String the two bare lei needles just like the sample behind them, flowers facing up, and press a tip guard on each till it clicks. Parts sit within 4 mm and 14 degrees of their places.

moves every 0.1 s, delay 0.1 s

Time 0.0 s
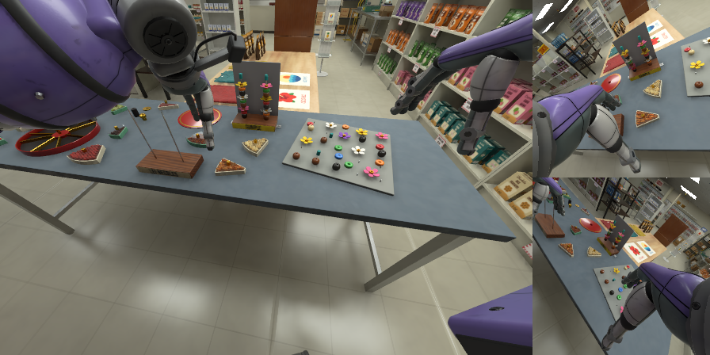C545 R561534312500600500476500597096t515488623i521606624m504606625r487607622e622529259 L468550337500600500524500403096t515512623i521394624m504394625r487393622e410523277 E486546

hold
B501499498
B504495493
B509489486
B514483478
B518478472
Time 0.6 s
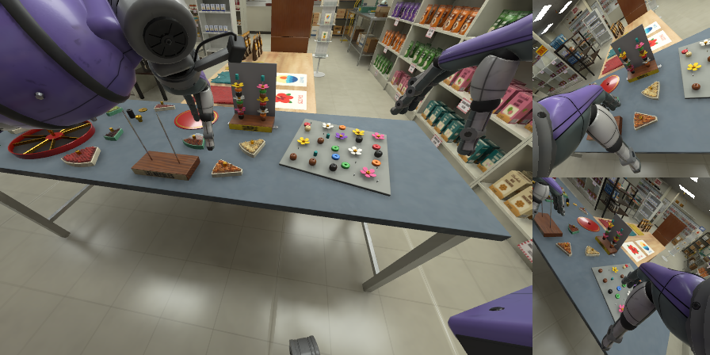C545 R561533312500600500476500597096t515488623i521606624m504606625r487607622e623529260 L468550337500600500524500403096t515512623i521394624m504394625r487393622e412524279 E486546

B521474466
B524470461
B527466455
B529463452
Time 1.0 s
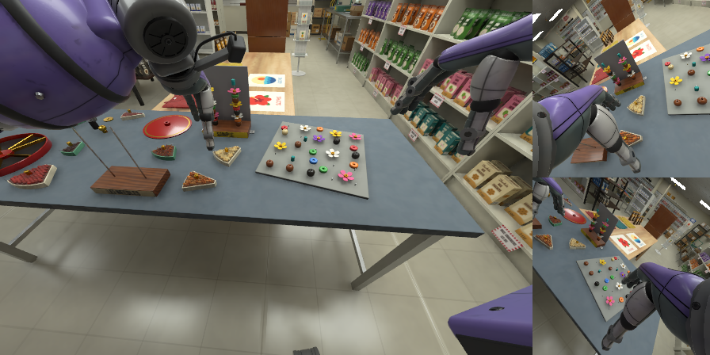C545 R561534312500600500476500597096t515488623i521606624m504606625r487607622e622529260 L468550337500600500524500403096t515512623i521394624m504394625r487393622e411524277 E486546

B529462450
B531460448
B531460448
B530460450
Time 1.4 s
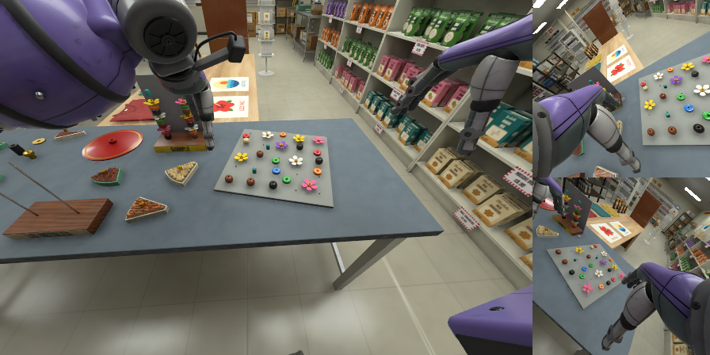C545 R561533312500600500476500597096t515488623i521606624m504606625r487607622e625529260 L468550337500600500524500403096t515512623i521394624m504394625r487393622e414523281 E486546

B528463453
B527466456
B524470459
B522472463
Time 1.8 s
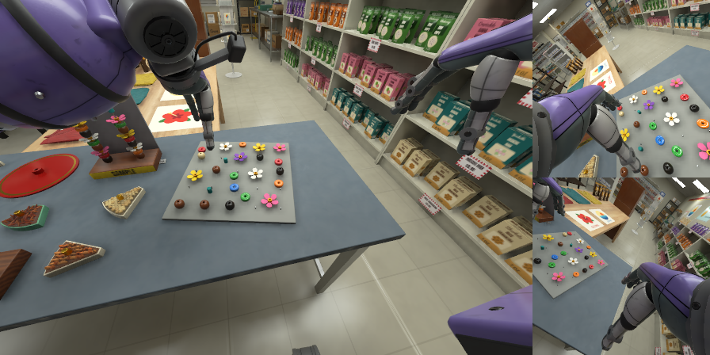C545 R561534312500600500476500597096t515488623i521606624m504606625r487607622e621529259 L468550337500600500524500403096t515512623i521394624m504394625r487393622e410523277 E486546

B519477469
B515482476
B510487483
B506493490
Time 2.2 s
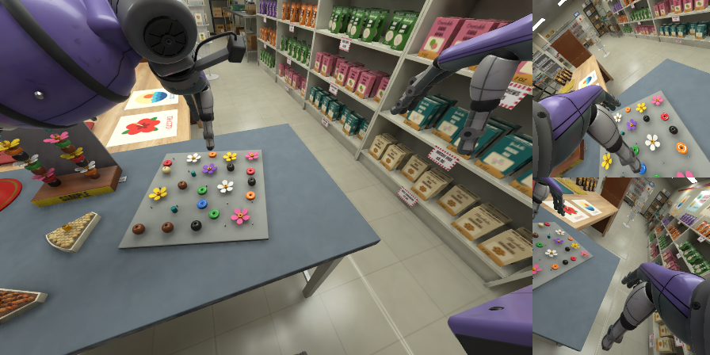C545 R561534312500600500476500597096t515488623i521606624m504606625r487607622e622529259 L468550337500600500524500403096t515512623i521394624m504394625r487393622e411523277 E486546

hold
hold
hold
hold
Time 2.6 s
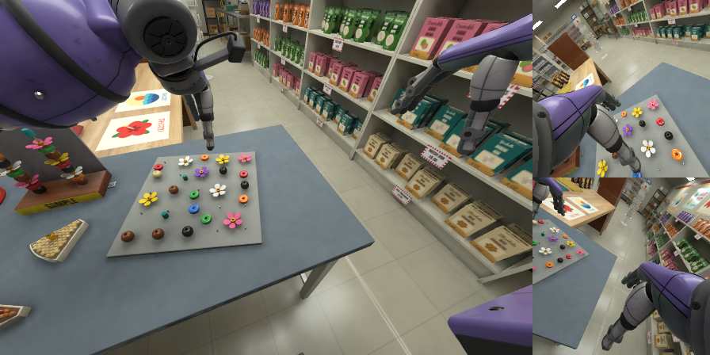C545 R561534312500600500476500597096t515488623i521606624m504606625r487607622e622529259 L468550337500600500524500403096t515512623i521394624m504394625r487393622e411523277 E486546

hold
hold
hold
E501500
E515498
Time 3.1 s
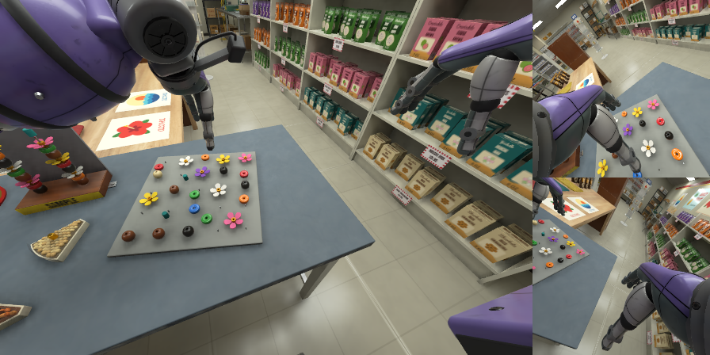C545 R561534312500600500476500597096t515488623i521606624m504606625r487607622e622529259 L468550337500600500524500403096t515512623i521394624m504394625r487393622e411523277 E486546

E542495
E577492
E609488
E630486
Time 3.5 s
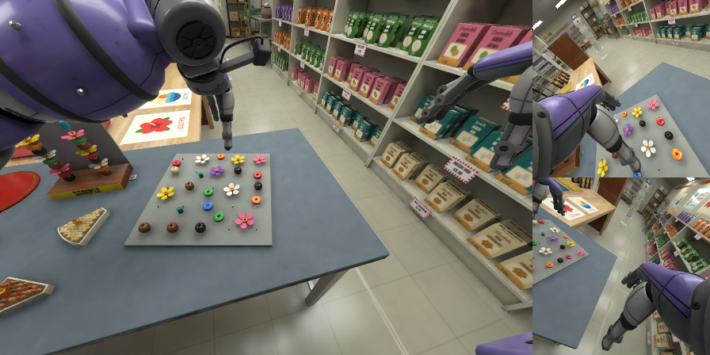C544 R576534298500600500495500600096t515488623i521606624m504606625r487607622e625529235 L489551341500600500505500400096t515512623i521394624m504394625r487393622e421524293 E497545

E638485
E631485
E609488
E575492
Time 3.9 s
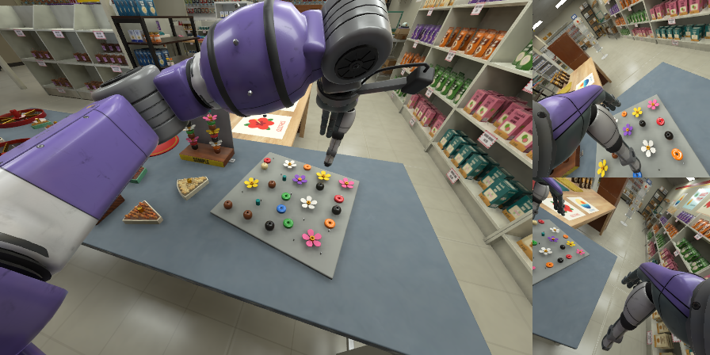C540 R600535246500600500549500587096t515488623i521606624m504606625r487607622e609530167 L549552328500600500451500413096t515512623i521394624m504394625r487393622e466525323 E529541

hold
hold
hold
hold
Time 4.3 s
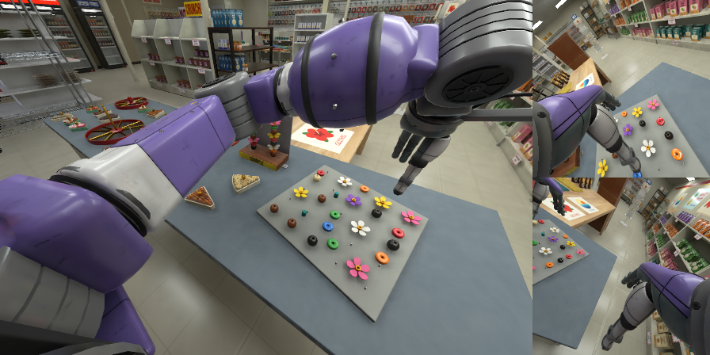C539 R601536226500600500565500576096t515488623i521606624m504606625r487607622e594531147 L568553317500600500435500424096t515512623i521394624m504394625r487393622e485526328 E540540

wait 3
Lm500502500
Li498500500m500519499r500511501
Li496500500m500544485r500542494
Li495500500m501555462r502563467
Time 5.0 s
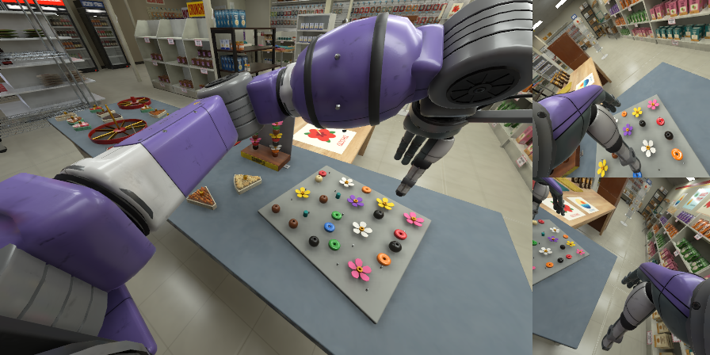C539 R601536226500600500565500576096t515488623i521606624m504606625r487607622e594531146 L568553316500600500435500424096t515512623i520394624m504406625r488401622e485526328 E540540

Lm502541456r503551448
Li498500500m502518469r503523456
Lm501504487
Lm500501494r500500492
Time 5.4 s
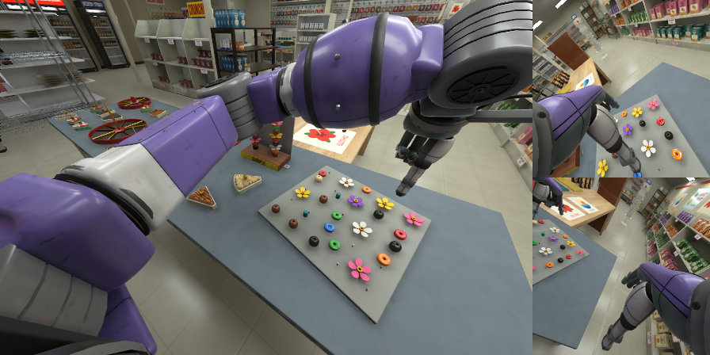C539 R601536226500600500565500576096t515488623i521606624m504606625r487607622e594531146 L568553316500600500435500424071t515512623i516395624m506456580r490460572e485526328 E540540

Li500501500m500500496
L500502501500499500500t500494501i500506501m500500497
L501504502499497499500t500489501i500511501
L502509503499495498500t500488501i500514501
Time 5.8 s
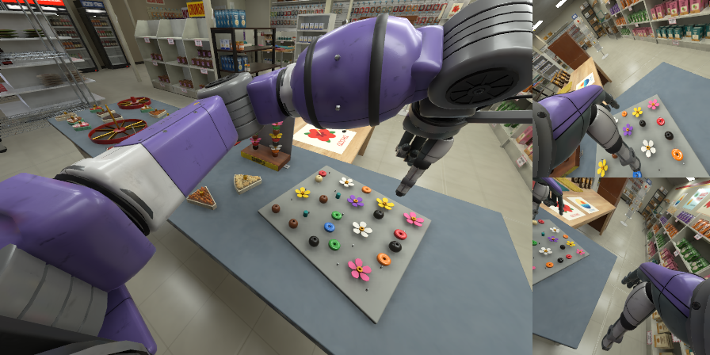C539 R601536226500600500565500576096t515488623i521606624m504606625r487607622e594531146 L568553317501600500436500423066t515509624i516399625m506457575r490460567e485526328 E540540

L503513505498491496500t500487500i500514500r500499499
L503519507498488495500t500487500i500513500
L503523509497486494500t500487500i500513500
L504525510497484493500t500487500i500513500
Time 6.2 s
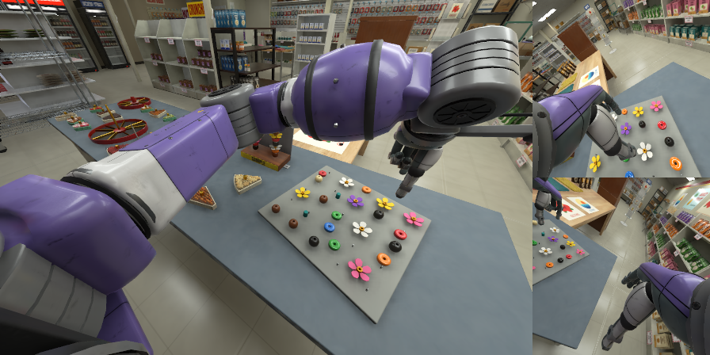C539 R601536226500600500565500576096t515488623i521606624m504606625r487607622e594531146 L569561319508600497450501414038t515490624i516419625m506456575r490459566e485531328 E540540

L505525510497483493500t500489500i500505500
L505526509497483493500t500492500i500504500
L504526509497484493500t500499500i500505500m500500499e502514498
L504526509498484493500t501489498i501517497m500500497r500500498
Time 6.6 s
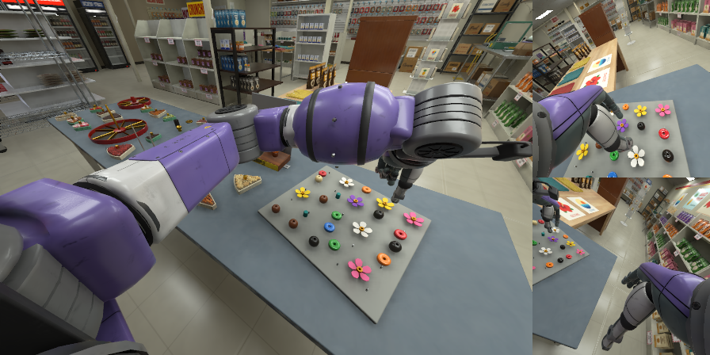C539 R601536226500600500565500576096t515488623i521606624m504606625r487607622e594531146 L572570323518598495469501405024t515480624i516426625m506457574r490459566e486537328 E540540

L504526509499484492500t500498500i500501500m500499500r500501500
L504526508499484492500t500489498i500507498m500500499r500500499
L504527508500483492500t499504501i499492502m500500502r500500501
L504526508501483493500i499495501r500500501
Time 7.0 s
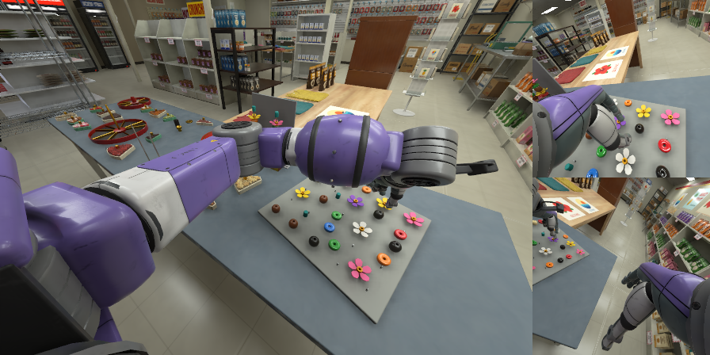C539 R601536226500600500565500576096t515488623i521606624m504606625r487607622e594531146 L574581327529596498493500400012t515473623i516435624m506456573r490460565e486544326 E540540

L503526507501484493500
L503524506500485493500
L503520505500487494500e505512494
L503516505501490495500e505508495
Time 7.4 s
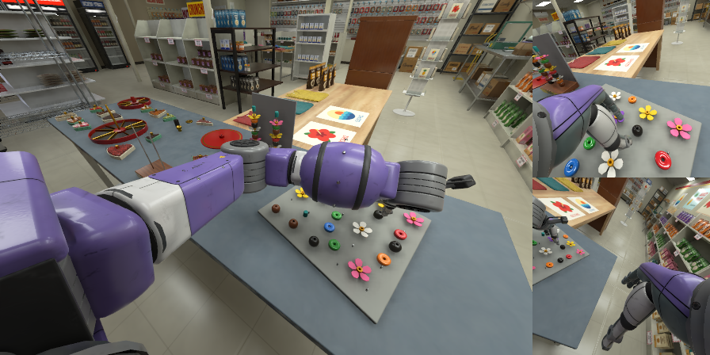C539 R601536226500600500565500576096t515488623i521606624m504606625r487607622e594531146 L576591330538592506516500401021t515478624i515428625m506456574r490460566e489552323 E540540

L502511503501493497500
hold
L500501501500499499500
hold
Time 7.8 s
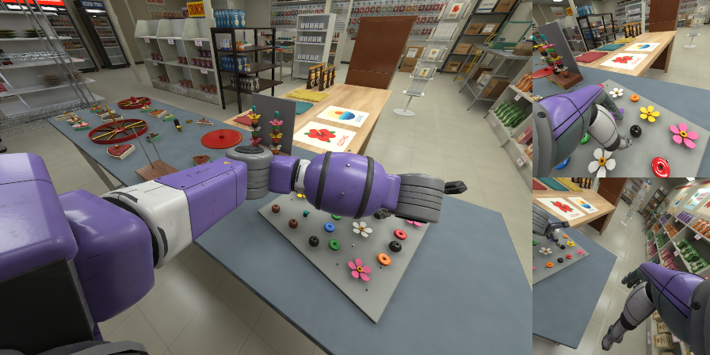C539 R601536226500600500565500576096t515488623i521606624m504606625r487607622e594531146 L576595331541591510524500403021t515478624i515428625m506456574r490460566e490555322 E540540

hold
L501500500
L504501500
L507503501
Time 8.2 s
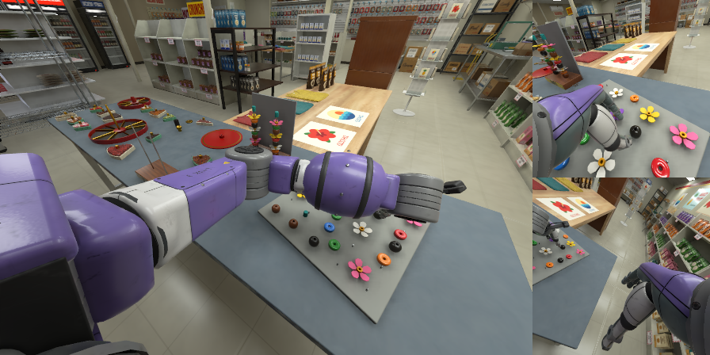C539 R601536226500600500565500576096t515488623i521606624m504606625r487607622e594531146 L577595331541590510524500403021t515478624i515428625m506456574r490460566e490555322 E540540

L511505502
L512507502
L510510502
L507512501
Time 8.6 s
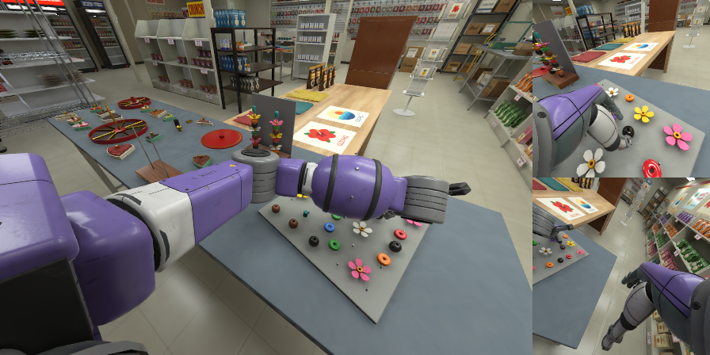C539 R601536226500600500565500576096t515488623i521606624m504606625r487607622e594531146 L581597332541591510524500403021t515478624i515428625m506456574r490460566e494556320 E540540

L503513501
L501513501
L500511500500500500500
L500508500
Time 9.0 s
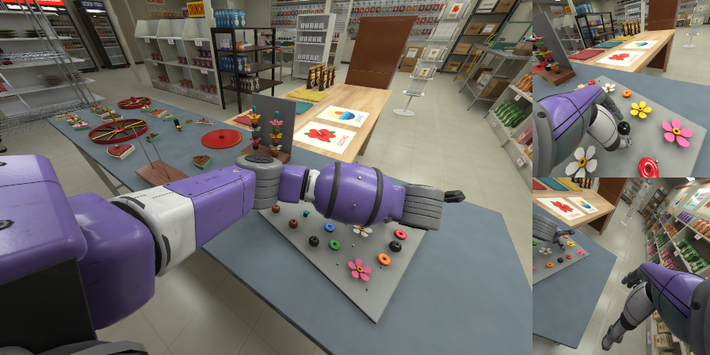C539 R601536226500600500565500576096t515488623i521606624m504606625r487607622e594531146 L582603333541591510524500403021t515478624i515428625m506456574r490460566e495558318 E540540

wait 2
L500500500
hold
Lt500496500i500503500
Lt500493500i500505500
Li500505500
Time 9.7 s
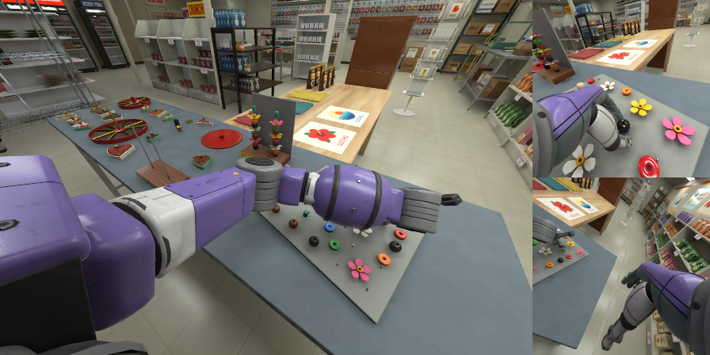C539 R601536226500600500565500576096t515488623i521606624m504606625r487607622e594531146 L582604333541591510524500403020t515478625i515429625m506456574r490460566e495559318 E540540

Lt500495500i500506500
Lt500495500i500506500
Lt500499499i500502499
Lt501495498i501505498m500500499r500500499
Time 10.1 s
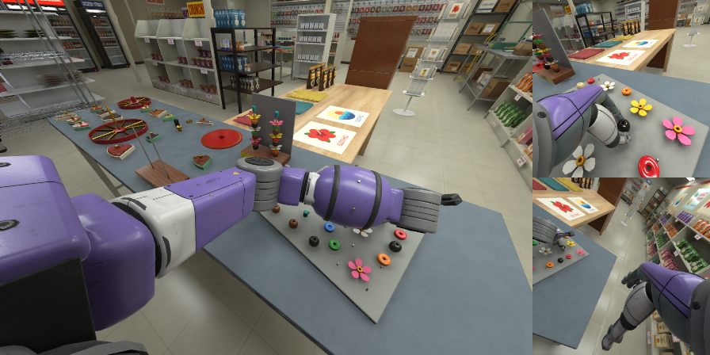C539 R601536226500600500565500576096t515488623i521606624m504606625r487607622e594531146 L582604333541591510524500403012t515472625i515434626m506456574r490460566e495559318 E540540

Lt501491497i501509497m500500497r500500497
L500499500i501508498
L500494500m500500497r500500497
L500487500m500500497r500500497e501491503
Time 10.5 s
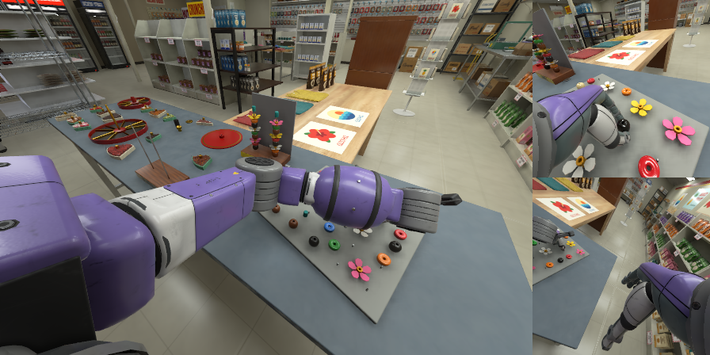C539 R601536226500600500565500576096t515488623i521606624m504606625r487607622e594531146 L582604333541591510524500403010t515471624i515435625m506456572r490460564e495559318 E540540

L498476501m500500497e500486506
L493466503m500500497r500500497e496483509
L481464509e483484515
L467469516m500500497r500499497e469487519
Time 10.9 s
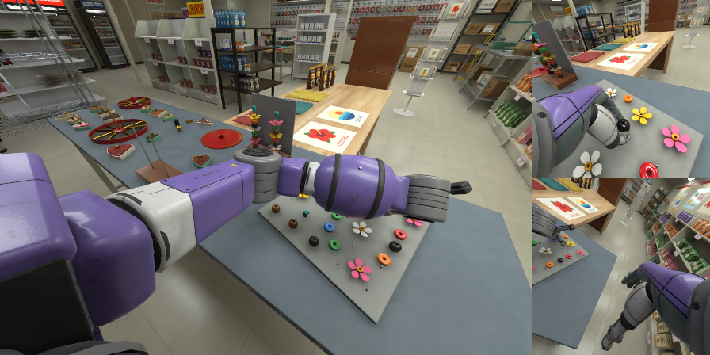C539 R601536226500600500565500576096t515488623i521606624m504606625r487607622e594531146 L581595333541591510524500403010t515471624i515435625m506456569r490460560e494554320 E540540

L456479521e457491520
L450487523m500500497r500499498e451494518
L449493523e448496515
L449493523m500499498r500499499e447495511
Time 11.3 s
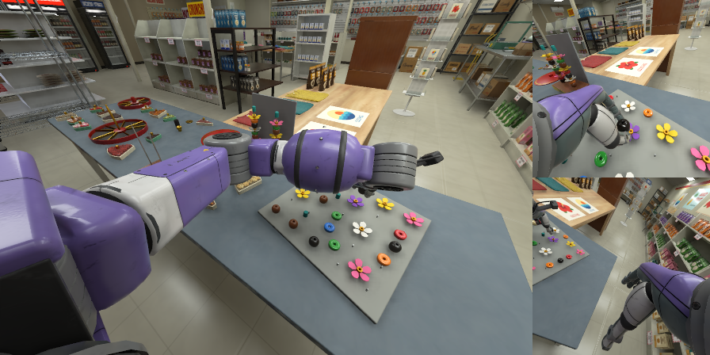C539 R601536226500600500565500576096t515488623i521606624m504606625r487607622e594531146 L562585342541590510524500403010t515471624i515435625m506456565r490459557e472550329 E540540

L449492522e447492507
L448491521e445491503
L449492520m500500499r500499499e446490499
L449492520
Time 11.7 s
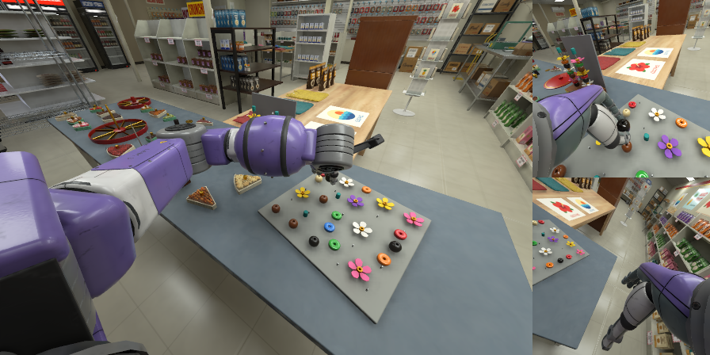C539 R601536226500600500565500576096t515488623i521606624m504606625r487607622e594531146 L543581350541590510524500403011t515471624i515435625m506455563r490458556e455547331 E540540

L448491519
L448490518
L447490518
L447491517499500500500
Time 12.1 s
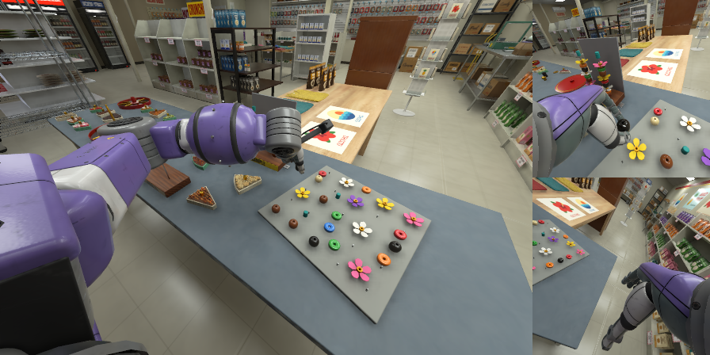C539 R601536226500600500565500576096t515488623i521606624m504606625r487607622e594531146 L519577359541591510524500403011t515471624i515435625m507455563r490457556e427541326 E540540

L447490517
L447490516
L447490515
L446489515
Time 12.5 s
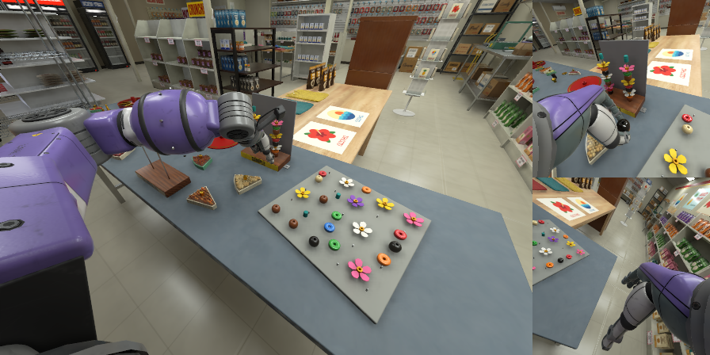C539 R601536226500600500565500576096t515488623i521606624m504606625r487607622e594531146 L499574366541591510524500403011t515471624i515435625m507455563r490457556e412535318 E540540

L447489514
L445489514e469484466
L446490512
L446489512
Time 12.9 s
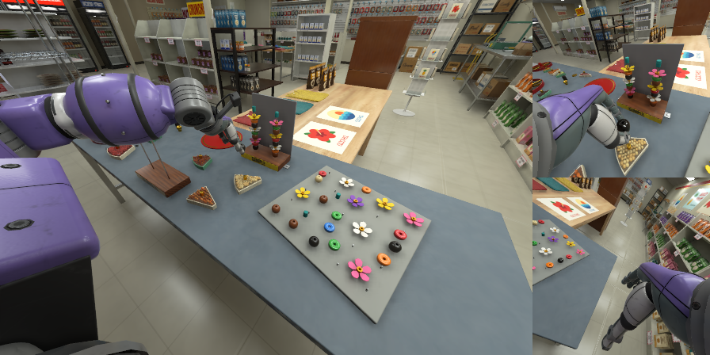C539 R601536226500600500565500576096t515488623i521606624m504606625r487607622e594531146 L477569372541591510523500403011t515471624i515435625m507455563r490457556e397527304 E540540

L445488512
L446488511
L447489510
L445489510
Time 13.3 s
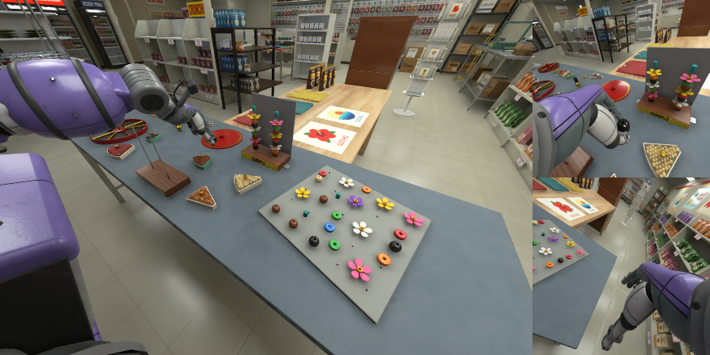C539 R601536226500600500565500576096t515488623i521606624m504606625r487607622e594531146 L454564377541591510523500403011t515471624i515435625m507455563r490457556e389522292 E540540

L446488509e492498481
L446488508e493501483
L445488507e495502488
L445488507
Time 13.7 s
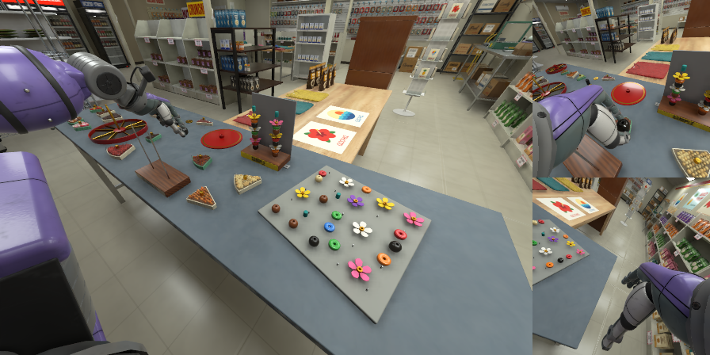C539 R601536226500600500565500576096t515488623i521606624m504606625r487607622e594531146 L428559381541591510524500403011t515471624i515435625m507455563r490457556e385520282 E540540

L446488506
L445487506
L446487505
L448488505
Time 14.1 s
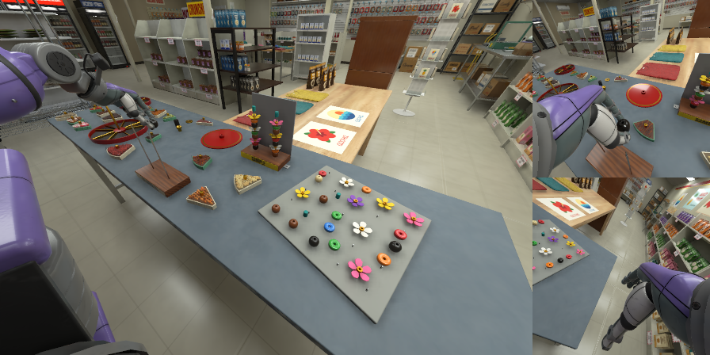C539 R601536226500600500565500576096t515488623i521606624m504606625r487607622e594531146 L405553384541591510524500403011t515471624i515435625m507455563r490457556e384522281 E540540

L453489504
L459490503
L470493502
L482496501
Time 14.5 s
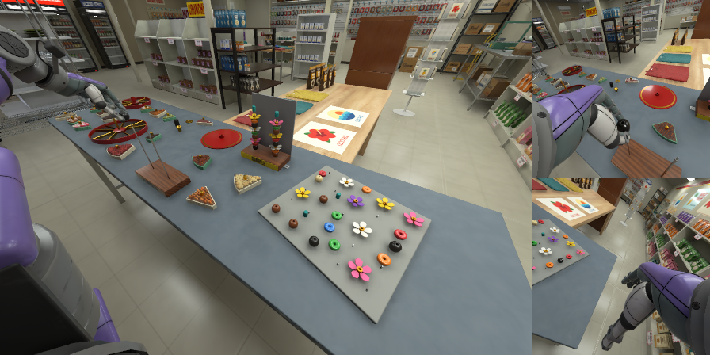C539 R601536226500600500565500576096t515488623i521606624m504606625r487607622e594531146 L386549385541591510524500403011t515471624i515435625m507455563r490457556e386523286 E540540

L492498500
hold
hold
hold
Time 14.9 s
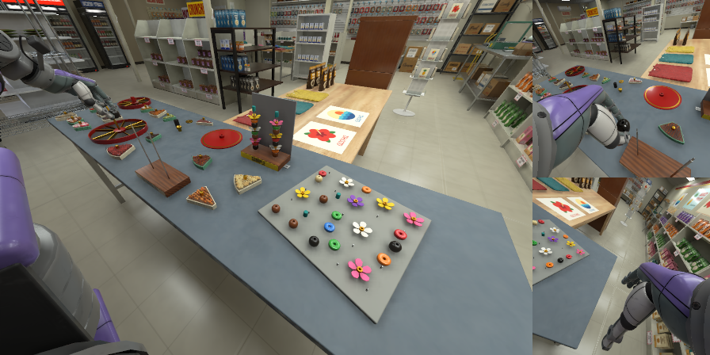C539 R601536226500600500565500576096t515488623i521606624m504606625r487607622e594531146 L383548385541591510524500403011t515471624i515435625m507455563r490457556e387523287 E540540

L504501502
L509502504
L513503505
L514503505
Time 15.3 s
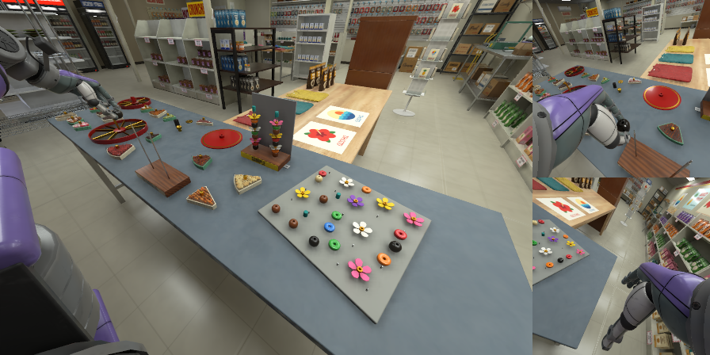C539 R601536226500600500565500576096t515488623i521606624m504606625r487607622e594531146 L385549386541591510524500403011t515471624i515435625m507455563r490457556e387523287 E540540

L512504504
L508505503
L504507501
L501507500
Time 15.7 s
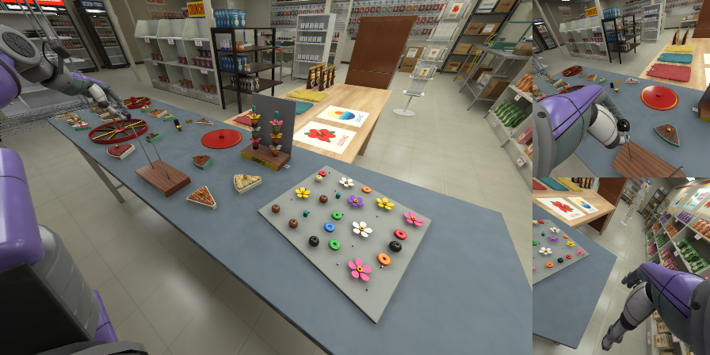C539 R601536226500600500565500576096t515488623i521606624m504606625r487607622e594531146 L390551388541591510524500403011t515471624i515435625m507455563r490457556e387523287 E540540

L500507500
L501508500
L500509500
L500509500
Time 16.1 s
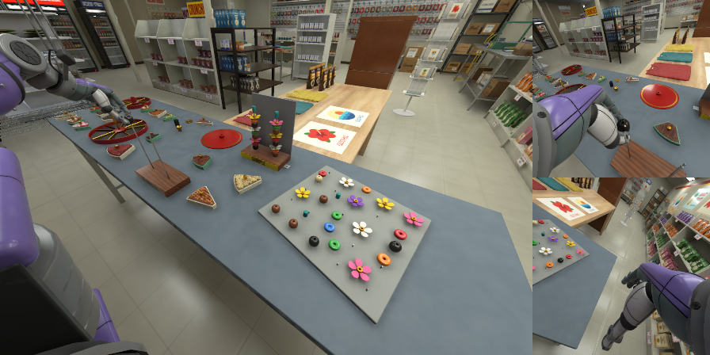C539 R601536226500600500565500576096t515488623i521606624m504606625r487607622e594531146 L390554388541591510524500403011t515471624i515435625m507455563r490457556e386523287 E540540

L499510500
L500511500
L500516500
L500523500
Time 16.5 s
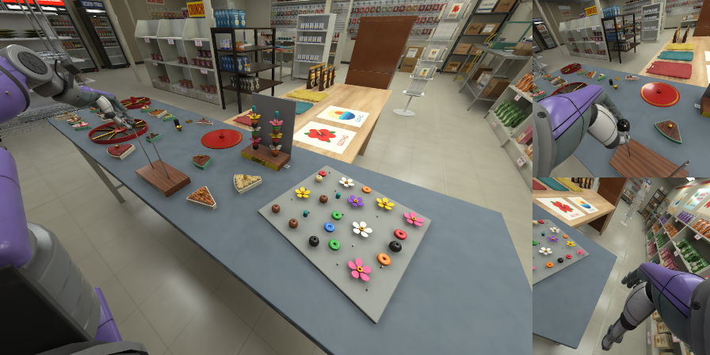C539 R601536226500600500565500576096t515488623i521606624m504606625r487607622e594531146 L390558388541591510524500403011t515471624i515435625m507455563r490457556e386524286 E540540

L500530500
L500536500
L500543500
L500547500
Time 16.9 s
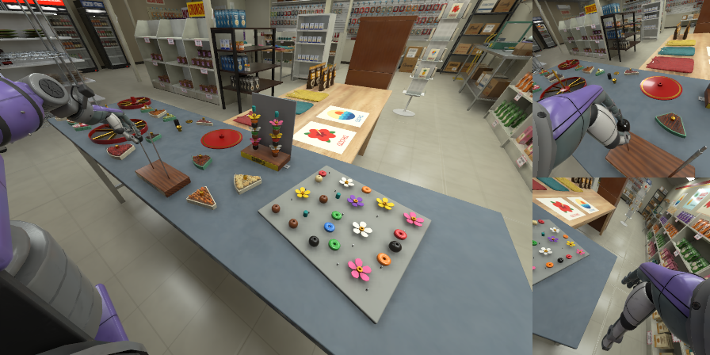C539 R601536226500600500565500576096t515488623i521606624m504606625r487607622e594531146 L390572388541591510524500403011t515471624i515435625m507455563r490457556e386526286 E540540

L500547500
L499545500
L500539500
L500530500
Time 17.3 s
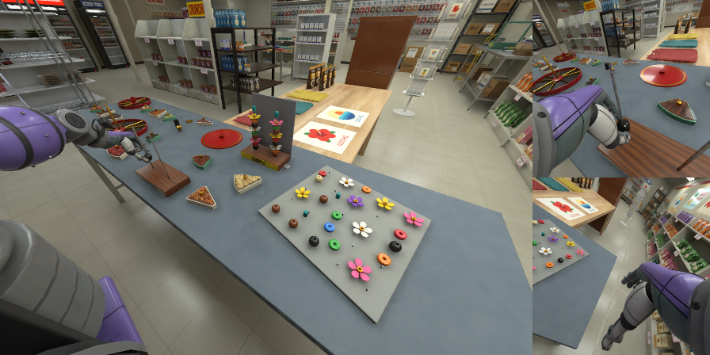C539 R601536226500600500565500576096t515488623i521606624m504606625r487607622e594531146 L390593388541591510524500403011t515471624i515435625m507455563r490457556e387532288 E540540

L500519500
L500512500
hold
hold
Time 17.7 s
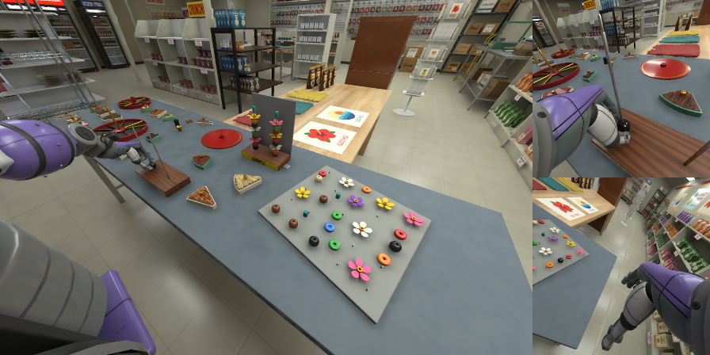C539 R601536226500600500565500576096t515488623i521606624m504606625r487607622e594531146 L390599388541591510524500403011t515471624i515435625m507455563r490457556e387534289 E540540

hold
L500501500t500496499i500504499
Lt500501500i500501500
L500495500i500499500
L500487500t500501500i500498500e497499496
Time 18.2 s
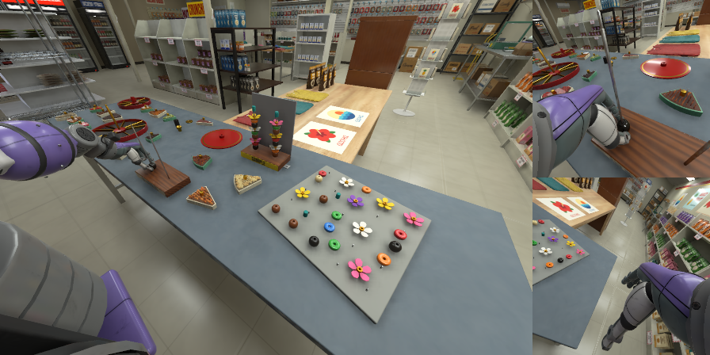C539 R601536226500600500565500576096t515488623i521606624m504606625r487607622e594531146 L390599388541591510524500403012t515472624i515434625m507455563r490457556e387534289 E540540

L499475500t500502500i500497500
L500464500t500503500i500497500
L500454500t500505500i500496500m500501504r500501504
L500447500t500505500i500496500m500502507r500501505
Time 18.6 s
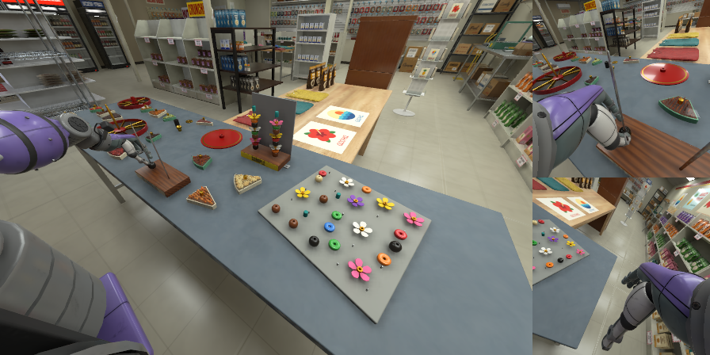C539 R601536226500600500565500576096t515488623i521606624m504606625r487607622e594531146 L390589388541591510524500403016t514474624i515431625m507455563r490457556e386532287 E540540

L501444500m500502507r500501506
L500444500m500500506r500501505
L500445500m500499505r500501505
L503445500500501499500r500501504
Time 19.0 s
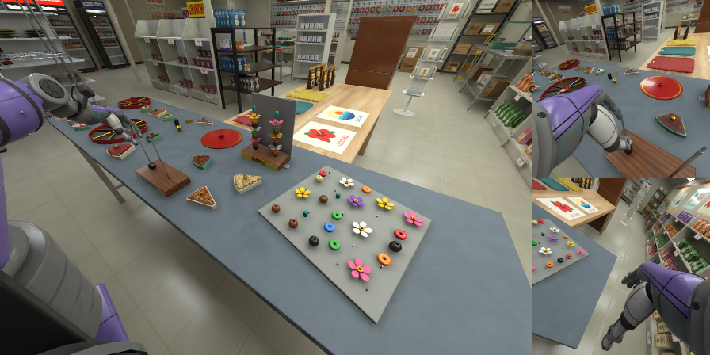C539 R601536226500600500565500576096t515488623i521606624m504606625r487607622e594531146 L390564388541591510524500403021t514479624i515427625m507457571r490459563e386525286 E540540

L514452500
L527461500500501500500
L541479499e500496499
L550495499500502500500
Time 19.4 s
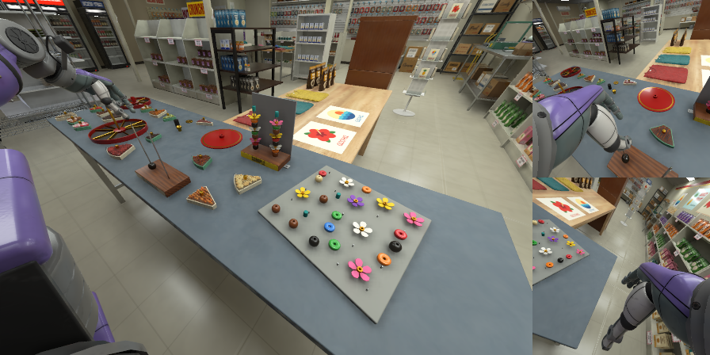C539 R601536226500600500565500576096t515488623i521606624m504606625r487607622e594531146 L397545387541591510523500403022t514479624i515427625m507457574r490460566e387521287 E540540

L554503499
L556507499500502499500
L555508499500502499500
L555509499500502500500
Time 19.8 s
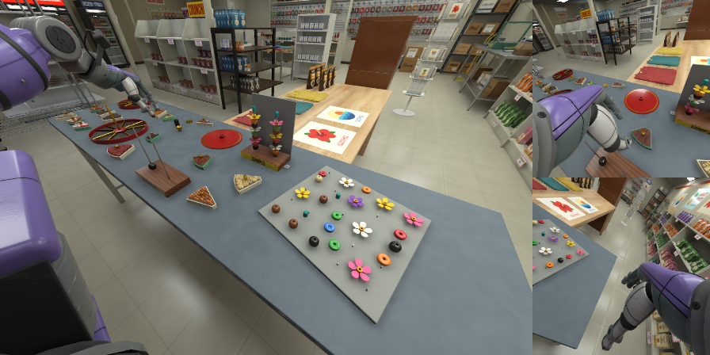C539 R601536226500600500565500576096t515488623i521606624m504606625r487607622e594531146 L417546387541591509521500402022t514479624i515427625m507457574r490460566e387521287 E540540

L554510499500502500500
L555510499
L554511499500502500500
L553512499
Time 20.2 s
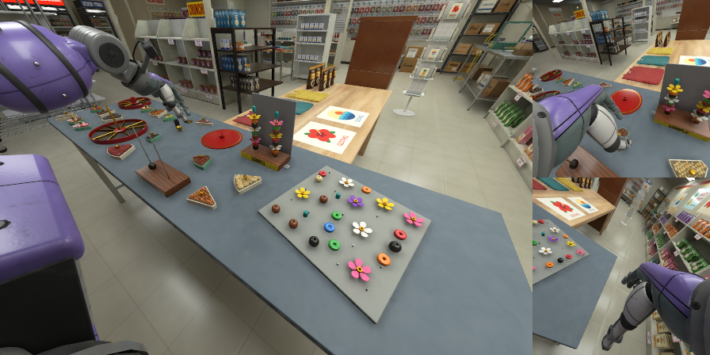C539 R601536226500600500565500576096t515488623i521606624m504606625r487607622e594531146 L443551386541591508519500402022t514479624i515427625m507457574r490460566e391521295 E540540

L555513499500502499500
L553514499500502499500
L554515499500502500500
L553516499
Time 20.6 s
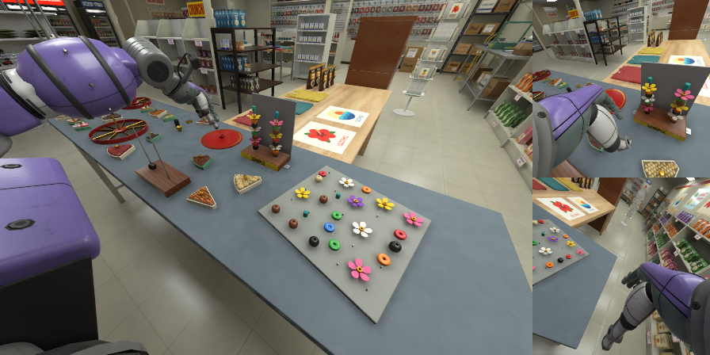C539 R601536226500600500565500576096t515488623i521606624m504606625r487607622e594531146 L463556386542591507516500401022t514479624i515427625m507456574r490460566e396525303 E540540

L553517499500502500500
L553518499
L552519499501502500500
L551520499e532518523
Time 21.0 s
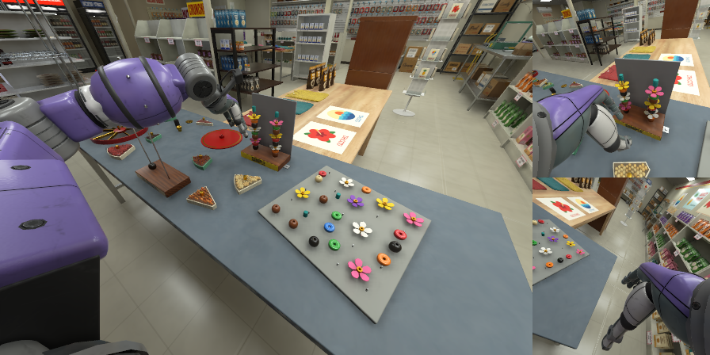C539 R601536226500600500565500576096t515488623i521606624m504606625r487607622e594531146 L488564385542591506514500401022t514479624i515427625m507456574r490460566e410535317 E540540

L551522499500502500500e535516522
L550522499e537516520
L550524499500502500500
L550526498
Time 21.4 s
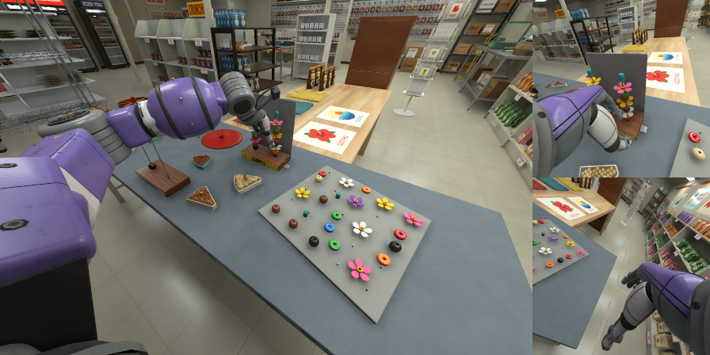C539 R601536226500600500565500576096t515488623i521606624m504606625r487607622e594531146 L509573384542591504511500401022t514479624i515427625m507456574r490460566e426541326 E540540

L549527499501501500500
L548528499501501500500
L547529499500502500500
L545528499e538514503
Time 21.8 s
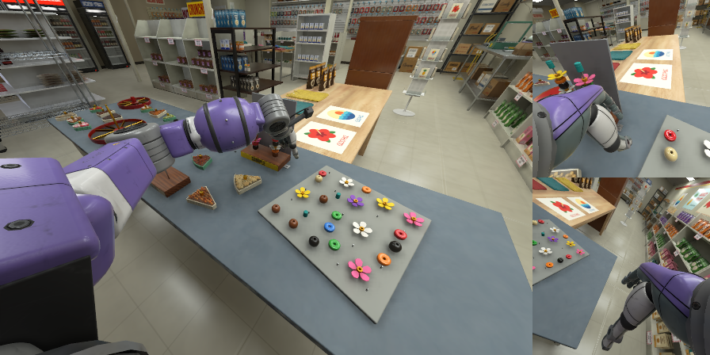C539 R601536226500600500565500576096t515488623i521606624m504606625r487607622e594531146 L529584384542591504509500400022t514479624i515427625m507456574r490460566e443549329 E540540

L540528499501501500500e537511502
L534523499501501499500e531511500
L523517500
L515512500500501500500
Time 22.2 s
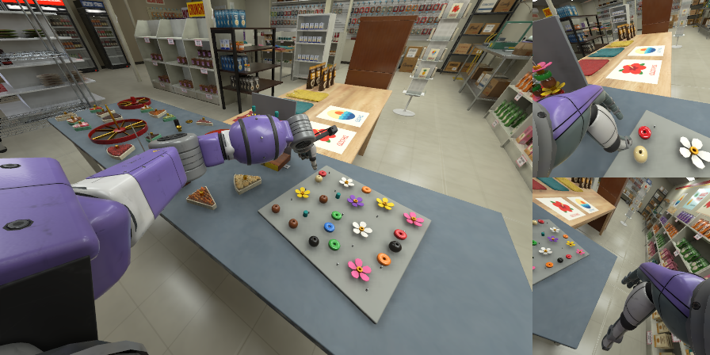C539 R601536226500600500565500576096t515488623i521606624m504606625r487607622e594531146 L544594383542591503507500400022t514479624i515427625m507456574r490460566e454553330 E540540

L506505500
hold
L500500500
hold
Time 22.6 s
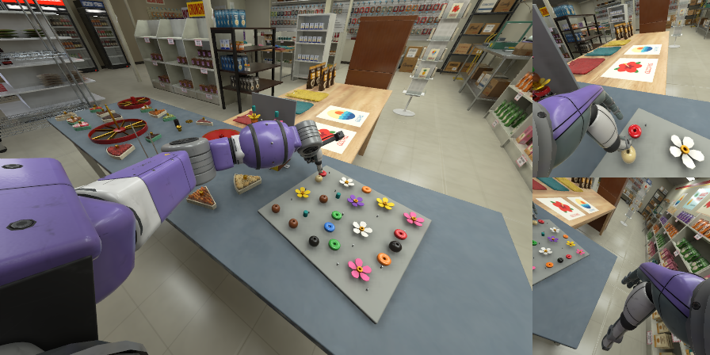C539 R601535226500600500565500576096t515488623i521606624m504606625r487607622e594531146 L548597383542591503506500400022t514479624i515427625m507456574r490460566e458554329 E540540

hold
L503501500
L507502501
L511504501
L512505501
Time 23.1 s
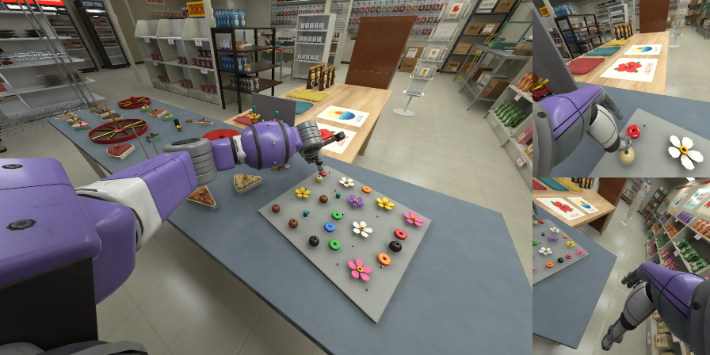C539 R601536226500600500565500576096t515488623i521606624m504606625r487607622e594531146 L550597384542591503506500400022t514479624i515427625m507456574r490460566e461555329 E540540

L509507500
L506509500
L503512500
L502512501
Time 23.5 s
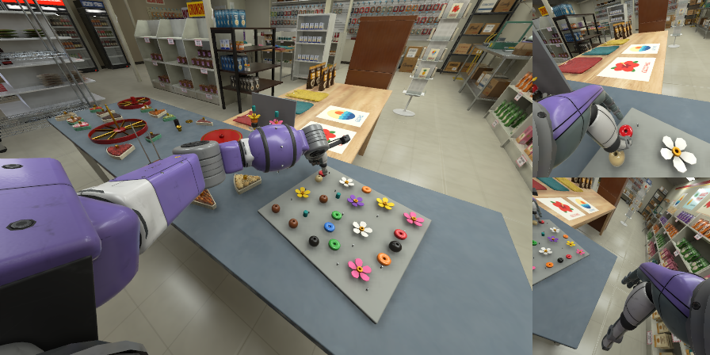C539 R601536226500600500565500576096t515488623i521606624m504606625r487607622e594531146 L553600384542591503506500400022t514479624i515427625m507456574r490460566e464556329 E540540

L501511500
L500508500
L499504500
hold
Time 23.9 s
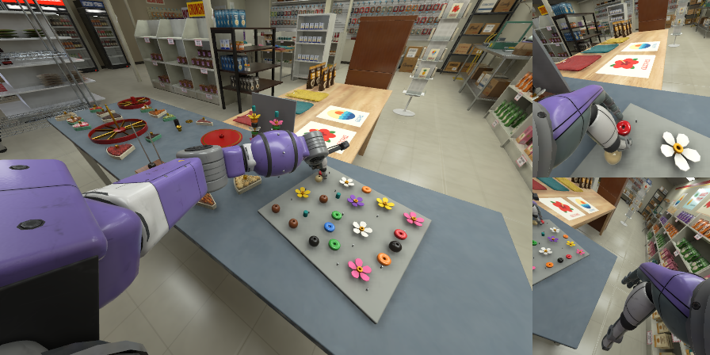C539 R601536226500600500565500576096t515488623i521606624m504606625r487607622e594531146 L554604384542591503506500400022t514479624i515427625m507456574r490460566e465558328 E540540

Lt500501501
hold
Lt500498500i500502500
Lt500495500i500505500
Lt500495500
Lt500495500i500505500
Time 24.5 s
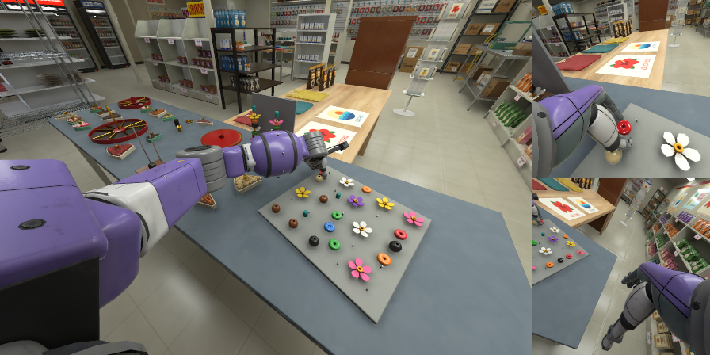C539 R601536226500600500565500576096t515488623i521606624m504606625r487607622e594531146 L553604384542591502506500400018t516476625i515431625m507456574r490460566e465558328 E540540

Lt500495500i500505500
Lt499495500i500505500
Lt499495500i500502500
Lt499496499i500503499r500500499
L500501501m500500498r500500498
L500497501t499494499i500506499m500500497r500500497
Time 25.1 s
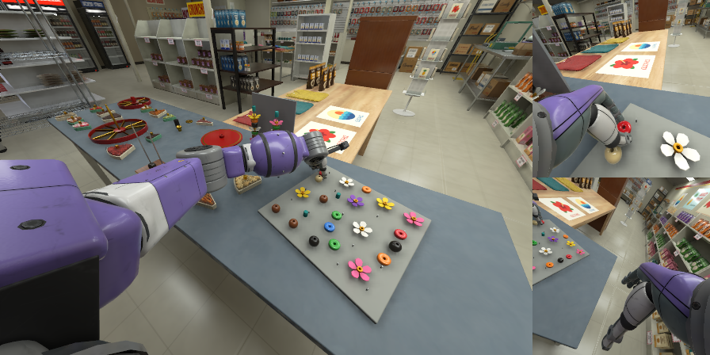C539 R601536226500600500565500576096t515488623i521606624m504606625r487607622e594531146 L553604384542591502506500400014t516474625i515434625m507456574r490460566e465558328 E540540

L499489501r500500497
L498474500
L495463500e492483506
L485458500500499499500t501495499i501505499m500500498e482480507
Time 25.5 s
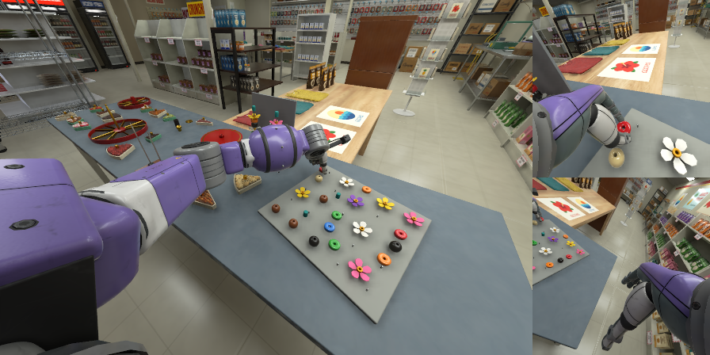C539 R601536226500600500565500576096t515488623i521606624m504606625r487607622e594531146 L553597384542591503507500400013t515473625i515434626m507456571r490460562e464556328 E540540

L471459501
L458467500500499500500
L452474500
L448478500499499501500
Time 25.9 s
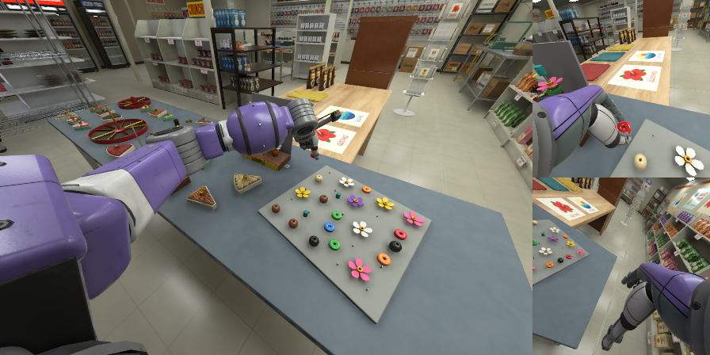C539 R601536226500600500565500576096t515488623i521606624m504606625r487607622e594531146 L540582384543590504508501400013t515473625i515434626m507456569r490460562e453549331 E540540

L447479501499498500500
L446481501
L446482500499499500500e454482487
L445482500e455479484
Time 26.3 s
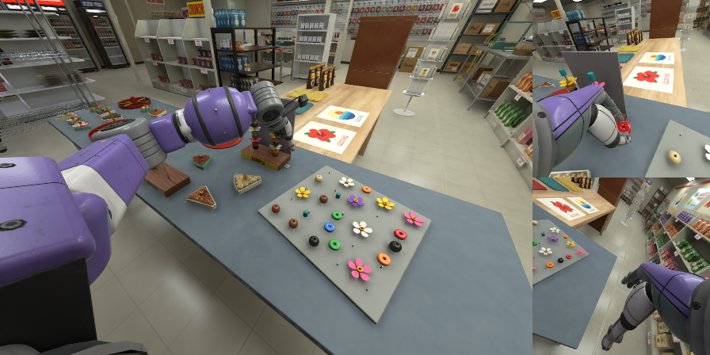C539 R601536226500600500565500576096t515488623i521606624m504606625r487607622e594531146 L515572384543590505511500401013t515473625i515434626m507456569r490460562e428542326 E540540

L446484500500498500500
L445484501500498500500
L446486501
L445486501499499500500
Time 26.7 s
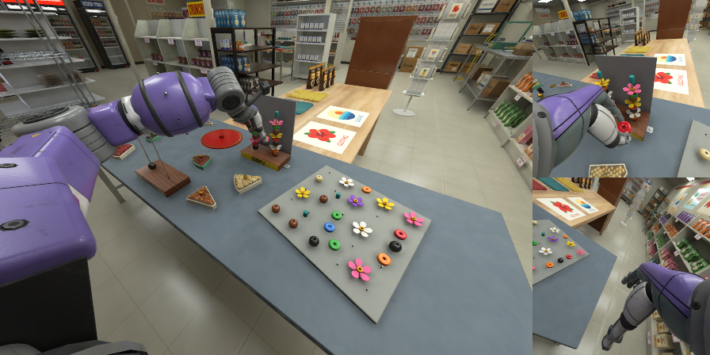C539 R601536226500600500565500576096t515488623i521606624m504606625r487607622e594531146 L492566385542590506513500401013t515473625i515434626m507456569r490460562e411534317 E540540

L446487501499498500500
L444487501500498500500t502495499
L445488500
L443488500500498500500
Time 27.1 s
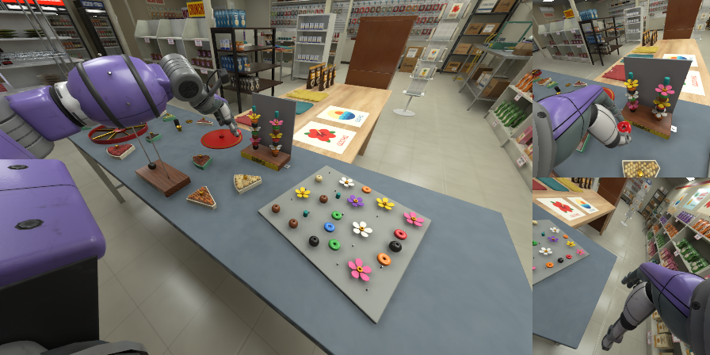C539 R601536226500600500565500576096t515488623i521606624m504606625r487607622e594531146 L472561385542590507515500401013t516473625i515434626m507456569r490460562e401528308 E540540

L445489501
L444490501499498501500e483490473
L444491501
L445492501500499500500
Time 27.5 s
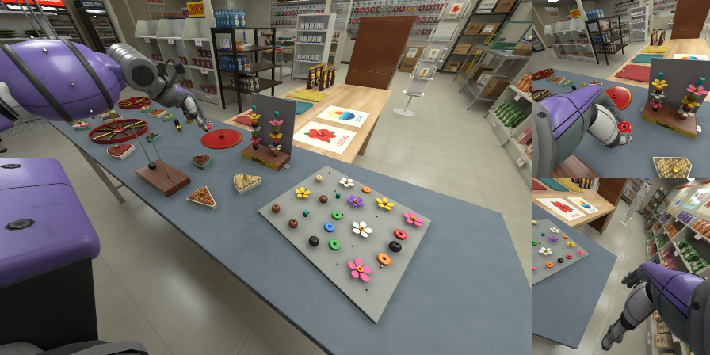C539 R601536226500600500565500576096t515488623i521606624m504606625r487607622e594531146 L445556385542591507517500402013t516473625i515434626m507456569r490460562e390521294 E540540

L444493500500498500500
L443492500500498500500
L444492500500498500500
L445493501
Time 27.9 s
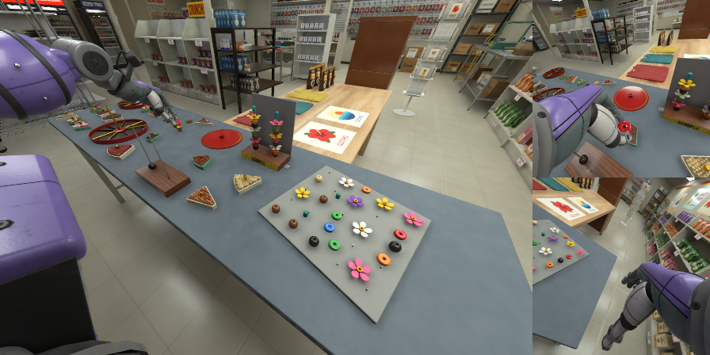C539 R601536226500600500565500576096t515488623i521606624m504606625r487607622e594531146 L422553386542591508520500402013t516473625i515434626m507456569r490460562e387519286 E540540

L443494501500498500500
L444495501
L445494500500498501500
L450495500t499495499
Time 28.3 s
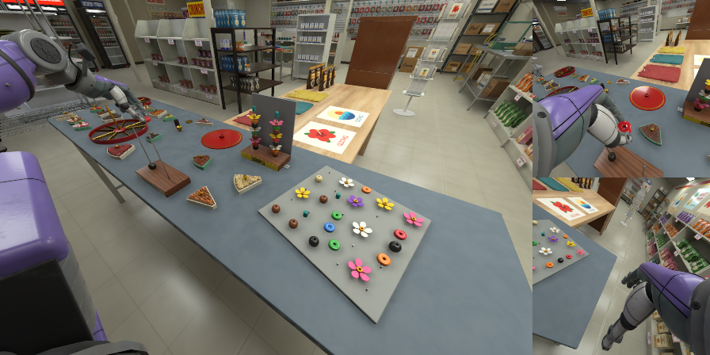C539 R601536226500600500565500576096t515488623i521606624m504606625r487607622e594531146 L398551386542590509522500402013t516473625i515434626m507456569r490460562e386520284 E540540

L457496500
L469498501500499500500
L481499501
L492499500
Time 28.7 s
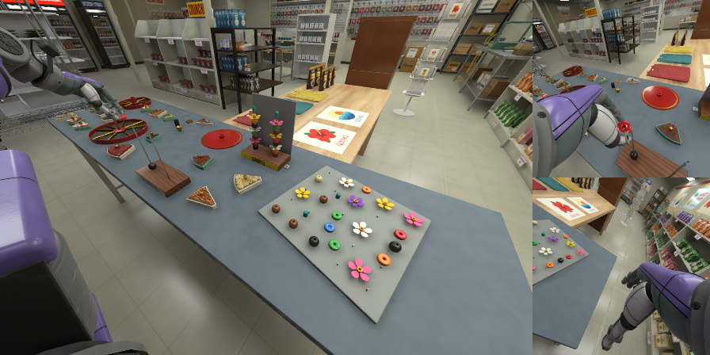C539 R601536226500600500565500576096t515488623i521606624m504606625r487607622e594531146 L385549386542590510523500403013t515473625i515434626m507456569r490460562e387522287 E540540

hold
hold
hold
L503501501
L507501502
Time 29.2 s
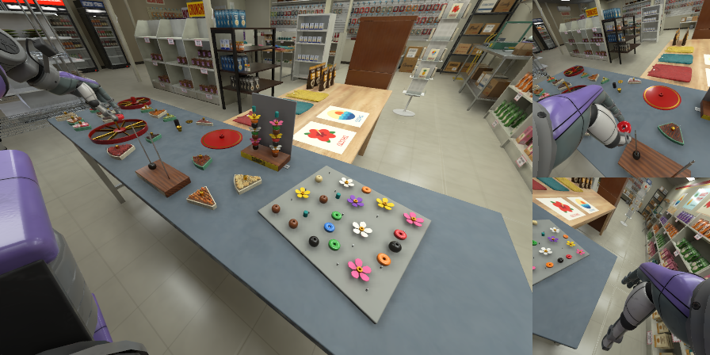C539 R601536226500600500565500576096t515488623i521606624m504606625r487607622e594531146 L384549386541591510523500403013t515473625i515434626m507456569r490460562e387522287 E540540

L511502503
L512503503
L510504503
L507504502
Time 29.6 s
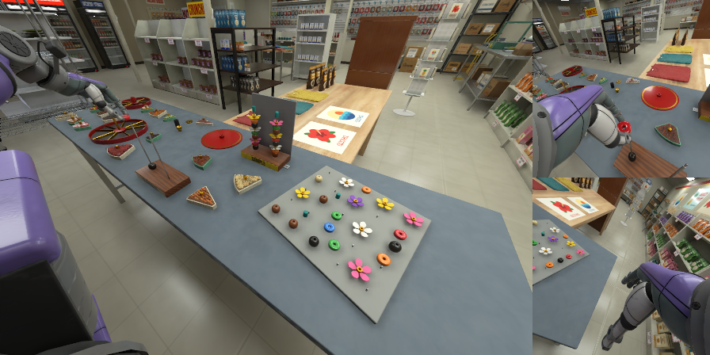C539 R601536226500600500565500576096t515488623i521606624m504606625r487607622e594531146 L389550388541591510523500403013t515473625i515434626m507456569r490460562e387521287 E540540

L504505501
L501507500
L500508500t501495499
L500508500
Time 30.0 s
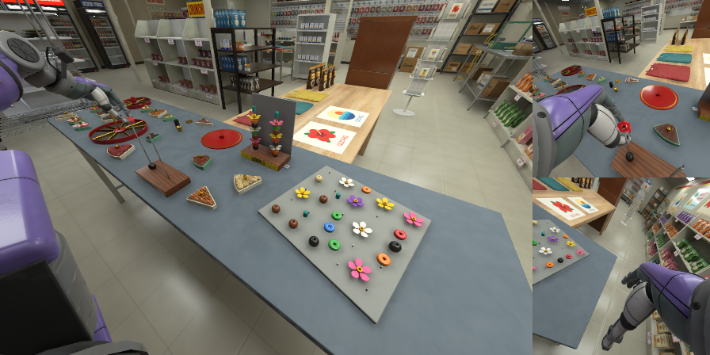C539 R601536226500600500565500576096t515488623i521606624m504606625r487607622e594531146 L390553388541591510523500403013t515473625i515434626m507456569r490460562e387522287 E540540

L500508500
L500509500
L500510500
L500511500
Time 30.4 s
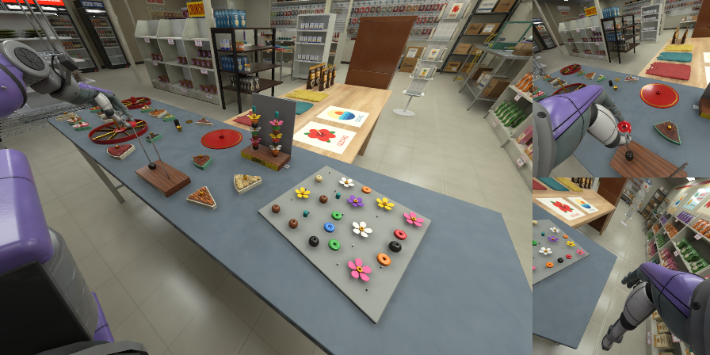C539 R601536226500600500565500576096t515488623i521606624m504606625r487607622e594531146 L390557388541591510523500403013t516473625i515434626m507456569r490460562e386522287 E540540

L500515500
L500520500
L499526500
L499531500
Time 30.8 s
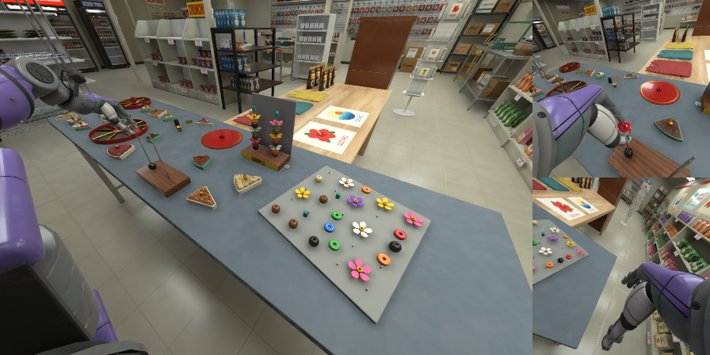C539 R601536226500600500565500576096t515488623i521606624m504606625r487607622e594531146 L390564388541591510523500403013t516473625i515434626m507456569r490460562e386524286 E540540

L500536500e499512501
L501540500
L501541500
L500539500
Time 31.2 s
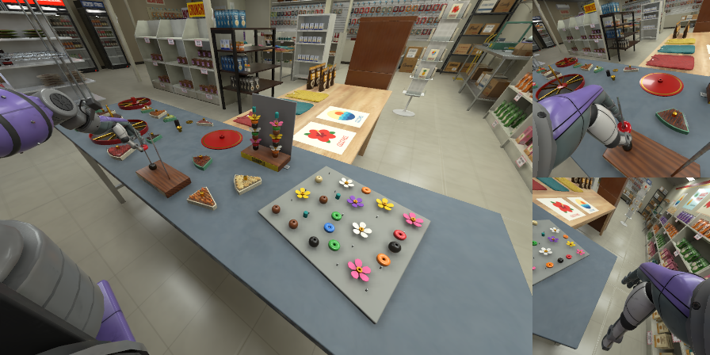C539 R602537226500600500565500576096t515488623i521606624m504606625r487607622e594532146 L390580388541590510523500403013t516473625i515434626m507456569r490460562e386529286 E540540

L500531500
L499525500
L499517500
L500509500
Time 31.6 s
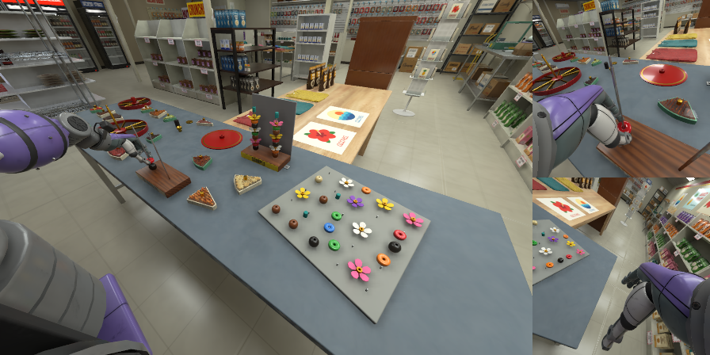C539 R602536226500600500565500576096t515488623i521606624m504606625r487607622e594532146 L390593388542590510523500403013t516473625i515434626m507456569r490460562e387533289 E540540

L500504500
L500501500
hold
hold
L500501500t500497499i500502499
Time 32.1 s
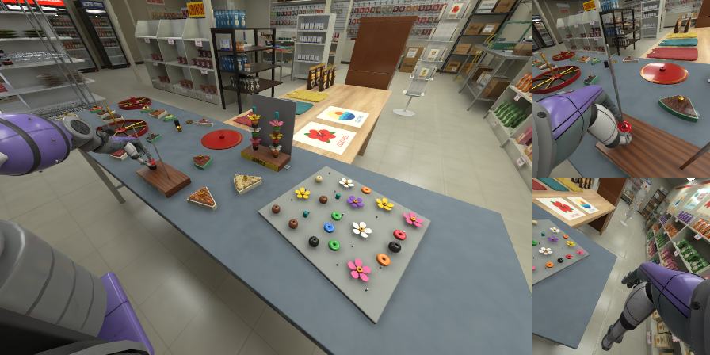C539 R602536226500600500565500576096t515488623i521606624m504606625r487607622e594532146 L390594388541591510523500403013t516473625i515434626m507456569r490460562e387533289 E540540

Lt500501500i500501500
L500495500i500499500
L500487500t500502500i500498500
L500474500t500502500i500497500
L500463500t500503500i500497500
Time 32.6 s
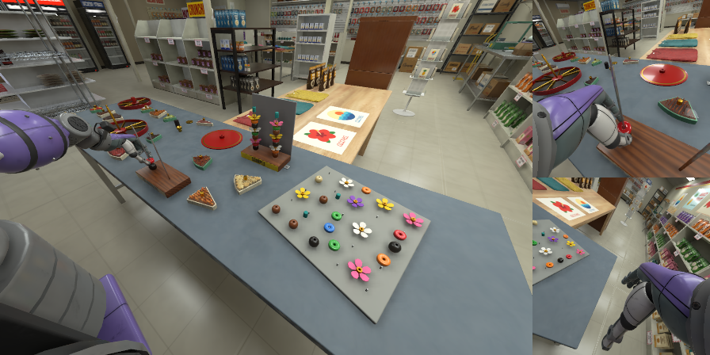C539 R602536226500600500565500576096t515488623i521606624m504606625r487607622e594532146 L390590388541591510523500403016t516475625i515433626m507456569r490460562e387532288 E540540

L500453500t500507500i500493500m500500502r500500502
L500446500t500510500i500489500r500500503
L501444500m500500502
L501445500m500500503r500500502
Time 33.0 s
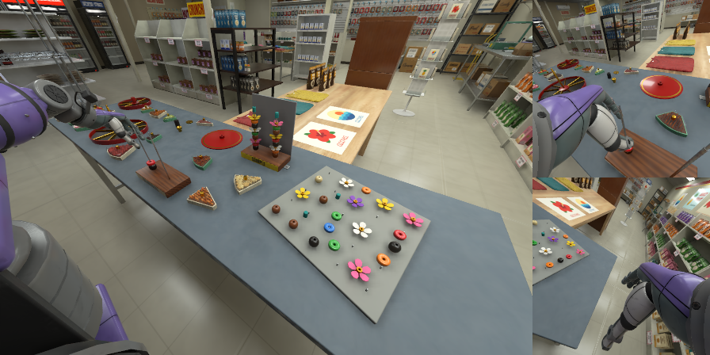C539 R602536226500600500565500576096t515488623i521606624m504606625r487607622e594532146 L390567388541591510523500403030t516485625i515422626m507456571r490460565e386525286 E540540

L503445499
L510449497500501500500
L525466492500506500500m499500501
L541486487500511500500i500500499
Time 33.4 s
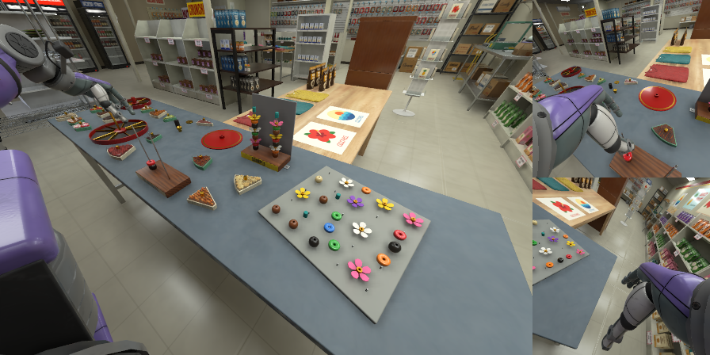C539 R602536226500600500565500576096t515488623i521606624m504606625r487607622e594532146 L395547386541591509520500402033t516486625i515420626m506456574r490460566e386521286 E540540

L549500483500513500500e496502491
L551508481500514500500
L551511480500514499500
L552512480500514499500
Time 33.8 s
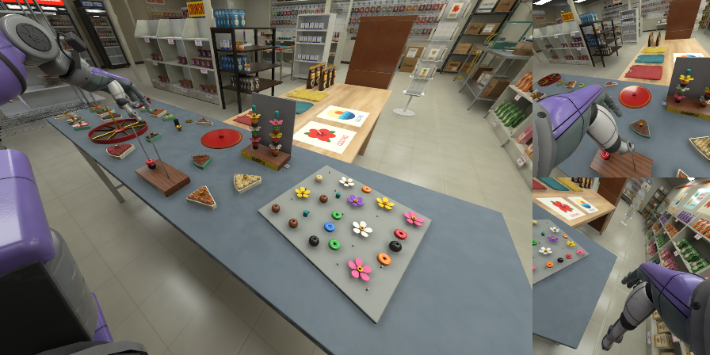C539 R601535226500600500565500576096t515488623i521606624m504606625r487607622e594531146 L413547379541591502504501400033t516486625i515420625m506457574r490460566e385520282 E540540

L552513479499514499500
L550513479499513499500
L550514478500513499500
L549514477500513499500
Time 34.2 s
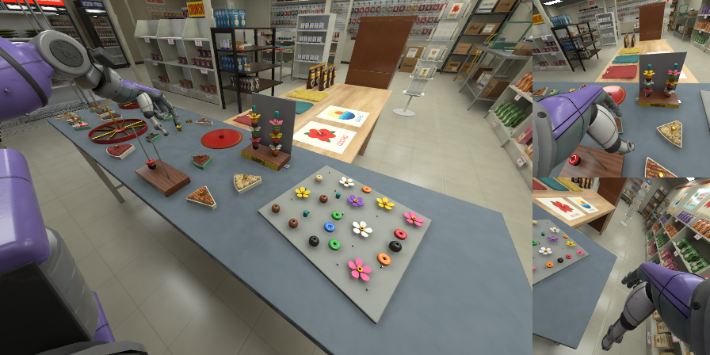C539 R601535226500600500565500576096t515488623i521606624m504606625r487607622e594531146 L437553369541591493482500402033t516486625i515420625m506457574r490460566e384521280 E540540

L549515477499513500500e501505506
L549515477499514500500
L548515477500513499500
L548516476500513499500
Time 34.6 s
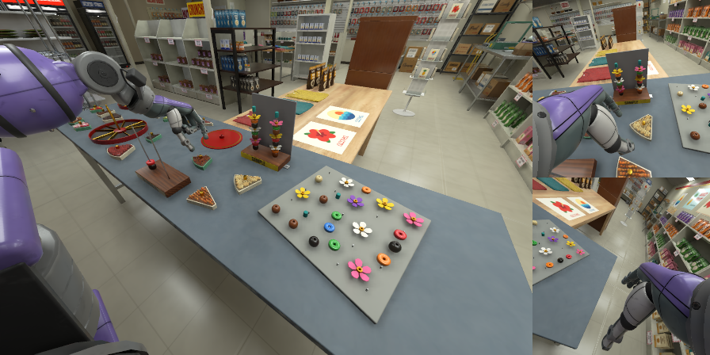C539 R601536226500600500565500576096t515488623i521606624m504606625r487607622e594531146 L457560358539591485464500407033t516486625i515420625m506457574r490460566e385522283 E540540

L548515475500513500500
L548516475500513500500
L547516475500513499500
L547517475499513499500e511509524
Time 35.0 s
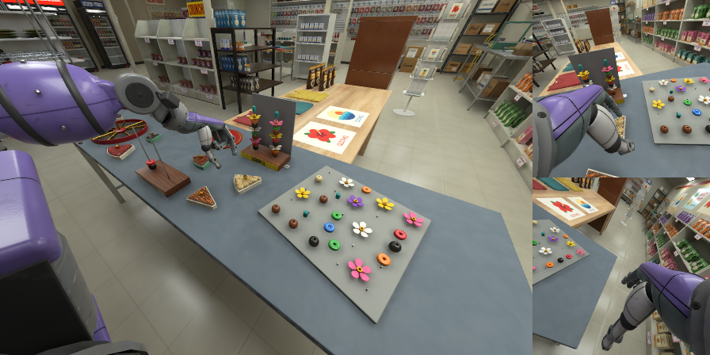C539 R601536226500600500565500576096t515488623i521606624m504606625r487607622e594531146 L477567348535591478447500415033t516486625i515420625m506457574r490460566e388523291 E540540

L547517474500513500500e516511528
L547517475500513500500
L546518474500513500500
L546517473500513500500
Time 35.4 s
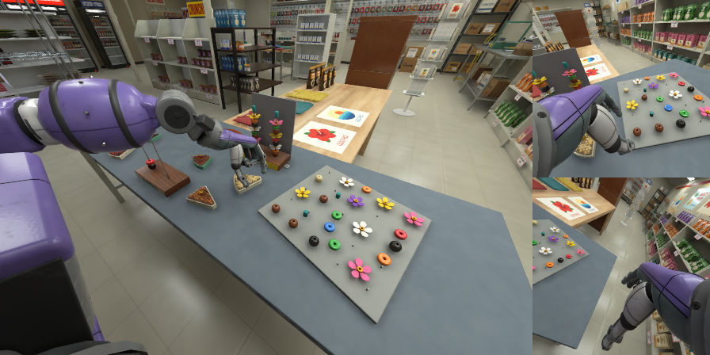C539 R601535226500600500565500576096t515488623i521606624m504606625r487607622e594531146 L497574336530591471432500427033t516486625i515420625m506457574r490460566e396527303 E540540

L546518473500513500500
L546518473500513499500
L546518473500513499500
L546518472500513500500e539519529
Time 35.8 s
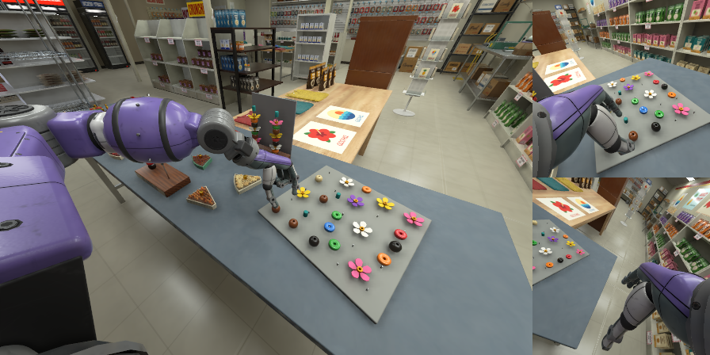C539 R601535226500600500565500576096t515488623i521606624m504606625r487607622e594531146 L516581325525591466419500441033t516486625i515420625m506457574r490460566e409535316 E540540

L546519472500513500500e544518527
L546519472500513500500e546518524
L544519472500512500500
L544518472500512499500
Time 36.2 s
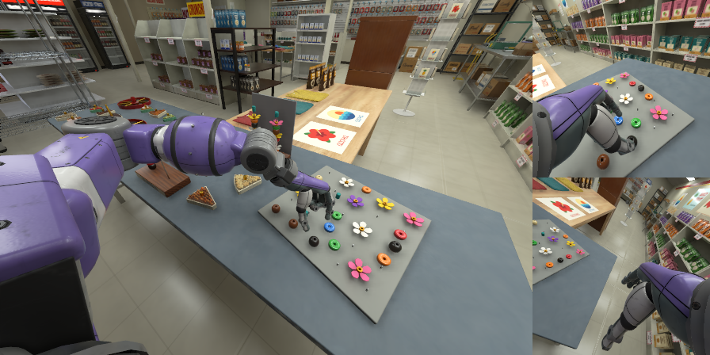C539 R601536226500600500565500576096t515488623i521606624m504606625r487607622e594531146 L532589314518591462410499456033t516486625i515420625m506457574r490460566e424541325 E540540

L541517474500511499500
L535515478500510500500
L524510485501507500500
L515507490501504500500
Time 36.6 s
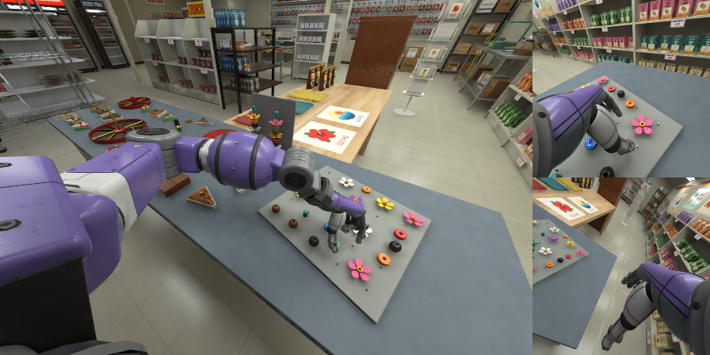C539 R601536226500600500565500576096t515488623i521606624m504606625r487607622e594531146 L548595304512590459405499470033t516486625i515420625m506457574r490460566e443549329 E540540

L506503496
hold
L500500500500500499500
hold
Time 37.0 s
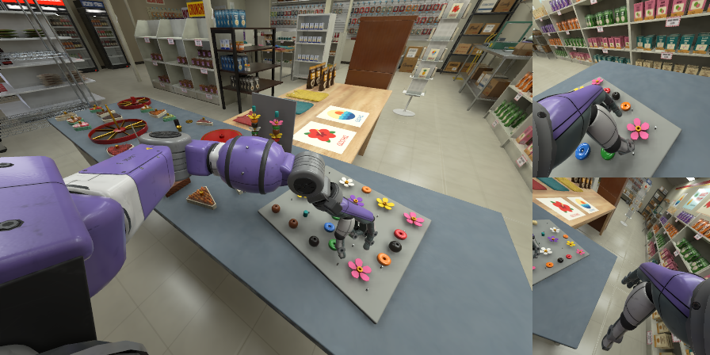C539 R601536226500600500565500576096t515488623i521606624m504606625r487607622e594531146 L550596302511591460404500472033t516486625i515420625m506457574r490460566e448551330 E540540

hold
L501500497
L502501493
L503503490e504499501
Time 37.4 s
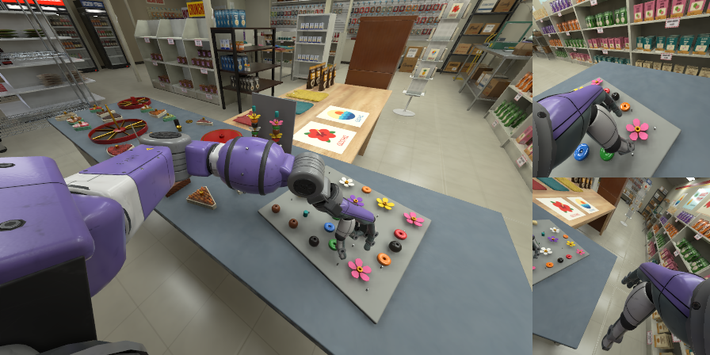C539 R601536226500600500565500576096t515488623i521606624m504606625r487607622e594531146 L551597301512591460404500472033t516486625i515420625m506457574r490460566e448551330 E540540

L503505489e506501500
L503506491
L502509493
L501511496
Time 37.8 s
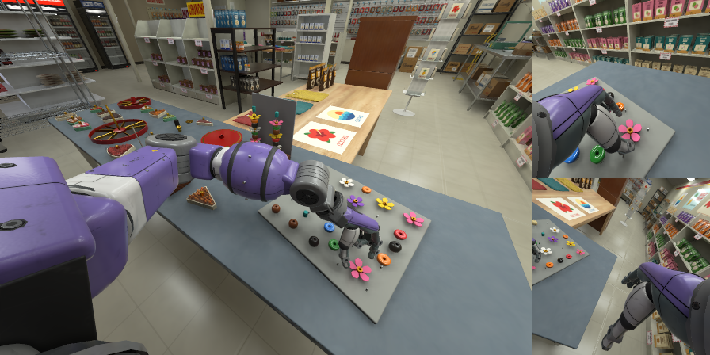C539 R601536226500600500565500576096t515488623i521606624m504606625r487607622e594531146 L552599297512591460404500472033t516486625i515420625m506457574r490460566e450552330 E540540

L500512499
L500510500
L500508500
L500505500
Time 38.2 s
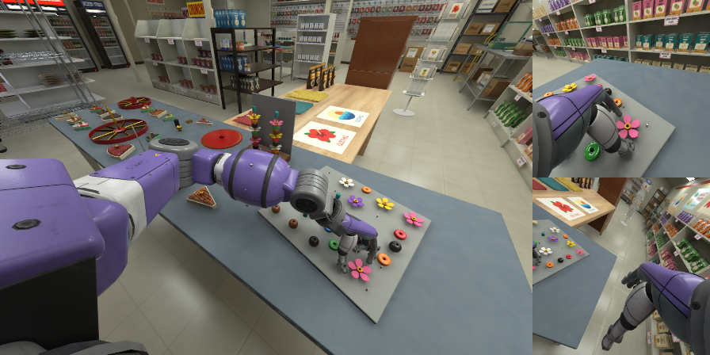C539 R601536226500600500565500576096t515488623i521606624m504606625r487607622e594531146 L552604297512591459404500472033t516486625i515420625m506457574r490460566e450555329 E540540

hold
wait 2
Lt500495499i500504500
hold
Lt499495500i500504501
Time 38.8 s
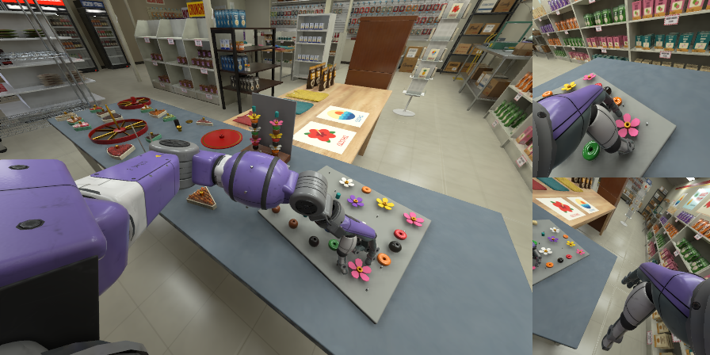C539 R601536226500600500565500576096t515488623i521606624m504606625r487607622e594531146 L552604297512591460404500472030t516484625i515422625m506457574r490460566e450555329 E540540

Lt499496500i500504500
Li500504500
Lt500496500i500505500
Lt500496500i500504500
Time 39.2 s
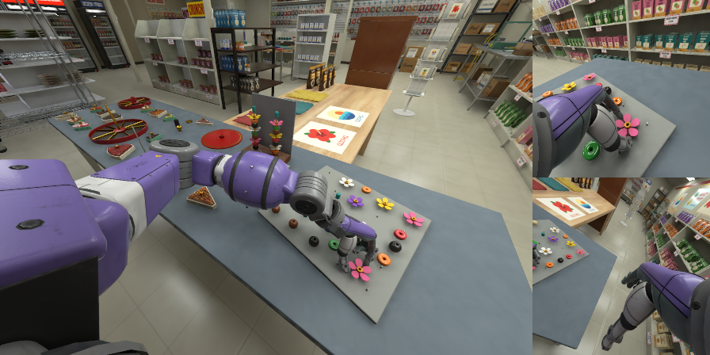C539 R601536226500600500565500576096t515488623i521606624m504606625r487607622e594531146 L552604297512591460404500472022t515479624i515427625m506457574r490460566e450555329 E540540

Lt500496500i500504500
Lt500495500i500505500
Lt500498500i500502500
Lt500497499i500504499m500500498r500500498
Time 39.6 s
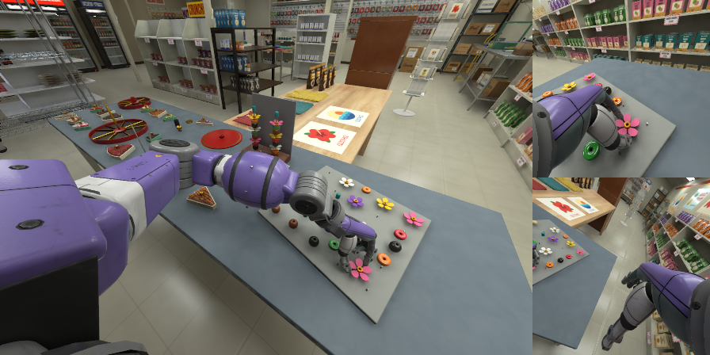C539 R601536226500600500565500576096t515488623i521606624m504606625r487607622e594531146 L552604297512591460404500472019t515476625i515429626m506457574r490460566e450555329 E540540

Lt500495499i500506499m501500497r500500497
L500497500t500494499
L500491500m500500497r500500498
L500482500
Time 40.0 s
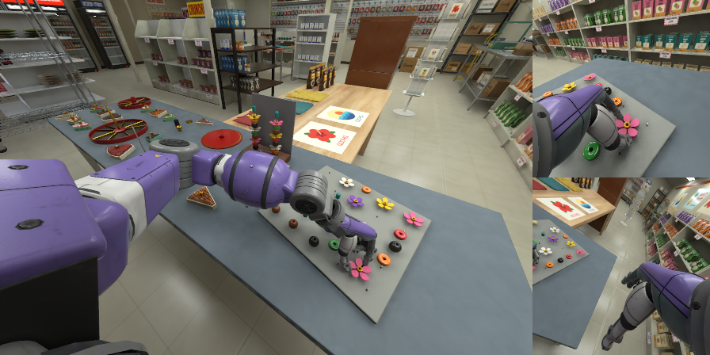C539 R601536226500600500565500576096t515488623i521606624m504606625r487607622e594531146 L552603297512591460404500472018t515476624i515430626m507457571r490460563e450555329 E540540

L499473501
L493465506499498500500m500500499r500499499
L484460515500494500500
L475462524500490500500e469475500
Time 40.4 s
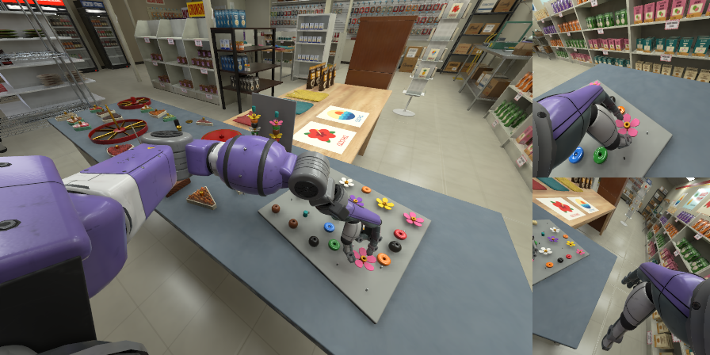C539 R601536226500600500565500576096t515488623i521606624m504606625r487607622e594531146 L549589300514591460405500468017t515476625i515430626m506457569r490459562e446548330 E540540

L467469530500487501500e460476496
L462475534499486501500e454478491
L460478534499485500500
L459479533500485500500
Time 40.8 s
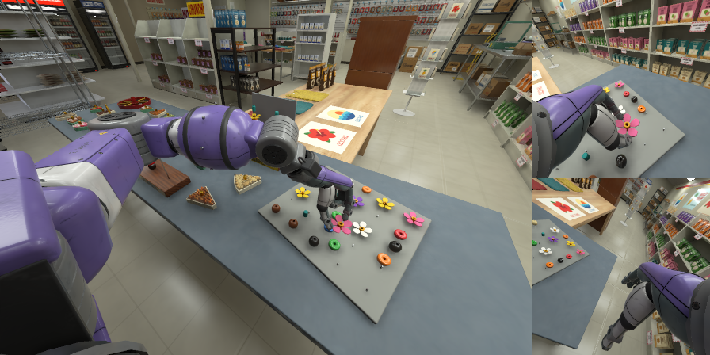C539 R601536226500600500565500576096t515488623i521606624m504606625r487607622e594531146 L536578311520591462412500453017t515476625i515430626m506457569r490459561e433541328 E540540

L458479533500485500500
L458480532500485501500
L456481532500484501500
L455482531500484500500
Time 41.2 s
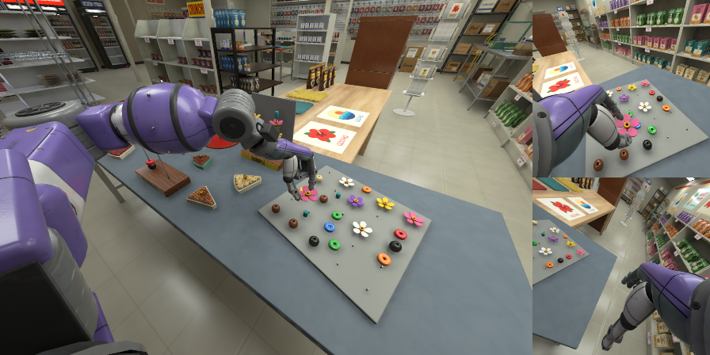C539 R601535226500600500565500576096t515488623i521606624m504606625r487607622e594531146 L519569325528591468425500434017t515476625i515430626m506457569r490459561e414534320 E540540

L455483530500485500500
L455484529500485501500
L453484529500484501500
L452485528500484500500
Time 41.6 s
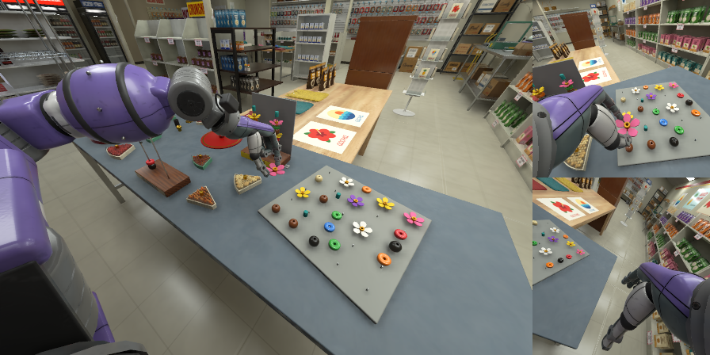C539 R601536226500600500565500576096t515488623i521606624m504606625r487607622e594531146 L500562338534591475442500419017t515476625i515430626m506457569r490459561e400528307 E540540

L452486527500484500500e479495471
L451487526500484500500
L451488525500484501500
L449489524500484501500
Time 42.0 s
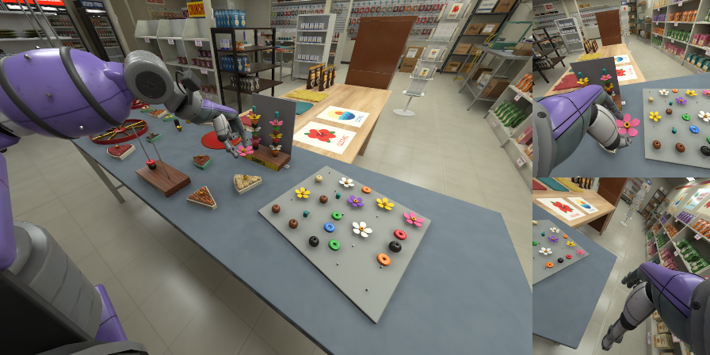C539 R601536226500600500565500576096t515488623i521606624m504606625r487607622e594531146 L480557350539590484462500407017t515476625i515430626m506457569r490459561e391526295 E540540

L450489522500484500500
L448490522500483500500
L448491520500484501500e493500482
L447492520500484501500
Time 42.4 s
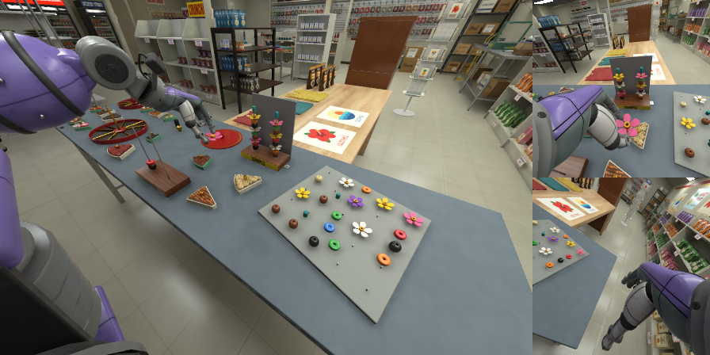C539 R601536226500600500565500576096t515488623i521606624m504606625r487607622e594531146 L456552361542591494488499401017t515476625i515430626m506457569r490459561e385524283 E540540

L446493519500484500500
L446494518500484500500
L447495516500484501500
L446496516500484501500
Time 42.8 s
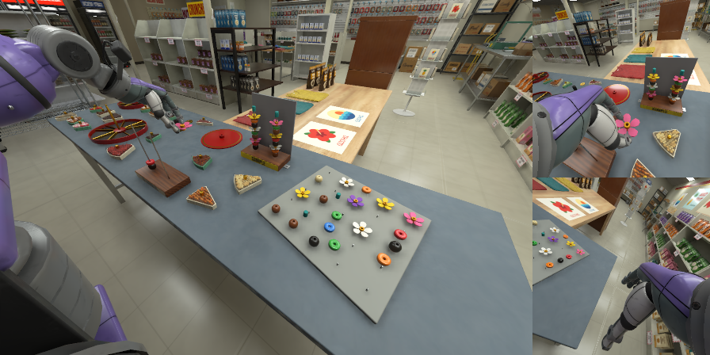C539 R601536226500600500565500576096t515488623i521606624m504606625r487607622e594531146 L436549368542591503508499400017t515476625i515430626m506457569r490459561e383523278 E540540

L446497515500484501500e498500493
L445498514500484500500
L446498513501484500500
L444499512500484501500
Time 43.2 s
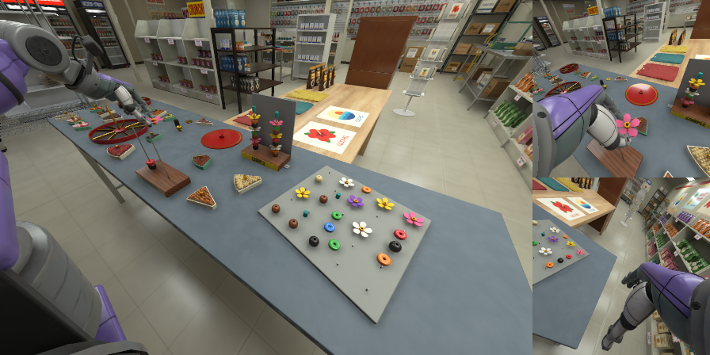C539 R601536226500600500565500576096t515488623i521606624m504606625r487607622e594531146 L413548375541591512531499405017t515476625i515430626m506457569r490459561e382522275 E540540

L446500511500485501500
L450501510500486501500
L455502508501487501500
L464501506501490501500
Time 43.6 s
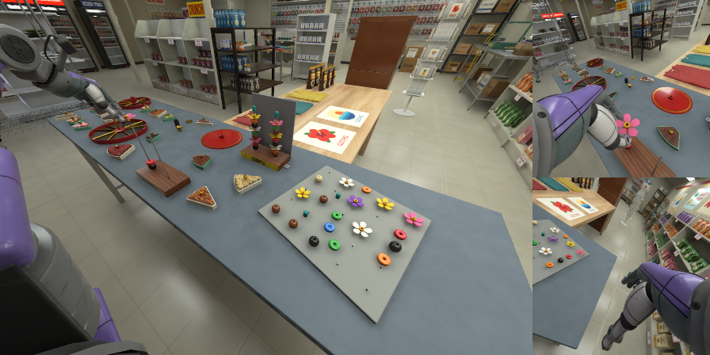C539 R601536226500600500565500576096t515488623i521606624m504606625r487607622e594531146 L389548380536591521552499414017t515476625i515430626m506457569r490459561e383521275 E540540

L475501504500493500500
L485501502500495500500
L494501501
hold
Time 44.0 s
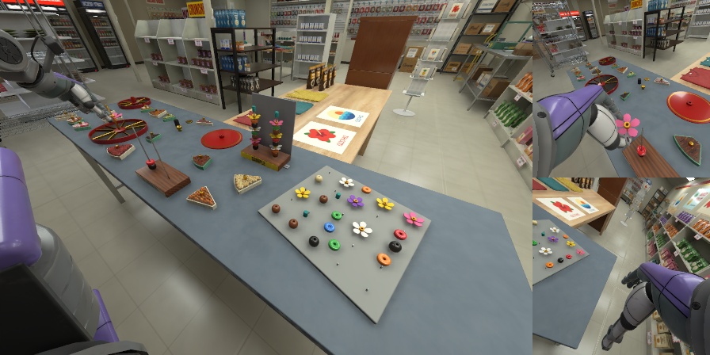C539 R601536226500600500565500576096t515488623i521606624m504606625r487607622e594531146 L381548381535591524558499419017t515476625i515430626m506457569r490459561e383520276 E540540

L501500500500500501500
hold
hold
L504500504e501503504
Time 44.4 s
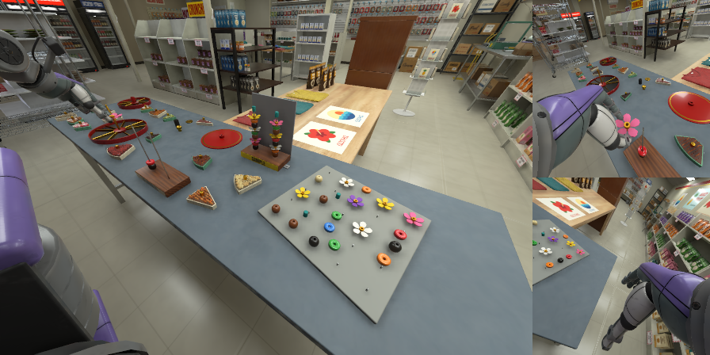C539 R601536226500600500565500576096t515488623i521606624m504606625r487607622e594531146 L381548381534591524558500419017t515476625i515430626m506457569r490459561e383520276 E540540

L509501507e502503507
L514502510e502503508
L515503510501500500500e502501508
L513504509
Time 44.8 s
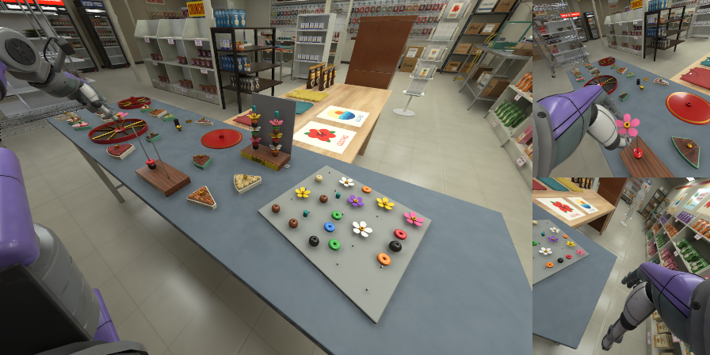C539 R601536226500600500565500576096t515488623i521606624m504606625r487607622e594531146 L386549385534591525558500419017t515476625i515430626m506457569r490459561e384521279 E540540

L509505506
L505505503
L501507501
L500507500
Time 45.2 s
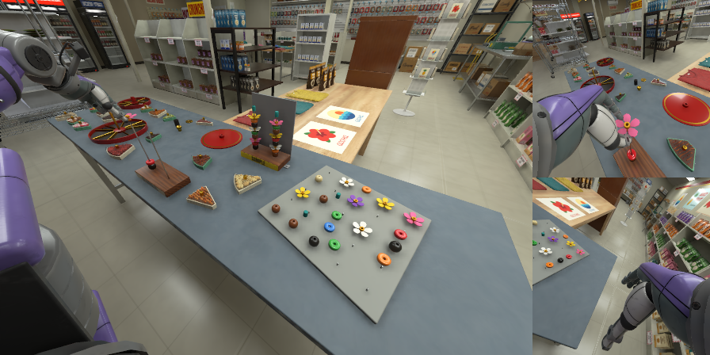C539 R601536226500600500565500576096t515488623i521606624m504606625r487607622e594531146 L389551386534591525558500419017t515476625i515430626m506457569r490459561e384521280 E540540

L500508500
L500509500
L499509500
L499510499
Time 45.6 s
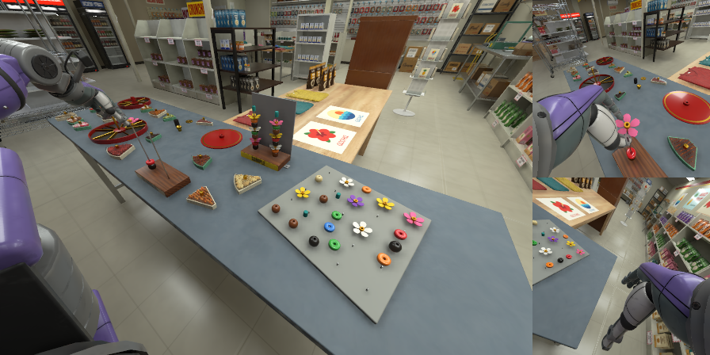C539 R601536226500600500565500576096t515488623i521606624m504606625r487607622e594531146 L389554386534591525558500419017t515476625i515430626m506457569r490459561e384522279 E540540

L500512499t499496499
L500517500
L500523500
L500531500
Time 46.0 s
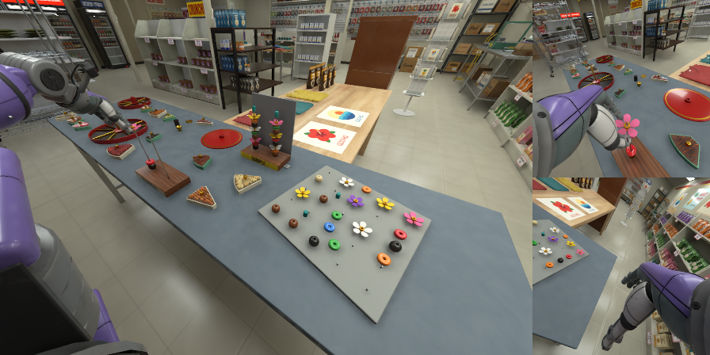C539 R601536226500600500565500576096t515488623i521606624m504606625r487607622e594531146 L389562386534591525558500419018t514476624i515430626m506457569r490459561e383522279 E540540

L500539500
L500545500
L500545500
L500539499e501508506
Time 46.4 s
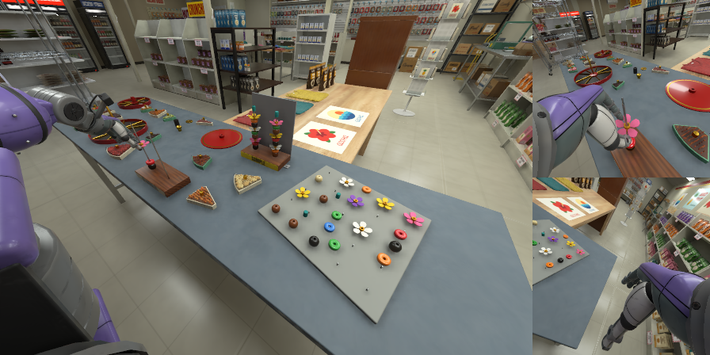C539 R601536226500600500565500576096t515488623i521606624m504606625r487607622e594531146 L389579386534591525558500418018t514476624i515430626m506457569r490459561e384524280 E540540

L500532499e501508505
L500521500
L499512500
Lt502495500
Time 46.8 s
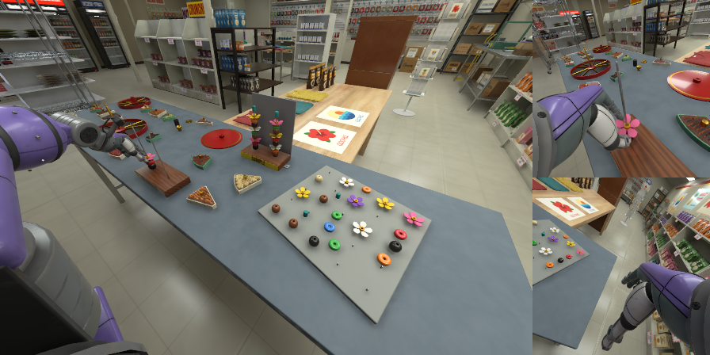C539 R601535226500600500565500576096t515488623i521606624m504606625r487607622e594531146 L389589386534591525558500418018t514476624i515430626m506457569r490459561e384526281 E540540

L500501500
hold
hold
L500501500t500496499i501504499
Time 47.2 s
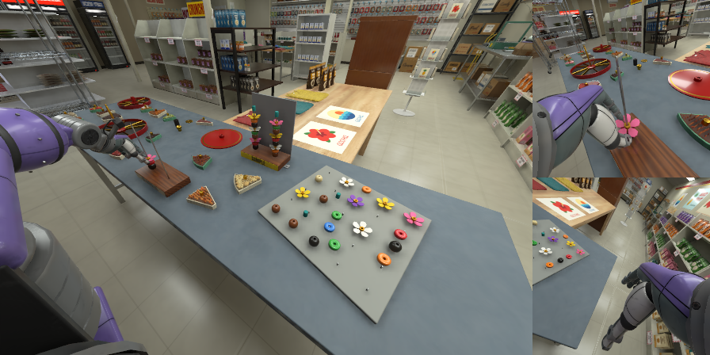C539 R601536226500600500565500576096t515488623i521606624m504606625r487607622e594531146 L389590386534591525558500419018t515476625i515430626m506457569r490459561e384527282 E540540

Lt500499500i500501500
L500495500t500501500i500499500
L500487500t500501500i500499500
L500474500t500502500i500498500
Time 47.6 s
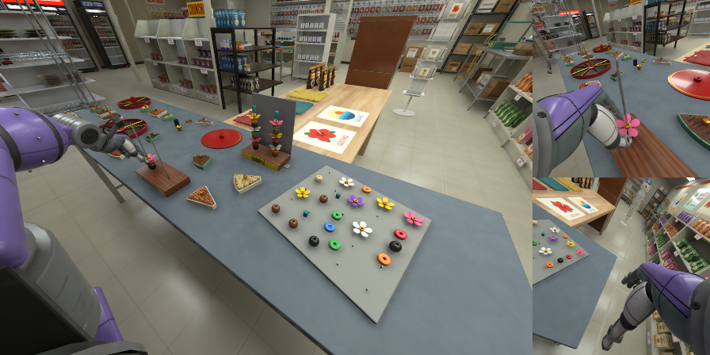C539 R601536226500600500565500576096t515488623i521606624m504606625r487607622e594531146 L389587386534591525558501419020t515477625i515429626m506457569r490459561e384526281 E540540

L500463500t500503500i500497500
L500453500t500506500i500494500m500500501r500500501
L500447500t500504500i500496500m500500503r500501503e499494497
L500444500i500499500m500500504e500495500
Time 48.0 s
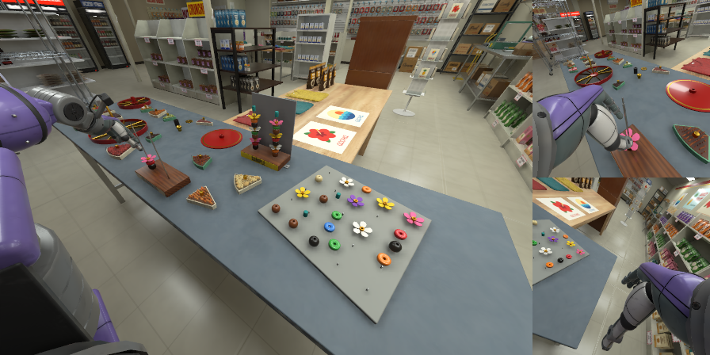C539 R601536226500600500565500576096t515488623i521606624m504606625r487607622e594531146 L389572386534591525558501419026t515481625i515424626m506457569r490459562e383524279 E540540

L501443500m500500504r500501503e501495502
L506448498500502500500
L513453496500504500500
L528475490500509500500t500499499r500500501
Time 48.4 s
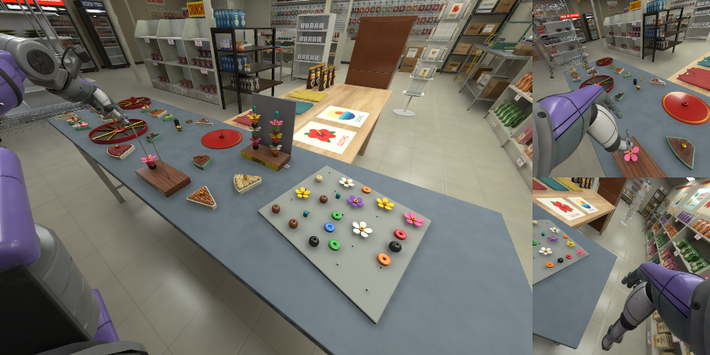C539 R601536226500600500565500576096t515488623i521606624m504606625r487607622e594531146 L390549386534591525557501418027t515483625i515424626m506457574r490460565e384522279 E540540

L542500486500514500500
L548514483500516500500
L550518482499517499500m500500501
L549519482499517499500e498506495
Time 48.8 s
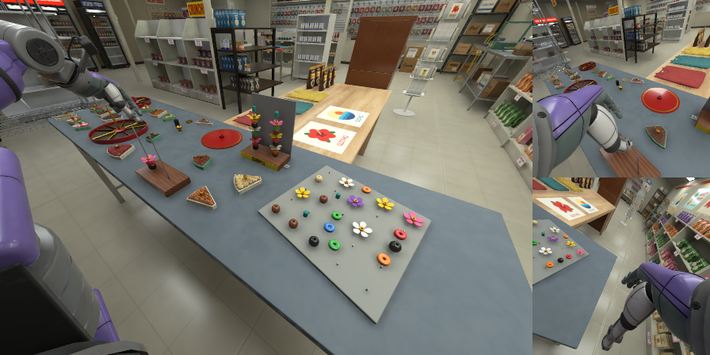C539 R601536226500600500565500576096t515488623i521606624m504606625r487607622e594531146 L407549379538591518540501408026t515481624i515424626m506457574r490460566e383521276 E540540

L550520482500517499500e498508496
L550521482500517499500e499507499
L548521483500516499500e500505502
L549523483500517500500e501503505
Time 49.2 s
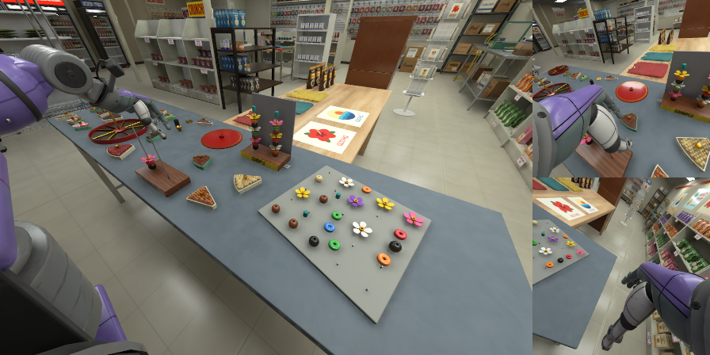C539 R601536226500600500565500576096t515488623i521606624m504606625r487607622e594531146 L431558370542591506514500401026t515481624i515424626m506457574r490460566e382523275 E540540

L548523483500517500500e502503508
L549524483499517500500e503504512
L548524483499516499500e505505516
L548524483500517499500
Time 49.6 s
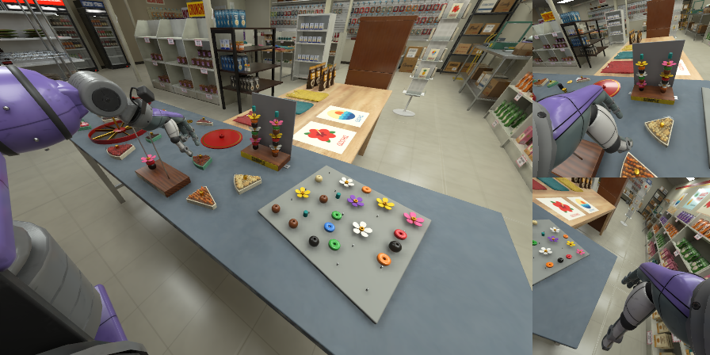C539 R601536226500600500565500576096t515488623i521606624m504606625r487607622e594531146 L451568363542591496490500400026t515481624i515424626m506457574r490460566e383525280 E540540

L548524483500517500500
L547525483500516500500
L546525484500516500500
L547525483500516499500
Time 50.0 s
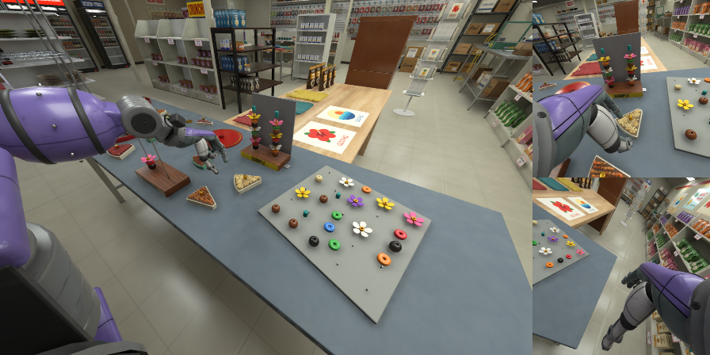C539 R601536226500600500565500576096t515488623i521606624m504606625r487607622e594531146 L471578355539591486466500406026t515481624i515424626m506457574r490460566e387526289 E540540

L546525484499516500500
L547526483499516500500
L545525484500515500500
L541523485500514499500
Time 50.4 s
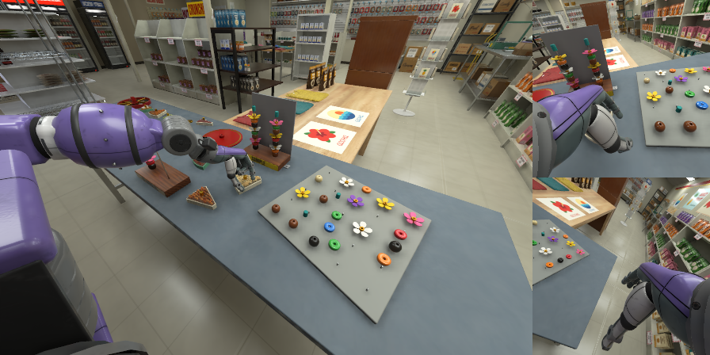C539 R601536226500600500565500576096t515488623i521606624m504606625r487607622e594531146 L490589347535591477446499416026t515481624i515424626m506457574r490460566e396529303 E540540

L533518489500512499500
L524513492500509500500
L518510493500506500500
L509505497
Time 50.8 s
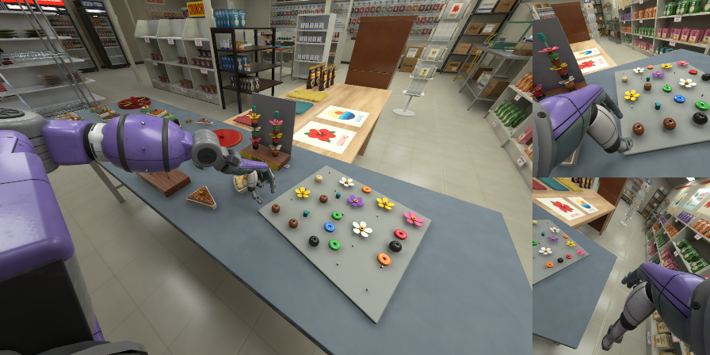C539 R601536226500600500565500576096t515488623i521606624m504606625r487607622e594531146 L501595343532591472435499424026t515481624i515424626m506457574r490460566e403533311 E540540

hold
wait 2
L500500500
Lt500498500i500504499
L503501497m500500499
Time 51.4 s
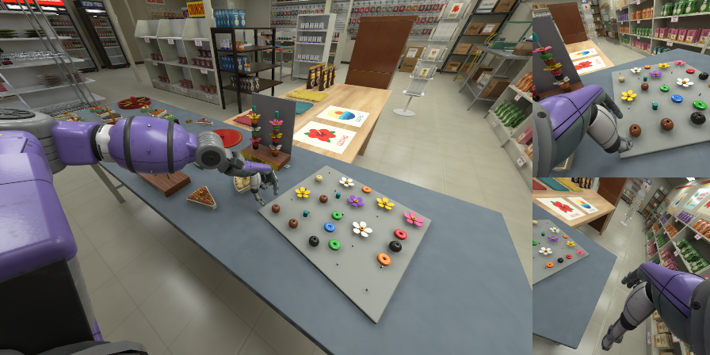C539 R601536226500600500565500576096t515488623i521606624m504606625r487607622e594531146 L502596343532591472434500425026t515481624i515424626m506457574r490460566e403533311 E540540

L505502495t500496500i500505499m500500497r500500498
L508504493t500501500i500499500m500499500r499500500
L509505492t500497500i500502500m500500499r500500499
L508507493t500499500i500500501m500500502r500500501
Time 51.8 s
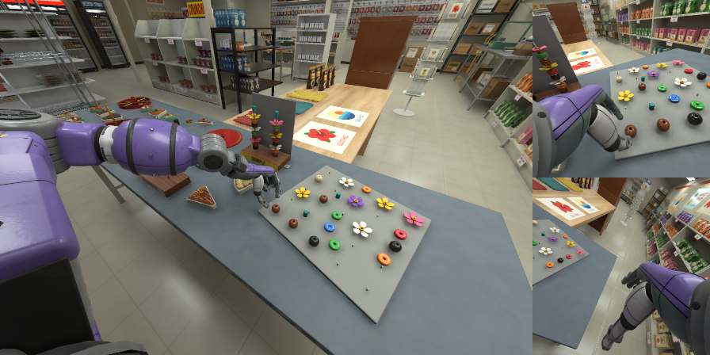C539 R601536226500600500565500576096t515488623i521606624m504606625r487607622e594531146 L505597341532591472434500425022t515479624i515428625m506456573r490460565e405534312 E540540

L505510495t500497500i500502500m500500501r501500500
L502512497t500501500i500499500r500500501
L501512499t500501500
L500510500t500501500
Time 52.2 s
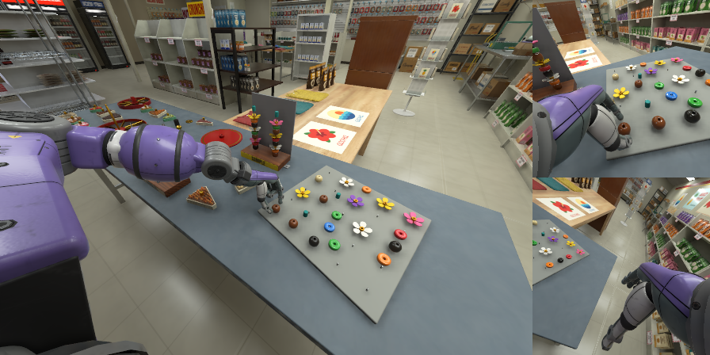C539 R601536226500600500565500576096t515488623i521606624m504606625r487607622e594531146 L506602339532590472434500425021t515478624i515428625m506456574r490460566e406535314 E540540

L500508500
hold
hold
hold
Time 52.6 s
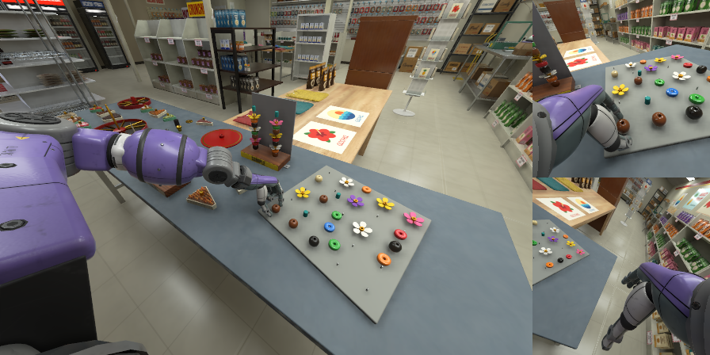C539 R601536226500600500565500576096t515488623i521606624m504606625r487607622e594531146 L506604339532590472434500425021t515478624i515428625m506456574r490460566e407536314 E540540

Lt500495500i500504500
hold
Li500504500
Lt500496500i500504500
Li500504500
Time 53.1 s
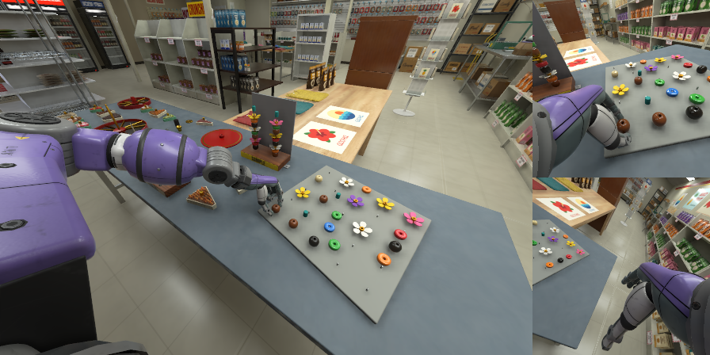C539 R601536226500600500565500576096t515488623i521606624m504606625r487607622e594531146 L506604339532590472434500425014t515473624i516432625m506456574r490460566e407536314 E540540

Lt500497500i500504500
Lt500501500i499500500
Lt500497499i500504499m500500499r500500499
Lt501492498i501508498m500500497r500500497
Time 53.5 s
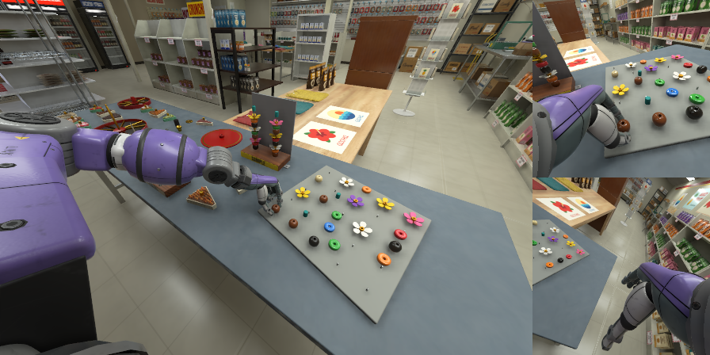C539 R601536226500600500565500576096t515488623i521606624m504606625r487607622e594531146 L506604339532590472434500425012t515472624i515434625m506456574r490460566e407536314 E540540

hold
L500497500i501508498m500500497r500500497
L500492500m500500497r500500497
L499482501m500500497
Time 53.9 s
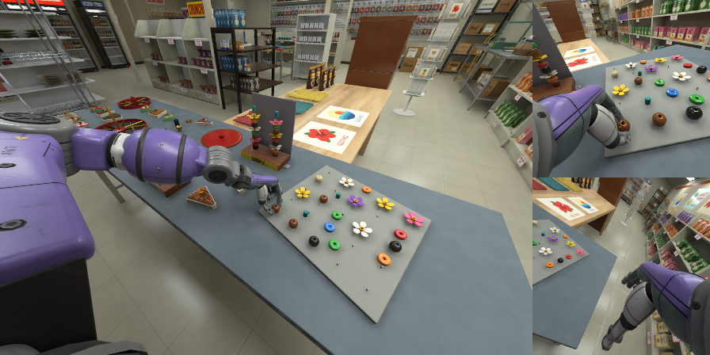C539 R601536226500600500565500576096t515488623i521606624m504606625r487607622e594531146 L506603339532591472434500425010t515471624i515435625m506456571r490460563e406536314 E540540

L498469501t500492498m500500497r500500497
L491462506500499500500
L479461514500495500500m500500497r500499497
L468466521500492500500
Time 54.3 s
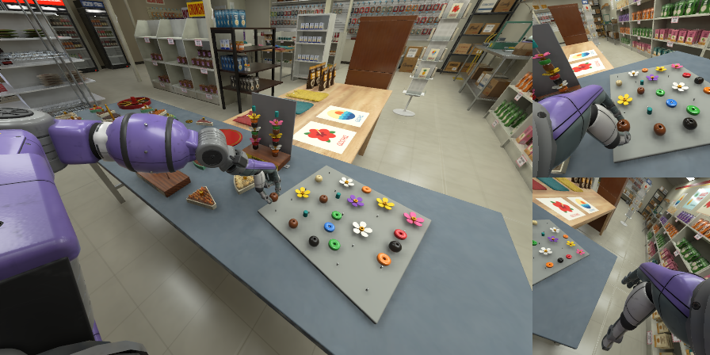C539 R601536226500600500565500576096t515488623i521606624m504606625r487607622e594531146 L502588342533591473437500423010t515471624i515435625m507456567r490460559e401532309 E540540

L460474526500490500500m500500497r500499498
L456480528500489500500
L454482529500489500500m500499498r500499499e482499477
L454483528500489500500e485503479
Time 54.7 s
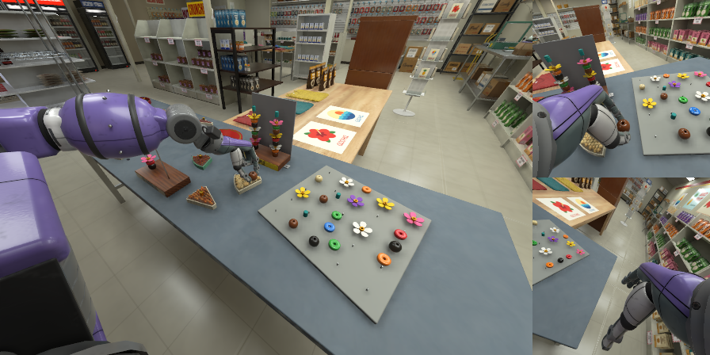C539 R601536226500600500565500576096t515488623i521606624m504606625r487607622e594531146 L484579354536591479449500414010t515471624i515435625m507456564r490458557e393528300 E540540

L455483526500489500500
L454484525500489500500r500499499
L452483525500489500500
L452483524500489500500
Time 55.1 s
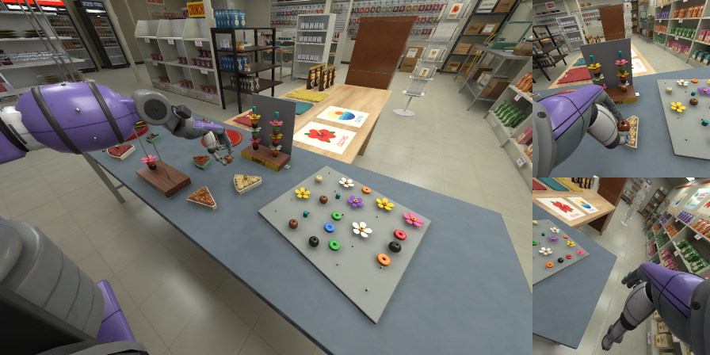C539 R601536226500600500565500576096t515488623i521606624m504606625r487607622e594532146 L467573364540590484462500408011t515471624i515435625m507455563r490457556e390529294 E540540

L452483523500489501500
L452484521500489501500e496502492
L450484520500489500500
L450484519500489500500
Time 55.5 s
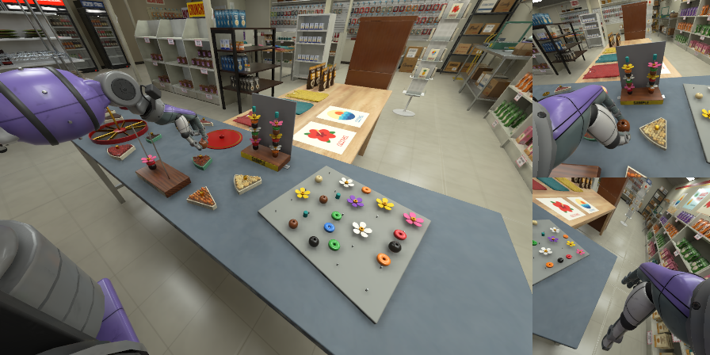C539 R601536226500600500565500576096t515488623i521606624m504606625r487607622e594531146 L447566373541591490477500403011t515471624i515435625m507455563r490457556e387528289 E540540

L449484518500489500500
L449484516500488501500
L449484515500488501500
L448485513500489500500
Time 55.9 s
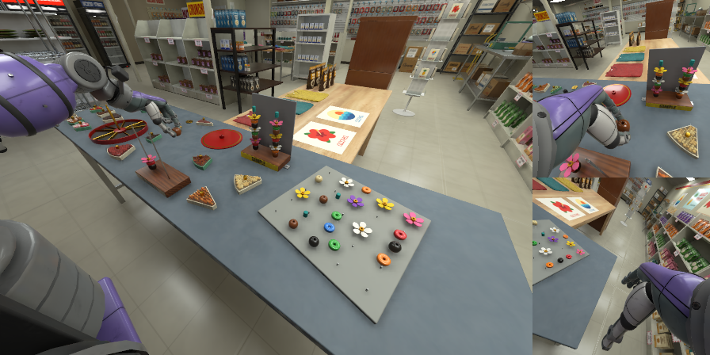C539 R601536226500600500565500576096t515488623i521606624m504606625r487607622e594531146 L426559381542590497493500400011t515471624i515435625m507455563r490457556e386528287 E540540

L449486511500489500500e501502503
L448487509500489501500
L446486507500488501500
L449488504500489500500
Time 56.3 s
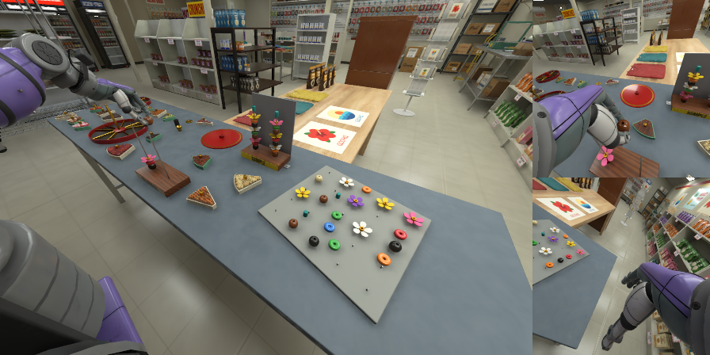C539 R601536226500600500565500576096t515488623i521606624m504606625r487607622e594531146 L401552386543590504512499401011t515471624i515435625m507455563r490457556e387527288 E540540

L455490502500491500500
L466493501500493501500
L477495500500495501500
L487497500500497501500
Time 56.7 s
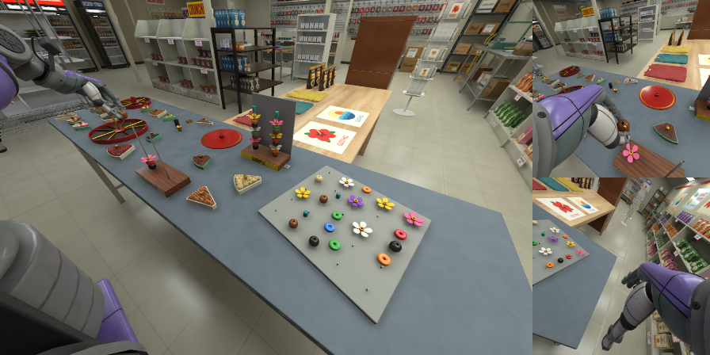C539 R601536226500600500565500576096t515488623i521606624m504606625r487607622e594531146 L386548386542590509522499402011t515471624i515435625m507455563r490457556e387526289 E540540

hold
L499500500
hold
hold
L504500501
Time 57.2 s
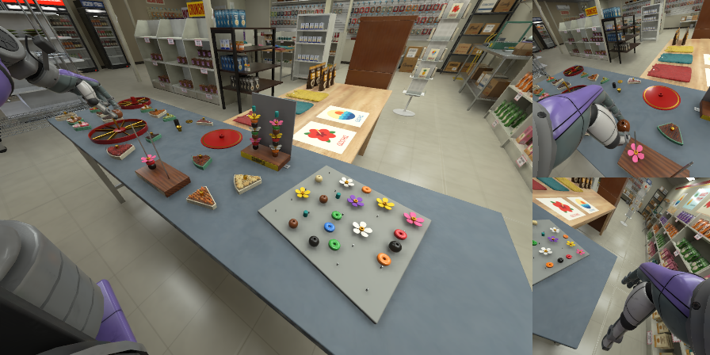C539 R601536226500600500565500576096t515488623i521606624m504606625r487607622e594531146 L384548386541591509523499403011t515471624i515435625m507455563r490457556e387526289 E540540

L507501502
L510502502
L511503502
L509504502
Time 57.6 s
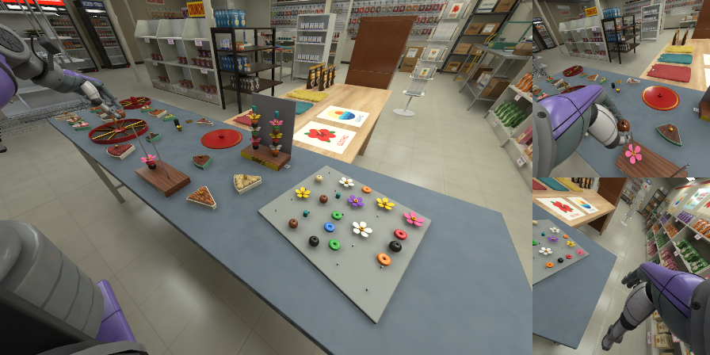C539 R601536226500600500565500576096t515488623i521606624m504606625r487607622e594531146 L387549387541591509523499403011t515471624i515435625m507455563r490457556e387526289 E540540

L507505501
L504506501501500499500
L501507500
L499507500
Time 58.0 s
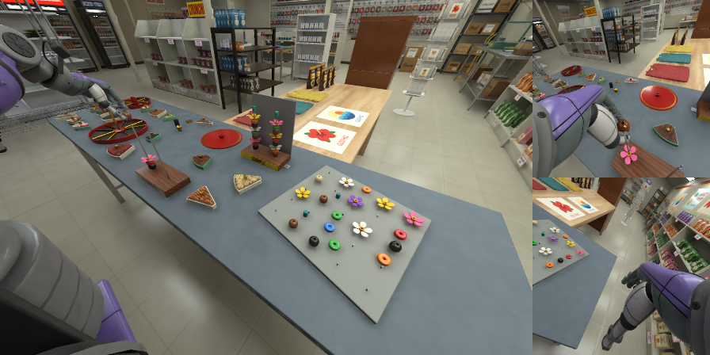C539 R601536226500600500565500576096t515488623i521606624m504606625r487607622e594531146 L390551388542590510523500403011t515471624i515435625m507455563r490457556e387526288 E540540

L500508500
L500508500
L500509500
L500510500
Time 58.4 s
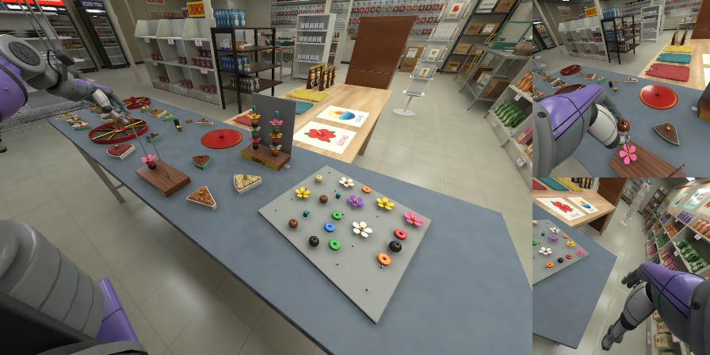C539 R601536226500600500565500576096t515488623i521606624m504606625r487607622e594531146 L390554388542590510523500403011t515471624i515435625m507455563r490457556e386527287 E540540

L500511500
L500516500
L500521500
L500528500
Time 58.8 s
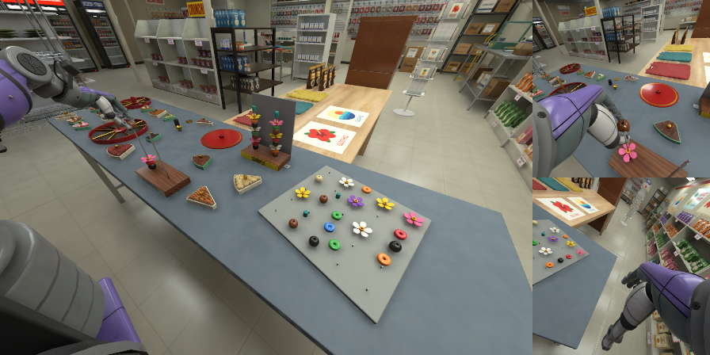C539 R601536226500600500565500576096t515488623i521606624m504606625r487607622e594531146 L390559388542590510523500403011t515471624i515435625m507455563r490457556e386528287 E540540

L500534500
L500539500
L500541500
L500536500t502493498
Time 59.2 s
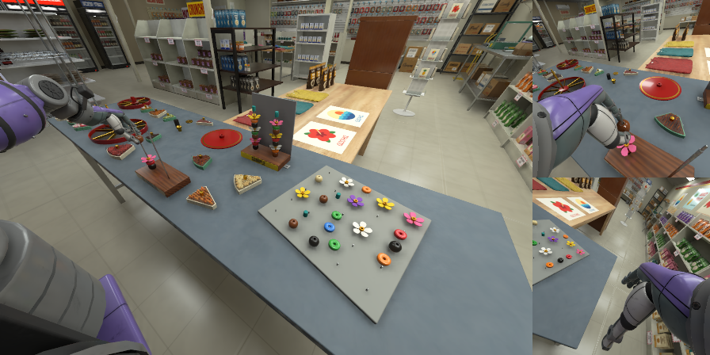C539 R601536226500600500565500576096t515488623i521606624m504606625r487607622e594531146 L390572388542590510523500403011t515471624i515435625m507455563r490457556e386530286 E540540

L499528500
L499518500
L500511500
hold
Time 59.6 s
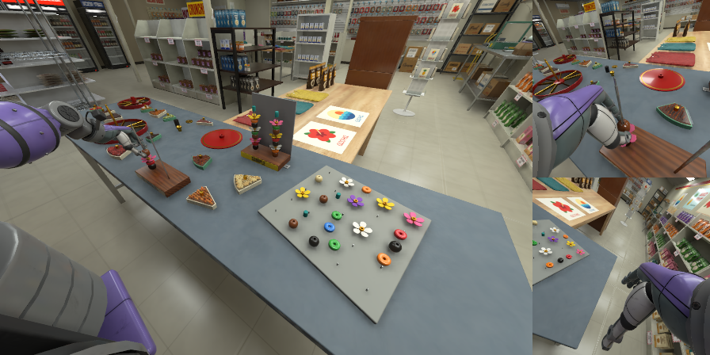C539 R601536226500600500565500576096t515488623i521606624m504606625r487607622e594531146 L390585388542590510523500403011t516471624i515435625m507455563r490457556e386533286 E540540

Lt500492498
L500500500
hold
Lt500494499i501506499
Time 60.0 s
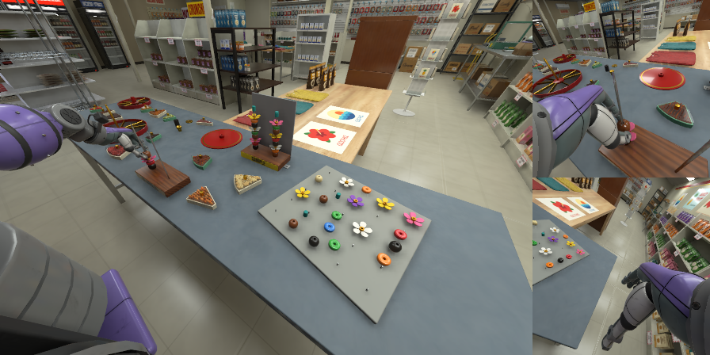C539 R601536226500600500565500576096t515488623i521606624m504606625r487607622e594531146 L390586388542590510523500403011t516471624i515435625m507455563r490457556e386533287 E540540

L500501500t500498500i500502500
L500500500t500501500i500499500
L500494500t500501500i500499500
L500486500t500502500i500498500e499500498
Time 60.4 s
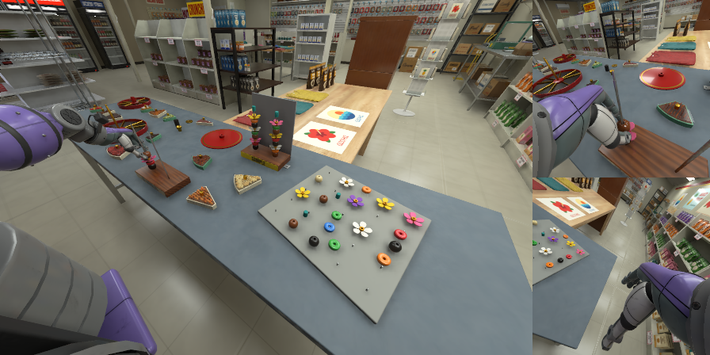C539 R601536226500600500565500576096t515488623i521606624m504606625r487607622e594531146 L390586388542590510523500403013t516472624i515434625m507455563r490457556e386533286 E540540

L500474500t500502500i500498500
L500462500t500505500i500495500m500500502r500501502
L500452500t500505500m500501505r500501505
L500446500t499504500i500496500m500500506r500503506
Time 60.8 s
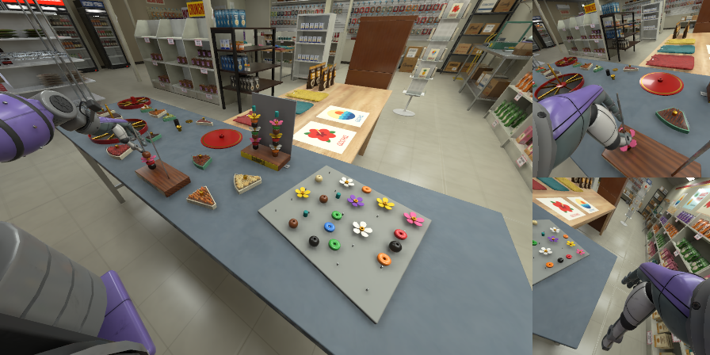C539 R601536226500600500565500576096t515488623i521606624m504606625r487607622e594531146 L390576388542590510523500403016t516475624i515431625m507455564r490457556e386531286 E540540

L501444500m500500506r500502506
L505446500m500500506r500501505
L518457499500504500500t500501500
L533470497500507500500r500500502
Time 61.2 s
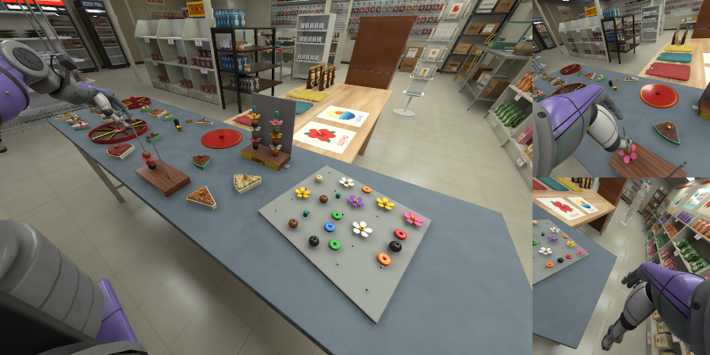C539 R601536226500600500565500576096t515488623i521606624m504606625r487607622e594531146 L391553388542590510523500403022t515478624i515427625m507456571r490460564e386526287 E540540

L545489494500509500500
L553503491500511500500r500500501e498504498
L554511489499512500500m500500501
L553513488500512500500
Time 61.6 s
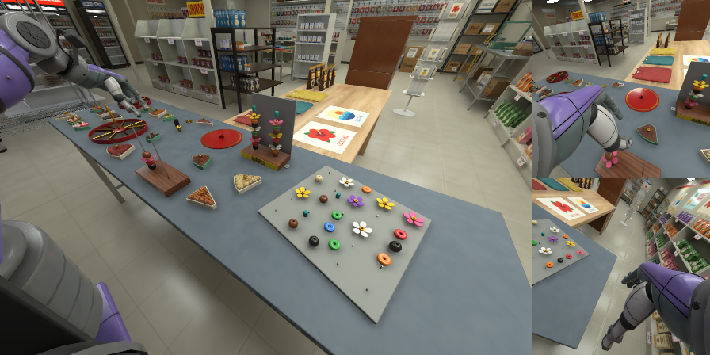C539 R601536226500600500565500576096t515488623i521606624m504606625r487607622e594531146 L411547384542591504509500400022t515479624i515427625m507456573r490460566e386526287 E540540

L554514486500512499500
L553514484500511499500
L552515483499511500500
L552516482500512500500
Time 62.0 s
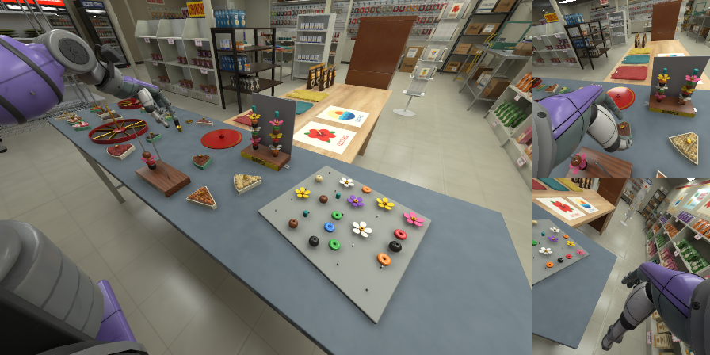C539 R601536226500600500565500576096t515488623i521606624m504606625r487607622e594531146 L433553378542591497493500400022t515479624i515427625m507456574r490460566e386526286 E540540

L552517481500512499500e502504505
L550517480500512499500
L550517478500512499500
L549517477500511500500
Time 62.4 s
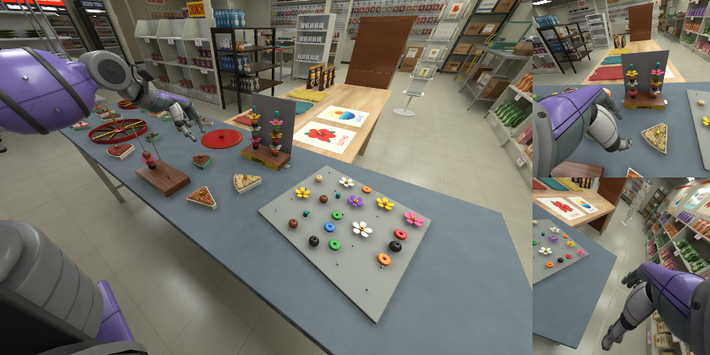C539 R601536226500600500565500576096t515488623i521606624m504606625r487607622e594531146 L452559370541591491478500402022t515479624i515427625m507456574r490460566e387527288 E540540

L549518476499511500500
L547518476499511500500
L548519475500512500500
L548519474500512499500
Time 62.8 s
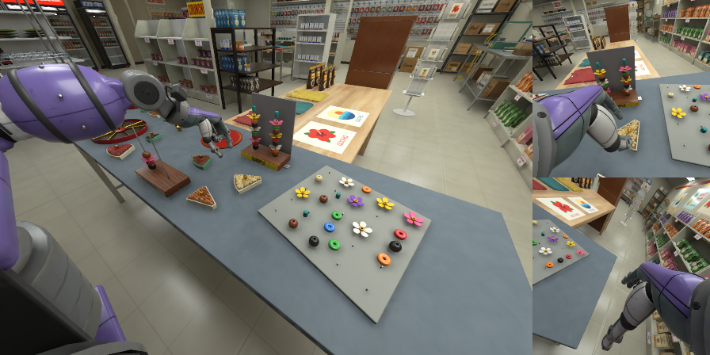C539 R601536226500600500565500576096t515488623i521606624m504606625r487607622e594531146 L472566360539591484462499407022t515479624i515427625m507456574r490460566e390526293 E540540

L547519473500511499500
L547519473500511500500
L546520473500511500500
L545520472500511500500
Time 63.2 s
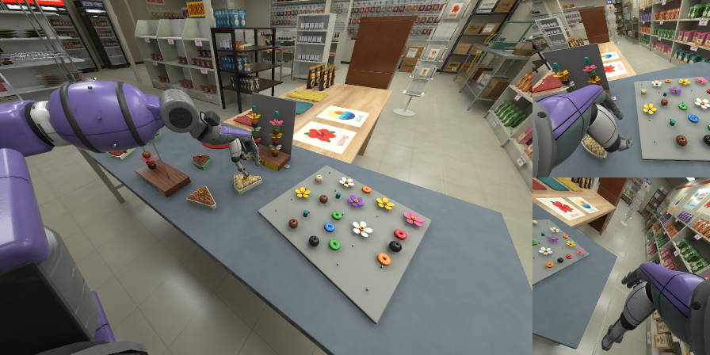C539 R601536226500600500565500576096t515488623i521606624m504606625r487607622e594531146 L494575347535591477446500416022t515479624i515427625m507456574r490460566e398529305 E540540

L544520472500511500500
L544520471500511500500
L544520471500511500500e531512527
L543520471500511500500e533512525
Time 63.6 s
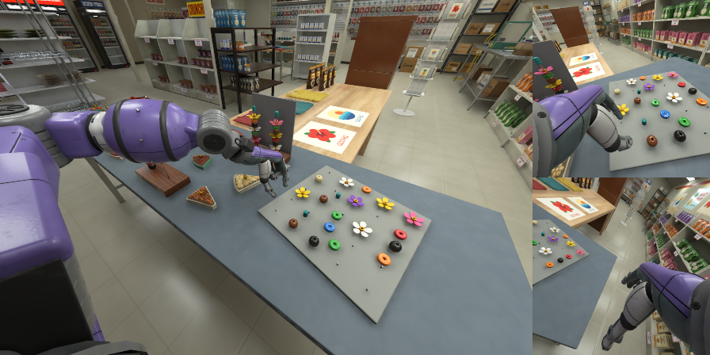C539 R601536226500600500565500576096t515488623i521606624m504606625r487607622e594531146 L511583336531591472434500425022t515479624i515427625m507456574r490460566e406533314 E540540

L544520470500511499500e537513524
L542521470500511500500e539514522
L539519472500510500500
L533516477501508500500
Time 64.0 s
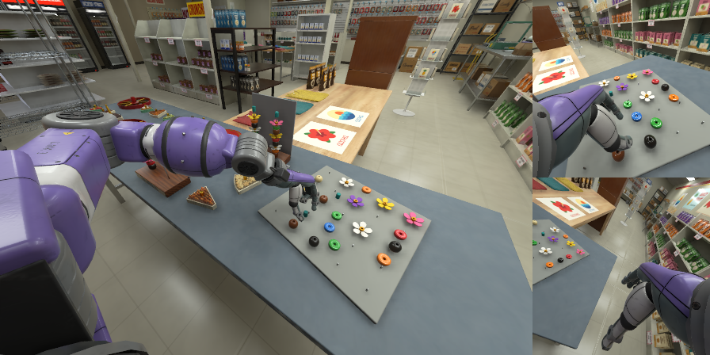C539 R601536226500600500565500576096t515488623i521606624m504606625r487607622e594531146 L529592323526591467423499437022t515479624i515427625m507456574r490460566e422539324 E540540

L524512483500506499500
L514507489500504499500
L506503496
hold
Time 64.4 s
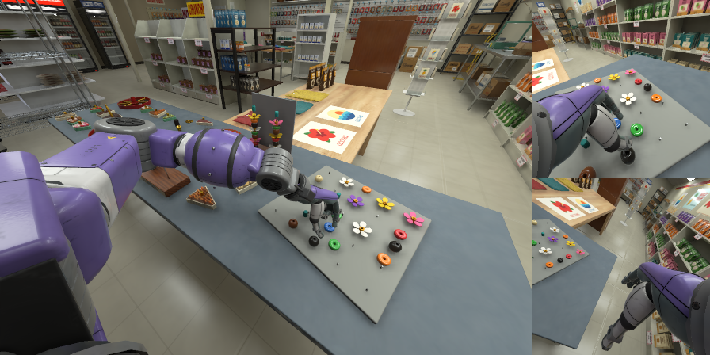C539 R601536226500600500565500576096t515488623i521606624m504606625r487607622e594531146 L539597316524591465417500444022t515479624i515427625m507456574r490460566e433543328 E540540

hold
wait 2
L502500497
L504501494
L506503491
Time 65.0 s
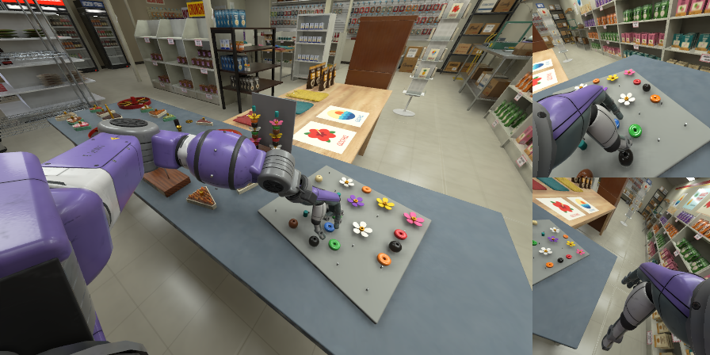C539 R601536226500600500565500576096t515488623i521606624m504606625r487607622e594531146 L540597315524591465417500444022t515479624i515427625m507456574r490460566e434544328 E540540

L507505490
L506507491
L504509494
L502511497
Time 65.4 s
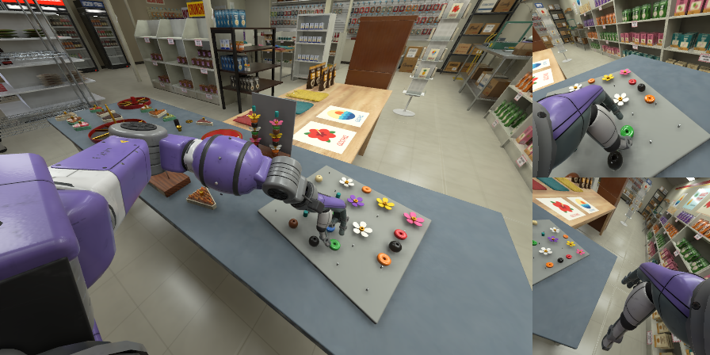C539 R601536226500600500565500576096t515488623i521606624m504606625r487607622e594531146 L543599311524591465417500444022t515479624i515427625m507456574r490460566e437547329 E540540

L500512499
L500511501
L500508500
L500504500
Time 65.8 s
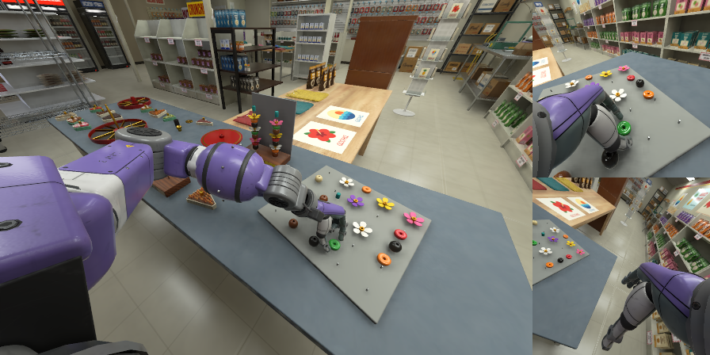C539 R601536226500600500565500576096t515488623i521606624m504606625r487607622e594531146 L543604311524590465417500444022t515479624i515427625m507456574r490460566e438549328 E540540

hold
L499502500500500501500
hold
Lt499500501
Lt499498501i499503500
Lt500496500i500505500
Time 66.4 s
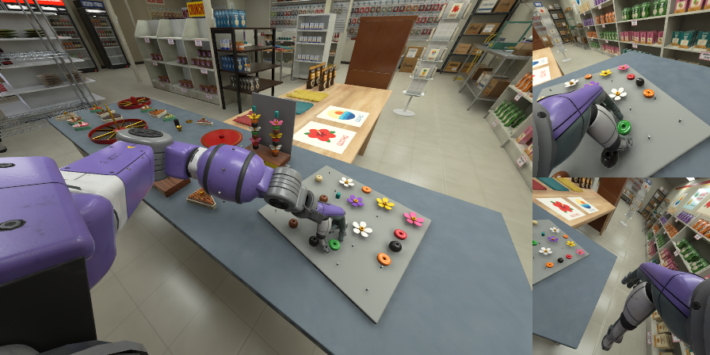C539 R601536226500600500565500576096t515488623i521606624m504606625r487607622e594531146 L543604311524591465417500444022t515479624i515427625m507456574r490460566e438549328 E540540

L500502500t500494500i500505500
Li500506500
Lt499495500i500505500
Lt499495500i500506500
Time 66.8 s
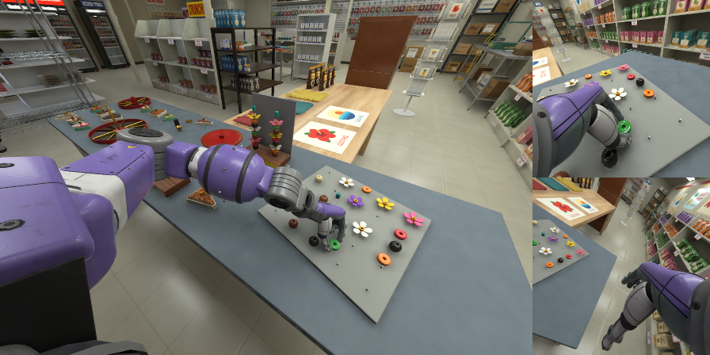C539 R601536226500600500565500576096t515488623i521606624m504606625r487607622e594531146 L543604311523591465417500444015t516474625i515432626m507456574r490460566e438549328 E540540

Lt499499499i500503499
Lt500496499i501505499m500500498r500500499
L499501500m500500497r500500497
L499496500t500495499
L499489500i500505499m500500497r500500497
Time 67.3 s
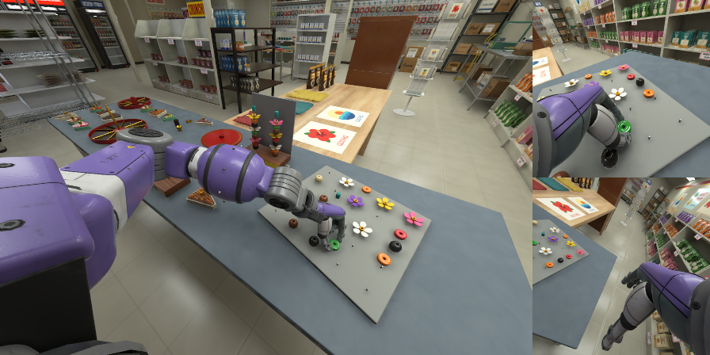C539 R601536226500600500565500576096t515488623i521606624m504606625r487607622e594531146 L543604311523591465417500444013t516473625i516434626m507456572r490460564e438549328 E540540

L499476502
L496465505e493480502
L487464516500497500500e483476499
L477469528500493500500
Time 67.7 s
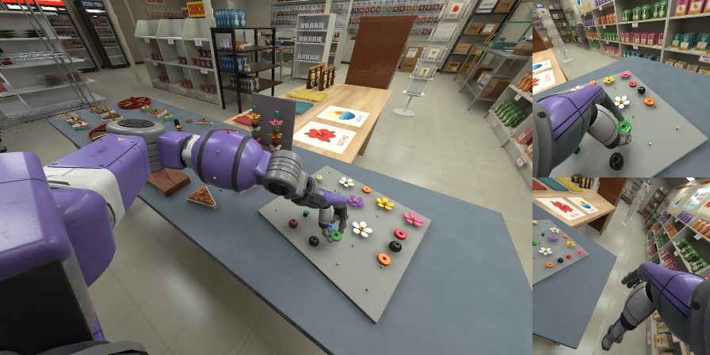C539 R601536226500600500565500576096t515488623i521606624m504606625r487607622e594531146 L540592314524591466418500443013t516473624i515434626m507456570r490460562e434542329 E540540

L469478537500491500500
L464486541500490500500
L463491540500490500500
L461491540500490500500
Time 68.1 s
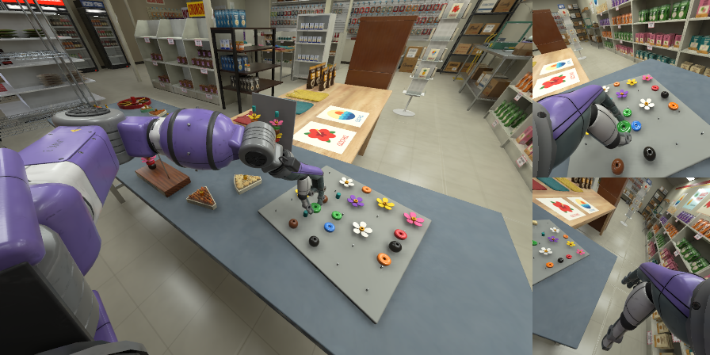C539 R601536226500600500565500576096t515488623i521606624m504606625r487607622e594531146 L526585330529591469427500432013t516473624i515434626m507456570r490460562e419537323 E540540

L460490537500490500500
L458490538500489500500
L457490536500489500500
L457490534500490500500
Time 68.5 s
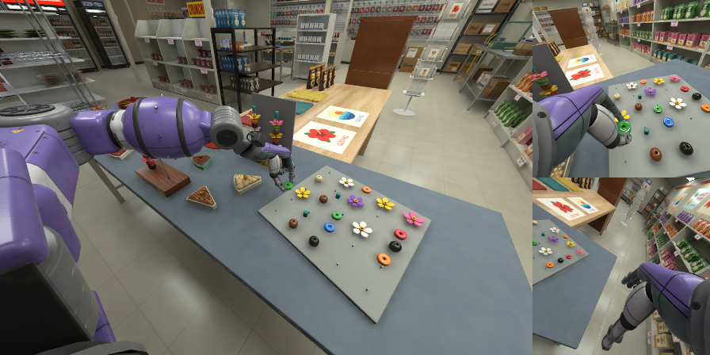C539 R601536226500600500565500576096t515488623i521606624m504606625r487607622e594531146 L509580346533591474438500421013t516473624i515434626m507456570r490460562e407533314 E540540

L456489532500490501500
L455489530500489501500
L454489529500489500500
L452488528500489500500
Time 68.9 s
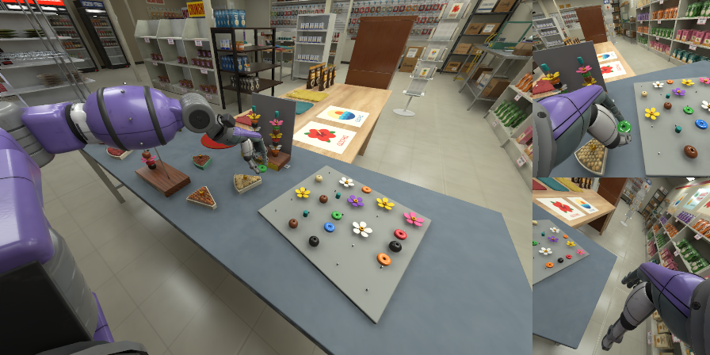C539 R601536226500600500565500576096t515488623i521606624m504606625r487607622e594531146 L493576358536591479449500414013t516473624i515434626m507456570r490460562e400530308 E540540

L451488526500489500500e484497481
L451488524500489500500e487501483
L450487523500489500500e488498482
L449487521500489501500e489496483
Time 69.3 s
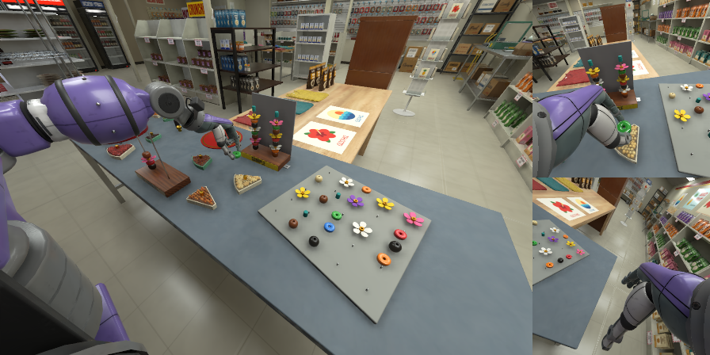C539 R601536226500600500565500576096t515488623i521606624m504606625r487607622e594531146 L473571369540590485463500407013t516473624i515434626m507456570r490460562e394529300 E540540

L448488519500489501500e490499484
L449487518500489500500e492499486
L448487517500489500500e493498487
L448487514500490500500e494499489
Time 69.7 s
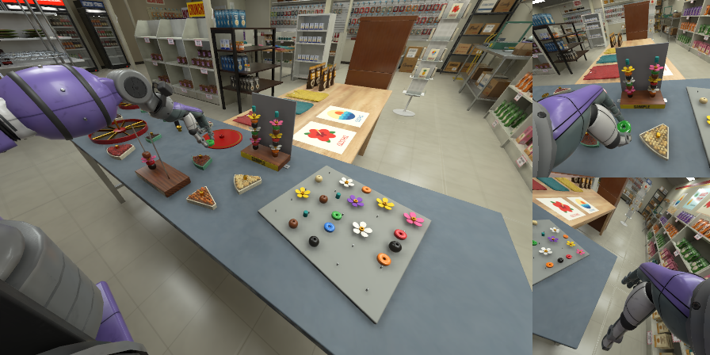C539 R601536226500600500565500576096t515488623i521606624m504606625r487607622e594531146 L448565378541591492481500402013t516473624i515434626m507456570r490460562e389527292 E540540

L448486512500490500500
L446486511500489501500
L446487509500489501500
L445486508501489500500
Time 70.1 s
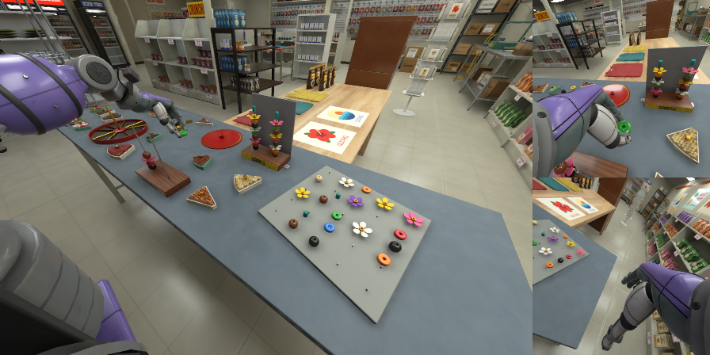C539 R601536226500600500565500576096t515488623i521606624m504606625r487607622e594531146 L426559383542591498496500400013t516473624i515434626m507456570r490460562e387527288 E540540

L446486507500489500500
L445486506500489501500
L447487504500490501500
L448487503500491500500
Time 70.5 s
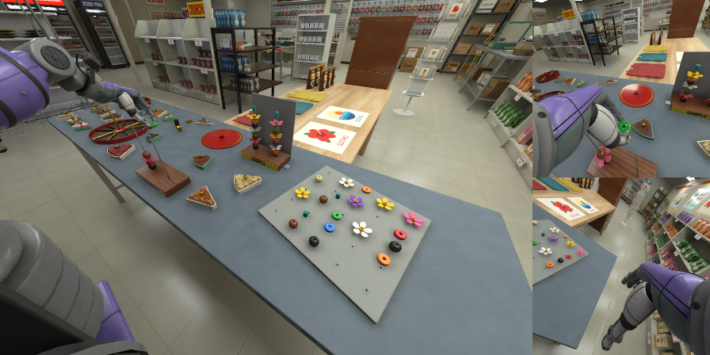C539 R601536226500600500565500576096t515488623i521606624m504606625r487607622e594531146 L406554386542591504509500400013t516473624i515434626m507456570r490460562e386526287 E540540

L454488502500492500500
L462490501500492501500e502500506
L471493500500494501500e502502504
L480495500500496500500
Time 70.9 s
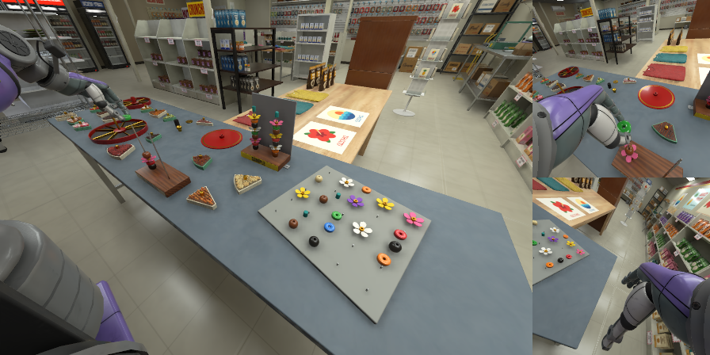C539 R601536226500600500565500576096t515488623i521606624m504606625r487607622e594531146 L388550386541591508521500402013t516473624i515434626m507456570r490460562e387526288 E540540

L490497500
hold
L500500500
hold
hold
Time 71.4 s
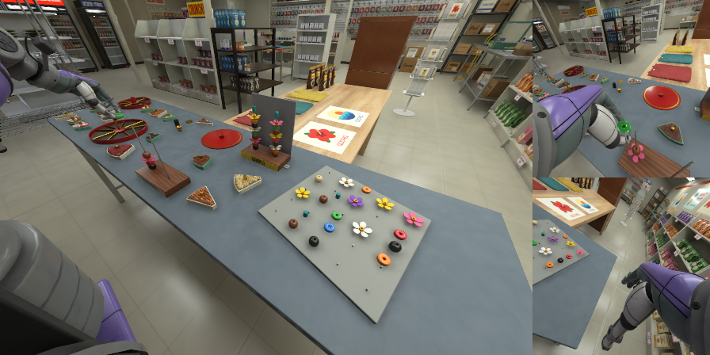C539 R601536226500600500565500576096t515488623i521606624m504606625r487607622e594531146 L384549386541591509523500403013t516473624i515434626m507456570r490460562e387526289 E540540

L504501501
L508501502
L511502502
L512504503
L509505502501500500500
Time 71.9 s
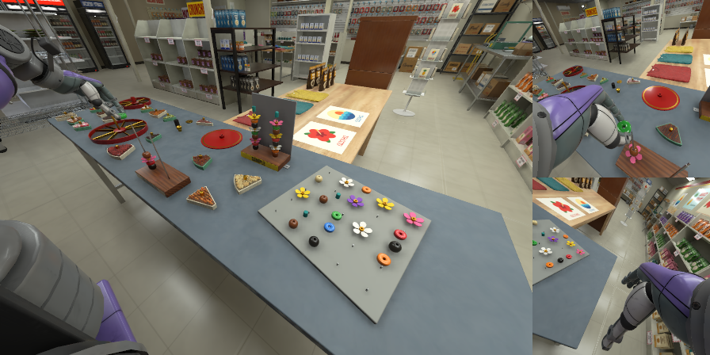C539 R601536226500600500565500576096t515488623i521606624m504606625r487607622e594531146 L387549387541591509523500403013t516473624i515434626m507456570r490460562e387526289 E540540

L507505502
L503506501
L501507500
L500508500
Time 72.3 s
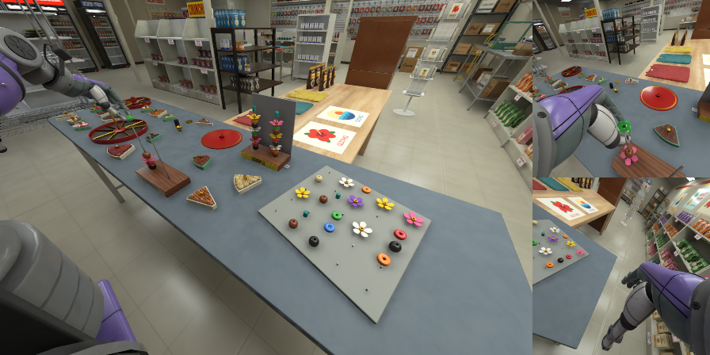C539 R601536226500600500565500576096t515488623i521606624m504606625r487607622e594531146 L390551388541591510523500403013t516473624i515434626m507456570r490460562e387526288 E540540

L500508500
L500508500
L500509500
L500510500
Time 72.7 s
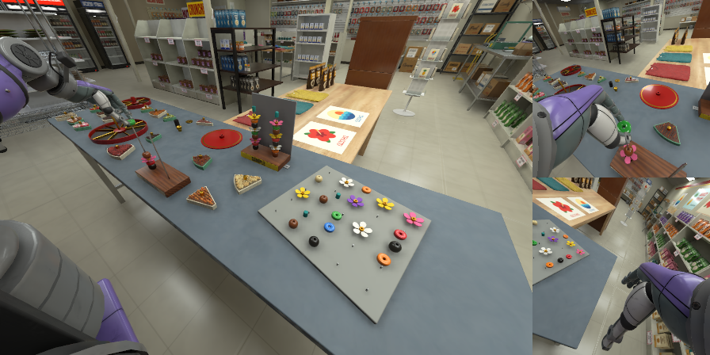C539 R601536226500600500565500576096t515488623i521606624m504606625r487607622e594531146 L390555388541591510523500403013t516473624i515434626m507456570r490460562e386527287 E540540

L500511500
L500513500
L500517500
L500522500
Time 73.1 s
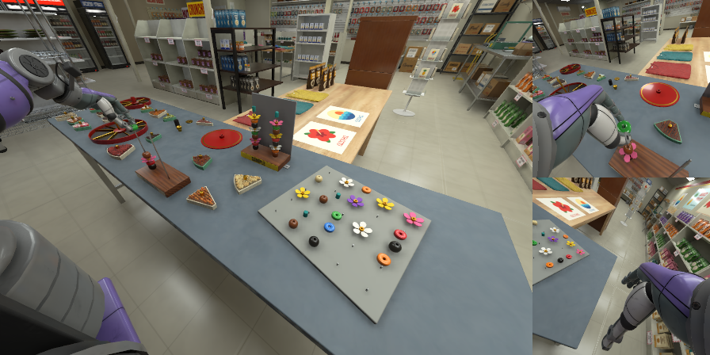C539 R601536226500600500565500576096t515488623i521606624m504606625r487607622e594531146 L390560388541591510523500403013t516473624i515434626m507456570r490460562e386528286 E540540

L500527500
L500530500
L499532500
L499527500
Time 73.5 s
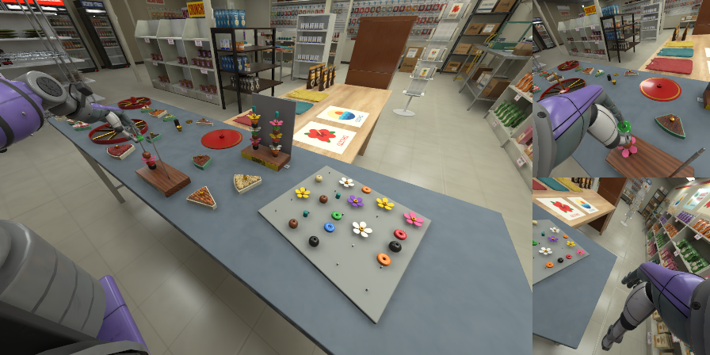C539 R601536226500600500565500576096t515488623i521606624m504606625r487607622e594531146 L390572388541591510523500403013t516473624i515434626m507456570r490460562e386530286 E540540

L500521500
L500515499
L500509499
hold
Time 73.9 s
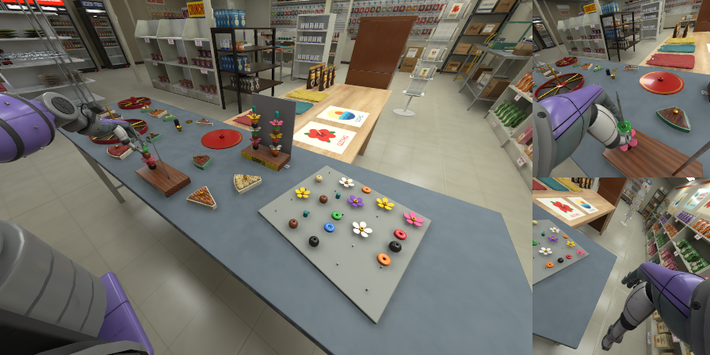C539 R601536226500600500565500576096t515488623i521606624m504606625r487607622e594531146 L390580388541590510523500403013t516473624i515434626m507456570r490460562e386532286 E540540

hold
hold
L500501501t501498500i500502500
Lt501500500i500501500
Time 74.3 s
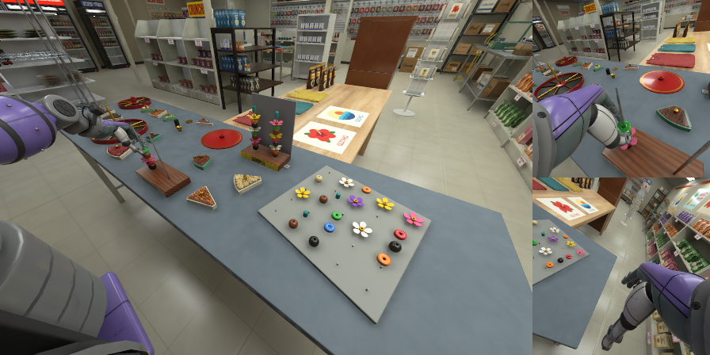C539 R601536226500600500565500576096t515488623i521606624m504606625r487607622e594531146 L390581388541591510523500403013t516473624i515434626m507456570r490460562e386532286 E540540

L500495500t500501500i500499500
L500487500t499502500i500498500
L500474500t499502500i500497500
L501463500t500503500i500497500
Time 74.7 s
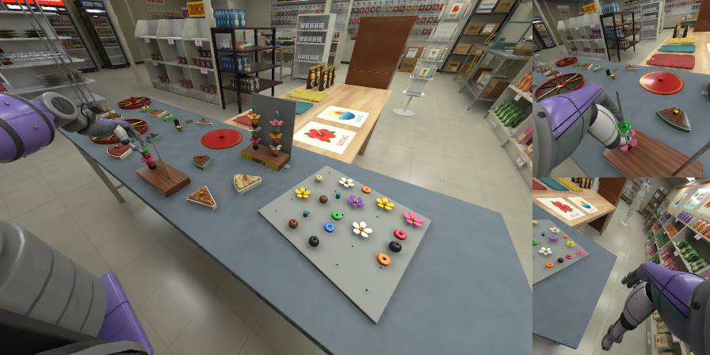C539 R601536226500600500565500576096t515488623i521606624m504606625r487607622e594531146 L390577388541591510523500403016t516475625i515432626m507456570r490460562e386530286 E540540

L501454500t500508500i500492500m500500502r500500502
L501447500t500512500i500488500r500500503e502491505
L504445499t500511500r500500503e503491507
L511448496i500494499m499500503r500500502e502491505
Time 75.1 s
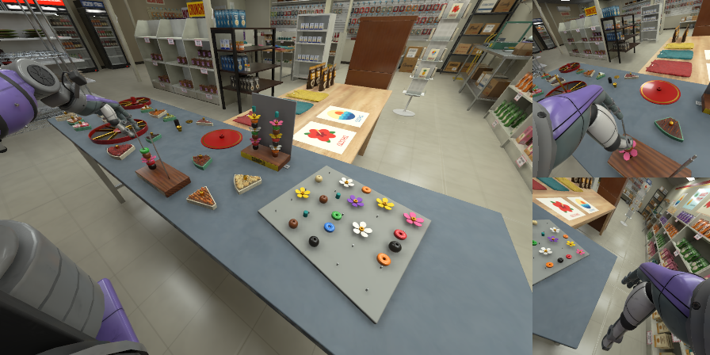C539 R601536226500600500565500576096t515488623i521606624m504606625r487607622e594531146 L390560388541591510523500403027t516482625i515424626m507456571r490460564e386527286 E540540

L526468491500503500500e499495496
L541488486500507500500r500500501e496498490
L549502483500508500500e494501485
L551508482500508500500
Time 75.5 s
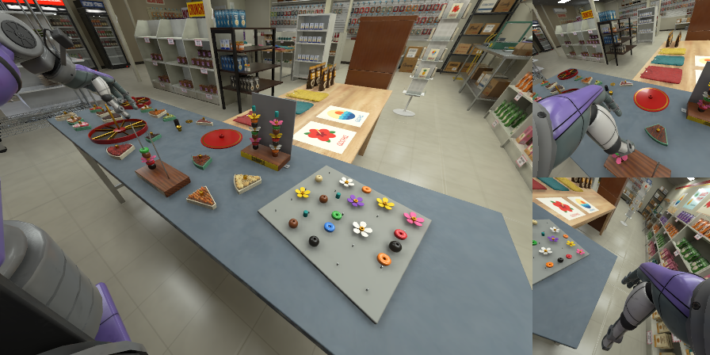C539 R601535226500600500565500576096t515488623i521606624m504606625r487607622e594530146 L403545383541591508517501402036t516488625i515418625m506456574r490460566e385524283 E540540

L552511482500508500500
L553513482500508499500
L551513482500507499500
L552514482500508499500
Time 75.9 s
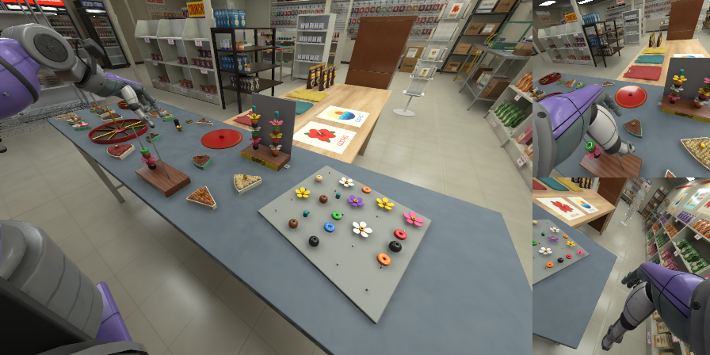C539 R601536226500600500565500576096t515488623i521606624m504606625r487607622e594531146 L424550375542591504507501400037t515489625i515418625m506456574r490460566e383524279 E540540

L552514482500508500500e501501503
L551514482500508500500e502504507
L551514482500507499500
L551515483500507499500
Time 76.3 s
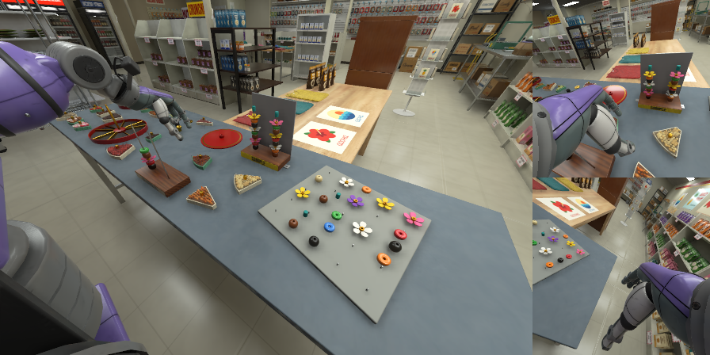C539 R601536226500600500565500576096t515488623i521606624m504606625r487607622e594531146 L446556368541591500496502400037t515489625i515418625m506456574r490460566e384525281 E540540

L550515483500508500500
L550515483500508500500
L551516482500507499500
L551516482500507499500e513507526
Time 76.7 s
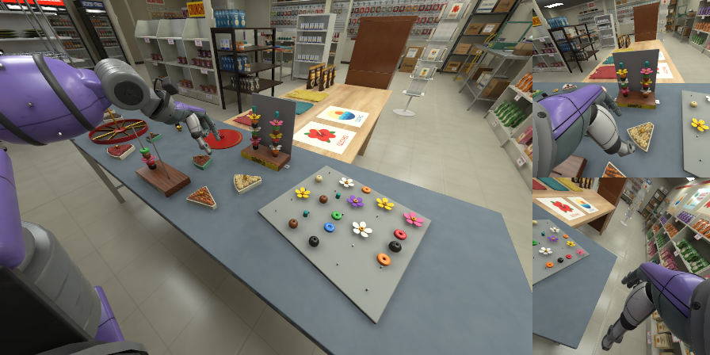C539 R601536226500600500565500576096t515488623i521606624m504606625r487607622e594531146 L464562361541591496486502401037t515489625i515418625m506456574r490460566e386524287 E540540

L550516483500507500500
L550516483501508500500
L549517483501508500500
L550517482500507499500
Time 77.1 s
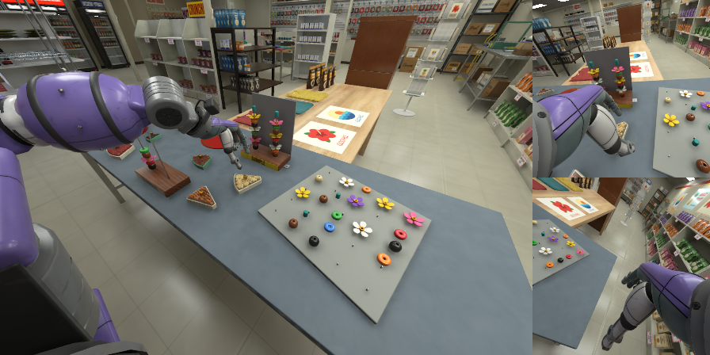C539 R601535226500600500565500576096t515488623i521606624m504606625r487607622e594531146 L488569352541591492474503403037t515489625i515418625m506456574r490460566e395528302 E540540

L550517483500507499500
L549518483500507500500
L549518483501507500500
L550518483501507500500e538515530
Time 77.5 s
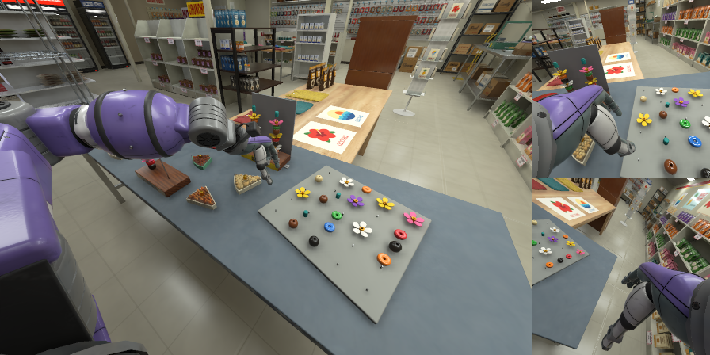C539 R601536226500600500565500576096t515488623i521606624m504606625r487607622e594531146 L509577345540591487465503406037t515489625i515418625m506456574r490460566e408534316 E540540

L550518482500508500500e542513528
L550518483500507500500
L550519483501507500500
L550519482501507499500
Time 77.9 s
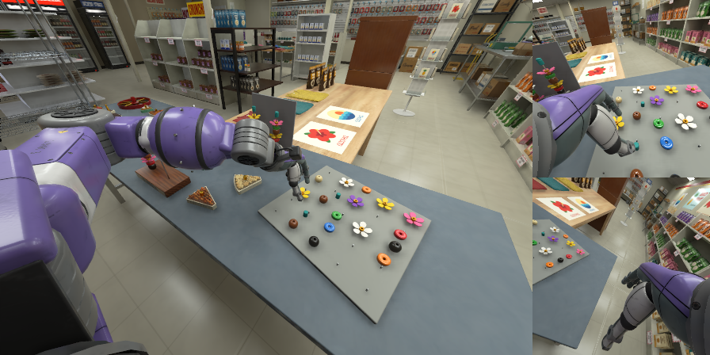C539 R601536226500600500565500576096t515488623i521606624m504606625r487607622e594531146 L531584337538591483455503411037t515489625i515418625m506456574r490460566e427540326 E540540

L549519482500507499500
L548518483500507499500
L544517485501507500500e543513506
L537514487501506500500e538510503
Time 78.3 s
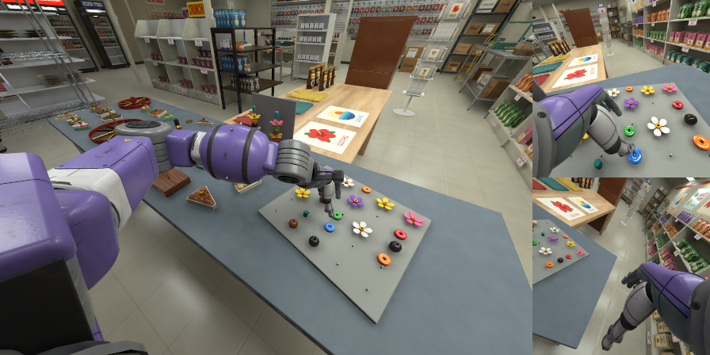C539 R601536226500600500565500576096t515488623i521606624m504606625r487607622e594531146 L551592330537591480446503416037t515489625i515418625m506456574r490460566e447548330 E540540

L527509491e527508501
L517507494500502499500e516505500
L507503497
hold
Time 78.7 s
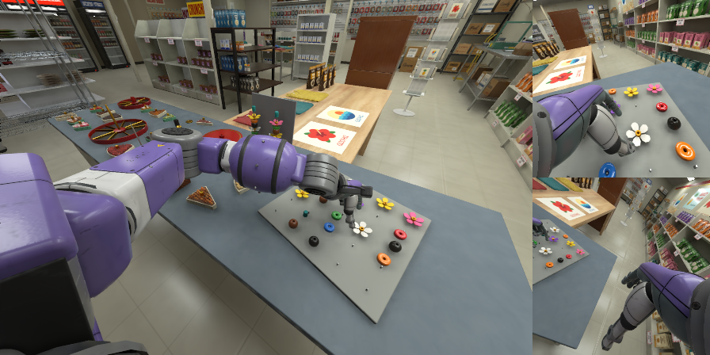C539 R601536226500600500565500576096t515488623i521606624m504606625r487607622e594531146 L561596326536591478442504419037t515489625i515418625m506456574r490460566e455550331 E540540

L500500500
hold
L501500500
L503500498
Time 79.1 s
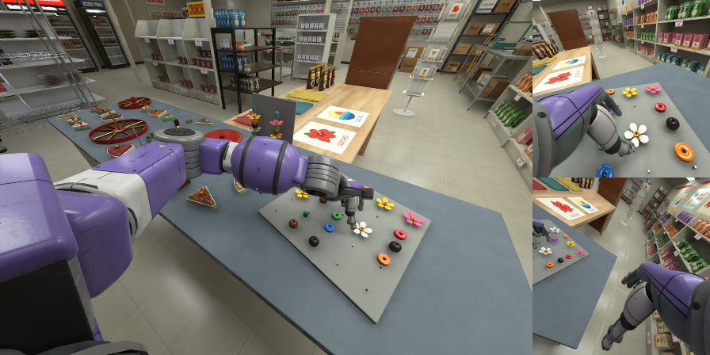C539 R601536226500600500565500576096t515488623i521606624m504606625r487607622e594531146 L561596326536591478442504419037t515489625i515418625m506456574r490460566e455550331 E540540

L505501495500501500500
L508503493
L509505492
L508507494500501500500
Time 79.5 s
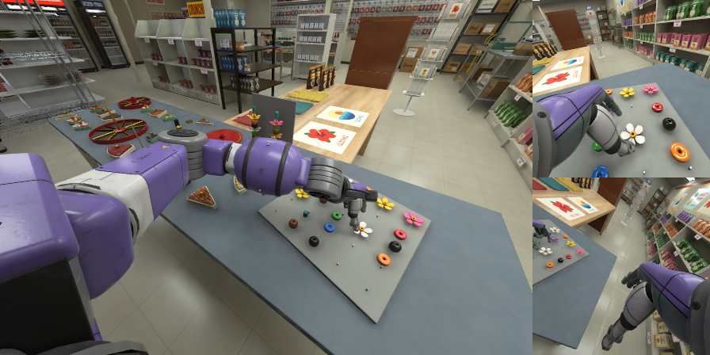C539 R601536226500600500565500576096t515488623i521606624m504606625r487607622e594531146 L563597324536591478441504419037t515489625i515418625m506456574r490460566e457551331 E540540

L505509496
L503511498
L501512499
L500510500
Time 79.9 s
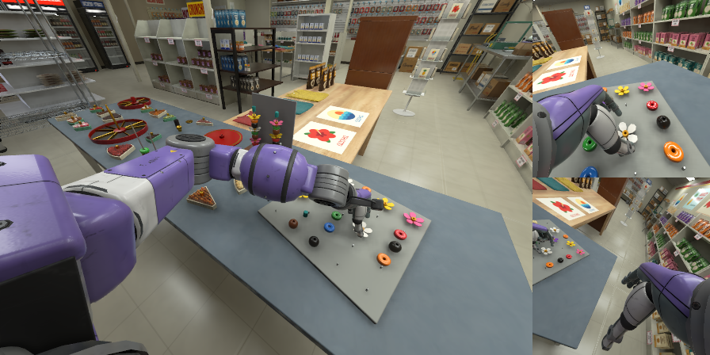C539 R601536226500600500565500576096t515488623i521606624m504606625r487607622e594531146 L566601322536591478440504420037t515489625i515418625m506456574r490460566e459553330 E540540

L499508500
hold
L500502500
hold
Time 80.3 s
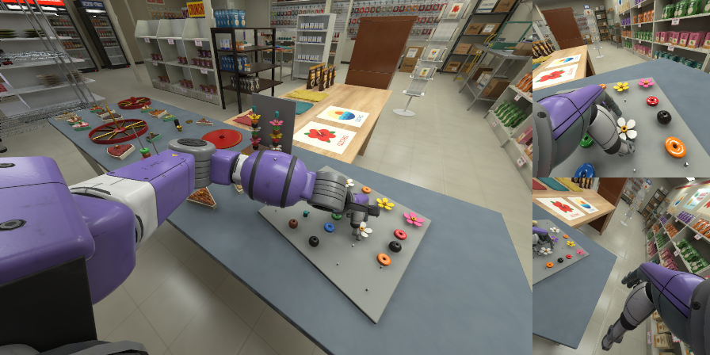C539 R601536226500600500565500576096t515488623i521606624m504606625r487607622e594531146 L566604322536591478440504420037t515489625i515418625m506456574r490460566e459555329 E540540

hold
Lt500498499i500503500
Lt500495499i500505500
Lt499495500i500505500
Lt499495500i500505500
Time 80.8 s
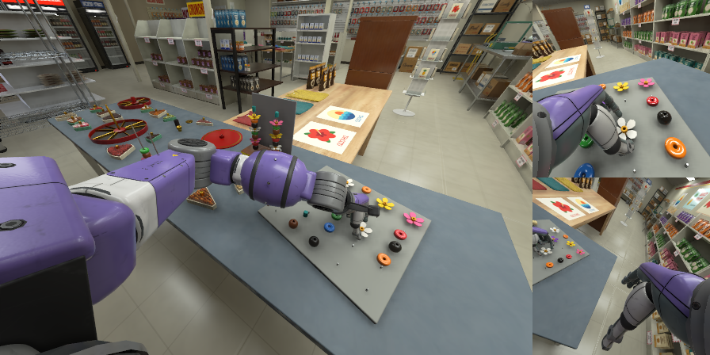C539 R601536226500600500565500576096t515488623i521606624m504606625r487607622e594531146 L566604322536591478440504420032t516486624i515422625m506456574r490460566e459555329 E540540

Li500504500
Lt500496500i500504500
Lt500499500i500502500
Lt500497500i500503500m500500498r500500498
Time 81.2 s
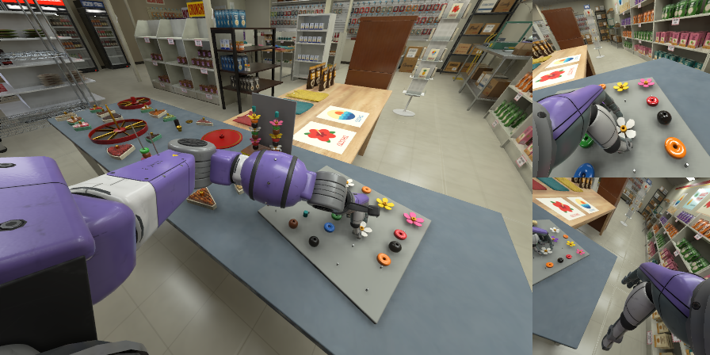C539 R601536226500600500565500576096t515488623i521606624m504606625r487607622e594531146 L566604322536591478440504420027t515483624i515424625m506456574r490460566e459555329 E540540

L500499500t500496500i500505500m500500497r500500497
L500494500m500500497
L500487500m500500497r500500497
L499478501t501495499r500499498e499487504
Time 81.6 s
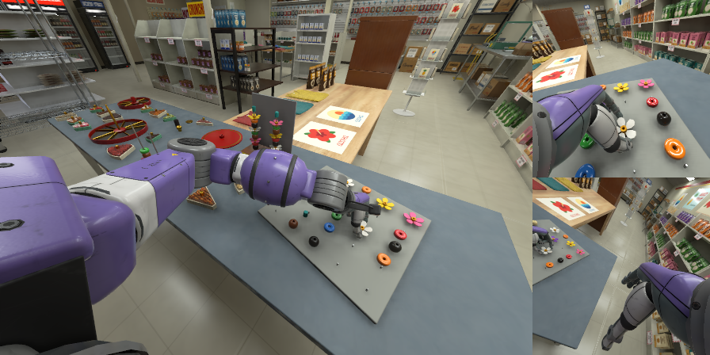C539 R601536226500600500565500576096t515488623i521606624m504606625r487607622e594531146 L566602322536591478440504420027t515482625i515425626m506456571r490460563e459554330 E540540

L496469503r500499498e495480506
L484465508500498501500m500500499
L472464514500496501500
L460471521500494500500
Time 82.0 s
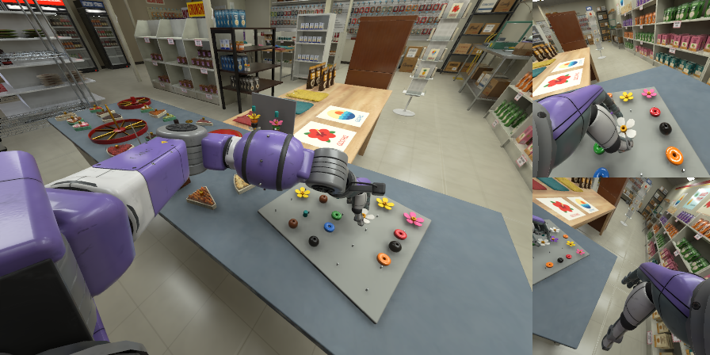C539 R601536226500600500565500576096t515488623i521606624m504606625r487607622e594531146 L561589325536591479442504419026t515482624i515425626m506456569r490459561e457548331 E540540

L454482524500493500500
L452486526500492501500
L451487526499492501500e452485489
L452488525499493501500t500496500e453484486
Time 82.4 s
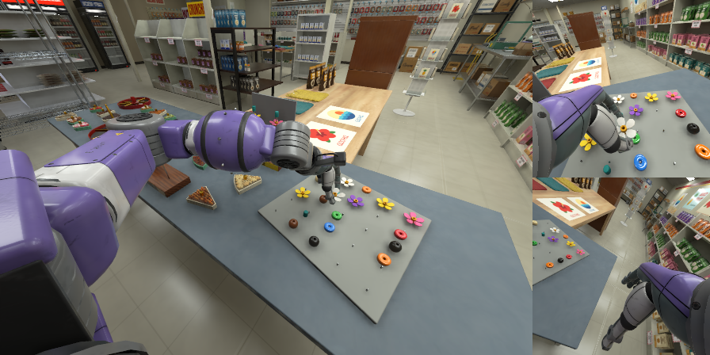C539 R601536226500600500565500576096t515488623i521606624m504606625r487607622e594531146 L540581336538591483452504412026t515482624i515425626m506456569r490459561e434540329 E540540

L451488525500492501500e454485483
L450488524500492501500
L451487523500493501500
L450487524500493501500
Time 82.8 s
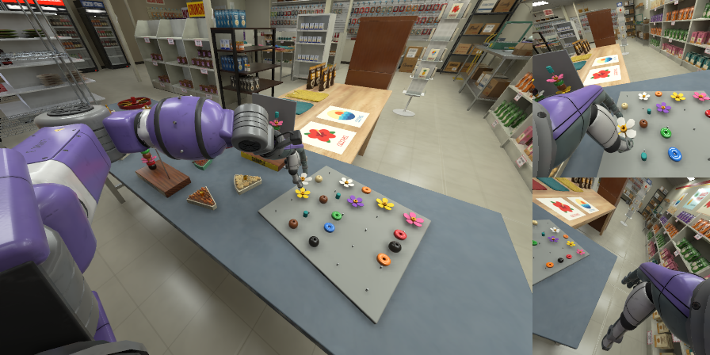C539 R601536226500600500565500576096t515488623i521606624m504606625r487607622e594531146 L519576347539591487462503408026t515482624i515425626m506456569r490459561e415535321 E540540

L450488523499492500500
L449488523499492500500
L450488522500492501500
L448487522500492501500
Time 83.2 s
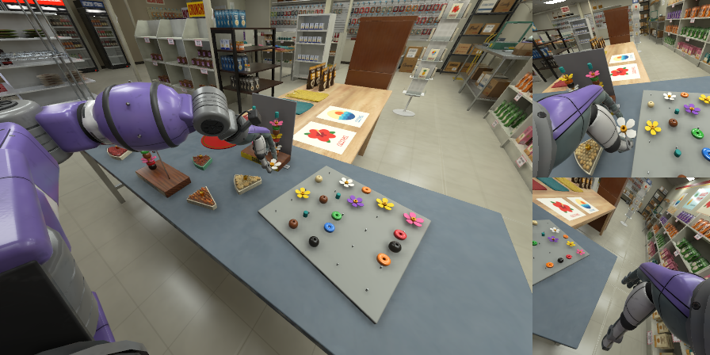C539 R601536226500600500565500576096t515488623i521606624m504606625r487607622e594531146 L498570357540591492473503404026t515482624i515425626m506456569r490459561e401530309 E540540

L450488520500493501500e477495474
L448488521500492501500t499496499
L448489520500492500500
L447489519500492501500
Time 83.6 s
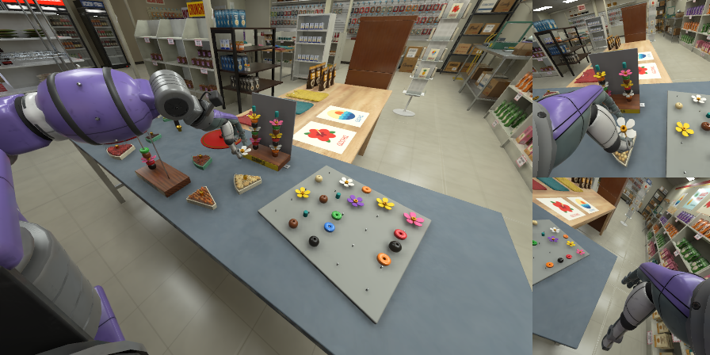C539 R601536226500600500565500576096t515488623i521606624m504606625r487607622e594531146 L479566364540592495482503402026t515482624i515425626m506456569r490459561e394528301 E540540

L448488518500492501500
L448488517499492501500e490499482
L447489516499492501500e491501483
L447490515500492500500
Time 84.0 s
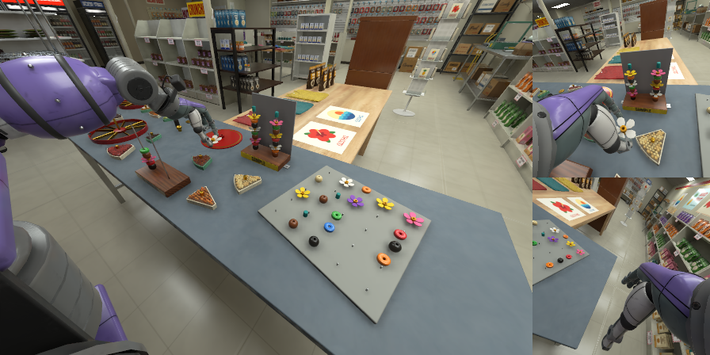C539 R601536226500600500565500576096t515488623i521606624m504606625r487607622e594531146 L454560373539592500495502400026t514482624i515425626m506456569r490459561e387526290 E540540

L447490515500492500500
L446489514500492501500
L447490513500492501500
L446490512500492501500e497503493
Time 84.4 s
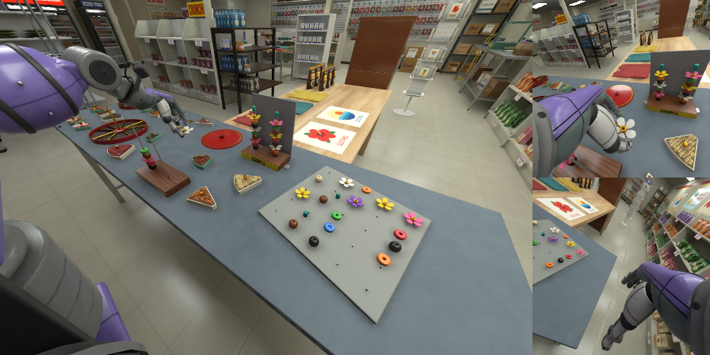C539 R601536226500600500565500576096t515488623i521606624m504606625r487607622e594531146 L432556379539592504507502400026t514482624i515425626m506456569r490459561e385525284 E540540

L444489511500492501500
L445490510500492501500
L445491509500492501500
L446491507500492501500
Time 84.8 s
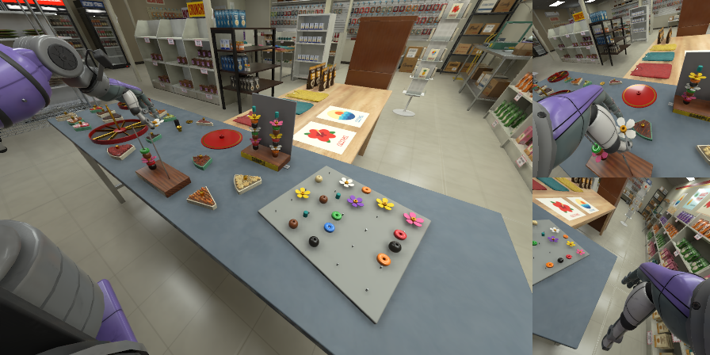C539 R601536226500600500565500576096t515488623i521606624m504606625r487607622e594531146 L408552384538592508518502402026t514482624i515425626m506456569r490459561e385526283 E540540

L445491506499492501500
L452492505500493500500
L460494504500494500500
L469496502500496501500
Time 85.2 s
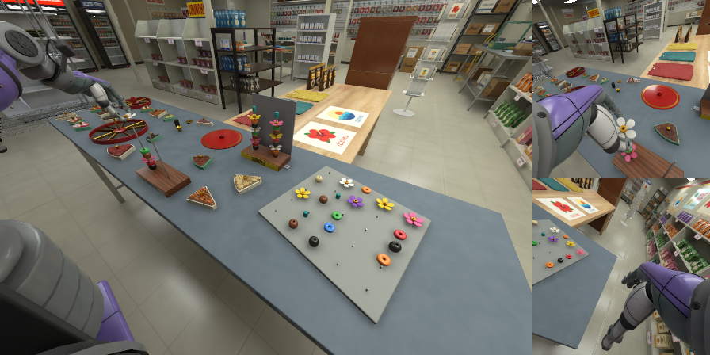C539 R601536226500600500565500576096t515488623i521606624m504606625r487607622e594531146 L390549386537592511527501404026t514482624i515425626m506456569r490459561e386525285 E540540

L480497502500497501500
L491499501
hold
hold
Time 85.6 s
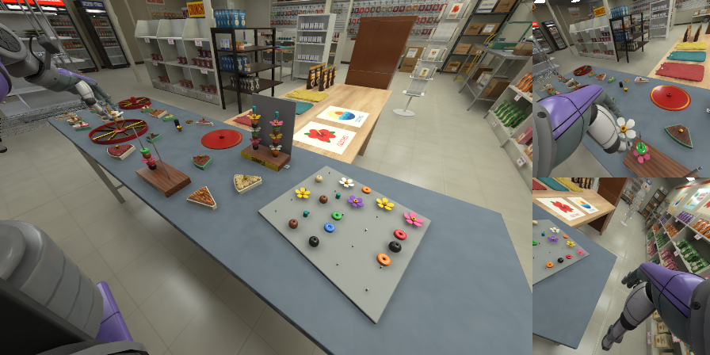C539 R601536226500600500565500576096t515488623i521606624m504606625r487607622e594531146 L382548386536593512530501405026t514482624i515425626m506456569r490459561e387525287 E540540

hold
L505500502500500501500t501496500
L510501503
L515502504500500502500
L516503504500500502500
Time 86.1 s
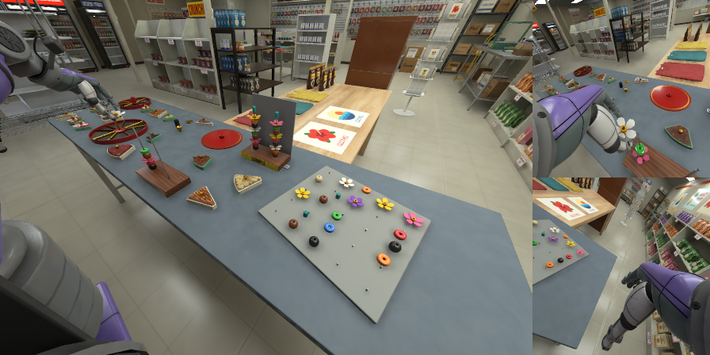C539 R601536226500600500565500576096t515488623i521606624m504606625r487607622e594531146 L385548387535593512530501405026t515482624i515425626m506456569r490459561e387525287 E540540

L514504504
L510506503500500501500
L505507502
L501507500
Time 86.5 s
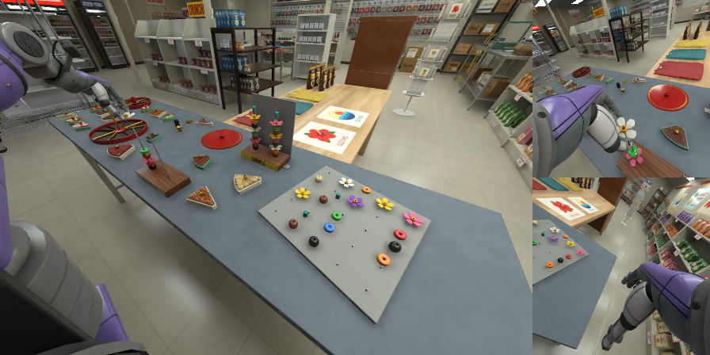C539 R601536226500600500565500576096t515488623i521606624m504606625r487607622e594531146 L390550389533594512530502405026t515482624i515425626m506456569r490459561e386525287 E540540

L500507500
L500508500
L501509500
L500509500e499505499
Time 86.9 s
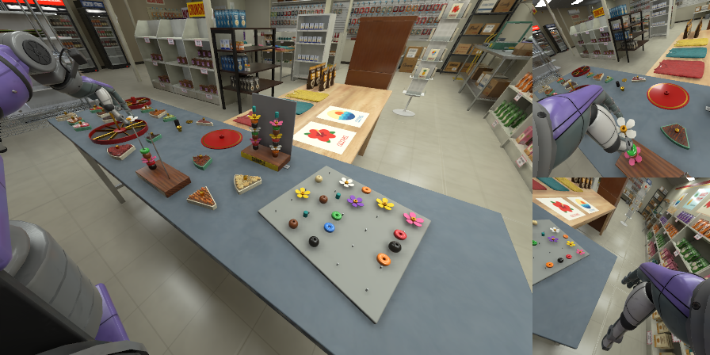C539 R601536226500600500565500576096t515488623i521606624m504606625r487607622e594531146 L390554389533594512530502405026t515482624i515425626m506456569r490459561e386525286 E540540

L500509500
L500511500
L500516500
L499521500
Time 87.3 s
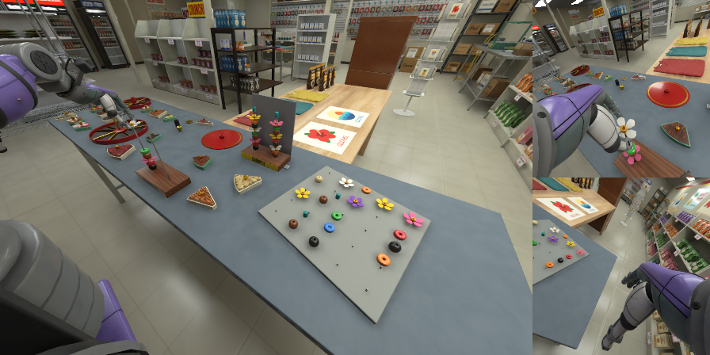C539 R602536226500600500565500576096t515488623i521606624m504606625r487607622e594532146 L390558389533594512530502405026t515482624i515425626m506456569r490459561e386527286 E540540

L499529500
L500533500
L500531500
L500527499
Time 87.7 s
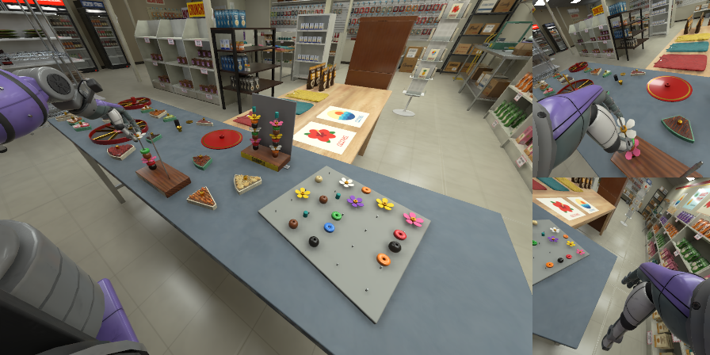C539 R602536226500600500565500576096t515488623i521606624m504606625r487607622e594532146 L390569389533594512530502405026t515482624i515425626m506456569r490459561e385528285 E540540

L500519499
L500510500
L500504501
hold
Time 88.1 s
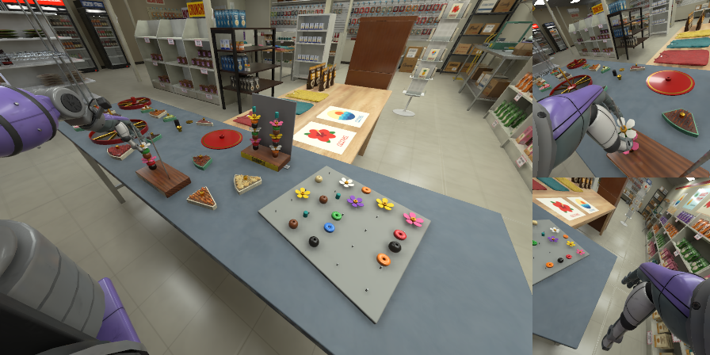C539 R602536226500600500565500576096t515488623i521606624m504606625r487607622e594532146 L390577389533594512530502405026t515482624i515425626m506456569r490459561e385529285 E540540

hold
hold
L500501499t500498500i500502500
Lt500499500i500501500
L500495500t500501500i500499500
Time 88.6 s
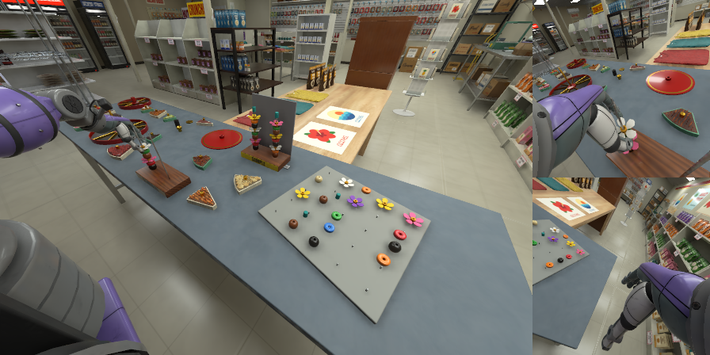C539 R602536226500600500565500576096t515488623i521606624m504606625r487607622e594532146 L390578389533594512530502405027t515482624i515425626m506456569r490459561e385529285 E540540

L500487501t500502500i500498500
L500475500t500503500i500498500
L500465500t500503500i500497500
L500454500t500503500i500496500m500500502r500500502e502496503
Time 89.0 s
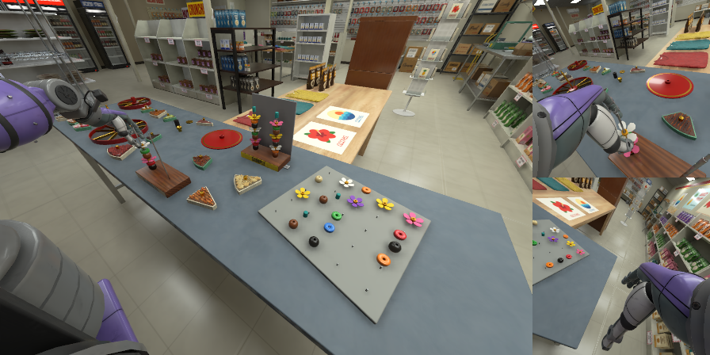C539 R602536226500600500565500576096t515488623i521606624m504606625r487607622e594532146 L390570389533594512530502405030t514485624i515423626m506456569r490459561e385528285 E540540

L501449500m500500504r500501503e503496507
L506449497499502500500r500501504
L514454494500504500500t501500500m500500503
L528476487500509499500r500500502
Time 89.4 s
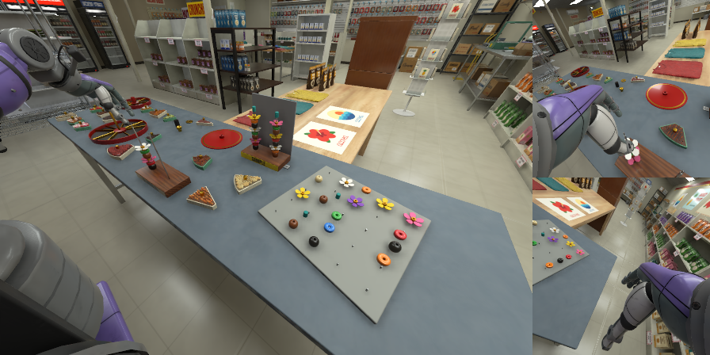C539 R601536226500600500565500576096t515488623i521606624m504606625r487607622e594531146 L393547387533594511528502404034t514487624i515419626m506456573r490460565e386525287 E540540

L540496480500513499500
L547509476499515499500m500500501
L547513477499515499500
L548514476500516498500e495507487
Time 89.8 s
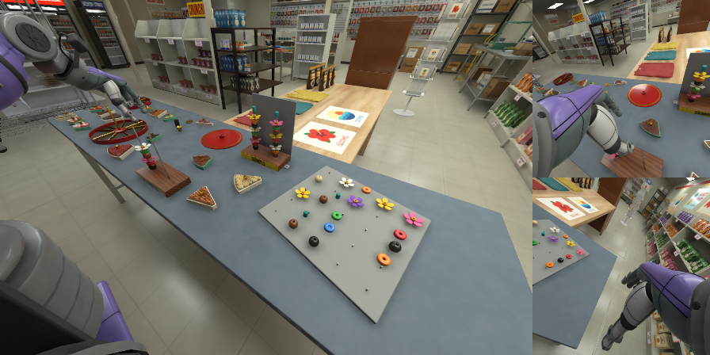C539 R601536226500600500565500576096t515488623i521606624m504606625r487607622e594531146 L408547379535594505511501401034t515487624i515419626m506456574r490460566e385525283 E540540

L548515476500516498500e497507492
L548516476499515499500e498505494
L548517477499515499500e499503497
L547517477499516498500e499503498
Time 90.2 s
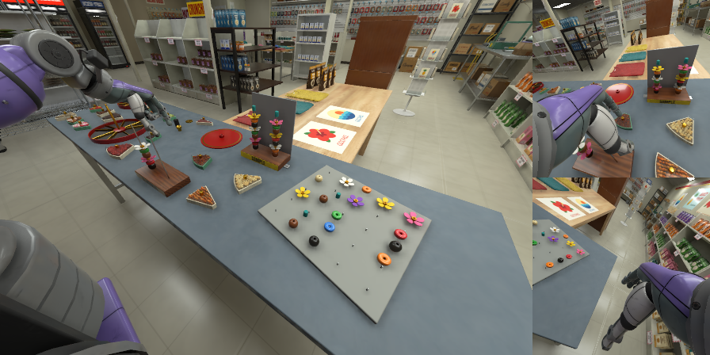C539 R601535226500600500565500576096t515488623i521606624m504606625r487607622e594531146 L428553369536593497490501401034t515487624i515419626m506456574r490460566e383526278 E540540

L548518477499516498500e500504501
L547517477499515499500e501503504
L547517477499515499500e503504509
L546517478499515499500
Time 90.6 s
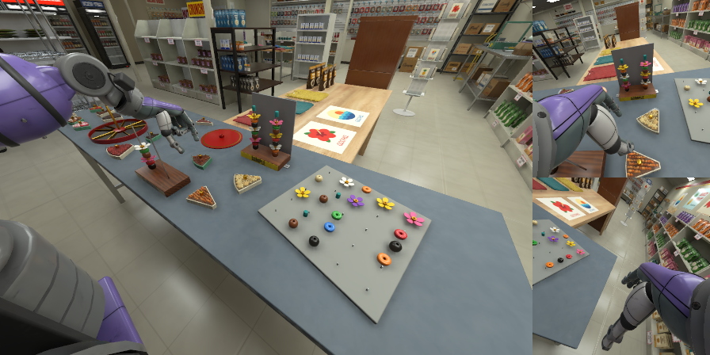C539 R601535226500600500565500576096t515488623i521606624m504606625r487607622e594531146 L448560359535593488468500405034t515487624i515419626m506456574r490460566e383527279 E540540

L546518478499515499500
L546520477499515499500
L546519477499515499500
L547520477499515499500
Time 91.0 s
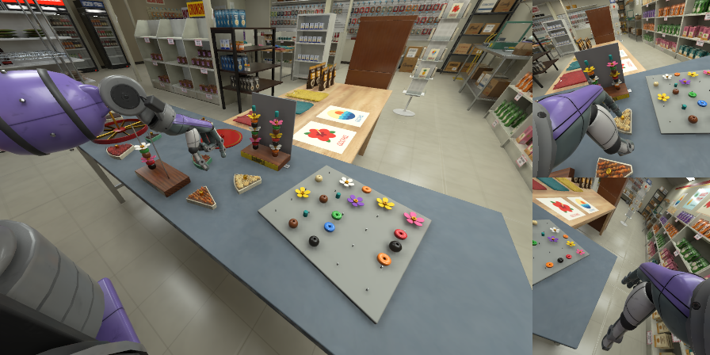C539 R601535226500600500565500576096t515488623i521606624m504606625r487607622e594531146 L469569348532592479446499416034t515487624i515419626m506456574r490460566e386528287 E540540

L545519478500514499500
L546520477499515499500
L545519478499515499500
L546520478499515499500
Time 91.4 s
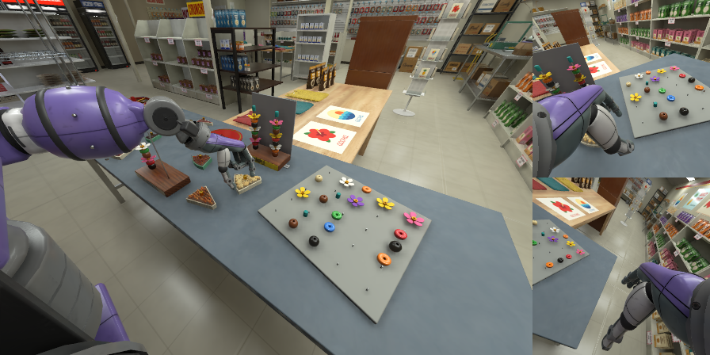C539 R601535226500600500565500576096t515488623i521606624m504606625r487607622e594531146 L489577338527592471429499430034t515487624i515419626m506456574r490460566e393529299 E540540

L545520478500514499500
L546521477500514499500
L546521478499515499500
L545520478499515499500e537510533
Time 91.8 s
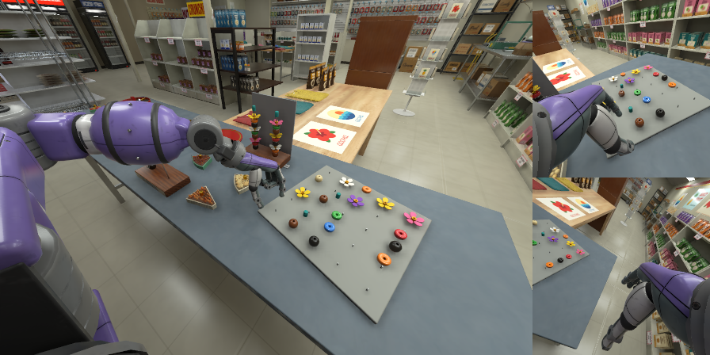C539 R601535226500600500565500576096t515488623i521606624m504606625r487607622e594531146 L507586328521591465415499447034t515487624i515419626m506456574r490460566e405533313 E540540

L544520479500514499500e539509530
L540518481500512499500e539507526
L534517483500511500500e534511520
L525511488500508500500e527508514
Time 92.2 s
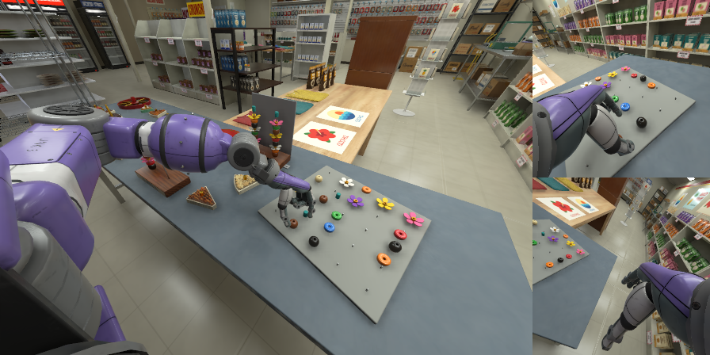C539 R601536226500600500565500576096t515488623i521606624m504606625r487607622e594531146 L522593320516591461408499462034t515487624i515419626m506456574r490460566e417536322 E540540

L515507492500505499500
L506502497500502499500
hold
L500500500
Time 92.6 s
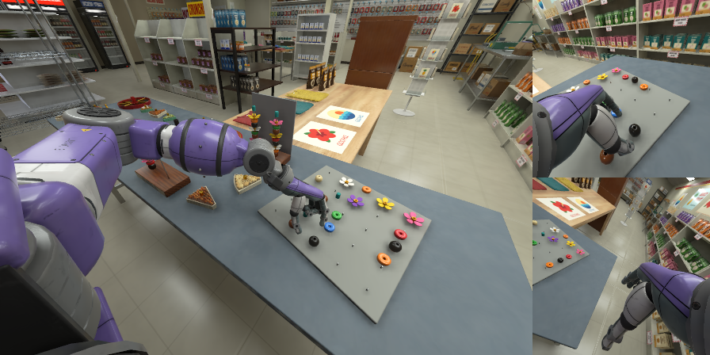C539 R601536226500600500565500576096t515488623i521606624m504606625r487607622e594531146 L528596317513591460405500468034t515487624i515419626m506456574r490460566e425538326 E540540

hold
Lt500497500i500503500
L501501497t500495500i500505500
L502502493i500506500
L504504490t500496500i500506500
L504505489t500496500
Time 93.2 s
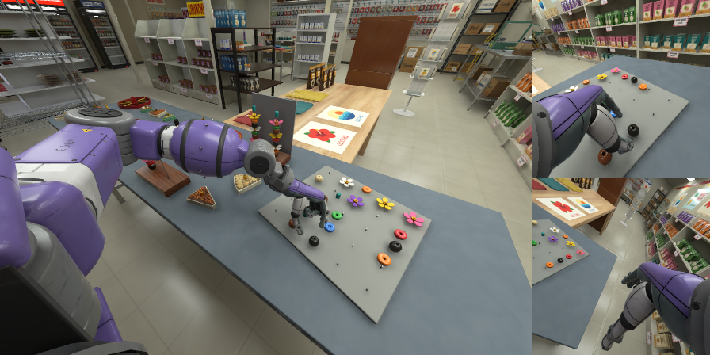C539 R601536226500600500565500576096t515488623i521606624m504606625r487607622e594531146 L528596316514591460405500468027t515482624i515424626m506456574r490460566e426538326 E540540

L503507491t499500500i500503499
L502509494t500496500i501506499m500500498r500500499
L501512497t500498500i500501500m500501500r500500501
L500513499t500497500i500503500r500500499
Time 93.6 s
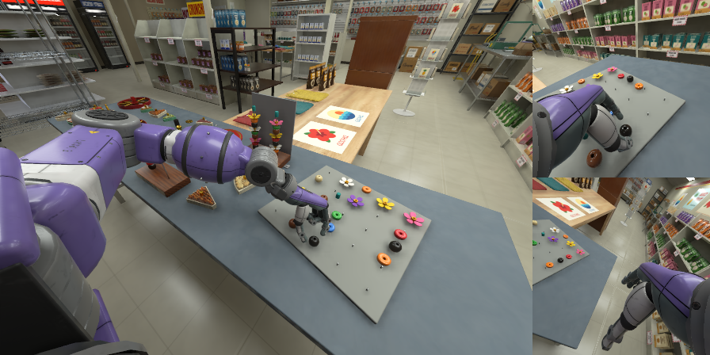C539 R601536226500600500565500576096t515488623i521606624m504606625r487607622e594531146 L530599313514591460405500468023t515480625i515428625m506456574r490460566e427540326 E540540

L500511500t500499500i500498500m500500501r500500501
L500508500i500499500
hold
hold
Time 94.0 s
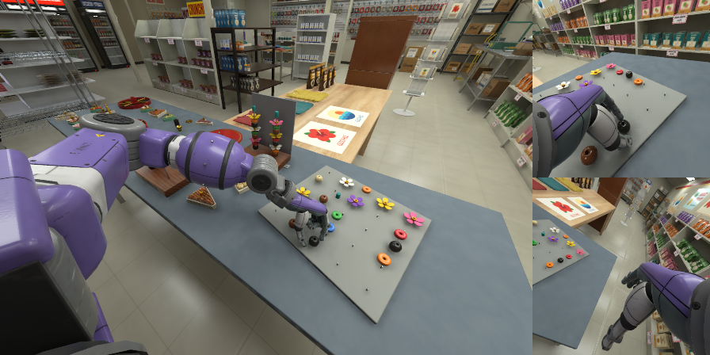C539 R601536226500600500565500576096t515488623i521606624m504606625r487607622e594531146 L530603312513591460405500468020t515478625i516429625m506457574r490460566e428541326 E540540

hold
Lt500495500i500505500
hold
Lt500495500i500505500
Lt500495500i500505500
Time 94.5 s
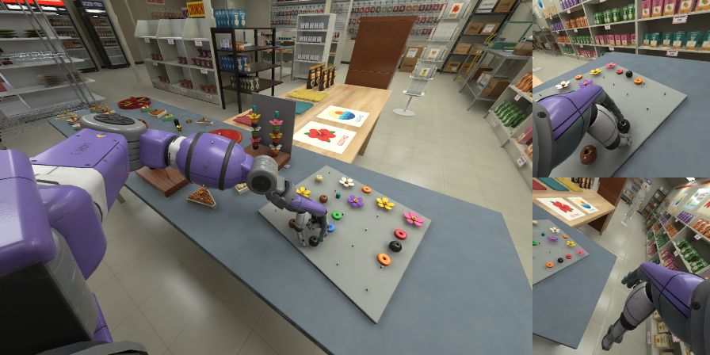C539 R601536226500600500565500576096t515488623i521606624m504606625r487607622e594531146 L530604312514591460405500468014t515474625i516432626m506457574r490460566e428541326 E540540

Lt500495500i500505500
Lt500499499i500502499
Lt500495498i500506498m500500499r500500499
Lt501491497i501509497m500500497r500500497
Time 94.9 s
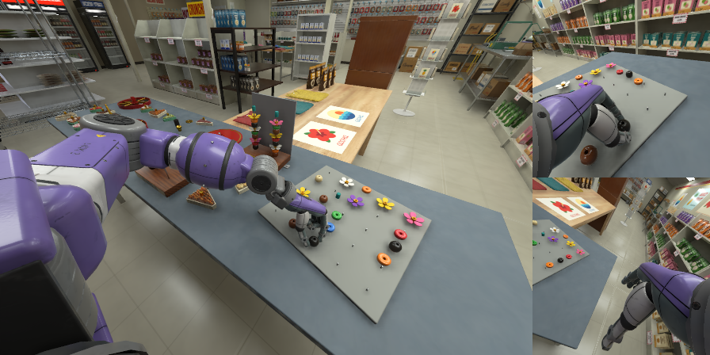C539 R601536226500600500565500576096t515488623i521606624m504606625r487607622e594531146 L530604312514591460405500468012t515472625i516434626m506457574r490460566e428541326 E540540

L500497500
L500492500t500492498m500500497r500500497
L499481501m500500497r500500497
L498470502m500500497r500500497
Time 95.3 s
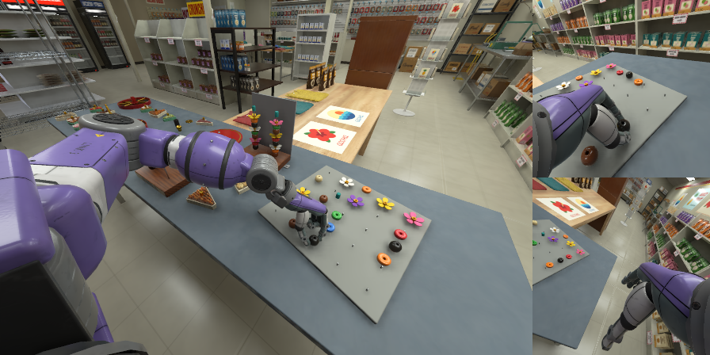C539 R601536226500600500565500576096t515488623i521606624m504606625r487607622e594531146 L530602312514591460405500468010t516471624i515435625m506456571r490460563e428541326 E540540

L492464510500497500500m500500497r500500497
L483465523500493500500
L474473535500490500500m500500497r500499497
L468483541499488500500
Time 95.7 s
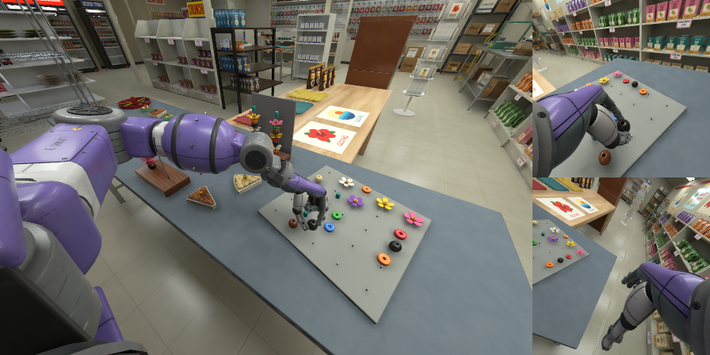C539 R601536226500600500565500576096t515488623i521606624m504606625r487607622e594531146 L525587319516591461408500461011t515471624i516435625m506456567r490460559e419535323 E540540

L465489542499487500500m500500497r500499498
L464491541500487500500
L463491540500487500500m500499498r500499499
L460490539500487501500
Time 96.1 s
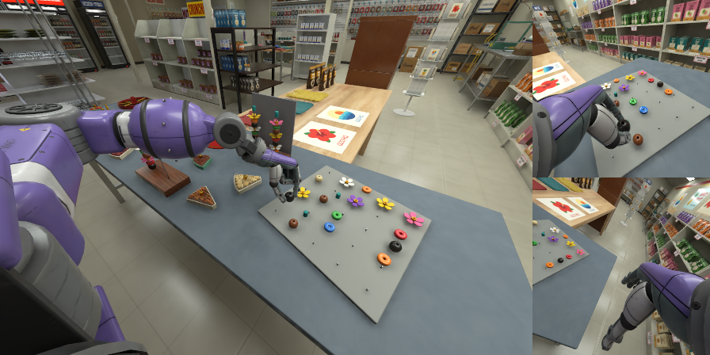C539 R601536226500600500565500576096t515488623i521606624m504606625r487607622e594531146 L511582337524590464417500445011t515471624i515435625m506456564r490458557e407533315 E540540

L459489537500487501500
L458489535500486500500
L457489534500486500500
L455489532500486500500
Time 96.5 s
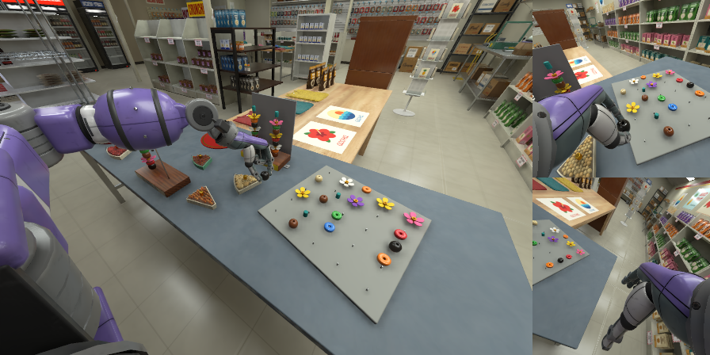C539 R601536226500600500565500576096t515488623i521606624m504606625r487607622e594531146 L496578351529590469427500431011t515471624i515435625m506455563r490458556e401531309 E540540

L454488531500486500500
L454488528500486501500e486501484
L453488526500486501500e488503485
L451487524500486500500e489501484
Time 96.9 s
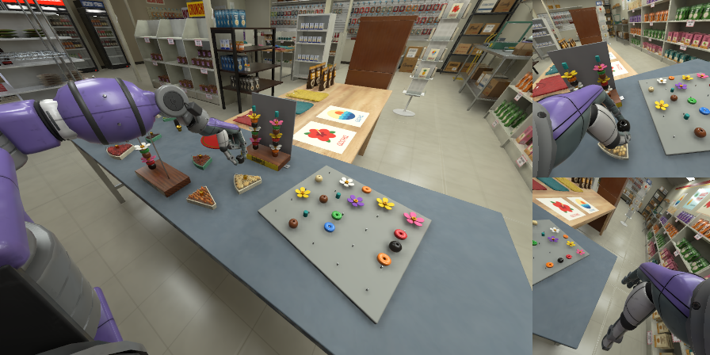C539 R601535226500600500565500576096t515488623i521606624m504606625r487607622e594530146 L474572365535590476445499417011t515471624i515435625m506455563r490458556e394529300 E540540

L450487522500486500500e490499485
L450487520500486501500
L450486518501486501500
L449487517500486500500
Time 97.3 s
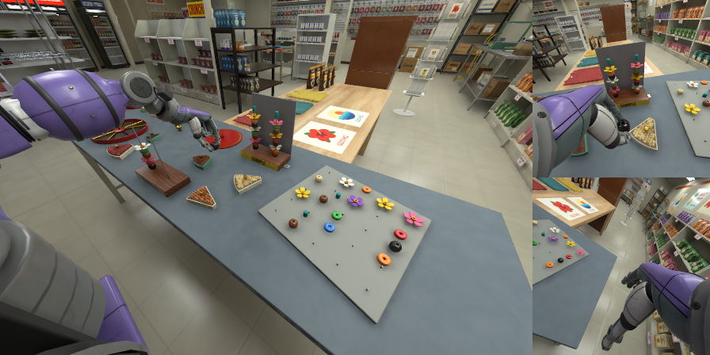C539 R601536226500600500565500576096t515488623i521606624m504606625r487607622e594531146 L453567375539590484463499407011t515471624i515435625m506455563r490458556e390529294 E540540

L447486515500486500500
L448486513500486500500
L447486511500486501500e495501490
L446485510500486501500e497502494
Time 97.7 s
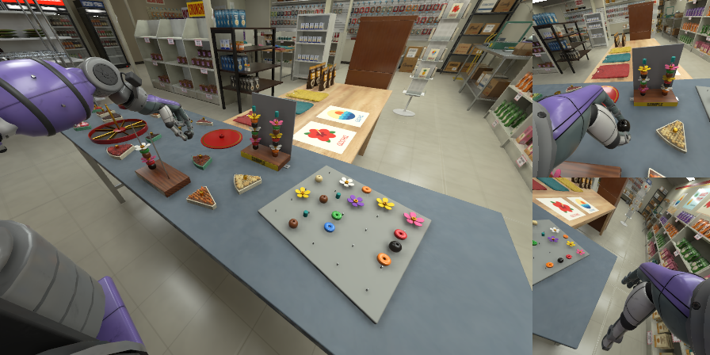C539 R601536226500600500565500576096t515488623i521606624m504606625r487607622e594531146 L434562381542590491480500402011t515471624i515435625m506455563r490458556e388528290 E540540

L445485509500486501500
L447486507500486501500
L447485505501486500500
L448486503500487500500
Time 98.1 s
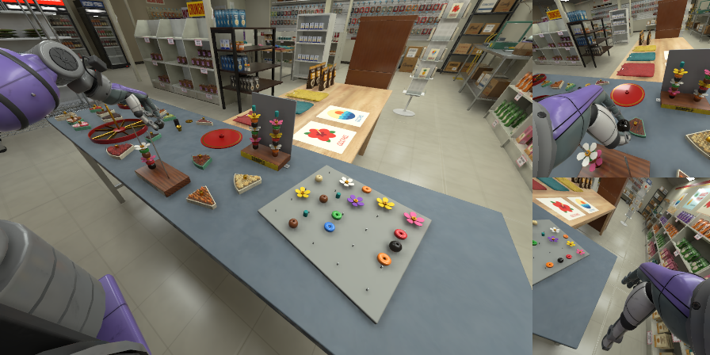C539 R601535226500600500565500576096t515488623i521606624m504606625r487607622e594531146 L409555385542591501503499400011t515471624i515435625m506455563r490458556e387528288 E540540

L450487502500488500500
L457489501500490501500
L466491500500492501500
L476493500500494501500
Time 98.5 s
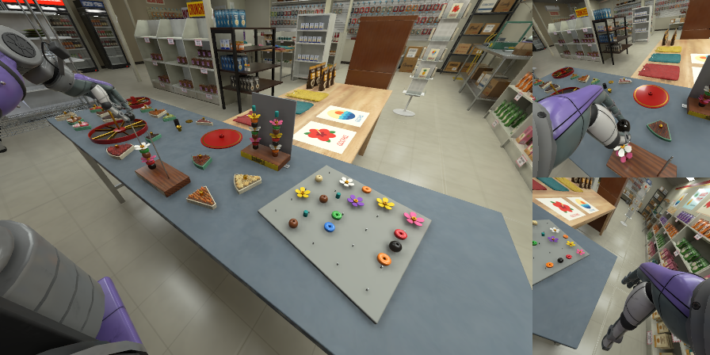C539 R601535226500600500565500576096t515488623i521606624m504606625r487607622e594531146 L389550386542590508519500402011t515471624i515435625m506455563r490458556e387526288 E540540

L485496500
L494499501500498500500
L499500501
hold
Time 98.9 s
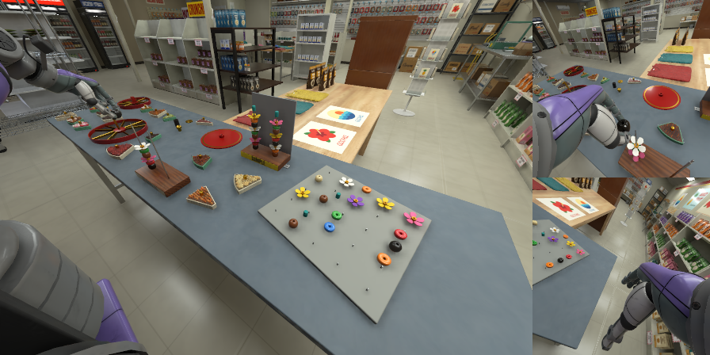C539 R601535226500600500565500576096t515488623i521606624m504606625r487607622e594531146 L384548386542590509524499403011t515471624i515435625m506455563r490458556e387526289 E540540

hold
L504500501
L508501501
L511502502
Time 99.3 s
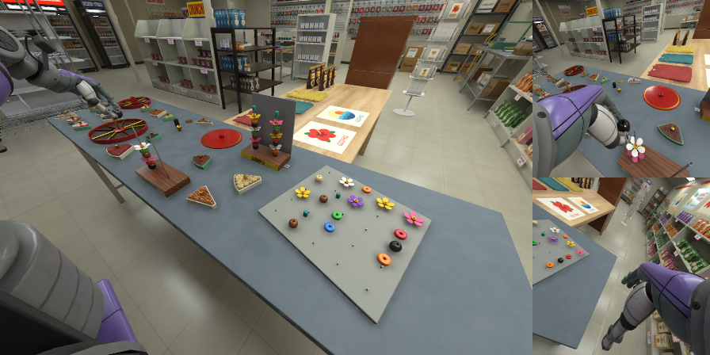C539 R601535226500600500565500576096t515488623i521606624m504606625r487607622e594531146 L385548386541591510524499403011t515471624i515435625m506455563r490458556e387526289 E540540

L512503502
L510504503
L507504502
L504505501
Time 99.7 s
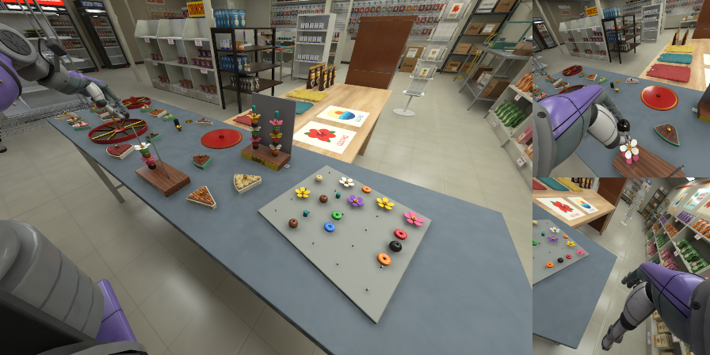C539 R601535226500600500565500576096t515488623i521606624m504606625r487607622e594531146 L389550387541591510524499403011t515471624i515435625m506455563r490458556e387526288 E540540

L501507500
L499508500
L499508500
L500509500
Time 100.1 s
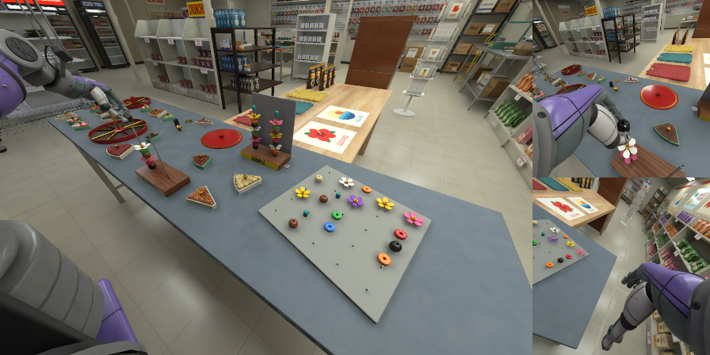C539 R601535226500600500565500576096t515488623i521606624m504606625r487607622e594531146 L390553387541591509524499403011t515471624i515435625m506455563r490458556e387527288 E540540

L500509500
L500510500
L500510500
L500514500
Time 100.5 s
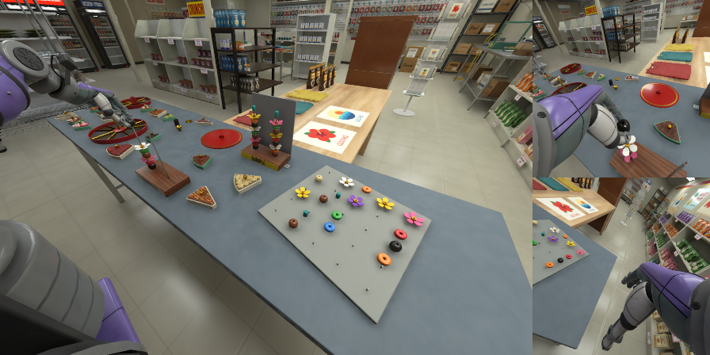C539 R601535226500600500565500576096t515488623i521606624m504606625r487607622e594531146 L390556388541591509524499403011t515471624i515435625m506455563r490458556e386527287 E540540

L500518500
L500523500
L500526500
L500526500e499509497
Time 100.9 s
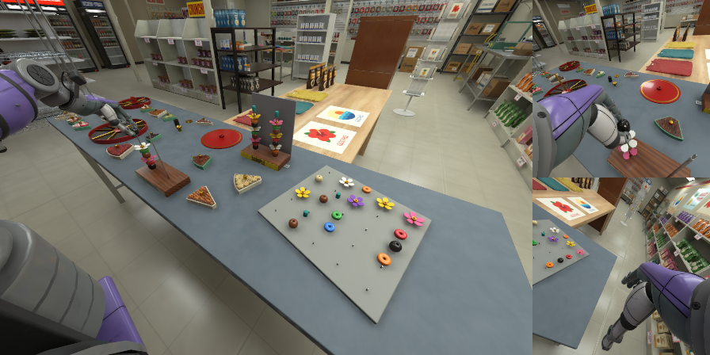C539 R601535226500600500565500576096t515488623i521606624m504606625r487607622e594531146 L390566388541591509524499403011t515471624i515435625m506455563r490458556e386529286 E540540

L500521500
L500514500
L499509499
hold
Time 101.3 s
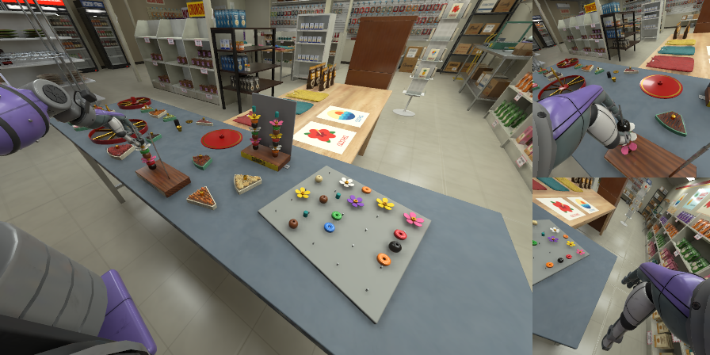C539 R601536226500600500565500576096t515488623i521606624m504606625r487607622e594531146 L390573388542590509524499403011t515471624i515435625m506455563r490458556e386532286 E540540

L500501500
hold
hold
Lt499496499i500504499
Lt501500500i500501500
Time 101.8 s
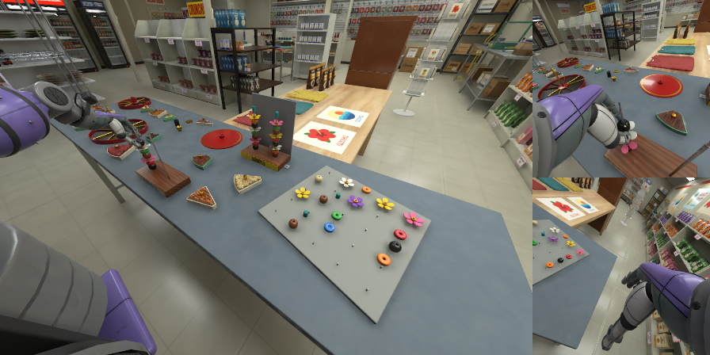C539 R601536226500600500565500576096t515488623i521606624m504606625r487607622e594531146 L390574388541590510524499403011t515471624i515435625m506455563r490458556e386532286 E540540

L500496500t500501500i500499500
L500489500t500502500i500498500
L500478500t500502500i500498500
L500469500t500503500i500497500
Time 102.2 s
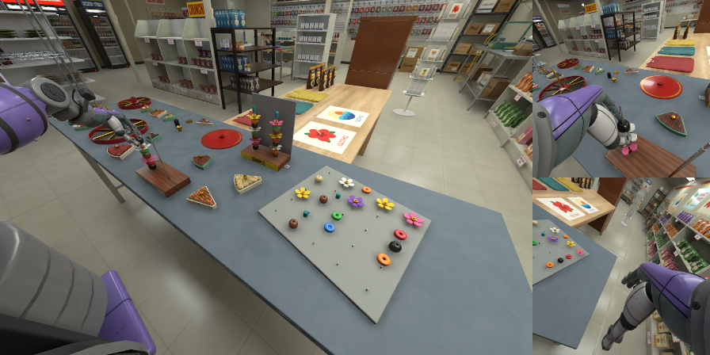C539 R601536226500600500565500576096t515488623i521606624m504606625r487607622e594531146 L390571387541591510524499403014t515473624i515433625m506455563r490458556e386531286 E540540

L500459500t500508500i500492500m500501504r500501503
L501453500t500508500i500492500m500501507r500501505
L501449500t500507500i500494500m500502507r500501505
L500451500m500500506r500501506
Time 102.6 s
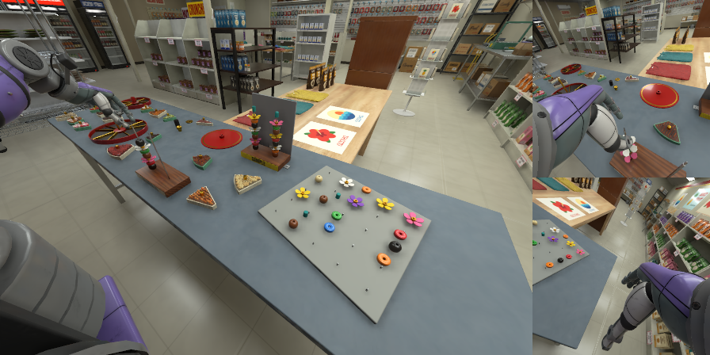C539 R601536226500600500565500576096t515488623i521606624m504606625r487607622e594531146 L390553388541591510524499403025t515481624i515425625m506457568r490459560e386528287 E540540

L500455500i500499500m500500504
L501463501m500499503r500501503
L501475501
L500485500r500500501
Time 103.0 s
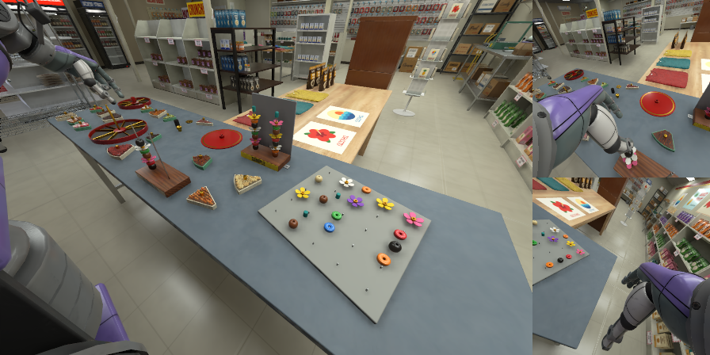C539 R601536226500600500565500576096t515488623i521606624m504606625r487607622e594531146 L390535388542590510524499403028t515483624i515424625m506457573r490460565e389524293 E540540

hold
L500498500
hold
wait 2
L503501502
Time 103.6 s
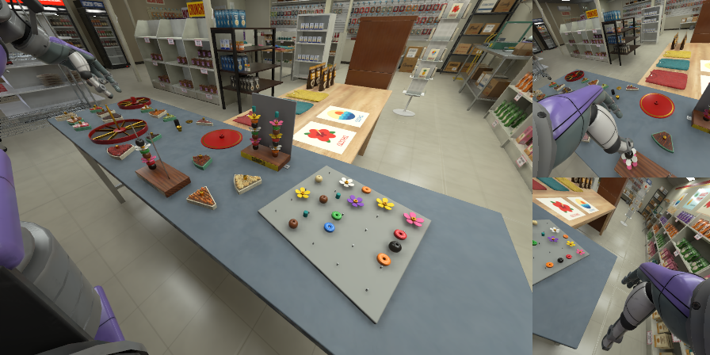C539 R601536226500600500565500576096t515488623i521606624m504606625r487607622e594531146 L390533387541591509524499403028t515483624i515424625m506456574r490460566e391523295 E540540

L511502508500501500500e505505508
L522505515499502500500
L535507523498503500500
L547508528498503500500
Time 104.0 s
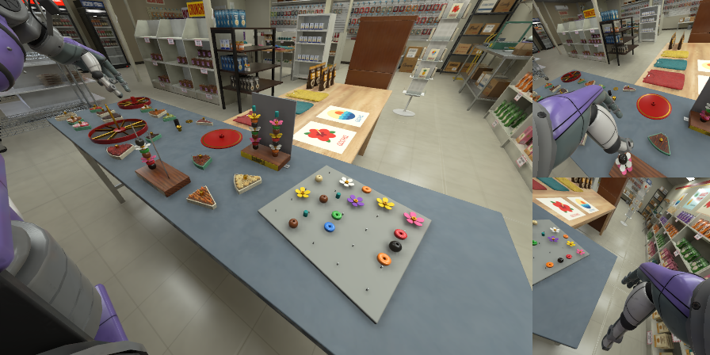C539 R601535226500600500565500576096t515488623i521606624m504606625r487607622e594531146 L396534392542591508522498402028t515483624i515424625m506456574r490460566e393524298 E540540

L560509532498504500500
L570508533498504500500
L583507534498505500500e540507538
L591505531499505500500
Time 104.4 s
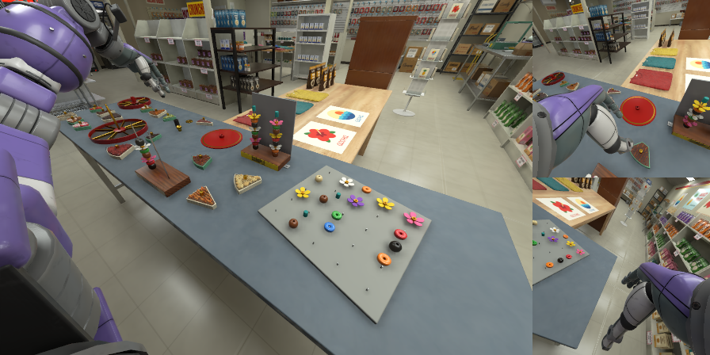C539 R601536226500600500565500576096t515488623i521606624m504606625r487607622e594531146 L427538406542591502515495401028t515483624i515424625m506456574r490460566e408528315 E540540

L599502526500505500500e548502534
L601500519500505501500e551500529
L604496512501505501500e554498525
L600494505502505500500e555500521
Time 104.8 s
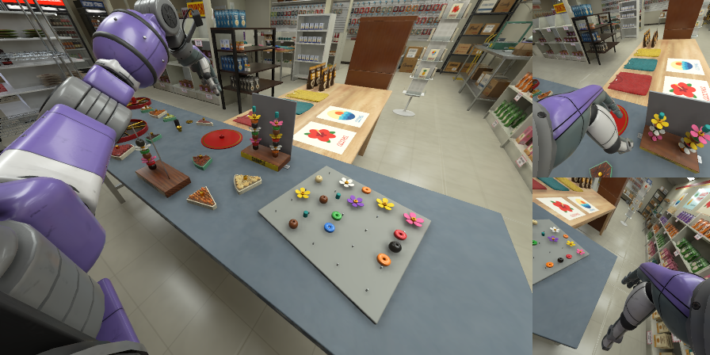C539 R601536226500600500565500576096t515488623i521606624m504606625r487607622e594531146 L464538414541591498508494401028t515483624i515424625m506456574r490460566e424528325 E540540

L593492499503504499500
L586493494503504500500
L577491490503504500500
L562493489502503499500
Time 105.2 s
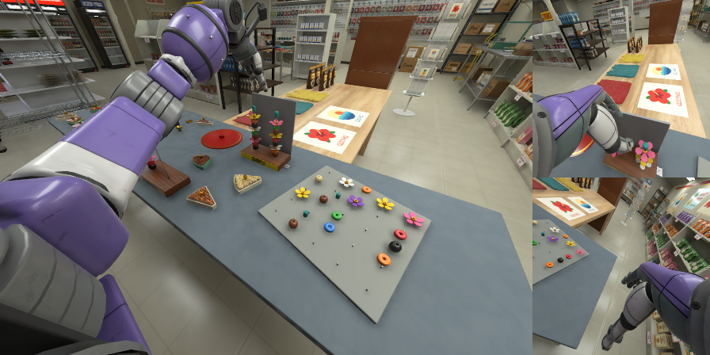C539 R601536226500600500565500576096t515488623i521606624m504606625r487607622e594531146 L505535412541591498502498400028t515483624i515424625m506456574r490460566e450527333 E540540

L549493489502502499500
L532495492502501499500
L518497495
hold
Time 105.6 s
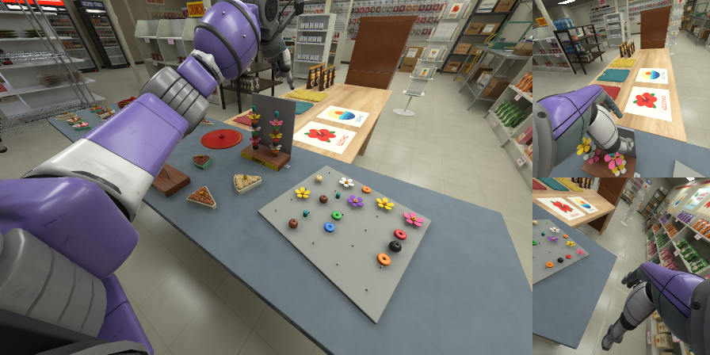C539 R601536226500600500565500576096t515488623i521606624m504606625r487607622e594531146 L521533409542591500500500400028t515483624i515424625m506456574r490460566e459526333 E540540

hold
hold
hold
L503502495t500496500i500504500
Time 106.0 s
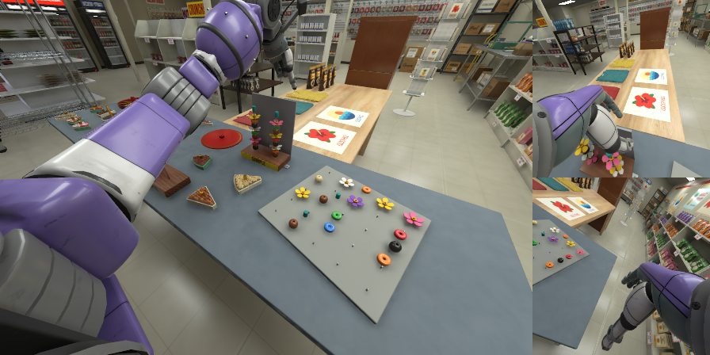C539 R601536226500600500565500576096t515488623i521606624m504606625r487607622e594531146 L521533409543590500500500400028t515483624i515424625m506456574r490460566e459526333 E540540

L506505489i500503500
L511509481500498500500t500492499i500507499m500500497r500500497
L517513473500496500500t499500500i500501500m500500501r500500501
L524520467500496500500t500497500i500504500m500501500r500500499
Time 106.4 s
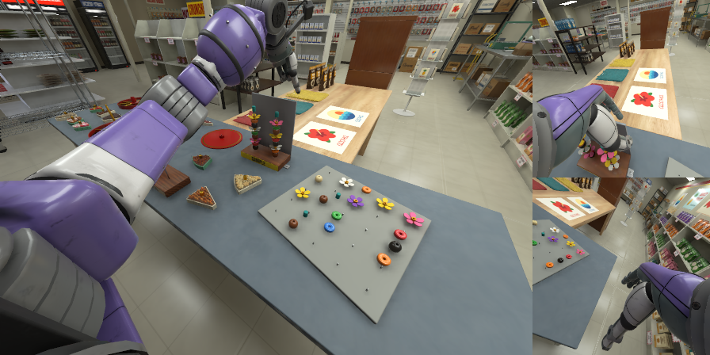C539 R601536226500600500565500576096t515488623i521606624m504606625r487607622e594531146 L525536401543590501502500400020t515477624i515429625m506456572r490460565e456531333 E540540

L528525464499496501500t500502501i500498501m500500502r500500502
L530529465499495501500
L531531467500495500500r500500501
L532533469500495500500
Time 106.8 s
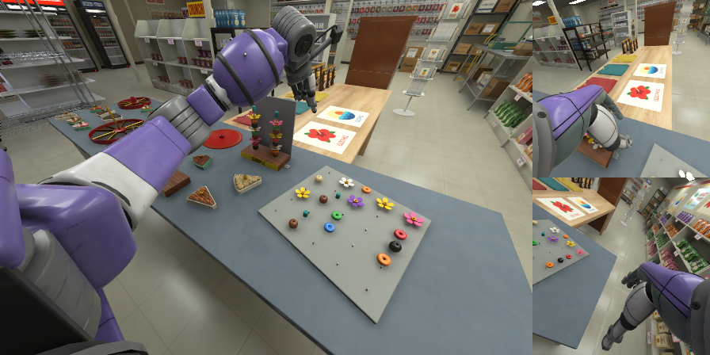C539 R601536226500600500565500576096t515488623i521606624m504606625r487607622e594531146 L538548387542591505510501400023t515479625i515427626m506456574r490460566e458539333 E540540

L532534471499495500500
L534536473499495500500
L533537475500495500500
L532537476500495500500
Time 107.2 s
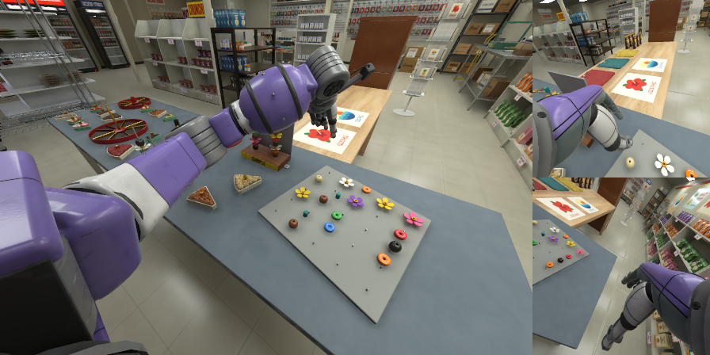C539 R601536226500600500565500576096t515488623i521606624m504606625r487607622e594531146 L550561377542591507516500401023t515479625i515427626m506456574r490460566e464545331 E540540

L532537477500495500500
L533539479500495500500e529515490
L534541480500495500500e530514488
L533539481500495500500e531514486
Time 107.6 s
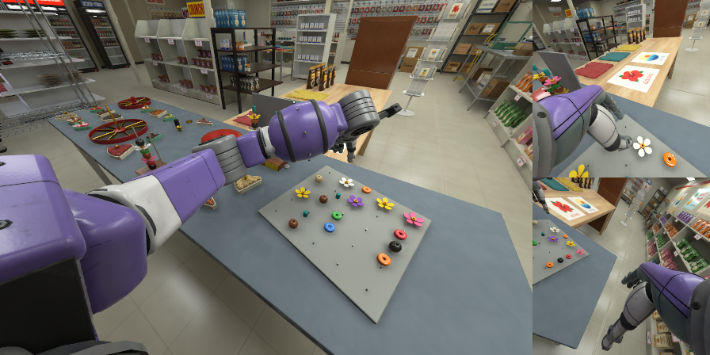C539 R601536226500600500565500576096t515488623i521606624m504606625r487607622e594531146 L563577367541591510523500403023t515479625i515427626m506456574r490460566e475553328 E540540

L532539481500495500500e532515484
L529534484500496500500
L524529488500497500500
L517521492501498500500
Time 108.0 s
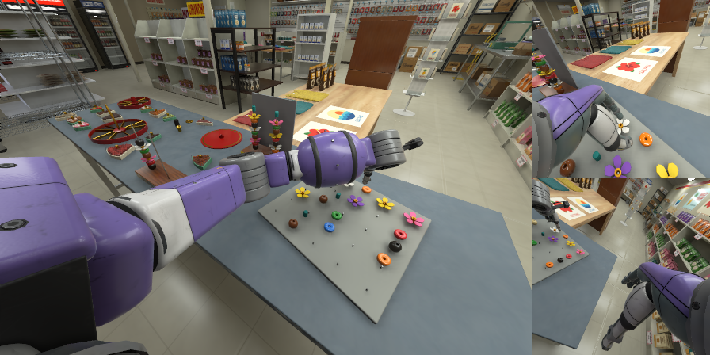C539 R601536226500600500565500576096t515488623i521606624m504606625r487607622e594531146 L577593360540591512530500405023t515479625i515427626m506456574r490460566e491559320 E540540

L511515494501498500500
L505506497
hold
hold
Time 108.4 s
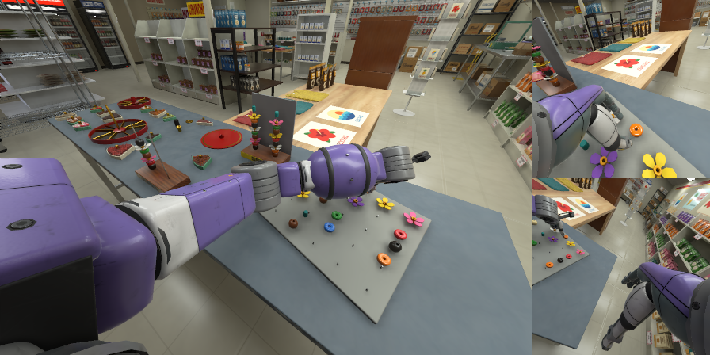C539 R601536226500600500565500576096t515488623i521606624m504606625r487607622e594531146 L580597358540591514532500405023t515479625i515427626m506456574r490460566e494561317 E540540

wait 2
L504501502
L508502503
L511503504
L512505504
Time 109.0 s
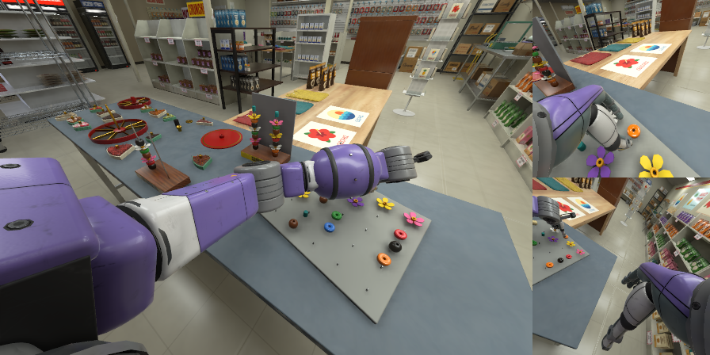C539 R601536226500600500565500576096t515488623i521606624m504606625r487607622e594531146 L583598359540591514532500405023t515479625i515427626m506456574r490460566e497560316 E540540

L510507504
L507509503
L503511502
L501512500
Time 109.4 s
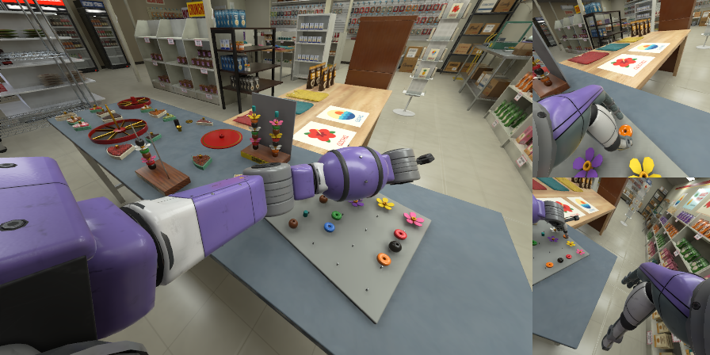C539 R601536226500600500565500576096t515488623i521606624m504606625r487607622e594531146 L586601361540591514532500405023t515479625i515427626m506456574r490460566e501560313 E540540

L500511500
L500508500
L500504500
hold
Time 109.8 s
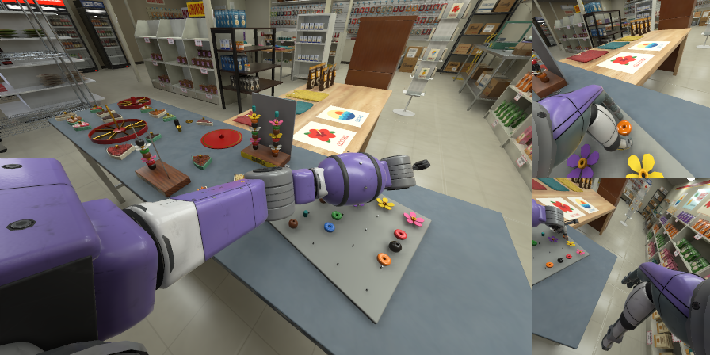C539 R601536226500600500565500576096t515488623i521606624m504606625r487607622e594531146 L586605361540591514532500405022t515479625i515427626m506456574r490460566e501561312 E540540

L500502500
hold
Lt500496500i500504500
Lt500494500i500506500
Li500506500
Lt499494500i500507500
Lt499495500i500507500
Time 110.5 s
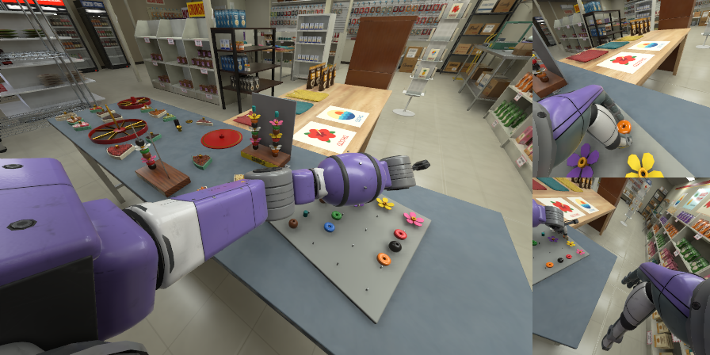C539 R601536226500600500565500576096t515488623i521606624m504606625r487607622e594531146 L586605361540591513532500405016t516475625i515432626m506456574r490460566e501561312 E540540

Lt499494500i500507500
Lt499495498i500505498m500500499r500500499
Lt499495498m500500498r500500497
L499501500m500500497
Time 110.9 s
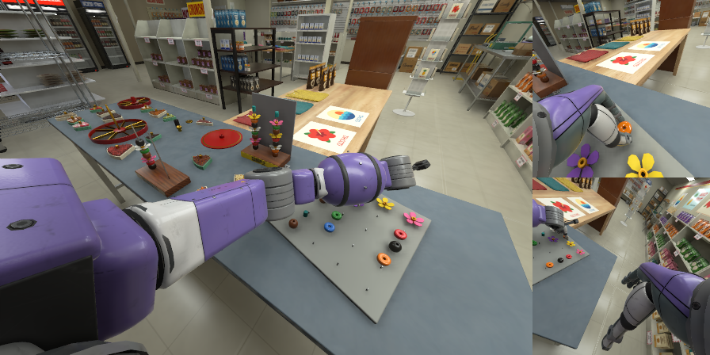C539 R601536226500600500565500576096t515488623i521606624m504606625r487607622e594531146 L586604361540591514532500405013t516474625i515435626m506456574r490460566e501561312 E540540

L499496500m500500497r500500497
L499489501
L499476501e497488507
L494466502
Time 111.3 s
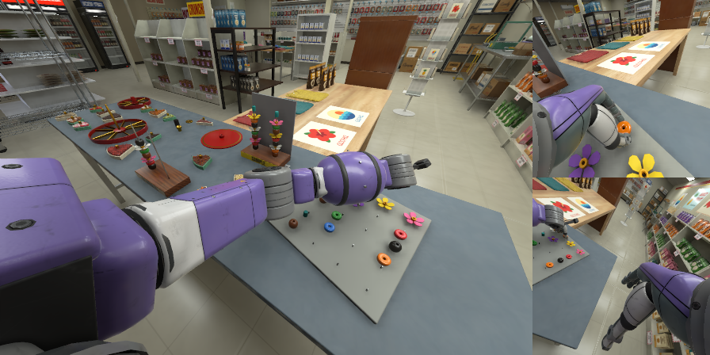C539 R601536226500600500565500576096t515488623i521606624m504606625r487607622e594531146 L586603360540591514532500405013t515474624i515435625m507456571r490460562e501561313 E540540

L480464504
L465468507
L453478511
L448487512499500500500e451503520
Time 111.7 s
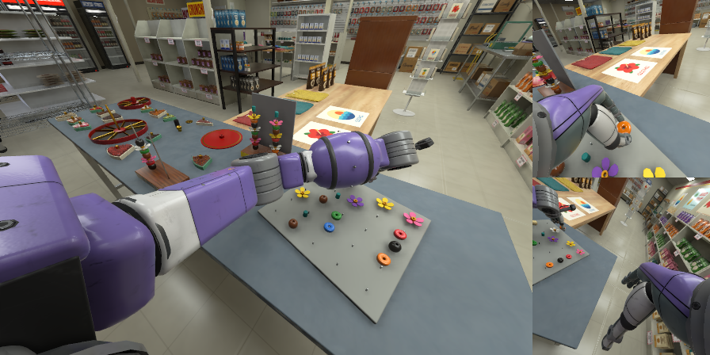C539 R601536226500600500565500576096t515488623i521606624m504606625r487607622e594531146 L576588363540591514532501405013t515474624i515435625m507456571r490460562e488557322 E540540

L446492512e448500518
L446493511
L446492510
L446492510
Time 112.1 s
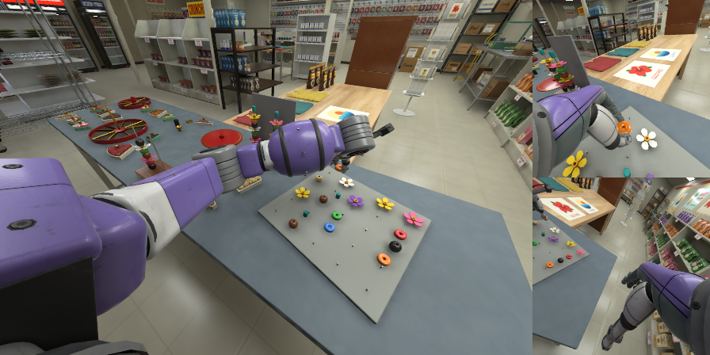C539 R601536226500600500565500576096t515488623i521606624m504606625r487607622e594531146 L553584368540590514532500405013t515474624i515435625m507456571r490460562e466558328 E540540

L445491511t501495499m500500499r500499499
L445491510e447491501
L446491509e448487498
L445491509e448485494
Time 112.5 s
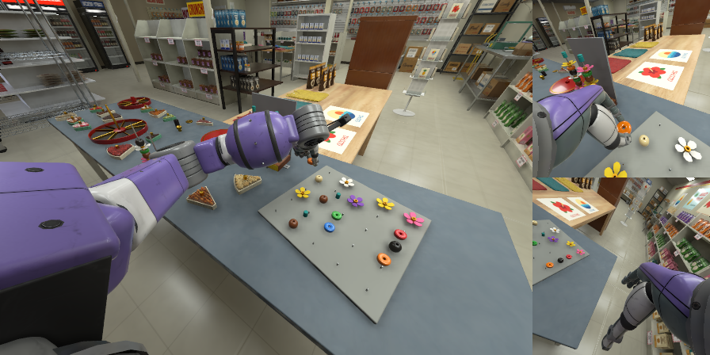C539 R601536226500600500565500576096t515488623i521606624m504606625r487607622e594531146 L534580371540591514532500405013t515474624i515435625m507456570r490459561e450556329 E540540

L447491509e451483491
L446490509
L445490508
L446490507
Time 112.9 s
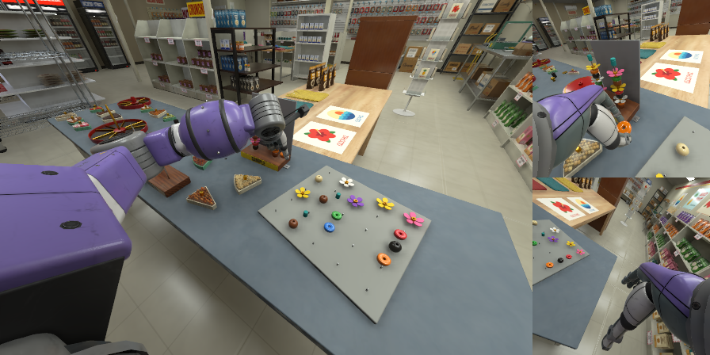C539 R601536226500600500565500576096t515488623i521606624m504606625r487607622e594531146 L508576376540591514532501405013t515474624i515435625m507456570r490459561e423547323 E540540

L445489508499499500500
L446489507
L446489507
L445489506
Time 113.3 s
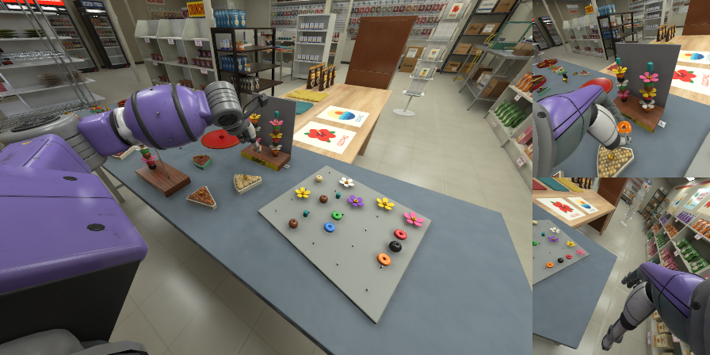C539 R601536226500600500565500576096t515488623i521606624m504606625r487607622e594531146 L485571379540591514533500405013t515474624i515435625m507456570r490459561e405533312 E540540

L447489506
L446489506e476467467
L445488506e480470467
L445488505
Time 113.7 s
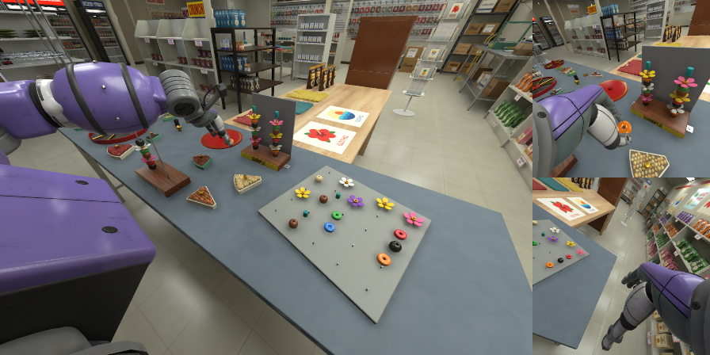C539 R601536226500600500565500576096t515488623i521606624m504606625r487607622e594531146 L462567381540591513532500405013t515474624i515435625m507456570r490459561e394518299 E540540

L446489504
L446488504
L446488504
L446488504
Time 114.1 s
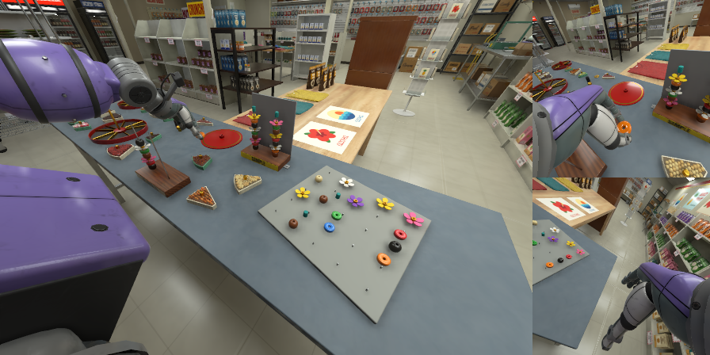C539 R601536226500600500565500576096t515488623i521606624m504606625r487607622e594531146 L443563383540591513532500405013t515474624i515435625m507456570r490459561e390511290 E540540

L445487504
L446487503e493504486
L445487503e493509489
L446488502e494511492
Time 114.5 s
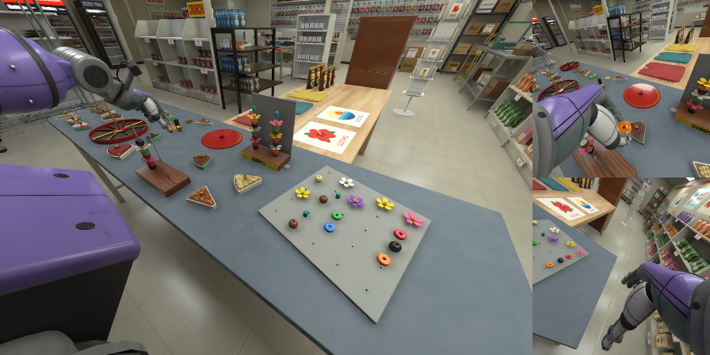C539 R601536226500600500565500576096t515488623i521606624m504606625r487607622e594531146 L417557385540591513533500405013t515474624i515435625m507456570r490459561e387510282 E540540

L447488502500499501500
L447488502
L453489502
L461491501
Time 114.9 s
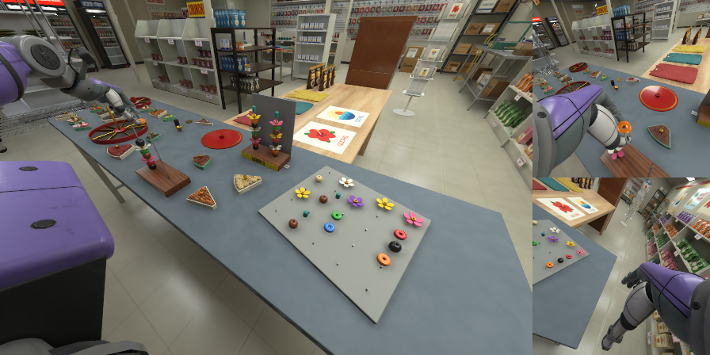C539 R601536226500600500565500576096t515488623i521606624m504606625r487607622e594531146 L395552386539591514533500406013t515474624i515435625m507456570r490459561e386514282 E540540

L471493500
L483496500
L492498501501500500500
hold
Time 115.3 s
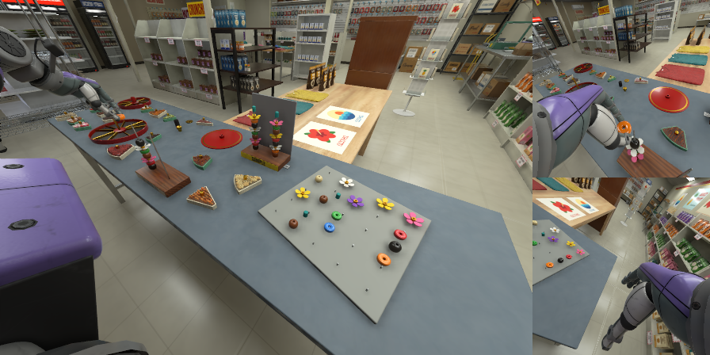C539 R601536226500600500565500576096t515488623i521606624m504606625r487607622e594531146 L385549386539591514533500406013t515474624i515435625m507456570r490459561e386516283 E540540

L500500500500500500500
hold
hold
L504500501
L507501503
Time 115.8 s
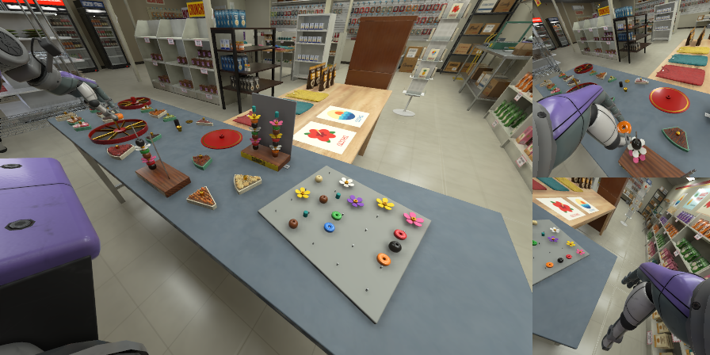C539 R601536226500600500565500576096t515488623i521606624m504606625r487607622e594531146 L384549386540591514533500406013t515474624i515435625m507456570r490459561e386516284 E540540

L510502504
L512503504
L511504503
L507505502
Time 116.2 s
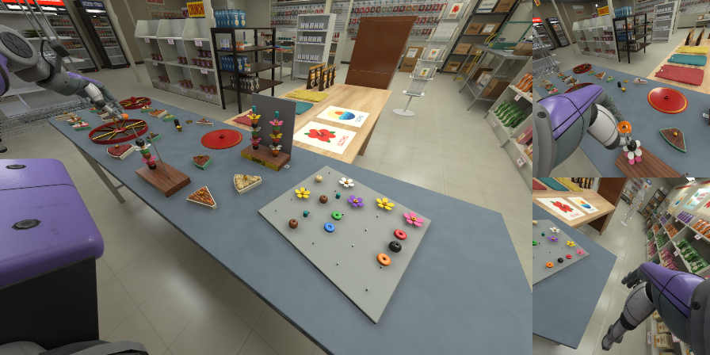C539 R601536226500600500565500576096t515488623i521606624m504606625r487607622e594531146 L388550387539591514533500406013t515474624i515435625m507456570r490459561e386516284 E540540

L504507501
L501507501
L500507500
L500508500
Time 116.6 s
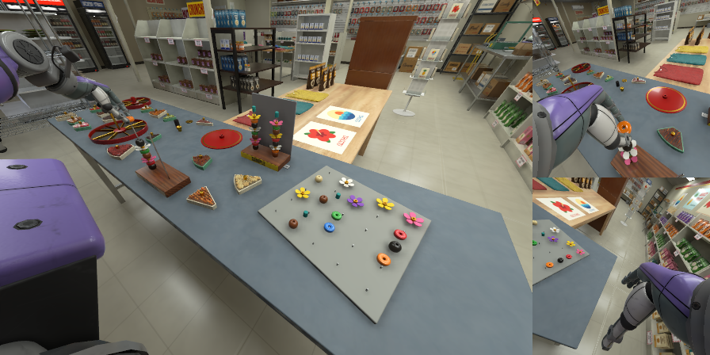C539 R601536226500600500565500576096t515488623i521606624m504606625r487607622e594531146 L390552388539591514533500406013t515474624i515435625m507456570r490459561e386516284 E540540

L500509500
L500509500
L500510500
L500511500
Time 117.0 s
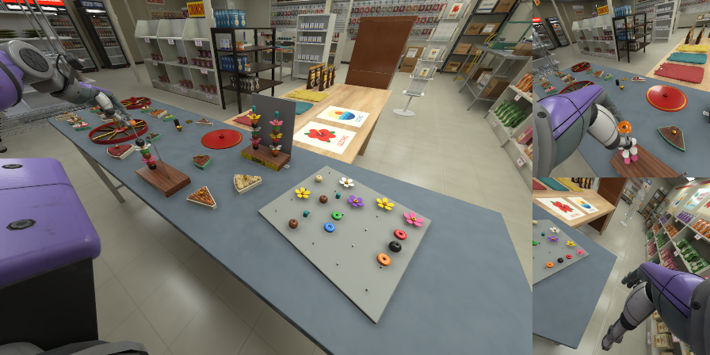C539 R601536226500600500565500576096t515488623i521606624m504606625r487607622e594531146 L390556388539591514533500406013t515474624i515435625m507456570r490459561e386517284 E540540

L500514500
L500517500
L500520500
L500519500
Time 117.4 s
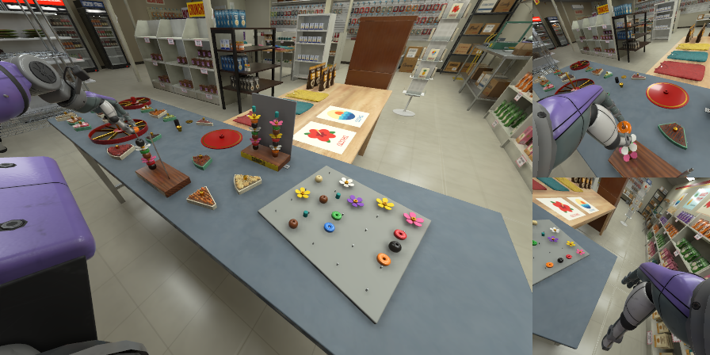C539 R601536226500600500565500576096t515488623i521606624m504606625r487607622e594531146 L390562388540591514533500406013t515474624i515435625m507456570r490459561e386518284 E540540

L500514500
L500508500
L500504500
hold
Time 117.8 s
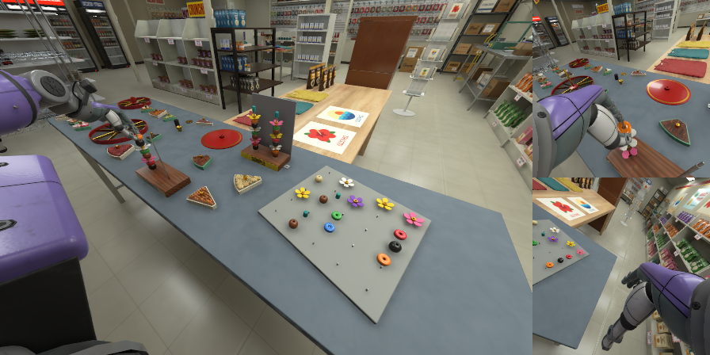C539 R601536226500600500565500576096t515488623i521606624m504606625r487607622e594531146 L390568388540591514533500406013t515474624i515435625m507456570r490459561e386520284 E540540

L500500500
hold
Lt501497500i500503500
L500501500t500499500i500501500
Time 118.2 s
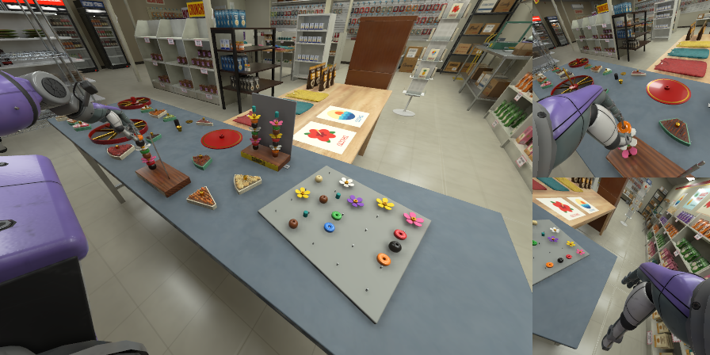C539 R601536226500600500565500576096t515488623i521606624m504606625r487607622e594531146 L390568388540591514533500406014t516474624i515435626m507456570r490459561e386520284 E540540

Lt500501500i500499500
L500495500t500501500
L500486500t500502500i500498500
L500473500t500503500i500497500
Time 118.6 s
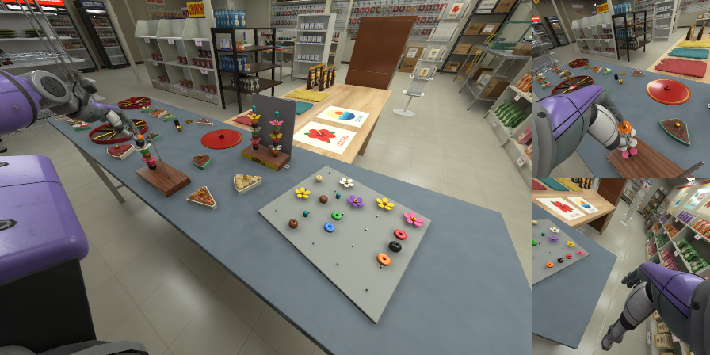C539 R601536226500600500565500576096t515488623i521606624m504606625r487607622e594531146 L390567388540591514533500406016t516475625i515434626m507456570r490459561e386519284 E540540

L501462500t500506500i500493500m500500501r500500501
L505453499t500510500i500489500m500500502r500501503
L512453497i500490500
L529471493500502500500t499505500m500500503r500501503
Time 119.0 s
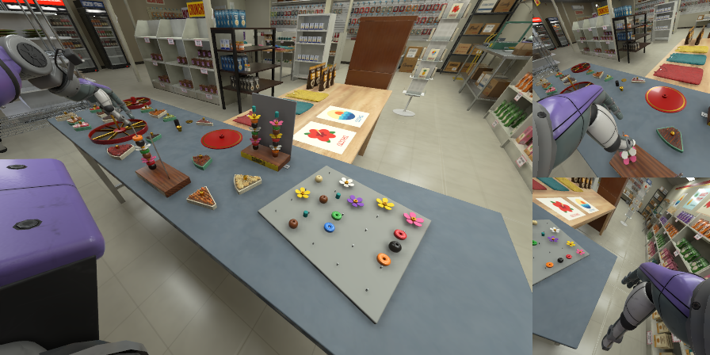C539 R601536226500600500565500576096t515488623i521606624m504606625r487607622e594531146 L391550388539591514533500406028t516483625i515424626m507456571r490459563e386516284 E540540

L545495489r500500502
L552511487500503500500m500500502
L553515487
L552517487500503499500
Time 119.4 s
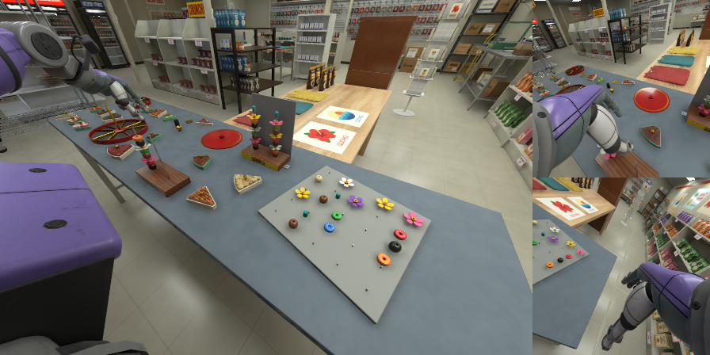C539 R601536226500600500565500576096t515488623i521606624m504606625r487607622e594531146 L409548383539591513530501405033t515486625i515421626m507456574r490460566e386510280 E540540

L554518487500503499500
L553518487499503499500
L553519488e505497510
L551520488500502500500e505502514
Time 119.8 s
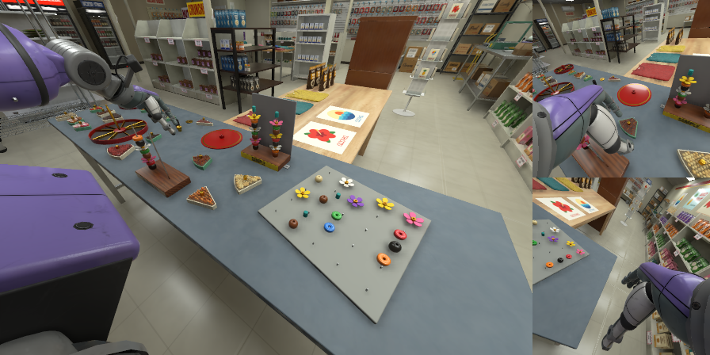C539 R601536226500600500565500576096t515488623i521606624m504606625r487607622e594531146 L435557377540591511527500404033t515486625i515421626m507456574r490460566e388506281 E540540

L550521488500503500500
L552521487
L553522487500502499500
L551521488500503500500
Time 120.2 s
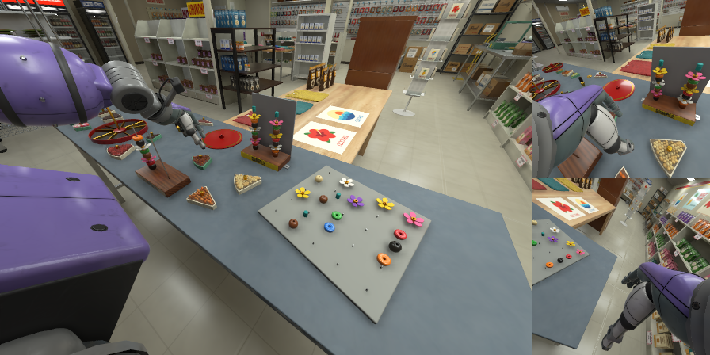C539 R601536226500600500565500576096t515488623i521606624m504606625r487607622e594531146 L454565372540591510524500403033t515486625i515421626m507456574r490460566e390508286 E540540

L550522488500503500500
L552523488500502500500
L551523488500502500500
L551523488500503500500
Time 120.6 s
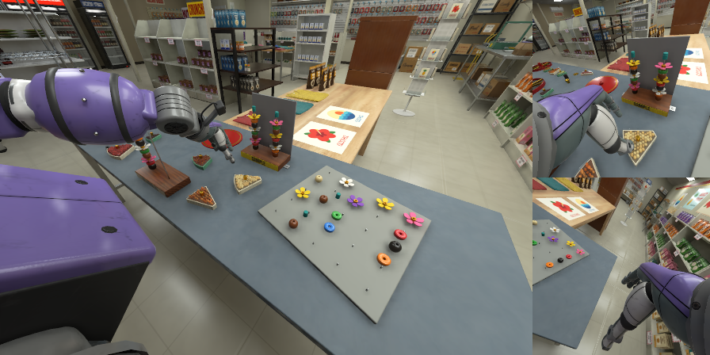C539 R601536226500600500565500576096t515488623i521606624m504606625r487607622e594531146 L477575366541591509520500402033t515486625i515421626m507456574r490460566e396521303 E540540

L551524488500503500500
L550524488500502500500
L550523488500502500500
L550524488500503499500e539540524
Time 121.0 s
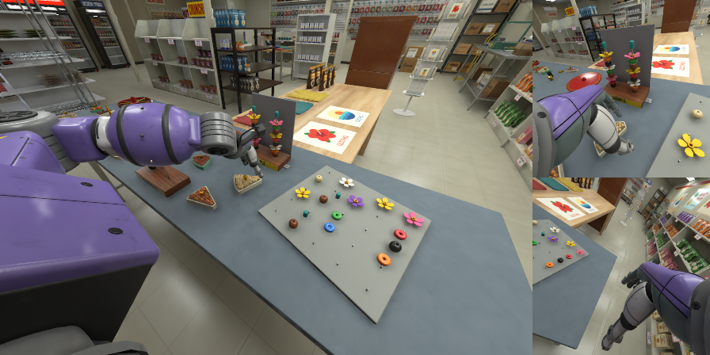C539 R601536226500600500565500576096t515488623i521606624m504606625r487607622e594531146 L496584362541591507517500401033t515486625i515421626m507456574r490460566e405535313 E540540

L549524488e540537520
L543520489500502500500
L536518490500502500500
L527513493
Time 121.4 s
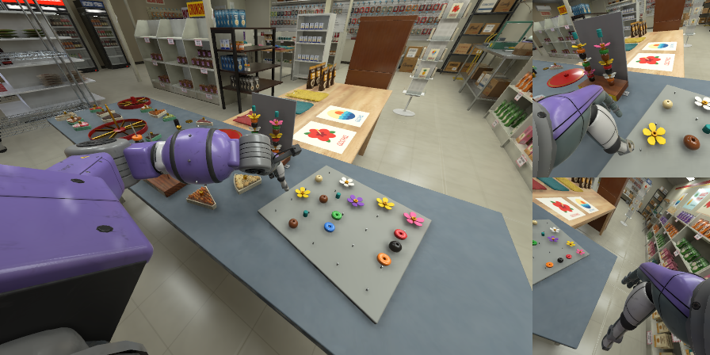C539 R601536226500600500565500576096t515488623i521606624m504606625r487607622e594531146 L517593356542591506514500401033t515486625i515421626m507456574r490460566e424553322 E540540

L519510495500501500500
L509505498
L503502499
hold
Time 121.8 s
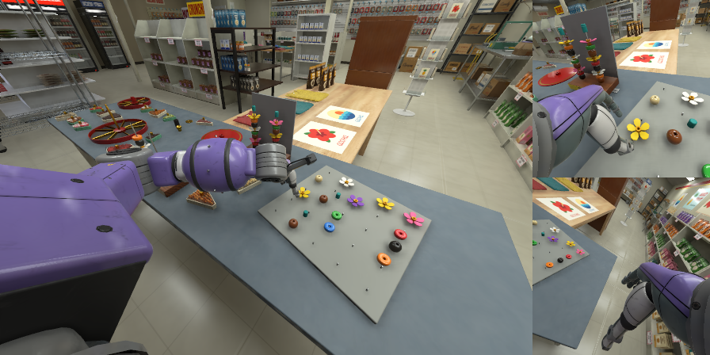C539 R601536226500600500565500576096t515488623i521606624m504606625r487607622e594531146 L522596355542591505513500401033t515486625i515421626m507456574r490460566e429557323 E540540

hold
L504501501
L508502501
L511503501
L512505502
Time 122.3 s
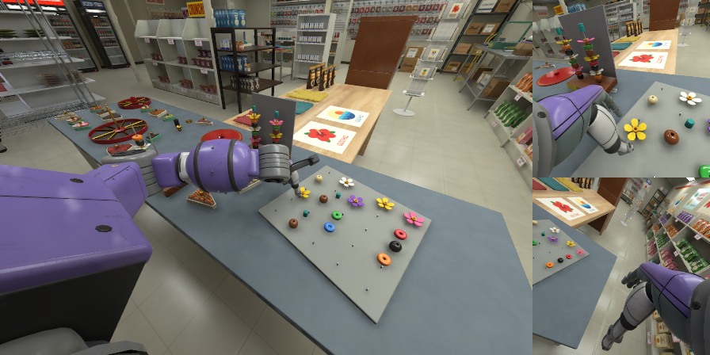C539 R601536226500600500565500576096t515488623i521606624m504606625r487607622e594531146 L524597355542591505513500401033t515486625i515421626m507456574r490460566e432558323 E540540

L510507501
L506509501
L503511500
L501512500
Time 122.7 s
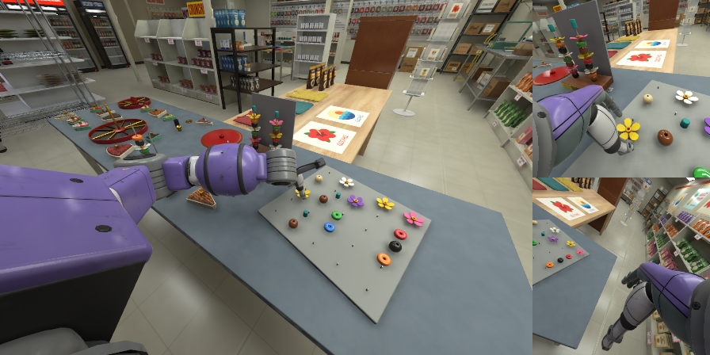C539 R601536226500600500565500576096t515488623i521606624m504606625r487607622e594531146 L528600356542591505513500401033t515486625i515421626m507456574r490460566e435561323 E540540

L500511500
L500508500
hold
L500501500
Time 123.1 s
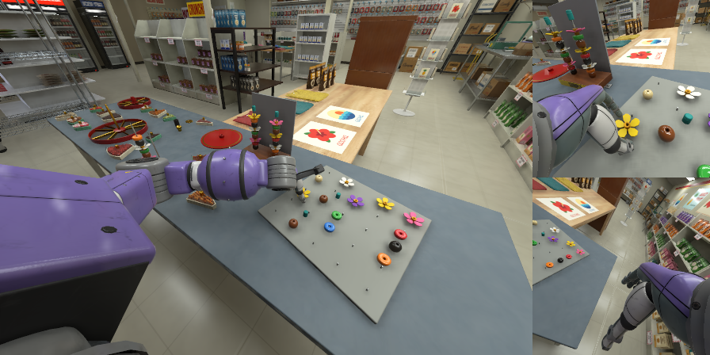C539 R601536226500600500565500576096t515488623i521606624m504606625r487607622e594531146 L528604356542591505513500401033t515486625i515421626m507456574r490460566e435562323 E540540

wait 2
Lt500495500i500505500
hold
Lt500495500i500506500
Lt500495500i500506500
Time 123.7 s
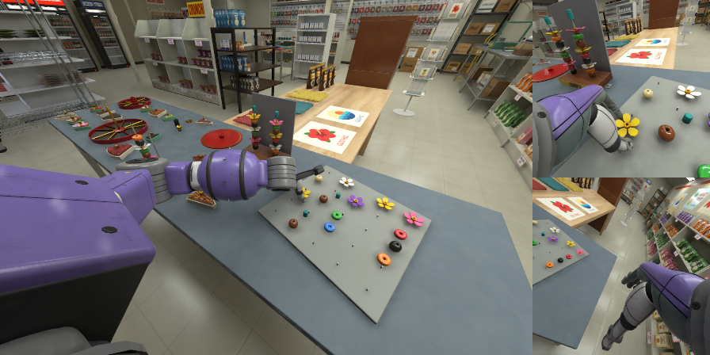C539 R601536226500600500565500576096t515488623i521606624m504606625r487607622e594531146 L528604356542591505513500401027t515482625i515425626m507456574r490460566e435562323 E540540

Lt500495500i500506500
Lt500495500i500506500
Lt500495500i500507500
Lt500497499i500504499
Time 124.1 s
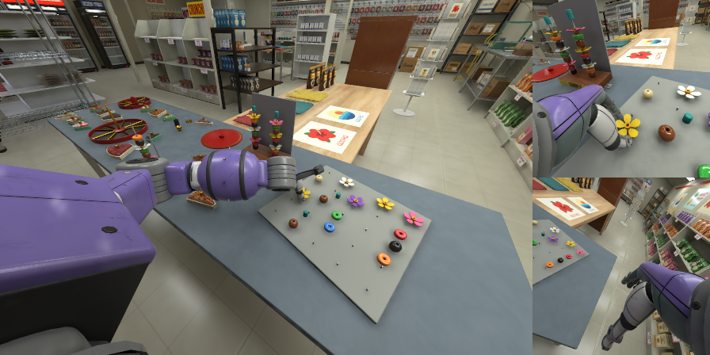C539 R601536226500600500565500576096t515488623i521606624m504606625r487607622e594531146 L528604356542591505513500401019t515478625i515431626m507456574r490460566e435562323 E540540

Lt500495499i500505499m500500498r500500498
Lt501493498i501507498m500500497r500500497
L500498500m500500497
L500492500t500493499m500500497r500499498
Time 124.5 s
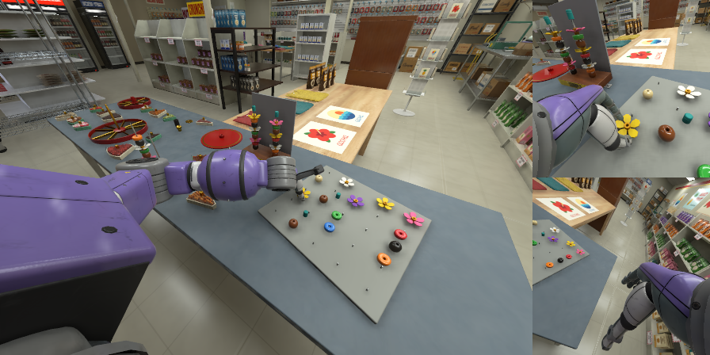C539 R601536226500600500565500576096t515488623i521606624m504606625r487607622e594531146 L528604356542591505513500401018t515477624i515432626m507456572r490460563e435562323 E540540

L500484500
L499475500
L493468503500499500500e495484505
L482463508500498500500e487476504
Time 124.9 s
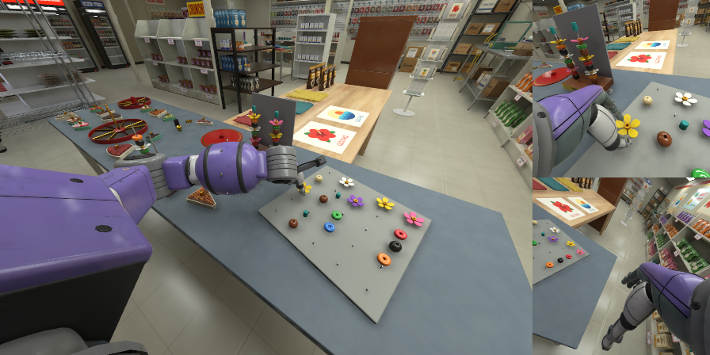C539 R601536226500600500565500576096t515488623i521606624m504606625r487607622e594531146 L526594356542591506513500401018t515477625i515432626m507456569r490459562e434558324 E540540

L470466512500497500500
L459473515500496500500
L453482517499495500500
L451484518499495500500
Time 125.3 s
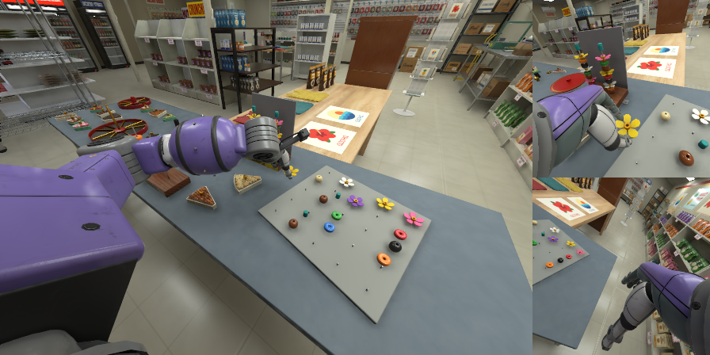C539 R601536226500600500565500576096t515488623i521606624m504606625r487607622e594531146 L511582362542591508519500402018t515477625i515432626m507456569r490459562e421548322 E540540

L450484518500495500500
L450484517500495500500
L450485516500495500500
L450485515500495500500
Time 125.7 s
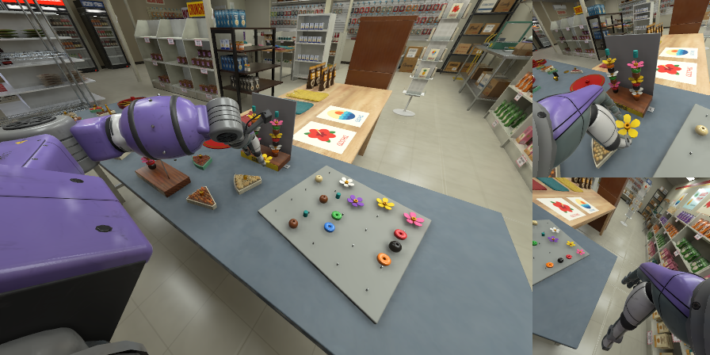C539 R601536226500600500565500576096t515488623i521606624m504606625r487607622e594531146 L493577369541591510525500403018t515477625i515432626m507456569r490459562e409538316 E540540

L450485514500495501500
L449485514500495501500
L450486513499495500500e481473473
L449485513499495500500
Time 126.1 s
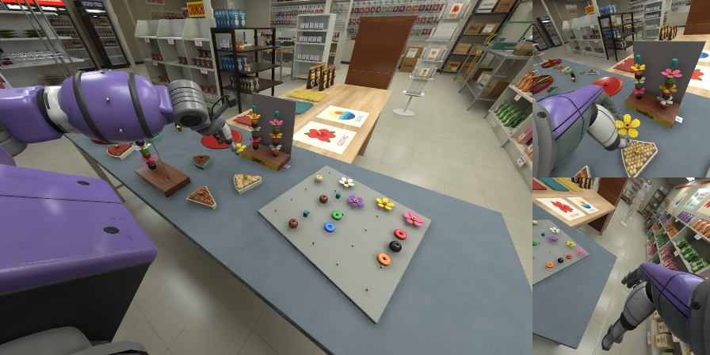C539 R601536226500600500565500576096t515488623i521606624m504606625r487607622e594531146 L472570375540591513532500405018t515477625i515432626m507456569r490459562e398523305 E540540

L448485512500495500500
L449486510500495500500
L447486509500495500500
L448486508500495500500
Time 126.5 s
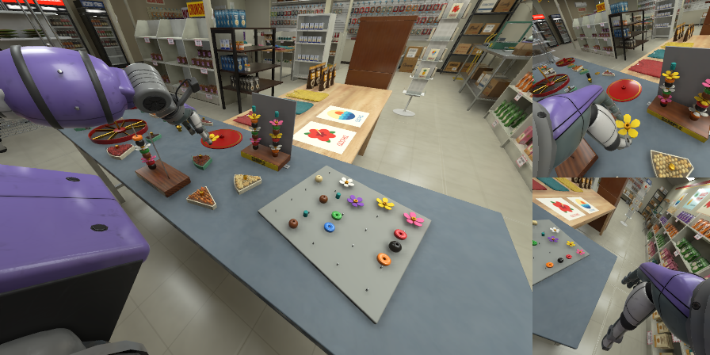C539 R601536226500600500565500576096t515488623i521606624m504606625r487607622e594531146 L447564380539591516539499408018t515477625i515432626m507456569r490459562e391511291 E540540

L448486507500495500500
L447486507500495500500
L446486505500495500500
L447487503500495501500
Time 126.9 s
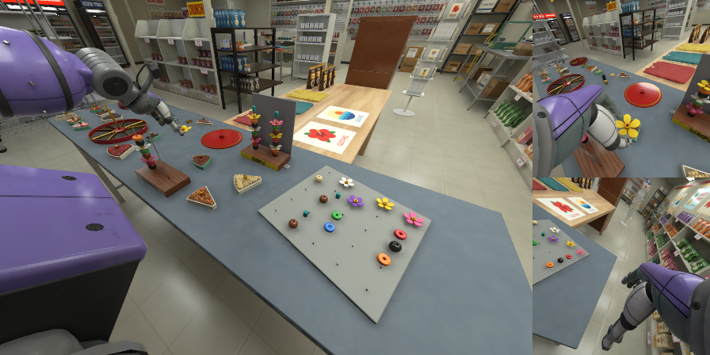C539 R601536226500600500565500576096t515488623i521606624m504606625r487607622e594531146 L426558383538591518545499411018t515477625i515432626m507456569r490459562e389507283 E540540

L447487502500494501500
L448488500500495500500e495503489
L447489498500495500500e494506489
L447489497500495500500
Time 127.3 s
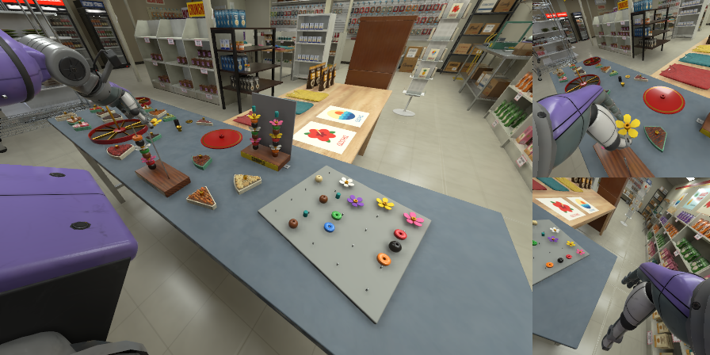C539 R601536226500600500565500576096t515488623i521606624m504606625r487607622e594531146 L403553383537591521552499415018t515477625i515432626m507456569r490459562e386507277 E540540

L451490496500495501500
L457491494500496501500
L467493494500497500500
L477495496500497500500
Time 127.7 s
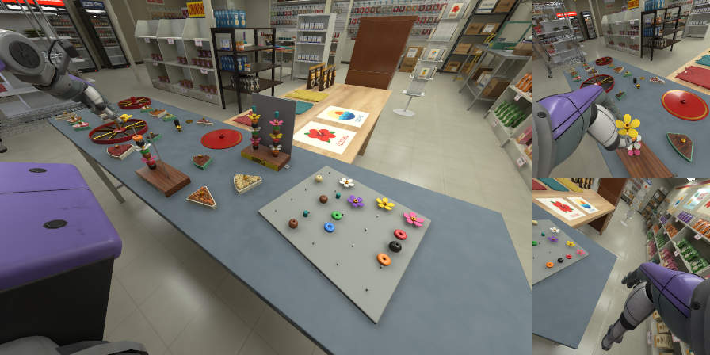C539 R601536226500600500565500576096t515488623i521606624m504606625r487607622e594531146 L386549382535591523556499417018t515477625i515432626m507456569r490459562e385509275 E540540

L487498498
Lt501494499m500500499r500500499
hold
hold
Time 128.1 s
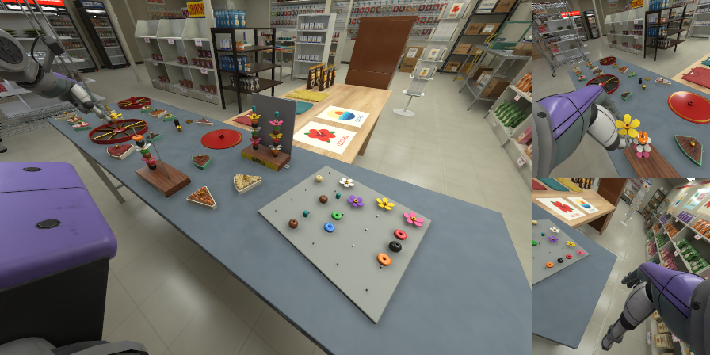C539 R601536226500600500565500576096t515488623i521606624m504606625r487607622e594531146 L382548381534591524558499419018t515477625i515432626m507456569r490459561e385509274 E540540

L505501504
L509501508
L513502511
L514503511
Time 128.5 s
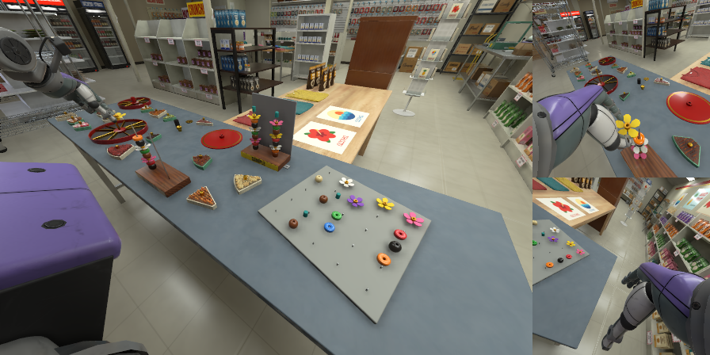C539 R601536226500600500565500576096t515488623i521606624m504606625r487607622e594531146 L384549383534591524558499419018t515477625i515432626m507456568r490459561e385509276 E540540

L512504509
L509505507
L504506504
L501507501
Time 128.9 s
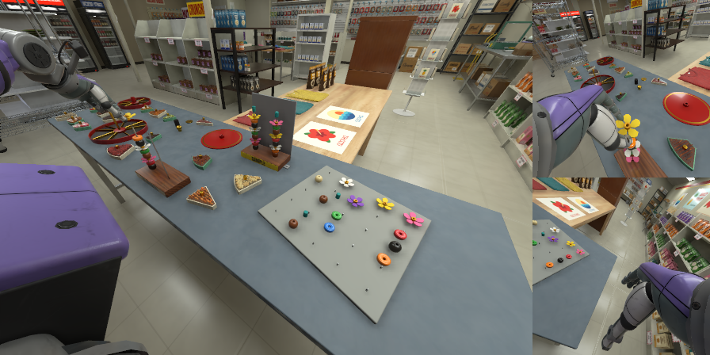C539 R601536226500600500565500576096t515488623i521606624m504606625r487607622e594531146 L389551387534591524558499419018t515477625i515432626m507456568r490459561e386509279 E540540

L500507500
L500508500
L500509500
L500510500
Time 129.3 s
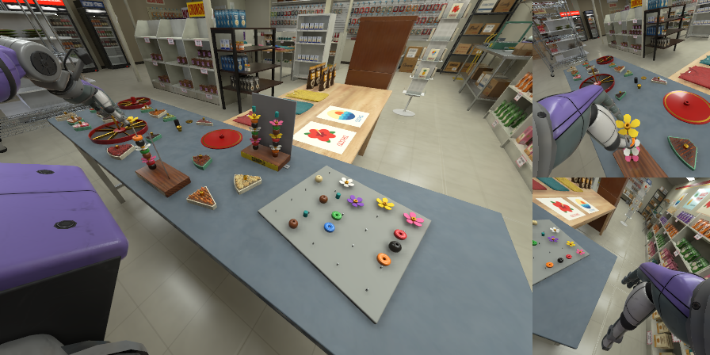C539 R601536226500600500565500576096t515488623i521606624m504606625r487607622e594531146 L389554387534591524558499419018t515477625i515432626m507456568r490459561e386510280 E540540

L500510500
L500511500
L500516500
L500521500
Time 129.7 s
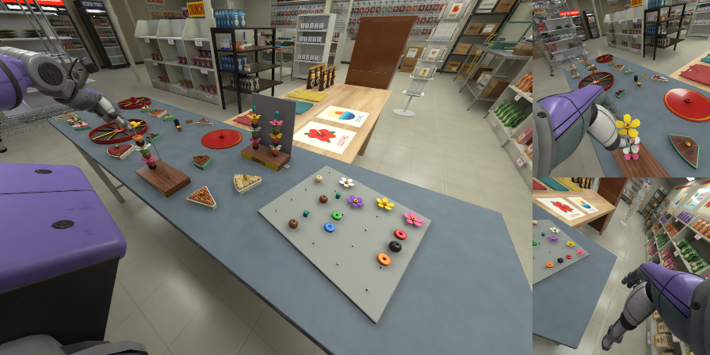C539 R601536226500600500565500576096t515488623i521606624m504606625r487607622e594531146 L389559387534591524558499419018t515477625i515432626m507456568r490459561e386510280 E540540

L500518500
L500511500
L500504499
hold
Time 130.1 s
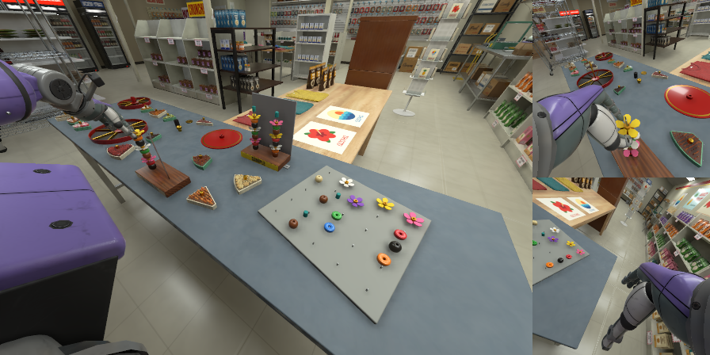C539 R601536226500600500565500576096t515488623i521606624m504606625r487607622e594531146 L389565387534591524558499419018t515477625i515432626m507456568r490459561e386512280 E540540

L500500500
hold
Lt501495499i500504499
L500501500t500498500i500501500
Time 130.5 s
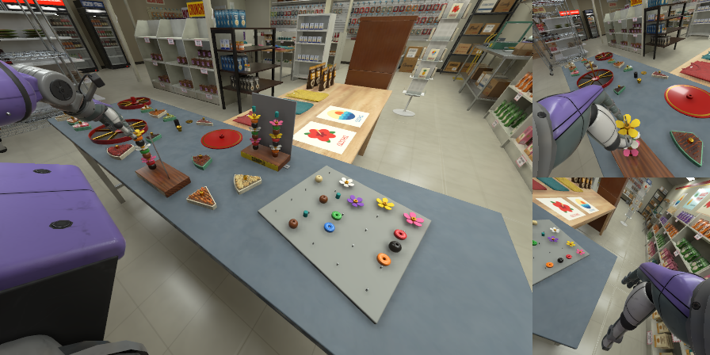C539 R601536226500600500565500576096t515488623i521606624m504606625r487607622e594531146 L389565387534591524558499419018t515477625i515432626m507456568r490459561e386512280 E540540

Lt500501500i500499500
L500495500t500502500i500499500
L500487500t500502500i500498500
L500474500t500502500i500498500
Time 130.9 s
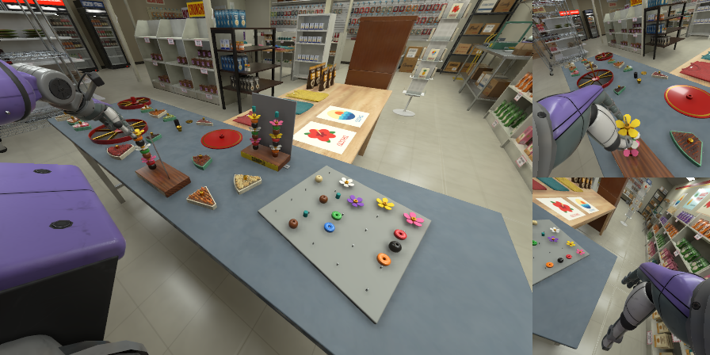C539 R601536226500600500565500576096t515488623i521606624m504606625r487607622e594531146 L389563387534591524558499419021t515479625i515430626m507456568r490459561e386511280 E540540

L502463499500501499500t500505500i500494500m500500501r500500501
L508457496500503499500t500503500m500500503r500501503
L517463493500506500500t500501500m500500504r500501504
L532481487500511500500i500499500m499500504
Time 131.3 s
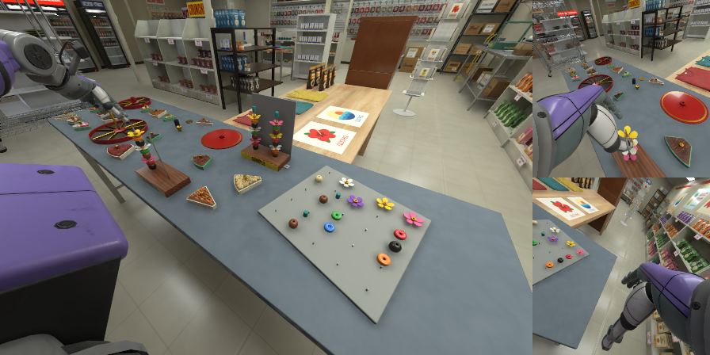C539 R601536226500600500565500576096t515488623i521606624m504606625r487607622e594531146 L391549386536591523556499417027t515483625i515425626m507456570r490459563e386509279 E540540

L544501482500516500500r500500502
L550513479500518500500m500500502
L549515479500518500500m500500501
L549517479500518499500
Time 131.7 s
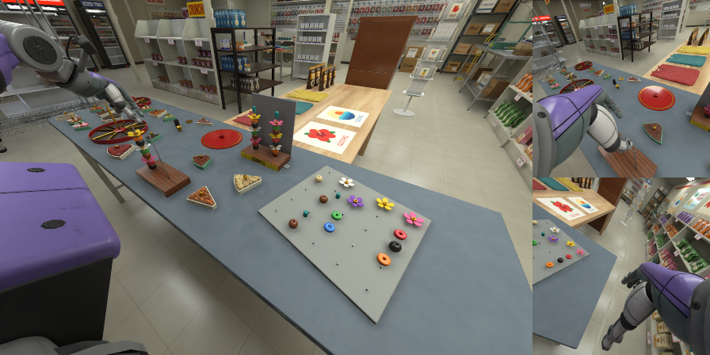C539 R601536226500600500565500576096t515488623i521606624m504606625r487607622e594531146 L412550376539591513533500406027t515482625i515424626m506456574r490460566e385508273 E540540

L550518479500518499500
L550519479500519499500
L550519479500519499500
L550520479500518499500e499511506
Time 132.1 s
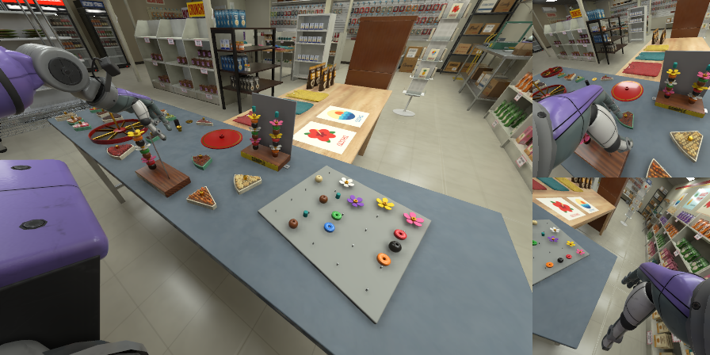C539 R601536226500600500565500576096t515488623i521606624m504606625r487607622e594531146 L429556368542591505511500401027t515482625i515424626m506456574r490460566e384510272 E540540

L549520480500518500500
L549521480500518500500
L549521480500518500500
L549522479499518499500
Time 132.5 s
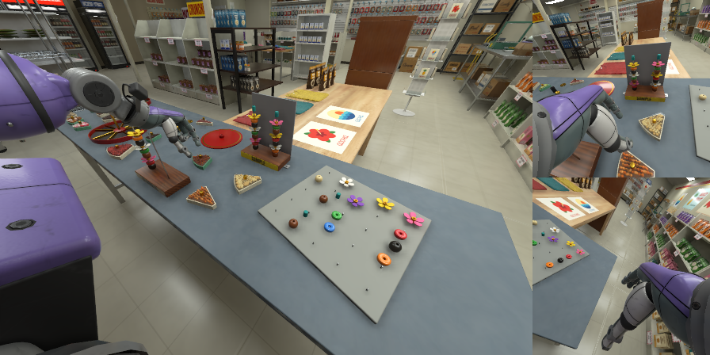C539 R601536226500600500565500576096t515488623i521606624m504606625r487607622e594531146 L450564359541591494485500401027t515482625i515424626m506456574r490460566e384513275 E540540

L548521480499517499500
L548522480500517500500
L547522481500518500500
L549523480500518500500
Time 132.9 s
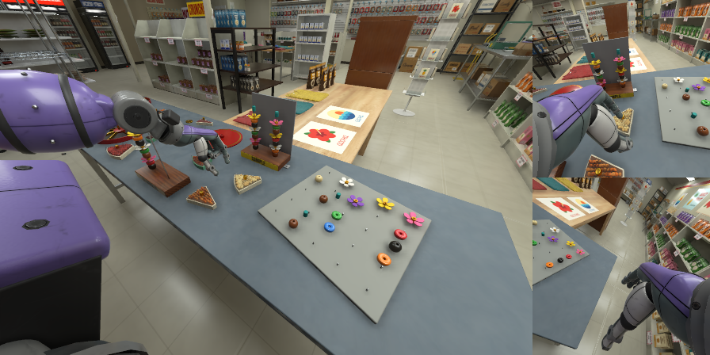C539 R601536226500600500565500576096t515488623i521606624m504606625r487607622e594531146 L473575349538591482457499410027t515482625i515424626m506456574r490460566e388517288 E540540

L549522480500518499500
L548522480500518499500
L547523480500517500500
L547524480500517500500
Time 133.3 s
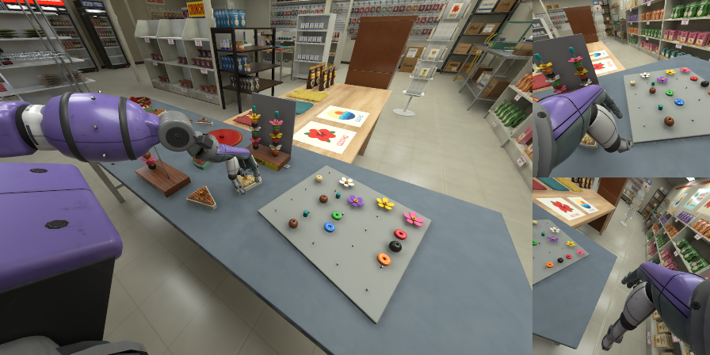C539 R601536226500600500565500576096t515488623i521606624m504606625r487607622e594531146 L493585340532591472435500424027t515482625i515424626m506456574r490460566e396526303 E540540

L546523481500517500500
L541520483501515500500
L535517485501513499500
L526513489500509499500
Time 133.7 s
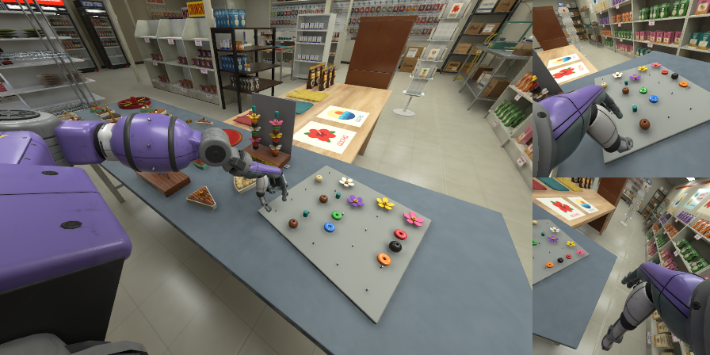C539 R601536226500600500565500576096t515488623i521606624m504606625r487607622e594531146 L510593332525591466420500440027t515482625i515424626m506456574r490460566e407536314 E540540

L517509492500506500500e515508511
L509504496
hold
L500500500
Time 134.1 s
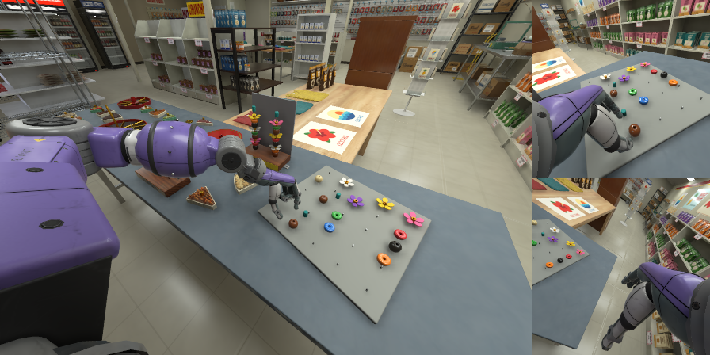C539 R601536226500600500565500576096t515488623i521606624m504606625r487607622e594531146 L515596330524591465417500444027t515482625i515424626m506456574r490460566e411539317 E540540

L500500500
Lt500497500i500504500
L502501497t500496499i500505499
L504502494t500495499i500505499m500500498r500500498
L506504491t500498500i500502500m500500501r500500501
L507505491t500498500i500503500m500500499r500500499
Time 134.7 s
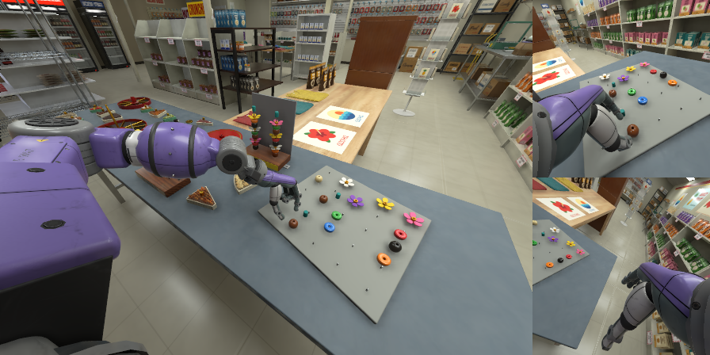C539 R601536226500600500565500576096t515488623i521606624m504606625r487607622e594531146 L516596329524591465417500444020t515478624i515429625m506456573r490459565e412540318 E540540

L506507492t500501500i500499500m500500501r500500501
L504510495t500501500i500499500
L502512497500501500500m500500501
L500512499
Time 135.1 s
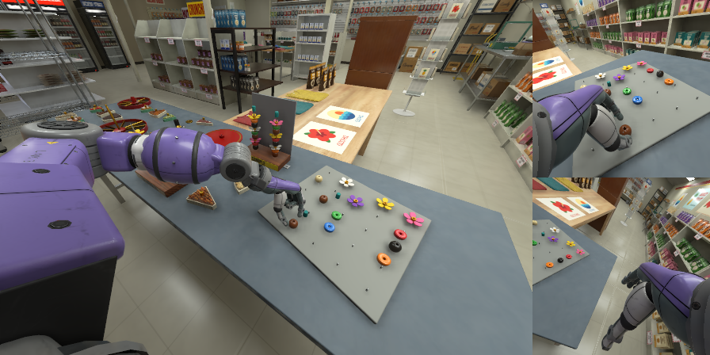C539 R601536226500600500565500576096t515488623i521606624m504606625r487607622e594531146 L518600326524591465417500444020t515478624i515428625m506457574r490460566e414542319 E540540

L499511500500500500500
L500508500
L500504500
hold
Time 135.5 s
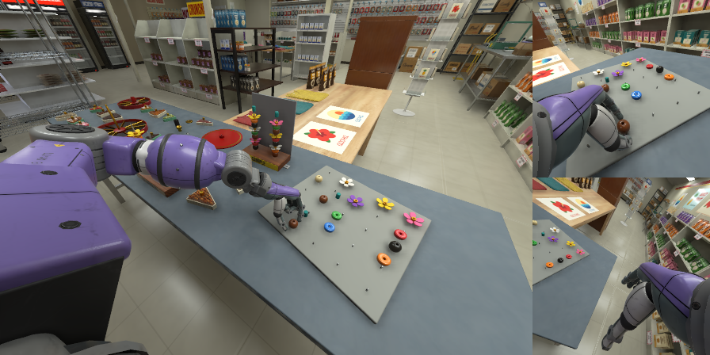C539 R601536226500600500565500576096t515488623i521606624m504606625r487607622e594531146 L518604326524591465417500445021t515478624i515428625m506457574r490460566e414543319 E540540

hold
hold
Lt500496500i500504500
hold
Lt500496500i500505500
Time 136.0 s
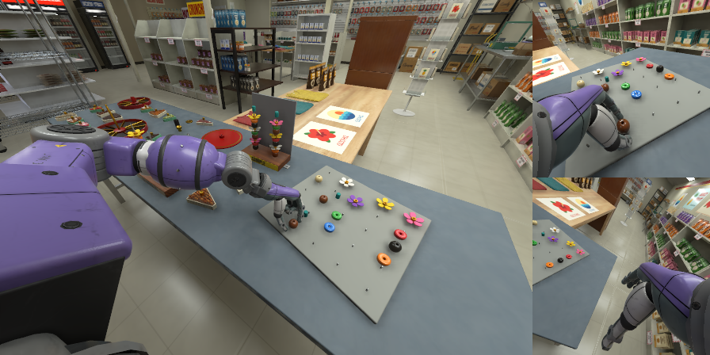C539 R601536226500600500565500576096t515488623i521606624m504606625r487607622e594531146 L518604326524591465417500445017t515475624i515431625m506457574r490460566e414543319 E540540

Lt500496500i500505500
Li500505500
Lt500497500i500505500
Lt500496500i499500500
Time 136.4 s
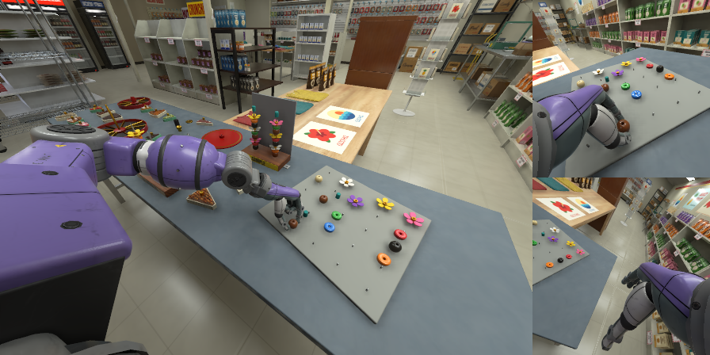C539 R601536226500600500565500576096t515488623i521606624m504606625r487607622e594531146 L518604326524591465417500445012t515472624i515434626m506457574r490460566e414543319 E540540

Lt500497500i500505499
Lt500493498i501509497m500500497r500500497
Li502510497
L500497500t501491498i502511498m500500497r500500497
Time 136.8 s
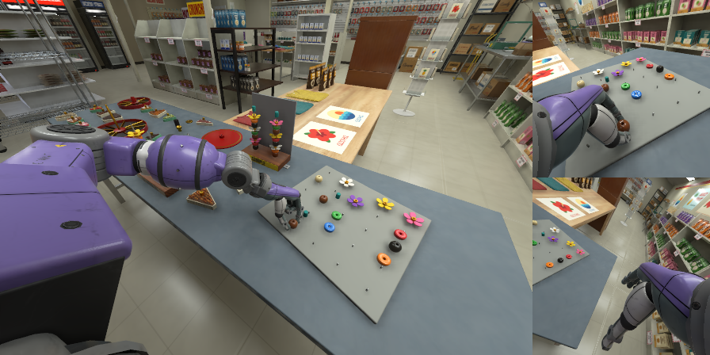C539 R601536226500600500565500576096t515488623i521606624m504606625r487607622e594531146 L518604326524591465417500445010t515471624i515435625m506456572r490459564e414543319 E540540

L500492500m500500497r500500497
L499481501t501491498i501510498m500500497
L499468502i501510497m500500497r500500497
L495462510500497500500
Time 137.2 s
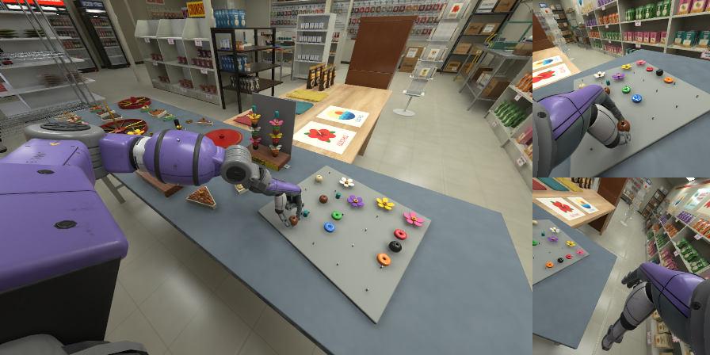C539 R601536226500600500565500576096t515488623i521606624m504606625r487607622e594531146 L518598326524591465417500445010t515471624i515436626m506456569r490459561e413542319 E540540

L489464524500492500500m500500497r500499497
L481472535499487500500
L475479542499483500500
L470483543500481500500m500500497r500499498
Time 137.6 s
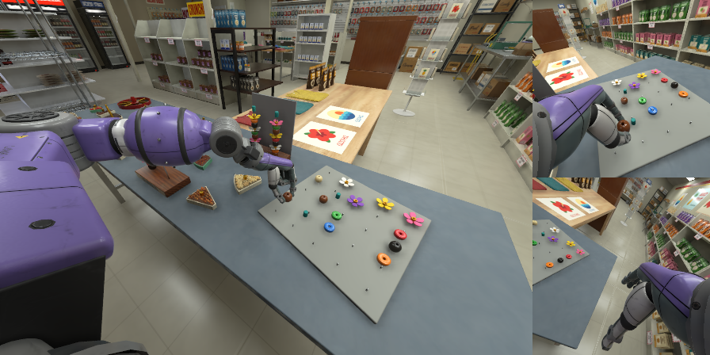C539 R601536226500600500565500576096t515488623i521606624m504606625r487607622e594531146 L512585337528590468425500434010t515472624i515436626m507456566r490459558e409536316 E540540

L466484541501480500500
L463485536500480500500
L461484532500480500500m500499499r500499500
L459485527500481500500
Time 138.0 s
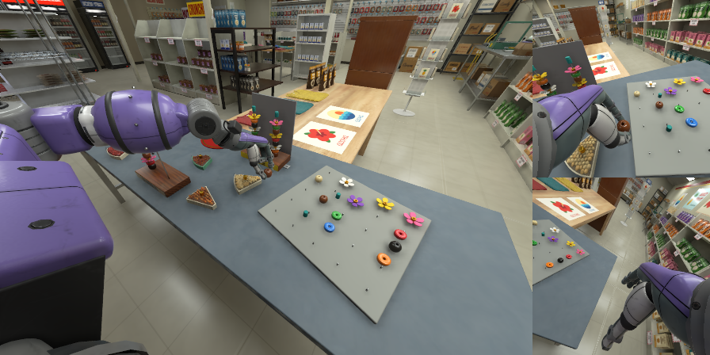C539 R601536226500600500565500576096t515488623i521606624m504606625r487607622e594531146 L496577355537590479450500413011t515472624i515436626m507456563r490457556e400529308 E540540

L457484524500481500500e482490479
L456484521500481501500e484489478
L454484518500480501500e483490476
L452485514500480501500
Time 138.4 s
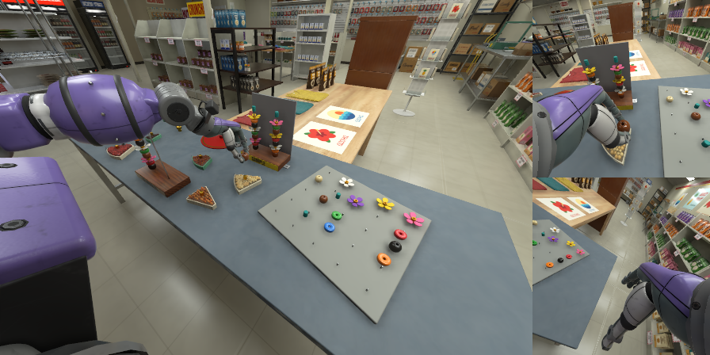C539 R601536226500600500565500576096t515488623i521606624m504606625r487607622e594531146 L478571365541591489476499403011t515472624i515436626m507455562r490457556e393524299 E540540

L450483512501480500500
L450485509500481500500
L449483507500481500500
L447483505500481501500
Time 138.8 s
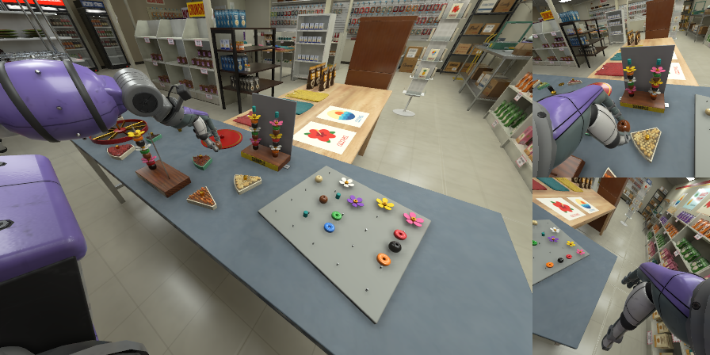C539 R601536226500600500565500576096t515488623i521606624m504606625r487607622e594531146 L457564370543590502505500400011t515472624i515436626m507455562r490457556e387520287 E540540

L446483503500481501500
L446484501500481500500
L446484499500481500500e493494473
L447484497500481500500
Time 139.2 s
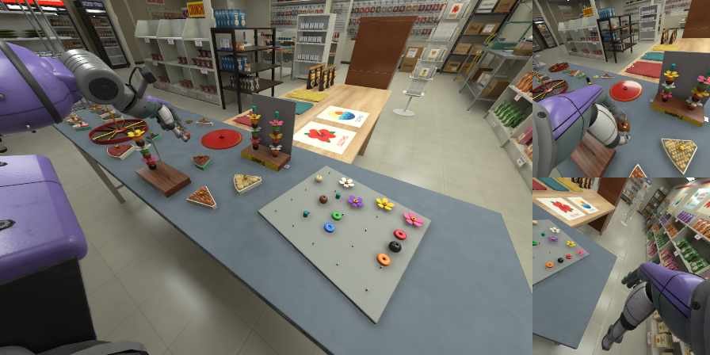C539 R601536226500600500565500576096t515488623i521606624m504606625r487607622e594531146 L434557371541590514532500405011t515472624i515436626m507455562r490457556e384515275 E540540

L446484496500481500500
L450485495500483501500
L457488495500486501500
L467491496499489500500
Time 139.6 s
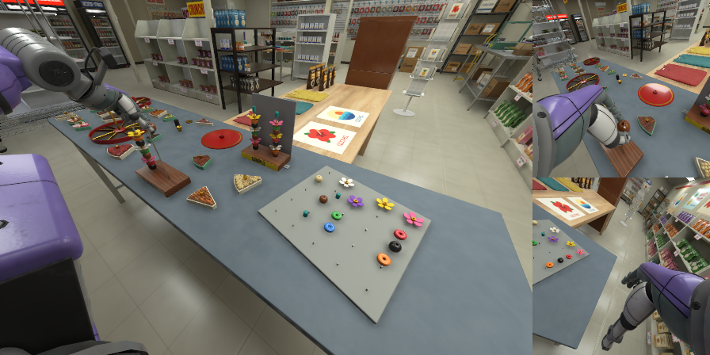C539 R601536226500600500565500576096t515488623i521606624m504606625r487607622e594531146 L415551369536590522552500415011t515472624i515436626m507455562r490457556e382513268 E540540

L475493497500492500500
L486496498500495501500
hold
hold
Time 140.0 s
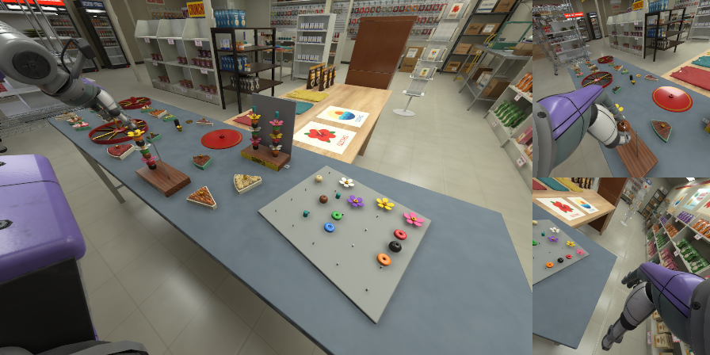C539 R601536226500600500565500576096t515488623i521606624m504606625r487607622e594531146 L406548368533591526561500421011t515472624i515436626m507455562r490457556e382511264 E540540

hold
L504501503
L507501506
L510502509
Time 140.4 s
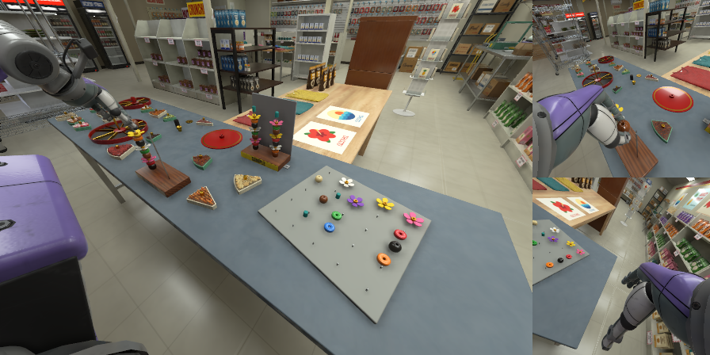C539 R601536226500600500565500576096t515488623i521606624m504606625r487607622e594531146 L407549369533591526561500421011t515472624i515436626m507455562r490457556e382511264 E540540

L511503510
L510504508e501505511
L507504505
L504505502
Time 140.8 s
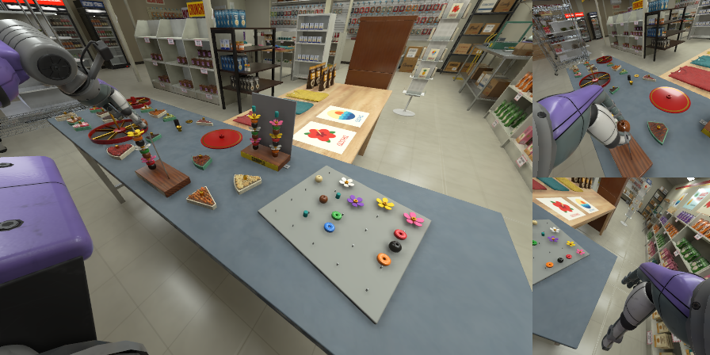C539 R601536226500600500565500576096t515488623i521606624m504606625r487607622e594531146 L411550373533591526561500421011t515472624i515436626m507455562r490457556e383512270 E540540

L501507501
L500508500
L500508500
L500508500
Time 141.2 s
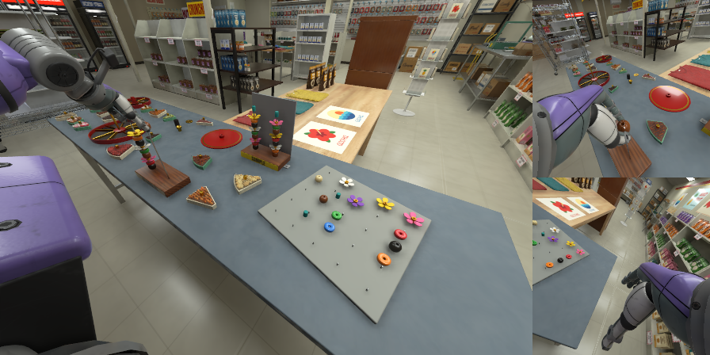C539 R601536226500600500565500576096t515488623i521606624m504606625r487607622e594531146 L411553373533591526561500421011t515472624i515436626m507455562r490457556e383512270 E540540

L500509500
L500510500
L500512500
L500517500
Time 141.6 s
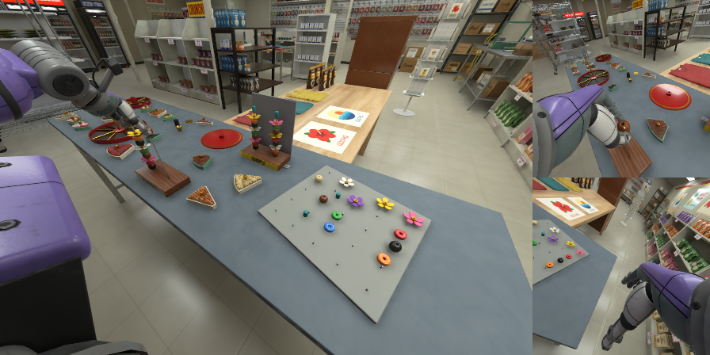C539 R601536226500600500565500576096t515488623i521606624m504606625r487607622e594531146 L411556373533591526561500420011t515472624i515436626m507455562r490457556e383513270 E540540

L500523500
L500531500
L500537501
L500542501e499511507
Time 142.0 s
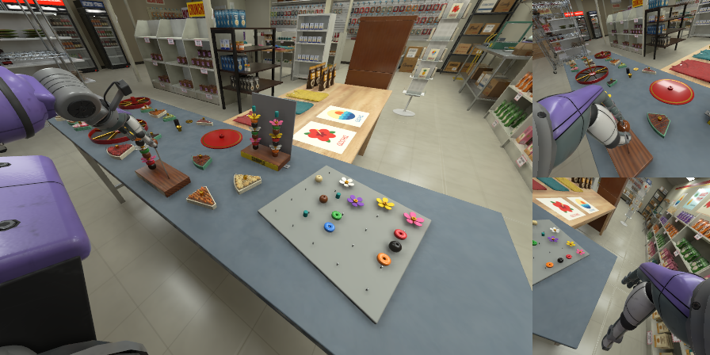C539 R601536226500600500565500576096t515488623i521606624m504606625r487607622e594531146 L411567373533591526561500420011t515472624i515437625m507455562r490457556e383514271 E540540

L500547500t502490498i501508498e499513508
L500548500e500514510
L500546500e501514512
L500539500e501515511
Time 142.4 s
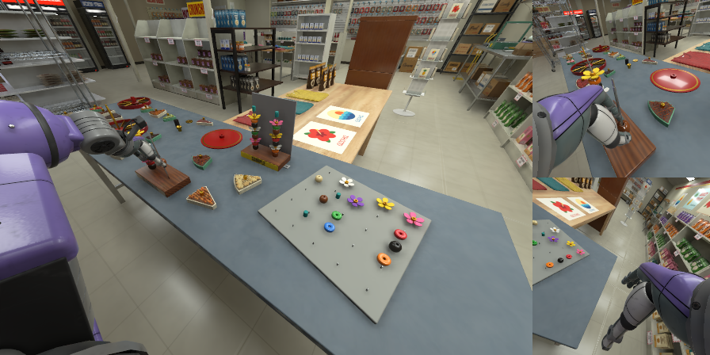C539 R601536226500600500565500576096t515488623i521606624m504606625r487607622e594531146 L411589373534591526561500420011t516472625i515437625m507455562r490457556e383520276 E540540

L500529500
L500520500
L500512500
hold
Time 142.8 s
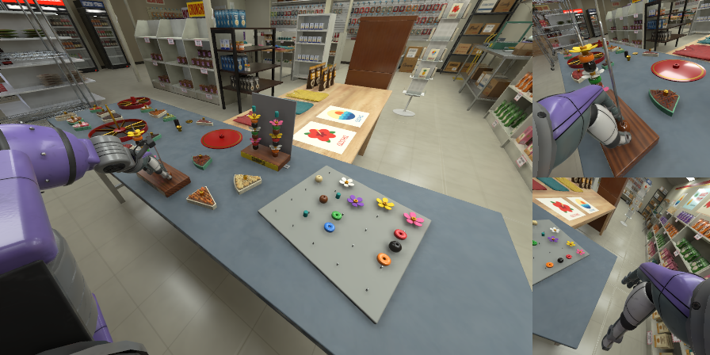C539 R601536226500600500565500576096t515488623i521606624m504606625r487607622e594531146 L411598373534591526561500420011t516472625i515437625m507455562r490457556e383523278 E540540

hold
L500500500
hold
Lt501492498i501506498
L500501500t500498500i500502500
Lt500501500i500499500
L500496501t500501500i500499500
L500488500t500502500i500498500
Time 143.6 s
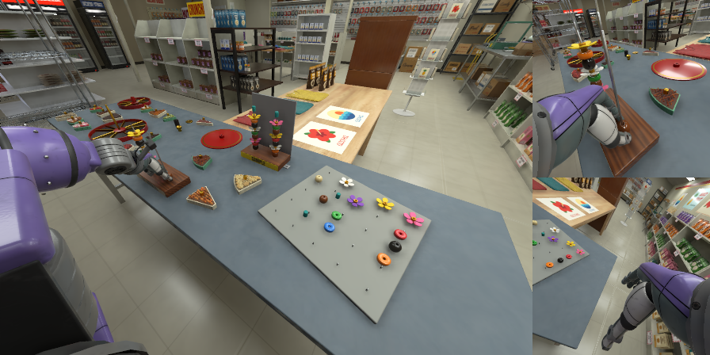C539 R601536226500600500565500576096t515488623i521606624m504606625r487607622e594531146 L411598373533591526561500421014t516474625i515435626m507455562r490457556e383524278 E540540

L500476500t500502500i500498500
L500466500t500505500i500494500m500500502r500501501
L499457500t500510500i500490500m500501506r500501505
L500450500t500508500i500491500m500502507r500503506
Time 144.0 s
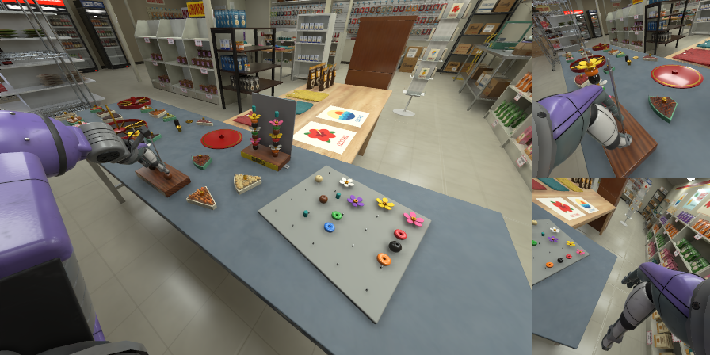C539 R601536226500600500565500576096t515488623i521606624m504606625r487607622e594531146 L411588373533591526561500421019t515477625i515431626m507455564r490457557e383520276 E540540

L500446500m500501507r500502507e500487489
L500446500m500500506r500501505e500490490
L500447500e500492492
L500447500r500500502
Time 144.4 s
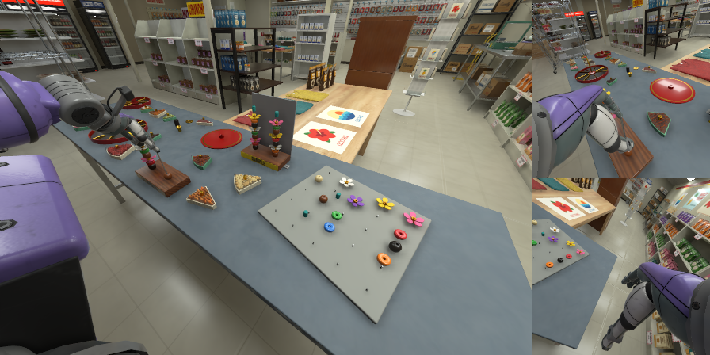C539 R601536226500600500565500576096t515488623i521606624m504606625r487607622e594531146 L411563373533591526561500421029t515484625i515423626m507457573r490460565e383514270 E540540

L500446501
L500448501
L500453500
L500460500
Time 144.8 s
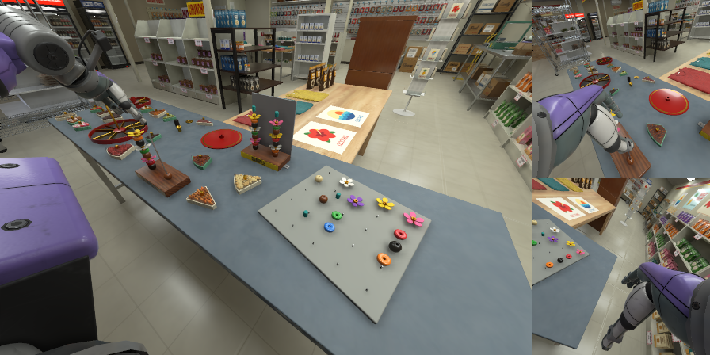C539 R601536226500600500565500576096t515488623i521606624m504606625r487607622e594531146 L411541373533591526561500421029t515484625i515423626m507457574r490460566e384510270 E540540

L500472500
L500483501
L500492501
hold
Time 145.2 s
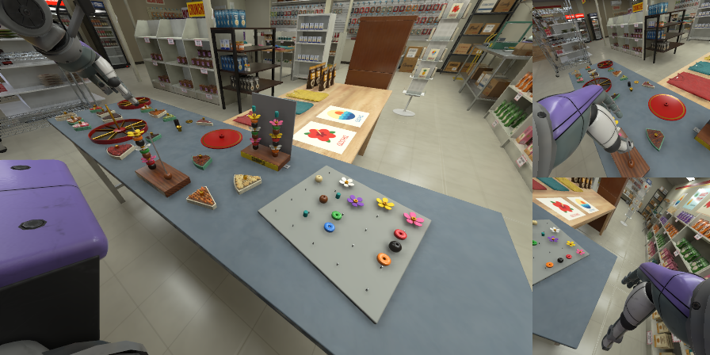C539 R601536226500600500565500576096t515488623i521606624m504606625r487607622e594531146 L411533373533591526561500421029t515484625i515423626m507457574r490460566e384508272 E540540

hold
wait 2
L502501503500501499500
L505502507500502499500e500508509
L508503513501503499500e501512517
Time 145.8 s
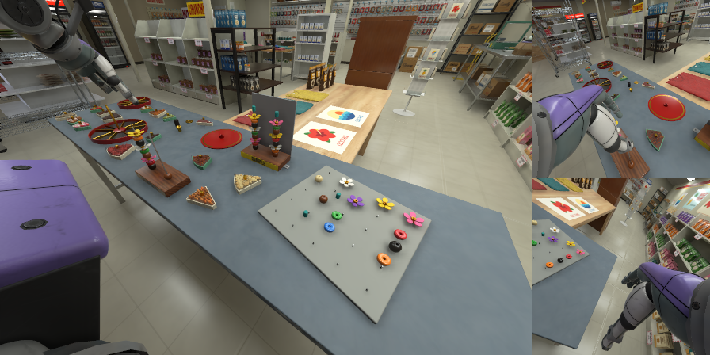C539 R601536226500600500565500576096t515488623i521606624m504606625r487607622e594531146 L412533373534591526560500420029t515484625i515423626m507457574r490460566e385508272 E540540

L512503519501504499500e502513520
L516504524501505499500e505514527
L521505528501506498500e508518533
L526506530502506498500e511520536
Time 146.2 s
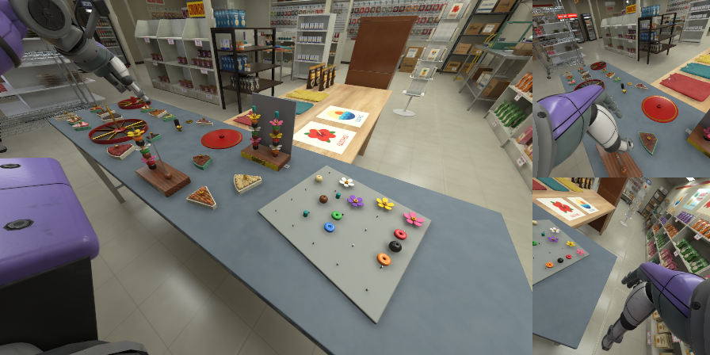C539 R601536226500600500565500576096t515488623i521606624m504606625r487607622e594531146 L417534381537590524556500417029t515484625i515423626m507457574r490460566e386514281 E540540

L533506533502507498500e516522541
L539506536502508498500e521521543
L546505536501509498500e527519544
L551504534501509499500
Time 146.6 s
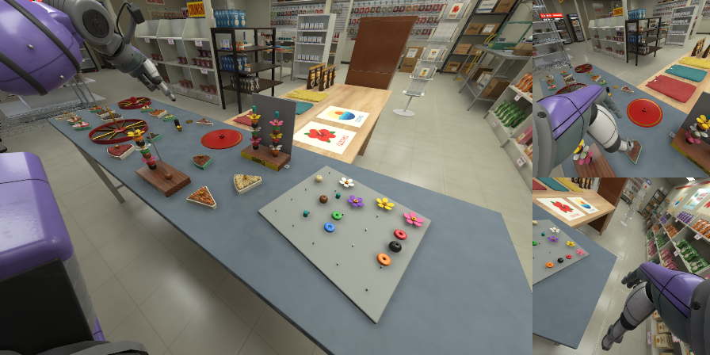C539 R601536226500600500565500576096t515488623i521606624m504606625r487607622e594531146 L432537396543588521545500411029t515484625i515423626m507457574r490460566e395524302 E540540

L557504532501509499500
L562502529501510499500
L566500525501510500500e547511538
L570498520501510500500e549504533
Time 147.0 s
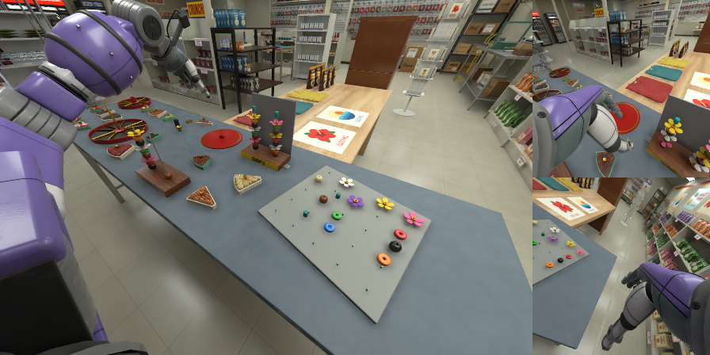C539 R601536226500600500565500576096t515488623i521606624m504606625r487607622e594531146 L457538408547587515532499405029t515484625i515423626m507457574r490460566e414531320 E540540

L572496514501510501500
L570496509500510502500
L568495504500510502500
L566494500500510502500
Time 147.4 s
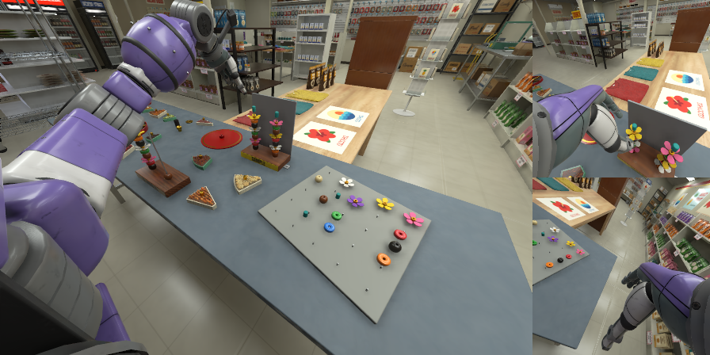C539 R601536226500600500565500576096t515488623i521606624m504606625r487607622e594531146 L483537413547588508519499402029t515484625i515423626m507457574r490460566e430531328 E540540

L560493496501509502500e545497510
L553493493501508502500
L545495492500506502500
L537495493500505502500
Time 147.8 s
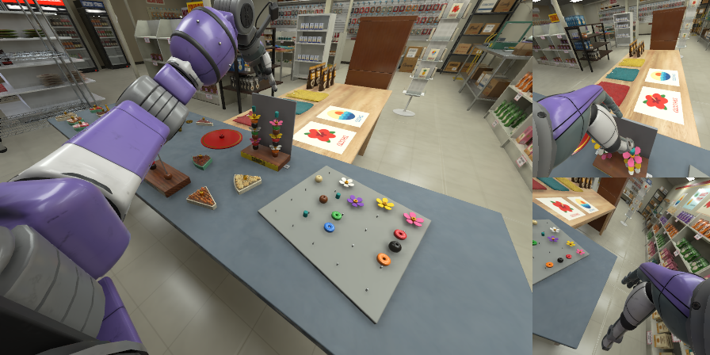C539 R601536226500600500565500576096t515488623i521606624m504606625r487607622e594531146 L510534411545589501504500400029t515484625i515423626m507457574r490460566e453528333 E540540

L527496494501504502500
L518497495501503502500
L509499497
hold
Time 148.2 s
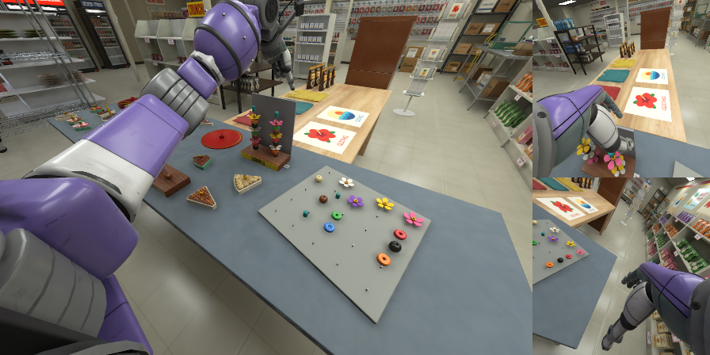C539 R601536226500600500565500576096t515488623i521606624m504606625r487607622e594531146 L520533409542591500499500400029t515484625i515423626m507457574r490460566e458526333 E540540

hold
hold
L502502495t500498500i500502500
L505504488t500493499i500506499m500500499r500500499
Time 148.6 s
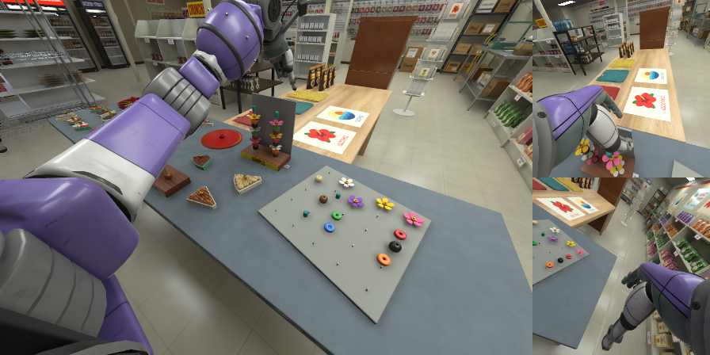C539 R601536226500600500565500576096t515488623i521606624m504606625r487607622e594531146 L521533409542591500499500400029t515484625i515423626m507457574r490460566e459526333 E540540

L508507479t500497500i500503500m500500501r499500500
L511510471t500496499i500503499r499500500
L515514463499499500500t500493499i501507499m500500499r500500498
L517517457t499500500i499500500m499500500r501500500
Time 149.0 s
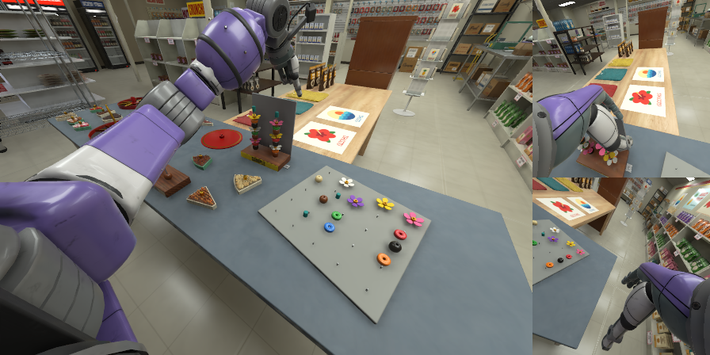C539 R601536226500600500565500576096t515488623i521606624m504606625r487607622e594531146 L525536399542591501500501400021t515479624i515428625m507457574r489460566e455531333 E540540

L519519454i500498501
L519520453m500500501
L519521454499499500500
L519522453
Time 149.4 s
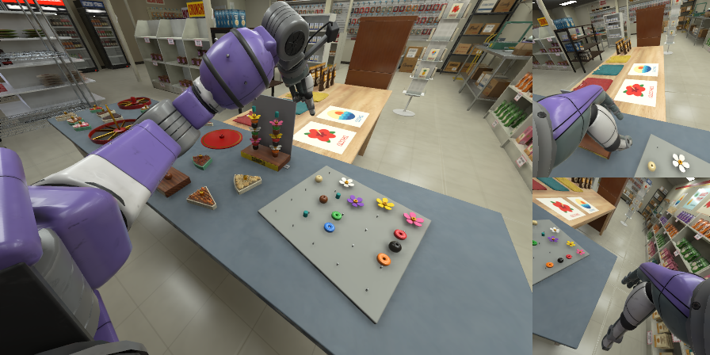C539 R601536226500600500565500576096t515488623i521606624m504606625r487607622e594531146 L533544379542591501501501400022t515479624i515428626m506457574r490460566e451538332 E540540

L518522454
L518522455499500500500
L519524455499499500500
L519524456e514511499
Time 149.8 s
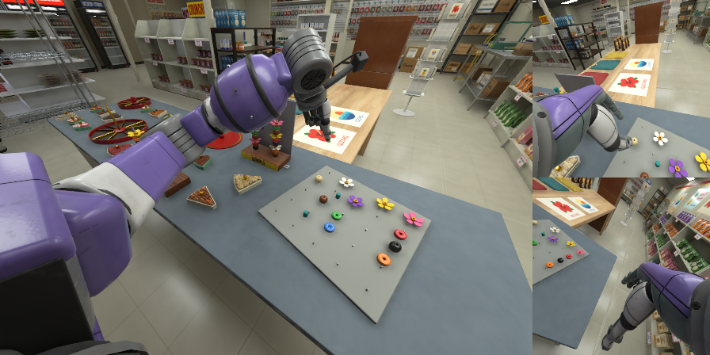C539 R601536226500600500565500576096t515488623i521606624m504606625r487607622e594531146 L541555358543591501503500400022t515479624i515427626m506457574r490460566e454546331 E540540

L518525456
L517525457500499500500
L517527457
L518528456
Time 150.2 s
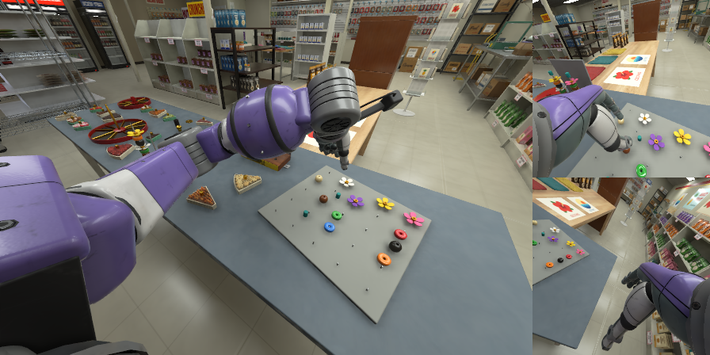C539 R601535226500600500565500576096t515488623i521606624m504606625r487607622e594531146 L547564342543590502504500400022t515479624i515427626m506457574r490460566e459550331 E540540

L517529457
L517530458500499500500e526517490
L517530459
L517531459
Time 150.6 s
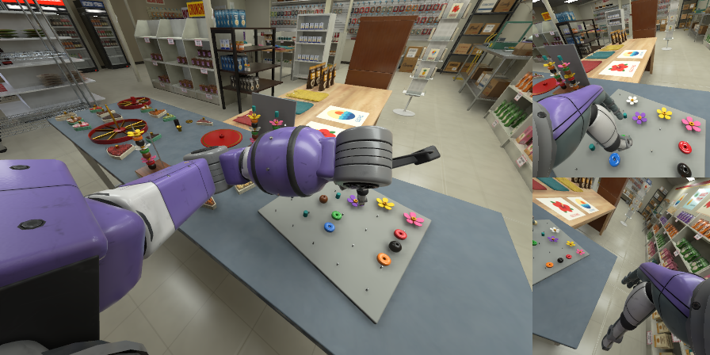C539 R601536226500600500565500576096t515488623i521606624m504606625r487607622e594531146 L555578322543590502505500400022t515479624i515427626m506457574r490460566e472560326 E540540

L516533460499499500500
L515532461
L513529466e522516484
L511525472e518512486
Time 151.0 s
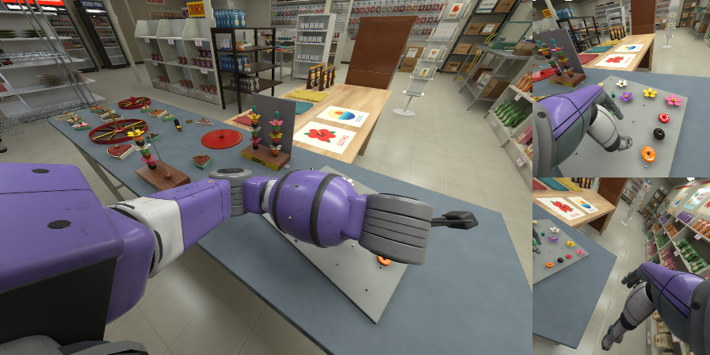C539 R601536226500600500565500576096t515488623i521606624m504606625r487607622e594531146 L562591306543590502506499400022t515479624i515427626m506457574r490460566e482569318 E540540

L508517481500500500500
L505511487
L502506494
L501502498500500500500
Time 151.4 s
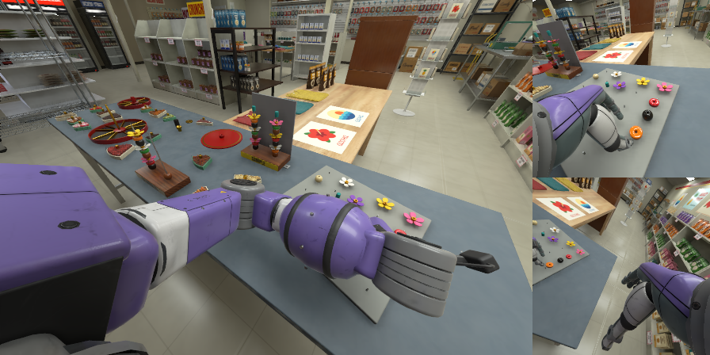C539 R601536226500600500565500576096t515488623i521606624m504606625r487607622e594531146 L564596300543590502506500400022t515479624i515427626m506457574r490460566e486572315 E540540

hold
hold
L504501501
L508502501
L511504502
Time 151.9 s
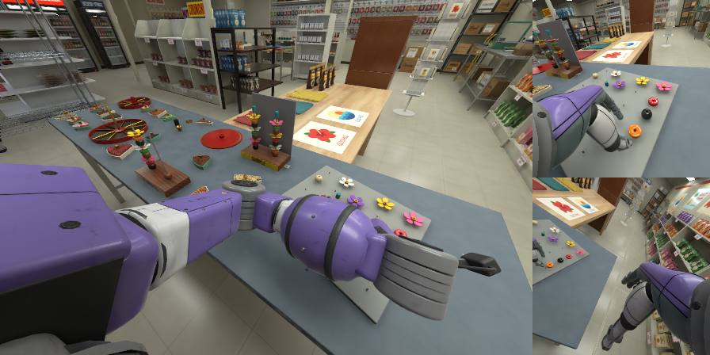C539 R601536226500600500565500576096t515488623i521606624m504606625r487607622e594531146 L565596300543590502506500400022t515479624i515427626m506457574r490460566e487572315 E540540

L512505502
L511508501
L507510500
L503512500
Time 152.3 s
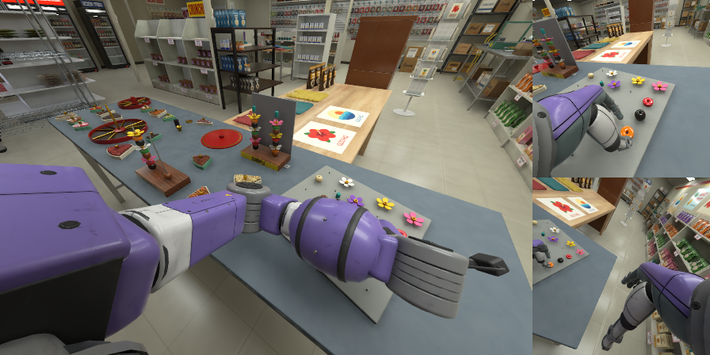C539 R601536226500600500565500576096t515488623i521606624m504606625r487607622e594531146 L570599300543590502506500400022t515479624i515427626m506457574r490460566e489573313 E540540

L501512501
L500511500e499501499
L500508500
hold
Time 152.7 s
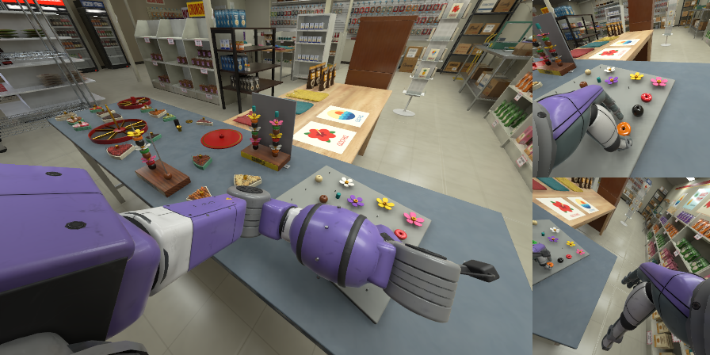C539 R601536226500600500565500576096t515488623i521606624m504606625r487607622e594531146 L570604300543590502506500400022t515479624i515427626m506457574r490460566e489574312 E540540

hold
hold
Lt500494500i499506500
hold
Lt500494500i500507500
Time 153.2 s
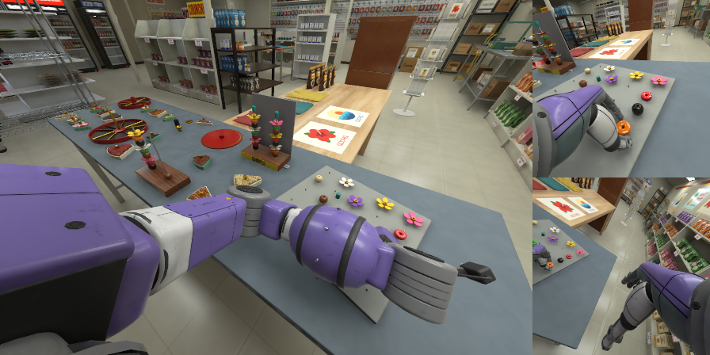C539 R601536226500600500565500576096t515488623i521606624m504606625r487607622e594531146 L570604300543590502506499400021t515479624i515428626m506457574r490460566e488574312 E540540

L500501500t500495500i501507500
Lt500498500i500505500
L500501500t500497499i500505498m500500499r500500499
L500498500m500500498r500500498
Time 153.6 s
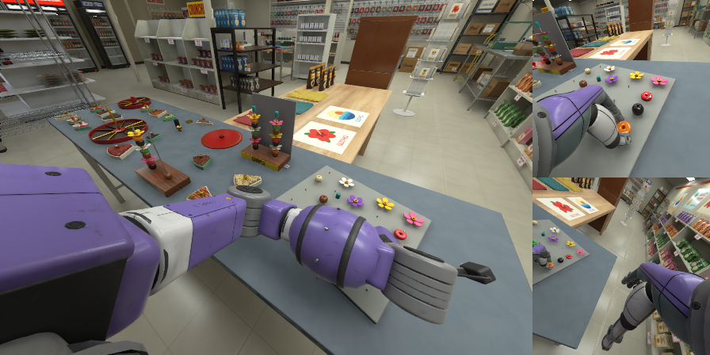C539 R601536226500600500565500576096t515488623i521606624m504606625r487607622e594531146 L570604300543590503506500400014t515474625i515434627m506457574r490460566e488574312 E540540

L500492500m500500497r500500497
L500481501m500500497
L499468502
L493462511500499501500e502483511
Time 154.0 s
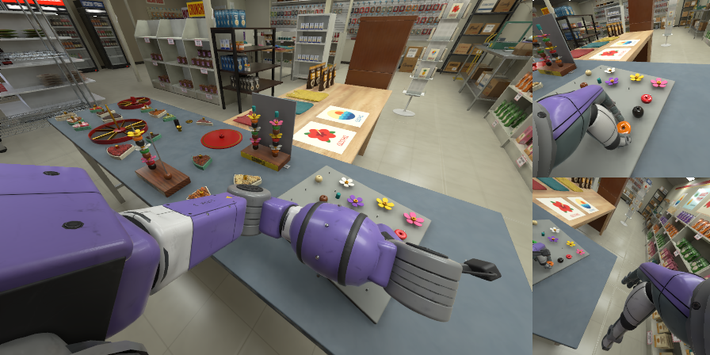C539 R601536226500600500565500576096t515488623i521606624m504606625r487607622e594531146 L570599301543590502506500400014t515475624i515435625m507457571r490460563e490572313 E540540

L484464524500497501500e490481517
L475473536500496500500t501496499m500500499r500499499e476485520
L470482541500495500500e466489520
L466487543500495500500e460491518
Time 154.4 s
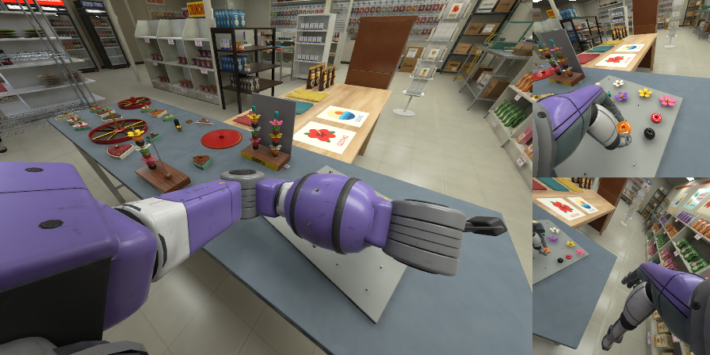C539 R601536226500600500565500576096t515488623i521606624m504606625r487607622e594531146 L562586312542590504510500401014t515474624i515435625m507457570r490459562e481565321 E540540

L464488541500495500500e458490515
L461489539500495500500e456490513
L459488538500494500500e455489510
L458488535500494500500e455489507
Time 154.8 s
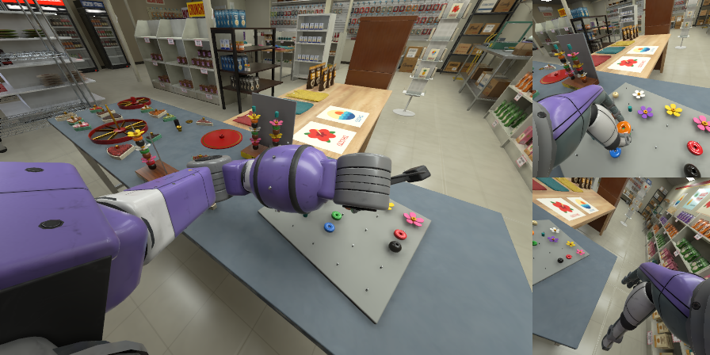C539 R601536226500600500565500576096t515488623i521606624m504606625r487607622e594531146 L547581329542590507518500402014t515474624i515435625m507457570r490459562e463561327 E540540

L456488533500495500500e453486504
L455489531500495501500e451485502
L452487530500494501500
L451487527500494500500
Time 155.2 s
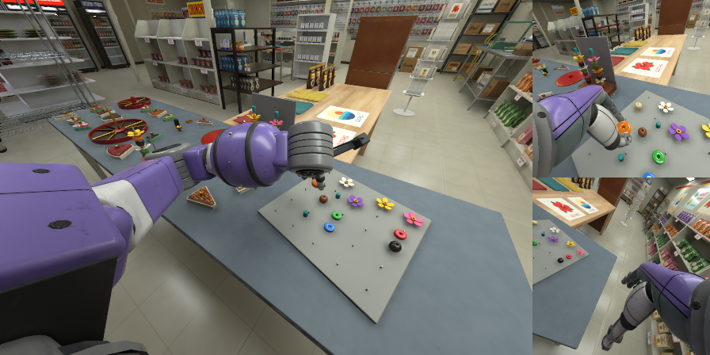C539 R601536226500600500565500576096t515488623i521606624m504606625r487607622e594531146 L531576341541590510524500403014t515474624i515435625m507457570r490459562e447557328 E540540

L451488524500495500500
L450488522500495500500
L448488521500494500500
L447488519500494500500
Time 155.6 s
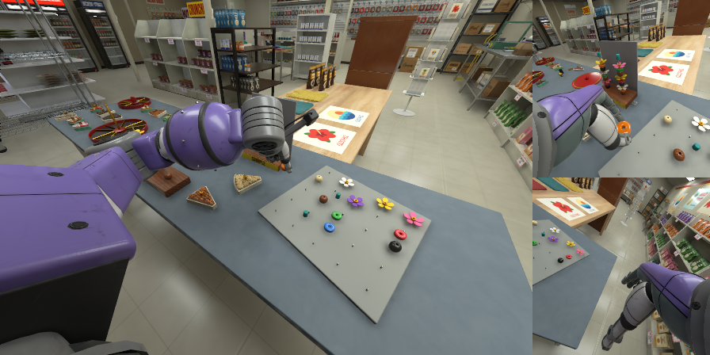C539 R601536226500600500565500576096t515488623i521606624m504606625r487607622e594531146 L507570353541590514533500406014t515474624i515435625m507457570r490459562e421546322 E540540

L447487517500495500500
L446487515500495500500
L447488513500495500500
L446488512500495500500e464454458
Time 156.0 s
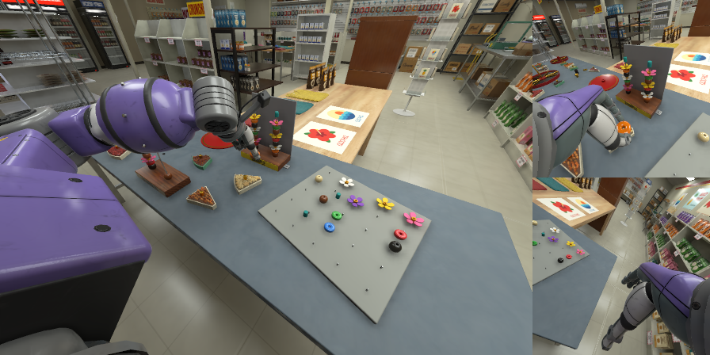C539 R601536226500600500565500576096t515488623i521606624m504606625r487607622e594531146 L485565360540590517540500408014t515474624i515435625m507457570r490459562e401528309 E540540

L444487511500494500500
L444487510500494500500
L444488508500495500500
L445489506500495500500
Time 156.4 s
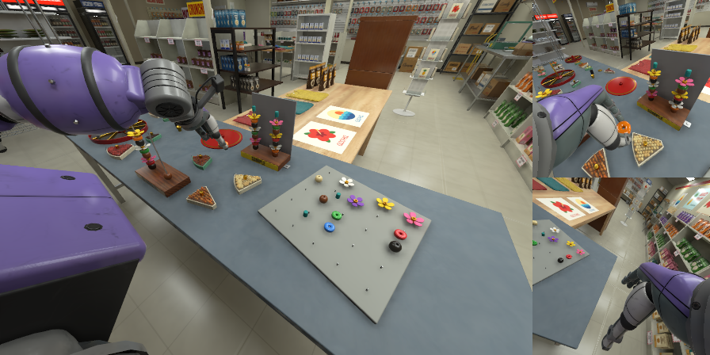C539 R601536226500600500565500576096t515488623i521606624m504606625r487607622e594531146 L465561365538590520546500411014t515474624i515435625m507457570r490459562e392515295 E540540

L445489506500495500500
L445488505500495501500
L444488504500495500500e492491467
L444489502500495500500e494495470
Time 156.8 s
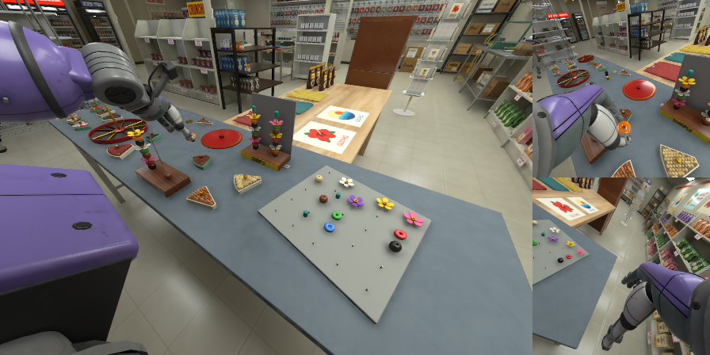C539 R601536226500600500565500576096t515488623i521606624m504606625r487607622e594531146 L439555368536590523553500415014t515474624i515435625m507457570r490459562e387505275 E540540

L443489502500495500500e495496473
L447489502500495501500
L452490502500496500500
L463493501500497500500
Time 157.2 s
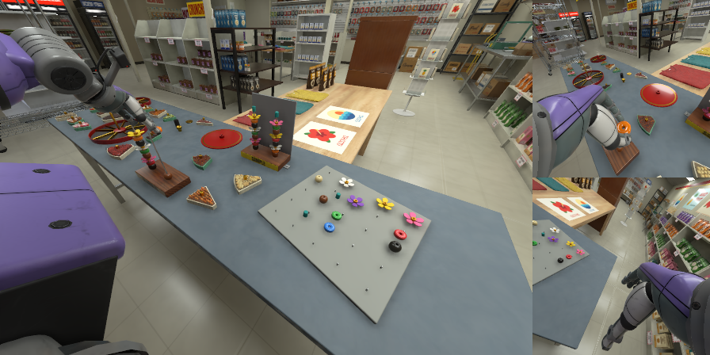C539 R601536226500600500565500576096t515488623i521606624m504606625r487607622e594531146 L419551369535590525558500419014t515474624i515435625m507457570r490459562e385504267 E540540

L475495500
L486497500500498501500
hold
hold
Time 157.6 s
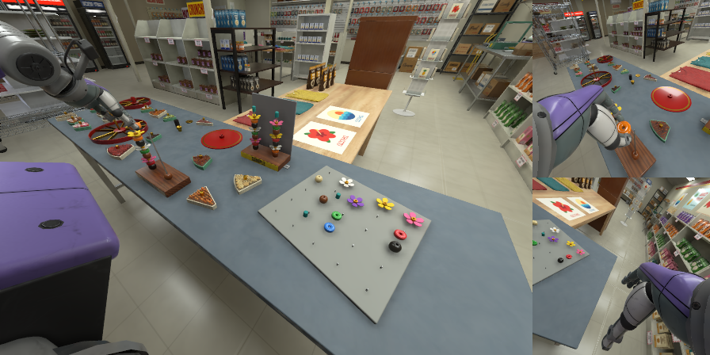C539 R601536226500600500565500576096t515488623i521606624m504606625r487607622e594531146 L407549369534590526561500421014t515474624i515435625m507457570r490459562e385504264 E540540

hold
L503500503
L507501506
L509502508
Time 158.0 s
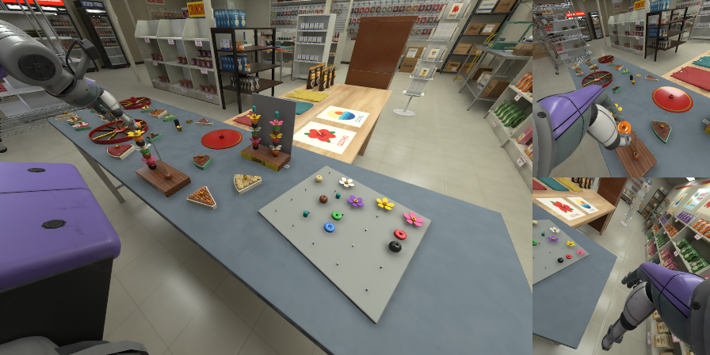C539 R601536226500600500565500576096t515488623i521606624m504606625r487607622e594531146 L408549370534590526561500421014t515474624i515435625m507457570r490459562e385503265 E540540

L510503508
L509504506
L506505504
L503506502
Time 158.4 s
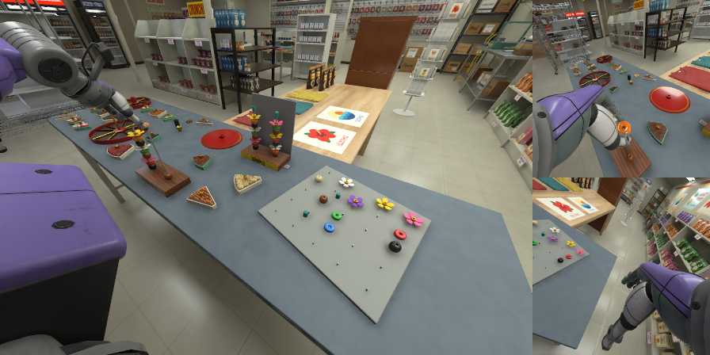C539 R601536226500600500565500576096t515488623i521606624m504606625r487607622e594531146 L411551373534590526561500421014t515474624i515435625m507457570r490459562e385504269 E540540

L501507501
L500508500
L500508500
L500509500
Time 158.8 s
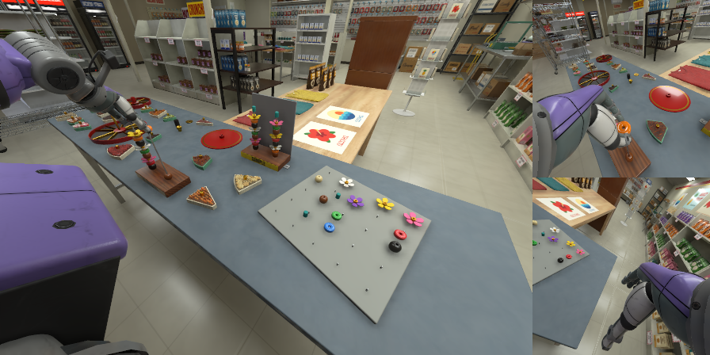C539 R601536226500600500565500576096t515488623i521606624m504606625r487607622e594531146 L412554373534590526561500421014t515474624i515435625m507457570r490459562e385504269 E540540

L500510500
L500510500
L500511500
L500515500
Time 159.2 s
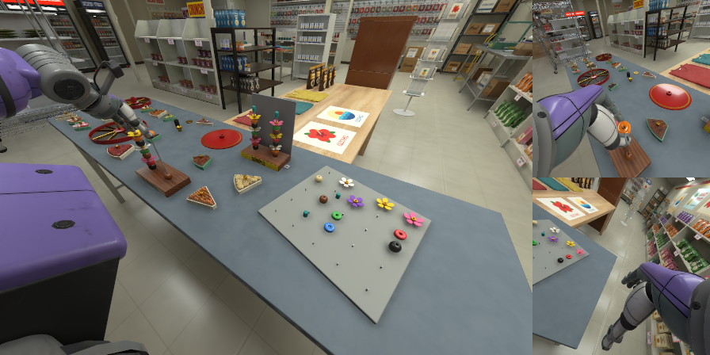C539 R601536226500600500565500576096t515488623i521606624m504606625r487607622e594531146 L412558373534590526561500421014t515474624i515435625m507457570r490459562e385505270 E540540

L500519500
L500525500
L500531500e498511505
L500537500e497514506
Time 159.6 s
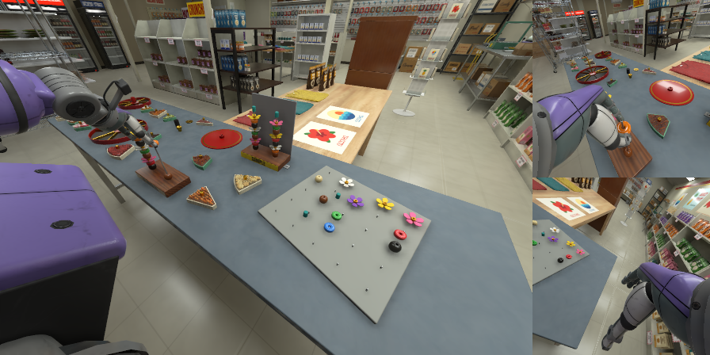C539 R601536226500600500565500576096t515488623i521606624m504606625r487607622e594531146 L412567373534590526561500421014t515474624i515435625m507457570r490459562e385506271 E540540

L500540500
L500540500
L500539499500500500500
L500533499
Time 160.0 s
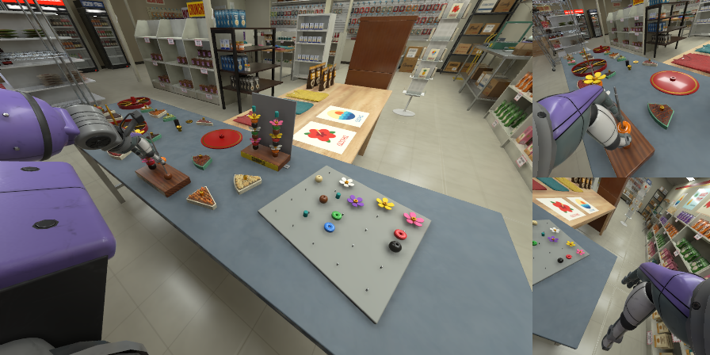C539 R601536226500600500565500576096t515488623i521606624m504606625r487607622e594531146 L412583373534590526561500421014t515474624i515435625m507457570r490459562e384512275 E540540

L500525500
L500516500
L500509500
L500504500
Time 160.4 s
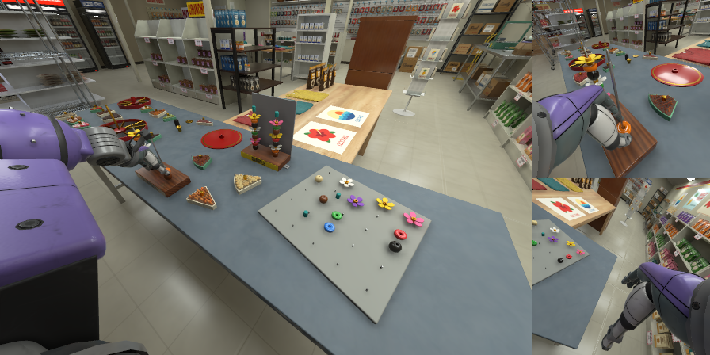C539 R601536226500600500565500576096t515488623i521606624m504606625r487607622e594531146 L412593373534590526561500421014t515474624i515435625m507457570r490459562e384517278 E540540

hold
hold
L500501500t500497500i500502500
Lt500499500i500501500
L500495500t500501500i500499500
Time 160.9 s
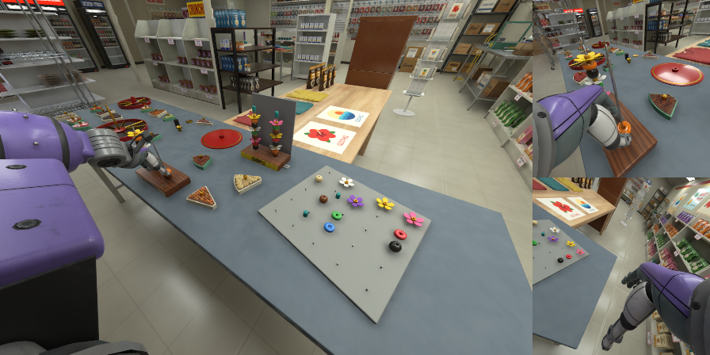C539 R601536226500600500565500576096t515488623i521606624m504606625r487607622e594531146 L412593373534590526561500421014t515474624i515434625m507457570r490459562e384517278 E540540

L500486500t500502500
L500473500t500502500i500498500
L500461500t500503500i500497500e500485488
L500451500t500506500i500493500m500500501r500500501e501482486
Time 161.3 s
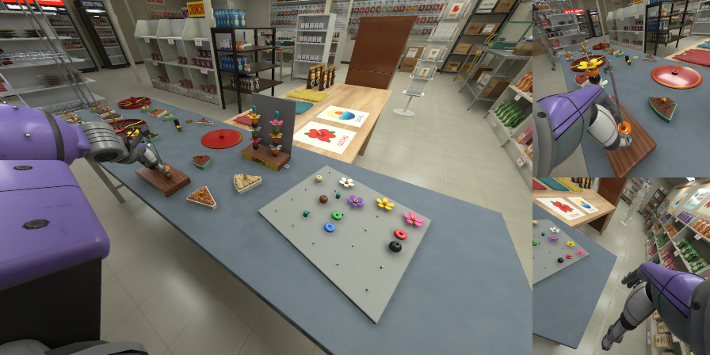C539 R601536226500600500565500576096t515488623i521606624m504606625r487607622e594531146 L412588373534590526561500421016t515476624i515433625m507457570r490459562e384514277 E540540

L500445500t500506500i500492500m500500502r500501503e502481486
L500444500i500493500e503482488
L500444500m500500503r500501503e503485490
L500443501t500501500e502488491
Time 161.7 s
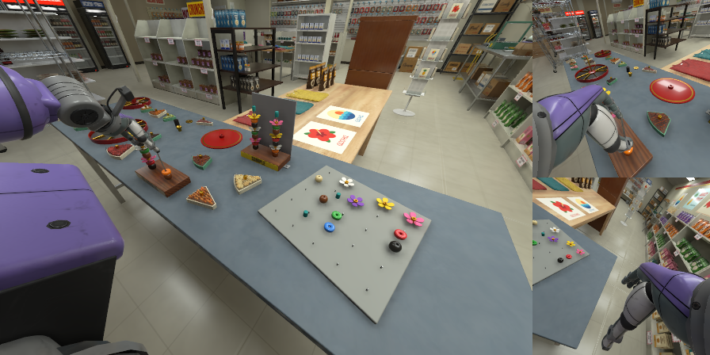C539 R601536226500600500565500576096t515488623i521606624m504606625r487607622e594531146 L412565373534590526561500421026t515482624i515425625m507457571r490460564e385506271 E540540

L500443501m500500502
L500449500
L500457500
L500468500
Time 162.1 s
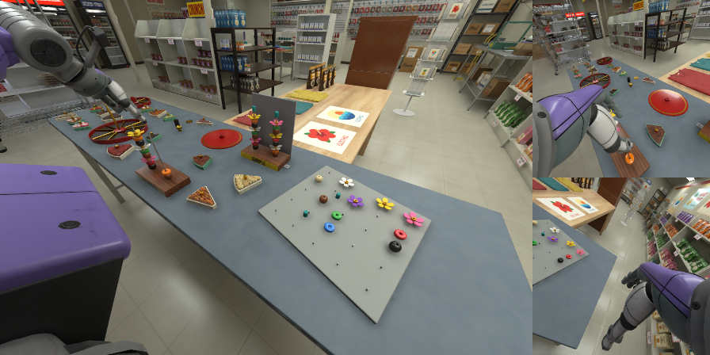C539 R601536226500600500565500576096t515488623i521606624m504606625r487607622e594531146 L412542373534590526561500421028t515483624i515423625m507457574r490460566e386502269 E540540

L500481500
L500491500
L500497501500500499500
hold
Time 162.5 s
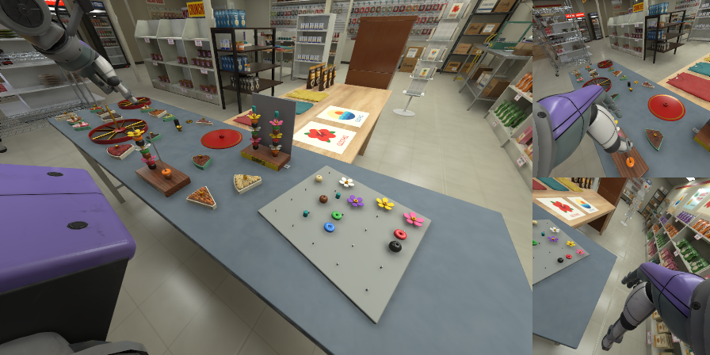C539 R601536226500600500565500576096t515488623i521606624m504606625r487607622e594531146 L412533373534590526561500421028t515483624i515423625m507457574r490460566e387500269 E540540

L500501500
hold
L500501501
L502501505500501500500
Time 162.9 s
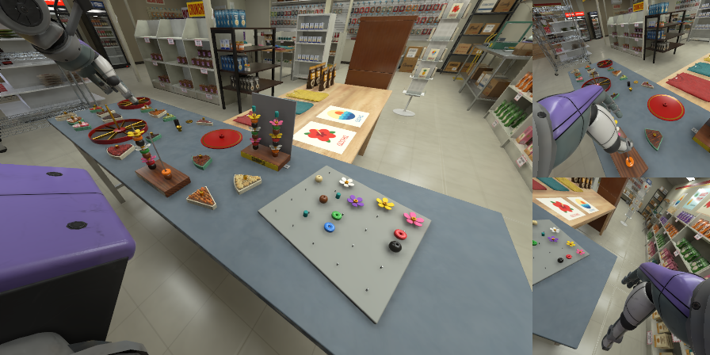C539 R601536226500600500565500576096t515488623i521606624m504606625r487607622e594531146 L412533373535590526561499421028t515483624i515423625m507457574r490460566e387500269 E540540

L504503509500502500500e498510510
L507505514501503499500e497516515
L510507519501504498500e499517521
L513508523501505498500e501520526
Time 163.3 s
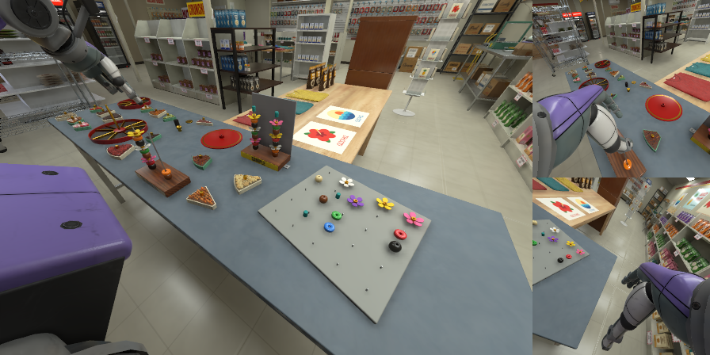C539 R601536226500600500565500576096t515488623i521606624m504606625r487607622e594531146 L414534377536590525558499419028t515483624i515423625m507457574r490460566e386505275 E540540

L517509526501505498500e503524531
L522510529501506498500e506526535
L528510532501507498500e510527537
L534510533501508498500e516527542
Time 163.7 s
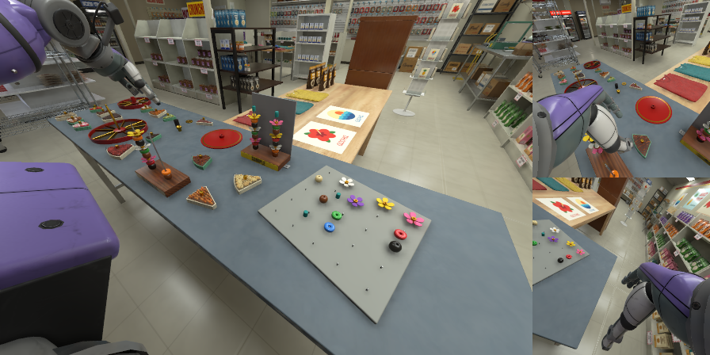C539 R601536226500600500565500576096t515488623i521606624m504606625r487607622e594531146 L421537387541588523552498415028t515483624i515423625m507457574r490460566e388513286 E540540

L541510534501508498500e521527542
L548509534501508499500e527527544
L554507533501509499500
L559504530501510499500
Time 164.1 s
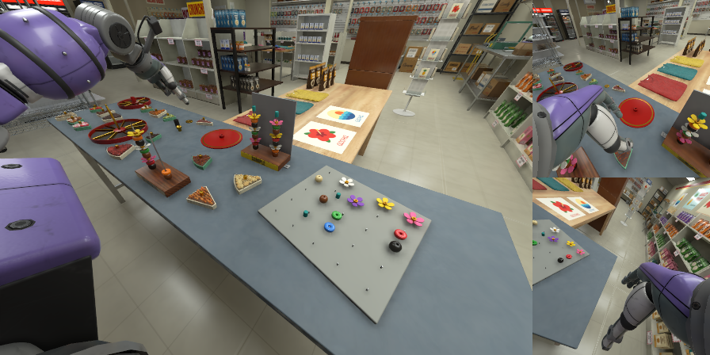C539 R601536226500600500565500576096t515488623i521606624m504606625r487607622e594531146 L437541401546587518542497409028t515483624i515423625m507457574r490460566e397524304 E540540

L564503527501510500500e543516540
L567499522501509500500
L570494516501510501500
L572494511501510501500
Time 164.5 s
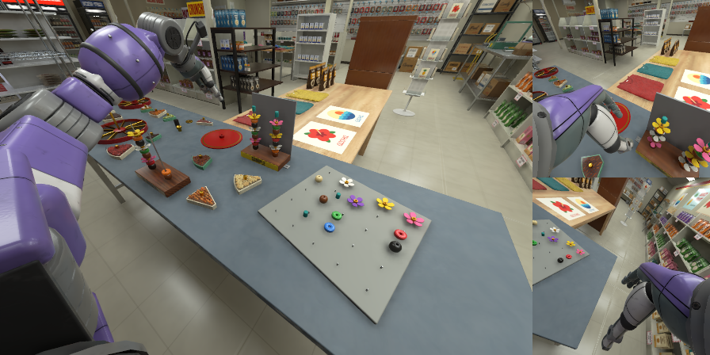C539 R601536226500600500565500576096t515488623i521606624m504606625r487607622e594531146 L463542411548587512528498404028t515483624i515423625m507457574r490460566e415531320 E540540

L568491506501509502500
L567489501501510503500
L562488497501509503500
L556489495501508503500e545496509
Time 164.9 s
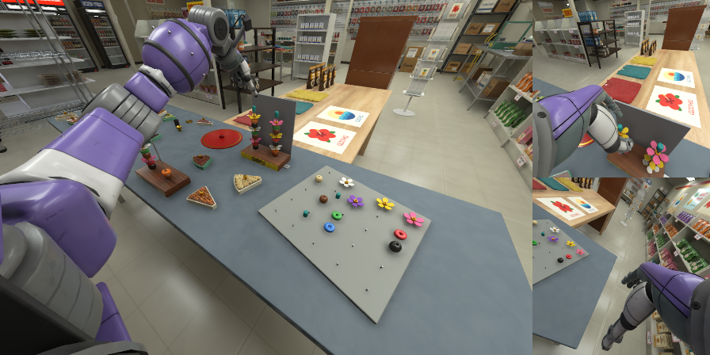C539 R601536226500600500565500576096t515488623i521606624m504606625r487607622e594531146 L495538414547588504512499401028t515483624i515423625m507457574r490460566e441530331 E540540

L550489492501507503500
L542491492500506502500
L533491492501505502500
L525493493501504502500
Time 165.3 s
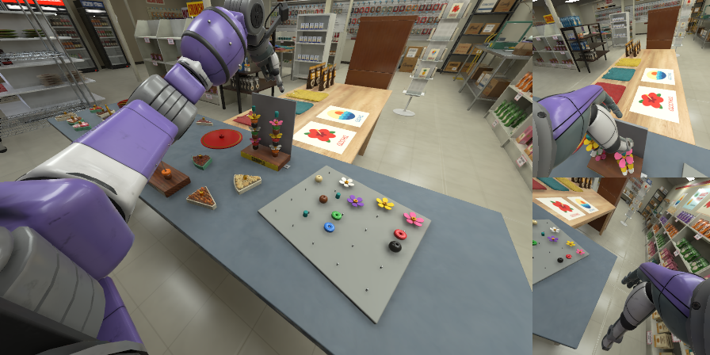C539 R601536226500600500565500576096t515488623i521606624m504606625r487607622e594531146 L515534411544590500502499400028t515483624i515423625m507457574r490460566e456528333 E540540

L515496495
L508498498
L502499500500501500500
L500500500
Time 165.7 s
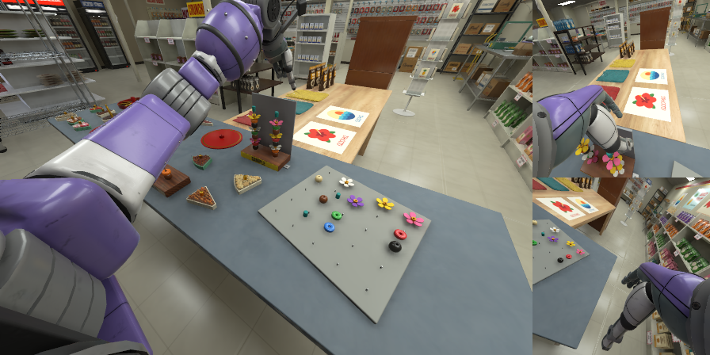C539 R601536226500600500565500576096t515488623i521606624m504606625r487607622e594531146 L521533409542591500500500400028t515483624i515423625m507457574r490460566e459526333 E540540

L500500500500500500500
hold
L503500498t500503500i500498500
L506500494500499500500
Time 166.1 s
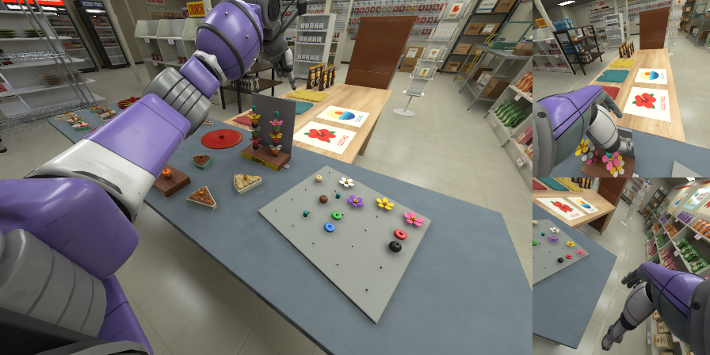C539 R601536226500600500565500576096t515488623i521606624m504606625r487607622e594531146 L521533409542591500499500400028t515483624i515423625m507457574r490460566e459526333 E540540

L513502487500497500500i500498500
L520506479500495500500
L528513473500493500500
L532522469500492500500
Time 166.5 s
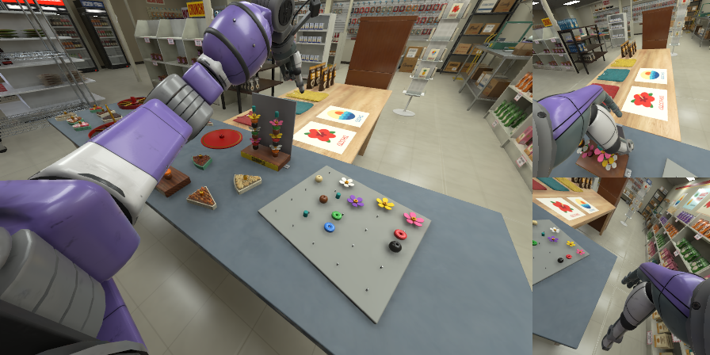C539 R601536226500600500565500576096t515488623i521606624m504606625r487607622e594531146 L529535401542591503506500400032t515486624i515421625m507457574r490460566e460530333 E540540

L532530469499492500500
L531536470499491500500
L528538473500491500500
L527540473500492500500
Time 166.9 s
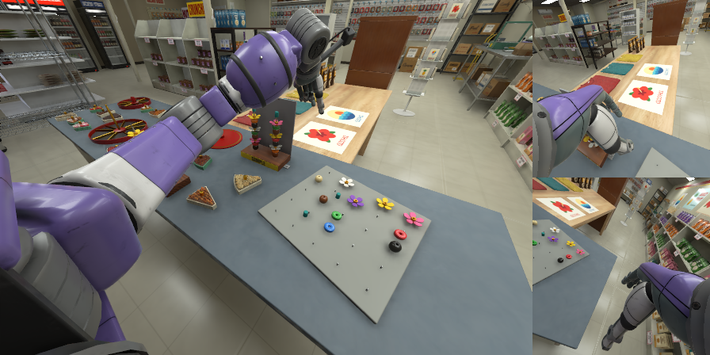C539 R601536226500600500565500576096t515488623i521606624m504606625r487607622e594531146 L540547390542590507517500402032t515486624i515421625m507457574r490460566e463537333 E540540

L526542475499492500500e515519496
L525543476499492500500e517519495
L524545476500492501500e519520493
L523544477500492500500
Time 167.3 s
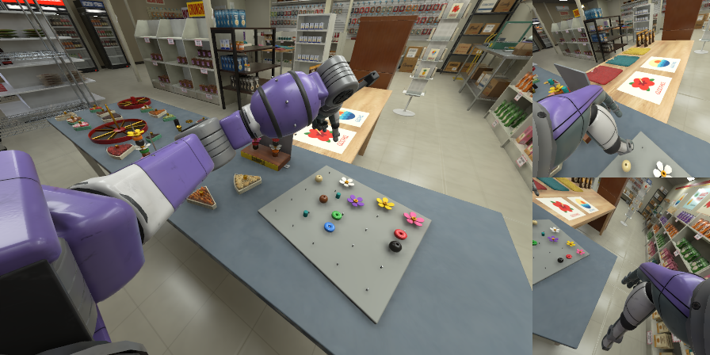C539 R601536226500600500565500576096t515488623i521606624m504606625r487607622e594531146 L551565379541591512529500404032t515486624i515421625m507457574r490460566e469546331 E540540

L521546479500492500500
L521547479500492500500
L520544481500492500500
L517538484500493500500e519514489
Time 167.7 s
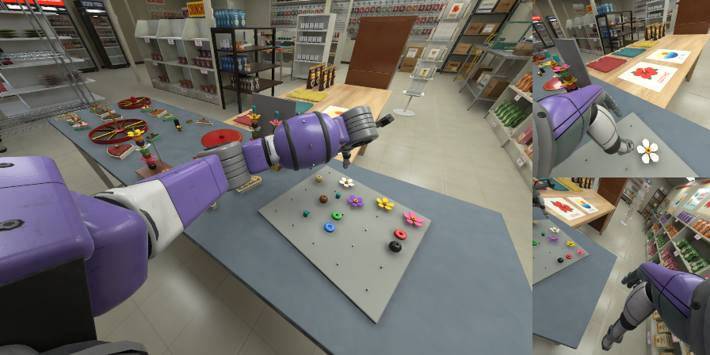C539 R601536226500600500565500576096t515488623i521606624m504606625r487607622e594531146 L561586370539591517541500409032t515486624i515421625m507457574r490460566e480558325 E540540

L513531487500495500500e515511491
L509520491500497500500
L505512495
L502505498
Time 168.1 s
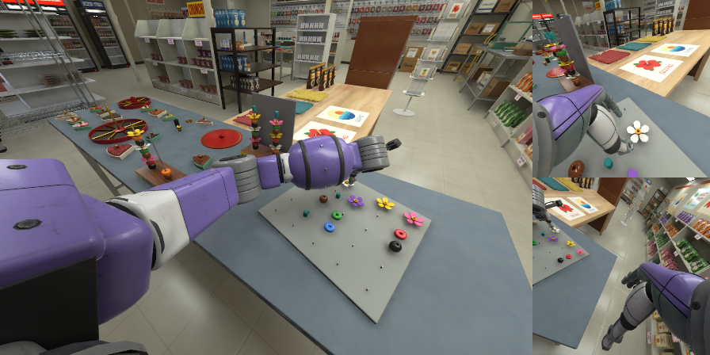C539 R601536226500600500565500576096t515488623i521606624m504606625r487607622e594531146 L565596366538591519546500411032t515486624i515421625m507457574r490460566e484561322 E540540

hold
hold
hold
L503501502500499500500
L506502504
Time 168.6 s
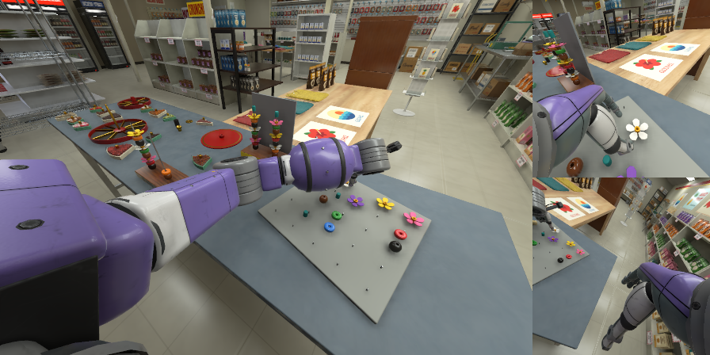C539 R601536226500600500565500576096t515488623i521606624m504606625r487607622e594531146 L565596366538591519546499411032t515486624i515421625m507457574r490460566e485561321 E540540

L509503505
L509505505
L508508504
L505510503
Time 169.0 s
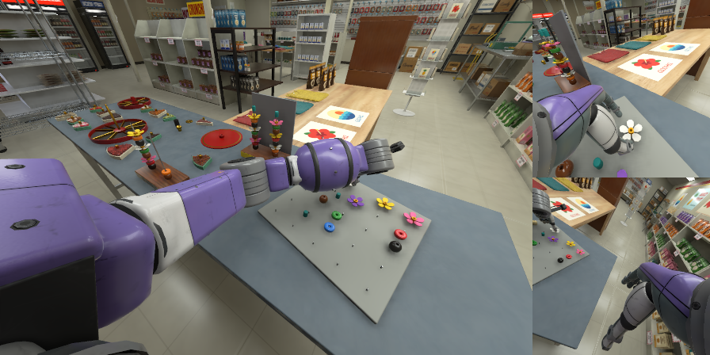C539 R601536226500600500565500576096t515488623i521606624m504606625r487607622e594531146 L569598368537591519547499412032t515486624i515421625m507457574r490460566e489561320 E540540

L503511502501500500500
L501512501
L500511500
L500508500
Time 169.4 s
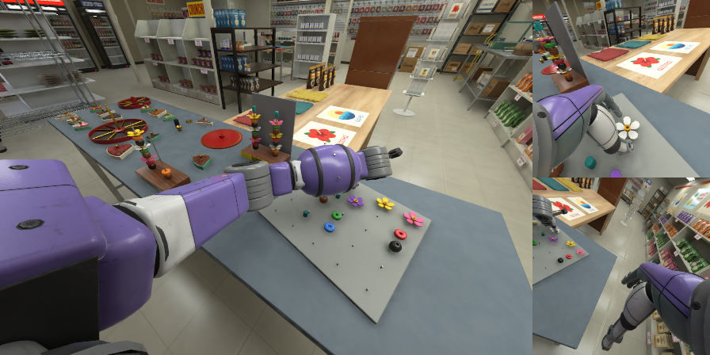C539 R601536226500600500565500576096t515488623i521606624m504606625r487607622e594531146 L570602368537591520547500412032t515486624i515421625m507457574r490460566e490562319 E540540

L500504500
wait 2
Lt500496500i500503500
Lt500494500i500505500
Li500505500
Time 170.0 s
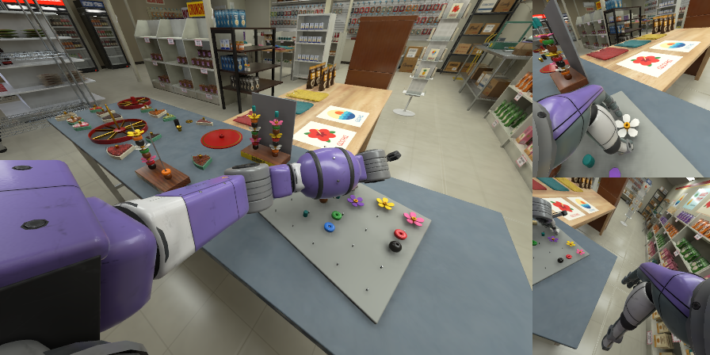C539 R601536226500600500565500576096t515488623i521606624m504606625r487607622e594531146 L570604368537591520547500412030t515484624i515422625m507457574r490460566e490563318 E540540

Lt500496500i500505500
Lt500496500i500505500
Lt500496500i500505500
Lt500496500i500505500
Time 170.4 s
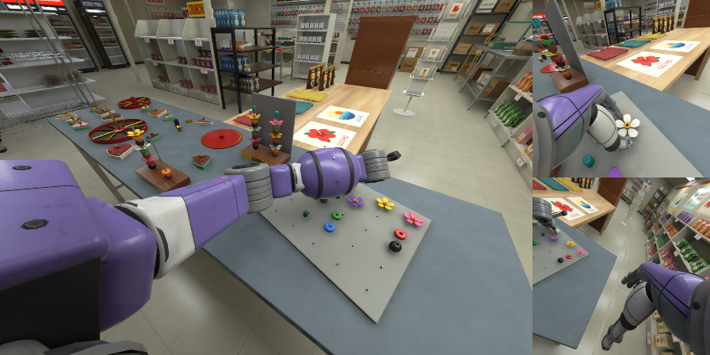C539 R601536226500600500565500576096t515488623i521606624m504606625r487607622e594531146 L570604368537591520547500412022t515479624i515428625m507457574r490460566e490563318 E540540

Lt500495500i500503500
Lt500496499i500504499
Lm500500498r500499498
Lt501495499i501507499m500500497r500500497
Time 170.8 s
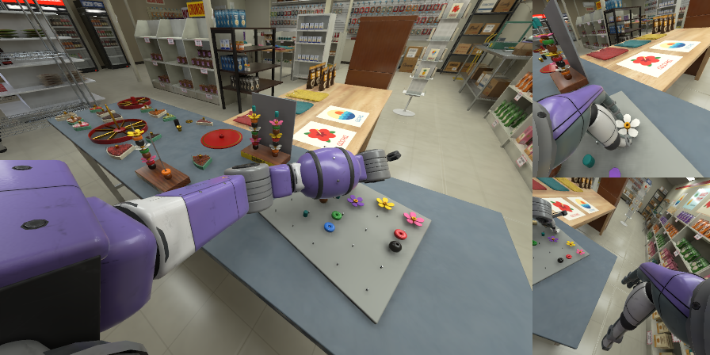C539 R601536226500600500565500576096t515488623i521606624m504606625r487607622e594531146 L570604368537591520547500412019t515477625i515430626m507457574r490460566e490563318 E540540

L500495500i501506499m500500497
L500488500m500500497r500500497
L499478500
L496470500e496486508
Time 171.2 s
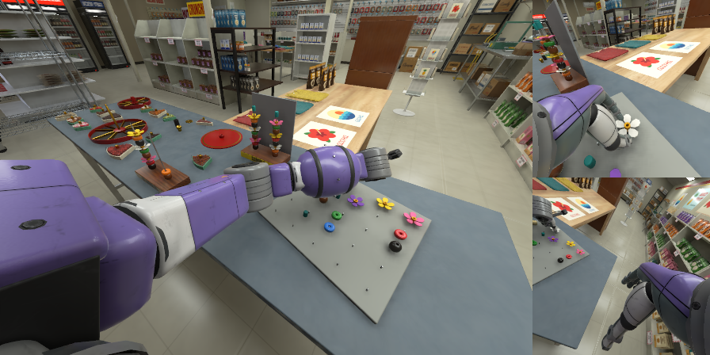C539 R601536226500600500565500576096t515488623i521606624m504606625r487607622e594531146 L570602368537591520547500412018t515477624i515431625m507457570r490460563e490562319 E540540

L484464500500499500500
L472464500
L458470499499499501500
L450479499499499501500
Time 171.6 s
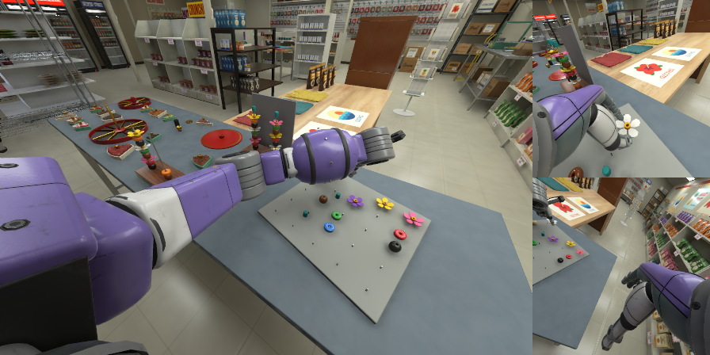C539 R601536226500600500565500576096t515488623i521606624m504606625r487607622e594531146 L562586368538590521548500412018t515477624i515431625m507457569r490460561e480558325 E540540

L446485499499498500500e451498512
L446486499e450496509
L446486499500498500500e451495506
L445487499500498501500
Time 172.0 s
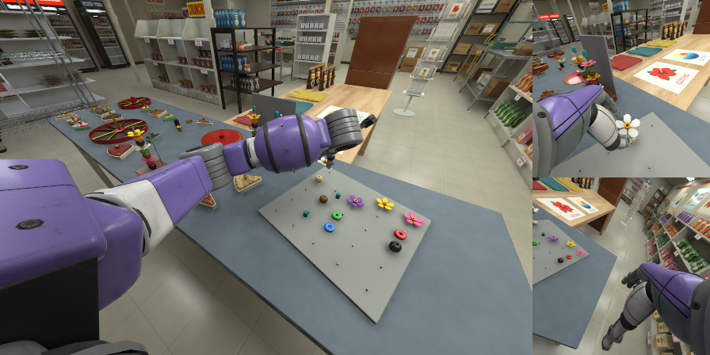C539 R601536226500600500565500576096t515488623i521606624m504606625r487607622e594531146 L540579368537590521549500413018t515477624i515431625m507457569r490460561e460557329 E540540

L445487499499498501500
L446486499
L445486499499499500500
L445487499499498500500e447481490
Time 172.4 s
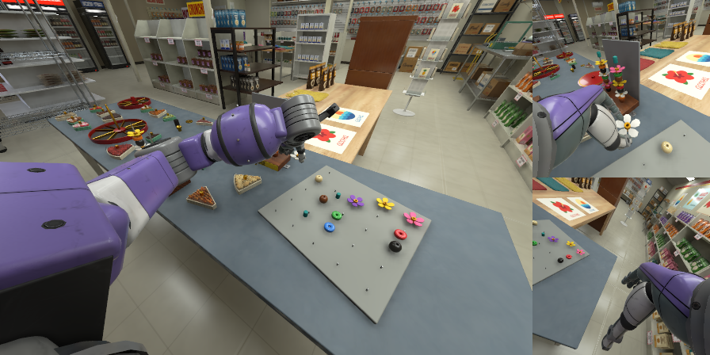C539 R601536226500600500565500576096t515488623i521606624m504606625r487607622e594531146 L520574367536590522551500414018t515477624i515431625m507457569r490460561e444554328 E540540

L445487499
L445486499500498501500
L446487498t499495499r500499500
L446486499499498500500
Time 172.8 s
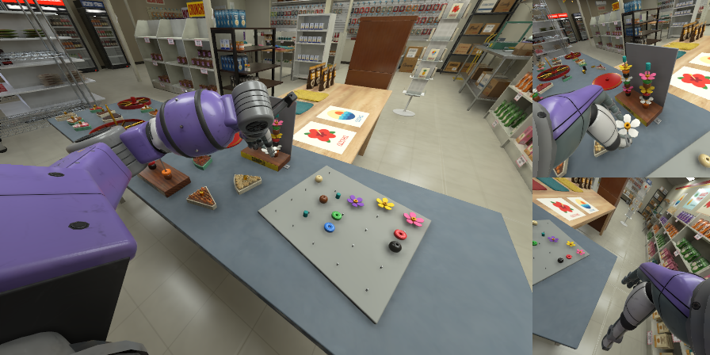C539 R601536226500600500565500576096t515488623i521606624m504606625r487607622e594531146 L497569367536591523553500415018t515477624i515431625m507457569r490460561e422545323 E540540

L446487499499498500500
L445486499
L446487499500499500500e462448453
L444487499500498500500
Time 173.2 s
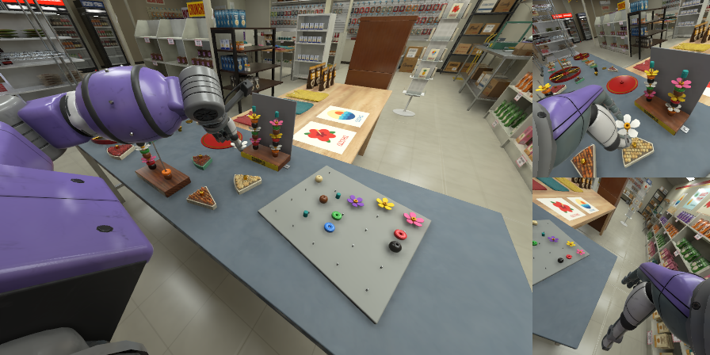C539 R601536226500600500565500576096t515488623i521606624m504606625r487607622e594531146 L472562367535591523555500417018t514477624i515431625m507457569r490459561e397521303 E540540

L445487499
L445487499499498500500
L445487499499498500500
L445488498500498500500
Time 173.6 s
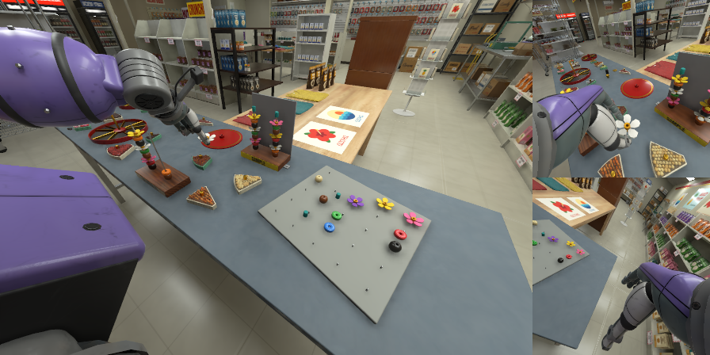C539 R601536226500600500565500576096t515488623i521606624m504606625r487607622e594531146 L451558366535591524557500418018t514477624i515431625m507457569r490459561e390509287 E540540

L445489498500498500500e491490460
L446489499500498500500
L446489499t501495499i500504499
L447489499500498500500
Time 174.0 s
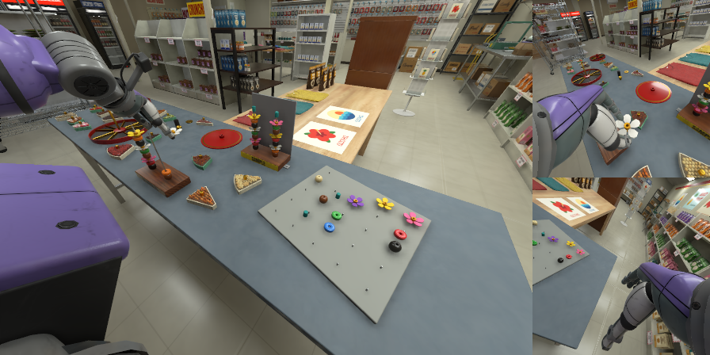C539 R601536226500600500565500576096t515488623i521606624m504606625r487607622e594531146 L429553366534591525559499419018t514477624i515431625m507457569r490459561e386504270 E540540

L452491499
L459493499500499501500
L470495499500499501500
L481496499
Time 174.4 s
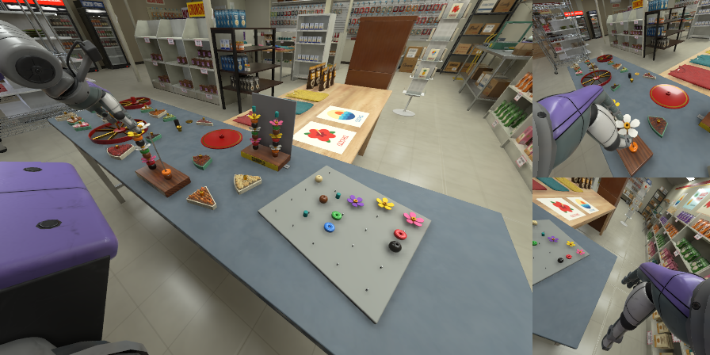C539 R601536226500600500565500576096t515488623i521606624m504606625r487607622e594531146 L406549366534591525561500420018t515477624i515431625m507457569r490459561e384503260 E540540

L492498500
hold
hold
L504501504
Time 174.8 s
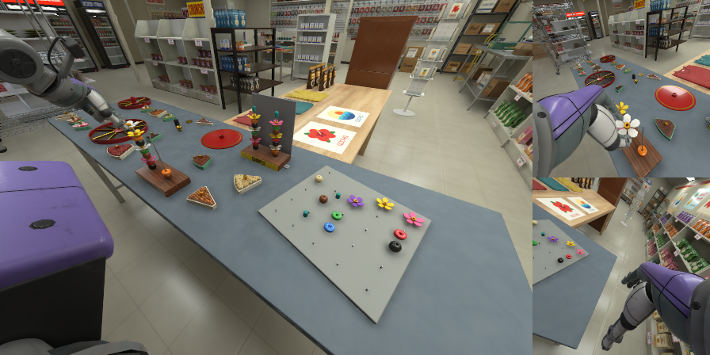C539 R601536226500600500565500576096t515488623i521606624m504606625r487607622e594531146 L403548365533591525561500421018t515477624i515431625m507457569r490459561e384504260 E540540

L509501508500500499500
L513502511
L514503511500500499500
L512504510
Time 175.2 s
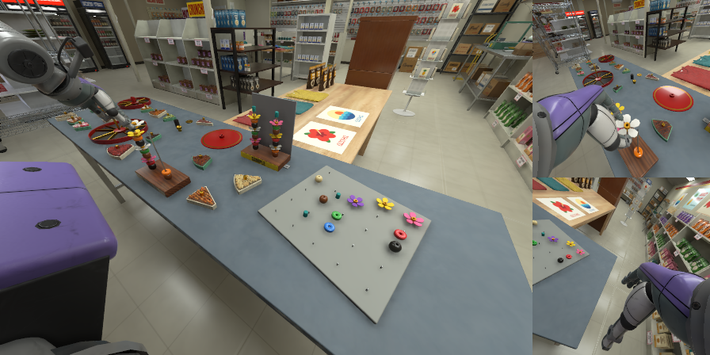C539 R601536226500600500565500576096t515488623i521606624m504606625r487607622e594531146 L406549368534591525561499421018t515477624i515431625m507457569r490459561e385504263 E540540

L508505507
L504506503
L501507501
L500507500
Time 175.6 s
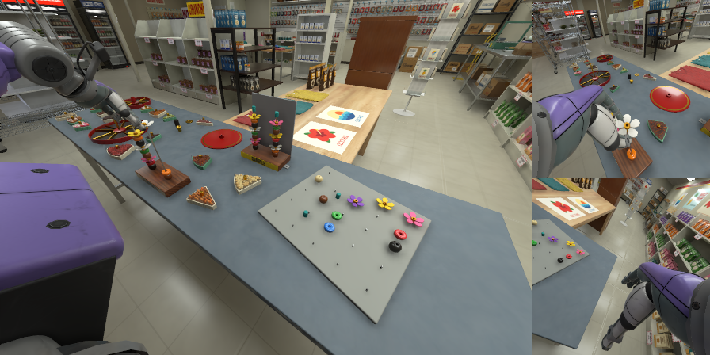C539 R601536226500600500565500576096t515488623i521606624m504606625r487607622e594531146 L410551371535590525561499421018t515477624i515431625m507457569r490459561e385504267 E540540

L500508500500500499500
L500509500
L500509500
L500510500
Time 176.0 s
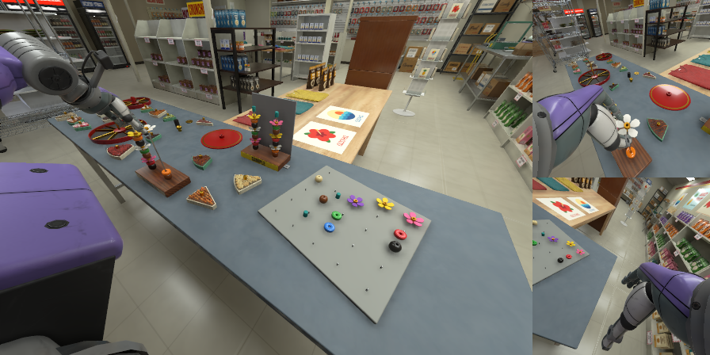C539 R601536226500600500565500576096t515488623i521606624m504606625r487607622e594531146 L410554371535590525561498421018t515477624i515431625m507457569r490459561e385505267 E540540

L500512500e498506501
L500517500
L500524500
L500532500
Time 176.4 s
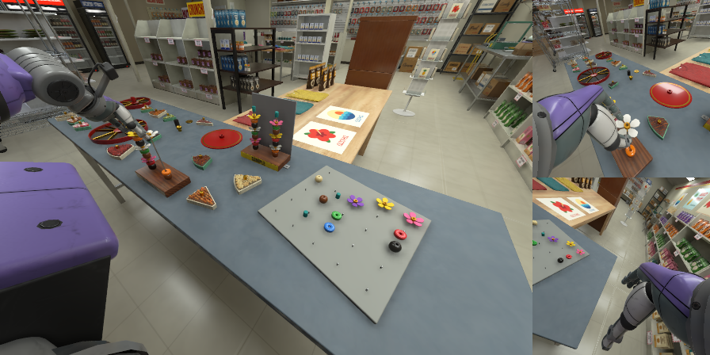C539 R601536226500600500565500576096t515488623i521606624m504606625r487607622e594531146 L410561371535590525561498421018t515477624i515431625m507457569r490459561e384507268 E540540

L500538500
L500543499
L500545499
L500541500
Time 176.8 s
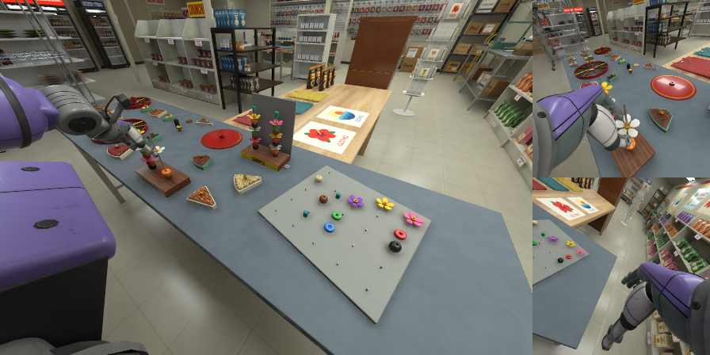C539 R601536226500600500565500576096t515488623i521606624m504606625r487607622e594531146 L410577371536590525561498421018t515476624i515431625m507457569r490459561e384511272 E540540

L500532500
L500520500
L500511500
L500505500
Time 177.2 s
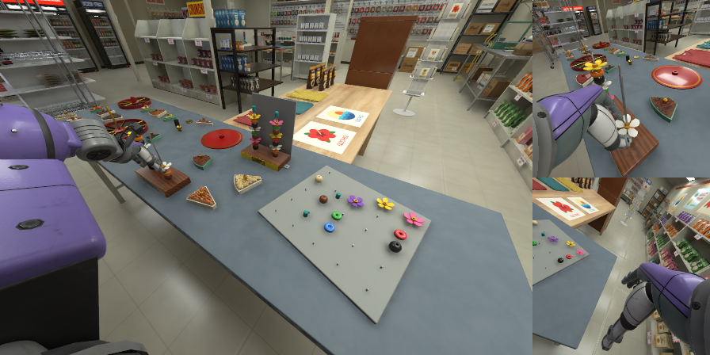C539 R601536226500600500565500576096t515488623i521606624m504606625r487607622e594531146 L410588371536590525561498421018t515476624i515431625m507457569r490459561e384515275 E540540

hold
hold
hold
L500501499t500498500i500503500
Lt500501500i500501500
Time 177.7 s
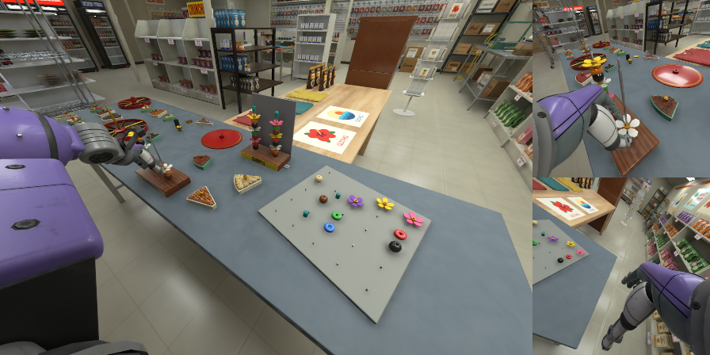C539 R601536226500600500565500576096t515488623i521606624m504606625r487607622e594531146 L410590371536590525561498421018t515476624i515431625m507457569r490459561e383515275 E540540

L500495500i500499500
L500487500t500502500i500498500
L500475500t500502500i500498500e500492492
L500464500t500503500i500497500e500489489
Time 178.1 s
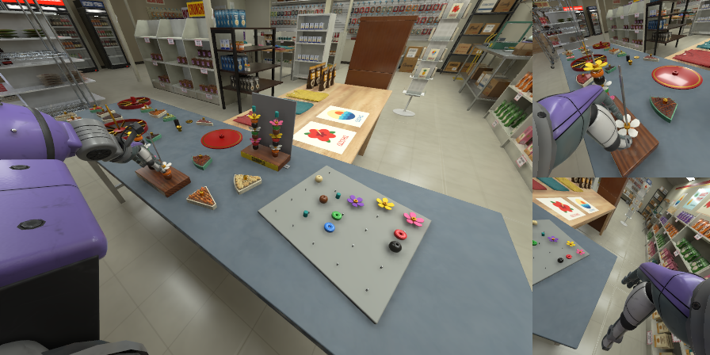C539 R601536226500600500565500576096t515488623i521606624m504606625r487607622e594531146 L410585371535590525561498421021t515479624i515428626m507457569r490459561e383513274 E540540

L500453500t500505500i500495500m500500502r500501502
L500448500t500504500m500500503r500501503
L501446501m499500504r500501504
L501446501e503487492
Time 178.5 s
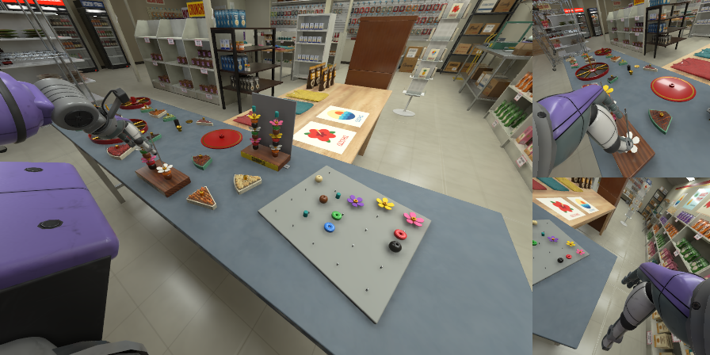C539 R601536226500600500565500576096t515488623i521606624m504606625r487607622e594531146 L410564371535590525561498421028t515483624i515423626m507457572r490460564e384506269 E540540

L500444500m500500502e502491493
L500445500
L500451500
L500460500
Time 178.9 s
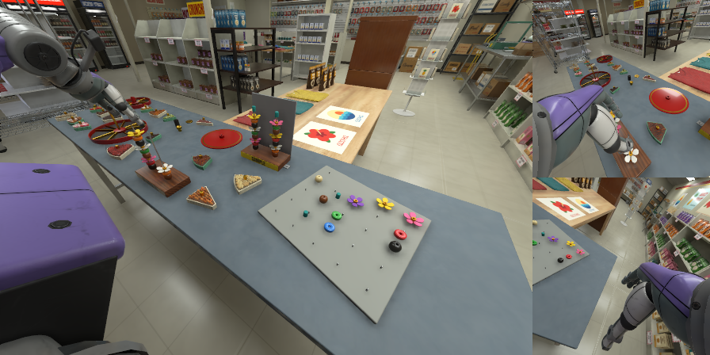C539 R601536226500600500565500576096t515488623i521606624m504606625r487607622e594531146 L410541371535590525561498421028t515483624i515423626m507457574r490460565e386502267 E540540

L500471501
L500481501
L500492500
hold
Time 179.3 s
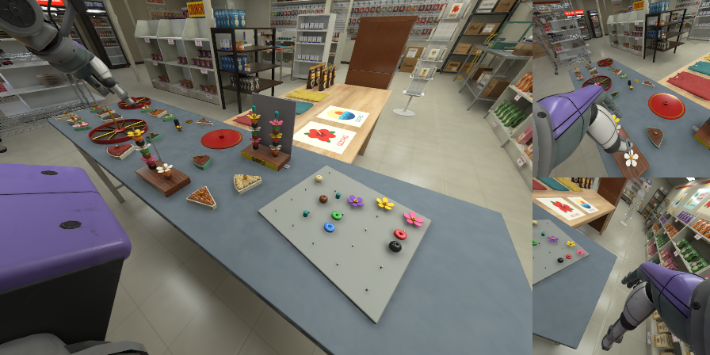C539 R601536226500600500565500576096t515488623i521606624m504606625r487607622e594531146 L410533371535590525561498421028t515483624i515423626m507457574r490460565e386501267 E540540

L500500500
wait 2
L501501502
L502502505500501500500e499505506
L504503509500502500500e498509510
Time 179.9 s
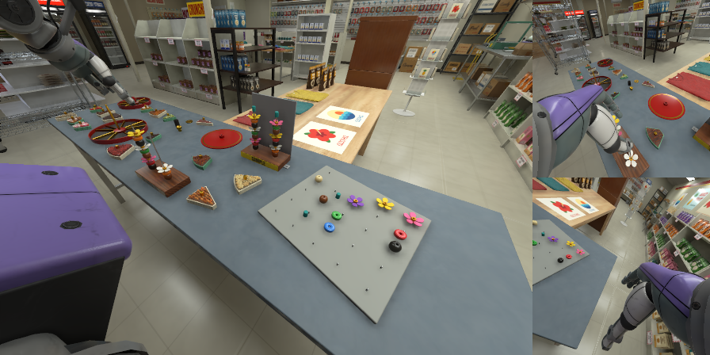C539 R601536226500600500565500576096t515488623i521606624m504606625r487607622e594531146 L411533372535590525561498420028t515483624i515423626m507457574r490460565e386501269 E540540

L506505514501503499500e498513515
L510506519501504499500e499516521
L514508523501505499500e501519527
L518508527501505498500e503523531
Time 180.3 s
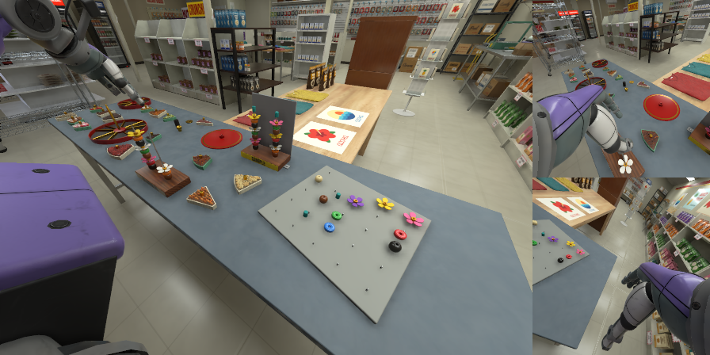C539 R601536226500600500565500576096t515488623i521606624m504606625r487607622e594531146 L415535379538589524556498417028t515483624i515423626m507457574r490460565e386508277 E540540

L522509530501506498500e506525535
L528510533502507498500e510527539
L535510535502508498500e515527542
L542510536501508498500e521527544
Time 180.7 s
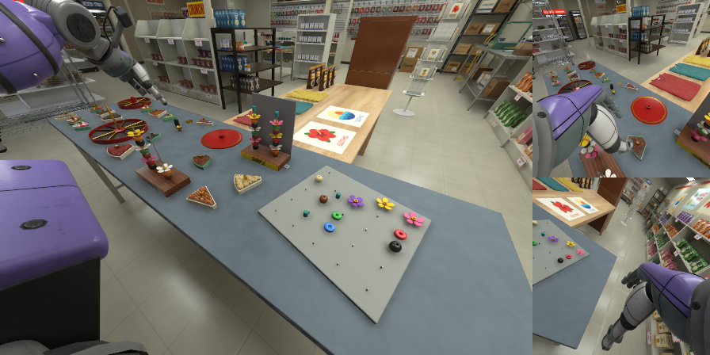C539 R601536226500600500565500576096t515488623i521606624m504606625r487607622e594531146 L424539391543588522549498413028t515483624i515423626m507457574r490460565e388516288 E540540

L547507535501508499500e527525545
L553507533501509499500
L558504531501510499500
L563502527501510500500e542516541
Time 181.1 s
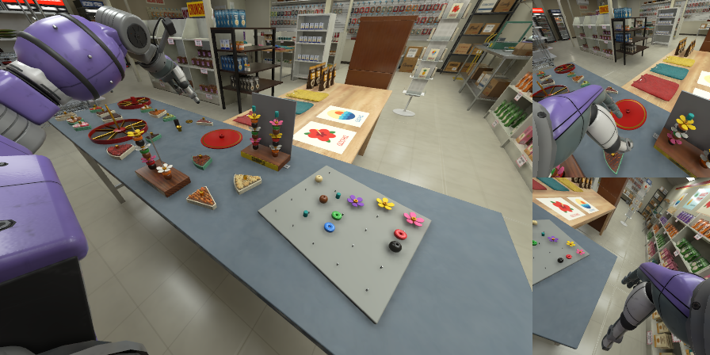C539 R601536226500600500565500576096t515488623i521606624m504606625r487607622e594531146 L448542406547587515535497406028t515483624i515423626m507457574r490460565e404529312 E540540

L568499523501510500500
L570495518501509501500
L572495512501510501500
L570492507501510502500
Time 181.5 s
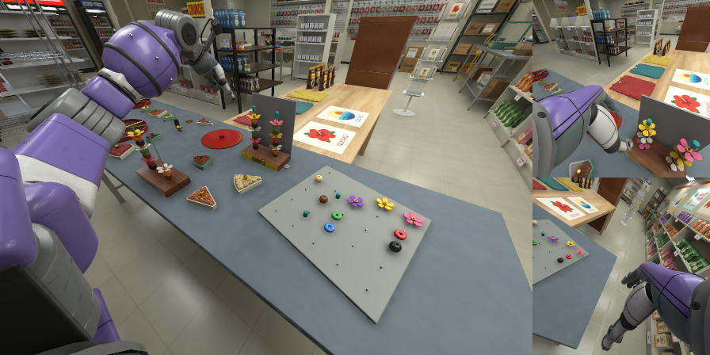C539 R601536226500600500565500576096t515488623i521606624m504606625r487607622e594531146 L477541413548587508521498402028t515483624i515423626m507457574r490460565e425532326 E540540

L567490502501509502500
L564489498501508503500
L558489495501508503500
L551490493501508503500e541495507
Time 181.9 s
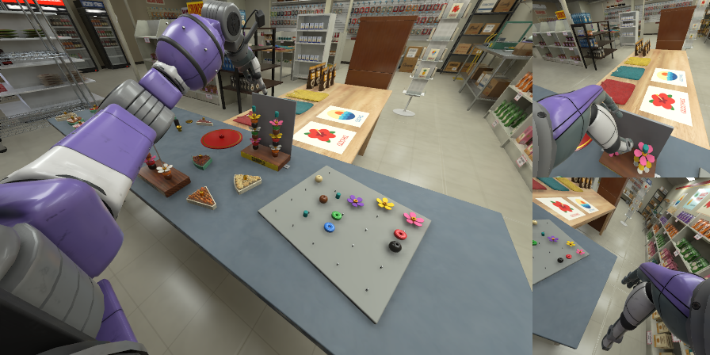C539 R601536226500600500565500576096t515488623i521606624m504606625r487607622e594531146 L503537413546589503508499400028t515483624i515423626m507457574r490460565e445529332 E540540

L543491492501506502500
L536492492500505502500
L526493493500504502500
L517496495
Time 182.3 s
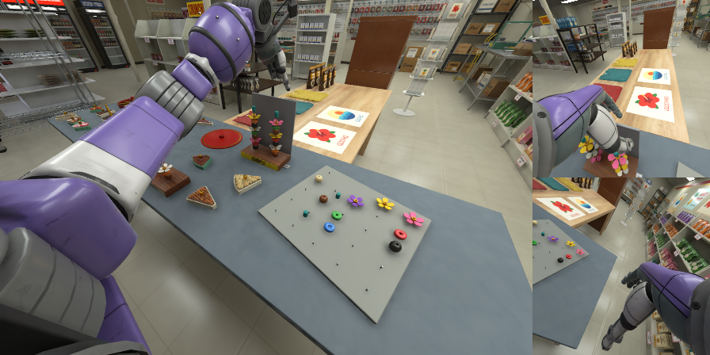C539 R601536226500600500565500576096t515488623i521606624m504606625r487607622e594531146 L519533409543590499500499400028t515483624i515423626m507457574r490460565e457527333 E540540

L509498497501501501500
L503499499
hold
hold
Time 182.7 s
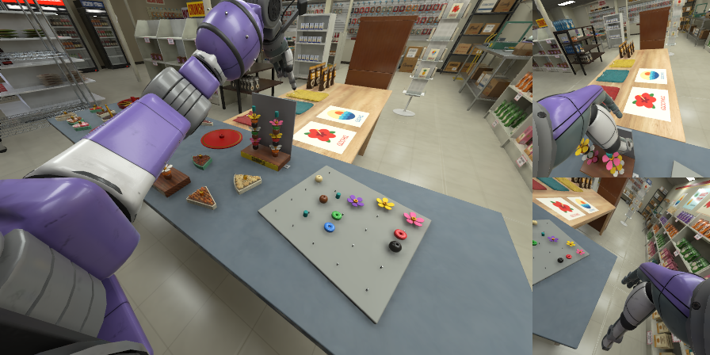C539 R601536226500600500565500576096t515488623i521606624m504606625r487607622e594531146 L521533409542591500499500400028t515483624i515423626m507457574r490460565e459526333 E540540

L503502495t500495500i500505500
L507505488t501496500i501505500
L512509478t501496499i501505499m500500498r500500498
L516512469t500501500i500501500m499500500r500500501
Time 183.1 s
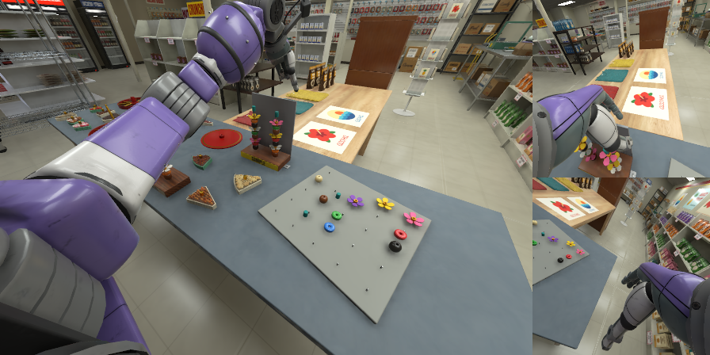C539 R601536226500600500565500576096t515488623i521606624m504606625r487607622e594531146 L523534405542591500499500400023t515480624i515427626m507457574r490460565e458528333 E540540

L520516461499499500500t500497500i500504500m500500499r499500500
L523519456t500500501i499500500m500500501r500500501
L525521453t500497500i500503500
L526522452499499500500t499500500i500498500
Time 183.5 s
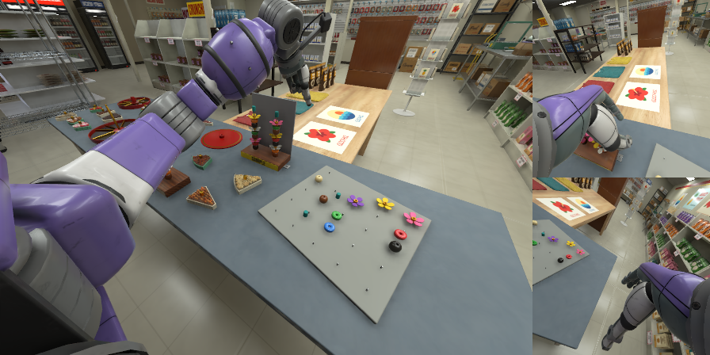C539 R601536226500600500565500576096t515488623i521606624m504606625r487607622e594531146 L533542386542591501501500400020t515478624i515429625m506457573r490460566e453537333 E540540

L525522453i500499500
L525524453t500501500
L525525453500500500500e510514498
L525525454500499500500e514512498
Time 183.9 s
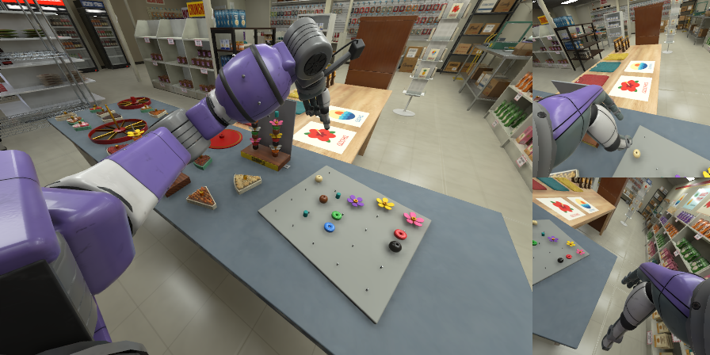C539 R601536226500600500565500576096t515488623i521606624m504606625r487607622e594531146 L542550369543590501502500400021t515478624i515429625m506457574r490460566e455542332 E540540

L525526455
L524527456
L523528456499499500500
L523529456
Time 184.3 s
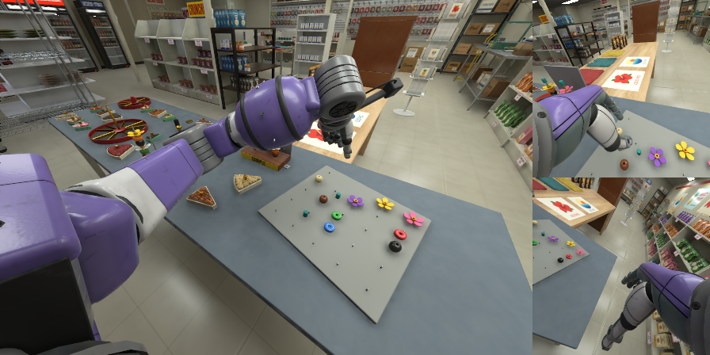C539 R601536226500600500565500576096t515488623i521606624m504606625r487607622e594531146 L553563348543590502503500400021t515478624i515429625m506457574r490460566e465551330 E540540

L523530456e526516492
L523530458500499501500e527515491
L522531458e528517488
L522533458500499500500e528520485
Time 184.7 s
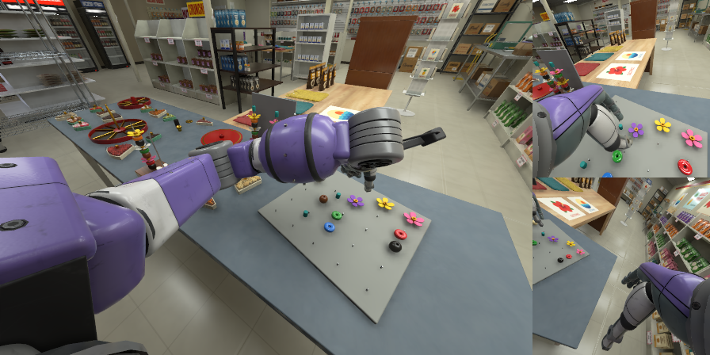C539 R601536226500600500565500576096t515488623i521606624m504606625r487607622e594531146 L561574332542591502505500400021t515478624i515429625m506457574r490460566e473556327 E540540

L522533459e527520483
L521535460e527520481
L519531465500499500500e523517482
L516528470
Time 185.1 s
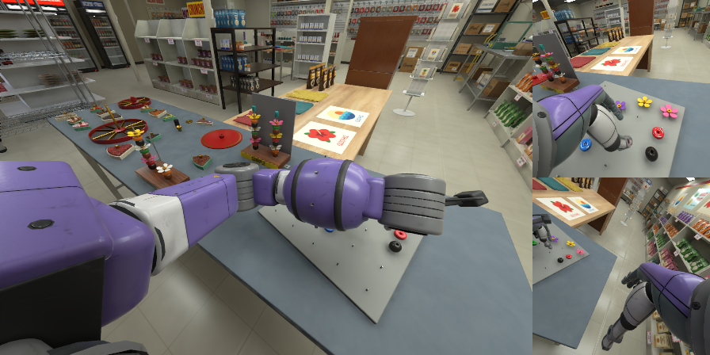C539 R601536226500600500565500576096t515488623i521606624m504606625r487607622e594531146 L570588315542591502506500400021t515479624i515429625m506457574r490460566e484564320 E540540

L511520479
L507513487
L503506493
hold
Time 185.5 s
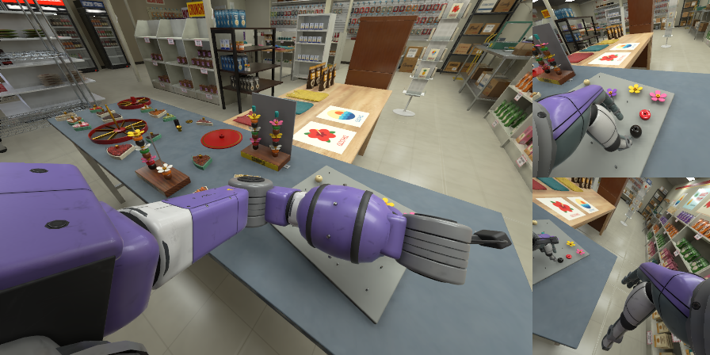C539 R601536226500600500565500576096t515488623i521606624m504606625r487607622e594531146 L574596307542591503506500400021t515479624i515429625m506457574r490460566e491569314 E540540

hold
hold
L504501501
L508502501
L511503501
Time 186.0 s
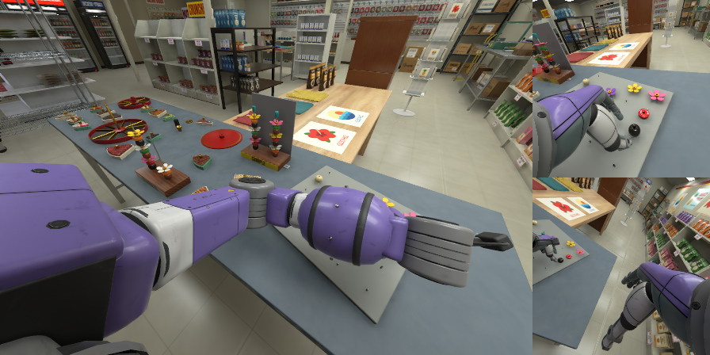C539 R601536226500600500565500576096t515488623i521606624m504606625r487607622e594531146 L575596307542590503506500400021t515479624i515429625m506457574r490460566e491569314 E540540

L512505501
L510508502
L507510501
L503511500
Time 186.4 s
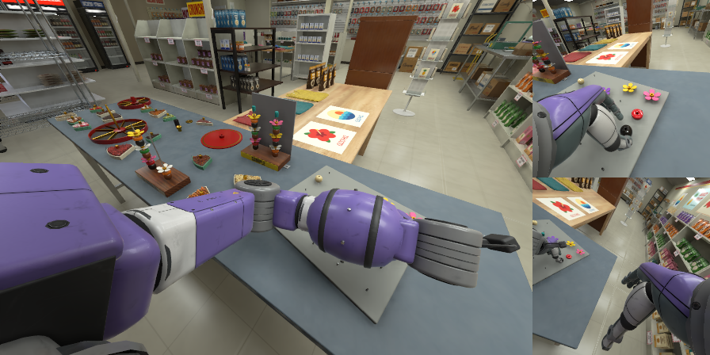C539 R601536226500600500565500576096t515488623i521606624m504606625r487607622e594531146 L580599307542591503506500400021t515479624i515429625m506457574r490460566e494570312 E540540

L501512500
L500511500
L500508500e499500500
L500504500
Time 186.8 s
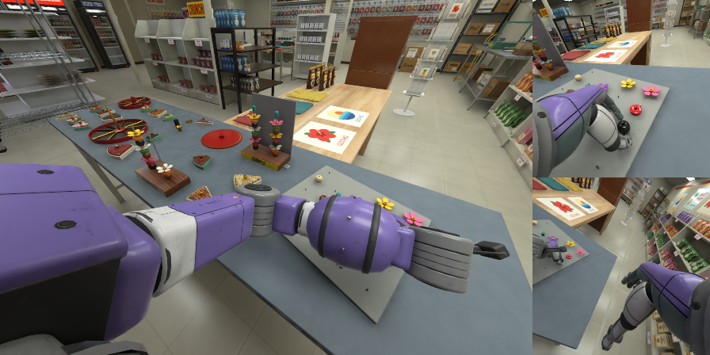C539 R601536226500600500565500576096t515488623i521606624m504606625r487607622e594531146 L580603307542591503506500400021t515479624i515429625m506457574r490460566e494571311 E540540

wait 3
Lt500497500i500502500
Lt500495500i500505500
Lt500495500
Lt500496500i500505500
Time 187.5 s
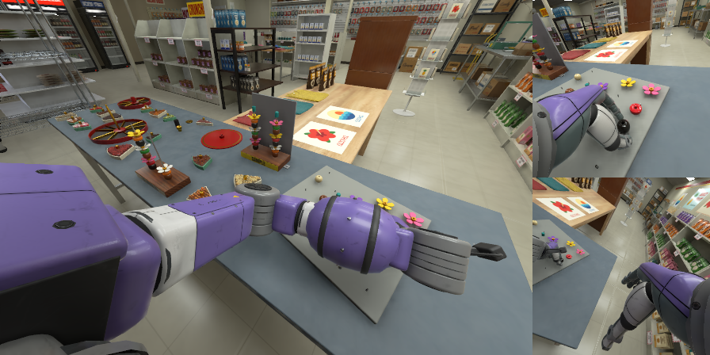C539 R601536226500600500565500576096t515488623i521606624m504606625r487607622e594531146 L580604307542590503506500400016t515475624i515431625m506457574r490460566e494571311 E540540

Lt500496500i500505500
Lt500496500i500505500
Lt500498499i500503499
Lt500494498i501507498m500500498r500500499
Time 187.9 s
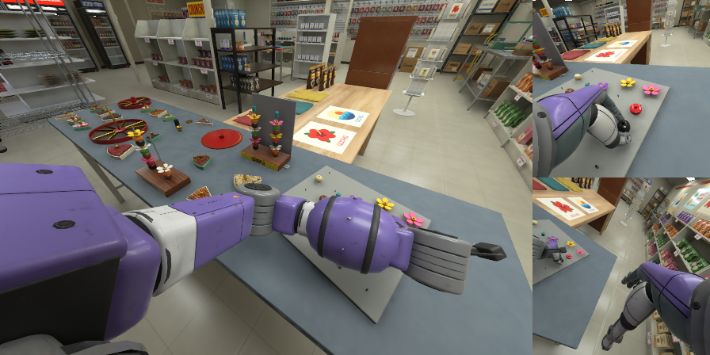C539 R601536226500600500565500576096t515488623i521606624m504606625r487607622e594531146 L580604307542590503506500400012t515473625i515434626m506457574r490460566e494571311 E540540

L500500500t500492498i501509497m500500497r500500497
L500495500i501508498m500500497
L500487500t501492498i501508498m500500497r500500497
L498475501m500500497r500500497
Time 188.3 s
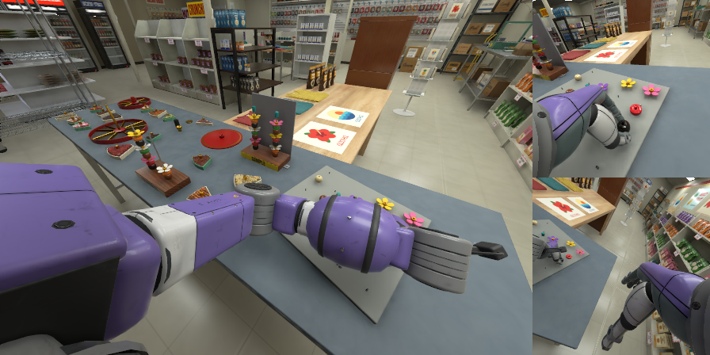C539 R601536226500600500565500576096t515488623i521606624m504606625r487607622e594531146 L580601307542591503506500400011t515472624i515435625m507457570r490460562e494570312 E540540

L495466504500499500500m500500497
L484465514500498500500t500492498m500500497r500500497e492485514
L472471523500497500500e480486520
L463480530500496500500m500500497r500499497e468491521
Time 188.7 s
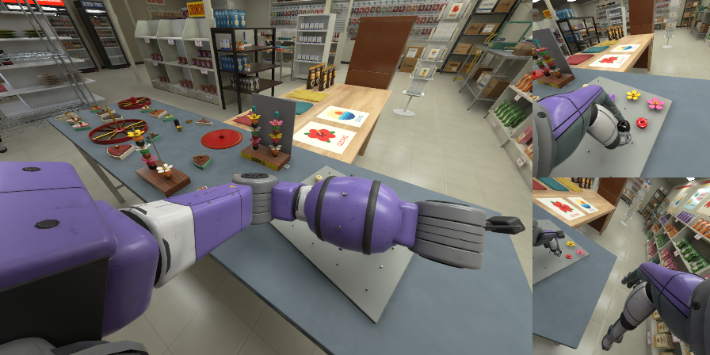C539 R601536226500600500565500576096t515488623i521606624m504606625r487607622e594531146 L576589311543590504508500400011t516472624i515435625m507456567r490460559e493567315 E540540

L459489533500495501500e461496519
L457493534500495501500e457497517
L457494533499496500500m500499498r499499499e455496515
L456494534500496500500e452493513
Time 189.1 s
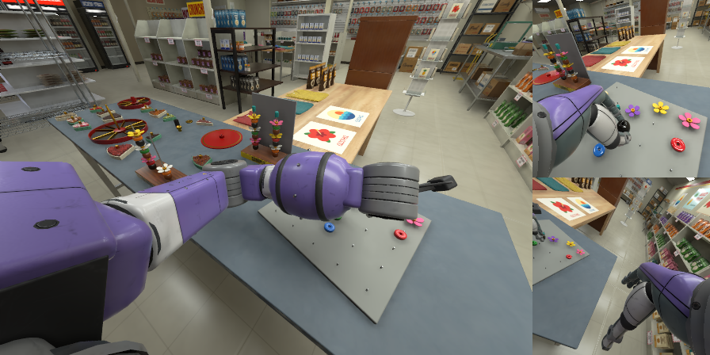C539 R601536226500600500565500576096t515488623i521606624m504606625r487607622e594531146 L556584327542590506515500401011t515472624i515435625m507456564r490459557e473563324 E540540

L457494533500495500500
L455493532500495501500r500499499
L455493530500495501500
L454492530500495500500e451486502
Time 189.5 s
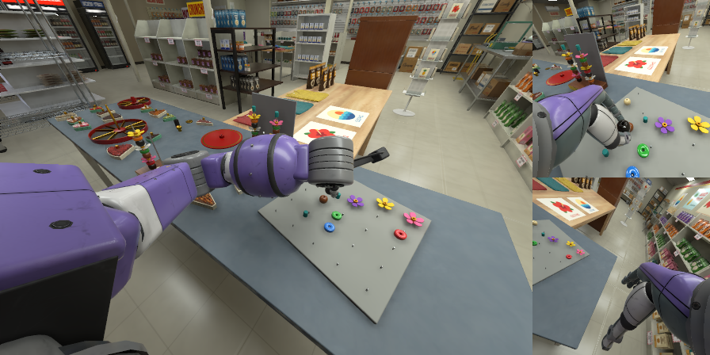C539 R601536226500600500565500576096t515488623i521606624m504606625r487607622e594531146 L540581339542591509521500402012t515472624i515435625m507455563r490458556e458561327 E540540

L454492529500495500500e450483499
L453491528500495500500e450480496
L452491527500495500500
L451491525500495500500
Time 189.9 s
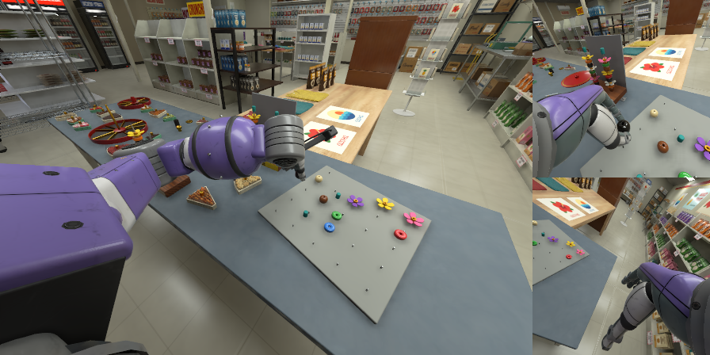C539 R601536226500600500565500576096t515488623i521606624m504606625r487607622e594531146 L518577352541590512529500404012t515472624i515435625m507455563r490457556e432552326 E540540

L451490524500495500500
L451490522500495501500
L450489520500495501500
L448488519500495500500
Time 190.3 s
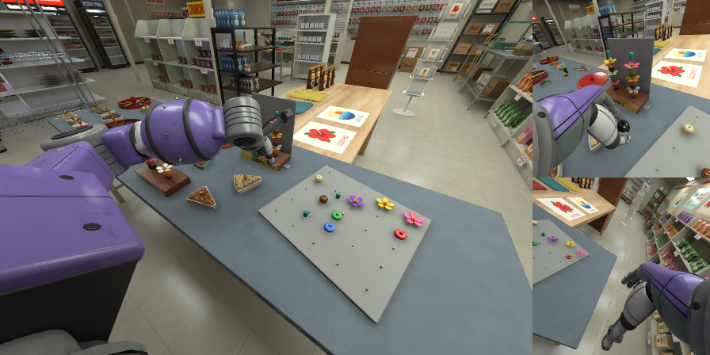C539 R601536226500600500565500576096t515488623i521606624m504606625r487607622e594531146 L500574361540591515535500406012t515472624i515435625m507455563r490457556e418544321 E540540

L449488517499495500500
L449488516500495500500
L448488514500495500500
L448488511500495500500e476463466
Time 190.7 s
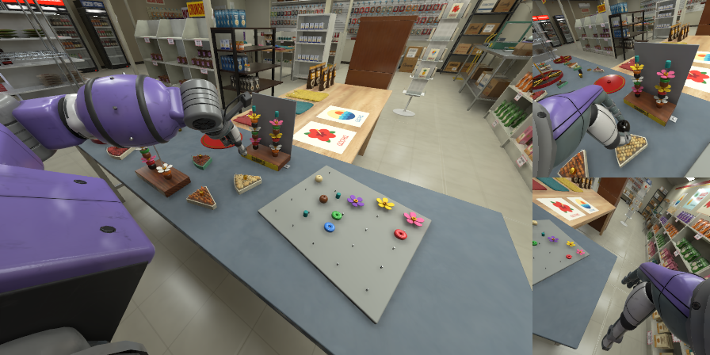C539 R601536226500600500565500576096t515488623i521606624m504606625r487607622e594531146 L478569368539591518541500409012t515472624i515435625m507455563r490457556e401528309 E540540

L448486509500495500500e479469465
L446485508500494500500
L445486506500495500500
L446486504500495500500
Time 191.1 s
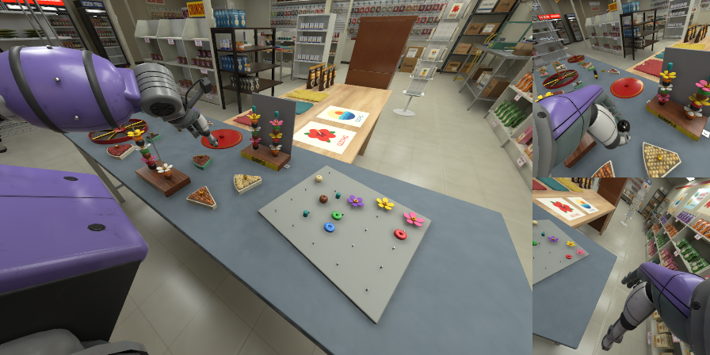C539 R601536226500600500565500576096t515488623i521606624m504606625r487607622e594531146 L453562373537590521549500413012t515472624i515435625m507455563r490457556e391512291 E540540

L446485502500495500500
L447484499500495500500
L448484497500495500500
L447484495500495500500
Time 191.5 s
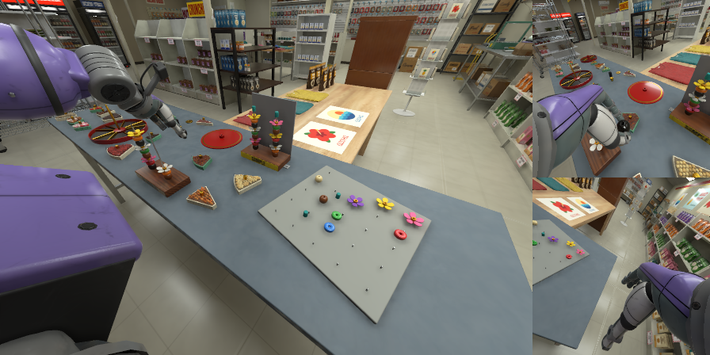C539 R601536226500600500565500576096t515488623i521606624m504606625r487607622e594531146 L431556373536590523555500416012t515472624i515435625m507455563r490457556e387504277 E540540

L449484494500495500500e495495472
L455486493500496501500
L462488493500497500500
L472491494500497500500
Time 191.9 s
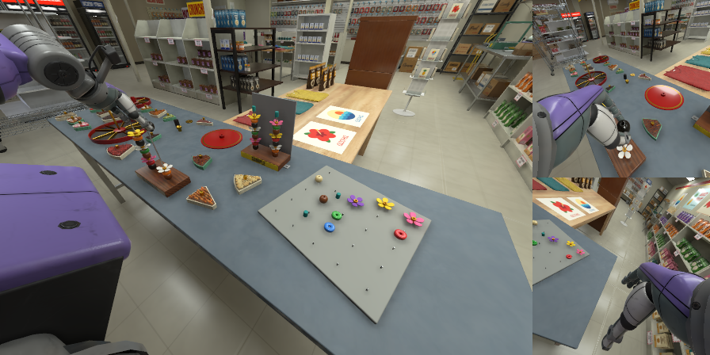C539 R601536226500600500565500576096t515488623i521606624m504606625r487607622e594531146 L414551371534590525559500419012t515472624i515435625m507455563r490457556e386502268 E540540

L481494496
L491497498
hold
hold
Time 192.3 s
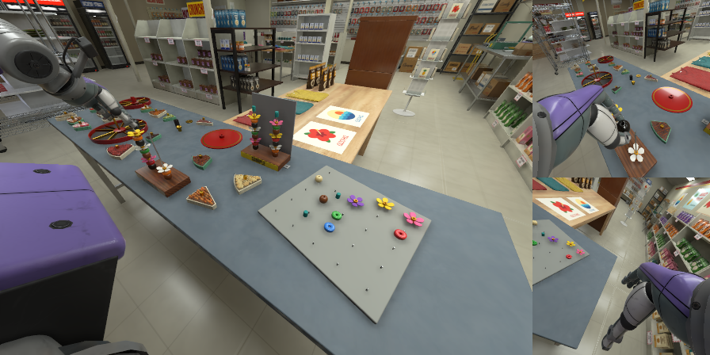C539 R601536226500600500565500576096t515488623i521606624m504606625r487607622e594531146 L407548369534590526561500421012t515472624i515435625m507455563r490457556e385502264 E540540

L503500502
L507501505
L509502507
L510503507
L508504506
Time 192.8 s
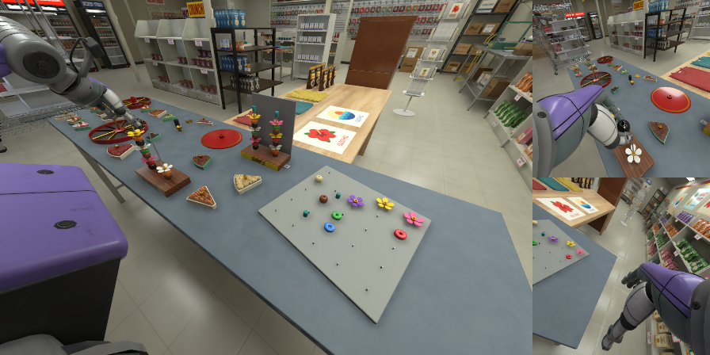C539 R601536226500600500565500576096t515488623i521606624m504606625r487607622e594531146 L409549371534590526561500420012t515472624i515435625m507455563r490457556e386502266 E540540

L506504505
L503505503
L500506501
L500508499
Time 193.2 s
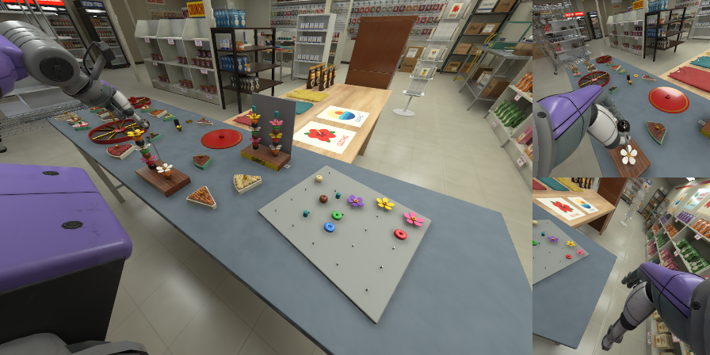C539 R601536226500600500565500576096t515488623i521606624m504606625r487607622e594531146 L411550373534590526561500421012t515472624i515435625m507455563r490457556e386502269 E540540

L500508499
L500509500
L500509500
L500510500
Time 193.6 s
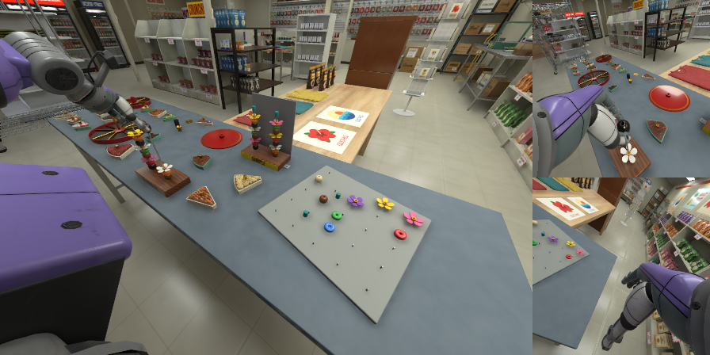C539 R601536226500600500565500576096t515488623i521606624m504606625r487607622e594531146 L411554373534590526561500421012t515472624i515435625m507455563r490457556e386503269 E540540

L500512500
L500516500
L500521500
L500528500
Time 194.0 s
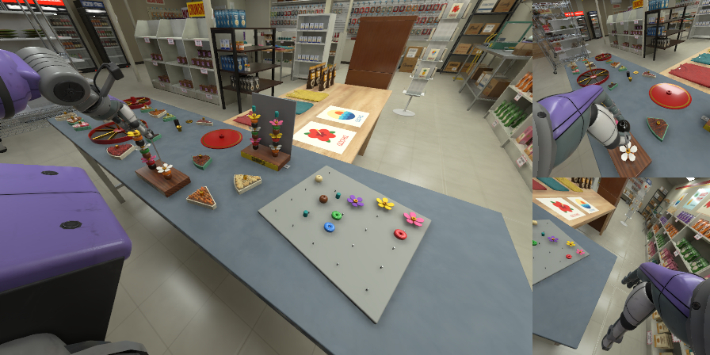C539 R601536226500600500565500576096t515488623i521606624m504606625r487607622e594531146 L411559373534590526561500421011t515472624i515435625m507455563r490457556e386504270 E540540

L500534500
L500538500
L500541500
L500535500
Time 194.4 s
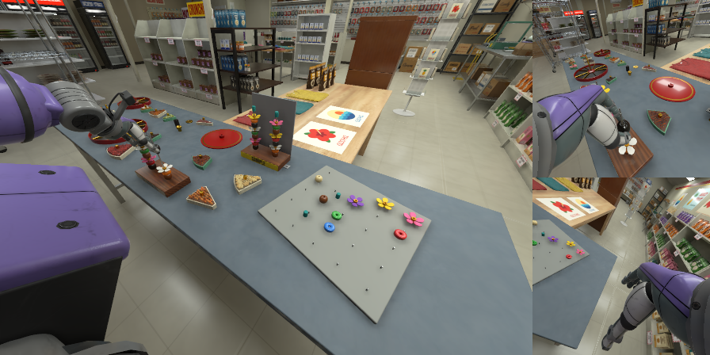C539 R601536226500600500565500576096t515488623i521606624m504606625r487607622e594531146 L411573373534590526561500420011t515472624i515435625m507455563r490457556e385507273 E540540

L500528500
L500518500
L500511500
hold
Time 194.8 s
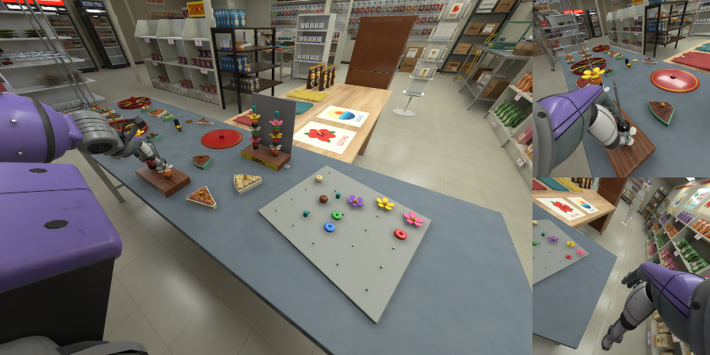C539 R601536226500600500565500576096t515488623i521606624m504606625r487607622e594531146 L412585373534590526561500421011t515472624i515435625m507455563r490457556e385512276 E540540

hold
hold
L500501500t500496499i501504499
Lt500501500i500501500
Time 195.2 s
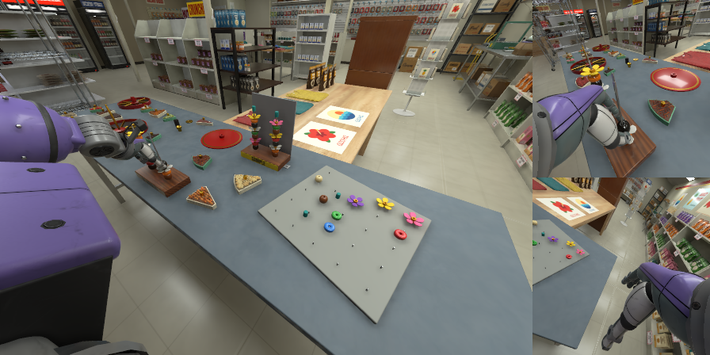C539 R601536226500600500565500576096t515488623i521606624m504606625r487607622e594531146 L411586373534590526561500421011t515472624i515435625m507455563r490457556e385512276 E540540

L500496500i500499500
L500489500t500501500i500498500e500497497
L500477500t500502500i500497500e500493493
L500467500t500503500i500497500e501488491
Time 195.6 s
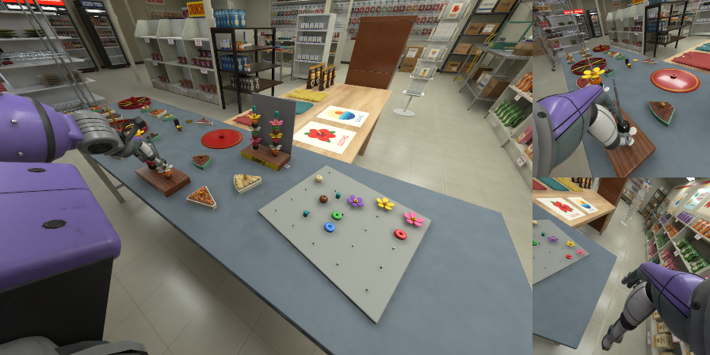C539 R601536226500600500565500576096t515488623i521606624m504606625r487607622e594531146 L412583373534590526561500421014t515474624i515434625m507455563r490457556e385512276 E540540

L499457500t500508500i500491500m500501504r500501504e502483489
L500452500t500508500i500491500m500500506r500503506e503483489
L500447500m500500506r500502508e503484489
L501448500m500500506e503487491
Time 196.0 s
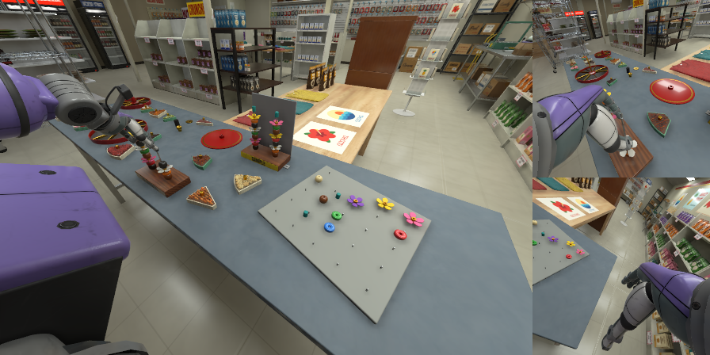C539 R601536226500600500565500576096t515488623i521606624m504606625r487607622e594531146 L411565373534590526561500421026t515481624i515424625m507456568r490459560e385506272 E540540

L500447501m500501505r500500504e503489493
L500450500e503491496
L500454500
L500462500r500500501
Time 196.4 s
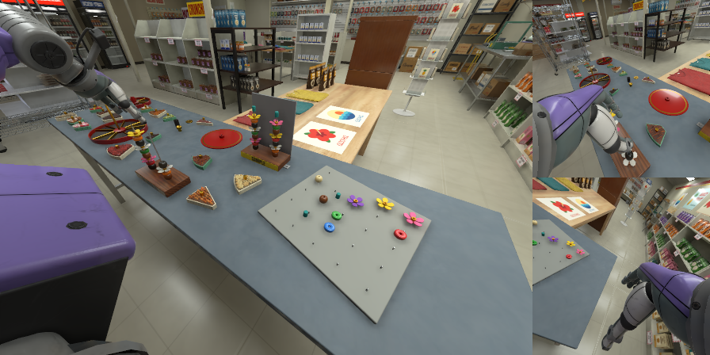C539 R601536226500600500565500576096t515488623i521606624m504606625r487607622e594531146 L411541373534590526561500421028t515483624i515423625m507457573r490460565e387500268 E540540

L500473501m499500501
L500484501
hold
L500498500
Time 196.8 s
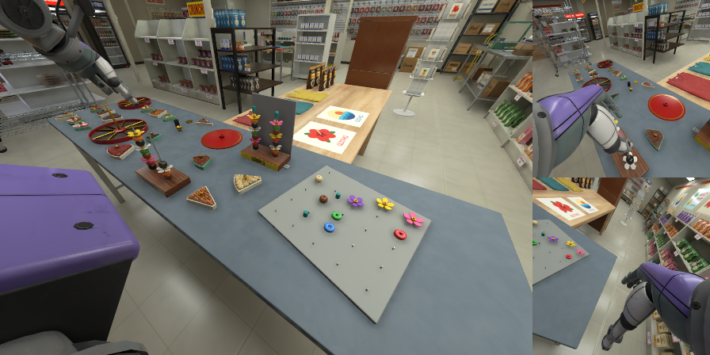C539 R601536226500600500565500576096t515488623i521606624m504606625r487607622e594531146 L412533373534590526561500421028t515483624i515423625m506457574r490460566e387498269 E540540

hold
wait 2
L501501503
L503503507500501500500e499507508
L505505511500503499500e498512513
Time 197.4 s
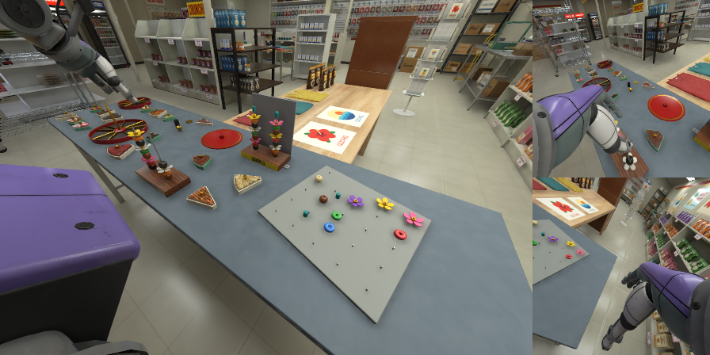C539 R601536226500600500565500576096t515488623i521606624m504606625r487607622e594531146 L412533374534590526561500421028t515483624i515423625m506457574r490460566e388498269 E540540

L507506515500504498500e497517517
L510507520501504498500e498519522
L515509524501505498500e500523528
L520511528501506498500e503526533
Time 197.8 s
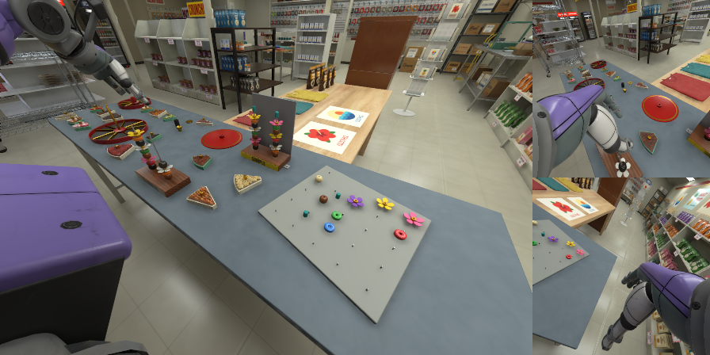C539 R601536226500600500565500576096t515488623i521606624m504606625r487607622e594531146 L416536382538589524555499417028t515483624i515423625m506457574r490460566e387507279 E540540

L524511531501506498500e507529537
L529511532501506498500e511530538
L536511534501508498500e517529542
L542510534501508498500e522528542
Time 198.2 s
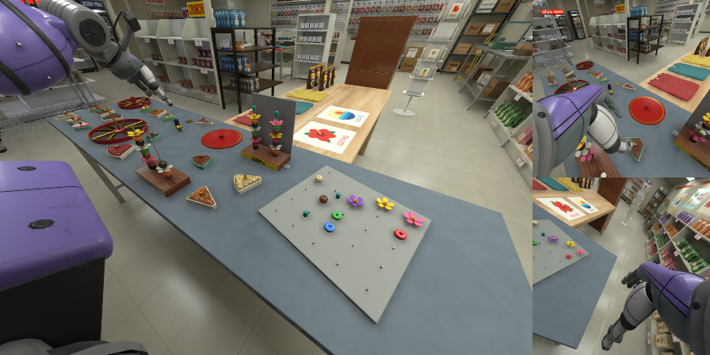C539 R601536226500600500565500576096t515488623i521606624m504606625r487607622e594531146 L427540393543588521548498412028t515483624i515423625m506457574r490460566e390517291 E540540

L549509534501508498500e529527544
L554506531501509499500e534523543
L559504528501510500500e540520542
L565501525501510500500e544515538
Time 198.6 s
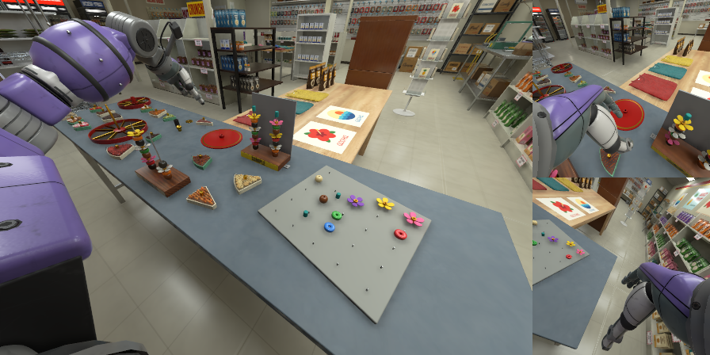C539 R601536226500600500565500576096t515488623i521606624m504606625r487607622e594531146 L448543406547587515536497407028t515483624i515423625m506457574r490460566e402528310 E540540

L568498520501509500500
L570493515501510501500
L570492509501510502500
L570490505501510502500
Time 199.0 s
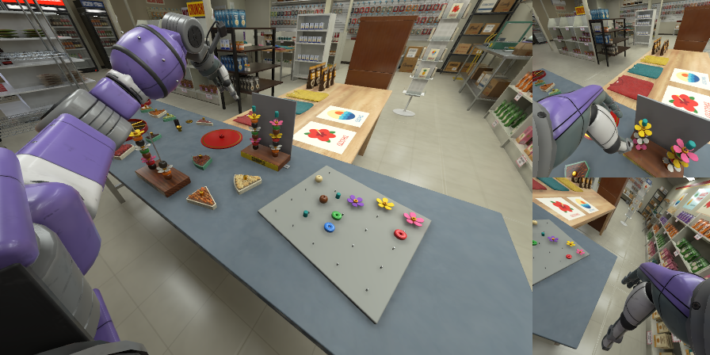C539 R601536226500600500565500576096t515488623i521606624m504606625r487607622e594531146 L480542414548587508519498402028t515483624i515423625m506457574r490460566e428532327 E540540

L565489500501509502500
L561488496500508503500
L553488494501507503500
L548488492501507503500e538493505
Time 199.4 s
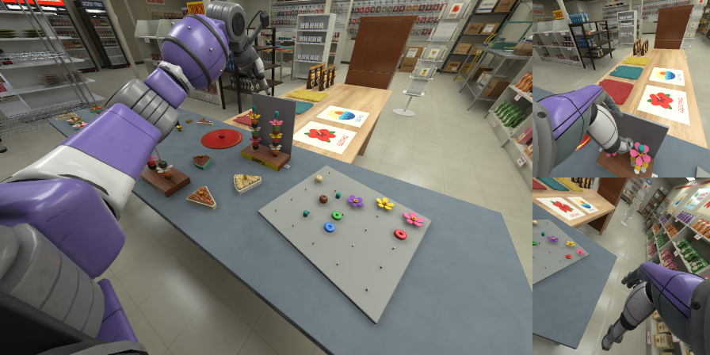C539 R601536226500600500565500576096t515488623i521606624m504606625r487607622e594531146 L506537413545589502507499400028t515483624i515423625m506457574r490460566e447529332 E540540

L539489491501506502500e531495503
L531491492501505502500e524495501
L522494494501503502500e517496500
L514496496500502501500e512497500
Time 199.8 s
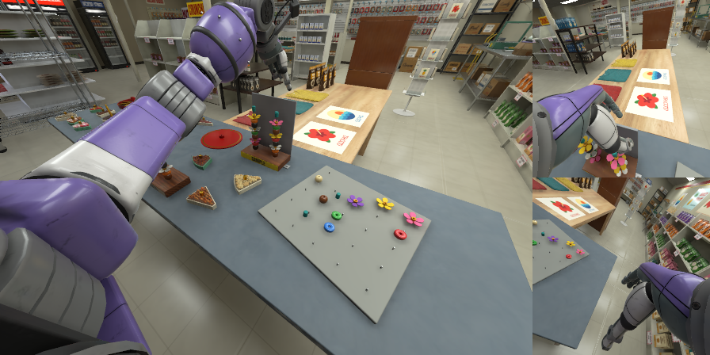C539 R601536226500600500565500576096t515488623i521606624m504606625r487607622e594531146 L519533409542591500500500400028t515483624i515423625m506457574r490460566e458527333 E540540

L506498498
hold
hold
hold
L504502495t500499500i500501500
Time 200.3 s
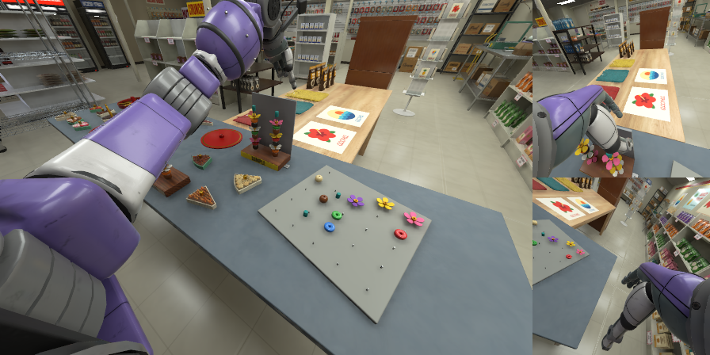C539 R601535226500600500565500576096t515488623i521606624m504606625r487607622e594531146 L521532409542591499499500400028t515483624i515423625m506457574r490460566e459526333 E540540

L508505488500499500500
L514509479500498500500t500495500i500506500m500500499r500500499
L519512472500497500500t500498500i500502500m501500500r501500500
L525517464500497501500t500498500i500502500
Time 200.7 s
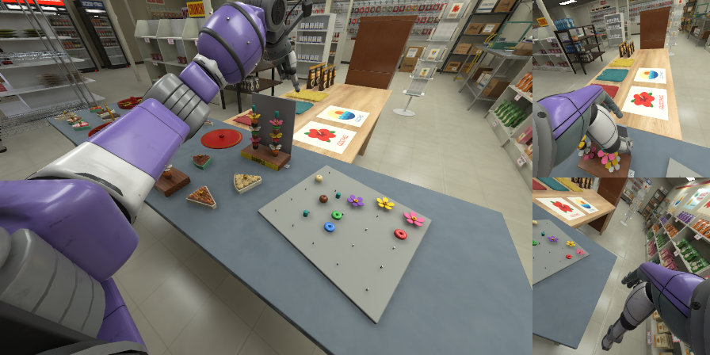C539 R601535226500600500565500576096t515488623i521606624m504606625r487607622e594531146 L525535402543590501501500400024t515480624i515426625m506457574r490460566e457531333 E540540

L528519459500497500500t500494499i500506499m500500498r500500499
L530521456500496500500t500499500i500502500m500499500r499500500
L529522457499496500500t500496499i500505499m500500499r500500499e507512499
L530523457499496500500t500503501i500497501m500500502r500500501
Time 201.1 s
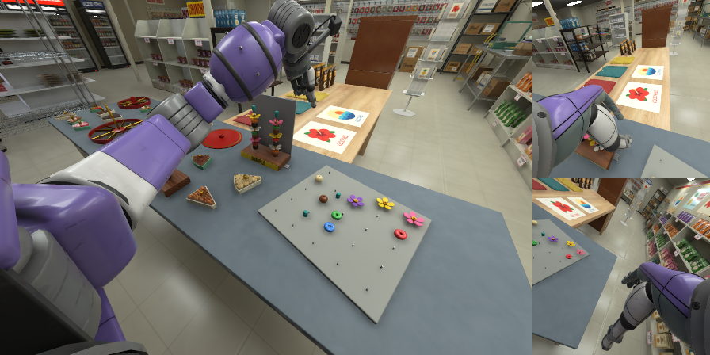C539 R601535226500600500565500576096t515488623i521606624m504606625r487607622e594531146 L535542388542591504506501400018t515477624i515430625m506457573r490460565e457537333 E540540

L529524458499496500500
L529525458499496500500
L529525458500496501500
L529526458500496501500
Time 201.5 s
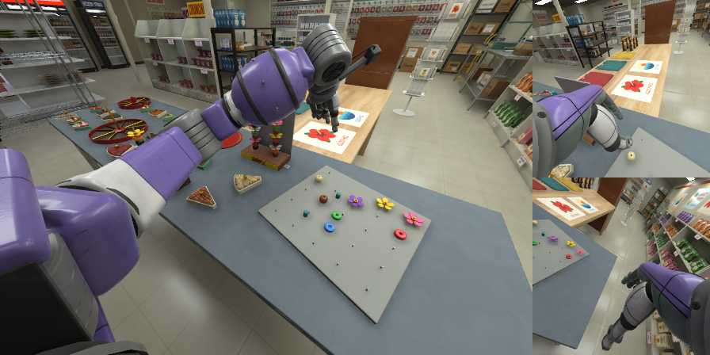C539 R601536226500600500565500576096t515488623i521606624m504606625r487607622e594531146 L549553368542590506513500401023t515480625i515427626m506457574r490460566e466545331 E540540

L529528458500496500500e526514493
L528529459500496500500e526513492
L528530459500496500500
L527530461499496500500
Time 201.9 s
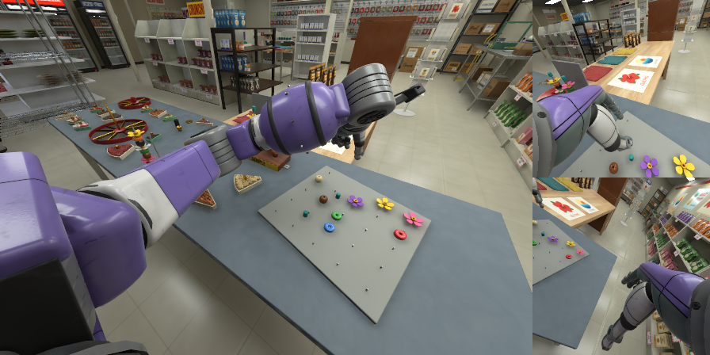C539 R601536226500600500565500576096t515488623i521606624m504606625r487607622e594531146 L559564352542590509519501402023t515480625i515427626m506457575r490460566e474549329 E540540

L527531460499496500500
L526532461500496500500
L525533462500496501500e530515481
L526535462500496500500e530515479
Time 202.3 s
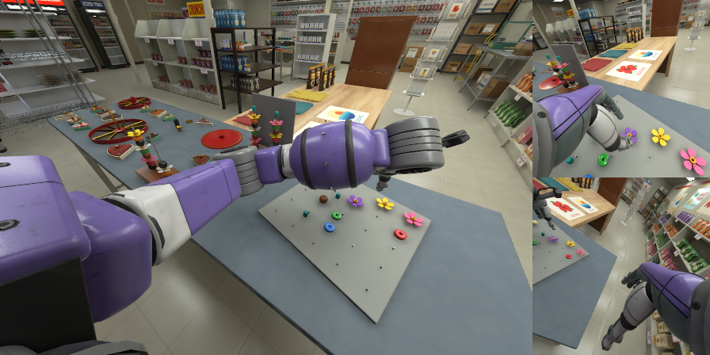C539 R601536226500600500565500576096t515488623i521606624m504606625r487607622e594531146 L572579334541591511525500403023t515480625i515427626m506457575r490460566e490559320 E540540

L525534465500496500500e528515477
L522533467500497500500
L518527472500497500500
L513521480
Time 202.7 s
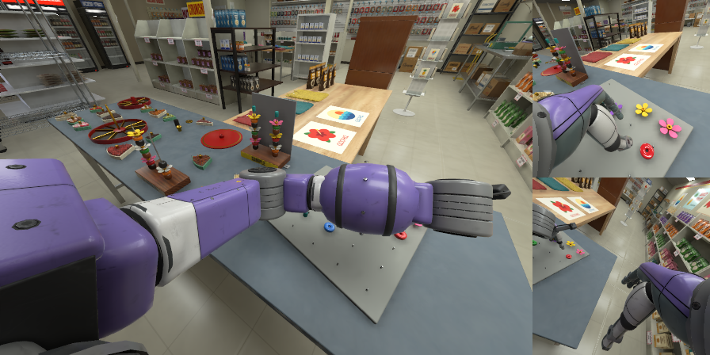C539 R601536226500600500565500576096t515488623i521606624m504606625r487607622e594531146 L581592319540591513530500405023t515480625i515427626m506457575r490460566e501565310 E540540

L508513488500499500500
L504506495
hold
hold
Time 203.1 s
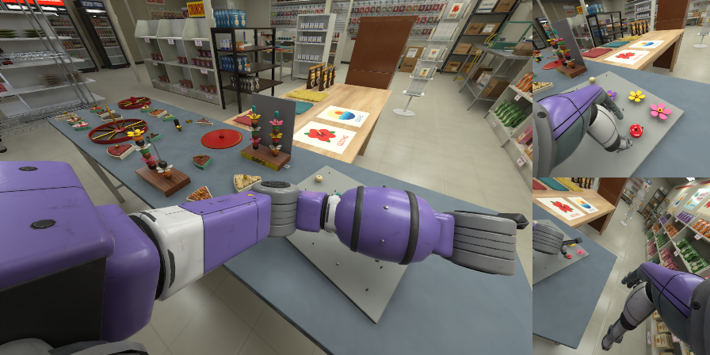C539 R601536226500600500565500576096t515488623i521606624m504606625r487607622e594531146 L584597315540591514532500405023t515480625i515427626m506457575r490460566e503566307 E540540

hold
L503501502
L507502503
L510503504
L511504504
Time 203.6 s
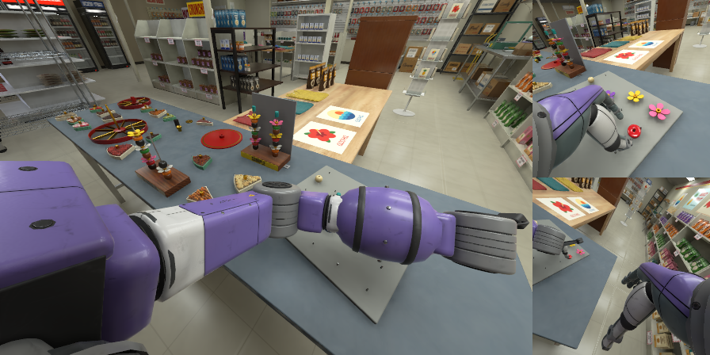C539 R601536226500600500565500576096t515488623i521606624m504606625r487607622e594531146 L586598315540591513532500405023t515480625i515427626m506457575r490460566e504566307 E540540

L510507504
L507509503
L503511501
L501512500
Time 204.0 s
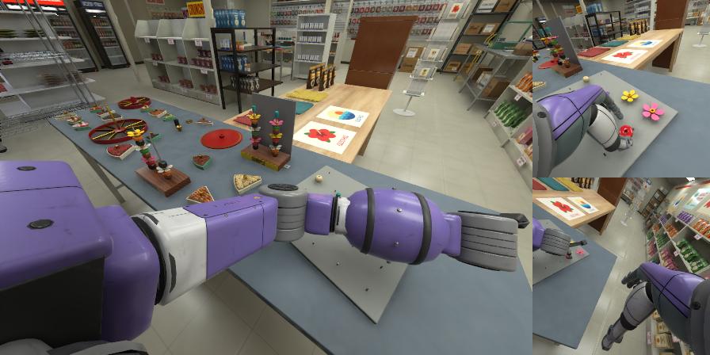C539 R601536226500600500565500576096t515488623i521606624m504606625r487607622e594531146 L590600317540591513532500405023t515480625i515427626m506457575r490460566e507566305 E540540

L500511500e499502500
L500508500
hold
L500502500
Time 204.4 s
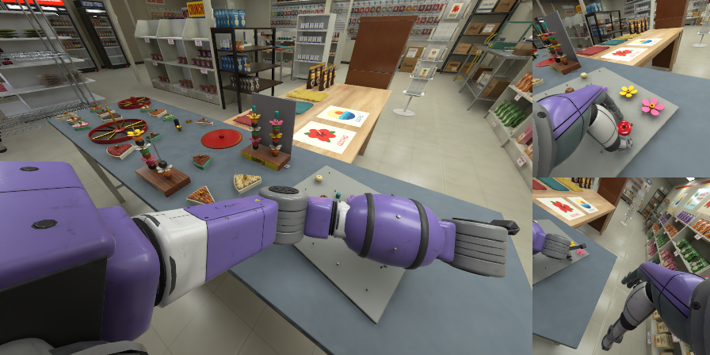C539 R601536226500600500565500576096t515488623i521606624m504606625r487607622e594531146 L590604317540591514532500405023t515480625i515427626m506457575r490460566e506567304 E540540

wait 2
Lt500494500i500507500
hold
Li500508500
Lt499495499i500508499
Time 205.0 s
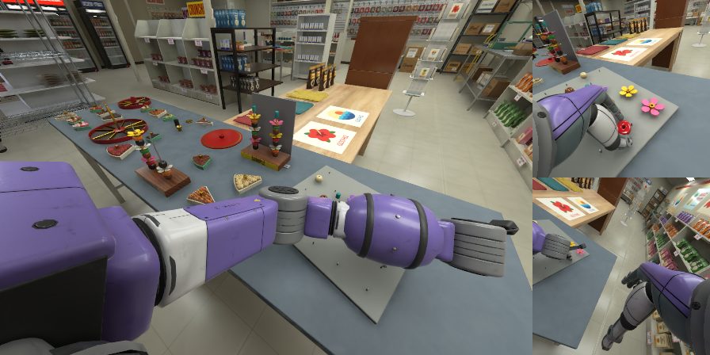C539 R601536226500600500565500576096t515488623i521606624m504606625r487607622e594531146 L590604317540591513532500405017t516476625i516431626m506457575r490460566e506567304 E540540

Lt499495500i500508499
Lt499498500i500505499
L500502499500500500500t500497499i501506498m500500498r500500498
Lm500500497r500500497
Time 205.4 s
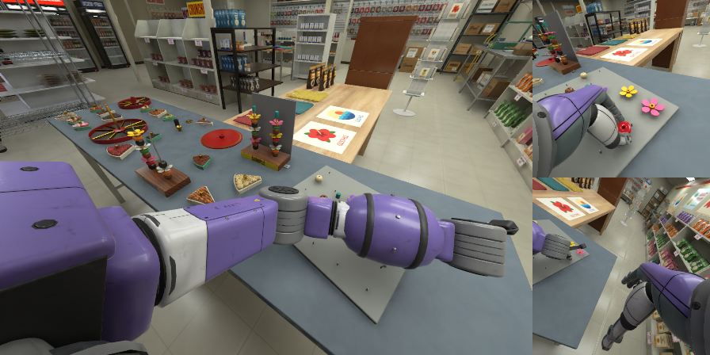C539 R601536226500600500565500576096t515488623i521606624m504606625r487607622e594531146 L590604317540591514532500405013t516474625i515435626m506457575r490460566e506567304 E540540

L500499499i500505499m500500497
L500493500m500500497r500499498
L499481501
L497468502
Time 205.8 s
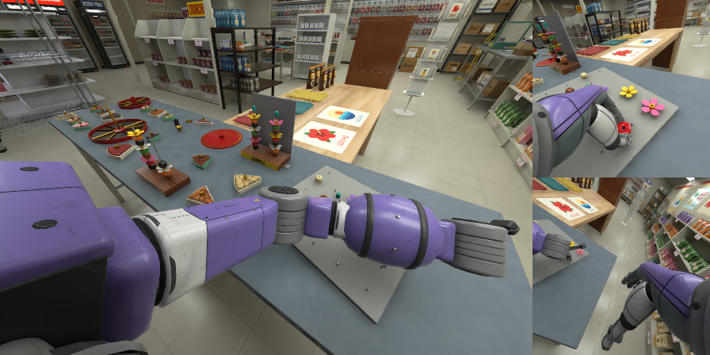C539 R601536226500600500565500576096t515488623i521606624m504606625r487607622e594531146 L590602317540591514532500405014t516475624i515436626m507457571r490459563e506566305 E540540

L489464509500499500500
L477467519500498500500e484487521
L465473529500497500500e472489528
L458483533
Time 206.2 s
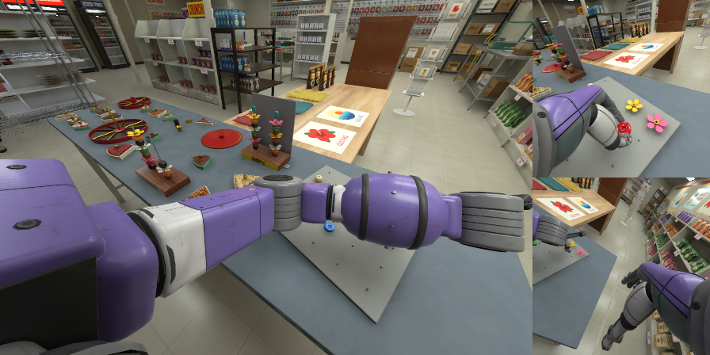C539 R601536226500600500565500576096t515488623i521606624m504606625r487607622e594531146 L585590321540590514533500406014t516475624i515436626m507457570r490459562e504562310 E540540

L457491533500498501500
L454492534500497501500
L455492532500497500500e457497520
L453491531500497500500e455495518
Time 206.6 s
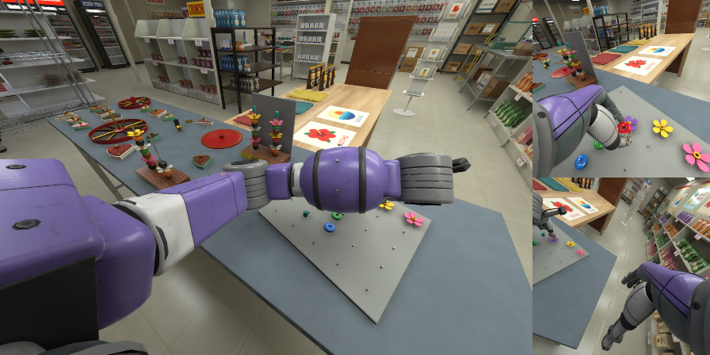C539 R601536226500600500565500576096t515488623i521606624m504606625r487607622e594531146 L567584335539591516536500407014t516475624i515436626m507457570r490459562e487561320 E540540

L452490529500497500500e454494515
L452491527499497500500e454494511
L451491527499497501500e452493509
L451491525500497501500e452491506
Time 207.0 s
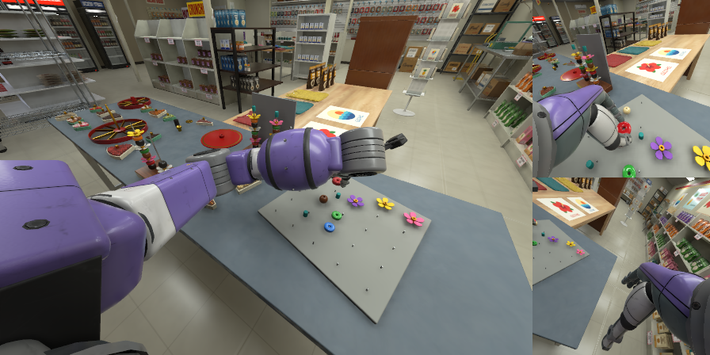C539 R601536226500600500565500576096t515488623i521606624m504606625r487607622e594531146 L545580349539590517541500409014t516475624i515436626m507457570r490459562e463558328 E540540

L449490524
L449489522500497500500
L448489521499497500500
L448489519499497500500
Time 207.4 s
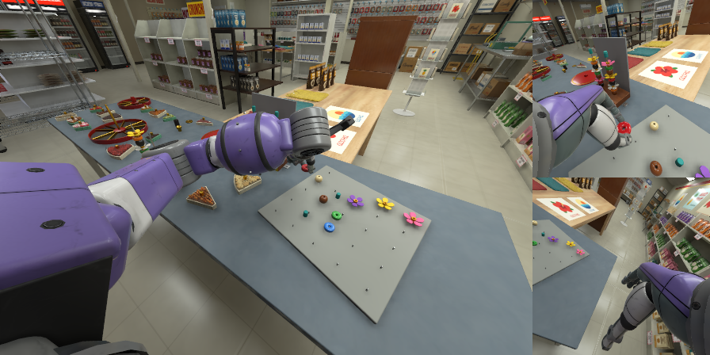C539 R601536226500600500565500576096t515488623i521606624m504606625r487607622e594531146 L523576359538590519544500410014t516475624i515436626m507457570r490459562e442554328 E540540

L448489517500497501500e448480490
L446488516500497501500e447476486
L446488514500497500500e449472482
L446488512500497500500
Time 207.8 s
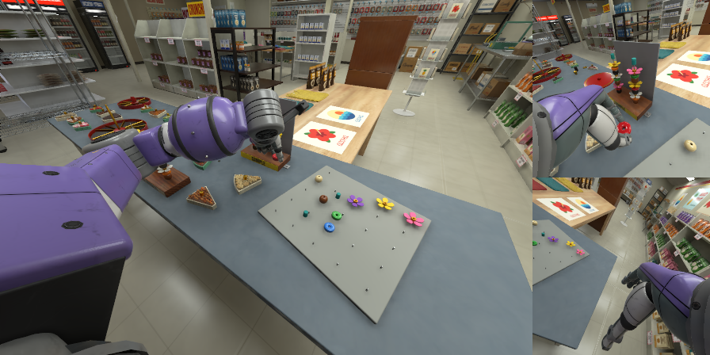C539 R601536226500600500565500576096t515488623i521606624m504606625r487607622e594531146 L501571366537591520548500412014t516475624i515436626m507457570r490459562e420544322 E540540

L446488510500497500500
L445488510500497500500
L446488508500497500500
L444487506499497500500
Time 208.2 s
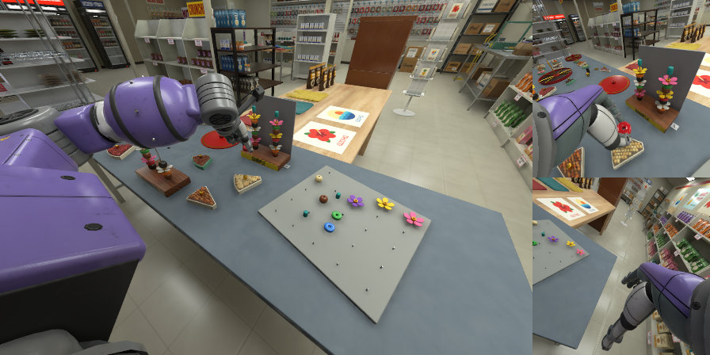C539 R601536226500600500565500576096t515488623i521606624m504606625r487607622e594531146 L481567370536591522551500414014t515475624i515436626m507457570r490459562e406533313 E540540

L444487504499497500500
L445487503500497500500e476464457
L445486502e480472457
L445487500500498500500
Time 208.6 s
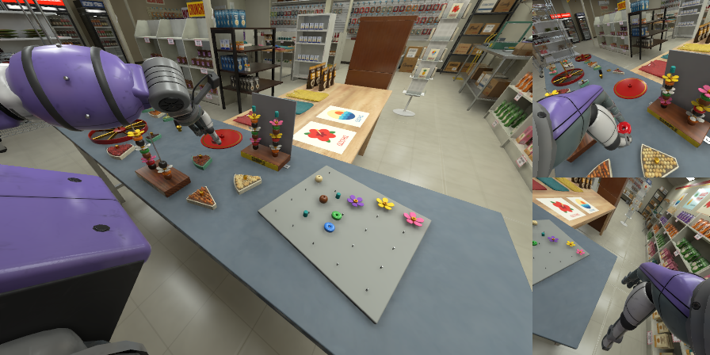C539 R601536226500600500565500576096t515488623i521606624m504606625r487607622e594531146 L458561372535591523554500416014t515475624i515436626m507457570r490459562e393515296 E540540

L443487499500497500500
L444487497500497500500
L444486496500497500500
L446487495500497500500
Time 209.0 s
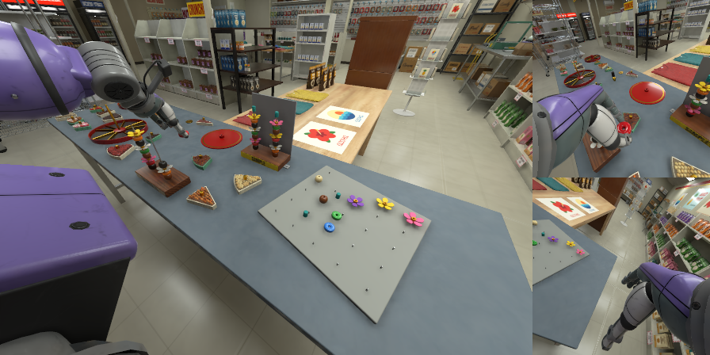C539 R601536226500600500565500576096t515488623i521606624m504606625r487607622e594531146 L435556372535591524557500418014t515475624i515436626m507457570r490459562e387506279 E540540

L449488494500497501500
L455489494
L464491495500498500500
L476494496
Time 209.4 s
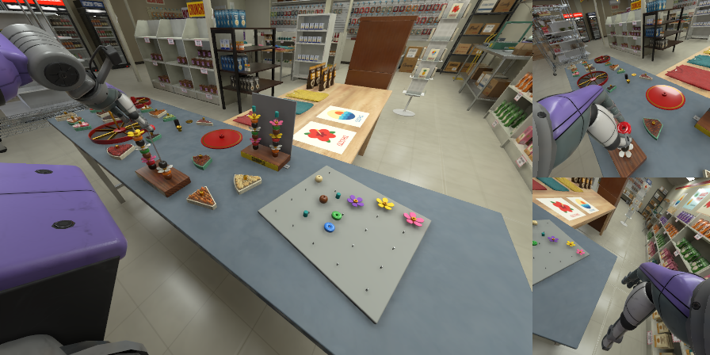C539 R601536226500600500565500576096t515488623i521606624m504606625r487607622e594531146 L413551370534591525560500420014t515475624i515436626m507457570r490459562e385503267 E540540

L487497498
hold
L499500500
hold
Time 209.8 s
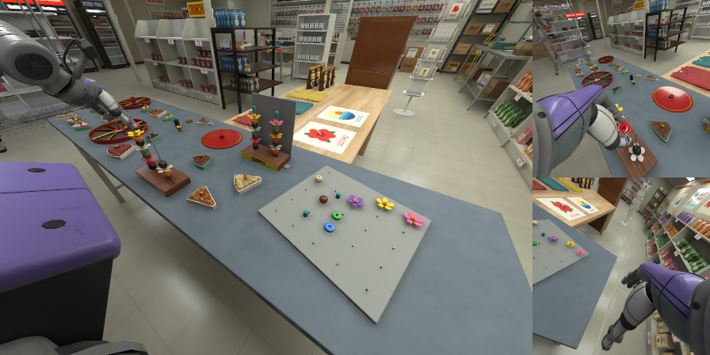C539 R601536226500600500565500576096t515488623i521606624m504606625r487607622e594531146 L406549369534591526561500421014t515475624i515436626m507457570r490459562e385503264 E540540

hold
L503501503
L506501506t499496500i501504499m500500499r500500499
L509502508
L510503509
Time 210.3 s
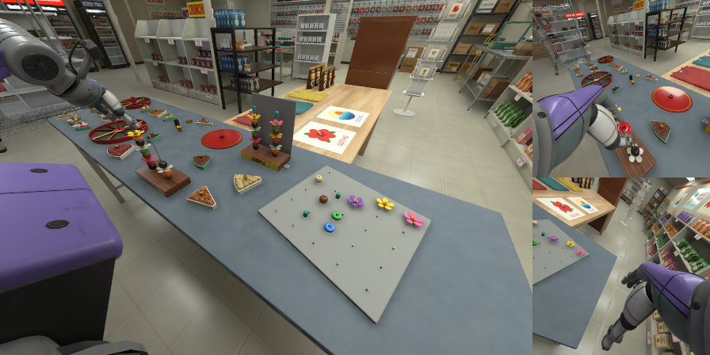C539 R601536226500600500565500576096t515488623i521606624m504606625r487607622e594531146 L409549371533591526561500421014t515475625i515436626m507457569r490459562e385503266 E540540

L508504507
L506505505
L503506503e499505504
L501508501
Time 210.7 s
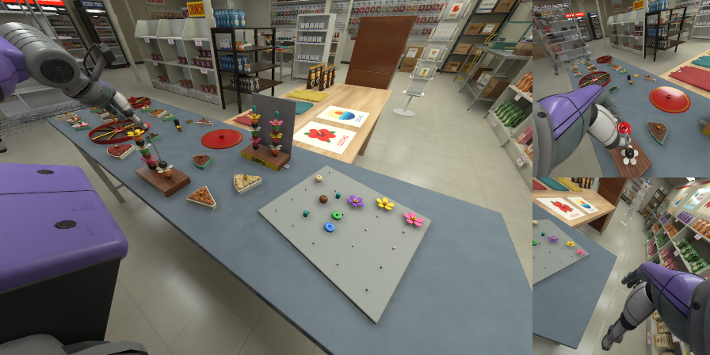C539 R601536226500600500565500576096t515488623i521606624m504606625r487607622e594531146 L411551373533591526561500421014t514475625i516436626m507457569r490459562e385503269 E540540

L500508500
L500508500t501495499
L500508500
L500509500
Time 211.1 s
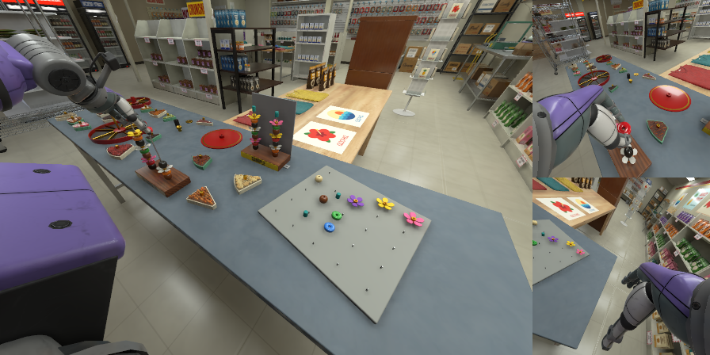C539 R601536226500600500565500576096t515488623i521606624m504606625r487607622e594531146 L411554373534591526561500421014t514475625i516436626m507457569r490459562e385505270 E540540

L500510500
L500511500
L500514499
L500517500
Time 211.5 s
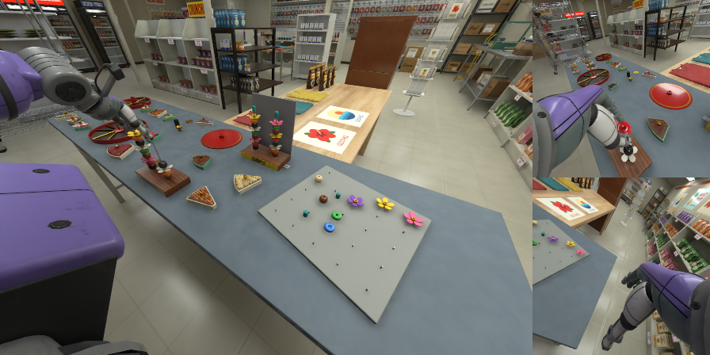C539 R601536226500600500565500576096t515488623i521606624m504606625r487607622e594531146 L411560373534591526561500421014t515475625i516436626m507457569r490459562e385506270 E540540

L500522500
L500527500
L500531500
L500531500
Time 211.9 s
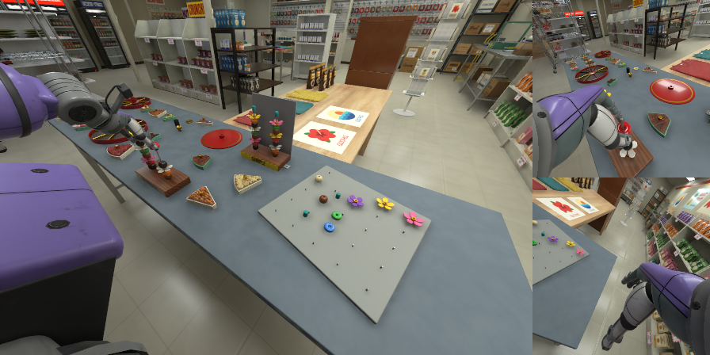C539 R601536226500600500565500576096t515488623i521606624m504606625r487607622e594531146 L411570373534591526561500421014t515475625i516436626m507457569r490459562e385508272 E540540

L500528500t502496499
L500522500
L500514500
L500508500
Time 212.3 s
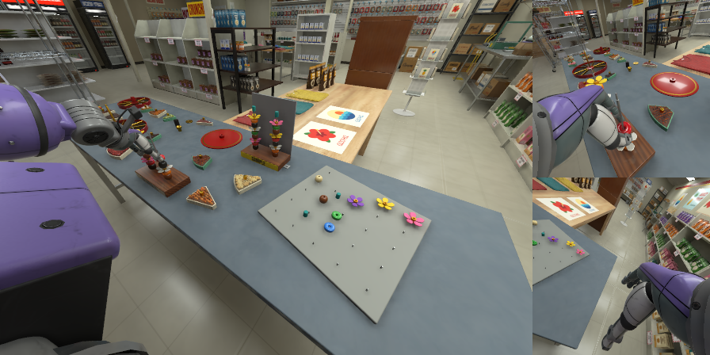C539 R601536226500600500565500576096t515488623i521606624m504606625r487607622e594531146 L411579373534591526561500421014t516475625i516436626m507457569r490459562e384511274 E540540

hold
hold
hold
L500502500t500498500i500502500
L500501500t499500500i500501500
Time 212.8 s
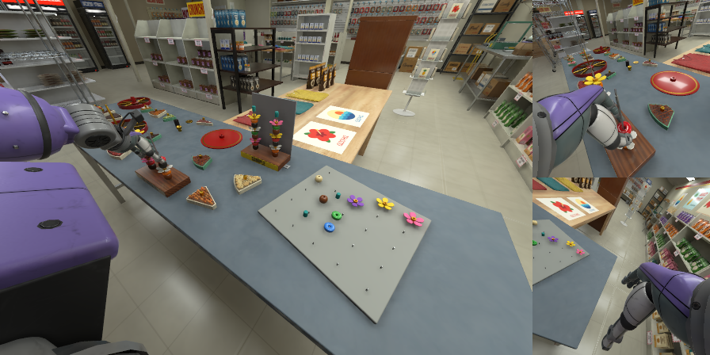C539 R601536226500600500565500576096t515488623i521606624m504606625r487607622e594531146 L411581373534591526561500421014t516475625i515436626m507457569r490459562e384511275 E540540

L500495500t500501500i500499500
L500486500t500502500i500498500
L500473500t500502500i500497500e500493493
L500462500t500503500i500497500e501490491
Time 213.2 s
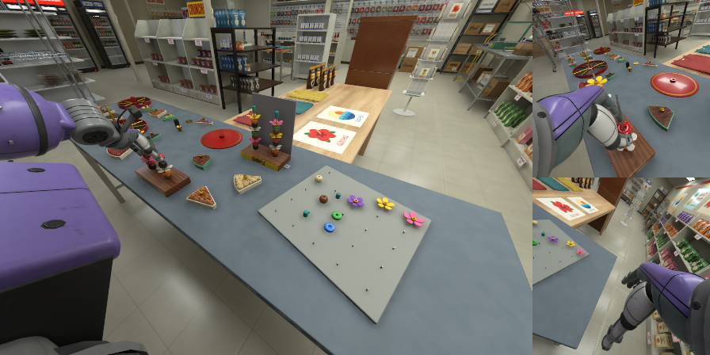C539 R601536226500600500565500576096t515488623i521606624m504606625r487607622e594531146 L411575373533591526561500421017t516477625i516434626m507457569r490459562e384510273 E540540

L500452500t500508500i500490500m500500502r500500502e502487490
L500445500i500490500r500501503e503486491
L500443500t499504499m500500502r500501503e503487493
L500445500i499498499m500500503r500501502e503490496
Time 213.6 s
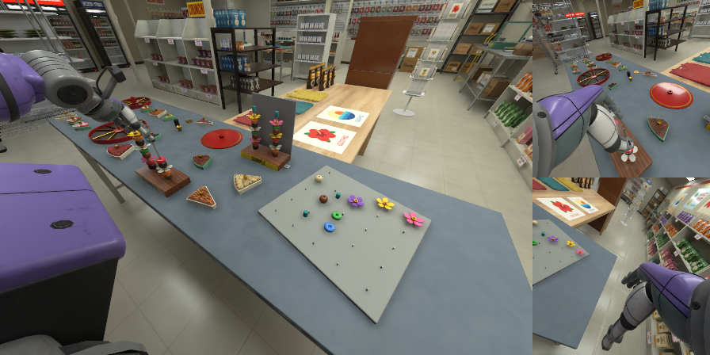C539 R601536226500600500565500576096t515488623i521606624m504606625r487607622e594531146 L411556373533591526561500421028t516484625i516424626m507457571r490459564e385505270 E540540

L500450500t499499500e503492499
L501456500r500500501
L501468500m500500501
L500480501
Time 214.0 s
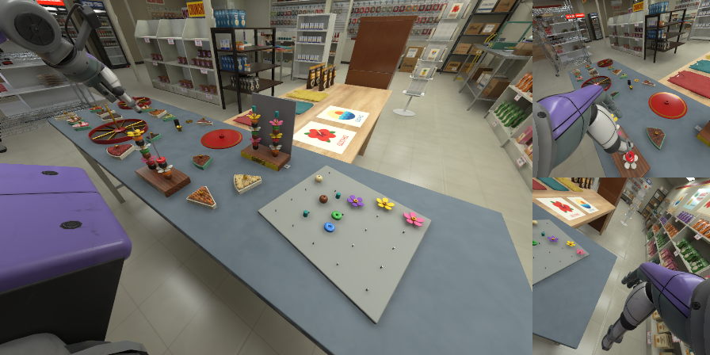C539 R601536226500600500565500576096t515488623i521606624m504606625r487607622e594531146 L411535373533591526561500421028t515483624i515424625m507457574r490460566e387501269 E540540

L500492501
hold
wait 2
L501501502500501500500
L503502506e499507508
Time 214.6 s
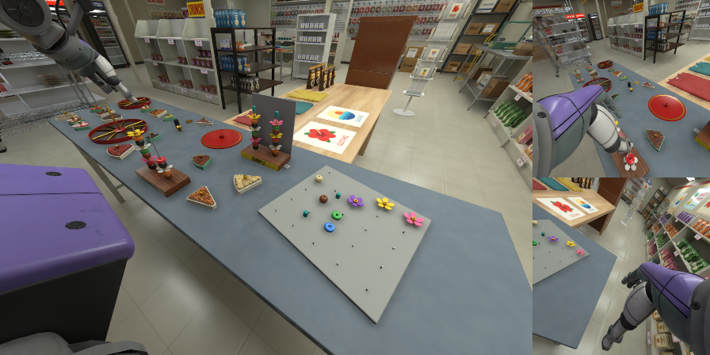C539 R601536226500600500565500576096t515488623i521606624m504606625r487607622e594531146 L411533373533591526561500421028t515483625i515424625m507457574r490460566e387500269 E540540

L506504512500502499500e498512514
L508506517501504498500e499515519
L512508521501505498500e500518523
L516509524501505498500e502522528
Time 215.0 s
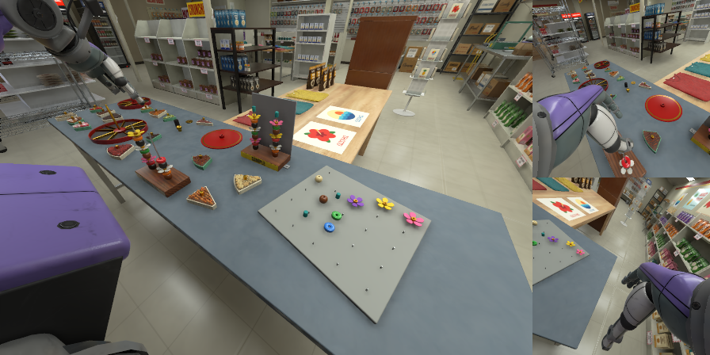C539 R601536226500600500565500576096t515488623i521606624m504606625r487607622e594531146 L414534378536590525558500419028t515483625i515424625m507457574r490460566e386505275 E540540

L521509528501505498500e505525534
L526510531501506498500e509527538
L532510533501507498500e514528541
L538510534501508498500e519528542
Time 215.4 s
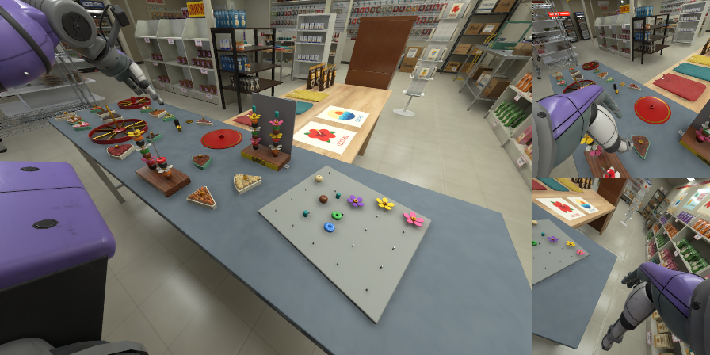C539 R601536226500600500565500576096t515488623i521606624m504606625r487607622e594531146 L422538389540589523551499414028t515483625i515424625m507457574r490460566e388515288 E540540

L544509534501509498500e525527544
L550508533501509498500
L557506532501509499500
L562503528501509500500
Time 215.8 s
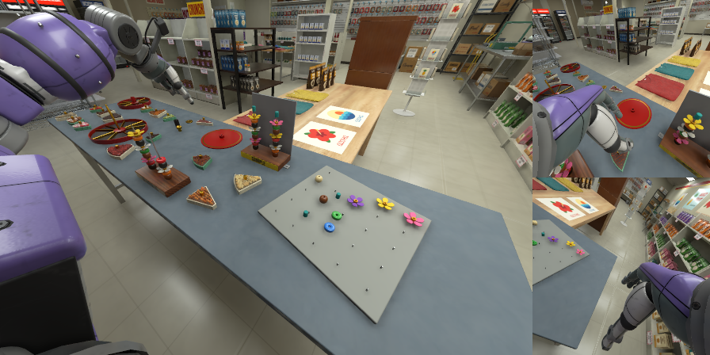C539 R601536226500600500565500576096t515488623i521606624m504606625r487607622e594531146 L440542403546587518540498408028t515483625i515424625m507457574r490460566e399526306 E540540

L568500524501510500500e547513539
L569497519501510500500
L570493513501510501500
L569493507500510502500
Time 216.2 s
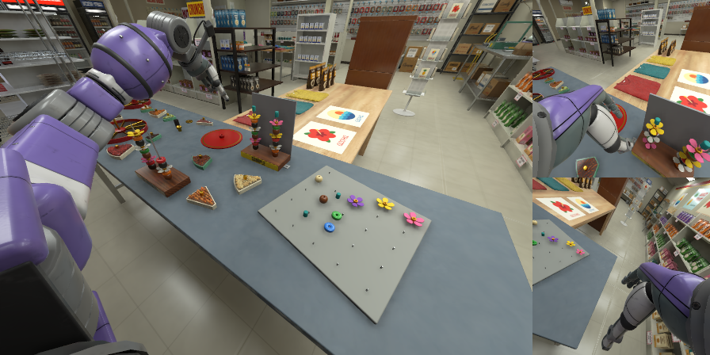C539 R601536226500600500565500576096t515488623i521606624m504606625r487607622e594531146 L471542413548587510524498403028t515483625i515424625m507457574r490460566e424532325 E540540

L568490503501510502500
L565489499501509502500
L560488496501508502500
L552489493501508503500e540493507
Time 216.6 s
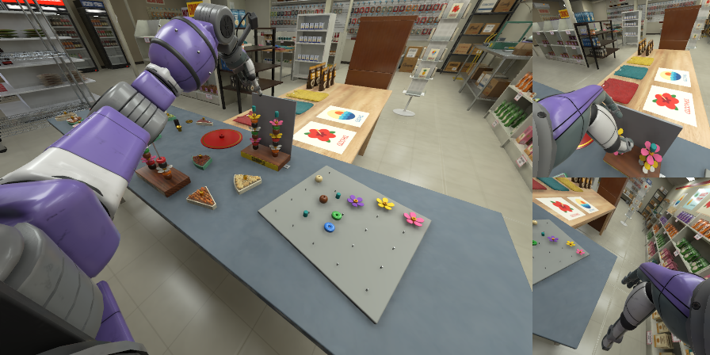C539 R601536226500600500565500576096t515488623i521606624m504606625r487607622e594531146 L496538414547588504512499401028t515483625i515424625m507457574r490460566e440531331 E540540

L545490492501507503500e536495504
L536491492501505502500e529494503
L528492493501504502500e523495501
L519495494500503502500
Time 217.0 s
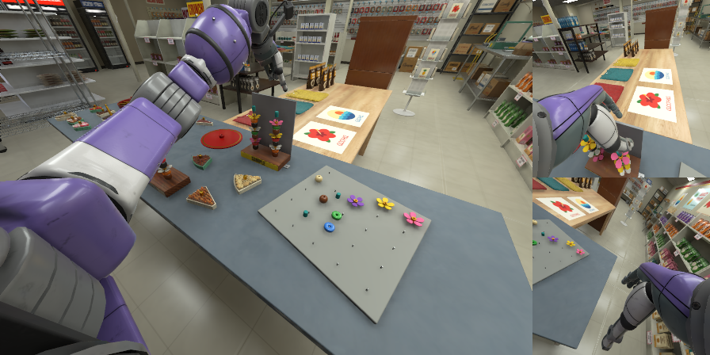C539 R601536226500600500565500576096t515488623i521606624m504606625r487607622e594531146 L516534410544590500502500400028t515483625i515424625m507457574r490460566e455528333 E540540

L511498497
L504499499
hold
L499500500
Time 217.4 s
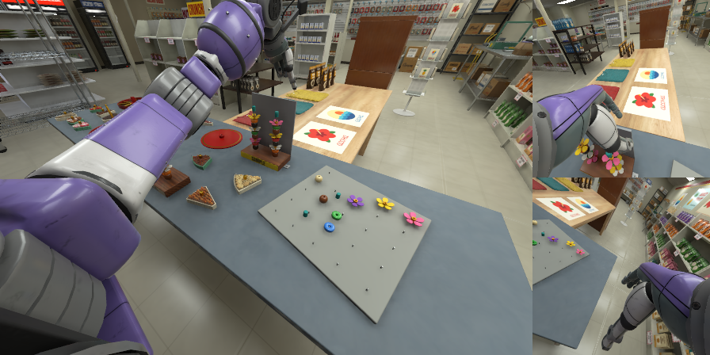C539 R601536226500600500565500576096t515488623i521606624m504606625r487607622e594531146 L521533409542591499499500400028t515483625i515424625m507457574r490460566e460526333 E540540

hold
L501500499t500503500i500497500
L504502496500501500500
L508504492t500502500
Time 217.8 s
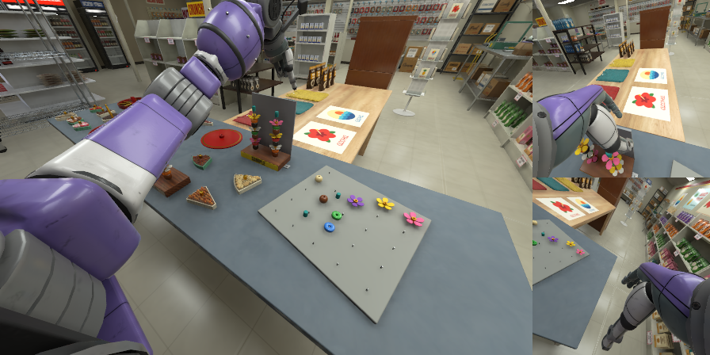C539 R601536226500600500565500576096t515488623i521606624m504606625r487607622e594531146 L522533408542591499499500400031t515485625i515421625m507457574r490460566e460527333 E540540

L516508485500502500500
L523512478500502500500
L530518472500503500500
L533521469500504500500
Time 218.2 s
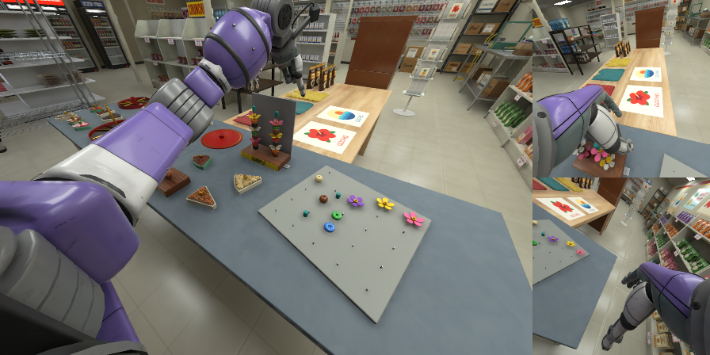C539 R601536226500600500565500576096t515488623i521606624m504606625r487607622e594531146 L530538399542591499496500400032t515486625i515421625m507457574r490460566e459532333 E540540

L534524468500504500500
L535527467500504499500e504516499
L533528468500504499500
L533530468499504500500
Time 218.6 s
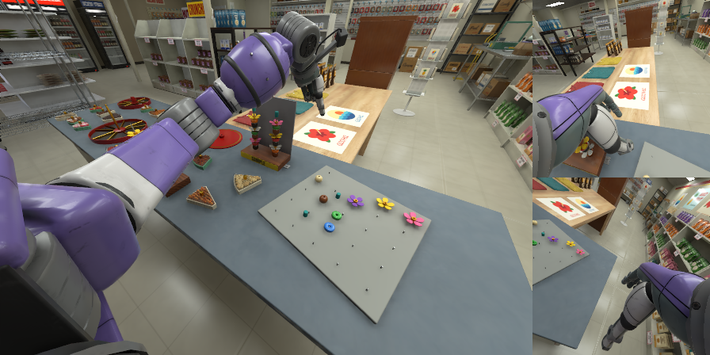C539 R601536226500600500565500576096t515488623i521606624m504606625r487607622e594531146 L545548386542591497491501400032t515486625i515421625m507457574r490460566e461539333 E540540

L532531470499504500500
L532531471500504500500
L531532471500504500500
L530533471500504500500
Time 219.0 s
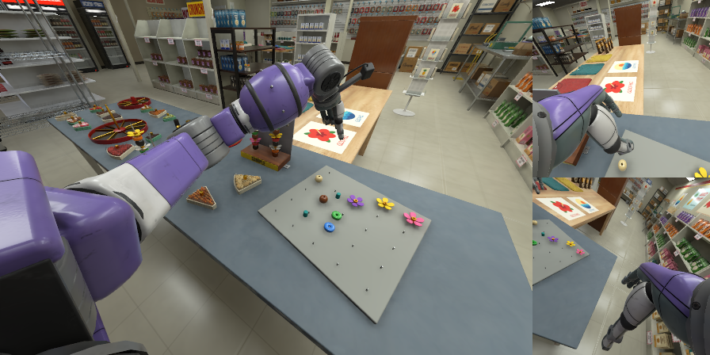C539 R601536226500600500565500576096t515488623i521606624m504606625r487607622e594531146 L556560375542591494486501401032t515486625i515421625m507457574r490460566e465545331 E540540

L529534472500504500500e514515494
L529534472500504500500e515513494
L529535472500503500500
L530536472500503500500
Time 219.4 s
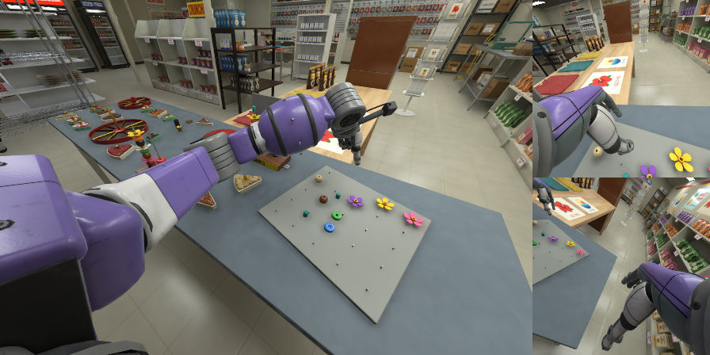C539 R601536226500600500565500576096t515488623i521606624m504606625r487607622e594531146 L570576361541591492480500402032t515486625i515421625m507457574r490460566e473554328 E540540

L528535473500504500500
L527535474500504499500
L524532477500503499500
L519525482500502500500
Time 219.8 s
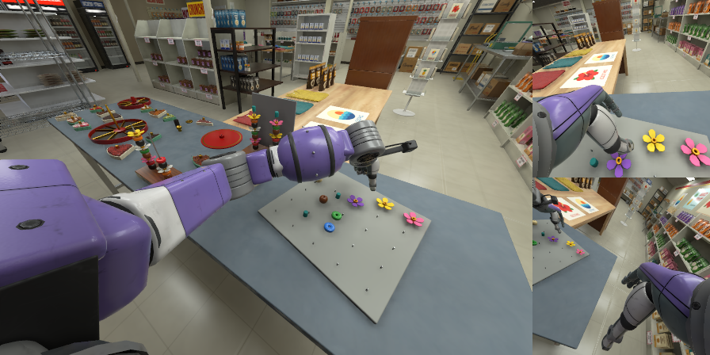C539 R601536226500600500565500576096t515488623i521606624m504606625r487607622e594531146 L580589351541591490475500403032t515486625i515421625m507457574r490460566e479560324 E540540

L514518487
L509512492500501500500
L504506496
hold
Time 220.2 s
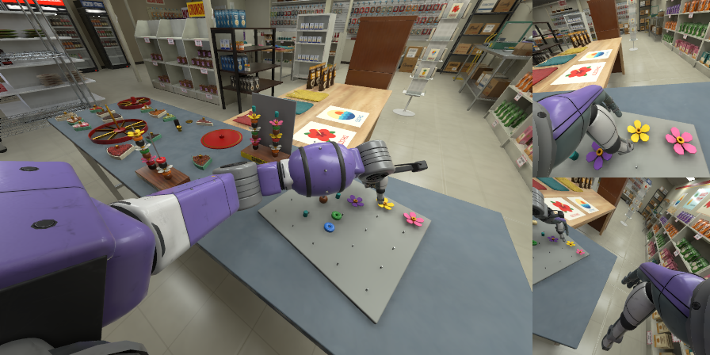C539 R601536226500600500565500576096t515488623i521606624m504606625r487607622e594531146 L586596346541591489473500404032t515486625i515421625m507457574r490460566e484564321 E540540

hold
hold
L503501500
L507502499
L510503497
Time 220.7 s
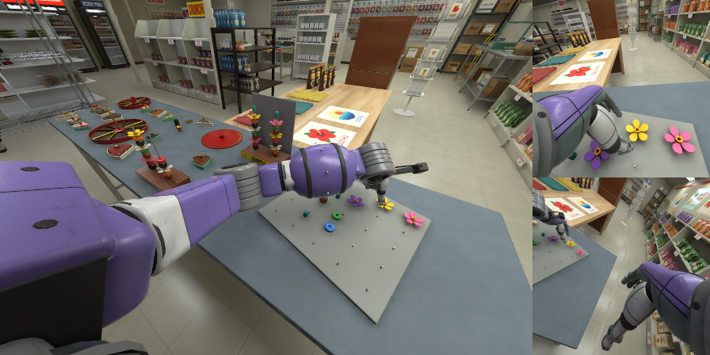C539 R601536226500600500565500576096t515488623i521606624m504606625r487607622e594531146 L587596346541591489473500404032t515486625i515421625m507457574r490460566e485564320 E540540

L511504496
L509507497
L506509498e505500498
L503511499
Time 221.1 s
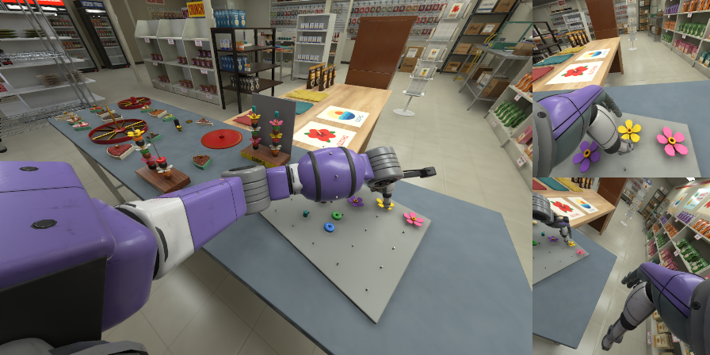C539 R601536226500600500565500576096t515488623i521606624m504606625r487607622e594531146 L591599345541591489473500404032t515486625i515421625m507457574r490460566e489564318 E540540

L501512500
L500511500
L500508500
hold
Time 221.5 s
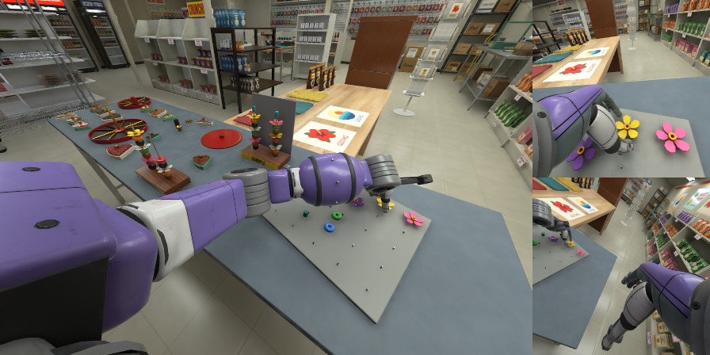C539 R601536226500600500565500576096t515488623i521606624m504606625r487607622e594531146 L591603345541591489473500404032t515486625i515421625m507457574r490460566e489566317 E540540

hold
L500500500
hold
Lt500497500i500503500
Lt500494500i500505500
hold
Lt500495500i500505500
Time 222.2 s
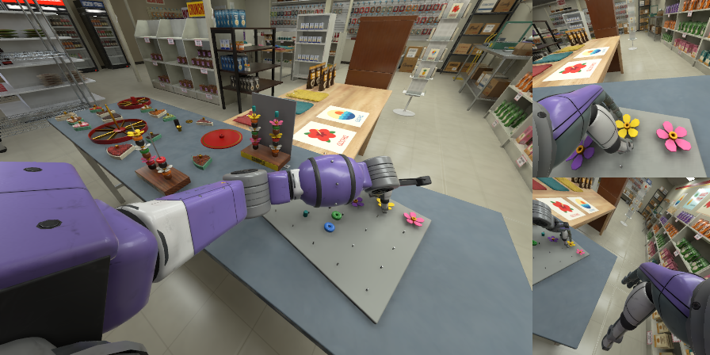C539 R601536226500600500565500576096t515488623i521606624m504606625r487607622e594531146 L591604345541591489473500404028t515483625i515423625m507457574r490460566e489566317 E540540

Lt500496500i500505500
Lt500496500i500505500
Lt500496500i500505500
Lt500495500i500505500
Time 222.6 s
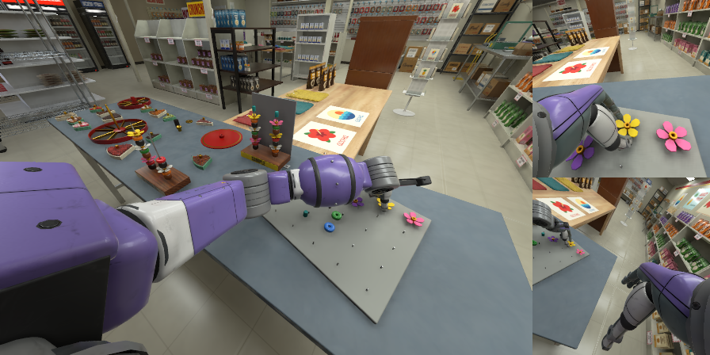C539 R601536226500600500565500576096t515488623i521606624m504606625r487607622e594531146 L591604345541591489473500404020t515478625i515429625m507457574r490460566e489566317 E540540

Lt500497499i501503499
Lt500496499i501504499m500500498r500500498
L500499500t500494499i501506499m500500497r500500497
L500494500m500500497
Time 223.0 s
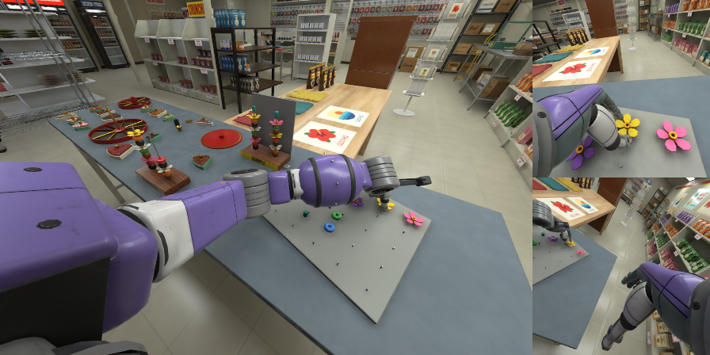C539 R601536226500600500565500576096t515488623i521606624m504606625r487607622e594531146 L591604345541591489473500404018t515477624i515430625m507457573r490460565e489566317 E540540

L500487500m500500497r500499498
L499478501
L496470503
L486465511500498500500
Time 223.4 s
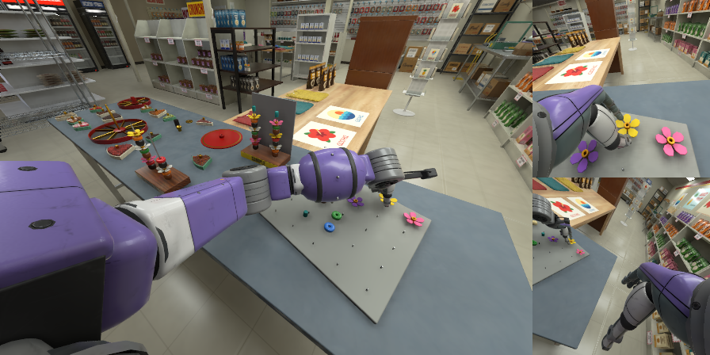C539 R601536226500600500565500576096t515488623i521606624m504606625r487607622e594531146 L590595345541591489473500404018t515476625i515430625m507457569r490459562e489563319 E540540

L475465520500496500500e481484515
L464474527500494500500e472487516
L457484531500493500500e466493514
L454490530499493500500e463497512
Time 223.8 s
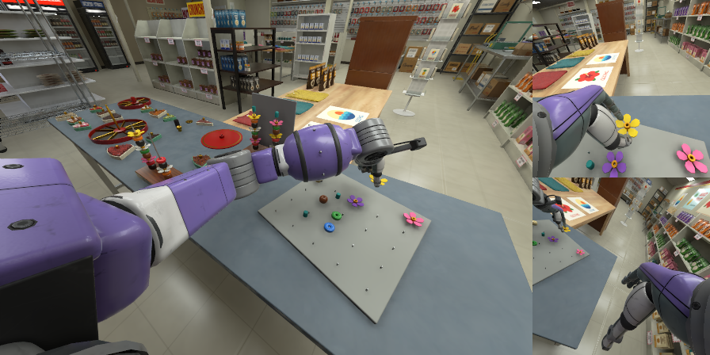C539 R601536226500600500565500576096t515488623i521606624m504606625r487607622e594531146 L577584356542590493481501402017t515476625i515430625m507457569r490459562e478559325 E540540

L452489529499493500500e462496510
L450489527500492500500e461495508
L449489525500492500500e460494506
L450489521500492501500e461494504
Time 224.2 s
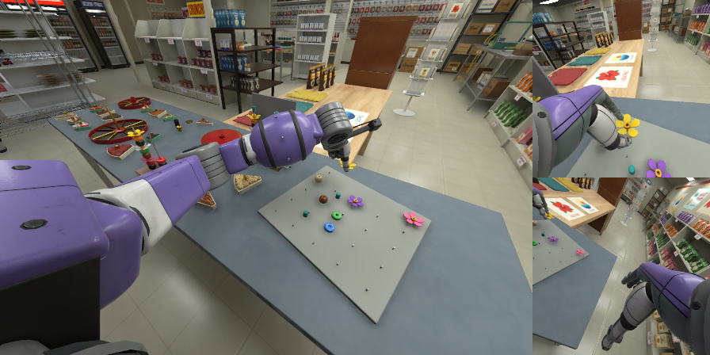C539 R601536226500600500565500576096t515488623i521606624m504606625r487607622e594531146 L559580366543590497491501400017t515476625i515430625m507457569r490459562e466557328 E540540

L448488520499492501500e460492502
L447488518499492500500t501495499m500499499r500500499e458491500
L446489515500493500500
L446489512500493500500
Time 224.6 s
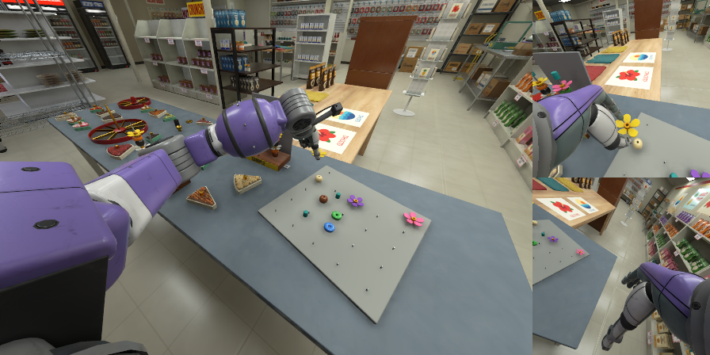C539 R601536226500600500565500576096t515488623i521606624m504606625r487607622e594531146 L537575374543590501502500400018t515476625i515430625m507456569r490459562e449554329 E540540

L445488511500492500500
L445489509499492500500
L445489507499492501500
L445489505499492501500
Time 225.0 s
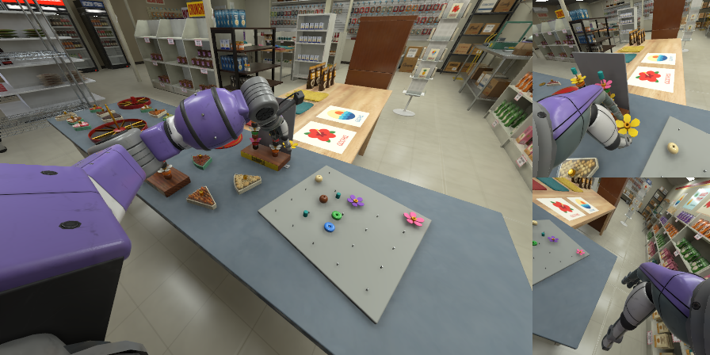C539 R601536226500600500565500576096t515488623i521606624m504606625r487607622e594531146 L511570379543590506515500401018t515476625i515430625m507456568r490459561e426547324 E540540

L443488503500492500500
L444488501500493500500
L443488500500492500500
L443489498499492500500
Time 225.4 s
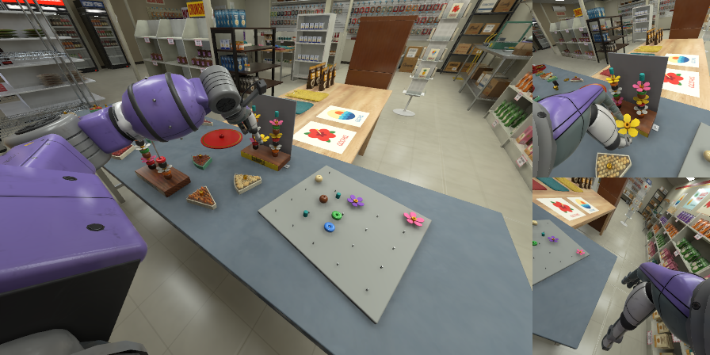C539 R601536226500600500565500576096t515488623i521606624m504606625r487607622e594531146 L487565380542590512526500403018t515476625i515430625m507456568r490459561e408535315 E540540

L444489496499492500500
L444489495499493500500e470457462
L444489494500493500500e475464461
L445489493500493500500e479466459
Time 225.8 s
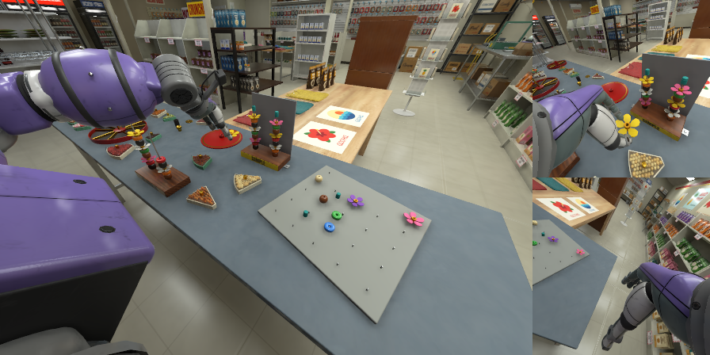C539 R601536226500600500565500576096t515488623i521606624m504606625r487607622e594531146 L464560378541590516536500407018t515476625i515430625m507456568r490459561e394518299 E540540

L445489491500492500500e483470459
L445489490499492501500
L445489490500493500500
L445490489500493500500
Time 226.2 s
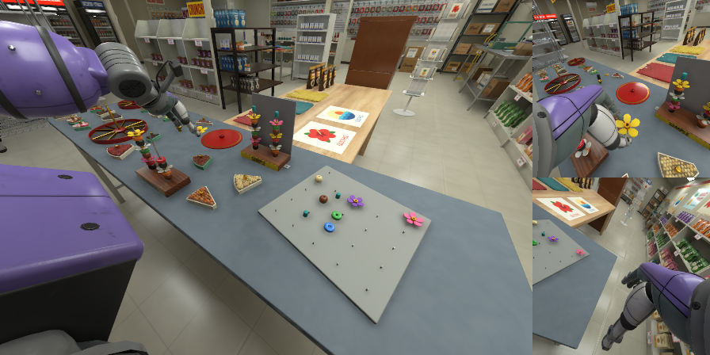C539 R601536226500600500565500576096t515488623i521606624m504606625r487607622e594531146 L440556375539590520546500411018t515476625i515430625m507456568r490459561e388507282 E540540

L445489488499493500500
L445489487499493500500
L447490487500493500500
L451491488500493501500e496499473
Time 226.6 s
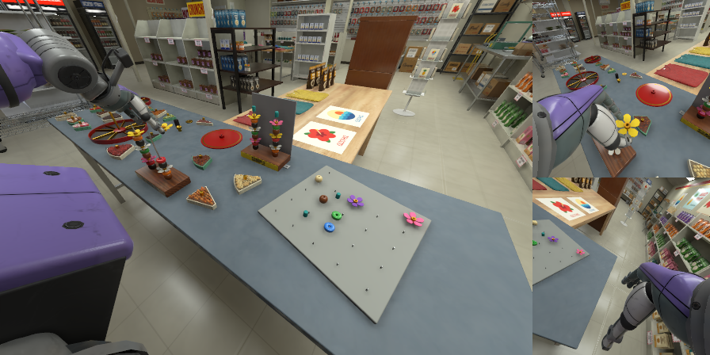C539 R601536226500600500565500576096t515488623i521606624m504606625r487607622e594531146 L418551370537590523555499417018t515476625i515430625m507456568r490459561e386502267 E540540

L456491490500494501500
L469494493499496500500
L482497496
L492499499500499500500
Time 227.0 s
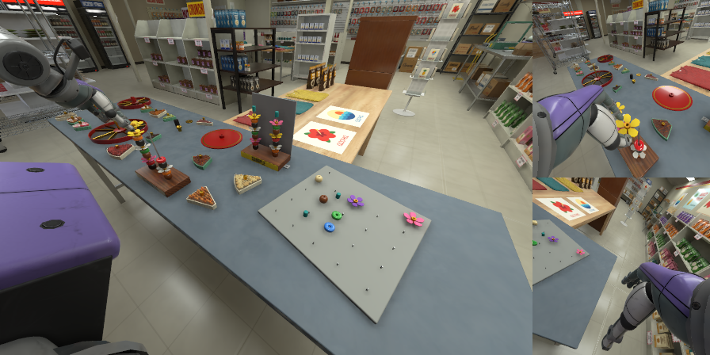C539 R601536226500600500565500576096t515488623i521606624m504606625r487607622e594531146 L404549367535590525560499420018t515476625i515430625m507456568r490459561e385503261 E540540

L497499500
hold
hold
L505501503500500501500
L510501506
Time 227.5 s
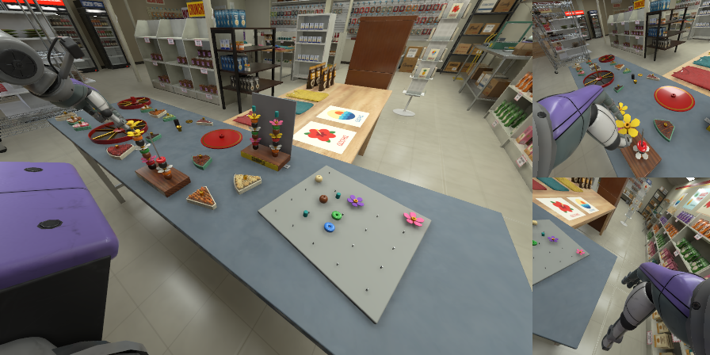C539 R601536226500600500565500576096t515488623i521606624m504606625r487607622e594531146 L403548367535590526561499420018t515476625i515430625m507456568r490459561e385503260 E540540

L514502509500500501500
L515502510500500501500
L512503508
L508504506
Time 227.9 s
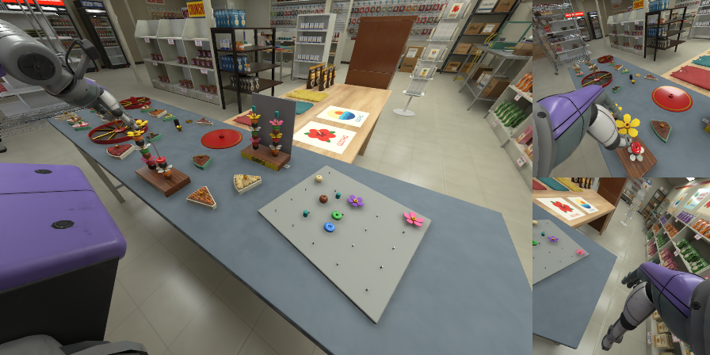C539 R601536226500600500565500576096t515488623i521606624m504606625r487607622e594531146 L408549370534591526561500421018t515476625i515430625m507456568r490459561e385502265 E540540

L504506503
L501507501
L500508500
L500508500
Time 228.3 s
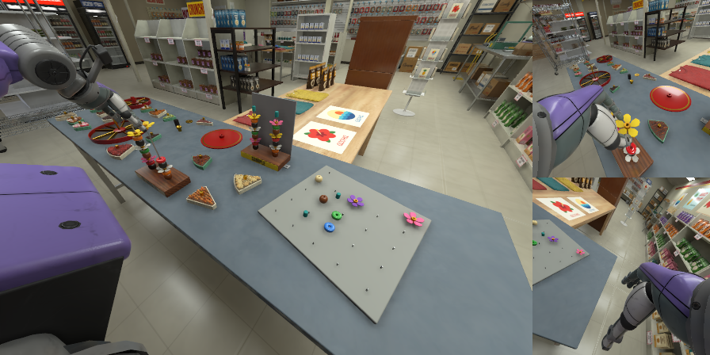C539 R601536226500600500565500576096t515488623i521606624m504606625r487607622e594531146 L410551371533591526561500421018t515476625i515430625m507456568r490459561e386502267 E540540

L501509500
L500509500
L500509500
L500511500
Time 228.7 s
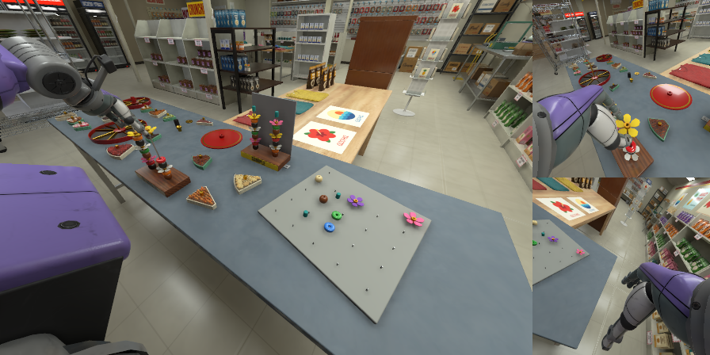C539 R601536226500600500565500576096t515488623i521606624m504606625r487607622e594531146 L410555371533591526561500420018t515476625i515430625m507456568r490459561e386503268 E540540

L500516500
L500521500
L500529500
L500533500
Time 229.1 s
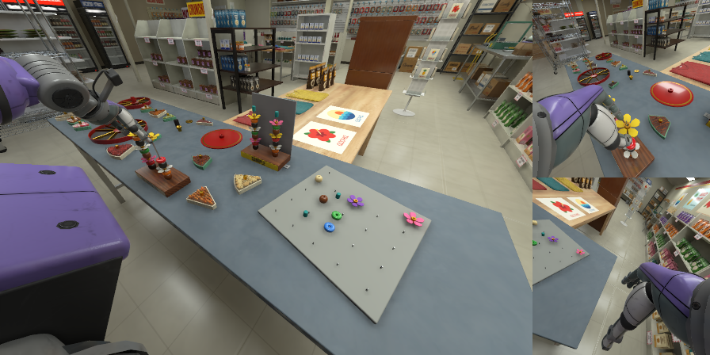C539 R601536226500600500565500576096t515488623i521606624m504606625r487607622e594531146 L410562371534591526561500420018t515476625i515430625m507456568r490459561e385504269 E540540

L500533500
L500526500500500501500
L500518500
L500510500
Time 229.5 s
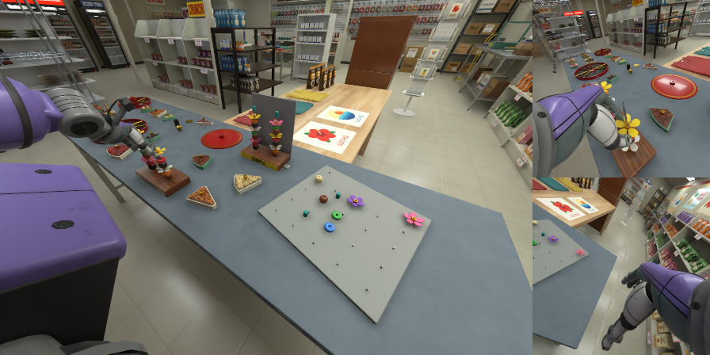C539 R601536226500600500565500576096t515488623i521606624m504606625r487607622e594531146 L410574371533591526560500420018t515476625i515431625m507456568r490459561e385507272 E540540

L500504500
hold
hold
L500501500t501496499i500504499
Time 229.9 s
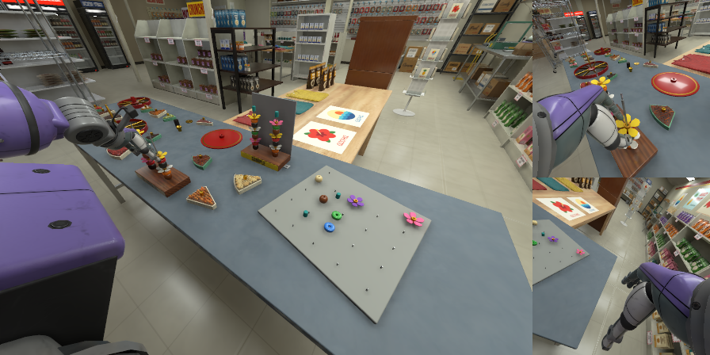C539 R601536226500600500565500576096t515488623i521606624m504606625r487607622e594531146 L410577371533591526561501420018t515476625i515431625m507456568r490459561e385508273 E540540

Lt500499500i500501500
L500496500t500501500i500499500
L500488500i500499500e500498497
L500475500t500502500i500498500e500494493
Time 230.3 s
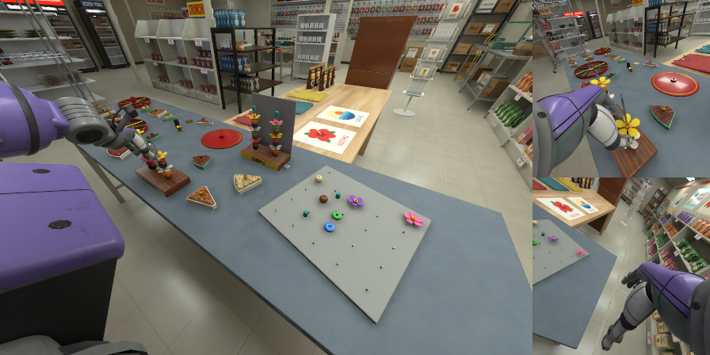C539 R601536226500600500565500576096t515488623i521606624m504606625r487607622e594531146 L410576371533591526560501420020t516477625i515429626m507456568r490459561e385508272 E540540

L500464500t500503500i500498500
L500454500t500505500i500495500m500500501r500500501
L501449500i500496500m500500503r500501503
L507448500500501499500t500502500i500498500m500501504r500501504
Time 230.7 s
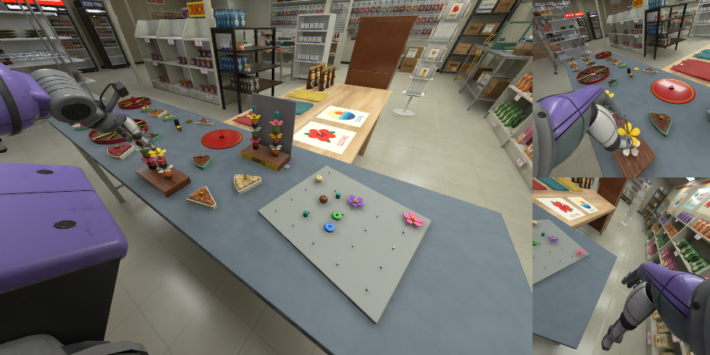C539 R601536226500600500565500576096t515488623i521606624m504606625r487607622e594531146 L410563371533591526561501421024t515480625i515427626m507456569r490459561e385504269 E540540

L516453501500503499500m500501504
L532477502500506500500r500500502
L546499502500508500500
L553513501500510500500
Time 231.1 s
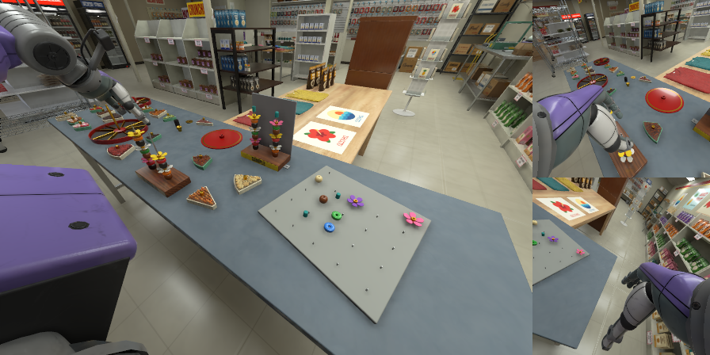C539 R601536226500600500565500576096t515488623i521606624m504606625r487607622e594531146 L417545372534591524557501418027t515482625i515424626m507457573r490460565e387500269 E540540

L553516499500510500500m499500501e502509522
L552517497500510500500
L552518496500509499500
L552519495500509499500
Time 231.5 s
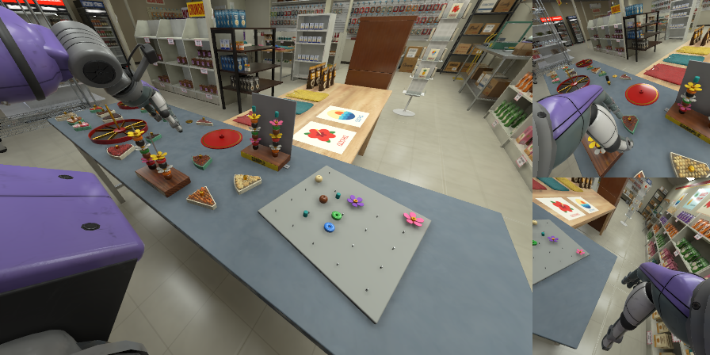C539 R601536226500600500565500576096t515488623i521606624m504606625r487607622e594531146 L442552371537591519544501410027t515482625i515425626m506457574r490460566e389503281 E540540

L552519495500510499500
L550519494500510500500
L551521493500510500500
L549521492500509500500
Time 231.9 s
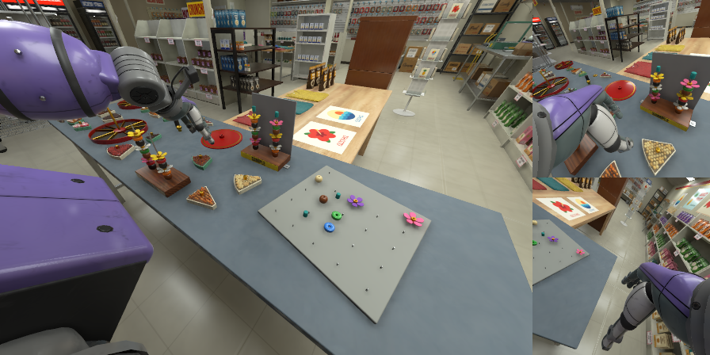C539 R601536226500600500565500576096t515488623i521606624m504606625r487607622e594531146 L463560368539591513531500405027t515482625i515425626m506457574r490460566e392511293 E540540

L551522491500510499500
L549521491500510499500
L550522490500510500500
L550522490500509500500
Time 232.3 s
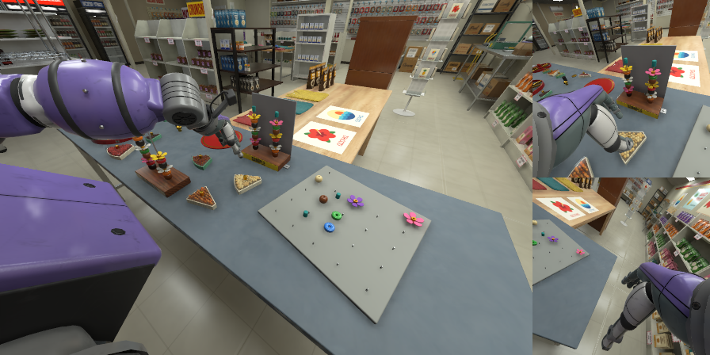C539 R601536226500600500565500576096t515488623i521606624m504606625r487607622e594531146 L484569364541591507517500402027t515482625i515425626m506457574r490460566e400526308 E540540

L550523490500509500500
L550523489500510500500
L548523489500510500500e534539520
L548523488501509499500e536533517
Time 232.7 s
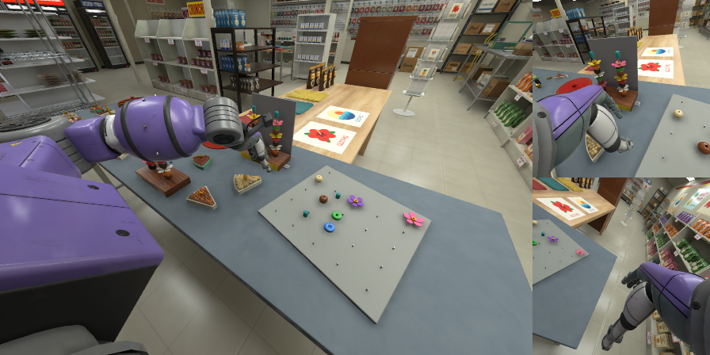C539 R601536226500600500565500576096t515488623i521606624m504606625r487607622e594531146 L505579359542591501504500400027t515482625i515425626m506457574r490460566e414545318 E540540

L548524488501509499500e537534513
L548524488500509500500e537533510
L546524488500509500500e538528508
L540520490500508500500
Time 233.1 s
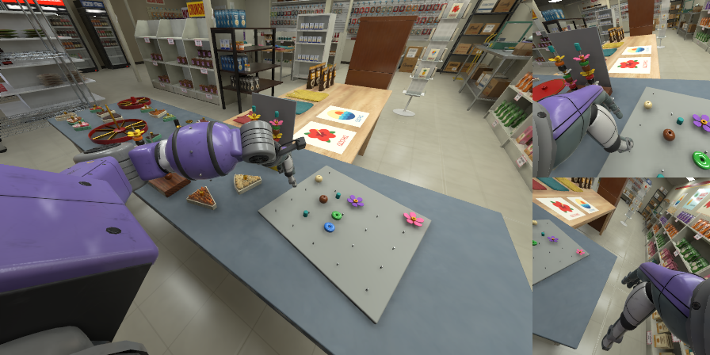C539 R601536226500600500565500576096t515488623i521606624m504606625r487607622e594531146 L523588354542591496492500400027t515482625i515425626m506457574r490460566e426555322 E540540

L533516491500507500500
L525512493500505499500
L517509495501503499500
L509505497
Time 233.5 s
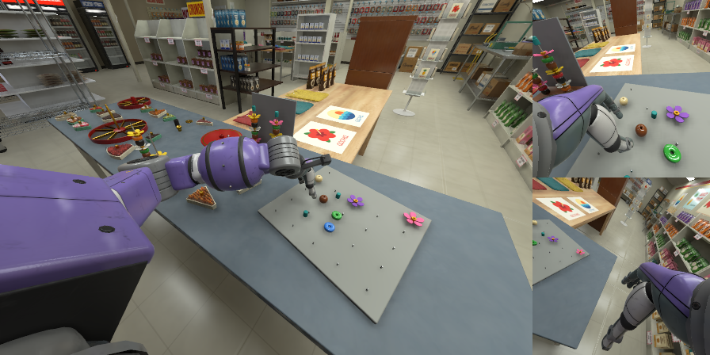C539 R601536226500600500565500576096t515488623i521606624m504606625r487607622e594531146 L538595350541591492481500402027t515482625i515425626m506457574r490460566e439563323 E540540

hold
hold
hold
hold
L504501500t500497500i500503500
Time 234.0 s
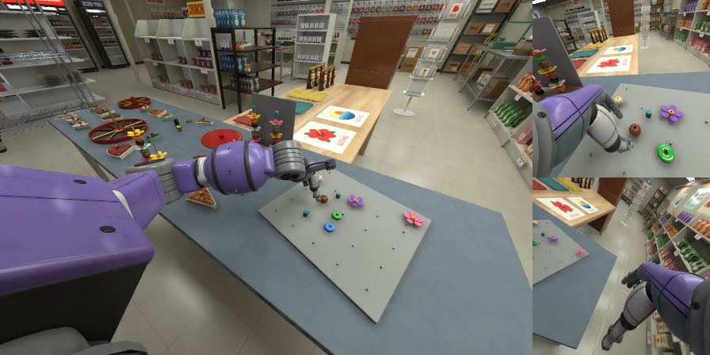C539 R601536226500600500565500576096t515488623i521606624m504606625r487607622e594531146 L539596350542591492481501402027t515482625i515425626m506457574r490460566e439564323 E540540

L508502499t500496499i500504499m500500499
L511504498t500495499i500505499m500500498r500500498
L511505498t500499500i500501500m500499500r500500501
L509508498t500498500i500503500m500499499r500500499
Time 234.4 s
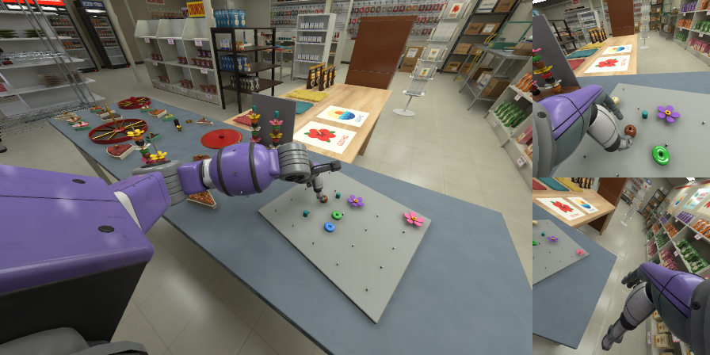C539 R601536226500600500565500576096t515488623i521606624m504606625r487607622e594531146 L543597349542591492481500402020t515478624i515428625m506457573r490460565e443566323 E540540

L506509499t500500501i500500501m500500502r500500501
L504511499499501500500t500497500i500503500m500500501
L501512500t500501500i500499500
L500511500500500500500
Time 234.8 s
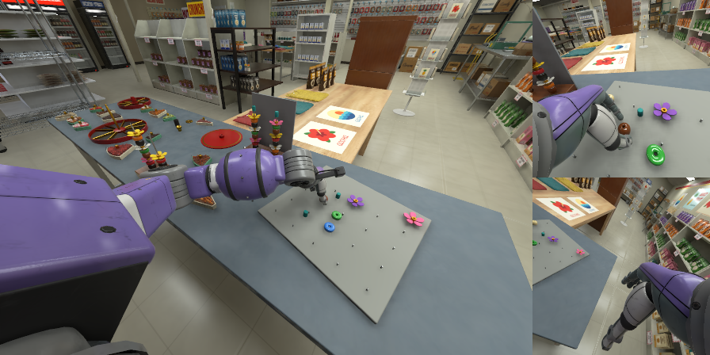C539 R601536226500600500565500576096t515488623i521606624m504606625r487607622e594531146 L545602349541591491480500402019t516477624i515429625m506457574r490460566e445568323 E540540

L500508500
hold
hold
hold
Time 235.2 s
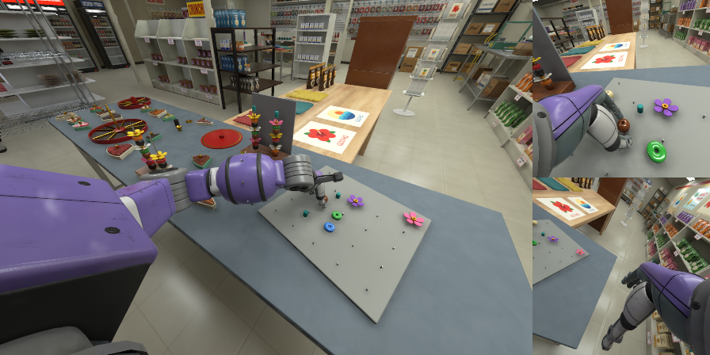C539 R601536226500600500565500576096t515488623i521606624m504606625r487607622e594531146 L545604349541591492480500402021t515478624i515428625m506457574r490460566e445569322 E540540

Lt500495500i500505500
hold
hold
Lt500496500i500505500
Lt500496500
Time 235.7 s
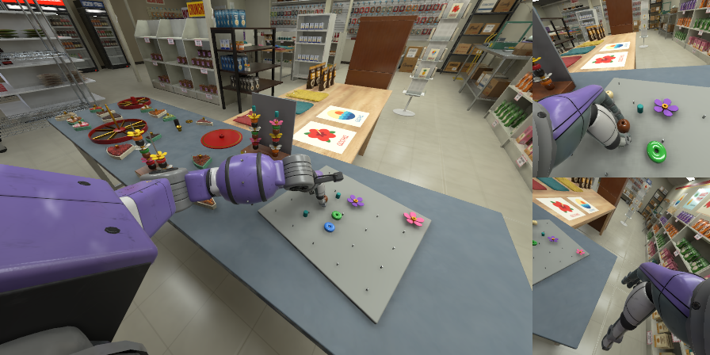C539 R601536226500600500565500576096t515488623i521606624m504606625r487607622e594531146 L545604349541591492480500402014t515474624i516432625m506457574r490460566e445569322 E540540

Li500505500
Lt500499499i500502499
Lt500495498i500506498m500500499r500500499
Lt500492498i501509497m500500497r500500497
hold
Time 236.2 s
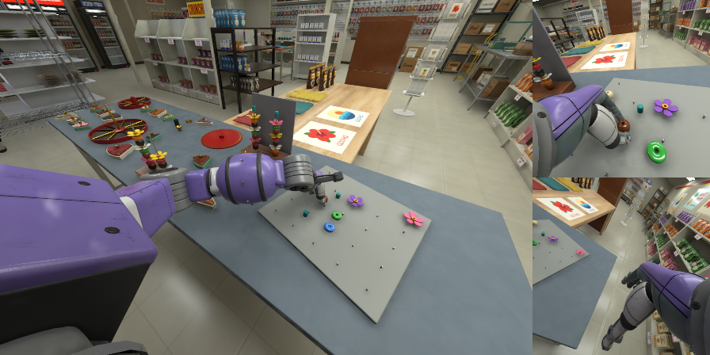C539 R601536226500600500565500576096t515488623i521606624m504606625r487607622e594531146 L545604349541591492480500402011t516472624i515435625m506457574r490460566e445569322 E540540

L500497500m500500497r500500497
L500492500m500500497r500500497
L499482500m500500497e500490505
L499471500m500500497r500500497
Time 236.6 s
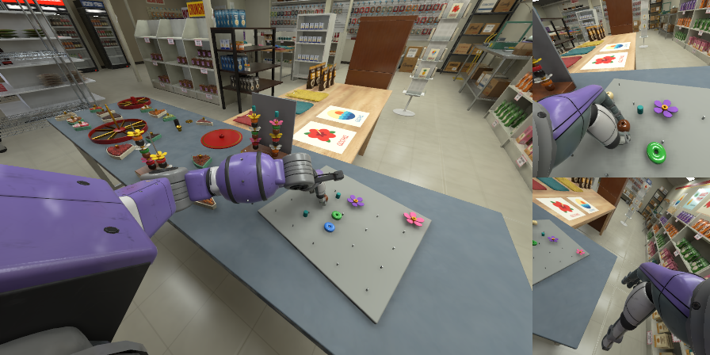C539 R601536226500600500565500576096t515488623i521606624m504606625r487607622e594531146 L545601349541591492480500402010t515471624i516436625m506456569r490460561e445567323 E540540

L492464503500499500500
L479464508500496500500m500500497r500499497
L465468511500494500500
L456476513500492500500m500500497r500499498
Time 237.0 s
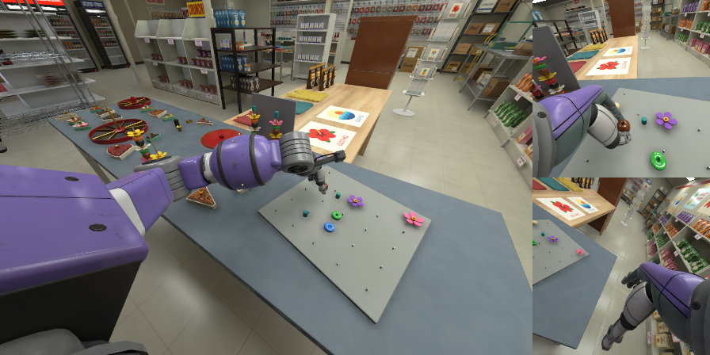C539 R601536226500600500565500576096t515488623i521606624m504606625r487607622e594531146 L541589350542591493483500401010t515471624i516436625m506456567r490459559e442562325 E540540

L451483514499491500500e458476495
L450486513499491500500
L448485513500491500500m500499499r500499499
L447485511500491501500
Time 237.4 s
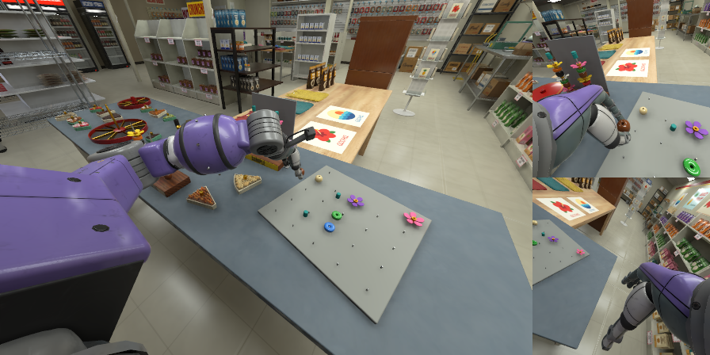C539 R601536226500600500565500576096t515488623i521606624m504606625r487607622e594531146 L519580357543590499497500400010t515471624i516436625m506456564r490458557e421549321 E540540

L449486509500491501500
L448485509500490500500
L448485508499491500500
L448485508499491500500
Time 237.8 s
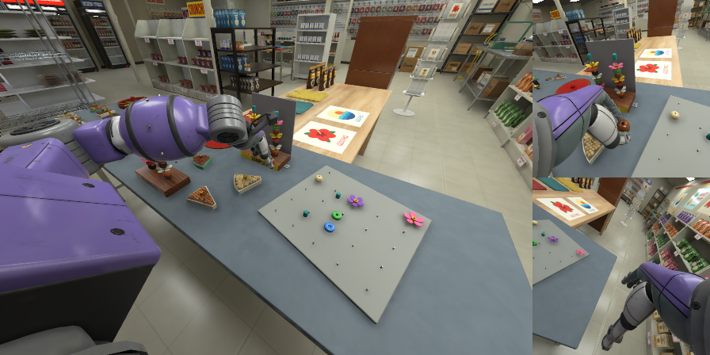C539 R601536226500600500565500576096t515488623i521606624m504606625r487607622e594531146 L497573361542590505511500401011t515471624i516436625m506455563r490458556e404532312 E540540

L448485507500491500500
L448485506500491500500e477454463
L448485505500491500500
L448485506500491500500
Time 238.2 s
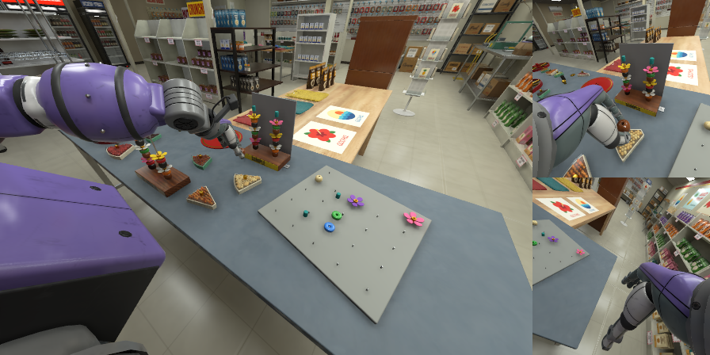C539 R601536226500600500565500576096t515488623i521606624m504606625r487607622e594531146 L478568364542590509522500402011t515471624i516436625m506455563r490458556e396517301 E540540

L448486505499490501500
L447485504499490501500
L446485504500491501500
L447486504500491500500
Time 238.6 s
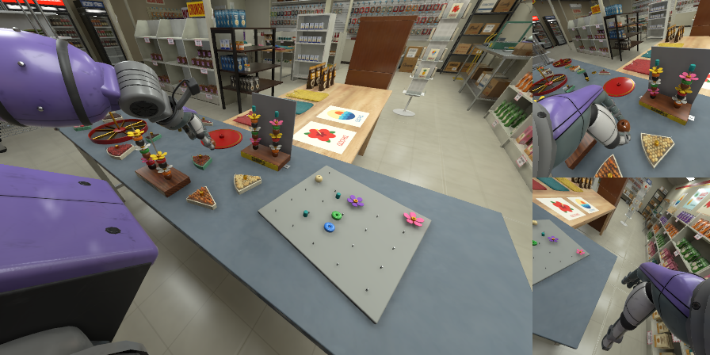C539 R601536226500600500565500576096t515488623i521606624m504606625r487607622e594531146 L453561366539591515536500407011t515471624i516436625m506455563r490458556e390502282 E540540

L446486503500490500500
L448486503500491500500
L449486502500491501500
L447485502500491501500e497497479
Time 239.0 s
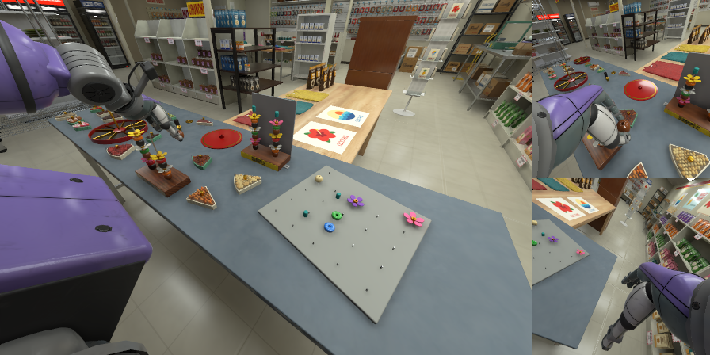C539 R601536226500600500565500576096t515488623i521606624m504606625r487607622e594531146 L434556368538590520547500412011t515471624i516436625m506455563r490458556e389497273 E540540

L452487502500492500500
L459489502500493500500
L468491501500494501500
L476493501500495501500
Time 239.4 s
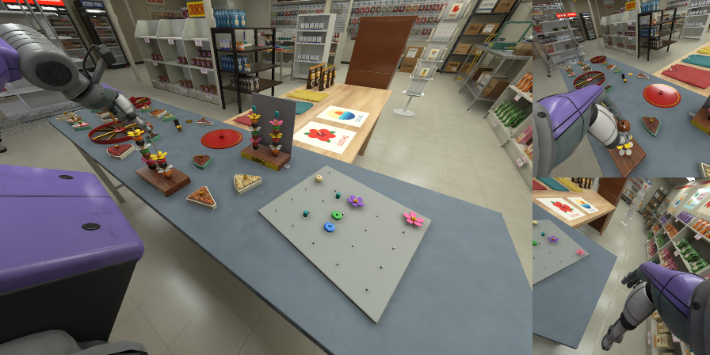C539 R601536226500600500565500576096t515488623i521606624m504606625r487607622e594531146 L414550369535590524557500418011t515471624i516436625m506455563r490458556e388496266 E540540

L485496500
hold
L499500500500499500500
hold
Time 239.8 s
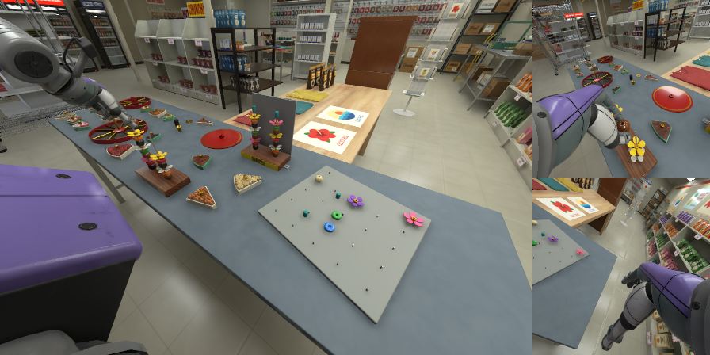C539 R601536226500600500565500576096t515488623i521606624m504606625r487607622e594531146 L407548369533591526560500420011t515471624i516436625m506455563r490458556e388496264 E540540

hold
hold
L503500502
L506501505
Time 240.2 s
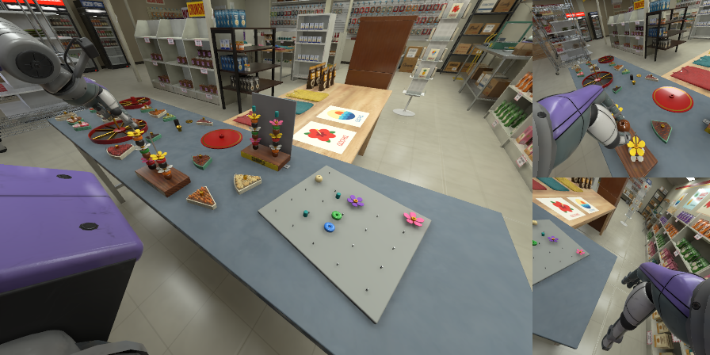C539 R601536226500600500565500576096t515488623i521606624m504606625r487607622e594531146 L407548369533591526561500421011t515471624i516436625m506455563r490458556e388496264 E540540

L509502507
L510503508
L508503506t502492498i501507498r500499500
L506504505
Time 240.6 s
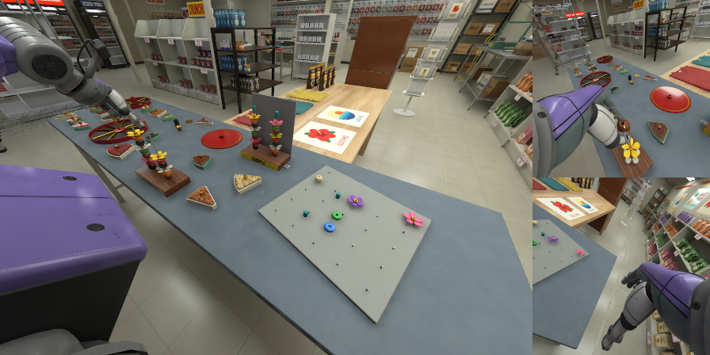C539 R601536226500600500565500576096t515488623i521606624m504606625r487607622e594531146 L410549372533591526561500421011t515471624i516436625m506455563r490458556e388496267 E540540

L503506502
L501507501
L500508500
L500508500
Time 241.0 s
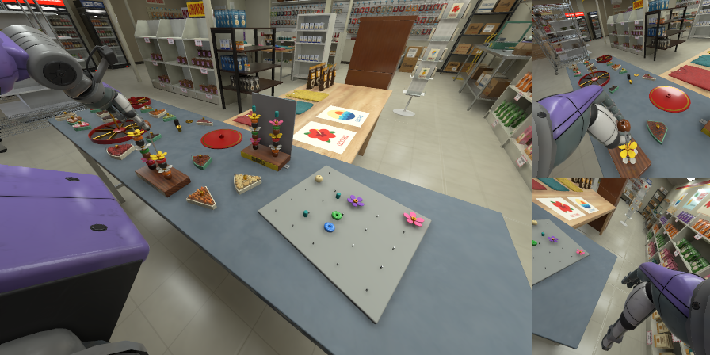C539 R601536226500600500565500576096t515488623i521606624m504606625r487607622e594531146 L411552373533591526561500421011t516471624i516436625m506455563r490457556e389497269 E540540

L500509500
L500509500
L500510500t500492498
L500511500
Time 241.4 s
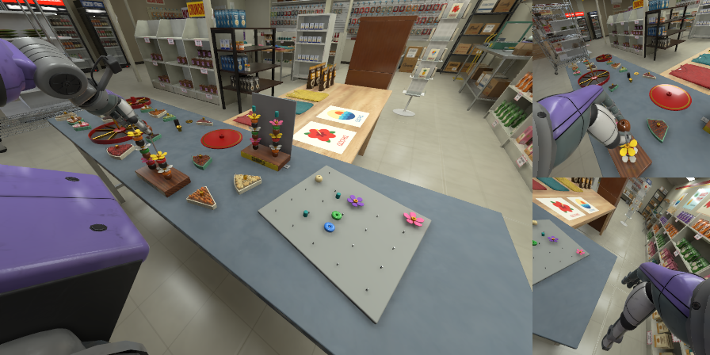C539 R601536226500600500565500576096t515488623i521606624m504606625r487607622e594531146 L411556373533591526561500421011t516471624i516436625m506455563r490457556e388497270 E540540

L500514500
L500519500
L500523500
L500527501
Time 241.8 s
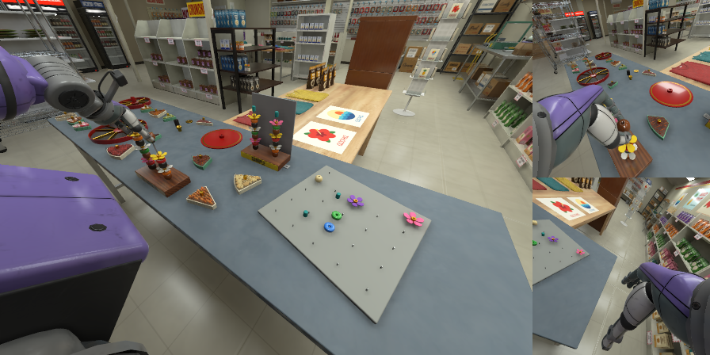C539 R601536226500600500565500576096t515488623i521606624m504606625r487607622e594531146 L411562373533591526561500421011t516471624i516436625m506455563r490457556e388499271 E540540

L500526500
L500522500
L500514500
L500509500
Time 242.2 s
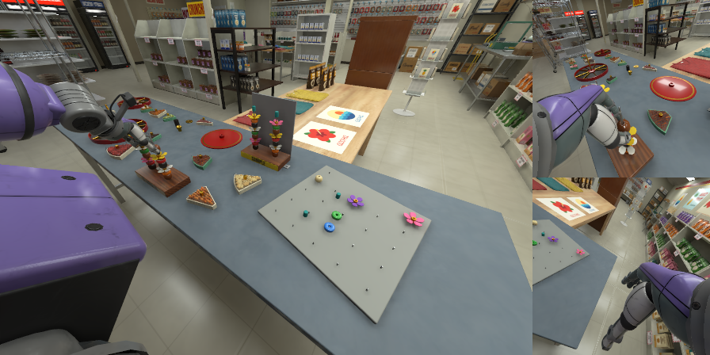C539 R601536226500600500565500576096t515488623i521606624m504606625r487607622e594531146 L411572373534591526561500421011t516471624i516436625m506455563r490457556e387502274 E540540

hold
hold
hold
L500501500t500496499i500503499
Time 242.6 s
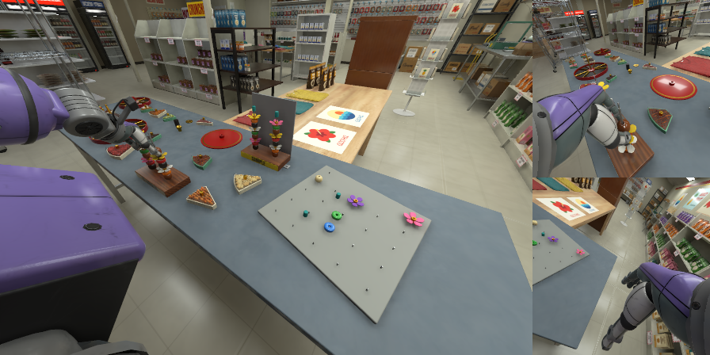C539 R601536226500600500565500576096t515488623i521606624m504606625r487607622e594531146 L412574373534591526561500421011t516471624i516436625m506455563r490457556e387503274 E540540

Lt500501500i500501500
L500495500i500499500
L500486500t500502500i500498500
L500473500t500502500i500498500
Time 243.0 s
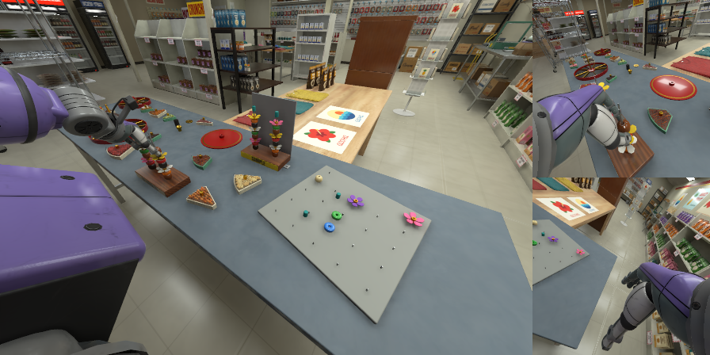C539 R601536226500600500565500576096t515488623i521606624m504606625r487607622e594531146 L411572373533591526561500421013t515473624i515435625m506455563r490457556e387503274 E540540

L500462500t500503500i500497500e503488490
L500453500t500505500i500495500m500501504r500502504
L503449500500501499500m500500506r500503506
L516457500500504500500i500496500m500500506r500503507
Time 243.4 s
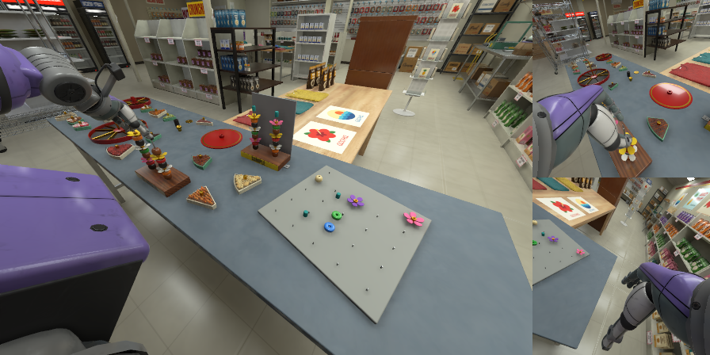C539 R601536226500600500565500576096t515488623i521606624m504606625r487607622e594531146 L412553373534591526561500421020t515478624i515429625m506456567r490459559e389496269 E540540

L531471499500508500500m500500506r500501506
L544491498500512500500m500501505
L551506496500514500500
L553514494500514500500m500500502r500500501
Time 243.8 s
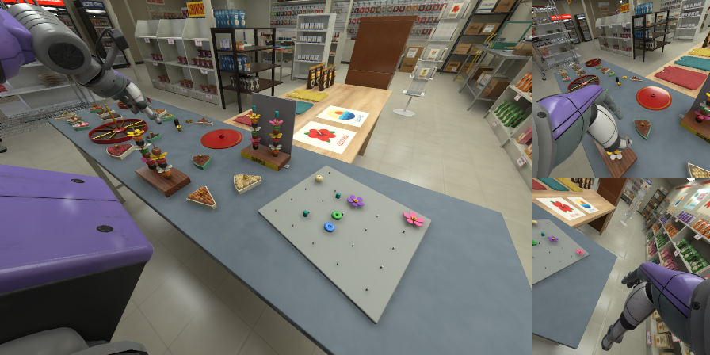C539 R601536226500600500565500576096t515488623i521606624m504606625r487607622e594531146 L429547371537591520548500412022t515479624i515427625m506457573r490460565e390495272 E540540

L553516493500514499500r500500501
L554517491500514499500
L552518491500514499500
L551519490500514500500
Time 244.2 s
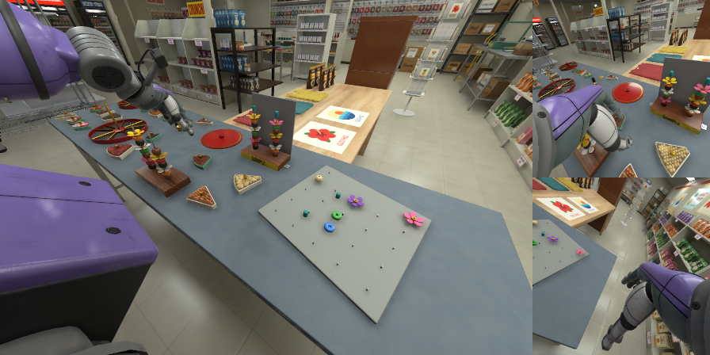C539 R601536226500600500565500576096t515488623i521606624m504606625r487607622e594531146 L451554367540591513530500404022t515479624i515427625m506456574r490460566e391498280 E540540

L552519489500514500500
L551519488500514499500
L552520487499514499500
L551521487500514500500
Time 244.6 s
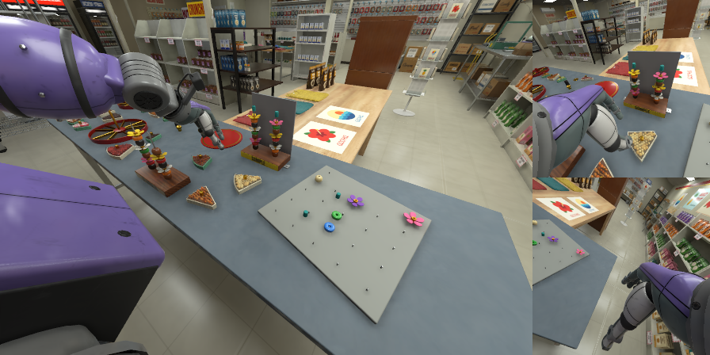C539 R601536226500600500565500576096t515488623i521606624m504606625r487607622e594531146 L473562362542591504510500400022t515479624i515427625m506456574r490460566e394506292 E540540

L550521487500514500500
L550522486500514499500
L551522485500514499500
L551522485500514500500
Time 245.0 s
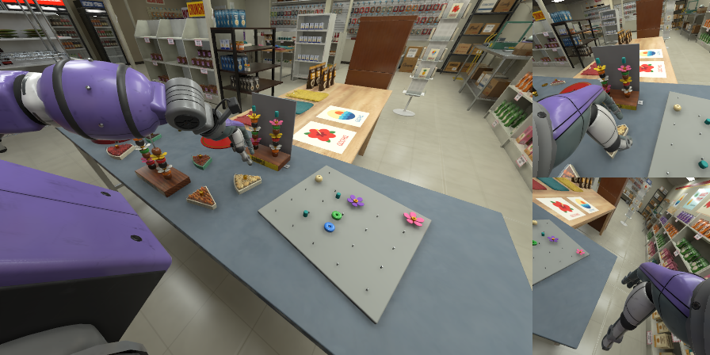C539 R601536226500600500565500576096t515488623i521606624m504606625r487607622e594531146 L494571356542591495489500401022t515479624i515427625m506456574r490460566e400523307 E540540

L550522486500514500500
L549523485500514500500e533554524
L549522484500514499500
L550522483500514499500
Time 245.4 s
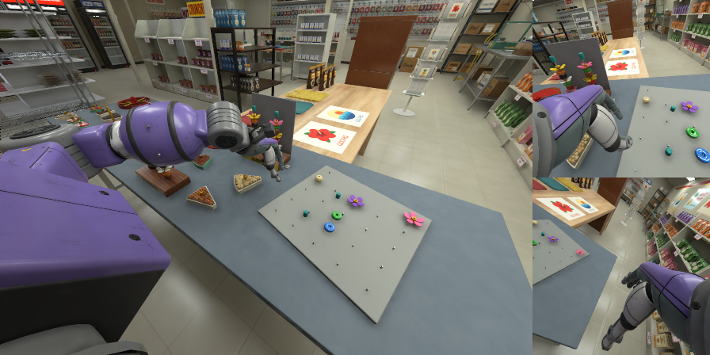C539 R601536226500600500565500576096t515488623i521606624m504606625r487607622e594531146 L514580349540591487469500405022t515479624i515427625m506456574r490460566e413546317 E540540

L549524483500514500500
L549524483501514500500
L548523483501513499500
L543521485500512500500
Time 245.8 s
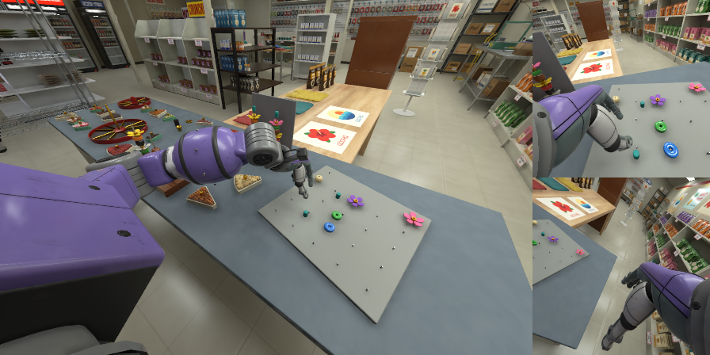C539 R601536226500600500565500576096t515488623i521606624m504606625r487607622e594531146 L535590342537591479451500413022t515479624i515427625m506456574r490460566e431562321 E540540

L536517487500510500500
L526513490500507499500
L516508494501505499500
L508504497
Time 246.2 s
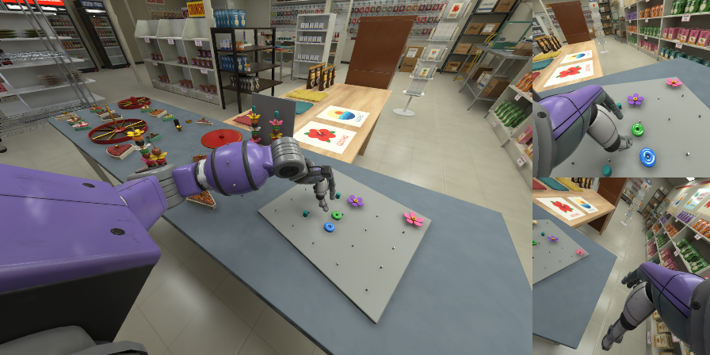C539 R601536226500600500565500576096t515488623i521606624m504606625r487607622e594531146 L546596337534591475441500419022t515479624i515427625m506456574r490460566e441568322 E540540

hold
hold
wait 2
L503501498
L506502496
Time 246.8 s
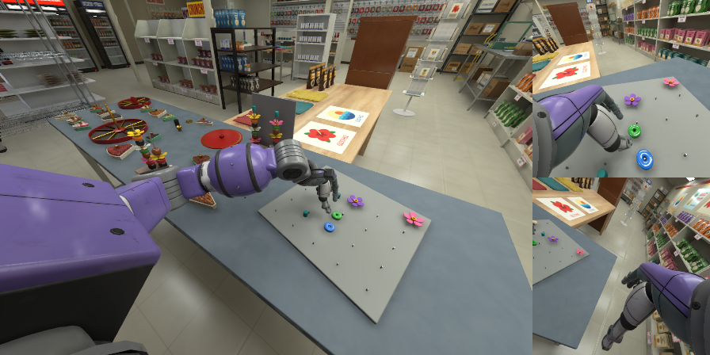C539 R601536226500600500565500576096t515488623i521606624m504606625r487607622e594531146 L547596337534591475441500420022t515479624i515427625m506456574r490460566e441568322 E540540

L509504494e508501501
L509506494
L507508495
L505510496
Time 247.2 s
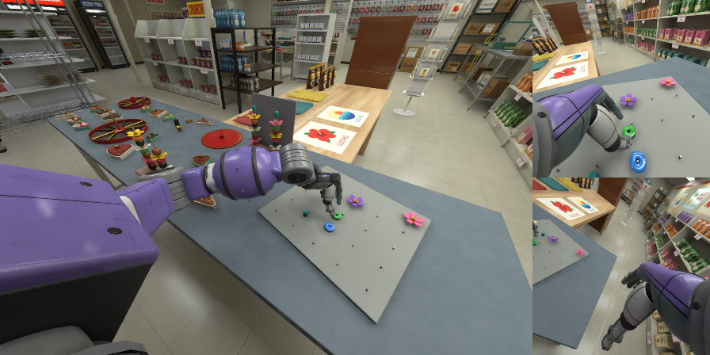C539 R601536226500600500565500576096t515488623i521606624m504606625r487607622e594531146 L550598335534591475441500420022t515479624i515427625m506456574r490460566e444569322 E540540

L503511498
L501512500
L500511500
L500508500
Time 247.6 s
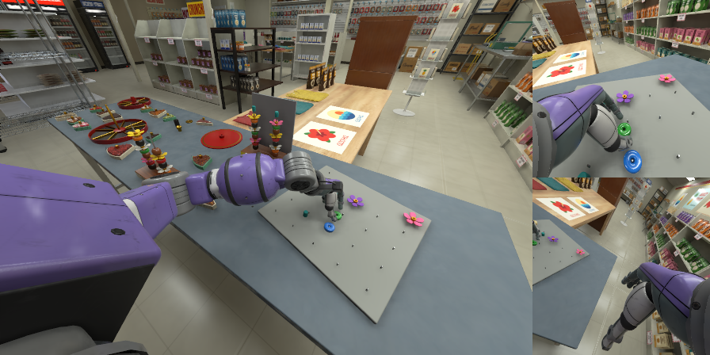C539 R601536226500600500565500576096t515488623i521606624m504606625r487607622e594531146 L551603334534591475441500419022t515479624i515427625m506456574r490460566e445572320 E540540

L500504500
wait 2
Lt500496500i500503500
hold
L500501500t499496500
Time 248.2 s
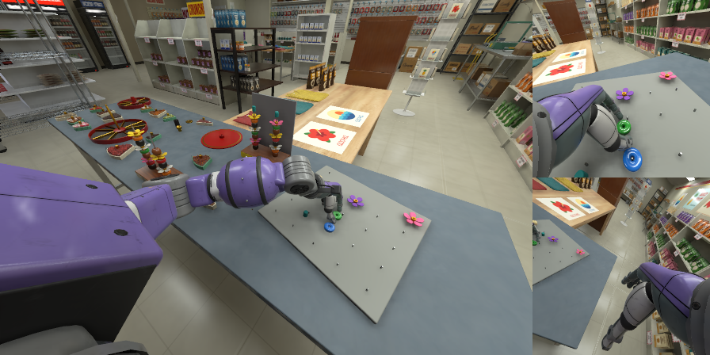C539 R601536226500600500565500576096t515488623i521606624m504606625r487607622e594531146 L551604334534591475441500420020t516478624i515428625m506456574r490460566e445572320 E540540

Lt499496500i499503500
Li499503500
Lt499496500i500503500
Lt499496500i500504500
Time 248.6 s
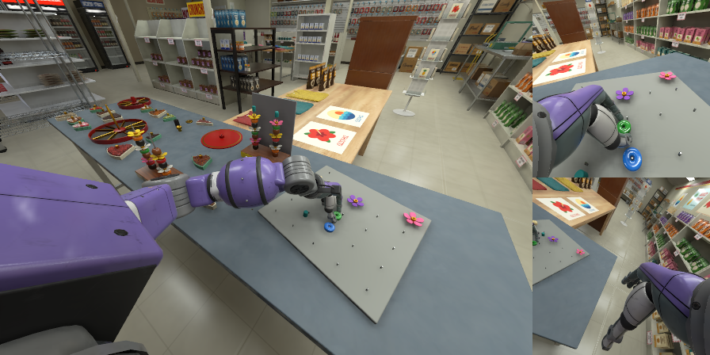C539 R601536226500600500565500576096t515488623i521606624m504606625r487607622e594531146 L551604334534591475441500419016t516474624i515431625m506456574r490460566e445572320 E540540

Lt499496500
Lt499499500i500501500
Lt499497499i500502499m500500499r500500499
L500499500m500500497r500500497
L500493500t499495499i500504499
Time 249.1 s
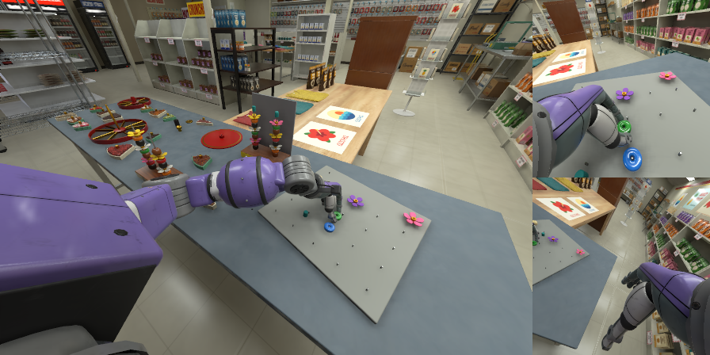C539 R601536226500600500565500576096t515488623i521606624m504606625r487607622e594531146 L551604334534591475441500419014t516474625i515432625m506456573r490460565e445572320 E540540

L500482501m500500497r500500497
L499470501
L492463506500499500500r500499499
L481463514t501496500
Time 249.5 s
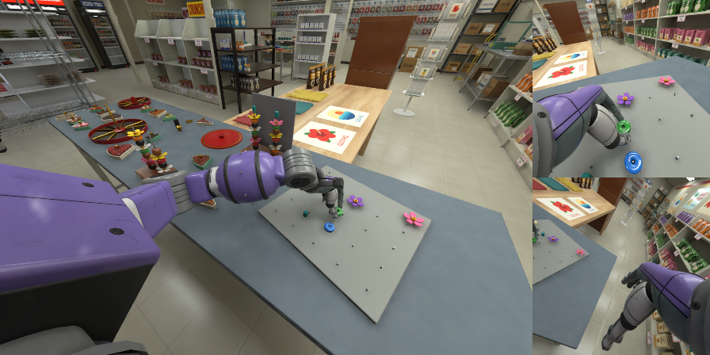C539 R601536226500600500565500576096t515488623i521606624m504606625r487607622e594531146 L551598334534591475441501419013t515473624i515433625m506456570r490460562e446570322 E540540

L469468522499498500500
L460477526499497500500
L455484527500496500500e459474497
L453486526500496500500
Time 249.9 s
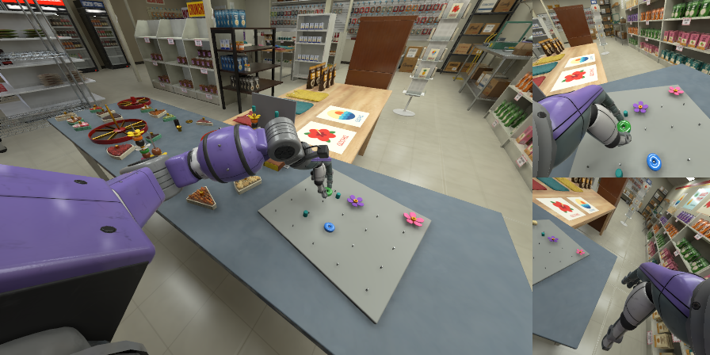C539 R601536226500600500565500576096t515488623i521606624m504606625r487607622e594531146 L537584343535590476444500417013t515473625i515433625m506456570r490459562e431558323 E540540

L453486523500497500500
L452486522500497500500
L451486520500497500500
L449486519499496500500
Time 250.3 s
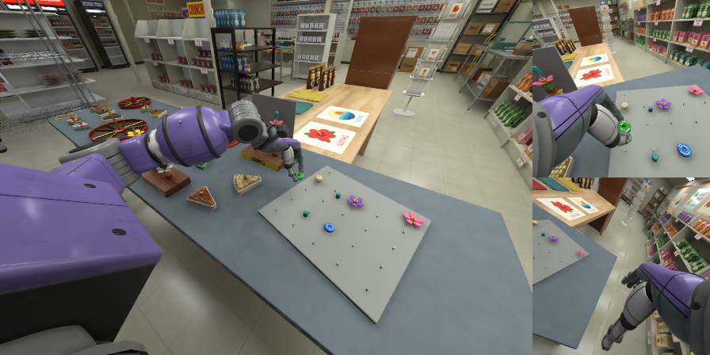C539 R601536226500600500565500576096t515488623i521606624m504606625r487607622e594531146 L520579352536591478448501415013t515473625i515433625m506456570r490459562e418550320 E540540

L448486518499496500500
L449486516500497500500
L448485516500497500500
L449486514500496501500e480454473
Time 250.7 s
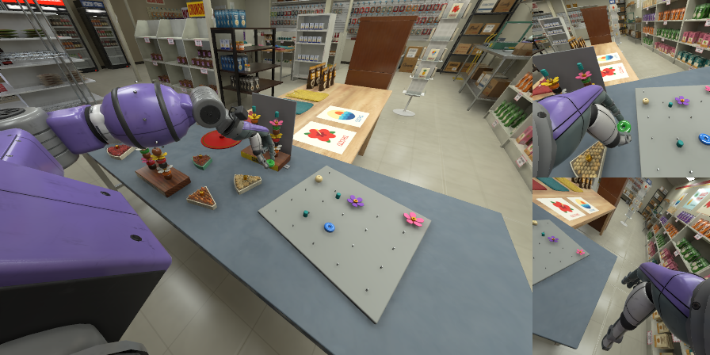C539 R601536226500600500565500576096t515488623i521606624m504606625r487607622e594531146 L496572360538590480452500412013t515473625i515433625m506456570r490459562e401525308 E540540

L447486513500496501500e484462473
L448486511500497500500e485473473
L448486511500497500500
L448487510499497500500
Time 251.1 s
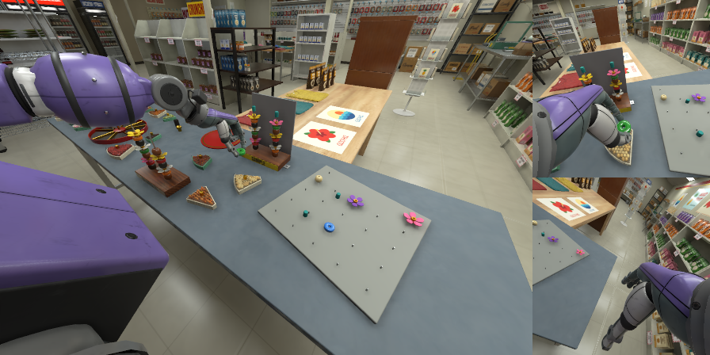C539 R601536226500600500565500576096t515488623i521606624m504606625r487607622e594531146 L477567365538591482457501410013t515473625i515433625m506456570r490459562e395514300 E540540

L447487509499496500500
L448487509500496500500
L448487508500497500500
L446486507500497500500
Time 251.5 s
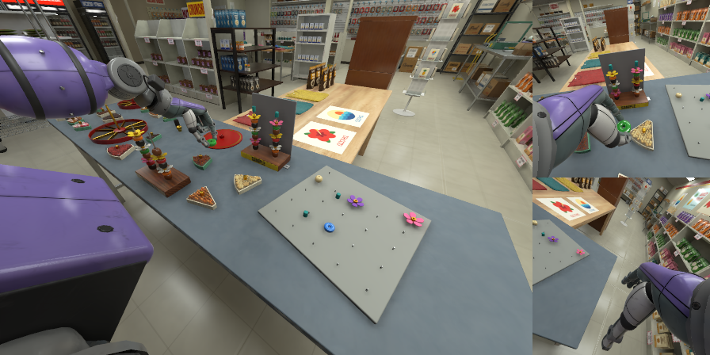C539 R601536226500600500565500576096t515488623i521606624m504606625r487607622e594531146 L452561370540590484462501407013t515473625i515433625m506456570r490459562e390511289 E540540

L448487506500497501500
L448487506500497501500
L448487506500497500500
L448487505500497500500
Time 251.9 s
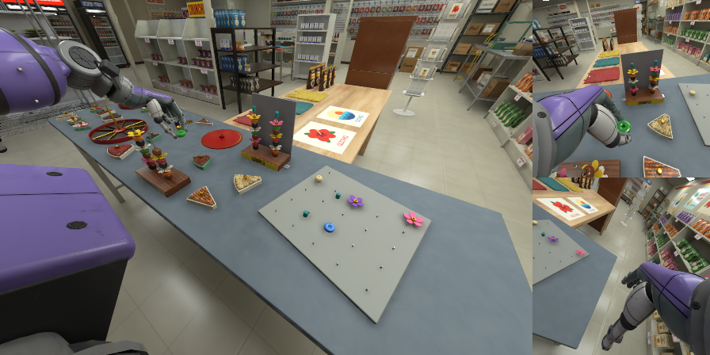C539 R601536226500600500565500576096t515488623i521606624m504606625r487607622e594531146 L430555373540590486466501406013t515473625i515433625m506456570r490459562e388512285 E540540

L451488504499497501500
L456490503499497501500
L467492503500498500500
L477494502
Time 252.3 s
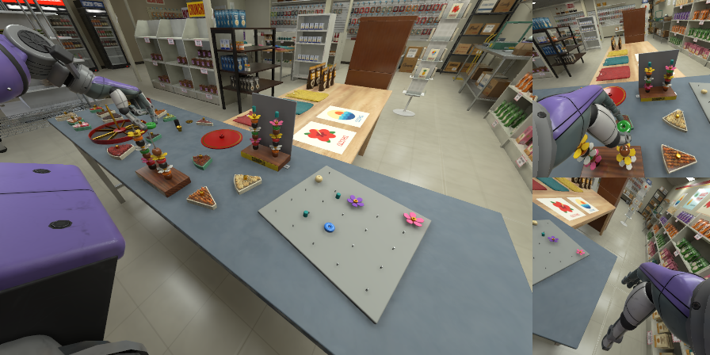C539 R601536226500600500565500576096t515488623i521606624m504606625r487607622e594531146 L410550375541590488470500404013t515473625i515433625m506456570r490459562e388513285 E540540

L488497501500499501500
hold
L499500500
hold
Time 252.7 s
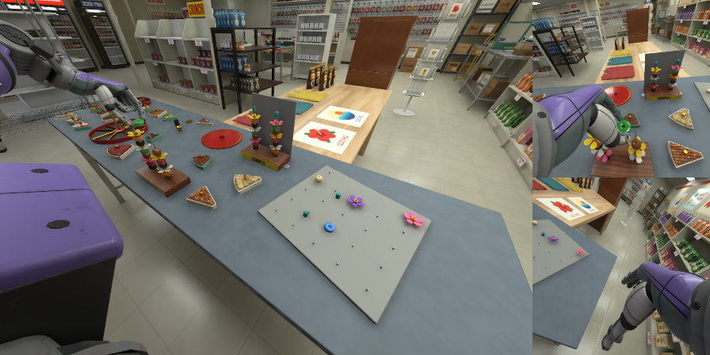C539 R601536226500600500565500576096t515488623i521606624m504606625r487607622e594531146 L406549375541591488471500404013t515473625i515433625m506456570r490459562e388514286 E540540

hold
L504500499
L508501497
L510502496
L511503496
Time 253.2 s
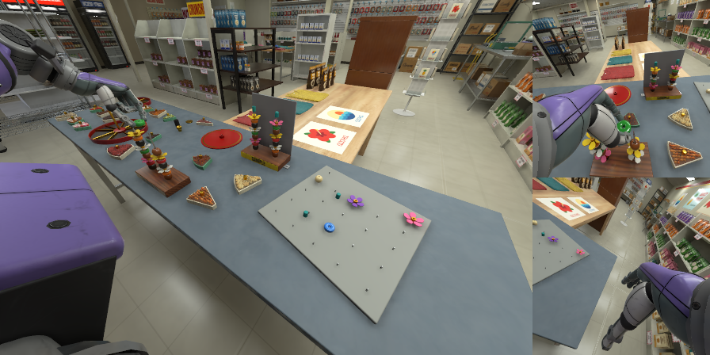C539 R601536226500600500565500576096t515488623i521606624m504606625r487607622e594531146 L407549375540591488471500404013t515473625i515433625m506456570r490459562e387513285 E540540

L509504496
L506505497500500499500
L503506499
L501507500
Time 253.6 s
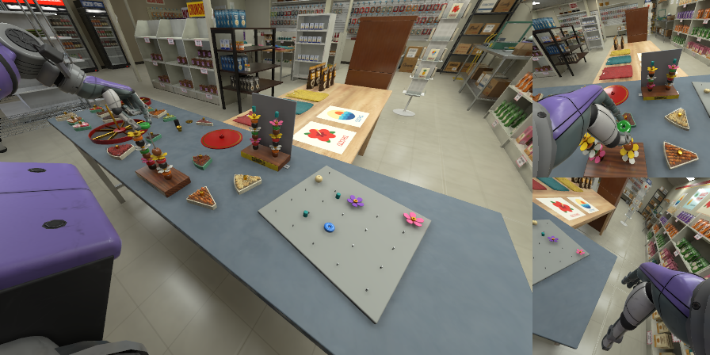C539 R601536226500600500565500576096t515488623i521606624m504606625r487607622e594531146 L411551373541590488472500404013t515473625i515433625m506456570r490459562e387513283 E540540

L500508500
L500508500
L500509500
L500509500
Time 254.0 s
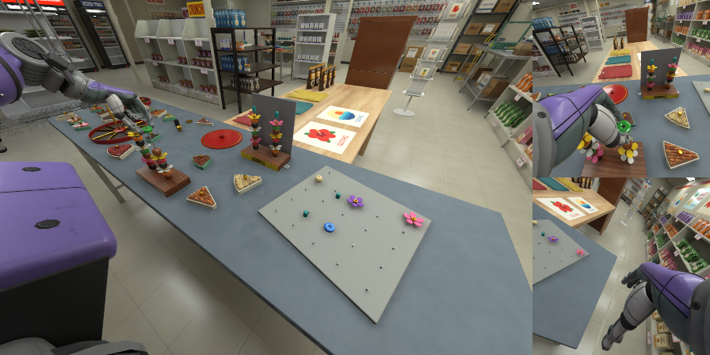C539 R601536226500600500565500576096t515488623i521606624m504606625r487607622e594531146 L411554373541590488471501404013t515473625i515433625m506456570r490459562e386514283 E540540

L500510500
L500511500
L501514500
L501517500
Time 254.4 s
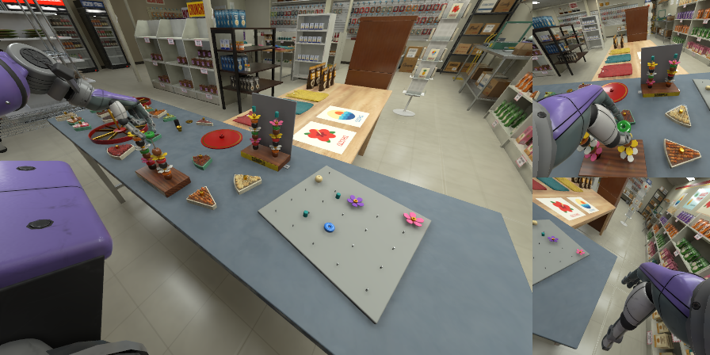C539 R601536226500600500565500576096t515488623i521606624m504606625r487607622e594531146 L411558373541590488472501404013t515473625i515433625m506456570r490459562e386515283 E540540

L500519500
L500519500
L500515500
L500509500
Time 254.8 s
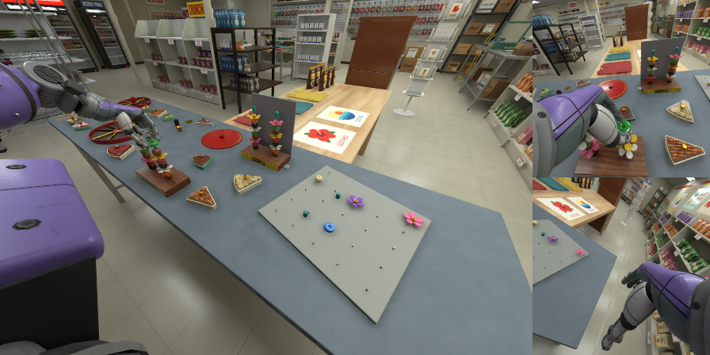C539 R601536226500600500565500576096t515488623i521606624m504606625r487607622e594531146 L411567373541590488471500404013t515473625i515433625m506456570r490459562e386517283 E540540

L499504500
hold
hold
hold
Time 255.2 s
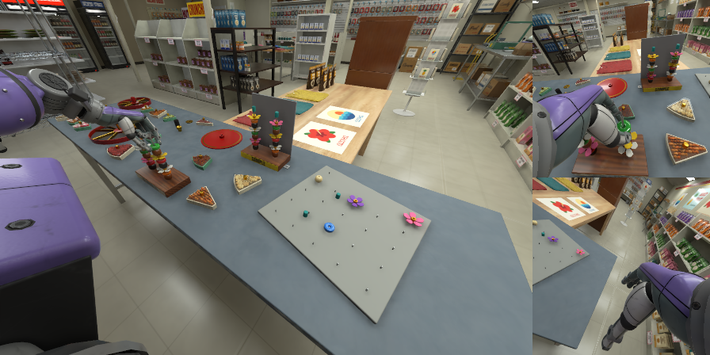C539 R601536226500600500565500576096t515488623i521606624m504606625r487607622e594531146 L411568373541590488471501404013t516472625i515433625m506456570r490459562e386518283 E540540

L500502500t500498499i500502500
L500501500t499500500i500500501
L500495500t500501500i500499500
L500486500t500502500i500498499
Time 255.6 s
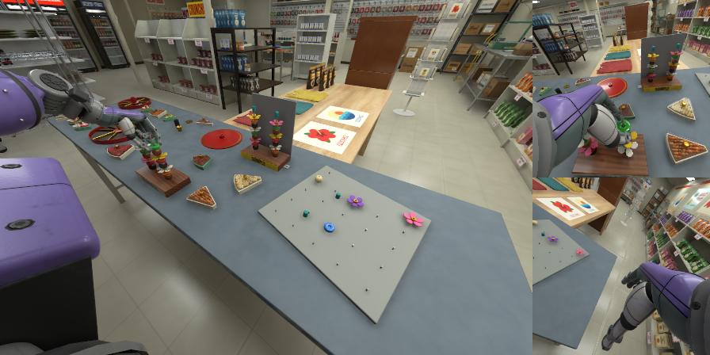C539 R601536226500600500565500576096t515488623i521606624m504606625r487607622e594531146 L411568373541590488471500404014t515473625i515432626m506456570r490459562e386518283 E540540

L500474500t500503500i500498499
L500463500t500503500i500497500
L500453500t500510500i500492501m500500502r500501502
L500448500t500508500r500501503e505484502
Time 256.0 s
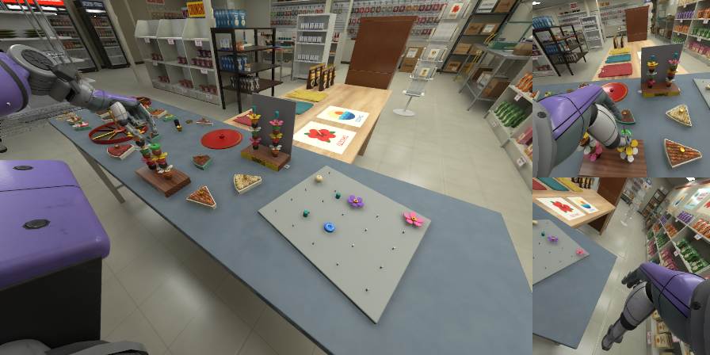C539 R601536226500600500565500576096t515488623i521606624m504606625r487607622e594531146 L411553373541590488472501404021t515478625i515427625m506456570r490459562e386514283 E540540

L500451500i500496500m500500502
L501457500m500500503r500500502
L501470500
L500481500r500500501
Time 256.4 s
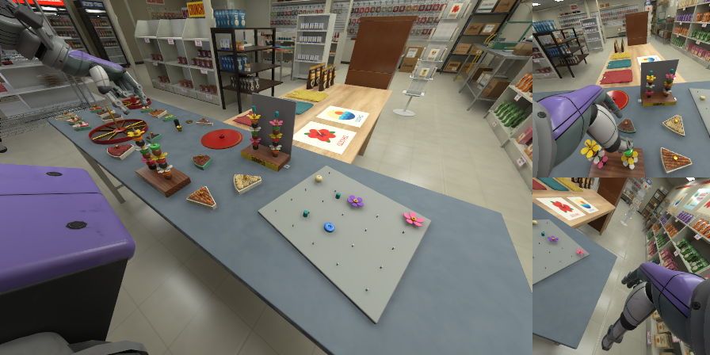C539 R601536226500600500565500576096t515488623i521606624m504606625r487607622e594531146 L411536373541590488472501404028t515483625i515423625m506457573r490460565e388509284 E540540

L500491500
hold
hold
hold
L500501501
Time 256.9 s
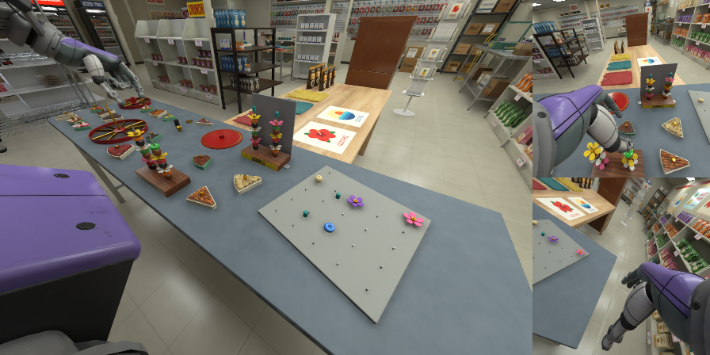C539 R601536226500600500565500576096t515488623i521606624m504606625r487607622e594531146 L411533373541590488472500404029t515483625i515423625m506457574r490460566e389508285 E540540

L499502503500500501500
L499506506501499503500
L498510511502498505500e501506505
L498514516504497507500e500512508
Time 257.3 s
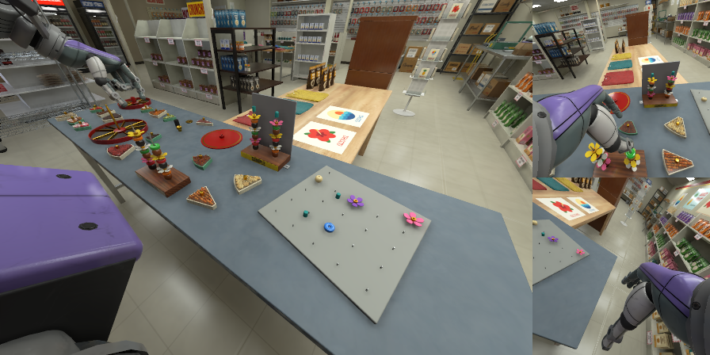C539 R601536226500600500565500576096t515488623i521606624m504606625r487607622e594531146 L411535375539592489472501404029t515483625i515423625m506457574r490460566e389508286 E540540

L499515522505497508500e501515511
L502516527506497509500e503516515
L508516533508497510500e506518521
L520516541510498509500e510523525
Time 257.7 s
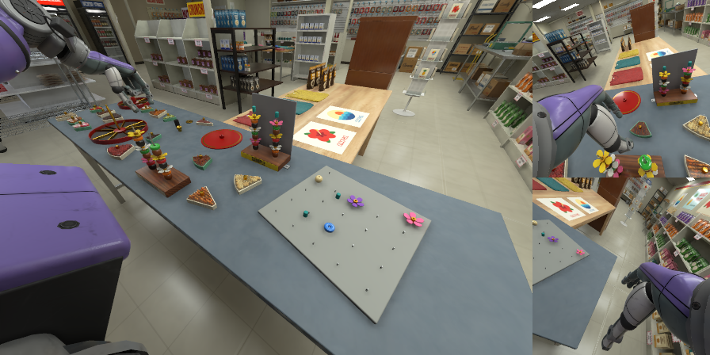C539 R601536226500600500565500576096t515488623i521606624m504606625r487607622e594531146 L411541385528596498476505403029t515483625i515423625m506457574r490460566e390514290 E540540

L536511547512499507500e516526532
L554506550512500504500e524527538
L567502547511501501500
L576500541508500497500
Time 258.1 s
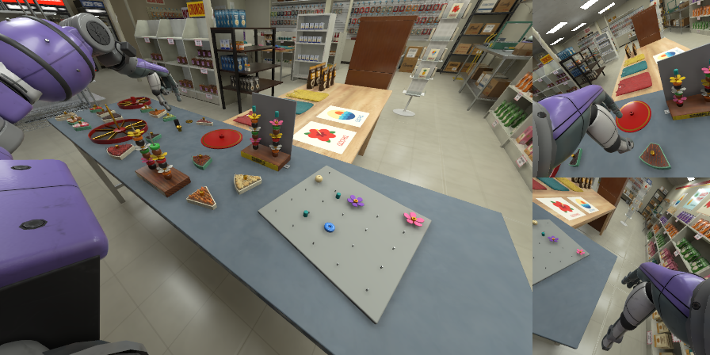C539 R601536226500600500565500576096t515488623i521606624m504606625r487607622e594531146 L431545407521597515476519405029t515484625i515423625m506457574r490460566e400527308 E540540

L580499532503498493500e541519539
L585498524498497491500e548515536
L586494516496496491500e551508534
L585494508493496492500
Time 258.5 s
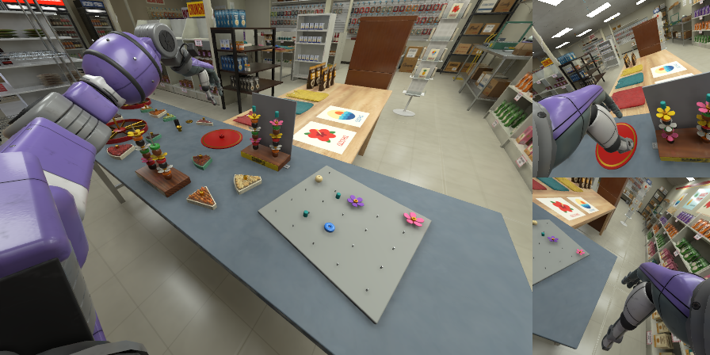C539 R601536226500600500565500576096t515488623i521606624m504606625r487607622e594531146 L461545417529594515481521404029t515484625i515423625m506457574r490460566e415532320 E540540

L581491501492495493500
L576489495491495494500
L568487491491494495500
L562486488492494496500
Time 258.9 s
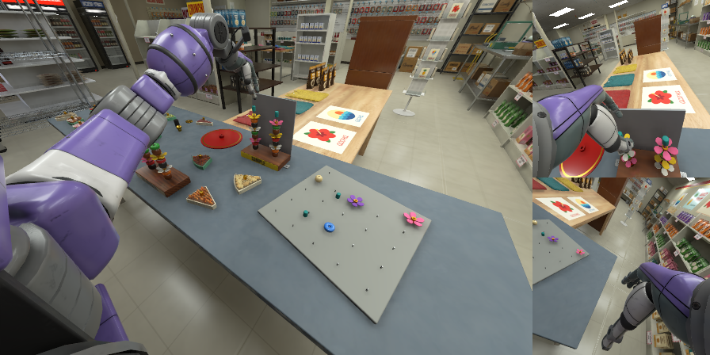C539 R601536226500600500565500576096t515488623i521606624m504606625r487607622e594531146 L498540416539592504490509401029t515484625i515423625m506457574r490460566e442531331 E540540

L553486487494495497500
L544486488495496498500
L535488489496496499500
L526490491498497499500
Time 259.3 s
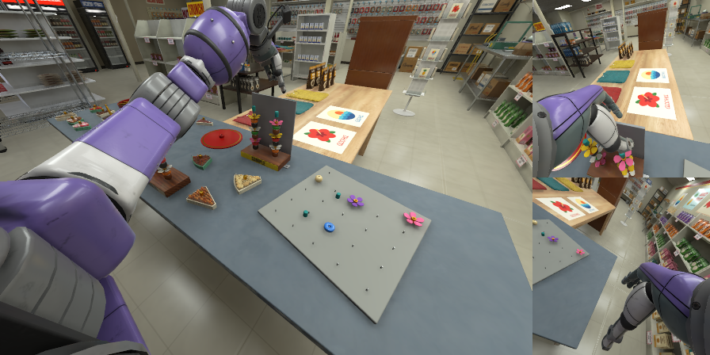C539 R601536226500600500565500576096t515488623i521606624m504606625r487607622e594531146 L515535411542591500497502400029t515484625i515423625m506457574r490460566e453528333 E540540

L514494495499498499500
L506498498
hold
hold
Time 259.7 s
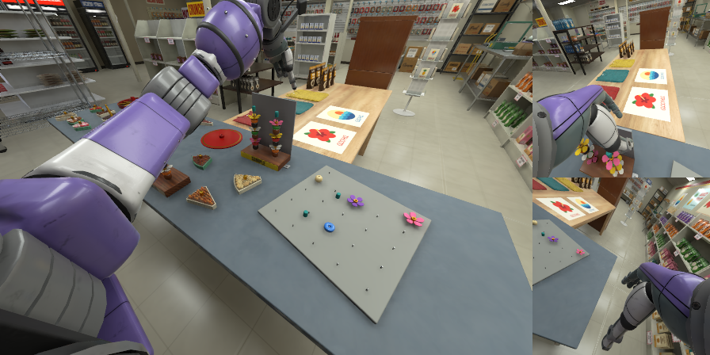C539 R601536226500600500565500576096t515488623i521606624m504606625r487607622e594531146 L521533409542591500499500400029t515484625i515423625m506457574r490460566e459526333 E540540

hold
L504502495t500502499i500497500
L509504490500501500500
L516509484t500502500i500498500
L523512478500502500500
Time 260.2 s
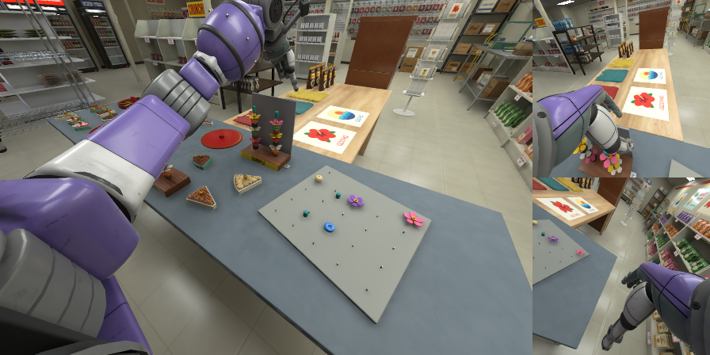C539 R601536226500600500565500576096t515488623i521606624m504606625r487607622e594531146 L523533407542591499499500400031t515485624i515421625m506457574r490460566e458527333 E540540

L530517470500503500500
L534518466500503500500
L536520464499503500500
L537522464499503500500
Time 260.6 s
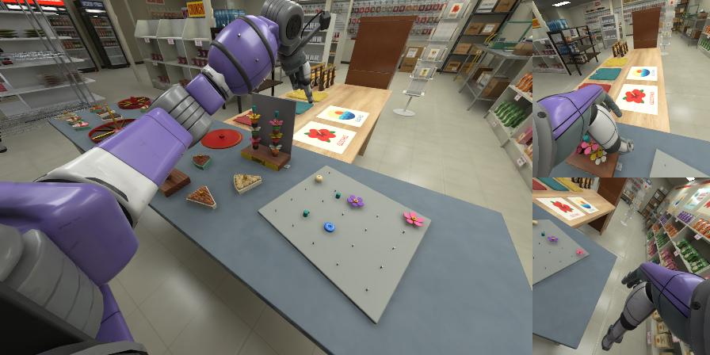C539 R601536226500600500565500576096t515488623i521606624m504606625r487607622e594531146 L534540395542591499496501400032t515486625i515421625m506457574r490460566e459534333 E540540

L536523465500503500500
L535524465500503500500
L535525464500503500500
L535525465499503500500
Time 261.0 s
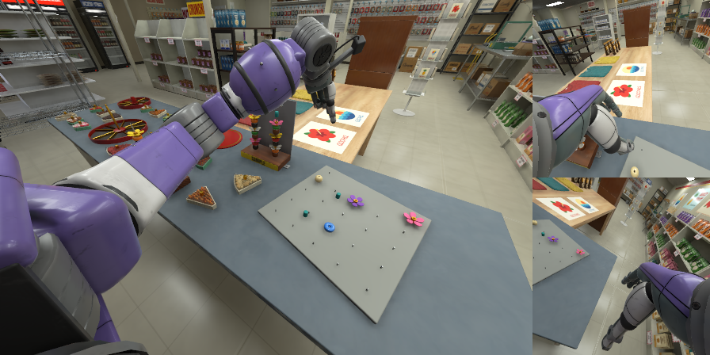C539 R601536226500600500565500576096t515488623i521606624m504606625r487607622e594531146 L549549380542591497492501400032t515486625i515421625m506457574r490460566e464541332 E540540

L535526465499503500500e519513495
L535528466500503500500e520513494
L534528466500503500500e521513493
L534530466500503500500e522514492
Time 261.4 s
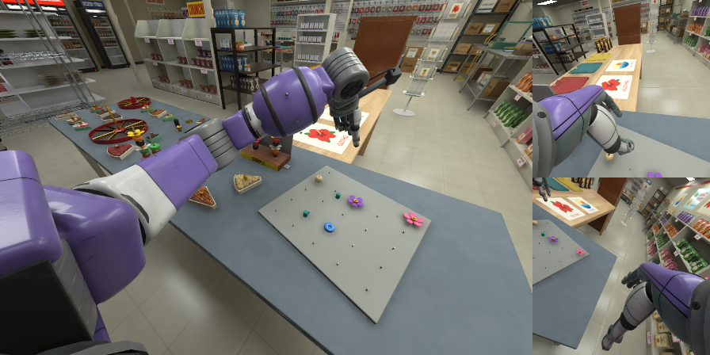C539 R601536226500600500565500576096t515488623i521606624m504606625r487607622e594531146 L566562364542591495487500401032t515486625i515421625m506457574r490460566e474548329 E540540

L533530467500503500500
L533532468500503500500
L532531469500503500500
L532533468500503500500
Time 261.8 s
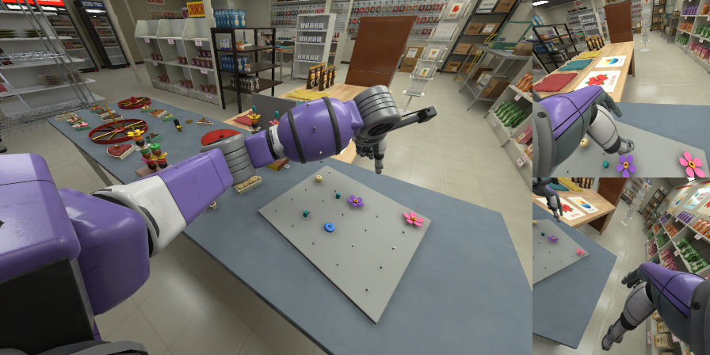C539 R601536226500600500565500576096t515488623i521606624m504606625r487607622e594531146 L579575350541591493483500401032t515486625i515421625m506457574r490460566e484555324 E540540

L531533469500502500500
L530535469500502500500e523513484
L526531474500502500500
L522527478500502499500
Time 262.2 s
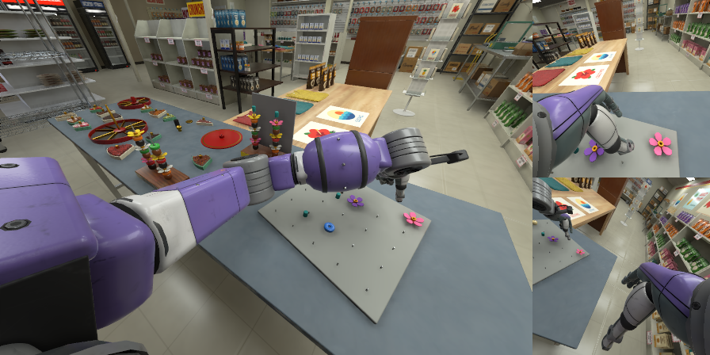C539 R601536226500600500565500576096t515488623i521606624m504606625r487607622e594531146 L592589337541591491479500402032t515486625i515421625m506457574r490460566e494560318 E540540

L515519485500502499500
L509513491
L505506496
hold
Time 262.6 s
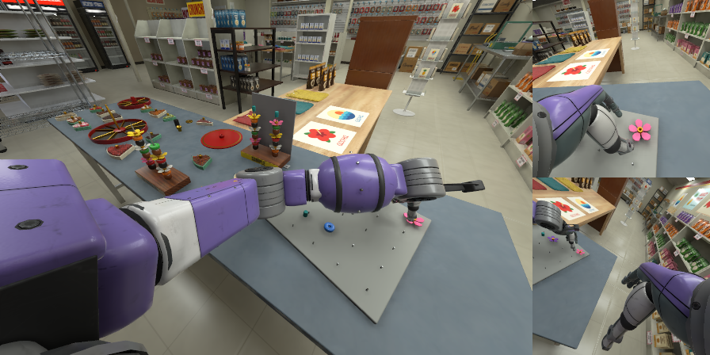C539 R601536226500600500565500576096t515488623i521606624m504606625r487607622e594531146 L598596331541591490477500403032t515486625i515421625m506457574r490460566e497563314 E540540

hold
hold
hold
L503500499
L507501498
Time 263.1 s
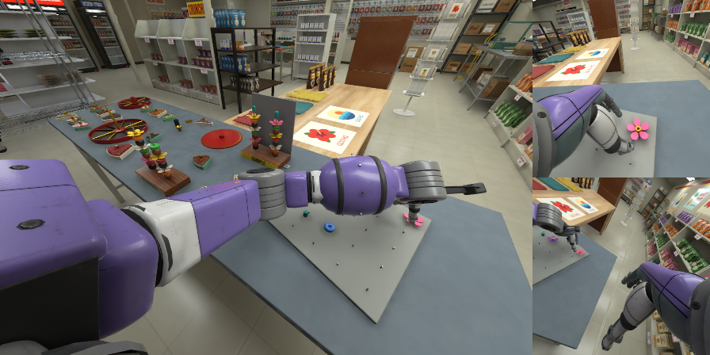C539 R601536226500600500565500576096t515488623i521606624m504606625r487607622e594531146 L598596331541591490477500403032t515486625i515421625m506457574r490460566e497563314 E540540

L511503497
L511505498
L510507498
L506509499
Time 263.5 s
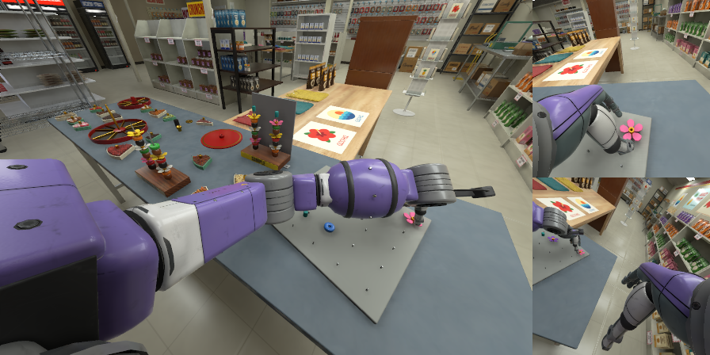C539 R601536226500600500565500576096t515488623i521606624m504606625r487607622e594531146 L603598330541591490477500403032t515486625i515421625m506457574r490460566e502563311 E540540

L503511499
L501512500
L500511500
L500508500
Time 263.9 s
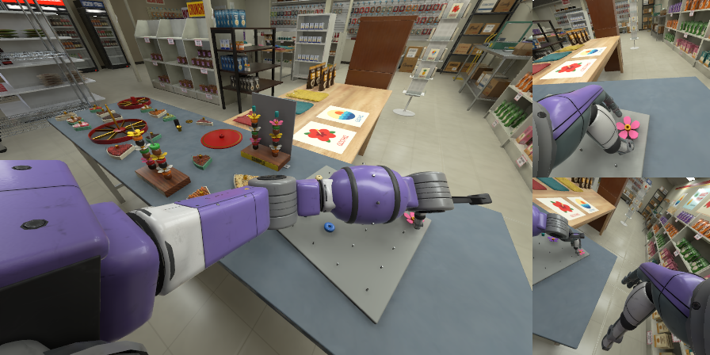C539 R601536226500600500565500576096t515488623i521606624m504606625r487607622e594531146 L604602329541591490477500403032t515486625i515421625m506457574r490460566e503564310 E540540

L500505499
hold
L500500500
hold
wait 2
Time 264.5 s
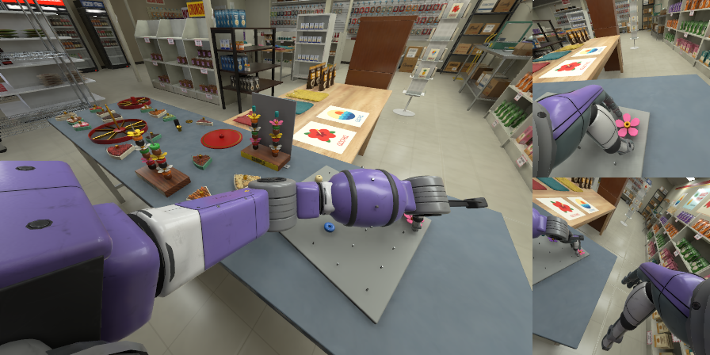C539 R601536226500600500565500576096t515488623i521606624m504606625r487607622e594531146 L604604329541591490477500403032t515486625i515421625m506457574r490460566e502565309 E540540

Lt500494500i500505500
hold
Lt500494500i500505500
Lt500495500i500505500
Lt500496500i500505500
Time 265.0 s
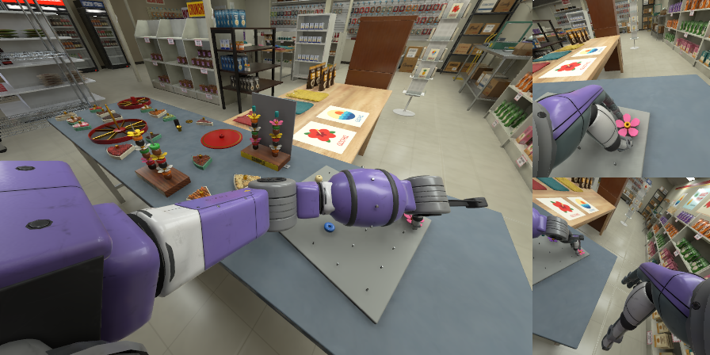C539 R601536226500600500565500576096t515488623i521606624m504606625r487607622e594531146 L604604329541591490477500403024t515480625i515426625m506457574r490460566e502565309 E540540

Lt500495500i500505500
Lt500495500i500505500
Lt500498499i500502499
Lt500496499i501504499m500500498r500500498
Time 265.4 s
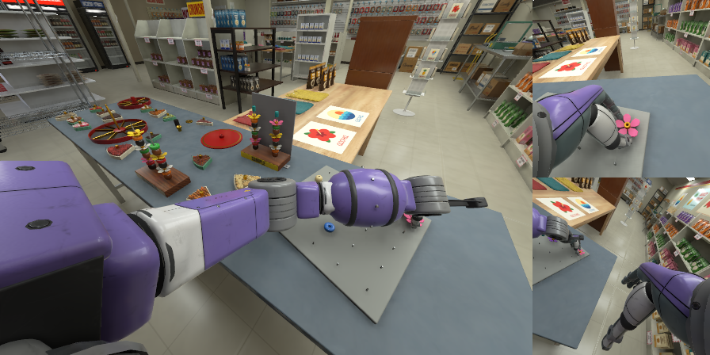C539 R601536226500600500565500576096t515488623i521606624m504606625r487607622e594531146 L604604329541591490477500403019t515477625i515429626m506457574r490460566e502565309 E540540

Lm500500497r500500497
L500497500t500494499i500505499m500500497
L500491500m500500497r500499498e501493503
L500482500e501490505
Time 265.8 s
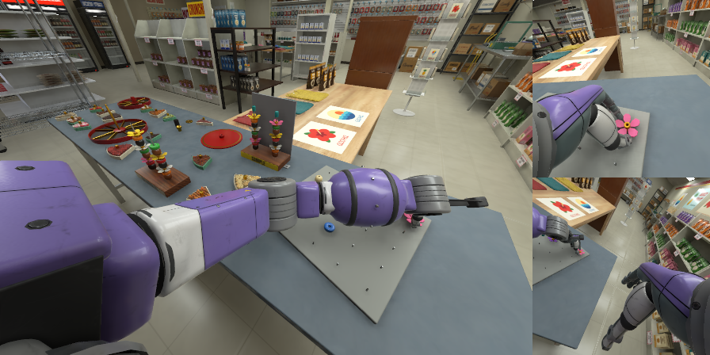C539 R601536226500600500565500576096t515488623i521606624m504606625r487607622e594531146 L604603329541591490477500403018t515476624i515430625m507456571r490460563e502565309 E540540

L499473501e501488507
L491467506500498500500e495488511
L479465513500497500500e486489516
L468470520500496500500e476492520
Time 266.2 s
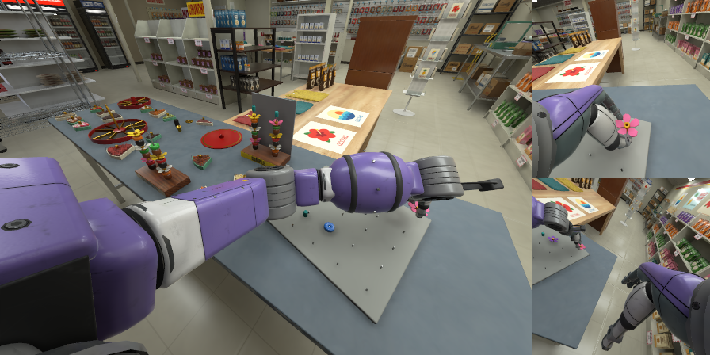C539 R601536226500600500565500576096t515488623i521606624m504606625r487607622e594531146 L601592331542591491479500402018t515476624i515430625m507456570r490459562e502560312 E540540

L458479525500495501500e467496522
L452487527500494501500e461500521
L450490527500493500500i501505500m500500499r500500499e458501518
L450491525499493500500e458500515
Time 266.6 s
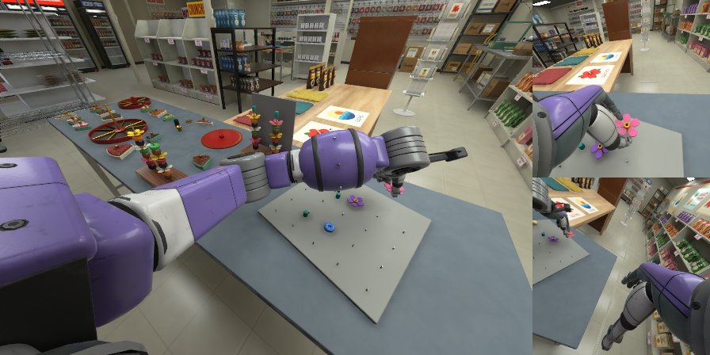C539 R601536226500600500565500576096t515488623i521606624m504606625r487607622e594531146 L584583341542591495486501401018t515476624i515430625m507456569r490459562e489558321 E540540

L449490523499493501500e457498514
L448490521499494501500e457497512
L448490520500494501500e456496509
L446489520500493500500e454495506
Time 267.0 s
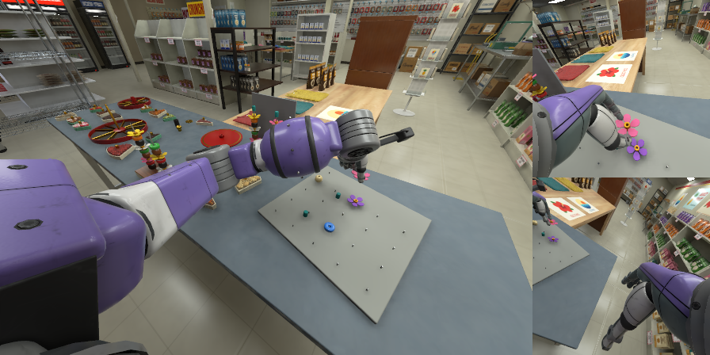C539 R601536226500600500565500576096t515488623i521606624m504606625r487607622e594531146 L560578352542591499497500400018t515476624i515430626m507457569r490459561e466557328 E540540

L446489518500493500500e454493504
L446490515499493501500
L447490514499494501500
L445489513499493500500
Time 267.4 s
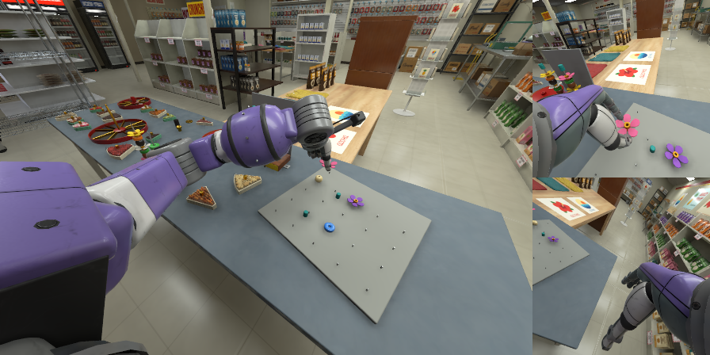C539 R601536226500600500565500576096t515488623i521606624m504606625r487607622e594531146 L540574358542591503506500400018t515476624i515430626m507457569r490459561e452555329 E540540

L446489512500493500500
L445489511500493501500e452480491
L446490509500494501500
L445489508499494500500
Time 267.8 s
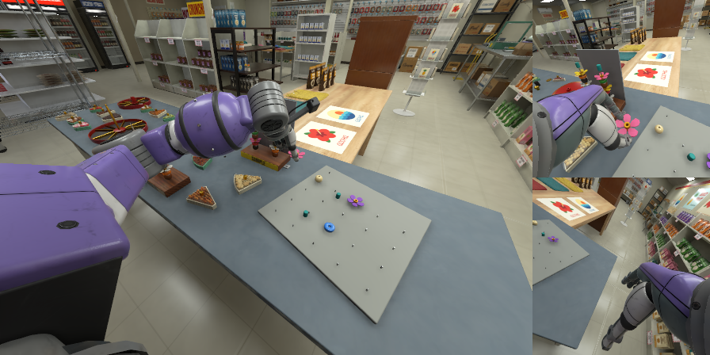C539 R601536226500600500565500576096t515488623i521606624m504606625r487607622e594531146 L514569364541591508517500401018t515476624i515430626m507457569r490459561e426547325 E540540

L445489507499493500500
L444489506500493500500
L444490505500494500500
L443489504499494500500
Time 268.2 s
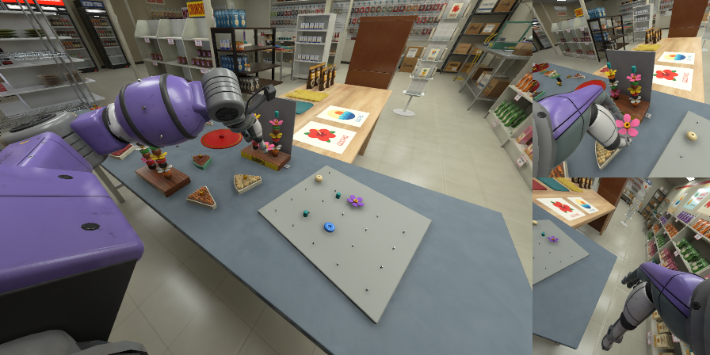C539 R601536226500600500565500576096t515488623i521606624m504606625r487607622e594531146 L494565366541591511525500403018t515476624i515430626m507457569r490459561e411538318 E540540

L444489503499493500500
L443489502500493501500
L442489501500493501500e474462455
L443489500500493500500e479468455
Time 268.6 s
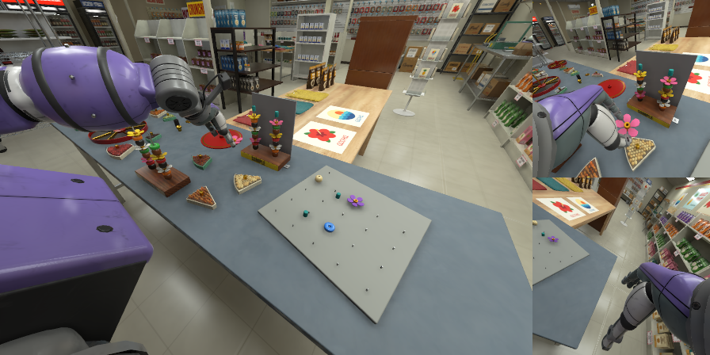C539 R601536226500600500565500576096t515488623i521606624m504606625r487607622e594531146 L467560368539591515535500406018t515476624i515430626m507457569r490459561e393515296 E540540

L444489500500494500500e484474457
L443489499499494500500
L443489498499493500500
L443489498500493500500
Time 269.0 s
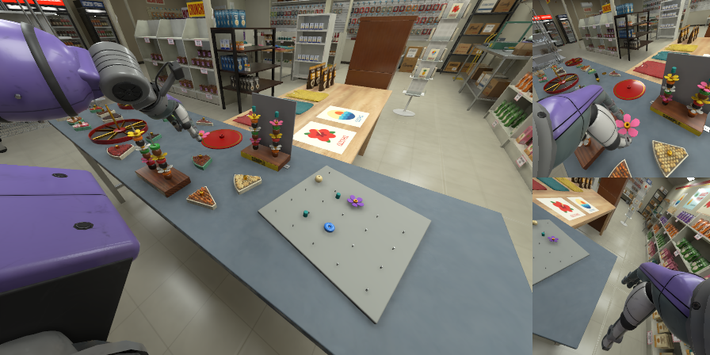C539 R601536226500600500565500576096t515488623i521606624m504606625r487607622e594531146 L443555368538591518544499410018t515476624i515430626m507457569r490459561e387506279 E540540

L445490497500494501500
L444490497500494501500
L444490497500493500500
L447490497500493500500e496502478
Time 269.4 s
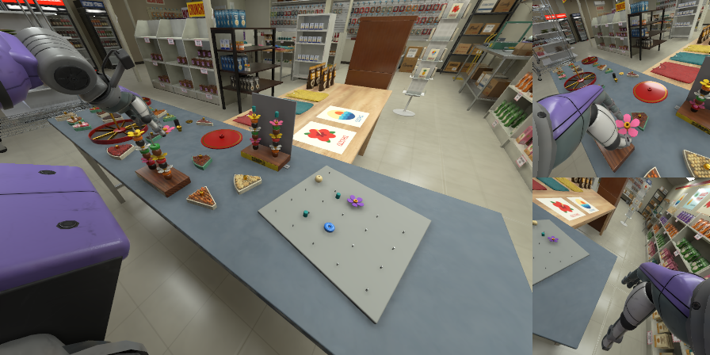C539 R601536226500600500565500576096t515488623i521606624m504606625r487607622e594531146 L423552367536591521551500414018t515476624i515430626m507457569r490459561e386503268 E540540

L452491498500494500500
L464494498500496500500
L475496499500497501500
L487498499
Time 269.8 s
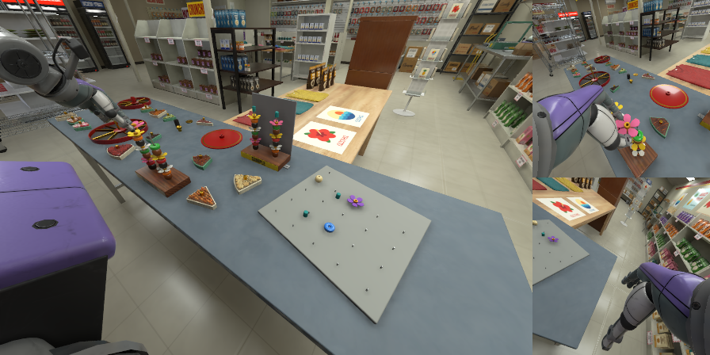C539 R601536226500600500565500576096t515488623i521606624m504606625r487607622e594531146 L405549366535591524557499418018t515476624i515430626m507457569r490459561e384504261 E540540

L495499500
hold
hold
hold
L505500503
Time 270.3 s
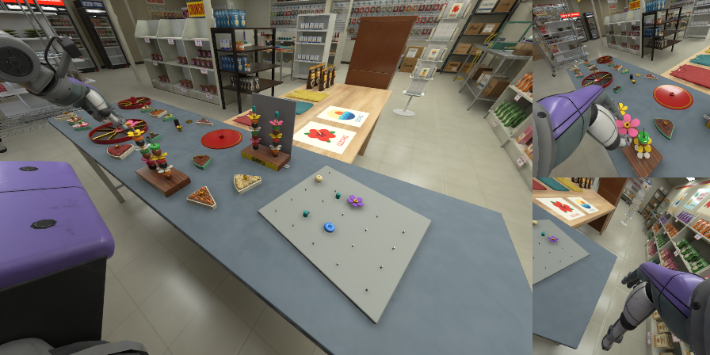C539 R601536226500600500565500576096t515488623i521606624m504606625r487607622e594531146 L402548366534591524558500418018t515476624i515430626m507457569r490459561e384504260 E540540

L510501507
L514502510501500500500
L515503511
L513505509501500500500
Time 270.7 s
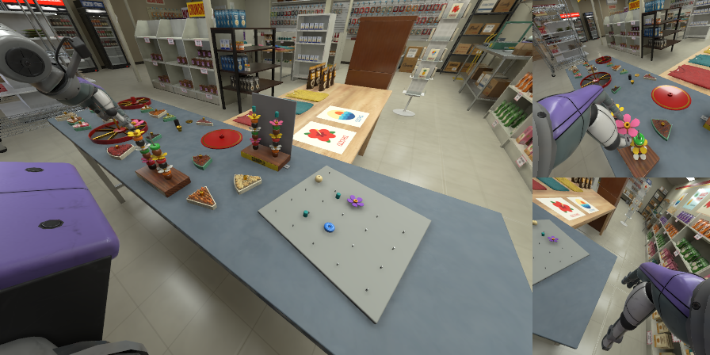C539 R601536226500600500565500576096t515488623i521606624m504606625r487607622e594531146 L406548368534591524558500418018t515476624i515430626m507457569r490459561e385503263 E540540

L510506506501500500500
L505506503
L502506501
L500508500
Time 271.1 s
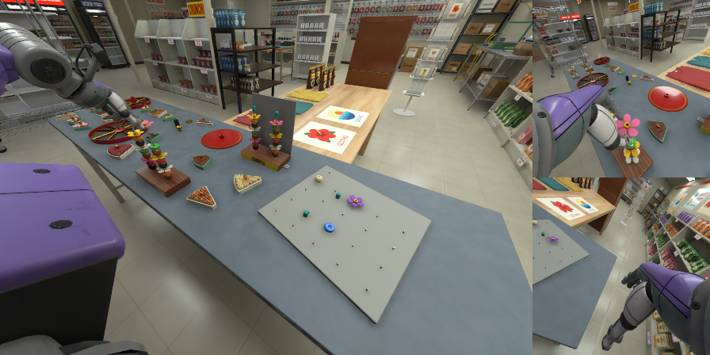C539 R601536226500600500565500576096t515488623i521606624m504606625r487607622e594531146 L410551371534591525558501418018t515476624i515430626m507457569r490459561e385503266 E540540

L499509500
L500509500
L500509500
L500510500
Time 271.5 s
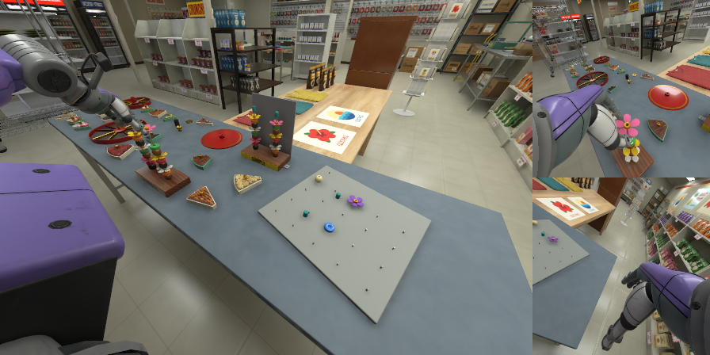C539 R601536226500600500565500576096t515488623i521606624m504606625r487607622e594531146 L410554371534590526558501418018t515476624i515430626m507457569r490459561e385504267 E540540

L500511500
L500516500
L500521500
L500518500
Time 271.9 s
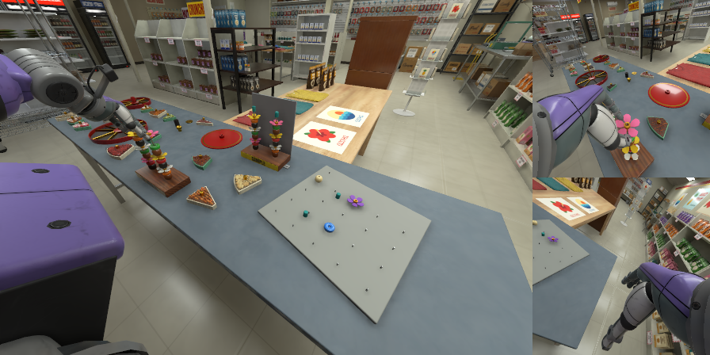C539 R601536226500600500565500576096t515488623i521606624m504606625r487607622e594531146 L410559371534590526558501418018t515476624i515430626m507457569r490459561e385505268 E540540

L500510500
L500505500
hold
hold
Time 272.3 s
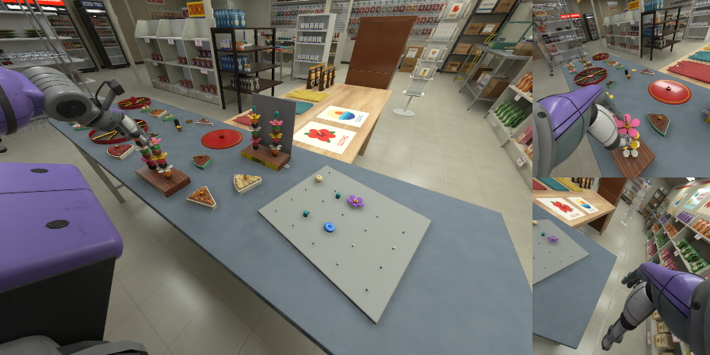C539 R601536226500600500565500576096t515488623i521606624m504606625r487607622e594531146 L410565371534590526558501418018t515476624i515430626m507457569r490459561e385506269 E540540

hold
L500501500t500498500i500503500
Lt500499500i500501500
L500495500t500501500i500499500
L500487500t500502500i500498500
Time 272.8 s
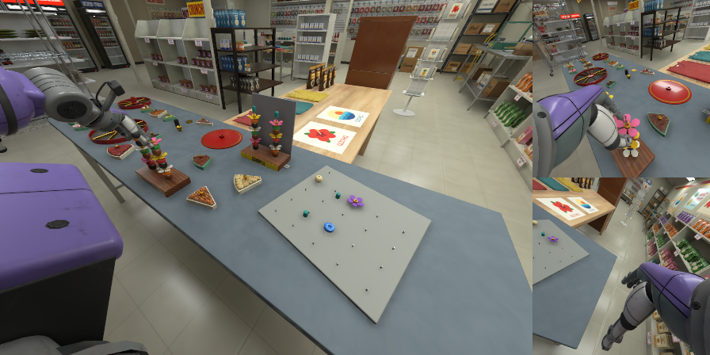C539 R601536226500600500565500576096t515488623i521606624m504606625r487607622e594531146 L410564371534590526558501418019t515476625i515429626m507457569r490459561e385506269 E540540

L500473500t500502500i500498500
L502463500t500503500i500497500
L513459501500501500500t500504500i500496500m500500502r500500502e502494500
L527462501500502500500m500500504r500501503
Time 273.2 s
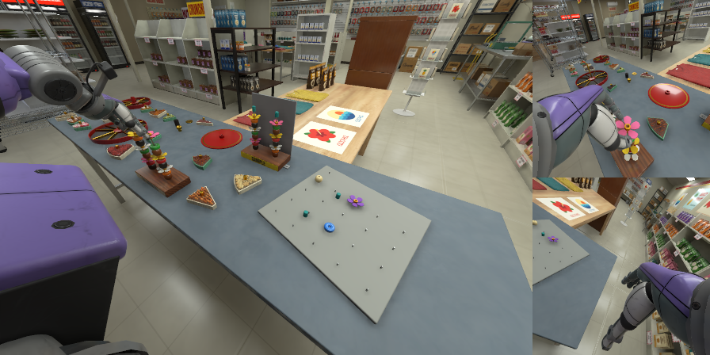C539 R601536226500600500565500576096t515488623i521606624m504606625r487607622e594531146 L411553371534590526558501419023t515479625i515426626m507457569r490459561e385503267 E540540

L542478502500504500500m500500504r500501504
L551497502500504500500i500500499m500500503
L556507501499504500500
L557510500500504499500m500500501r500500501
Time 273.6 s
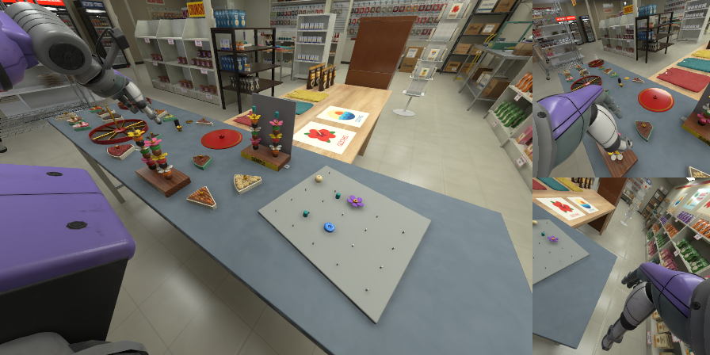C539 R601536226500600500565500576096t515488623i521606624m504606625r487607622e594531146 L426545372535591524554501416026t515482625i515424626m507457573r490460565e387502272 E540540

L555512498500505499500
L555513496500505500500
L555515494500505500500
L553516493500505500500
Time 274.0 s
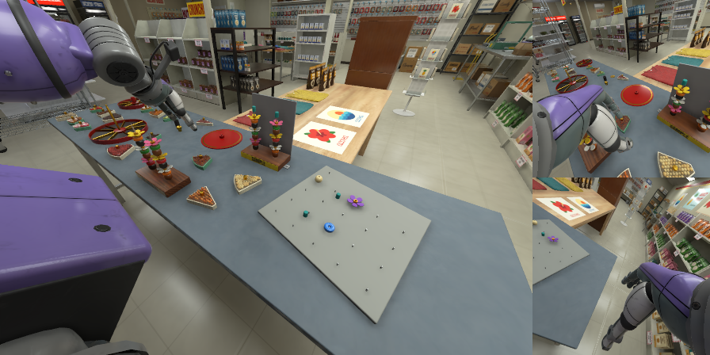C539 R601536226500600500565500576096t515488623i521606624m504606625r487607622e594531146 L449550371536591521549501413026t515482625i515424625m507457574r490460566e390504285 E540540

L553518490500505500500
L553520488500505499500
L552521486500505499500
L551523484499505500500
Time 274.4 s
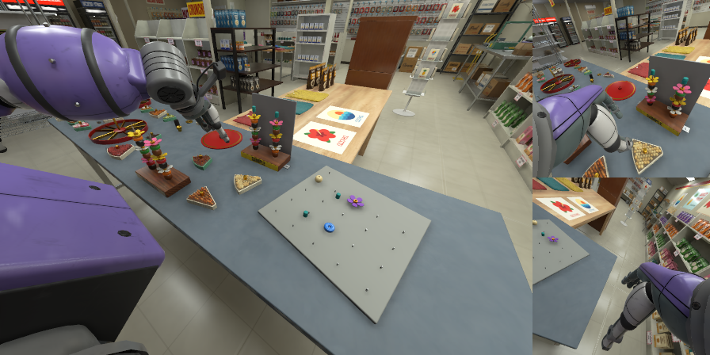C539 R601536226500600500565500576096t515488623i521606624m504606625r487607622e594531146 L474558366538590519542501409026t515482625i515424625m507457574r490460566e398520305 E540540

L547525483500505500500
L547527480500505500500
L544527478500505500500e538552522
L543529475500505500500e538543517
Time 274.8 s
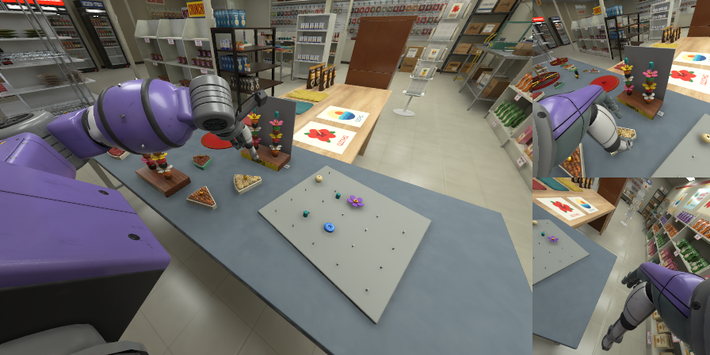C539 R601536226500600500565500576096t515488623i521606624m504606625r487607622e594531146 L491568359539591516537500407026t515482625i515424625m507457574r490460566e409540315 E540540

L540531473500505500500
L537532472500504500500
L535534470500504500500
L532533470500504500500
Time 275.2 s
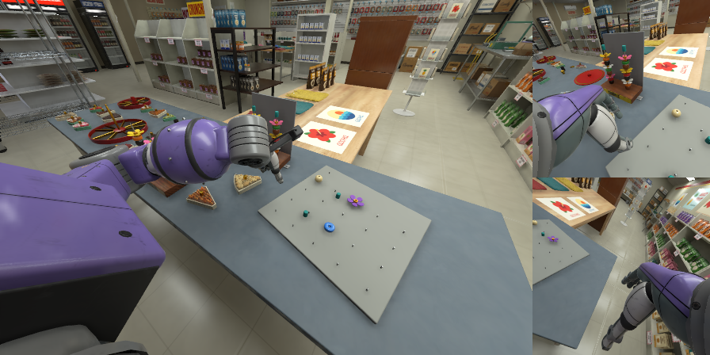C539 R601536226500600500565500576096t515488623i521606624m504606625r487607622e594531146 L508580348540591513531500405026t515482625i515424625m507457574r490460566e424557321 E540540

L527530472500504500500
L522527475499504500500e520520496
L515520481
L509513488500502500500
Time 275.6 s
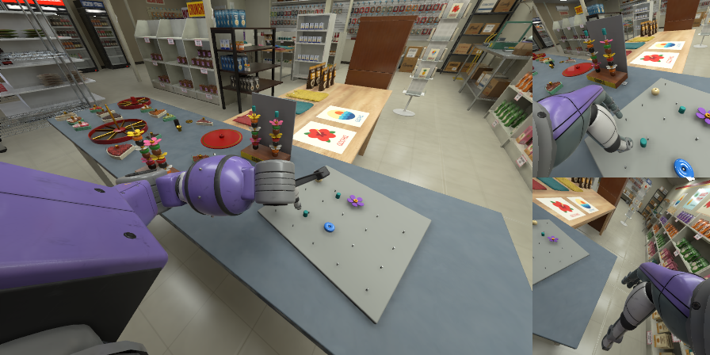C539 R601536226500600500565500576096t515488623i521606624m504606625r487607622e594531146 L520593336541591511525500403026t515482625i515424625m507457574r490460566e435569319 E540540

L504506494
hold
hold
hold
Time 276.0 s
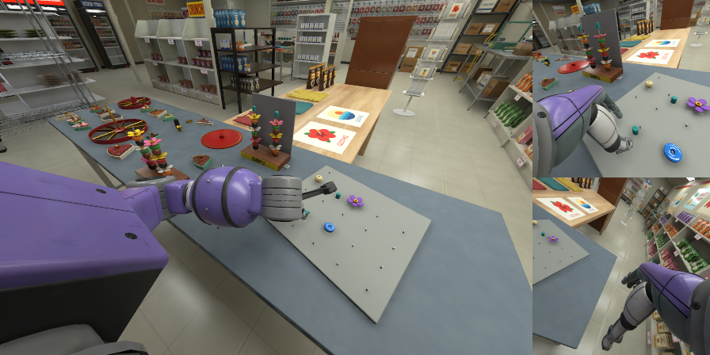C539 R601536226500600500565500576096t515488623i521606624m504606625r487607622e594531146 L523596333541591510524500403026t515482625i515424625m507457574r490460566e438571319 E540540

L504501501t500494500i500504501
L508502503
L511504504i500505500
L511505504i500504500
L510508503t501496499i501506499m500500499r500500499
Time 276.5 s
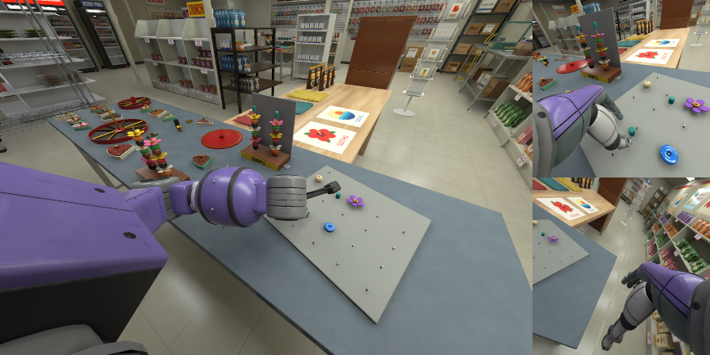C539 R601536226500600500565500576096t515488623i521606624m504606625r487607622e594531146 L526597334541591510524500403019t515476625i515429626m507457574r490460566e441573319 E540540

L506509502t500498500i500503500m500500501r499500500
L503512501t500497499i500504499m499500500r500500499
L501512500t500497499i500503499m500500498r500500498
L500511500t500499500i500501500m500500501r501500500
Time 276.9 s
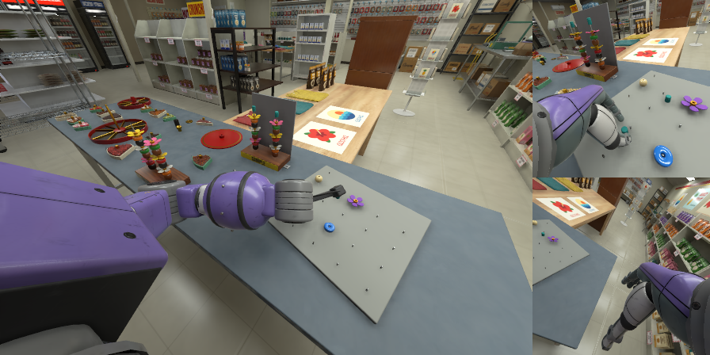C539 R601536226500600500565500576096t515488623i521606624m504606625r487607622e594531146 L528602335541591510524500403013t515473624i515434625m506457574r490460565e442575317 E540540

L500508500t500498500i500502500m500500499r500500499
Li500502500m500500498r500500498
Lt500501500i500499500m500500501r500500501
hold
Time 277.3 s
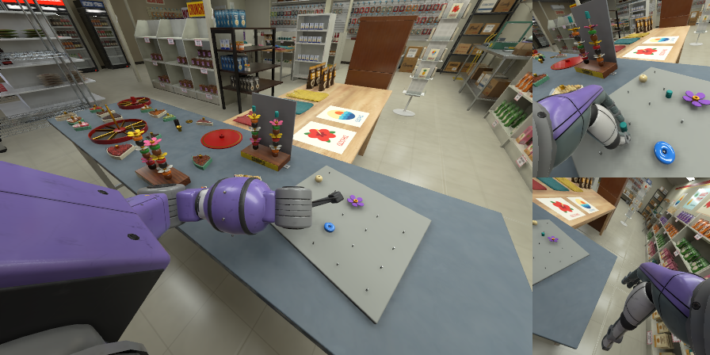C539 R601536226500600500565500576096t515488623i521606624m504606625r487607622e594531146 L528604335541591510524500403010t515471624i516436625m506457572r490460563e442576317 E540540

hold
Lt500499500i500502500
Lt500496500i500504500
hold
Li500504500
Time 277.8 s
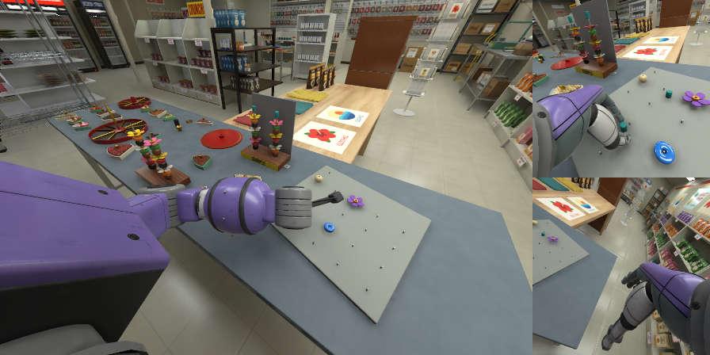C539 R601536226500600500565500576096t515488623i521606624m504606625r487607622e594531146 L528604335541591510524500403010t515471624i516435625m507457574r490460566e442576317 E540540

Lt500497500i500504500
Li500504500
Lt500497500i500504500
Lt500497500i501504500
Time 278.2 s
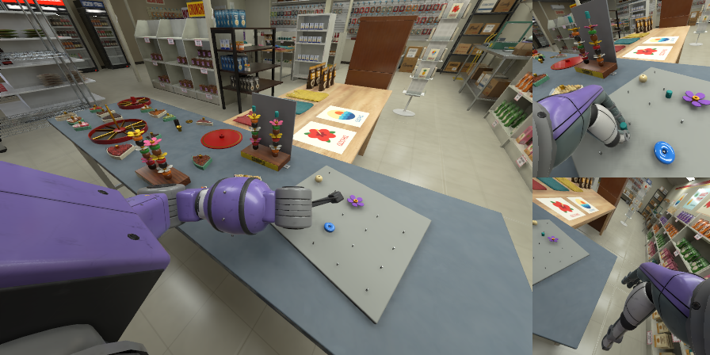C539 R601536226500600500565500576096t515488623i521606624m504606625r487607622e594531146 L528604335541591510524500403004t515468624i516440625m507457574r490460566e442576317 E540540

Lt500501500i500501500
Lt500497499i500504498m500500498r500500499
L500499500m500500497r500500497
L500495500t500495499m500500497
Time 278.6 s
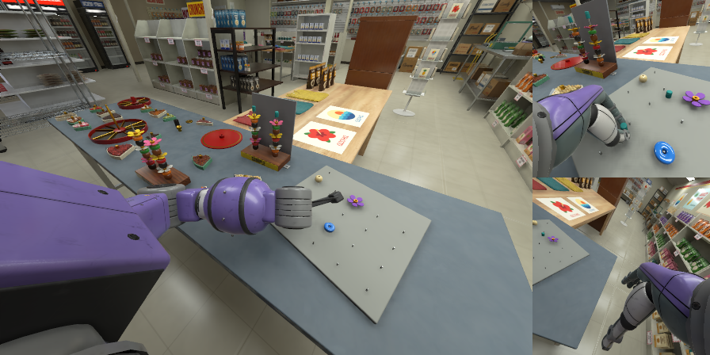C539 R601536226500600500565500576096t515488623i521606624m504606625r487607622e594531146 L528604335541591510524500403003t515468624i516442625m507457573r490460565e442576317 E540540

L500487500t500495499i500503500m500500497r500500497e501493505
L499474501m500500497r500499498e503489508
L496464505e503486510
L489464517i501505498r500499499e493482510
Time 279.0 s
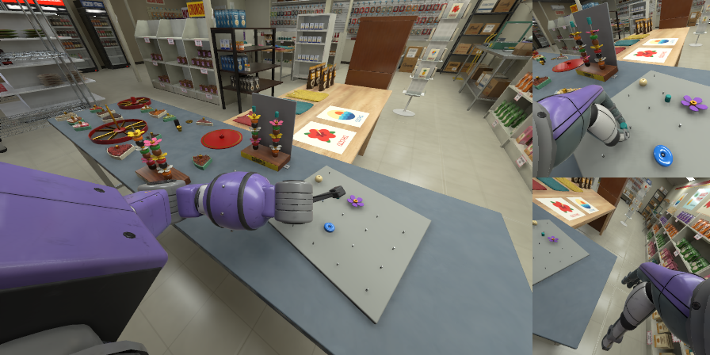C539 R601536226500600500565500576096t515488623i521606624m504606625r487607622e594531146 L528597335541591510524500403002t515466624i516441626m507457569r490459562e443572320 E540540

L481468531e480476509
L473476540e467473505
L468483543
L463486543
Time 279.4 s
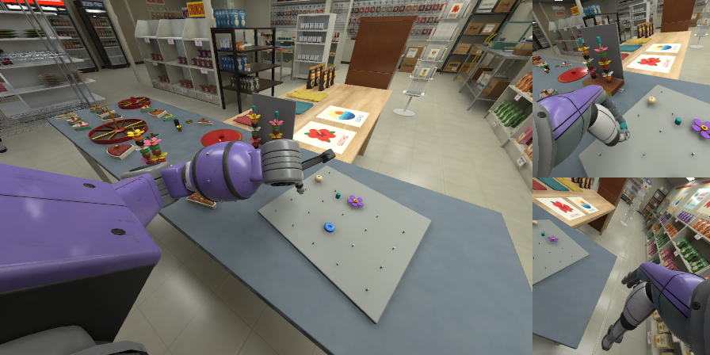C539 R601536226500600500565500576096t515488623i521606624m504606625r487607622e594531146 L519584348541591510524500403002t515467624i516442625m507457569r490459561e431561322 E540540

L461487539
L457487537
L456487533
L454486530
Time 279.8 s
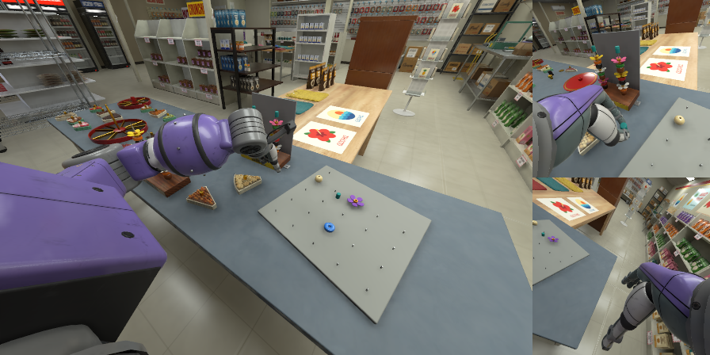C539 R601536226500600500565500576096t515488623i521606624m504606625r487607622e594531146 L505580363541591510523500403002t515467624i516442625m507457569r490459561e418552319 E540540

L453486528
L451486525
L449486522e474441475
L448485520e480444473
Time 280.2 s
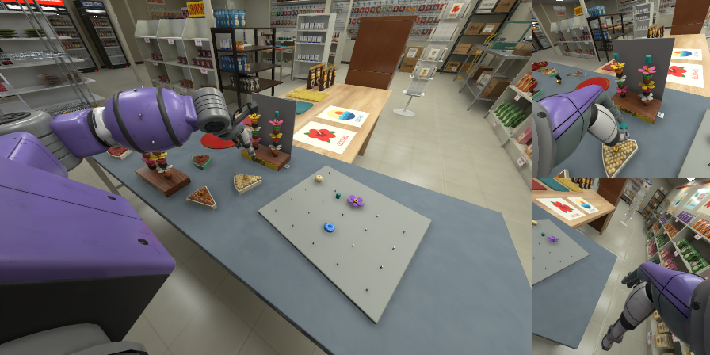C539 R601536226500600500565500576096t515488623i521606624m504606625r487607622e594531146 L485574375541591510523500403002t515467624i516442625m507457569r490459561e404532311 E540540

L447485518e485454473
L446485515
L446485513500500499500
L445486511
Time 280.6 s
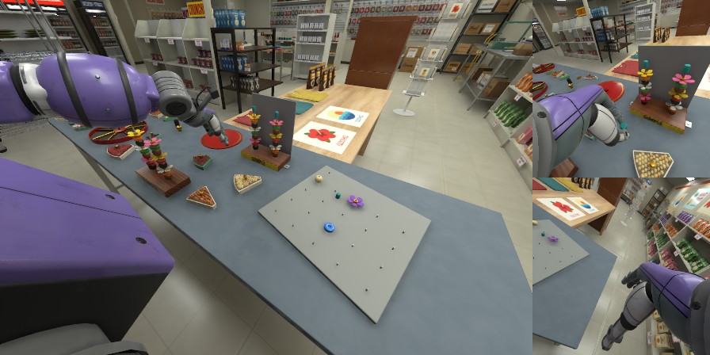C539 R601536226500600500565500576096t515488623i521606624m504606625r487607622e594531146 L463568382541591510523500403002t515467624i516442625m507457569r490459561e397512300 E540540

L445486509
L445486507
L444486506
L444486504
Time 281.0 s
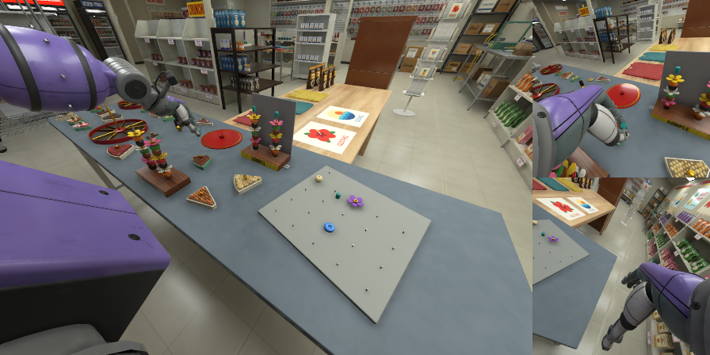C539 R601536226500600500565500576096t515488623i521606624m504606625r487607622e594531146 L440562386541590510523500403002t515467624i516442625m507457569r490459561e394504291 E540540

L445487503t501496499i500503499
L445487501
L445488500
L444487499
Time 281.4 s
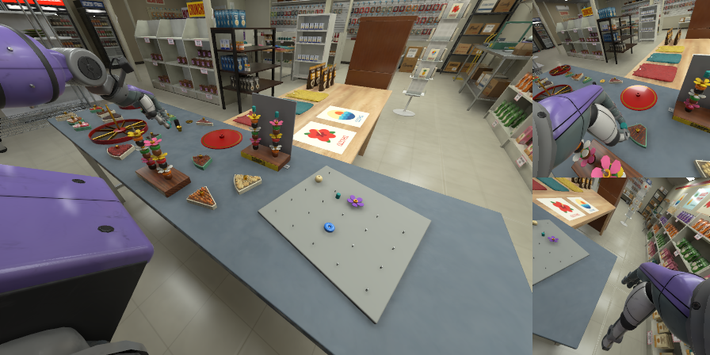C539 R601536226500600500565500576096t515488623i521606624m504606625r487607622e594531146 L417556388542590510523500403002t515467624i516442625m507457569r490459561e390507286 E540540

L445488498
L451489498
L458491498
L469492498
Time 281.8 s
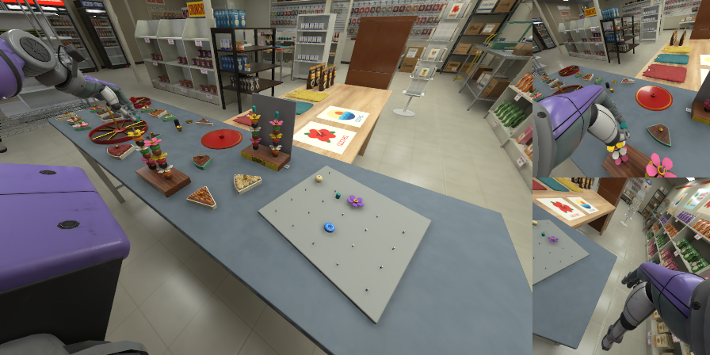C539 R601536226500600500565500576096t515488623i521606624m504606625r487607622e594531146 L393551387542590510523500403003t516467624i516442625m507457569r490459561e388513286 E540540

L481495499
L492498500
hold
hold
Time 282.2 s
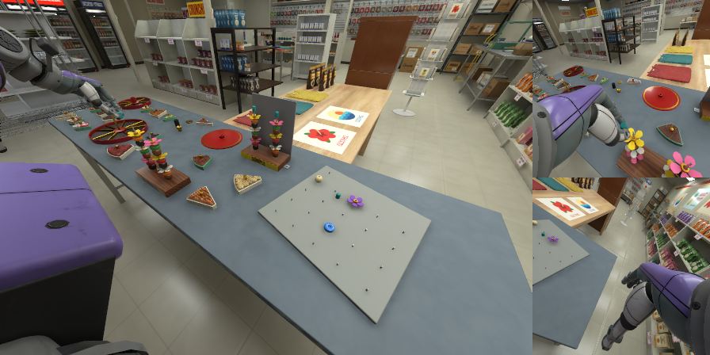C539 R601536226500600500565500576096t515488623i521606624m504606625r487607622e594531146 L385549387541590510523500403003t516467624i516442625m507457569r490459561e388514287 E540540

hold
L503501501
L506501501
L509502502
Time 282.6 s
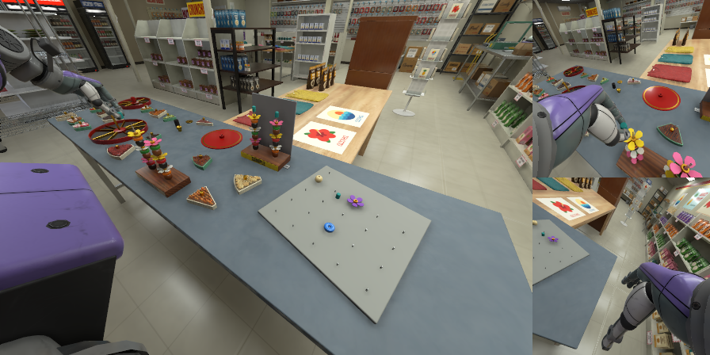C539 R601536226500600500565500576096t515488623i521606624m504606625r487607622e594531146 L386549387541591510523500403003t516467624i516442625m507457569r490459561e388514287 E540540

L509503502
L508504502
L505505501
L503506501
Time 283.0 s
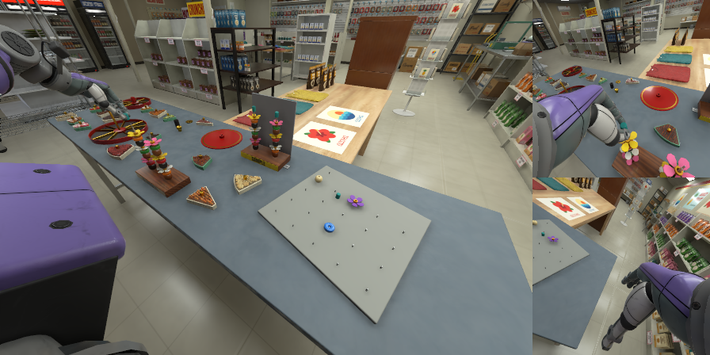C539 R601536226500600500565500576096t515488623i521606624m504606625r487607622e594531146 L390551388541591510523500403003t516467624i516442625m507457569r490459561e388514287 E540540

L501507500
L500507500
L500507500
L500507500
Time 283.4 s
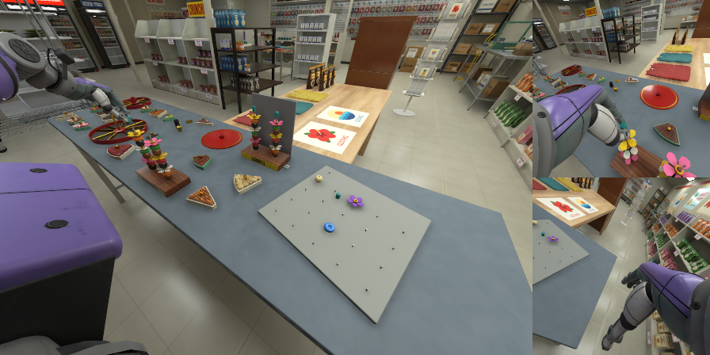C539 R601536226500600500565500576096t515488623i521606624m504606625r487607622e594531146 L390554388541591510523500403003t516467624i516442625m507457569r490459561e388515286 E540540

L500507500
L500506500
L500505500
L500503500
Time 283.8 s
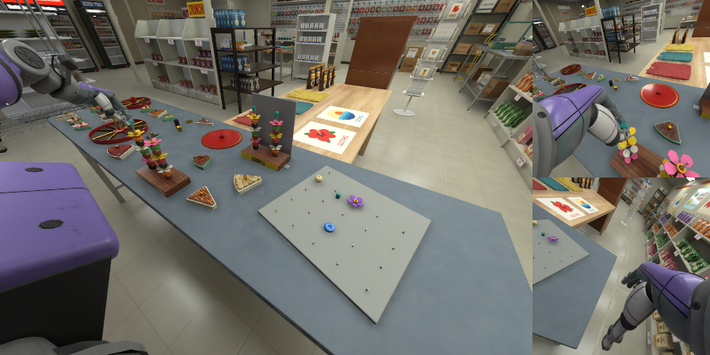C539 R601536226500600500565500576096t515488623i521606624m504606625r487607622e594531146 L390556388541591510523500403003t516467624i516442625m507457569r490459561e388515286 E540540

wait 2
Lt500498500i500502500
Lt500501500i500501500
Li500499500
Lt500502500i500498500
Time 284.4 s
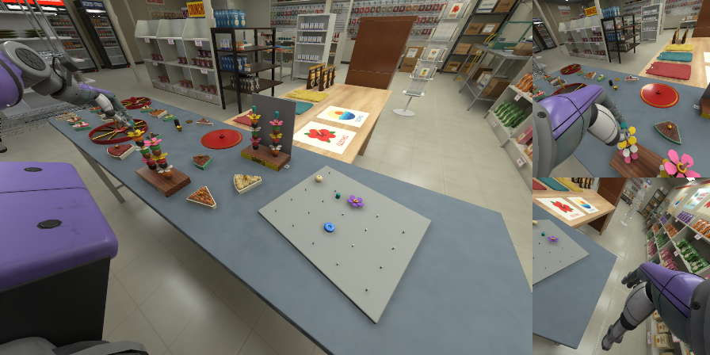C539 R601536226500600500565500576096t515488623i521606624m504606625r487607622e594531146 L390556388541591510523500403003t516467624i516441626m507457569r490459561e387515286 E540540

Lt500502500i500497500
Lt500503500i499497500
Lt500504500i499494500m500500502r500501502
Lr500501503
Li500496500m500501503r500501504
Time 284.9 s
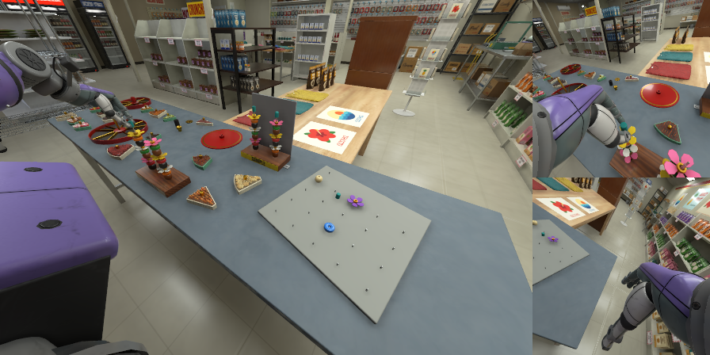C539 R601536226500600500565500576096t515488623i521606624m504606625r487607622e594531146 L390557388541591510523500403010t515472624i515436625m507457570r490459562e387515286 E540540

Lm500500502
L500498500m500500502r500500502
L500494500m499499502
L500490500
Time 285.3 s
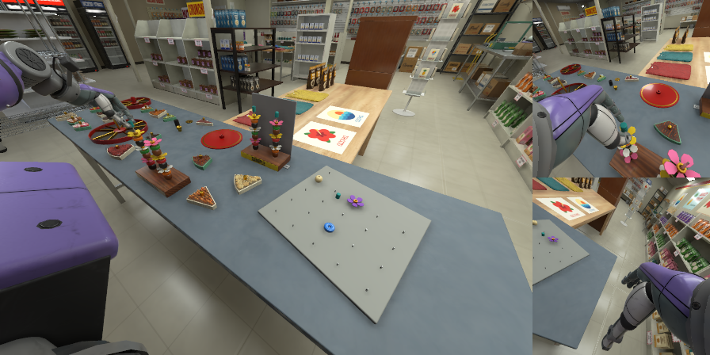C539 R601536226500600500565500576096t515488623i521606624m504606625r487607622e594531146 L390556388541591510523500403012t515473624i515434625m507457572r490460565e387515286 E540540

L501488499
L501490496m500500501
L502493493
L503496491
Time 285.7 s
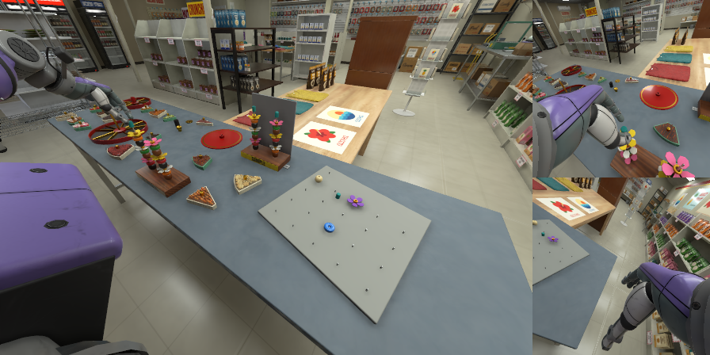C539 R601536226500600500565500576096t515488623i521606624m504606625r487607622e594531146 L390552387541591510523500403013t515473624i515433625m506456574r490460566e388514286 E540540

L503498490
L502500492
L501502495
L501504498
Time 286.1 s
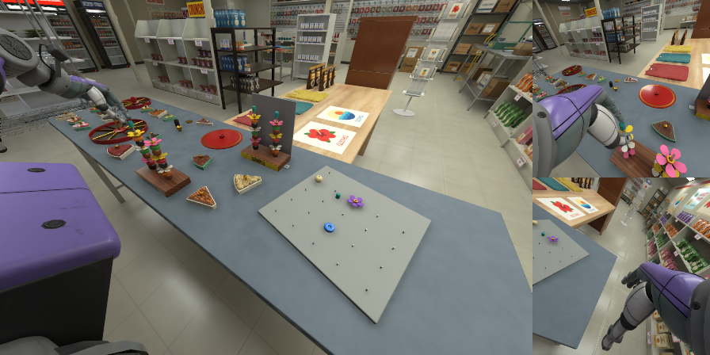C539 R601536226500600500565500576096t515488623i521606624m504606625r487607622e594531146 L391551384541591510523500403013t515473624i515433625m506457574r490460566e386512281 E540540

L500506499
L500507500
L500509500
L501511500i499499500
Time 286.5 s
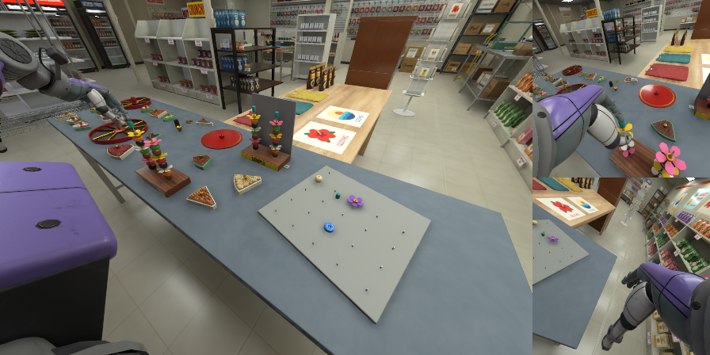C539 R601536226500600500565500576096t515488623i521606624m504606625r487607622e594531147 L391552383541590511524501403012t515473624i516434625m506457574r490460566e386513281 E540540

L501513500
L501513500i498498501
hold
L501511499i498497501
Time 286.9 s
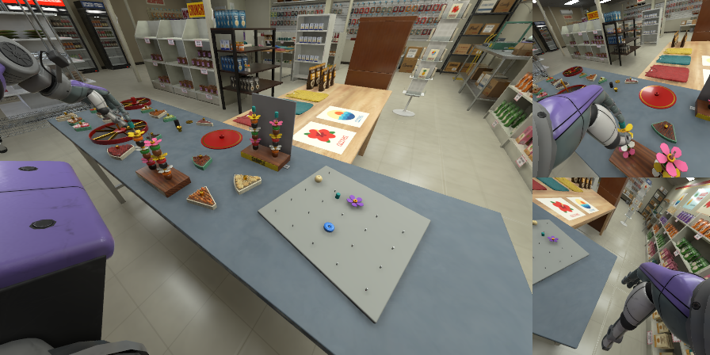C539 R601536226500600500565500576096t515488623i521606624m504606625r487607622e594531147 L391553384541590513524503403012t515473624i516435625m506457574r490460566e385513281 E540540

L501507499i498496501
L501503500
L501499500i498497501
L500496502i498497501
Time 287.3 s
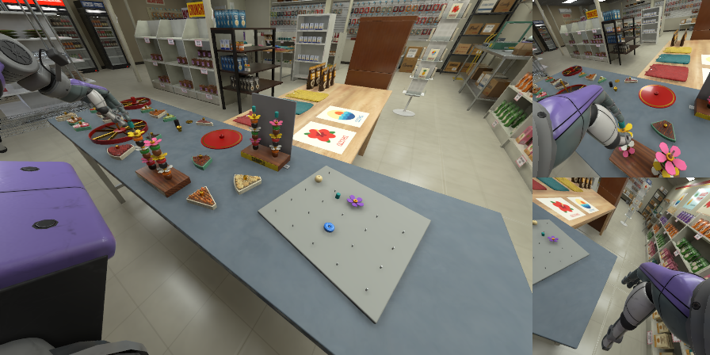C539 R601536226500600500565500576096t515488623i521606624m504606625r487607622e594531146 L391552383541591511523501403013t515473624i515433625m506457574r490460566e386512280 E540540

L498495505
L498497509i500501500
L498502511
L498506510i501502499
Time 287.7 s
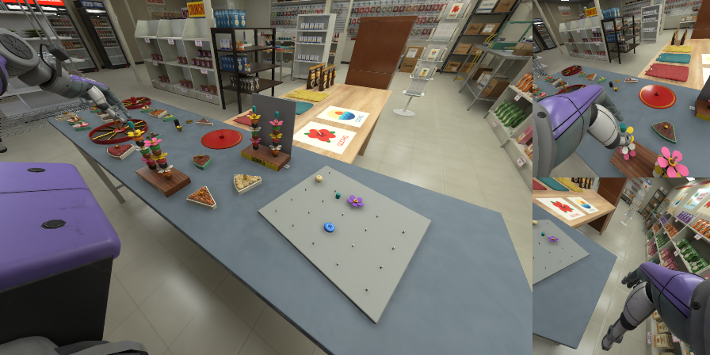C539 R601536226500600500565500576096t515488623i521606624m504606625r487607622e594531146 L391551386541591510523500403014t515473624i514432626m506457574r490460566e387513284 E540540

L498509506
L499510503
L500510501
L500509500
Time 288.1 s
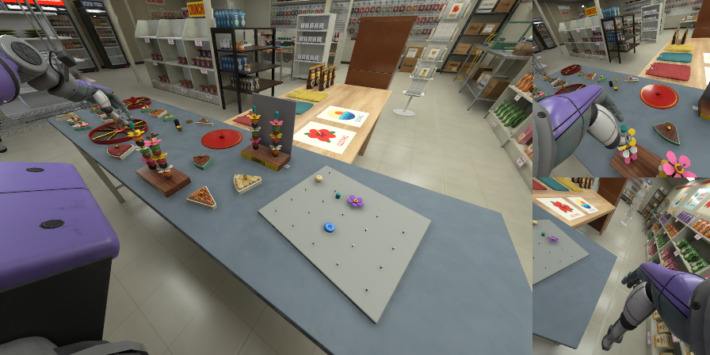C539 R601536226500600500565500576096t515488623i521606624m504606625r487607622e594531146 L390555388541591510523500403013t515473624i515433625m506457574r490460566e388515286 E540540

L500506500
L499503500
hold
L500500500
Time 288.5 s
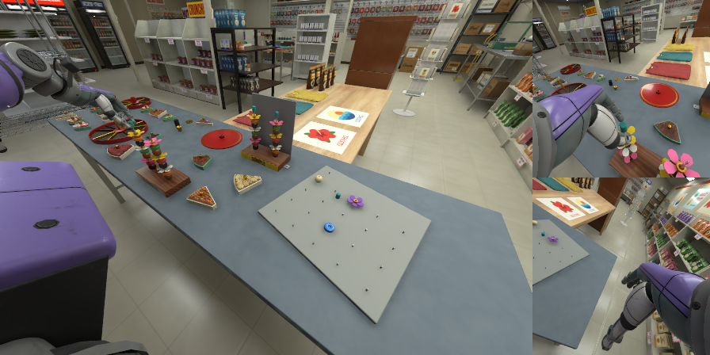C539 R601536226500600500565500576096t515488623i521606624m504606625r487607622e594531146 L390557388541591510523500403013t515473624i515433625m506457574r490460566e387516286 E540540

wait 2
Lt500496500i500504500
hold
Lt500496500
Lt500496500i500504500
Lt499496500i500504500
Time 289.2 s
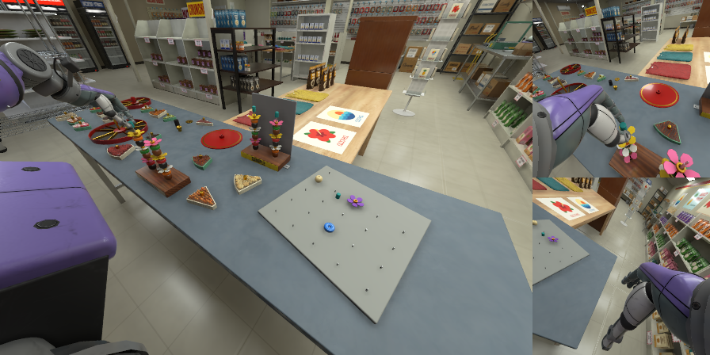C539 R601536226500600500565500576096t515488623i521606624m504606625r487607622e594531146 L390557388541591510523500403006t516468624i516437625m506457574r490460566e387516286 E540540

Lt499496500i500504500
Lt499501500i500504500
Lt500501500i500504500
Lt500496499i500502499m500500499
Li500503499m500500498r500500498
Lt500494499m500500497r500500497
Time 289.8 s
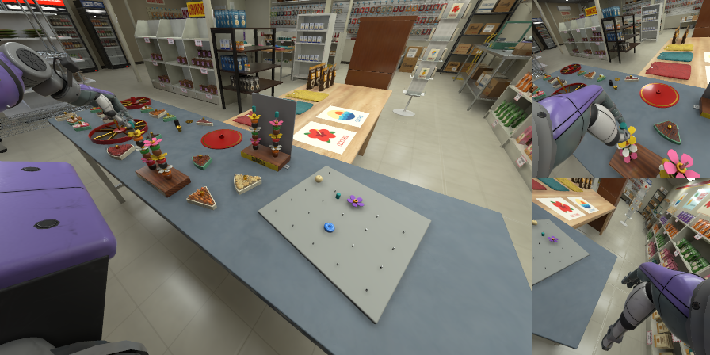C539 R601536226500600500565500576096t515488623i521606624m504606625r487607622e594531146 L390557388541591510523500403003t515467624i516441625m506456574r490460565e387516286 E540540

L500499500i500504499m500500497
L500498500i501504499m500500497r500500498
L500497500
L500496500
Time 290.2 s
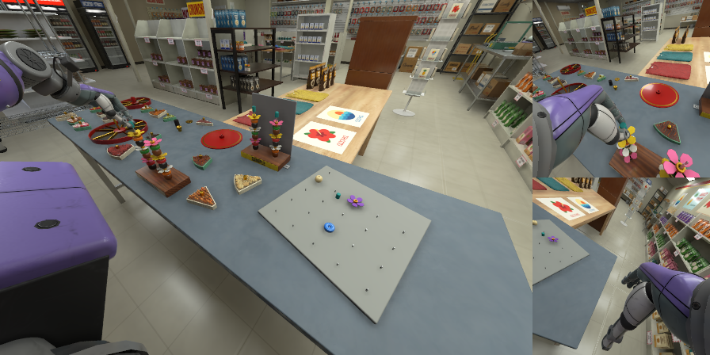C539 R601536226500600500565500576096t515488623i521606624m504606625r487607622e594531146 L390557388541591510523500403002t515466625i516441626m506456570r490460562e387516286 E540540

L500495500
hold
L499497500
hold
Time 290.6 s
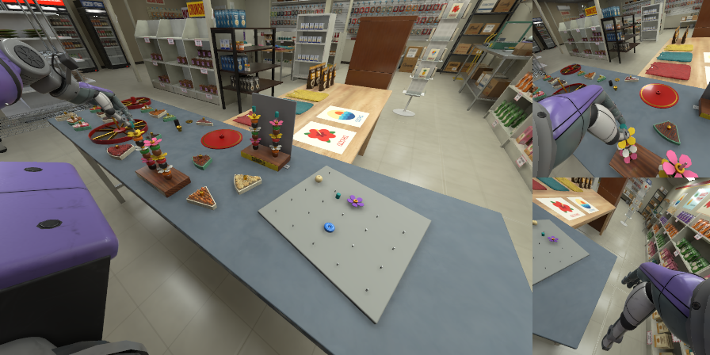C539 R601536226500600500565500576096t515488623i521606624m504606625r487607622e594531146 L390555388541591510523500403003t514466625i516441626m506456570r490460562e387515286 E540540

hold
L500498500t501496499i500502499
L500496500t500499500i500501500
L500493500t500501500i500499500
L500488500t500501500i500498500
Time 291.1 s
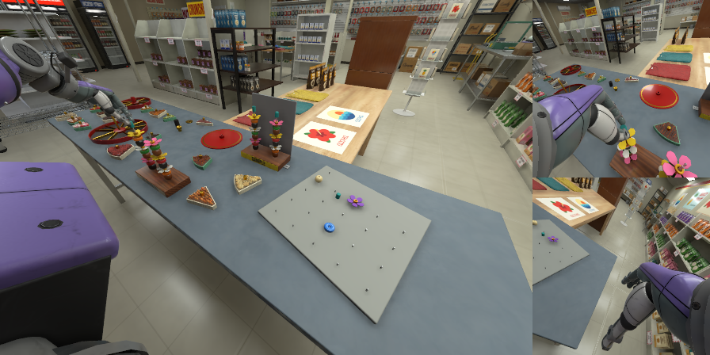C539 R601536226500600500565500576096t515488623i521606624m504606625r487607622e594531146 L390554388541591510523500403003t514467625i516441626m506456570r490460562e388515286 E540540

L502477499t500502500i500497500
L506469499500501500500t500507500i499492500m500500502r500500502
L522473496500503500500t501506500r500500503
L539486493500506500500m500500502
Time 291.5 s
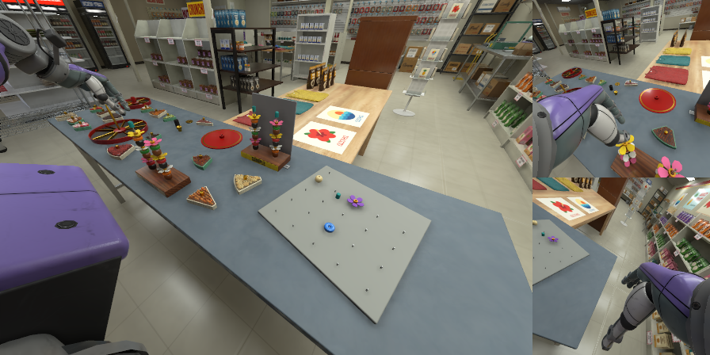C539 R601536226500600500565500576096t515488623i521606624m504606625r487607622e594531146 L394543387541591509522500402012t514472625i516435625m506456571r490460564e388512286 E540540

L551499491500508500500m500500502r500500502
L553508491500508500500m500500502
L554513491500508500500
L553513491500508499500m500500501
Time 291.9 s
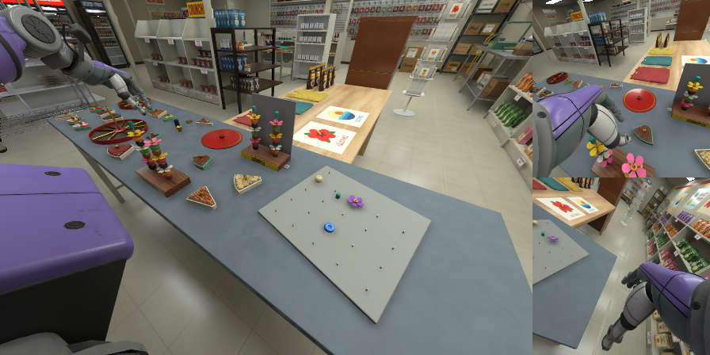C539 R601536226500600500565500576096t515488623i521606624m504606625r487607622e594531146 L413544384541591505512500401014t515474625i515433625m506456573r490460566e388509283 E540540

L553514491500508499500
L554515490499508499500
L553516490499508500500
L552516491500508500500
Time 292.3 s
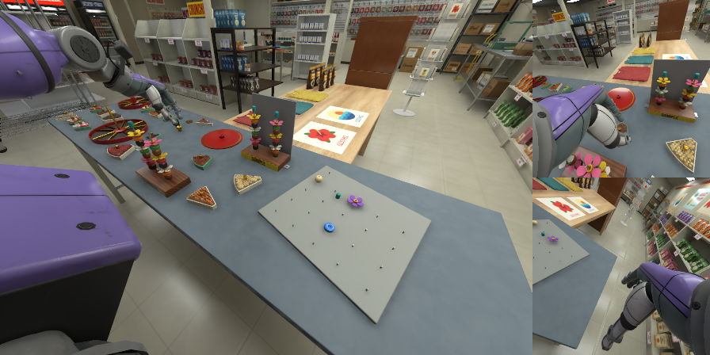C539 R601536226500600500565500576096t515488623i521606624m504606625r487607622e594531146 L438551379542591499499500400014t515474625i515433625m506456574r490460566e389508285 E540540

L554517491500509499500
L553517491500508499500
L552518491500508500500
L552518491500508500500
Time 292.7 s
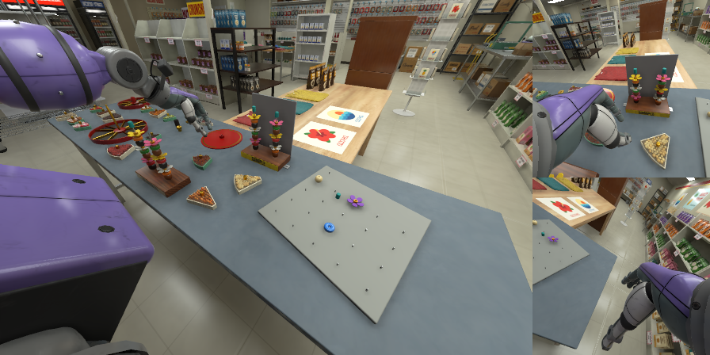C539 R601536226500600500565500576096t515488623i521606624m504606625r487607622e594531146 L460559375541591494487500401014t515474625i515433625m506456574r490460566e392510293 E540540

L551519492500508500500
L553520491500508499500
L551519491500508499500
L551519491500508500500
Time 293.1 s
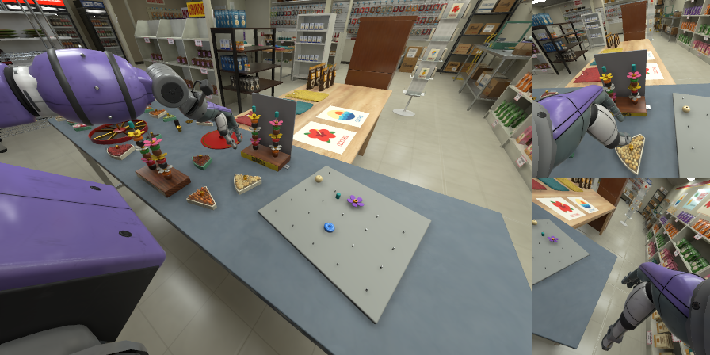C539 R601536226500600500565500576096t515488623i521606624m504606625r487607622e594531146 L479566371541591490477500403014t515474625i515433625m506456574r490460566e396517301 E540540

L553520491501508500500
L551520491501508500500
L553521491500508500500
L552520492500508500500
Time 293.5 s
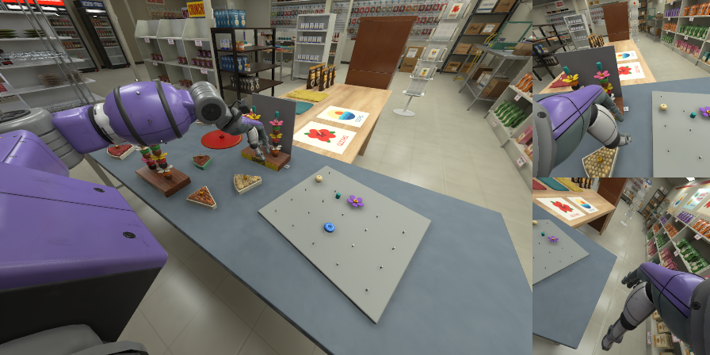C539 R601536226500600500565500576096t515488623i521606624m504606625r487607622e594531146 L501574367539591486466500406014t515474625i515433625m506456574r490460566e406535313 E540540

L552522491500508500500
L551521490500508500500
L551522490500508499500
L551522491501507499500
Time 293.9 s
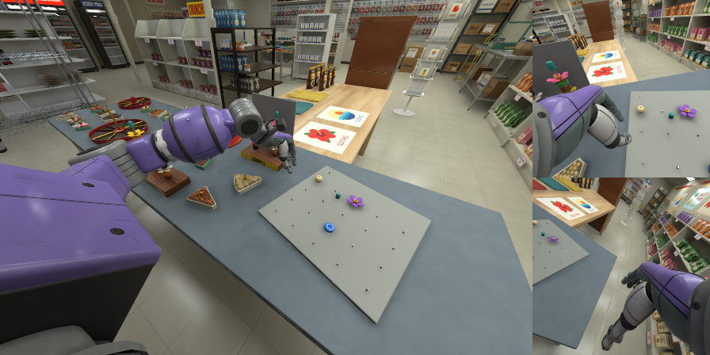C539 R601536226500600500565500576096t515488623i521606624m504606625r487607622e594531146 L523583363537591480455499411014t515474625i515433625m506456574r490460566e423553321 E540540

L551522491501507500500
L550521491501508500500e543517506
L545520492500507500500
L538517494500505500500
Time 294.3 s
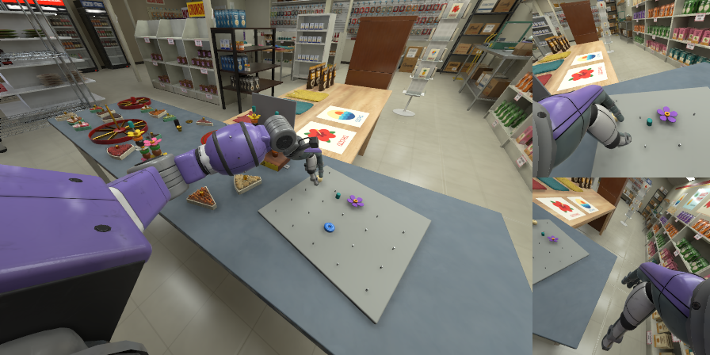C539 R601536226500600500565500576096t515488623i521606624m504606625r487607622e594531146 L546593359535591476444499417014t515474625i515433625m506456574r490460566e445564325 E540540

L527512495500504499500
L517507497501503499500
L507503499
hold
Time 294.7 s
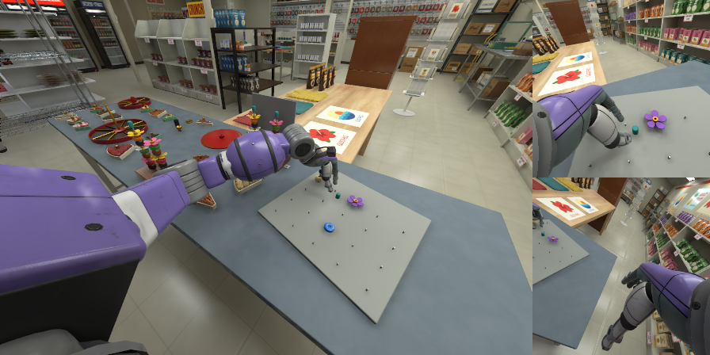C539 R601536226500600500565500576096t515488623i521606624m504606625r487607622e594531146 L554596357534591475441500419014t515474625i515433625m506456574r490460566e452566325 E540540

L500500500
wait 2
L503501498
L506502496
L508504494
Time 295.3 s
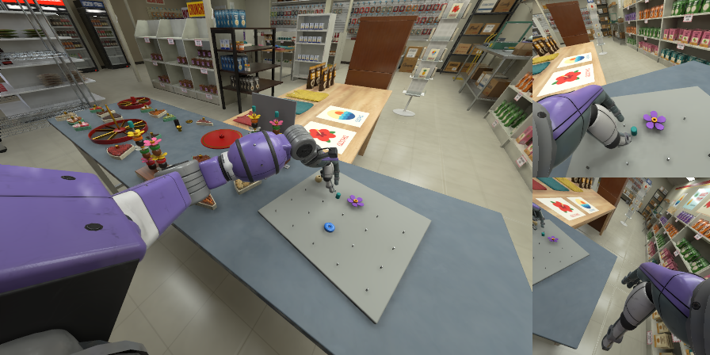C539 R601536226500600500565500576096t515488623i521606624m504606625r487607622e594531146 L555597356534591475441500419014t515474625i515433625m506456574r490460566e454567324 E540540

L509505494
L508507494
L506509496
L503511498
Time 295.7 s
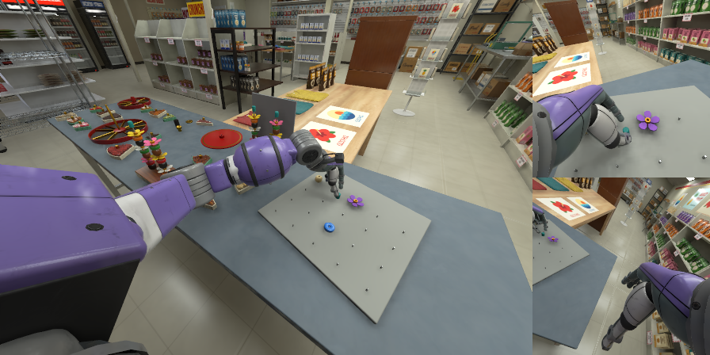C539 R601536226500600500565500576096t515488623i521606624m504606625r487607622e594531146 L558600354534591475441500419014t515474625i515433625m506456574r490460566e456568324 E540540

L501513499
L500511500
L500508500
hold
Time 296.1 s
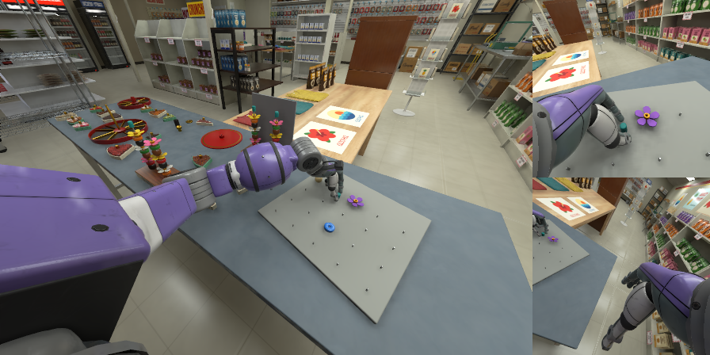C539 R601536226500600500565500576096t515488623i521606624m504606625r487607622e594531146 L559604354534591475441500419014t515474625i515433625m506456574r490460566e456570323 E540540

hold
hold
Lt500493500i500505500
hold
Li500505500
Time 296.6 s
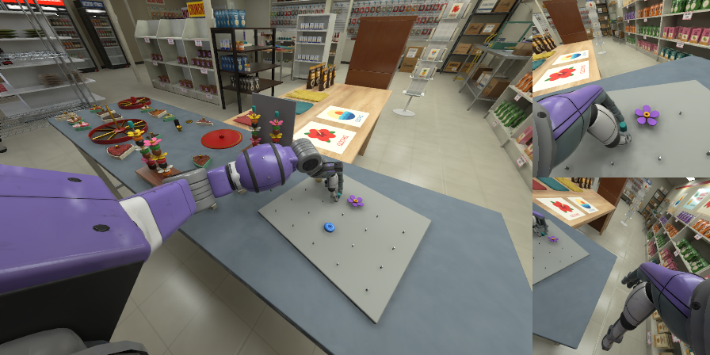C539 R601536226500600500565500576096t515488623i521606624m504606625r487607622e594531146 L559604354534591475441500419008t515469625i515436626m506456574r490460566e456570322 E540540

Lt500494499i501506500
Lt500494500
Li501506500
Lt500497499i500504499
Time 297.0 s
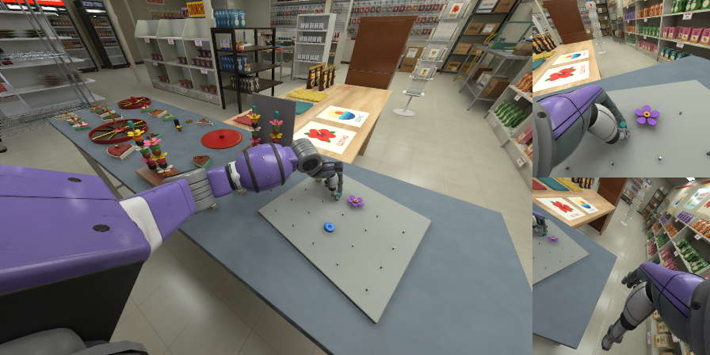C539 R601536226500600500565500576096t515488623i521606624m504606625r487607622e594531146 L559604354534591475441500419002t515465625i516440626m506456574r490460566e456570322 E540540

Lt500496498i500505498m500500497r500500498
L500498500r500500497
L500493500m500500497
L499482501m500500497r500500497
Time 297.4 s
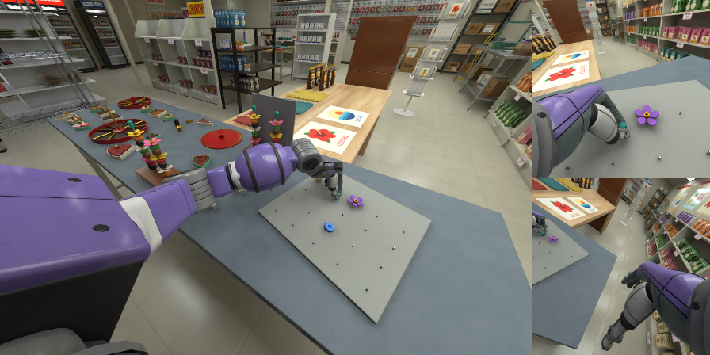C539 R601536226500600500565500576096t515488623i521606624m504606625r487607622e594531146 L559603354534591475441500419002t515465625i516441626m506456571r490460563e456570323 E540540

L498470501
L489464502500499500500e491484508
L475464503500498500500e478482508
L461472505499497500500e465484504
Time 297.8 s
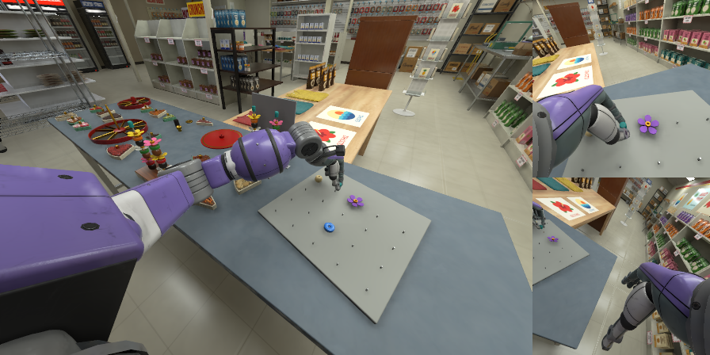C539 R601536226500600500565500576096t515488623i521606624m504606625r487607622e594531146 L555592354535591476442501419002t515465625i516441626m506456569r490460561e455566325 E540540

L452481506499496500500
L448488506499496501500
L445489507500496500500
L446489507500496500500
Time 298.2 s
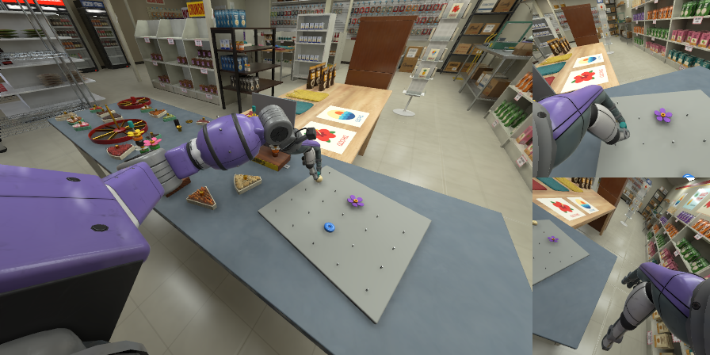C539 R601536226500600500565500576096t515488623i521606624m504606625r487607622e594531146 L536583357536591478446500416002t515465625i516441626m506456569r490460561e438560325 E540540

L446488507499496500500
L446488507499496500500
L446488507500496500500
L447488507500496501500
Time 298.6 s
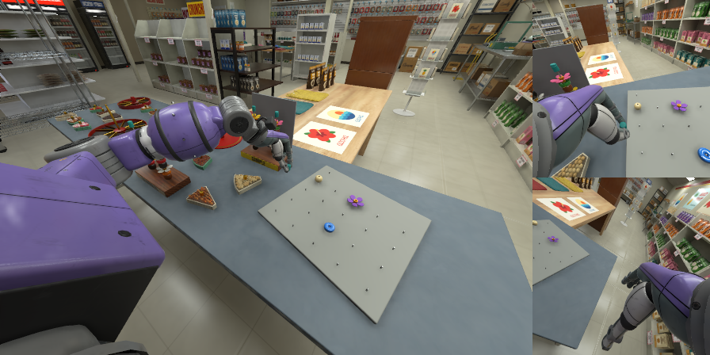C539 R601536226500600500565500576096t515488623i521606624m504606625r487607622e594531146 L513579360538590480452500412002t515465625i516441626m506456569r490460561e417549319 E540540

L447487507499497500500
L446487507499496500500
L446486507500496500500e475442469
L447486506500496500500
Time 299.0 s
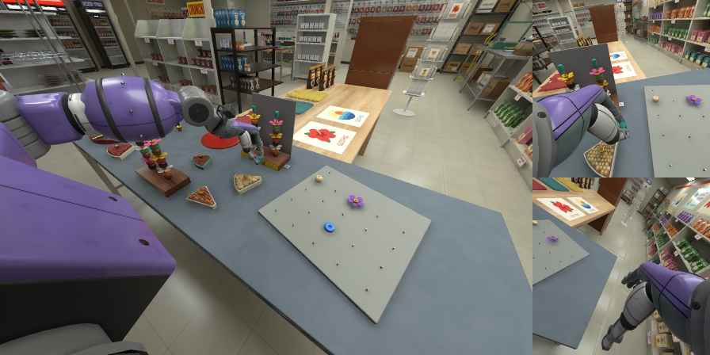C539 R601536226500600500565500576096t515488623i521606624m504606625r487607622e594531146 L489573363538591482457500410002t515465625i516441626m506456569r490460561e399521306 E540540

L445485508500496500500
L448487507499496500500
L448486506499496500500
L448486506500496500500
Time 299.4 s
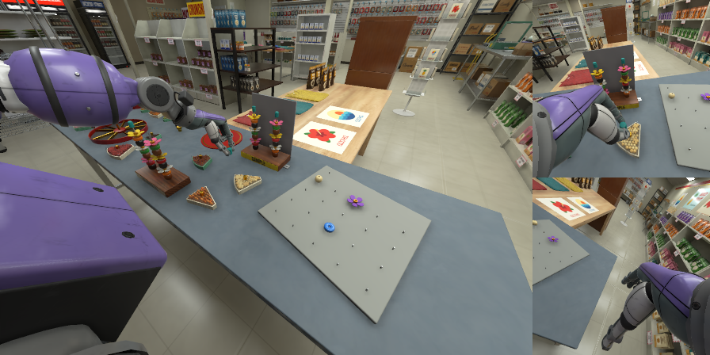C539 R601536226500600500565500576096t515488623i521606624m504606625r487607622e594531146 L466567366540590484463500407002t515465625i516441626m506456569r490460561e393509293 E540540

L449485506500496501500
L447485507500496501500
L448485506499496500500
L448485506499496500500
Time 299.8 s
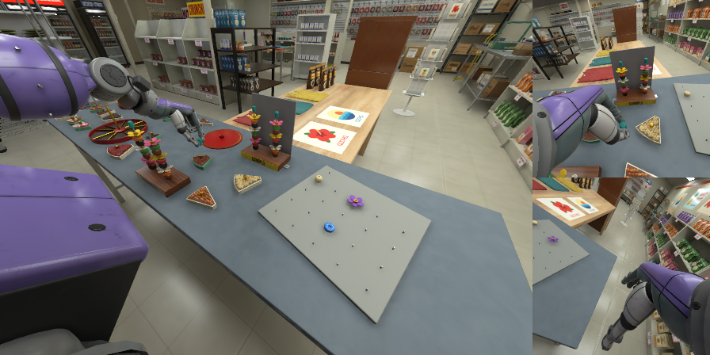C539 R601536226500600500565500576096t515488623i521606624m504606625r487607622e594531146 L447561369540591487468500405002t515465625i516441626m506456569r490460561e389508286 E540540

L449485506500496500500
L448484507500496501500
L448484507500496501500
L452485506500496500500
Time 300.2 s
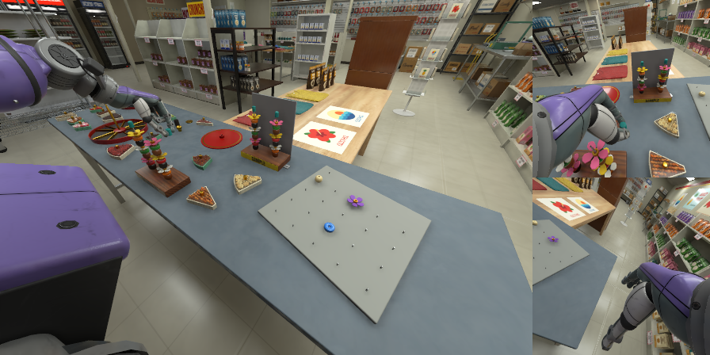C539 R601536226500600500565500576096t515488623i521606624m504606625r487607622e594531146 L422554372541591489474500403002t515465625i516441626m506456569r490460561e387510281 E540540

L460488505500497500500
L469490504500498501500
L477493503500498501500
L487496502
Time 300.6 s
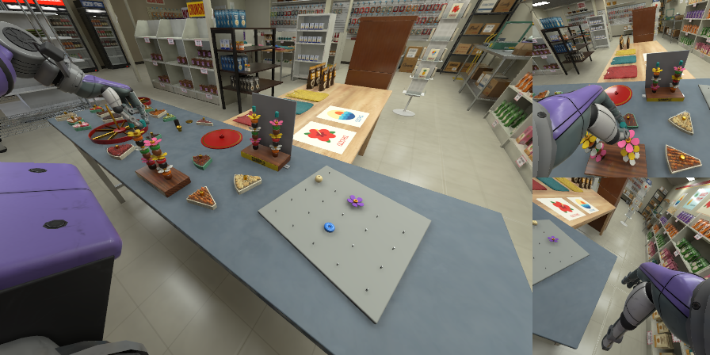C539 R601536226500600500565500576096t515488623i521606624m504606625r487607622e594531146 L409550374541591491478500403002t515465625i516441626m506456569r490460561e386512281 E540540

L495498501
hold
L500500500
hold
L501500500
L505501499
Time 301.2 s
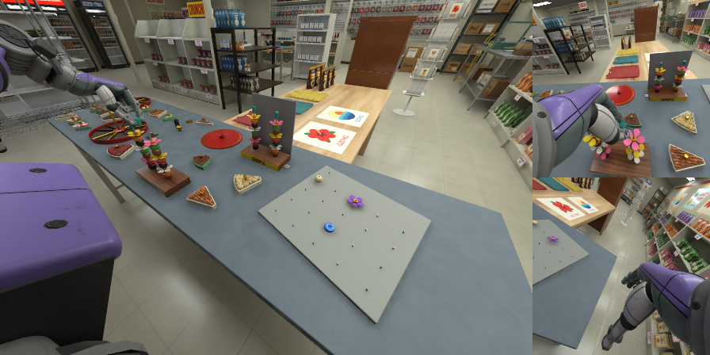C539 R601536226500600500565500576096t515488623i521606624m504606625r487607622e594531146 L407549374541591491478500402002t515465625i516441626m506456569r490460561e387512282 E540540

L507502498
L509503497
L509503498
L507504498
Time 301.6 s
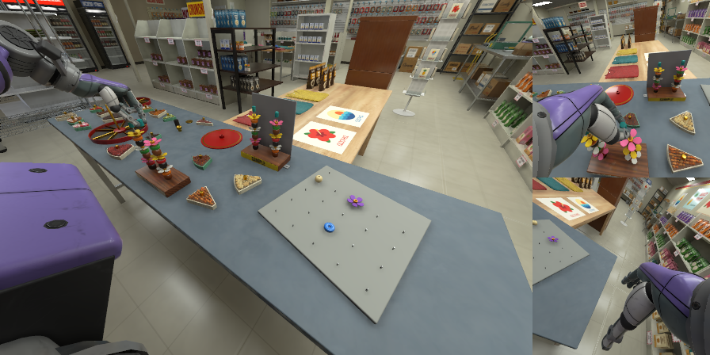C539 R601536226500600500565500576096t515488623i521606624m504606625r487607622e594531146 L409550373541591491478500402002t515465625i516441626m506456569r490460561e386511281 E540540

L504506499
L502507499
L500507500
L500506500
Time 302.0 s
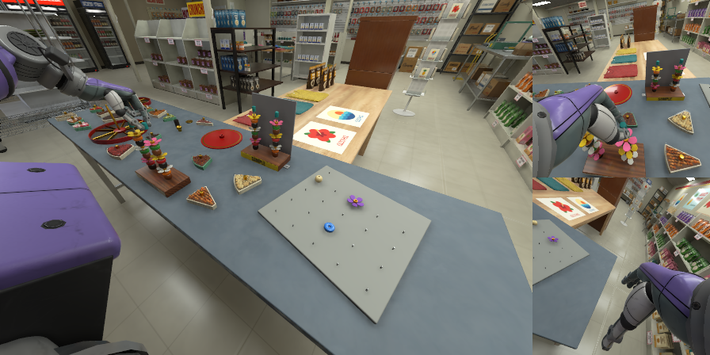C539 R601536226500600500565500576096t515488623i521606624m504606625r487607622e594531146 L411552373541591491478500402002t515465625i516441626m506456569r490460561e386511280 E540540

L500506500
L500507500
L500507500
L500506500
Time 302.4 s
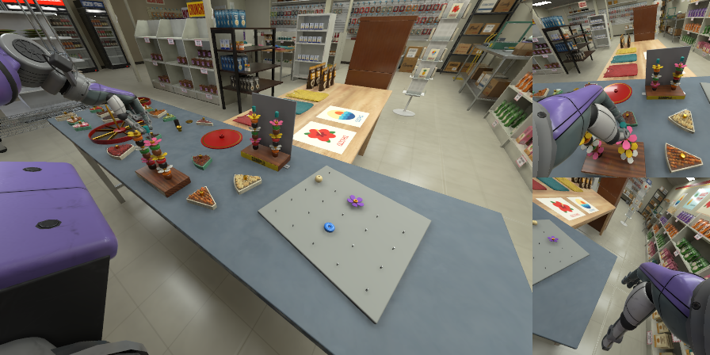C539 R601536226500600500565500576096t515488623i521606624m504606625r487607622e594531146 L411555373541591491478500402002t515465625i516441626m506456569r490460561e386513280 E540540

L500504500
hold
hold
hold
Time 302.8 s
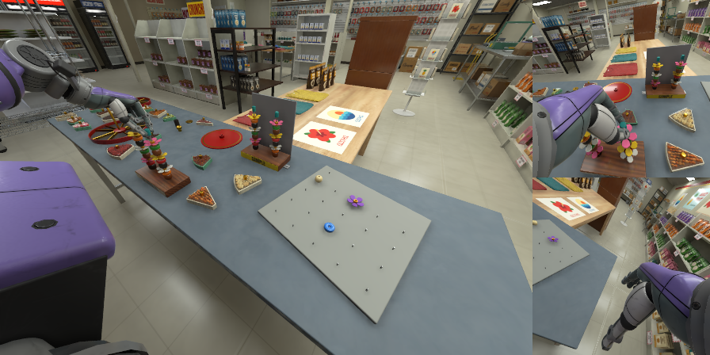C539 R601536226500600500565500576096t515488623i521606624m504606625r487607622e594531146 L411556373541591491478500402002t515465625i516441626m506456569r490460561e386513280 E540540

Lt500498499i500502499
Lt499500500i500501500
Lt500501500i500499500
Lt500502500i500498500
Lt501502500i500497500
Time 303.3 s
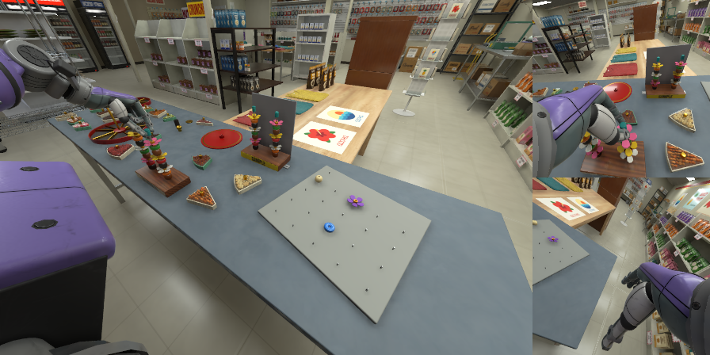C539 R601536226500600500565500576096t515488623i521606624m504606625r487607622e594531146 L411556373541591491478500402004t515467625i516440626m506456569r490460561e386513280 E540540

Lt500503500i499497500
Lt500506500i499494500m500500502r500500502
Lm500501503r500500503
Lt500503500m500501503r500500504
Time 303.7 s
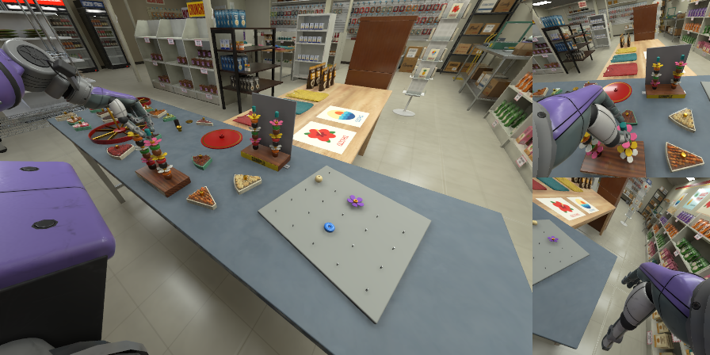C539 R601536226500600500565500576096t515488623i521606624m504606625r487607622e594531146 L411556373541591491478500402011t515471625i515435626m507456570r490460562e386513280 E540540

Li500499500m500500502
Lm500500502
Lr500500501
L500498500
L500494500
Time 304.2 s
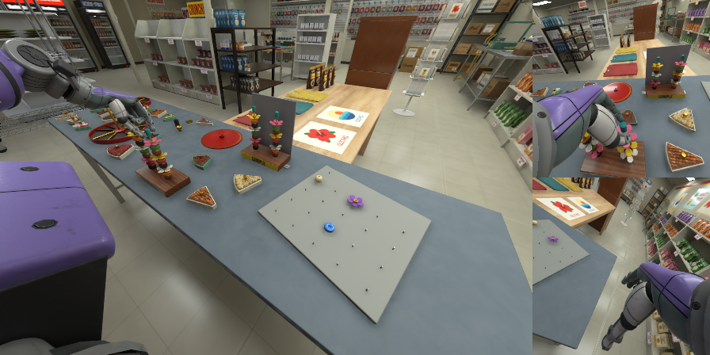C539 R601536226500600500565500576096t515488623i521606624m504606625r487607622e594531146 L411556373541591491478500402013t515473625i515433626m507457574r490460566e386513280 E540540

L500491500
L499489498
L499490496
L499492494
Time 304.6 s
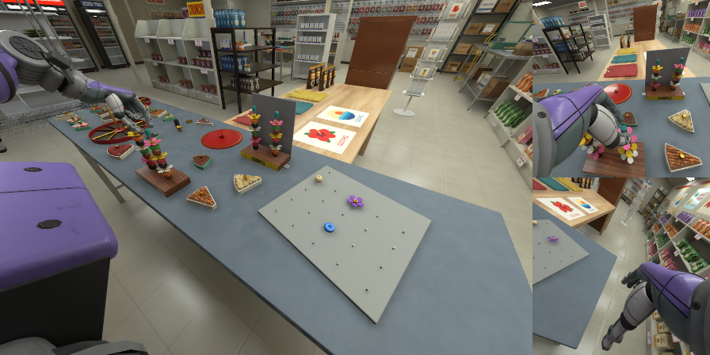C539 R601536226500600500565500576096t515488623i521606624m504606625r487607622e594531146 L411552372541591491478500402013t515473625i515433626m507457574r490460566e386512280 E540540

L499495492
L498498491
L498501492
L499503495
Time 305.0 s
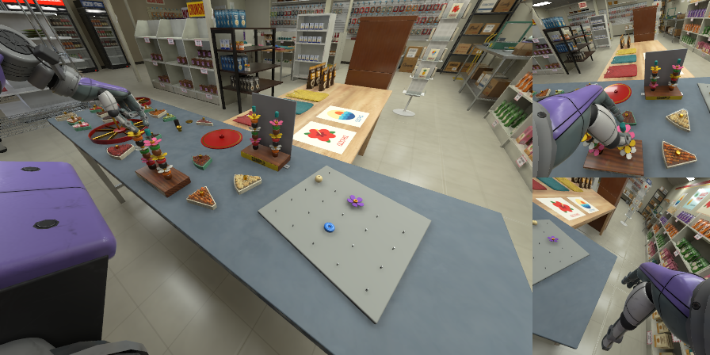C539 R601536226500600500565500576096t515488623i521606624m504606625r487607622e594531146 L410551369541591491479500402013t515473625i515433626m507457574r490460566e385511277 E540540

L499504498
L500505499
L500506500
L500508499499500500500
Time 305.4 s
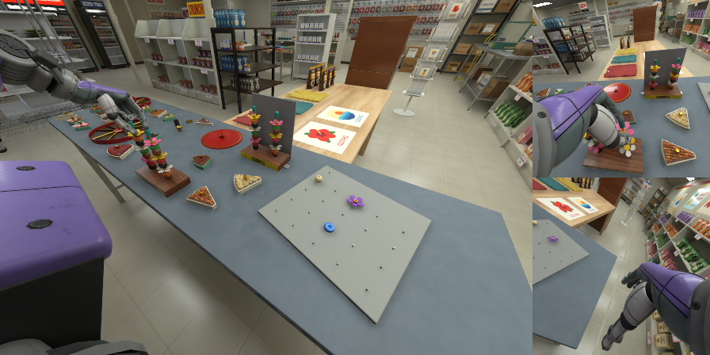C539 R601536226500600500565500576096t515488623i521606624m504606625r487607622e594531146 L410552368541591492479501402013t515473625i515434625m507457574r490460566e385511275 E540540

L500511499
L500512499
L501513500
hold
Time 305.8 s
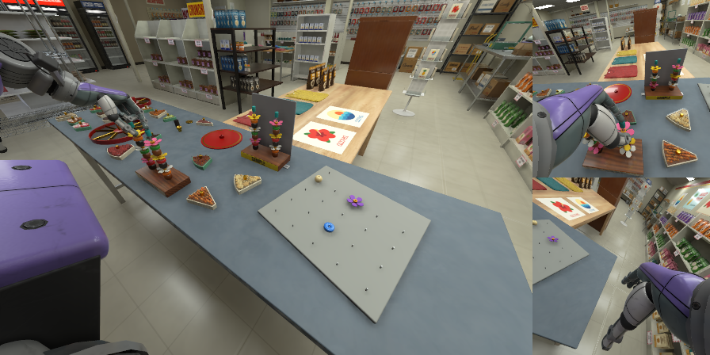C539 R601536226500600500565500576096t515488623i521606624m504606625r487607622e594531147 L410552369542590493479503402013t515473625i516434625m507457574r490460566e384512275 E540540

L501510499
L501506498i498498501
L501502499
L501498499
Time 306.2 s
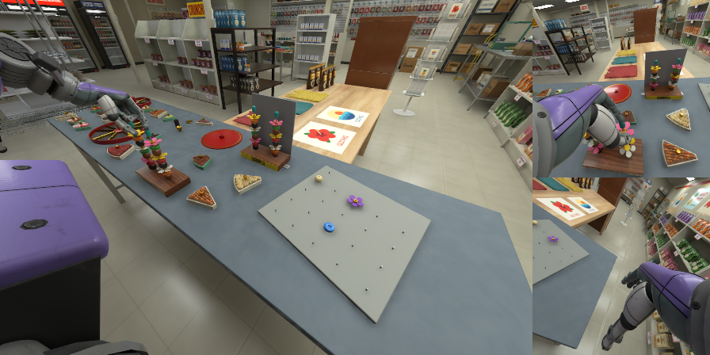C539 R601536226500600500565500576096t515488623i521606624m504606625r487607622e594531146 L410552368542591492479501402013t515473625i515433626m507457574r490460566e384511275 E540540

L501496502
L501495506
L502497509i500501500
L502501511
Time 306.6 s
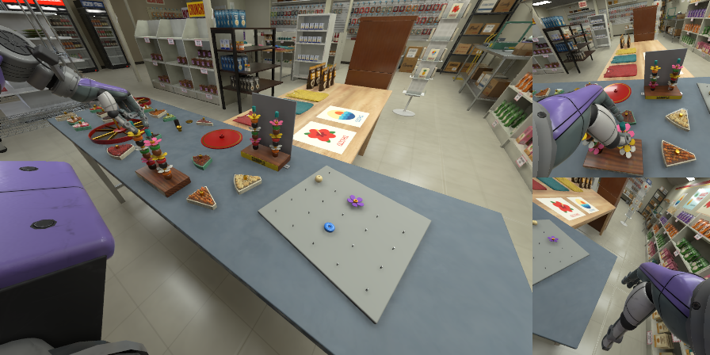C539 R601536226500600500565500576096t515488623i521606624m504606625r487607622e594531146 L411551370541591491479500402014t515473625i515432626m507457574r490460566e385511277 E540540

L502506509
L502510506
L501511503
L500510501
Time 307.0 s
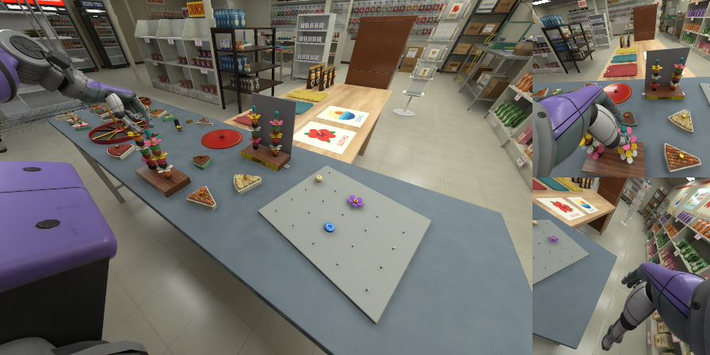C539 R601536226500600500565500576096t515488623i521606624m504606625r487607622e594531146 L411554373541591491478500402013t515473625i515433626m507457574r490460566e386512280 E540540

L500508500
L500506500
hold
L500501500
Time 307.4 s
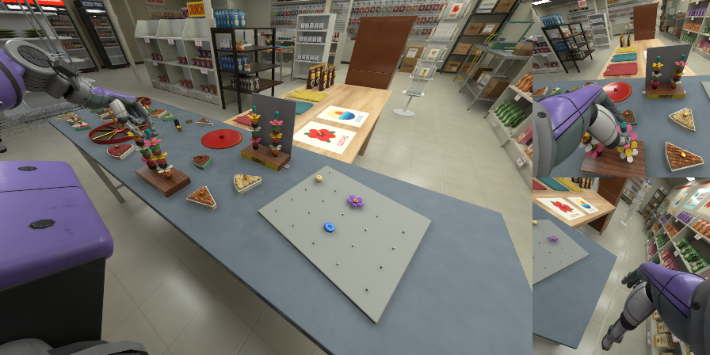C539 R601536226500600500565500576096t515488623i521606624m504606625r487607622e594531146 L411557373541591491478500402013t515473625i515433626m507457574r490460566e386513280 E540540

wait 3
Lt500494500i501507500
hold
Lt500494500i501508500
Lt500494500i501507500
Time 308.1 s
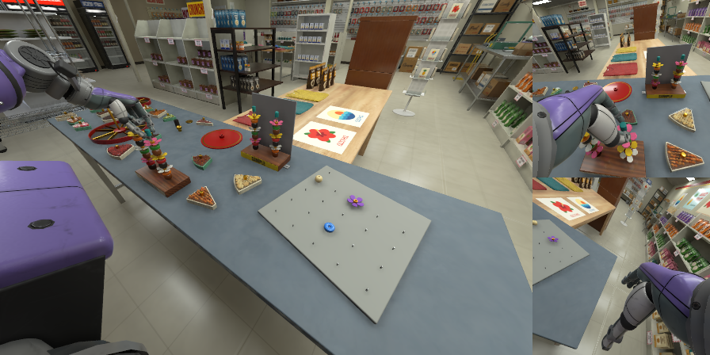C539 R601536226500600500565500576096t515488623i521606624m504606625r487607622e594531146 L411557373541591491479500402007t515469625i515438626m507457574r490460566e386513280 E540540

Lt500495500i501507500
Lt500498500i500505499
Lt501496498i501507497m500500499r500500499
Lm500500498r500500497
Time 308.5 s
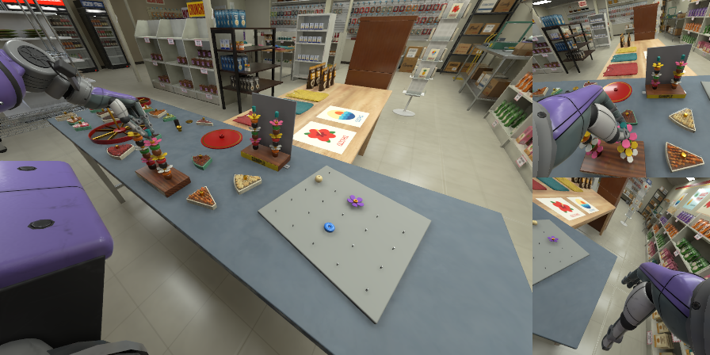C539 R601536226500600500565500576096t515488623i521606624m504606625r487607622e594531146 L411556373541591491479500402002t515466625i515441627m507457574r490460566e386513280 E540540

L500500500m500500497
L500498500t500496499r500500497
L500497500
L500496499m500500498r500499499
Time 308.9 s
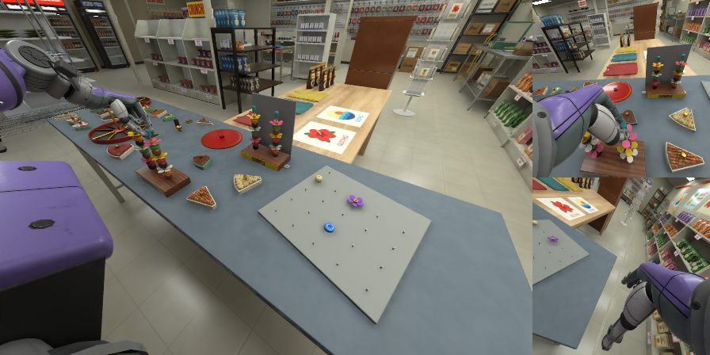C539 R601536226500600500565500576096t515488623i521606624m504606625r487607622e594531146 L411556373541591491478500402002t515467624i516442626m507457571r490460562e386513281 E540540

L500495499
L500495499
L500496500
hold
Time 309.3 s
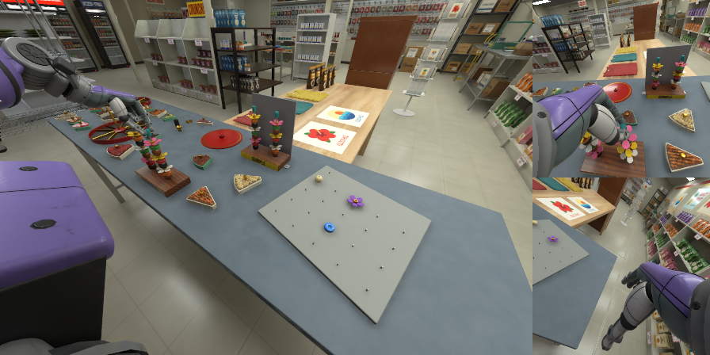C539 R601536226500600500565500576096t515488623i521606624m504606625r487607622e594531146 L412555373541591491479500402002t514467625i516442626m507457569r490459562e386513280 E540540

hold
L499498499t501497499i500504499
L499497499t500499500i500501500
L499494500t500501500i500499500
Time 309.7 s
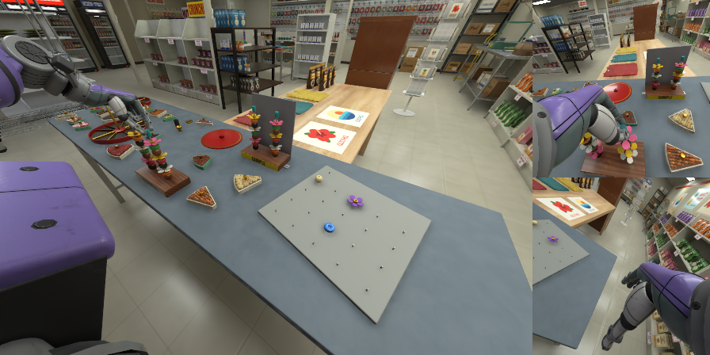C539 R601536226500600500565500576096t515488623i521606624m504606625r487607622e594531146 L411555373541591491479500402003t514467625i516441626m507457569r490459562e386513280 E540540

L500491500t500502500
L500483499t500503500i500498500
L499474497t500506500i499493500m500500502r500500502
L497467487t500510500i499488500r500501503e501485489
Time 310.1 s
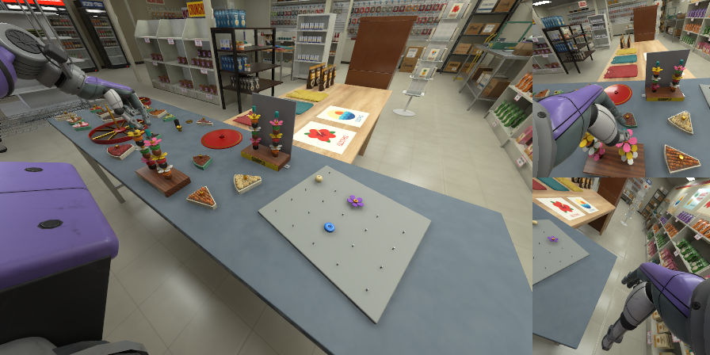C539 R601536226500600500565500576096t515488623i521606624m504606625r487607622e594531146 L411549373541591491479500402005t514469625i516440626m507457569r490459562e386512280 E540540

L495467476t501514500i500485500m500500502r500501503
L493475465i500488500m500500502
L491484459m499500502r500500501
L492490461t500502500m499500502r500500501
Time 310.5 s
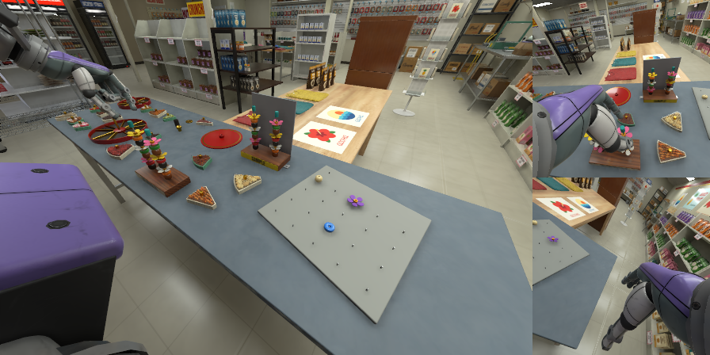C539 R601536226500600500565500576096t515488623i521606624m504606625r487607622e594531146 L409537362541591491479500402027t515482625i515424626m507457572r490460565e385506272 E540540

L493493467e494507470
L495496478m500500501e494513483
L497498487e496511490
L499499494e498506497
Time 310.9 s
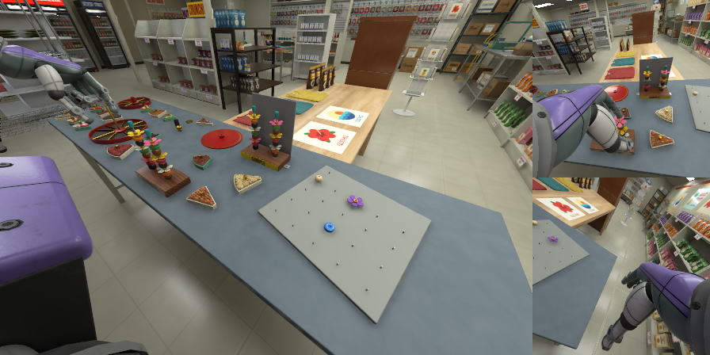C539 R601536226500600500565500576096t515488623i521606624m504606625r487607622e594531146 L406534349541591491479500402029t515483625i515423626m506457574r490460566e382509258 E540540

Le499502500
hold
hold
hold
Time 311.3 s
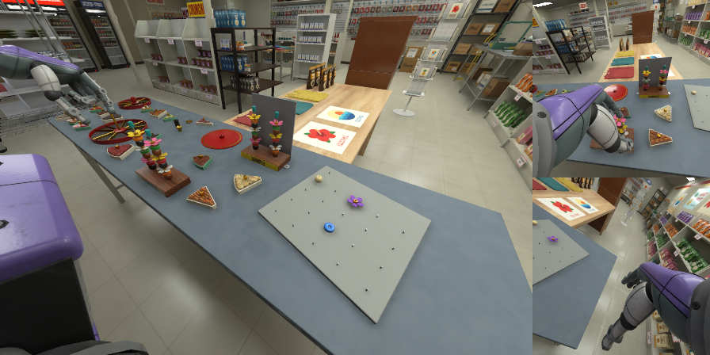C539 R601536226500600500565500576096t515488623i521606624m504606625r487607622e594531146 L406535349541591491479500402029t515483625i515423626m506457574r490460566e382510258 E540540

hold
hold
hold
hold
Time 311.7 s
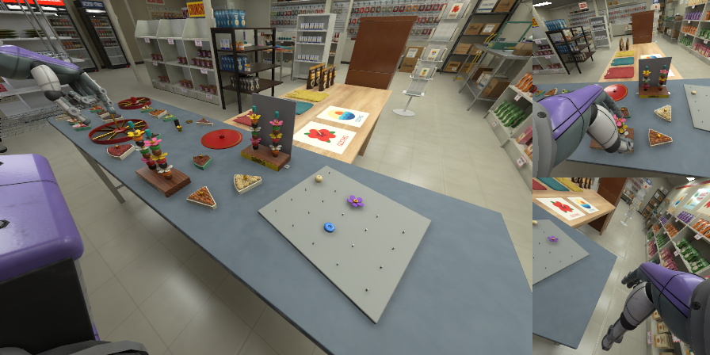C539 R601536226500600500565500576096t515488623i521606624m504606625r487607622e594531146 L406535349541591491479500402029t515483625i515423626m506457574r490460566e382510258 E540540

hold
hold
hold
hold
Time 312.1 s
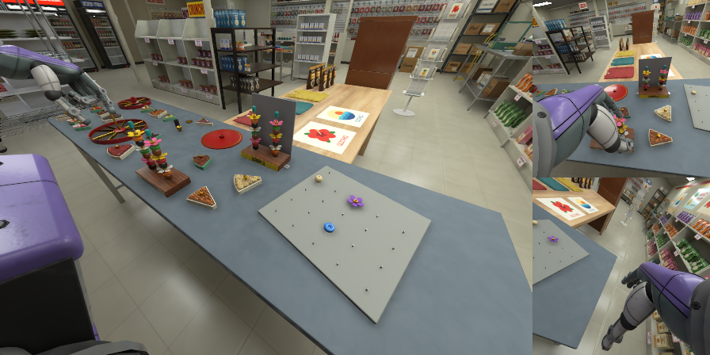C539 R601536226500600500565500576096t515488623i521606624m504606625r487607622e594531146 L406535349541591491479500402029t515483625i515423626m506457574r490460566e382510258 E540540

done
